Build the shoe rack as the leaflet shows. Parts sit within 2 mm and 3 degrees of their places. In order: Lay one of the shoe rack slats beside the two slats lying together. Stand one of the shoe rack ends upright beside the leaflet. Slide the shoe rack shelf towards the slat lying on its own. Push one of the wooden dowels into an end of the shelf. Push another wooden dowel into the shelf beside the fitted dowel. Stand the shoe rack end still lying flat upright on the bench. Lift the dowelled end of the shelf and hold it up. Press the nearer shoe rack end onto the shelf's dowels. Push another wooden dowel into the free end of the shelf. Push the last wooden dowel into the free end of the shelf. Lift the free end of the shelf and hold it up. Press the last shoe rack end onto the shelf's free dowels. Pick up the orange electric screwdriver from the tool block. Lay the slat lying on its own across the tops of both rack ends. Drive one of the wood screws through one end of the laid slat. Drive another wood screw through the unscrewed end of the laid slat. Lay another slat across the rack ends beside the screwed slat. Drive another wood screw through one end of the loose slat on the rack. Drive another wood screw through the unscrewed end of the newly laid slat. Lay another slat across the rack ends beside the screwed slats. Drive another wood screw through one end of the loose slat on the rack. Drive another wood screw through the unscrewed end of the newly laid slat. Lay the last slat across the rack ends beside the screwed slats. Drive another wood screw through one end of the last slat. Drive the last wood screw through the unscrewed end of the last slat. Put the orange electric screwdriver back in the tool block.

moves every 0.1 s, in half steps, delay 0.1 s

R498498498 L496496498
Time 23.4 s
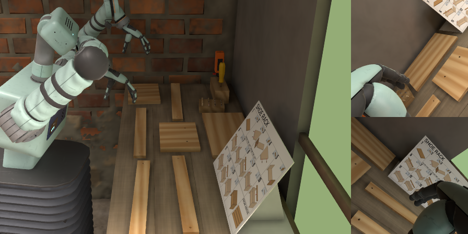C526 R455654599500600500599500488080t513490603i518589604m503590605e444598529 L462642694500600500401500512080t513510603i518411604m503410605e396646732

R496498498502500500500
R494502499505502507500
R488508500512504516500e510516487
R481514504521506527500e515524478
R473518507529510538500e520536468 L498496498
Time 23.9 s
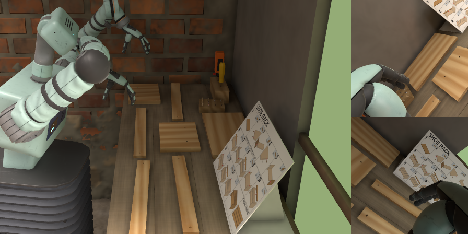C526 R453656600491599507599510486080t513490603i518589604m503590605e445600528 L462642694500600500401500512080t513510603i518411604m503411605e396646732

R465518510536516547500e523546459
R458512513545522560500e524560451
R454498516551530571500e524572441
R453480518556538582500e519582432
R462458515559546594500e509586429
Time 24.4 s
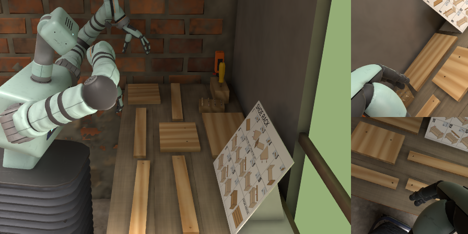C526 R441658606449570550574565483080t513490603i518589604m503590605e451614515 L462642694500600500401500512080t513510603i518411604m503410605e396646732

R478436511561556607500e499594425
R504416501560564616500e488600420
R538404483559568626500e474602420
R575404461557570636500e460602420
R611420435554570644500e447596423
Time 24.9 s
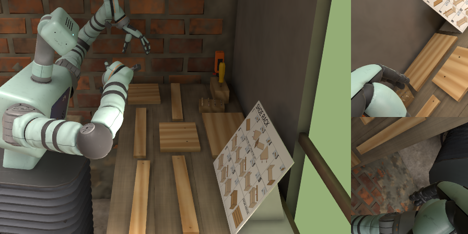C526 R444634607472474592474595518080t513490603i518589604m503590605e449638495 L462641694500600500401500512080t513510603i518411604m503410605e396646732

R636448410552570650500e435588427
R650484386551568652500e426578434
R648526368552564648500e419566441
R633566356550562643500
R609596353551558638500
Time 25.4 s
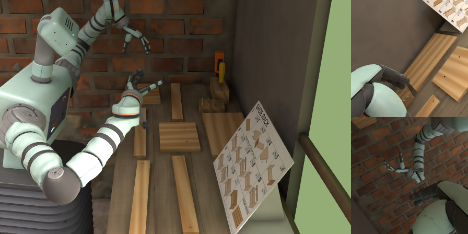C526 R486630577578476557439487578080t513490603i518589604m503590605e430658475 L462641694500600500401500512080t513510603i518411604m503411605e396646732

R579618357550556629500
R547630365545556619500
R517630379539552608500e432508477
R493622396534548595500
R475610414530544582500e447496485
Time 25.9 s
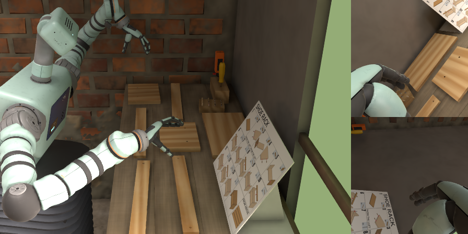C526 R501666540577560521534433566080t513490603i518589604m503590605e409664466 L462641694500600500401500512080t513510603i518411604m503410605e396646732

R466592431523538570500e457492489
R464572449517530555500e470492494
R468552464511524540500e478492495
R477532475507516527500e486492496
R487514488504508515500e496498499
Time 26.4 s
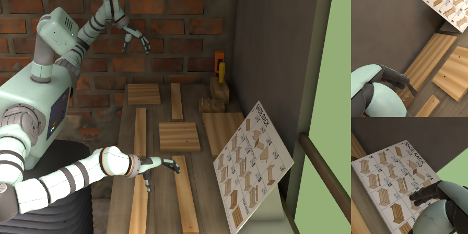C526 R492689525542589517581455538080t513490603i518589604m503590605e397662463 L462641694500600500401500512080t513510603i518411604m503411605e396646732

hold
hold
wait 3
R496494499
hold
hold
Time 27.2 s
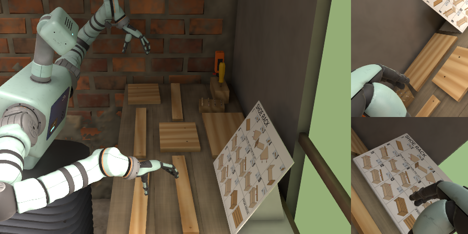C526 R491689524539591517583458536080t513490603i518589604m503590605e396661463 L462641694500600500401500512080t513510603i518411604m503410605e396646732

hold
L508506515t500496501i500504501m500504500
L522516533500498500500t500490501i500510501m500510500
L534528549500496500500t500494502i500504501m500503500
L541538560500496498500t500474502i499516502m500510500
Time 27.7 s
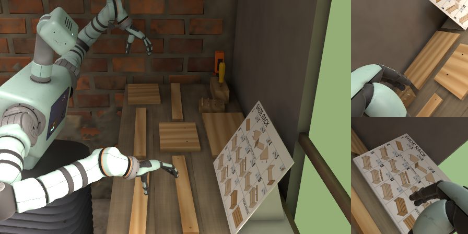C526 R491689524539591517583458536080t513490603i518589604m503590605e396661462 L466644699500600500401500511074t513504605i518418606m504416605e396647732

L544548564500496498500t500497500i500502500m500503500
L544558564t500500499i500502499m500505500
L543562560502496498500t500508498i501497499
L541566558502494498500t501484499i500511500m500509499
L539566557t500501499i500500499m500501500
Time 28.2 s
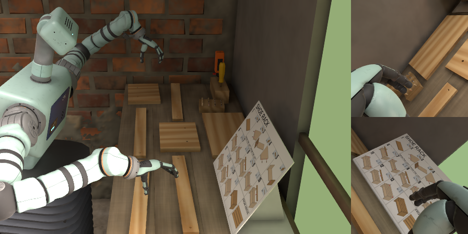C526 R491689524539591517583458536080t513490603i518589604m503590605e396661462 L479660716500600500400500508064t513499605i518422606m504422605e396656732

L541566558500496498500t501487500i500509500m500504500
L541566558t500510499i500493499m500496500e519534496
L541566558502496498500i500495500m500497500e525536495
L541566558502496498500
L541568558502496498500
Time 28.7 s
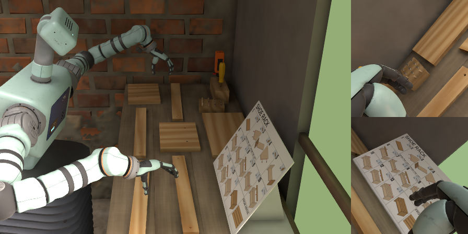C526 R491689524539591517583458536080t513490603i518589604m503590605e396661462 L490679732500600500400500504061t513497605i518423605m504423605e400665731

L539570555500496498500
L538570553500496498500
L536572551502496498500
L534576549502496498500
L531572542
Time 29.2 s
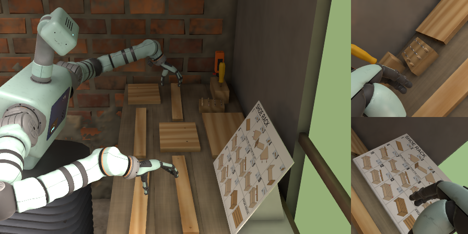C526 R491689524539591517583458536080t513490603i518589604m503590605e396661462 L501700747500600500400500501065t513500604i518422606m504422605e409672729

L527564538500496498500
L521546529
L512530518
L505512507502500500500
hold
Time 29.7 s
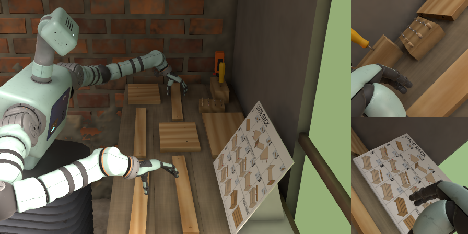C526 R491689524539591517583458536080t513490603i518589604m503590605e396661462 L507715755500600499400500499065t513500604i518422606m504422605e419679725

hold
hold
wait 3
L496492499
hold
hold
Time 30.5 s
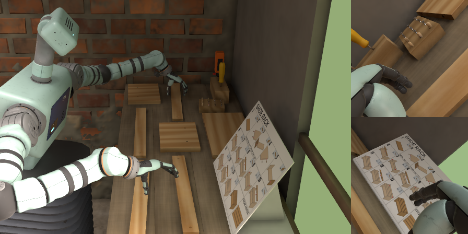C526 R491689524539591517583458536080t513490603i518589604m503590605e396661462 L507714755500600500400500499065t513500604i518422606m504422605e419679725

hold
L498514498
L496530498
L496530498500498498500
L496522498
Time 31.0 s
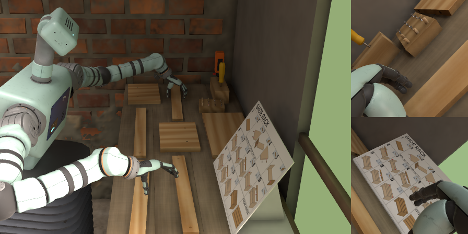C526 R491689524539591517583458536080t513490603i518589604m503590605e396661462 L507719755500600500400500499065t513500604i518422606m504422605e419680724

L498510498
hold
hold
Lt500496500i500502500m500503500
Lt500494500i500504500m500505500
Li500504500m500505500
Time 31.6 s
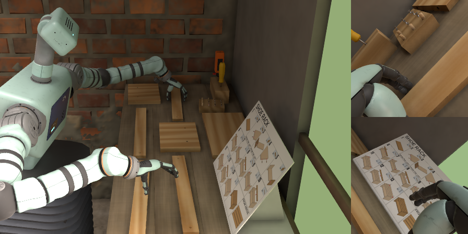C526 R491689524539591517583458536080t513490603i518589604m503590605e396661462 L507721755501600500400501498062t513498604i518423605m504423605e419682724

Lt500494500i500504500m500505500
Lt500495500i500504500m500505500
Lt500495500i500504500m500505500
Lt499495500i500504500m500505500
Lt499495500i500504500m500501500
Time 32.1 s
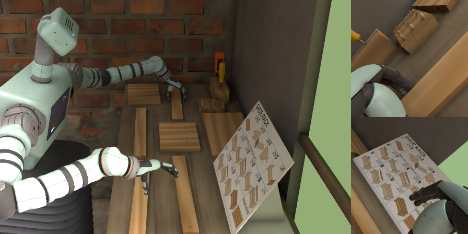C526 R491689524539591517583458536080t513490603i518589604m503590605e396661462 L507721755501600500400501498048t513490604i518429605m504430605e419682724

Lt500501500i500505500m500499500
Lt500501500i500505500
Lt500497500i500502500m500502500
Lt500488499i500504499m500504499
Lt501482498i500508499m500506499
Lt501482497i500509499m500506499
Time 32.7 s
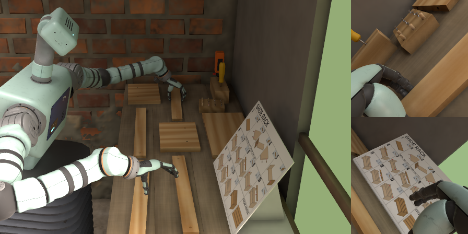C526 R491689524539591517583458536080t513490603i518589604m503590605e396661462 L507721755501600500400501498044t513489604i518432605m504432605e419682724

Lt501483497i500511499m500507499
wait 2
L498478498
L497462494
L495462475
L494468453e481500504
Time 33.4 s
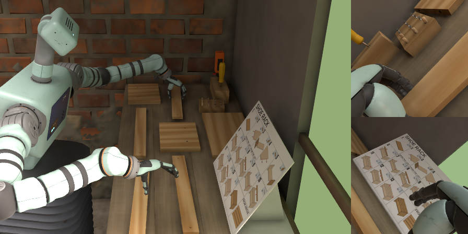C526 R491689524539591517583458536080t513490603i518589604m503590605e396661462 L507718754501600500400501498043t513488604i518432605m504432605e418681724

L491472426
L490476408
R496498498 L491480398
L491480396
L491482396
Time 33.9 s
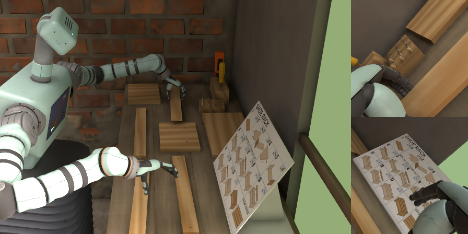C526 R491689524539591517583458536080t513490603i518589604m503590605e396661462 L506711734501600501400501498043t513488604i518432605m504432605e410680726

L489484396e502498500
L489486396e510500499
L491490396e518496498
L491492396e525494497
L491492396498500500500e533496494
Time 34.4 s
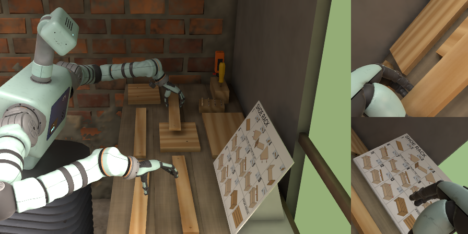C526 R491689524539591517583458536080t513490603i518589604m503590605e396661462 L503709706501600501400501498043t513488604i518432605m504432605e410679727

L491496396e541500491
L491496396e550502486
L491496396e557508479
L491498396e562514474
L491496396e569520464
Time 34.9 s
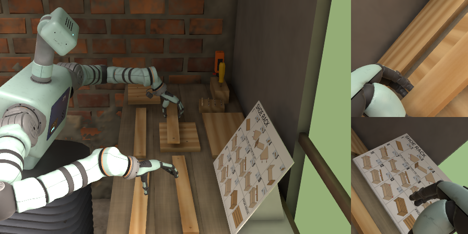C526 R491689524539591517583458536080t513490603i518589604m503590605e396661462 L501708677501600501400501498043t513488604i518432605m504432605e422679724

L491496398e572524457
L491496398e573528447
L491496398498498500500e575528437
L491496398e573526431
L489498398e570524422
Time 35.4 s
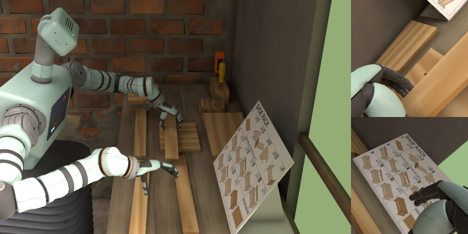C526 R491689524539591517583458536080t513490603i518589604m503590605e396661462 L499709648501600500400501497043t513488604i518432605m504432605e441685711

L489498396e565520416
L491496398e560514411
L491496398e554510408
L489498398e548508405
L489498398e540506404
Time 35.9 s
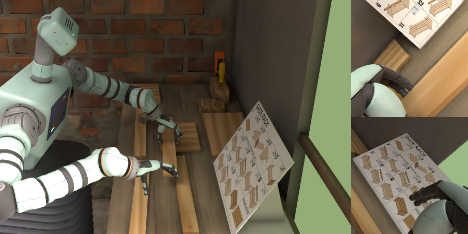C526 R491689524539591517583458536080t513490603i518589604m503590605e396661462 L497709620501600500400501497043t513488604i518432605m504432605e459690688

L491500400
L491502400500500500500
L491504400
L489508400
L488510402
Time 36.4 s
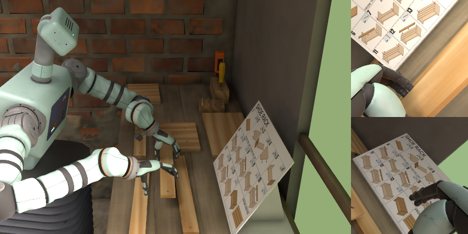C526 R491689524539591517583458536080t513490603i518589604m503590605e396661462 L495711591501600501400501496043t513488604i518432605m504432605e468689661

L490512402
L490514402e497482413
L491514410e500470421
L494512421e493472429
L496508439e489484444
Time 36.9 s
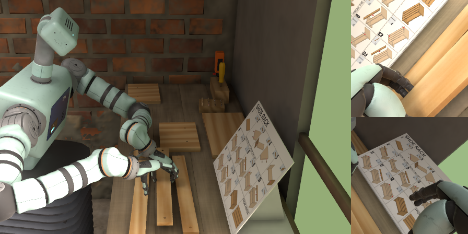C526 R491689524539591517583458536080t513490603i518589604m503590605e396661462 L493715563501600502400501496043t513488604i518432605m504432605e467685636

L495504461496498499500e491490463
L498500484
L498496498498500500500
hold
hold
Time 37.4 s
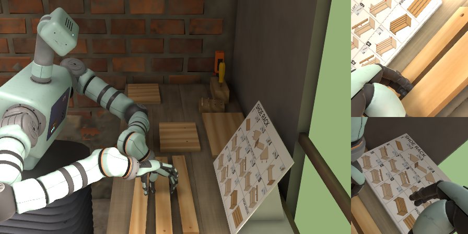C526 R491689524539591517583458536080t513490603i518589604m503590605e396661462 L492717553501600501400501496043t513488604i518432605m504432605e466683627

hold
hold
L499496504
R498496504 L499498506
hold
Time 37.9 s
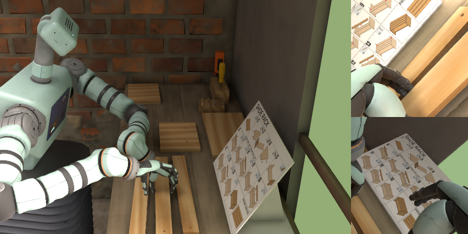C526 R491689524539591517583457536080t513490603i518589604m503590605e396661462 L492717553501600500400501496043t513488604i518432605m504432605e466683627

hold
hold
L498504502
L498514504
L498514504500500498500
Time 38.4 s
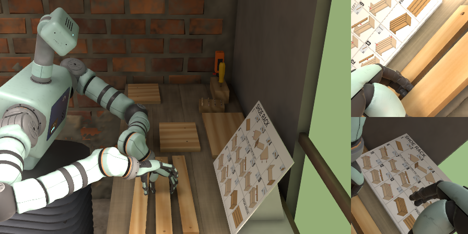C526 R491689524539591517583457536080t513490603i518589604m503590605e396661462 L492718554501600500400501496043t513488604i518432605m504432605e465683627

L500510502t501487498i499508499m500505499
Lt500496500i500503500m500502500
Lt500501500i500499500m500499500
Lt500501500i500499500
Lt500502500i500498500m500498500
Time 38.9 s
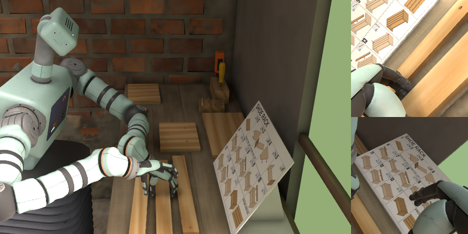C526 R491689524539591517583457536080t513490603i518589604m503590605e396661462 L493721554502600501400502496045t513489605i518431605m504431605e465685628

Lt500502500i500498500m500497500
Lt500506500i500494500m500494500
Li500495500m500495500
Lm500497500
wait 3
L498482504
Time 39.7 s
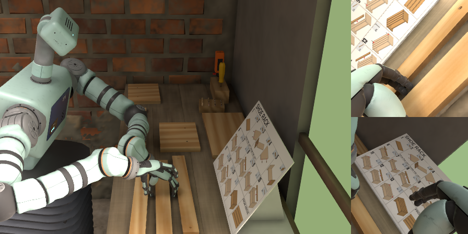C526 R491689524539591517583457536080t513490603i518589604m503590605e396661462 L493721554502600501400502496058t513496605i518425605m503425605e465685628

L498464504
L498452502
L498444502
L498442502e519454496
L498442502e526434499
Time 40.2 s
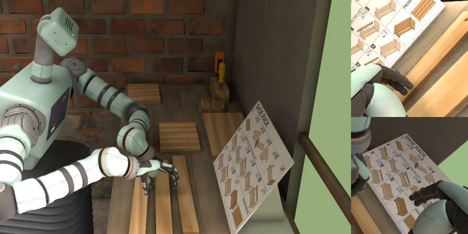C526 R491689524539591517583457536080t513490603i518589604m503590605e396661462 L493712554502600500400502496058t513496605i518425605m503425605e466682627

R498498502 L498450504e520442499
L498464504e510462499
R498496502 L498480502e504482499
hold
R498496502
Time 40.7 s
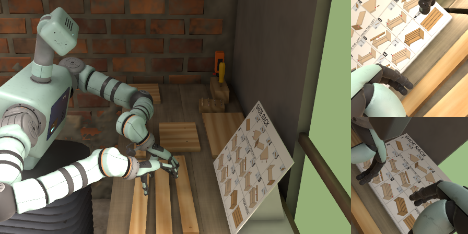C526 R491690524539591517583457536080t513490603i518589604m503590605e396661462 L492702554502600501400502496058t513496605i518425605m503425605e471669627

hold
B499501501
B495507505
B487518512
L495494509500500500500 B478529520
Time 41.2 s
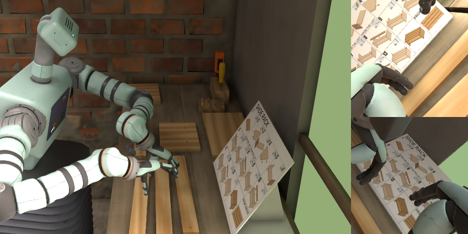C526 R491690525539591518583457536080t513490603i518589604m503590605e396661464 L492702555502600501400502495058t513496605i518425605m503425605e470669629

B471538526
B467543530
L495494503 B467544531
B469541528
B475534523
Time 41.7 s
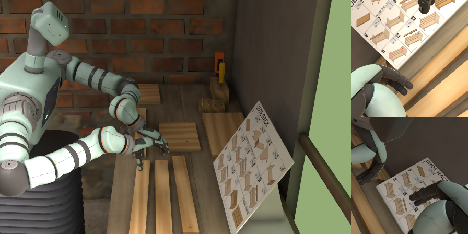C526 R483689561537590521579457545080t513490603i518589604m503590605e396661489 L482701591502600501401502485058t513496605i518425605m503425605e453669661

B483523516
B492511508
hold
hold
hold
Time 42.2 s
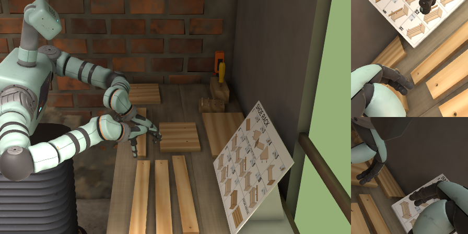C526 R479689578536591523577458548080t513490603i518589604m503590605e395661502 L476701608501600501402502480058t513496605i518425605m503425605e443669676

hold
hold
hold
hold
hold
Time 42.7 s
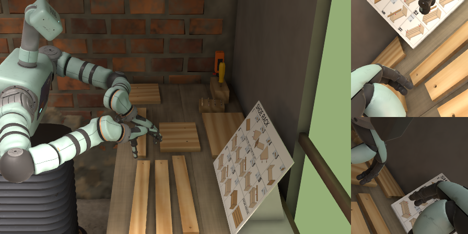C526 R479689577536591523576457548080t513490603i518589604m503590605e395661502 L476701608501600501402502480058t513496605i518425605m503425605e443669676

hold
hold
Lt508495501i500495499m500498500
Lt532479498i501484497m500487500
Lt546457485i503466487m500468496
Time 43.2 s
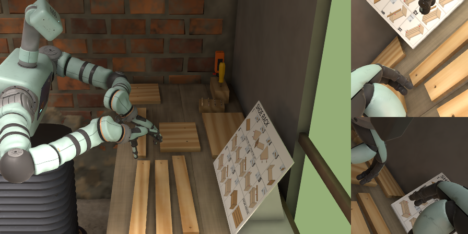C526 R479689577536591523577457548080t513490603i518589604m503590605e395661502 L476702607501600501402502480058t514495605i518424605m503425605e443669676

Lt540440469i504464482m500459490
Lt509435460i503472481m500460481
Lt492452468i502485486
Lt486473481i501495495m500492493
Lt491491494i498504504m500503503
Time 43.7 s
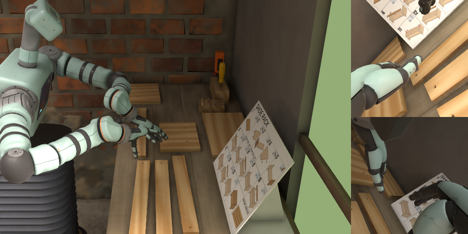C526 R479689577536591523577457548080t513490603i518589604m503590605e395661502 L476702607501600501402502480031t558423569i522384586m503376591e443669676

Lt495507506i493529520m500530516
Lt492521511i492557524m500570507
Lt483533510i495565516m501580479
Lt473540500i498551504m502559462
Lt477531496i500527498m502525467
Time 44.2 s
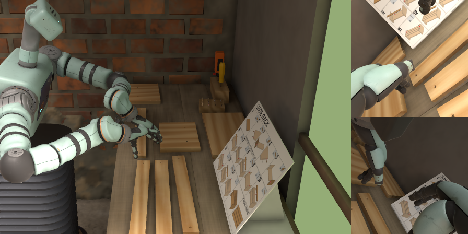C526 R479689577536591523577457548080t513490603i518589604m503590605e395661502 L476702607501600501402502480000t542431573i514428608m503438600e443669676

Lt485518495i500509498
Lt493509497m500502494
L497496503t497502498i500503499m500501495
R502498507 L496500520502502499500t499501499i500503499e505494518
R509500513 L498506543506504495500t499501499e511486541
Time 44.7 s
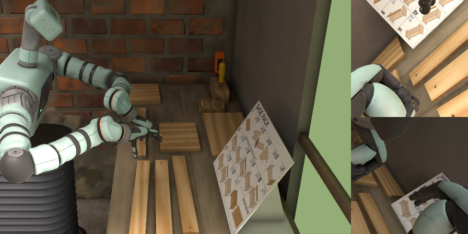C526 R479689577536591523577457548080t513490603i518589604m503590605e395661502 L476702607501600501402502480000t519462568i514457605m505463565e443669676

R517500521 L497510568507506492500m500500499e511494564
R521500529 L497514591510506488500t499501500
R526502533 L497516603514508487500i500499500
R530504534 L497518605513510489500
R533506537 L497518605514508487500
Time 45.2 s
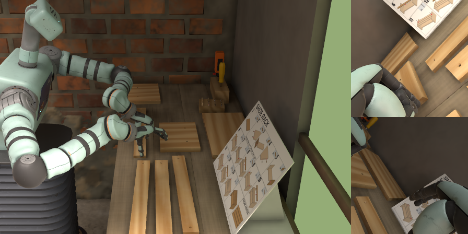C526 R484691583536591523577458548080t513490603i518589604m503590605e403668506 L476705627511599509402512487000t518463568i515460604m505464563e445668695

R534506541 L496518607514508487500i500499500
R533504539 L496518607514508487500i500499500e468520597
R529502536 L497518605514508487500i500499500e460518595
R525502530 L496518601514508487500i500499500
R520502525 L496516593513508489500i500499500
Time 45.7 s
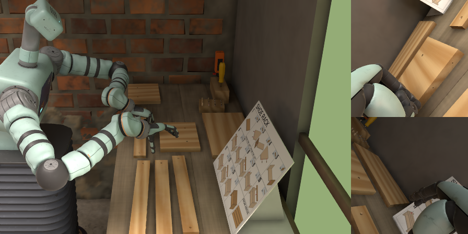C526 R494693593535591523577458548080t513490603i518589604m503590605e415676515 L476711656524595519403525497000t518463568i515462604m505464563e438673722

R513500518 L498512572510506493500i500499500
R509500511 L498508551508504494500i500499500
R505498506 L498502529
Li500499500
hold
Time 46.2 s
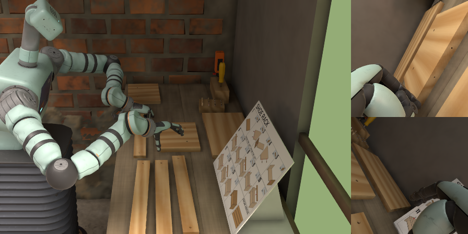C526 R498694597536591523577458548080t513490603i518589604m503590605e419679519 L476714674532591526405531505000t518464568i515463604m505464563e429671738

hold
Li499500500
R498496501
L498498499i500499501
Li500498501
Li500498501
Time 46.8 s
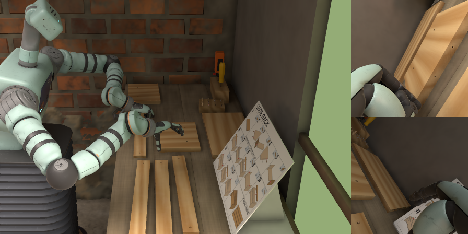C526 R498694597536591523577457548080t513490603i518589604m503590605e419679519 L476714674531591526405531505000t518463568i515463604m505464563e429671737

Li499498501
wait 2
L499514498
L497528497e502512492
L494530498501500498500
L492524500
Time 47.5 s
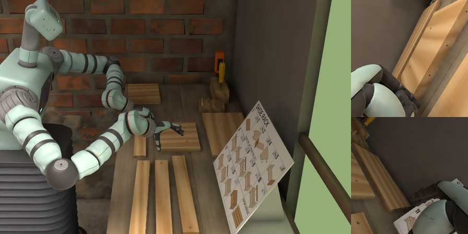C526 R498694597536591523577457548080t513490603i518589604m503590605e419679519 L476718674531591526405531505000t518463568i515461604m505464563e429673737

L485512500
L477500500
L467496499
L463498500
L463498500i500499500
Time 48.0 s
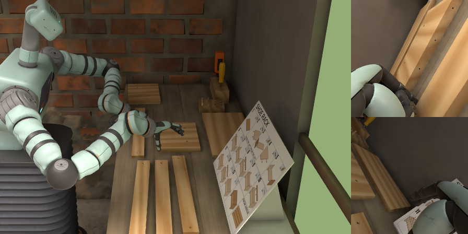C526 R498694597536590523577457548080t513490603i518589604m503590605e419679519 L472722673532591526405532505000t518463568i515460604m505464563e428677737

L467498499e496508501
L479498500
hold
hold
hold
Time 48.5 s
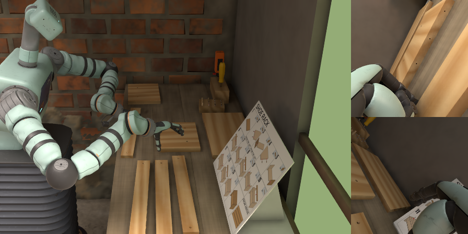C526 R498694597536590523577457548080t513490603i518589604m503590605e419679519 L465722673532591526405532505000t518463568i515462604m505464563e426679737

Rt504502501i500502499 Li500498501
Rt528520501i501511495m500507499 L498496499i500499501
Rt548546491i502519490m500517496
Rt546569474i504528480m500532486 Li500499500
Rt517577461m500531483
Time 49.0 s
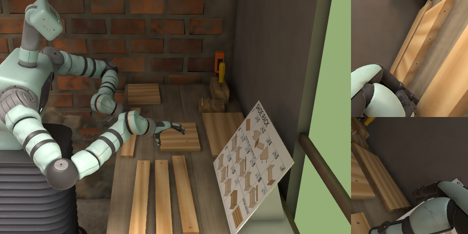C526 R498694597536590523577457548074t549514602i519601599m503601603e419679519 L465722673532591526405532505000t518463568i515461604m505464563e426679737

Rt490561465m500517489
Rm500508493
Rt487513493i500501499m500501498
Rt495497504i495483512m500483511
Rt494484510i493456521m500442514
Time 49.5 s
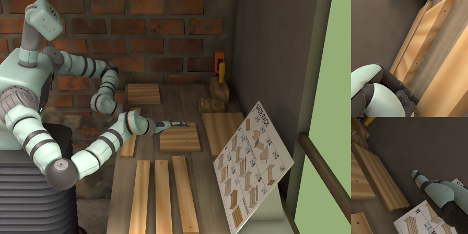C526 R498694597536590523577457548022t550585564i521615588m503625589e419679519 L465722673532591526405532505000t518463568i515460604m505464563e426679737

Rt487471510i493435517m501417487
Rt476463503i497443506m502430464
Rt475465496m502464460
Rt481477494m501491478
Rt491489496m500499492
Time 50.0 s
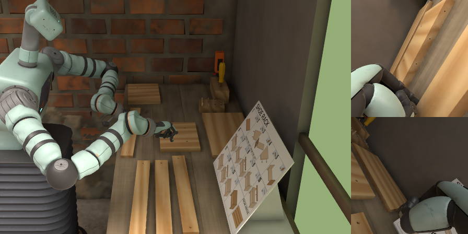C526 R498694597536590523577457548000t526546572i514545606m505537567e419679519 L465722673532591526405532505000t518463568i515460604m505464563e426679737

Rt497497498i500497499
R495490503499504502500t499498498 L502490501
R488478505503508505500i500498499 L508478500
R480466511504514507500t498498498 L510464503496500501500
R475456516505522510500t498499499i500499500 L507452506491500502500
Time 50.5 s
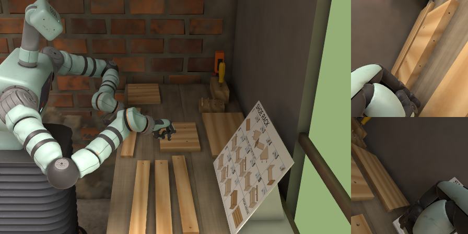C526 R497691598534591523580459544000t519538568i514541605m505537562e420678519 L467719673532591526405532504000t518463568i515460604m505464563e427678737

R475464522507526512500i500498500 L508448515483500501500e491454531
R481482528507528512500 L514452523473500500500e476444547
R489500532507530512500i500499500 L521464529466500501500e461450555
R494512536508530515500 L526478533465502500500
R498518537508530515500i500501500 L529488536465502500500
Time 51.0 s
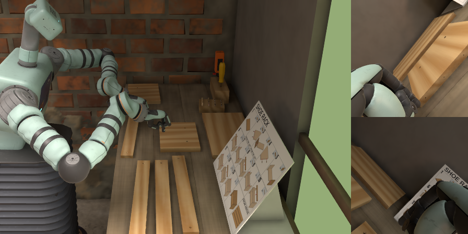C526 R492687604529593520592467519000t518537567i515540604m505537562e427677526 L471708678531595504405531497000t518463568i515460604m505464563e422666747

R498518537507530512500 L531492538465500500500
R496520536507530512500 L531496538465500500500
R496522536506530514500 L531496536465502500500
R500532537506528514500i500501501 L532498534466502503500
R503550538507528512500 L532504532464500502500
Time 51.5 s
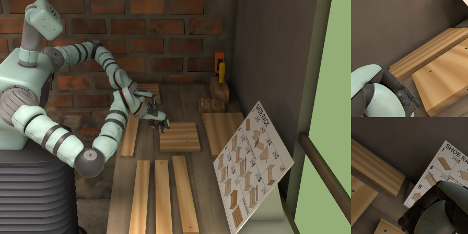C526 R492694615522596520597480490000t517537567i515538604m505537562e435682540 L481707687530592473405527489000t518463568i515460604m505464563e408659759

R503562538507526510500 L535512525465500500500
R505564535505522510500i499502501 L535520514469502499500
R505556526504518507500 L529522506475502501500
R503542520503512505500i500501500 L522518504481500501500
R501524511503506503500 L512510501490500499500
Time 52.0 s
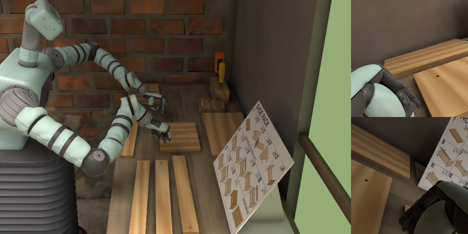C526 R494710624517596520594490469000t517537567i514540605m505537562e437691555 L490712692528581448404522483000t518463568i515460604m505464563e403662760

R499506502 L502502499
hold
Ri500501501
hold
hold
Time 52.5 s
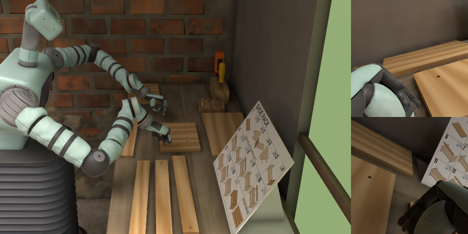C526 R494713625516596521594491467000t517537567i515539604m505537562e437692557 L491713692528579446404522482000t518463568i515460604m505464563e403664760

Ri499501500
R499496498 L499496496
R499496496
hold
hold
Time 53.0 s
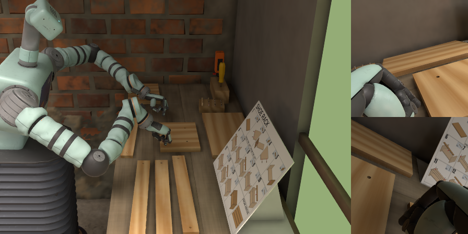C526 R494713625516596521594491467000t517537567i515540604m505537562e437692556 L491713692528579446404522482000t518463568i515460604m505464563e404664760

hold
R496506499 L497506497
R496516499e501502498 L497516495500498500500e507512496
R498522499e501502498 L497520495
R498522499 L499520496
R496520499 L499520496
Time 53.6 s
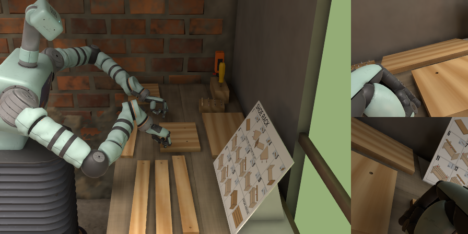C526 R494716625516596521594491467000t517537567i515540604m505537562e436693556 L491716691528579446404521481000t518463568i515460604m505464563e404666759

R496520499 L495520494
R498514499 L495514494
R499508502 L498508493
R498502506 L500504494
R498498508 L498500491
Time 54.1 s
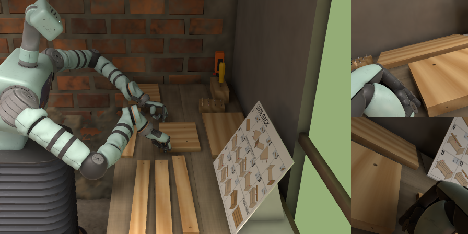C526 R494721626516596521594491467000t517537567i515540604m505537562e435695556 L491722690528579446404522481000t518463568i515460604m505464563e404671758

R497498510 L498496487
R497498510 L498496487
R498496508i500502501 L499496487i499497501
R496496507501500498500i500502501 L499494487
R498490508 L499488489498500501500
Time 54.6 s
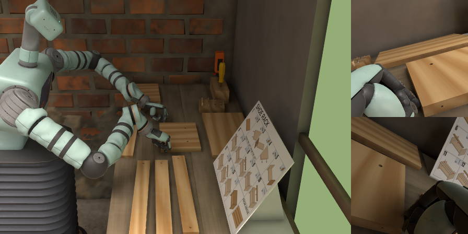C526 R494722628516596521594491467000t517537567i514543605m505537562e435695558 L491722688529579446404522481000t518463568i514459605m505464563e405672757

R498482506500500500500i501496499 L498480491
R499474504i501494498 L498472491
R497468503i501493498 L498466491i500503499
R497462503i501492498e511482505 L500462492i500504499
R499460504i502490497 L502460492i501504499
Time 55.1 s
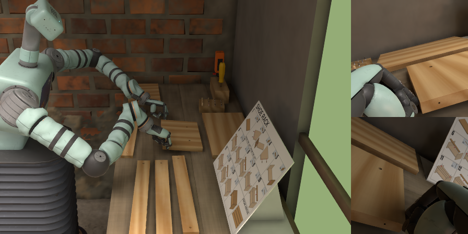C526 R494717628517596520594491466000t517537567i513547606m505537562e436694559 L492717688528579446404521480000t518463568i514455606m505464563e406669758

R501458504 L502456492i501505499
R501458504i502490497 L502456492i501506498
R501454504i502490497 L503454490i501507498
R503452505i502490497 L503452490i501508497
R505454506i502489496 L505452491
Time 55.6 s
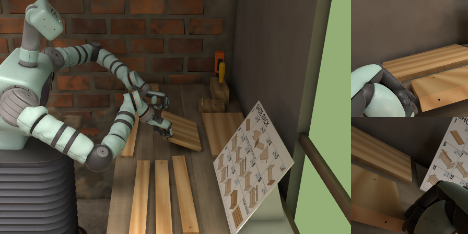C526 R495707628517596520594491466000t517537567i514546606m505537562e439690561 L493707688528579446404521480000t518463568i514459605m505464563e407662759

R505456506i502487495 L507454490i501505498
R507458506i502487495 L511458491e514474494
R511460505i502488496 L513460491
R515464504i502488495 L517462490
R519466506i503487495 L521466492
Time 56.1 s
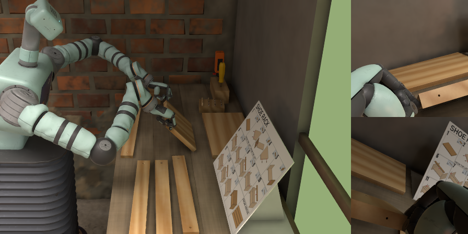C526 R499696628517597520594491466000t517537567i514542605m505537562e442685563 L496696689528579446404521480000t518463568i515462604m505464563e408654759

R523470507 L524470490i500502499
R526474510i500491496e515472513 L529474487
R531478507i501493497 L534478489
R534482506i501493497 L536482490
R534486506i501494497 L536486492i501503499
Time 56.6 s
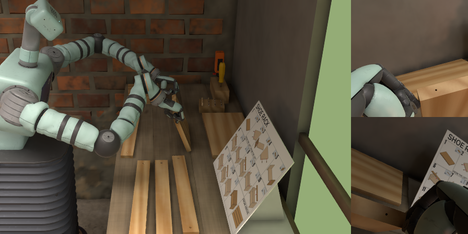C526 R507690628517597520594491466000t517537568i515537603m505537562e446678565 L504690689528579446404520480000t518463568i515460604m505464563e412651756

R531490509i499493497 L534490489i501503499
R529492508i499497498 L531492488
R526496505i500497498 L528496491i501504498
R522496504i500497499 L523498494
R515496506i498499499 L517498492
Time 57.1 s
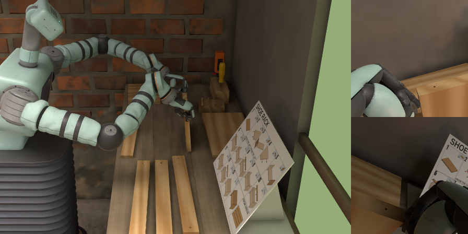C526 R516689628517597520594491466000t517537568i517535602m505537562e447674568 L514689690528579446404521480000t518463568i515461604m505464563e418651752

R507496504i498500500 L509498492i500502499
hold
Ri499499500
Ri499498499 Li500502499
Ri499498499
R498498499 L499498498i500503499
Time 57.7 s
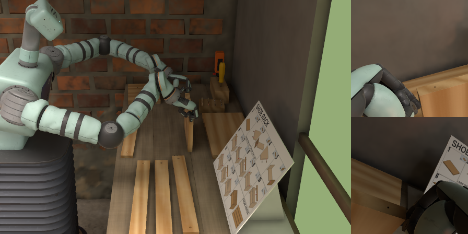C526 R519688628517596520594491467000t517537567i515538604m505537562e448673569 L516689690528579446404521480000t518463568i515463603m505464563e420652750

hold
R497496497 L498498499i501503499
R497496495i498501500 L498496501i501504498
R498498493 L497496503
R498496491i498502501 L496496505i499496502
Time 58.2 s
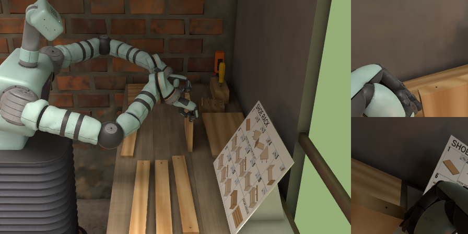C526 R519689628517596521594491467000t517537568i515537603m505537562e448673569 L517689690528579445404521481000t518463568i516467601m505464563e420652751

R497496489i499503501 L496496505i498493503
R497498489i500501500 L496496505i498493503
R497498489i500502501 L498496508
R497496489 L497496510
Ri500501500
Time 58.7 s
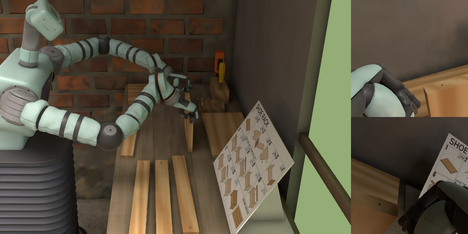C526 R519689625517596521594491467000t517537567i515540604m505537562e447674567 L517689693528579445404521481000t518463568i515460604m505464563e419651751

R497496495
hold
Ri500501501
hold
R497488497 L498488499
R497468497 L498468499e503480497
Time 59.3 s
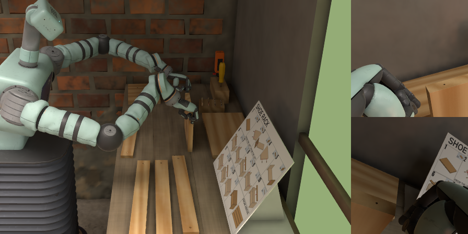C526 R519689625517596521594491467000t517537567i515541605m505537562e447674566 L516689693528579445404521481000t518463568i515460604m505464563e418651752

R497454495 L496454501
R498452493 L496452501
R497462495 L496462501
R497480497 L498480499
R498492499 L499492498
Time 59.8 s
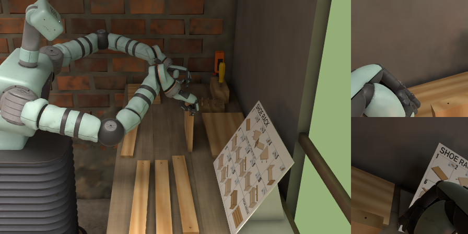C526 R519679624517596521594491467000t517537567i515541605m505537562e449669567 L516679694528579445404521480000t518463568i515460604m505464563e418645752

R498496499
hold
hold
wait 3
Rt500500501i499501500
R495496496t500500511i499511503m500500507
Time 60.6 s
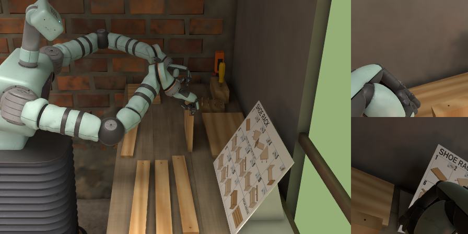C526 R519679624517596521594491467000t517537567i515541605m505537562e449669567 L516679694528579445404521481000t518463568i515460604m505464563e418645752

Rt498488529i500528503m499505523
Rt496465536i501541501m499527539
R498498499t496455526i503538497m498548535
Ri504527496
Rt499479499m501531505
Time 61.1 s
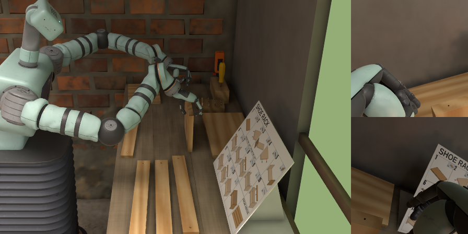C526 R519679624517596521594491467058t514503606i515580607m503567604e449669567 L516679694528579445404521481000t518463568i515460604m505464563e418645752

Rt499491498m501514500
hold
R497496497m500503500
R498496501500498500500t500507501i500497501m500496500
R497496518497494503500t500512501i500491501m500490500
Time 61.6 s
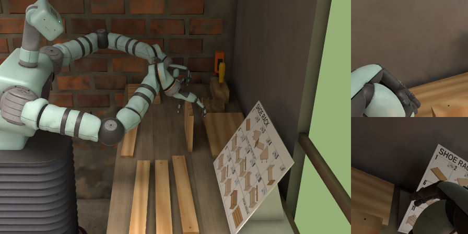C526 R519679624517596521594491467080t512489603i518589604m504589605e449669567 L516679694528579445404521481000t518463568i515460604m505464563e418645752

R495496538493488504500t500513501i500488501m500488500
R495496559488482505500t500513500i500488500m500488500 L496496499
R497496576485478508500t500511500i500490500m500488500
R496496584483476510500t500506500i500491500m500493500
R496494586483476508500t500505500i500496500m500495500
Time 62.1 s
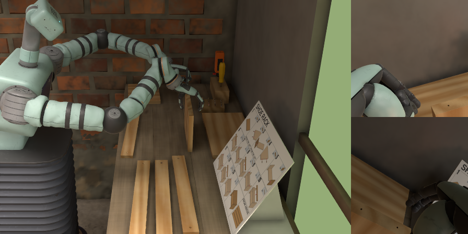C526 R519679639508599513598494483052t513508604i518573606m504572605e450664578 L516679694528579445404521481000t518463568i515460604m505464563e417645752

R496494580486476506500i500496500m500497500
R495494569488478507500t501516498i500493499m500495499
R494496550490484505500t500501500i500498500m500498500
R495496532493490502500t501515498i500490499m500494499
R496496513t500493500i500502500m500501500
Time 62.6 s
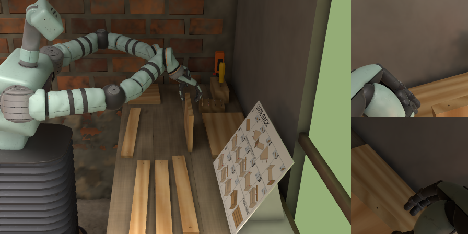C526 R518678658500600500600500502037t513517604i518566605m504567605e447653600 L516679694528579445404521481000t518463568i515460604m505464563e417645752

Rt500494500
hold
Ri500503500
R497500497t500504500i500496500m500497500
R497516497m500496500
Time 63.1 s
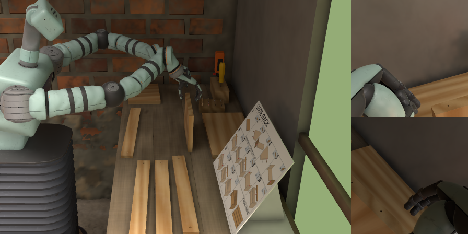C526 R518678659500600500600500503043t513511604i518567605m504568605e446652603 L516679694528579445404521481000t518463568i515460604m505464563e418645752

R497534497i500495500m500496500
R497544497t500500501i499500500m500501500 L497498497
R497548495t500504500i500498500m500499500
R497544495t500501500i500499500m500498500
R497538497500498500500t500503499i500498500m500499500
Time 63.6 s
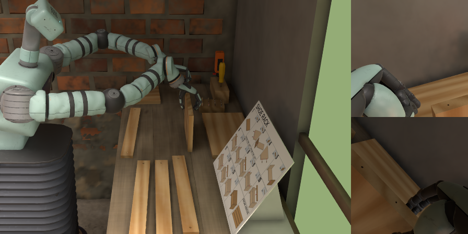C526 R518690659500600500600500503034t513517605i517562605m504564605e446657602 L516679694528579445404521481000t518463568i515460604m505464563e417645752

R494530498t500507499i500495499m500497500e499510498
R495522496t500501500i500499500m500500501e499506498
Rt500505500i500497500m500499500
R497500497t500496501i500503501
Rt500498500i500501500
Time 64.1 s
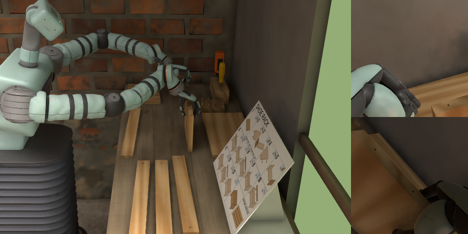C526 R518696659500600500600500504027t513521604i518559605m504562605e446661601 L516679694528579445404521481000t518463568i515460604m505464563e417645752

Rt499503500i500496500m500496500
hold
Rt500504500m500496500
Rt500503500i500495500m500496500
Rt500503500i500496500m500496500
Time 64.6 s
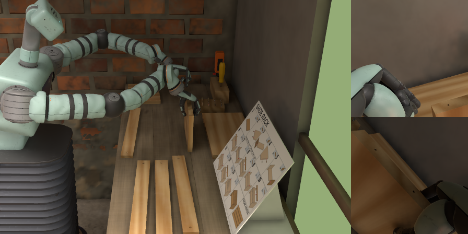C526 R518696659500600500600500504020t513523604i518555605m504558605e446661601 L516679694528579445404521481000t518463568i515460604m505464563e417645752

Ri500495500m500496500
Rt500503500i501500500m500496500
Rt500498500m500496500
Ri500501500m500496500
Rt500503499i499496499m499500500
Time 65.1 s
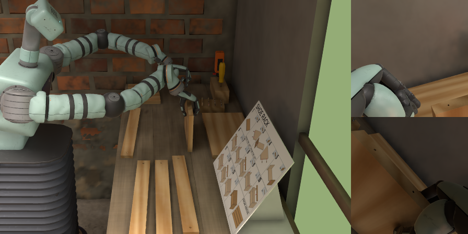C526 R518696659500600500600500504016t513524604i518554605m504553605e446661601 L516679694528579445404521481000t518463568i515460604m505464563e417645752

Rt501510498i499493498m500500499
Rt501515496i499491497m500499499
Rm500497499
Rt501511497
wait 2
R497480495
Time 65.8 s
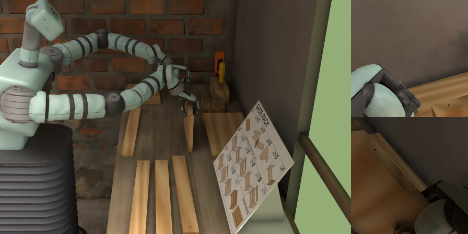C526 R518696659500600500600500504013t512526604i517552605m503553605e446661601 L516679694528579445404521481000t518463568i515460604m505464563e417645752

R499466489
R499466466
R501474440
R505486416
R508492400
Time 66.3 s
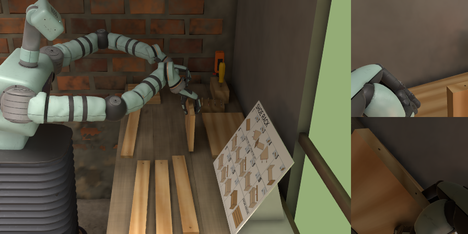C526 R519691650500600500600500504013t513526604i517552605m503553605e448661594 L516679694528579445404521481000t518463568i515460604m505464563e417645752

R507494396500498500500
R507494396
R507494396e498508422
R507494396e494504427
R509494396e490504433
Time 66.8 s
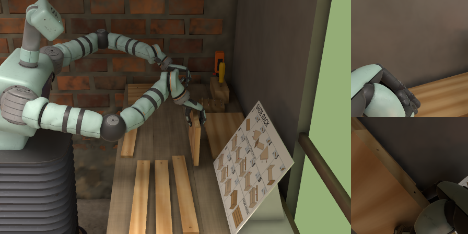C526 R523691622501600500600499505013t513526604i517552605m503553605e449667570 L516679694528579445404521481000t518463568i515460604m505464563e417645752

R509494396
R509494396
R509494398
R507494398
R507494398
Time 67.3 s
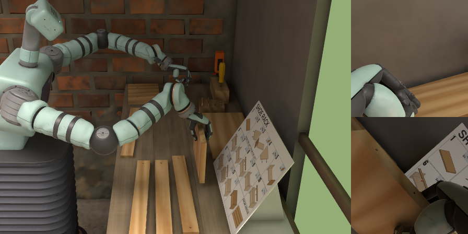C526 R526690594500600500600500505013t513526604i517552605m503553605e445668551 L516679694528579445404521481000t518463568i515460604m505464563e417645752

R509494398
R509494398t500511497m501496498
R507494404
R506494416
R504494437
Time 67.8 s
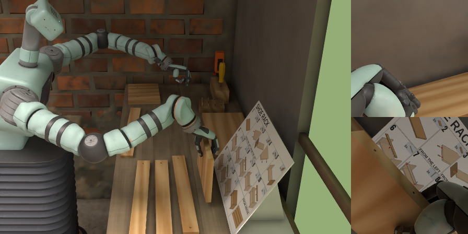C526 R529690566500600500600500505013t512526604i517552605m504553605e440668539 L516679694528579445404521481000t518463568i515460604m505464563e417645752

R502494459
R500494479
hold
hold
hold
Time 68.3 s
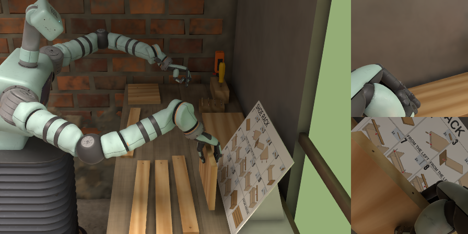C526 R530690559500600500600500504013t512526604i517552605m504553605e438667536 L516679694528579445404521481000t518463568i515460604m505464563e417645752

hold
hold
R497494503
hold
hold
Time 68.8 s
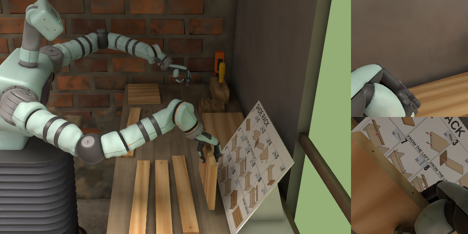C526 R530690559500600500600500504013t512526604i517552605m504553605e438667536 L516679694528579445404521481000t518463568i515460604m505464563e417645752

hold
R494506500500502500500
R494518500500504500500
R494518500500504500500t502511496
R496512501500504500500
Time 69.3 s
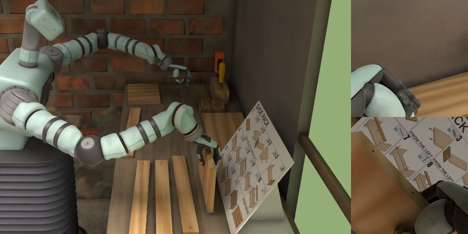C526 R529694559500600500600500502013t512526604i517552605m504553605e438668536 L516679694528579445404521481000t518463568i515460604m505464563e417645752

R496508499
R496506499
R496502501
R496500501t501508498i500494499m500498499
Rt500503500i500498500m500499500
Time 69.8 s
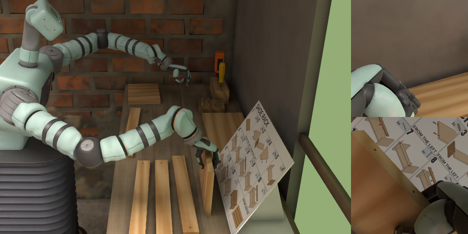C526 R529696559500600500600500501013t513526604i517552605m504552605e437670536 L516679694528579445404521481000t518463568i515460604m505464563e417645752

Rt500499500i500501500m500501500
Rt500499500i500502500m500502500
Rt500499500i500502500m500503500
Rt500498500i500503500m500503500
Rt500494500i500506500m500506500
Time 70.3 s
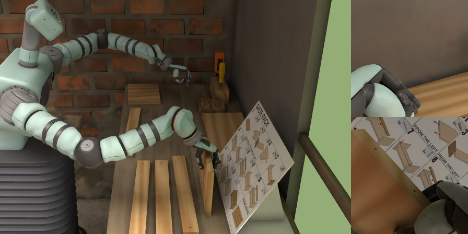C526 R529697559500600500600500501018t512524604i517554605m504555605e437670536 L516679694528579445404521481000t518463568i515460604m505464563e417645752

Rt500491500i500509500m500508500
Ri500508500m500507500
hold
Rm500502500
hold
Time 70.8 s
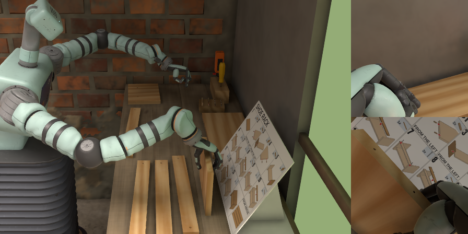C526 R529697559500600500600500501036t512515604i517563605m504563605e437670536 L516679694528579445404521481000t518463568i515460604m505464563e417645752

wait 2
R498476499
R498456499
R496442501
R496434501
R496432501
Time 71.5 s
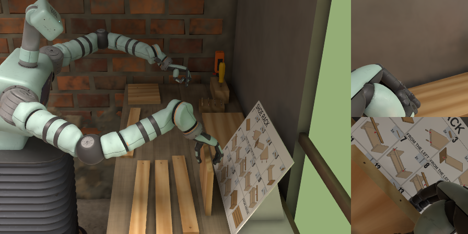C526 R529689559500600500600500501036t512515604i517564605m504564605e438667536 L516679694528579445404521481000t518463568i515460604m505464563e417645752

R498436501
R498446499
R496460499
R496478499
hold
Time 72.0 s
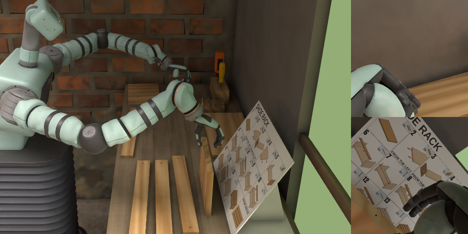C526 R529674559500600500600500501036t512515604i517564605m504564605e440659537 L516679694528579445404521481000t518463568i515460604m505464563e417645752

R498496501
hold
Rt501500500i500501500
Rt513506501i501509500m499504501
Rt534522495i502528496m499521503
Rt544540482i504544487m500541498
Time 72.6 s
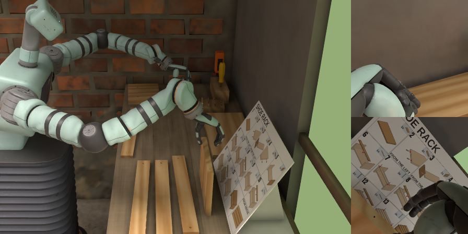C526 R529674559500600500600500501037t514515605i517565605m504564605e441658538 L516679694528579445404521481000t518463568i515460604m505464563e417645752

Rt534554467i504544480m500554485
Rt504557461i503532479
Rt489540470
Rt487520486i500504496m500509493
Rt495501501i497491509m500499500
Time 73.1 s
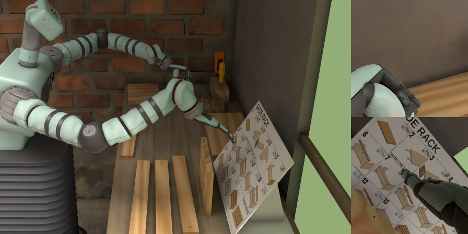C526 R529674559500600500600500501026t555581566i522618584m503621593e441658538 L516679694528579445404521481000t518463568i515460604m505464563e417645752

Rt497488509i492466522m500465514
Rt491475512i492440523m500425502
Rt480465507i495433513m502420472
Rt473464498i499453503m502446461
Rt478472493m502481470
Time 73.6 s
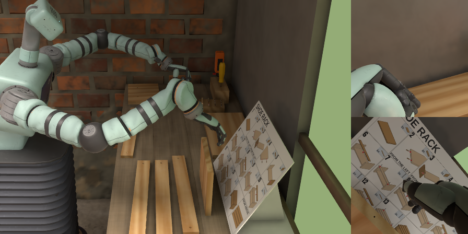C526 R529674559500600500600500501000t540566575i513567608m503556596e441658538 L516679694528579445404521481000t518463568i515460604m505464563e417645752

Rt487484496
Rt494493497i500496499m500499495
R496494499m500500495 L498494499
R494482498t499499499i500497499m500500496e500484506 L496482499501500498500e503504497
R494462500t499499499e496466513 L494462498e498500493
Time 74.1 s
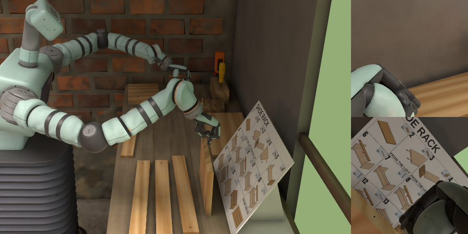C526 R529673559500600500600500501000t519538569i514542605m505537564e441658538 L516679694528579445404521481000t518463568i515460604m505464563e417645752

R494446500499500498500t499499499e496452522 L492448500501500498500e496492491
R494442500e496448528 L494444500e500486487
R494450498500500500500e498450529 L496450499e503486484
R498460501e498454529 L501460498e503486484
R502468501e498458529 L502468501e501486484
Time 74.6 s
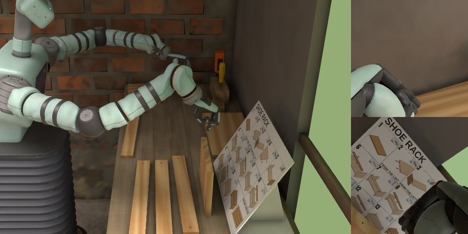C526 R528660559501600499600499501000t518537568i514540605m505537562e439646541 L515665694529579446404522481000t518463568i515460604m505464563e416641750

R500472500e498460529 L502470501e501490484
R498480499e496464528 L500480500499500502500e501494482
R498496499499500502500e500482523 L498494499e503508484
hold
L501502498
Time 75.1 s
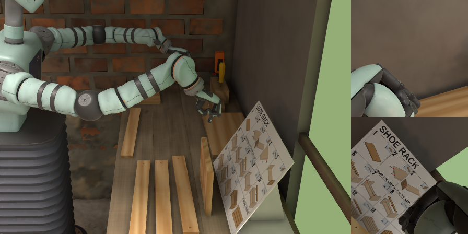C526 R529654559500600499600500501000t518537568i514540605m505537562e438637547 L516660694528579445404521481000t518463568i515460604m505464563e415639747

L501494498
hold
B501501500
B509504500
B521509501
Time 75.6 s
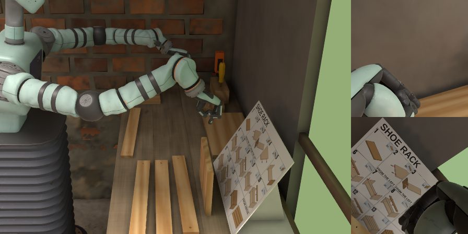C526 R529655559500600499600500501000t518537568i514540605m505537562e438637548 L516660694528579446404521481000t518463568i515460604m505464563e415639747

B534515501
B543520501
B547521502
B546521502
B540518501
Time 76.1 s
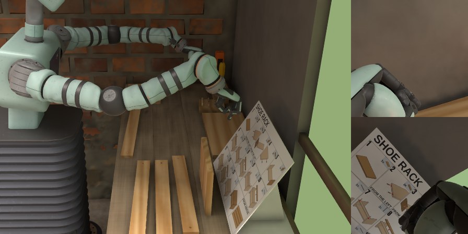C526 R549656569499600499600501502000t518537568i514540605m505537562e457637558 L536661704528579446404520480000t518463568i515460604m505464563e434640756

B530513501
B516507501
hold
hold
hold
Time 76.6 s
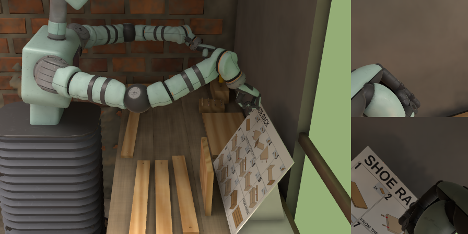C526 R562655577499600499600501502000t518537568i514540605m505537562e470638563 L548661712528579446404521480000t518463568i515460604m505464563e446639764

hold
hold
hold
hold
hold
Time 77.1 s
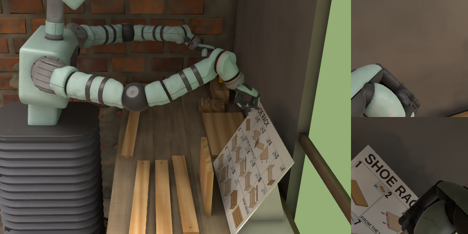C526 R562656576499600499600501502000t518537568i514540605m505537562e470637564 L548661711528579446404521480000t518463568i515460604m505464563e446639763

hold
hold
R489484515499500496500 L498508501502500501500
R481470534497498489500 L496520501504500499500
R470464551495498482500 L491528502507500498500
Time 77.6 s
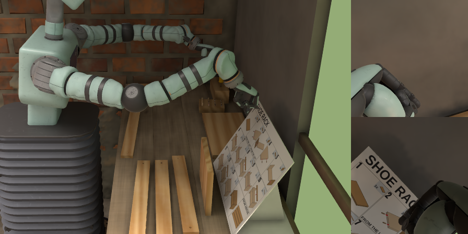C526 R561654577501600499600499502000t518537568i514540605m505537562e470638563 L547661711528579446404521480000t518463568i515460604m505464563e446640763

R458464569496498478500 L489536503509500498500
R450478581497498476500 L487544502511500499500
R450496589497496476500 L488552505513498498500
R454524584496496478500 L488558505513498498500
R461552574496498480500 L488558505513500498500
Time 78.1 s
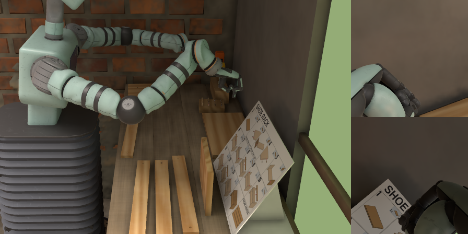C526 R551648596522597495597478505000t518537568i514540605m505537562e467647559 L545673712530584454405524482000t518463568i515460604m505464563e444645764

R472574550498498487500 L488558505515500498500
R483590528500498494500 L487558502515500498500
R489598515499498496500 L487558502513500498500
R490600512 L487558502513498498500
R490600512501500498500 L486558504515498498500
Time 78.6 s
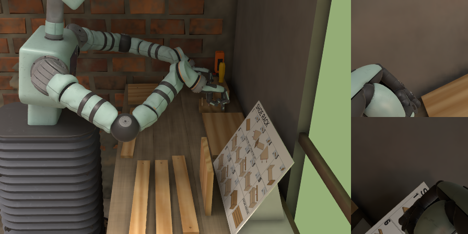C526 R545669609533594492594467507000t518537568i514540605m505537562e461663560 L542690714531588465405528485000t518463568i515460604m505464563e442653763

R491600510499500496500e476542503 L488556505515500500500
R493600510e478538504 L488554505513500500500
R493598510499500496500e478538510 L489550503511500497500
R491592510e479534513 L489542503511500499500
R491582510501498498500 L491532502509498498500
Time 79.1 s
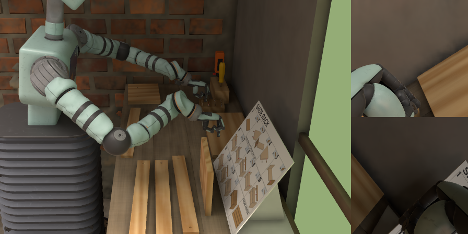C526 R543698612536593492593464507000t518537568i514540605m505537562e454675561 L540707716533592477406531488000t518463568i515460604m505464563e439663761

R494562506501498498500 L493524502
R494540505501500498500 L496514501504500499500
R496518501 L496506499
R498502499
hold
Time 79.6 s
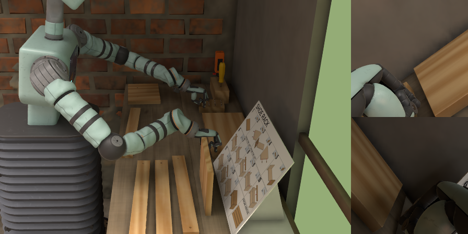C526 R542713614538592492593463508000t518537568i514540605m505537562e450681563 L538714717533592482406532490000t518463568i515460604m505464563e438667759

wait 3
R501496498 L500496500
hold
hold
L498496499
hold
R499498498
R501506498 L500504500
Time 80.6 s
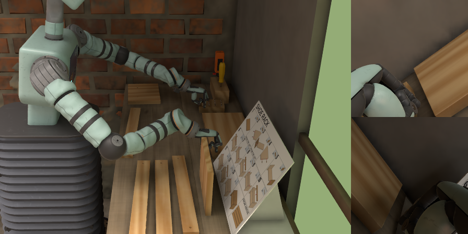C526 R543713614538592492593463508000t518537568i514540605m505537562e450681563 L539713717533592482406532490000t518463568i515460604m505464563e439666759

R502514499 L502514501
R504516501 L504518499
R504518499 L504518499
R504518499499500498500 L504518499
R504516499 L504516499
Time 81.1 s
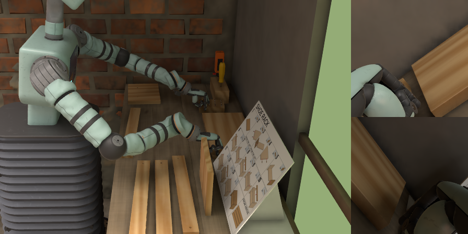C526 R544717614537592492593463508000t518537568i514540605m505537562e450682565 L540718717533592481406532490000t518463568i515460604m505464563e439669757

R502512501 L503512497
R499508502 L501506496500498500500
R498502506 L499502496e508498494
R498498508 L498498493
R500498508 L499496489
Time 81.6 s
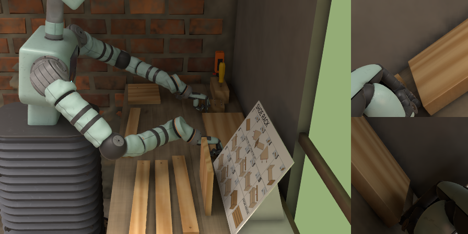C526 R545721614538592491592462508000t518537568i514540605m505537562e451683567 L541722716533592482406532489000t518463568i515460604m505464563e440670755

R499496510 L498496487
R497496510i500499500 L497496489i500501500
R495496511 L497496491
R484496510i500499500 L490496493
R472496510502500501500e491506495 L481496494498502499500i500501500
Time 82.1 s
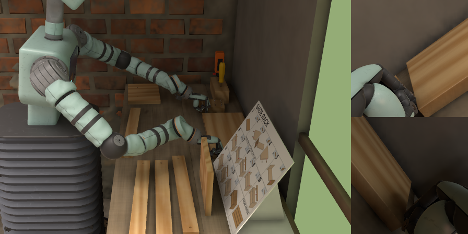C526 R545721616538592491592462507000t518537568i514541605m505537562e451683568 L541721715533593483406532489000t518463568i514459605m505464563e441670754

R461496511e486510492 L473496494
R454496513e481516494 L468496496500504500500i501504499
R450496514502502501500e476520495 L465496500
R447496517504502501500 L466498502498504499500i501505498
R448496520508502500500i501494498 L469498505498504499500i501506498
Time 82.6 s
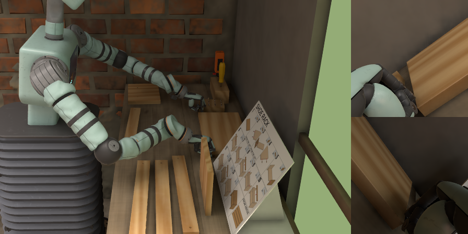C526 R536721617538592491593463506000t518537568i514544606m505537562e446687565 L535721716533593482406532490000t518463568i514457606m505464563e436671759

R452496521512502502500 L471496506498504499500i501506498
R459498519512502502500i501494498 L474496505498504499500i501505499
R466498515510500503500i501494498 L477496501i501506498
R478496512506500502500 L484496497i501507498
Li501508497
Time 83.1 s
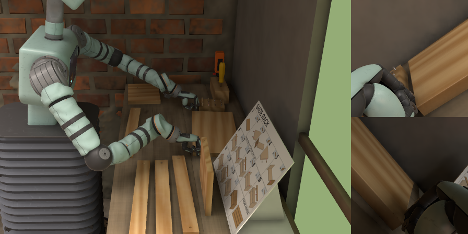C526 R525721620536593498593464501000t518537568i514542605m505537562e438692564 L528721719533592481406532492000t518463568i514457606m505464563e430670763

Ri501494498 Li501507498
Li501507497
Ri501495498
Li501505498
Li501506498
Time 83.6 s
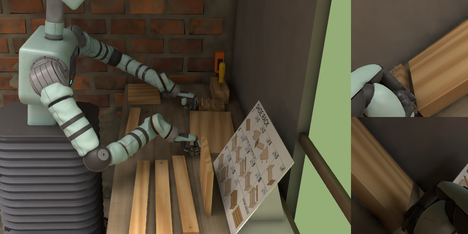C526 R524721621536593498593464500000t518537568i515539604m505537562e437692564 L528721720533592481406532492000t518463568i515462604m505464563e429670764

Li501503499
R491496510 L492496491500502500500
R479496513506498500500 L481496494i501504499
R469498514512500502500e487506494 L471498498i500503499
R462496516514500502500i501497499e481508494 L465496500
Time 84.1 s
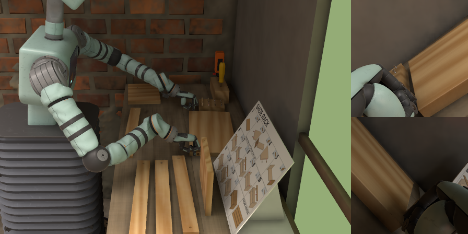C526 R522721621536593500593464500000t518537568i515539604m505537562e436693564 L526721720533593482406532493000t518463568i515461604m505464563e428670765

R458496514514498502500e475512494 L460496500i500503499
R454496513514498502500e473512494 L455498497
R453496509512500502500i500497499e471512491 L452498494
R452496506512498502500i500497499 L446496492
R451498504510498503500 L440496490i501506498
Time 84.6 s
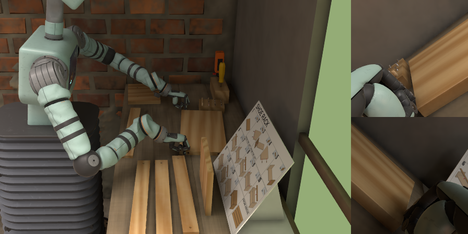C526 R511721623535593510594466495000t518537568i515540605m505537562e429696560 L516721722533593482406532493000t518463568i514458605m505464563e420670769

R451496504508498502500 L438498490498500501500
R451496502508496500500 L435498488498498501500i501506498
R454496501508494500500 L429498485498498499500i501507497e455504511
R454496499506494502500 L427496484498498499500
R456498499504496501500e476498482 L430498483498498499500
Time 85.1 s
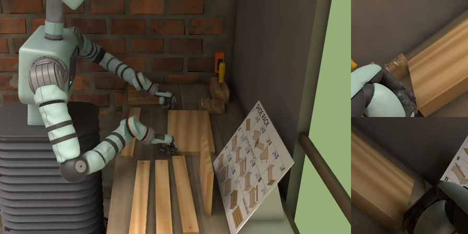C526 R499722622533593518594467496000t518537568i514540605m505537562e419698555 L499721721533593482406532491000t518463568i514459605m505464563e407670773

R456498508504496501500 L438496490498498499500i501506498
R454496520 L445496502i501505498
R459496531 L456496514
R467498540 L468498524i501507497
R474498544 L477498528
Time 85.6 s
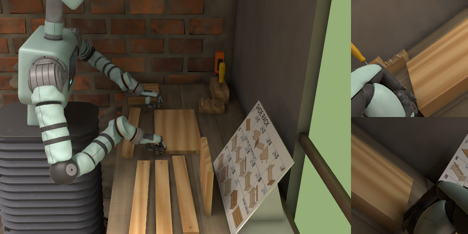C526 R488722624532593520595468497000t518537568i514541605m505537562e412699554 L484721723534592482406532489000t518463568i515461604m505464563e394668776

R482496545i501495498 L483498528i500502499
R487496544e507514533 L488498526
R490496541e510510530 L491496524i500501500
R493496531i501495498 L493496517
R495496515i501494498 L495496509i500501500
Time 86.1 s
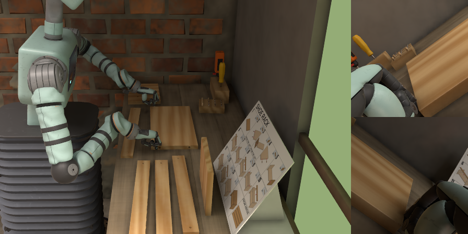C526 R484722633532593519595468497000t518537568i514540605m505537562e411703562 L480721732534592482406532489000t518464568i515462604m505464563e389661780

R498496501 L497496503500500500500i501503499
R498498493 L499498504i500502499
R499498489i500498499 L498496508i500501499
R498496485i500498499 L497496511i500501499
R498496487i500501500 L497496510i499497501
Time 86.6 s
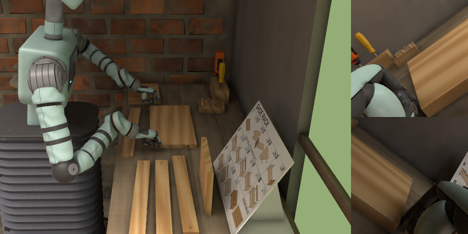C526 R484722634532593521595468497000t518537568i515536603m505537562e411703562 L480721735534592482406532489000t518463568i515463603m505464563e388660780

Li499496502
Ri500502501
Li500499501
Li500499500
R498488499i499502501 L499488498e507488504
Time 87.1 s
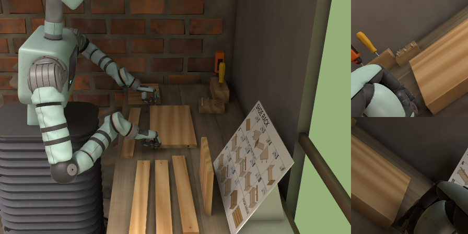C526 R484722632532593521595468497000t518536568i515537604m505537562e410702561 L480721737534592482406532489000t518463568i514460605m505464563e387659781

R499472498 L499470498
R499462498 L498462499
R498462499 L498462499i500499500
R498472499 L499472498
L499486498i500499500
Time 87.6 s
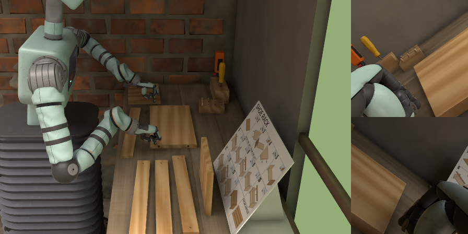C526 R484715632532593521595468497000t518537568i515539604m505537562e411703562 L480715737534592482406532489000t518463568i515462604m505464563e389652783

Li500499500
hold
Li500499500
R499496498
Li499496502
Lt499499506i498489503
Lt498505523i497474505
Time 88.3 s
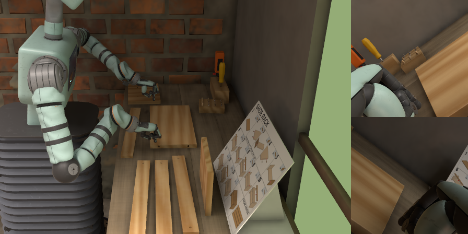C526 R484714632532593521595468497000t518537568i515539604m505537562e411703562 L480713736534592482406532489000t518463568i515461604m505464563e389651783

Lt496525535i498460502
R498498499 Lt496545530i500459498
Lt497539517i500471496
Lt499528502
Lt499512498i500494498
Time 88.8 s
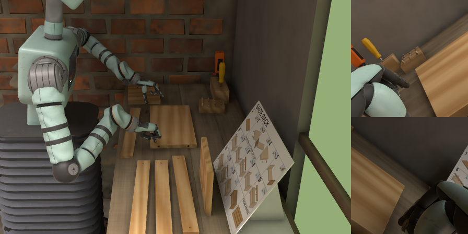C526 R484714632532593521595468497000t518537568i515539604m505537562e411703563 L480713736534592482406532489050t513502605i513415605m505464563e389651783

hold
Lt500503499
Rt500501501i499504501
Rt499499515i498516504
Rt497484532i497533504
Rt496464535i497544500
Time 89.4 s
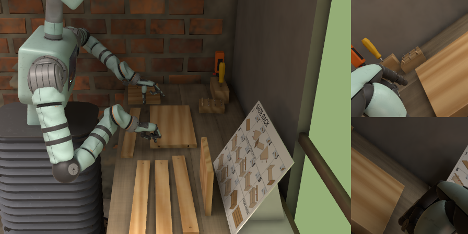C526 R484714632532593521595468497000t518537570i514542605m505537562e411703563 L480713736534592482406532489060t513510603i513411604m505464563e389651783

Rt496455523i500538497
hold
Rt499481499
Rt500492498
hold
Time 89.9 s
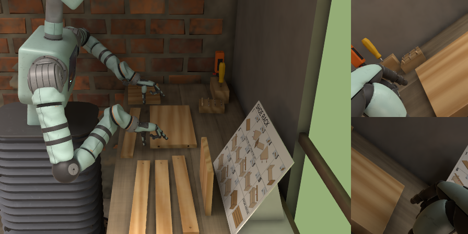C526 R484714632532593521595468497056t513493604i513586605m505537562e411703563 L480713736534592482406532489060t513510603i513411604m505464563e389651783

hold
R506488495502500501500t500505501i500495501e512494493 L511494497508500502500t500492501i500508500
R513480491505498504500t500509500i500490496 L526494497515500505500t500488497i500514493
R522474488506498508500t500512495i500488491 L541492496524500505500t500485491i500516489
R529472488505498510500t500513489i500491489 L552490493531500507500t500487487i500512487
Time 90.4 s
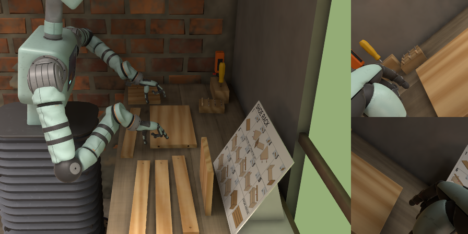C526 R486711631530593523595470497049t513496604i513578606m505537562e414702561 L484713737532594489405531492045t513501603i513423602m505464563e393651783

R541480489509496513500t500512487i500492488 L559490493535498509500t500490489i501510492
R553490489510494516500t500511490i500490493 L561490493536498507500t500489494i501510497
R559496491510494516500t501511495i501489496 L561490491536500507500t500490497i501510499
R563500492510496516500t501510498i501491499 L559490491535500509500t501490499i500505500
R565504493512496514500t501511499e554472493 L559492493535500509500t501492499i500505500e576522464
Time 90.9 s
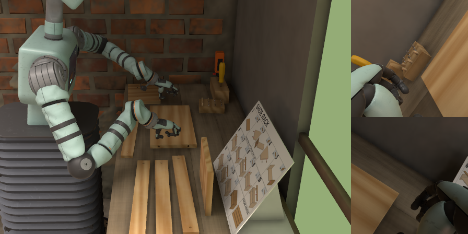C526 R500708630515594531599484500023t514514591i514563591m505537562e425698561 L501712736524595521403525500020t513484591i514439591m505464563e412659778

R562508494512496514500i501495500 L561492493536500507500t500501500i500501500
R554516500510496514500t500503500i500499500 L561490491536498507500t500502500i501504499m500500498
R545524503507496511500t499495500i500497499m500500499 L559490493536498507500i500502500m500500499
R534528506506496508500t500496500i500498500m501500500 L559492493536500507500t500497500
R523528507505498506500t500501500 L561492493536500507500m500500501
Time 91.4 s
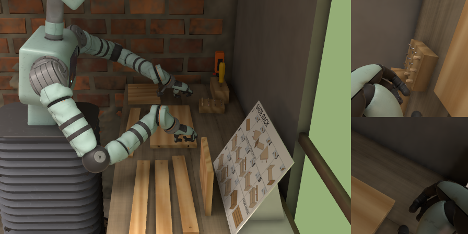C526 R515714630502592540600497503014t514520590i514558591m505537562e437692562 L518710735517584552402516506016t514482591i514443591m505464561e431665766

R514524508503500503500m500500501 L559492493536500507500t500499500i500501500
R506522508t500504500i500499500 L558494495536500507500t500496498i501506498m500500499e560496439
R501522504500500500500t500501499i500497499m499500500 L556494496534500506500t500500499i500501500m500500501e557492438
R499522504t500501500i500499500 L549494496529500507500t501496499i501503499m500500499e549494442
R498520506t500501500i500498500 L537496496522500504500t500500501i499497501m500500501
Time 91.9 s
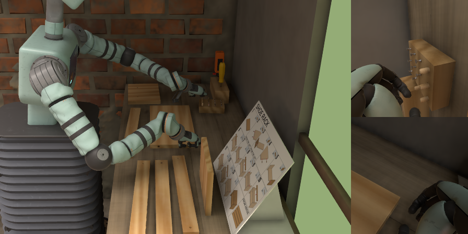C526 R518721632499591542600500504011t514522590i515555591m505537562e438692565 L534708735511563576401506510010t514478590i515446591m505464562e447665750

R497514503t501504499i501496499m500500498 L526496497516500503500
R498506501t500501500i500501500m501500500 L513496500
R498500501m500500501 Li500499500
hold
hold
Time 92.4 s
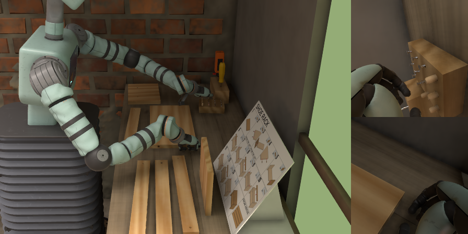C526 R518724633499591542600499504009t514524590i515555591m505536562e438693566 L539708735510556582401502510011t514478591i514444591m505464562e453665743

hold
hold
L496510499
L495522496501500498500
L495522496
L494518498
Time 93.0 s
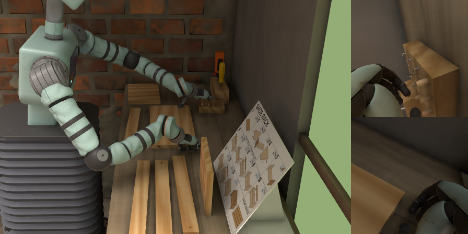C526 R518724633499591542600499503009t514524590i515556591m505536563e438693566 L539712734510556582401503510011t514478591i514444591m505464562e453666742

L496516501
L498514499
hold
L498500499
Lt500497500i500502500
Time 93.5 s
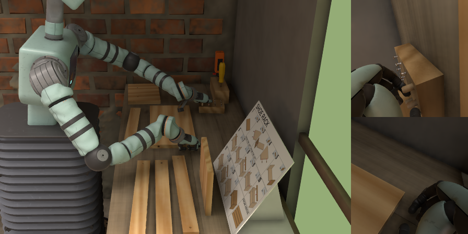C526 R518724633499591542600499503009t514524590i515556591m505536563e438693566 L539716734510556582401503510011t514478591i514444591m505464562e452668740

Lt500495500i500504501
Lt501495500
L498496501i501505500
Li501506500
Li501506500
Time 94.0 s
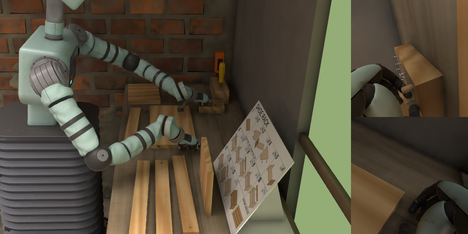C526 R518724633499591542600499504009t514524590i515556591m505536563e438693566 L539716734510556582401503510005t514473591i515448592m505464562e452668741

Lt500499500i500505500
Lt500498500i500506500
Lt500497500i500505499
Lt500496500i501504499
Lt500498500i500501499
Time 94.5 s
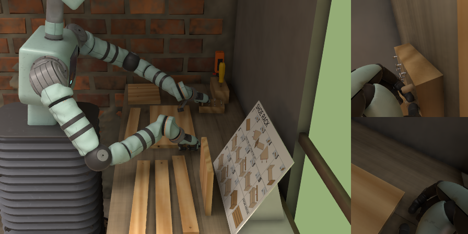C526 R518724633499591542600499504009t514524590i515556591m505536563e438693566 L539716734510556582401503510000t514471591i516455593m505464562e452668741

Lt501498498i501503498
Lt501496497i501506497m500500498
Lt501495497m500500497
Lt501496498i501505497
Lt501497498i501503498m500500497
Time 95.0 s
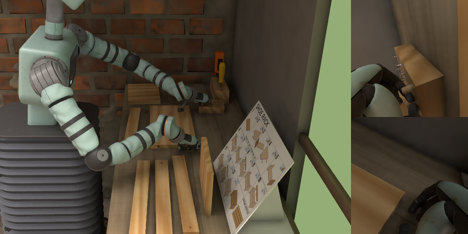C526 R518724633499591542600499504009t514524590i515556591m505536563e438693566 L539716734510556582401503510000t514471591i516455592m505464560e452668741

Lm500500497
Li500503498
hold
hold
hold
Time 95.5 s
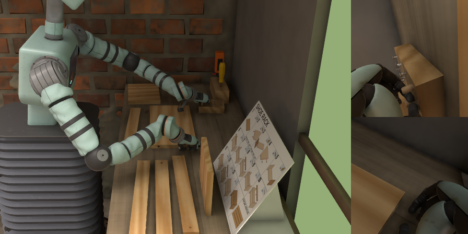C526 R518724633499591542600499504009t514524590i515556591m505536563e438693566 L539716734510556582401503510000t515472590i516456592m505464557e452668741

hold
L498482499
L498468499
L496462499
L494466500498500499500
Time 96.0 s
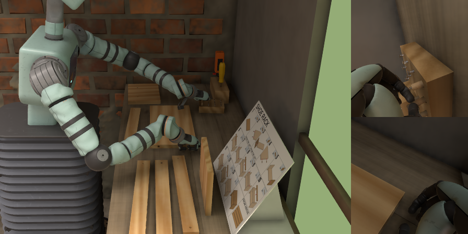C526 R518724633499591542600499504009t514524590i515556591m505536563e438693566 L539712734510556582401503510000t515472590i516456592m505464557e452667742

R498498501 L491478503490500499500e497486518
L486492506479498500500
L483498509470498501500
R498496501 L478500510466498502500
L476500510464498502500
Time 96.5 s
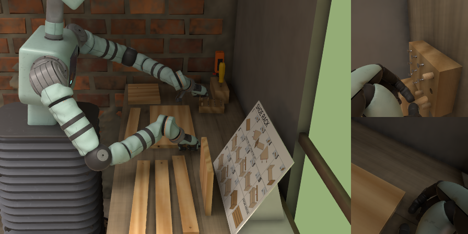C526 R518725633499591542600499504009t514524590i515556591m505536563e438693566 L536709735509570571400505509000t515472590i516456592m505464557e450664748

L478500510463500499500
L478500510465500500500
L478500510464498502500m500499499
R499498502 L478502510464498502500t500497499e473486534
L478502512464500502500
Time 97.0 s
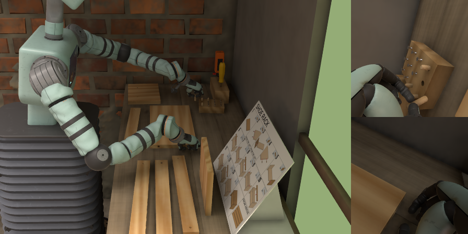C526 R518724633499591542600499503009t514524590i515556591m505536563e438693566 L530711737508590543400506506000t515472590i516456592m505463556e441663759

L478500512464500502500
L478502510464498502500
L478502510464498502500
R498496499 L478502510465498500500
R498496501 L478504512465500500500
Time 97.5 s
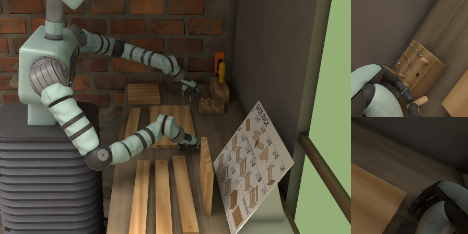C526 R518724634499591542600499504009t514524590i515556591m505536563e438693567 L524713740507599511400507502000t515472590i516456592m505463556e433660767

L478504512464500502500
L478504510464498502500
L478504510464498502500
R498498499 L478504510464500502500
L478504510465500500500
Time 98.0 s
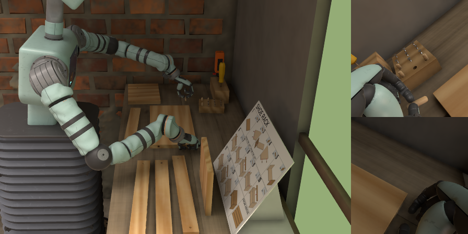C526 R518724634499591542600499504009t514524590i515556591m505536563e438693567 L519715742506597477400506499000t515472590i516456592m505463556e424658773

L478506510465498500500
R498496499 L479506508466498500500
L483514501475500501500
L490524493485500500500
R498498499 L495528488494500500500
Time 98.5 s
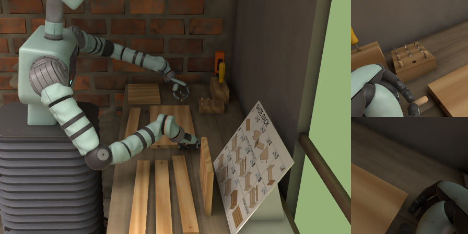C526 R518724634499591542600499503009t514524590i515556591m505536563e438693567 L514718743506587450400505497000t515472590i516456592m505463556e418662774

L498528487
L498514491
hold
R498496499
hold
L499498498t501496498
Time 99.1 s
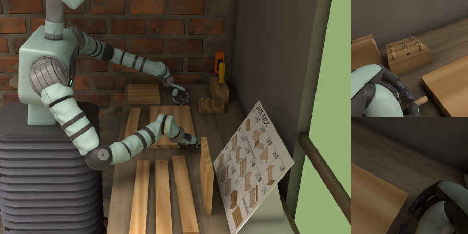C526 R518724634499591542600499504009t514524590i515556591m505536563e438693567 L514723741506586449400505497000t515472590i516456592m505463556e418666772

R499496504502498501500 L502498494t501495498i501504498m500500499
R498496506501498502500 L503498490m500500498
R497496503 L501498490t500494498i501505498
L499498489m500500498
R498496499 L497496489
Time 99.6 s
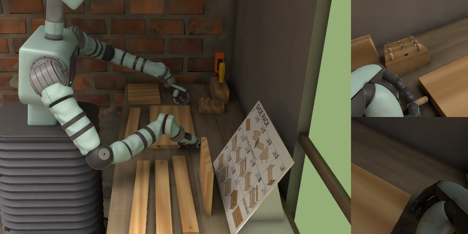C526 R518724636498591542600501504009t514524590i515556591m505536563e439693568 L514724740506586449400505497000t515471590i516455592m505463554e419667771

L497496491
L498496491
L498496491
hold
Lt501495497i501506496m500499499
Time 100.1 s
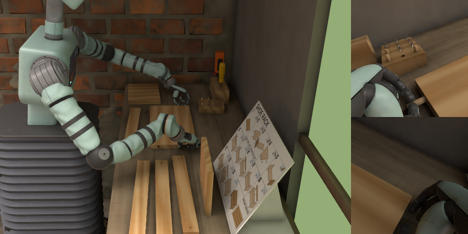C526 R518724636498591542600501504009t514524590i515556591m505536563e439693568 L514723738506586449400505496000t514471591i516455593m505463553e419667771

Lt501494497i501507496
Lt501493496i501508495
Lt501494497i501506496
L497496503
L498496508t501495497
L497496511t501494497
L497496511t501493497i502507496
L498496508t501495498i501505497
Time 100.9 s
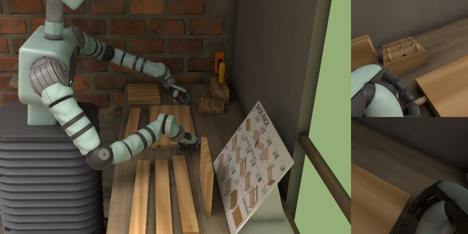C526 R518724635498591542600501504009t514524590i515556591m505536563e439693568 L514724739506586449400505497000t515471590i516456593m505462552e419667771

hold
hold
hold
hold
R498496499 L499496498504500499500
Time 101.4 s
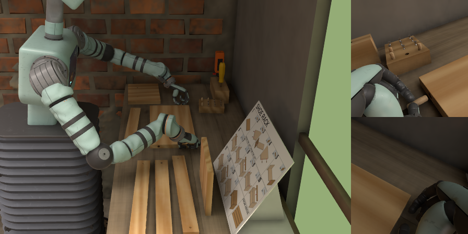C526 R518724636498591542600501504009t514524590i515556591m505536563e439693568 L514724740506586449400505497000t515471591i516456593m505462552e418667772

L499496498509498498500
L499494498511498499500
R498498499 L499496496508500500500
L500496494
L498496491502500501500
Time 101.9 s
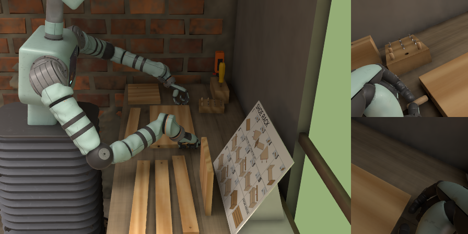C526 R518724636498591542600501504009t514524590i515556591m505536563e439693568 L514724740506589455400505496000t515471591i516456593m505462552e419665772

L499496489
L499496489e508494500
L498496491e506494500
L498496493
Lt501494497i501506496
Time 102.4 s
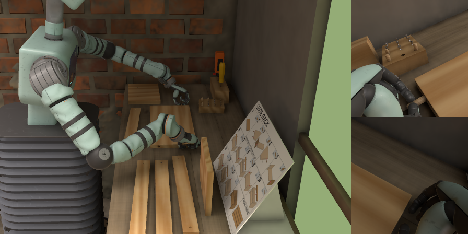C526 R518724636498591542600501504009t514524590i515556591m505536563e439693568 L514724738506589455400505496000t515471591i516456592m505462552e420664773

Lt501493497i502507496
Lt501492496i502508495
R499496498 Lt501491495i502509494
Lt501489494i499511493
L497496495
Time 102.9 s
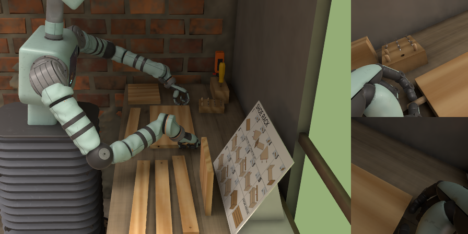C526 R518724636498591542600501504009t514524590i515556591m505536563e439693568 L515724738506589455400505496000t515471591i519456592m505462552e420664773

L497498495t502492496i501507495
Lt501497499i500503499
Lt500501500i500499500
Lt499502500i499498500
Lt500503500i500497500
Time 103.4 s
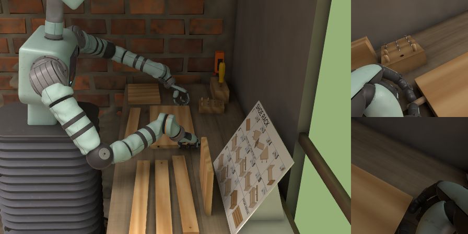C526 R518724636498591542600501504009t514524590i515556591m505536563e439693568 L514723738506589455400505496000t514471591i518456592m505462552e420664773

L499496498t500503500i500497500
Lt500505500i499492500m500501502
Lt500505500i498491500m500501506
Lt500503500m500501507
Li498496499m500501506
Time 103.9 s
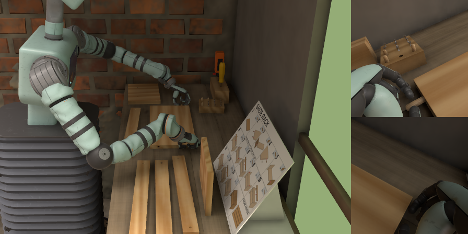C526 R518724636498591542600501504009t514524590i515556591m505536563e439693568 L514724737506589455400505496008t514476591i517448592m505463554e420664772

L498496499t501499500m500500505
L498496514498500501500t500499500m500500503
L496494528494500505500
L489496524494500505500m500500501
L479500514496500505500
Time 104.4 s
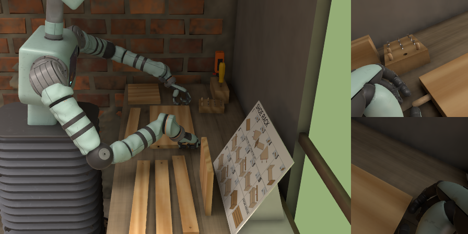C526 R518724636498591542600501504009t514524590i515556591m505536563e439693568 L514723740505588453400503496010t514477591i515444591m505463562e420664773

L475502507
L475502499499500502500
L482500497
hold
hold
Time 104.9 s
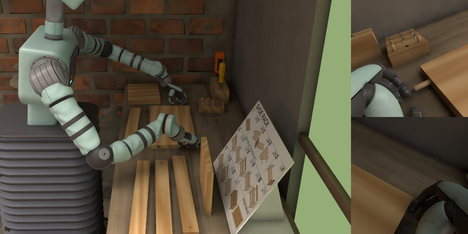C526 R518724636498591542600501504009t514524590i515556591m505536563e439693568 L509724743502588452400500496010t514477591i515444591m505463562e416663775

hold
hold
L499498496
L500500492
L500498492
L498496493
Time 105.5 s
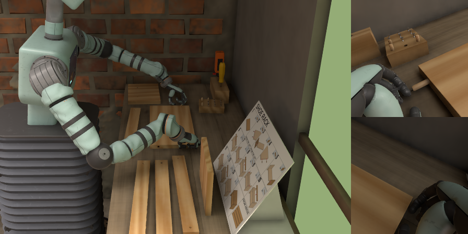C526 R518724636498591542600501504009t514524590i515556591m505536563e439693568 L509725742502587452400500496010t514477591i515444591m505463562e416663774

L498496493
L498496493
R498496499 L499496489
R498496501 L498496487
R497498503 L496496484
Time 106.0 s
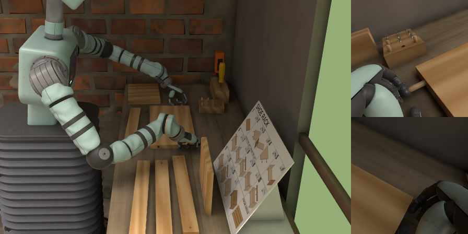C526 R518724636498591542600501504009t514524590i515556591m505536563e439693568 L509725740502587452400500496010t514477591i515444591m505463562e417663774

R498498506 L497496482
R497498510 L498496480i500501501
R495498515t502499501i500499501 L498496479
R496498520 L499496477498502499500
R496496522 L499496475
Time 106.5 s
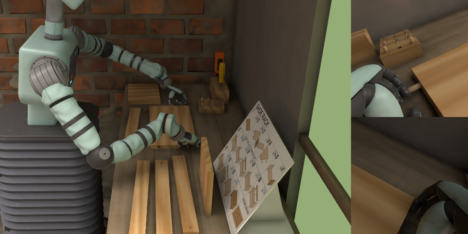C526 R518724636498591542600500504009t513524590i514556591m505536563e439693569 L509725738502588452400500495010t514477591i514444591m505463562e417663774

R493498523 L500496473
R492498525t503498501 L500496473
R492498525 L500496473i500500502
R492498525t504498502i500498502 L500496473
R492498525
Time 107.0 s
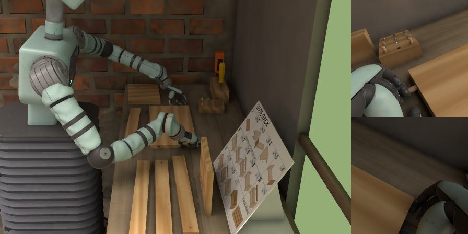C526 R518724637498591542600501503010t513524590i514556591m505536563e439693570 L509725737503587451400500494010t514477591i514445591m505463562e417663774

L500496473
Rt505498502
hold
Rt506498501 Li500500503
R492498525 L500496471
R492498527 L501496469
hold
R491498529t507498502 L499498468
hold
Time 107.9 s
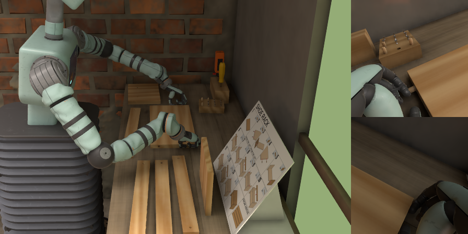C526 R519724638499591541600500503010t513523590i514555591m505536563e439693570 L509725737503587451400500494010t514476591i514444592m505463562e417663774

hold
R492498520t508498502 L499498475
R492498514t508498501 L499498481
R494500506 L499498489
R494500498t508498501i500500501 L498498499
R496498493 L496496505
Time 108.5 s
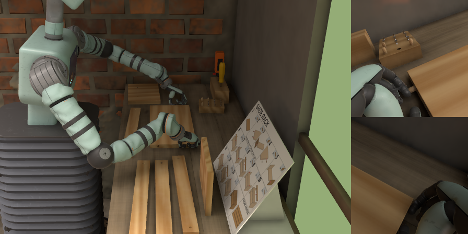C526 R518724637498591542600500504010t514523591i514554592m505536563e439693569 L509725737503587451400500495010t514476591i514444593m505463562e417663774

R498498491 L497496511i500501500
R498496491t504500500i500500499 L498494514
R498496493t501500500 L498492512i500500498
R499498496t496501499 L498494508
R499498496t494502499
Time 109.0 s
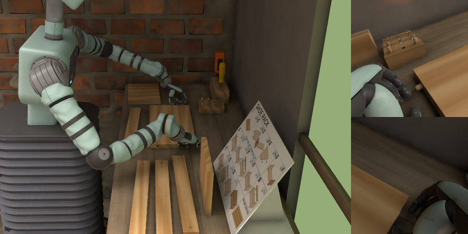C526 R518724636498591542600501504011t521522591i515555592m505536563e439693568 L509724740502587451400500496010t514476591i514445592m505463562e416663774

Rt494502499 L499496498
hold
hold
hold
R498492499 L498476501
R499488498 L498456506502500499500t500501500i500499500
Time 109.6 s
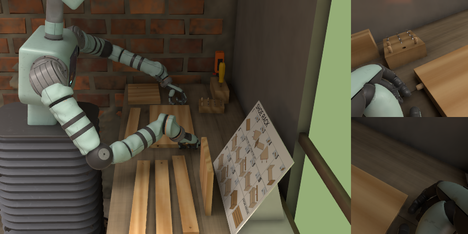C526 R518724635498591542600501504009t514523590i515555592m505536563e439693568 L509724741502587451400500496010t514476591i514444592m505463562e416663774

R497484497 L498442514506504495500
R497482497 L497432524509510490500
R497480495 L496420534513514485500
R497480497 L496412541516516482500
R493484496 L498422533518520481500
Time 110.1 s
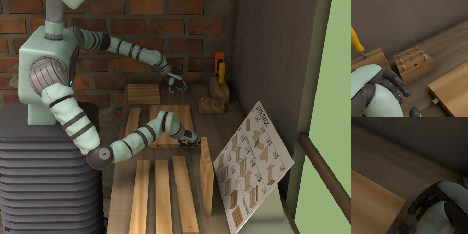C526 R518721635498591542600501504009t514523590i515555592m505536563e439692567 L509708747506590457400508503011t514477591i514444592m505463562e413653779

R489486495 L502440521519522479500
R483488495 L506462508520522477500
R475492494 L509480497522520477500
R470494495 L509492490522520477500
R468496495 L510496488520520477500
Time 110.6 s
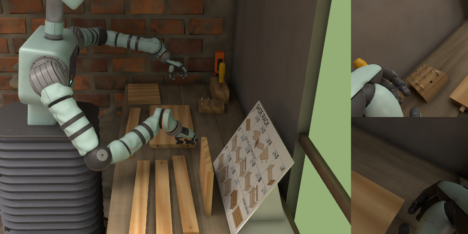C526 R514718634498591542600500504009t514523590i515555592m505536563e437693565 L511695752518594472406525525011t514477591i514443592m505463562e410650781

R466496494 L510498486520520477500
R464496495 L510496486522520477500
R466496496 L510496486521520479500
R466498494 L510498486519522479500
R466498494500500500500 L510498488520522477500
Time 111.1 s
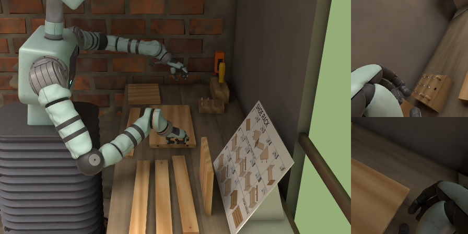C526 R505717633498591542600500504009t514523590i515555592m505536563e431695562 L515695750534593486420536548011t514477591i514443592m505463562e410656779

R466496494 L510498488522520477500
R464496495 L510498488522520477500
R466496496 L512498489522520477500
R466496494 L512498489520520477500
R466496494 L510498488520520477500
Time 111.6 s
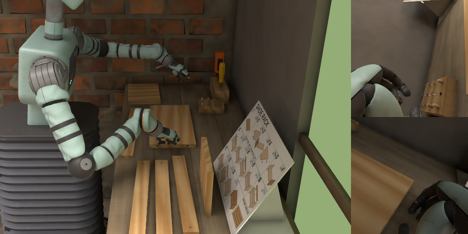C526 R496717632498591542600500504009t514523590i515555592m505536563e425697560 L519695747551586495441539570011t514477591i514443592m505463562e412664775

R470496495 L510498488522520477500
R474500496500502500500 L510498488522522477500
R480502498 L510498488521522479500
R484504499 L511498491522520477500
R490508499 L512498489520520477500
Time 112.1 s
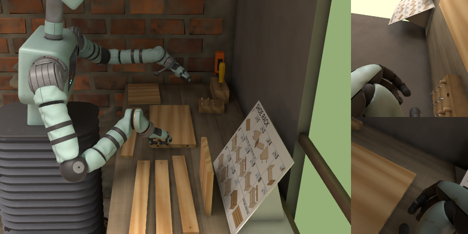C526 R489717631499591542600500503009t514523590i515555592m505536563e419699558 L523695745568573499465534587011t514477591i514443592m505463562e414672770

R492510500 L512498489520520477500
R493510502 L514500490522520477500
R498510501 L517506491522520477500
R499510502 L526518491521520479500
R498510501 L533528493521520479500
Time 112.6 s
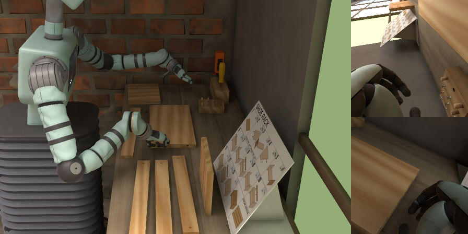C526 R487721632498591542600500503009t514523590i515555592m505536563e416700558 L527696742582557497489521597011t514477591i514443592m505463562e419678764

R498510501 L540538493519520479500
R499508502 L544542492518518481500
R499506502 L535536494515512486500
R498504501 L522524496509508490500
L509510497506504495500
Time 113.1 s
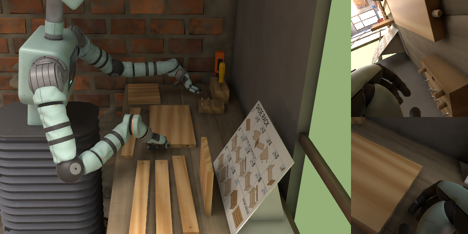C526 R487724632498591542600500503009t514523590i515555592m505536563e416700559 L539706741590543490509505599011t514477591i514443592m505463562e432680753

R496498499
hold
hold
L496508499
L496522499501500498500
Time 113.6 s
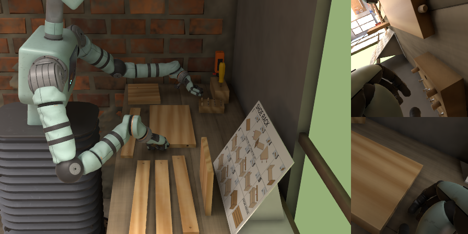C526 R487724633498591542600500503009t514523590i515555592m505536563e415701559 L540708740591541489511502599011t514477591i514443592m505463562e434680751

L496524499
L498518499
L498514499
L496512499
L496506499
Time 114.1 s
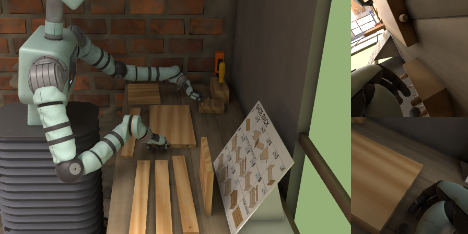C526 R487724633498591542600500503009t514523590i515555592m505536563e415701559 L540714740591540489511502599011t514477591i514443592m505463562e436681748

hold
hold
Lt500497500i500503500
Lt501495500i501505500
hold
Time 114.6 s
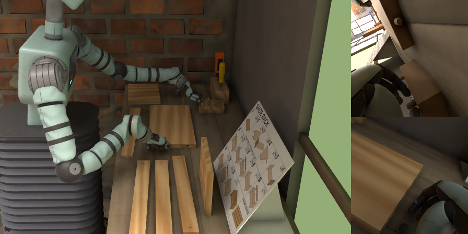C526 R487724633498591542600500503009t514523590i515555592m505536563e415701559 L540716741591540489511502599011t514477591i514444592m505463562e436681748

Li501505500
Li500505500
Lt500499500i500505500
Lt500498500i500505500
Lt500497500i501505500
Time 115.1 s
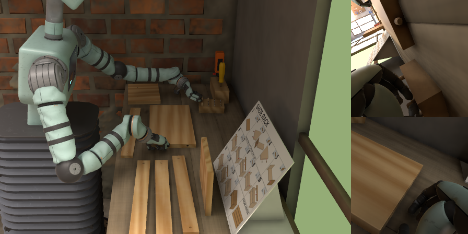C526 R487724633498591542600500503009t514523590i515555592m505536563e415701559 L540715741591540489511502599002t515472591i515451592m505463562e436681748

Lt500496500i501505500
Lt500496500
Lt500499499i500502499
Lt501497497i501504496m500500499
Lt501495496i501506495m500500497
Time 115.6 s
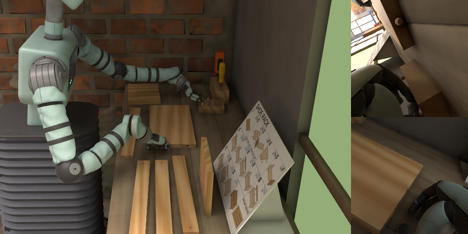C526 R487724633498591542600500503009t514523590i515555592m505536563e415701559 L540715741591540489511502599000t514470592i516455593m505463562e436681748

Li501505496
L498496499t500497498i500503498m500500497
Li500502499m500500497
hold
Lm500500498
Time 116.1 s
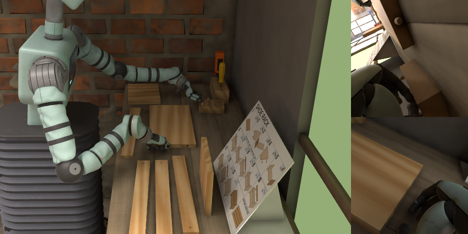C526 R487724633498591542600500503009t514523590i515555592m505536563e415701559 L540715741591540489511502599000t515471590i516455592m505463559e436681748

Lt500497499
hold
hold
L498486499
L498472499
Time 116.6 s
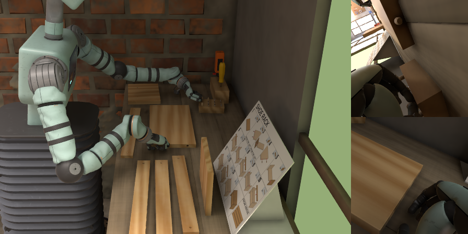C526 R487724633498591542600500503009t514523590i515555592m505536563e415701559 L540715741591540489511502599000t514471590i516455592m506463557e436681748

L496466499
R498498499 L496464499500498500500
L490472499494494505500
L482486499489488509500e473504519
R499498502 L473496498485484514500
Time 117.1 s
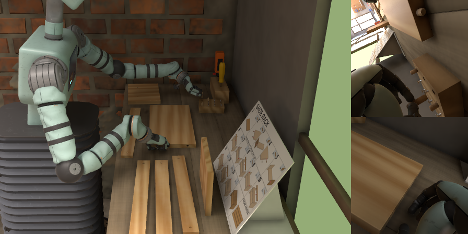C526 R487724633498591542600500503009t514523590i515555592m505536563e415701559 L539708741590542491509504600000t514471590i516455592m506463557e433681751

L467500498482480518500
R498496499 L465500498480478519500
L466498500479478521500
L467498498479480521500i501503498
R498498499 L467500498480480519500i501504498m500500499
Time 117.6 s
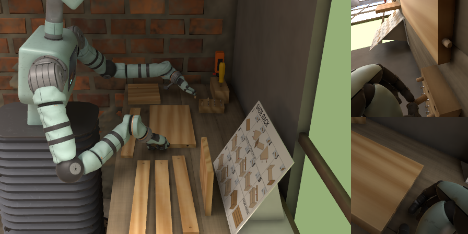C526 R487724633498591542600500503009t514523590i515555592m505536563e415701559 L531709741583556499487520597000t514471590i516455592m506463557e421683758

L466500500480478519500i501503498
L466500500481478521500
R498498499 L466500500481478521500i500504498
L466500500479478521500t501496499m500500499
R500498500 L468500501479480521500t501496498i501505497m500499498
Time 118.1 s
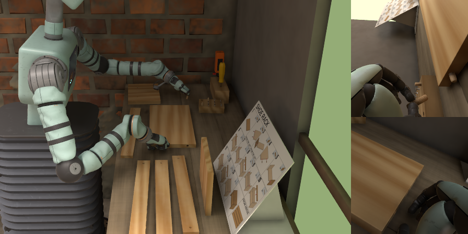C526 R487724633498591542600500503009t514523590i515555592m505536563e415701559 L521711742570572503462533587000t514471590i516455592m506463556e411681765

L468500501479480521500t501495498
L466500500479478521500t501494497i501506497m500499498
R498496499 L466500500480478519500
L466500500481478521500t501493497
L468498501481478521500i501507496
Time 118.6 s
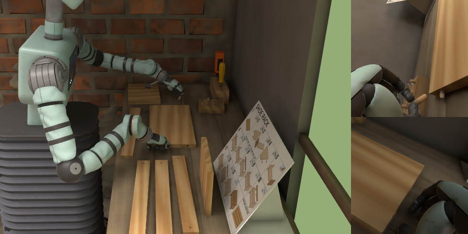C526 R487724633498591542600500503009t514523590i515555592m505536563e415701560 L512712742554584501439539569000t515471591i516455592m506462553e405674772

R498498499 L468502501479478521500
L469500499479478521500
R498498499 L466500500479478521500
L466500500479478521500i501506497
L468502501481478521500t500494497i501505497
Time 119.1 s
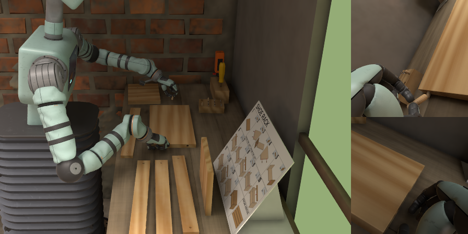C526 R487724634498591542600500503009t514523590i515555592m505536563e415701560 L503713743537593493419536547000t515471591i516455592m506462553e399670775

L468502503481478521500t500496498i501504498
L468502503479478521500i501503498m500501501
R498496499 L466502500479478521500m500501502
L466502502481478521500t500497498
R500498500 L468502503481478521500
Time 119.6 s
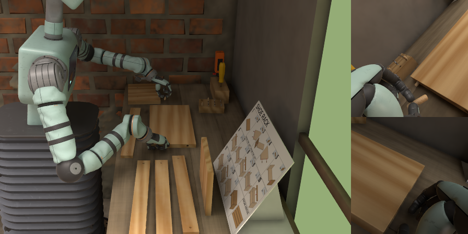C526 R487724634498591542600500503009t514523590i515555592m505536563e415701560 L494715743520596481405524522000t515471591i516455592m506463554e393669776

R500498500 L468502503481478521500
L468502501482478519500
L473508498485482516500
L481520492488488511500
R498498499 L489526488494494506500e496526486
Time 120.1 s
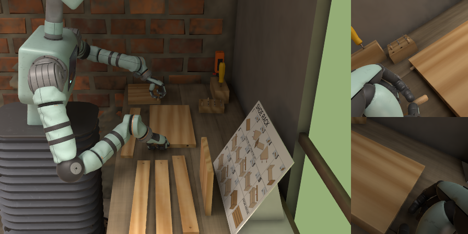C526 R487724634498591542600500503009t514523590i515555592m505536563e416701560 L485717743508594467400508499000t515471590i516455592m506463555e389667777

L495528488e498530485
L498520491
L500506494
hold
hold
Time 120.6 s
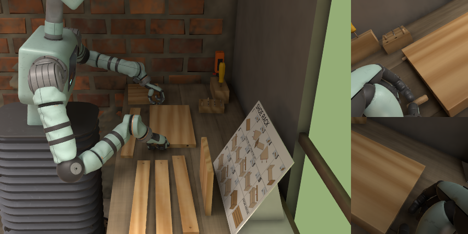C526 R487724634498591542600500503009t514523590i515555592m505536563e416701560 L484723741506593464400505496000t515471590i516455592m506463555e388672775

hold
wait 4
R497498503 L499498496498498499500t500496498i500504497m500500501
R498498508 L502500494494496498500t501495498i501505497m500499500
R498496506 L502500494494496498500m500499499
L499500496496496501500t501494498m500499498
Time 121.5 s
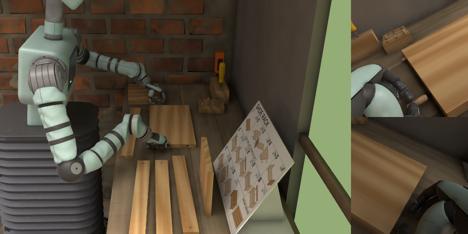C526 R487725635498591542600500503009t514523590i515555592m505536563e416701561 L485724740507592462400505494000t515471590i516455592m506463555e388673774

L498498493
L498496491
L499496489
L499496489
L498496491
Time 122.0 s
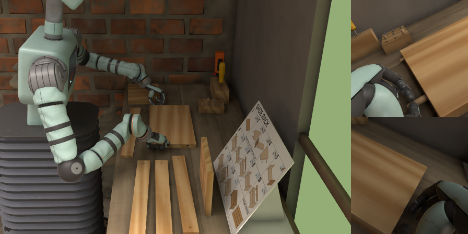C526 R487724635498591542600500503009t514523590i515555592m505536563e416701561 L485724738507592461400505493000t515471591i517455592m506462553e388674773

L500498494
Lt501493497i500506496m500500499
L499498496t501492496i500507495
Lt501491496i501508495
Lt502490495i502509494
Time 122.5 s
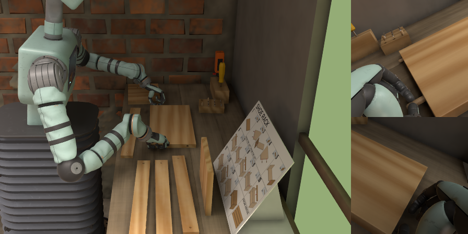C526 R487724635498591542600500503009t514523590i515555592m505536563e416701561 L485724738507592461400505493000t514471591i516455592m506462553e388674773

Lt502488494i502511493
L497498495
L498498493t502491496i502508495
Lt500497499i500503499
Lt500501500i500499500
Lt500502500i500499500
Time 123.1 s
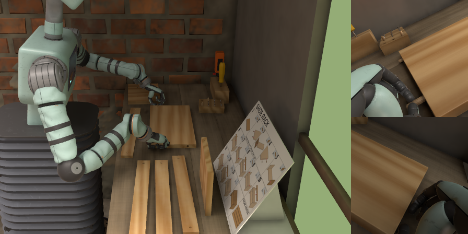C526 R487724635498591542600500503009t514523590i515555592m505536563e416701561 L485724737507592461400505493000t514471591i516455592m506462553e388675773

Lt500503500i500497500
Lt500503500i499497500
Lt500506500i499492500m500500502
Lt500506500i499492499m500501505
Lt500503500
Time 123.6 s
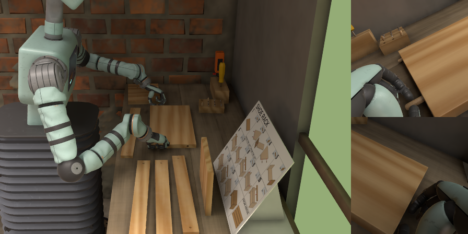C526 R487724635498591542600500503009t514523590i515555592m505536563e416701561 L485724737507592461400505493007t514475591i515450592m506462553e388675773

Lm500500505
Lm500500505
L498496514495502503500
L496496526491504503500m500501503
L491498524489504503500
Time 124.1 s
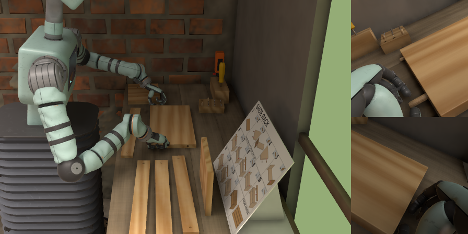C526 R487724635498591542600500503009t514523590i515555592m505536563e416701561 L485724739506591458400503494010t514477591i515445591m506463561e388673774

L484500518489504503500
L478500510493504502500
L474500503495502503500
L482500499m500500501
hold
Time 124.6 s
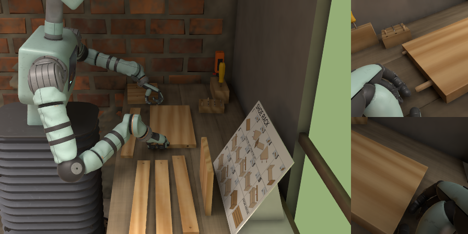C526 R487724635498591542600500503009t514523590i515555592m505536563e416701561 L480724742502588452400500497010t514477591i515445591m505464562e386669776

Lm499500501
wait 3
Lm500500499
L497498497
hold
hold
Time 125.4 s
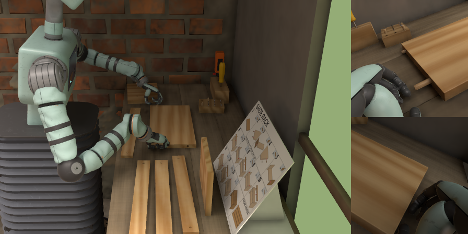C526 R487724635498591542600500503009t514523590i515555592m505536563e416701561 L479725742502587452400500497010t514477591i515445591m505464562e385669776

hold
L499496496
L500496492
L500498492
L500498492
L498496491
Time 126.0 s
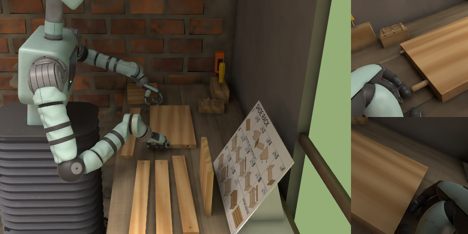C526 R487724635498591542600500503009t514523590i515555592m505536563e416701561 L480725741502587452400500497010t514477591i515445591m505464562e386669776

L498496491
L498496491
R498498499 L499496489
R499498502 L500496485i500499501
R498498506e508498500 L499496483
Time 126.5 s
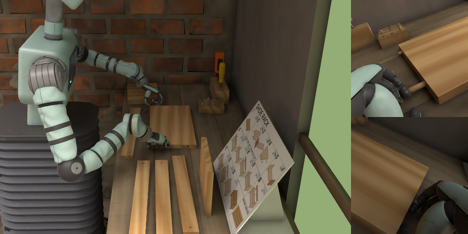C526 R487724635498591542600500503009t514524590i515555592m505536563e416701561 L480725739502587452400500496010t514477591i515445591m505464562e386670776

R497498510i500501500e508498502 L499496481
R497498516e505502510 L500496479
R496498520t502499501e504504516 L498496479
R496496522e504506516 L499498477
R493496523t503498502 L499498475
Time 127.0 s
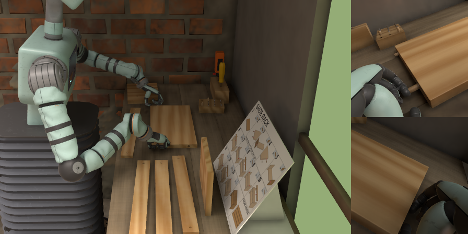C526 R488725636499591541600500502009t513525589i514556591m505536563e417701562 L480725737502588452400500495011t514477591i514444591m505464562e386671775

R492496525502496499500i500499500 L499496475i500500502
R492496525t503497502
R492496525t504496502 L497496474i500501503
Rt504496503i500498501
R493496523t503498502i500499500
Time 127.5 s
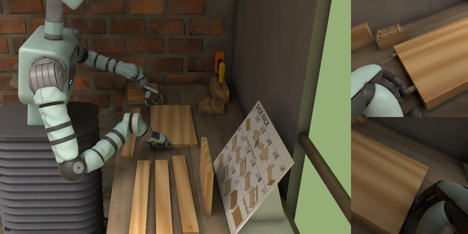C526 R488725637499591541600500502009t513525589i514557591m505536563e417702563 L480725736503587452400500494011t514477591i514443591m505464562e386671775

Rt502503500i501495499m500500498 Li500502502
Rt503508498i502491497m500500497 L499498475
Rt503509497i502489496 Li500502502
Rm500500497 Li500502502
R492496525m500500497 L498498472
R492496527t501499501i500497500
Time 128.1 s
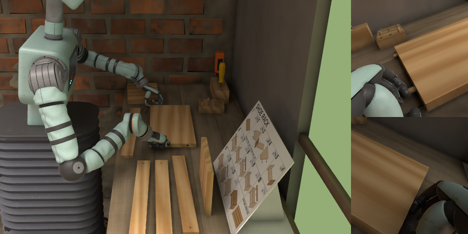C526 R488725637500591541600500502000t514533587i515551588m505536559e417702563 L480725736503587452400500494010t514477591i514445591m505464562e386671775

Rt501496502i500500502m500500497 L498498472
Rt500494503i499502503 L498500472
Rt500493503i499503503m500500497
Rm500501499
Rt500493503i499504504m500501501 L498498472
Rt500492503i499505504m500500502
R492496520m500500503 L498498479i500501503
R492496512m500500503 L498498487
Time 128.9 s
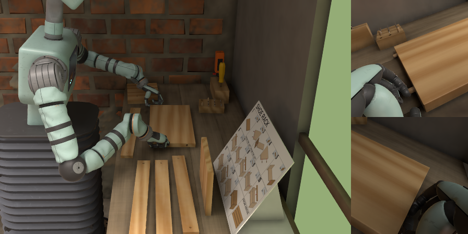C526 R488725637499591542600500502000t515532587i516549587m505537556e417702563 L480725736503587452400500494010t514477591i514445591m505464562e386671775

R494496505m500500503 L498500493
R495496496 L499498502i500500501
R497496491m500500502 L500498508
R499498489 L498496514
R499498489t500498501i500501500m500500503 L497494516i500500499
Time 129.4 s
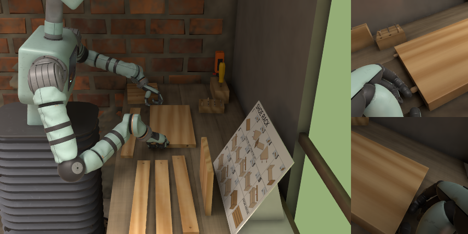C526 R487724636499591542600500504007t515525589i515554591m505537559e416701561 L480725737502587451400500496010t514477591i514445594m505464562e386670775

R498496491m500500502 L498492512i500500498
hold
Rm500500501
hold
R499486498 L498490499
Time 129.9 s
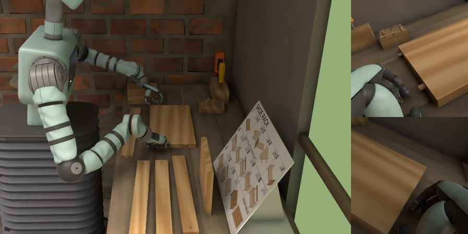C526 R487724635499591542600500504010t515523590i515555591m505537562e416701560 L480724740502587451400500497010t514477591i514445592m505464562e386669776

R499468496 L498482499
R498454493 L498476499
R497448495 L498474499
R499452498 L498476501
R498460499 L498480501
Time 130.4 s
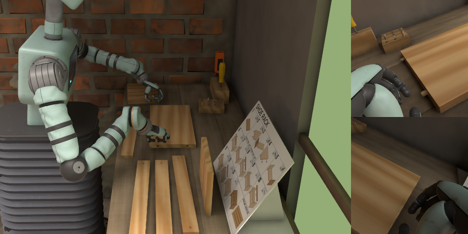C526 R487715634499591542600500504010t515523590i515555591m505537562e419700560 L480719741502587452400500497010t514477591i514445592m505464562e386666778

R498476499 L498488499
R499488498
hold
L499496498
hold
Lt506497501i500497501m500500502
Lt525485501i499482508m500497517
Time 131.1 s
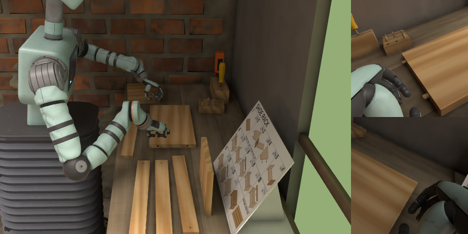C526 R487711634499591542600500504010t515523590i515555591m505537562e421699560 L480718741502587452400500497010t514477591i514445592m505464562e386664778

Lt538470494i502454503m498468541
Lt536456482i506444492m498424533
Lt517450471i506458487m499414511
Lt498459473i507476485m501436488
Lt493477482i504491493m501474485
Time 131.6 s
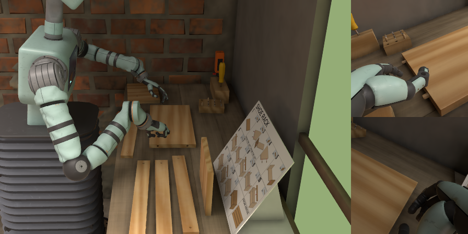C526 R487711634499591542600500504010t515523590i515555591m505537562e421699560 L480718741502587452400500497029t558438579i518391591m502402605e386664778

Lt494492494i501501502m501500499
Lt496507506i495524518m500525512
Lt492520512i492552524m500565504
Lt482532511i494568516m501578477
Lt472539500i497554506m502558459
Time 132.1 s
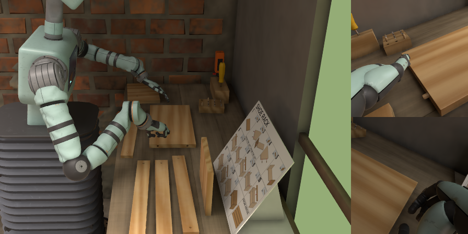C526 R487711634499591542600500504010t515523590i515555591m505537562e421699560 L480718741502587452400500497005t548421569i517402600m503404606e386664778

Lt476531496i500530498m502526465
Lt485519495m501506484
Lt492509497i500504499m500502494
Lt496502499i501503499m500501495
Rt506503501i499504503m500500502 Lt498501499i500502499
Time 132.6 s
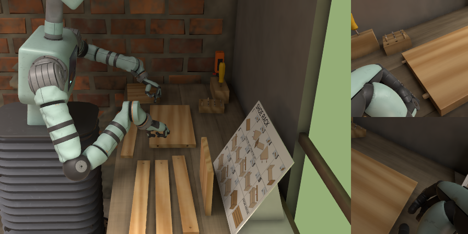C526 R487711634499591542600500504010t515523590i515555591m505537562e421699560 L480718741502587452400500497000t520461569i514457606m505463566e386664778

Rt525515501i498520508m499502516 Lt499501499i500502499m500500498
Rt538530494i499544504m498530541 Li500502500
Rt536544482i504554493m498575534 Li500501500
Rt516549472i509545483m499590506
Rt498539474i507525484
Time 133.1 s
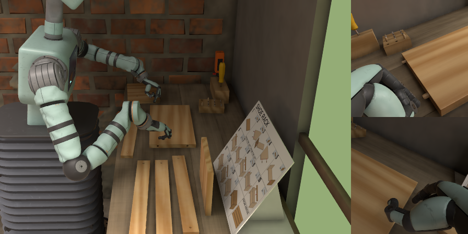C526 R487711634499591542600500504017t551547588i513594598m504560602e421699560 L480718741502587452400500497000t518463568i514459605m505463562e386664778

Rt493523483i506510491
Rt494509494i501498502m501506495
Rt496494505i495475519m500481512
Rt491480511i492447525m500435515
Rt482468510i494435518m501414485
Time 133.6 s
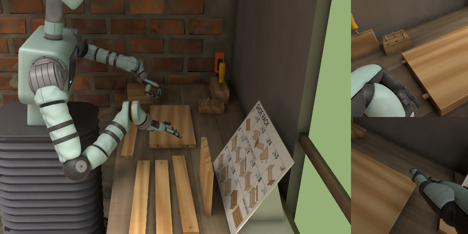C526 R487711634499591542600500504022t551584564i520613589m504624590e421699560 L480718741502587452400500497000t518463568i514460605m505463562e386664778

Rt472461500i498443505m502431462
Rt477470495
Ri501484497
Ri500495499
Ri500497499 L498496499
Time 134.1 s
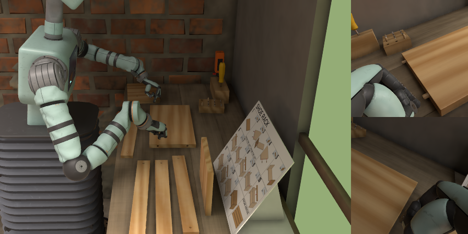C526 R487711634499591542600500504000t522542569i514543605m505537564e421699560 L480718741502587452400500497000t518463568i514460605m505463562e386664778

Rt499498499i500499500 L495490511504498499500
Rt499499499i500498499 L489480528509494497500
Rt499499499 L483470549516490494500
L478464564521488494500
Rt499500500 L474466572525486493500e456466506
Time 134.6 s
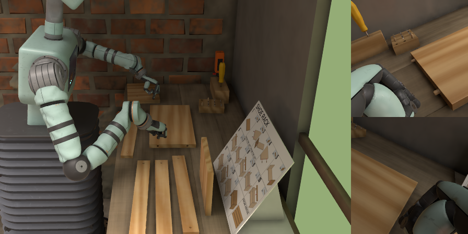C526 R487711634499591542600500504000t519538568i515539604m505537563e421699560 L478715748506591458400503492000t518463568i514460605m505463562e382659780

Rt499500500i500501500 L474474573530484492500
Ri500501500 L474484573530482490500
Rt499500500 L473490569530482490500
Ri500501500 L473492567530482492500
Ri500501500 L473492567530482492500
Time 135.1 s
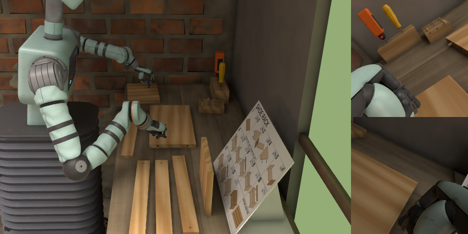C526 R487711634499591542600500504000t518537567i515538604m505537563e421699560 L472709769518597484403514480000t518463568i514460605m505463562e370655779

Ri499502501 L473494567530482490500
L473494567532482491500
Ri499503501 L477500570531482493500
Ri500501500 L478508573530482492500
Ri500501500 L484516573528482492500
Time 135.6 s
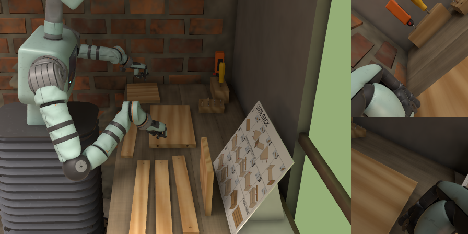C526 R487711634499591542600500504000t518537567i515539604m505537563e421699560 L466708789525596515409529470000t518463568i514460605m505463562e360663773

L490522568528484492500
L491522556523488494500
Ri500501501 L493518538516492496500
L496510520509494497500
hold
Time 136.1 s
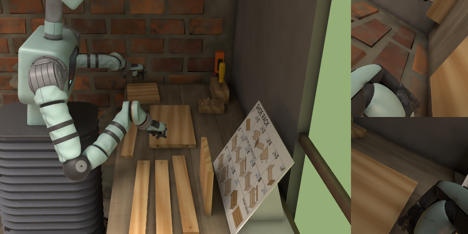C526 R487711634499591542600500504000t518537567i515538604m505537563e421699560 L463714806528588537415541467000t518463568i514460605m505463562e359675765

Ri499502501
hold
hold
L493506504
L487518509498502499500
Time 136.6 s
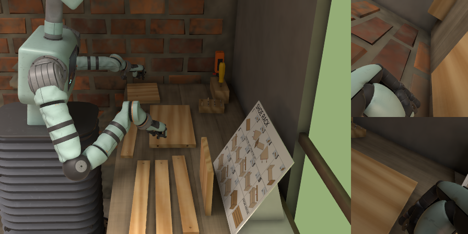C526 R487711634499591542600500504000t518537567i514540604m505537563e421699560 L463714808528588539416542466000t518463568i514460605m505463562e360677764

L488526507
L493526502
L498518491
L501506484
L501498475
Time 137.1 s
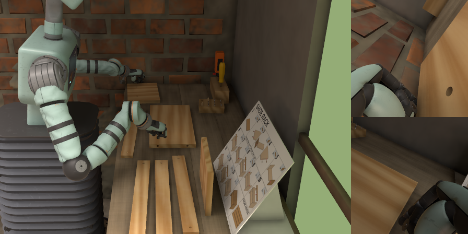C526 R487711634499591542600500504000t518537567i515540604m505537563e421699560 L461721808528588538416542467000t518463568i514460605m505463562e359679762

L501496469
L502496465
L502496467
L501496477
L499496489
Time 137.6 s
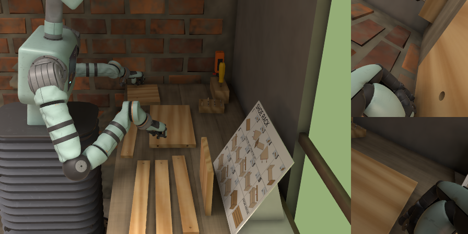C526 R487711634499591542600500504000t518537567i515540604m505537563e421699560 L462721800528588538416542467000t518463568i514459605m505463562e359683758

hold
Li500502499
hold
L498492499
L498482506i500502499
L497472510i500501500
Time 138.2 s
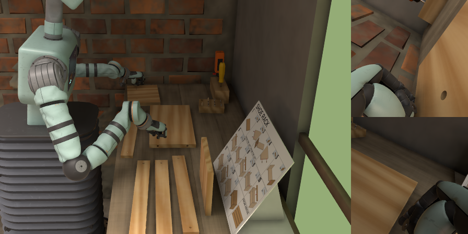C526 R487711634499591542600500504000t518537567i515540604m505537563e421699560 L462721800528588538416542467000t518463568i515461604m505463562e358683758

L498466508
L498466501i500499500
L498478499i500498501
hold
Li500499500
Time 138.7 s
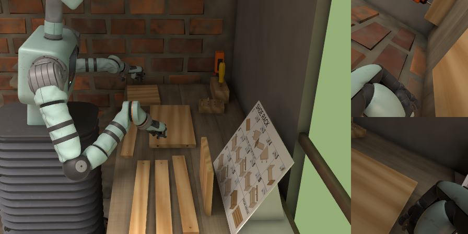C526 R487711634499591542600500504000t518537567i515540604m505537563e421699560 L461714802528588538416542467000t518463567i515462604m505463562e358679761

Li500499500
Re509492490
Re536466459
R498498499e559436436 Li500499500
Re568420435
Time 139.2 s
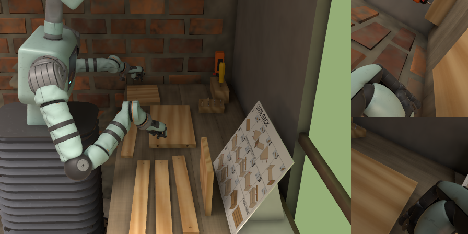C526 R487711634499591542600499504000t518537567i515540604m505537563e424696556 L461714802528588538416542467000t518463568i515462604m505463562e358679761

Re569412446 Li499500500
R499496498e567410458 Li499498501
Re564408469 Li500499501
Re560410481 Li500498501
Re551418490
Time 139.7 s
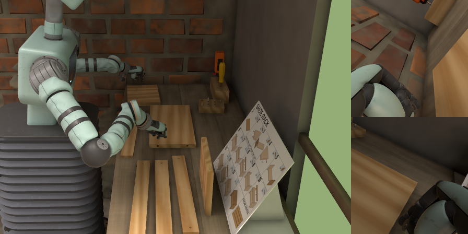C526 R487711634499591542600499504000t518537567i515540604m505537563e442673543 L462714802528588538416542467000t518463568i515461604m505463562e358679761

hold
R499496498e509482498
hold
hold
hold
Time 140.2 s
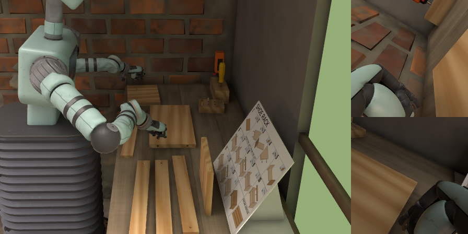C526 R487711634499591542600500504000t518537567i515540604m505537563e449662542 L462714802528588538416542467000t518463568i515460605m505463562e357679761

R496492499498500499500 L502494480499502502500
R494486498496500499500 L507490456496504505500
R491482495496500501500 L512488435494506506500
R489480495494500500500 L514486419494508506500
R487478494492500500500 L515486408491508508500
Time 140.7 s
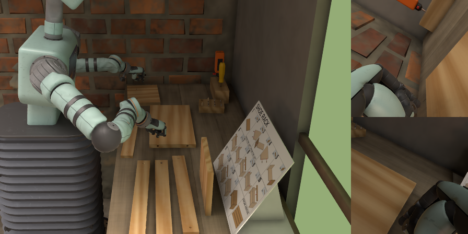C526 R486709634499592540600500504000t518537567i515540604m505537563e450660542 L463713793527590536413538468000t518463568i515460605m505463562e358680761

R487476496490500499500 L514486404491510510500
R485480500490500499500 L517484403491510510500
R482484503489500501500 L516486405491510510500e534518500
R480490504487500500500 L516486405491510510500e540520500
R479494506485498500500 L517486403491510508500e546526493
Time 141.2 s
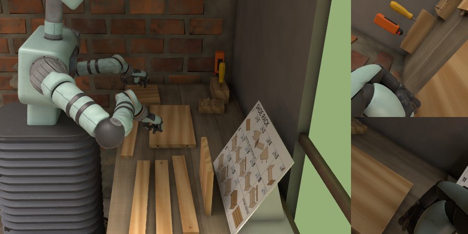C526 R483704633499595532600500504000t518537567i515540604m505537563e453658544 L468710767521594527408529473000t518463568i515460605m505463562e364685759

R479496508485498500500 L517484403491510508500
R479496508485500500500 L516484405491510510500
R481496509485500500500 L518486405489510509500
R481496509485500500500 L519486403491510510500
R479498508485500500500 L517486403491510510500
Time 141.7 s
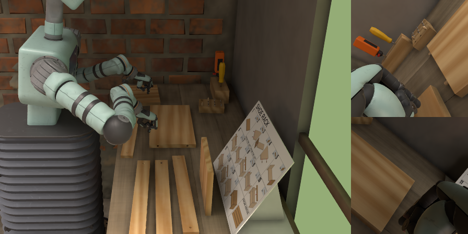C526 R477703635499598518600500504000t518537567i515540604m505537563e458659551 L473707740515597517404519480000t518463568i515460605m505463562e379694754

R479500508488500498500 L516486405491510510500
R481508507488500498500 L517484403491510510500
R484512506490498499500 L517484403491510510500
R486516506492498500500 L516486405491510508500
R488516505492500500500 L516486405491510508500e559514430
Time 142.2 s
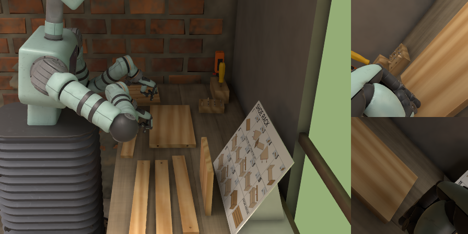C526 R473705637500600507600500505000t518537567i515540604m505537563e461661559 L478704713507599508401508487000t518463568i515460605m505463562e399704738

R491514503494500500500 L514488412491508508500e554508431
R491514503496500501500 L513488422491508508500e546504439
R493510502496500501500 L510490440494506506500e538496465
R493506502 L506492460497504503500e530492492
R493502502498500499500 L501494482498502501500e518494503
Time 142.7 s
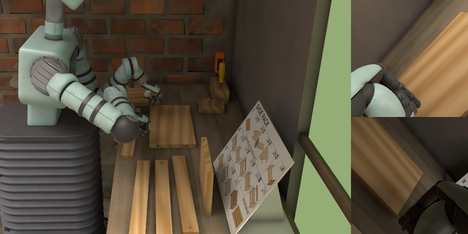C526 R471710637500600501600500505000t518537567i515540604m505537563e462664563 L482701690500600501400500495000t518463568i515460605m505463562e412705721

Le505498504
hold
hold
L498498499
hold
hold
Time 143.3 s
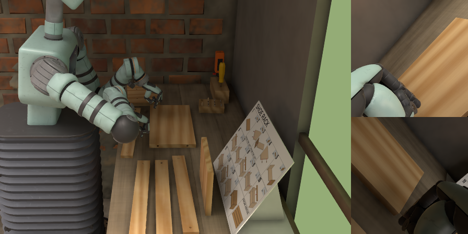C526 R470711638500600500600500505000t518537567i515540604m505537563e462665563 L482701688500600500400500496000t518463568i515460605m505463562e414705722

L499498502
hold
hold
hold
B501501504
B503502517
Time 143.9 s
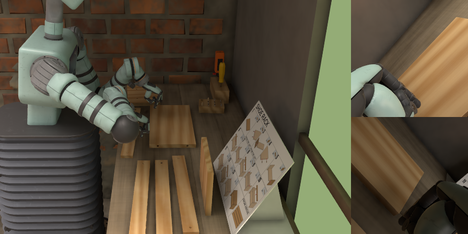C526 R470711638500600500600500505000t518537567i515540604m505537563e462665563 L482701688500600500400500495000t518463568i515460605m505463562e414705722

B505505535
R501498503 B508507550
B509509559
B509509562
B509508558
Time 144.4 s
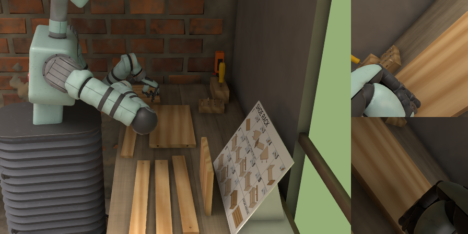C526 R475711657500600500598500522000t518537567i515540604m505537563e476665579 L478702709500600500402500479000t518463568i515460605m505463562e406705730

B508507547
B505505532
B502502515
hold
hold
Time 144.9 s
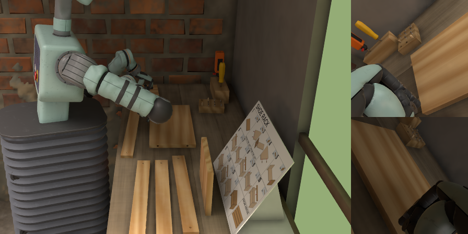C526 R475711672500600500594500534000t518537567i515540604m505537563e489665598 L472701724500600499406500467000t518463568i515460605m505463562e397705736

hold
hold
hold
hold
hold
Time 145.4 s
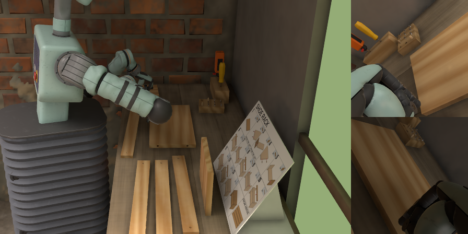C526 R475711672500600500594500534000t518537567i515540604m505537563e488665598 L472701724500600500406500467000t518463568i515460605m505463562e397705736

hold
R500498514504500498500 L499500519500494500500
R502498533509498497500 L501504542499490497500
R504498548514496497500 L503506564499484497500
R505500561517496497500 L502508580499480497500
R507500569521496494500 L502510590499476497500
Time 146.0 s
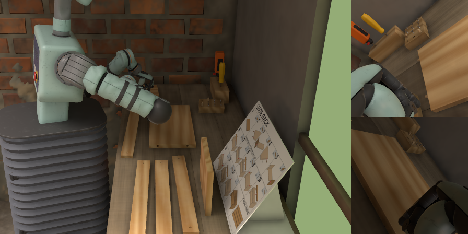C526 R476711678502600506594497535000t518537567i515540604m505537563e488666601 L473702732501600499408501460000t518463568i515460605m505463562e395704740

R508500575522496493500e498506539 L503510593499476497500e482486545
R508500578522494493500e497502544 L503510593502476497500e484484545
R507500579524494492500e496502543 L503510596502474497500e487484537
R508500578524496492500 L504510594501474496500e491484532
R509500576523496494500 L505510593501476496500e493484532
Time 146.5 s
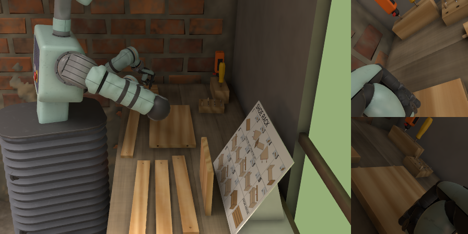C526 R479712700506597525592484537000t518537567i515540604m505537563e487668613 L474706758503600499420502440000t518463568i515460605m505463562e390700751

R508500578523494494500 L503510593501476496500e497484529
R508500578523494494500 L503508593501474496500e501482527
R509500576523494494500 L504508594501474496500
R509500573524494492500 L504510592499476497500
R507500565522496493500e484504542 L504510584501478498500
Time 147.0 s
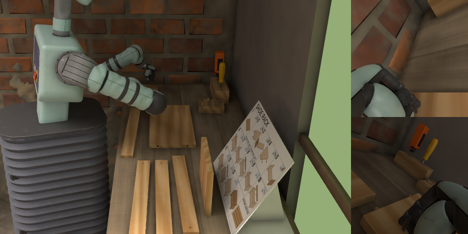C526 R482713722510589544589472537000t518537567i515540604m505537563e483669625 L476710785507600499437504423000t518463568i515460605m505463562e389696759

R505498557518496495500e486500539 L504506573502480497500
R504498541514498497500e488500528 L502504554502484497500
R502496526511498498500 L501500534501490498500
R502496511 L499498516501494498500
hold
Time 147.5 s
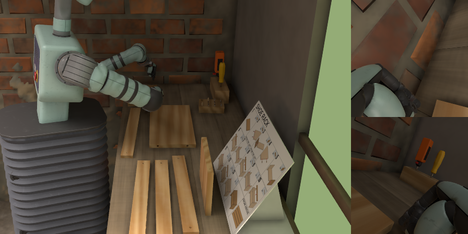C526 R483713737512581557586463535000t518537567i515540604m505537563e480670634 L477713803509600500450505413000t518463568i515460605m505463562e392692763

hold
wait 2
L499496497
hold
L501494496
hold
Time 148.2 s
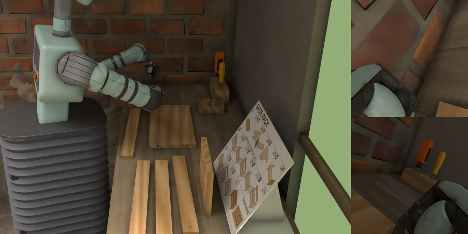C526 R484713737512581558586463534000t518537567i515540604m505537563e480670634 L477713804509600501451505413000t518463568i515460605m505463562e392692764

hold
hold
R498506499 L498506496
R498516499 L498516496
R500520500 L499520497
R500522500 L501520496501500503500
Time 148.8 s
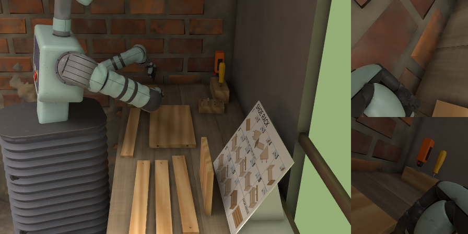C526 R484715737512581558586463534000t518537567i515540604m505537563e479671635 L477715803509600501451505413000t518463568i515460605m505463562e392692763

R498522499 L499520494
R498518499500502500500 L499518494
R499514502 L499514494
R499508502 L499508494
R498502503e498494511 L498502492
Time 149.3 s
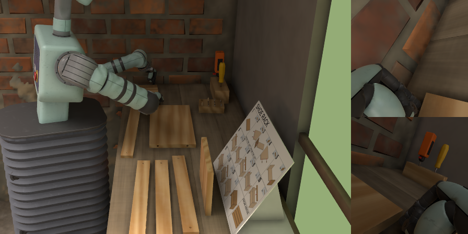C526 R484721738512581558587463534000t518537567i515540604m505537563e476674636 L477721803508600501451505413000t518463568i515460605m505463562e391693762

R498498506 L501496488
R499498509 L502496487
R499496509 L499496487
R497496508 L499496487
R497494508 L501496488i500503499
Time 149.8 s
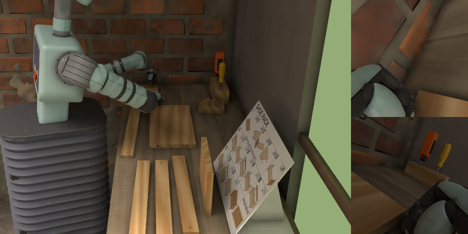C526 R484722740512581558587463534000t518537567i515539604m505537563e475673638 L477721800508600501451505413000t518463568i514457605m505463562e391694761

R497488505 L501490491i500505499
R495480504 L500482493i500505499
R496472502 L500472493i501506498
R497466501 L500468493i501509498
R500462500e512482501 L502464494e509490508
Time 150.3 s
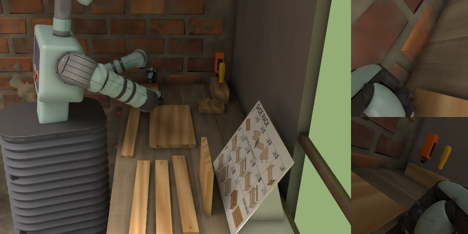C526 R484719741512581557587463534000t518537567i515538604m505537563e476672638 L477718800508600501452505413000t518463568i513452607m505463562e392694760

R502460501e513478502 L504460493i502510497
R502456504i499504501 L506458494i502511497
R503454502 L506456494i502513496
R504454501 L508454496
R506452502 L509454494i502514495
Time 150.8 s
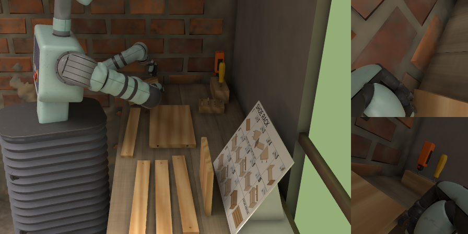C526 R485709741512581557587463534000t518537567i515537603m505537563e479668638 L478709800508600501452505413000t518463568i513453606m505463562e395692762

R508452503i499505502e513474502 L512452493i502514495
R508454503i499506502e514472504 L512454493i503515495
R506458502e511476502 L511458495
R503460502i499507502e508480503 L507460493i503516494
R499462502 L503462492i500517493
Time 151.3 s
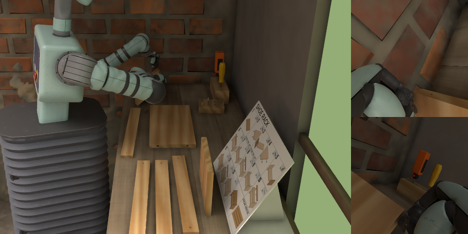C526 R487698741512581557587463534000t518537568i515537603m505537563e483662637 L481698801508600501452505413000t518463568i517455606m505463562e402689763

R493466503 L497466491i500518492
R484470502i498510503 L489468491
R476474501i498511503 L481474489i503517492
R467478499i499509502 L472478488i504517492
R462482499i499508502e493502510 L465482488i504517492
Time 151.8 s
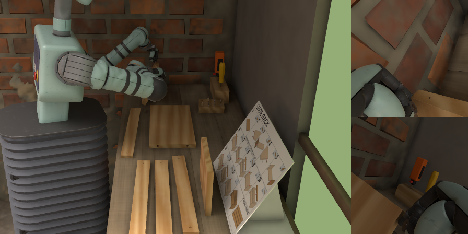C526 R485691740512581557587463534000t518537567i515540604m505537563e484660637 L479690801508600501452505413000t518463568i514458605m505463562e404689763

R460488499i499508502e492504512 L462486489i504517492
R458492498e489510512 L463490490
R461496498e489512509 L468494491i504518492
R465500498e489512509 L471496490
R472500498e490510508 L475498491e480506501
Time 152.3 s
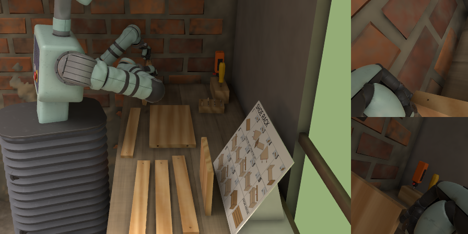C526 R476688739513581558586462533000t518537567i514544606m505537563e482662639 L469688800508600501452505413000t518463568i514459605m505463562e398691762

R477500499i500503500e493508507 L481498492
R486500500i500502500 L489498491
R492502502i500501500 L497498491
Ri500501500
hold
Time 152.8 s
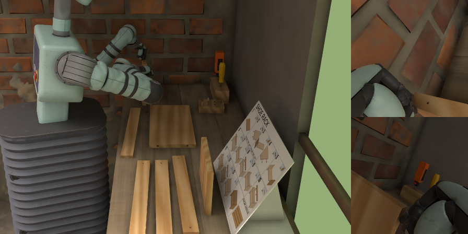C526 R471688739513581558586462533000t518537567i514542605m505537563e480664639 L464688800508600501452505413000t518463568i515462604m505463562e395693762

hold
hold
R490498501 L494498491
R483498501 L488498489
R478498500 L483496489
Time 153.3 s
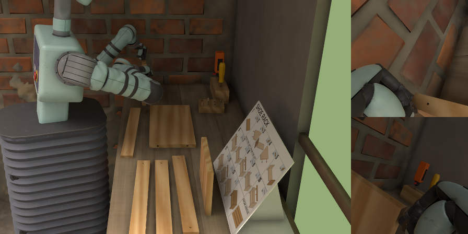C526 R471688739513581558586463533000t518537567i515540604m505537563e480665640 L464688800508600501452505413000t518463568i515463604m505463562e394693762

R481500499 L485496490i503513493
R487500501i500505501 L491498492
Ri499505501
Li503511494
Ri499506501 L501496491i503512494
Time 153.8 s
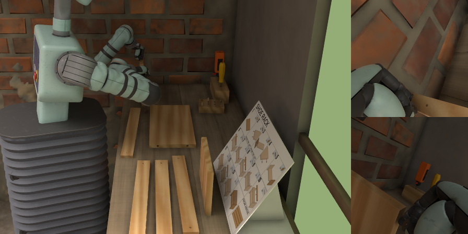C526 R467688738513581558586463534000t518537567i515539604m505537563e478666640 L461688799508600501451505413000t518463568i515462604m505463562e392694761

Ri499506501
Ri499507501
R498498499i499507501 L501496496
R498498496i499508501 L499496497i503513494
R499500494i499508501 L499496497
R499498494i499508501 L498496499i502510495
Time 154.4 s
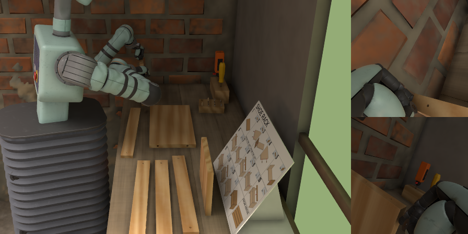C526 R467689738513581558586463534000t518537567i514541605m505537563e478667640 L461688800508600501451505413000t518463567i515464603m505463562e392694761

R497498493i499507501 L498496499i502508496
R497498493 L499496502
R498498492 L498496503i502507497
R501496488i500501500 L498496506i501504498
R500496486i501497499e507494493 L497496508i500499500
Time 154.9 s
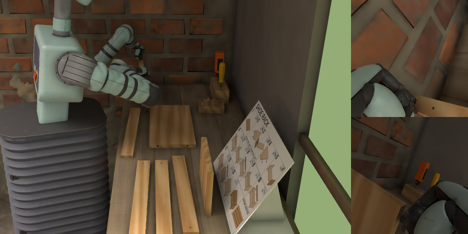C526 R467689737512581558586463534000t518537567i514544606m505537563e479667639 L461688801508600501451505413000t518464568i516468602m505463562e392693762

R499496487i501496499 L497496508i499495502
R500496493 Li499494502
Ri499501500 Li499497501
L498496499i499497501
Ri500501500
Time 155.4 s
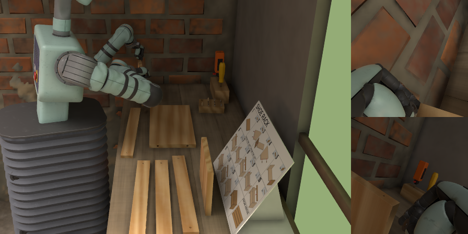C526 R468689735512581558586463534000t518537567i515539604m505537563e480667637 L461688803508600501451505413000t518463568i515462603m505463562e392693763

hold
Ri500501500
R498496496 L498484499
R498494496i500501500 L498466499i500499500
R499492497i500501500 L501452496500504500500
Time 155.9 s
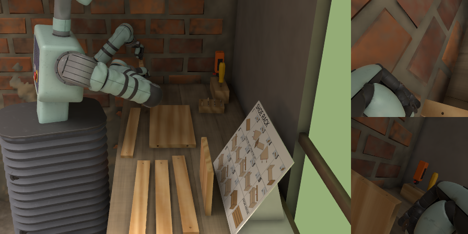C526 R467689735512581558586463534000t518537567i515538604m505537563e480667637 L460686803508600501451505413000t518463568i515460604m505463562e392692763

R499490497 L504444491500510500500
R499490497i500501500 L509448479498518499500
R498490496i500501500 L514458464497526501500
R498488496 L518466455497532501500
R498488496i500501500 L522472450497536501500e513486509
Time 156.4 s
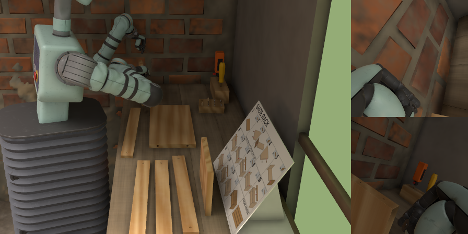C526 R468687735512581558586463534000t518537568i515537603m505537563e480666637 L463674798508600498438503422000t518463568i515460604m505463562e401689764

R498488496 L524478446497536501500e495480526
R498486499 L524484446497536501500e481474535
R499486497 L524490442496536499500e488480526
R499486497 L526494440496536499500
R499488497 L527498438496536499500
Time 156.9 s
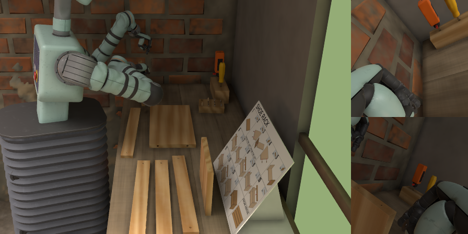C526 R467684735512581558586463534000t518537568i515537603m505537563e480666638 L470671783506600494415502447000t518463568i515460604m505463562e401684770

R498488496 L528498437497534501500
R498486496 L528498437497534501500e530502484
R498486496 L527498438496536499500e533506479
R499488497 L526508440496536499500e531512472
R499490497 L526526440497536501500e525522459
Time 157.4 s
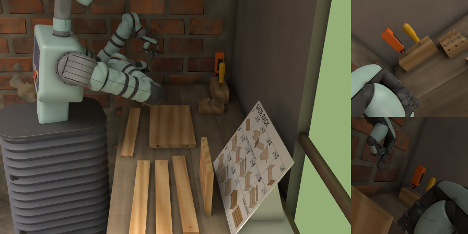C526 R468681734512581558586463534000t518537568i515537603m505537563e480665638 L478671766502599489402500479000t518463568i515460604m505463562e407684767

R499490497 L524546442497534501500e518534445
R498490496 L521568447497530501500e508544433
R498492496 L518578455497526501500e500546432
R499492497 L516578462498524499500
R498492499 L513566470498518499500
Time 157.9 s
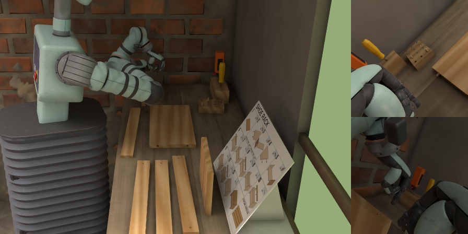C526 R468680734512581558586463534000t518537568i515537603m505537563e481665638 L484689753498599487400499508000t518463568i515460604m505463562e410693752

L507546478500512500500
R498494496 L502526487500508500500
hold
R499496497 L499498497
hold
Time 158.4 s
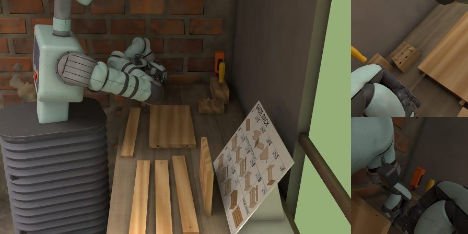C526 R468679734512581558586463534000t518537568i515537603m505537563e481664638 L486698749497599486401499517000t518463568i515460604m505463562e408697746

hold
R498492499e503490499 L498490499e493490517
R497476498e499472497 L499474497501500498500e475460555
R498460496e496452492 L498458496e463426581
R495448497e494442491 L494448498e463404584
R495444497e493442493 L497444498e469396578
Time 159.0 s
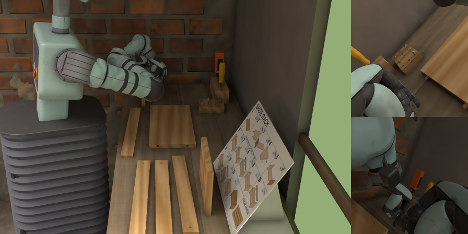C526 R468674734512581558586463534000t518537568i515537603m505537563e480659638 L486693749498599487401500517000t518463568i515460604m505463562e403689756

R499450497e496444492 L498448499e477398564
R502460497e496446492 L501458498e480406547
R502468497e494450491 L501470498e483412537
R502482497e496462492 L498482499e486424532
L498494499e492454523
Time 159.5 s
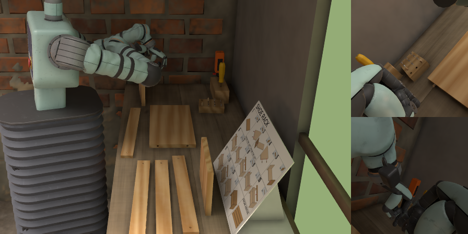C526 R468662734512581558586463534000t518537568i515537603m505537563e478644636 L486681749498599487401500517000t518463568i515460604m505463562e397662772

L498500499
hold
L499494497499500502500
hold
B501500495
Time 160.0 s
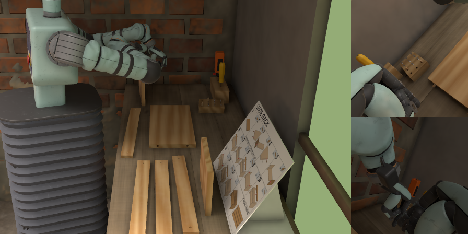C526 R468662734512581558586463534000t518537568i515537603m505537563e478642636 L486681749497599486401499517000t518463568i515460604m505463562e396656776

B503499480
B506497463
B509496454
R503498495502500501500 B509497456
B506498468
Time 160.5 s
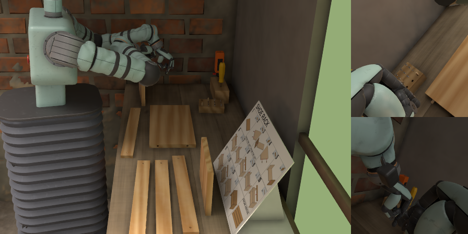C526 R477662726518581556589463525000t518537568i515537603m505537563e479642626 L497681739496599486403499526000t518463568i515460604m505463562e410656774

B502499486
R488492501
hold
L498496499
hold
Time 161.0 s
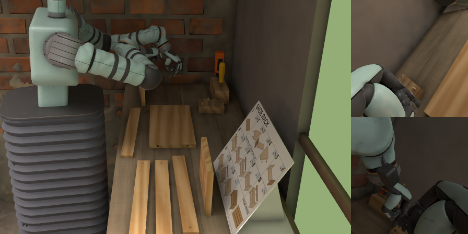C526 R482661720521580556591463520000t518537568i515537603m505537563e478642621 L503681732495599487405499531000t518463568i515460604m505463562e418656772

hold
hold
hold
hold
hold
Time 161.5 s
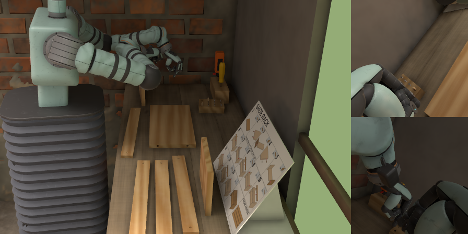C526 R483662720521581556591463520000t518537568i515537603m505537563e478642621 L504681732495599487405499531000t518463568i515460604m505463562e418656772

E500503
E499521
E497551
E495579
E494591
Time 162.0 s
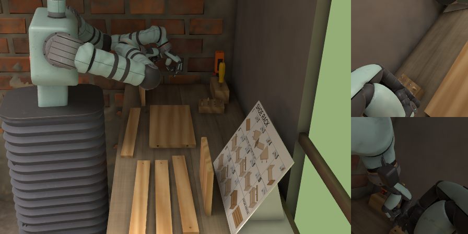C526 R483662720521581556591463520000t518537568i515537603m505537563e478642621 L503681732495599487405499531000t518463568i515460604m505463562e418656772

E494581
E496553
hold
hold
hold
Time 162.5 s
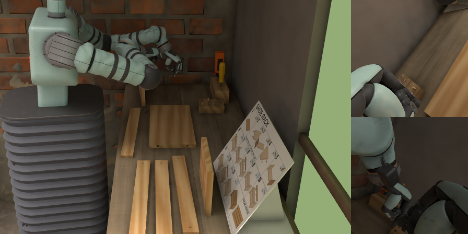C526 R483661720521580556591463520000t518537568i515537603m505537563e478642621 L503681732495599487405499531000t518463568i515460604m505463562e418656772

hold
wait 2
Li500502500
Lt499500507i499495502
Lt498507525i498478504
Lt496528536i498461502
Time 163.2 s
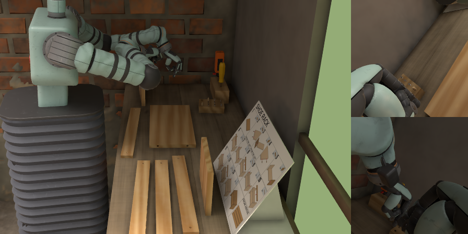C526 R483661720521581556591463520000t518537568i515537603m505537563e478642621 L503681732495599487405499531000t518463571i514458605m505463562e418656772

Lt496543530i499458498
Lt497541515i500470496
Lt498527501
Lt499512497
hold
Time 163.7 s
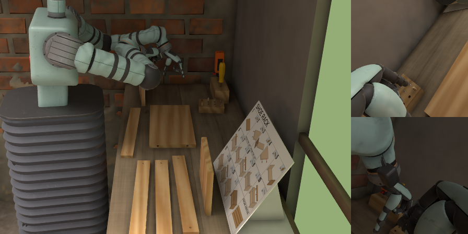C526 R483661720521581556591463520000t518537568i515537603m505537563e478642621 L503681732495599487405499531056t513507604i513412604m505463562e418656772

hold
Rt500501501i499506502
Rt500500512i498514504m500500508 Lt500501500
Rt498487531i498531505m499507525
Rt496463536i501542501m498530539
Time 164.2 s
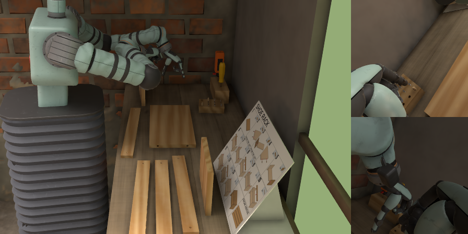C526 R483661720521581556591463520000t517537573i514544606m505536567e478642621 L503681732495599487405499531060t512511603i513412604m505463562e418656772

Rt496454524i502539497m498550534
Ri502525496m499546519
Rt499481499i503514496
Rm500512499
Rt499497499
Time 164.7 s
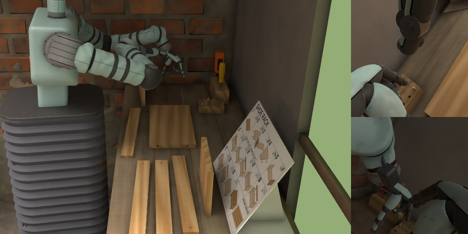C526 R483661720521581556591463520080t513492604i516584606m503587606e478642621 L503681732495599487405499531061t512511603i513412604m505463562e418656772

hold
Le504472517
Rt500499500 Le504438537
Le507422540
Le509420534
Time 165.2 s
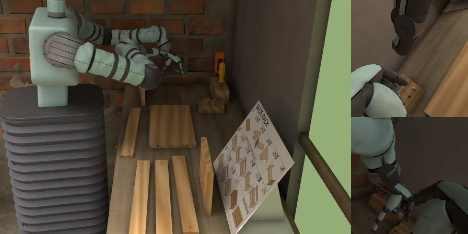C526 R483661720521580556591463520080t512489603i517585605m503590605e478642621 L503681732495599487405499531061t512511603i513412604m505463562e418649776

L499496497e512420527
Le514422519
Le514426513
Le517428507
Le516432503
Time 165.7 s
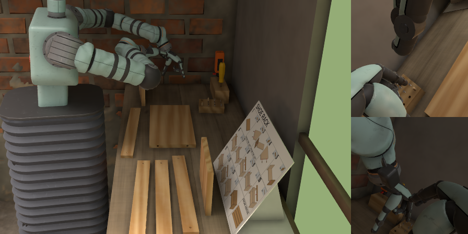C526 R483662720521581556591463520080t513489603i517585605m503590605e478642621 L504681732495599487405499531061t513511603i513412604m505463562e421627783

Le514456497
L496496498
hold
hold
L499498497
hold
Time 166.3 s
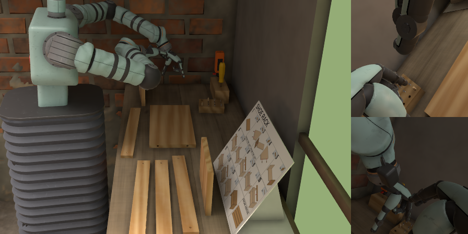C526 R483661720521581556591463520080t513489603i517585605m503590605e478642621 L503681732495599487405499531061t512511603i513412604m505463562e423618783

R499500497498498499500
R498504495492496494500e500504500
R494512493483492488500e497508501
R492522492475486483500e496510500
R493528491466480477500e494512499
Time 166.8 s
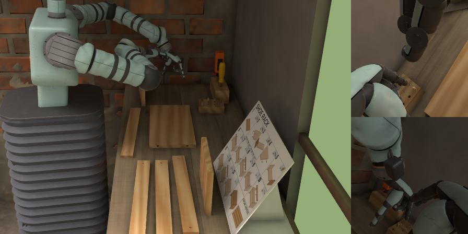C526 R482664719523584549587460528080t513489603i517585605m503590605e478643621 L503681732495599487405499531061t512511603i513412604m505463562e424618783

R493536486457476473500e491516501
R490540483449472467500e490518502
R488544482444466463500e488520502
R489548480437462460500e487522501
R490548478432458456500e487524501
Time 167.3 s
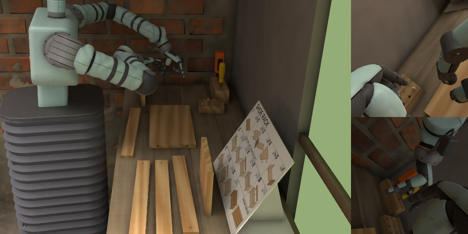C526 R481676715542589516561459568080t513489603i517585605m503590605e475647621 L503681732495599487405499531061t512511603i513412604m505463562e424618783

R489548476428454454500e485526500
R489546476427450453500e483528499
R488542477425448452500e482526501
R486540481423446452500e481526503
R486536483423444452500e480526502
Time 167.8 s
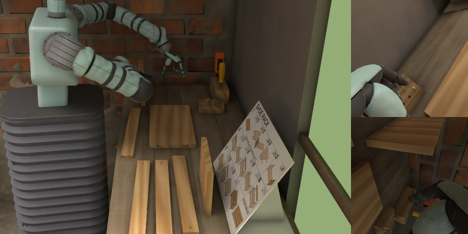C526 R479689708577563489510505599080t513489603i517585605m503590605e471655621 L503681732495599487405499531061t512511603i513412604m505463562e424618783

R486532487425442452500e480526500
R482528492427442453500e480524500
R481524494431444457500e480524500
R479522498435446459500e480520500
R478520501440448461500e482518501
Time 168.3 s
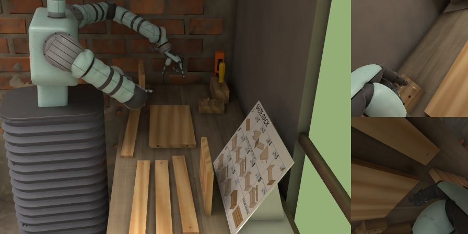C526 R476696707597520510478570568080t513489603i517585605m503590605e465662621 L503681732495599487405499531061t512511603i513412604m505463562e424618783

R477518503447452466500e482516501
R480516502454458469500e485516500
R481512503461464474500e487512501
R481510503467470479500e490510502
R484508502475476483500e493508501
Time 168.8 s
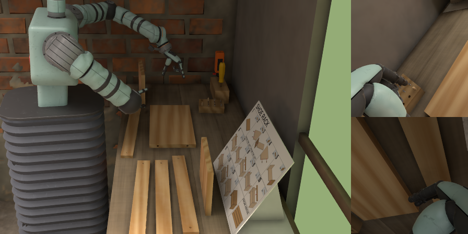C526 R470701709590505544485597521080t513489603i517585605m503590605e461667621 L503681732495599487405499531061t513511603i513412604m505463562e424618783

R488504502483484488500e496506500
R494500499492490494500e497502501
hold
hold
R499502497t500507501i500499500m500496500 L505516498t500492501i500503501
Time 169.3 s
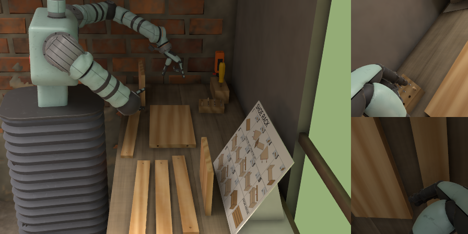C526 R468702710584503553491599509080t513489603i517585605m503590605e459668621 L503681732495599487405499531061t512511603i513412604m505463562e424618783

R499506497t500513501i500493500m500490500 L515538500t500489498i500508500
R498510499t500515501i500491500m500487500 L524560504t500485493i500512496
R498514499t500513500m500487500 L529576504t500487488i500512491
R499516497t500512500i500493499m500487500 L533584503t500490489i500511487
R499514497t500511500i500491499m500488500 L535588504t500498499i500503499
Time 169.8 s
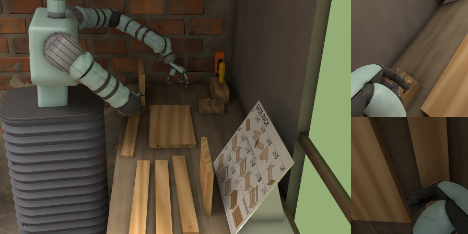C526 R468706710585503553490599509057t513505605i517576606m503576605e459668621 L509697733494599487405499532036t513493596i513426599m505463562e428626780

R499512497t500506500i500490500m500489500 L533584503502500496500t500500498i500499498
R499510497t500505500i500495500m500495500 L527574503t500499498i500501498
R499508497i500495500m500497500 L521556502t500496498i501506496m500500499
R499504497i500498500m501500500 L514536502t500501499i500500498m501500500
Rt500508499i500494500m500497500 L506516501t500500499i500499500m501500500
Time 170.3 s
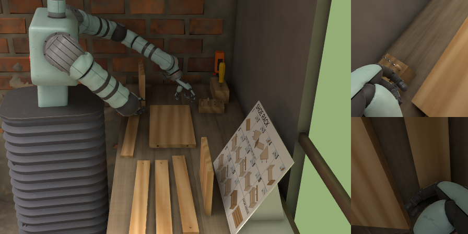C526 R468710710585503553490599509037t513515605i517565605m503564605e458669622 L518717734495599487405500532030t513490592i513432594m505463562e435641770

R498498499t500501500i500499500m500499500 Lt500496499i500503499m500500499
Rt500508499i500494499m500497500 Lt500499499i500501498m499500500
Rt500497500i501501500m500501500 Lt500498500i500502500
L499500497t500495499i500505499m500500498
L499514497t500501500i500500499m500500501
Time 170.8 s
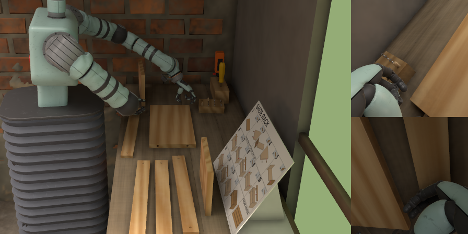C526 R468710710585503553490599509030t513519604i518561605m503562605e458669622 L518718735496599487405500532028t513489591i513432593m505463562e436643768

Ri500501500 L497528497t500502499m500500501e507516483
L498526495
R497498497 L499518493i500498500
Li500499500
L497500497500498500500
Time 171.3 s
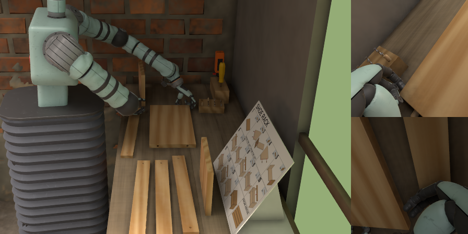C526 R468710710585503553490599509034t513516604i518563605m503563605e458669622 L518725734496599487405500532029t513490591i513432592m505463562e437646765

Lt500498500i500503500
Lt500495500i500505500
hold
Lt501495500i501505500
Lt500500499i500501500
Rm500501501 Lt500496499i501505498m500500499
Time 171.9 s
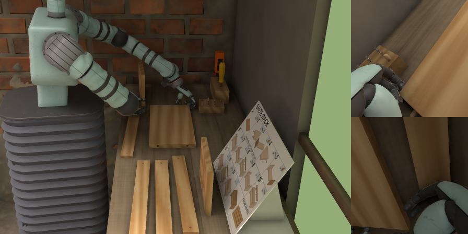C526 R468710710585504553490599509034t513516604i518563605m503563605e458669622 L518725734496599487405500531024t513487590i513436591m505463562e437646765

Lt500491498i501509497m500500497
Lt501487497i502512495
Lm500500497
Lt500487497i502513496m500500497
hold
Lt500488497m500500497
Rm501500499
Lm500500498
Lm500500498
hold
Rm500501500 L497490497502502501500m500500498
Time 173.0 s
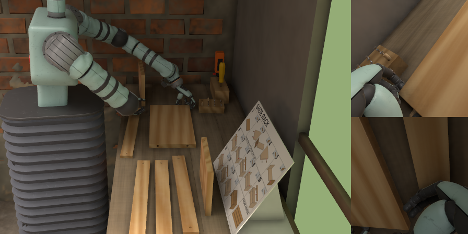C526 R468710710585503553490599509034t513516604i518563605m504563605e458669622 L518725734496599487405500531023t514485590i513437591m505463555e437646765

Rm499501500 L498478495504502500500
L500466496506500501500
L498460495506500501500
L498458495507502499500
L498458495507502499500
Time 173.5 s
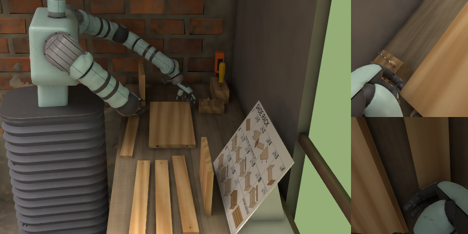C526 R468710710585504553490599509034t513516604i518563605m503563605e458669622 L518719734496600491405499531023t514485590i513437592m505463553e437642767

L498460495506500501500
L498464495506500501500
L498470495504500500500
Rm500502501
hold
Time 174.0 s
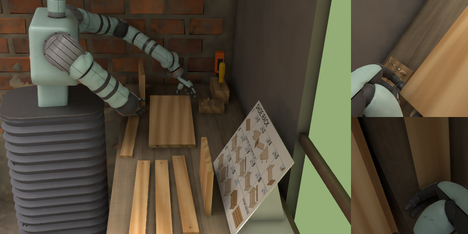C526 R468710710585504553490599509034t513516604i518563605m503563605e458669622 L518711733496600496405497530022t514485590i513437592m505463553e437636770

hold
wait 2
Rm501500500 L496494494
hold
hold
Rm500500499
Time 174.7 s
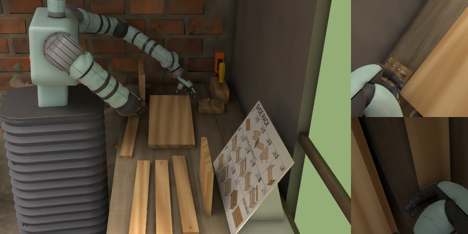C526 R468710710585504553490599509035t513516604i518563605m504564606e458669622 L518711733496600496405497531022t514485590i513436592m505463553e437636770

hold
R501498498
R510498507500502500500
R522500516498504499500
R530500522
R535500524
R540500524m500503500
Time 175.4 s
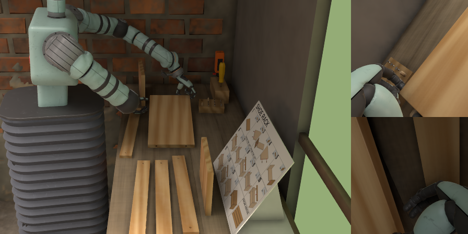C526 R472710713585504552490599508034t513516604i518563605m504562605e458667625 L518711733496600496405497531022t514485590i513436592m505463553e437636770

R539496521m500501500
R532496516
R524496515m500499500
R514496508
hold
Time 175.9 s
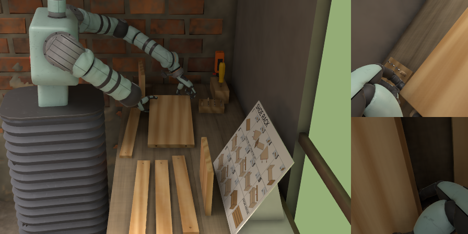C526 R482711719586504552491599508035t513516604i518563605m504564605e460663630 L518711733496600496405497531022t513485590i513436592m505463553e437636770

R499496497
Rt500502500i500498500m500499500
Rt500504500i500495500m500496500
hold
Rt500504500i500495500m500496500
Rt500504500i500495500m500496500
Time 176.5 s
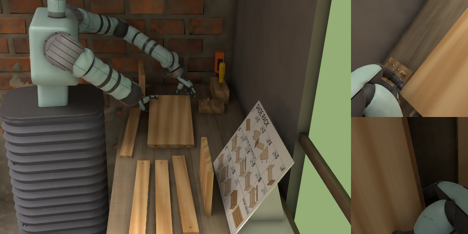C526 R483710720585504552491599508028t513519604i518559605m504560605e460662630 L518711733496600496405497531022t513485590i513436592m505463553e437636770

Ri500495500m500496500
Rt500503500i500495500m500496500
Rt500503500i500497500m500496500
Rt500504501i500501500m500496501
Rt500504500i500501499m500496500
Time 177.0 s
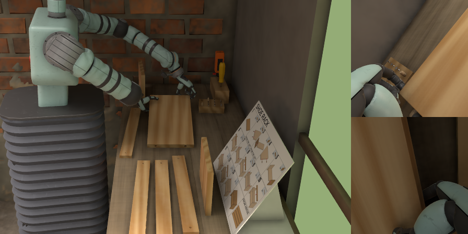C526 R483711720585504552491599508018t513523604i518554606m504555605e460662630 L518711733496600496405497531022t513485590i513436592m505463553e437636770

Rt500504500i500501500m500501500
Rt500506500
Rt500508498i500495499m500496499
Rt503527488i499481493m500487496
Rt506541472i498470484m501480491
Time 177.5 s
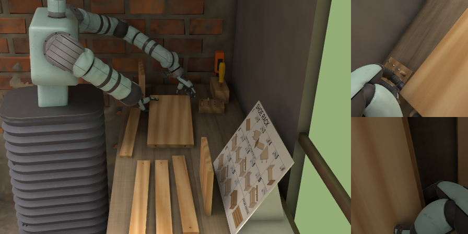C526 R483710720585504552491599508014t513528605i518555605m504555606e460662630 L518711733496600496405497531022t513485590i513436592m505463553e437636770

Rt508545466i498467481m501479489
Rt508545465m500478488
Ri498467481
Rt508544466 Lt499489497i502514494m500499499
hold
hold
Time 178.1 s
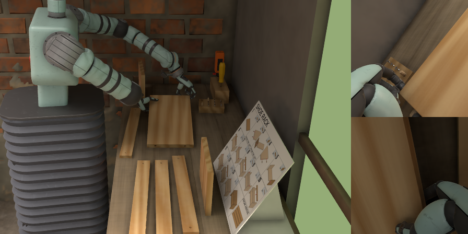C526 R483711720585504552491599508011t512530604i517553605m503553606e460662630 L518711733496600496405497531023t513485590i513437592m505462553e437636770

L497494497502502501500
hold
R497496497
hold
R497496497
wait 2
R493502495500498500500 L494502499498498499500
R492508494498496499500 L491508501496496500500
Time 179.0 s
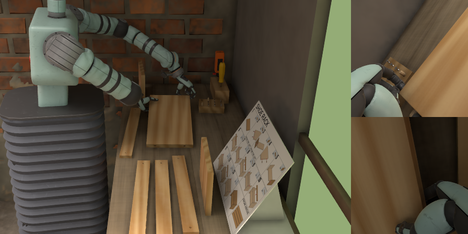C526 R483710720585504552491599508011t512530604i517553605m503553606e460662630 L518711733495600497405497531023t513485590i513437592m505462553e437636770

R491510492496494500500 L488510502494496499500
R491508492496494500500 L488512502494496499500t500491498i502510496
R493504495 Lt500497499i501504499
L496500498t499500500i500499500
Lt499501500
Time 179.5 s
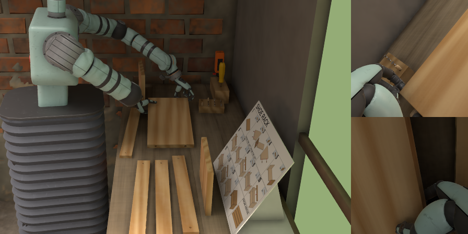C526 R481713719583505555491599505011t512530604i517553605m502553606e460663630 L516715733496600492404498528023t514485591i514437591m505462553e435638771

R497496497 Lt498502500i499498500
Lt497503500i499498500
Lt498505501i499493501m500500501
Lt500507503m500501505
Li500496501
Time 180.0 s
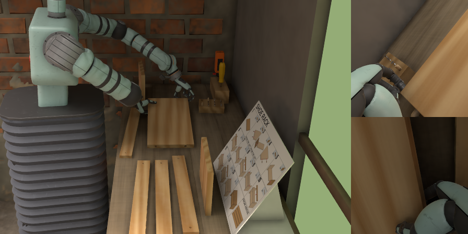C526 R481714719583505555491599504011t512530604i517553605m502553606e460663630 L516715734496600492404498528029t512489591i513433592m505462553e435639771

Lt501502501m500500505
Lm500500505
Lm500500505
Lt500499499
hold
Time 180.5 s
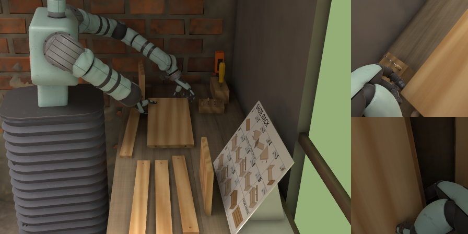C526 R481714719583505555491599504011t512530604i517553605m502553606e460663630 L516715733496600492404498528035t513493593i513429593m505463560e435639771

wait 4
R499494497 L498494499
hold
hold
hold
L498482499
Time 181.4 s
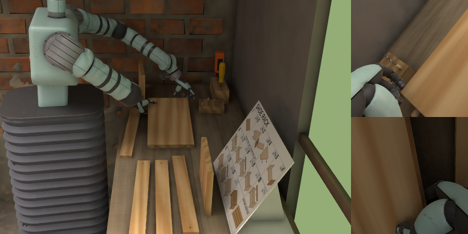C526 R481713719583505555491599504011t512530604i517553605m502553606e460663630 L516715734496600492404498528034t513493592i513429593m505463562e435638771

L497470501
L497468501
R499496497 L497472501
L496482498
hold
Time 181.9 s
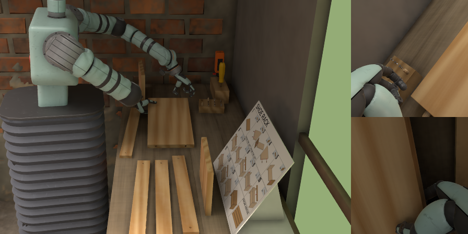C526 R481714719583505555491599504011t512530604i517553605m502553606e460663630 L516709735496600492404498528034t513493592i513429593m505463562e434635773

L499496497
hold
hold
Lt500501503i500498504m500501504
Ri499467480m502477487 Lt501506509i501492510m499497519
Lt501512511i503486511m498478536
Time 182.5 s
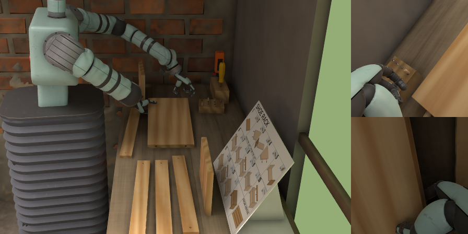C526 R481714719583505555491599504011t512530604i517553605m502553606e460663630 L516709735496600492404498528034t513493593i513428594m505463563e434635773

Lt501516508i504488508m499456538
Lt501511503i504494503m499454525
Lt499506500i503496500
Lt499503499m500482500
hold
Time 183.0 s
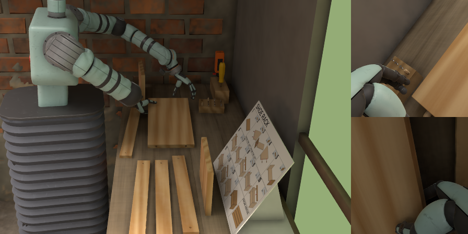C526 R481714719583505555491599505011t512530604i518553605m503553606e460663630 L516709735496600492404498528080t514509604i517413605m503419606e434635773

Lm500495500
Le510486498
Le519466497
Le527454492
Le529450488
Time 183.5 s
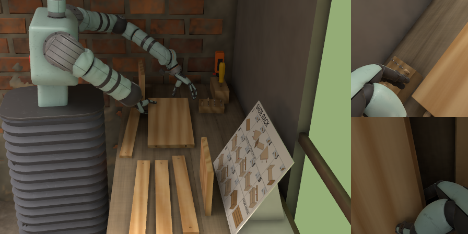C526 R481714719583505555491599505011t512530604i518553605m503553606e460663630 L516709735496600492404498528080t513511603i518411604m503410605e436631773

Le531452483
Le530454480
Le529458478
Le528462475
hold
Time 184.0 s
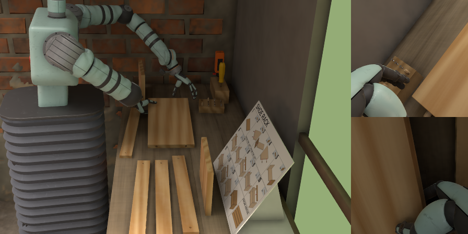C526 R481714719583505555491599505011t512530604i518553605m503553606e460663630 L516709735496600492404498528080t513511603i518411604m503410605e444618769

hold
hold
L495474496503498499500t500493502i500502501m500502500
L495448496t500486502i500508501m500508500
L493424495503498499500t500483501i500512501m500512500
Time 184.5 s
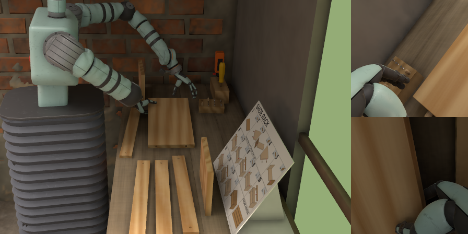C526 R481714719583505555491599505011t512530604i518553605m503553606e460663630 L516707735496600493404498527080t513510603i518411604m503411605e445614768

L495406496504498500500i500512500m500511500e488434508
L493396497504496502500t500490500i500511500m500512500e484428506
Re501496503 L484396502506496501500t500495500i500510500m500511500e474428510
L463406515509494499500t500496500i500505500m500505500
L442422527513488499500i500504500m500505500
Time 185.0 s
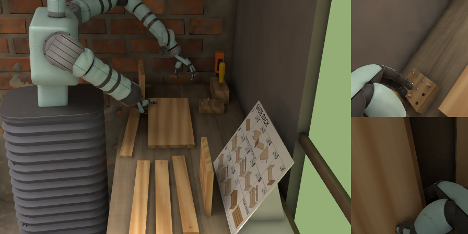C526 R481713719583505555491599505011t512530604i518553605m503553606e460662630 L515682735497600497403498524051t513491605i518428605m503427605e439597771

L426448540516486498500t500494500m500501500
L415472546518486499500t500499500m500502500
L411488551520484500500t500494500i500504500m500502500
L410496553520484500500t500502500i500501500m500501500
L408498552520484500500
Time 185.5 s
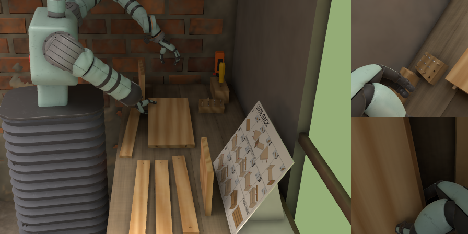C526 R481714719583505555491599505011t512530604i518553605m503553606e460662630 L495670747499599511401498511042t513487604i518432605m503431606e420588781

L408500552520484500500
L408500552520484500500i500499500
L411502551520484500500
L423512543520484500500
L443524532517486501500
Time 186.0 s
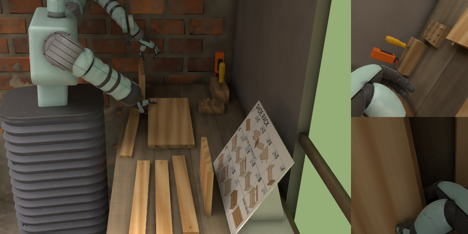C526 R481713719583505555491599505011t512530604i518553605m503553606e460662630 L471670763498596528400499496044t513489604i518433605m503432606e397590787

L470530515513490501500
L489532504509494499500
L496520498
hold
Rt509543467m501477486
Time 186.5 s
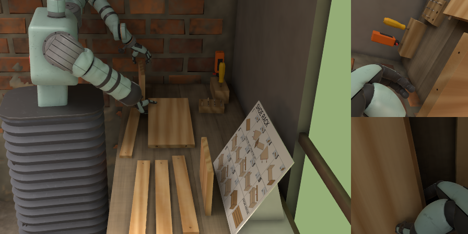C526 R482714719583505555491599505011t512530604i518553605m503553606e460662630 L463678768496593538401500488044t513489604i518433605m503432606e397593788

L497496497
L499498497t500497500i500503500m500503500
L501512498t500495500i500505500m500505500
L501528498i500505500m500505500e527504498
L501536498t500499500i500501500m500501500
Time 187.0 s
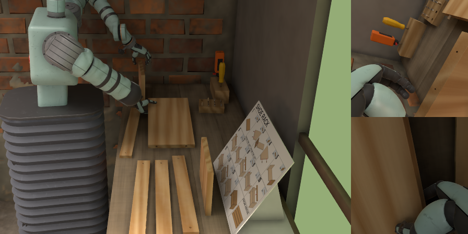C526 R481713719583505555491599505011t513530604i518553605m504553605e460662630 L463679768496593538401500488040t513487605i518435605m503434606e398593788

L501540498500500500500t500495499i500503499m500502499
R499494497 L498536499t500499500i500502500m500502500e521526502
L496530498t500497500i500503500
L496524498t500494499i500505499m500503499
L497518497t500499500i500499500m500501500
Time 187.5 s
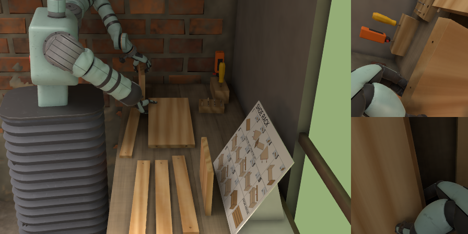C526 R482713719583505555491599505011t513530604i518553605m504553605e460662630 L464690768495593537401500488032t513483604i518439605m504438605e405598788

L499508497t500501500i500499500
L499500497i500497501
Lm500499500
Lt500498500i500502500m500503500
Lt500496500i500505500m500505500
Li500506500
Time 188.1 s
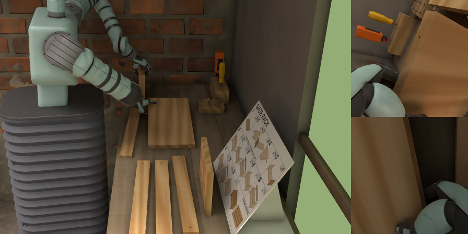C526 R482713719583505555491599505011t513530604i518553605m504553605e460662630 L464693768496593537401500488031t513482604i518439605m504439605e407600788

Lt500496500i500505500m500505500
Lt500497500i500506500m500505500
Lt500497500i500506500m500505500
Lt500497500i500506500m500505500
Lt500496500i500506500m500505500
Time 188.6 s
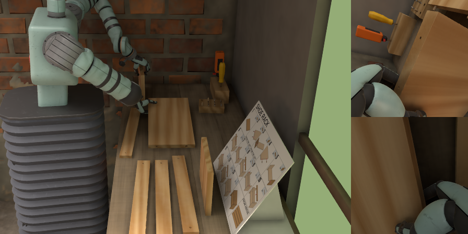C526 R482713719583505555491599505011t513530604i518553605m504553605e460662630 L464693768496593537401500488017t513477604i518447606m504447605e407600788

Lt500501500i500501500m500503500
Lt500496499i500504499m500501499
L499498497t500490497i499506497m500502498
Lt501486496i499508497
Lm500503498
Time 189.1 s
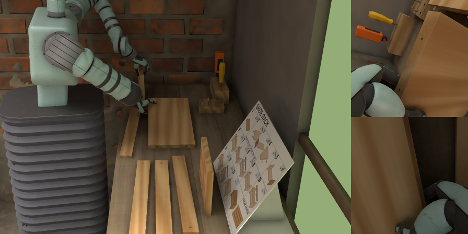C526 R481713719583505555491599505011t513530604i518553605m504553605e460662630 L464693768496593537401500488014t513477604i518450605m504450605e407600788

Li500508497m500504499
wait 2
L499478497
L500460496500498500500
L503450493500490500500
L509442489500482500500
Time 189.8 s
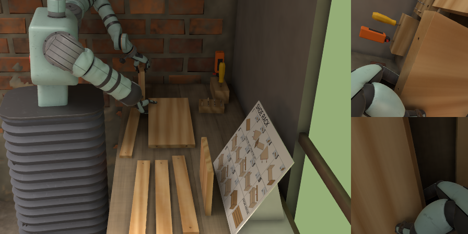C526 R482713719583505555491599504011t513530604i518553605m504553605e460662630 L464688768495593537401500486013t513476604i518450605m503450605e405598788

L518432484500474500500
L522426479500468500500
L523428477502466501500e540470482
L525436478502464501500e552472476
L527450477500464500500e558474473
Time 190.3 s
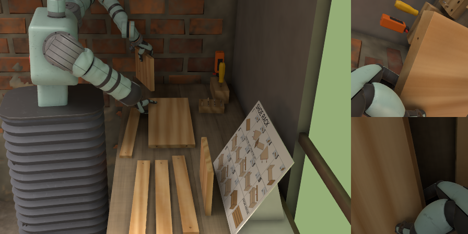C526 R482713719583505555491599505011t513530604i518553605m504553605e460662630 L469671764485593534408500460013t513476604i518450605m503450605e409591786

L528464475500464500500
L529476473502464501500
L529486473502464501500
L531492474500464500500
L531494474501464498500
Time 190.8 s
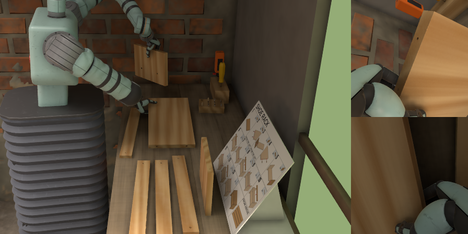C526 R482713719583505555491599505011t513530604i518553605m504553605e460662630 L477665757473593527428499431013t513476604i518450605m503450605e426586777

L529494473503464499500
L530494471502464501500
L530494471500466500500
L529496473501466498500
L528504475501464498500
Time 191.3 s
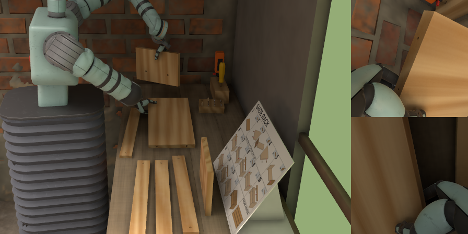C526 R482713719583505555491599505011t513530604i518553605m504553605e460662630 L486665750466592517455500411013t513476604i518450605m503450605e441584764

L528516475500464500500
L528536475500466500500
L528554475501466498500
Rt509543468m501476485 L525568478501468498500
L519570480501470498500
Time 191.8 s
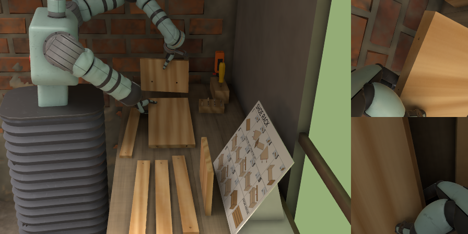C526 R482713719583505555491599505011t513530604i518553605m504553605e460662630 L494676744462592505488500401013t513476604i518450605m503450605e454590751

L513556484499478497500
L509536489499486497500
L503514493
L497500497500498500500
hold
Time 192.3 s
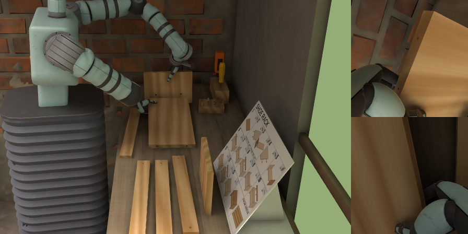C526 R482713719583505555491599504011t513529604i518553605m503553605e460662630 L497688741462593498503500400013t513476604i518450605m503450605e460603744

hold
L502506494501502498500
L506518492
L503518493
L499512497
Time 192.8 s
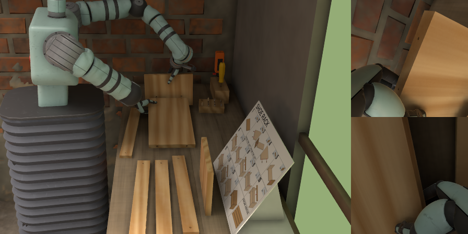C526 R482713719583505555491599504011t513529604i518553605m503553605e460662630 L498692740462593499503500400013t513476604i518450605m503450605e461605742

L496504498
L496500498t500491498i499506498
Lt500497499i500502499m500501499
Lt500501500i500499500m500499500
L498498499502500501500t500501500i500498500m500498500
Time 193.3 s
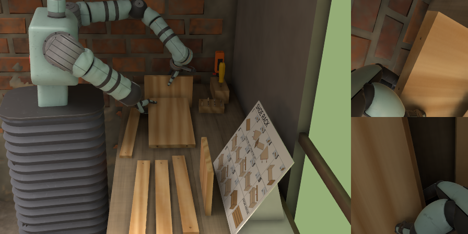C526 R481713719583505555491599504011t513529604i518553605m503553605e460662630 L498693740463593499503500400014t513477604i518450605m503450605e461607742

Lt501502500i500498500m500497500
Lt501502500i500497500m500497500
Lt500506500i500493500m500493500
Lt500509500i500488500m500489500
Lt500507500
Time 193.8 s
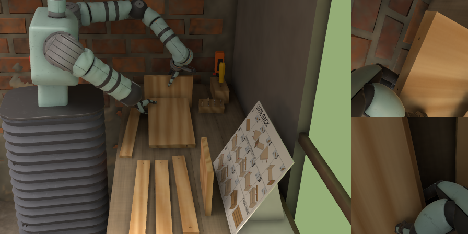C526 R482713719583505555491599504011t513529604i518553605m503553605e460662630 L498694740462593499503500400024t513481604i518445605m503444605e461607742

Lt500503500
hold
hold
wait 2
L499474497
L499452497
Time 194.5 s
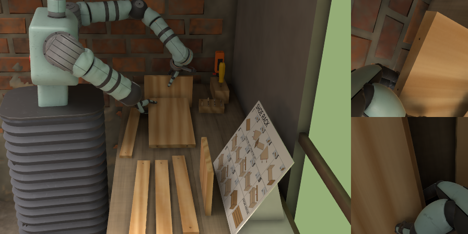C526 R482713719583505555491599504011t513529604i518553605m503553605e460662630 L498694740462593499503500400037t513486604i518436605m503436605e461607742

L499436497
L501428498500502500500t500497500i500503500m500503500
L518426499494508498500t500495500i500505500m500505500
L538428499490514493500
L544434499484520491500t499496500i500505500m500505500
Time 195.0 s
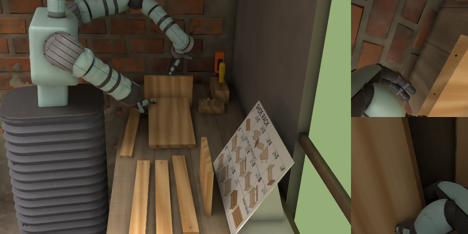C526 R481713719583505555491599504011t513529604i518553605m503553605e460662630 L500677740464593499500499400033t513484604i518438605m503438605e459595744

L542442503481524489500t499496500i500505500m500505500e485488530
L521462502481528488500e476496546
L498480504480528487500t500499500i500501500m501500500e467496556
L484490506480526487500t501496499i500503499m500501499
L478496506479526489500t500499500i500501500m500501500
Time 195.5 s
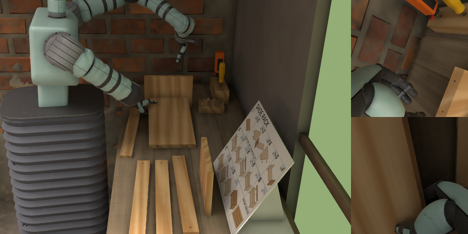C526 R482713719583505555491599504011t513529604i518553605m503553605e460662630 L509666741472595490476483404022t512479604i518444605m503444605e452591754

L476496505479528489500t500498500i500502500
L478496506480528487500t500495499i499503499m500502500
L478496506480526487500t500499500i500499500m500499500
L478498506479526489500m500499500
L478498506479528489500t500502501
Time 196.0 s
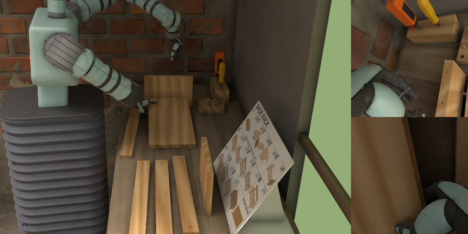C526 R481713719583505555491599504011t513529604i518553605m503553605e460663630 L503665743479595478450470419015t513475604i517447604m503446605e439592770

L478496506479528489500
L478496506479526489500
L480496507479526489500
L480498507479528489500
L478498506479528489500
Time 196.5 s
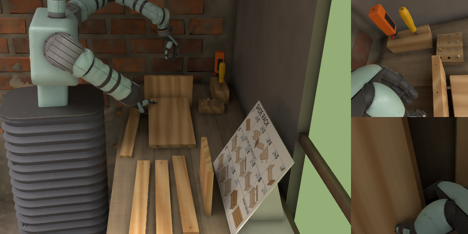C526 R481713719583505555491599504011t513529604i518553605m503553605e460663630 L498665745482591464428462442019t513477605i518445605m503444605e425596781

L480500507479526489500
L480506507479526489500
L480524507480528487500
L482548505480526487500
L487572505482522490500
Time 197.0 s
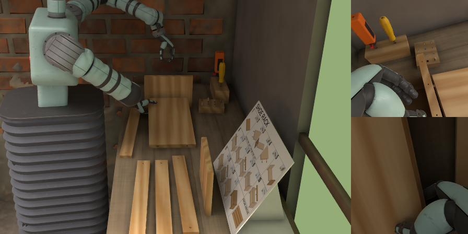C526 R481713719583505555491599504011t513529604i518553605m503553605e460663630 L493668747480585451412463471019t513477605i518445605m503444605e414601787

L489592504486520492500
L492600503488516493500
L492600503492512494500
L493590501493510495500
L494576498495508496500
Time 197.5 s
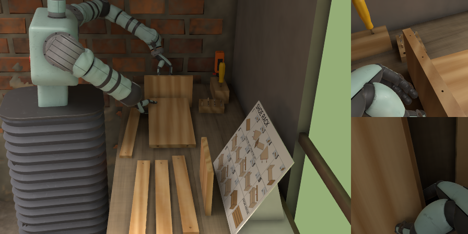C526 R482713719583505555491599504011t513529604i518553605m503553605e460663630 L490693749477579443406467492019t513477605i518445605m503444605e414618787

Rt508543468 L495558491497506497500e509546489
L497544488499502497500e511532490
L497534486e513524490
L498528484
L500514489
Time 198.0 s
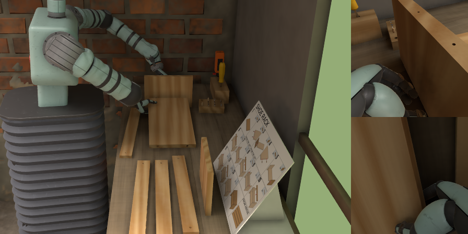C526 R481713719583505555491599504011t513529604i518553605m503553605e460663630 L490710747476578442405469497019t513477605i518445605m503444605e417629785

hold
hold
hold
R500496500 L498496495
R502498501 L498496490
R502496501
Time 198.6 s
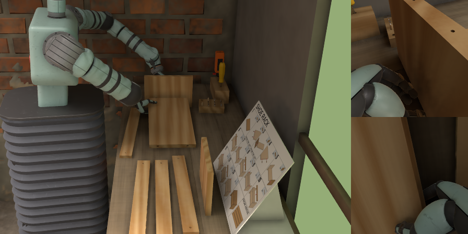C526 R482714719583505555491599504011t513529604i518553605m503553605e460662630 L490712746477578442405469497019t513477605i518445605m503444605e418631784

R499496502 L499496493
R497496503 L499496493
R497496503 L497496492
R498494504 L498496490
R498494504 L499496491
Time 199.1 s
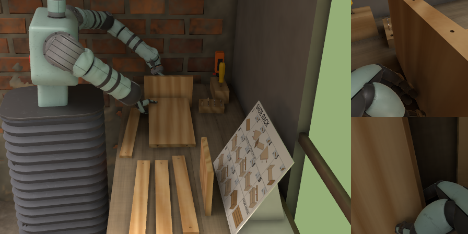C526 R482714720583505555491599504011t513529604i518553605m503553605e460662631 L490712744477578442405469497019t513477605i518445605m503444605e418631784

R498494506 L499496491
R497494507 L498496490i500500501
R498494510 L498496490
R498494510
L497498488
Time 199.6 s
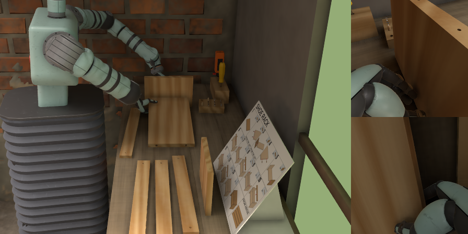C526 R482714721584505555491600504011t514529604i518553605m503553605e459662632 L490712744477578442405469496019t513477605i516445605m503444605e418630784

R499494508
Li502500500
Li502500500
hold
hold
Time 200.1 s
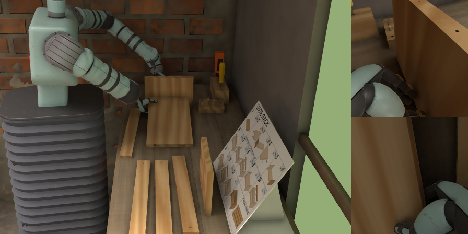C526 R482714722584505555491600504011t514529604i518552605m503553605e459662633 L490712744477578442405469495020t513477605i516444605m503444605e419630784

R499494502500500500500t502526489i499482493m501487494 L498498490i503501500
R500494500t500499500i500499500m500499500 L496498494
R500494500500500500500i500501500m500501500 L497498497500502500500i503501500
Rt500499500i499501500m499501500 L498496499i503502500
R499494497t500499499i499501499m500501499 L499494502500500500500
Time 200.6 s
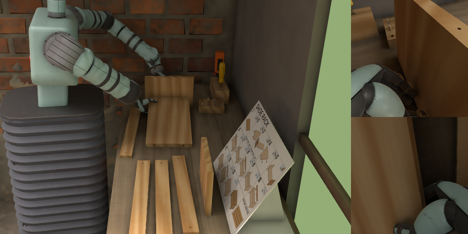C526 R482714722584505554491600504014t514527604i519555605m503554606e458662633 L490712744477578442405469496020t513477605i518443606m503444605e418630784

R496494494499500502500t500498499i499501499m500502499 L498496504i501502500
R492496492498500504500t499492500i499505500m500505499 L498496504i499501500
R487496490497500507500t499493500i499506500m500505499 Li498500500
R480494485493500510500t499495501m500503500 L498496499
R473494482489498515500i500501500m500499500 L498496499
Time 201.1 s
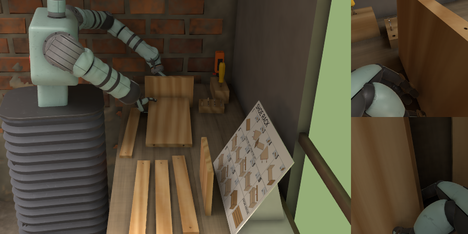C526 R481713721584509554488599502025t514522604i518560605m503560605e459662632 L490712745477578442405469496019t513477605i519446606m503444605e418630784

R466494477487498520500i500497500
R464490473486498522500i500496500m500497500
R466472477487498520500e518486493
R471456481488500517500e530466502
R478454486492500514500t499501500e526468505
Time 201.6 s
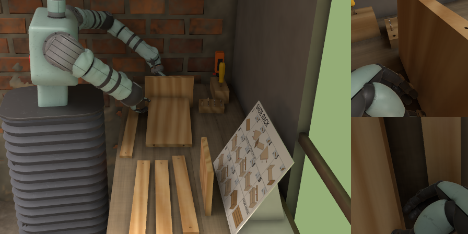C526 R472711715579530554471595490026t513520605i518559605m503558605e462661629 L490712746477578442405469496019t513477605i518445606m503444605e418630784

R484462491494500508500
R492478492497500503500
R497492497499500502500
hold
hold
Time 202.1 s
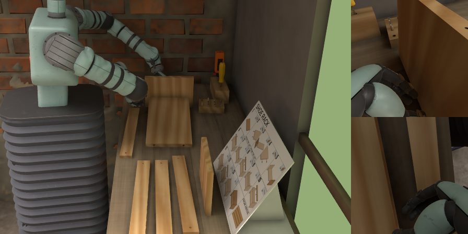C526 R468704713576538552464592486024t512521605i517558605m503558605e466657629 L490712746477578442405469496019t513477605i518445606m503444605e418630784

R499496497
hold
Rt500499500i500501501
Rt500493501i499509502m500494497
Rt500482501i498520501m501482482
Rt500473499i496526498m502481469
Rt500475498i496522497m502487465
hold
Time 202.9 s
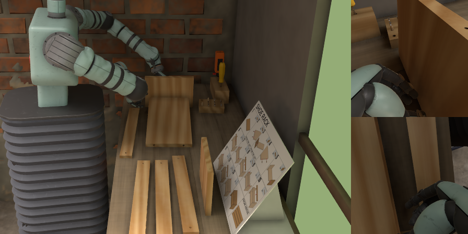C526 R468704713576538552464592486039t512506606i516576607m504542589e466657629 L490712746477578442405469496019t513477605i518445606m503444605e418630784

Rm500498490
Rm500499494
hold
Le496508498
Le486526498
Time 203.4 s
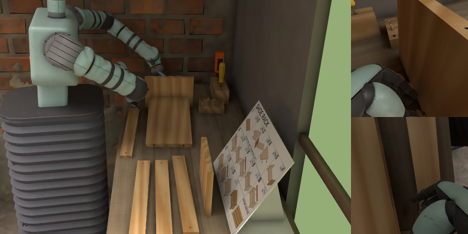C526 R468704713576538552464592486060t512490603i513589604m505537564e466657629 L490712746477578442405469496019t513477605i518445606m503444605e418630784

Le475540498
Le476546496
Le475548492
Le477552488
Le476554485
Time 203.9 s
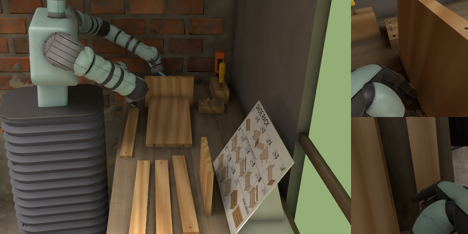C526 R468704713576538552464592486060t512490603i513589604m505537562e466657629 L490712746477578442405469496019t513477605i518445606m503444605e412640783

Le479550482
hold
hold
hold
hold
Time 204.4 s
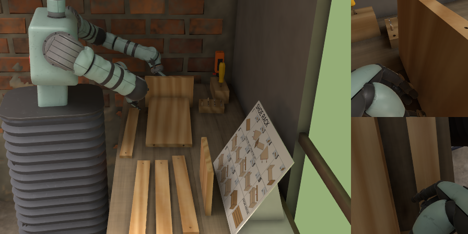C526 R468704713576538552464592486060t512490603i513589604m505537562e466657629 L490712746477578442405469496019t513477605i518445606m503444605e408649780

R499488497497494497500t501506501i500498501 L499496497501498498500
R499476497492488492500t501509499i500493501 L497494497502498496500
R501468494489482491500t501513494i500489496 L494494498
R501466487485476489500t500513488i500488492 L494494499499500497500
R504472476483474488500t500511487i500488486 L496494500497500497500
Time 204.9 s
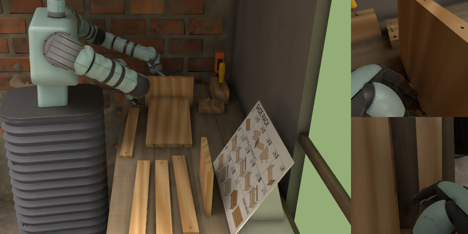C526 R468699713572538558471593476043t513501601i513579604m505537562e468654629 L490711746479579442405471495019t513477605i518445606m503444605e407649781

R507482464482472486500t500511491i500490490 L496494498498500495500
R508492456482472486500t501511496i501490494 L496494498498500495500
R508496451482472486500t501510499i501490499 L494492499498502495500
R509496449482472486500t501510500i501489500 L493492501498502495500
R511496450481474488500t499502499i500497499 L493492501496500494500
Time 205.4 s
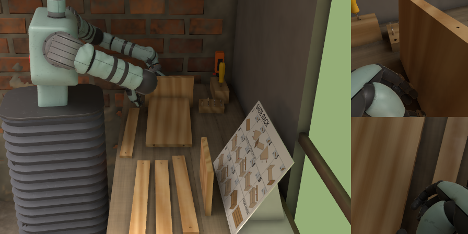C526 R470697702560540569492589455019t514517591i514562592m505537562e475647622 L489710746482579441403475496019t513477605i518445606m503444605e405649781

R511498450481474488500t500511496i502489495m500500498 L494492499496500494500
R510496452482472486500t499497500i500497500m500499500 L492492499496500494500
R508496451482472486500t500500501m500500501 L491492501496500494500
R508496451481474488500t501498501m500500501e517480461 L493490501497500492500
R511496450481474488500t501503499i501495498 L493490501497500492500
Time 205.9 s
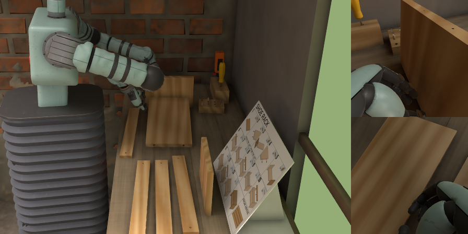C526 R473696689546546576517579442011t514521591i514555591m505536562e481640612 L488709747487577438402481497019t513477605i518445606m503444605e401650782

R511498450482472486500t502516493i503484491m500500498 L493490501497500492500
R510496452484472487500t500502499i500498499m500500499 L491492501495500491500
R508496451484472487500t500498501i499506502m500500501 L491492501494502493500
R508496451482472486500i498510505m500500501 L490492502496502494500
R510496452481472488500 L493490501497500492500
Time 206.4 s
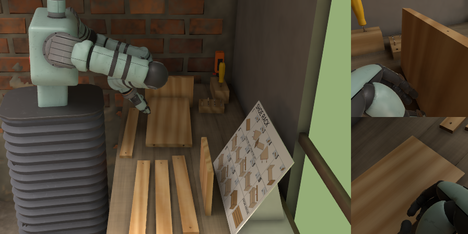C526 R475696676531554578543566438005t515526589i515552590m505536562e485633601 L486707748492575435401488499019t513477605i518445606m503444605e397651782

R510496452481474488500t500498501 L493490501497500492500
R508496451482474486500 L493490501495500491500
R508496451482472486500 L491492501494500493500
R509496454481472488500 L493492501496500494500
R509496454481472488500 L494494499496500494500
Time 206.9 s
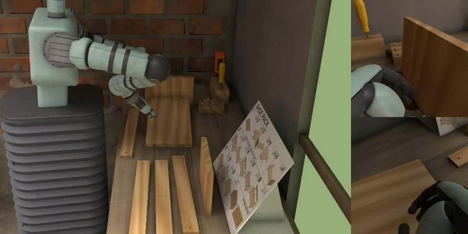C526 R478696663518564575567548443009t515524590i514555592m505536562e486624592 L484706748497573432400495499019t513477605i518445606m503444605e393653781

R510496452482472486500 L494496499499500493500
R508496451482472486500 L494498499498500495500
R507496453481472488500 L495500496
R509496454483474488500e493472466 L498502495499502497500
R508496451484474487500 L498504495
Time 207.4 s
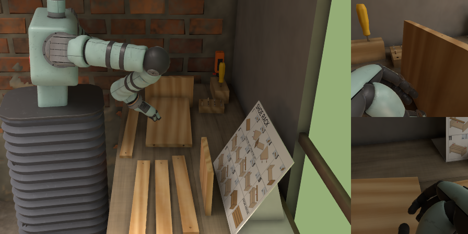C526 R480696650508574566585529457009t515524590i514555592m505536562e486614583 L483706748500572430400499499019t513477605i518445606m503444605e390655780

R508496451482472486500 L498506495
R509498454482472486500 L496506494
R508502456482472486500 L498506495
R507512459481472488500 L498506495
R504540471481474488500 L498506495
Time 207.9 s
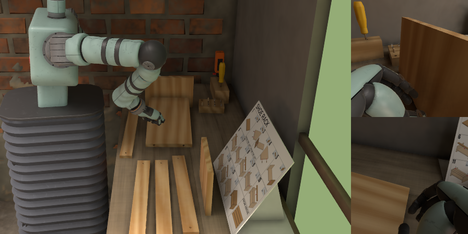C526 R482697637502584554597512479009t515524590i514555592m505536562e483607575 L483708747500571430400500500019t513477605i518445606m503444605e390657779

R503564484484474487500 L498506495
R501574492487478490500 L500506496
R499572497489484491500 L500506496
R497558501493490495500 L499504497
R498546506496494498500 L497504497
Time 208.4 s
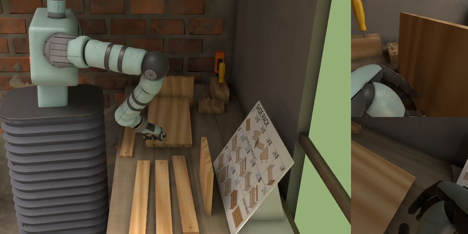C526 R483716634500590543600500498009t515524590i514555592m505536562e485617580 L483711746500571430400500500019t513477605i518445606m503444605e390659778

R498536506498498499500 L498502495
R498528506 L498500495
R498516504 L499498497
hold
hold
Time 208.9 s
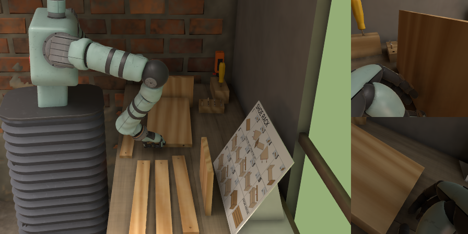C526 R483724636500591542600500500009t515524590i514555592m505536562e485625584 L483712746500571430400500500019t513477605i518445606m503444605e390660777

hold
R498498504 L498496490
R499498513 L498496484
R498498514 L498498484
R498498514 L498498484
R499498513 L497498481498500499500i500499500
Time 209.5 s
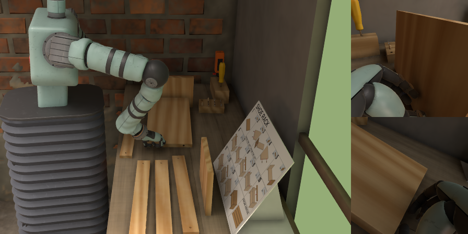C526 R483724638500591542600500500009t514524590i514555592m505536562e485626586 L483712744500572430400500500019t513477605i518445605m503444605e390660777

R499498517 L497498477
R500498520t502499501 L496500474
R499496522i500500501 L497500472i501497501
R499496523t503499502 L497500471
R498496525 L497502471i503496502
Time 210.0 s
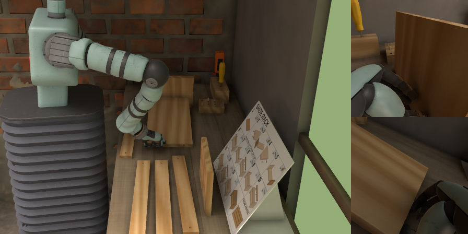C526 R483724639500591542600500498009t513524589i514556591m505536562e485626587 L484711743502572430400500498018t513477605i515447604m503444605e390660777

R498496525t504498502 L496502470i504495502
R498498525 L496502468
Rt505497502 Li505495502
Lt502501500
Li506495502
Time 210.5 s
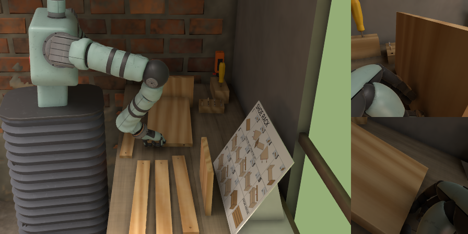C526 R483724640500591542600500498009t513524590i514556591m505536562e485627587 L484711743502572431400500497018t512476604i514446604m503444605e390659778

Rt506497503i500499502 Li507496502
Lt502502500
R498496519t507497503 L496504468i507495502
R499496513t507497503 L496502474t501496499i504500500m500502499
R498498504 L496502483t501491498i502504499m500503499
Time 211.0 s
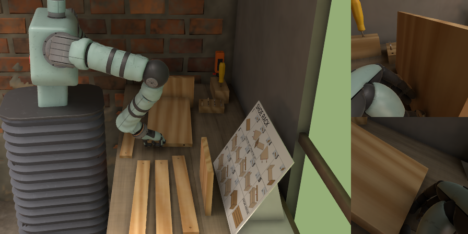C526 R483724640500591542600500498009t513524590i514555592m505536562e485626587 L484711743502572430400500497019t513476604i516444605m503444605e390659778

R499498497t507497502 L497502492t501488497i502506499m500504499
R499498491t507497502i500501501 L498500499
R499496487i500501500 L498500506
R497496486t504499500i500500499 L497498507t499511503i501498502m500497501
R498498488t499501499i500500499 L498496510t499512503
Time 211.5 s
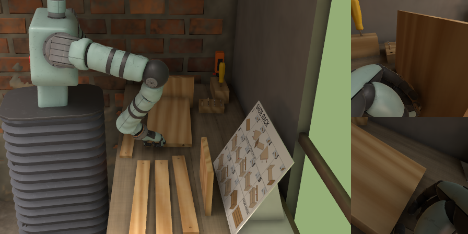C526 R483724637500591542600500500012t519521593i514555593m505536562e485626585 L484712744500571429400500499003t514465601i518449604m503448604e390660777

R499498493t496502498i500500499
Rt495502498 Li500499500
hold
hold
hold
hold
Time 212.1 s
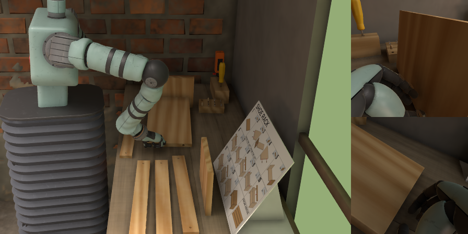C526 R483724636500591542600500500010t515523590i515555592m505536562e485625584 L483712745500571429400500500019t513477604i518445605m503445605e390660777

L498498499
R498500499
hold
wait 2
R512480498 L515496500
R528466497 L534496502
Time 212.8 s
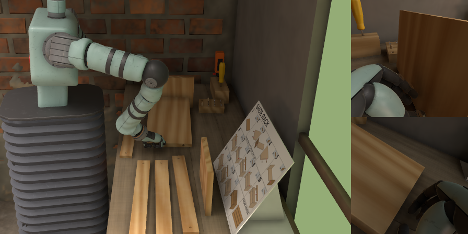C526 R483724636500591542600500500010t515523590i515555592m505536562e485626585 L484712745500571429400500500019t513477604i518445605m503445605e390660777

R550464495 L554496501
R569468493 L568498503
R584480493 L579498504
R590498493 L581496504
R577522492 L575494504
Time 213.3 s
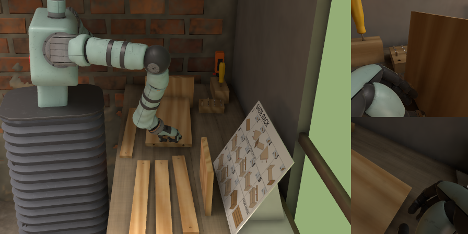C526 R501717635500591542600500500010t515523590i515555592m505536562e486613585 L502712747500570429400500500019t513477604i518445605m503445605e406662772

R559536495 L563496501503500499500
R535530504 L538496492
R515516511501502498500 L517494486
R502504510 L504496491
L497496497500500500500
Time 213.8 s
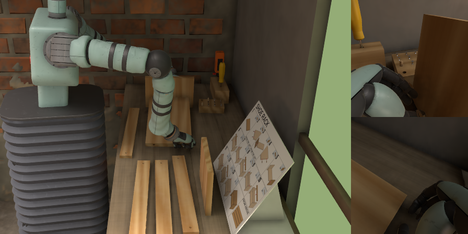C526 R513724636500590543600500499010t515523590i515555592m505536562e487618588 L514712746500571430400500500019t513477604i518445605m503445605e422661766

hold
hold
R498498504 L499498491
R498498510 L500496485
R498498514 L498496484
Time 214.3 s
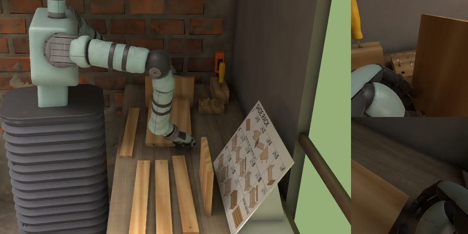C526 R513724637501591542600500499010t515523590i515555592m505536562e487618589 L514712744500571430400500500019t513477604i518445605m503445605e422662765

R498498514e499506506 L496496485
R499498513 L496498483
R498498514 L498498480
R497498518t501500501 L497498477
R498498521t502500501 L496500474
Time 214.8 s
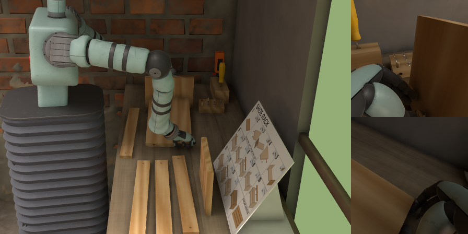C526 R513725639501591542600500498010t513523589i514556591m505536562e487619591 L514712743501571430400500499018t513477604i516446605m503445605e421662766

R498498521i500499500 L497500471
R497498523t502505499i501494498m500500499 L498500469i503497501
Rt503510497i502489496m500500497 L497500466i504497501
R496496524t503514494i503485493 Li505496502
Rt503513495m500500497
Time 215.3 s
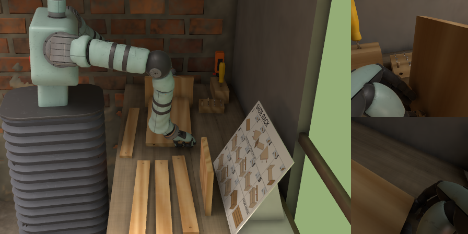C526 R514725640501591542600500497004t513529588i515554590m505536560e487619591 L514712743501572430400500498018t512477604i515447604m503445605e420662766

Rt502506498i502491497m500500497 Lt501500501
Rt501502500i501494499 L497502466i506496503
Rt501499501i501496500m500500497 Li506495503
Li507496503
R497494523t500498502i500497501m500500497 L496502468t501502500i507495502
R498492514t500494502i500501502m500501498 L496502474
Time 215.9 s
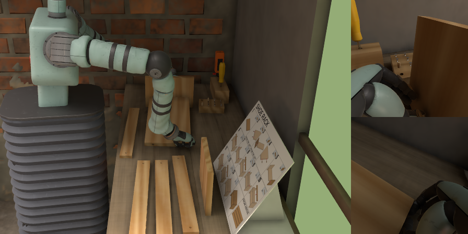C526 R513725640501591542600500497000t515532588i515551589m505536556e487620591 L514712743502572430400500497018t512476605i516446605m503445605e420662766

R497492507i499502502m500501500 L496502483t500501500i507496501
R498492499t500495501i499503501m500500502 L498500490
R499494493m500500503 L499498497
R498496490t501498501m500500503 L499496502t500499500
R497496488i500501500m500500503 L498496506
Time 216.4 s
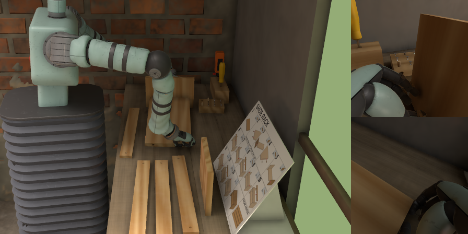C526 R513724639501590543600500499006t514526590i515553591m505537556e487619590 L514712744500571430400500499021t513477605i521443606m503445605e421662765

R498498488t500497501i500502501m500500505 L499496508i498501500
R499498491 Li496502499
Ri500501500 L499498502i495503499
Li497502499
Rm500500501
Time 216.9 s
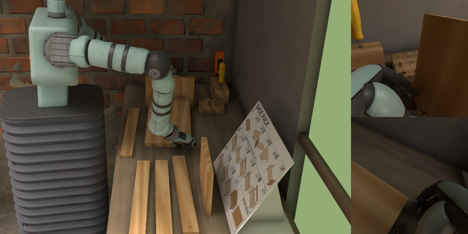C526 R513724637501591542600500499010t515523591i515555592m505537562e486619588 L514712745500571430400500500019t513477605i519444606m503445605e422661765

R498494499
R498480495 L498488499
R499464493 L497480501
R498452495 L497478503
R497446497 L498478506
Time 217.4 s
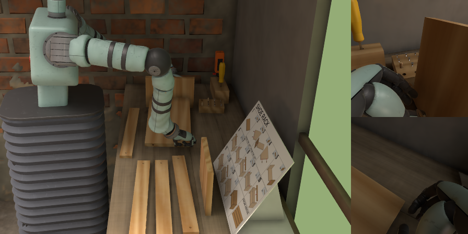C526 R513721636501591542600500499010t514523591i515555591m505537562e487615587 L514711746500571430400500500019t513477605i518445605m503445605e422661766

R499440497 L498482510
R498440499 L499488513
R498452499 L499492513
R498468499 L499494508
R498482499 L498496504
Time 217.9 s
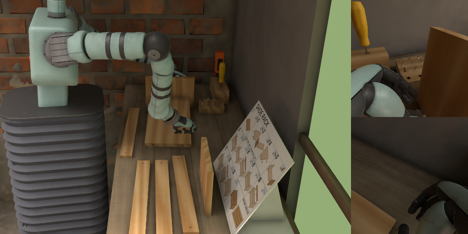C526 R513706636501591542600500499010t514523591i515555591m505537562e486601585 L514707749500571429400500500019t513477605i518445605m503445605e422659767

hold
hold
hold
R501496503
R506492511504506500500
R516486529513512499500e502514501
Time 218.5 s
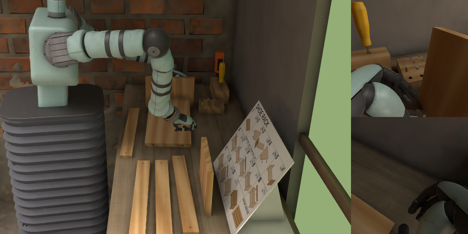C526 R513704636501591542600500499010t514523591i515555591m505537562e485600586 L514707749500571430400500501019t513476605i518445605m503445605e422659767

R529480549522520501500e503522499
R540470565532530503500e504524506
R549458578540538504500e505526513
R556444587549546508500e505534513
R563432590558556512500e504540511
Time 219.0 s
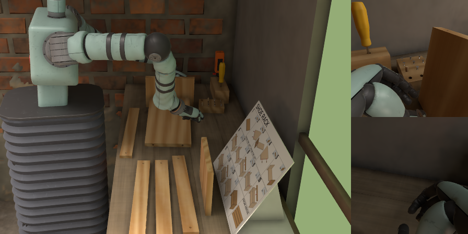C526 R523697651511578561597505476010t514523591i515555591m505537562e486604587 L514707749500571430400500500019t513476605i518445605m503445605e422659767

R567422583566564518500e503546512
R569416571571568526500e502548512
R570414554578574536500e501550513
R569418532583578545500e498552510
R565426511586580552500e496552509
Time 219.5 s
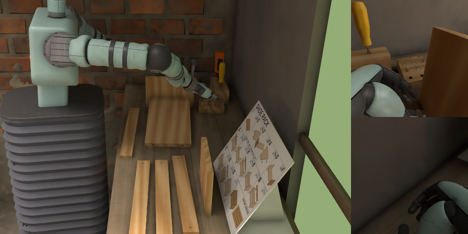C526 R543676674545538581562552442010t514523591i515555591m505537562e487615591 L514707750500571430400500500019t513476605i518445605m503445605e422659767

R559438490589580560500e494552508
R550452476591578567500e491552505
R542466464589572571500e490550502
R532478455588566573500e489548500
R525486452586560574500e487546499
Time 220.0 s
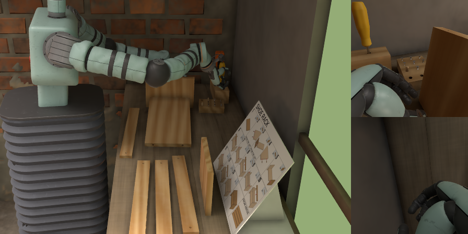C526 R560661670583520552480598494010t514523591i515555591m505537562e485629592 L514707750500571430400500500019t513476605i518445605m503445605e422659767

R517492451582554572500e487542499
R512498451576546567500e487538499
R507498453568538560500e487534499
R504500456560530552500e488530497
R503500462553524543500e490524498
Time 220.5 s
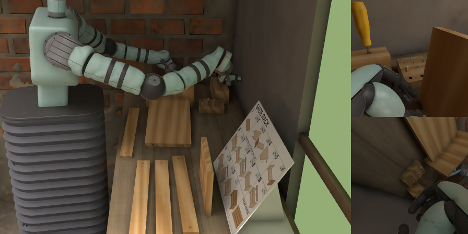C526 R566661656581547535445542572010t514523591i515555591m505537562e482640590 L514707749500571430400500500019t513476605i518445605m503445605e422659767

R503498468542518533500e493518501
R500498476529512523500e495512502
R497498486517508512500e497508503
Re498502504
R496496498500500500500
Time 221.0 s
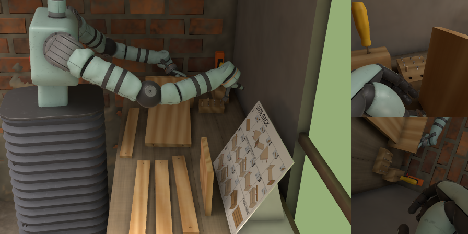C526 R566662649572556541452497587010t514523591i515555591m505537562e479645589 L514707749500571430400500500019t513476605i518445605m503445605e422659767

hold
hold
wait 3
R496494498
hold
hold
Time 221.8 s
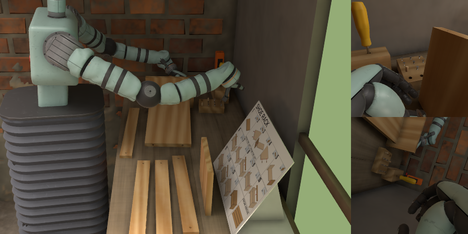C526 R566662649572556541452497587010t514523591i515555591m505537562e479645589 L514707749500571430400500501019t513476605i518445605m503445605e422659767

hold
R496500498 L498494499
R498506499e503512508 Le500504504
R498514499e503524508 L497494497e497512512
R498522499e504534506 Le496518515
R499526497e505540504 Le497518518
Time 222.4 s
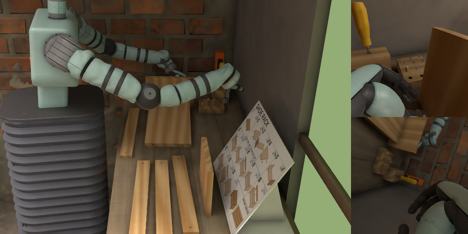C526 R566664649572556541452497587010t514523591i515555591m505537562e479648590 L514707749500571430400500500019t513476605i518445605m503445605e421660769

R499530497e506546502 L498494499e496522520
R496534498e506550501 Le497524523
R496534498e507550499 Le497524523
R498532499e508548497 Le499522522
R498528499e508544497 Le500520520
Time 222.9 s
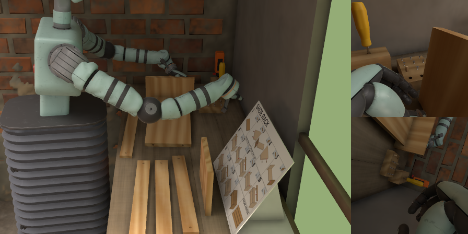C526 R566674649572556541452497587010t514523591i515555591m505537562e480662589 L514707749500571430400500500019t513476605i518445605m503445605e419666775

R496522498e508538497 L498496499e503518514
R496516498e505528498 Le502516510
R496508498e504518500 L499498497
Re504508502
R497496497 L498496499
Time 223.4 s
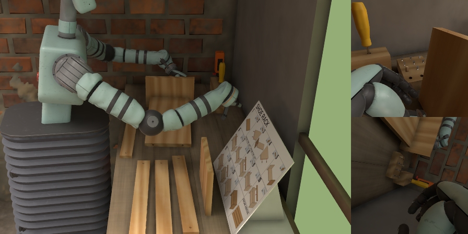C526 R566680649572556541452497588010t514523591i515555591m505537562e481671588 L514707749500571430400500500019t513476605i518445605m503445605e418670779

hold
hold
hold
L499498497
L501498494 B500501501
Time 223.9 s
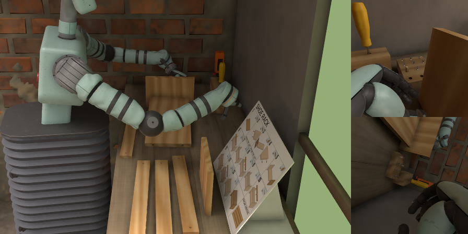C526 R566680649572556541452497587010t514523591i515555591m505537562e481672587 L514707749500571430400500500019t513477605i518445605m503445605e418670779

L504498486500502500500 B500502504
L506498481 B500503506
L510498478500504500500 B500504508
L512498473500504500500 B500505510
L515498467500504500500 B500506512
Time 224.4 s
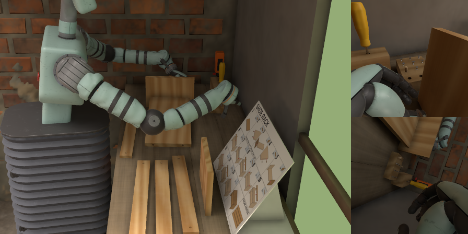C526 R566680654571556543450497586010t514523591i515555591m505537562e482672590 L514707749499571430400500501019t513476605i518445605m503445605e418671780

L518496462500506500500 B500507513
L520496457500506500500 B501507515
L523498451500506500500 B501508517
R498498499 L526498448500508500500 B500509519
L524498445500508500500 B500510520
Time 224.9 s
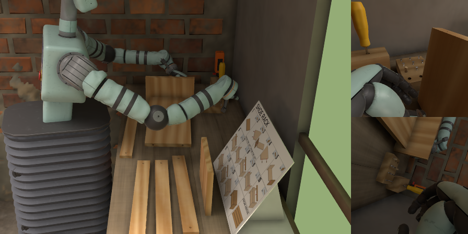C526 R565680668568556547445497583010t514523591i515555591m505537562e485672599 L515707749499571430400499501019t513476605i518445605m503445605e418672781

L525496441501508498500 B500511521
L530496439501508498500 B500511522
L531496439500508500500 B500511522
L529496436500508500500 B500512523
L530496434500508500500 B500512523
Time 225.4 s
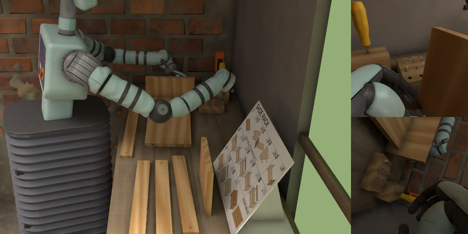C526 R562680689564556552438497579010t514523591i515555591m505537562e488672613 L514707749499571430400500501019t513476605i518445605m503445605e418673782

L531496434500510500500 B501512523
L532496435500510500500 B501512523
L530498436501508498500 B500511523
L529498437501508498500 B500511523
L527494438500508500500 B500511522
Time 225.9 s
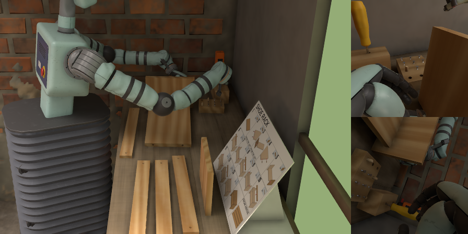C526 R557681711559556558431497573010t514523591i515555591m505537562e490672628 L515708749499571430400500501019t513476605i518445605m503445605e418673783

L526496441500508500500 B500511521
L526498446500508500500 B500510520
L525496448500506500500 B500509519
L522496453501506498500 B500508517
L520496456501506499500 B501508515
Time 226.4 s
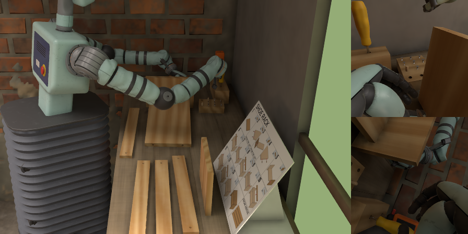C526 R551680729554556562426497567010t514523591i515555591m505537562e491672642 L514707749499571429400499500019t513476605i518445605m503445605e418672781

L517496461500506500500 B501507514
L514496467 B500506512
L511496471500502500500 B500505510
L508494477501502499500 B500504508
L506496483501502499500 B500503506
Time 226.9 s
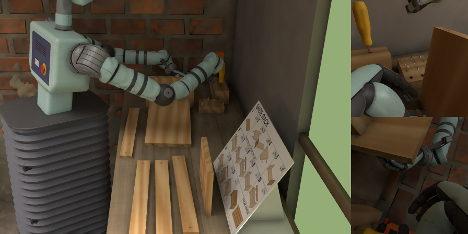C526 R547680740551556565423497564010t514523591i515555591m505537562e491672651 L514707750500571430400500500019t513476605i518445605m503445605e418670779

L501498490500502500500 B500502503
hold
L497496497
hold
hold
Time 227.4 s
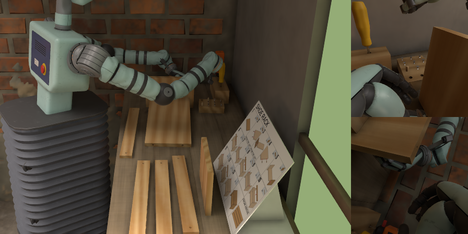C526 R546680742551556565422497563010t514523591i515555591m505537562e491672653 L514707750499571430400500500019t513476605i518445605m503445605e418670778

hold
E499500
E483494
E455485
E423474
E403467
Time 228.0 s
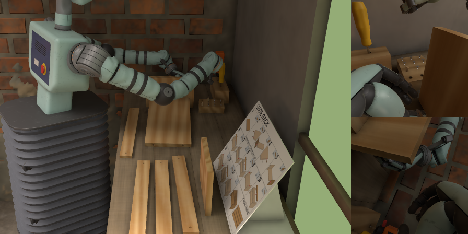C526 R546680742551556565422497563010t514523591i515555591m505537562e491672653 L514707750500571430400500500019t513476605i518445605m503445605e418670778

E402467
E422474
hold
hold
L496496499
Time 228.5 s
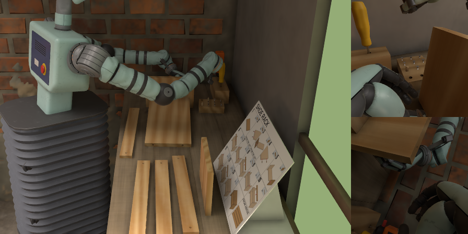C526 R546680742551556565422497563010t514523591i515555591m505537562e491672653 L514707749500571430400500500019t513476605i518445605m503445605e418670778

hold
hold
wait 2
R497482497i500501500 L497500497
R498474491502500499500 L497502495
R498510475505500495500 L497502495
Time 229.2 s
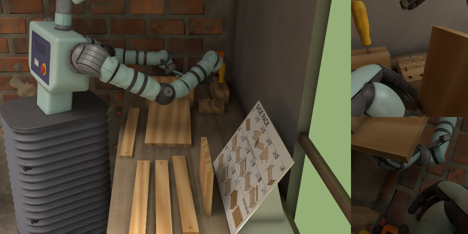C526 R546678741551556566422497563010t514523591i515556591m505537562e491671653 L514708749499571430400500500019t513476605i518445605m503445605e418670778

R499554456508500492500 L495504495
R500578446511500488500 L495504495500502500500
R499586448513500489500 L497504495
R498582468513500491500 L497504495
R497574495508500492500 L497504495
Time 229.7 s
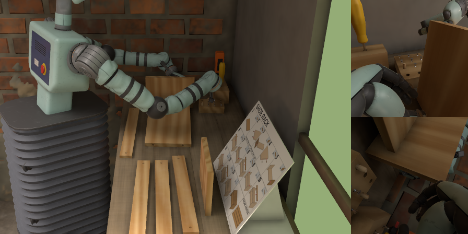C526 R547696730555545570422497563011t514523591i515556591m505537562e484683645 L514710748499571430400500501019t513476605i518445605m503445605e419671777

R496554532503500495500 L497504495
R495534561 L497502495
R495518561501502498500 L495502497
R493508542 L495502497499502498500
R495500519
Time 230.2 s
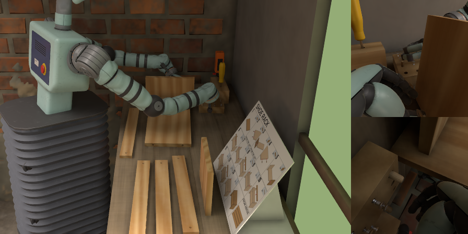C526 R547708741557540572422498563011t514523591i515556591m505537562e481685654 L514712747499571429400500501019t513476605i518445605m503445605e419671775

R497496505 L497498497500500500500
hold
hold
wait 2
L493494502
R498496501
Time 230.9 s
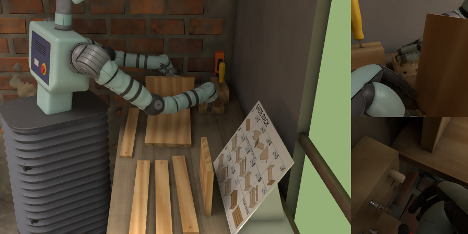C526 R547708742557540572422498563011t514523591i515556591m505537562e481685656 L514712746499571429400500502019t513476605i518445605m503445605e419672775

hold
L496496501
R496496499
hold
R497502497
R497512495
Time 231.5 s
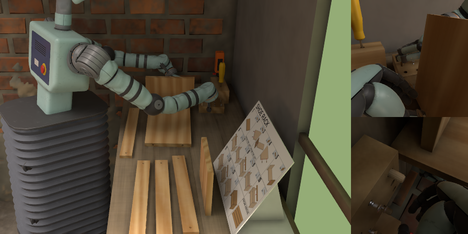C526 R547708742557540572422498563011t514523591i515556591m505537562e481685656 L514712747499571429400500502019t513476605i518445605m503445605e419672775

R497520495
R497520497500498500500
R496516499
R498514499
R498510499
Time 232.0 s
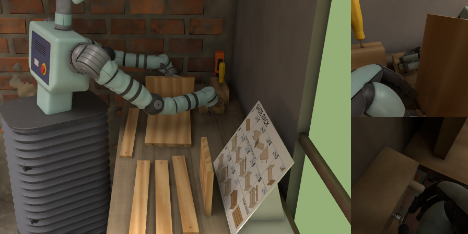C526 R547713742556540572422498562011t514523591i515556591m505537562e480685658 L514712747499571429400500502019t513476605i518445605m503445605e419672775

R496502499
hold
hold
Rt500505499i500495500
hold
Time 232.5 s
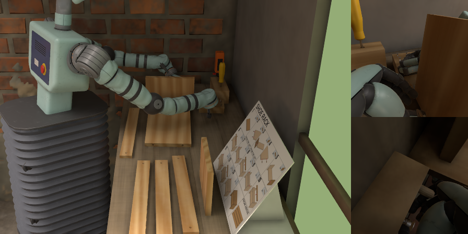C526 R547715742556540572422498562010t514523591i515556591m505537562e480685658 L514712747499571429400500502019t513476605i518445605m503445605e419672775

Rt500504500
Ri501495500
Ri500495500
Rt500501500
Rt500502500i500495500
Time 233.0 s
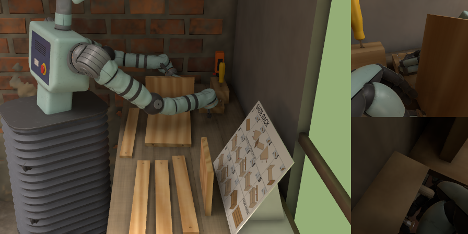C526 R547715742556540572422498562003t514528591i515549592m505537562e480685658 L514712747499571429400500502019t513476605i518445605m503445605e419672775

Rt501503500i501495500
Rt501504500i501495500
Rt500504500i500498500
Rt500502498i500498498
Rt501504497i501496497m500500498
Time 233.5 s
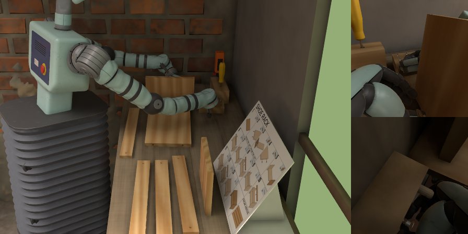C526 R547715742556540572422498562000t515529592i516545593m505537562e480685658 L514712747499571429400500502019t513476605i518445605m503445605e419672775

Rt501506496i501493495m500500497
hold
Rm500500497
Rm500500497
hold
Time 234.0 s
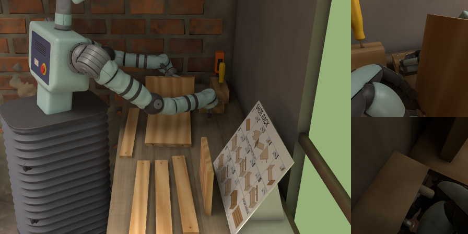C526 R547715742556540572422498562000t515529591i516545592m505537559e480685658 L514712747499571429400500502019t513476605i518445605m503445605e419672775

hold
Rm500500497
R496492499
R496480499
R496466499t501507496m500500498
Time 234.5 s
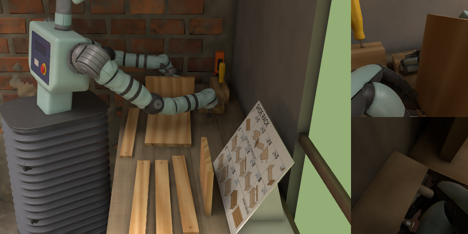C526 R547715742556540572422498562000t515529591i516545592m506537555e480685658 L514712747499571429400500502019t513476605i518445605m503445605e419672775

R497462497499500502500
R496466493497502503500
R494472484493508511500 L497496497
R490478475491512518500
R486480465488516524500
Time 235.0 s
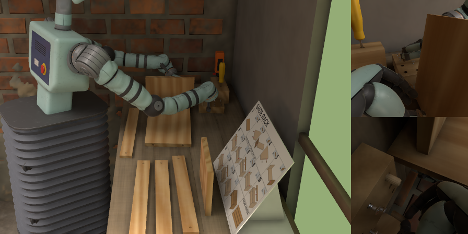C526 R546707740557545569424496565000t515529591i516545592m506537553e481685654 L514712747499571429400500502019t513476605i518445605m503445605e419672775

R485480461487520526500
R485480461487520528500 L496496499
R485480461486518529500
R486482459484518529500
R486482457485520527500 L496496499
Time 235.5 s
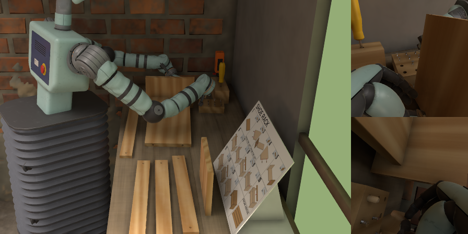C526 R543703729554566552438488578000t515529591i516545592m506537553e482686642 L514712747499571429400500502019t513476605i518445605m503445605e419672775

R487484455487520528500
R485486455486520529500 L496496499
R483486452484520529500
R484488450485518527500 L496496499
R483490448487518528500
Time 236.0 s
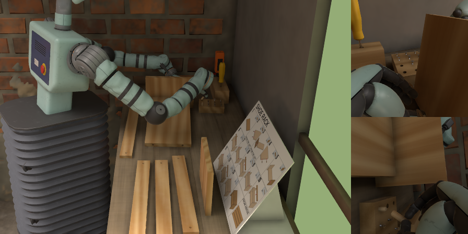C526 R539700716542585532458486590000t515529591i516545592m506537553e484682630 L514712746499571429400500502019t513476605i518445605m503445605e419672775

R483492446486520529500 L496496499
R484494442484520529500
R482496442487520528500
R482494442489522528500 L496496499
R483494440489524526500
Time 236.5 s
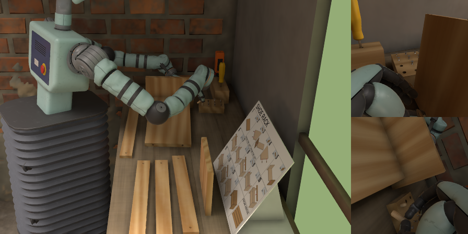C526 R534700700522597514479491597000t515529591i516545592m506537553e486676618 L514712746499571429400500502019t513476605i518445605m503445605e419672775

R481496439492526525500
R482496442496528524500
R484496442499530520500 L496496499
R484498444502532517500
R483498448505534514500e466502454
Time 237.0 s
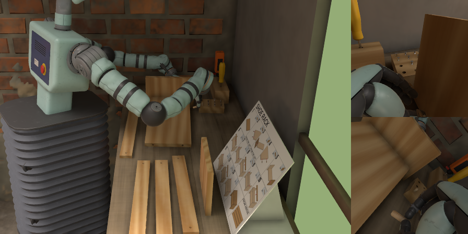C526 R529700683501600506507494600000t515529591i516545592m506537553e482671604 L514712746499571429400500502019t513476605i518445605m503445605e419672775

R483496452505534512500
R485496455508534510500 L496496499
R484498457508534508500
R485498455509534506500
R485498455509534506500
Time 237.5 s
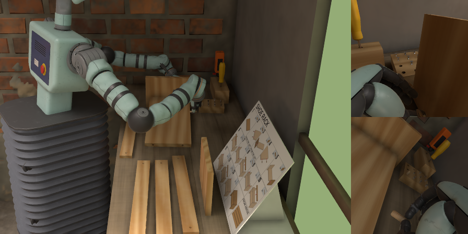C526 R525700670493599513540491591000t515529591i516545592m506537553e471670590 L514712746499571429400500502019t513476605i518445605m503445605e419672775

R484498457508536508500 L496496499
R484500457508536508500e452508471
R484502457509534506500
R484506457509534506500
R484510457509536506500
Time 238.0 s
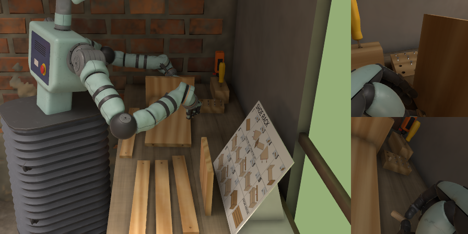C526 R522700657493597524568487572000t515529591i516545592m506537553e457671580 L514712746499571429400500502019t513476605i518445605m503445605e419672775

R483512454508536508500
R482516456508534508500 L496496499
R484520457509534506500
R484522457509536506500e442528501
R484526457508536508500e443530506 L498496499
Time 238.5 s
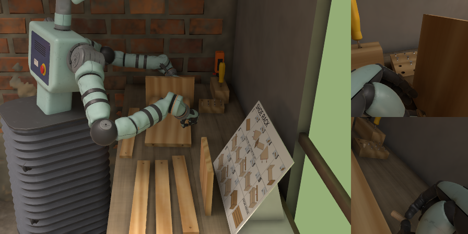C526 R518705645496594535589488544000t515529591i516545592m506537553e441674575 L514712745499571429400500502019t513476605i518445605m503445605e419672775

R482528456508534508500
R482530456507534506500
R484530459507534506500
R485530463507532506500
R488532476505524505500
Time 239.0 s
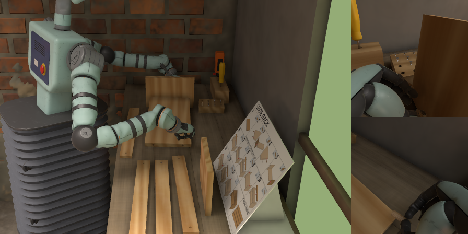C526 R514713633502590543599492511000t515529591i516545592m506537553e425681577 L514712745499571429400500502019t513476605i518445605m503445605e419672775

R492534492503514503500
R497532503502506501500
R497528510500502500500
R498516508 L496496499
hold
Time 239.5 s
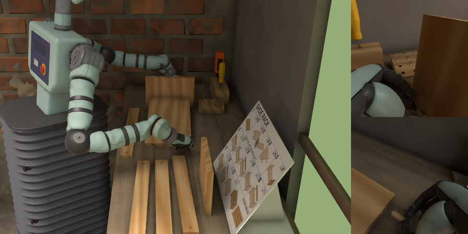C526 R513723631505589545600495498000t515529591i516545592m506537553e419687582 L514712745499571429400500502019t513476605i518445605m503445605e419672775

hold
L498498499
R496498507498496499500t501510495i502491495m500501499 L499498496
R495498513498494499500t500512494i502489494 L500498492
R497498512498496499500t501512494 L500498494
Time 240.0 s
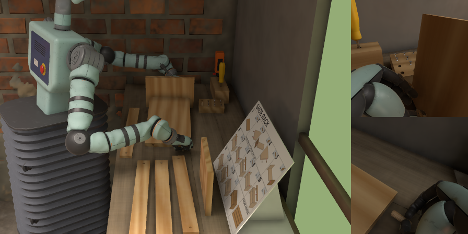C526 R513724632505589545600495499000t515529591i516545592m506537553e419688583 L514712745499571429400500502019t513476605i518445605m503445605e419672774

R497496510t501512493i502489493
R497496510 L496496499
R498496508
R498496508
R498496508
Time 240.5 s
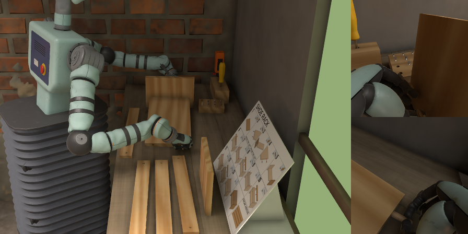C526 R513724634504590544600495501000t514530590i517545593m506538553e420688583 L514712744499571429400500502019t513476605i518445605m503445605e419672774

hold
hold
hold
hold
R497496497
R496496491
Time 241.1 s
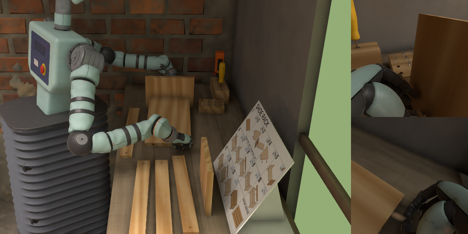C526 R513724635504590544600495501000t514530590i517545593m506538553e421689584 L514712744499571429400500502019t513476605i518445605m503445605e419672774

R497498487
R497498487t502510495
hold
hold
hold
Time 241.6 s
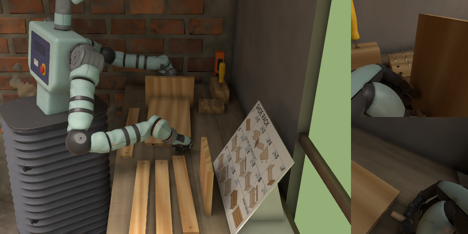C526 R512724633504590544600495501000t514530590i517545593m506538553e420687582 L514712744499571429400500502019t513476605i518445605m503445605e419672774

hold
hold
R498498501
hold
Rt503510495i502488491
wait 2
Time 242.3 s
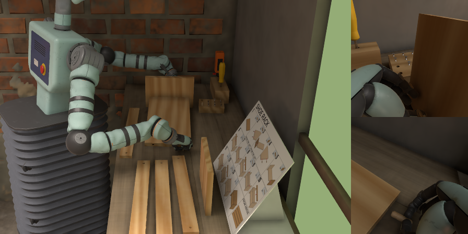C526 R512724633504590544600495501000t514530590i516545593m506538553e420688583 L514712744499571429400500502019t513476605i518445605m503445605e419672774

R499496504500504500500 L495496503
R500498506500506500500 L495496505
R500498508
R497496510
R498496508
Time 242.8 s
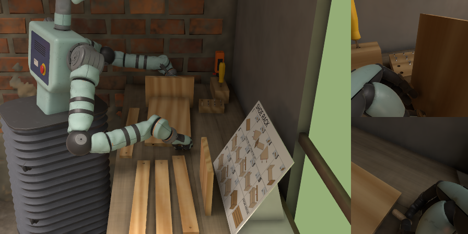C526 R513724634505590544600495498000t515530590i516545592m506538552e420689584 L514712744499571429400500502019t513476605i518445605m503445605e419672774

R498496508
R498496508
R497496510
hold
hold
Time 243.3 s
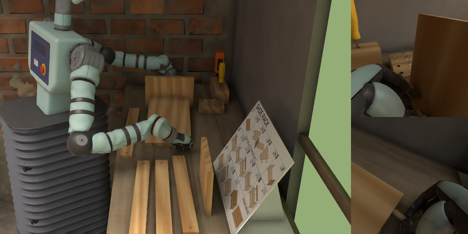C526 R513724635505590544600495498000t515530590i516545592m506538552e420690585 L514712744499571429400500502019t513476605i518445605m503445605e419672774

L497496497500500500500
hold
L497498497
hold
R498496501 Li500499500
R499496498
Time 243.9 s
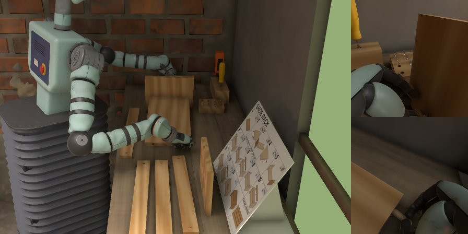C526 R513724636505590544600495498000t515530590i516545592m506538552e420690585 L514712745499571429400500501019t513476605i518445605m503445605e419672775

R498496493
R497498489
R497498487 L496496499i500498501
R498498491
Re498508508
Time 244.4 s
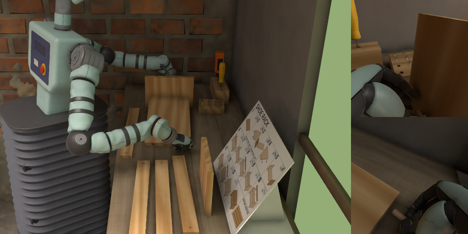C526 R513724633505590544600495498000t515530590i516544592m506538552e420689584 L514712744499571429400500502019t513477605i517445605m503445605e419672775

hold
Li501500500
R498496501
R495496503496496499500 L495496503
R493494504494492498500 L495496505i500501500
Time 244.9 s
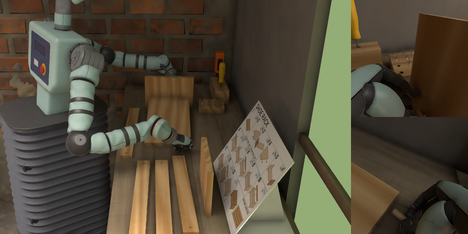C526 R513724633505590544600495499000t515530590i516544592m506538552e419690585 L514712744499571429400500502019t513477605i518444606m503445605e419672775

R493494504492492498500
R495494505494494498500
R496494507496496499500
R498494508
R498496508
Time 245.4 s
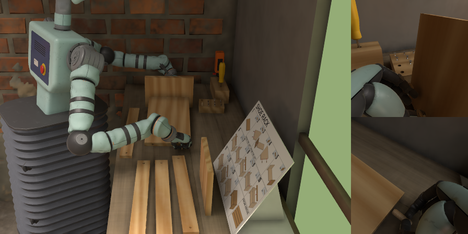C526 R512724635504592539600494504000t515530590i516544592m506538552e420689584 L514712745499571429400500502019t513477605i518445606m503445605e418672775

R498496508
R497494510
R497494510
hold
hold
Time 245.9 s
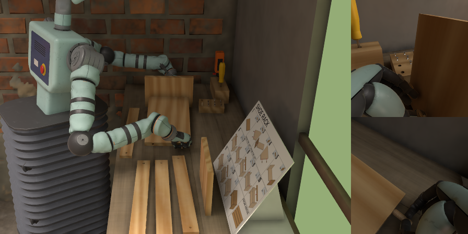C526 R512724636504592539600494504000t515530590i516545592m506538552e421689584 L514712745499571429400500502019t513477605i518445606m503445605e418672775

L496496499500500500500i500499500
hold
R497496503
Rt501510495
R497496497 Li500499500
R498498493 L497498497
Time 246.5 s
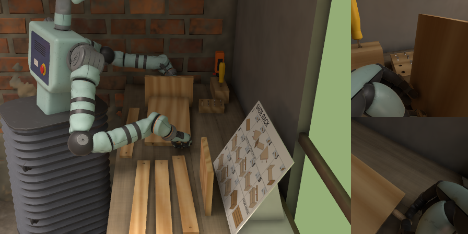C526 R512724636504592539600494505000t515530590i516545592m506538552e421689584 L514712745499571429400500501019t513477605i517445605m503445605e418672775

R499498489
R497498487
Li501499500
hold
hold
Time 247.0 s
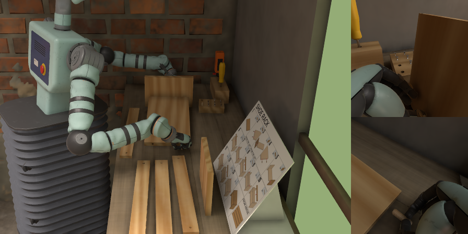C526 R512724634504592539600494505000t515530590i516544592m506538552e420688583 L514712745499571429400500502019t513477605i517445605m503445605e418672775

R499496502504498499500 L495496503
R499498504506496500500 L493496504
R499498504506496500500 L493496504i499500500
R497498505 Li499501500
R496498507502498499500
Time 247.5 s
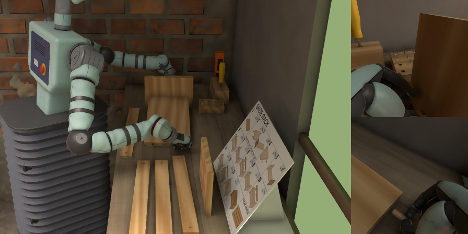C526 R512724635503590543600494506000t515530590i516544592m506538552e421688582 L513712746499571429400500502019t513477605i518444605m503445605e418673776

R498496508
R498496508 L498496499
R498496508
R498496508
R497494510
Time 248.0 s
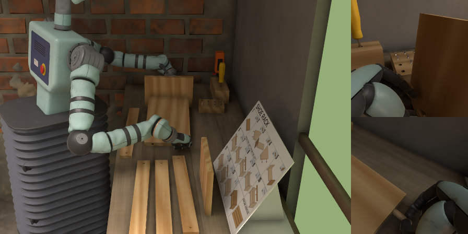C526 R512724636503590544600493507000t515530590i516544592m506538552e421688583 L513712746499571429400500502019t513477605i517445605m503445605e418673776

hold
hold
hold
Li501499500
R498496501
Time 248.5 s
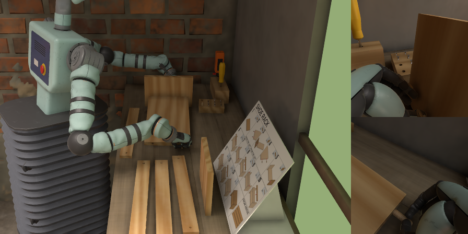C526 R512724637503590544600493507000t514530590i516545592m506538552e421689583 L513712746499571429400500501019t513477605i517445605m503445605e418673776

R497496497
R498498491
R499498487
R497498487
hold
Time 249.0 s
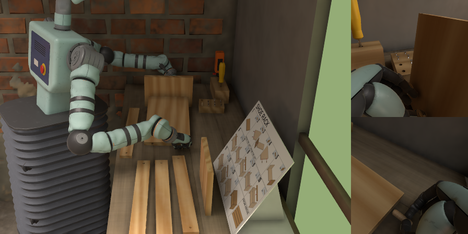C526 R512724636503590544599493507000t514530590i516545592m506538552e421688583 L513712746499571429400500502019t513477605i518445605m503445605e418673776

hold
Li500500501
hold
hold
R499498504504498501500 L495496503
R500500508508498502500 L495496505i500499500
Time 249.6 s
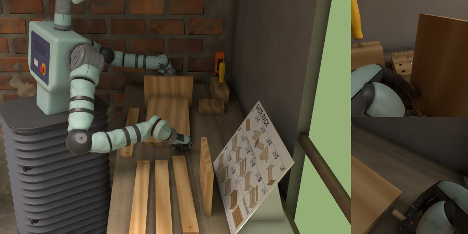C526 R512724635503590544599493507000t514530590i516545592m506538552e420687582 L513712746499571429400500502019t513477605i518445606m503445605e418673776

R500500508 L495496503500498500500
R498498508 Li500500499
R497496510
R497494510 L496498501
hold
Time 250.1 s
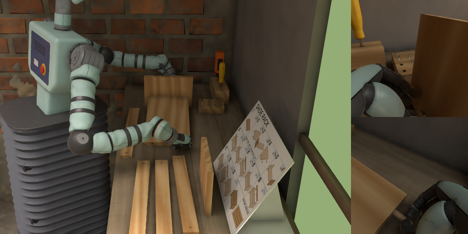C526 R512725637502588547600494508000t514530590i516545592m506538552e421688583 L513712746499571429400500501019t513477605i518445605m503445605e417673776

R497496503
R497496503
hold
hold
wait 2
R498496506
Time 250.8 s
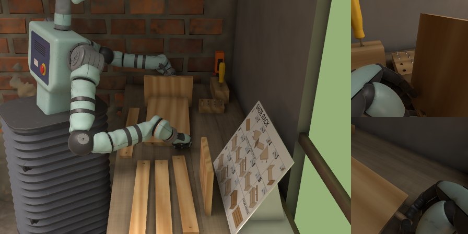C526 R512724638502588547600494508000t515530590i516544592m506538552e421688583 L513712746499571429400500501019t513477605i518445605m503445605e417673776

R498496508t500507497i502491494
Rt500503499i501497498
Rt500499500i500501500
Rt500498500
Rt500498500i499502500
Rt500497500i499503500
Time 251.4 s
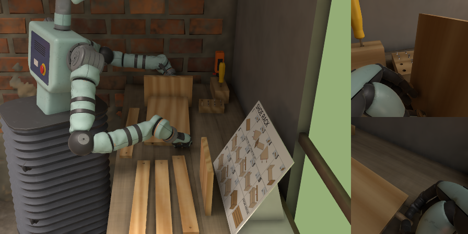C526 R512724639502588547600494508000t515529590i516546592m506538552e422689583 L512712746499571429400500501019t513477605i518445605m503445605e417673776

Rt500494501i499508500m500500501 L498496499
Rt500492501i499509500m500499505
Rt500495500
Rt500500499m500500505
R497496497m500500505
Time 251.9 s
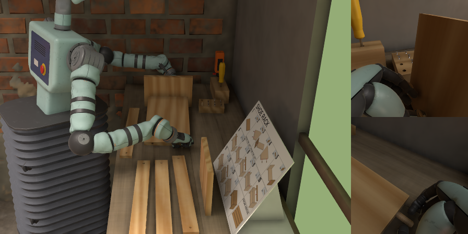C526 R512724639502588547600494508011t515521591i515555592m506537556e422689583 L513712746499571429400500501019t513477605i518445605m503445605e417673776

R498496485501504502500t500502500m500500505
R497496472502508507500
R489496472502510507500
R480496480503508505500
R476498490501506504500
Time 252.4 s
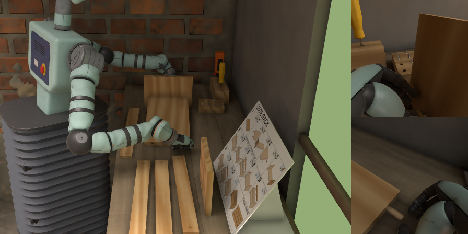C526 R511724634501588548600498503010t515523591i514556592m506537562e420687582 L513712746499571429400500501019t513477605i518445605m503445605e417673776

R474498497499506504500
R483498502
hold
hold
R498496499
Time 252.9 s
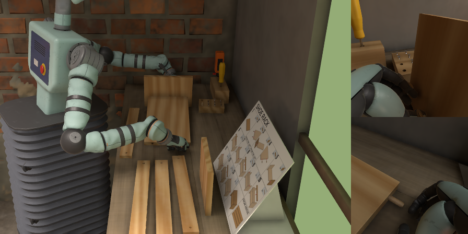C526 R507724633500588548600500499010t515523591i514556592m506537562e416686582 L513712746499571429400500501019t513477605i518445605m503445605e417673776

hold
R499498504
R500500508 L496496499
R498500508
R498498508
R498496508
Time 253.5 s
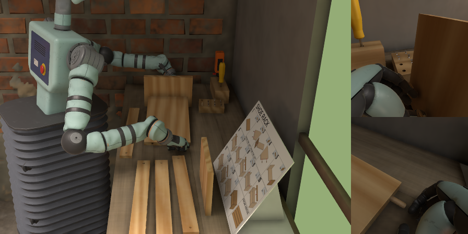C526 R507725634500588548600500499010t515523591i514556592m506537562e416687582 L513712746499571429400500501019t513477605i518445605m503445605e417673776

R496496507
R496496507 L497496497
R497496510
R496496514 L497498495
R498496516 L498498491
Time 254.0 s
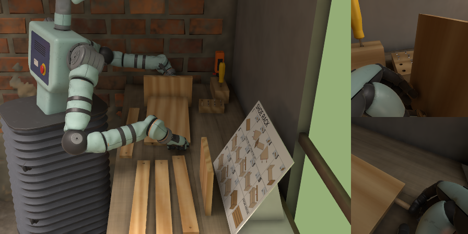C526 R507725636500588548600500499010t515523591i514556592m506537562e416688583 L513712746499571429400500501019t513477605i518445605m503445605e417673777

R497496520i500499500 L497498487i500499501
R496496522 L497498481
R496496522i500499500 L495498478i501497502
R498496522 L494498474i501496502
R498496524 L495500472i503495502
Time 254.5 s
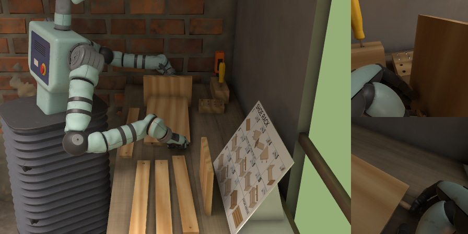C526 R507725638501588548600500498010t515524591i514556591m506537562e416689585 L513712745500571430400500499017t513477605i516448604m503445605e417673777

R498496524 L495500470i503494502
R498496524i500500502 Li504494502
L497502470
Ri500500503 Li505494502
L495502470
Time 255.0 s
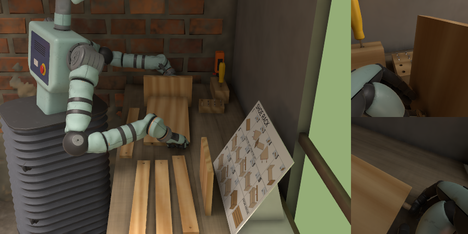C526 R507725639501588548600501497009t515524591i515555590m506537562e416690585 L513712745501571430400500498017t512476605i515446604m503445605e416674777

Lt500501499i506494502
Ri500501503
Lt500501500i506494502
R498496524
Ri500501503 L496500468
R499496527 L496500466i506495502
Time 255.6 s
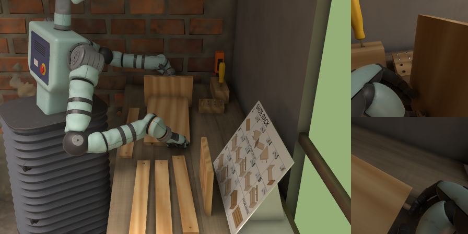C526 R507725639501588548600500497009t515524591i515555591m506537562e416690586 L513712745501571430400500498020t512477604i516444605m503445605e416674777

L494500466
R497496526i500502504 L495500464
R497496526
Li507497502
Ri500502503
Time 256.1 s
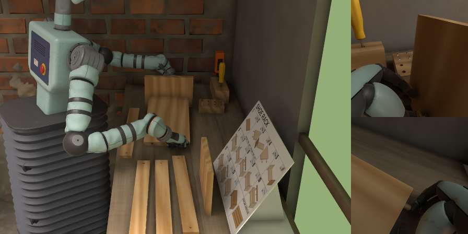C526 R507725639501588548600500496010t515524591i514555592m506537562e416690586 L513712745502572430400500497020t512477605i516443605m503445605e416674777

Li507498502
Li507499502
R498498522 L495502470
R498498514 L496502476i507501501
R498498506 L496502483i508501500
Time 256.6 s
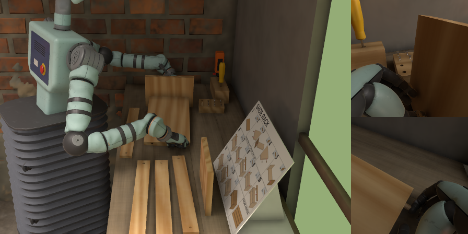C526 R507725639501588548600500496010t515524591i514556592m506537562e416690586 L513712745502571430400500497021t512477605i517442607m503445605e416674777

R500498500 L496500491i506502500
R500498494 L495498495i505502499
R497496489500496500500i500502501 L496496499i503500500
R498496485 L495496503i501500500
R500494485i500501499 L497496505i499500499
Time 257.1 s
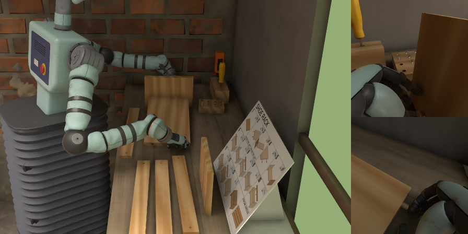C526 R507725637500587549600500499010t515524591i514557594m506537562e416688583 L513713746500571429400500500020t512477605i523444606m503445605e417673776

R498494491 Li497501499
Ri500499498 Li495501499
hold
Ri500499499
R498496499
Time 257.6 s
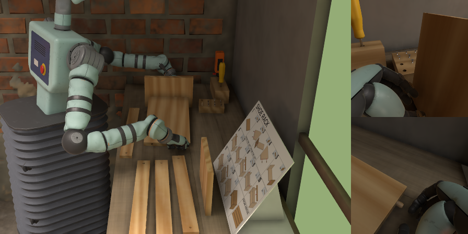C526 R507724635500587549600500499010t515523591i514556592m506537562e417687582 L513713746499571429400500501020t512477605i519445606m503445605e417673776

R497482497 L496492501
R497464495t500499500e503490490 L498488501
R497448487498496493500e503480482 L497484503
R498438477497490489500e497464470 L495480503
R496426468494484482500e495450464 L496480501
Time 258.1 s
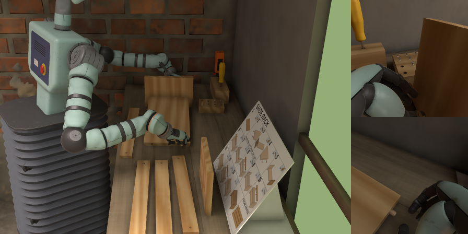C526 R507716633502588548600497502011t515523591i514556592m506537562e416684579 L513711747499571429400500501020t512477605i518445606m503445605e417673777

R496416462492478475500e489442462 L495480503
R500422469492476473500e493450469 L493482504499502498500
R502434486491476473500e497466481 L489484503497502495500
R504454507491476473500e503492495 L484490504495500495500
R509472529492476473500 L480492505493500494500
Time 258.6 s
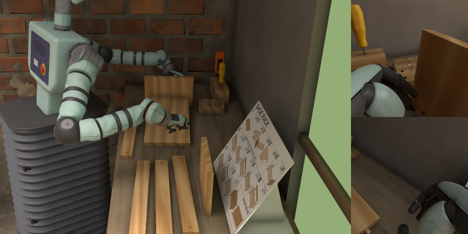C526 R508697626512590542594476523011t514523591i514556592m506537562e414671571 L511706747500570429400502502020t512477605i518445606m503445605e415672779

R511486544492476473500 L477496502492502492500
R511494552491476473500 L477498502490504489500
R511496554491476473500 L476496504490502489500
R510496556491476473500 L474496504492502492500
R510496556491476473500 L474498504492502492500
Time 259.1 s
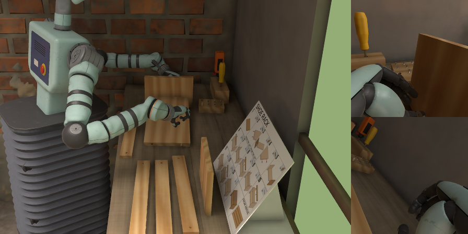C526 R512695639526589538577457546011t514523591i514556592m506537562e419676573 L506706748505564423401510502020t512477605i518445606m503445605e408678782

R513498555492476473500 L474498506492502490500
R513498555492476473500e537520518 L474496504492502490500
R511496554490476475500e539520518 L476496504492502492500
R511496554490476475500 L474498504490502491500
R513496555492476473500 L474498504490502491500
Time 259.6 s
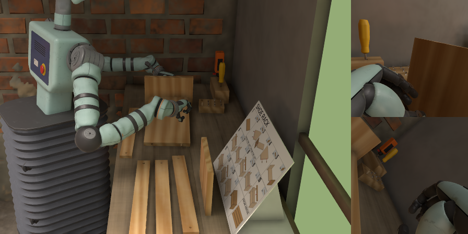C526 R516695654539584538552446566011t514523591i514556592m506537562e429682578 L500706749509558419402519503020t512477605i518445606m503445605e401684783

R513496555492476473500 L474496504492504492500
R511498554491476473500 L474496504492504490500
R511498554491476473500 L474498504492502490500
R511496554490476475500e548504521 L476498504492502490500
R513496553490476475500e549504525 L476496504492502490500
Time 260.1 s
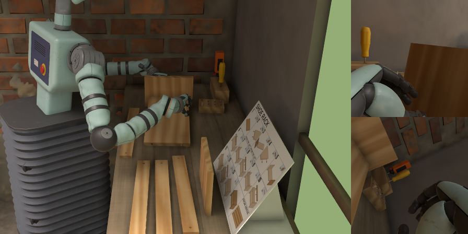C526 R520695669551576542520443579011t514523591i514556592m506537562e441684582 L493706750512551415404528503020t512477605i518445606m503445605e394689782

R513496553491476473500e549504525 L474498504490502491500
R511498552492476473500e548506529 L474498504490502491500
R511498552492476473500e545508534 L476496504492502490500
R513496555491474473500e544508538 L477496502492502490500
R513496555491476473500 L477498502492502492500
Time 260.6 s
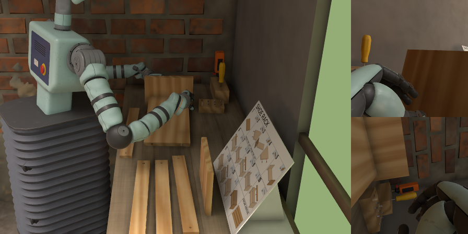C526 R525695684558565548487449585011t514523591i514556592m506537562e454685590 L487705751515543411407537502020t512477605i518445606m503445605e389694780

R513498553491476473500 L479502501493502494500
R513498553490476475500 L485504500495502495500
R513498553490476475500 L488508499497502497500
R513498553491476473500 L491508496497500497500
R513502555491476473500 L493508494499500498500
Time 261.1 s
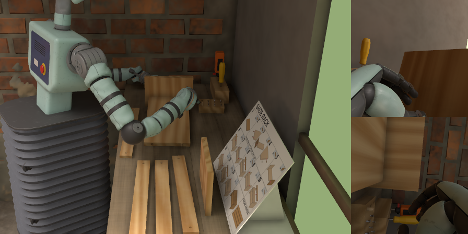C526 R529695700561555557456464582011t514523591i514556592m506537562e465688602 L483707751516537409409542502020t512477605i518445606m503445605e386696778

R514508557491476473500 L495510495
R517518560490476475500 L497510495
R520528565490476475500 L497510495
R520534565490478475500 L497510495
R519536563492480475500 L499510496
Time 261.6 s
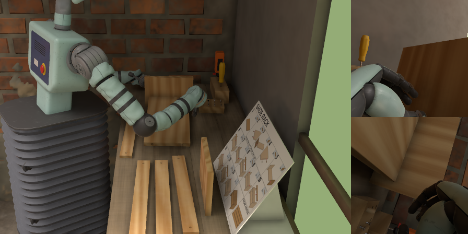C526 R535701717559545567431485571011t514523591i514556592m506537562e474689619 L483710749516537408409542501020t512477605i518445606m503445605e385698775

R514532551493484480500 L499508496
R507522535493488486500 L497504495
R504510517 L497500497
R500500506
hold
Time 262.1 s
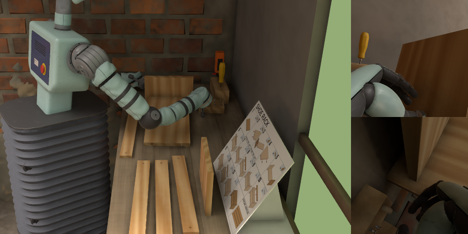C526 R538708728557541572422498563011t514523591i514556592m506537562e478689634 L483713749516537408409542501020t512477605i518445606m503445605e385698774

hold
L498498499
hold
R499496498 L498498499
L500498500
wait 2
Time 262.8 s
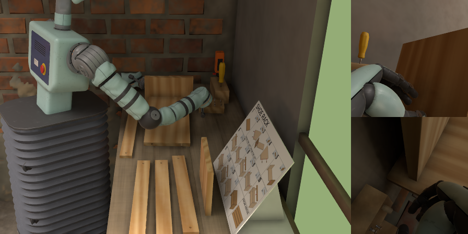C526 R538708727557541571423498563011t514523591i514556592m506537562e478689634 L483713749516537408409542501020t512477605i518445606m503445605e386698774

R498510499
R498522499501498498500
R496522499
R496518501
R498516499
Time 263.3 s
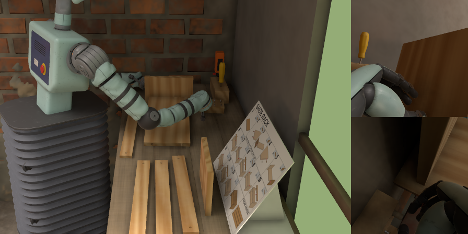C526 R538712727557540572422498563011t514523591i514556592m506537562e477690635 L483713749516537408409542501020t512477605i518445606m503445605e386698774

R498512499
R498506499
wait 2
Rt500503500i500497500
Rt500505500i500495500
Ri501495500
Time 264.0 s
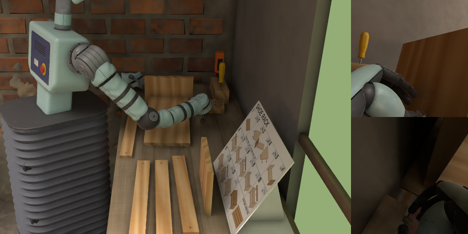C526 R538715727557540572422498563011t515523591i514556592m506537562e476691637 L483713749516537408409542501020t512477605i518445606m503445605e386698774

Ri501495500
Rt500502500i501495500
Ri500495500
Rt500502500i500495500
Rt500503500i500495500
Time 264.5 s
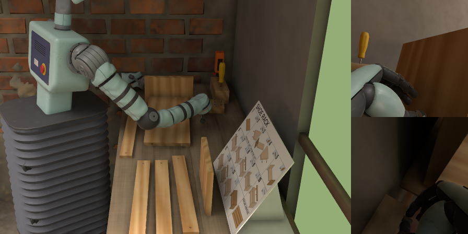C526 R538715727557540572422498563002t515528591i516548592m506537562e476691637 L483713749516537408409542501020t512477605i518445606m503445605e386698774

Rt500504500i501495500
Rt500500499i500499499
Rt501502498i501497497
Rt501503497i501496496m500500498
Rm500500497
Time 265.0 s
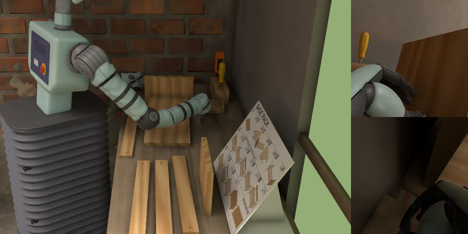C526 R538715727557540572422498563000t515529591i516545592m506537562e476691637 L483713749516537408409542501020t512477605i518445606m503445605e386698774

Rt500505498i501495498
Rm500500497
Rt500503499i500497499m500500497
hold
Rm500500498
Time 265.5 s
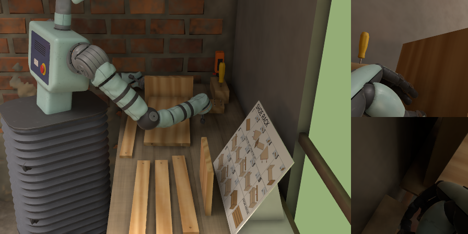C526 R538715727557540572422498563000t515530590i516545592m506537558e476691637 L483713749516537408409542501020t512477605i518445606m503445605e386698774

hold
R498486499 L502494501502498499500
R498472499 L512490503507496498500
R496464499 L521484507514494495500
R495462497 L529478509518492494500
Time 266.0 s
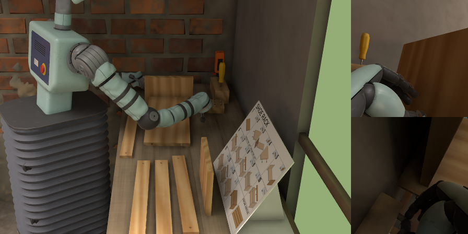C526 R538713727557540572422498563000t515529590i516545592m506537556e477690636 L485712749517539410410543501020t512477605i518445606m503445605e387698774

R487458486 L534474511522488493500e518484517
R476452471 L538474514524486494500
R479444476i501496498 L536474511522488493500
R495438495t500504499m500500499 L532476510520490493500
R509452515t500504498i501495497 L527482509516490494500
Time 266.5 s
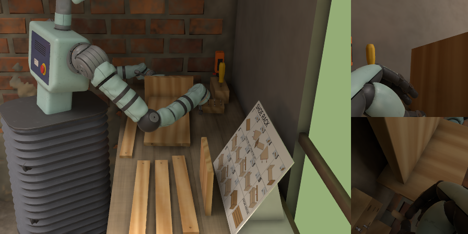C526 R535701723557540572422498563000t515529590i516545592m506537556e478688627 L495707753528555421412548501020t512477605i518445606m503445605e391694778

R518478527t500503499i500497498 L517488506511492497500
R515494522 L509490504507496498500
hold
R498496501m500500501
hold
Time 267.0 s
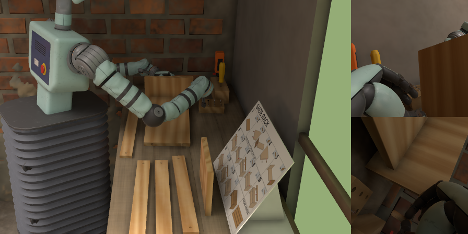C526 R538695727557540572422498562000t515529591i516545592m506537555e482685631 L500705755534561428414550502020t512477605i518445606m503445605e393692779

hold
B495502500
B483506500
L492494498 B469510500
B463512501
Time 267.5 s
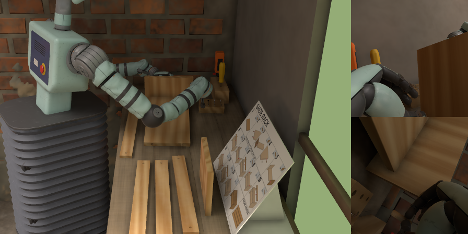C526 R537696727556541572422498563000t515529591i516545592m506537556e479685630 L498706754534561428413550501020t512477605i518445606m503445605e390692778

B466510501
B479506500
hold
hold
hold
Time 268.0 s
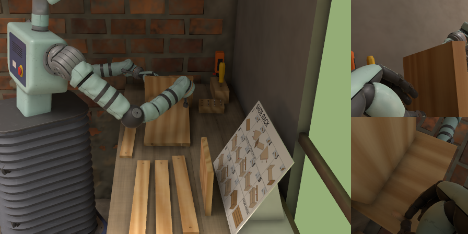C526 R519694722557540572422499562000t515529591i516545592m506537556e465685627 L481704750535561429414551501020t512477605i518445606m503445605e376692774

hold
hold
hold
hold
hold
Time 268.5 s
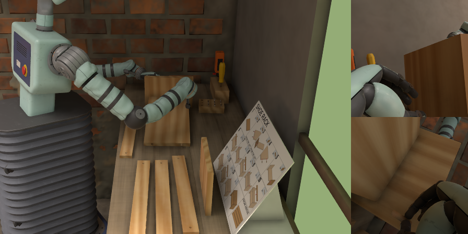C526 R521695723557540572422498563000t515529591i516545592m506537556e465685627 L483704750535561429414551501020t512477605i518445606m503445605e376692774

hold
R498496499
R492494492500504500500
R487494480497510503500 L496496499499500502500
R482496466496518507500
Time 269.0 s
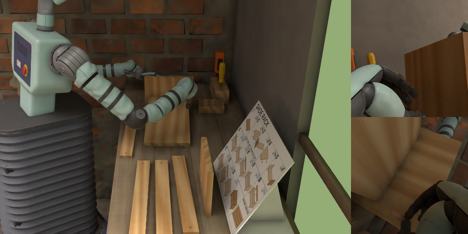C526 R521695722557540571423498563000t515529591i516545592m506537556e465685626 L483705750534561428414550501020t512477605i518445606m503445605e376692774

R477496455495524511500 L498496499501500504500
R472496447493530513500 L498496499501500504500
R470496442493532513500 L498496499501500504500
R470494442493532511500 L498496499500500506500
R470494442493532513500i501496498e468506455 L498496499500500506500
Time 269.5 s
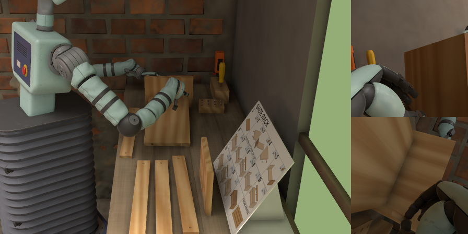C526 R515695709568550553441495580000t515529591i516545592m506537556e460685610 L483705750532562429412547502020t512477605i518445606m503445605e377691776

R471496443495532513500t501504498m500500499 L498496501500500506500
R471498443495532513500t501505498i501495497m500500498 L498496501500500508500
R471500443492532514500 L498496499500500508500
R471502443492534514500t501506497i501494496m500500498 L498496499500500508500
R471506443493534513500m500501498e458520485 L500496500500500508500
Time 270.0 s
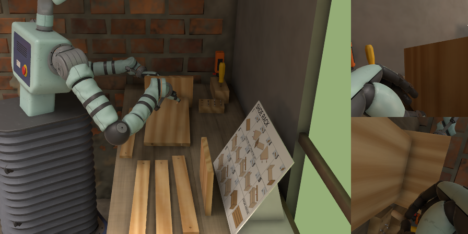C526 R508695692574562528468496595000t515529591i516545592m506537555e450687598 L483705750527565429409540502020t512477605i518445606m503445605e378689778

R473510445495532513500 L500496500500500508500
R474510450498532516500 L498496499501500511500
R477508453504532518500 L498496499501500511500
R481506460510530517500 L498496499499500510500
R484504467514526518500 L498498499499500510500
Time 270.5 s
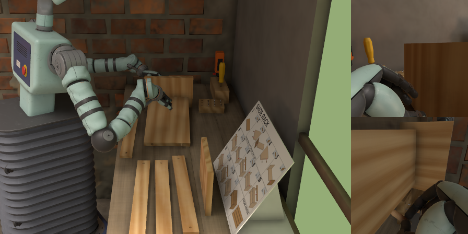C526 R501698677569572504499495600000t515529591i516545592m506538553e438692594 L483705750521567429405532502020t512477605i518445606m503445605e379686780

R487504470516524519500t501504498i501496497 L498496499502500509500
R487504470518526517500t500503499i500497498m500499501 L498496499502500509500
R487504472518526517500m500499502 L498496501499500510500
R487504472518526517500i501497498m500499503e461518506 L498496501499500510500
R487504470518526517500e459516508 L500496500500500508500
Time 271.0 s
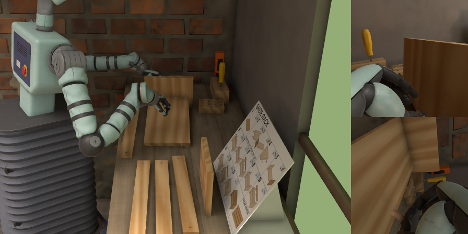C526 R497701668556583501525482595000t515529591i516545592m506537554e428695592 L483705750515569429403523502020t512477605i518445606m503445605e381683782

R487504470518524517500e462512504 L500496500500500508500
R487506472518524517500 L499496498501500511500
R487508472518526517500 L498496499501500511500
R487508470518526517500 L498496499500500508500
R487508470516524517500 L498496499500500508500
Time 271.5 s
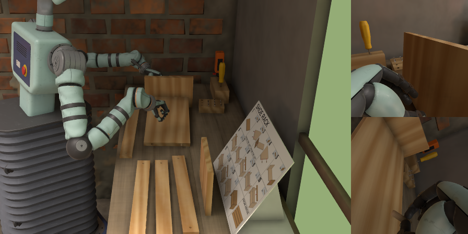C526 R494703660541591505551472581000t515529591i516545592m506537556e416699593 L483705750508570429401513502020t512477605i518445606m503445605e384680784

R487510470516524517500 L500496500502500509500
R487510470518526517500 L500496500501500511500
R487510470518526517500 L498498499500500508500
R487512470518526517500 L498498499500500506500
R487512470518526517500 L497502497500500506500
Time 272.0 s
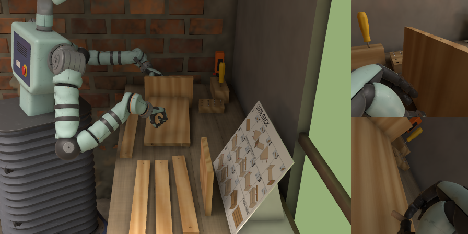C526 R490707652528595513573470561000t515529591i516545592m506537556e406700594 L483705750502571429400505502020t512477605i518445606m503445605e386677784

R487510470518524517500 L497504497
R487512470516524517500e470504513 L499504496499500502500
R488512468516526517500e471506515 L499506496499500502500
R486512467518526517500e473502509 L497506495499500502500
R485512469518524517500e476500506 L497508497
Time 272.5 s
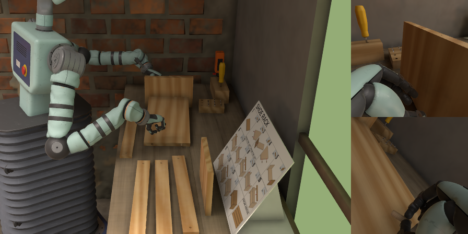C526 R487711643516596524590475536000t515529591i516545592m506537556e396701596 L483706749499571429400501502020t512477605i518445606m503445605e387676784

R487510470518524517500e478500507 L497508497
R487512470518526517500 L497508495
R485512469518526517500 L499508496
R485512469516524517500 L499508496
R488518476513520514500 L497506495
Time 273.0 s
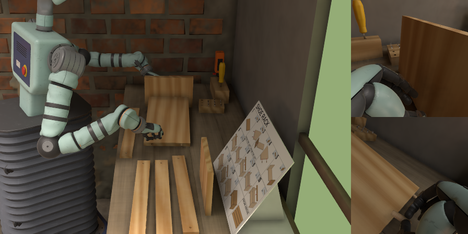C526 R483715635508592539599487510000t515529591i516545592m506537556e389700598 L483710748499571429400500502020t512477605i518445606m503445605e387678782

R492524490510514511500e489492493 L497504495
R495530503e494492492 L499504498
R497530510 L499504498
R498522508500500500500
hold
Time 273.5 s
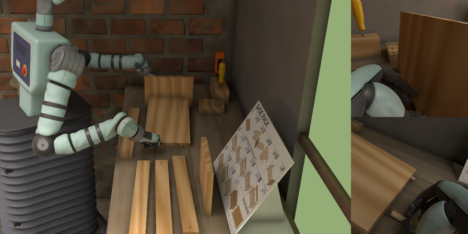C526 R482722633505589545600495498000t515529591i516545592m506537556e386699598 L483712747499571429400500502020t512477605i518445606m503445605e387679781

R498498501
hold
hold
hold
R501500504502498499500t501504498i500496498 L497498495
R502502509504496499500t501505498i500495498m500500499 L496498491
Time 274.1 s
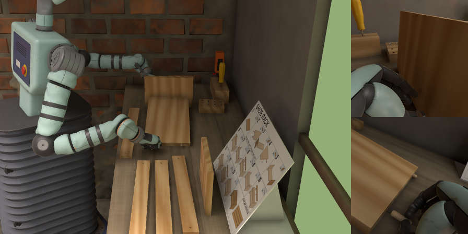C526 R482724634505589545600495498000t515529591i516545592m506537556e385700599 L483712747499571429400500502020t512477605i518445606m503445605e387679781

R500500508504496499500m500501498 L496498493502500501500
R498498508i501495497
R498496508t501506497m500501498
R498496508
R498496506
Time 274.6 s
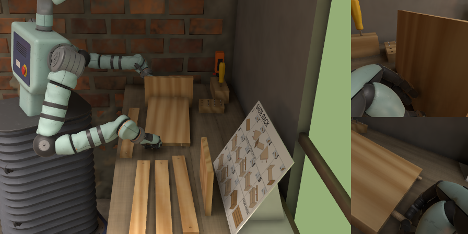C526 R482724636505588548600495500000t515529591i516545592m506538553e386700599 L483712746499571430400500502020t512477605i518445606m503445605e387679781

R498496506
Rt501507497i501494497
Rt502508496i502493496
Rt502509495i502492495
Rt502510495i502491494
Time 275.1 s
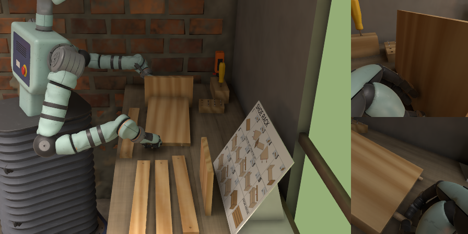C526 R482724637505588548600495500000t515529591i518545592m506538553e386700600 L483712745499571430400500502020t512477605i518445606m503445605e387679781

Rt501511494i500489492
Rt502510495i502491494
R499498502t502507496i501494496m500500499
R499498504t502506497i501495497e504498493
Rt501503499i501498499e505496489
Rt500500501i500500501m500500501
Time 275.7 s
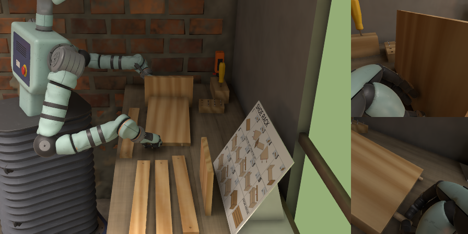C526 R482724637505588547600495500000t515529590i516544592m506538552e386700599 L483712746499571430400500502020t512477605i518445605m503445605e387679781

Rt500499500i500501500m500500501
Rt500498500i499502500 Li499500500
Rt500497500i499503500
Rt500497500i499503500
Rt500492501i499510500m500499503
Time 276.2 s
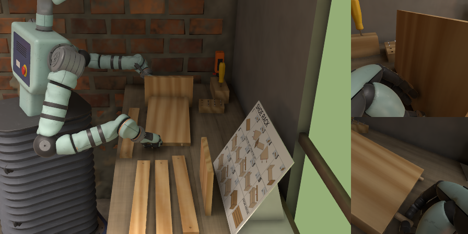C526 R482724638505588548600495500002t515527591i515546592m506538553e387700598 L483712746499571430400500502020t512477605i517445605m503445605e387679781

R498496501t500495500i499508499m500500505 Li501500500
Rt500498500
Rm499500505
R498496491499500502500m499499504
R498496477501502504500m500499504
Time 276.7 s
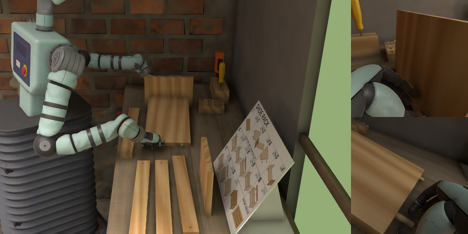C526 R482724638505588548600495500011t514522591i514555591m506538558e387700598 L483712746499571430400500502019t512477605i518445605m503445605e387679781

R493496473503502505500m500500502
R485498479501502504500
R481500487501502504500m500500501
R476500496 Li499500500
R479500501
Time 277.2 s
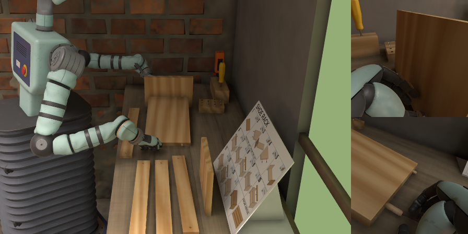C526 R480724633502587548600499498011t514523591i514555591m505537562e385697594 L483712746499571430400500502019t512477605i518445605m503445605e387679781

hold
hold
hold
R498498501
R497500503
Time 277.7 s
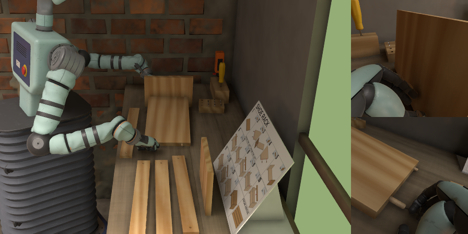C526 R477725633501587549600499498010t514523591i514555591m505537562e382696595 L483712746499571430400500502019t512477605i517445605m503445605e387679781

R497500505
L499498498
R498498506
R500498506 L498496499i501500500
R500498508 L498496499
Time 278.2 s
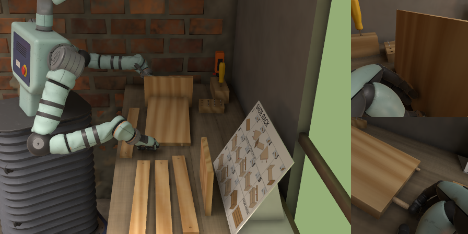C526 R477725634501587549600499498010t514523591i514555591m505537562e382697596 L483712745499571430400500502019t512477605i517445605m503445605e387679781

R497498510t500501500 L499496498
R496498514 L497496495
R498498516 L496496491i500499500
R499496520i500500501 L497498487
R498496522e511502499 L496498482
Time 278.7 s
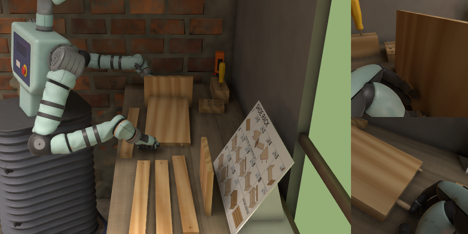C526 R477725636501588548600500498009t515524590i515555591m505537562e382698597 L483712745499571430400500501019t512477605i517446605m503445605e387679781

R498498522t500499500e511498490 L497498479i501498501
R498498522e512500493 L496498474i502497501
R498496524e510504501 L497498472
R498496524502496501500e508506508 L497500472i504496502
R496498524i500500502e508508510 L497500470
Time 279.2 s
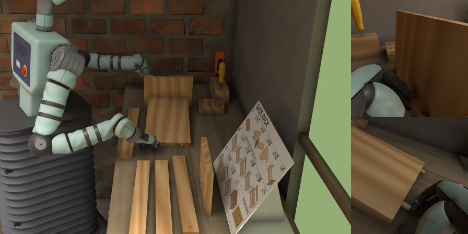C526 R477725638502588548600500497010t515523590i514556591m505537562e383697595 L483712745500572430400500500019t512477605i515446604m503445605e387679782

R496498524 L495500470i505496502
Ri500500503 L495500470i505496502
Li506496502
hold
Li506497502
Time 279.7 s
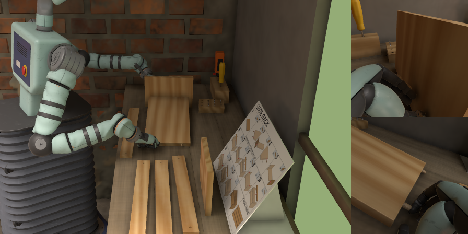C526 R477725639502587549600500496010t515523590i514555591m505537562e383697596 L483712745501572431400500499020t512477605i515444605m503445605e387679782

R499498520 Li506498502
Li507498502
R498498522i500501503 L496500466i507499502
R498498524 Li507500501
R499498527i500502503 L495502464
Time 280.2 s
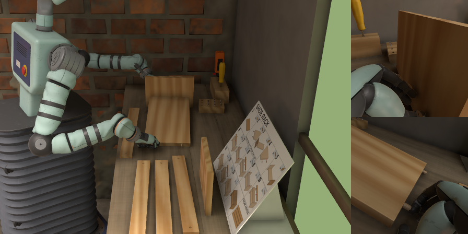C526 R477725639502587549600500496010t515523590i514555591m505537562e383697596 L483712745501572431400500498021t512477605i516442606m503445605e387679782

Li507502500
hold
Ri500502504 L495502464496508501500i507503500
Li507503500
R497498526 L495500466
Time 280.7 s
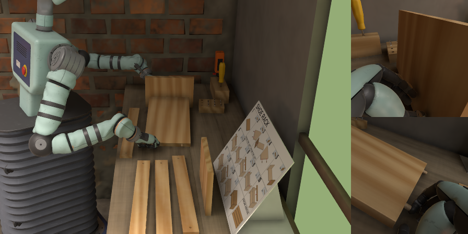C526 R477725639502587549600500496010t515523590i514555591m505537562e383698596 L483712744501572430400499498020t512477605i517443605m503445605e386679782

Li507502501
R497498520 L495498472
R497498512 L497498479i506494503
R499500504 L499498487i506488505
R499500498 L499498498i506484506
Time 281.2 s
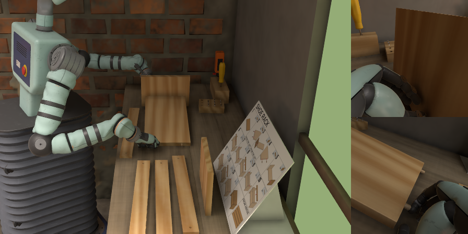C526 R477725638502587549600500497011t515523590i514556593m505537562e383697595 L483712744499571430400499500012t512477605i519459601m503445605e387679781

R498500491i500501501 L499496502i505481505
R498498485 L499496504i504482504
R498498483 L499498504i502483502
R500496485i500500499 L499498504i500489501
R499496489 L499496502i499494500
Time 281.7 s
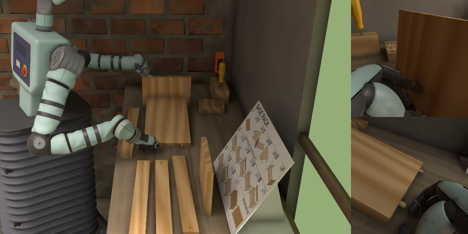C526 R477725635501587549600500499011t515523590i514557594m505537562e383695592 L483712746499571429400499501023t512477605i524438607m503445605e387679781

Ri500499498 Li496505499
R498496499 Li495509498
Li496509498
Li497505499
R498484499 L498484501
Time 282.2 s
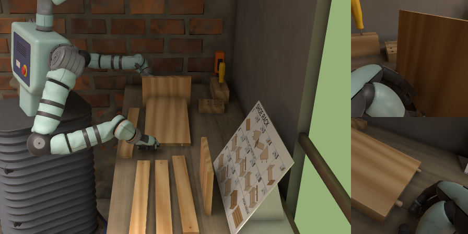C526 R477724634501587549600500499010t515523590i514556592m505537562e384695591 L483712746499571429400499502020t512477605i519443605m503445605e387679781

R499472498 L497472503
R497468495 L497468503
R497472497 L497472503
R498482499 L498482501
hold
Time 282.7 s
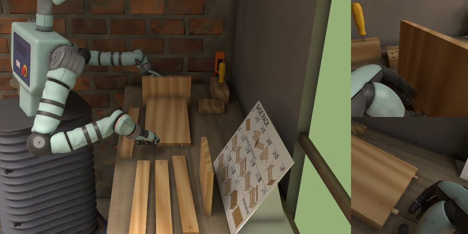C526 R477718634501587549600500499010t515523590i514556592m505537562e385693588 L483706747499571429400499501020t512477605i517444605m503445605e387677783

hold
hold
L502490507507498498500
L512470524520496495500
L527438548538490487500
L541400571555482479500
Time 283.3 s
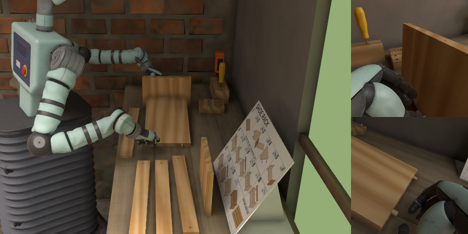C526 R477718634501587549600500499010t515523590i514556592m505537562e385693588 L485704749501575434400501500020t512477605i517444605m503445605e388674785

L548358585566476470500
L546326584567472458500e510400540
L536310569561472450500e501402535
L520316549548478451500e497414526
L507354529535484460500e495436517
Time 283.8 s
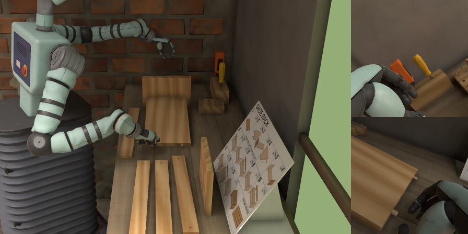C526 R477718634501587549600500499010t515523590i514556592m505537562e385693588 L498665772538592489408537488020t512477605i517444605m503445605e391650796

L500410515522492473500e496462509
L498462506
hold
hold
hold
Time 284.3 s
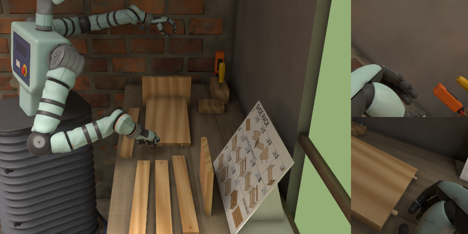C526 R477718634501587549600500499010t515523590i514556592m505537562e385693588 L500643777557582507419557490020t512477605i517444605m503445605e390640798

hold
Le509532490
Le516562477
L498498499e518570470
L498498499501498498500e520566462
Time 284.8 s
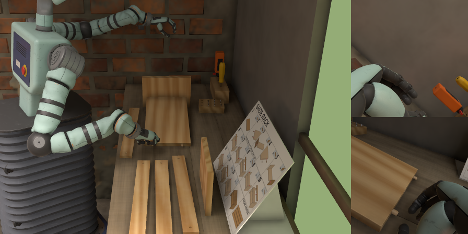C526 R477718634501587549600500499010t515523590i514556592m505537562e385693588 L500643776557582507418557490020t512477605i517444605m503445605e391647796

L498498499e522564456
Le522552456
L498498501
hold
L496498501500500500500
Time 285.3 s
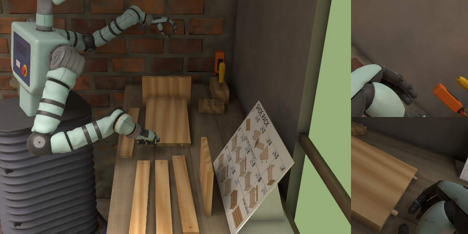C526 R477718634501587549600500499010t515523590i514556592m505537562e385693588 L500643777557582507419557489020t512477605i517444605m503445605e396661787

hold
hold
R501482511498494499500 L498504499
R508464525496488499500 L498512499
R512454540494480498500e563502481 L498520499
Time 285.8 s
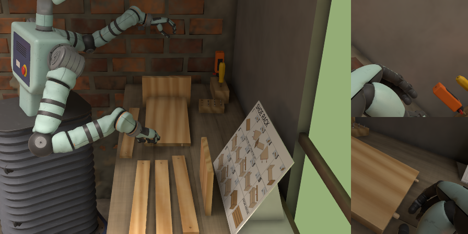C526 R478716635499588548600500502010t515523590i514556592m505537562e386692587 L500645777557582507419557489020t512477605i517444605m503445605e396661787

R516450556494474498500 L498528499
R518458573494470498500 L498536499
R519466586493468496500 L498540499
R520470590493468496500 L496544501
R519474592492468498500e612504529 L496546501
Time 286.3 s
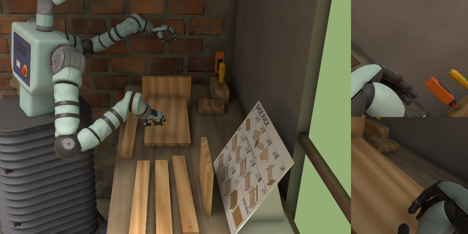C526 R483706654489591540596499528010t515523590i514556592m505537562e409693584 L500655776557582507419557489020t512477605i517444605m503445605e393666786

R517478593492468498500 L496542501
R515484593495470497500 L496536501
R509498583495474497500 L496530499
R504510571496478499500 L496524499
R502512554498484499500 L496518499
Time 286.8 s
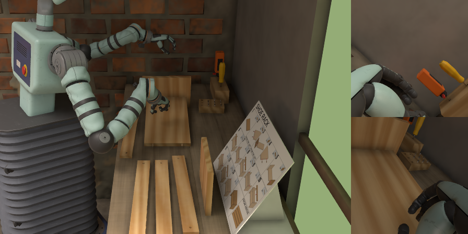C526 R487704678482594530585500553010t515523590i514556592m505537562e437693594 L500666776557582507419557489020t512477605i517444605m503445605e390672785

R501508537499488498500 L498510499
R497502518
R497500505 L496498499
hold
hold
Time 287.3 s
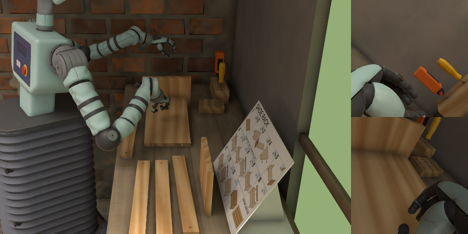C526 R487706684480594527581500559010t515523590i514556592m505537562e442694600 L500668776557582507419557489020t512477605i517444605m503445605e389674784

R498496499
hold
B501498495
B504491482
B508481465
B511474451
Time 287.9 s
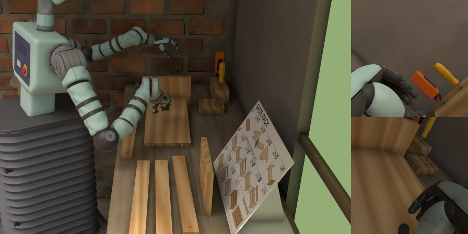C526 R489705679482594528583500556010t515523590i514556592m505537562e442694597 L505668771557582505419558492020t512477605i517444605m503445605e393674782

B512470443
B512469441
R494494499500500500500 B511472447
B508479460
B505488478
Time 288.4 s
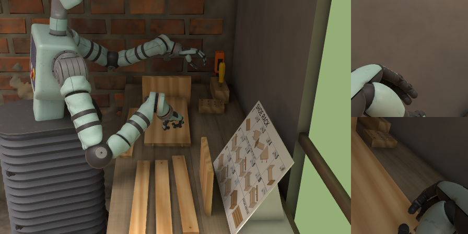C526 R501706641487594532593500538010t515523590i514556592m505537562e437694573 L536668727557582494418557509020t512477605i517444605m503445605e427674764

hold
hold
hold
hold
hold
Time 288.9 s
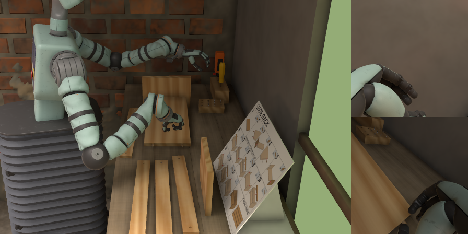C526 R501705638488594531593500536010t515523590i514556592m505537562e436694568 L537668724557582492419557511020t512477605i517444605m503445605e432674760

hold
hold
hold
R498490500t500497500i500503500 L490500496506504500500t500503500i500497500m500496500
R500484496t499492500i499508499 L484504486514508498500t500507500i500492500m500492500
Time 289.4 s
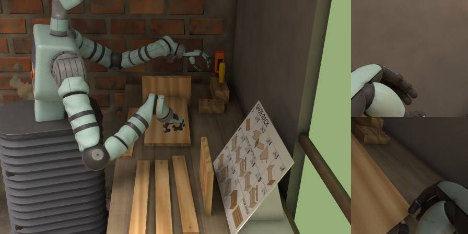C526 R502706637488594532593500536011t515523590i514556592m505537562e436694568 L537668723557582492419557512020t512477605i517444605m503445605e433674759

R500480494t497488501i499512500 L478508480522512498500
R500476492 L472512474526516498500
R500472492t498494500i499506500 L468512472530518498500
R502468492 L468512470532518498500
R504464490498500500500 L468514470530518500500
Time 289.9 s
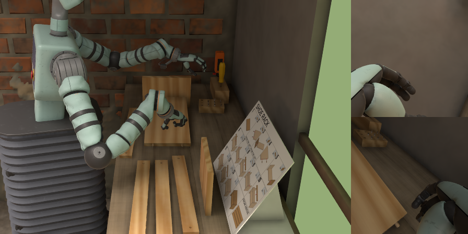C526 R502700635488594532593500536028t512511591i513568592m505537562e438691566 L531672716558581504423553536034t512484605i517437605m503437605e431674762

R504462488t501499500 L468514470530518500500
R502460486 L468514470530520498500
R502458486e518478490 L466514470530520498500
R504456488498500498500e520478492 L466514470532518500500
R504456488 L468514470532518500500
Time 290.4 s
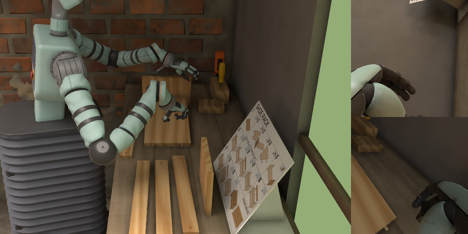C526 R504690632488594531593500536029t513510591i513568591m505537562e443684561 L522677709562577518433540563034t512484605i517436605m503437605e429673765

R504458486 L468514472530518498500
R504458486 L468514472530518498500
R504458490 L468514472530518498500
R504460494498500500500 L468514470530520500500
R508464502496500498500e528474500 L466514472530520500500
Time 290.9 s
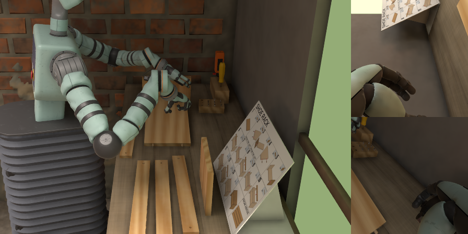C526 R505679628489595530593500536030t513510591i513568591m505537562e448676557 L514681701567568528446519582034t512484605i517436605m503437605e430671765

R510470512494500496500e534478508 L466514472530518498500
R512476524492500496500e538478516 L468514472532518498500
R514484530490500496500e540480522 L468516472532518498500
R512492536490500496500e540486528 L466514472530518498500
R512500538490500496500 L466516472530518500500
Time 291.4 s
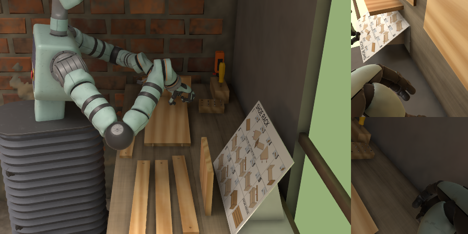C526 R509673633491597523593500536030t513510591i513568591m505537562e457669559 L506686693574557535462493592034t512484605i517436605m503437605e433669764

R512508534490500494500 L468514470530518500500
R510516530492500496500 L468514472530518498500
R508526522494500498500 L466514472532518498500
R504532514 L466514472532518498500
R502534508498500498500 L468516472530518500500
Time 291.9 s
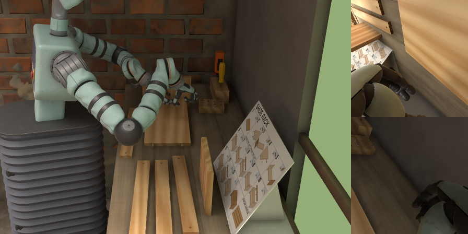C526 R513679640494599515593501536030t513510591i513568591m505537562e464669566 L497690685582544537478466591034t512484605i517436605m503437605e437667759

R500538504 L468516472530518500500
R500540502e480538510 L466514472532518498500
R500538502 L466514472532518498500
R500538502 L468514474530518498500
R500538502 L468514474530518500500
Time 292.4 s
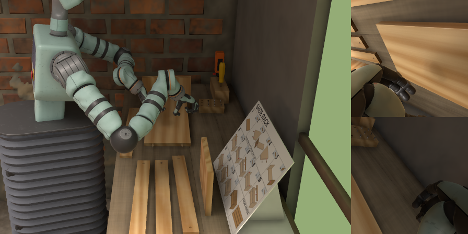C526 R514690641494599514594500535030t513510591i513568591m505537562e460677569 L489695677589532533492440579034t512484605i517436605m503437605e442666752

R500538502498500498500 L466516472530518500500
R500540500 L466516474530518498500
R500538502 L468516474532518498500e516492464
R500538502 L468514474532518498500
R500538502 L468514474532518498500
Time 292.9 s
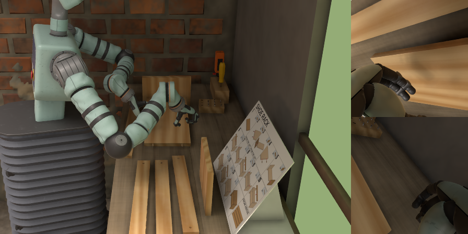C526 R515702641495599514594500535030t513510591i513568591m505537562e455683570 L481700669594521525503419558034t512484605i517436605m503437605e445665742

R500538502 L468514474530518500500
R500534502 L468514474530518500500
R498530502 L466514474530518498500
R498528502498500498500 L466514474532518498500
R500522502e490514510 L468514474530518498500
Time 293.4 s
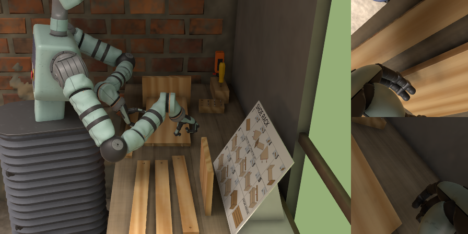C526 R515712641495599513594500535030t513510591i513568591m505537562e451688571 L472704661598514513509405531034t512484605i517436605m503437605e447666731

R500518500e492512508 L470512476528518498500
R500516500e494508506 L472510478526516500500
R498510502 L480508484520512500500
R498506502 L486504490514508500500e492514484
L490500496
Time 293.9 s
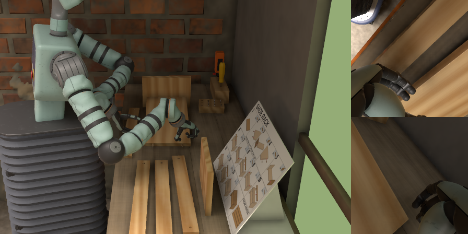C526 R516718641495599513593500536030t513510591i513568591m505537562e448690573 L466708655599510502510401506034t512484605i517436605m503437605e447667720

R498498502
hold
hold
R498514500 L498498500
R498532500500500502500
R496532502
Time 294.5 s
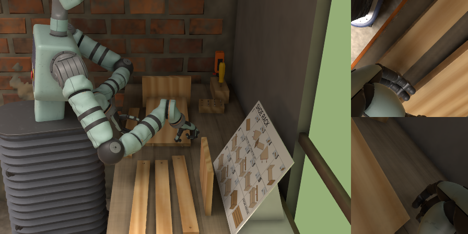C526 R516720641496599513593500535030t513510591i513568591m505537562e448691573 L465708654599511501511401504034t512484605i517436605m503437605e446669719

R496522504
R498508504
hold
hold
Rt500501500i500497500
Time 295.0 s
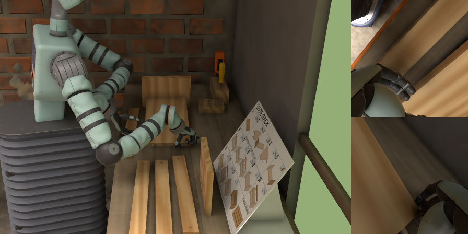C526 R516725642495599513593500535030t513510591i513568591m505537562e446693574 L465708654599511501511401504034t512484605i517436605m503437605e446669719

Rt501503499i501495500
hold
Rt501506500i501495500
Rt499500500i501495500
Rt500502500i500497499
Rt500506499i501493498m500500498
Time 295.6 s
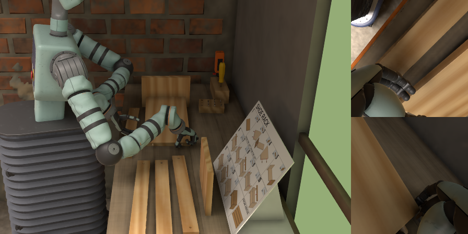C526 R516725642495599513594501535025t513512591i514563592m505537562e446693574 L465708654599511501511401504034t512484605i517436605m503437605e446669719

Rt501512497i501490496m500500497
Rt501513497i502489496
Rt501513497i502488496m500500497
Rt501513497i502487496m500500497
hold
Rm500500497
hold
Ri502487495m500500498
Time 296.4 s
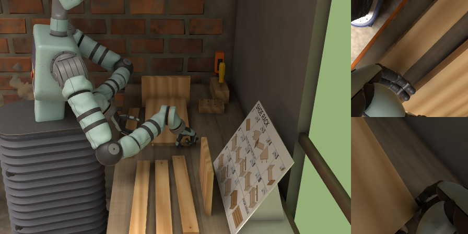C526 R516725642495599513594500535022t513515591i514562591m505537556e446693574 L465708654599511501511401504034t512484605i517436605m503437605e446669719

Rm500500498
Rm500500498
hold
R498496500m500501498
Rm500501499
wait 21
Ri502487496
hold
hold
hold
hold
hold
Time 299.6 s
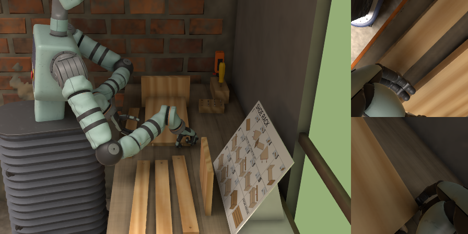C526 R516725642495599513594500535022t513515591i514562591m505538553e446693574 L465708654599511501511401504034t512484605i517436605m503437605e446669719

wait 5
R498482502498498500500
R498468504494498500500
R498462504494500500500i502487495
R496460506494500498500
R496460506492500498500
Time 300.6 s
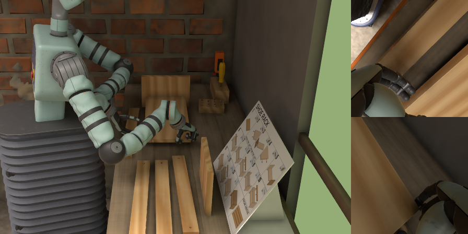C526 R516720642495599510593502536022t513515591i513563592m505538553e449691574 L465708654599511501511401504034t512484605i517436605m503437605e446669719

R498460504492500500500
R498464504494500500500
R498468504496500500500
R498478502
hold
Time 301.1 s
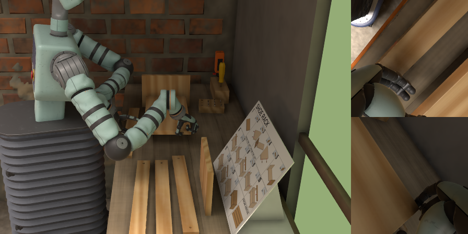C526 R516712642495600504594503535022t514515591i513563592m505538553e453688575 L465708654599511501511401504034t512484605i517436605m503437605e446669719

hold
R496494502
hold
hold
hold
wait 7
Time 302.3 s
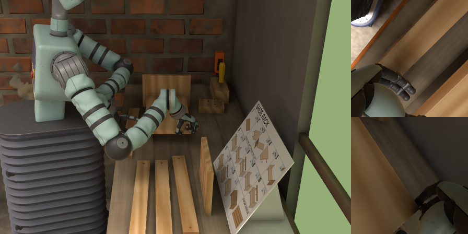C526 R516712642495600504594503535022t514515591i513563592m505538553e454688575 L465708654599511501511401504034t512484605i517436605m503437605e446669719

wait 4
Rt500512497
hold
hold
L512502502e496508506
L528506504502500498500e494512512
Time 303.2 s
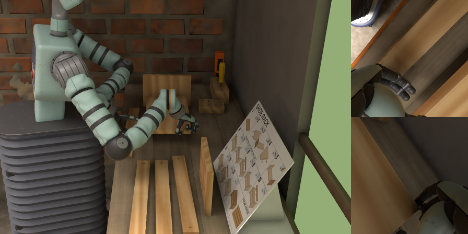C526 R516712642495600504594503535022t514515591i513563592m505538553e454688575 L466708654599511501511401504034t512484605i517436605m503437605e446669719

L536504504e500500510
L540500502
L542498502
L542496504
L538496504
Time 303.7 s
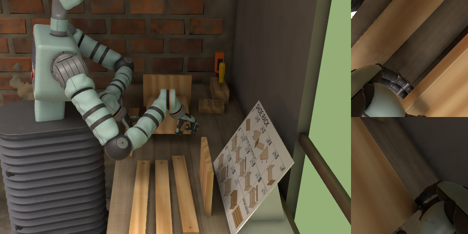C526 R516712642495600504594503535022t514515591i513563592m505538553e454688575 L477710655599510502510401503034t512484605i517436605m503437605e446668721

L528496502
L514496502
hold
hold
Lt500496500i500503500m500502500
Lt500494500i500505500m500505500
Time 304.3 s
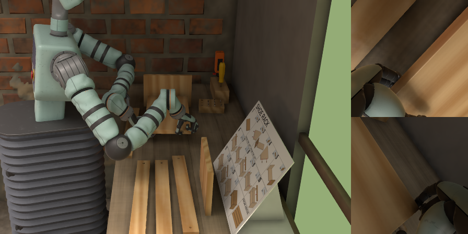C526 R516712642495600504594503535022t514515591i513563592m505538553e454688575 L483710655599510502510401503034t512484605i517436605m503437605e448665722

hold
Lt500495500i500505500m500505500
Lt500496500i500505500m500505500
Lt500496500i500505500m500505500
Lt500496500i500505500m500505500
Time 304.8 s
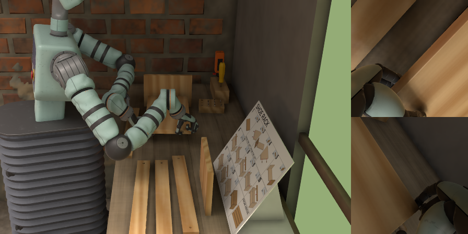C526 R516712642495600504594503535022t514515591i513563592m505538553e454688575 L483710655599510501510401503020t512477605i517444605m503444605e448665722

Lt500496500i500505500m500505500
Lt500501500i500505500m500505500
Lt501490497i500506498m500503499
Lt504470486i499518492m500509495
R498496502498498500500 Lt507455471i499528484m501515492
Lt508453465i499531480m501517490
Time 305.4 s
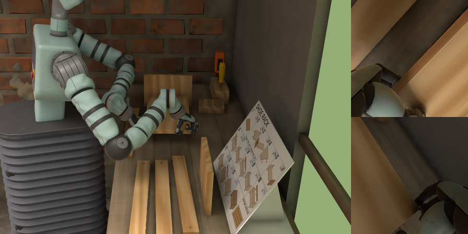C526 R516712642495600504594503535022t514515591i513563592m505538553e454688575 L483710655599510501510401503013t513474604i517449605m503448605e448665722

Li499532480m501518490
hold
Lt508455466
hold
hold
hold
Rt499512497 L496496500
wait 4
R496500500502500500500 L496502500502500500500
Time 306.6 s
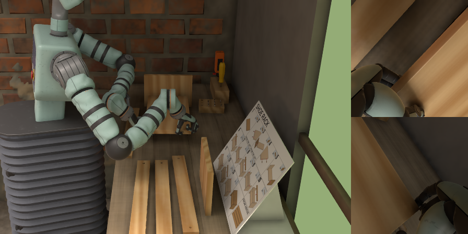C526 R516712642495600503593504535022t514515591i513563592m505538553e454688575 L483710655599510502510401503011t513472604i518449605m503448605e448665722

R496506500504500500500 L496508500
R498508500504498498500 L496510500504500500500
R498508500504498498500t500509498i502490496 L496510500504500500500
R496502500t500503499i501496499
Rt500499500i500501500
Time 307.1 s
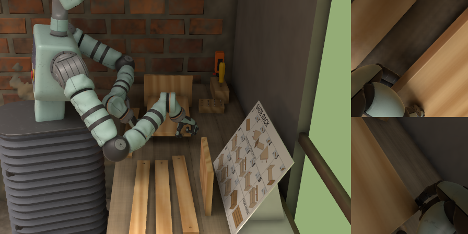C526 R516715642495600506593502536022t514515591i513563592m505538553e452689574 L483712654599510502510401500011t513472604i518449605m503448605e447666720

R498494502i500501500
Rt499498500i500502500
Rt498498500i500502500
Rt497495500i499506499m500500501
Rt499492502i499506501m500499505
Rt500494502m500498506
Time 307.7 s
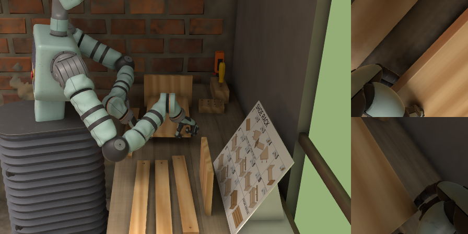C526 R516715642495600506593502536028t512511591i513567592m505538553e452689574 L483713654599510502510401500011t513472604i518449605m503448605e447666720

Rt501498501i500502501m500499506 L498496500
Rt501501500m500500505
hold
Rm500500503
hold
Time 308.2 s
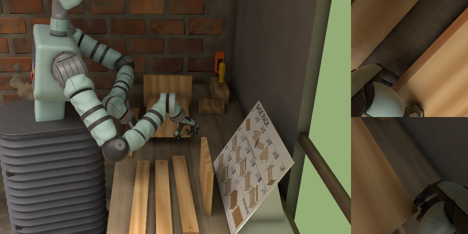C526 R516715642495600506593502536034t513507593i513571593m505537561e452689574 L483713654599510502510401500011t513472604i518449605m503448605e447666720

hold
hold
hold
hold
R496496504 L498494504
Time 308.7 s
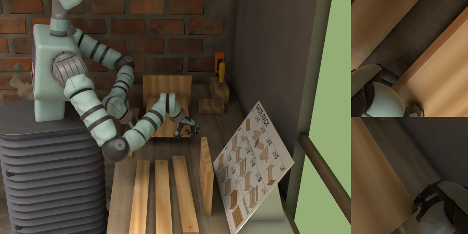C526 R516715642495600506593502536034t513507593i513571593m505536563e452689574 L483713654599510502510401500011t513472604i518449605m503448605e447666720

hold
hold
hold
Lt508455467i498533479m501519489
hold
hold
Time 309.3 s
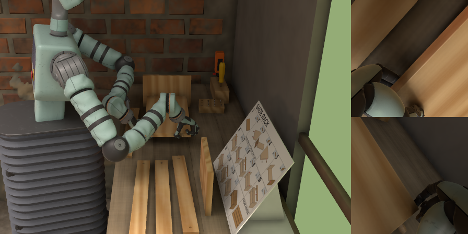C526 R516715642495600506593502536034t513507593i513571593m505536563e452689575 L483712654599510502510401501011t513472604i518449605m504448605e447666720

hold
hold
R498482500
R498470498
R498468496
R498472498
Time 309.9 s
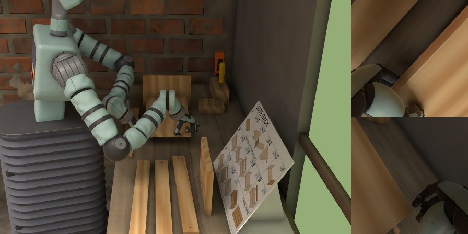C526 R516711642495600507593502536034t513507593i513571593m505536563e453688574 L483712654599510502510401501011t513472604i518449605m504448605e447666720

R496482500
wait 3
Ri500501501
Rt500497505i501505506m499501509
Rt502491510i502512511m499508527
Rt501486510i504515510m498532540
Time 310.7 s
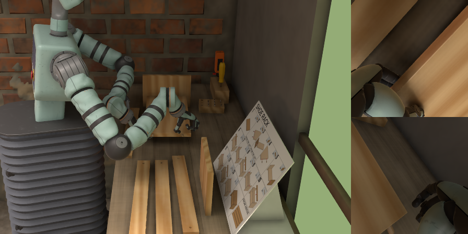C526 R516708641495600506593502536035t513507593i513573595m505536564e454687573 L483712654599510502510401501011t513472604i518449605m504448605e447666720

Rt501485506i505511505m499551533
Ri504505501m499541518
Rt499495500i502501500m500526503
Rm500512500
hold
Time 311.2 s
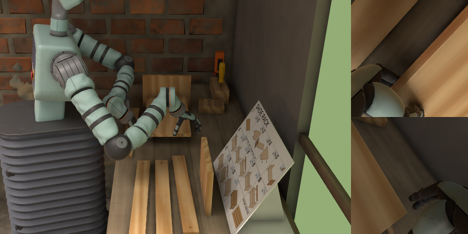C526 R516708641495600506593502536080t514489603i518588605m503583606e454687573 L483712654599510502510401501011t513472604i518449605m504448605e447666720

R500488494t499506501i500494501m500493500
R502472482500502500500t499511501i500488501m500489499
R504452466500504500500t499512501i500488501
R506436452500506500500t500513501i500489500m500490500
R509428440498508500500t500512500i500489500m500489500e508460464
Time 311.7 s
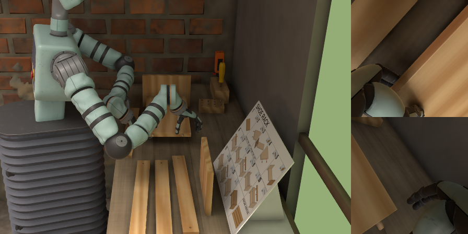C526 R516703637495600507594502535067t513498604i518578606m504579605e455683570 L483712654599510502510401501011t513472604i518449605m504448605e447666720

R509428432498508498500t500503500i500499500m500498500e504458462
R509432426498510498500t500510500i500495500m500497500e496454456
R511440418496510500500t500502500m500497500e488456456
R513450412496510500500t500503500i500498500m500498500
R511458410496512498500t501511498i500493499m500494499
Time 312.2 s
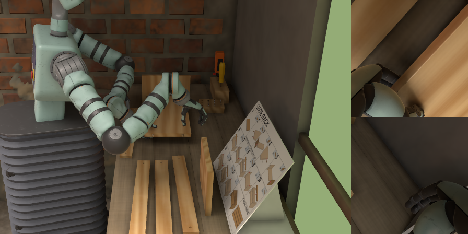C526 R520685617497600505596502527047t513511605i518569606m504571605e454671558 L483712654599510502510401501011t513472604i518449605m504448605e447666720

R511460408496512498500t500500499i500499500m500499500e476472466
R511460408498512500500t500508499i500493499m500496500e478478474
R513462408496512498500t500495501i500502500m500500501e480478478
R513462408496512498500e482478480
R511472406496512498500m500501500e484486484 Lt508456468m500520489
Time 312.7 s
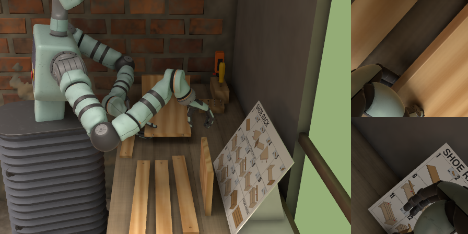C526 R524675591498600504599501516036t513516604i518564605m504567605e447663549 L483712654599510502510401501011t513472604i518449605m504448605e447666720

R511488404496512498500e484500490
R511504408496512498500e486510496
R509522420496512500500e486520502
R507528436496510500500e490522506
R506522456496506498500
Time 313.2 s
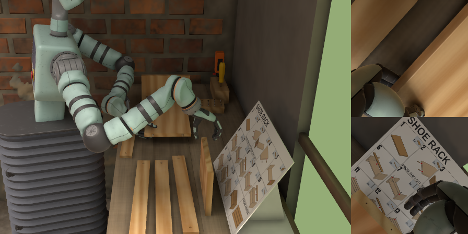C526 R528674566499600502600501505043t513511605i518567605m504567605e442664547 L483712654599510502510401501011t513472604i518449605m505448605e447666720

R502514476
R498504492
hold
hold
R496514502t500504499i500497500m500497500
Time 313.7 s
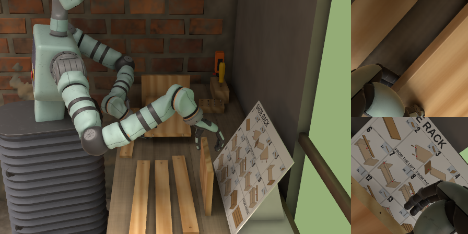C526 R529678559500600500600500502043t513511605i518567605m504568605e441666547 L483712654599510502510401501011t513472604i518449605m505448605e447666720

R496532502t500506499i500495500m500495500
R496542502
R498546502498502500500t500502500i500499500m499500500
R498544502t500506500i500497500m500499500
R496538502t500499500i500499500
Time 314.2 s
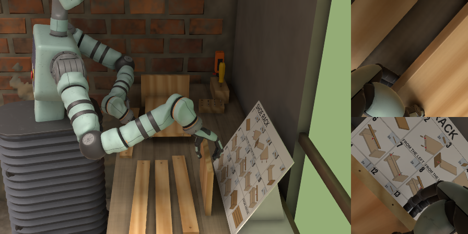C526 R529688559500600500600500502034t513516604i518563605m504563605e438671549 L483712654599510502510401501011t513472604i518449605m505448605e447666720

R496530502t500504500i500496500m500497500e494526514
R496522502t500499500i500499500m500498500
R498510502i500501500
Ri500501500
hold
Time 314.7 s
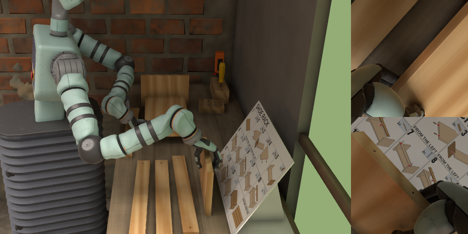C526 R529696559500600500600500501030t513518604i518561605m503561605e437677552 L483712654599510502510401501011t513472604i518449605m505448605e447666720

R496496500t500502500i500497500m500497500
Rt500504500i500495500m500495500
Ri500495500
Rt500504500i500495500m500495500
Rt500503500i500495500m500495500
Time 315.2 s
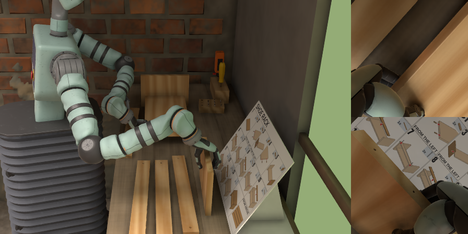C526 R529696559500600500600500501023t513521604i518557605m503557605e437677552 L483712654599510502510401501011t513472604i518449605m505448605e447666720

Rt499503500i500495500m500495500
Rt499503500i500495500m500495500
Rt500504500i500495500m500495500
Rt500501500i500499500m500499500
Rt501505499i500497499m500499499
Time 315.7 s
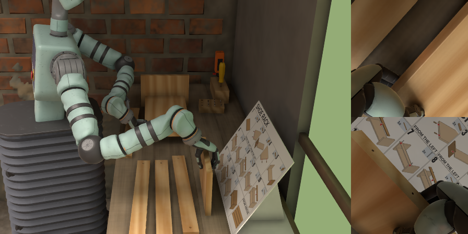C526 R529696559500600500600500501015t513523605i518551606m503551606e437677552 L483712654599510502510401501011t513472604i518449605m505448605e447666720

Rt501510497i500495497m500498498
Rt501512496i499493497m500497498
hold
Rt501512497i499492498m500495499 Lt508456469m499520488
Rt501511497
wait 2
R498478502
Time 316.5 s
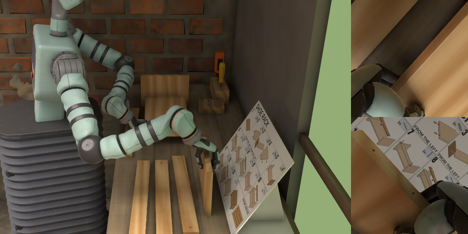C526 R529696559500600500600500501013t513525604i517551605m503551605e437677552 L483712654599510502510401500011t513472604i518449605m504448605e447666720

R496462504500498500500
R492460516500490500500
R486462528498482500500
R480466538500474500500
R478470546500468500500
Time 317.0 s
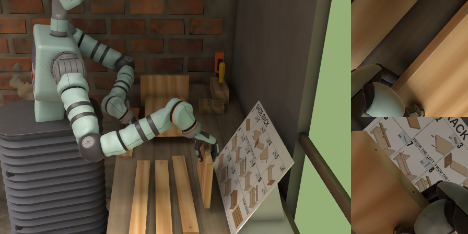C526 R528690562499600499600501509013t513525604i517551605m503551606e437673549 L483712654599510502510401500011t513472604i518449605m504448605e447666720

R479472550500466500500
R477476552500464500500e506500502
R477480556502464500500
R475482558502464500500
R473486562500466500500
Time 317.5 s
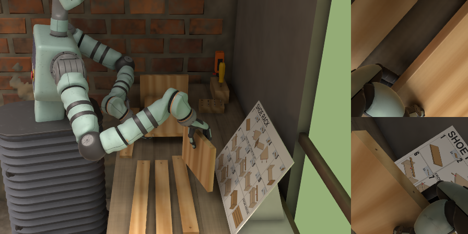C526 R522684575500600499592501540013t513525604i517551605m503551606e438671549 L483713654599510502510401500011t513472604i518449605m504448605e447666720

R473490564500466500500
R471492566502464500500e512506510
R471494566502464500500t500512497m501496498e514508512
R471494566500464500500e516504512
R471496566500464502500
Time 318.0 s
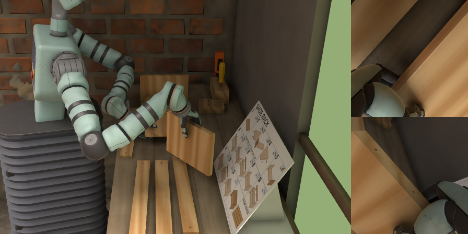C526 R515683592501600499574500568013t513525604i517551605m503551606e440672550 L483712654599510502510401500011t513472604i518449605m504448605e447666720

R471496566502466502500
R471494566502466500500
R471494566500464500500e526506518
R471496566500464500500
R473500566502466500500
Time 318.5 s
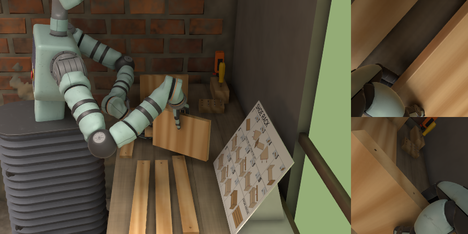C526 R508683610500600498547501588013t513525604i517551605m504551606e445672553 L483712654599510502510401500011t513472604i518449605m504448605e447666720

R473504564502466500500
R473510562500466500500e528516532
R473516562500466500500
R475518556500468500500
R477518550500472502500
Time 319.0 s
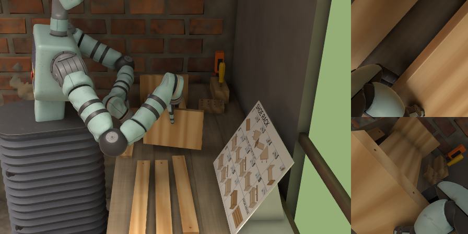C526 R501687628501600499516501599013t513525604i517551605m504551606e453675560 L483712654599510502510401500011t513472604i518449605m504448605e447666720

R482514538502478502500
R488506526502484500500
R492500514
hold
hold
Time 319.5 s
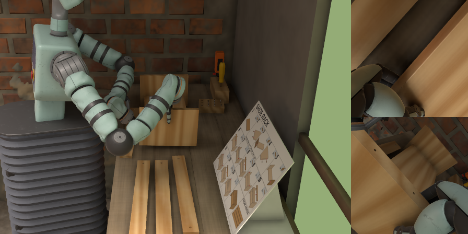C526 R497691637500600499498501600013t513525604i517551605m504551606e456678566 L483712654599510502510401500011t513472604i518449605m504448605e447666720

Lt507456469i498533478
R496496500
R496508504500496500500
R498518508500492500500e498520518
R498518508
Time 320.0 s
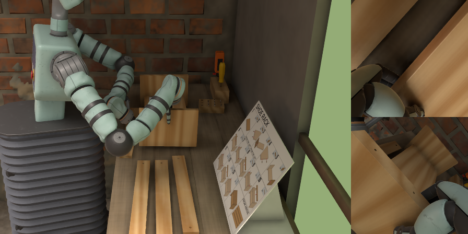C526 R497693637500600500497500600013t513525604i517551605m504551606e456679566 L483712654599510502510401500011t513472604i518449605m504448605e447666720

R498512504
hold
R496500500t500509497i500494498
Rt500503499i500498499m500499499
Rt500499500i500501500m500501500
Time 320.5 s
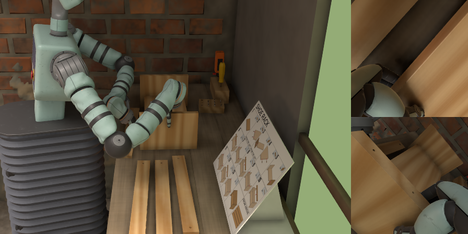C526 R497696637500600500494500600013t512525604i517551605m504551605e455682568 L483712654599510502510401500011t513472604i518449605m503448605e447666720

Rt500499500i500502500m500502500
Rt500498500i500502500m500502500
Rt500498500i500503500m500503500
Rt500495500i500507500m500507500
R498496502t500491500i500511500m500511500
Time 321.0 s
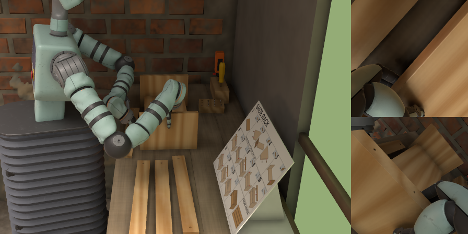C526 R497697637500600500494500600019t512522604i517554605m504554605e454682568 L483712654599510502510401500011t513472604i518449605m503448605e447666720

Rt501493500
hold
hold
hold
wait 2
R496474500
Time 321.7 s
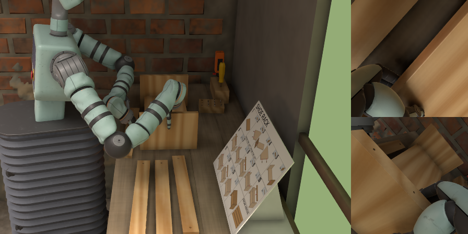C526 R497697637500600500494500600037t513515604i517564605m504564605e454682568 L483712654599510502510401500011t513472604i518449605m503448605e447666720

R496450500
R498436502
R498430502500502500500t500503500i500497500m500497500 Lt507456470m501521487
R496426496504510504500t500505500i500495500m500495500e520460488
R492426492508518510500t500505500e510464482
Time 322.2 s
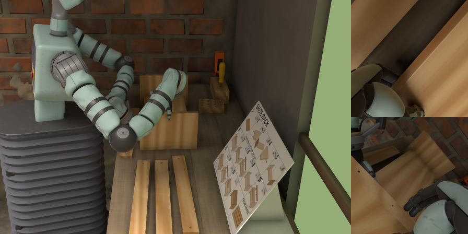C526 R497684637500600499495501600036t513515604i517564605m504564605e460673565 L483712654599510502510401500011t513472604i518449605m503448605e447666720

R492434488510526512500t500504500i500495500m500495500e500468476
R492444486512530512500t500504500i500495500m500495500e490476474
R492464482514532514500t500504500e478492476
R494484480512532514500t500501500i500499500m500499500e470506478
R494494480512530514500t500506499i500496499m500498499
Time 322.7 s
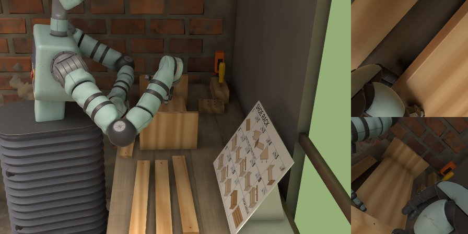C526 R496669634491599511520491598022t513521604i517556605m504557605e458666558 L483712654599510502510401501011t513472604i518449605m503448605e447666720

R494498480512530514500t499500500i500499500m499500500
R494498478512532514500t500505499i500496499m500498499
R494498478512532514500t500499500i500501500m500500501
R494498480512532514500
R494498480512532514500e462520488
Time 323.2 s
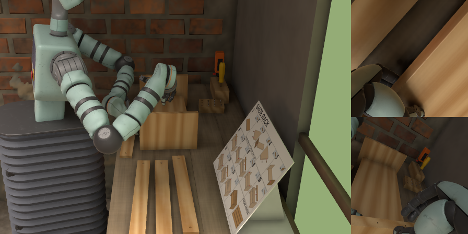C526 R494669628483595527550485586016t513525604i517553605m504555605e448669552 L483712654599510502510401500011t513472604i518449605m503448605e447666720

R492498478512530512500e462520492
R492498478512530512500e460516490
R492498480510532514500e462512490
R492498480512532514500
R494498480512530514500
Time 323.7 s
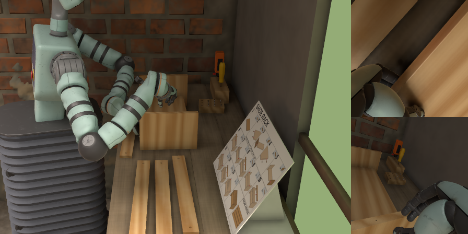C526 R493669622482588543575484564019t513523604i517555605m504556606e436673549 L483712654599510502510401500011t513472604i518449605m503448605e447666720

R494498480512530514500
R492500480512532514500
R490506482512532514500
R490520490512530512500e458528508
R492540500510530512500e458542520
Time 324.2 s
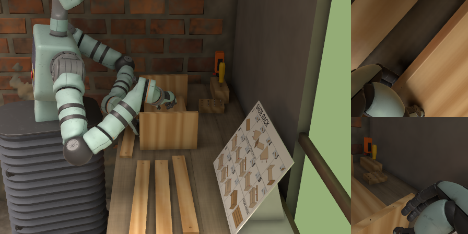C526 R492670617486580558592489537019t513523604i517555605m504556606e425676547 L483712654599510502510401500011t513472604i518449605m503448605e447666720

R494566514510526512500e454554534
R494586524508522510500e451564550
R492594532506518508500e451568562
R492594534504516506500e455562566
R494584532502512506500e459552562
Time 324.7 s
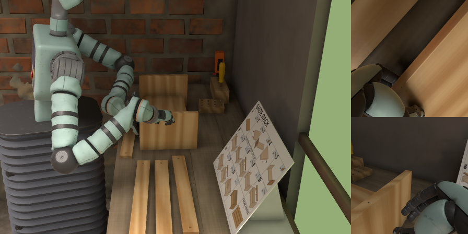C526 R491689621493573568599497514019t513523604i517555605m504556606e412691558 L483712654599510502510401500011t513472604i518449605m503448605e447666720

R496570528502510504500
R496556522502506502500
R496544518
R496534516
R496528514
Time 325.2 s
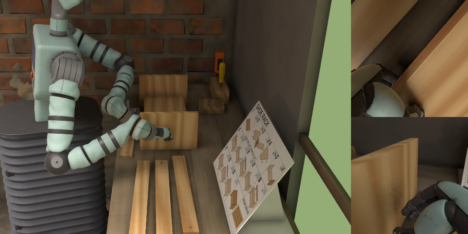C526 R490708628496571571600500506019t513523604i517555605m504556606e403701572 L483712654599510502510401500011t513472604i518449605m503448605e447666720

R496514508
R498502504
hold
hold
R498494504 L498496498
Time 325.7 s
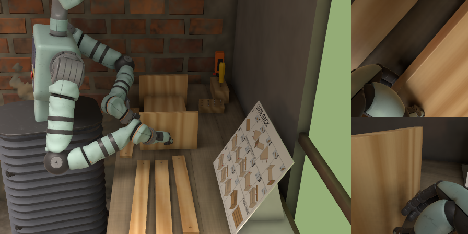C526 R490713630496571571600500506019t513523604i517555605m504556606e402702575 L483712654599510502510401500011t513472604i518449605m503448605e447666720

R498494506 L498496494e494514496
R496496506 L498496492e490520496
R496498506 L498496492e490516494
L496494492e494508494
R498496502 L496494492
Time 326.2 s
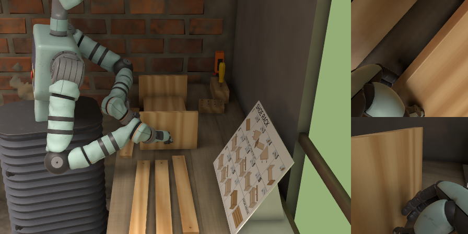C526 R490712631496571571600500506019t513523604i517555605m504556606e402702575 L483713653599510502510401500011t513472604i518449605m503448605e445669719

R498496504 L498496492
Ri501500501 L498496492
R496496506500500500500 L498496490
L496496488
R496498508 L496494486
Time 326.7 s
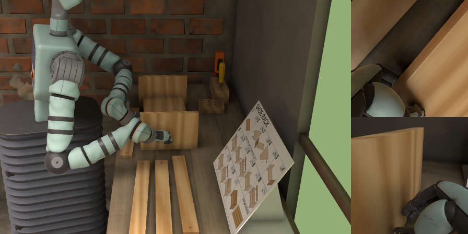C526 R490712631496571570600500505019t513523604i517555606m504556606e402702575 L483713651599510502510400500011t514473604i518449605m503449605e445670718

R496498510i502500500 L496494486t504456470
L496494488
L496494488t506454465i498532480m501517491
hold
hold
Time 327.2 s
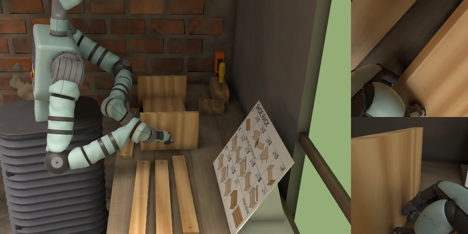C526 R491712631497571570600500505019t513523604i517555605m504556606e402702575 L483713650599510503510400500011t516472604i518449605m501449605e445670716

Ri503500500
L496496492
Lt503461477i498526487m504514493
R496496510i503500501 L496496498500500500500t500485495i499509497m502505498
R496496506 L496496502t500501500i500499500m499500500
R496496502500498500500i503500501 Lm499499500
R498496500 Lt499502500i500499500m499498500
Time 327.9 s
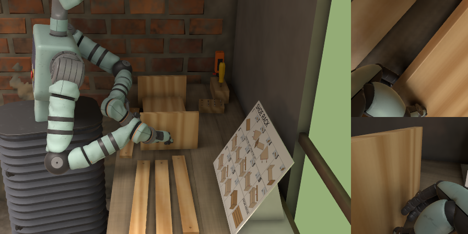C526 R491713630496571570600500505019t513523604i518555606m504556606e402702575 L483713650599510503510400498013t517473604i518448605m500448605e445670716

R498496498500500498500 L496496502t499502499i500499499
R498496494 L494496502500500502500t499506500i500495500m500495500
Ri499500500 L490496502500500506500t498505500i500494499m501494499
R500496498i498500499 L482496500500500508500t498504501m502496500
L472494500500500514500t498501500i500499500m503499500
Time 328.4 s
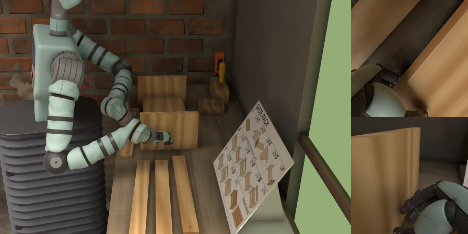C526 R491712629497571570600500505019t513523604i520555606m504556606e401702574 L482712650599512502512401499023t516479604i518442605m499442605e445670716

R498496500 L462492500498500522500t498500500
Ri499500500 L456488500498500526500i500502501m502501500
L454480500498500528500e508486500
L460460500498498526500e526452498
L470446504496496520500e534432500
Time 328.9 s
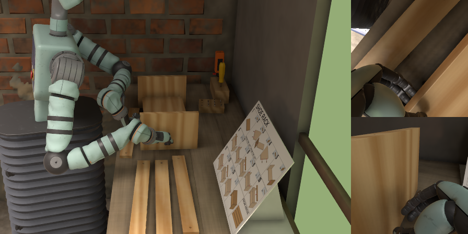C526 R491712629497571570600500505019t513523604i518555605m504556606e402702574 L472711650595532502532405500025t513480604i518442606m503441605e445670717

R498494500 L486454516488488514500e524452518
R498488500e504502502 L502470526478480508500
R498482500 L512480532472478502500
R498476498498500502500 L516484534472476500500
R498470494 L518486534472476502500
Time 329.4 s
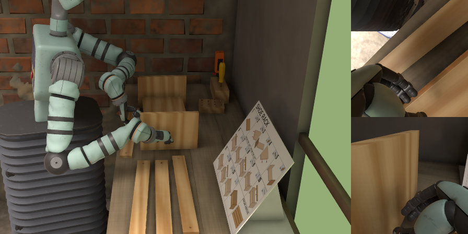C526 R491711629497571570600500505019t513523604i518555605m504556606e402702574 L470702655590544507542411519025t513480604i518442606m503441605e449662725

R498464492 L518486534472476502500
R498458492 L516486534472476500500
R498450492 L516486534472476500500
R498446490500500502500e526484474 L516486534472476500500
R498446490 L516486534472476500500
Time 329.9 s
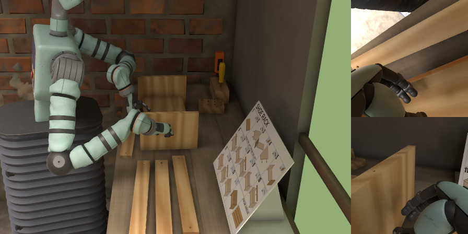C526 R491701626496572570600501505019t513523604i518555605m504556606e407698567 L475699664586549515535422551025t513480604i518442606m503441605e446666739

R500444490 L516486534472476500500
R500444490500500502500 L518486536472476500500
R498444490 L518484536472476500500
R498444490e528470472 L516486534472476500500
R498446490502500502500e528470474 L516486534472476500500
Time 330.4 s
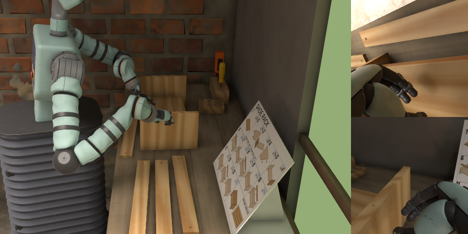C526 R491686623495572569600503505019t513523604i518555605m504556606e414691558 L480696674581554521521439577025t513480604i518442606m503441605e440670751

R498446490e528466472 L516486534472476500500
R498444490500500502500e528462472 L516486534470476500500
R498444492 L516484536470476500500e466522526
R498444494500500502500 L516484536472478500500e468522524
R498446498500500504500 L516486534472478500500e470518520
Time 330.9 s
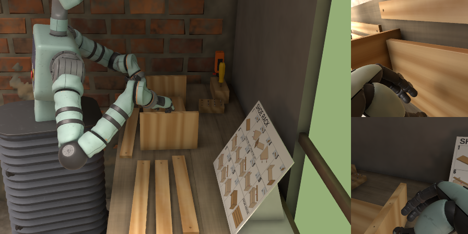C526 R491672620493571570600504505019t513523604i518555605m504556606e422681550 L485693683575562522502464593025t513480604i518442606m503441605e431675760

R500446506500500506500 L518486536472476500500e470516518
R498448514500498508500 L516486536472476502500
R498456526500498510500 L516486536472476500500
R498464538500500512500 L516486534472476500500
R496474546500500512500 L516486534472476500500
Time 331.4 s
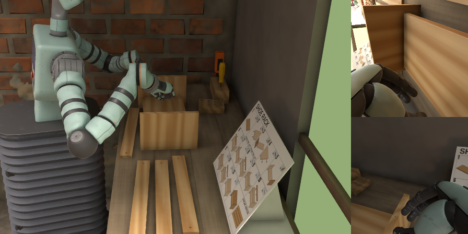C526 R491659623488571569599511506019t513523604i518555605m504556606e432666544 L490690692569569521481490598025t513480604i518442606m503441605e423680765

R497482552500498514500 L516486536472476500500
R497490554500498514500e554452511 L516486536472476500500
R499494554500500514500e552458513 L516486536472476500500
R499496554500500514500e552460517 L516486536472476500500
R497498554500500514500e554466525 L516486536472476500500
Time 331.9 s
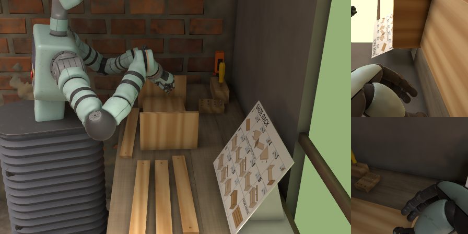C526 R491655637478569569597525506019t513523604i518555605m504556606e447650545 L496687702564575517459515590025t513480604i518442606m503441605e416684767

R497498554498498514500 L516486534472476500500
R497496554500498514500 L516486534472476500500
R497498554500500512500 L516486536472476502500
R493502554500500512500 L516486536472476500500
R491508552500498512500 L516486536472476500500
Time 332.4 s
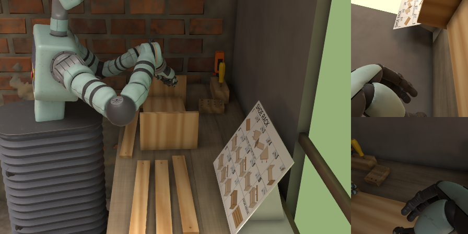C526 R490655652469566568592538506019t513523604i518555605m504556606e461643553 L501684711559580510439536571025t513480604i518442606m503441605e411689766

R488516548500498512500 L516486536472476500500
R484522542500500510500 L516486534472476500500
R482526536500500506500e522530534 L516486534472476500500
R482526530500500504500e516532530 L514486536472476500500
R482524526500500504500 L514486534474476500500
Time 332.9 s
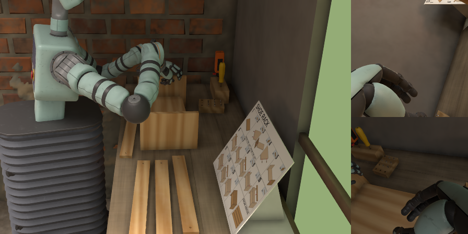C526 R487661664462563568588547507019t513523604i518555605m504556606e471648563 L506681721557582501426552543025t513480604i518442606m503441605e409693762

R484522522500500504500 L514486532474478500500
R488518516 L514488530476480500500
R490512512500500502500 L510490524482484500500
R492508508 L506494516488488500500
R496502504
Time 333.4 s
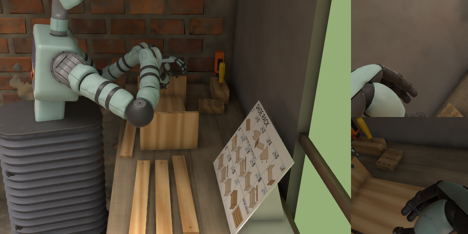C526 R484667669459561568587550507019t513523604i518555605m504556606e473653568 L510678729557582493420557515025t513480604i518442606m503441605e409696757

hold
L496496500500500500500
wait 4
L498496498
hold
hold
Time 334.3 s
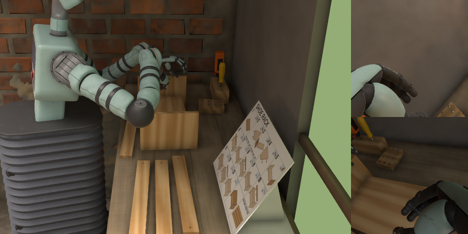C526 R484668670459561568586550507019t513523604i518555605m504556606e473653569 L511678729557582492419558512025t513480604i518442606m503441605e409696756

R498498500
hold
B499496500
B496486500
B492473500
L500494488 B488461501
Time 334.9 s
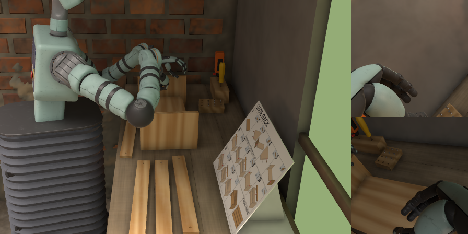C526 R484668668459562567586550506019t513523604i518555605m504556606e473653566 L511678727557582491419558511025t513480604i518442606m503441605e409696753

B485451501
B484446500
B484445500
B485449501
B487457501
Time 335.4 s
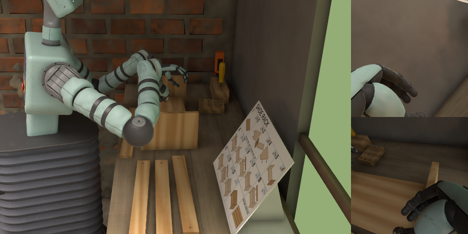C526 R484668636459561568586550507019t513523604i518555605m504556606e474653539 L511678696557582492419558512025t513480604i518442606m503441605e409696726

L496498508 B490468500
B495482500
hold
hold
hold
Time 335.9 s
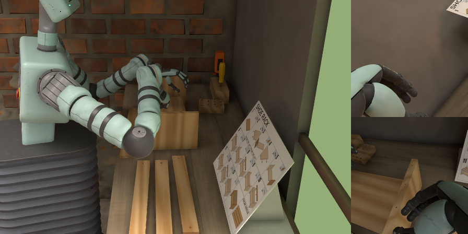C526 R485668625459561568586550507019t513523604i518555605m504556606e475653524 L511678684557582492419558511025t513480604i518442606m503441605e409696711

hold
hold
hold
hold
hold
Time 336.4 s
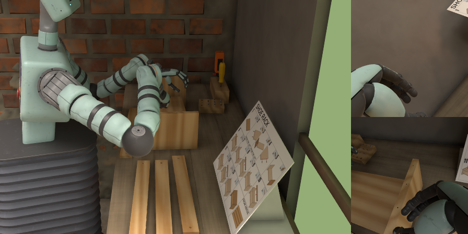C526 R484668625459561568586550507019t513523604i518555605m504556606e474653524 L511678684557582492419558511025t513480604i518442606m503441605e410696711

hold
hold
E506500
E529503
E561508
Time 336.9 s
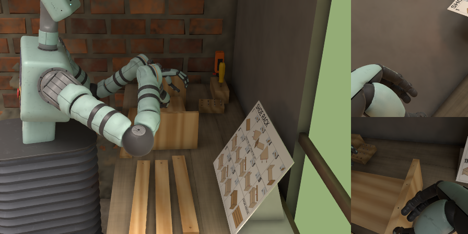C526 R484668625459561568586550507019t513523604i518555605m504556606e474653524 L511678685557582492419558511025t513480604i518442606m503441605e410696711

E590512
E601513
E591511
E562508
hold
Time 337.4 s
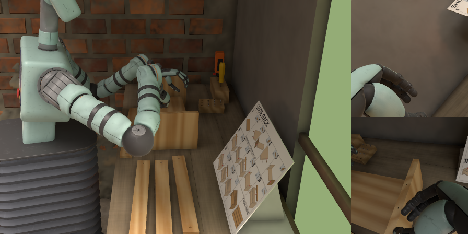C526 R484668625459561567586550507019t513523604i518555605m504556606e474653524 L511678685557582492419558511025t513480604i518442606m503441605e410696711

hold
hold
hold
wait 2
R497504501499500497500 L489482515496500502500i500503499m500501500
R497512501501500494500 L479464532493500505500t500496500i499504499
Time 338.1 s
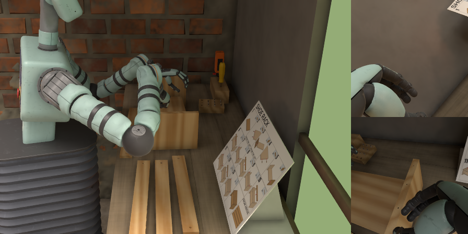C526 R484668625459561568586550507019t513523604i518555605m504556606e474653524 L511678685557582492419558511025t513480604i518442606m503441605e410696711

R496518500501500491500 L470452552490500508500t502479494i499515495m501507498
R496522500500500488500 L461446567487502511500t500497500i500501500m500503500
R496528500501500487500 L456456583482502515500t501484495i500510497m501507498
R496534500502500485500 L453470593477500519500t499509502i500493502m500499501
R496538500502500485500 L452484597476500521500t499507502e459466557
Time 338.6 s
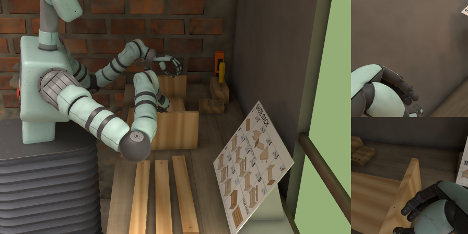C526 R484674625465564568591542507019t513523604i518555605m504556606e472659523 L503667700549585482414551506008t514469602i518450604m503446604e407688725

R496540500501500482500 L452494597476502521500i500492502e457470549
R497542498501500482500 L452498597474502520500e457468546
R495542497501500482500 L453496595474502520500e461464542
R494542499502500480500 L452496597474502520500e466460538
R497542498502500480500 L452498597476500521500e471460534
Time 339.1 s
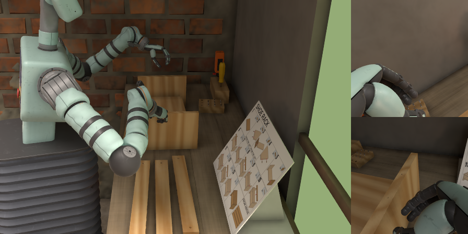C526 R484686625475568569596527508019t513523604i518555605m504556606e464670521 L489665726532586461406534497018t513476604i518445605m504445605e395679739

R497542498501500482500 L453500595476500521500e480458530
R497542498501500482500 L454506591473502522500e487460527
R497540498501502482500 L457530577476502521500e490472517
R497538498500502484500 L466554559479500520500e497490505
R497532498501500487500 L479576525484500516500
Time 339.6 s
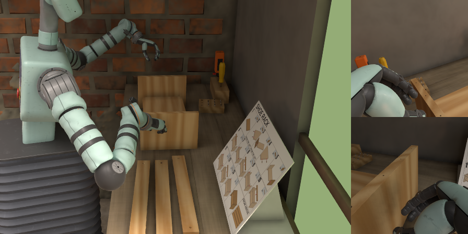C526 R484698625487570570599509508019t513523604i518555605m504556606e453682520 L476669751515579440401513492019t513476604i518445605m504445605e388669746

R498528499502500489500 L491594492488500512500
R497524501501500494500 L497600473491500507500
R498520503500500496500 L500598468494500506500
R498518503 L501586470495500504500
R498518503501500498500 L502574473496500502500
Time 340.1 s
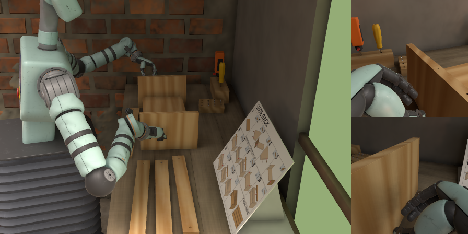C526 R484706626494571570600501509019t513523604i518555605m504556606e446687521 L473694751507572431400502491019t513476604i518445605m504445605e387678741

R497518505 L501560478498500503500
R499516506 L499544481
R499514506 L498534483
R498510503 L499528486e507518483
L501516491
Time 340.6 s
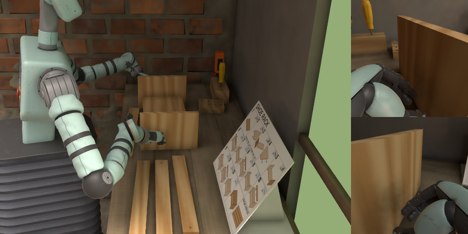C526 R484712628494571570600500509019t513523604i518555605m504556606e444690523 L474710745506570429400500491019t513476604i518445605m504445605e387685735

R498500499
hold
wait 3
R499496497 L499496497
hold
R499498497
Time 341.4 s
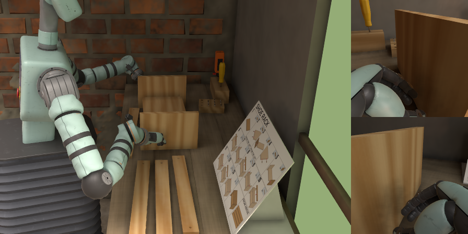C526 R484712628494571570600500509019t513523604i518555605m504556606e444690523 L474713744506571429400500491019t513476604i518445605m504445605e388687734

hold
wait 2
R497496505 L499496490
R497496512 L500496484
R498498515 L498496483
R499498513 L499496481
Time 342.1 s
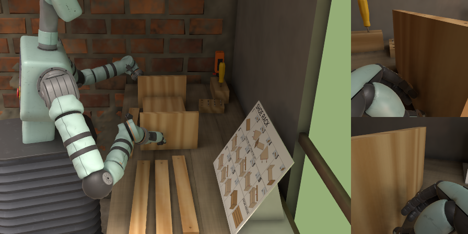C526 R484712630494571570600500509019t513523604i518555605m504556606e444691524 L474712742506571430400500491019t513476604i517445605m504445605e387687733

R496496514 L500498479i501500501
R494498518i501502501 L500498477i501499501
R493498519 L501498475
R491498523i503504502 L502500473
R490500524 L503500472i504497502
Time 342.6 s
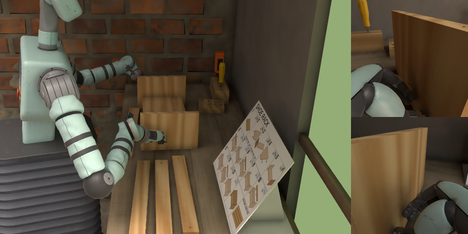C526 R484712631496572570600499507018t513523604i515553604m504556606e444692527 L474712741507571430401500490018t512476604i515447604m504445605e386688733

R490500524i504505502 L501500470i504496502
R490500524t500500501i505505503 L502502469i505496502
R492500525i505506503 Li506496502
Ri506507503 Lt501501500
Ri506508503 Li507495502
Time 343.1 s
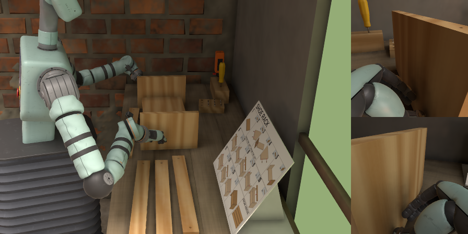C526 R484712631496572569600499506018t512523605i515552604m504556606e444693528 L474712741508572431401500489018t512476604i514446604m503445605e385688733

R489500526i507509503 Lt502501500
Li508495502
R490500524i507510503 Li508495503
R492500518i508510503 L504502474i509495503
R498496499500500500500i508511503 L499496497500500500500t501502501i509494503m500499500
Lt500501500i509493502
Ri506509501 Lt499501500i507494501
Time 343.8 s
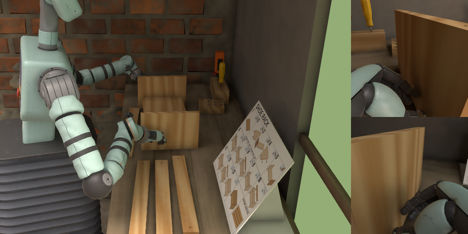C526 R484712630497573569600500504020t513523605i520556606m504556606e443693527 L474712742508572431401499487020t514478605i520444607m503445605e385688733

Ri505507501 L500496488t499500500
Li504495500
hold
R496496507i504506501 Li503495500
Ri503505501 Li502495501
Li502494501
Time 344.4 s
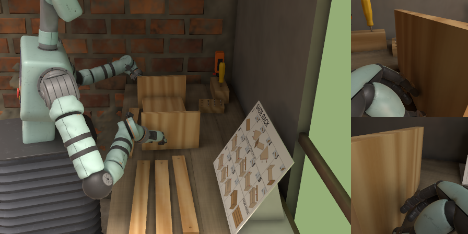C526 R485712630497573569600500505020t513523605i520557606m504556606e443693527 L474712742508572431401499487021t513478605i521445605m503444605e385688733

Ri502504500
Ri502503500 Li501493501
R499494506i501502500 L505498491t500498500i499497501
R512486495 L522492494503502499500t500499500m500501500
R528474484503496499500i501501500 L544486500507502500500
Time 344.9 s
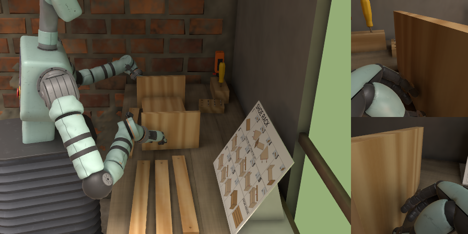C526 R485712630497572569600500505021t513523605i520558606m504556606e443693527 L474712742508572431401499488020t513478605i519445605m503444605e385688733

R554474476503496499500i499499500 L569480508512504500500i499496501
R574478476502496501500i497496499 L587472514513504501500i499498500
R590486485502496501500e558450492 L594470518516502500500i499501500
R592498498503494499500e556458507 L591472519516502500500i499503499
R578512513503496499500e545480526 L565490508512502500500
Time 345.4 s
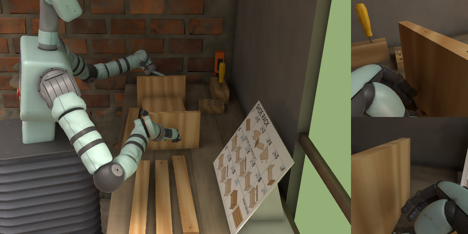C526 R501707626494571570600500508020t513523605i518557605m504556606e454683523 L494707745506578438400500491021t513477605i518442606m503445605e405679734

R557524526503498499500 L535512495507500500500
R531520530 L515524490
R512510528 L504524489
L499514490
R498500503
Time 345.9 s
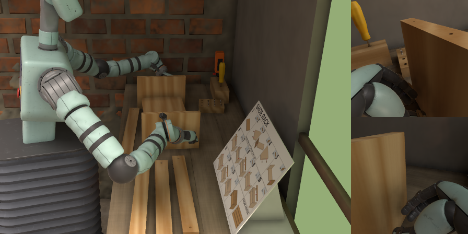C526 R515712632492570571599500511020t513523605i518556605m504556606e462682531 L504711745505581442400500492019t513477605i517445605m503445605e417674731

hold
R498498499
hold
R498496503 L499496495
R498496508 L499496490
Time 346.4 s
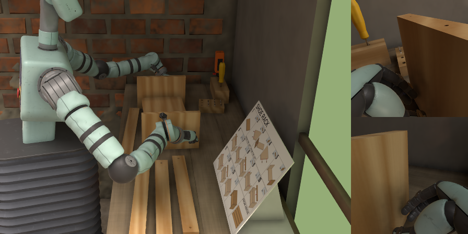C526 R515713633493570571599500511020t513523605i518556605m504556606e462682532 L504712745505582442400500491019t513477605i517445605m503445605e416675731

R497496510 L498496487i501500500
R495498513500498500500 L498498483
R494498515 L499498481i501500501
R493498517 L500498479i502499501
R492498518i501503502 L501498478i503499501
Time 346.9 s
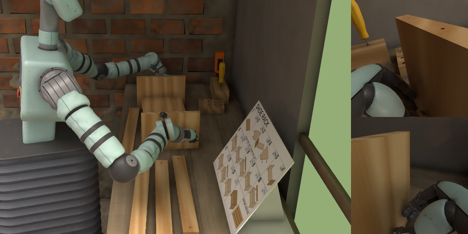C526 R515712634493571570599499510018t513523605i516553604m504556606e463683533 L504711744506582443400500490019t513477605i515446605m503445605e415676731

R492498521i503505503 L503500476i504498501
R491498523 L502500473
R489498523t500500499i504509503 Li505498502
R488500525i504510503 L502500473
R489500526i505511503 L503500472i506498502
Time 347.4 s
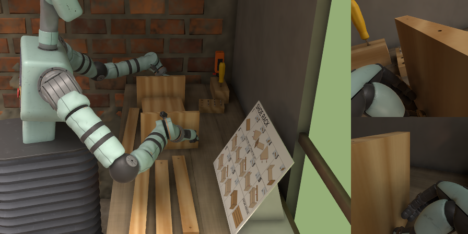C526 R516712634494571570600499510016t513523605i516550604m504556606e463683534 L504711744506582444401500489019t513477605i515446605m503445605e414677731

Ri505512504 Li507498501
R489498526i506513504 Li507498501
Ri506514504 Li508498501
Ri507515504 Li508498501
Ri506516504
R489498523i507517503 L504500474i508499501
R490500517i507517503 L502500480i509499501
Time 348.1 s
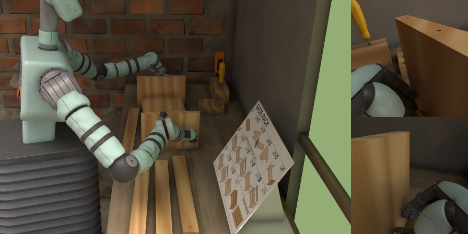C526 R516712634494571570600499509017t513523604i516551604m504556606e463683534 L504711744506583444401500488019t513477605i515444605m503445605e414677731

R492500509i508516502 L501500487
R495500501i508514502 L501498494
R496498495 L502496497
R498496492i506509501 L500494500
R498496492i505505501 L498494503i503495501
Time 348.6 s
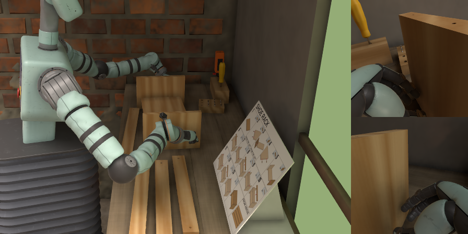C526 R515713632493570571599500510023t513523604i521562607m504556606e462683532 L504712745505582443400500490018t513477605i521447605m503445605e416675731

R500498493i502501500 L498494503i501495500
R500498493i499497500 L498496503i499497500
Ri495492499 Li495501499
Ri494490498 Li495502500
R498496499 L497496498
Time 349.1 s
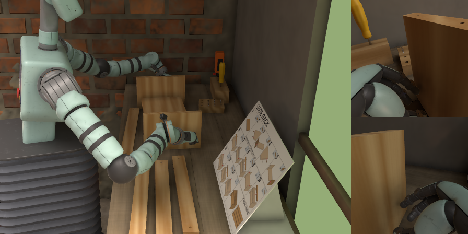C526 R515713631492570571599500511024t513523604i523564607m504556606e462682530 L504712747505582442400500491020t513477605i522442606m503445605e418673731

Ri497495499 Li498501500
hold
R498496499 L497494498
R498486496 L497482501
R497474494 L498466503
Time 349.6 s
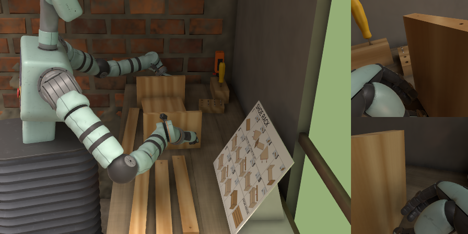C526 R515712631492570571599500511020t513523604i518555606m504556606e462681530 L504711747505582442400500491019t513477605i518444605m503445605e417673731

R486472487 L496450502
R473478479 L497438501
R454488471e479492465 L497424498
R440494465 L497412498
R437496461 L497404498
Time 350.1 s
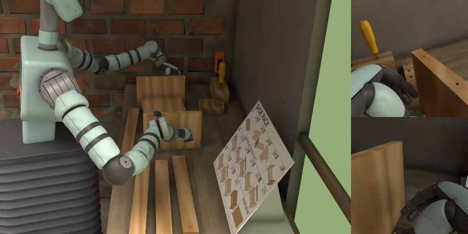C526 R508708625492570571599499511020t513523604i518555606m504556606e459679524 L504696748505582443400500491019t513477605i518444605m503445605e416670735

R439498462 L497404498
R445500468 L498414499
R453498473 L499424497
R466498480 L498442499
R478498487 L498460499
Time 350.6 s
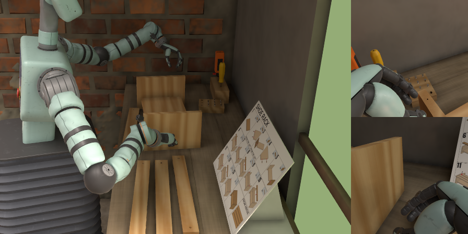C526 R493707617492570571599499511020t513523604i518555606m504556606e448679514 L503673747505582443400500491019t513477605i518444605m503445605e416661739

R487498495 L498476499
hold
hold
hold
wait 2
B500505493
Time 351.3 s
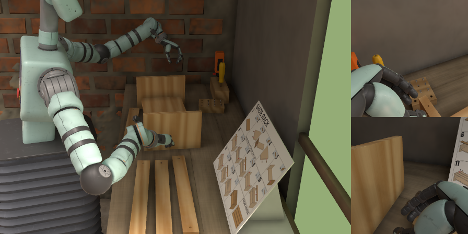C526 R491708616492570571599500511020t513523604i518555606m504556606e445678512 L504669748505582442400500492019t513477605i518444605m503445605e417659740

B500516481
B501528467
B502538454
B502546443
B503553435
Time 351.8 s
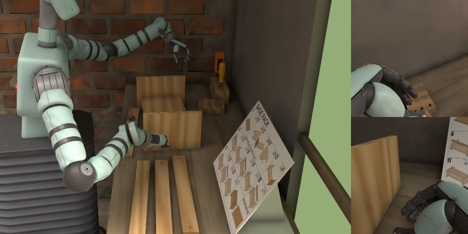C526 R487708615500570571600500500020t513523604i518555606m504556606e432679517 L514669745498582442400500503019t513477605i518444605m503445605e426659747

B504557430
B504559427
B504557429
B504553434
R498498498 B503547442
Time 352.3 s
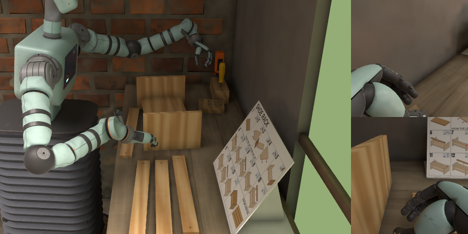C526 R477707619519570568596499473020t513523604i518555606m504556606e398678537 L538669736483581445405500530019t513477605i518444605m503445605e453659761

B502539452
B501529464
B500518478
B500507491
hold
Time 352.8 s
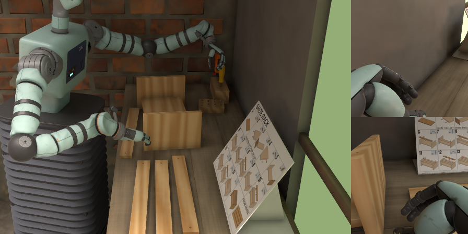C526 R473707621529570565592499460020t513523604i518555606m504556606e380678554 L550670729475581448410500543019t513477605i518444605m503445605e471659765

hold
hold
hold
hold
hold
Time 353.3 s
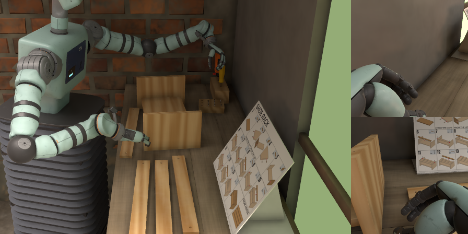C526 R472708620529570565592500460020t513523604i518555606m504556606e380678554 L550669728475582448410500543019t513477605i518444605m503445605e471659765

hold
hold
E501497
E509479
E521454
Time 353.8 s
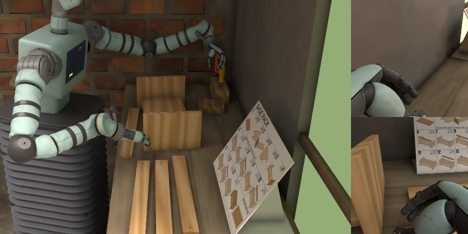C526 R472708620529570565592500460020t513523604i518555606m504556606e380678554 L550669728475582448410500543019t513477605i518444605m503445605e471659766

E531433
E531433
E521453
hold
hold
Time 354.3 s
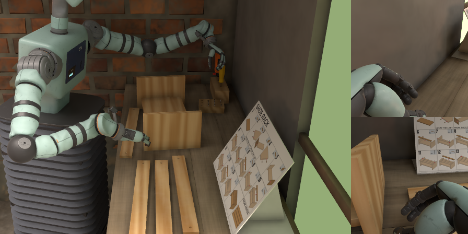C526 R472708620529570565592500460020t513523604i518555606m504556606e380678554 L550669728475582448410500543019t513477605i518444605m503445605e471659766

hold
hold
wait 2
L501494518506496499500t500502500i500498500m500497500
L506490539512490498500t500508500i500492500m500492500
L509486560519486497500t500513500i500487500m500486500
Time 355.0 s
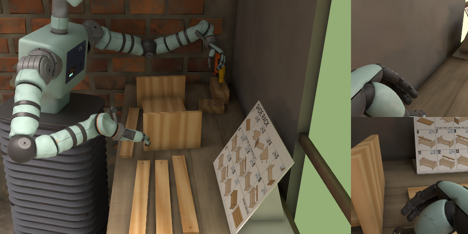C526 R472708620529570565592500460020t513523604i518555606m504556606e380678554 L550669730476583449409500542020t513477605i518444605m503445605e471658766

L511486574525482496500t500517500i500483500m500483500
L514484583527480494500t500517500i500484500m500484500
L516482585527478492500
L516484585529478494500
L516486585529478494500
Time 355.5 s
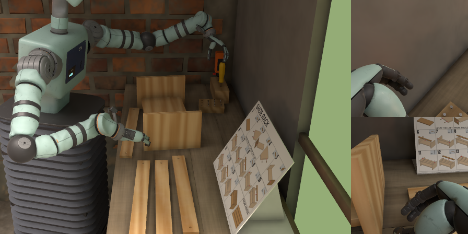C526 R472708620529570565592500460020t513523604i518555606m504556606e380678554 L555666751488593465403497525060t513497605i518424606m503424605e470651772

L518484585529478494500
L516484585529478494500
L515486579527480494500
L514486571525482494500
L510488554521486495500
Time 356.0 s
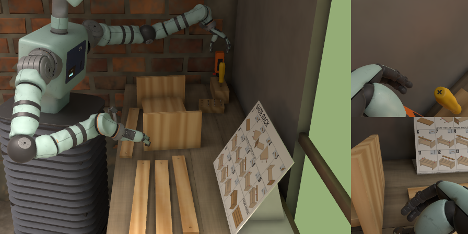C526 R472708620529570565592500460020t513523604i518555606m504556606e380678554 L560663775497599489400498504065t513500605i518422606m503422605e470644775

L505490537514490498500
L502494516
L497496504
L496496499502500498500
hold
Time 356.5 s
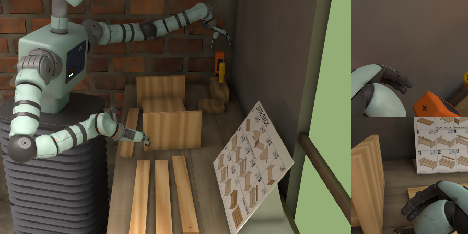C526 R472708620529570565592500460020t513523604i518555606m504556606e380678554 L562662784499600499400499496065t513500605i518422606m503422605e470640775

hold
L498516498t500499500i500502500m500503500
L499536496t500496500i500504500m500505500
L497546495
L496550497i500503500
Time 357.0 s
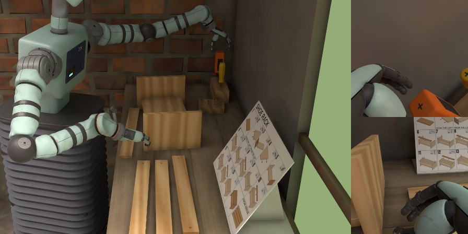C526 R472708620529570565592500460020t513523604i518555606m504556606e380678554 L562666784500600500400500496062t513499605i518424606m503424605e470643775

L496548497t500501500i500499500
L496542497t500495500i500503500m500502500
L496534497t500499500i500501500m500500501
L496524499t500496500i500502500m500501500
L496512499t500489500i500507500m500503500
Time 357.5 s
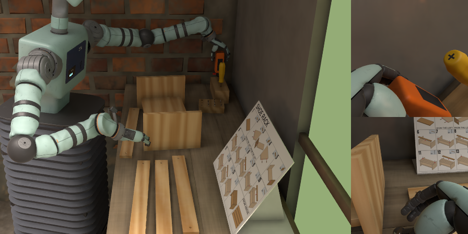C526 R472708621529570565592500460020t513523604i518555606m504556606e380678554 L562679784500600500400500496054t513494605i518427606m503428605e468650776

Lt500500499i500500499m500500499
Lt500502500i500499500m500499500
Lt500500499i500502500m500503500
Lt500495500i500505500m500505500
Lt500495500i500505500
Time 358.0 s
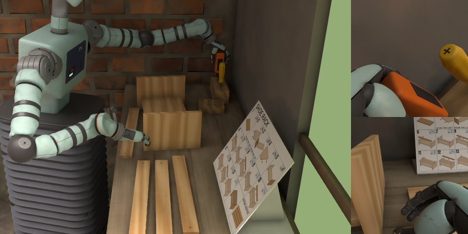C526 R472708620529570565592500460020t513523604i518555606m504556606e380678554 L562682784500600500400500496051t513492605i518429605m503428605e467651776

Lt500495500i500505500m500505500
Lt500496500i500505500m500505500
Lt500496500i500501500m500505500
Lt500497500i500502500m500501500
Lt500490498i500506499m500502499
Lt501483497i499512498m500505499
Lt501481496i499513497m500506498
Lt501481496i499514497m500508498
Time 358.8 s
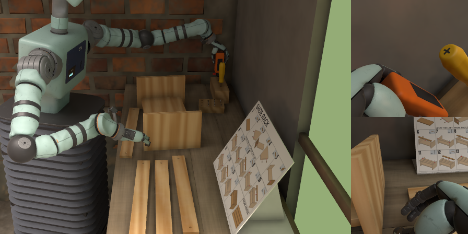C526 R472708621529570565592500460020t513523604i518555606m504556606e380678554 L562682784500600500400500496037t513485604i517436605m503435605e467651776

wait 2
L498480500
L498466500
L496454499
L496442499
L496432497
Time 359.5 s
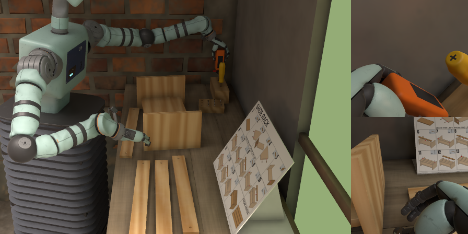C526 R473708621529570565592500460020t513523604i518555606m504556606e380678554 L562677784500600500400500496037t513485604i517436605m503436605e468648776

L493428493
L483434477
L472442457
L459450435
L449458420
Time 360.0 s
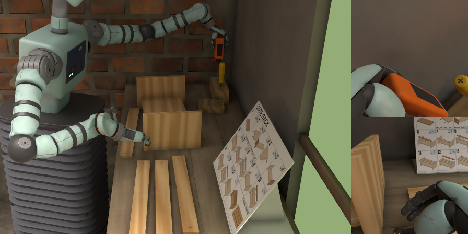C526 R473708621529570565592500460020t513523604i518555606m504556606e380678554 L560660779500600500400500496037t513485604i517436605m503436605e468643777

L442470413
L443482409
L443490409
L443494409
L441496408
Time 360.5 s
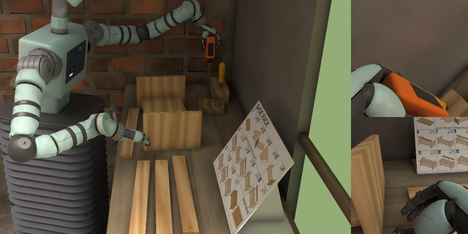C526 R472708621529570565592500460020t513523604i518555606m504556606e380678554 L545654756501600501400501496037t513485604i517436605m503436605e463646782

L441496406
L443496407
L443496409
L443504409e519496479
L444512411e522502473
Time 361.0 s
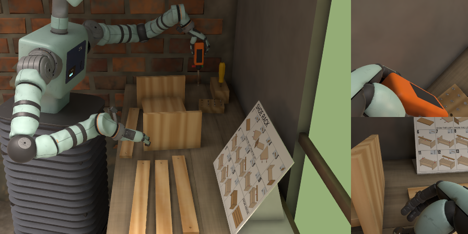C526 R472708620529570565592500460020t513523604i518555606m504556606e380678554 L530654732501600501400501496037t513485604i517436605m503436605e464644782

L447520418
L454524429
L463520446
L475512464
L486504482
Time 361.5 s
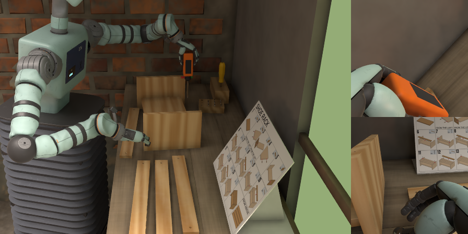C526 R472708620529570565592500460020t513523604i518555606m504556606e380678554 L518660711500600501400500496037t513485604i517436605m503436605e469644775

hold
hold
hold
L498494500498500500500
B500499500
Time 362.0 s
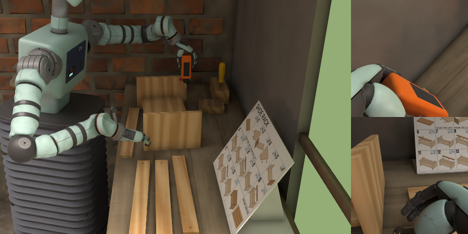C526 R472708620529570565592500460020t513523604i518555606m504556606e380678554 L517661709500600500400500496037t513485604i517436605m503436605e470644774

B496491500
B488478499
B482467498
L484486486 B480462498
B483466499
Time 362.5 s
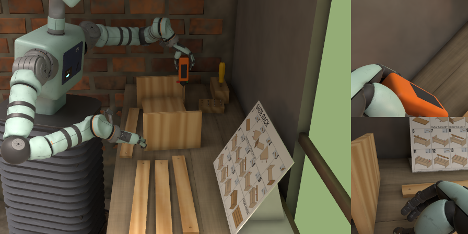C526 R467708614529571565591500460020t513523604i518555606m504556606e373678547 L512662702500600499400500496037t513485604i517436605m503436605e464644767

B489478499
hold
hold
hold
hold
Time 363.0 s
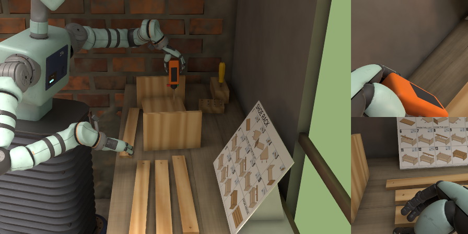C526 R459708604529570565591500459020t513523604i518555606m504556606e367679539 L504662692500600500400500497037t513485604i517436605m503436605e457645758

hold
hold
hold
hold
hold
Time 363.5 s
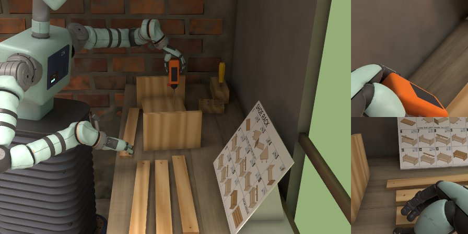C526 R458708604529570565591499459020t513523604i518555606m504556606e366678538 L503661692500600500400500497037t513485604i517436605m503436605e457645758

hold
E499506
E494527
E486557
E479584
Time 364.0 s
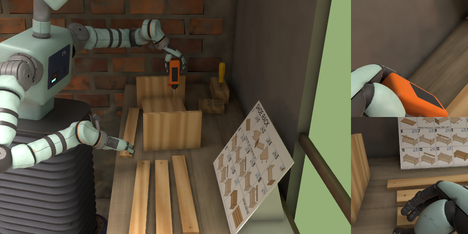C526 R459708604529570565591500459020t513523604i518555606m504556606e366678539 L503661692500600499400500497037t513485604i517436605m503436605e457645758

E477595
E480583
E487554
hold
hold
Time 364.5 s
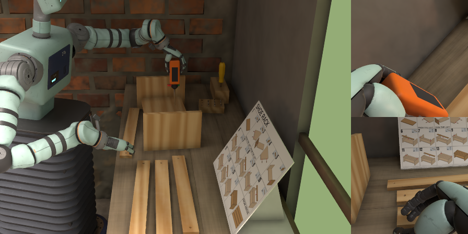C526 R459708604529570565591500459020t513523604i518555606m504556606e366678539 L504662692500600499400500497037t513485604i517436605m503436605e457645758

hold
hold
hold
hold
R492482508494496502500t500497501i500503500m500503500
R488466518486494502500t500491501i500509500m500509500
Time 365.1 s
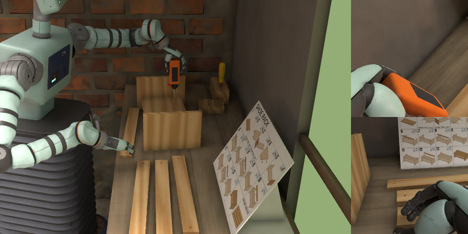C526 R459707604529571565591500460020t513523604i518555606m504556606e366678539 L504662692500600499400500497037t513485604i517436605m503436605e457645758

R485454532480490504500t500486500i500514499m500514499
R485450548476488506500t500483500i500517500m500517500
R491462570472486507500t500484500i500516500m500515500
R496480588470484507500t500489500i500510500m500510500
R500492598470484507500
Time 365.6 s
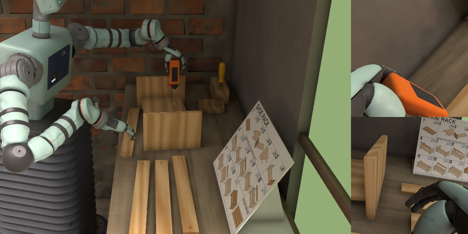C526 R456698617519584550595496470058t512504605i518575606m504575606e381678540 L503661692500600500400500497037t513485604i517436605m503436605e457645758

R502496602472486505500e616530590
R502498602472486505500
R502500602470486505500
R502504602472486505500
R502512598472486505500e564500611
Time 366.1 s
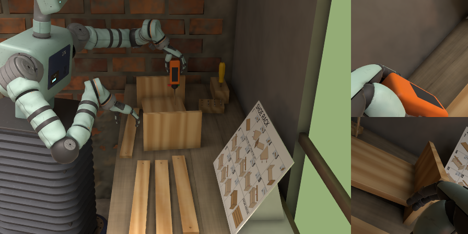C526 R456699645508596527599496485065t512500605i518578605m504578605e411686566 L504662692500600499400500497037t513485604i517436605m503436605e457645758

R500526592474488505500e548494601
R500542586478488506500e532494589
R499550572482490506500e523494570
R499550556484492504500
R499540540490494502500 Lt500480496i501513498
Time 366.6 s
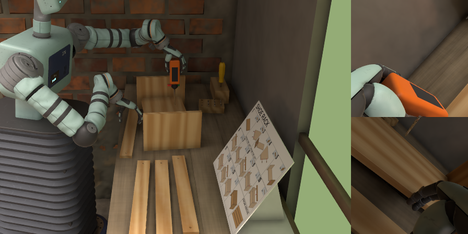C526 R457710668501600505600499496065t513500605i518578605m504578605e423686593 L504662692500600499400500497037t513485604i517436605m503436605e457645758

R497526528494496500500
R498512512
hold
hold
hold
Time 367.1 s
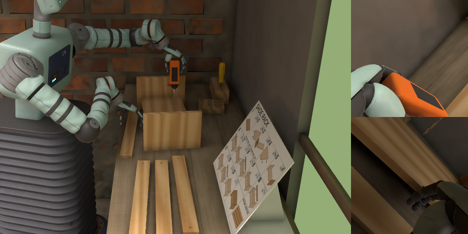C526 R457715673501600500600499499065t513500605i518578605m504578605e424685600 L504662692500600499400500497037t511485604i519436605m503435605e457644758

Lt502480495
hold
L496494498
hold
Lt503480496
L496494498
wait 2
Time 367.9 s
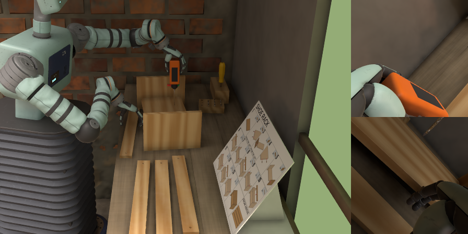C526 R457715673501600500600499499065t513500605i518578605m504578605e424685600 L503662692500600499400500497037t512485604i519436605m503435605e458644758

R494512500500498502500
R494528500
R494528498
R496520498
R498510498
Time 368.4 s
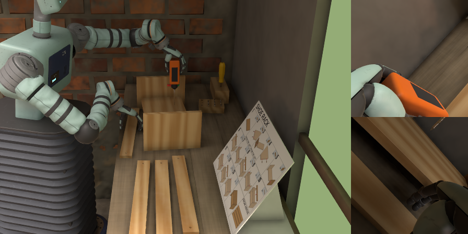C526 R456721673499600500600501499065t513500605i518578605m504578605e423686599 L503662692500600499400500497037t513485605i519436606m503435605e458644758

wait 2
Rt500502500i500497500m500497500
Rt500504500i500495500m500495500
Lt503480495i499513497
Rt500504500i500495500m500495500
Rt500504500i500495500m500495500
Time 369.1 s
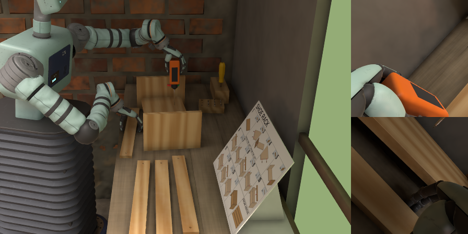C526 R457722673500600500600500499057t513503605i518573605m504574605e423686599 L503662692500600499400500497037t513485605i519436605m503435605e458644758

Rt500504500i500495500m500495500
Rt500504500i500495500m500495500
Rt500504500i500495500m500495500
Rt500504500i500495500m500495500
Rt500499500i500499500m500495500
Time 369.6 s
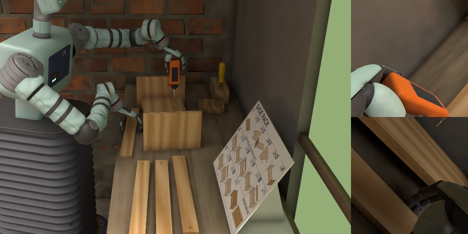C526 R457722673500600500600500499046t513508605i518567605m504567605e423686599 L503662692500600499400500497036t514485604i518436605m503435605e458644758

Rt500503500i500498500m500499500
Rt500510499i500494499m500498499
Rt501518498i499490499m500497499
Rt501518498m500496499
Rt501518497i499488498m500493498
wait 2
R496484500i500488498m500493499
R496470500e506492504
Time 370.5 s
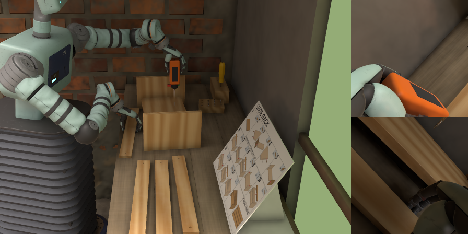C526 R457721673500600500600500499043t513510604i517565605m504565605e423686599 L504662692500600499400500497036t514485604i518436605m503435605e458644758

R496468500e508492504
R496470500
R498480498
hold
hold
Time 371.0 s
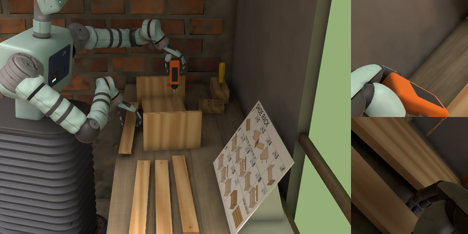C526 R456716673499600500600501499043t513510604i518565605m504565605e424686600 L503662692500600499400500497036t514485604i518436605m503435605e458644758

R496496500 Lt501481496
Re524470494
Re548442489
Re554428491
Re550424497
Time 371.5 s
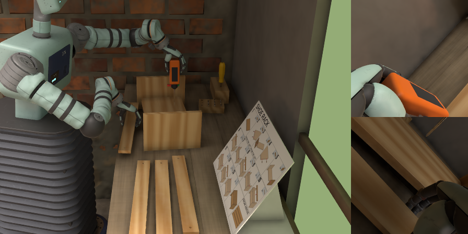C526 R456716673500600500600500500043t513510604i518565605m504565605e429679599 L503662692500600499400500497037t514485605i518436605m503436605e457644758

Re542426501
hold
hold
hold
R498496498
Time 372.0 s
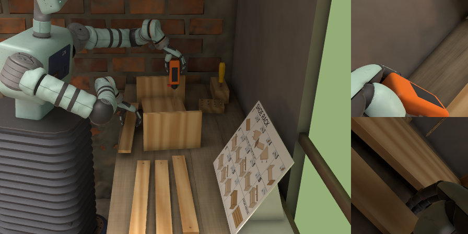C526 R456716673500600500600500499043t513510604i518565605m504565605e437666599 L503662692500600499400500497037t514485605i518436605m503436605e457644758

Lt500480496
R496490498e506490502 L500494502
R492468498 L512496510500494500500
R488444498500502498500 L526498521500488500500
R482422498 L537500531500484500500
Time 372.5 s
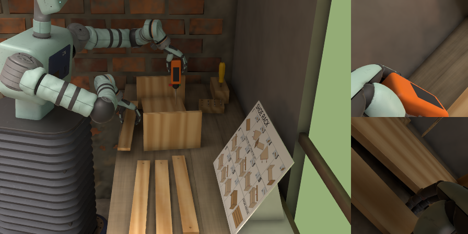C526 R455711673500600500600500499043t513510604i518565605m504565605e438664599 L506662694500600499400500494037t513485605i518436605m503436605e457645758

R480406496 L547502539500482500500
R488396494498496500500 L555502545500480498500
R506394490498492502500 L561502549500476498500
R530398485500490502500 L563502551502476500500
R546406481500488500500 L561502549502476500500e510510480
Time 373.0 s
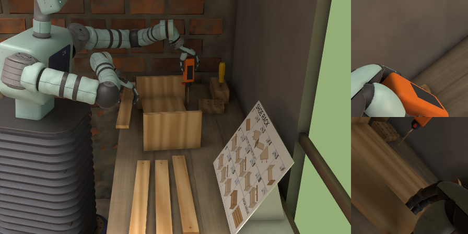C526 R455686671500600500600500503043t513510604i518565605m504565605e443650598 L521664706499600499403499475037t512485605i518436605m503436605e457646758

R554414485500486500500 L561502547500476498500
R556430503500488500500e502490502 L561502549500476498500
R549462539500492500500e501506540 L561500549502476498500
R539492567e501514566 L557502547502478498500
R525514569500498498500 L545504541500482498500t502480495
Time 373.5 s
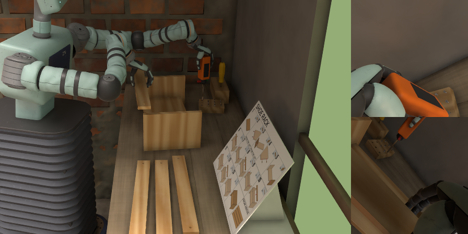C526 R470669675498600500599502513043t513510604i518565605m504565605e444643598 L539666720499600499411498454037t512485605i518436605m503436605e460646753

R513530552 L531508529500486498500
R503534526 L514510510
R498530506 L502512498
R494516498
L496496498
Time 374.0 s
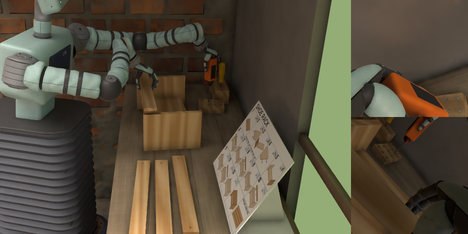C526 R473677684499600499599501513043t513510604i518565605m504565605e443648608 L546671726499600499415499447036t513485604i518436605m503436605e462646749

hold
hold
hold
hold
hold
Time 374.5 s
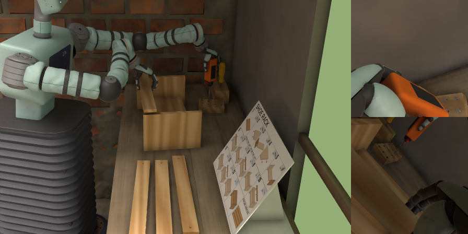C526 R473678684499600499599501513043t513510604i518565605m504565605e443649608 L546671726499600499415499447036t513485604i518436605m503436605e462647749

L496492496
R496494498
hold
hold
R496500500500500498500
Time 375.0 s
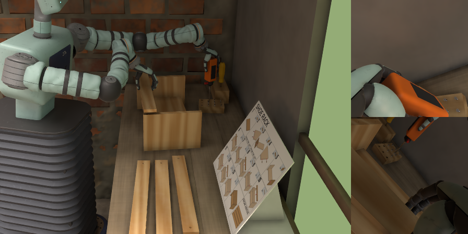C526 R473678684499600499599501513043t513510604i518565605m504565605e443649608 L546671725499600499415499447036t513485604i518436605m503436605e462647749

R494506502500500496500t500516498i500490498m500494498
R494510502t500514499
R496510500t500513499i500491499m500495499
R498512498i500492499
R498510498t501513499i500493499m500496499
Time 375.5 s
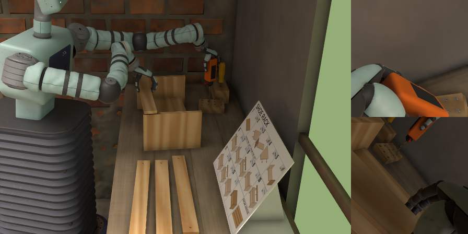C526 R473681685501600499599499513043t512509604i518564605m504565605e443650609 L546671725499600499415499447036t513485604i518436605m503436605e462647749

R496504498t501512499
Lt503480496i499513498
hold
hold
hold
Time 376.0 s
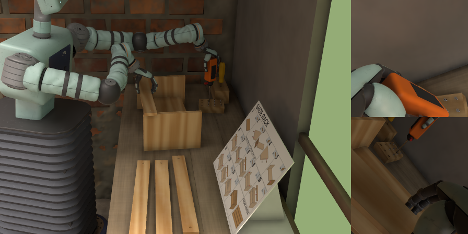C526 R473682685501600499599499513043t512509604i518565605m504565605e442651608 L546671725499600499415499447037t514485605i518436606m503436605e462647749

R498496498i499494499
R498494496502502498500
R496496496
R496500496
hold
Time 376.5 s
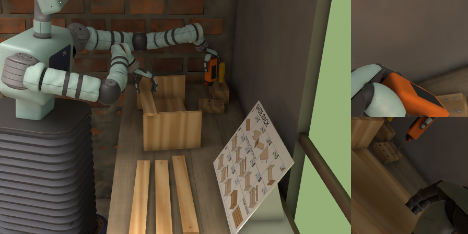C526 R473682685501600500599499512043t512509604i518565605m504565605e442651608 L546671725499600499415499447037t514485605i518436606m503436605e462647749

R498500498
R498500498
L496494498t500480495
hold
hold
R496496498
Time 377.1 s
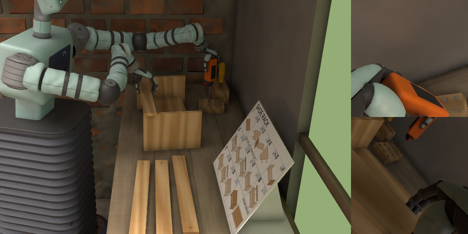C526 R473682685501600500599499512043t512509604i518565605m504565605e442652608 L546671725499600499415499447036t513485605i518436606m503436605e462647749

hold
hold
hold
R496496498
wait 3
Rt502511499
Rt501505500i500497500m500498500
Rt499500500i500501500m500501500
Rt500499500
Rt500498500i500502500m500502500
Rt500498500i500502500m500502500
Rt500498500m500502500
Rt500499500i500502500m500502500
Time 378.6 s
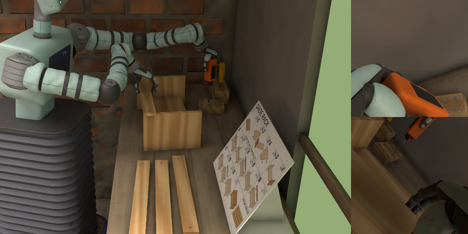C526 R473682685501600500599499512048t512506604i518567605m504568605e442651608 L546671725499600499415499447036t513485605i518436606m503436605e462647749

Rt500501500i500502500m500502500
R498494498t500502500i500502500m500502500
R498488498
R496480498
R496476498
R496482498
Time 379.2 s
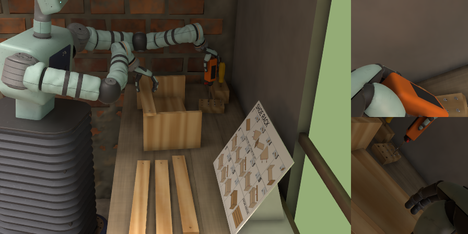C526 R473679685502600500599498512050t512507604i518570605m504570605e443650608 L546671725499600499415499447036t513485605i518436606m503436605e462647749

R496490498
hold
hold
L496494498
L494498498
L492504498
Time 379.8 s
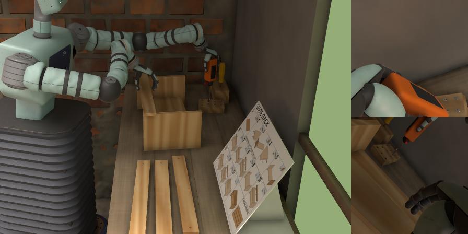C526 R473678685502600500599498512050t512507604i518570605m504570605e443649608 L546671725499600499415499447036t513485605i518436606m503436605e462647749

L494506500
L496506500
L496506498
L496506496
L498506498
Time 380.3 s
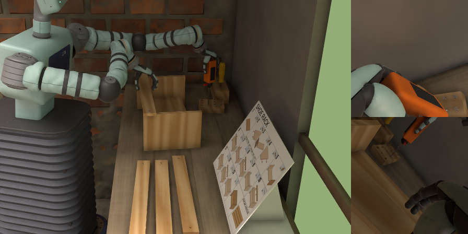C526 R473678684502600500599498512050t512507604i518570605m504570605e443649608 L545673725500600499415499447036t513485605i518436606m503436605e462648749

hold
hold
L496500498
L496492498
L498482498
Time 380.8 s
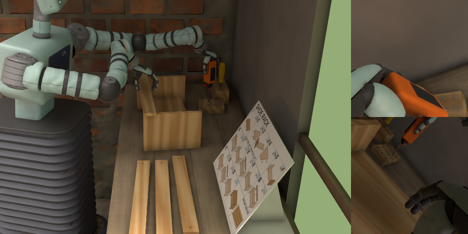C526 R473678685502600500599498512050t512507604i518570605m504570605e443649608 L545673725500600499415499447036t513485604i518436606m503436605e462648749

L498468498
L494458498
L494456498
L494462498
L496474498
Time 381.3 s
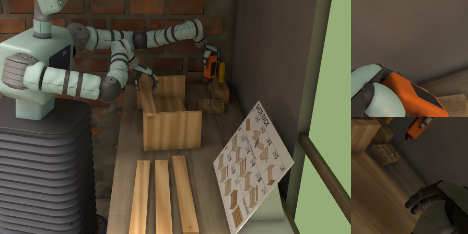C526 R473678685502600500599498512050t512507604i518570605m504570605e443649608 L545666725499600499415499447036t513485604i518436606m503435605e463645749

hold
hold
hold
R496474496 L492474498
R496452488 L486454498500504500500
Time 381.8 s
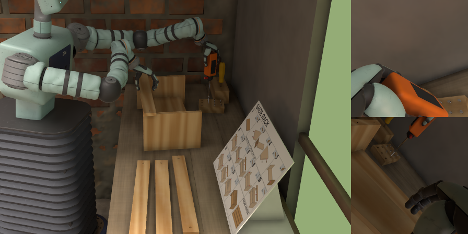C526 R473678685501600500599499512050t512507604i518570605m504570605e443649608 L545664725499600499415499447036t513485604i518436606m503435605e463644748

R495438464 L464442501500512500500
R495432436 L440438503500520500500
R496434420e508442424 L424432504500526500500
R496440410 L416432506500530500500
R498456400 L408438508500534500500
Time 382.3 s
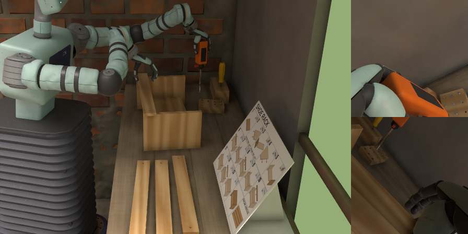C526 R473661670502600501599498513050t512508604i518570605m504570605e445638597 L532649726500600499408500462036t513485604i518436606m503435605e459640757

R498472394498502502500 L404444510502536502500
R498484390e472510407 L402450508502536502500
R498492390e464524407 L402452508500536502500
R498496390e458526409 L400454508500536504500
R498498390e452528413 L400456508500538504500
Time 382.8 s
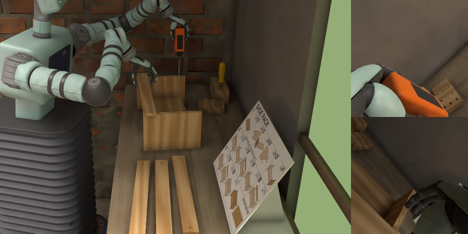C526 R473656642502600500599498512050t512508604i518570605m504570605e439636571 L506636729500600500400500495036t513485604i518436606m503435605e443632775

R498498388e446530417 L400456508500538502500e437484539
R498504390e440532423 L400458508500536502500e445494531
R498520394e433542431 L400468508500536502500e456512523
R498534398e429552441 L402476508500536502500e466526519
R498546412e433558455 L410490508500534502500
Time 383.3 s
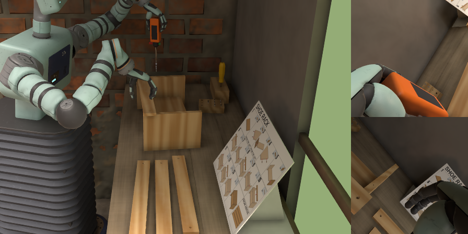C526 R473659612501600500599499512050t512508604i518570605m504570605e423645549 L480626731500600500404501529036t513485604i518436606m503435605e427630785

R499550426e441556469 L422500506502530504500
R499542444 L450512505502518504500
R499528462 L478520502500508502500
R498512482500500500500 L492514500
R498502494
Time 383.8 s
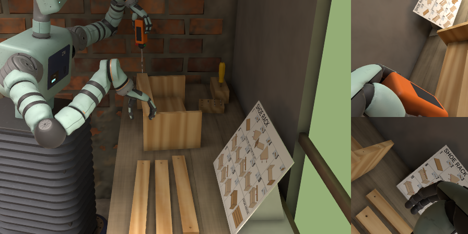C526 R473670597501600500599499512050t512508604i518570605m504570605e408657541 L466630733500600500411500546036t513485604i518436606m503435605e422640787

hold
hold
hold
Lt500480495m501506499
R498498500 L498496500
hold
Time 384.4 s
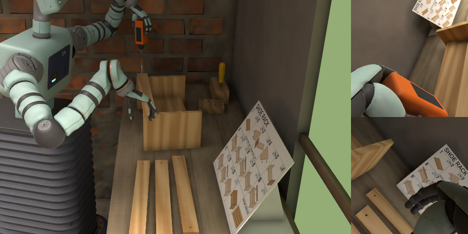C526 R473670596501600500599499512050t512508604i518570605m504570605e407657540 L466630733499600500411499546037t512485604i518436606m504435605e422640787

hold
R498496500
hold
Lt503481496m500507499
L498496500
L500496502
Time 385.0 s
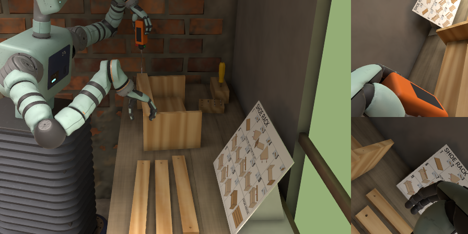C526 R473670597501600500599499512050t512508604i518570605m504570605e408657541 L466630733499600500411499546037t512485604i518436606m504435606e422640787

hold
L498494502e496494502
L496494500
hold
hold
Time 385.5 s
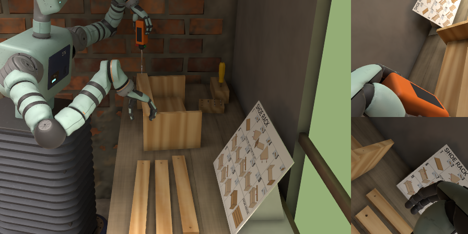C526 R473670597501600500599499512050t512508604i518570605m504570605e408657541 L467630734499600500411499546037t513485605i518436606m504435606e421640787

L498496500
L498498502
L498500502
L498502500
L496504500
L494504500
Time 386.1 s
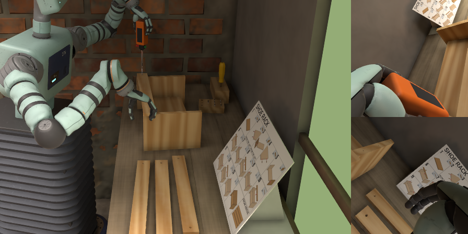C526 R473670597501600500599499512050t512508604i518570605m504570605e408657541 L467631734499600500411499546037t513485605i518436606m504435606e421641787

L496504498
L496504498
L496504498
L496504498
hold
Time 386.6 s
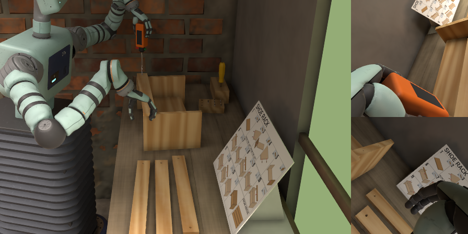C526 R473670597501600500599499512050t512508604i518570605m504570605e408657541 L467634734499600500411499546037t513485605i518436606m504435606e421644787

L498494500
L498494500
hold
hold
Lt503480495i499513497m500507498
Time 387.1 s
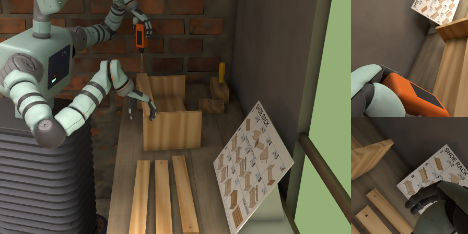C526 R474670597501600500599499512050t512508604i518570605m504570605e408657541 L467634734499600500411499546037t513485605i518436606m504435606e421644787

hold
hold
hold
L496492498
hold
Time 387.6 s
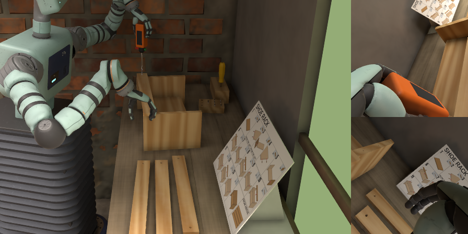C526 R473670597501600500599499512050t512508604i518570605m504570605e408657541 L467634734499600500411499546036t514485604i517436606m504436606e421644787

hold
L494496500
hold
L494494500t500481495
hold
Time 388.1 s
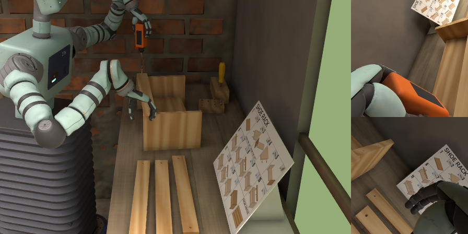C526 R473670597501600500599499512050t512508604i518570605m504570605e408657541 L466634734499600500411499546036t514485604i517436606m504436606e420644787

hold
hold
hold
L494496498
hold
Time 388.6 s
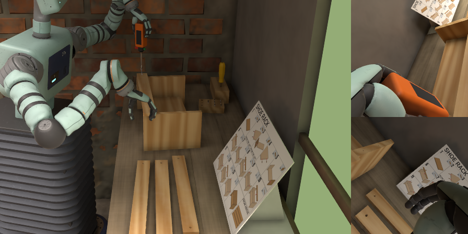C526 R473670597501600500599499512050t512508604i518570605m504570605e408657541 L466634734499600500411499546037t513485604i517436605m504436606e420644788

hold
hold
L496494500
L494494500
L494494498
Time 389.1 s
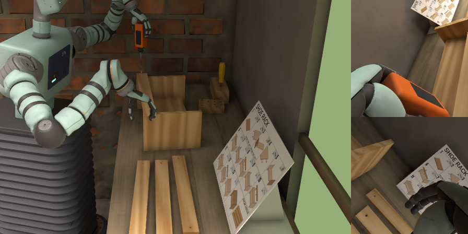C526 R473670597501600500599499512050t512508604i518570605m504570605e408657541 L466634734499600500411499546037t513485604i517436605m504436606e420644788

hold
hold
hold
hold
L494494498
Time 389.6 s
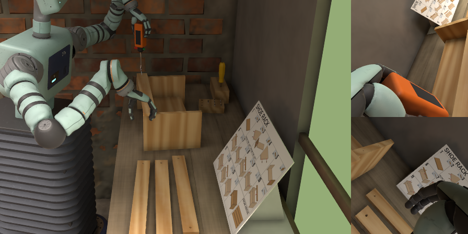C526 R473670597501600500599499512050t512508604i518570605m504570605e408657541 L465634734499600500411499546037t513485604i517436605m504436606e420644788

hold
hold
hold
hold
L494496500
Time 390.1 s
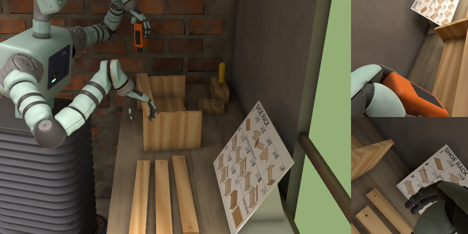C526 R473670597501600500599499512050t512508604i518570605m504570605e408657541 L465634734499600500411499546037t513485604i517436605m504436606e420644788

hold
hold
hold
hold
hold
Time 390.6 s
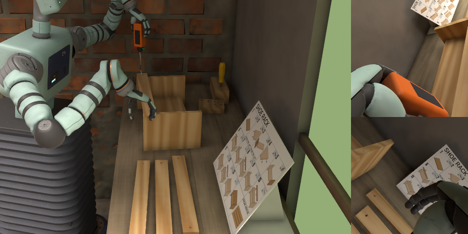C526 R473670597501600500599499512050t512508604i518570605m504570605e408657541 L464634734499600500411500546036t513485604i517436605m504436605e419644788

L496496498
Lt500480496i500513498m499507498
hold
hold
hold
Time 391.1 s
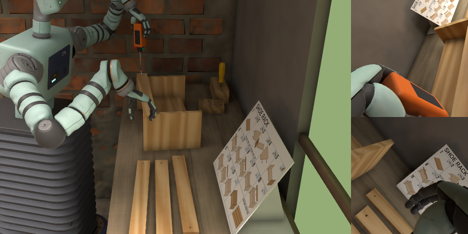C526 R473670597501600500599499512050t512508604i518570605m504570605e408657541 L464634734499600500411499546037t513485604i518436606m503436605e419644788

L494498500
hold
L496496498
hold
hold
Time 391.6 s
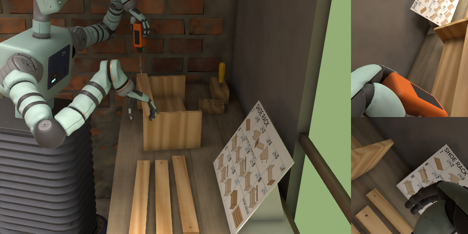C526 R473670597501600500599499512050t512508604i518570605m504570605e408657541 L464634734499600500411500546037t512485604i518436606m503436605e419644788

L500496498
L504496498
L506498498
L506498498
L504496498
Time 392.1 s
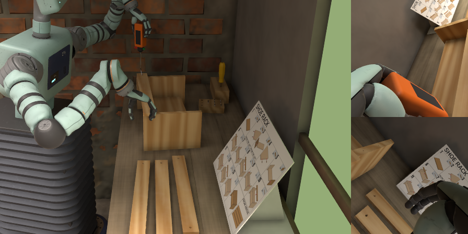C526 R473670597501600500599499512050t512508604i518570605m504570605e408657541 L465634734499600500411499546037t512485604i518436606m503436605e420643788

hold
hold
hold
hold
L496498498
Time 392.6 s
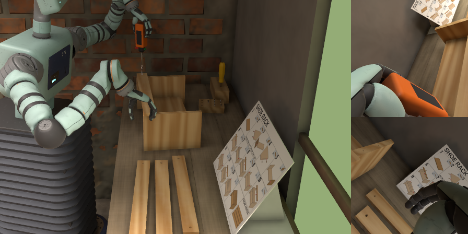C526 R473670597501600500599499512050t512508604i518570605m504570605e408657541 L466634734499600500411499546037t512485604i518436606m503436605e420643788

L496500498
L496500498
L496500498
hold
L498500500
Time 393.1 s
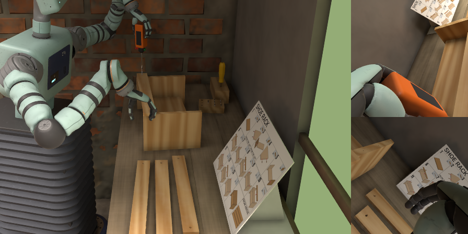C526 R473670597501600500599499512050t512508604i518570605m504570605e408657541 L466634733499600500411499546037t512485604i518436606m503436605e420644788

L498496500
hold
hold
hold
hold
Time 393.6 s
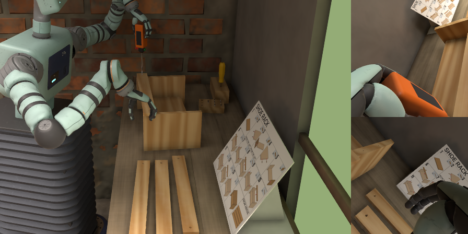C526 R473670597501600500599499512050t512508604i518570605m504570605e408657541 L466634733499600500411499546037t512485604i518436606m503436605e420644788

hold
L498494498
L498492500
hold
L496494498
hold
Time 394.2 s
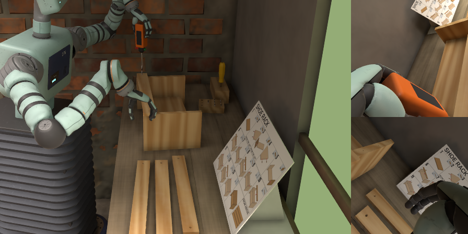C526 R474670597501600500599499512050t512508604i518570605m504570605e408657541 L466634733499600500411499546037t512485604i518436606m503436605e420643788

hold
L494494498
L492494496t503480495i500513497m501507498
L492496496
L494496496
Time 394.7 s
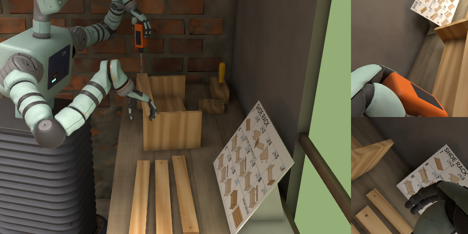C526 R473670597501600500599499512050t512508604i518570605m504570605e408657541 L465634733499600500411499546037t512485604i518436606m503436605e420643788

L494494496
hold
hold
hold
hold
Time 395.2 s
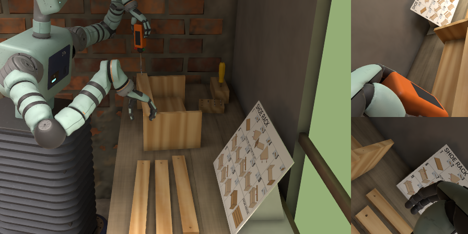C526 R473670597501600500599499512050t512508604i518570605m504570605e408657541 L465634732499600500411499546036t513485604i518436606m504436605e420643788

L496496498
hold
hold
hold
L494494498
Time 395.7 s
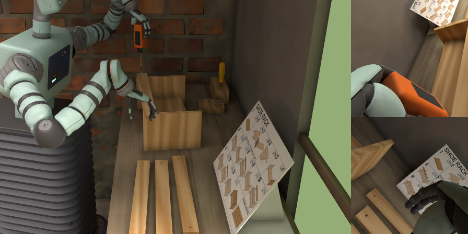C526 R473670597501600500599499512050t512508604i518570605m504570605e408657541 L465634732499600500411499546036t513485604i518436606m504436605e420643788

hold
hold
hold
L496494498
L494494498
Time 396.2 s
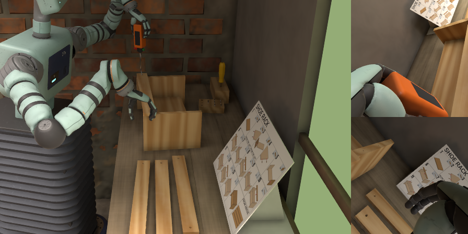C526 R473670597501600500599499512050t512508604i518570605m504570605e408657541 L465634732499600500411499546036t513485604i518436606m504436605e420643788

hold
hold
hold
hold
L496496498
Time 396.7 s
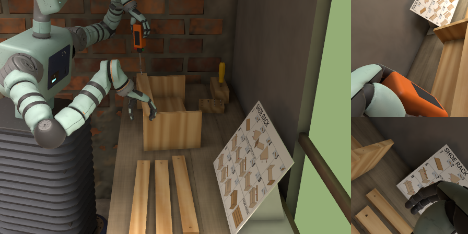C526 R473670597501600500599499512050t512508604i518570605m504570605e408657541 L464634732499600500411499546036t513485604i518436606m504436605e420643788

hold
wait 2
L496498498
hold
hold
L496498500
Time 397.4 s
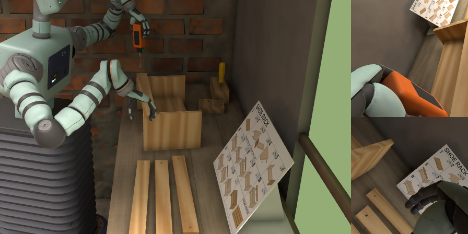C526 R473670597501600500599499512050t512508604i518570605m504570605e408657541 L464634732499600500411499546036t513485604i518436605m504436605e420642788

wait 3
L496496498
hold
L496498500
hold
hold
L500496500
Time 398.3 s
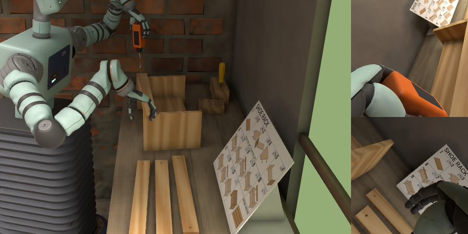C526 R473670597501600500599499512050t512508604i518570605m504570605e408657541 L464634732499600500411500546036t513485604i518436605m504436605e419642788

L504496502
L506498504
L504498504
L502498502
Lt500480496m500506499
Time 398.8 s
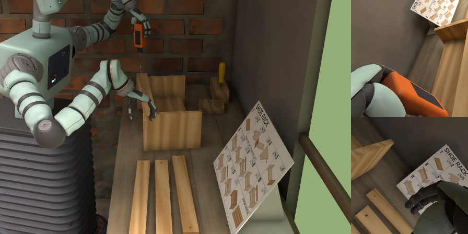C526 R473670597501600500599499512050t512508604i518570605m504570605e408657541 L465634733499600500411499546036t513485604i518436605m504436605e420642788

hold
hold
hold
L498500502
L500504502
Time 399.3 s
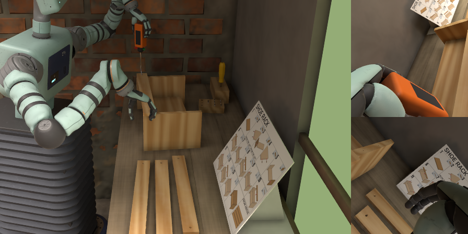C526 R473670597501600500599499512050t512508604i518570605m504570605e408657541 L465634733499600500411499546037t512485604i518436605m504436605e420642788

L498506500
L498496500t503480495m500507498
hold
hold
hold
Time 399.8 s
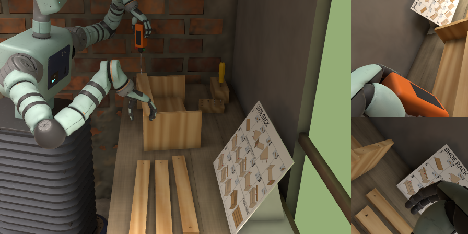C526 R474670597501600500599499512050t512508604i518570605m504570605e408658541 L466634733499600500411499546036t513485604i518436605m504436605e420643788

hold
hold
hold
L498494500
hold
L496494498
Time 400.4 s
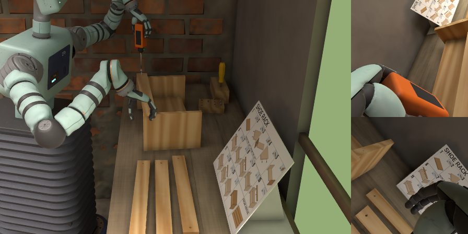C526 R473670597501600500599499512050t512508604i518570605m504570605e408657541 L466634733499600500411499546036t513485604i518436605m504436605e420643788

hold
hold
hold
L500494500
L502494504
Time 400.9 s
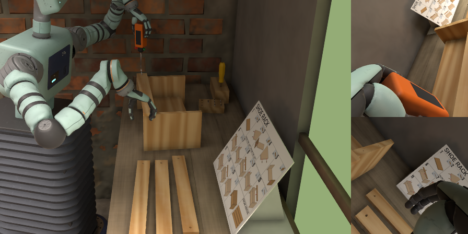C526 R473670597501600500599499512050t512508604i518570605m504570605e408657541 L466634733499600500411499546036t513485604i518436605m504436605e420642788

L504494506
L504496504
L502498502
L500500502
L498502500
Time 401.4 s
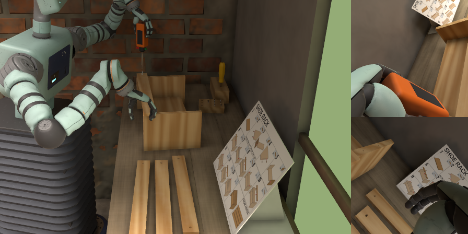C526 R473670597501600500599499512050t512508604i518570605m504570605e408657541 L467634734499600500411499546036t513485604i518436605m504436605e420643788

L496494498
hold
L498494500
hold
hold
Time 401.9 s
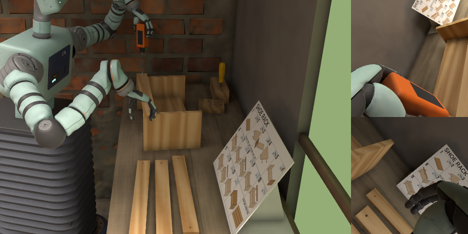C526 R474670597501600500599499512050t512508604i518570605m504570605e408657541 L468634734499600500411499546036t514485604i518436605m504436605e420643788

hold
L496484498t501481496i499513497
L496474498
L496472498
L496472498
L496472500
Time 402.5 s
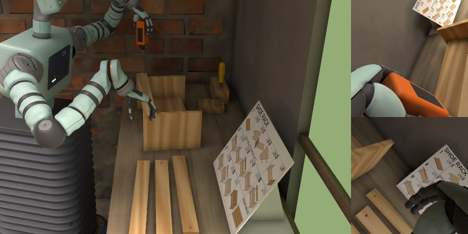C526 R473670597501600500599499512050t512508604i518570605m504570605e408657541 L467631734499600500411499546037t513486604i518436605m503436605e420639788

L496474500
hold
L496492498
hold
hold
L496506498
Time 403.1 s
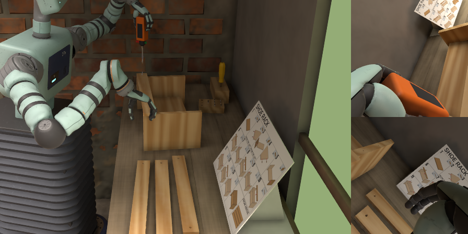C526 R473670597501600500599499512050t512508604i518570605m504570605e408657541 L467627734499600500411499546037t513486604i518436605m503436605e420635788

L494516496502500498500
L492520496502500496500t500480496
L494518496
L494510496
hold
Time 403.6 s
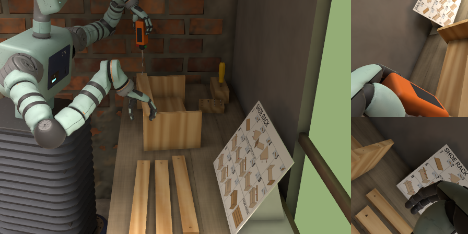C526 R473670597501600500599499512050t512508604i518570605m504570605e408657541 L467632734501600501411500546037t513486604i518436605m503436605e419640788

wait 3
L496496498
hold
L496496498
hold
hold
L496500498e508508496
L496504498
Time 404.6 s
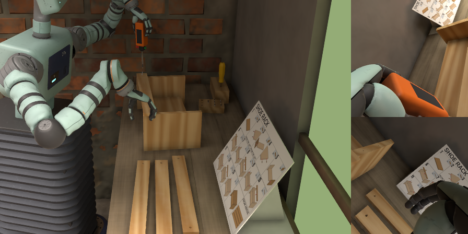C526 R473670597501600500599499512050t512508604i518570605m504570605e408657541 L466632733501600501411500546037t512486604i518436605m503436605e419641788

L496504498
L496502498
L496500498
hold
hold
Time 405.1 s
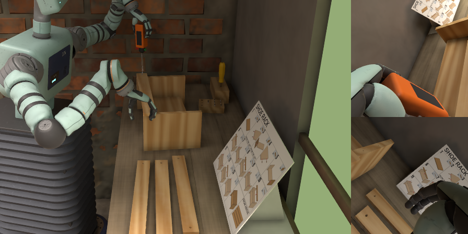C526 R473670597501600500599499512050t512508604i518570605m504570605e408657540 L466634733501600501411501546037t512486604i518437605m503436605e420643788

hold
L498498500
hold
L496500500
hold
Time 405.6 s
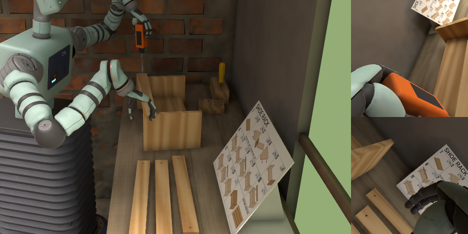C526 R473670597501600500599499512050t512508604i518570605m504570605e408657540 L466635733501600501411500546037t512486604i518437605m503436605e420643788

hold
hold
L498498500
hold
hold
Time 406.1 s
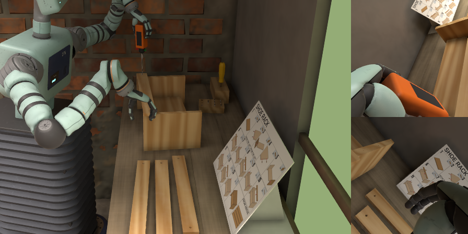C526 R474670597501600500599499512050t512508604i518570605m504570605e408658540 L466635733501600501411500546037t512486604i518437605m503436605e420644788

hold
L496494498
hold
hold
hold
L496492498
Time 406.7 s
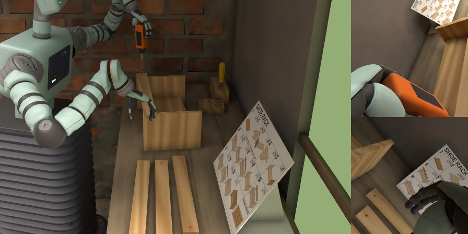C526 R473670597501600500599499512050t512508604i518570605m504570605e408657540 L466635733501600501411500546037t512486604i518437605m503436605e420644788

Lt502480496
hold
L498494500
hold
hold
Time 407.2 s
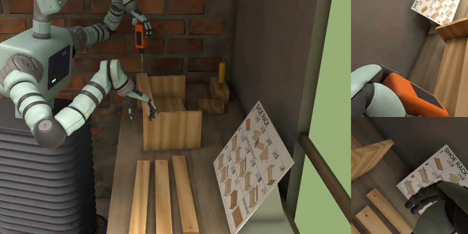C526 R473670597501600500599499512050t512508604i518570605m504570605e408657540 L466634733501600501411500546037t513486605i518437605m503436605e420643788

hold
L500498500
L500500502
L498502500
L498502500
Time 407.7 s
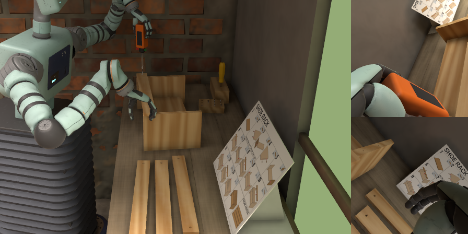C526 R473670597501600500599499512050t512508604i518570605m504570605e408657540 L467635734501600501411500546037t513486605i518437605m503436605e420644788

L498494500
hold
hold
hold
L496496498
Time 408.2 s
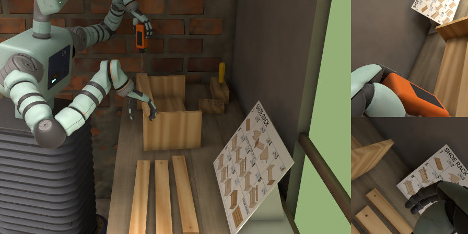C526 R474670597501600500599499512050t512508604i518570605m504570605e408658540 L467635734501600501411500546037t513486605i518437605m503436605e420644788

hold
hold
hold
L496496498
L494496498
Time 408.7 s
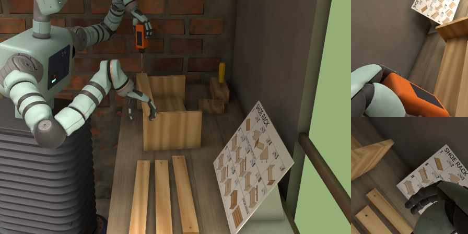C526 R473670597501600500599499512050t512508604i518570605m504570605e408657540 L467635734501600501411500546037t513486605i518437605m503436605e420644788

L492496500
hold
hold
hold
hold
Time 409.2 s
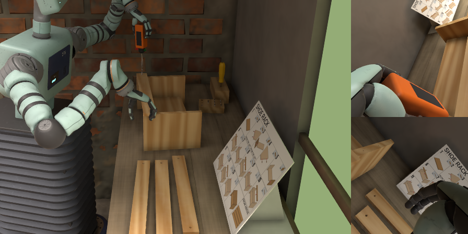C526 R473670597501600500599499512050t512508604i518570605m504570605e408657540 L466635734501600501411500546037t513486605i518436605m503436605e419644788

L496498500
hold
L496500500
hold
hold
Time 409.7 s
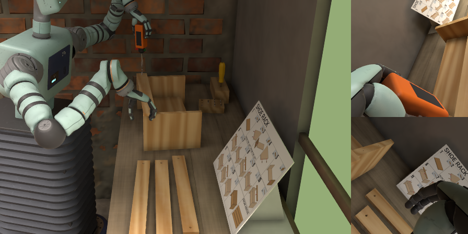C526 R473670597501600500599499512050t512508604i518570605m504570605e408657540 L466635734501600501411501546037t513486605i518436605m503436605e419644788

hold
L498502500
hold
hold
L498504500
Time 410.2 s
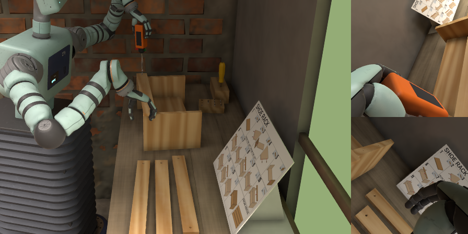C526 R473670597501600500599499512050t512508604i518570605m504570605e408658541 L466635734501600501411501546036t513486605i517436605m503436605e419644788

L498506500
L498508500
L498508500
hold
Lt499480496
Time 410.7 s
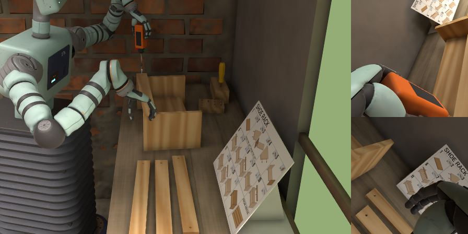C526 R473670596501600500599499512050t512508604i518570605m504570605e408658541 L466635734501600501411501546036t514486605i517436605m503436605e419645788

hold
hold
hold
hold
hold
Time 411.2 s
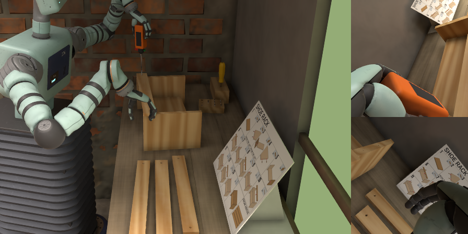C526 R473670597501600500599499512050t512508604i518570605m504570605e408658541 L466636734501600501411500546036t514486605i517436605m503436605e419645788

hold
hold
hold
Lt498480495
L498508500
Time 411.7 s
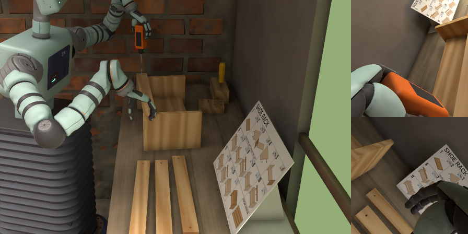C526 R473670597501600500599499512050t512508604i518570605m504570605e408658541 L466636734501600501411500546036t514486605i517436605m503436605e419645788

L498512500
L500516502
L500518502
L500520502t500480496
hold
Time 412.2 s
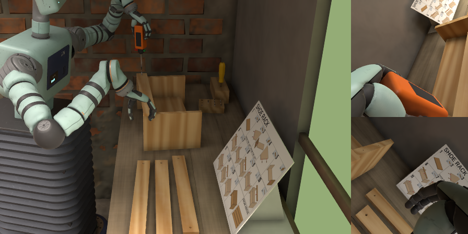C526 R473670596501600500599499512050t512508604i518570605m504570605e408658541 L465636733501600501411501546036t514485604i517436605m503437604e419646788

L502520504
L502522504
L502522504
hold
L500522504
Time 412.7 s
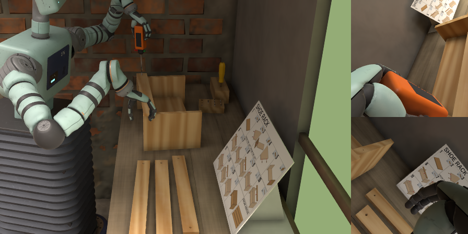C526 R473670596501600500599499512050t512508604i518570605m504570605e408658541 L465637733501600501411501545036t515485604i517436605m503437604e419646788

L500522504
hold
L502522504
hold
hold
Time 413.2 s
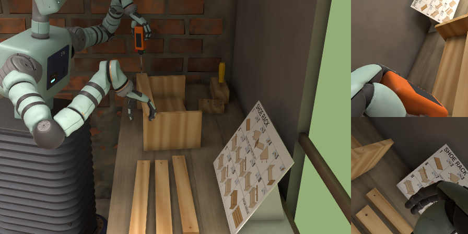C526 R473670596501600500599499512050t512508604i518570605m504570605e408658541 L465638733501600501411501545036t516485604i517436605m503437604e419647788

L500522504
L500522504
L500522502
hold
L502522504
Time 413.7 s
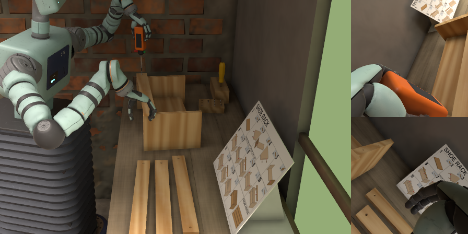C526 R473670596501600500599499512050t512508604i518570605m504570605e408658541 L465638733501600501411501545036t516485604i517436605m503437604e418647788

hold
L500522504
L500524504
hold
hold
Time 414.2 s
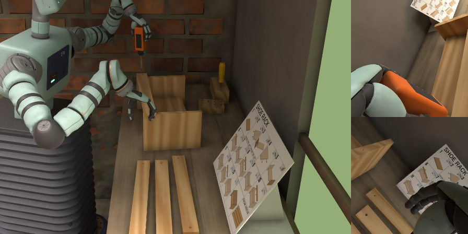C526 R473670596501600500599499512050t512508604i518570605m504570605e408658541 L465639733502600501411501545036t516485604i517436605m503437604e418648788

L502522504
L502522504
L500524504
hold
hold
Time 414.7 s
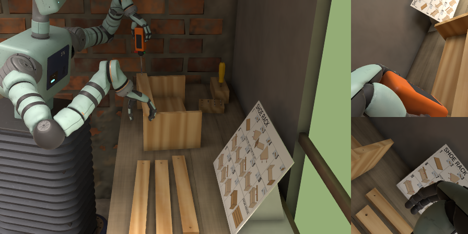C526 R473670596501600500599499512050t512508604i518570605m504570605e408658541 L465639733502600501411501545036t517485604i516436605m503437604e418648788

L502524504
hold
hold
L502524504
hold
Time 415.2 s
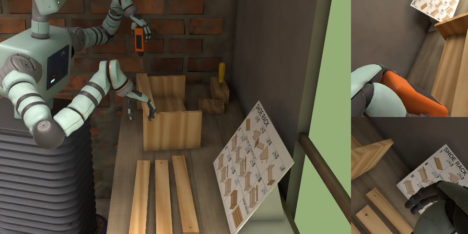C526 R473670596501600500599499512050t512508604i518570605m504570605e408658541 L465640733502600501411501545036t517486604i516436605m503438604e418649788

hold
L500524504
hold
hold
L502524504
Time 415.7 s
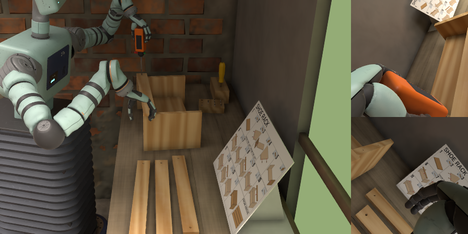C526 R473670596501600500599499512050t512508604i518570605m504570605e408658541 L465640733502600501410501545036t517486604i516436605m503438604e418649788

hold
hold
L500524504
hold
hold
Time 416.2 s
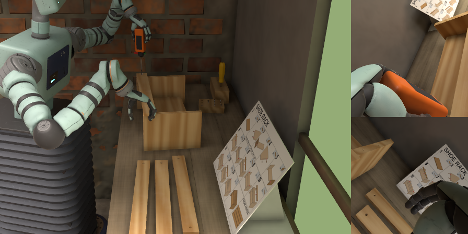C526 R473670596501600500599499512050t512508604i518570605m504570605e408658541 L465640733502600501410501544036t517486604i516436605m503438604e418650788

L502524504
hold
hold
hold
hold
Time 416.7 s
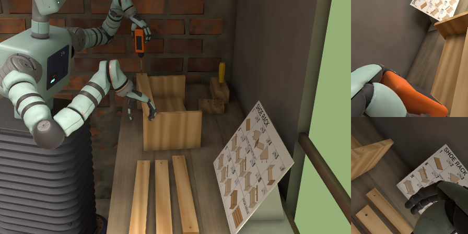C526 R473670596501600500599499512050t512508604i518570605m504570605e408658541 L466641733502600501410501544036t518486604i516436605m503438604e418650787

L500522504
hold
hold
hold
hold
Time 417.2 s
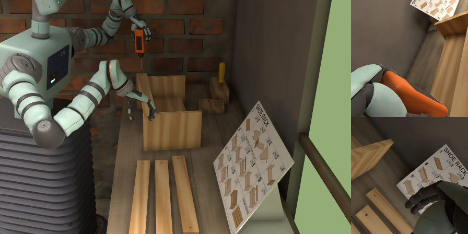C526 R473670596501600500599499512050t512508604i518570605m504570605e408658541 L465641733502600501410501544036t518486604i516436605m503438604e418650787

L500522502
L500524502
hold
hold
L502524504
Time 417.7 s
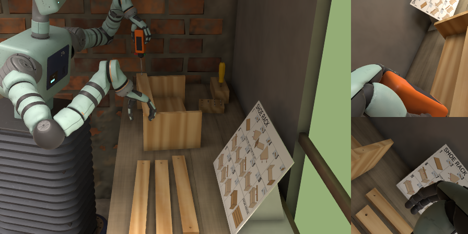C526 R473670596501600500599499512050t512508604i518570605m504570605e408658541 L465641733502600501410501544036t518486604i516436605m503438604e418651787

hold
hold
hold
hold
L500510504
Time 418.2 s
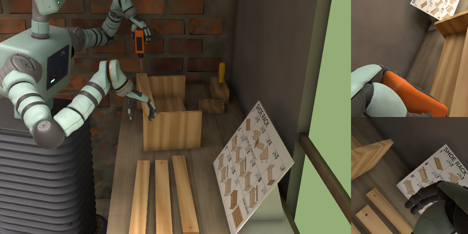C526 R473670596501600500599499512050t512508604i518570605m504570605e408658541 L466642733502600501410501544036t519486604i516436605m503439604e418651787

L500500504
L500490504
L498480502
L504466500t498480496
L518454496
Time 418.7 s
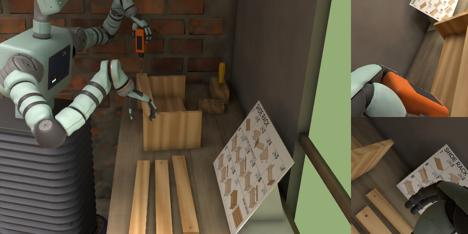C526 R474670597501600500599499512050t512508604i518570605m504570605e408658540 L466640734500600501411500545036t515485604i517436605m503437605e418648788

L548452495t503481496m500507498e536454491
L576456496e548454483
L594476496e550468479
L602498498500502498500e561492469
L602518498500502498500t502480496e565518463
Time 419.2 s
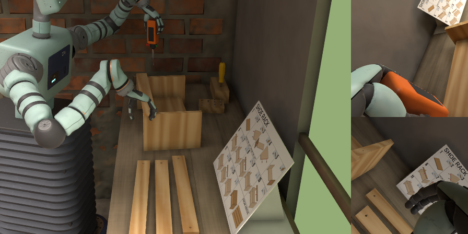C526 R473670597501600500599499512050t512508604i518570605m504570605e408657541 L482630733500600501411499546036t516485604i517436605m503437605e427636785

L598532496e563534459
L596536496e567542449
L596536496502502498500t503481496e567544441
L598538494e565540435
L596542494e559536433
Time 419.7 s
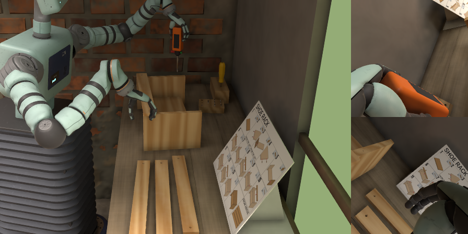C526 R473670597501600500599499512050t512508604i518570605m504570605e408657540 L510639733499600501412499548036t518485604i517436605m503437605e444643773

L590552494500500498500
L584558496
L574568495
L566574495
L554572497502502498500
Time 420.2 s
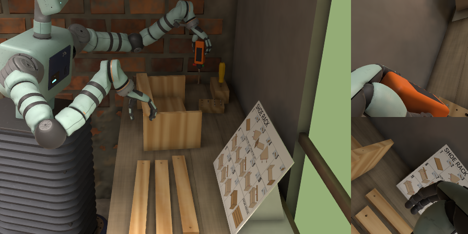C526 R474670597501600500599499512050t512508604i518570605m504570605e408657540 L535655733499600500412499548036t519485604i517436605m503437605e457651757

L542562497
L524548496
L506534498
L498516498
Lt502481495
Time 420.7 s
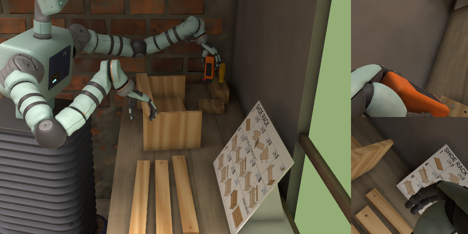C526 R474670597501600500599499512050t512508604i518570605m504570605e408657540 L546671733499600501413499549036t519485604i517436605m503437605e460655750

hold
hold
L496492502500500498500
L494488506502500496500
hold
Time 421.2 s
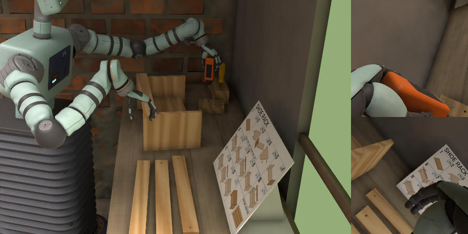C526 R474670597501600500599499512050t512508604i518570605m504570605e408657540 L546672733500600501413499549036t520485604i517436605m503437605e459656750

hold
hold
L498500502
L498504502
L496508502
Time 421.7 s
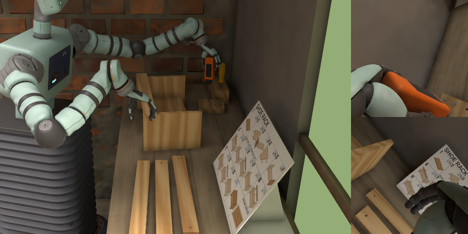C526 R474670597501600500599499512050t512508604i518570605m504570605e408657540 L546672734501600502413500549036t520485604i517436605m503437605e459656751

L496508500
hold
L498504500
hold
L498502500
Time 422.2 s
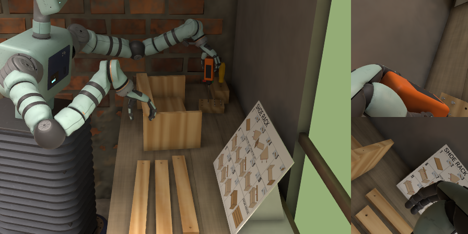C526 R473670596501600500599499512050t512508604i518570605m504570605e408657540 L545673734502600502413500549036t520485604i517436605m503438605e458657751

L498494500
L496482500
L496468500
L496458498
L496458498
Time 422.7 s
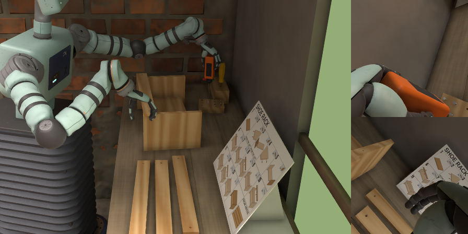C526 R474670597501600500599499512050t512508604i518570605m504570605e408657540 L546670734501600502413500549036t520485604i517436605m503438605e459656751

L496460500
L496472500
hold
hold
hold
R500496498 L494476496
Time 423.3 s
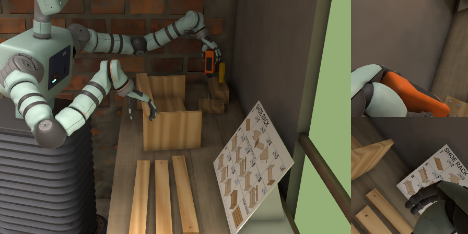C526 R474670597501600500599499512050t512508604i518570605m504570605e408657540 L546664734501600502413500549036t520485604i517436605m503438605e460652751

R506496496 L488456488500502500500
R510496496 L475448465500508500500
R510498496 L461446445500516500500
R512498496 L451446431500520500500
R516496496 L447444425500522500500e506494486
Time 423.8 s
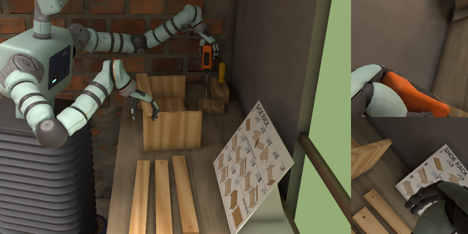C526 R476670596501600500599499512050t512508604i518570605m504570605e409658541 L541655727501600502416500554036t520485604i517436605m503438605e461649751

R518496494 L446448421498524500500e510494482
R520496492 L444452417498524500500
R522496492 L442458415500526500500
R524496494 L442460415500526502500
R526496495 L440464415498526502500
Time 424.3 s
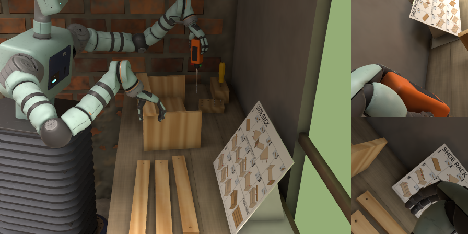C526 R482670595501600500599499512050t512508604i518570605m504570605e412658543 L527643706503600503430500571036t521485604i517436605m503438605e463647748

R528494493 L440466415498526502500e515488470
R528496493 L440466415498526500500e517486462
R528496495 L442466413498526500500t501481496i499514497e517482460
R526496495 L440466413500526502500e517478458
R526496495 L440466415500526502500e517480454
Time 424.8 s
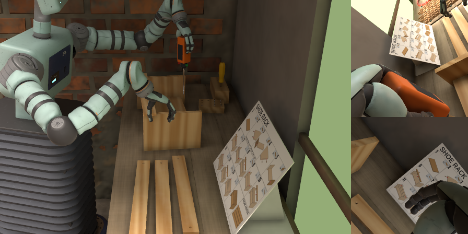C526 R491670593501600500599499512050t512508604i518570605m504570605e416658547 L512635682503600502449500586036t521485604i517436605m503438605e466642741

R524496494 L440466413498526500500
R522496494 L442466413498524500500
R520494494 L440470415500526500500
R516494496 L438476413498526500500e511486432
R514496496 L440484413498526502500e507496426
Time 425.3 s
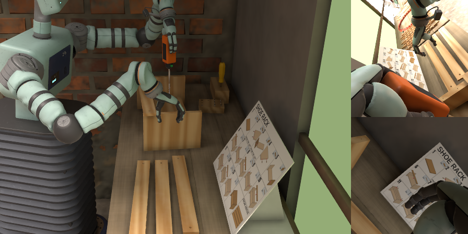C526 R498669591501600500599499512050t512508604i518570605m504570605e420657550 L496627659503600502471499596036t521485604i516436605m503438605e471635728

R512496498 L442490415500526502500e503498426
R510496498 L444496421500524500500
R508496498 L451502433498520500500t499481496i500513498
R506496500 L469512459498514500500
R504496502 L486518486
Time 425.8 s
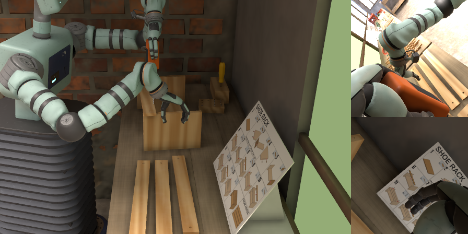C526 R502669590501600500599499512050t512508604i518570605m504570605e421657552 L481627636503600501493499600036t521485604i516436605m503438605e471633710

R502496502 L496512500
hold
hold
hold
hold
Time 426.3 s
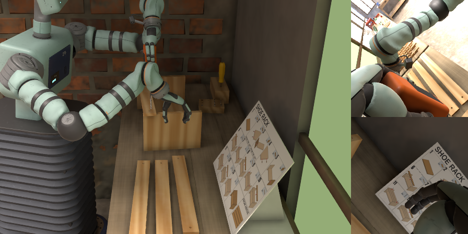C526 R503669590501600500599499512050t512508604i518570605m504570605e422656552 L480630634503600500496500600036t520485604i516436605m503438605e471636709

hold
R498496504 L500496504
L500496506
R498496504
hold
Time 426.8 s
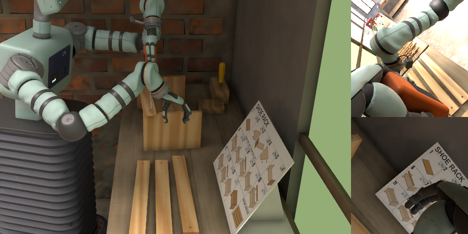C526 R503669590501600500599499512050t512508604i518570605m504570605e422656552 L480630634503600500496500600036t520485604i516436605m503438605e471636709

hold
hold
L490498502
L486500502
L488498504
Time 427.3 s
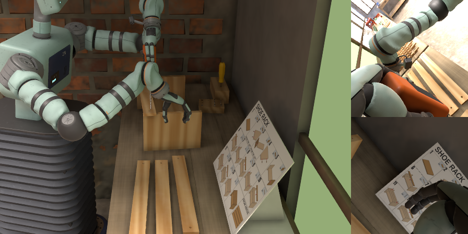C526 R503669590501600500599499512050t512508604i518570605m504570605e422656552 L479630635503600500496500600036t520485604i516436605m503438605e471637709

hold
hold
hold
L498498500
L496502500
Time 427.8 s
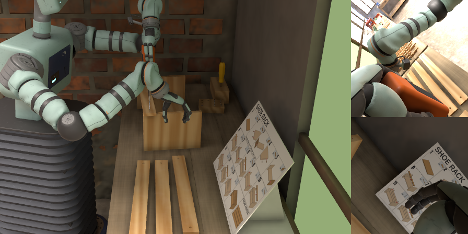C526 R503669590501600500599499512050t512508604i518570605m504570605e422656552 L479631635503600500496500600036t520485604i516436605m503438605e471637710

L496504502
L498506502
L498506502
L496506502
L498506502
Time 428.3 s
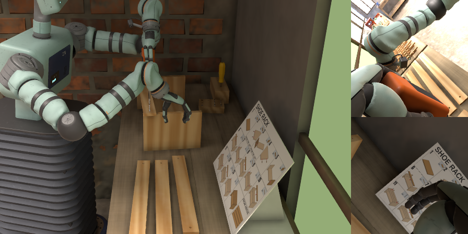C526 R503669591501600500599499512050t512508604i518570605m504570605e422656552 L478634635503600500496500600036t520485604i516436605m503438605e471639710

L498506502e498516494
L498504502
hold
hold
hold
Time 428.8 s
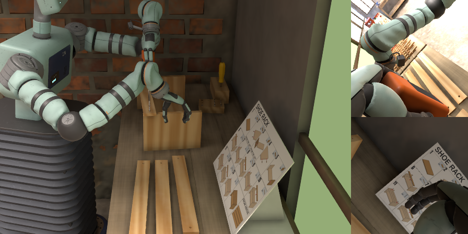C526 R503669591501600500599499512050t512508604i518570605m504570605e422656552 L478635635503600500496500600036t520485604i516436605m503438605e471641710

L496496504
L496498504
hold
L498500502
hold
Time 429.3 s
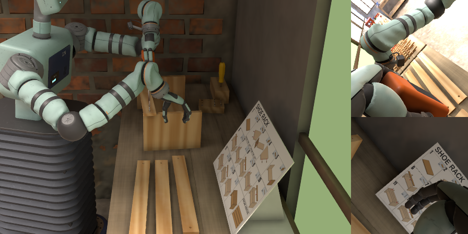C526 R503669591501600500599499512050t512508604i518570605m504570605e422656552 L478636635503600500496500600036t520485604i516436605m503438605e471642710

L498500502
hold
L498502502
hold
L498502502
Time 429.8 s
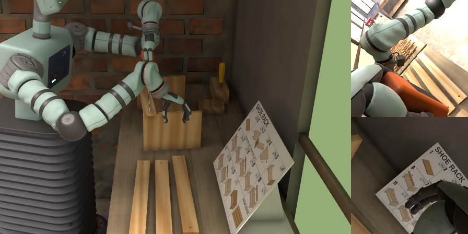C526 R503669591501600500599499512050t512508604i518570605m504570605e422656552 L478636635503600500496500600036t520485604i516436605m503438605e471642710

L498504502
L500506502
L500508502
hold
L498508502
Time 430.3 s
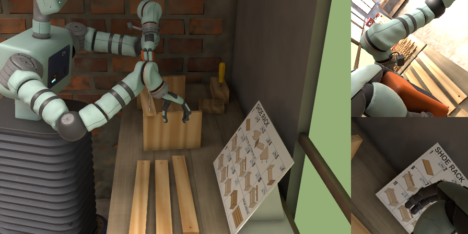C526 R503669591501600500599499512050t512508604i518570605m504570605e422656552 L478636635503600500495500600035t520485604i516436605m503438605e471642710

hold
L500508502
hold
hold
hold
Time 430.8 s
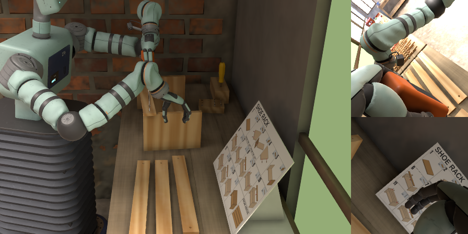C526 R503669591501600500599499512050t512508604i518570605m504570605e422657552 L478636635503600500495500600035t520485604i515436605m503438605e471642710

hold
hold
Lt498481496m501506498
hold
hold
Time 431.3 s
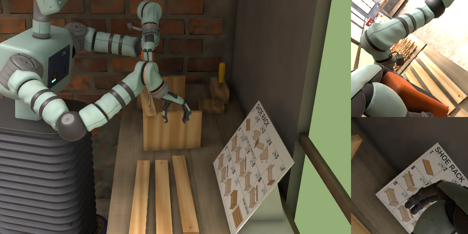C526 R503669591501600500599499512050t512508604i518570605m504570605e422657552 L478636635503600500495500600035t520485604i515436605m503438604e471642710

L498506502
L500512502
L500516502
L500520500
L502522500t495481496i502514498m500504500
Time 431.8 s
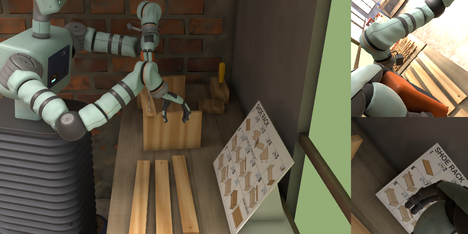C526 R502669591501600500599499512050t512508604i518570605m504570605e422656552 L478637635504600499495501600035t520485604i515436605m504438604e471643710

L504524500
L504526500
hold
hold
L504526502
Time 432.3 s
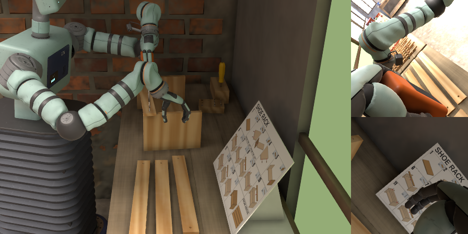C526 R502669591501600500599499512050t512508604i518570605m504570605e422657552 L478637635503600499495501600036t518485604i517435605m503437605e471643710

L504526502
hold
hold
L504524500
L504526500
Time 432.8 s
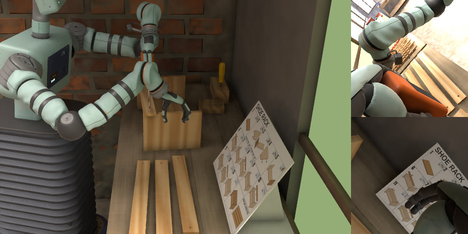C526 R502669591501600500599499512050t512508604i518570605m504570605e422657552 L478638635503600499495501600036t518485604i517435605m503437605e471644711

hold
hold
hold
L502526500
hold
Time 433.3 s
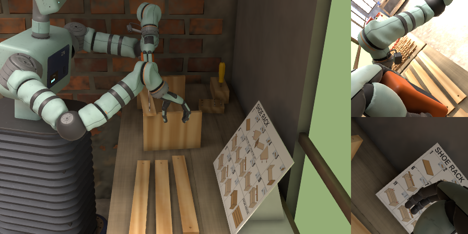C526 R503669591501600500599499512050t512508604i518570605m504570605e422657552 L478638635503600499495501600036t518485604i517435605m503437605e470644711

hold
L504526500
hold
L504526502
hold
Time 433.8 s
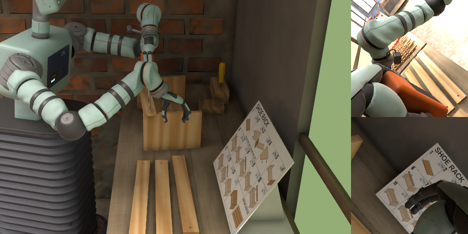C526 R502669591501600500599499512050t512508604i518570605m504570605e422657552 L478639635503600499495501600036t519485604i517435605m503438605e470644711

L502526500
L502526500
hold
L504528500
hold
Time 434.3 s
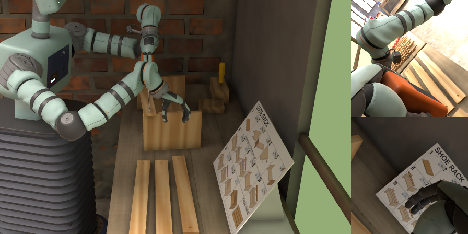C526 R502669591501600500599499512050t512508604i518570605m504570605e422657552 L478639635503600499494501600036t519485604i517435605m503438605e470645711

hold
hold
hold
L502526500
L502526502
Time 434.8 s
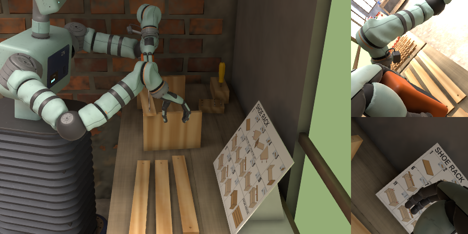C526 R503669591501600500599499512050t512508604i518570605m504570605e422657552 L478639635503600499494501600036t519485604i517435605m503438605e470645711

L502526502
L502526500
L504528500
hold
hold
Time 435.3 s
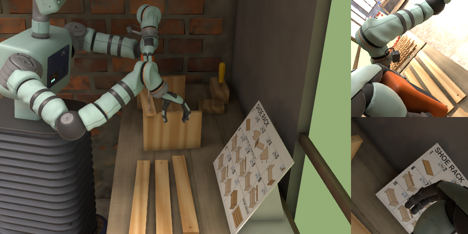C526 R502669591501600500599499512050t512508604i518570605m504570605e422657552 L478640635503600499494501600036t519485604i517435605m503438605e470646711

L502526500
L502526500
L502526500
L502526500
L502528500
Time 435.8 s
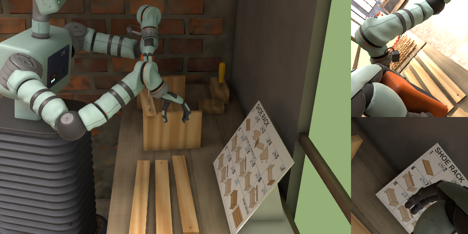C526 R502669591501600500599499512050t512508604i518570605m504570605e422657552 L478640635504600499494501600036t519485604i516435605m503438605e470646711

hold
hold
hold
hold
L502526500
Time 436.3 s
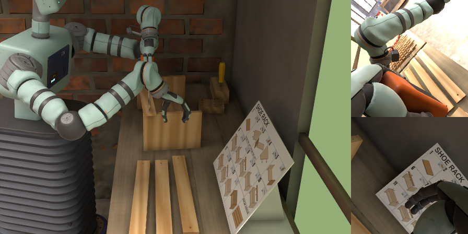C526 R502669591501600500599499512050t512508604i518570605m504570605e422657552 L478641635504600499494501600036t519485604i516435605m503438605e470646711

L502528500
hold
hold
hold
hold
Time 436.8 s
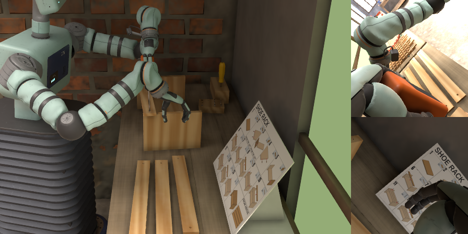C526 R502669591501600500599499512050t512508604i518570605m504570605e422657552 L478641635504600499494501600036t520485604i516435605m503438605e470647711

hold
L502526500
hold
L502528500
hold
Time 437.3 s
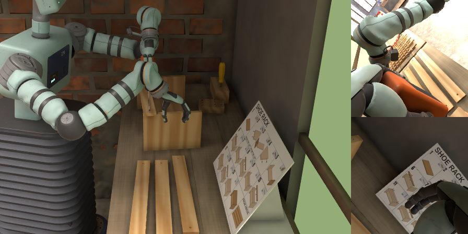C526 R502669591501600500599499512050t512508604i518570605m504570605e422657552 L478641635504600499494501600036t520485604i516435605m503438605e470647711

hold
hold
L502528500
hold
hold
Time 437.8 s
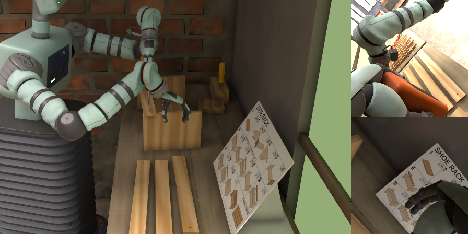C526 R502669591501600500599499512050t512508604i518570605m504570605e422657552 L478642635504600499493501600035t520485604i516435605m503438605e470647711

R502502498i500501500m500501500
R504518488t500494500i500507500m500506500 L502522500
R508538476t500493500i500508500m500508500 L502516500
R513560462500502500500 L502510500
R513576454500504500500 L500504500
R513584448 L498500502
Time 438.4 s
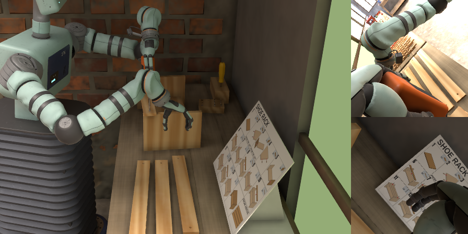C526 R504677586501600500599499511062t512502605i518577605m503577605e420661552 L478641635503600500494500600035t520485604i516435605m503438605e470646711

R513586446498502500500 L498496502
R513586448498504500500 L498492502
R513584448500504500500 L498488502
R513580450500502500500 L496482502t499481496i500514497m500506498
R511574456498502500500 L496478502
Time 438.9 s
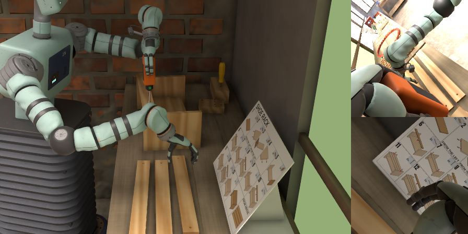C526 R509701571500600500600500508064t512501604i518578605m503578605e415670552 L479640635503600500495500600036t517485604i518435606m503437606e470645711

R507554468498502500500 L498480502
R502536480500502500500 L498482504t502480495
R500516490
R498502498
L498496502
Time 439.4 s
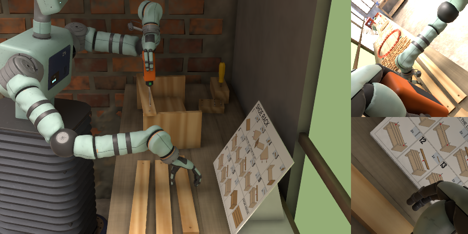C526 R511715562499600500600501507064t512501604i518578605m503578605e415672555 L479636635503600500496500600036t517485604i517436605m503437605e471641711

R498498502 Lt502480495
R498500502
R498512504
R496524504
R496526504 Lt502480495i499514497
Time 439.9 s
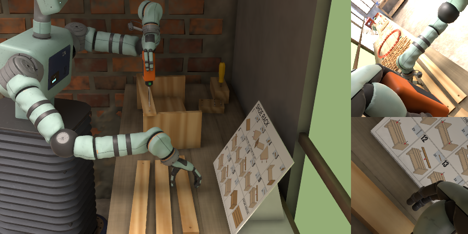C526 R511718562500600500600500507064t512501604i518578605m503578605e415673555 L479636635503600500496500600036t519485604i517436605m503437605e471641711

R496520504
R496508502498500498500
R498500502
hold
Rt500503500i500497500m500497500
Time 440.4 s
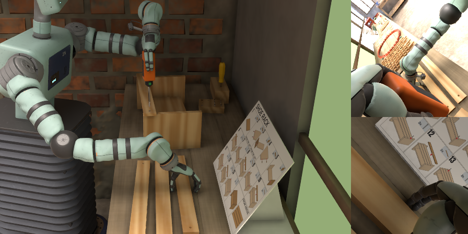C526 R511722563500600499600500507064t512501604i518578605m503578605e414675556 L479636635503600500496500600036t519485604i516436605m503437605e471641711

Rt500505500i500495500m500495500
Ri500495500m500495500
Rt500505500i500495500m500495500 Lt502481495
Rt500505500i500495500m500495500
Ri500495500m500495500
Rt500504500i500495500m500495500
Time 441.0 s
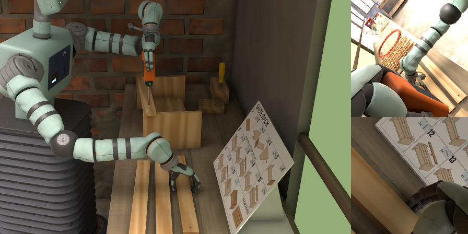C526 R511722563500600499600500507050t512507604i518570605m504571605e414675556 L479636635503600500496500600036t520485604i516436605m503437605e471641711

Rt500504500i500495500m500495500
Rt500504500i500495500m500495500
Rt501500500i500499500m499500500
Rt501507500i500497500m500499500
Rt501514499i500493499m500497499
Rt501518498i500490499m500495499
hold
R498496502t501517497i500488498m500493499
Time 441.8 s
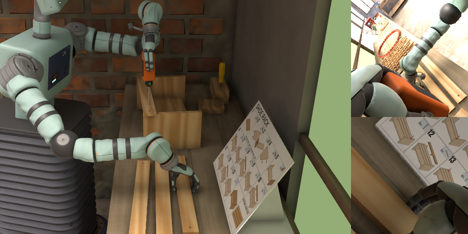C526 R511722563500600499600500507043t513511605i518566605m503567605e414675556 L479637635503600500496500600036t520485604i516436605m503438605e471641711

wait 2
R498478502 L506494512500496500500
R498460504 L514494522500494500500
R498448510 L523494534500490500500e500506520
R496440516 L531492543500486500500e500508524
R494424524 L537492551500484500500
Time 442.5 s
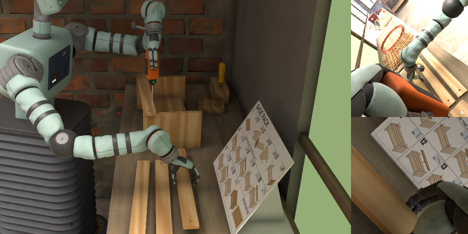C526 R511714564501600499600500507043t513511604i518566605m503566605e414673555 L483636640503600500490500599036t520485604i516436605m503438605e471642714

R491410532 L541494555500484500500
R491402538 L543496557500482500500
R491398540 L543500557500482498500
R491396540 L543506555500482498500
R491396538 L545508555502482500500e493516526
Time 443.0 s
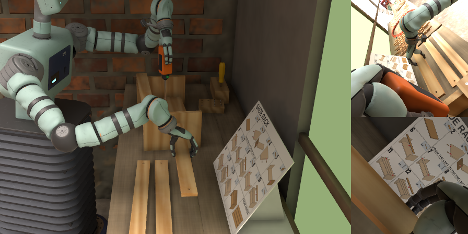C526 R509690573501600499600499507043t513511604i518566605m503566605e416666552 L495637655503600500474500596036t520485604i516436605m503438605e470642725

R491398540 L545510555502482500500
R489400546500498502500 L543512553500482500500
R487404554 L541514553500482500500t502481495
R485412564502498500500 L541514555500482500500
R485424574e533464529 L541514555500482500500
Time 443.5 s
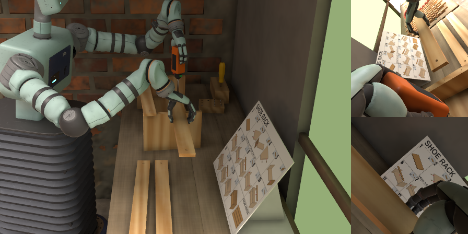C526 R507664585500600499600500508043t513511604i518566605m503566605e424653552 L508642669502600501458500591036t521485604i516436605m503438605e468646734

R482434582500498500500 L541514553502482498500
R480448592 L543514553502482498500e494516508
R478464598 L543514553500482500500
R478476600500498500500t500518497i499489498 L541514551500482500500
R478484602 L541514551502484500500
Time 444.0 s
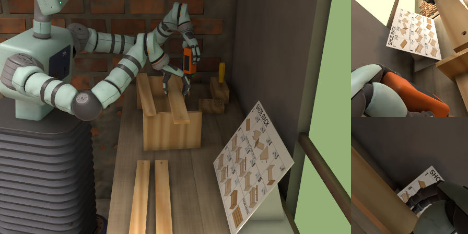C526 R502650610500600499600500509043t513511604i518566605m503566605e433643561 L521647684501600501443500582035t521485604i516436605m503438605e466649739

R478492602 L541514551502484500500
R478496602502498500500e529492561 L541512551500482498500
R476496602e527496565 L541514551500482498500
R476496602500498500500 L541516551502482498500
R478500602 L539516549502482498500
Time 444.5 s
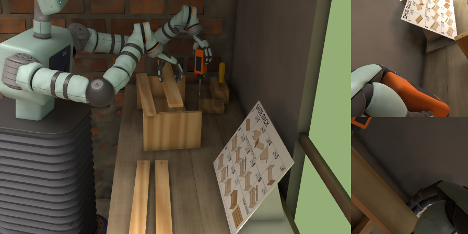C526 R497650638500600499599500510043t512511604i517566605m503566605e441639576 L533653699500600502430499572035t521485604i516436605m503438605e465650742

R478504600 L539518547500484500500
R476516596502498498500 L539522547500484500500
R476528594 L537524547502484498500t500481496
R478540590500498500500 L537526545502484498500
R480550584500498500500 L537528543500484498500
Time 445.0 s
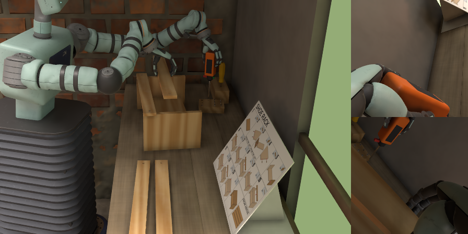C526 R492655666500600499599500511043t512511604i517566605m503566605e445636595 L545660713500600502420498560035t521485604i516436605m503438605e465650742

R482558578e495538564 L533528539500484498500
R483562570 L529524535502486498500
R485560554 L522520524502490498500
R489550536502498498500 L512518514500494498500
R492542516 L504516506
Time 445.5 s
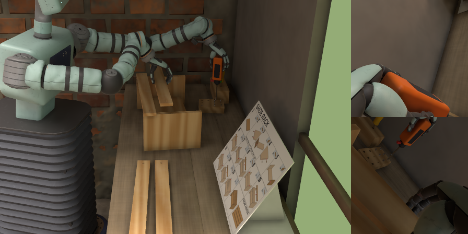C526 R488672685500600498599500512043t512511604i517566605m503566605e444643612 L554669723499600502413498549036t521485604i516436605m503438605e466648740

R494532502 L498512500
R496516498 L494504496
hold
R496496498
hold
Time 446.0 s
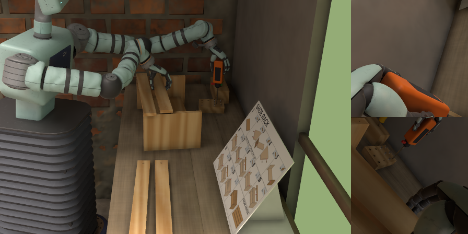C526 R488678687500600499599500513043t512511604i517566605m503566605e443648613 L555673724500600502413499549036t521485604i516436605m503438605e466649740

hold
L496494498
R496496496
R496496494
hold
hold
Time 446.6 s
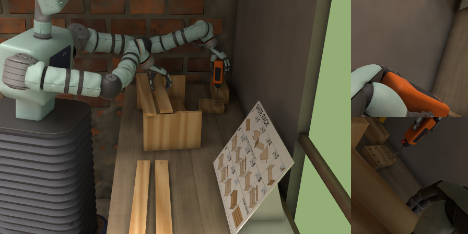C526 R488679686500600499599500513043t512511604i517566605m503566605e443648613 L555673724500600502413499549036t521485604i516436605m503438605e466649740

R496494498
hold
R496498498t501515498i500490499m501494499
R496504500498500500500t501514498i500491499
R496510500t501513499i500492499m501495499
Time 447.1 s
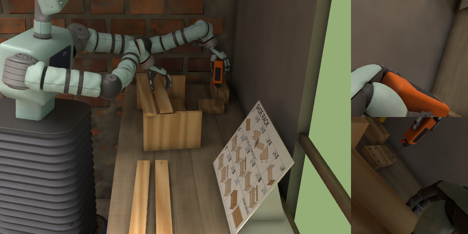C526 R488679686500600499599500513043t512511604i518566605m504566605e443648613 L555673724500600502413499549036t521485604i516436605m503438605e466649740

R496512498t501512499i499492499
R496508498
R498502498t501512499i499493499m500496499
Rt501511499
hold
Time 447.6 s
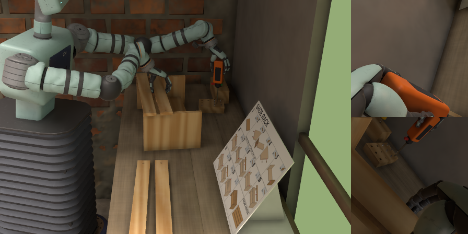C526 R488682687500600498599500513043t512510605i517566605m504566605e442650613 L555673724500600502413499549036t521485604i516436605m503438605e466649740

R496496498
hold
Ri500494499
Rt500506500i500497500m500498500
Rt500501500i500499500m500499500
Rt500499500i500501500m500501500
R496498498t500499500i500502500m500502500
Rt500498500i500502500m500503500
Ri500502500
R498494498498500506500t500497500
R500492498498500516500e504470514
R500488498498500524500e506454516
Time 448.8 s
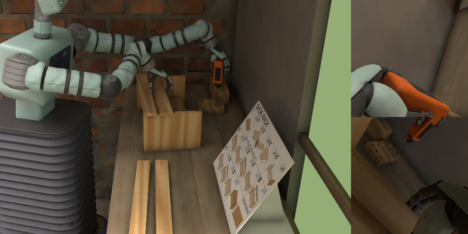C526 R488682687496600497599504513049t512508605i517569605m504570605e442649614 L555673724500600502413499549036t521485604i516436605m503438605e466649740

R502486498497500526500t500499500i500501500e506452524
R500490498498500520500t500501500e504462522
R496492498498500510500e500476508
Re500486504
hold
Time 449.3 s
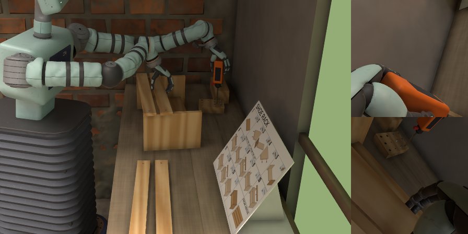C526 R488680687480598494597521513050t512507605i517570605m504570606e443639617 L555673724500600502413499549036t521485604i516436605m503438605e466649740

R494496498t500501500e500492500
R494496498
R498494498
R500492498
R498486498 Lt499481496i500513498
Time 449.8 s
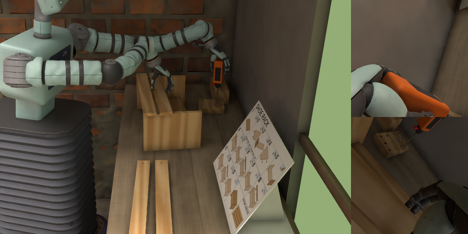C526 R488680686480598494597521512049t512508605i517570605m504570606e444636617 L555673724500600502413499549036t521485604i516436605m503438605e466649740

R498478498
R498478498
R496486498
hold
hold
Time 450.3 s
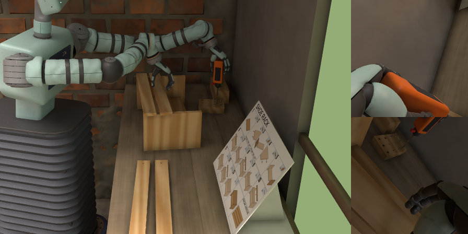C526 R489676687480598494597521512049t512508605i518570605m504570606e444635617 L555673724500600502413499549036t520485604i516436605m503438605e466649740

R498478496
R498464490t500497500i500503500m500503500
R499472464502500500500t500492500i500508500m500509500
R501488434i500508500
R506498414
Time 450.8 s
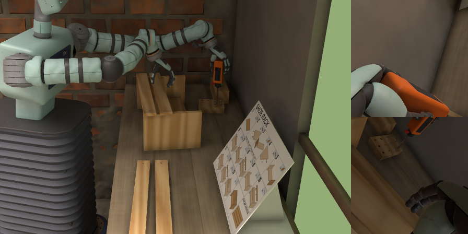C526 R489672681480598495597521513058t512504605i518575605m504575606e444632614 L555673724500600502413499549036t520485604i516436605m503438605e466649740

R508502404
R506504402502502502500 Lt501480495
R504506406
R504504414
R504502424500500500500
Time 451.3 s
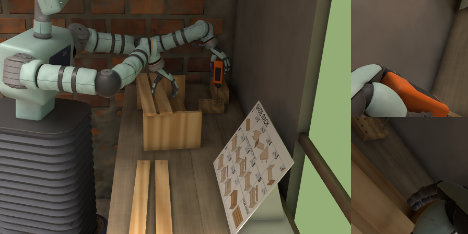C526 R492674656479598497597521512066t512500605i518578605m504579606e444636590 L555673724500600502413499549036t520485604i516436605m503438605e466649740

R503500442
R501500460
R498500480
R498498494
hold
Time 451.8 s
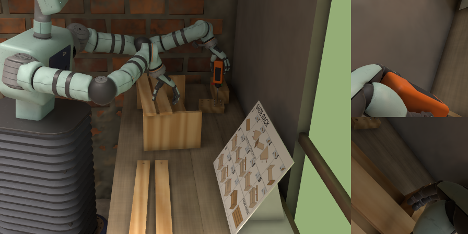C526 R493675645479598497597521512066t512500605i518578605m504579606e442638579 L555673724500600502413499549036t520485604i516436605m503438605e466649740

hold
hold
hold
L494492496
L492492494
hold
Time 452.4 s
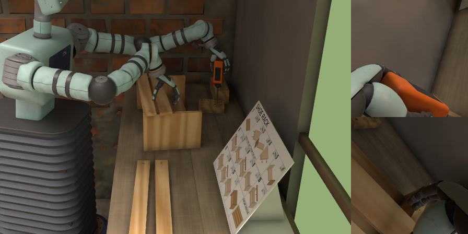C526 R493675645479598497597521512066t512500605i518578605m504579606e442638579 L555673724500600502413499549036t520485604i516436605m503438605e466649740

hold
hold
R494502498502500500500
R492510498
R494514498
R494516498
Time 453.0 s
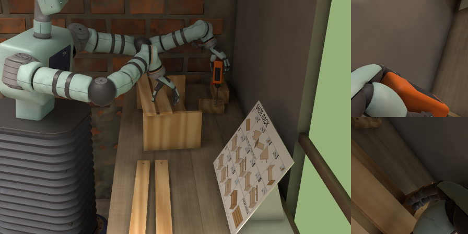C526 R492676645479598497597521512066t512500605i518578605m504579606e442639578 L555673723500600502413499549036t520485604i516436605m503438605e465649740

R494514498 L494492498
R492506498
R490500498
R490498498
hold
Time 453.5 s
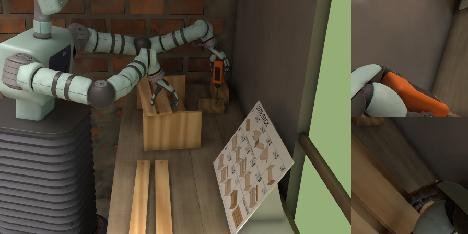C526 R491679645479598497597521512066t512500605i518579605m504579606e441641578 L554672723500600502413499549036t520485604i516436605m503438605e465650741

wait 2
R498494498
R500492498
R502488500 Lt502481496
R502480500
R500476498
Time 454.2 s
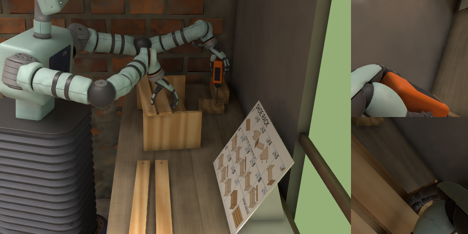C526 R492678645479598497597521512066t512500605i518579605m504579606e441640578 L554672723500600502413499549036t520485604i516436605m503438605e465650741

R496484498
R496492498
hold
hold
L492490502502500500500
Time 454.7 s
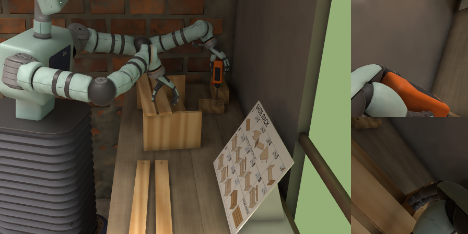C526 R492676645479598497597521512066t512500605i518579605m504579606e441638578 L554672723500600502413499549036t521485604i516436605m503438605e465650741

L486488504502500498500
L484486506
L484488506502500498500
L490490502
hold
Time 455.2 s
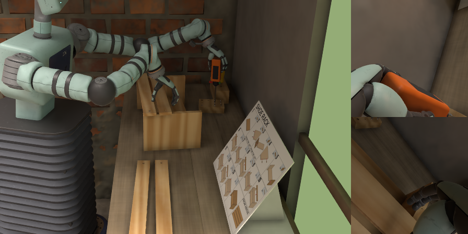C526 R492676645479598497597521512066t512500605i518579605m504579606e441638578 L552671725501600504413499549036t521485604i516436605m503438605e464651743

Lt500481495
hold
hold
L494498498
L494504498
L496508498
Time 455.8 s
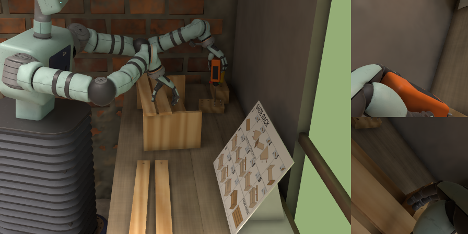C526 R492676645479598497597521512066t512500605i518579605m504579605e441638578 L552672725501600504413499549035t521485604i516436605m503438605e464652743

L496508498
hold
hold
L496500498
L498498498
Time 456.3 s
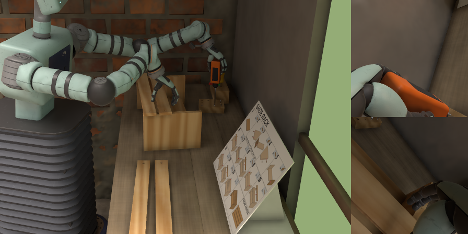C526 R492676645479598497597521512066t512500605i518579605m504579605e441639578 L552673725501600504413499549035t521485604i516436605m503438605e463653744

L498490498
L496480498
L496468498
L494460498t499481496i501514497
L494456498
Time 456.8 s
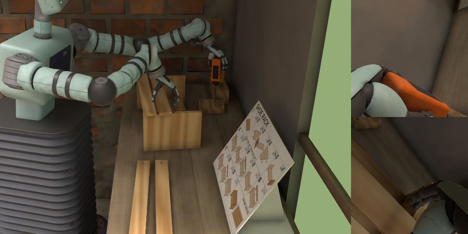C526 R492676645479598497597521512066t512500605i518579605m504579605e441639578 L552670725501600504413499549035t521485604i516436605m503438605e464651743

L494458498
L496472498
hold
hold
hold
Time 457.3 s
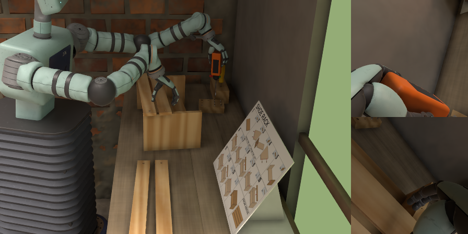C526 R492676645479598497597521512066t512500605i518579605m504579606e441639578 L552664725501600504413499549036t520485604i517436605m503438605e465647743

hold
L494498500
L494502500
L496504498
L496504498
L496504498
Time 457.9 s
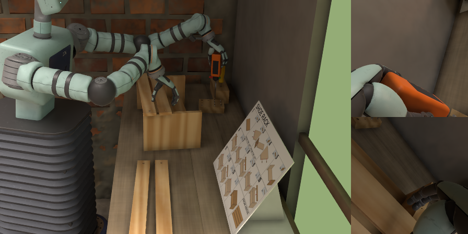C526 R492676645479598497597521512066t512500605i518579605m504579605e441638578 L552665725501600504413499549036t520485604i517436605m503438605e465648743

L494502498
L494504498t501480495i500513497
L496504498
L496504498
L496504498
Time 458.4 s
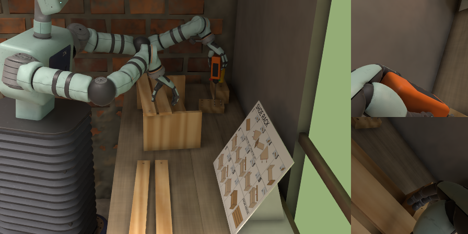C526 R492676645479598497597521512066t512500605i518579605m504579605e441638578 L552668725501600504413499549036t520485604i517436605m503438605e464650743

L496502498
L494502498
hold
hold
L496494500
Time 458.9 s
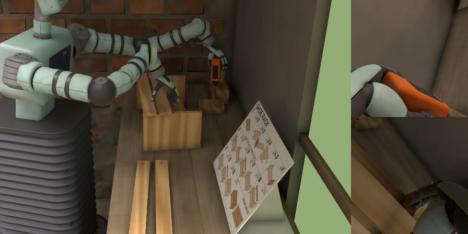C526 R492676645479598497597521512066t512500605i518579605m504579606e441639578 L552671725501600504413499549036t521485604i517436605m503438605e464651743

hold
L496494498
L496498496
L496504496
L496506496
L496506498
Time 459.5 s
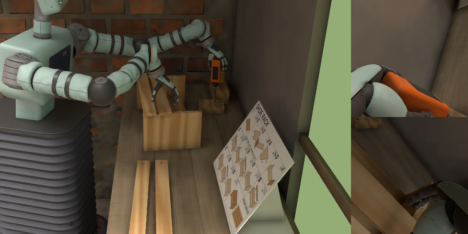C526 R492676645479598497597521512066t512500605i518579605m504579605e441639578 L552672725501600504413499549036t521485604i517436605m503438605e464652743

L494504498
L494502498
L496502498
hold
hold
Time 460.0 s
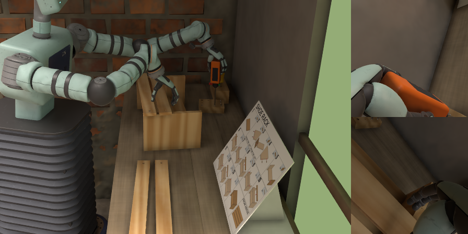C526 R492675645479598497597521512066t512500605i518579605m504579605e441639578 L552673725502600504413500549036t521485604i517436605m503438605e463653743

L498498498
L496486498
L496476498
L496464498
L494458498
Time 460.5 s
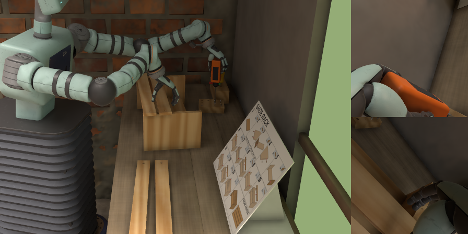C526 R492676645479598497597521512066t512500605i518579605m504579605e442639578 L552671725501600504413499549036t521485604i517436605m503438605e464652743

L494458498
L494462498
L496476500
hold
L496494498
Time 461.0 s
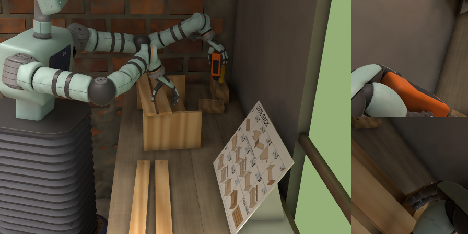C526 R492676645479598497597521512066t512500605i518579605m504579605e441638578 L552664725501600504413499549036t521485604i517436605m503438605e465647743

hold
R496494498 L494490498
R496484498 L492474498
R494476498 L488454500
R492474488 L472438501
R486476476 L454426501
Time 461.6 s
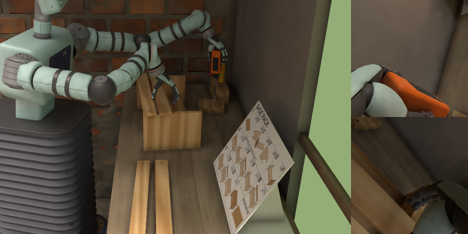C526 R492673645479598497597521512066t512500605i518579605m504579605e442637578 L552660725501600504413499549036t521485604i517436605m503438605e465645743

R481484460 L442418503
R477492446e481508454 L434412505500498500500e490486524
R473496437e477512450 L424418506
R473496435 L416426510
R475494437 L408436512
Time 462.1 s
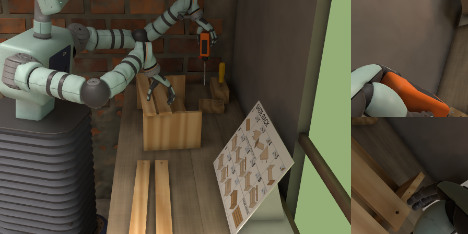C526 R487670633480598498597521512066t512500605i518579605m504579606e437636567 L536640726502600504412500548036t521485604i517436605m503438605e462642751

R473494439 L404446514
R473496439 L402450516498498502500
R473496437 L402450514
R473496437 L402452512e445464555
R475496437 L400458514e441466551
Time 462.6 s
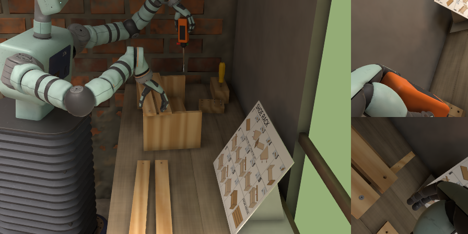C526 R481670616480598497597520513066t512500605i518579605m504579606e427636552 L511626731503600504412501547036t521485604i517436605m503438605e449635769

R477496440 L398478516e431478553
R477496446e465508467 L400500516e429498549
R481496454 L412518514500498502500e441516537
R485498462 L430532511
R489496472 L460532507
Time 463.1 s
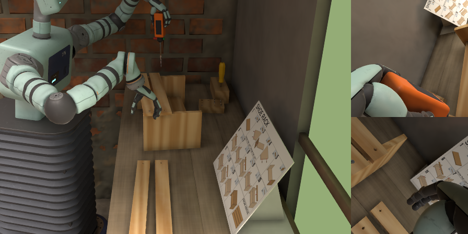C526 R475670601480598498597521512066t512500605i518579605m504579606e416637541 L485623735503600503411501546036t521485604i517436605m503438605e431633783

R490496480 L482528502
R494498488 L492514498
L496502498
hold
hold
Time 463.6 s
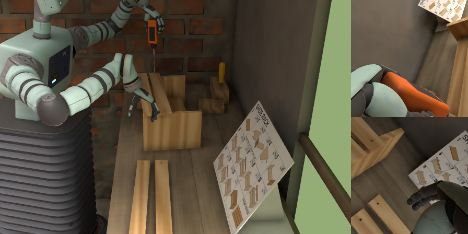C526 R473669596479598497597521512066t512500605i518579605m504579605e412637539 L480630736502600504411500546036t521485604i517436605m503438605e428639785

hold
hold
hold
R498498500 L498496500
hold
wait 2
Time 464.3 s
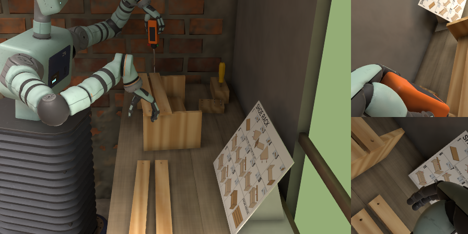C526 R473670597479598497597521512066t512500605i518579605m504579605e413637539 L480630736502600503411500546036t521485604i517436605m503438605e428639785

L496496500
L496500502
L496502502
L496504500
L496504498
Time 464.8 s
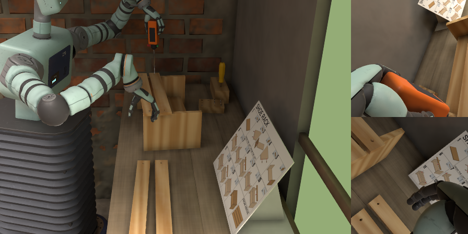C526 R473670597479598497597521512066t512500605i518579605m504579605e413637539 L480632736502600503411500546036t521485604i517436605m503438605e427640785

L496504498
L496504498
L496504498
L496502498
L496502498
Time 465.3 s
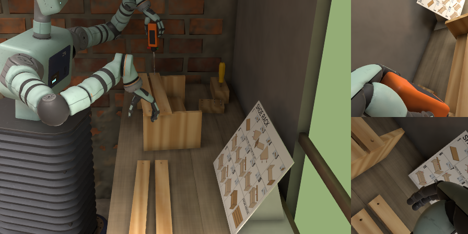C526 R473670597479598497597521512066t512500605i518579605m504579605e413637539 L480634736502600504411500546036t521485604i517436605m503438605e427643785

L498502498
hold
hold
hold
hold
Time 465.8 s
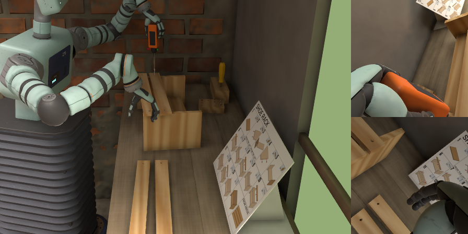C526 R473670597479598497597521512066t512500605i518579605m504579606e413637539 L480635736502600503411500546036t521485604i517436605m503438605e427644785

L496496498
L496498498
L496498500
hold
hold
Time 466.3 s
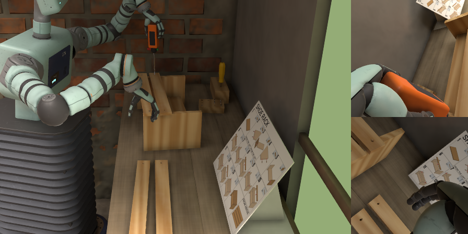C526 R473670597479598497597521512066t512500605i518579605m504579606e413637539 L480636736502600503411500546035t521485604i517436605m503438605e427644785

L498500498
hold
L496500500
hold
L498502500
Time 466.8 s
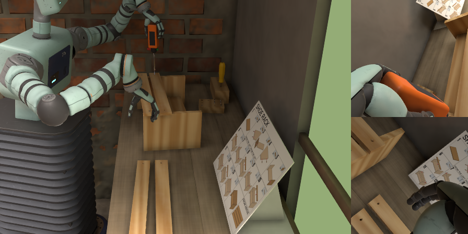C526 R473670597479598497597521512066t512500605i518579605m504579605e413637539 L480636736502600504411500546035t521485604i517436605m503438605e427645785

L498504500e504514496
L498506500
L498508500
hold
hold
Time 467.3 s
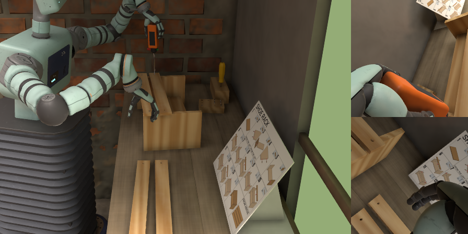C526 R473670596479598497597521512066t512500605i518579605m504579605e413637539 L480636736502600503411500546035t521485604i517435605m503438605e427646784

hold
hold
hold
hold
hold
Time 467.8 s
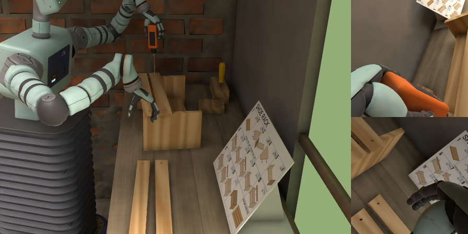C526 R473670597479598497597521512066t512500605i518579605m504579605e413637539 L480636736502600504411500546035t522485604i517435605m503438605e427646784

hold
hold
hold
L498510500
L498514500
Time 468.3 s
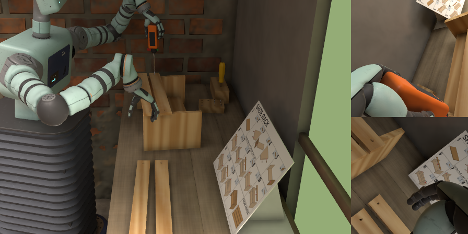C526 R473670597479598497597521512066t512500605i518579605m504579605e413637539 L480636736502600504411500546035t522485604i517435605m503438605e427646784

L498518502
R500498502 L500520502t493481496
L502522502
L504522504
L504524506
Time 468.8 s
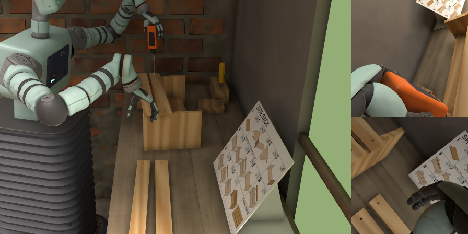C526 R473670596480598498597521512066t512500605i518579605m504579606e413637539 L480637735503600503411501546035t519485604i516435605m503438605e427647784

hold
L502524506
hold
L504524504
L504526504
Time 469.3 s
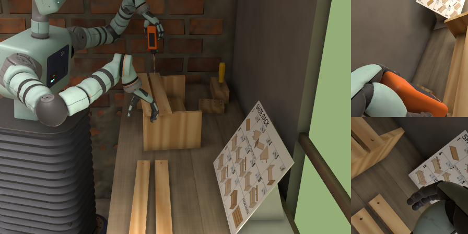C526 R473670596479598498597521512066t512500605i518579605m504579605e413637539 L480637736502600503411501545035t519485604i516435605m503438605e427647784

hold
L502524506
L502524506
L502524506
L502526506
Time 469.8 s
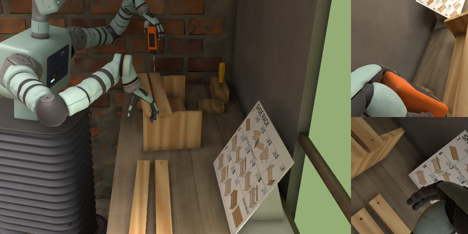C526 R473670596479598498597521512066t512500605i518579605m504579605e413637539 L480638735502600503411501545035t519485604i516435605m503438605e427648784

hold
hold
hold
L504524506
L504526504
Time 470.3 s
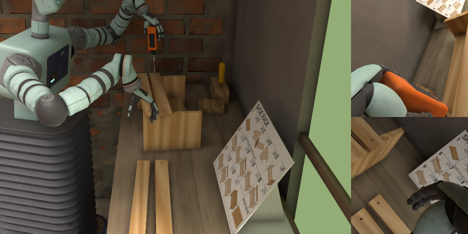C526 R473670596479598498597521512066t512500605i518579605m504579606e413637539 L480638736502600503411501545035t519485604i516435605m503438605e427648784

hold
hold
L502526506
hold
hold
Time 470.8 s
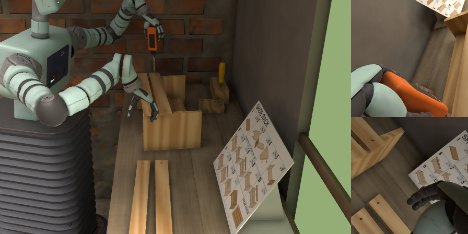C526 R473670596480598498597521512066t512500605i518579605m504579605e413637539 L480639735502600503411501545035t519485604i516435605m503438605e427649784

hold
L504526506
hold
hold
hold
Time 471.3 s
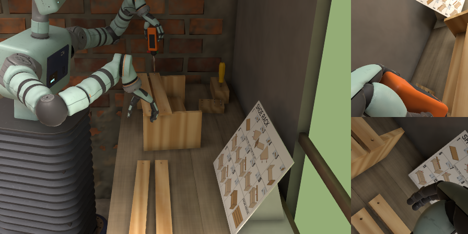C526 R473670596480598498597521512066t512500605i518579605m504579606e413637539 L480639736502600503411501545035t520485604i516435605m503438605e427649784

L502526506
hold
hold
L504526504
hold
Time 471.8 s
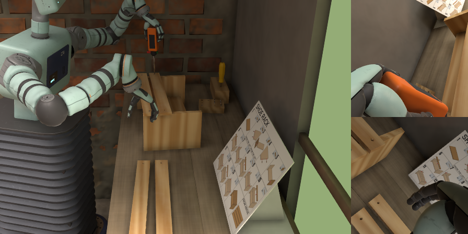C526 R473670596480598498597521512066t512500605i518579605m504579605e413637539 L480640736502600503411501545035t520485604i516435605m503438604e426649784

hold
hold
L502526506
hold
hold
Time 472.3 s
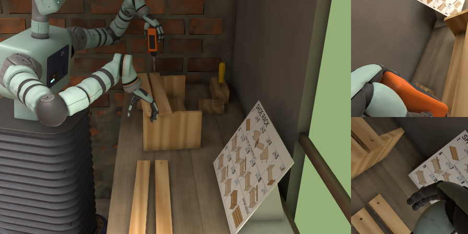C526 R473669596480598498597521512066t512500605i518579605m504579606e413637539 L480640736502600503411501545035t520485604i516435605m503438604e426650784

hold
L502526504
hold
hold
hold
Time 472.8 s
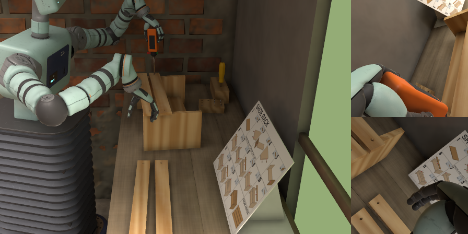C526 R473669596480598498597521512066t512500605i518579605m504579605e413637539 L480640736502600503410501545035t520485604i516435605m503438604e426650784

L504526504
hold
hold
L502526506
hold
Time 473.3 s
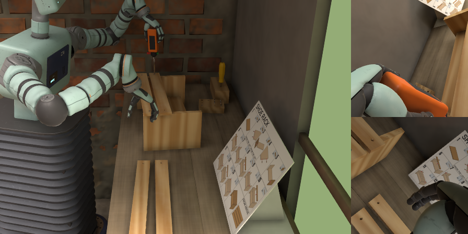C526 R473669596480598498597521512066t512500605i518579605m504579605e413637539 L480641736502600503410500544035t520485604i516435605m503438604e426650784

hold
hold
hold
L502524504
L502526504
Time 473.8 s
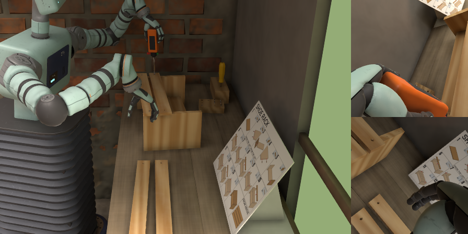C526 R473670596479598498597521512066t512500605i518579605m504579605e413637539 L480641736502600503410501544035t520485604i516435605m503438604e426651784

hold
hold
L502526504
hold
L504526506
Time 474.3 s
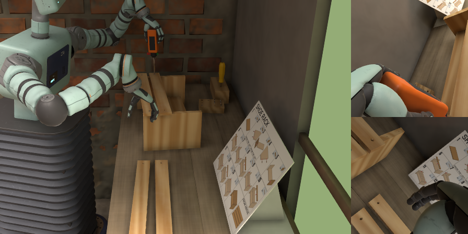C526 R473669596480598498597521512066t512500605i518579605m504579606e413637539 L480642736502600503410501544035t520485604i516435605m503438604e426651784

hold
hold
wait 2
L502526504
hold
hold
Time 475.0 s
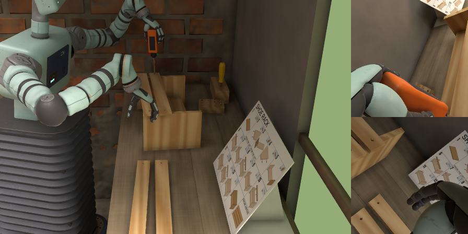C526 R473669596480598498597521512066t512500605i518579605m504579606e413637539 L480642736502600504410501544035t521485604i516435605m503439604e426651784

hold
hold
hold
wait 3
L502516506
L502504506
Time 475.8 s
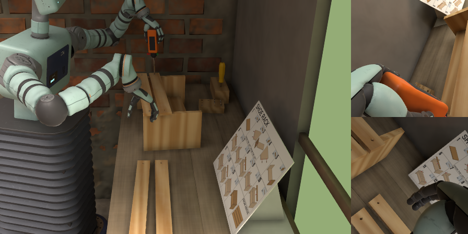C526 R473669596480598498597521512066t512500605i518579605m504579605e413637539 L480642736502600504410501544035t521485604i516435605m503438604e426651784

L502494504
L500484502
L500472500
L506458498500500500500t498481496
L534452493500494500500e534456489
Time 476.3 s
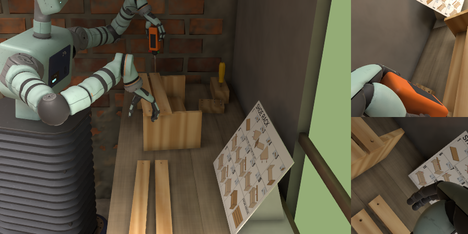C526 R474669597479598497597521512066t512500605i518579605m504579605e413637539 L481638737501600503411500546036t516485604i517435605m503437605e426647784

L564456491500486500500t502481496
L586472490500482500500
L596490490500480498500e561488461
L596514492500480498500e567520451
L592532490500482498500t502481496e563536447
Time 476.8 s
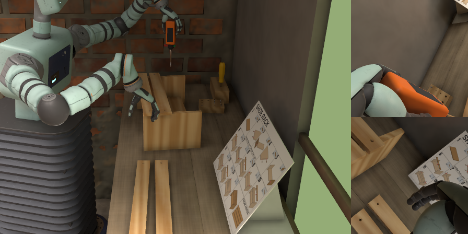C526 R474669597479598497597521512066t512500605i518579605m504579606e413637539 L502631735499600503405498533036t518485604i517435605m503437605e438636779

L592538490500482498500e559540443
L592538490500480498500e555536439
L590542490500480498500e551534435
L588546492502482498500
L584554492502484498500
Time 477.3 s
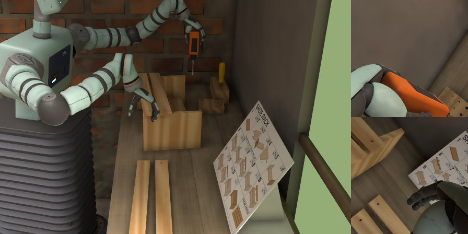C526 R473669597479598497597521512066t512500605i518579605m504579606e413637539 L528643733498600502401498515036t519485604i517435605m503437605e454644763

L578562492502484498500t502481496
L568572493502484496500
L558576495500486496500
L546570497500490498500
L536560497502492498500
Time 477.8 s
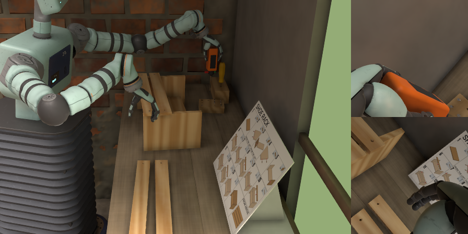C526 R473670597479598497597521512066t512500605i518579605m504579605e412637539 L548663732497600502400497501036t520485604i517435605m503437605e461649750

L520546496
L504532496500498498500
L498516498
hold
L496496498t502481495
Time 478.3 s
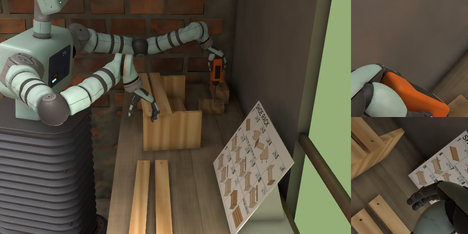C526 R473669597479598497597521512066t512500605i518579605m504579605e412637539 L553673732498600503400498498036t520485604i517435605m503437605e462653746

hold
L496494500
L496488504
L494484508
L494486506
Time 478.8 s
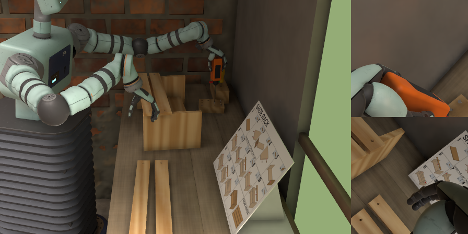C526 R473670597479598497597521512066t512500605i518579605m504579606e412637539 L553672732498600503400498499035t522485604i517435605m503437605e462653747

hold
hold
hold
L498494500
L500494504
hold
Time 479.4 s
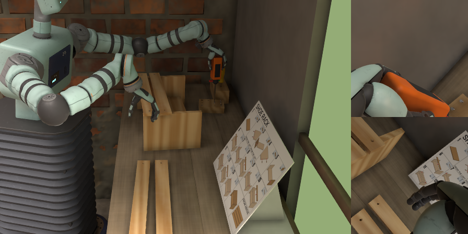C526 R473670597479598497597521512066t512500605i518579605m504579605e412637539 L553672733498600503400498499035t522485604i517435605m503437605e462652747

hold
hold
L494498498
L494504498
L494508498
L496508500
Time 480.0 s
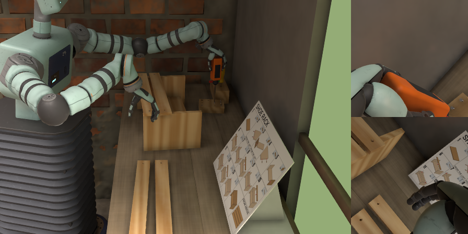C526 R473670597479598497597521512066t512500605i518579605m504579605e412637539 L553673733498600503400498499035t522485604i517435605m503438605e462652747

hold
hold
hold
L498504500
L498496500
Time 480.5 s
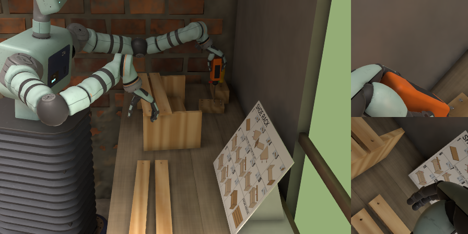C526 R473670597479598497597521512066t512500605i518579605m504579605e412637539 L552673733498600503400498498035t522485604i517435605m503438605e462653747

L498486500
L498472500
L496460500
L494456498
L494458498
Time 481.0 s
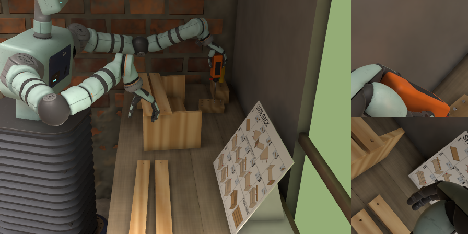C526 R474670597479598497597521512066t512500605i518579605m504579606e412637539 L553668734498600503400498498035t522485604i517435605m503438605e462651747

L494472498
hold
L498494500
hold
hold
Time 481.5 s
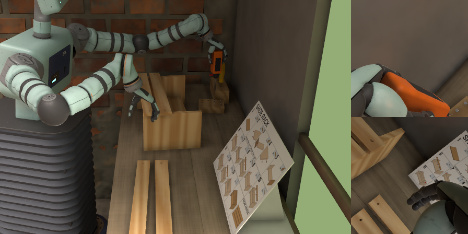C526 R473670597479598497597521512066t512500605i518579605m504579605e412637539 L553664733498600503400498498035t522485604i517435605m503438605e463648746

L496498498
L496502500
L496504500
L496504500
L496504498
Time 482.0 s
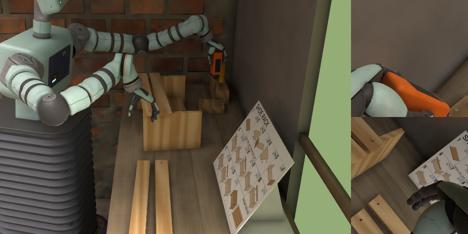C526 R473670597479598497597521512066t512500605i518579605m504579606e412637539 L553666734498600503400498498035t522485604i517435605m503438605e463649746

L496504498
L496504498
L496504500
L496504500
L496504498
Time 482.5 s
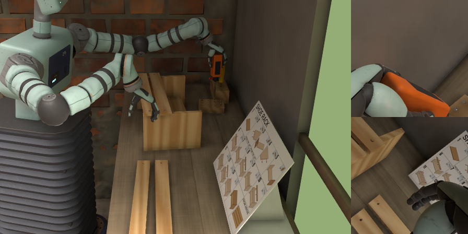C526 R473670597479598497597521512066t512500605i518579605m504579606e412637539 L553669734498600503400498499035t522485604i517435605m503438605e463650747

L496504498
L496504500
L496500500
hold
hold
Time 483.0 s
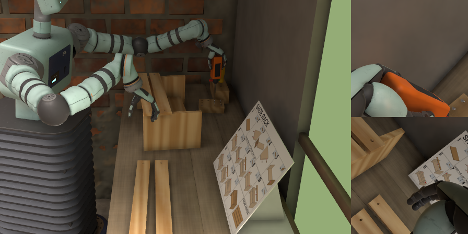C526 R473670597479598497597521512066t512500605i518579605m504579606e412637539 L553671734498600503400498499035t522485604i517435605m503438605e462652747

L496500498
L494504498
L494506498
L496506498
L498506498
L496506500
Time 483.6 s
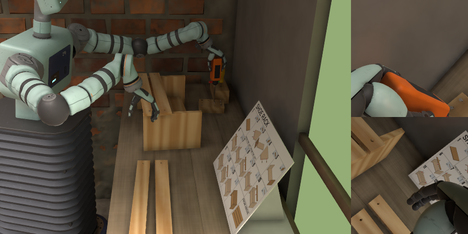C526 R473670597479598497597521512066t512500605i518579605m504579605e412637539 L552673733498600503400498499035t522485604i517435605m503438605e462653747

L498508500
hold
L498506502
L498504502
L498496502
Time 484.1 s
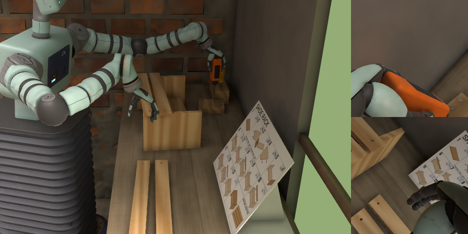C526 R473670596479598497597521512066t512500605i518579605m504579605e413637539 L552673733498600503400498498035t522485604i517436605m503438605e462653747

L498484500
L498470500
L496460500
L494458498
L494460498
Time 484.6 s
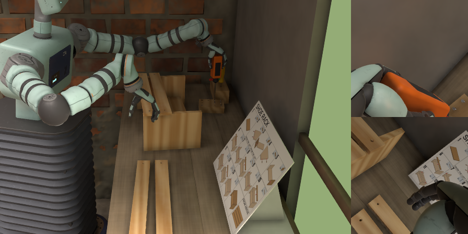C526 R474670597479598497597521512066t512500605i518579605m504579606e412637539 L553669733498600503400498498035t522485604i517435605m503438605e462651747

L496474498
hold
hold
L496494500
hold
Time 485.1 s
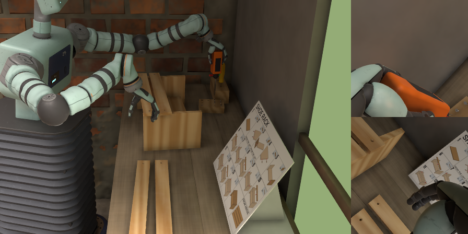C526 R473670597479598497597521512066t512500605i518579605m504579605e412637539 L553665733498600503400498498035t522485604i517435605m503438605e463648746

hold
hold
L496492500
hold
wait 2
L494496498
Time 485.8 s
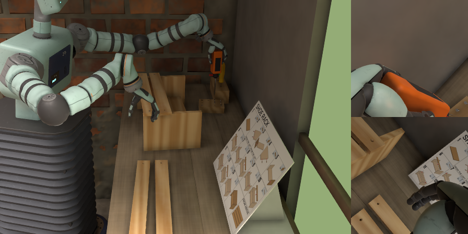C526 R473670597479598497597521512066t512500605i518579605m504579605e412637539 L552664733498600503400498499035t522485604i517435605m503438605e463648746

L494500498
L496504498
L498506500t501481496i499514498m501506498
L496506500
L496504498
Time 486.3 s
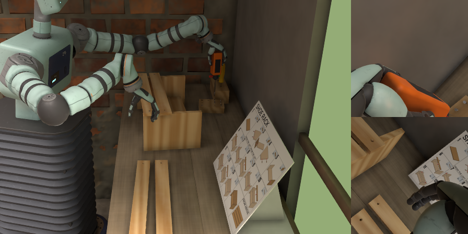C526 R473670597479598497597521512066t512500605i518579605m504579606e412637539 L552667734498600503400498498035t522485604i516436605m504438605e463649747

L496502498
L496504498
L496504498
L496504498
L496504500
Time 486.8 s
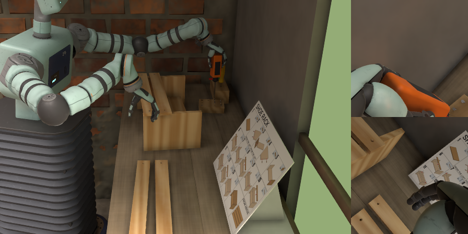C526 R473670597479598497597521512066t512500605i518579605m504579606e412637539 L552669733498600503400498499035t522485604i516436605m504438605e462651747

L496504500
L496502498
L496498498
hold
hold
L498494496
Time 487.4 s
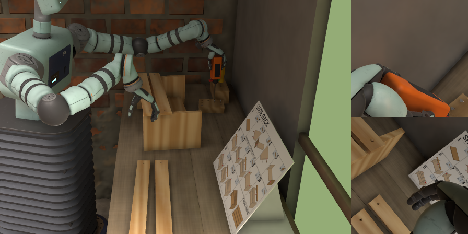C526 R473670597479598497597521512066t512500605i518579605m504579606e412637539 L552671733498600503400498499035t522485604i516436605m504438605e462652747

L498496494502500500500
L498496494
hold
hold
hold
L496498502
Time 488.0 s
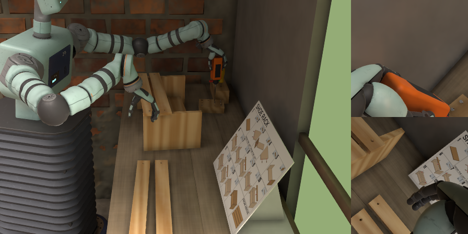C526 R473670597479598497597521512066t512500605i518579605m504579606e412637539 L553672732498600504400498499035t522485604i516436605m504438605e462652746

L496504502
L496508502
L496508500
L496508500
hold
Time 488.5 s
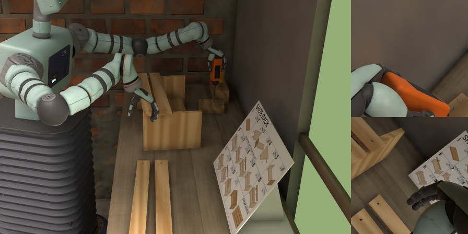C526 R473669597479598497597521512066t512500605i518579605m504579606e412637539 L552673733498600503400498499035t522485604i516436605m504438605e462653746

hold
L500506500
L500498500
L498488500
L496476500500500500500
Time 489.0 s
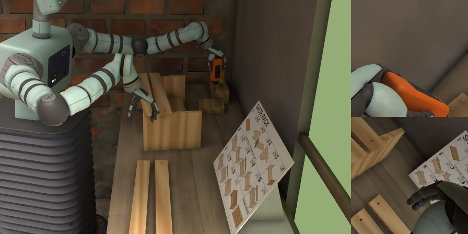C526 R473670597479598497597521512066t512500605i518579605m504579605e413637539 L553673733498600504400498498035t522485604i516436605m504438605e462653746

L496462500
L494454498
L494454498
L494470498
hold
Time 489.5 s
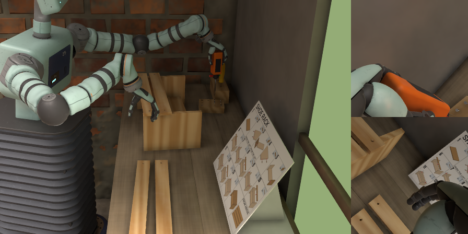C526 R473669597479598497597521512066t512500605i518579605m504579605e412637539 L553665733498600504400498498035t522485604i516436605m504438605e463649746

hold
hold
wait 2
L496496500
L498500500
L498504498
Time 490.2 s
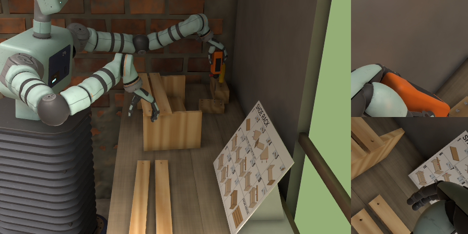C526 R473670597479598497597521512066t512500605i518579605m504579605e412637539 L553665733498600504400498498035t522485604i516436605m504438605e463648746

L496504498
L496504500
L496504500
L496504498
L496504498
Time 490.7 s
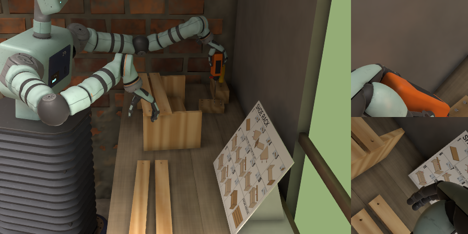C526 R473670597479598497597521512066t512500605i518579605m504579606e412637539 L553667733498600504400498499035t522485604i516436605m504438605e463650746

L496504500
L496504500t499481496m499505498
L496504498
L496504498
L496502500
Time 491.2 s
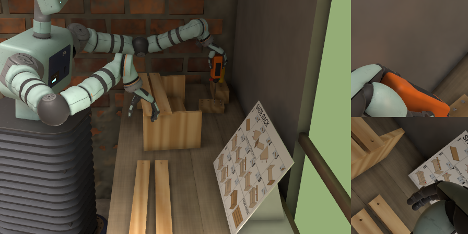C526 R473670597479598497597521512066t512500605i518579605m504579606e412637539 L553670733498600504400498498035t522485604i516436605m503438605e463651746

hold
hold
hold
L494494496
L494496494
hold
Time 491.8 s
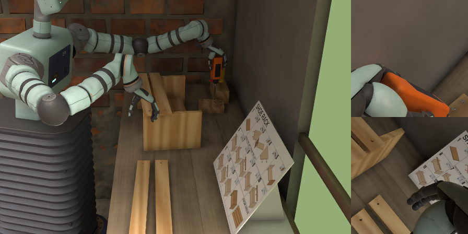C526 R473670597479598497597521512066t512500605i518579605m504579606e412637539 L553671733498600504400498498035t521485604i516436605m503438604e462652746

hold
hold
L494500498
L494504496
L494506498
L496506500
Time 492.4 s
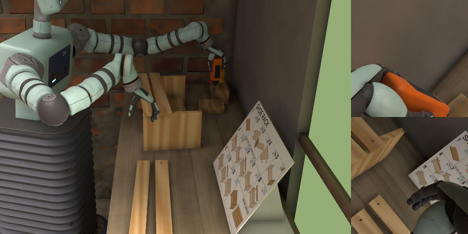C526 R473670597479598497597521512066t512500605i518579605m504579606e412637539 L552673732498600504400498498035t521485604i516436605m503438604e462653746

L496508500
L496510500
hold
hold
L500508502
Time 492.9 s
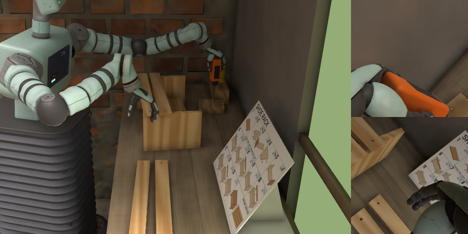C526 R473670596479598497597521512066t512500605i518579605m504579606e412637539 L552673732499600504400499498035t521485604i515436605m503438604e462654746

L500504502
L500496500
L498486500
L496472500
L496458500
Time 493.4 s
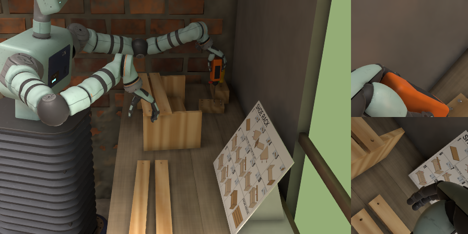C526 R474670597479598497597521512066t512500605i518579605m504579605e413637539 L552673732498600504400498498035t521485604i515436605m503438604e462653746

L494456500
L494460500
L496474498
hold
hold
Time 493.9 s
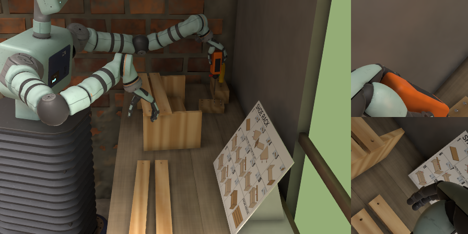C526 R473669597479598497597521512066t512500605i518579605m504579606e412637539 L552665732498600504400498498035t521485604i515436605m503438604e463649746

hold
hold
L494498500
L496502500
L496504500
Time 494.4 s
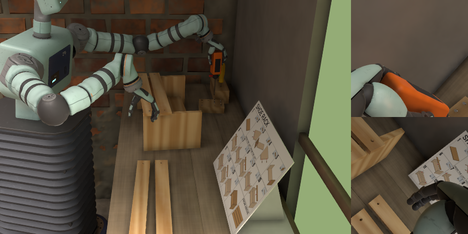C526 R473670597479598497597521512066t512500605i518579605m504579606e412637539 L552665732498600504400498498035t521485604i515436605m503438604e463649746

L496506498
L496504500
L496504500
L496504500
L496504498
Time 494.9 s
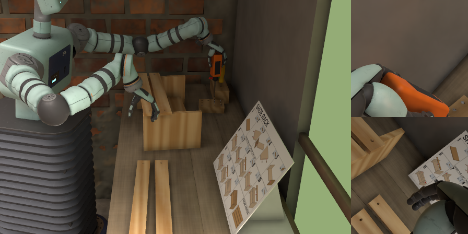C526 R473670597479598497597521512066t512500605i518579605m504579606e412637539 L552668732498600504400498498035t521485604i516436605m503438604e463651746

L496502498
L496504500
L496504500
L496504500
hold
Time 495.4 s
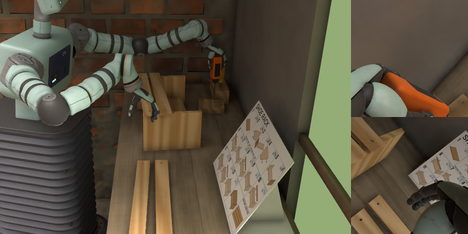C526 R473670597479598497597521512066t512500605i518579605m504579605e412637539 L552671732498600504400498498035t521485604i516436605m503438604e462652746

hold
hold
L498498498
L498502496
hold
hold
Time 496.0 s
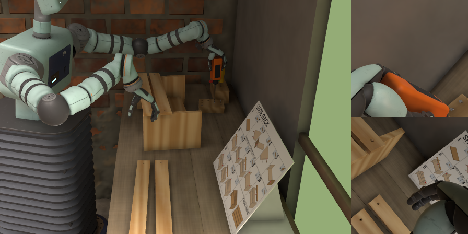C526 R473670597479598497597521512066t512500605i518579605m504579605e412637539 L553672732498600504400498498035t521485604i516436605m503438604e462653746

hold
L496500500t501481496m500504499
L496506500
L496506498
L498506500
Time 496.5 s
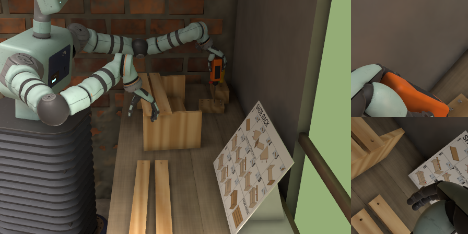C526 R473669597479598497597521512066t512500605i518579605m504579605e412637539 L552673732498600504400498498035t521485604i515436605m503438604e462653746

L498506500
hold
hold
L498504502
L498496500
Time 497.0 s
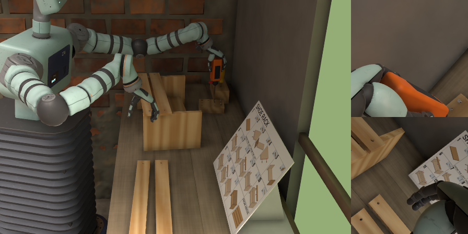C526 R473670597479598497597521512066t512500605i518579605m504579605e413637539 L552673732498600504400498498035t521485604i515436605m502438604e462653746

L498486500
L498472500
L496460500
L494458500
L494460498
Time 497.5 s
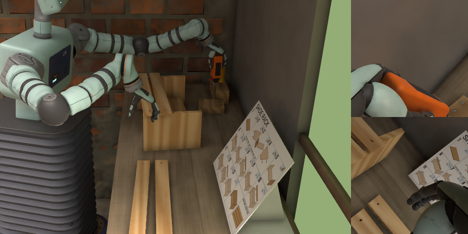C526 R474670597479598497597521512066t512500605i518579605m504579605e412637539 L553668732498600504400498499035t521485604i515436605m502438604e463651746

L496474498
hold
hold
L496494500
L494496500
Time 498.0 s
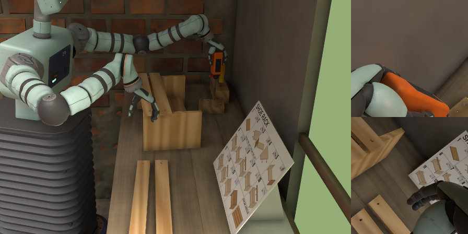C526 R473670597479598497597521512066t512500605i518579605m504579605e412637539 L553665732498600504400498498035t521485604i515436605m502438604e464649745

L496506498
L496516498
L496520500
L496520500
L496514498
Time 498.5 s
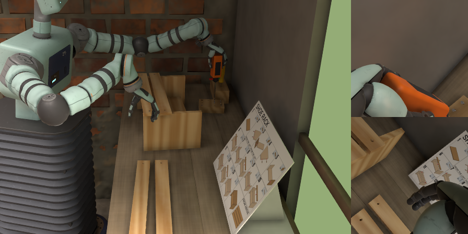C526 R473670597479598497597521512066t512500605i518579605m504579605e412637539 L553670732498600504400498498035t521485604i515436605m502438604e463651746

L496508498
hold
hold
hold
L496498500
L496500500
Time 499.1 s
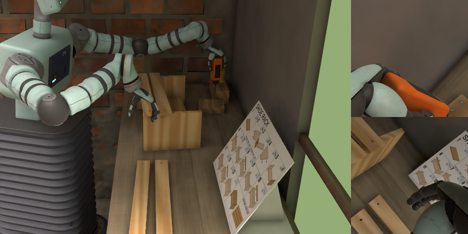C526 R473670597479598497597521512066t512500605i518579605m504579606e412637539 L553672732498600504400498498035t521485604i515436605m502438604e462653746

L496500500
L496500500
hold
hold
hold
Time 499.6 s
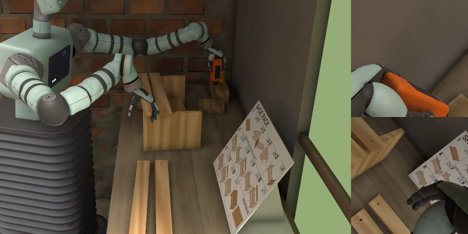C526 R473670597479598497597521512066t512500605i518579605m504579605e412637539 L552673732498600504400498499035t521485604i515436605m502438604e462653746

L498500500
hold
L496502500
L496504500
hold
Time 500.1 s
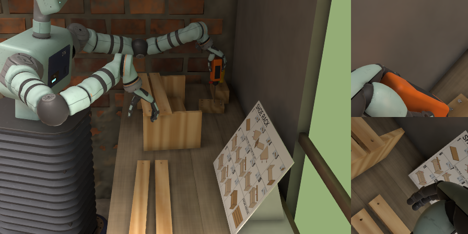C526 R473670597479598497597521512066t512500605i518579605m504579605e412637539 L552673732498600504400498498035t521485604i515436605m502438604e462653746

hold
hold
hold
hold
hold
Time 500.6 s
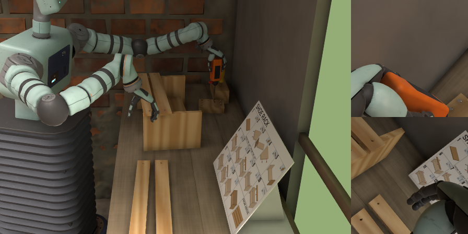C526 R473670597479598497597521512066t512500605i518579605m504579605e413637539 L552673732498600504400498498035t521485604i515436605m502438604e462653746

hold
hold
hold
hold
L498504500498500500500
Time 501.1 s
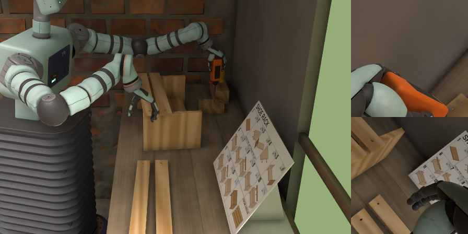C526 R473670597479598497597521512066t512500605i518579605m504579605e413637539 L552673732498600504400499498035t521485604i515435605m502438604e462653746

hold
hold
hold
hold
hold
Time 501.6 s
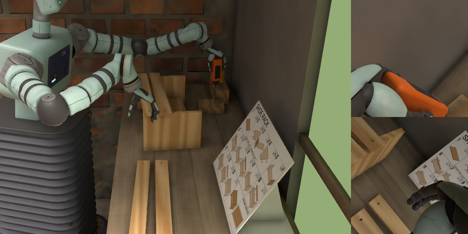C526 R473670597479598497597521512066t512500605i518579605m504579605e412637539 L553673732499600504400499498035t520484604i515435605m502437604e462654746

hold
hold
hold
hold
hold
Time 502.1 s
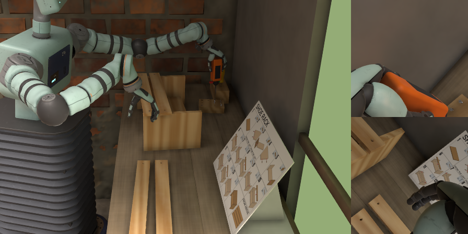C526 R473670597479598497597521512066t512500605i518579605m504579606e412637539 L553673732499600504400499498035t521484604i515435605m502437604e462654746

hold
hold
hold
hold
hold
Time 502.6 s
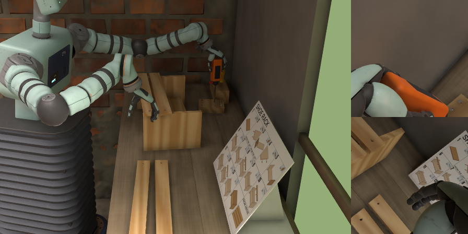C526 R473670597479598497597521512066t512500605i518579605m504579606e412637539 L552673732499600504400499498035t521485604i515435605m502438604e462654746

hold
hold
hold
hold
Lt499482496i501514497m501504500
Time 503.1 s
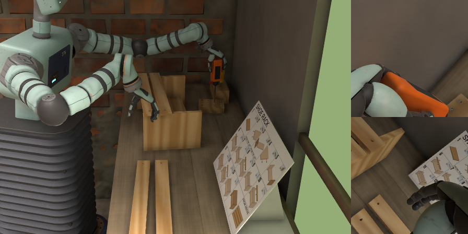C526 R473670597479598497597521512066t512500605i518579605m504579606e412637539 L553674732499600504400499498035t521485604i515435605m502438604e462654746

hold
hold
hold
hold
hold
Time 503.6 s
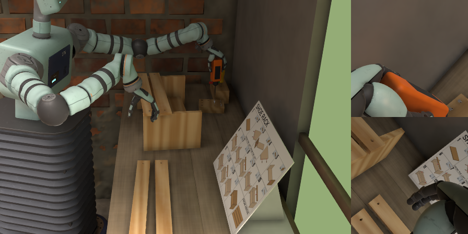C526 R473670597479598497597521512066t512500605i518579605m504579605e412637539 L553674732499600504400499498035t520485604i516435605m503437605e462654746

hold
hold
hold
hold
Lt501482496m500505499
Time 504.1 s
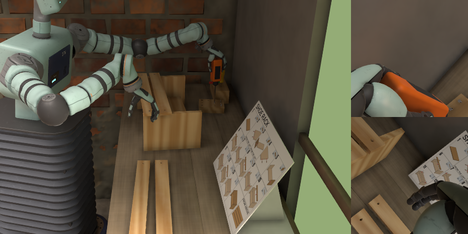C526 R473670597479598497597521512066t512500605i518579605m504579606e412637539 L553674732499600504400499498036t520485604i516435605m503437605e462654746

hold
hold
hold
hold
hold
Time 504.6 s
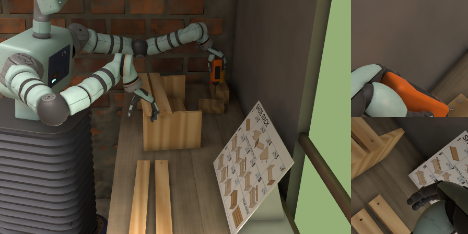C526 R473670597479598497597521512066t512500605i518579605m504579606e412637539 L553674732499600504400499498035t521485604i516435605m503438605e462654746

hold
hold
hold
hold
hold
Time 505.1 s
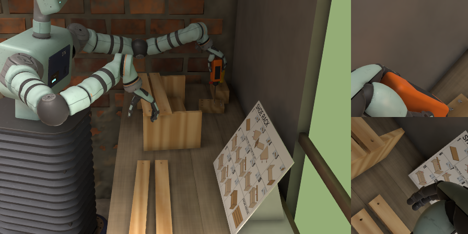C526 R473670597479598497597521512066t512500605i518579605m504579606e412637539 L553674732499600504400499498035t521485604i516435605m503438605e462654746

hold
hold
hold
hold
hold
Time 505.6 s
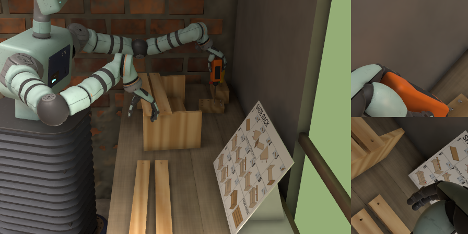C526 R473670597479598497597521512066t512500605i518579605m504579606e412637539 L553674732499600504400499498035t521485604i516435605m503438605e462654746

hold
hold
hold
hold
hold
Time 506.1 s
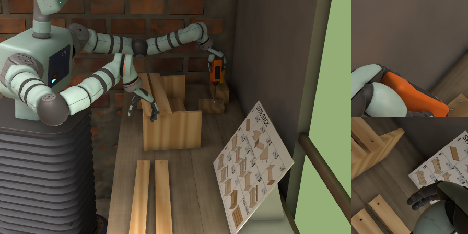C526 R473670597479598497597521512066t512500605i518579605m504579606e412637539 L553674732499600504400499498035t521485604i516435605m503438605e462654746

hold
hold
hold
hold
hold
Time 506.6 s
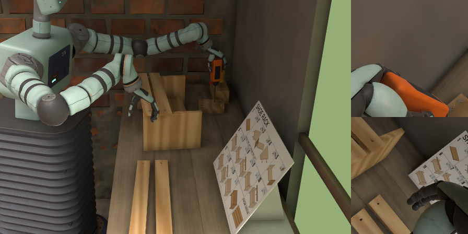C526 R473670597479598497597521512066t512500605i518579605m504579605e412637539 L553674732499600504400499498035t521485604i516435605m503438605e462654746

hold
hold
hold
hold
hold
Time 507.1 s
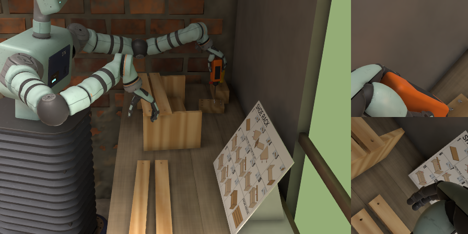C526 R473670597479598497597521512066t512500605i518579605m504579605e412637539 L553674732499600504400499498035t521485604i516435605m503438605e462654746

hold
hold
hold
hold
hold
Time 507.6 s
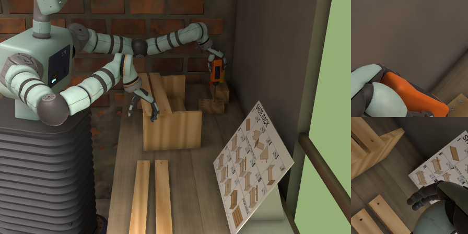C526 R473670597479598497597521512066t512500605i518579605m504579605e412637539 L553674732499600504400499498035t521485604i516435605m503438605e462654746

hold
hold
hold
hold
hold
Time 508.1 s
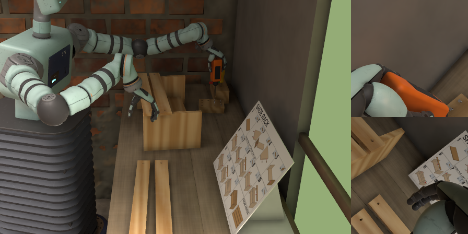C526 R473670597479598497597521512066t512500605i518579605m504579605e412637539 L553674732499600504400499498035t521485604i516435605m503438605e462654746

hold
hold
hold
hold
hold
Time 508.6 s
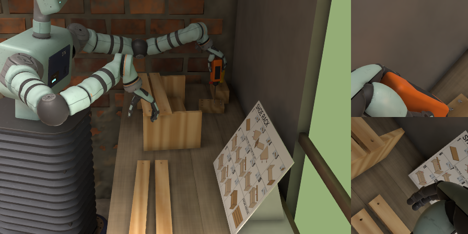C526 R473670597479598497597521512066t512500605i518579605m504579605e412637539 L553674732499600504400499498035t521485604i516435605m503438605e462654746

hold
hold
hold
hold
hold
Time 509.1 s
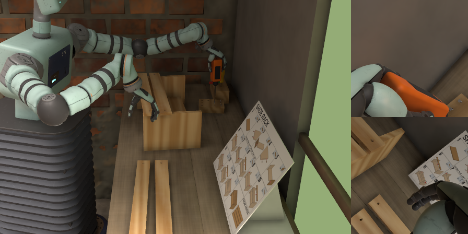C526 R473670597479598497597521512066t512500605i518579605m504579605e412637539 L553674732499600504400499498035t521485604i516435605m503438605e462654746

hold
hold
hold
hold
hold
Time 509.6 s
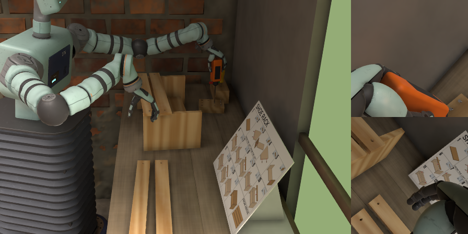C526 R473670597479598497597521512066t512500605i518579605m504579605e412637539 L553674732499600504400499498035t521485604i516435605m503438605e462654746

hold
hold
hold
hold
hold
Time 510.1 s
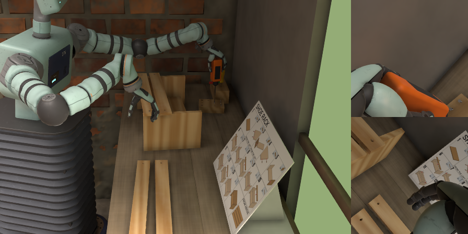C526 R473670597479598497597521512066t512500605i518579605m504579605e412637539 L553674732499600504400499498035t521485604i516435605m503438605e462654746

hold
hold
hold
hold
hold
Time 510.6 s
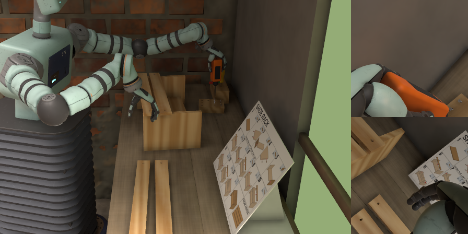C526 R473670597479598497597521512066t512500605i518579605m504579605e412637539 L553674732499600504400499498035t521485604i516435605m503438605e462654746

hold
hold
hold
hold
hold
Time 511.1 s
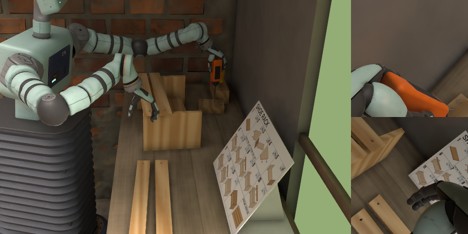C526 R473670597479598497597521512066t512500605i518579605m504579606e412637539 L553674732499600504400499498035t521485604i516435605m503438605e462654746

hold
hold
hold
hold
hold
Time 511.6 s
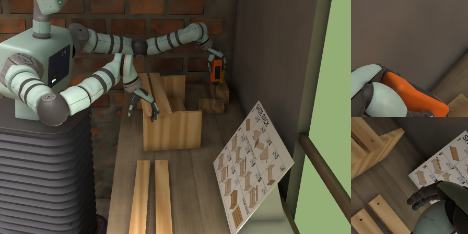C526 R473670597479598497597521512066t512500605i518579605m504579605e412637539 L553674732499600504400499498035t521485604i516435605m503438605e462654746

hold
hold
hold
hold
hold
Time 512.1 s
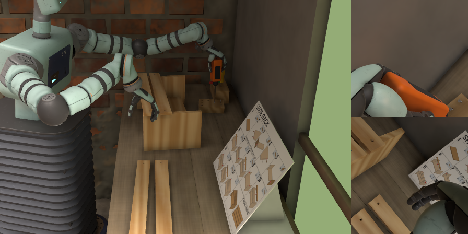C526 R473670597479598497597521512066t512500605i518579605m504579606e412637539 L553674732499600504400499498035t521485604i516435605m503438605e462654746

hold
hold
hold
hold
hold
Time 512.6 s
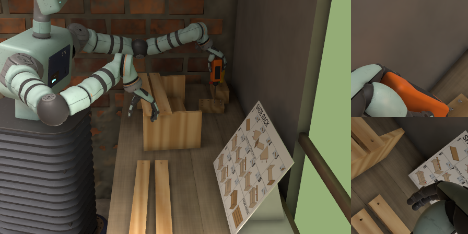C526 R473670597479598497597521512066t512500605i518579605m504579606e412637539 L553674732499600504400499498035t521485604i516435605m503438605e462654746

hold
hold
hold
hold
hold
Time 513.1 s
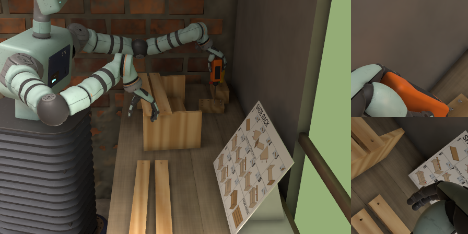C526 R473670597479598497597521512066t512500605i518579605m504579606e412637539 L553674732499600504400499498035t521485604i516435605m503438605e462654746

hold
hold
hold
hold
hold
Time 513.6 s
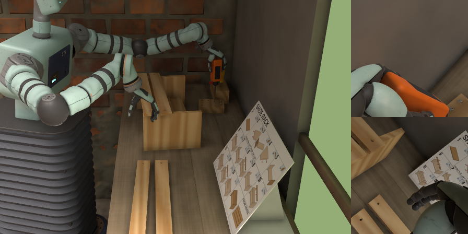C526 R473670597479598497597521512066t512500605i518579605m504579605e412637539 L553674732499600504400499498035t521485604i516435605m503438605e462654746

hold
hold
hold
hold
hold
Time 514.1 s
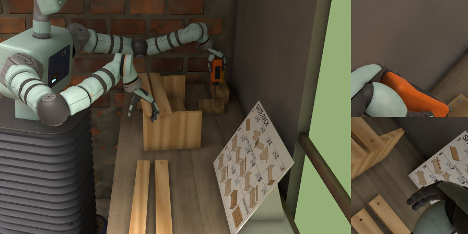C526 R473670597479598497597521512066t512500605i518579605m504579606e412637539 L553674732499600504400499498035t521485604i516435605m503438605e462654746

Lm500505498
hold
hold
hold
hold
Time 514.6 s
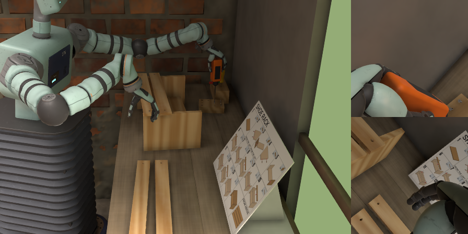C526 R473670597479598497597521512066t512500605i518579605m504579605e412637539 L553674732499600504400499498035t521485604i516435605m503438605e462654746

hold
hold
hold
L496490500
L496482500
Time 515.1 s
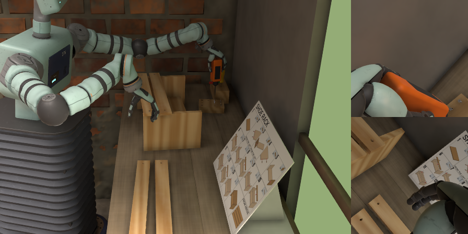C526 R473670597479598497597521512066t512500605i518579605m504579606e412637539 L553674732499600504400499498035t521485604i516435605m503438605e462654746

L498470500
L496462498
L494462498
L494466498
L496476500
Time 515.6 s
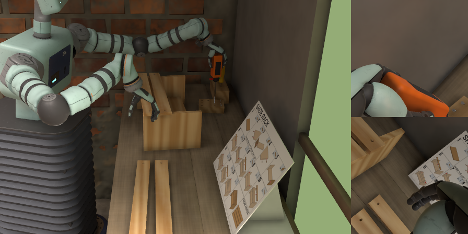C526 R473670597479598497597521512066t512500605i518579605m504579605e412637539 L553668732498600504400498499035t521485604i516435605m503438605e463651746

hold
hold
hold
R496496494 L494474494500502500500
R494496488 L488454488500504500500
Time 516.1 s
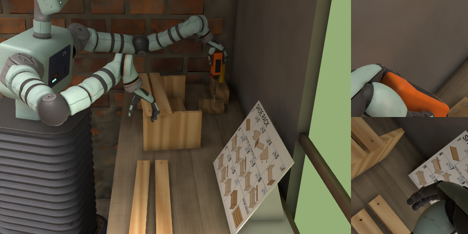C526 R473670597479598497597521512066t512500605i518579605m504579606e412637539 L553666732498600504400498498035t521485604i516435605m503438605e463650746

R492498484 L475446463500510500500
R490498480 L461444441500518500500
R492496476 L453442425500522500500
R493496474 L450442419500524500500e508488488
R491498470 L446446415500526502500
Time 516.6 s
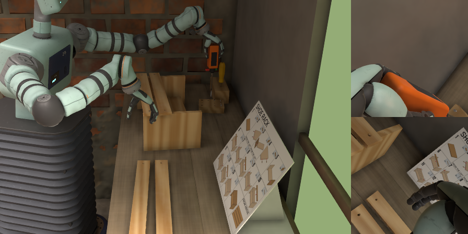C526 R472669592479598497597521512066t512500605i518579605m504579605e409636537 L546653721499600504401499511035t521485604i516435605m503438605e464647744

R489496468 L444450413500526502500
R489496466 L444456411498528502500
R489498464 L442462411498528502500
R489496462 L442464409500528502500
R489496462 L442464409500528502500
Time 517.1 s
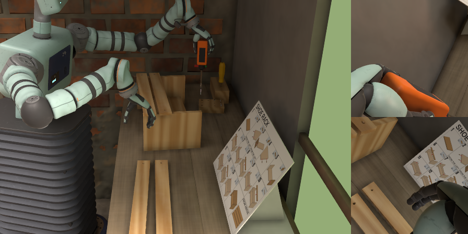C526 R470669583479598497597521513066t512500605i518579605m504579606e402636533 L531641697500600504406498535035t521485604i516435605m503438605e467644740

R489496462 L442462411498528502500e513484460
R489498464 L442464411498528502500
R489498466 L442464411498528500500
R491496468 L442464411498528500500
R491496468 L442468411500530502500e509480444
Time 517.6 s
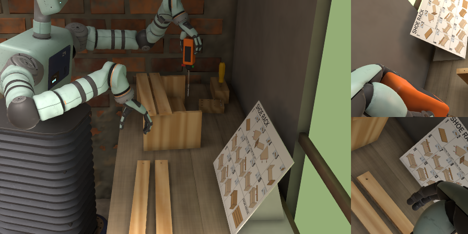C526 R468669573479598498597521513066t512500605i518579605m504579605e394635529 L516633672500600504418498558035t521485604i516435605m503438605e470638731

R491496472 L440472409500530502500e507484436
R492496476e490506498 L440480409498528502500e505488436
R492496480 L442486411498528502500e501496436
R494496484 L446494417498528500500
R494496488 L451500429498524500500
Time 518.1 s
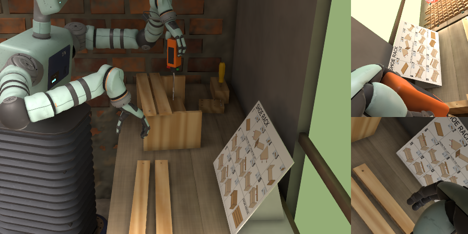C526 R466669565479598498597521513066t512500605i518579605m504579606e389634528 L501628647500600504437497578035t521485604i516435605m503438605e472633715

R494496492 L469512457498514502500
R496496494 L486520486500506500500
L494514500
L498502504
hold
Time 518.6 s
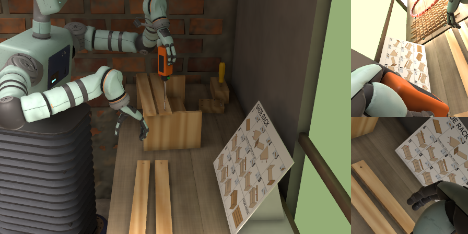C526 R465669562479598497597521513066t512500605i518579605m504579605e387634527 L494632636501600504447497585035t521485604i516435605m503438605e471636708

hold
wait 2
R498496504 L498496506
R498496506 L500496508
hold
hold
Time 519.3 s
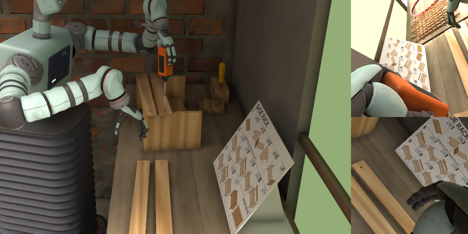C526 R465669562479598497597521512066t512500605i518579605m504579605e387634527 L494632637501600504447497585035t521485604i516435605m503438605e471636708

hold
R498496502 L498492502
L498492500
L496492500t499482496m501505499
hold
hold
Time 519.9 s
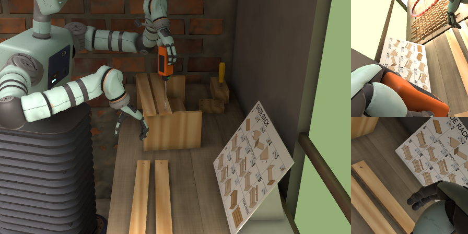C526 R466669562479598497597521512066t512500605i518579605m504579606e387634527 L494631636501600504447497585035t521485604i516435605m503438605e471636708

hold
L498498504
L498502504
L498506504
L498506502
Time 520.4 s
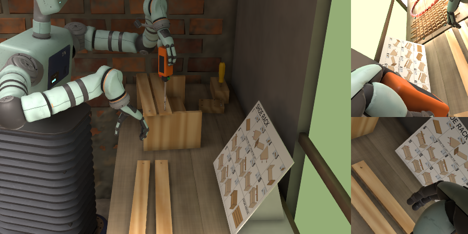C526 R466669562479598497597521512066t512500605i518579605m504579606e387634527 L494632636501600504447497585035t521485604i516435605m503438605e471636708

L498506502e498518492
L498506502e498518494
L498506502
L498504504
L496502504
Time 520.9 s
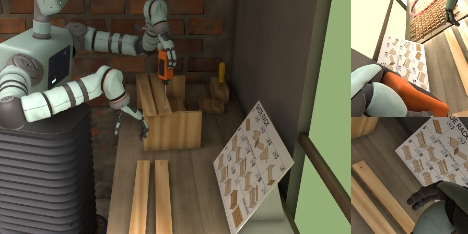C526 R466669562479598497597521512066t512500605i518579605m504579605e387634527 L495635636501600504447497585035t521485604i516435605m503438605e471640707

L498500504
hold
L498496502
hold
hold
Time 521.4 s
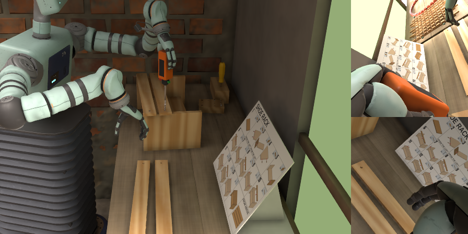C526 R466669562479598497597521512066t512500605i518579605m504579605e387634527 L495636636501600504447497585035t521485604i516435605m503438605e471640708

hold
hold
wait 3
L498498504
L498500504
hold
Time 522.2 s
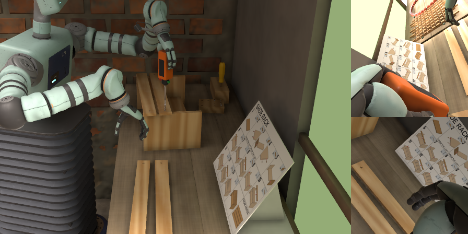C526 R465669562479598497597521512066t512500605i518579605m504579605e387634527 L494636636501600504447497585035t521485604i516435605m503438605e471640708

hold
L500500502
L500502502
hold
hold
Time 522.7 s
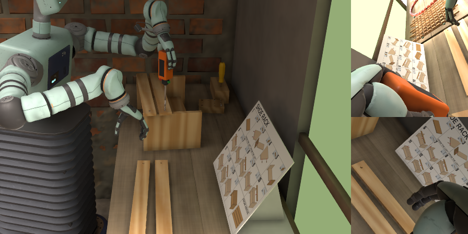C526 R465669562479598497597521512066t512500605i518579605m504579606e387634527 L495636636501600504447497585035t521485604i516436605m503438605e471640708

L498504504
L498506504
L500508502
L500508502
hold
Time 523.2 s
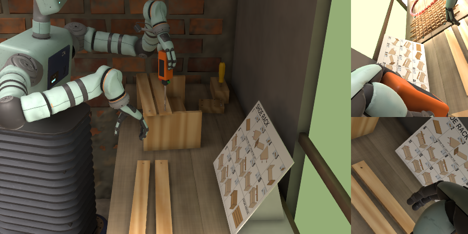C526 R465669563479598497597521512066t512500605i518579605m504579605e387634527 L494636636501600504447497585035t522485604i516436605m503438605e471640708

hold
hold
hold
hold
hold
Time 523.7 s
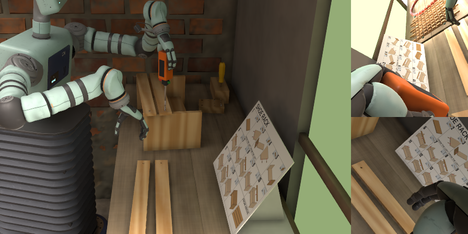C526 R465669562479598497597521512066t512500605i518579605m504579605e387634527 L495636636501600504447497585035t522485604i516436605m503438605e471641708

hold
L498506504
L498508504
L498514502
L500518502
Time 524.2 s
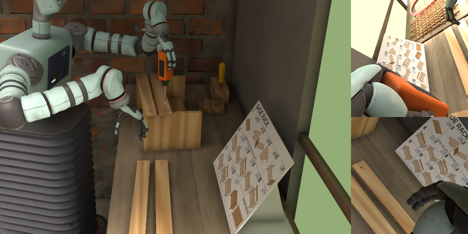C526 R465669562479598497597521512066t512500605i518579605m504579606e387634527 L494636636501600504447497585035t522485604i516436605m503438605e471641708

L500522504t493481496i502514498
L502524504
L504524502
L504524502
L504526502
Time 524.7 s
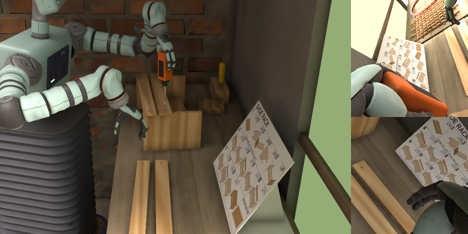C526 R465669563480598497597521512066t512500605i518579605m504579605e387634527 L494637636501600503447498585035t520485604i517435605m503438605e471642708

hold
L502526504
hold
hold
L502526502
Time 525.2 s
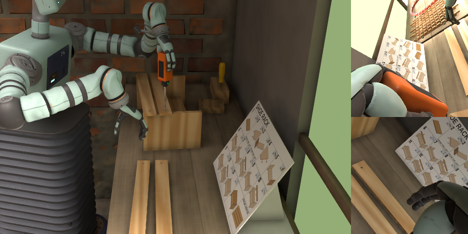C526 R465669563479598497597521512066t512500605i518579605m504579606e388634527 L494637636501600503446498584035t520485604i517435605m503438605e471642708

hold
hold
L504526502
hold
L502526504
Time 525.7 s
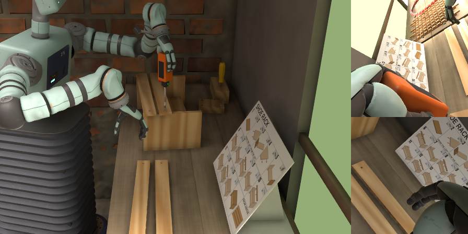C526 R465669563480598497597521512066t512500605i518579605m504579606e388634527 L494638636501600503446498584035t520485604i517435605m503438605e471642708

L502526504
L502526502
L502526502
L502528504
hold
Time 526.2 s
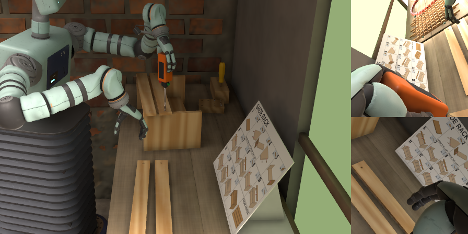C526 R465669563480598497597521512066t512500605i518579605m504579606e388634527 L494638636501600503446498584035t520485604i517435605m503438605e471643708

L504528502
L504528502
hold
hold
L502528504
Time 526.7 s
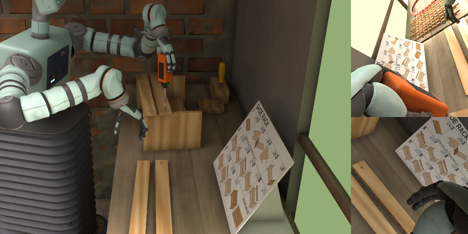C526 R465669563480598497597521512066t512500605i518579605m504579605e388634527 L494639636501600503446498584035t520485604i517435605m503438605e471643708

hold
L502528502
hold
hold
L504528504
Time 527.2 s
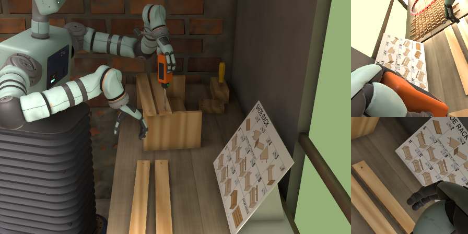C526 R465669563480598497597521512066t512500605i518579605m504579605e388634527 L494639636501600503446498584035t520485604i517435605m503438605e470643708

hold
L502528502
L502528502
hold
hold
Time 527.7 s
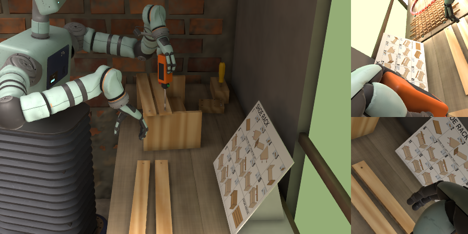C526 R465669563480598497597521512066t512500605i518579605m504579606e388634527 L494640636501600503446498584035t520485604i517435605m503438605e470644709

L504528502
hold
L502528504
hold
hold
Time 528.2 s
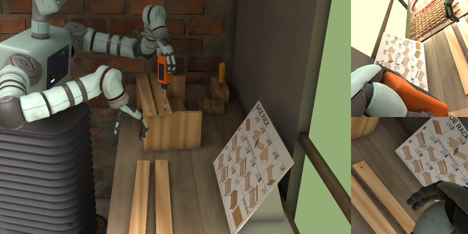C526 R465669563480598497597521512066t512500605i518579605m504579606e388634527 L494640637501600503446498584035t520485604i517435605m503438605e470644709

hold
L502528502
hold
hold
hold
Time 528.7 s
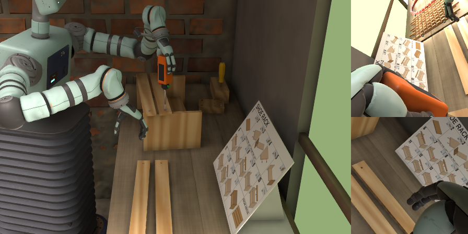C526 R465669563480598497597521512066t512500605i518579605m504579606e388634527 L494640636501600503446498584035t521485604i517435605m503438605e470644709

L502528502
hold
hold
hold
L504528502
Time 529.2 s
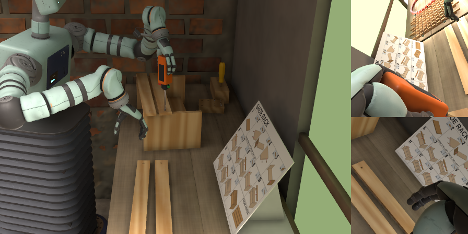C526 R465669563480598497597521512066t512500605i518579605m504579605e388634527 L494641636501600503446498584035t521485604i517435605m503438605e470645709

hold
L502528504
hold
hold
hold
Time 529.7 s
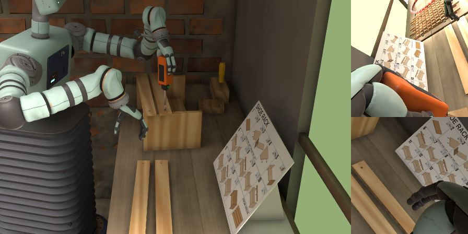C526 R465669563480598497597521512066t512500605i518579605m504579606e388634527 L494641637501600503445498584035t521485604i517435605m503438605e470645709

hold
L502526502
L500528502
hold
L502528502
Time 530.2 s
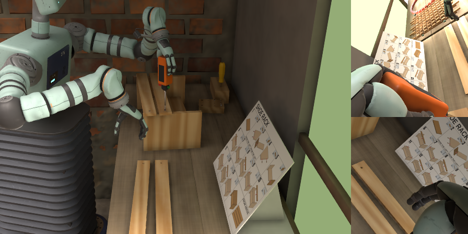C526 R465669563480598497597521512066t512500605i518579605m504579605e388634527 L494641637501600503445498584035t521485604i517435605m503438605e470645709

hold
L502528502
hold
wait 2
R514518498500502498500m500499500 L502522502
R526540495500502496500 L502516502
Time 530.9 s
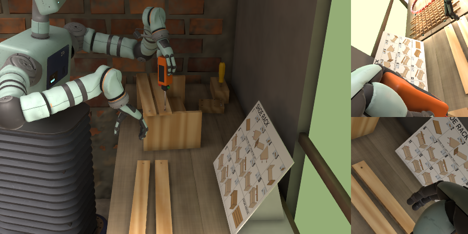C526 R465669563480598497597521512066t512500605i518579605m504579605e388634527 L494642636501600503445498584035t522485604i517435605m503438605e470645709

R538560491500502492500 L502512502
R546574487500504488500 L500506504
R548582487500506488500 L498500504
R550586487500506488500 L498496502
R550588487500506486500 L496492502
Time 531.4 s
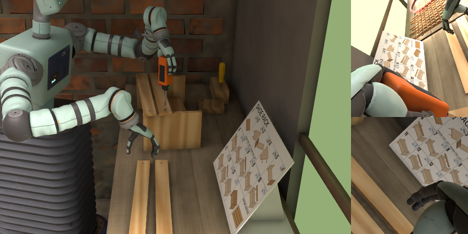C526 R476686559486599499599514509066t512500605i518579605m504578606e391646529 L495641637501600504446497584035t521485604i517435605m503438605e471644709

R548588487500504486500 L496488504
R546582487500504488500 L496482504
R542574489498504488500 L496476504t499481496i499514497
R530558493498504490500 L498478504
R520538496 L498482504t502481495
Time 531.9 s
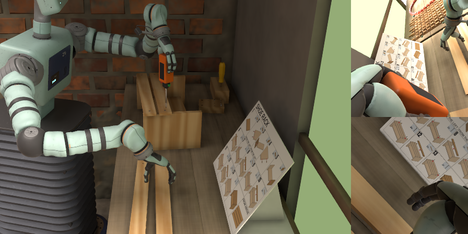C526 R490710555497600500600503505066t512500605i518579605m504578606e396662536 L495638636501600504447497585036t516485605i518435606m504437605e471641709

R510518498498502496500
L498494502t502480495
hold
hold
Lt502481495
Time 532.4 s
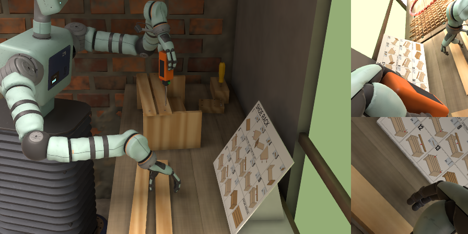C526 R493715554500600500600500504066t512500605i518579605m504578606e398666539 L495636636501600504447497585036t518485604i517436605m503437605e471640709

hold
hold
L498498504
hold
hold
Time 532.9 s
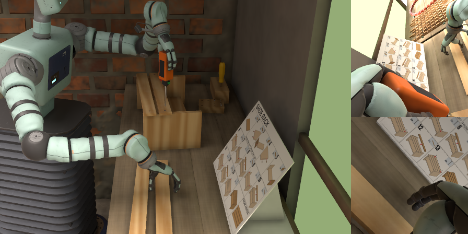C526 R493715554500600500600500504066t512500605i518579605m504578606e398666539 L495637636501600504447497585036t520485604i517436605m503437605e471640709

Lt502481496
hold
R496504502
R494518502
R494526502502500500500
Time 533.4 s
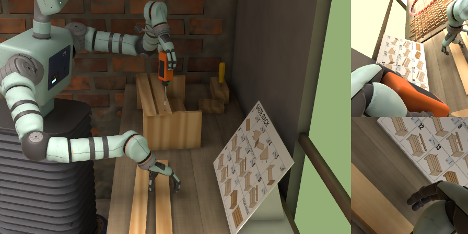C526 R493717554500600500600500503066t512500605i518579605m504578606e398666539 L495637637501600504447497585036t521485604i517436605m503438605e471640709

R496524502
R498514502
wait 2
Rt500502500i500497500m500498500
Rt500504500i500495500m500495500 Lt502480495
Ri500495500
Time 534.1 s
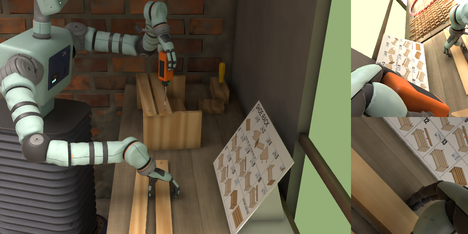C526 R493722554500600501600500503065t512500605i518578605m504578606e397669540 L495637637501600504447497585036t521485604i517436605m503438605e471640709

Rt500504500i500495500m500495500
Rt500504500i500495500m500495500
Rt500504500i500495500m500495500
Rt500504500i500495500m500495500
Rt500504500i500495500m500495500
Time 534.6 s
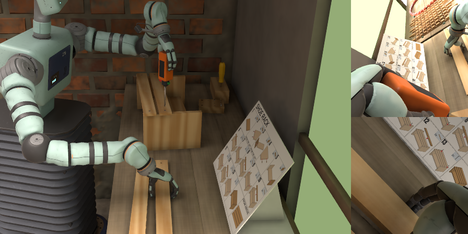C526 R493722554500600501600500503052t512506605i517570605m504570606e397669540 L495637637501600504447497585036t522485604i517436605m504438605e471640709

Rt500504500i500495500m500495500
Rt500504500i500495500m500494500
Ri500498500m500499500
Rt501510499i500495499m500498499
Rt501517498i500492499m500496498
Rt501518498i500491499
Rt501518497i500489498m500493498
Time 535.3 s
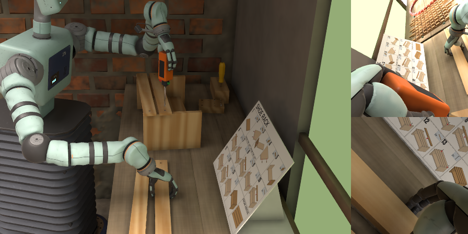C526 R493722554500600501600500503043t513510605i518566605m504566605e397669540 L495637637501600504447497585036t522485604i517436605m504438605e471640709

Ri500488498
Rm500492499
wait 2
R498480502
R498462502
R498452502500502500500
R498444502500506500500
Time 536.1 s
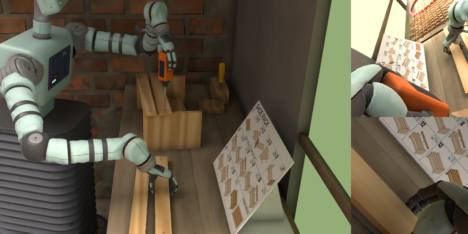C526 R493717554500600501600500503043t513510604i518565605m504565606e397667539 L495637636501600504447497585036t522485604i517436605m504438605e471640709

R498426502500512500500
R498412502500516500500
R498402502500518500500
R498398502500518500500
R498404502500518500500
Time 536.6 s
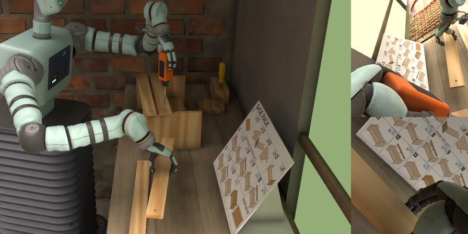C526 R493696554500600501599500490043t513510604i518565605m504565606e398658535 L495637637501600504447497585036t522485604i517436605m504438605e471640709

R498414502500516500500
R498432502500512500500
R498454504500508500500 Lt502481496m499506498
R498474502500504500500
R498488502500502500500
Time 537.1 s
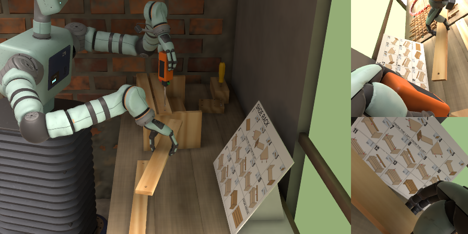C526 R493678554500600501598500478043t513510604i518565605m504565606e400648533 L495637637501600504447497585035t522485604i517436605m503438605e471640709

hold
hold
hold
hold
R498496502
L496492504
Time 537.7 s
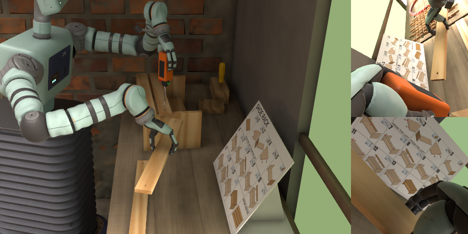C526 R493678554500600501597500478043t513510604i518565605m504565606e401648533 L495637637501600504447497585035t522485604i517436605m502438605e471640709

hold
hold
hold
B504499505
B514495518
Lt500481495m501505498 B527490536
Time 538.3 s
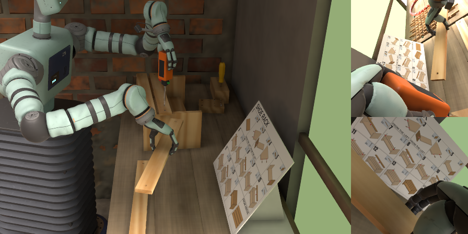C526 R493678554500600501598500478043t513510604i518565605m504565606e402648533 L495636637501600504447497584035t522485604i517436605m502438605e471640709

B538486550
L512504497500500502500 B544484558
L506500499 B544484558
B538486551
B528490538
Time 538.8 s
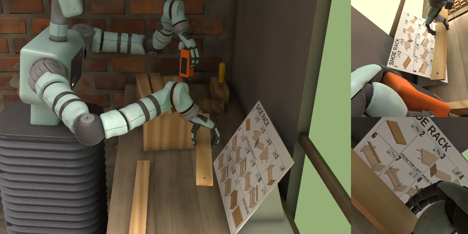C526 R531679569499600501600501497043t513510604i518565605m504565606e444648532 L518638650499600504432496573035t522485604i517436605m503438605e479640717

B514495519
hold
hold
hold
hold
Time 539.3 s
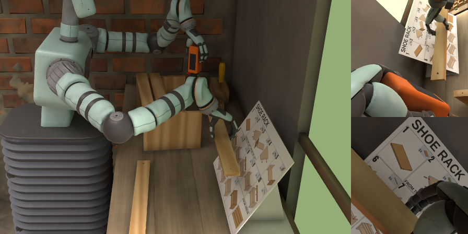C526 R542677577500600501600500504043t513510604i518565605m504565606e459647533 L522636657500600504427497568035t522485604i517436605m503438605e482640722

hold
hold
hold
hold
hold
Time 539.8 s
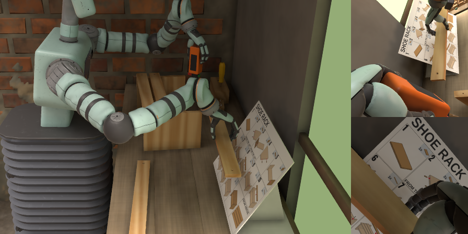C526 R543678577500600501600500504043t513510604i518565605m504565606e459648533 L524637657499600504427497568035t522485604i517436605m503438605e482640721

hold
E501488
E503461
E505428
E507400
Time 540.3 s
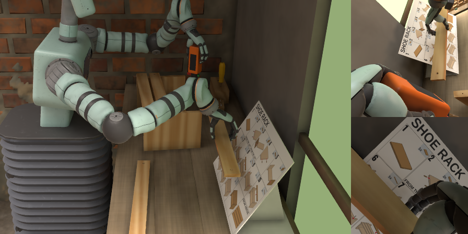C526 R543678577500600501600500504043t513510604i518565605m504565606e459648533 L524637657500600504427497568035t522485604i517436605m503438605e482640721

E508389
E508398
E506426
hold
hold
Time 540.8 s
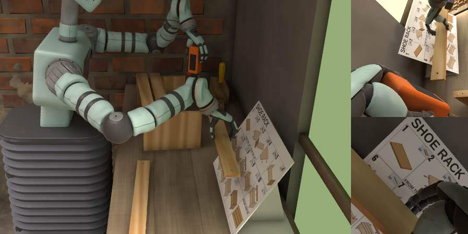C526 R543678577500600501600500504043t513510604i518565605m504565606e459648533 L523637657500600504427497568035t522485604i517436605m503438605e482640721

hold
hold
hold
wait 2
R490494524 L504500514500496500500t499481496
R481492549 L509506529500492500500
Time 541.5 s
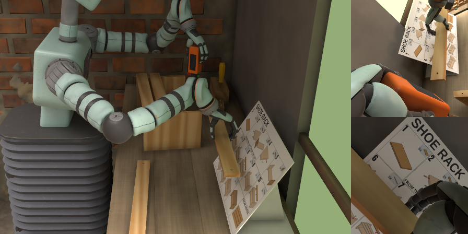C526 R543678577500600501600500504043t513510604i518565605m504565606e459648533 L523637657500600504427497568035t522485604i517436605m503438605e482640721

R474490571498498499500 L516512541500488500500
R467490590 L522516552501484498500
R463490597500496500500 L528520560501480498500
R461488601 L529522563500480500500e490526524
R461490601 L531524565500480500500e488528521
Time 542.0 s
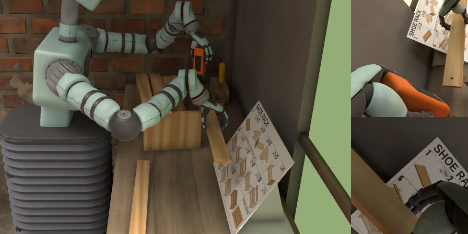C526 R536677596500600500600500505043t513510604i518565605m504565606e465648539 L529642668500600504419497558035t521485604i517436605m503438605e480644728

R461490601500498500500 L531524565501478498500e488524523
R461488603500496500500 L531522565503478499500e488520521
R461490601500496500500 L531522565503478499500
R461490601 L531524565501478498500
R461490601500498500500 L531522565501478498500
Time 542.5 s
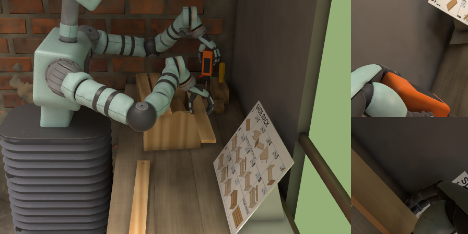C526 R526675624500600500600500508043t513510604i518565605m504565606e476648554 L539650686499600505409497541036t521485604i517436605m503438605e477650735

R462490599500496500500 L529522563501478498500t501480496
R460490598 L529524563501478498500
R460490598 L531524563503480499500
R462490599500498500500e517492592 L531522563503480499500
R462488599500496500500e510494594 L530522561501478498500
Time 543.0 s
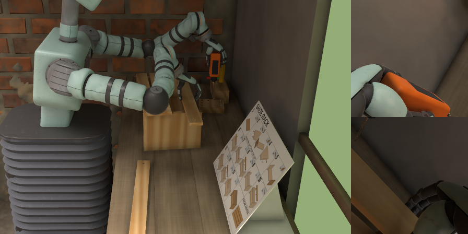C526 R516674652500600499600500509043t513510604i518565605m504565606e485643576 L549658705498600505402497521035t521485605i517436605m503438605e473653740

R460490598 L530522561501478498500
R461490597501496498500 L529522558501480498500
R462492593 L527520556503480499500
R467500579 L521518543503484499500
R472508562502498501500 L514516528501490498500
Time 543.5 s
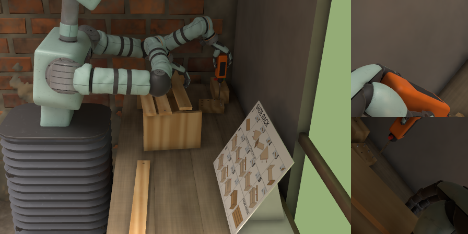C526 R506672680501600498599500512043t513510604i518565605m504565606e486639603 L558666722497600505400497501035t522485605i517436605m503438605e472653742

R483518532 L506516513501494498500
R494526506 L500514500
R497516497 L498508495
R497502497
hold
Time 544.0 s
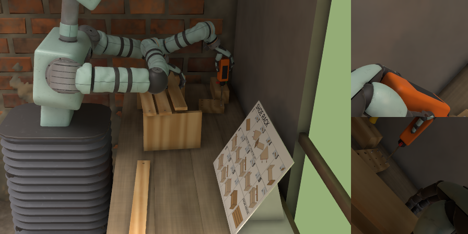C526 R503678689500600499599500513043t513510604i518565605m504565606e484642611 L560671726498600505400498496035t522485605i517436605m503438605e472655742

hold
hold
hold
R498496493 L498492493
R499496491 L497492490
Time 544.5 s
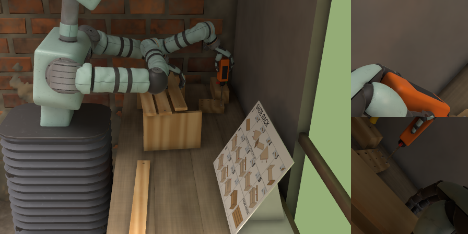C526 R503678689500600499599500513043t513510604i518565605m504565606e484642611 L560671727498600505400498496035t522485605i517436605m503438605e472655742

L496492492
hold
hold
hold
R498502499501500498500t500516498i499490498
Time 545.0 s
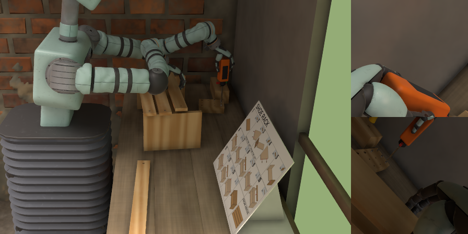C526 R503678688500600499599500513043t513510604i518565605m504565606e484642611 L560671726498600505400498496035t522485605i517436605m503438605e472654742

R498510499503500499500t500514499i499491499m501494498
R497514497t500513499
R497512497t500513499i499492499
Rt500513499i499493499m500495499 Lt502481495i499513497
R496498499t500512499m500496499
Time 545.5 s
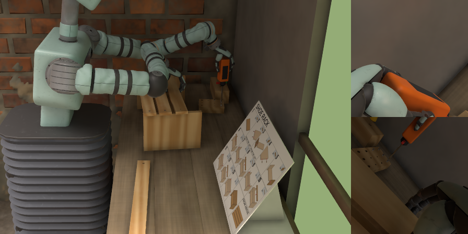C526 R503682688501600500599499513043t512509605i517565605m505565605e484644610 L560671726498600505400498496035t522485605i517436605m503438605e472654742

Ri500494499
hold
hold
R497498497t500506500i500497500m500498500
Rt500499500i499500500m500499500 Lt500481496
Ri500501500m500501500
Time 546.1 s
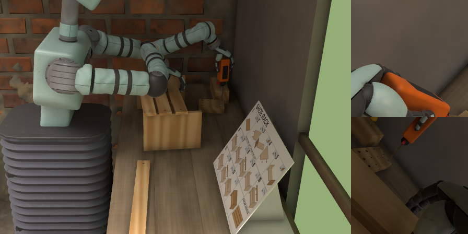C526 R503682688501600500599499513044t512509605i517565605m505565605e484644610 L560671726498600505400498496035t523485604i516436605m503438604e472654742

Rt500498500i500502500m500502500
Rt500498500i500502500m500503500
Rt500497500i500502500
R499494497500500506500
R501490498499500516500t500497500
R501488498497500522500t500497500
R501488498497500527500t500498500 Lt499481496
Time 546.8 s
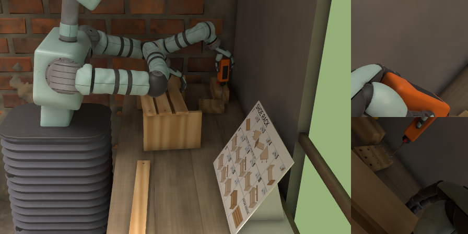C526 R503681688494600499599506513049t512506605i517568605m505569606e484644610 L560671726498600505400498496035t522485605i516436605m503438604e472654742

R501490498497500520500t500502500i500502500m500502500
R499492497499500508500m499502500
R495496496499500502500t501503500i501502500
hold
hold
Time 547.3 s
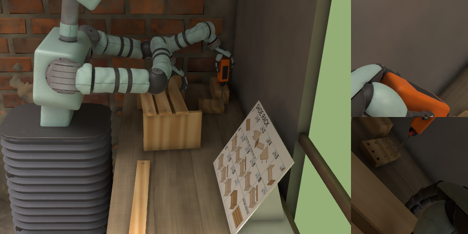C526 R503680688480598497597520513051t512507605i517570605m504570605e484642612 L560671726498600505400498496035t521485605i516436605m503438604e472654742

R496496499t500501500
R498494499
R501492498e497510501
R501486496e499504502
R499476497
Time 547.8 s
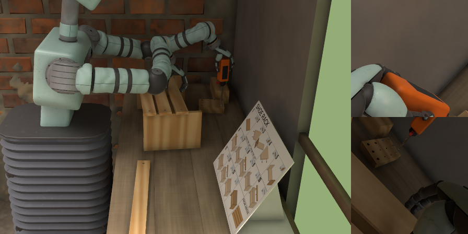C526 R503679688480598497597520513050t513508605i518570605m504571605e483643612 L560671726498600505400498496035t521485605i516436605m503438604e472654742

R499476497
hold
hold
hold
R497478497
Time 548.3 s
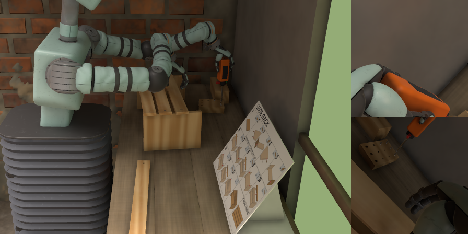C526 R504676688480598497597520513050t513508605i518570605m504571605e484641612 L560671726498600505400498496035t521485605i516436605m503438604e472655742

R498464489t500497500i500503500m500503500
R500472462t500492500i500508500m500508500
R504488434
R506498413
R509504406e508520414
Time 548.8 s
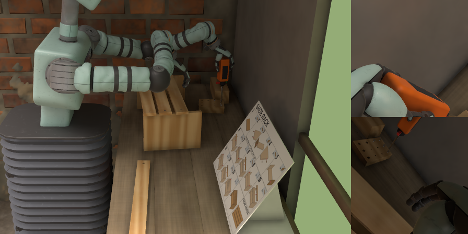C526 R505672679481598497597519513063t513501605i518577605m504577606e486638605 L560671726498600505400498496035t521485605i516436605m503438604e472655742

R508506403499500502500e502524414
R507506405e495522414
R507504411
R506504422
R504504440499502502500
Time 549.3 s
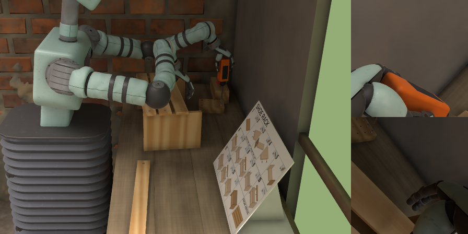C526 R507674654480598498597520513066t513500605i518578605m504578605e486642581 L560671726498600505400498496035t521485605i516436605m503438604e472654742

R503502461
R501500479
hold
hold
hold
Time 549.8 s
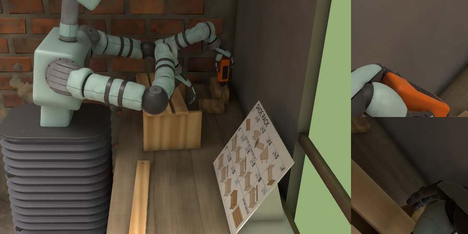C526 R508675647480598498597521512066t513500605i518578605m504578605e484643572 L560671725498600505400498496035t521485605i516436605m503438604e472654742

hold
R496504499
R496514499
R496518499
R494518498e496528501
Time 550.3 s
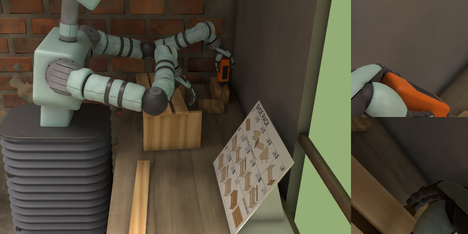C526 R508677647480598497597521512066t513500605i518578605m504578605e484644572 L560671725498600505400498496035t521485605i516436605m503438604e472654742

R492510497
R491500497
R491496497
R490496499
R492498497
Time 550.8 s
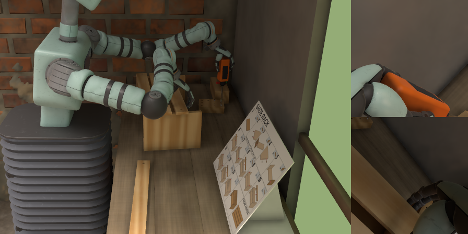C526 R507679646480598498597521512066t513500605i518578605m504578605e483647572 L560671725498600505400498496035t521485605i516436605m503438604e472655742

hold
hold
hold
R500492500
R504488499
R503480499
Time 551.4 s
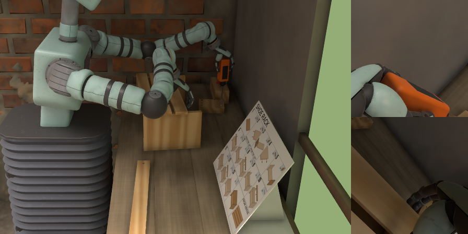C526 R507679647480598498597521512066t513500605i518578605m504578605e483647572 L560671725498600505400498496035t521485605i516436605m503438604e472655742

R498476499
R496482499
hold
hold
hold
R497506497
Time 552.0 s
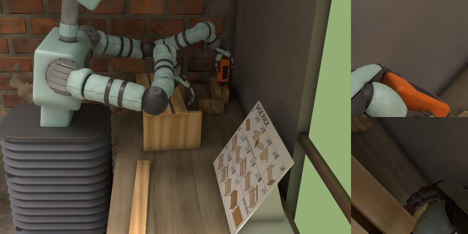C526 R507676647480598498597521512066t513500605i518578605m504578605e484644572 L560671726498600505400498496035t521485605i516436605m503438604e472655742

R496514499
R496514499
R494510498
R491504497
R491500497
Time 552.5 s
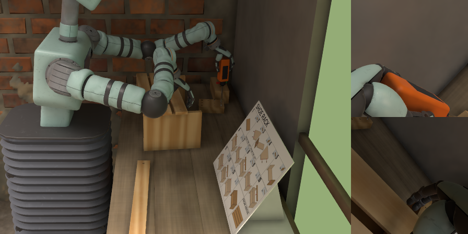C526 R507679647479598497597521512066t513500605i518578605m504578605e484646572 L560671725498600505400498496035t521485605i516436605m503438604e472655742

R492498497
R494496498
R496496499 Lt499480495i501513498m500505499
hold
R500494500
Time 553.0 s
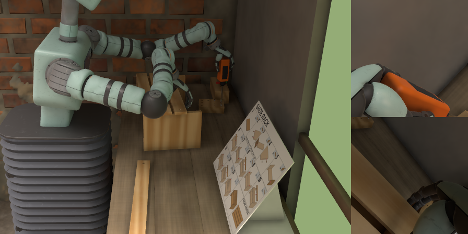C526 R506679646480598498597521512066t513500605i518578605m504578605e483646571 L560671725498600505400498496035t521485605i516436605m503438605e472655742

R504488499
R503480499
R499476497
R496482499
hold
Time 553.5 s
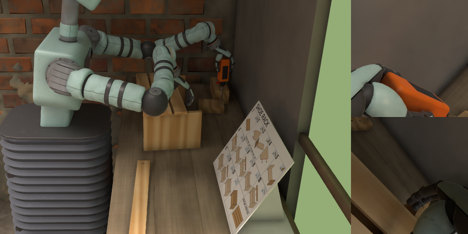C526 R507676646479598498597521512066t513500605i518578605m504578605e484644572 L560671725498600505400498496035t521485605i517435605m503437605e472655742

hold
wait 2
L497496497497500501500
L499500497
hold
hold
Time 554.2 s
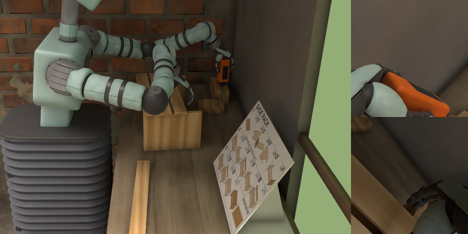C526 R506676647479598498597521512066t513500605i518578605m504578605e484643572 L560672725497600504400497496035t521485605i517435605m503437605e472655741

hold
L495498496
L495504496t501481495
L495508496
L496508499
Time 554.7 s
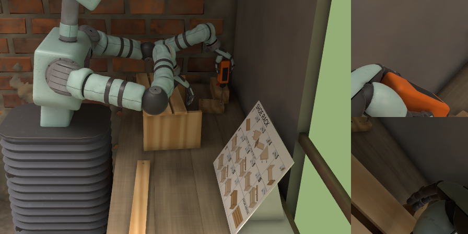C526 R506676647479598498597521512066t513500605i518578605m504578605e484643572 L560673725497600504400497496035t521485604i517435605m503437605e472655741

L496504499
L496502499499500502500
hold
hold
L498494499
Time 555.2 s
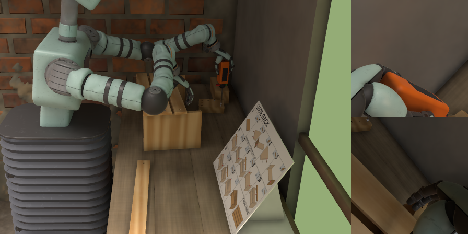C526 R506676646480598498597521512066t513500605i518578605m504578605e484643572 L560674725497600503400497496035t521485604i517435605m503438605e472656741

L498484499
L498470499
L496458499
L494456498
L494460498
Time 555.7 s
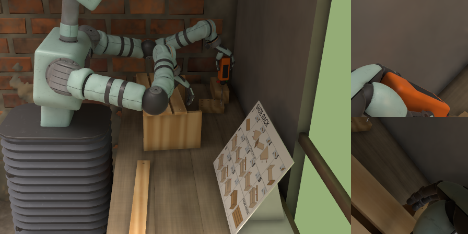C526 R507676647479598498597521512066t513500605i518578605m504578605e484643572 L560668725497600503400497496035t521485604i517435605m503438605e473653741

L497474497
L497488497
hold
hold
hold
hold
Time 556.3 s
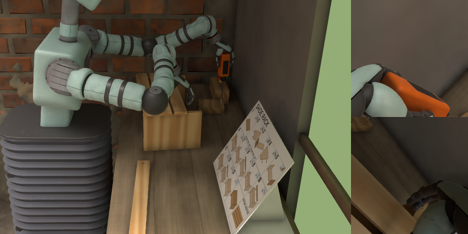C526 R507676647479598498597521512066t513500605i518578605m504578605e484643572 L560665725497600503400497496035t521485604i517435605m503438605e473651741

L496494499
hold
hold
R499488497 L494476500
R497478497e501496503 L487454500500502500500
R496472492 L470440502501506498500
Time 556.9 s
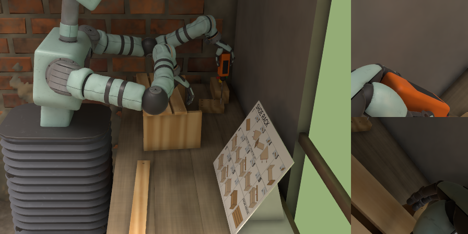C526 R507675646479598498597521512066t513500605i518578605m504578605e484643572 L560663725497600503400497496035t521485604i517435605m503438605e474650741

R497476484 L451434507501510498500
R500482470 L435430512500514500500
R504490457 L424428512499518502500
R505494447 L417434514499520502500
R505496442e481514456 L412440517499520502500
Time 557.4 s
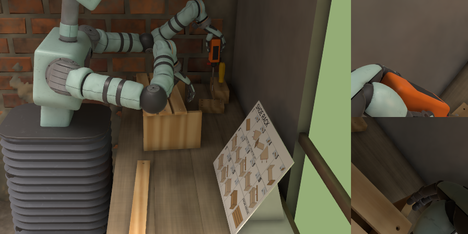C526 R507670641480598498597520512066t513500605i518578605m504578605e483640566 L547647728498600504400498507035t522485604i517435605m503438605e470647749

R505496442e479516457 L408444517499522502500
R507494443e479512457 L408446517499522502500
R507494443 L406448516499520502500
R506496445 L405450518499522502500e450470548
R505494449 L405454518499522502500e445472545
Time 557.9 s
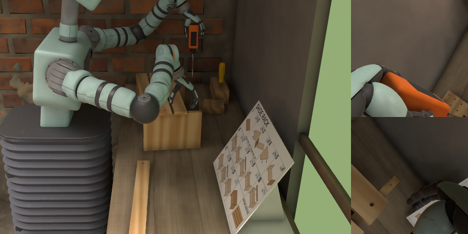C526 R510670625480598498597521513066t513500605i518578605m504578605e477643553 L522633733499600504404498526035t522485604i517435605m503438605e457641765

R503494454 L405464518499522502500e436476546
R502496463 L409482518499520504500e438490538
R502498469 L420498517501518504500
R504496476 L450510510499512502500
R502498482 L478520503
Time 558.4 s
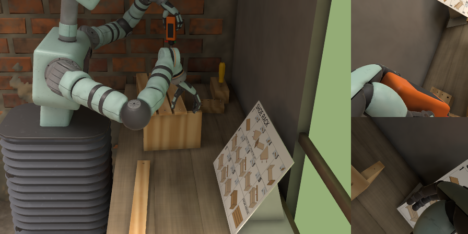C526 R511669614480598498597520513066t513500605i518578605m504578605e471644545 L499627738500600505410498544035t522485604i517435605m503438605e440637776

L494514500
hold
L497496497
hold
hold
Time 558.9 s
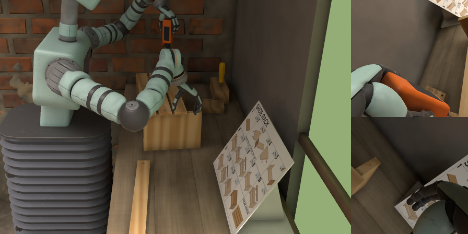C526 R512669612479598498597521512066t513500605i518578605m504578605e470644544 L496631739499600504411498546035t522485604i517435605m503438605e437640777

hold
hold
hold
hold
hold
L496498499
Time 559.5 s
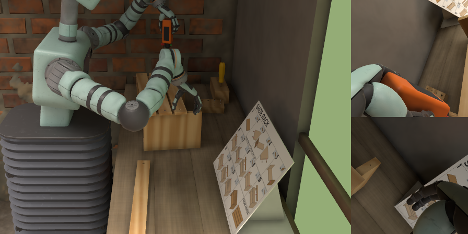C526 R512669612480598497597521512066t513500605i518578605m504578605e470644544 L496631739499600504411498546035t522485604i517435605m503438605e437640777

L496502499
L498504499
L498504499
L496504499
L497504497
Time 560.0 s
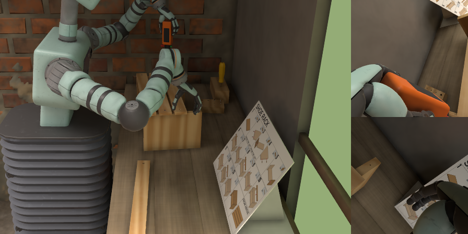C526 R512669612480598497597521512066t513500605i518578605m504578605e470644544 L496633739499600504411498546035t522485604i517435605m503438605e437642777

L499504497
L499504497
L498504499
L496504499
hold
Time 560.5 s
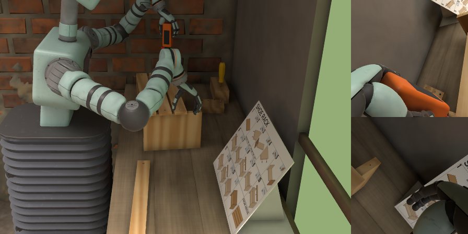C526 R512669612480598497597521512066t513500605i518578605m504578605e470644544 L496635739499600504411498546035t522485604i517435605m503438605e437644777

L498494499
hold
hold
hold
hold
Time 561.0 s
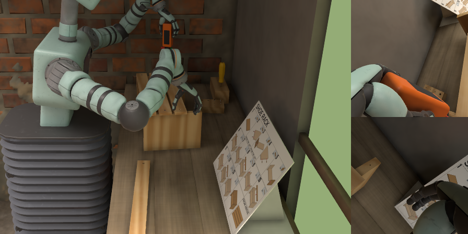C526 R512669612479598497597521512066t513500605i518578605m504578605e470644544 L496635739499600504411498546035t522485604i517435605m503438605e437644777

hold
L497494497
hold
hold
L501494498
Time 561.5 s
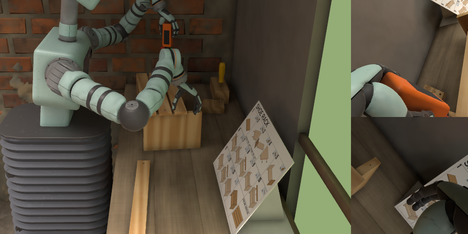C526 R512669612480598497597521512066t513500605i518578605m504578605e470644544 L496635739499600504411498546035t522485604i517435605m503438605e437644777

L503494499
L503494499
hold
L497494497
hold
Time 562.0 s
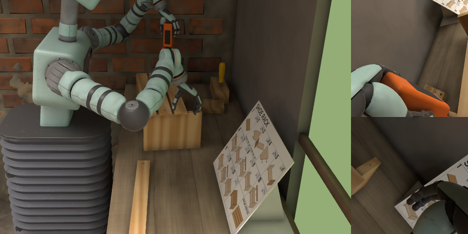C526 R512669612480598497597521512066t513500605i518578605m504578605e470644544 L497635739499600504411497546035t522485604i517435605m503438605e437643777

hold
L499494497
hold
hold
hold
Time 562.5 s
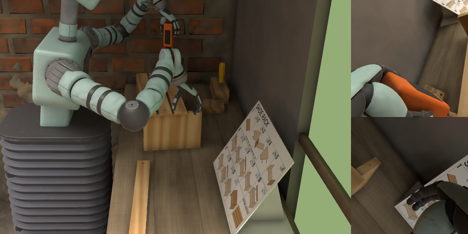C526 R512669612480598497597521512066t513500605i518578605m504578605e470644544 L497635739499600504411497546035t522485604i517435605m503438605e437643777

L499494497
L501496498
hold
hold
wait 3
L499494497t499481495m501505498
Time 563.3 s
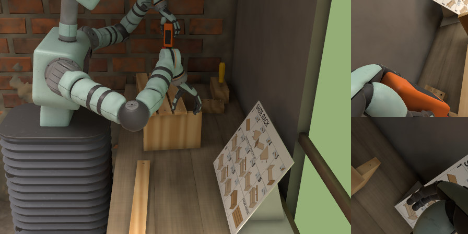C526 R512669612480598497597521512066t513500605i518578605m504578605e470644544 L498635739499600504411497546035t522485604i517435605m503438605e438643777

hold
L498496499
hold
hold
hold
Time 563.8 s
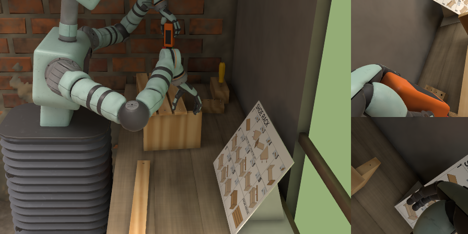C526 R512669612480598497597521512066t513500605i518578605m504578605e470644544 L498635739499600504411498546035t522485604i517435605m503438604e438643777

hold
hold
L499496497
hold
hold
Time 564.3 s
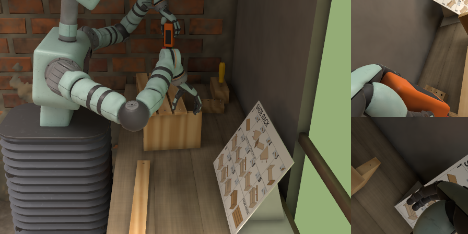C526 R512669612480598497597521512066t513500605i518578605m504578605e470644544 L498635739499600504411498546035t522485604i517435605m503438604e438643777

L494496500
L492496499
L492496499
L492494499
hold
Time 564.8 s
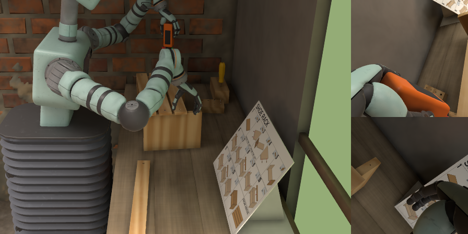C526 R512669612480598497597521512066t513500605i518578605m504578605e470644544 L497635739499600504411498546035t521485604i517435605m503438604e437644777

hold
hold
L496496499
L494496498
L492498497
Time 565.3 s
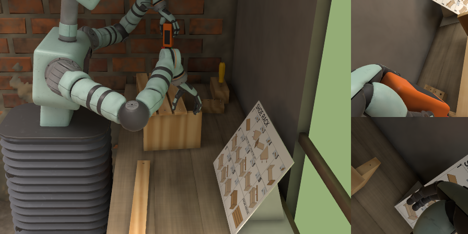C526 R512669612480598497597521512066t513500605i518578605m504578605e470644544 L497635739499600504411498546035t521485604i517435605m503438604e437644777

L494500498
hold
hold
L499498497
hold
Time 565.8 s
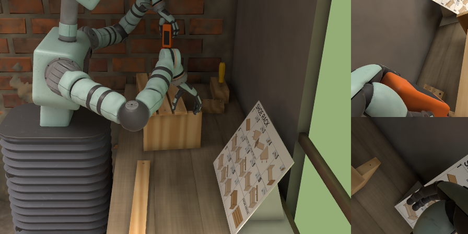C526 R512669612480598497597521512066t513500605i518578605m504578605e470644544 L496636739499600504411498546035t521485604i517435605m503438604e436644777

L499500497
hold
hold
L498502499
hold
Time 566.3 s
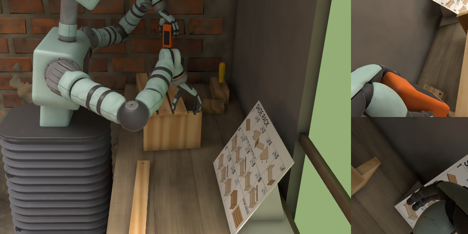C526 R512669612480598498597521512066t513500605i518578605m504578605e470644544 L497636739499600504411498546035t521485604i517435605m503438604e436644777

L498502499
hold
L498504499
L498506499502502501500
hold
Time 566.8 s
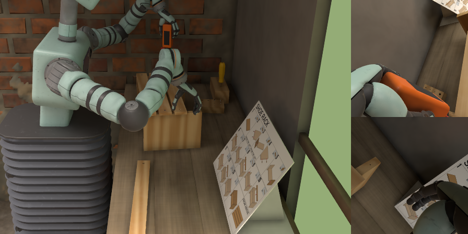C526 R511669612480598498597521512066t513500605i518578605m504578605e470644544 L496636739499600504411498546035t522485604i517435605m503438604e436644777

L500508500
L500510500
hold
hold
hold
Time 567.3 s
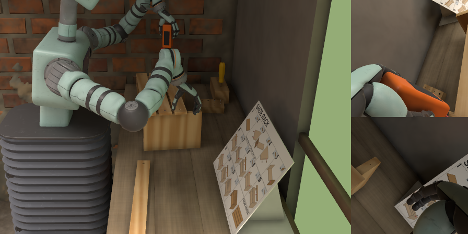C526 R511669611480598498597520512066t513500605i518578605m504578605e470644544 L496636738499600505411497546035t522485604i517435605m503438604e436645777

L499508502
hold
hold
hold
hold
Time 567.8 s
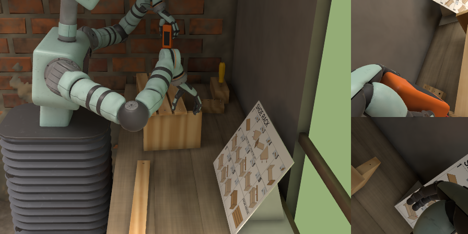C526 R511669611480598498597521512066t513500605i518578605m504578605e470644544 L497636739499600505411497546035t522485604i517435605m503438604e436645777

L497512501
L497516501
L499520502
L501522503t493481496i501514497m500504499
L501522503
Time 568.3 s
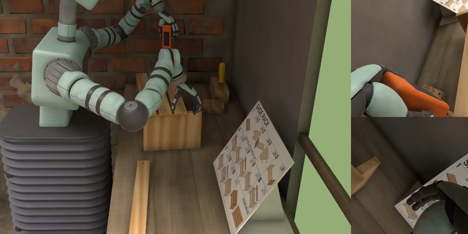C526 R511669611480598498597520512066t513500605i518578605m504578605e470644544 L496637738500600504411498546035t522485604i516435605m503438604e436646777

L501524503
hold
L502524505
L502526505
hold
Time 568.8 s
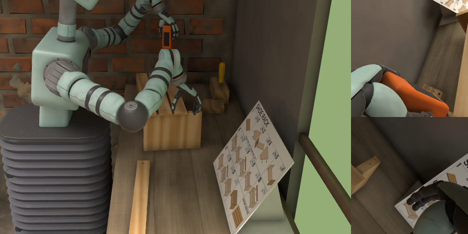C526 R511669611480598498597520512066t513500605i518578605m504578605e470644544 L496637738500600504411498546035t520485604i517435605m503438604e436646777

L501524504
L501524504
L501526504
hold
hold
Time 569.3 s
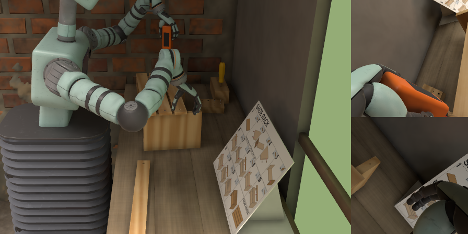C526 R511669611480598498597520512066t513500605i518578605m504578605e470644544 L496638738500600504411498546035t520485604i517435605m503438604e436646777

L502526505
hold
hold
hold
L501526504
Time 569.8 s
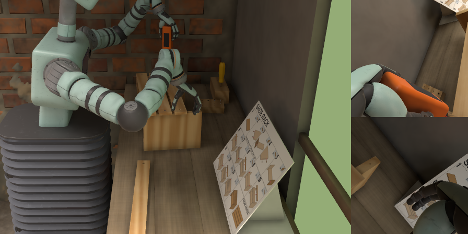C526 R511669611480598498597520512066t513500605i518578605m504578605e470644544 L496638738499600504411498546035t520485604i517435605m503438604e436647777

hold
hold
L502526505
hold
hold
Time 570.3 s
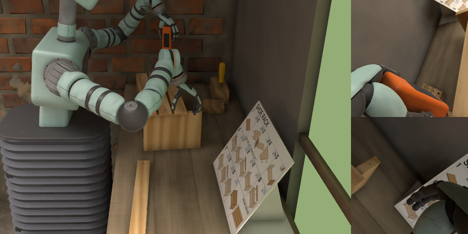C526 R511669611480598498597520512066t513500605i518578605m504578605e470644544 L496639738500600504411498546035t520485604i517435605m503438604e436647777

L500526506
hold
L502526505
L502526505
hold
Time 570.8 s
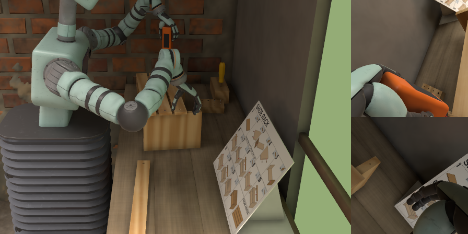C526 R511669611480598498597520512066t513500605i518578605m504578605e470644544 L496639738500600504411498545035t521485604i517435605m503438604e435648777

L501526504
hold
L502526505
L502526505
hold
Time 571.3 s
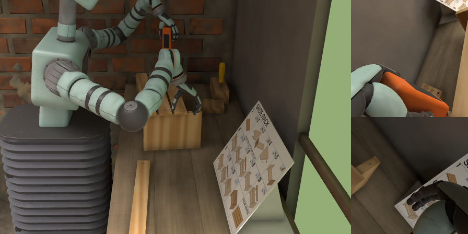C526 R511669611480598498597520512066t513500605i518578605m504578605e470644544 L496640738500600504411498545035t521485604i517435605m503438604e435648777

L501526504
L501526504
L502526505
L502526505
L501526504
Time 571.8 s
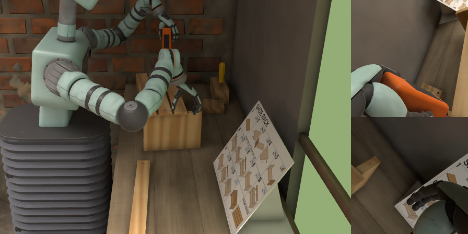C526 R511669611480598498597520512066t513500605i518578605m504578605e470644544 L496640738500600504411498545035t521485604i517435605m503438604e435648777

L501528504
hold
hold
hold
hold
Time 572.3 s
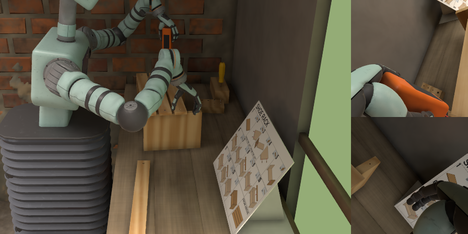C526 R511669611480598498597520512066t513500605i518578605m504578605e470644544 L496640739500600504411498545035t521485604i517435605m503438604e435649777

hold
L501526504
L501526503
L501526503
hold
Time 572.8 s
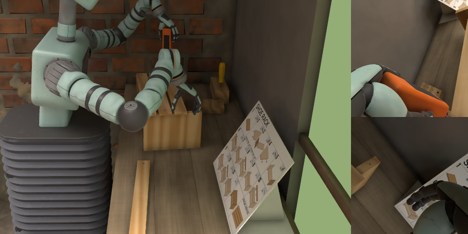C526 R511669611480598498597520512066t513500605i518578605m504578605e470644544 L496641738500600504411498545035t521485604i517435605m503438604e435649777

L502528505
hold
hold
hold
hold
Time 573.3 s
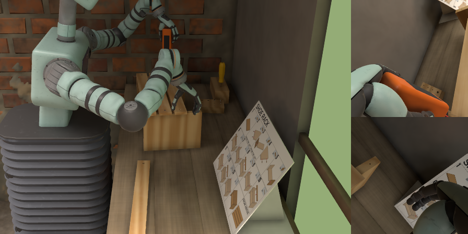C526 R511669611480598498597520512066t513500605i518578605m504578605e470644544 L496641739500600504411498545035t521485604i517435605m503438604e435649777

L501526504
hold
L501526503
L501526503
L501526504
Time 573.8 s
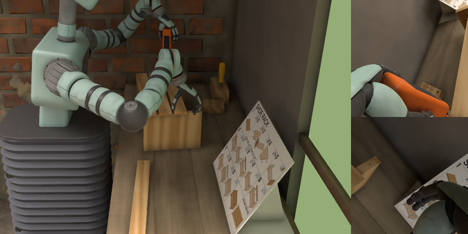C526 R511669611480598498597520512066t513500605i518578605m504578605e470644544 L496641739500600504411498545035t522485604i517435605m503438604e435650777

L501526504
hold
hold
hold
L501514503
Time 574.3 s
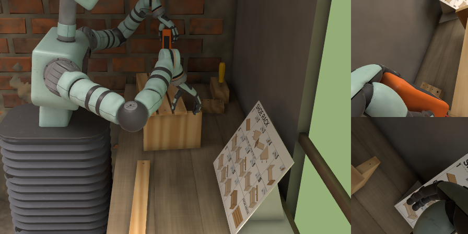C526 R511669611480598498597520512066t513500605i518578605m504578605e470644544 L496642739500600504411498545035t522485604i516435605m503439604e435650777

L501504504
L501494504
L497484501500504500500
L499470497
L507456498501498498500
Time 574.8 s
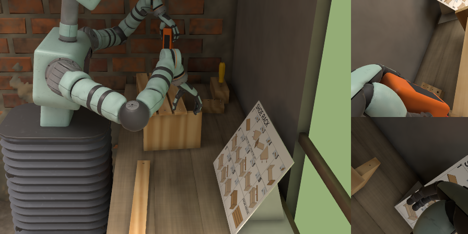C526 R512669612479598497597521512066t513500605i518578605m504578605e470644544 L497640739499600504411497546036t518485604i518435605m503437604e435647778

L533450496501492498500t500481496m500506499e541464486
L561454493501486498500e562466473
L582478494503480499500e567484466
L592506496503476499500t502481496e570508456
L592530497501476498500
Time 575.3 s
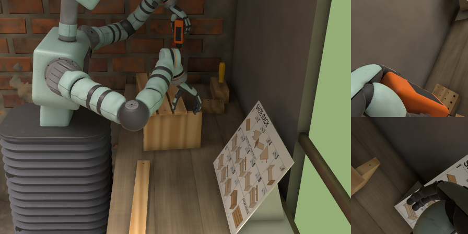C526 R512669612480598497597521512066t513500605i518578605m504578605e470643544 L512631739498600505406497535036t517485604i518435605m503437605e446638773

L587542498501478498500
L585548497503478497500
L585552497503476497500e552540442
L581558498501478498500t502481496i499514498
L572568499501480498500
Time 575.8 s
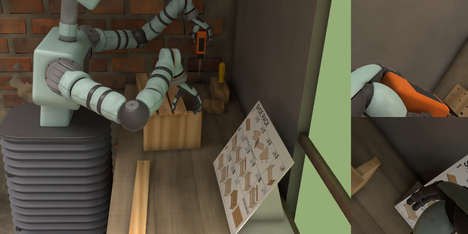C526 R512669612480598497597520512066t513500605i518578605m504578605e470643544 L537644739497600505401496514036t519485604i518435605m503437605e461646760

L561578500503484497500
L552582503503486497500
L539576503503488497500
L527564501501492498500
L515548499501496498500
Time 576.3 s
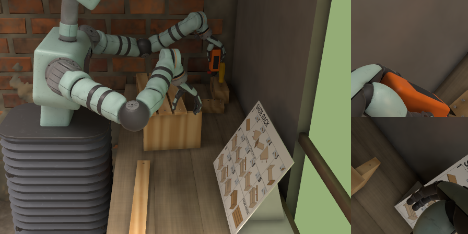C526 R512669612480598497597521512066t513500605i518578605m504578605e470643544 L552666740497600506400497500036t520485604i517436606m503438605e466654751

L504534499501498498500
L498516499t502481495
hold
hold
hold
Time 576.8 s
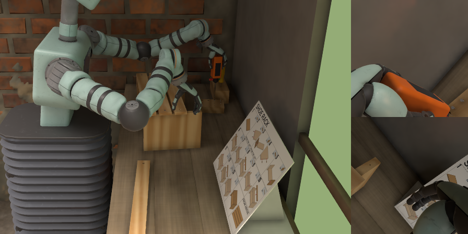C526 R512669612480598497597521512066t513500605i518578605m504578605e470643544 L554673740497600505400497499035t522485604i517436606m503438605e465658749

L496498499
L498500499
L498502499
L496506499
L496506499
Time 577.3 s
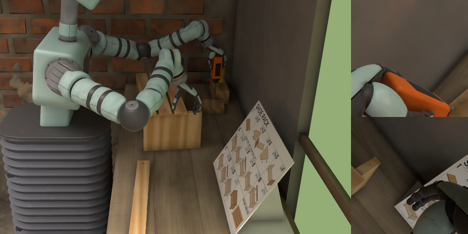C526 R511669612480598498597520512066t513500605i518578605m504578605e470643544 L554673740498600505400498499035t522485604i517436605m503438605e465658749

hold
hold
L499504502
L497496501
L497486501
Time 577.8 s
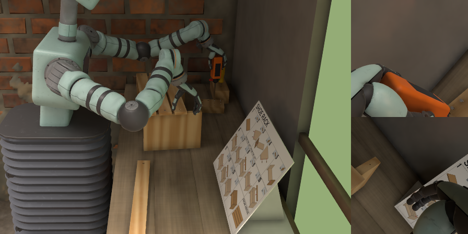C526 R512669611480598498597521512066t513500605i518578605m504578605e470644544 L554673740497600505400497499035t522485604i517436605m503438605e465658749

L498474499
L496460499
L494456498
L494460498
L496474499
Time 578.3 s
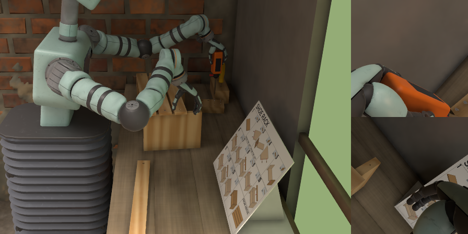C526 R512669612480598497597521512066t513500605i518578605m504578605e470643544 L554666740497600506400497499035t522485604i517436606m503438605e467655749

hold
hold
hold
hold
L496498499
L496502499
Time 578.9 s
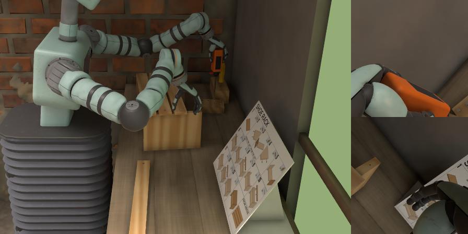C526 R512669612480598497597521512066t513500605i518578605m504578605e470643544 L554664740497600505400497499035t522485604i517436606m503438605e467654749

L496506499
L496506499
L498504499
L498504499
L496504499
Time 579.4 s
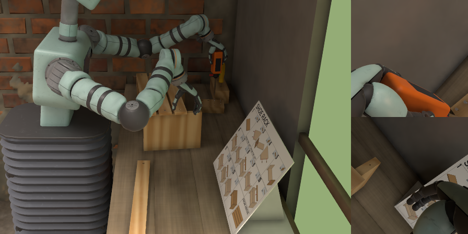C526 R512669612480598497597521512066t513500605i518578605m504578605e470643544 L554667740497600505400497499035t522485604i517436606m503438605e467655749

L496504499
L496504499
L496504499
L496504499
L496504499
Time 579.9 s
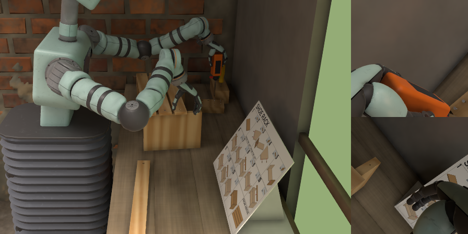C526 R512669612480598497597521512066t513500605i518578605m504578605e470643544 L554670740497600506400497499035t522485604i517436606m503438605e466657750

hold
hold
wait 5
L498498499
L498504499
L498508499
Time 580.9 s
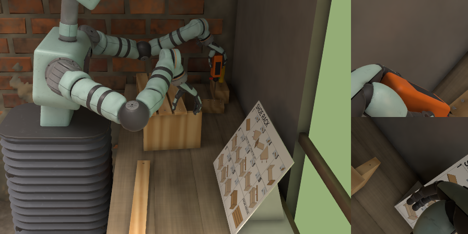C526 R512669612480598497597521512066t513500605i518578605m504578605e470643544 L554672740497600505400497499035t522485604i517436606m503438605e466657750

L498510499
hold
L496504499
hold
hold
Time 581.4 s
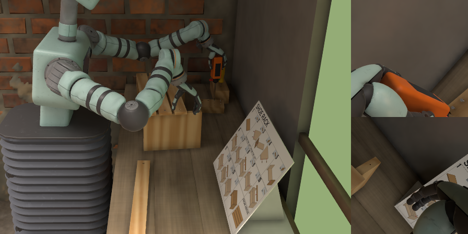C526 R511669611480598498597520512066t513500605i518578605m504578605e470644544 L554673740498600506400498499035t522485604i517436605m503438605e465658749

L498496499
L497484501
L497470501
L496458499
L495454496
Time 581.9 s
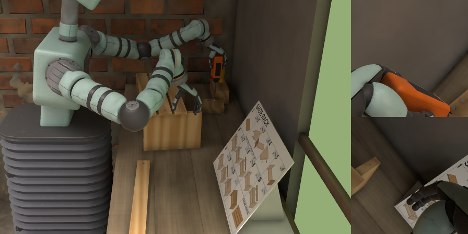C526 R512669612479598497597521512066t513500605i518578605m504578605e470644544 L554671740497600506400497499035t522485604i517436606m503438605e466657749

L496458499
L498472499
hold
hold
hold
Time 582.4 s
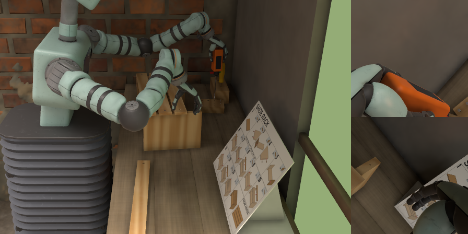C526 R512669612480598497597521512066t513500605i518578605m504578605e470643544 L554664740497600505400497499035t522485604i517436606m503438605e467653749

R496496492 L493476496
R498496487 L490456486500502500500
R498496482 L481444462500510500500
R496498480 L471442437500518500500
R498498476 L464442420500522500500
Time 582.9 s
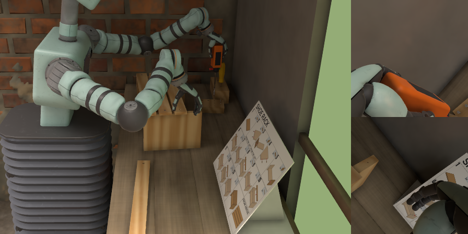C526 R512669609480598497597521512066t513500605i518578605m504578605e469643542 L552657737497600506400497502035t522485604i517436606m503438605e469650749

R498496474 L460442412500524500500
R500496470 L459446410500526500500
R498498468 L458450407497526501500e519486475
R499498466 L456456405497526501500t500481496m500506498e521486469
R500498464 L456462405499528502500
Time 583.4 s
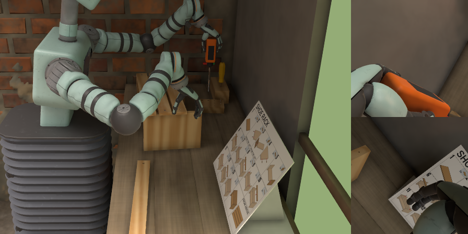C526 R512669602480598498597521512066t513500605i518578605m504578605e464644537 L542644713499600506403498524035t522485604i517436606m503438605e472647745

R498496461 L454462404500528500500
R498496461 L453464404498528499500
R498496461e480510485 L453464404497528501500
R500498464 L454464404497528501500
R500498464 L456464405497528501500e522478448
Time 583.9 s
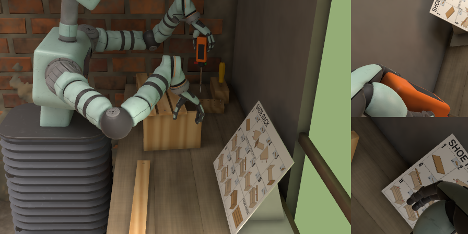C526 R512669592480598498597520512066t513500605i518578605m504578605e458644531 L531635687501600506413498549035t522485604i517436606m503438604e477640738

R499496466 L454464404500528500500e521478444
R500496470 L454466404500528500500e517476443
R499496472 L454470404498528499500e516478440
R498496476 L453478404497530501500e514488435
R498498480 L454488406497528501500e511496432
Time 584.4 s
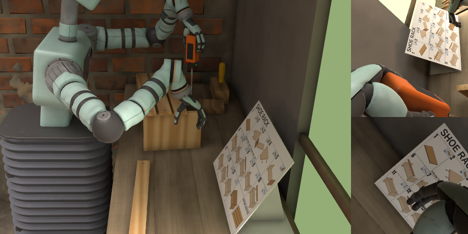C526 R513669582480598498597520512066t513500605i518578605m504578605e452644527 L519627660503600506429498570035t522485604i517436606m503438604e482633723

R499496483 L458494412498526499500e505500434
R498496487 L463500424498524499500e503506442
R497496490 L475512456498516499500e501520460
R498496495 L486520485e499526485
L494512500
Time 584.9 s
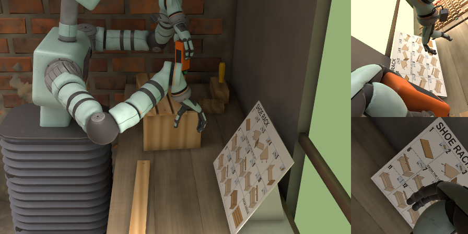C526 R513669577480598498597521512066t513500605i518578605m504578605e449644526 L510628639503600505446498584035t522485604i517436606m503438604e483634708

hold
hold
L497496501
hold
hold
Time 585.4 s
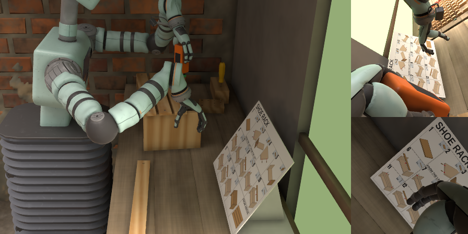C526 R513669577480598498597521512066t513500605i518578605m504578605e449644525 L509630638503600504446499584035t522485604i517436606m503438604e483636708

L498496506
R496496505 L497496508
hold
L497494503
hold
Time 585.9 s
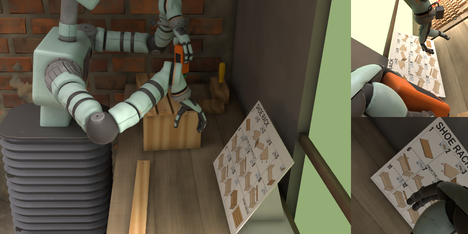C526 R513669577480598498597521512066t513500605i518578605m504578605e449644526 L510630639503600504446499584035t522485604i517436606m503438604e483636708

hold
L496498501
L494500500
hold
L495496502
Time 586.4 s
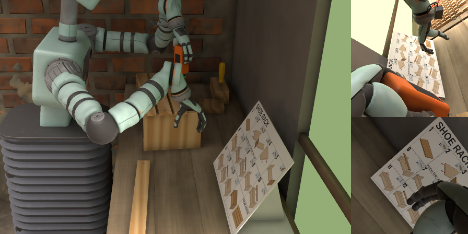C526 R513669577480598498597521512066t513500605i518578605m504578605e449644526 L509631638503600504446499584035t522485604i517436606m503438604e483637708

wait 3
L497500503
L495504502
L495506502
L497506503
L497506501
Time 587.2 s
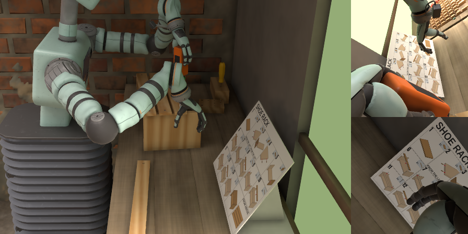C526 R513669577480598498597521512066t513500605i518578605m504578605e449644526 L509633638504600504446499584035t522485604i517436606m503438604e483638709

L497506501
L497506503
L497504503
L497500503
hold
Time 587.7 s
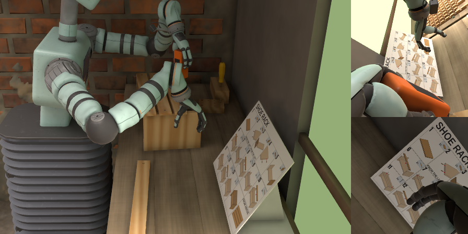C526 R513669577480598498597521512066t513500605i518578605m504578605e449644526 L509635638504600504446499584035t522485604i517436606m503438604e483640709

hold
hold
L499498502
L499500502
hold
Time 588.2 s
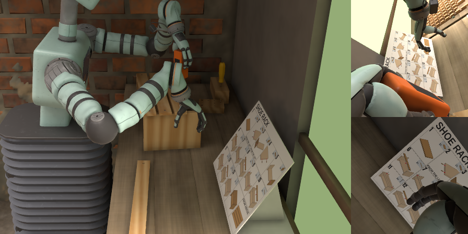C526 R513669577480598498597521512066t513500605i518578605m504578605e449644526 L509636638503600504446499584035t522485604i517436606m503438604e483641709

L497502501
hold
hold
L499502504
hold
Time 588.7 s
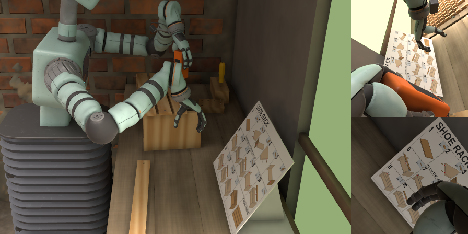C526 R513669577480598498597521512066t513500605i518578605m504578605e449644526 L509636638504600504446499584035t522485604i516436605m503439604e483641709

L497504503
hold
L499506502
hold
L499508502
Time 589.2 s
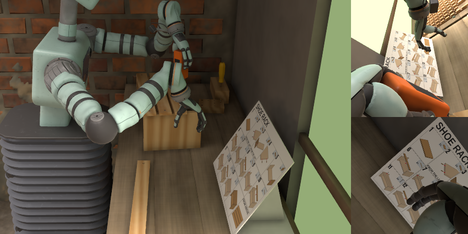C526 R513669577480598498597520512066t513500605i518578605m504578605e449644526 L509636638504600504446499584035t522485604i516436605m503439604e483641709

L497510503
hold
hold
hold
L499508502
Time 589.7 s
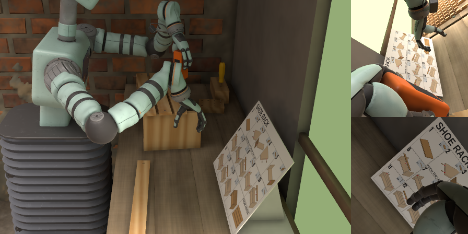C526 R513669577480598498597520512066t513500605i518578605m504578605e449644526 L509636638504600504446499584035t522485604i516436605m503439604e483641709

Lt498481496i500513497m501505498
hold
hold
hold
L499508502
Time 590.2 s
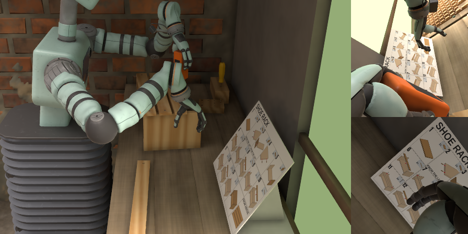C526 R513669577480598498597520512066t513500605i518578605m504578605e449644526 L509636638504600504446499584035t522485604i516436605m503439604e483641709

L499514502
L499518504
L501522504t493481496i501513498m501504500
L503522503
L503524503
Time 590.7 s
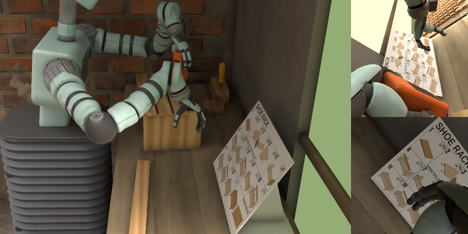C526 R512669577480598498597520512066t513500605i518578605m504578605e449644526 L508637638504600503446499584035t522485604i516436605m503438604e482642709

hold
L503524503502502501500
L503526503
hold
hold
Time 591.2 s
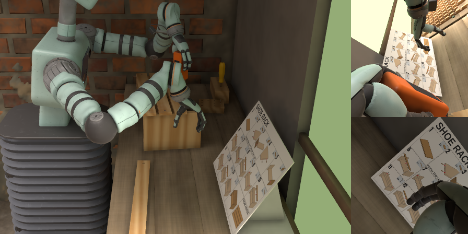C526 R513669577480598498597520512066t513500605i518578605m504578605e449644526 L509637638503600503446499584035t520485604i516436605m503438604e482643709

hold
L503524503
L503526503
hold
R501498503
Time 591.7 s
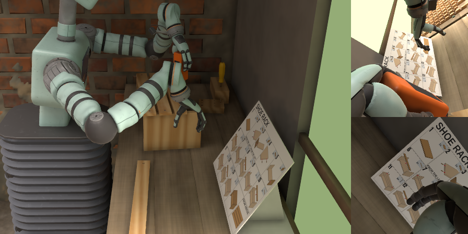C526 R513669577480598498597520512066t513500605i518578605m504578605e449644526 L509638638503600503446499584035t520485604i516436605m503438604e482643709

hold
L503526503
hold
hold
hold
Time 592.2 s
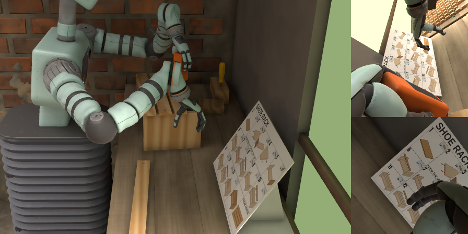C526 R513669577480598498597520512066t513500605i518578605m504578605e449644526 L509638639503600503446499584035t520485604i516436605m503438604e482643710

L501526503
hold
hold
L503526503
hold
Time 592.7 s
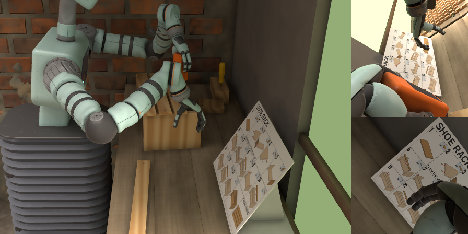C526 R513669577480598498597520512066t513500605i518578605m504578605e449644526 L509639639503600503446499584035t520485604i516436605m503438604e482644710

hold
hold
L503526503
hold
hold
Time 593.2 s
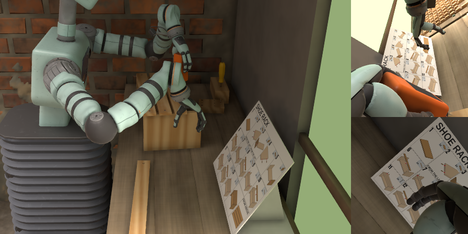C526 R513669577480598498597520512066t513500605i518578605m504578605e449644526 L509639639503600503445499584035t521485604i516436605m503438604e482644710

hold
L501524503
L501526503
hold
hold
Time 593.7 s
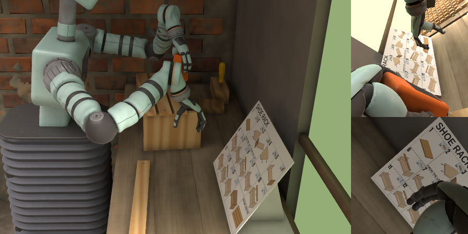C526 R513669577480598498597520512066t513500605i518578605m504578605e449644526 L509640639503600503445499584035t521485604i516436605m503438604e482644710

hold
hold
L501524503
L501524503
L503524503
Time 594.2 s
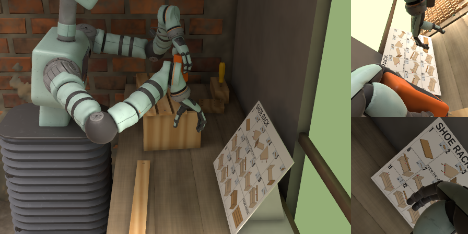C526 R513669577480598498597520512066t513500605i518578605m504578605e449644526 L509640639503600503445499584035t521485604i516436605m503438604e482645710

L503524503
L501526503
hold
hold
hold
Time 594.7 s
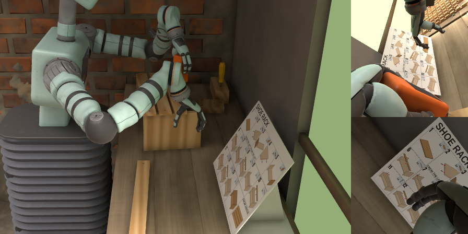C526 R513669577480598498597520512066t513500605i518578605m504578605e449644526 L509640639503600503445499584035t521485604i516436605m503438604e482645710

L503524503
L503526503
hold
hold
hold
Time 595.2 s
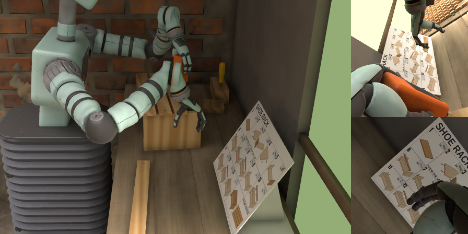C526 R513669577480598498597520512066t513500605i518578605m504578605e449644526 L509641639503600503445499584035t521485604i516436605m503438604e482645710

L501526503
hold
hold
hold
hold
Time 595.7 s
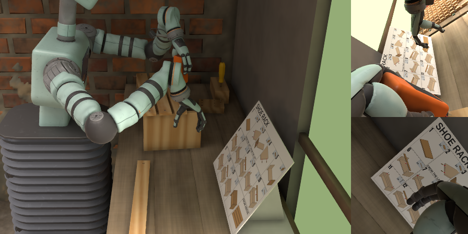C526 R513669577480598498597520512066t513500605i518578605m504578605e449644526 L509641639503600503445499583035t521485604i516436605m503438604e482645710

hold
L501524503
L501526503
hold
hold
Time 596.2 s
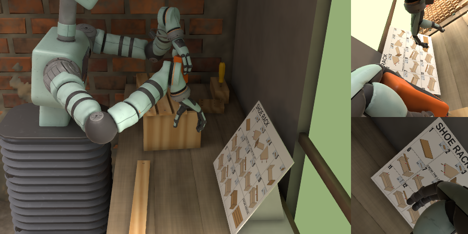C526 R513669577480598498597520512066t513500605i518578605m504578605e449644526 L509642639503600503445499583035t521485604i516436605m503438604e482646710

L503526503
hold
L501526503
hold
hold
L501516503
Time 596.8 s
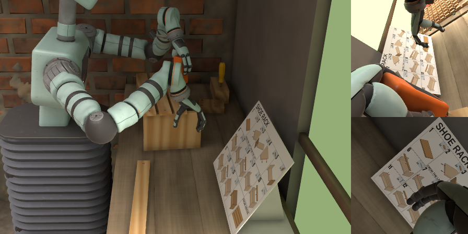C526 R513669577480598498597520512066t513500605i518578605m504578605e449644526 L509642639503600503445499583035t522485604i516436605m503439604e482646710

L501506503
L501496503
L499486504
L495472502
L493454502
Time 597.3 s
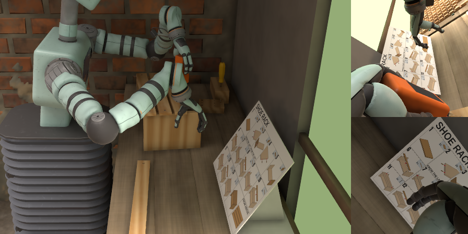C526 R513669577480598498597521512066t513500605i518578605m504578605e449644526 L510640639503600504446498584036t519485604i517436605m504437605e482644710

L495440502t499481496e506458489
L495432502e505452487
L497440501t501481496
L499456502
L497476503
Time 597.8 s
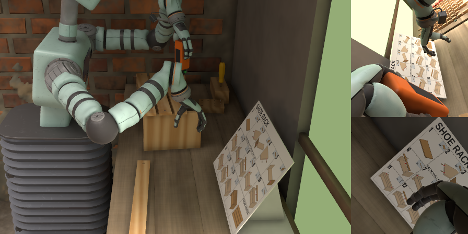C526 R513669577480598498597520512066t513500605i518578605m504578605e449644525 L509625638503600504447498585036t518485604i517436605m504437605e483632709

Lt501481496m499506498
L497496503
Lt502481495
B500501500
B501510501
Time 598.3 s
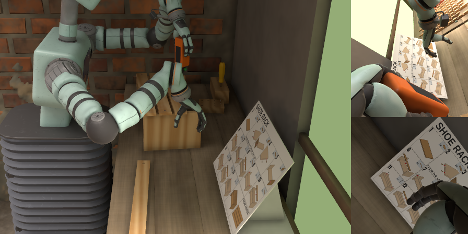C526 R513669577480598498597521512066t513500605i518578605m504578605e449644526 L509624639503600504447498584036t519485604i517436605m503437605e483629709

B502524502
B503534502
B503535502
B502526502
Lt502481496 B500512501
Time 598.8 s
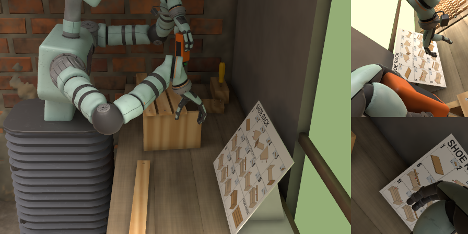C526 R514669595480598497597521513066t513500605i518578605m504578605e451644539 L510624656503600503446499584036t520485604i517436605m503437605e484630723

hold
hold
hold
hold
hold
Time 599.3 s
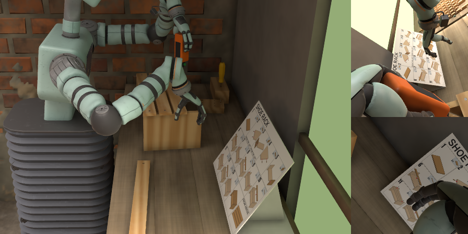C526 R514670592480598498597520513066t513500605i518578605m504578605e450644541 L510624653503600505446498584036t521485604i517436605m503438605e483629725

hold
hold
hold
hold
E496502
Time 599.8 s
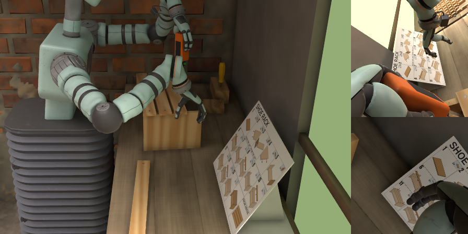C526 R514669594480598497597520513066t513500605i518578605m504578605e450644542 L510624655503600504446498584036t521485604i517436605m503438605e483629725

E479508
E449519
E416532
E387543
E368550
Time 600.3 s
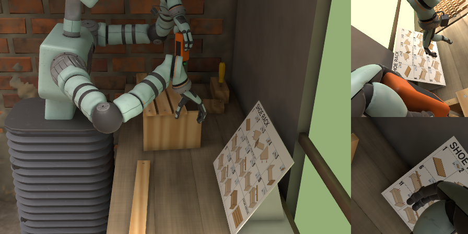C526 R514669594480598497597521513066t513500605i518578605m504578605e450644542 L510624655503600504446498584036t521485604i517436605m503438605e483629725

E363552
E371548
E393540
E425528
hold
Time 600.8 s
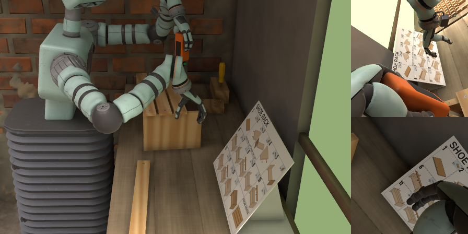C526 R514669594480598497597521513066t513500605i518578605m504578605e450644542 L510624655503600504446498584036t521485604i517436605m503438605e483629725

hold
Lt502481495i499514497
hold
hold
hold
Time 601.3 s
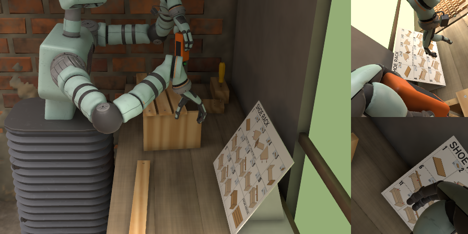C526 R514669594480598497597521513066t513500605i518578605m504578605e450644542 L510624655503600504446498584035t522485604i516436605m503438605e483629725

hold
R487486487500502497500t500504500i500495500m500495500
R475476472501502494500
R462480456501504494500t500504500i500496500
R452494446499506493500t500503500i500498500m500499500
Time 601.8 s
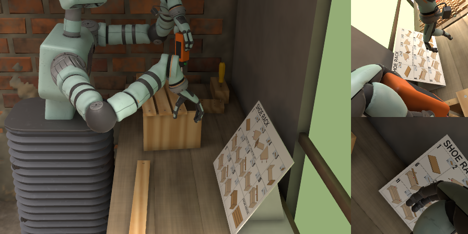C526 R511667590482598498598518512059t513503605i518574605m504575605e446642539 L510624655503600504446498584035t522485604i515436605m503438605e483629725

R446520446499506493500t500508500i500495500m500498499e411498466
R443544448499504493500t500501500i500499500m500499500e406524472
R440556448499504493500i500501500m500501500e408546484
R440560448499506493500m500501500e405570494
R440560448499506493500e405584506
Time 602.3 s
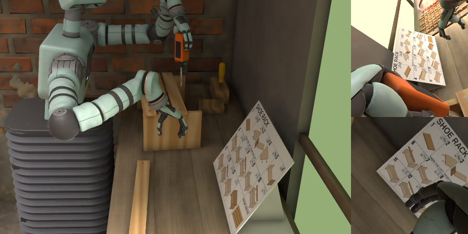C526 R497676575490600499599510508054t513506605i518573605m504574605e422644531 L510624655503600504446498584035t522485604i515436605m503438605e483630725

R440560448501506494500 Lt500481496i500513498m501505499
R445564450501506494500
R448572454499504496500
R454578462499504496500
R461580467499504496500e434568552
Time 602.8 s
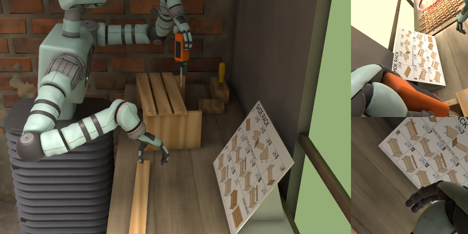C526 R483695561497600500600503503056t513505605i518573605m504574605e395666537 L510624655503600504446498584035t522485604i515436605m503438605e483630725

R466578473498502497500e446560554
R471570480498502497500
R478552485
R486532488499502498500
R493514495
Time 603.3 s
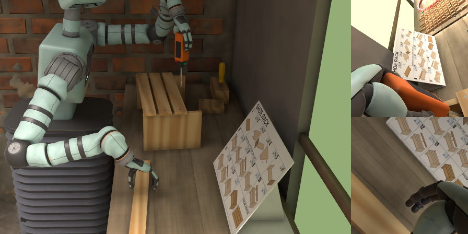C526 R475714554500600500600500501056t513505605i518573605m504574605e380680549 L510624655503600504446498584035t522485604i515436605m503438605e483630725

R496502501
hold
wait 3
R500496503
hold
hold
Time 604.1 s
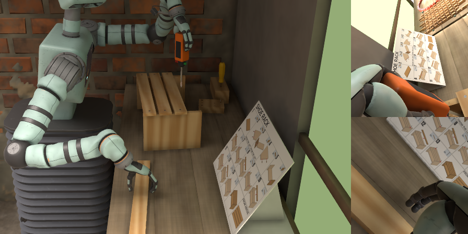C526 R475715553500600499600500500056t513505605i518573605m504574605e379681551 L510624655503600504446498584035t522485604i515436605m503438605e483630725

hold
R496510501502500499500
R494526502
R496526501
R496520501
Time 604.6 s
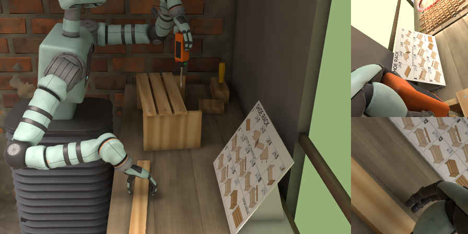C526 R475719553500600500600500500056t513505605i518573605m504574605e378682552 L510624655503600504446498584035t522485604i515436605m503438605e483630725

R497510502
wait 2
Rt500502500i500497500m500497500
Rt500505500i500495500m500495500
hold
Rt500504500i500495500m500495500
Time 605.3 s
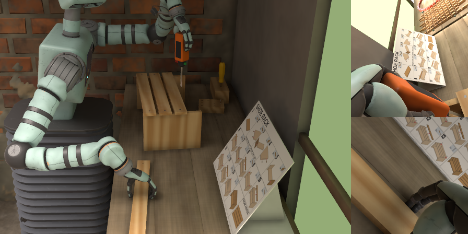C526 R474722553500600500600500500052t513506605i518571605m504572605e378684554 L510624655503600504446498584035t522485604i515436605m503438605e483630725

Rt500504500i500495500m500495500
Rt500499500i500495500m500495500
Rt500501500i500499500m499500500
Rt500508500i500497500m500499500
Rt501516498i500494499m500498499
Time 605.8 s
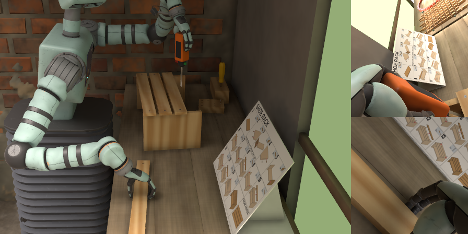C526 R474722553500600500600500500046t513508605i518566605m503567605e378684554 L510624655503600504446498584035t522485604i515436605m503438605e483630725

Rt501518498i500491499m500495499
Ri499490499
Rt501517497i499487498m500492499
hold
Ri500488498
hold
R498494501
R498482501
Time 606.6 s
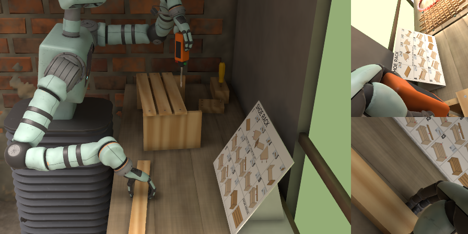C526 R474722553500600500600500500043t513510604i518566605m503566605e378684554 L510624655503600504446498584035t522485604i515436605m503438605e483630725

R498470501e505492491
R497466502e506490488
R498468504e506490488
hold
R498492501
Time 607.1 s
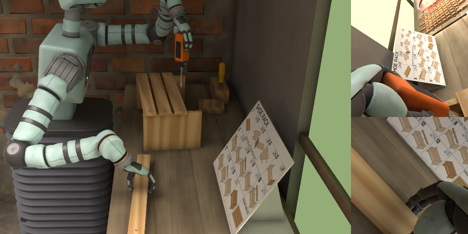C526 R475715554500600500600500500043t513510604i518566605m503566605e378681551 L510624655503600504446498584035t522485604i515436605m503438605e483630725

hold
hold
Re505506503
R498494501e510532525
Re520560551
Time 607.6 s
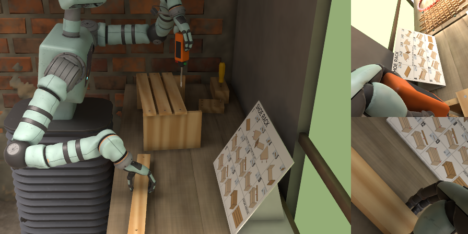C526 R475715553500600500600500500043t513510604i518566605m503566605e379682552 L510624655503600504446498584035t522485604i515436605m503438605e483630725

Re528570564
R498496501500500500500e535566567
R500496503e541560567
Re534542549
R497496502
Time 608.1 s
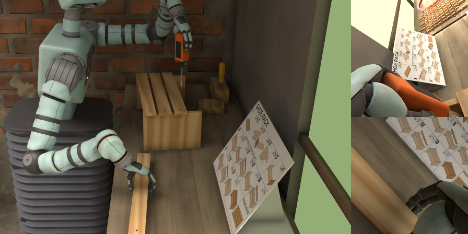C526 R475715553501600501600499500043t513510604i518566605m503566605e386698568 L510624655503600504446498584035t522485604i515436605m503438605e483630725

hold
hold
hold
R499476508 L502496512500496500500
R502452516498500501500 L510496523500492500500
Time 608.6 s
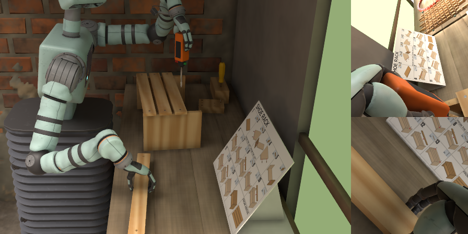C526 R475715554500600500600500500043t513510604i518566605m503566605e387700571 L510624655503600504446498584035t522485604i515436605m503438605e483630725

R505428522e519476454 L516496530500490500500
R506410523e525466439 L520498538500486500500
R506400526500498500500e531450424 L523500545500484500500
R508398529 L529502549500482500500
R512398531 L530504550500480500500
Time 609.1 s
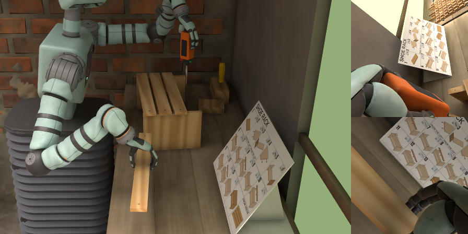C526 R476693560500600499600500501043t513510604i518566605m503566605e392692557 L516625665502600505436498576035t522485604i515436605m503438605e483630731

R517400538502498499500 L530510553500480500500
R526408548e564410433 L530514553500480500500e496522524
R536418558e580410446 L528516552502480499500t499481496i501513497e496524521
R548434567502498499500 L530520550502482499500e495522522
R556448573502496499500 L529522549500482500500
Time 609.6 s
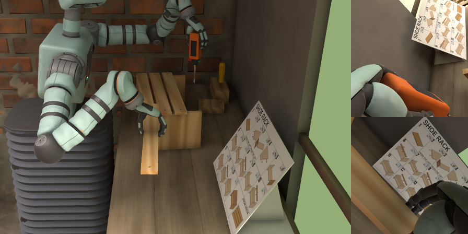C526 R484670572500600500600500502043t513510604i518566605m503566605e408667536 L525630679501600505422498563035t521485604i516436605m503438605e482634739

R561466577 L527522547500482500500
R562478578502498499500e604440509 L527520550500482500500
R564488580e607470525 L527520550499482498500
R564492584502496499500e611492540 L529522549500482497500
R560494588e610506551 L529522549502482499500
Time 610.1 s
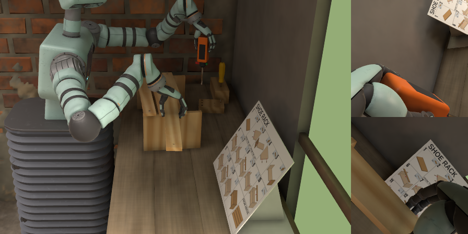C526 R502664593499600500600501504043t513510604i518566605m503566605e435648535 L534637692501600505413498549036t521485604i516436605m503438605e480640745

R554496593e605514562 L527522550500482500500
R544494600502496496500 L526520548500482500500
R534494603 L526520548500480500500t501481496m500506498
R525496605502496499500 L526522548500480500500
R519494607e575506584 L527520547500482500500
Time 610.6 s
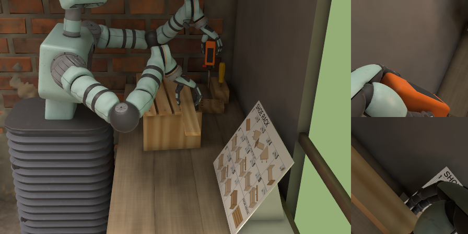C526 R515664618499600500600501506043t513510604i518566605m503566605e462648551 L543645705499600505405498532035t521485604i516436605m503438605e478644749

R508494609502496499500e567504587 L527522547502484499500
R500496610e559498586 L526526546502482499500
R494496607500496497500e551492587 L525528544500482500500
R488496607e544490590 L525528544502484499500
R485494606e538490593 L524530543500484497500
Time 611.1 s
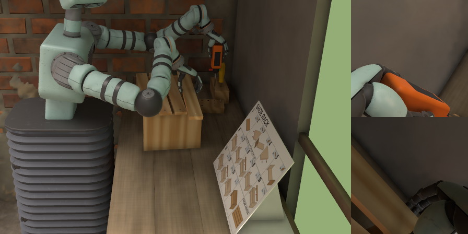C526 R516664647500600500600500509043t513510604i518566605m503566605e479646574 L551653718498600505401497516035t521485604i516436605m503438605e476648752

R487494605502498499500e529492594 L521530542499484498500
R488498604502496499500e522496595 L521532539500484500500
R491502604e515502596 L520532535502486499500
R502516598501496502500 L518530532502488499500
R511528591 L514524527502488499500
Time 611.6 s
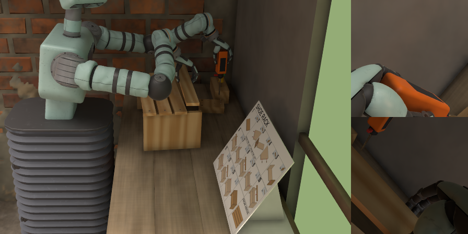C526 R515665676500600500599500510043t513510604i518566605m503566605e487643600 L558664729497600505400497501035t521485604i516436605m503438605e475651753

R512536570502496499500 L508522517500492500500
R509538547 L503518508500496500500
R505536522 L498514501
R501532504 L496510498
R498518497 L496502495t502481495i500513498
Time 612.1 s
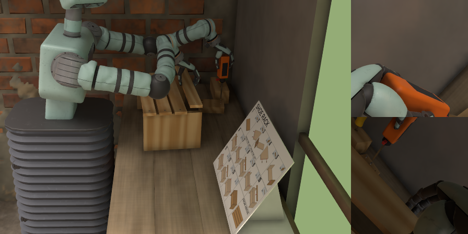C526 R518676691499600499599501512043t513510604i518566605m503566605e486649616 L561671733497600505400497496035t521485604i516436605m503438605e474653754

L496496495
hold
hold
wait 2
R496496495 L496492495
R495496494 L495492494t500481496
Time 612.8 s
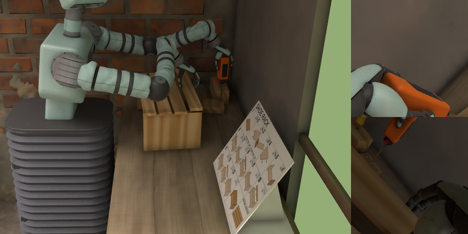C526 R518677691500600500599500513043t513510604i518566605m503566605e485651615 L561671733497600505400497496035t523485604i516436605m503438605e474654754

R495496494
hold
hold
R499498498499500498500
R497502500t500516498i500490498m500494498
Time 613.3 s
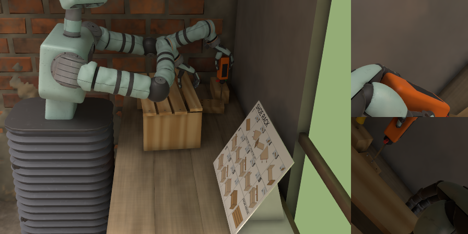C526 R518678690500600500599500513043t513510604i518566605m503566605e485651615 L561671733497600505400497496035t522485604i516436605m503438605e474654754

R497502500499498498500t500514498i500491498
R496502498498498497500t500513499i500492499m500495499
R498506497
R498508497t500512499i499493500
R496508498
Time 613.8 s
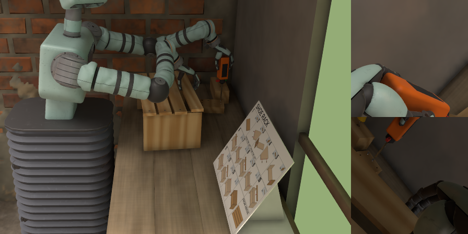C526 R518680690501600498599499514043t513510605i518566605m503566605e485652615 L561671733497600505400497496035t522485604i516436605m503438605e474654754

R496506498
R498502497i500493499
R498498497t500511499
Rm501496499
L498494497
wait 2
R496498498t500508499i500495499m500497499 Lt499481495
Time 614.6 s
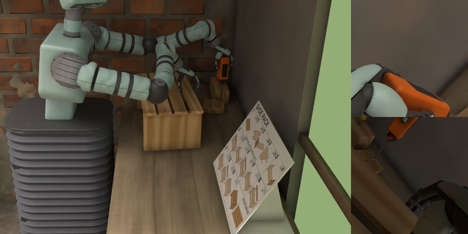C526 R518682690501600498599499513043t513510605i518566606m504566605e485653615 L561671732497600505400497496035t522485604i516436605m503438605e474654754

Rt500503500i500498500m500499500
Rt500499500i500501500m500501500
Rt500499500
Rt500498500i500502500m500502500
Rt500498500i500502500m500502500
R498496497501500502500t500498500i500502500m500502500
R499492498499500511500t500497500
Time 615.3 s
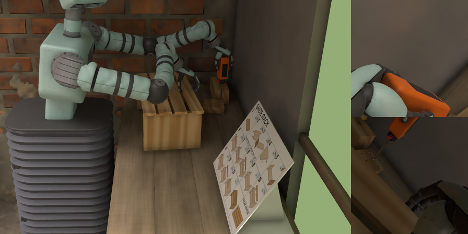C526 R518682690501600498599499514047t512508605i518568605m504568605e485653615 L561671732497600505400497496035t521485604i516436605m503438605e474654754

R502490499497500522500
R503488498497500525500
R502486499499500524500t500499500i500501500m500501500
R496490498498500514500t500502500
hold
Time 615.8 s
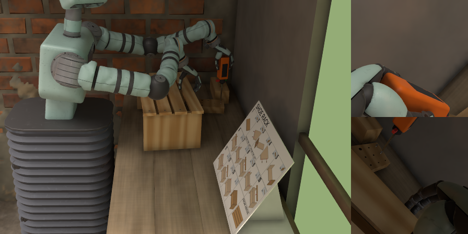C526 R518680691483598496598517513051t512506605i518569605m504570605e485650618 L561671733497600505400497496035t521485604i516436605m503438605e474654754

R495496497500500500500
R495496497
hold
hold
R499494498
R500490497t500501500
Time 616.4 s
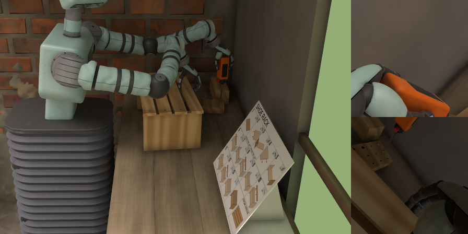C526 R518680690481598496597519513050t512508605i518570605m504570605e485649618 L561671732497600505400497496035t521485604i516436605m503438605e474654754

R500482497
R499476498
R498482497
R498490497
hold
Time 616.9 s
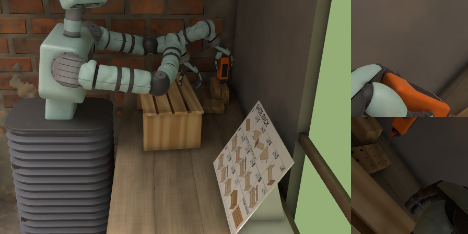C526 R518677690481598496597519513049t513508605i518570605m504570605e486647618 L561671732497600505400497496035t521485604i516436605m503438605e474654754

hold
R498480497
R497464490t500497500i500503500m500503500
R500472462t500492500i500508500m500508500
R505488432501500502500
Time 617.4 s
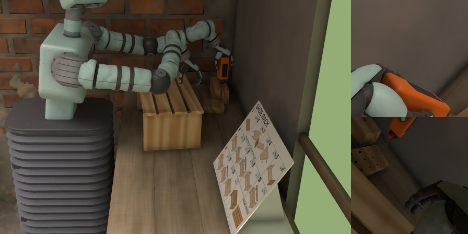C526 R518673690481598496597519513050t513508605i518571605m504571605e486645618 L561671733497600505400497496035t521485604i516436605m503438605e474654754

R507498413e500522426
R508504404e495526423
R510506403501502502500e489522419
R508504404e486520422
R506504411
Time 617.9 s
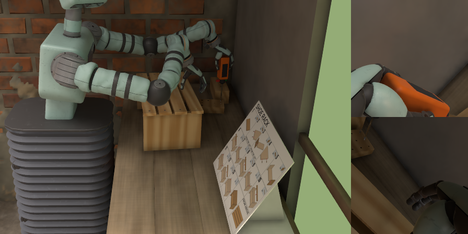C526 R521673667480598497597520513065t512500605i518578606m504578605e486648597 L561671732497600505400497496035t521485604i516436605m503438605e474654754

R506504424
R505502442
R502500460
R498498481
hold
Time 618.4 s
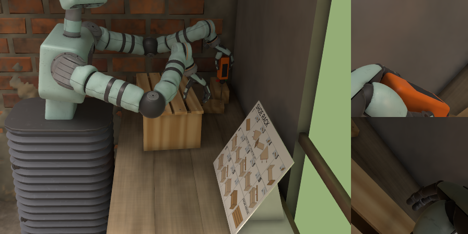C526 R523675649480598497597520513065t512500605i518578605m504578605e482651582 L561671732497600505400497496035t521485604i516436605m503438605e474654754

hold
hold
hold
hold
R498496501
hold
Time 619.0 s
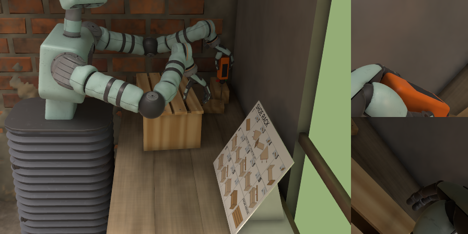C526 R523675648480598497597520513065t512500605i518578605m504578605e481651581 L561671732497600505400497496035t521485604i516436605m503438605e474654754

hold
hold
R494504499
R493512498
R494518499501500502500 Lt501481496
R496518498
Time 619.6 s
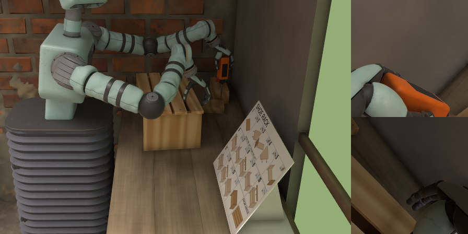C526 R523676649480598497597520513065t512500605i518578605m504578605e481652581 L561671732497600505400497496035t521485604i516436605m503438605e474654754

R493512498
R492502499
R490498497
R490498497
R492498499
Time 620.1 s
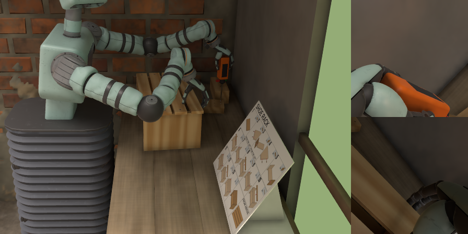C526 R522680648479598498597521513065t512500605i518578605m504578605e480654581 L561671732497600505400497496035t522485604i516436605m503438605e474654754

R494496499
hold
hold
R502494499
R504488499e502504509
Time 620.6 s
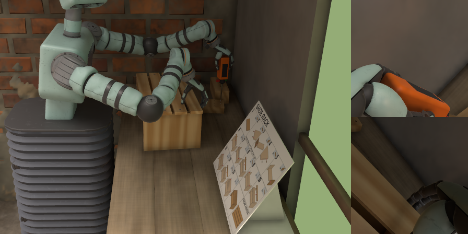C526 R521680648479598498597521513065t512500605i518578605m504578605e480654580 L561671732497600505400497496035t522485604i516436605m503438605e474654754

R501480502
R498476501
R499482498
hold
hold
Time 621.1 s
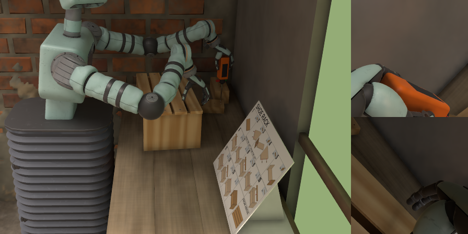C526 R522676649479598498597521513065t512500605i518578605m504578605e481652581 L561671732497600505400497496035t522485604i516436605m503438605e474654754

hold
L497498500
L498504501
L498506501
L497506500
L496506498
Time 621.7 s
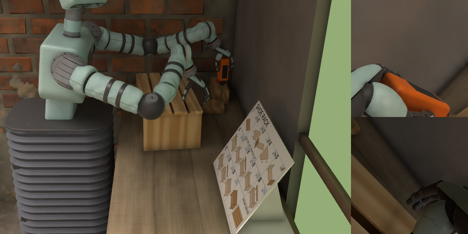C526 R522676649479598498597521513065t512500605i518578605m504578605e481652581 L561673733497600505400497496035t522485604i516436605m503438605e474654754

L496506498
hold
hold
L500504500500500500500
L500502500
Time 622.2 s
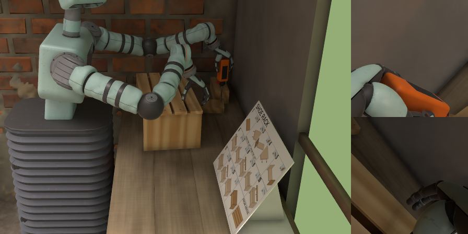C526 R522676648479598498597521513065t512500605i518578605m504578605e481653581 L561674732497600505400498496035t522485604i516436605m503438605e473655754

L497492500
R497496500 L496482501
L497470500
L496460498
L494458499
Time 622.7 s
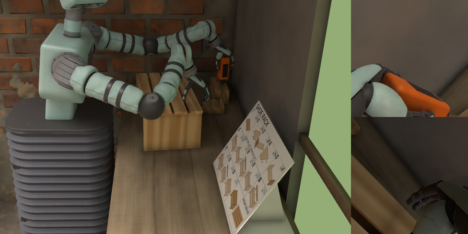C526 R522676649479598498597521513065t512500605i518578605m504578605e481652581 L561670733497600505400497496035t522485604i516436605m503438605e474654753

L494460499
L497474500
hold
hold
L496494498
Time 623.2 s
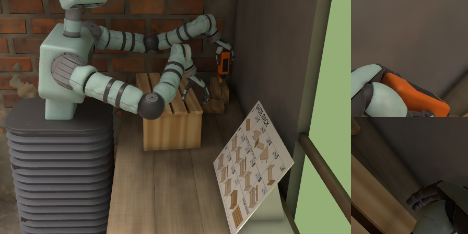C526 R522676649479598498597521513065t512500605i518578605m504578605e481652581 L561665733497600505400497496035t522485604i516436605m503438605e475650753

R497494500 L496490498
R496480498 L494474499
R495468494 L489456499500502500500
R492472471 L474442500500506500500
R488482443 L457432504500512500500
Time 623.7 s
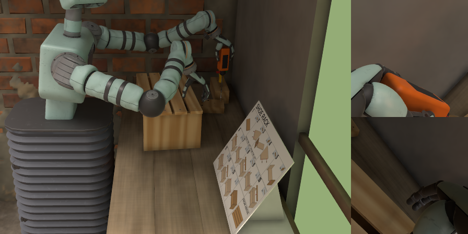C526 R522672647479598498597521513065t513500605i518578605m504578605e482650581 L560659733497600505400497497035t522485604i516436605m503438605e476648753

R484490426e471508444 L441424503500516500500t499481496
R484492418e464512439 L431422506500520500500
R483494414e460508437 L422428508500522500500
R483496414 L418434512498524501500
R484496416 L414438515500526503500
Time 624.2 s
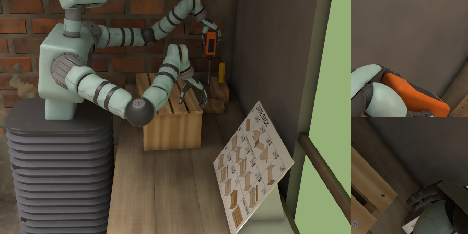C526 R518670626480598498597520513065t513500605i518578605m504578605e473650564 L543641735499600505401499515035t521485604i516436605m503438605e472644762

R485494414 L413440513500526503500
R485494414e450504450 L410444513498526501500
R485496417e449508456 L408450512498526501500
R486496424e453504463 L413470513500526503500
R487496436e459502471 L424492514500522503500
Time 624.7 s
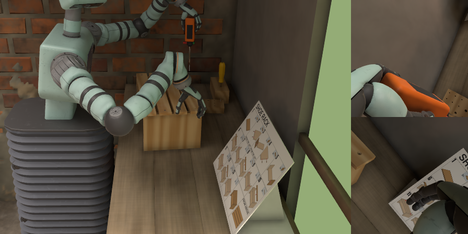C526 R514670603480598498597521513065t513500605i518578605m504578605e458650549 L519627738501600506408499538035t521485604i516436605m503438605e461637777

R491496453 L453512509500514503500
R493496469 L481522505
R498498484 L496514501
hold
L496496498
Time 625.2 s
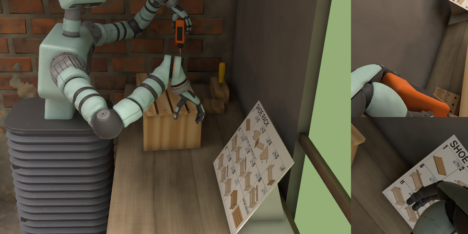C526 R513670594479598498597521513065t513500605i518578605m504578605e451650543 L511631740500600506411498546035t521485604i516436605m503438605e454639783

hold
hold
hold
L498496501
L498498501
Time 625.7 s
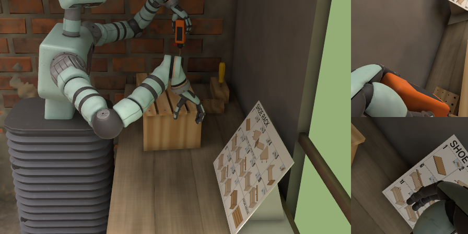C526 R513669594479598497597521513065t513500605i518578605m504578605e451650543 L511631740500600506411497546035t521485604i516436605m503438605e454639783

hold
hold
hold
E507499
E529496
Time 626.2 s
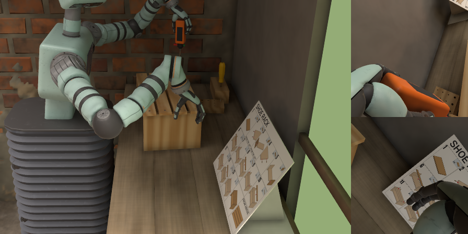C526 R513669594479598497597521513065t513500605i518578605m504578605e451650543 L511631740500600506411497546035t521485604i516436605m503438605e454639783

E562492
E595488
E620485
E633483
E632483
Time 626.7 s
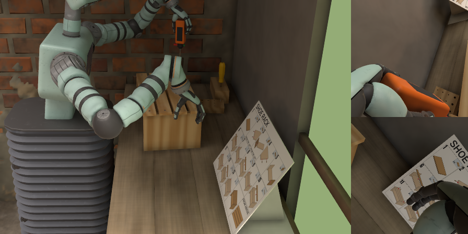C526 R513669594479598497597521513065t513500605i518578605m504578605e451650543 L511631740500600506411497546035t521485604i516436605m503438605e454639783

E616486
E587489
E552494
hold
hold
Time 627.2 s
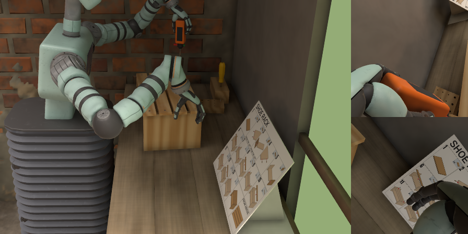C526 R513669594479598497597521513065t513500605i518578605m504578605e451650543 L511631740500600506411497546035t521485604i516436605m503438605e454639783

Lt501481495
hold
hold
hold
hold
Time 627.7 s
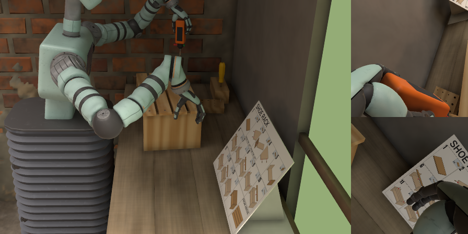C526 R513669594479598497597521513065t513500605i518578605m504578605e451650543 L511631740500600506411497546035t522485604i516436605m503438605e454639783

L496498499
L496504499
L496506499
L498506501
L499504502
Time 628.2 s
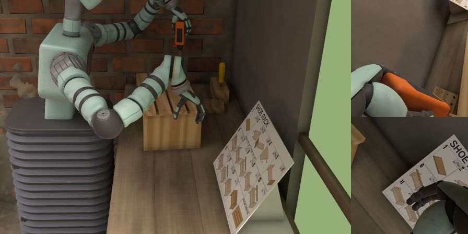C526 R513669594479598497597521513065t513500605i518578605m504578605e451650543 L511633740500600506411497546035t522485604i516436605m503438605e453641784

L498504499
L498506499e506518493
L498504499
hold
L498496501
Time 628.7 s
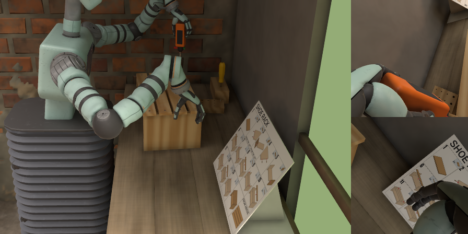C526 R513669594479598498597521513065t513500605i518578605m504578605e451650543 L511635740500600505411498546035t522485604i515436605m503438605e454643783

L498496501
hold
hold
hold
hold
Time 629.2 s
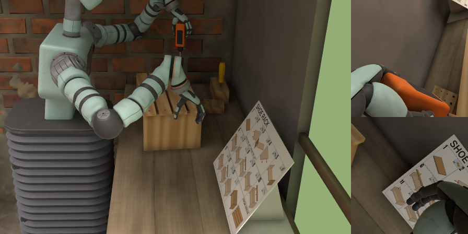C526 R513669594479598497597521513065t513500605i518578605m504578605e451650543 L511635740500600506411497546035t522485604i515436605m503438605e454643783

hold
L496494501t499481496
hold
L498494499
hold
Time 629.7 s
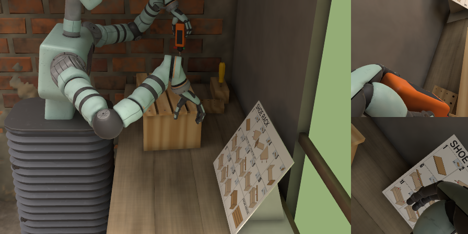C526 R513670594479598497597521513065t513500605i518578605m504578605e451650543 L511635740500600506411497546035t522485604i515436605m503438605e454643783

hold
L500494500
L502494499
hold
L498496499
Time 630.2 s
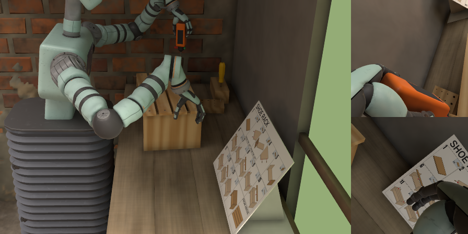C526 R513669594479598497597521513065t513500605i518578605m504578605e451650543 L512635740500600506411497546035t522485604i516436605m503438605e454643783

hold
hold
L500496500
hold
hold
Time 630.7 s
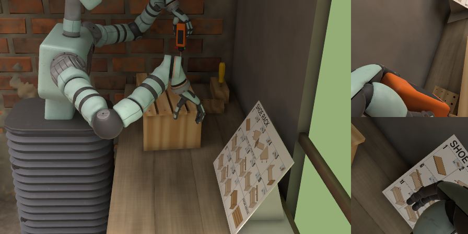C526 R513669594479598497597521513065t513500605i518578605m504578605e451650543 L512635740500600505411497546035t522485604i516436605m503438605e454643783

hold
L500494500
hold
hold
hold
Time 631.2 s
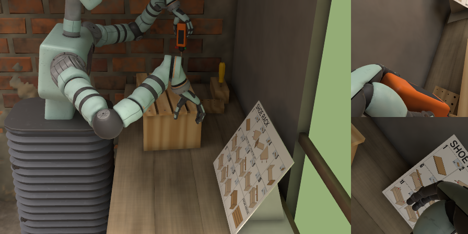C526 R513670594479598497597521513065t513500605i518578605m504578605e451650543 L513635740500600506411497546035t522485604i516436605m503438605e455643782

hold
L494496500
L492496500
hold
L496494499
hold
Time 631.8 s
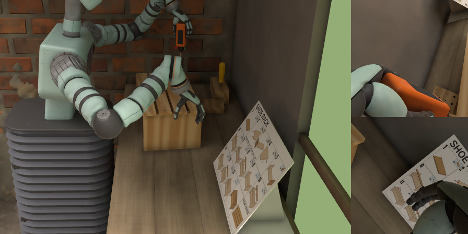C526 R513669594479598497597521513065t513500605i518578605m504578605e451650543 L512635740500600506411497546035t522485604i516436605m503438605e454643783

hold
L496496499
L494496498
L494498500
L494500500
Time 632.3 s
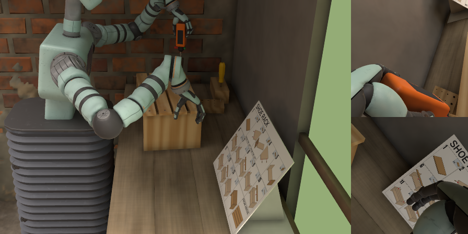C526 R513669594479598497597521513065t513500605i518578605m504578605e451650543 L512635740500600506411497546035t521485604i516436605m503438605e454643783

L496502499
hold
L498496499
hold
L499496502
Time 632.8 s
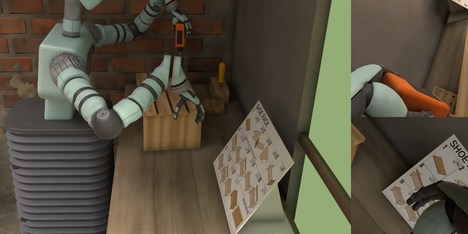C526 R513670593479598498597521513065t513500605i518578605m504578605e451650543 L511635740500600506411497546035t521485604i515436605m503438605e454643783

L498496501
hold
hold
L498494499
hold
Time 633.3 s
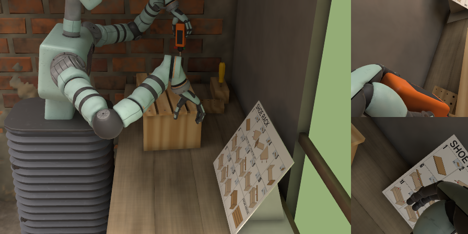C526 R513669594479598497597521513065t513500605i518578605m504578605e451650543 L511635740500600506411497546035t521485604i515436605m503438605e454643783

hold
L496494499
hold
hold
L494494498
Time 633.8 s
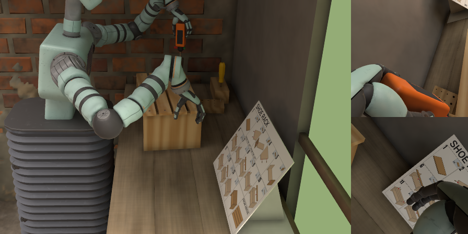C526 R513669594479598497597521513065t513500605i518578605m504578605e451650543 L511635740500600506411497546035t521485604i515436605m503438605e454643783

L492494498
L492496500
hold
hold
L498494499
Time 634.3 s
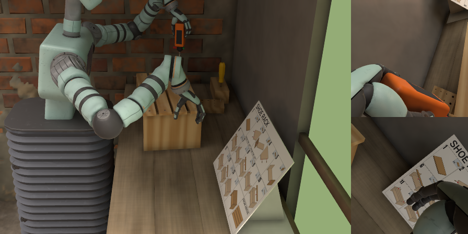C526 R513669594479598497597521513065t513500605i518578605m504578605e451650543 L510635740500600506411498546035t521485604i515436605m503438605e453642784

hold
hold
L494496498
hold
hold
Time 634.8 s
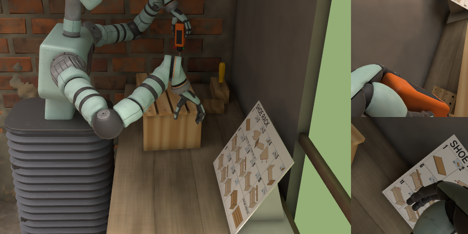C526 R513669594479598497597521513065t513500605i518578605m504578605e451650543 L510635740500600506411497546035t521485604i515436605m503438605e453642784

hold
hold
L496494501
hold
hold
L496496499
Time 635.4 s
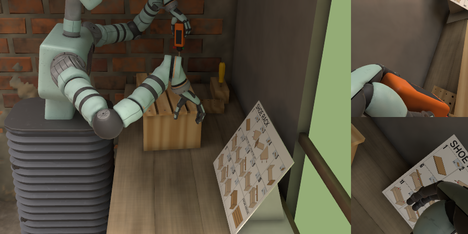C526 R513669594479598497597521513065t513500605i518578605m504578605e451650543 L510635740500600506411497546035t521485604i515436605m503438605e453642784

hold
hold
L500496500
L502494501
L502494501
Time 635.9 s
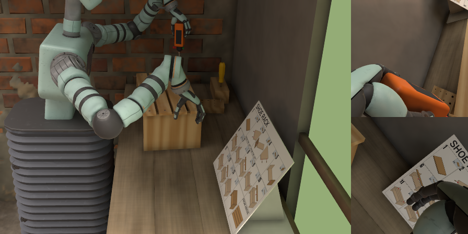C526 R513669594479598497597521513065t513500605i518578605m504578605e451650543 L510635740500600506411497546035t521485604i515436605m503438605e453642784

L502496499t501480496
hold
hold
hold
hold
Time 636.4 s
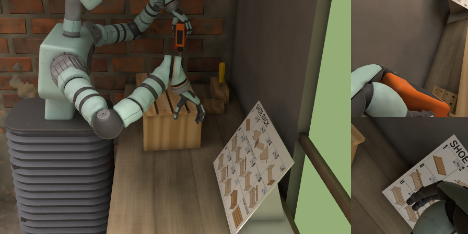C526 R513669594479598497597521513065t513500605i518578605m504578605e451650543 L511635740500600506411497546035t522485605i515436605m503438605e453642783

hold
hold
L498496501
L498498501
L498500501
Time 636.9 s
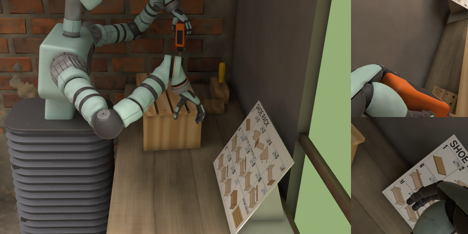C526 R513669594479598497597521513065t513500605i518578605m504578605e451650543 L511635740500600506411497546035t522485605i515436605m503438605e453642783

hold
hold
L496496499
L496498499
hold
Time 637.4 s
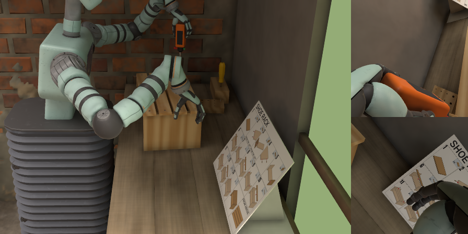C526 R513669594479598497597521513065t513500605i518578605m504578605e451650543 L511635740500600506411497546035t522485605i515436605m503438605e453643783

L498500499
hold
hold
L498502501
hold
hold
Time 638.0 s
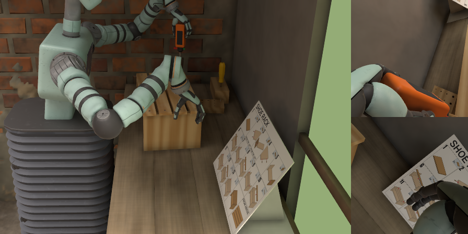C526 R513670594479598498597521513065t513500605i518578605m504578605e451650543 L511636740500600506411498546035t522485605i515436605m503438605e453643783

hold
L500504500
L500506500t499481496m501505499
L498508501
L498510501
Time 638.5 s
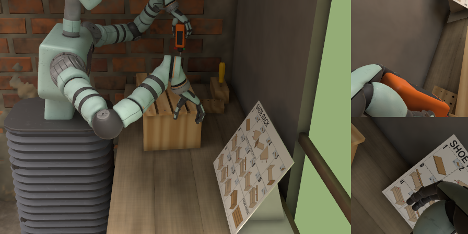C526 R513669593479598498597521513065t513500605i518578605m504578605e451650543 L511636740500600506411498546035t522485605i515436605m503438605e453643783

hold
L499508502500502500500
hold
hold
hold
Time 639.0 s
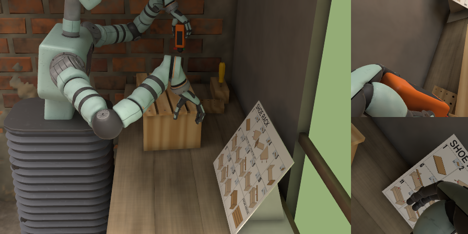C526 R513670593479598498597521513065t513500605i518578605m504578605e451650543 L511636740501600506411498546035t522485605i515436605m504438605e453644783

hold
hold
hold
L500508500
L499512502
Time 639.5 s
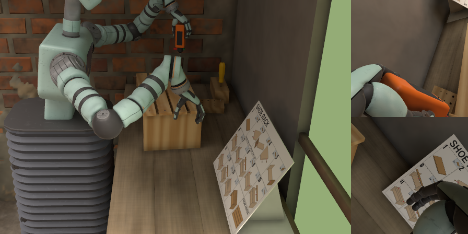C526 R513669593479598498597521513065t513500605i518578605m504578605e451650543 L511636740500600506411498546035t522485605i515436605m504438605e453644783

L499518502
L499520502
L501522502t493481496i502514498m500504499
L501524502
L503524505
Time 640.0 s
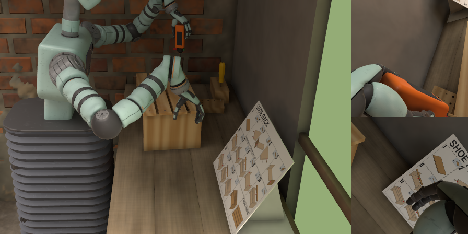C526 R512669593479598498597521513065t513500605i518578605m504578605e451650543 L511637740501600506411498546035t522485605i515436605m504438605e453645783

L503526505
hold
hold
L503526505
hold
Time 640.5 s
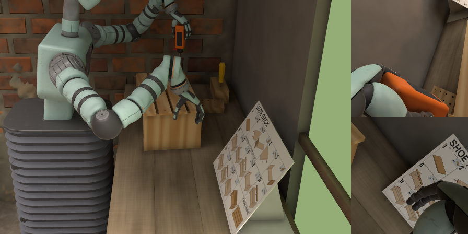C526 R512670593479598498597521513065t513500605i518578605m504578605e451650543 L511637740501600505411498546035t520485605i517435606m503438605e453645783

hold
L502526507
hold
hold
hold
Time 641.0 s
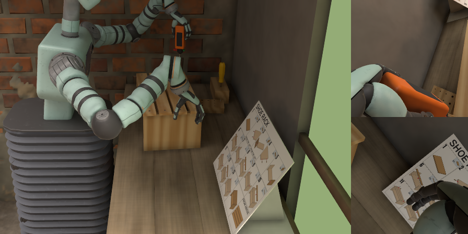C526 R512670593479598498597521513065t513500605i518578605m504578605e451650543 L511638740501600505411498546035t520485605i517436606m503438605e453646783

L501524504
L501526504
hold
hold
hold
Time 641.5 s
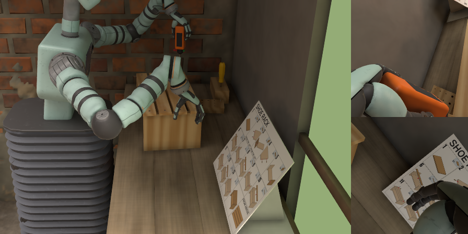C526 R512669593479598498597521513065t513500605i518578605m504578605e451650543 L511638740501600505411498546035t520485605i517435606m503438605e452646783

L503526505
hold
hold
L500526506
hold
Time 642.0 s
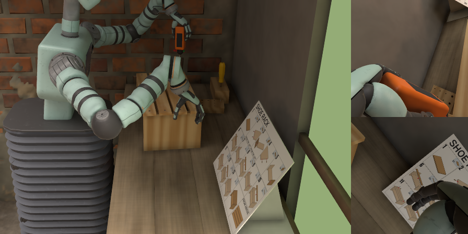C526 R512669593479598498597521513065t513500605i518578605m504578605e451650543 L511639740501600505411498545035t520485605i517436606m503438605e452646783

L503526505
L503526505
hold
L501526504
L501526504
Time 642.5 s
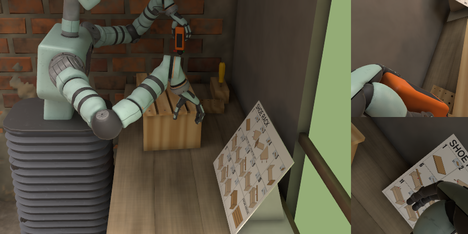C526 R512669593479598498597521513065t513500605i518578605m504578605e451650543 L511639740501600505411498545035t520485605i517435606m503438605e452647783

L502528507
hold
hold
L503526505
hold
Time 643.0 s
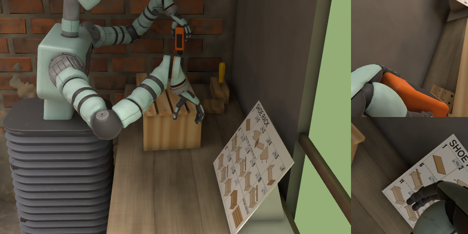C526 R512669593479598498597521513065t513500605i518578605m504578605e451650543 L511639740501600505411498545035t520485604i516435606m503438605e452647783

L501526504
L501526504
L503526505
L503526505
hold
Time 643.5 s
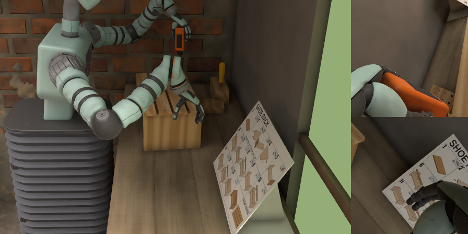C526 R512669593479598498597521513065t513500605i518578605m504578605e451650543 L511640740501600505411498545035t521485604i516436606m503438605e452647783

L501526504
L501528504
hold
L503526505
hold
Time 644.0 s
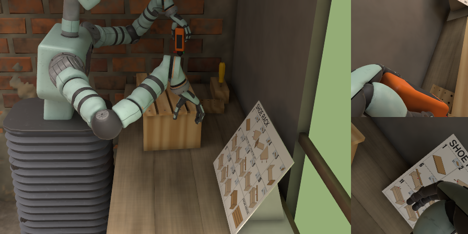C526 R512669593479598498597521513065t513500605i518578605m504578605e451650543 L510640740501600505411498545035t521485604i516435606m503438605e452648784

L503526505
hold
L501526504
L501528504
hold
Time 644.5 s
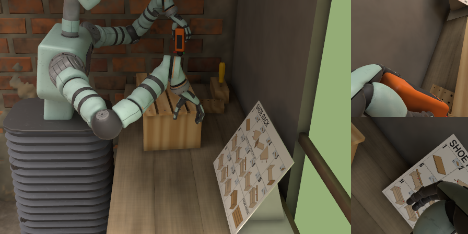C526 R512669593479598498597521513065t513500605i518578605m504578605e451650543 L511641740501600505411498545035t521485604i516435606m503438605e452648783

hold
L503526505
hold
hold
hold
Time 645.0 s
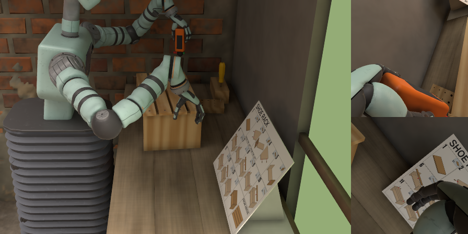C526 R512669593479598498597521513065t513500605i518578605m504578605e451650543 L511641740501600505411498545035t521485604i516436606m503438605e452648783

L501526504
hold
L501526504
hold
L501526504
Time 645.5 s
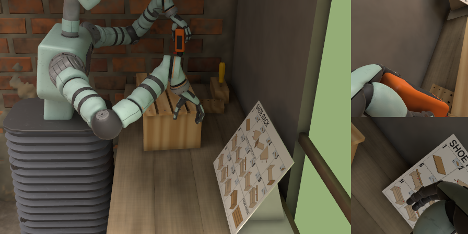C526 R512669593479598498597521513065t513500605i518578605m504578605e451650543 L511641740501600505411498545035t521485604i516436606m503438605e451649784

L501528504
hold
hold
hold
hold
L503516505
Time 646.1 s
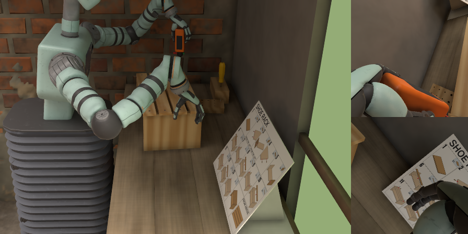C526 R512669593479598498597521513065t513500605i518578605m504578605e451650543 L510642740501600505410499544035t522485604i516435606m503438604e451649784

L503506505
L501498502
L498488501
L500474500
L509466498501498498500
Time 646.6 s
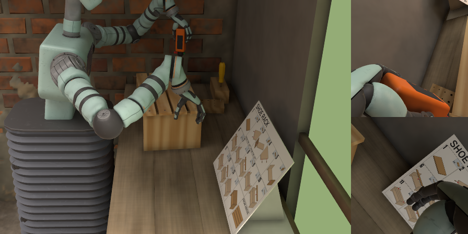C526 R513670594479598497597521513065t513500605i518578605m504578605e451650543 L511641741500600505411497545036t519485605i517435606m503437605e452647784

L538474497501488498500t499481495i500514497m500506498e534486475
L568492495500480500500e550500456
L585518495500476500500e553518447
L587538496501476498500t501480495
L584550497502476499500
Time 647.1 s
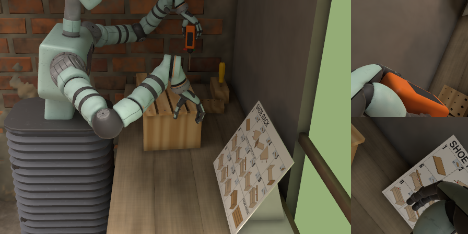C526 R513669594479598497597521513065t513500605i518578605m504578605e451650543 L525638740499600505406497534036t517485604i517436606m503437605e461644776

L582552499502474499500t502480495
L580554498501474498500
L578556497501476498500
L571564498501478498500
L563570499501482496500t501481496
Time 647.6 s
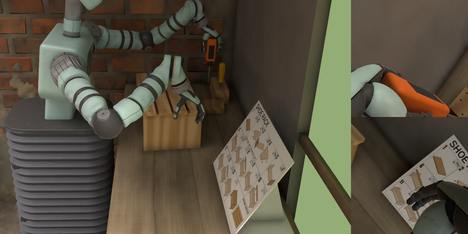C526 R513669594479598497597521513065t513500605i518578605m504578605e451650543 L548654739496600505401496512036t519485604i517436606m503437605e470650762

L549564502503484497500
L535554502503488497500
L518542501501494498500t502480496i499513497
L504532499
L498516499
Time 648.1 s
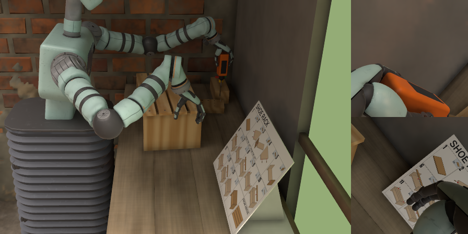C526 R513669594479598497597521513065t513500605i518578605m504578605e450650543 L561670740496600506400496499036t520485604i517436606m503437605e473654755

hold
hold
L498496501
L499496502
L499502502500498500500
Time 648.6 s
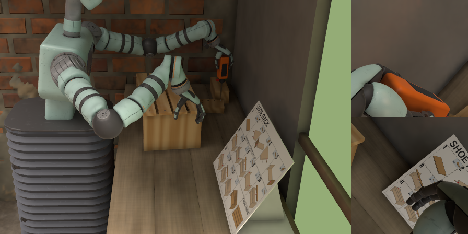C526 R513669594479598498597521513065t513500605i518578605m504578605e451650543 L561673740497600506400497499035t521485605i516435605m503437605e473655755

L498506501
L496508501
hold
L499508502500500500500
L499502502
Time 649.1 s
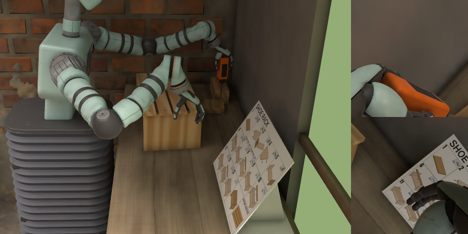C526 R513669593479598498597521513065t513500605i518578605m504578605e451650543 L561674739497600506400497498035t521485605i516436605m503438605e473655755

L497496503
L497486503
L498472501
L496460501
L494456498t502481495
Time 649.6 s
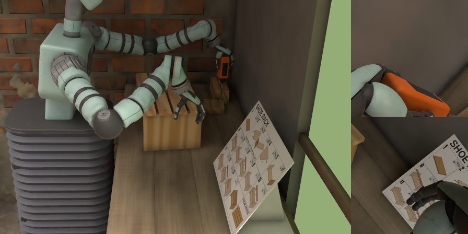C526 R513670594479598497597521513065t513500605i518578605m504578605e451650543 L562672740497600506400497498035t521485605i516436605m503438605e473654755

L494458498
L496474501
L498488501
hold
hold
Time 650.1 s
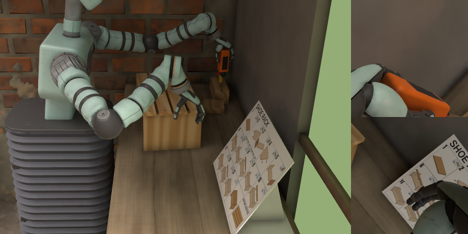C526 R513670593479598498597521513065t513500605i518578605m504578605e451650543 L562665740497600506400497498035t522485604i516435605m503438605e474650754

L495476496
L491458489500504500500
L485448466500510500500
L475444441500516500500
L470442425500522500500
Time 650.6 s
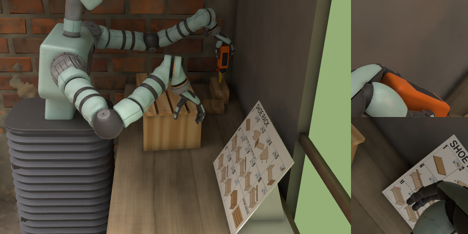C526 R513669594479598497597521513065t513500605i518578605m504578605e450650543 L560658736497600506400497502035t523485604i516436605m503438605e476648753

L468442418500524500500
L465446413500526500500
L463450410498526499500
L461456410498526499500
L461462410500528500500t499481496
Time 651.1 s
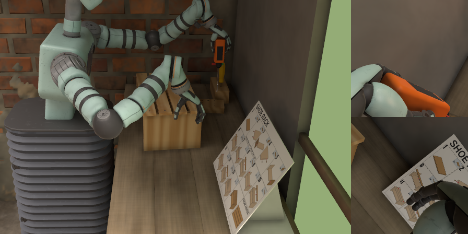C526 R513670593479598498597521513065t513500605i518578605m504578605e451650543 L552644714499600506403498524035t523485604i516435605m503438605e479643746

L463462406499528502500
L463464406498528501500
L462464408498528499500e511484449
L460464407500528500500e510482445
L460464409500528500500e508476444
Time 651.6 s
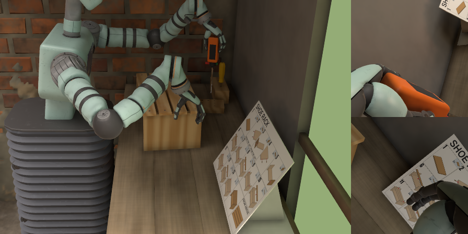C526 R513670593479598498597521513065t513500605i518578605m504578605e451650543 L543635688501600506413498549035t522485605i516436605m503438605e482639735

L462464410498528499500
L462466410498528499500
L460470407498528499500
L460478407500528500500
L462488408500528500500
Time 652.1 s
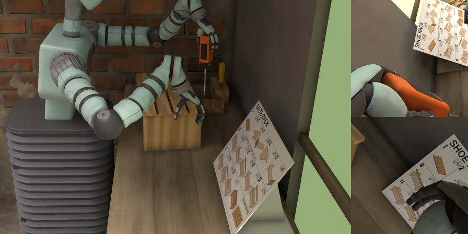C526 R513670593479598498597521513065t513500605i518578605m504578605e451650543 L533627662503600506429498570035t522485605i516436605m503438605e483631720

L464494415498526499500e492482454
L469500428498522499500e495474476
L479512458498514499500e499484498
L489520487498506499500e502502509
L498512501e500508508
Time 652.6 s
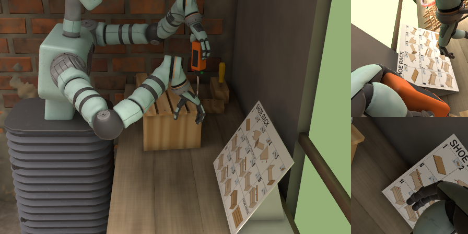C526 R513670593479598498597521513065t513500605i518578605m504578605e451650543 L525628640504600506445497584035t522485605i516436605m503438605e482626710

Lt501481495e499502502
hold
hold
hold
hold
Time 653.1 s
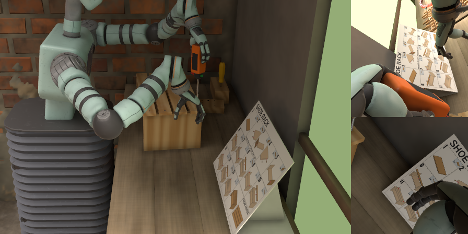C526 R513670593479598498597521513065t513500605i518578605m504578605e451650543 L525630640504600505446498584035t522485604i516436605m503438605e482626712

L496496505
L496494505
L496494505
hold
hold
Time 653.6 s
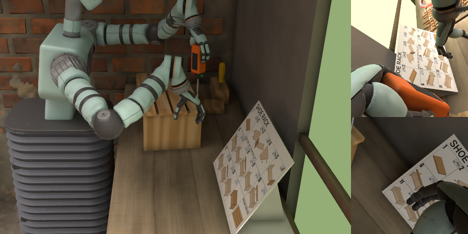C526 R513670593479598498597521513065t513500605i518578605m504578605e451650543 L525630641504600505446498584035t522485604i516436605m503438605e483626712

L491496502
L487498501
hold
hold
hold
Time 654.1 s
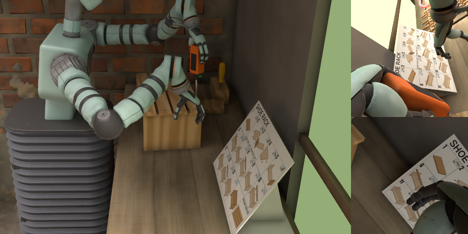C526 R513670593479598498597521513065t513500605i518578605m504578605e451650543 L524631640504600505446498584035t522485604i516436605m503438605e483627712

L496498505
L496502505
L497504503
L497506503
L495506503
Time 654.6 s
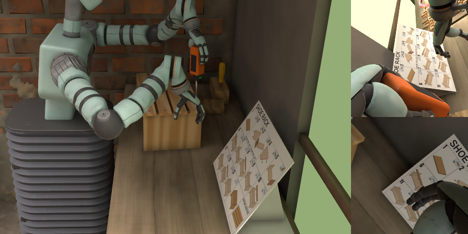C526 R513670593479598498597521513065t513500605i518578605m504578605e451650543 L524633641504600505446498584035t522485604i516436605m503438605e483628713

L495504503
L495504503
L495506503
L497504503
hold
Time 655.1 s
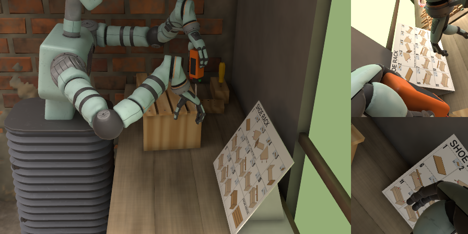C526 R513670593479598498597521513065t513500605i518578605m504578605e451650543 L524635641504600505446498584035t522485604i516435605m503438605e483630714

hold
hold
L496498501
L496498499
hold
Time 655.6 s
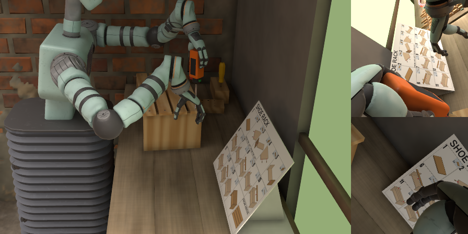C526 R513670593479598498597521513065t513500605i518578605m504578605e451650543 L524636640504600505446498584035t522485604i516436605m503438605e483631714

L498500501
hold
L497500503
L497502503
hold
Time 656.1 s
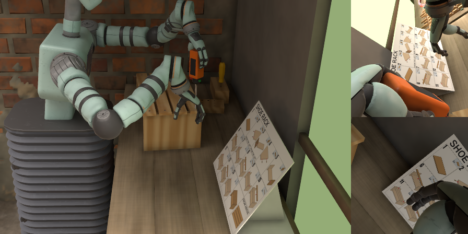C526 R513670593479598498597521513065t513500605i518578605m504578605e451650543 L523636640504600505446498584035t522485604i516436605m503438605e483631714

hold
hold
L499504502
L499506502
L497508503
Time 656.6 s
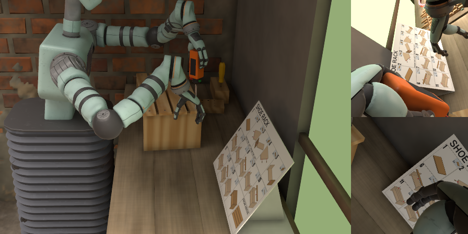C526 R513670593479598498597521513065t513500605i518578605m504578605e451650543 L523636640504600505446498584035t522485604i516436605m503438604e483631714

hold
hold
L501508502
hold
hold
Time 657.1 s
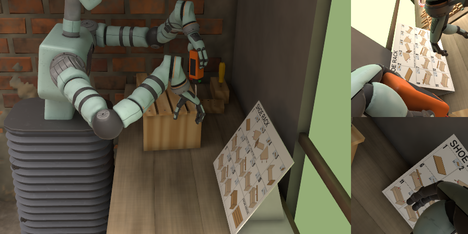C526 R513670593479598498597521513065t513500605i518578605m504578605e451650543 L523636640504600505446498584035t523485604i516436605m503438604e483631714

hold
hold
hold
hold
hold
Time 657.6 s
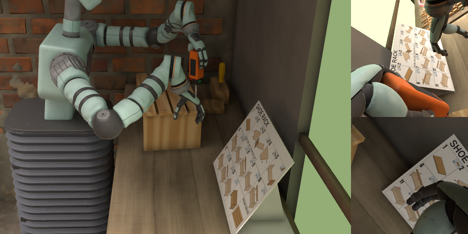C526 R513670593479598498597521513065t513500605i518578605m504578605e451650543 L523636640504600505446498584035t523485604i516436605m503438604e483631714

L497506503t499481496i501513498
L499512504
L499516504
L499520504
L501524502t492481496i501514497
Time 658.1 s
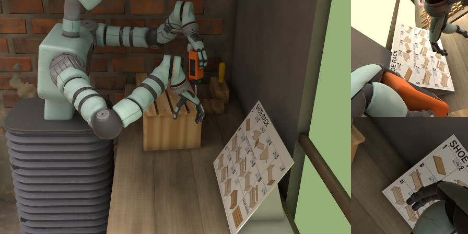C526 R513669593479598498597521513065t513500605i518578605m504578605e451650543 L523637640505600505446499584035t522484604i516435605m503438604e483632714

L503526503
hold
L505526504
L505528504
hold
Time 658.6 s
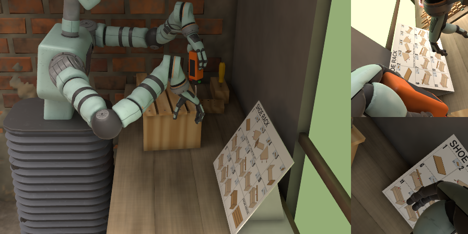C526 R512669593479598498597521513065t513500605i518578605m504578605e451650543 L523637640504600504445499584035t520485604i516435605m503437604e483632714

hold
L505528504
hold
hold
L503528503
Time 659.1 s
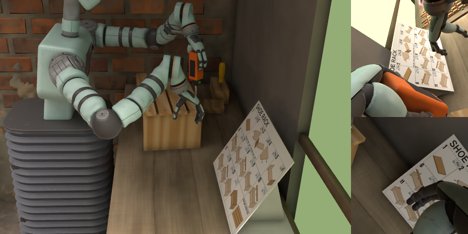C526 R512669593479598498597521513065t513500605i518578605m504578605e451650543 L523638640504600504445499584035t520485604i516435605m503437604e483633714

hold
hold
L505528504
hold
hold
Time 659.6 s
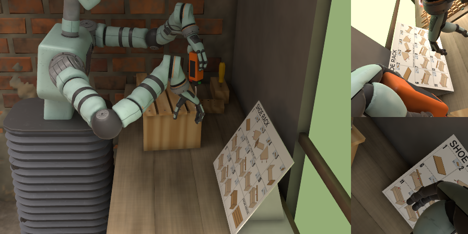C526 R512669593479598498597521513065t513500605i518578605m504578605e451650543 L523638640504600504445499584035t520485604i516435605m503438604e483633714

L503528503
hold
hold
L505528504
hold
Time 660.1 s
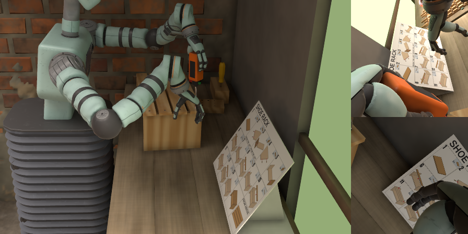C526 R512669593479598498597521513065t513500605i518578605m504578605e451650543 L523639640504600504445499584035t520485604i516435605m503438604e483633714

hold
L503528503
hold
L503528505
hold
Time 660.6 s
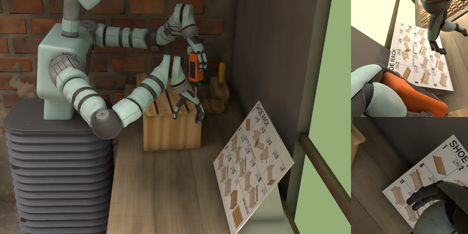C526 R512669593479598498597521513065t513500605i518578605m504578605e451650543 L523639640504600504445499584035t520485604i516435605m503438604e483634714

L505528504
L505528504
hold
L503528503
L503528503
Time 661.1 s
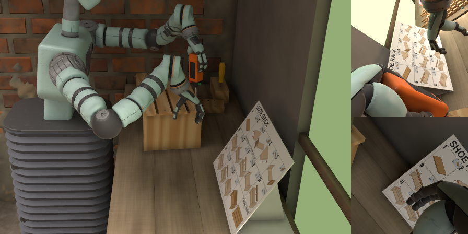C526 R512669593479598498597521513065t513500605i518578605m504578605e451650543 L523639640504600504445499583035t520485604i516435605m503438604e483634714

hold
L505528504
L505528504
hold
L503528503
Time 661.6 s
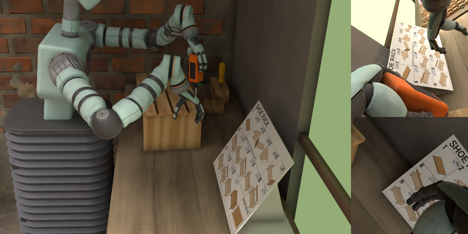C526 R512669593479598498597521513065t513500605i518578605m504578605e451650543 L523640640504600504445499583035t520485604i516435605m503438604e483634714

L503528503
hold
L503528503
hold
L503528505
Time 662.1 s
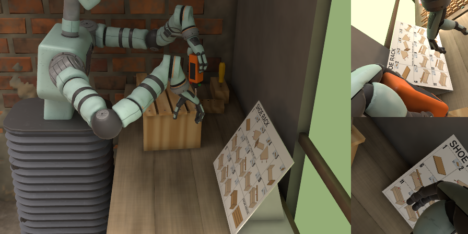C526 R512669593479598498597521513065t513500605i518578605m504578605e451650543 L523640640504600504445499583035t520485604i516435605m503438604e483634715

hold
L505528504
hold
L503528503
hold
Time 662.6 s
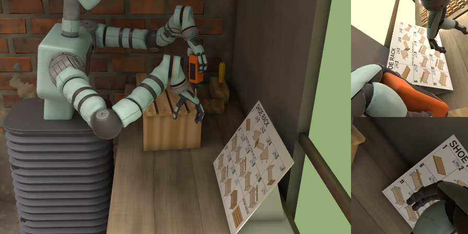C526 R512669593479598498597521513065t513500605i518578605m504578605e451650543 L523641641504600504445499583035t520485604i516435605m503438604e483635715

hold
L505528504
hold
hold
hold
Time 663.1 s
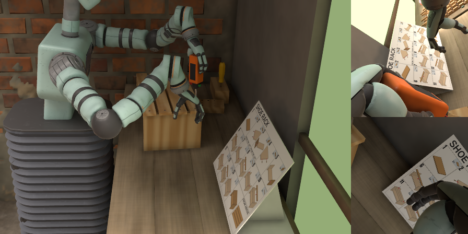C526 R512669593480598498597521513065t513500605i518578605m504578605e451650543 L523641641504600504444499583035t521485604i516435605m503438604e483635715

hold
L501528502
hold
L503528505
hold
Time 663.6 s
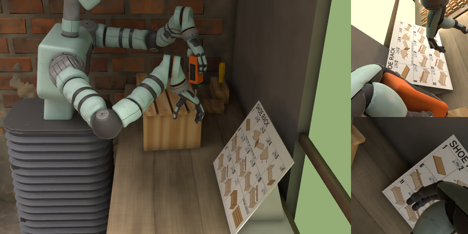C526 R512669593480598498597521513065t513500605i518578605m504578605e451650543 L523641641504600504444499583035t521485604i516435605m503438604e483635715

hold
L503528503
L503528503
hold
hold
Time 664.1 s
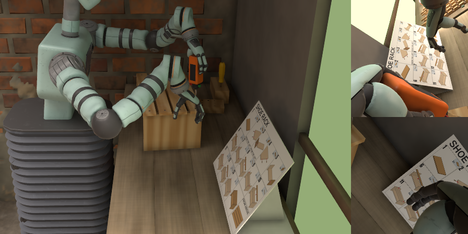C526 R512669593480598498597521513065t513500605i518578605m504578605e451650543 L523642641504600504444499583035t521485604i516435605m503438604e483636715

L503516503
L504506501
L501498502
L499486504
L497472503
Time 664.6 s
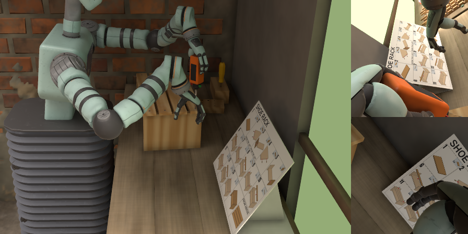C526 R513670593479598498597521513065t513500605i518578605m504578605e451650543 L524641641503600505445498583035t520485604i517435605m503438604e483634715

L495456503
L493440502t499481496
L495432503
L497440503t501481496
L498456501
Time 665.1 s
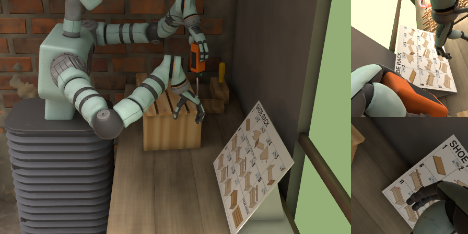C526 R513669593479598498597521513065t513500605i518578605m504578605e451650543 L524628641504600505446498584036t517485605i517435605m503437605e483625713

L498476501t502481496
L497490503
hold
hold
hold
Lt501481496
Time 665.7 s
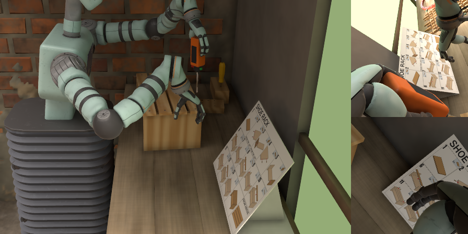C526 R513669593479598498597521513065t513500605i518578605m504578605e451650543 L524624641504600505446498584036t519485605i517435605m503437605e482621712

L498498501
hold
Lt502481496
hold
L495496503
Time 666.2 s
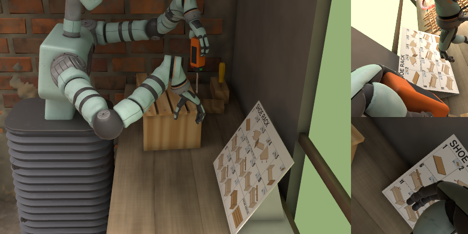C526 R513669593479598498597521513065t513500605i518578605m504578605e451650543 L524624640504600505446498584036t520485605i517435605m503437605e482621711

hold
B499501496
B497502483
B495505465
B493507451
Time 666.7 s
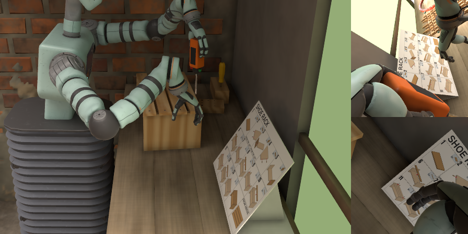C526 R510670590479598498597521509065t513500605i518578605m504578605e447650542 L523624637504600505449498586036t521485605i517435605m503437605e482621710

B491509442
B491509439
B491509442
B492507451
Lt502481496i499514498 B495505466
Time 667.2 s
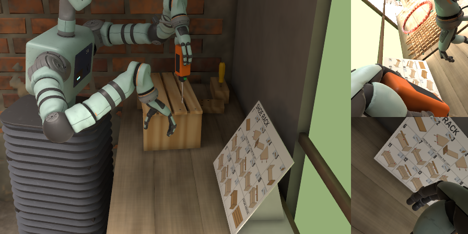C526 R486669571479598503597521488065t513500605i518578605m504578605e416650538 L508624614505600504469498595036t521485605i517435605m503437605e486621694

B498502484
L502498502
hold
hold
hold
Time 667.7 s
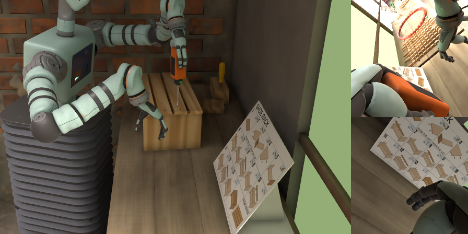C526 R481670567479598504596521484065t513500605i518578605m504578605e407650537 L506625609505600504473498596035t522485605i516435605m503437605e486621689

E500499
E514488
E540467
E567445
E581433
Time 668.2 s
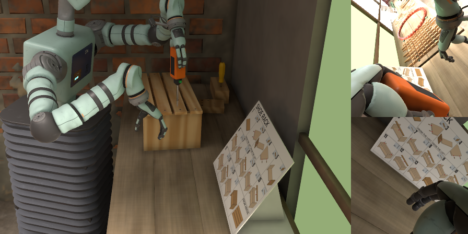C526 R481670567479598504596521484065t513500605i518578605m504578605e407650537 L505624609505600504473498596035t522485605i516435605m503437605e486621690

E574439
E548461
hold
hold
hold
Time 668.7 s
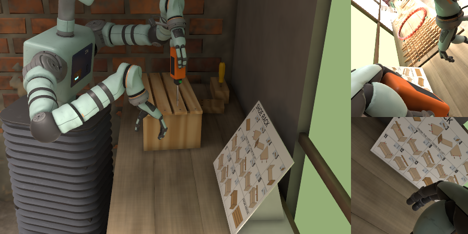C526 R481670567479598504596521484065t513500605i518578605m504578605e407650537 L505624609505600504473498596035t522485605i516435605m503437605e486621690

hold
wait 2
L504486523500494500500
L512476546500488500500
L519468570500484500500
L528466587500480500500
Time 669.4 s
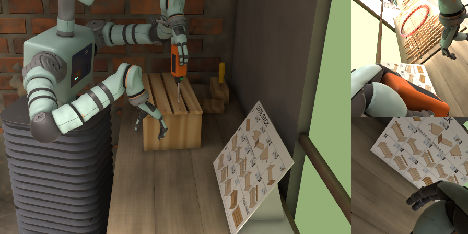C526 R481670567479598504596521484065t513500605i518578605m504578605e407650537 L507622614505600504468498595035t522485605i516435605m503437605e487620693

L538470595500480500500
L544478595500482500500
L548486595499484502500
L555492595501486503500e509512558
L555494593502486501500
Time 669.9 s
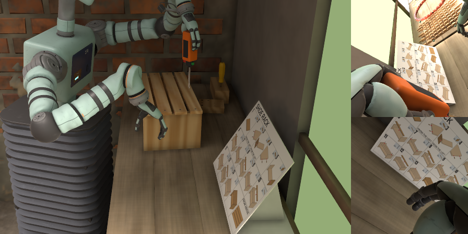C526 R481670568479598504596521484065t513500605i518578605m504578605e407650537 L518617638504600504452499588035t522485605i516435605m503437605e492619712

L555496593502486501500
L555496593501486498500
L554496592501488498500
L554496592500488500500
L554494592500486500500e497506533
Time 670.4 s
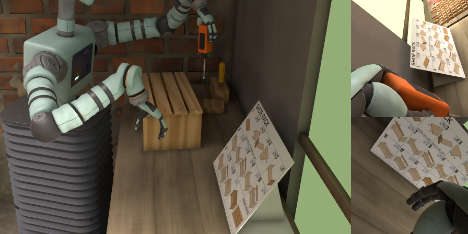C526 R481670568479598504596521484065t513500605i518578605m504578605e406650537 L534617663504600505442498581035t522485605i516435605m503437605e493621728

L553494594500486500500
L551496594502486501500t500481495
L544494595503486499500
L539494597501484498500
L533496601500484500500
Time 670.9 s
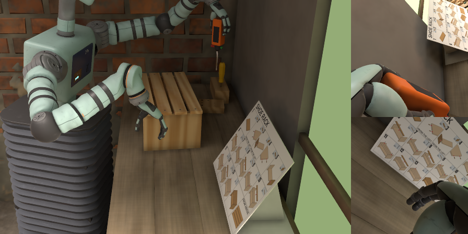C526 R481670568479598504596521484065t513500605i518578605m504578605e406650537 L549617689502600506432497573035t522484604i516435605m503437605e492621739

L528494604500484500500
L521494603501482498500
L515496603501482498500
L508496604500482500500e487500533
L501494606502482501500e485498533
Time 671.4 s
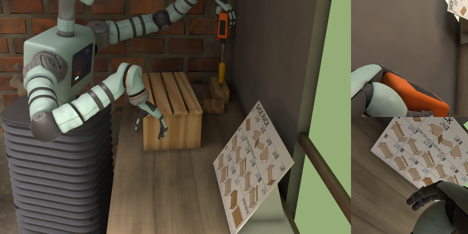C526 R481669568479598504596521484065t513500605i518578605m504578605e406650537 L557617717502600505421498561035t522484604i516435605m503437605e488621750

L496494606502482501500e482496534
L494494605501482498500e482498534
L494500605501482498500
L495508604502482501500
L497520600502482501500
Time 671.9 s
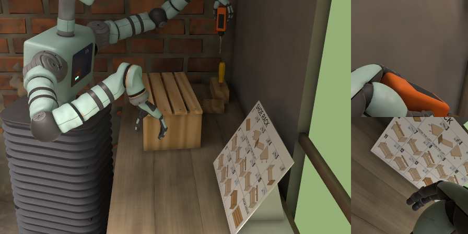C526 R481670568479598504596521484065t513500605i518578605m504578605e407650537 L557617747501600505412498547035t522484604i516435605m503437605e483620761

L500536592500482500500
L502554582500484500500
L506570571503484499500
L507580557503486499500
L507586546500488500500
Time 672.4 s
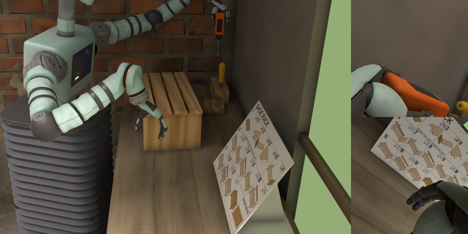C526 R481669568479598504596521484065t513500605i518578605m504578605e407650537 L559631772499600506405497532035t522485604i516435605m503437605e477626770

L508590540500490500500
L509588538502490501500
L507574531500490500500
L503560520501494498500
L499544508
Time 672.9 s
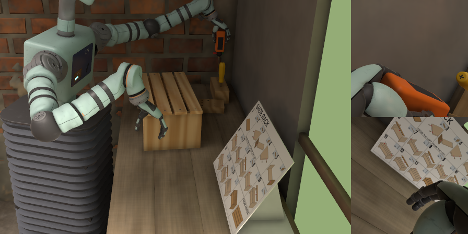C526 R481669568479598504596521484065t513500605i518578605m504578605e407650537 L562656784498600505402497522035t522485604i516435605m503437605e474637774

L497530501500498500500
L496512499
hold
hold
hold
hold
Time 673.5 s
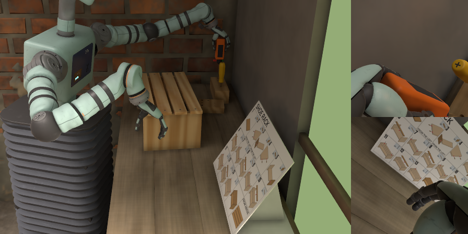C526 R481669568479598504596521484065t513500605i518578605m504578605e407650537 L562664785498600506402497520035t522485604i516435605m503437605e473641775

L495492496
R497498497 L497490492
R495498496
L495492496
hold
hold
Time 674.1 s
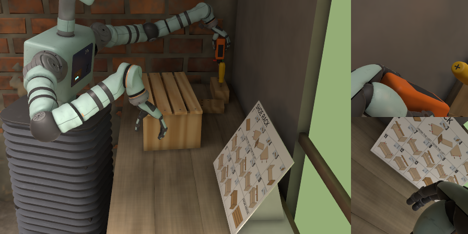C526 R481669568479598504596521484065t513500605i518578605m504578605e406650537 L562664784498600506402497520035t522485604i516435605m503437605e473641775

L496496499
L501500498
L503502499
hold
hold
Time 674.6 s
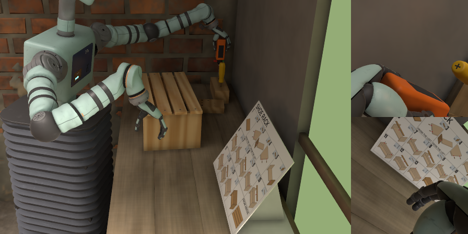C526 R481670568479598504596521484065t513500605i518578605m504578605e406650537 L563665785498600506402497520035t522485604i516435605m503437605e473642774

L496494499
Lt499482496i501514497
hold
L496500499
L496506499
L496508499
L496506499
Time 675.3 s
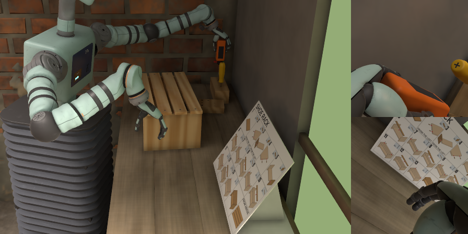C526 R481670568479598504596521484065t513500605i518578605m504578605e406650537 L563666785498600506402497520035t521485604i517436605m503437605e473642774

hold
L496496499
Lt501481496
hold
L496496499
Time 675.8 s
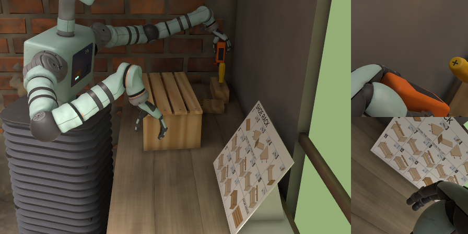C526 R481669568479598504596521484065t513500605i518578605m504578605e406650537 L563668785498600506402497520036t521485604i517436605m503437605e473643774

L494508498
L494522498
L496530499
L496534499
L497532497
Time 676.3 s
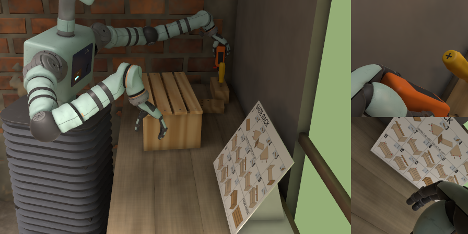C526 R481669568479598504596521484065t513500605i518578605m504578605e406650537 L563675785498600506402497520035t522485604i517436605m503438605e472646775

L496526499
L494518498
L494512498t501486497i500510498m500504499
L496504499t500495500i500503500m500502500
Lt500501500i500499500m500499500
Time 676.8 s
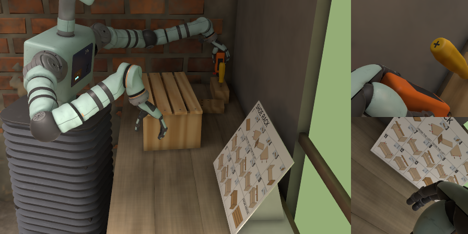C526 R481669568479598504596521484065t513500605i518578605m504578605e406650537 L563682785498600506402497520036t522485604i517435605m503437605e471650775

Lt500501500i500499500m500499500
Lt500502500i500498500m500498500
R498498499 Lt500502500i500498500m500498500
Lt499506500i500495500m500494500
Lt495512500i500488500m500489500
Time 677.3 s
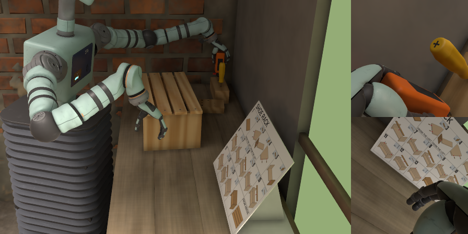C526 R481670568479598504596521484065t513500605i518578605m504578605e406650537 L563682785498600506402497520042t522488605i517432605m503435605e471650775

Lt492517499i501483499m500486500
Lt490516498i501484498
Lt493508499i501494499
Lt498499500i500503500
hold
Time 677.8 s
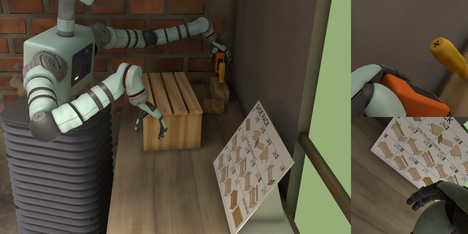C526 R481670568479598504596521484065t513500605i518578605m504578605e406650537 L563682785498600506402497520076t512506604i518415604m503420605e471650775

Lt501496501i500504501
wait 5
L498498499i500501500
hold
Lt500499500
hold
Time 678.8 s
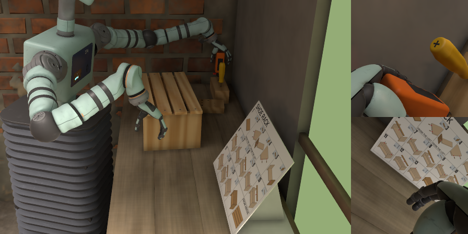C526 R481670567479598504596521484065t513500605i518578605m504578605e406650537 L563682785498600506402497520069t513502605i518420605m503420605e471650775

L497492501
R493492501 L497474501
R487488501 L496452499
R481484503 L496436499
R479482504 L496428499
R476478506 L493428491
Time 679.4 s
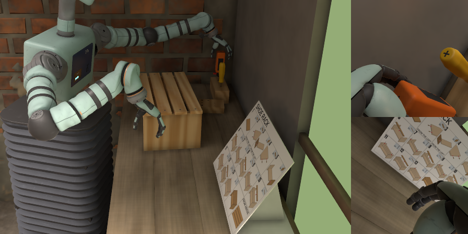C526 R479668568480598504596521484065t513500605i518578605m504578605e405648537 L563673785498600506402497520068t513501605i518421605m503420605e472646775

R474476507 L487430480
R468472509 L472434457
R466470510 L459440434
R464470509e481476494 L449448422
R464470509e481478494 L446456414500500500500
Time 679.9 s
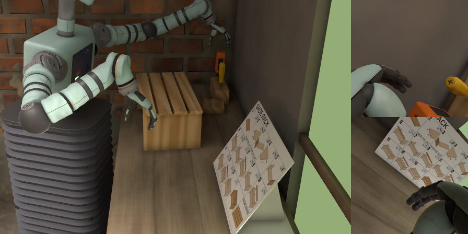C526 R472661570480598503597521484065t513500605i518578605m504578605e400641535 L558656776499600506402497520068t513501605i518421605m503420605e470641778

R465468507 L447466412
R465468507 L446472409
R464468509 L446474409
R464468509 L444476409
R467470508 L443474411
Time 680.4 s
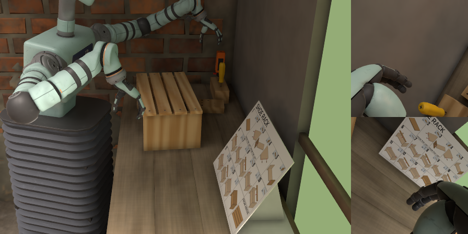C526 R462653573480598503597521484065t513500605i518578605m504578605e392632533 L544647752499600507402498520068t513501605i518421605m503420605e464637783

R468474509e480478501 L444476409e503486499
R473476509e484484502 L444482409e517480485
R476478506 L446488409
R479482504 L448498415
R481484505 L451510422
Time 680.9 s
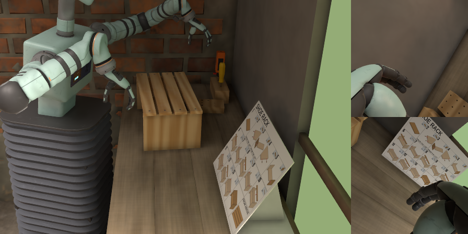C526 R455647575480598503597521484065t513500605i518578605m504578605e386625534 L529642727499600507402498520068t513501605i518421605m503420605e466630782

R486486503 L463510442
R490490503 L474508462
R493494501 L487504480
hold
hold
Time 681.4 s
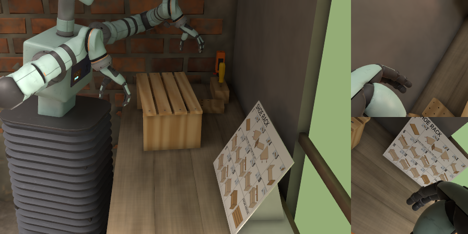C526 R452644576479598503596521484065t513500605i518578605m504578605e384622534 L521645713499600506402498520068t513501605i518421605m503420605e470629778

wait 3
L497498501
hold
hold
E499502
E489518
E472547
E453579
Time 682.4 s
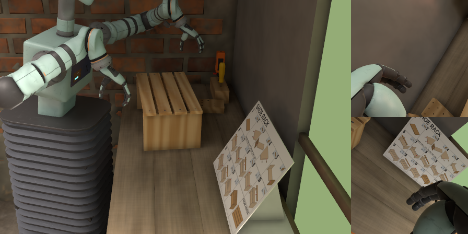C526 R452644576479598504596521484065t513500605i518578605m504578605e384622534 L521645713498600506402497520068t513501605i518421605m503420605e470629778

E440600
E439602
L498498502 E450584
E469552
hold
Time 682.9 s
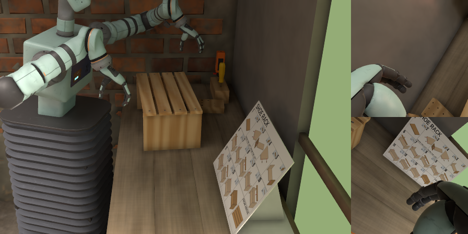C526 R452644576479598504596521484065t513500605i518578605m504578605e384622534 L521645713498600506402497520068t513501605i518421605m503420605e470629778

hold
hold
hold
hold
hold
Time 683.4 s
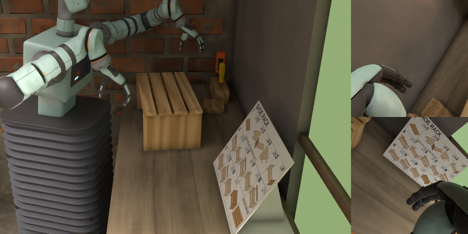C526 R452644576479598504596521484065t513500605i518578605m504578605e384622534 L521645713498600506402497520068t513501605i518421605m503420605e470629778

hold
hold
hold
hold
hold
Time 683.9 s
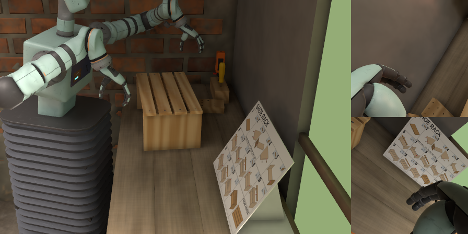C526 R452644576479598504596521484065t513500605i518578605m504578605e384622534 L521645713498600506402497520068t513501605i518421605m503420605e470629778

done
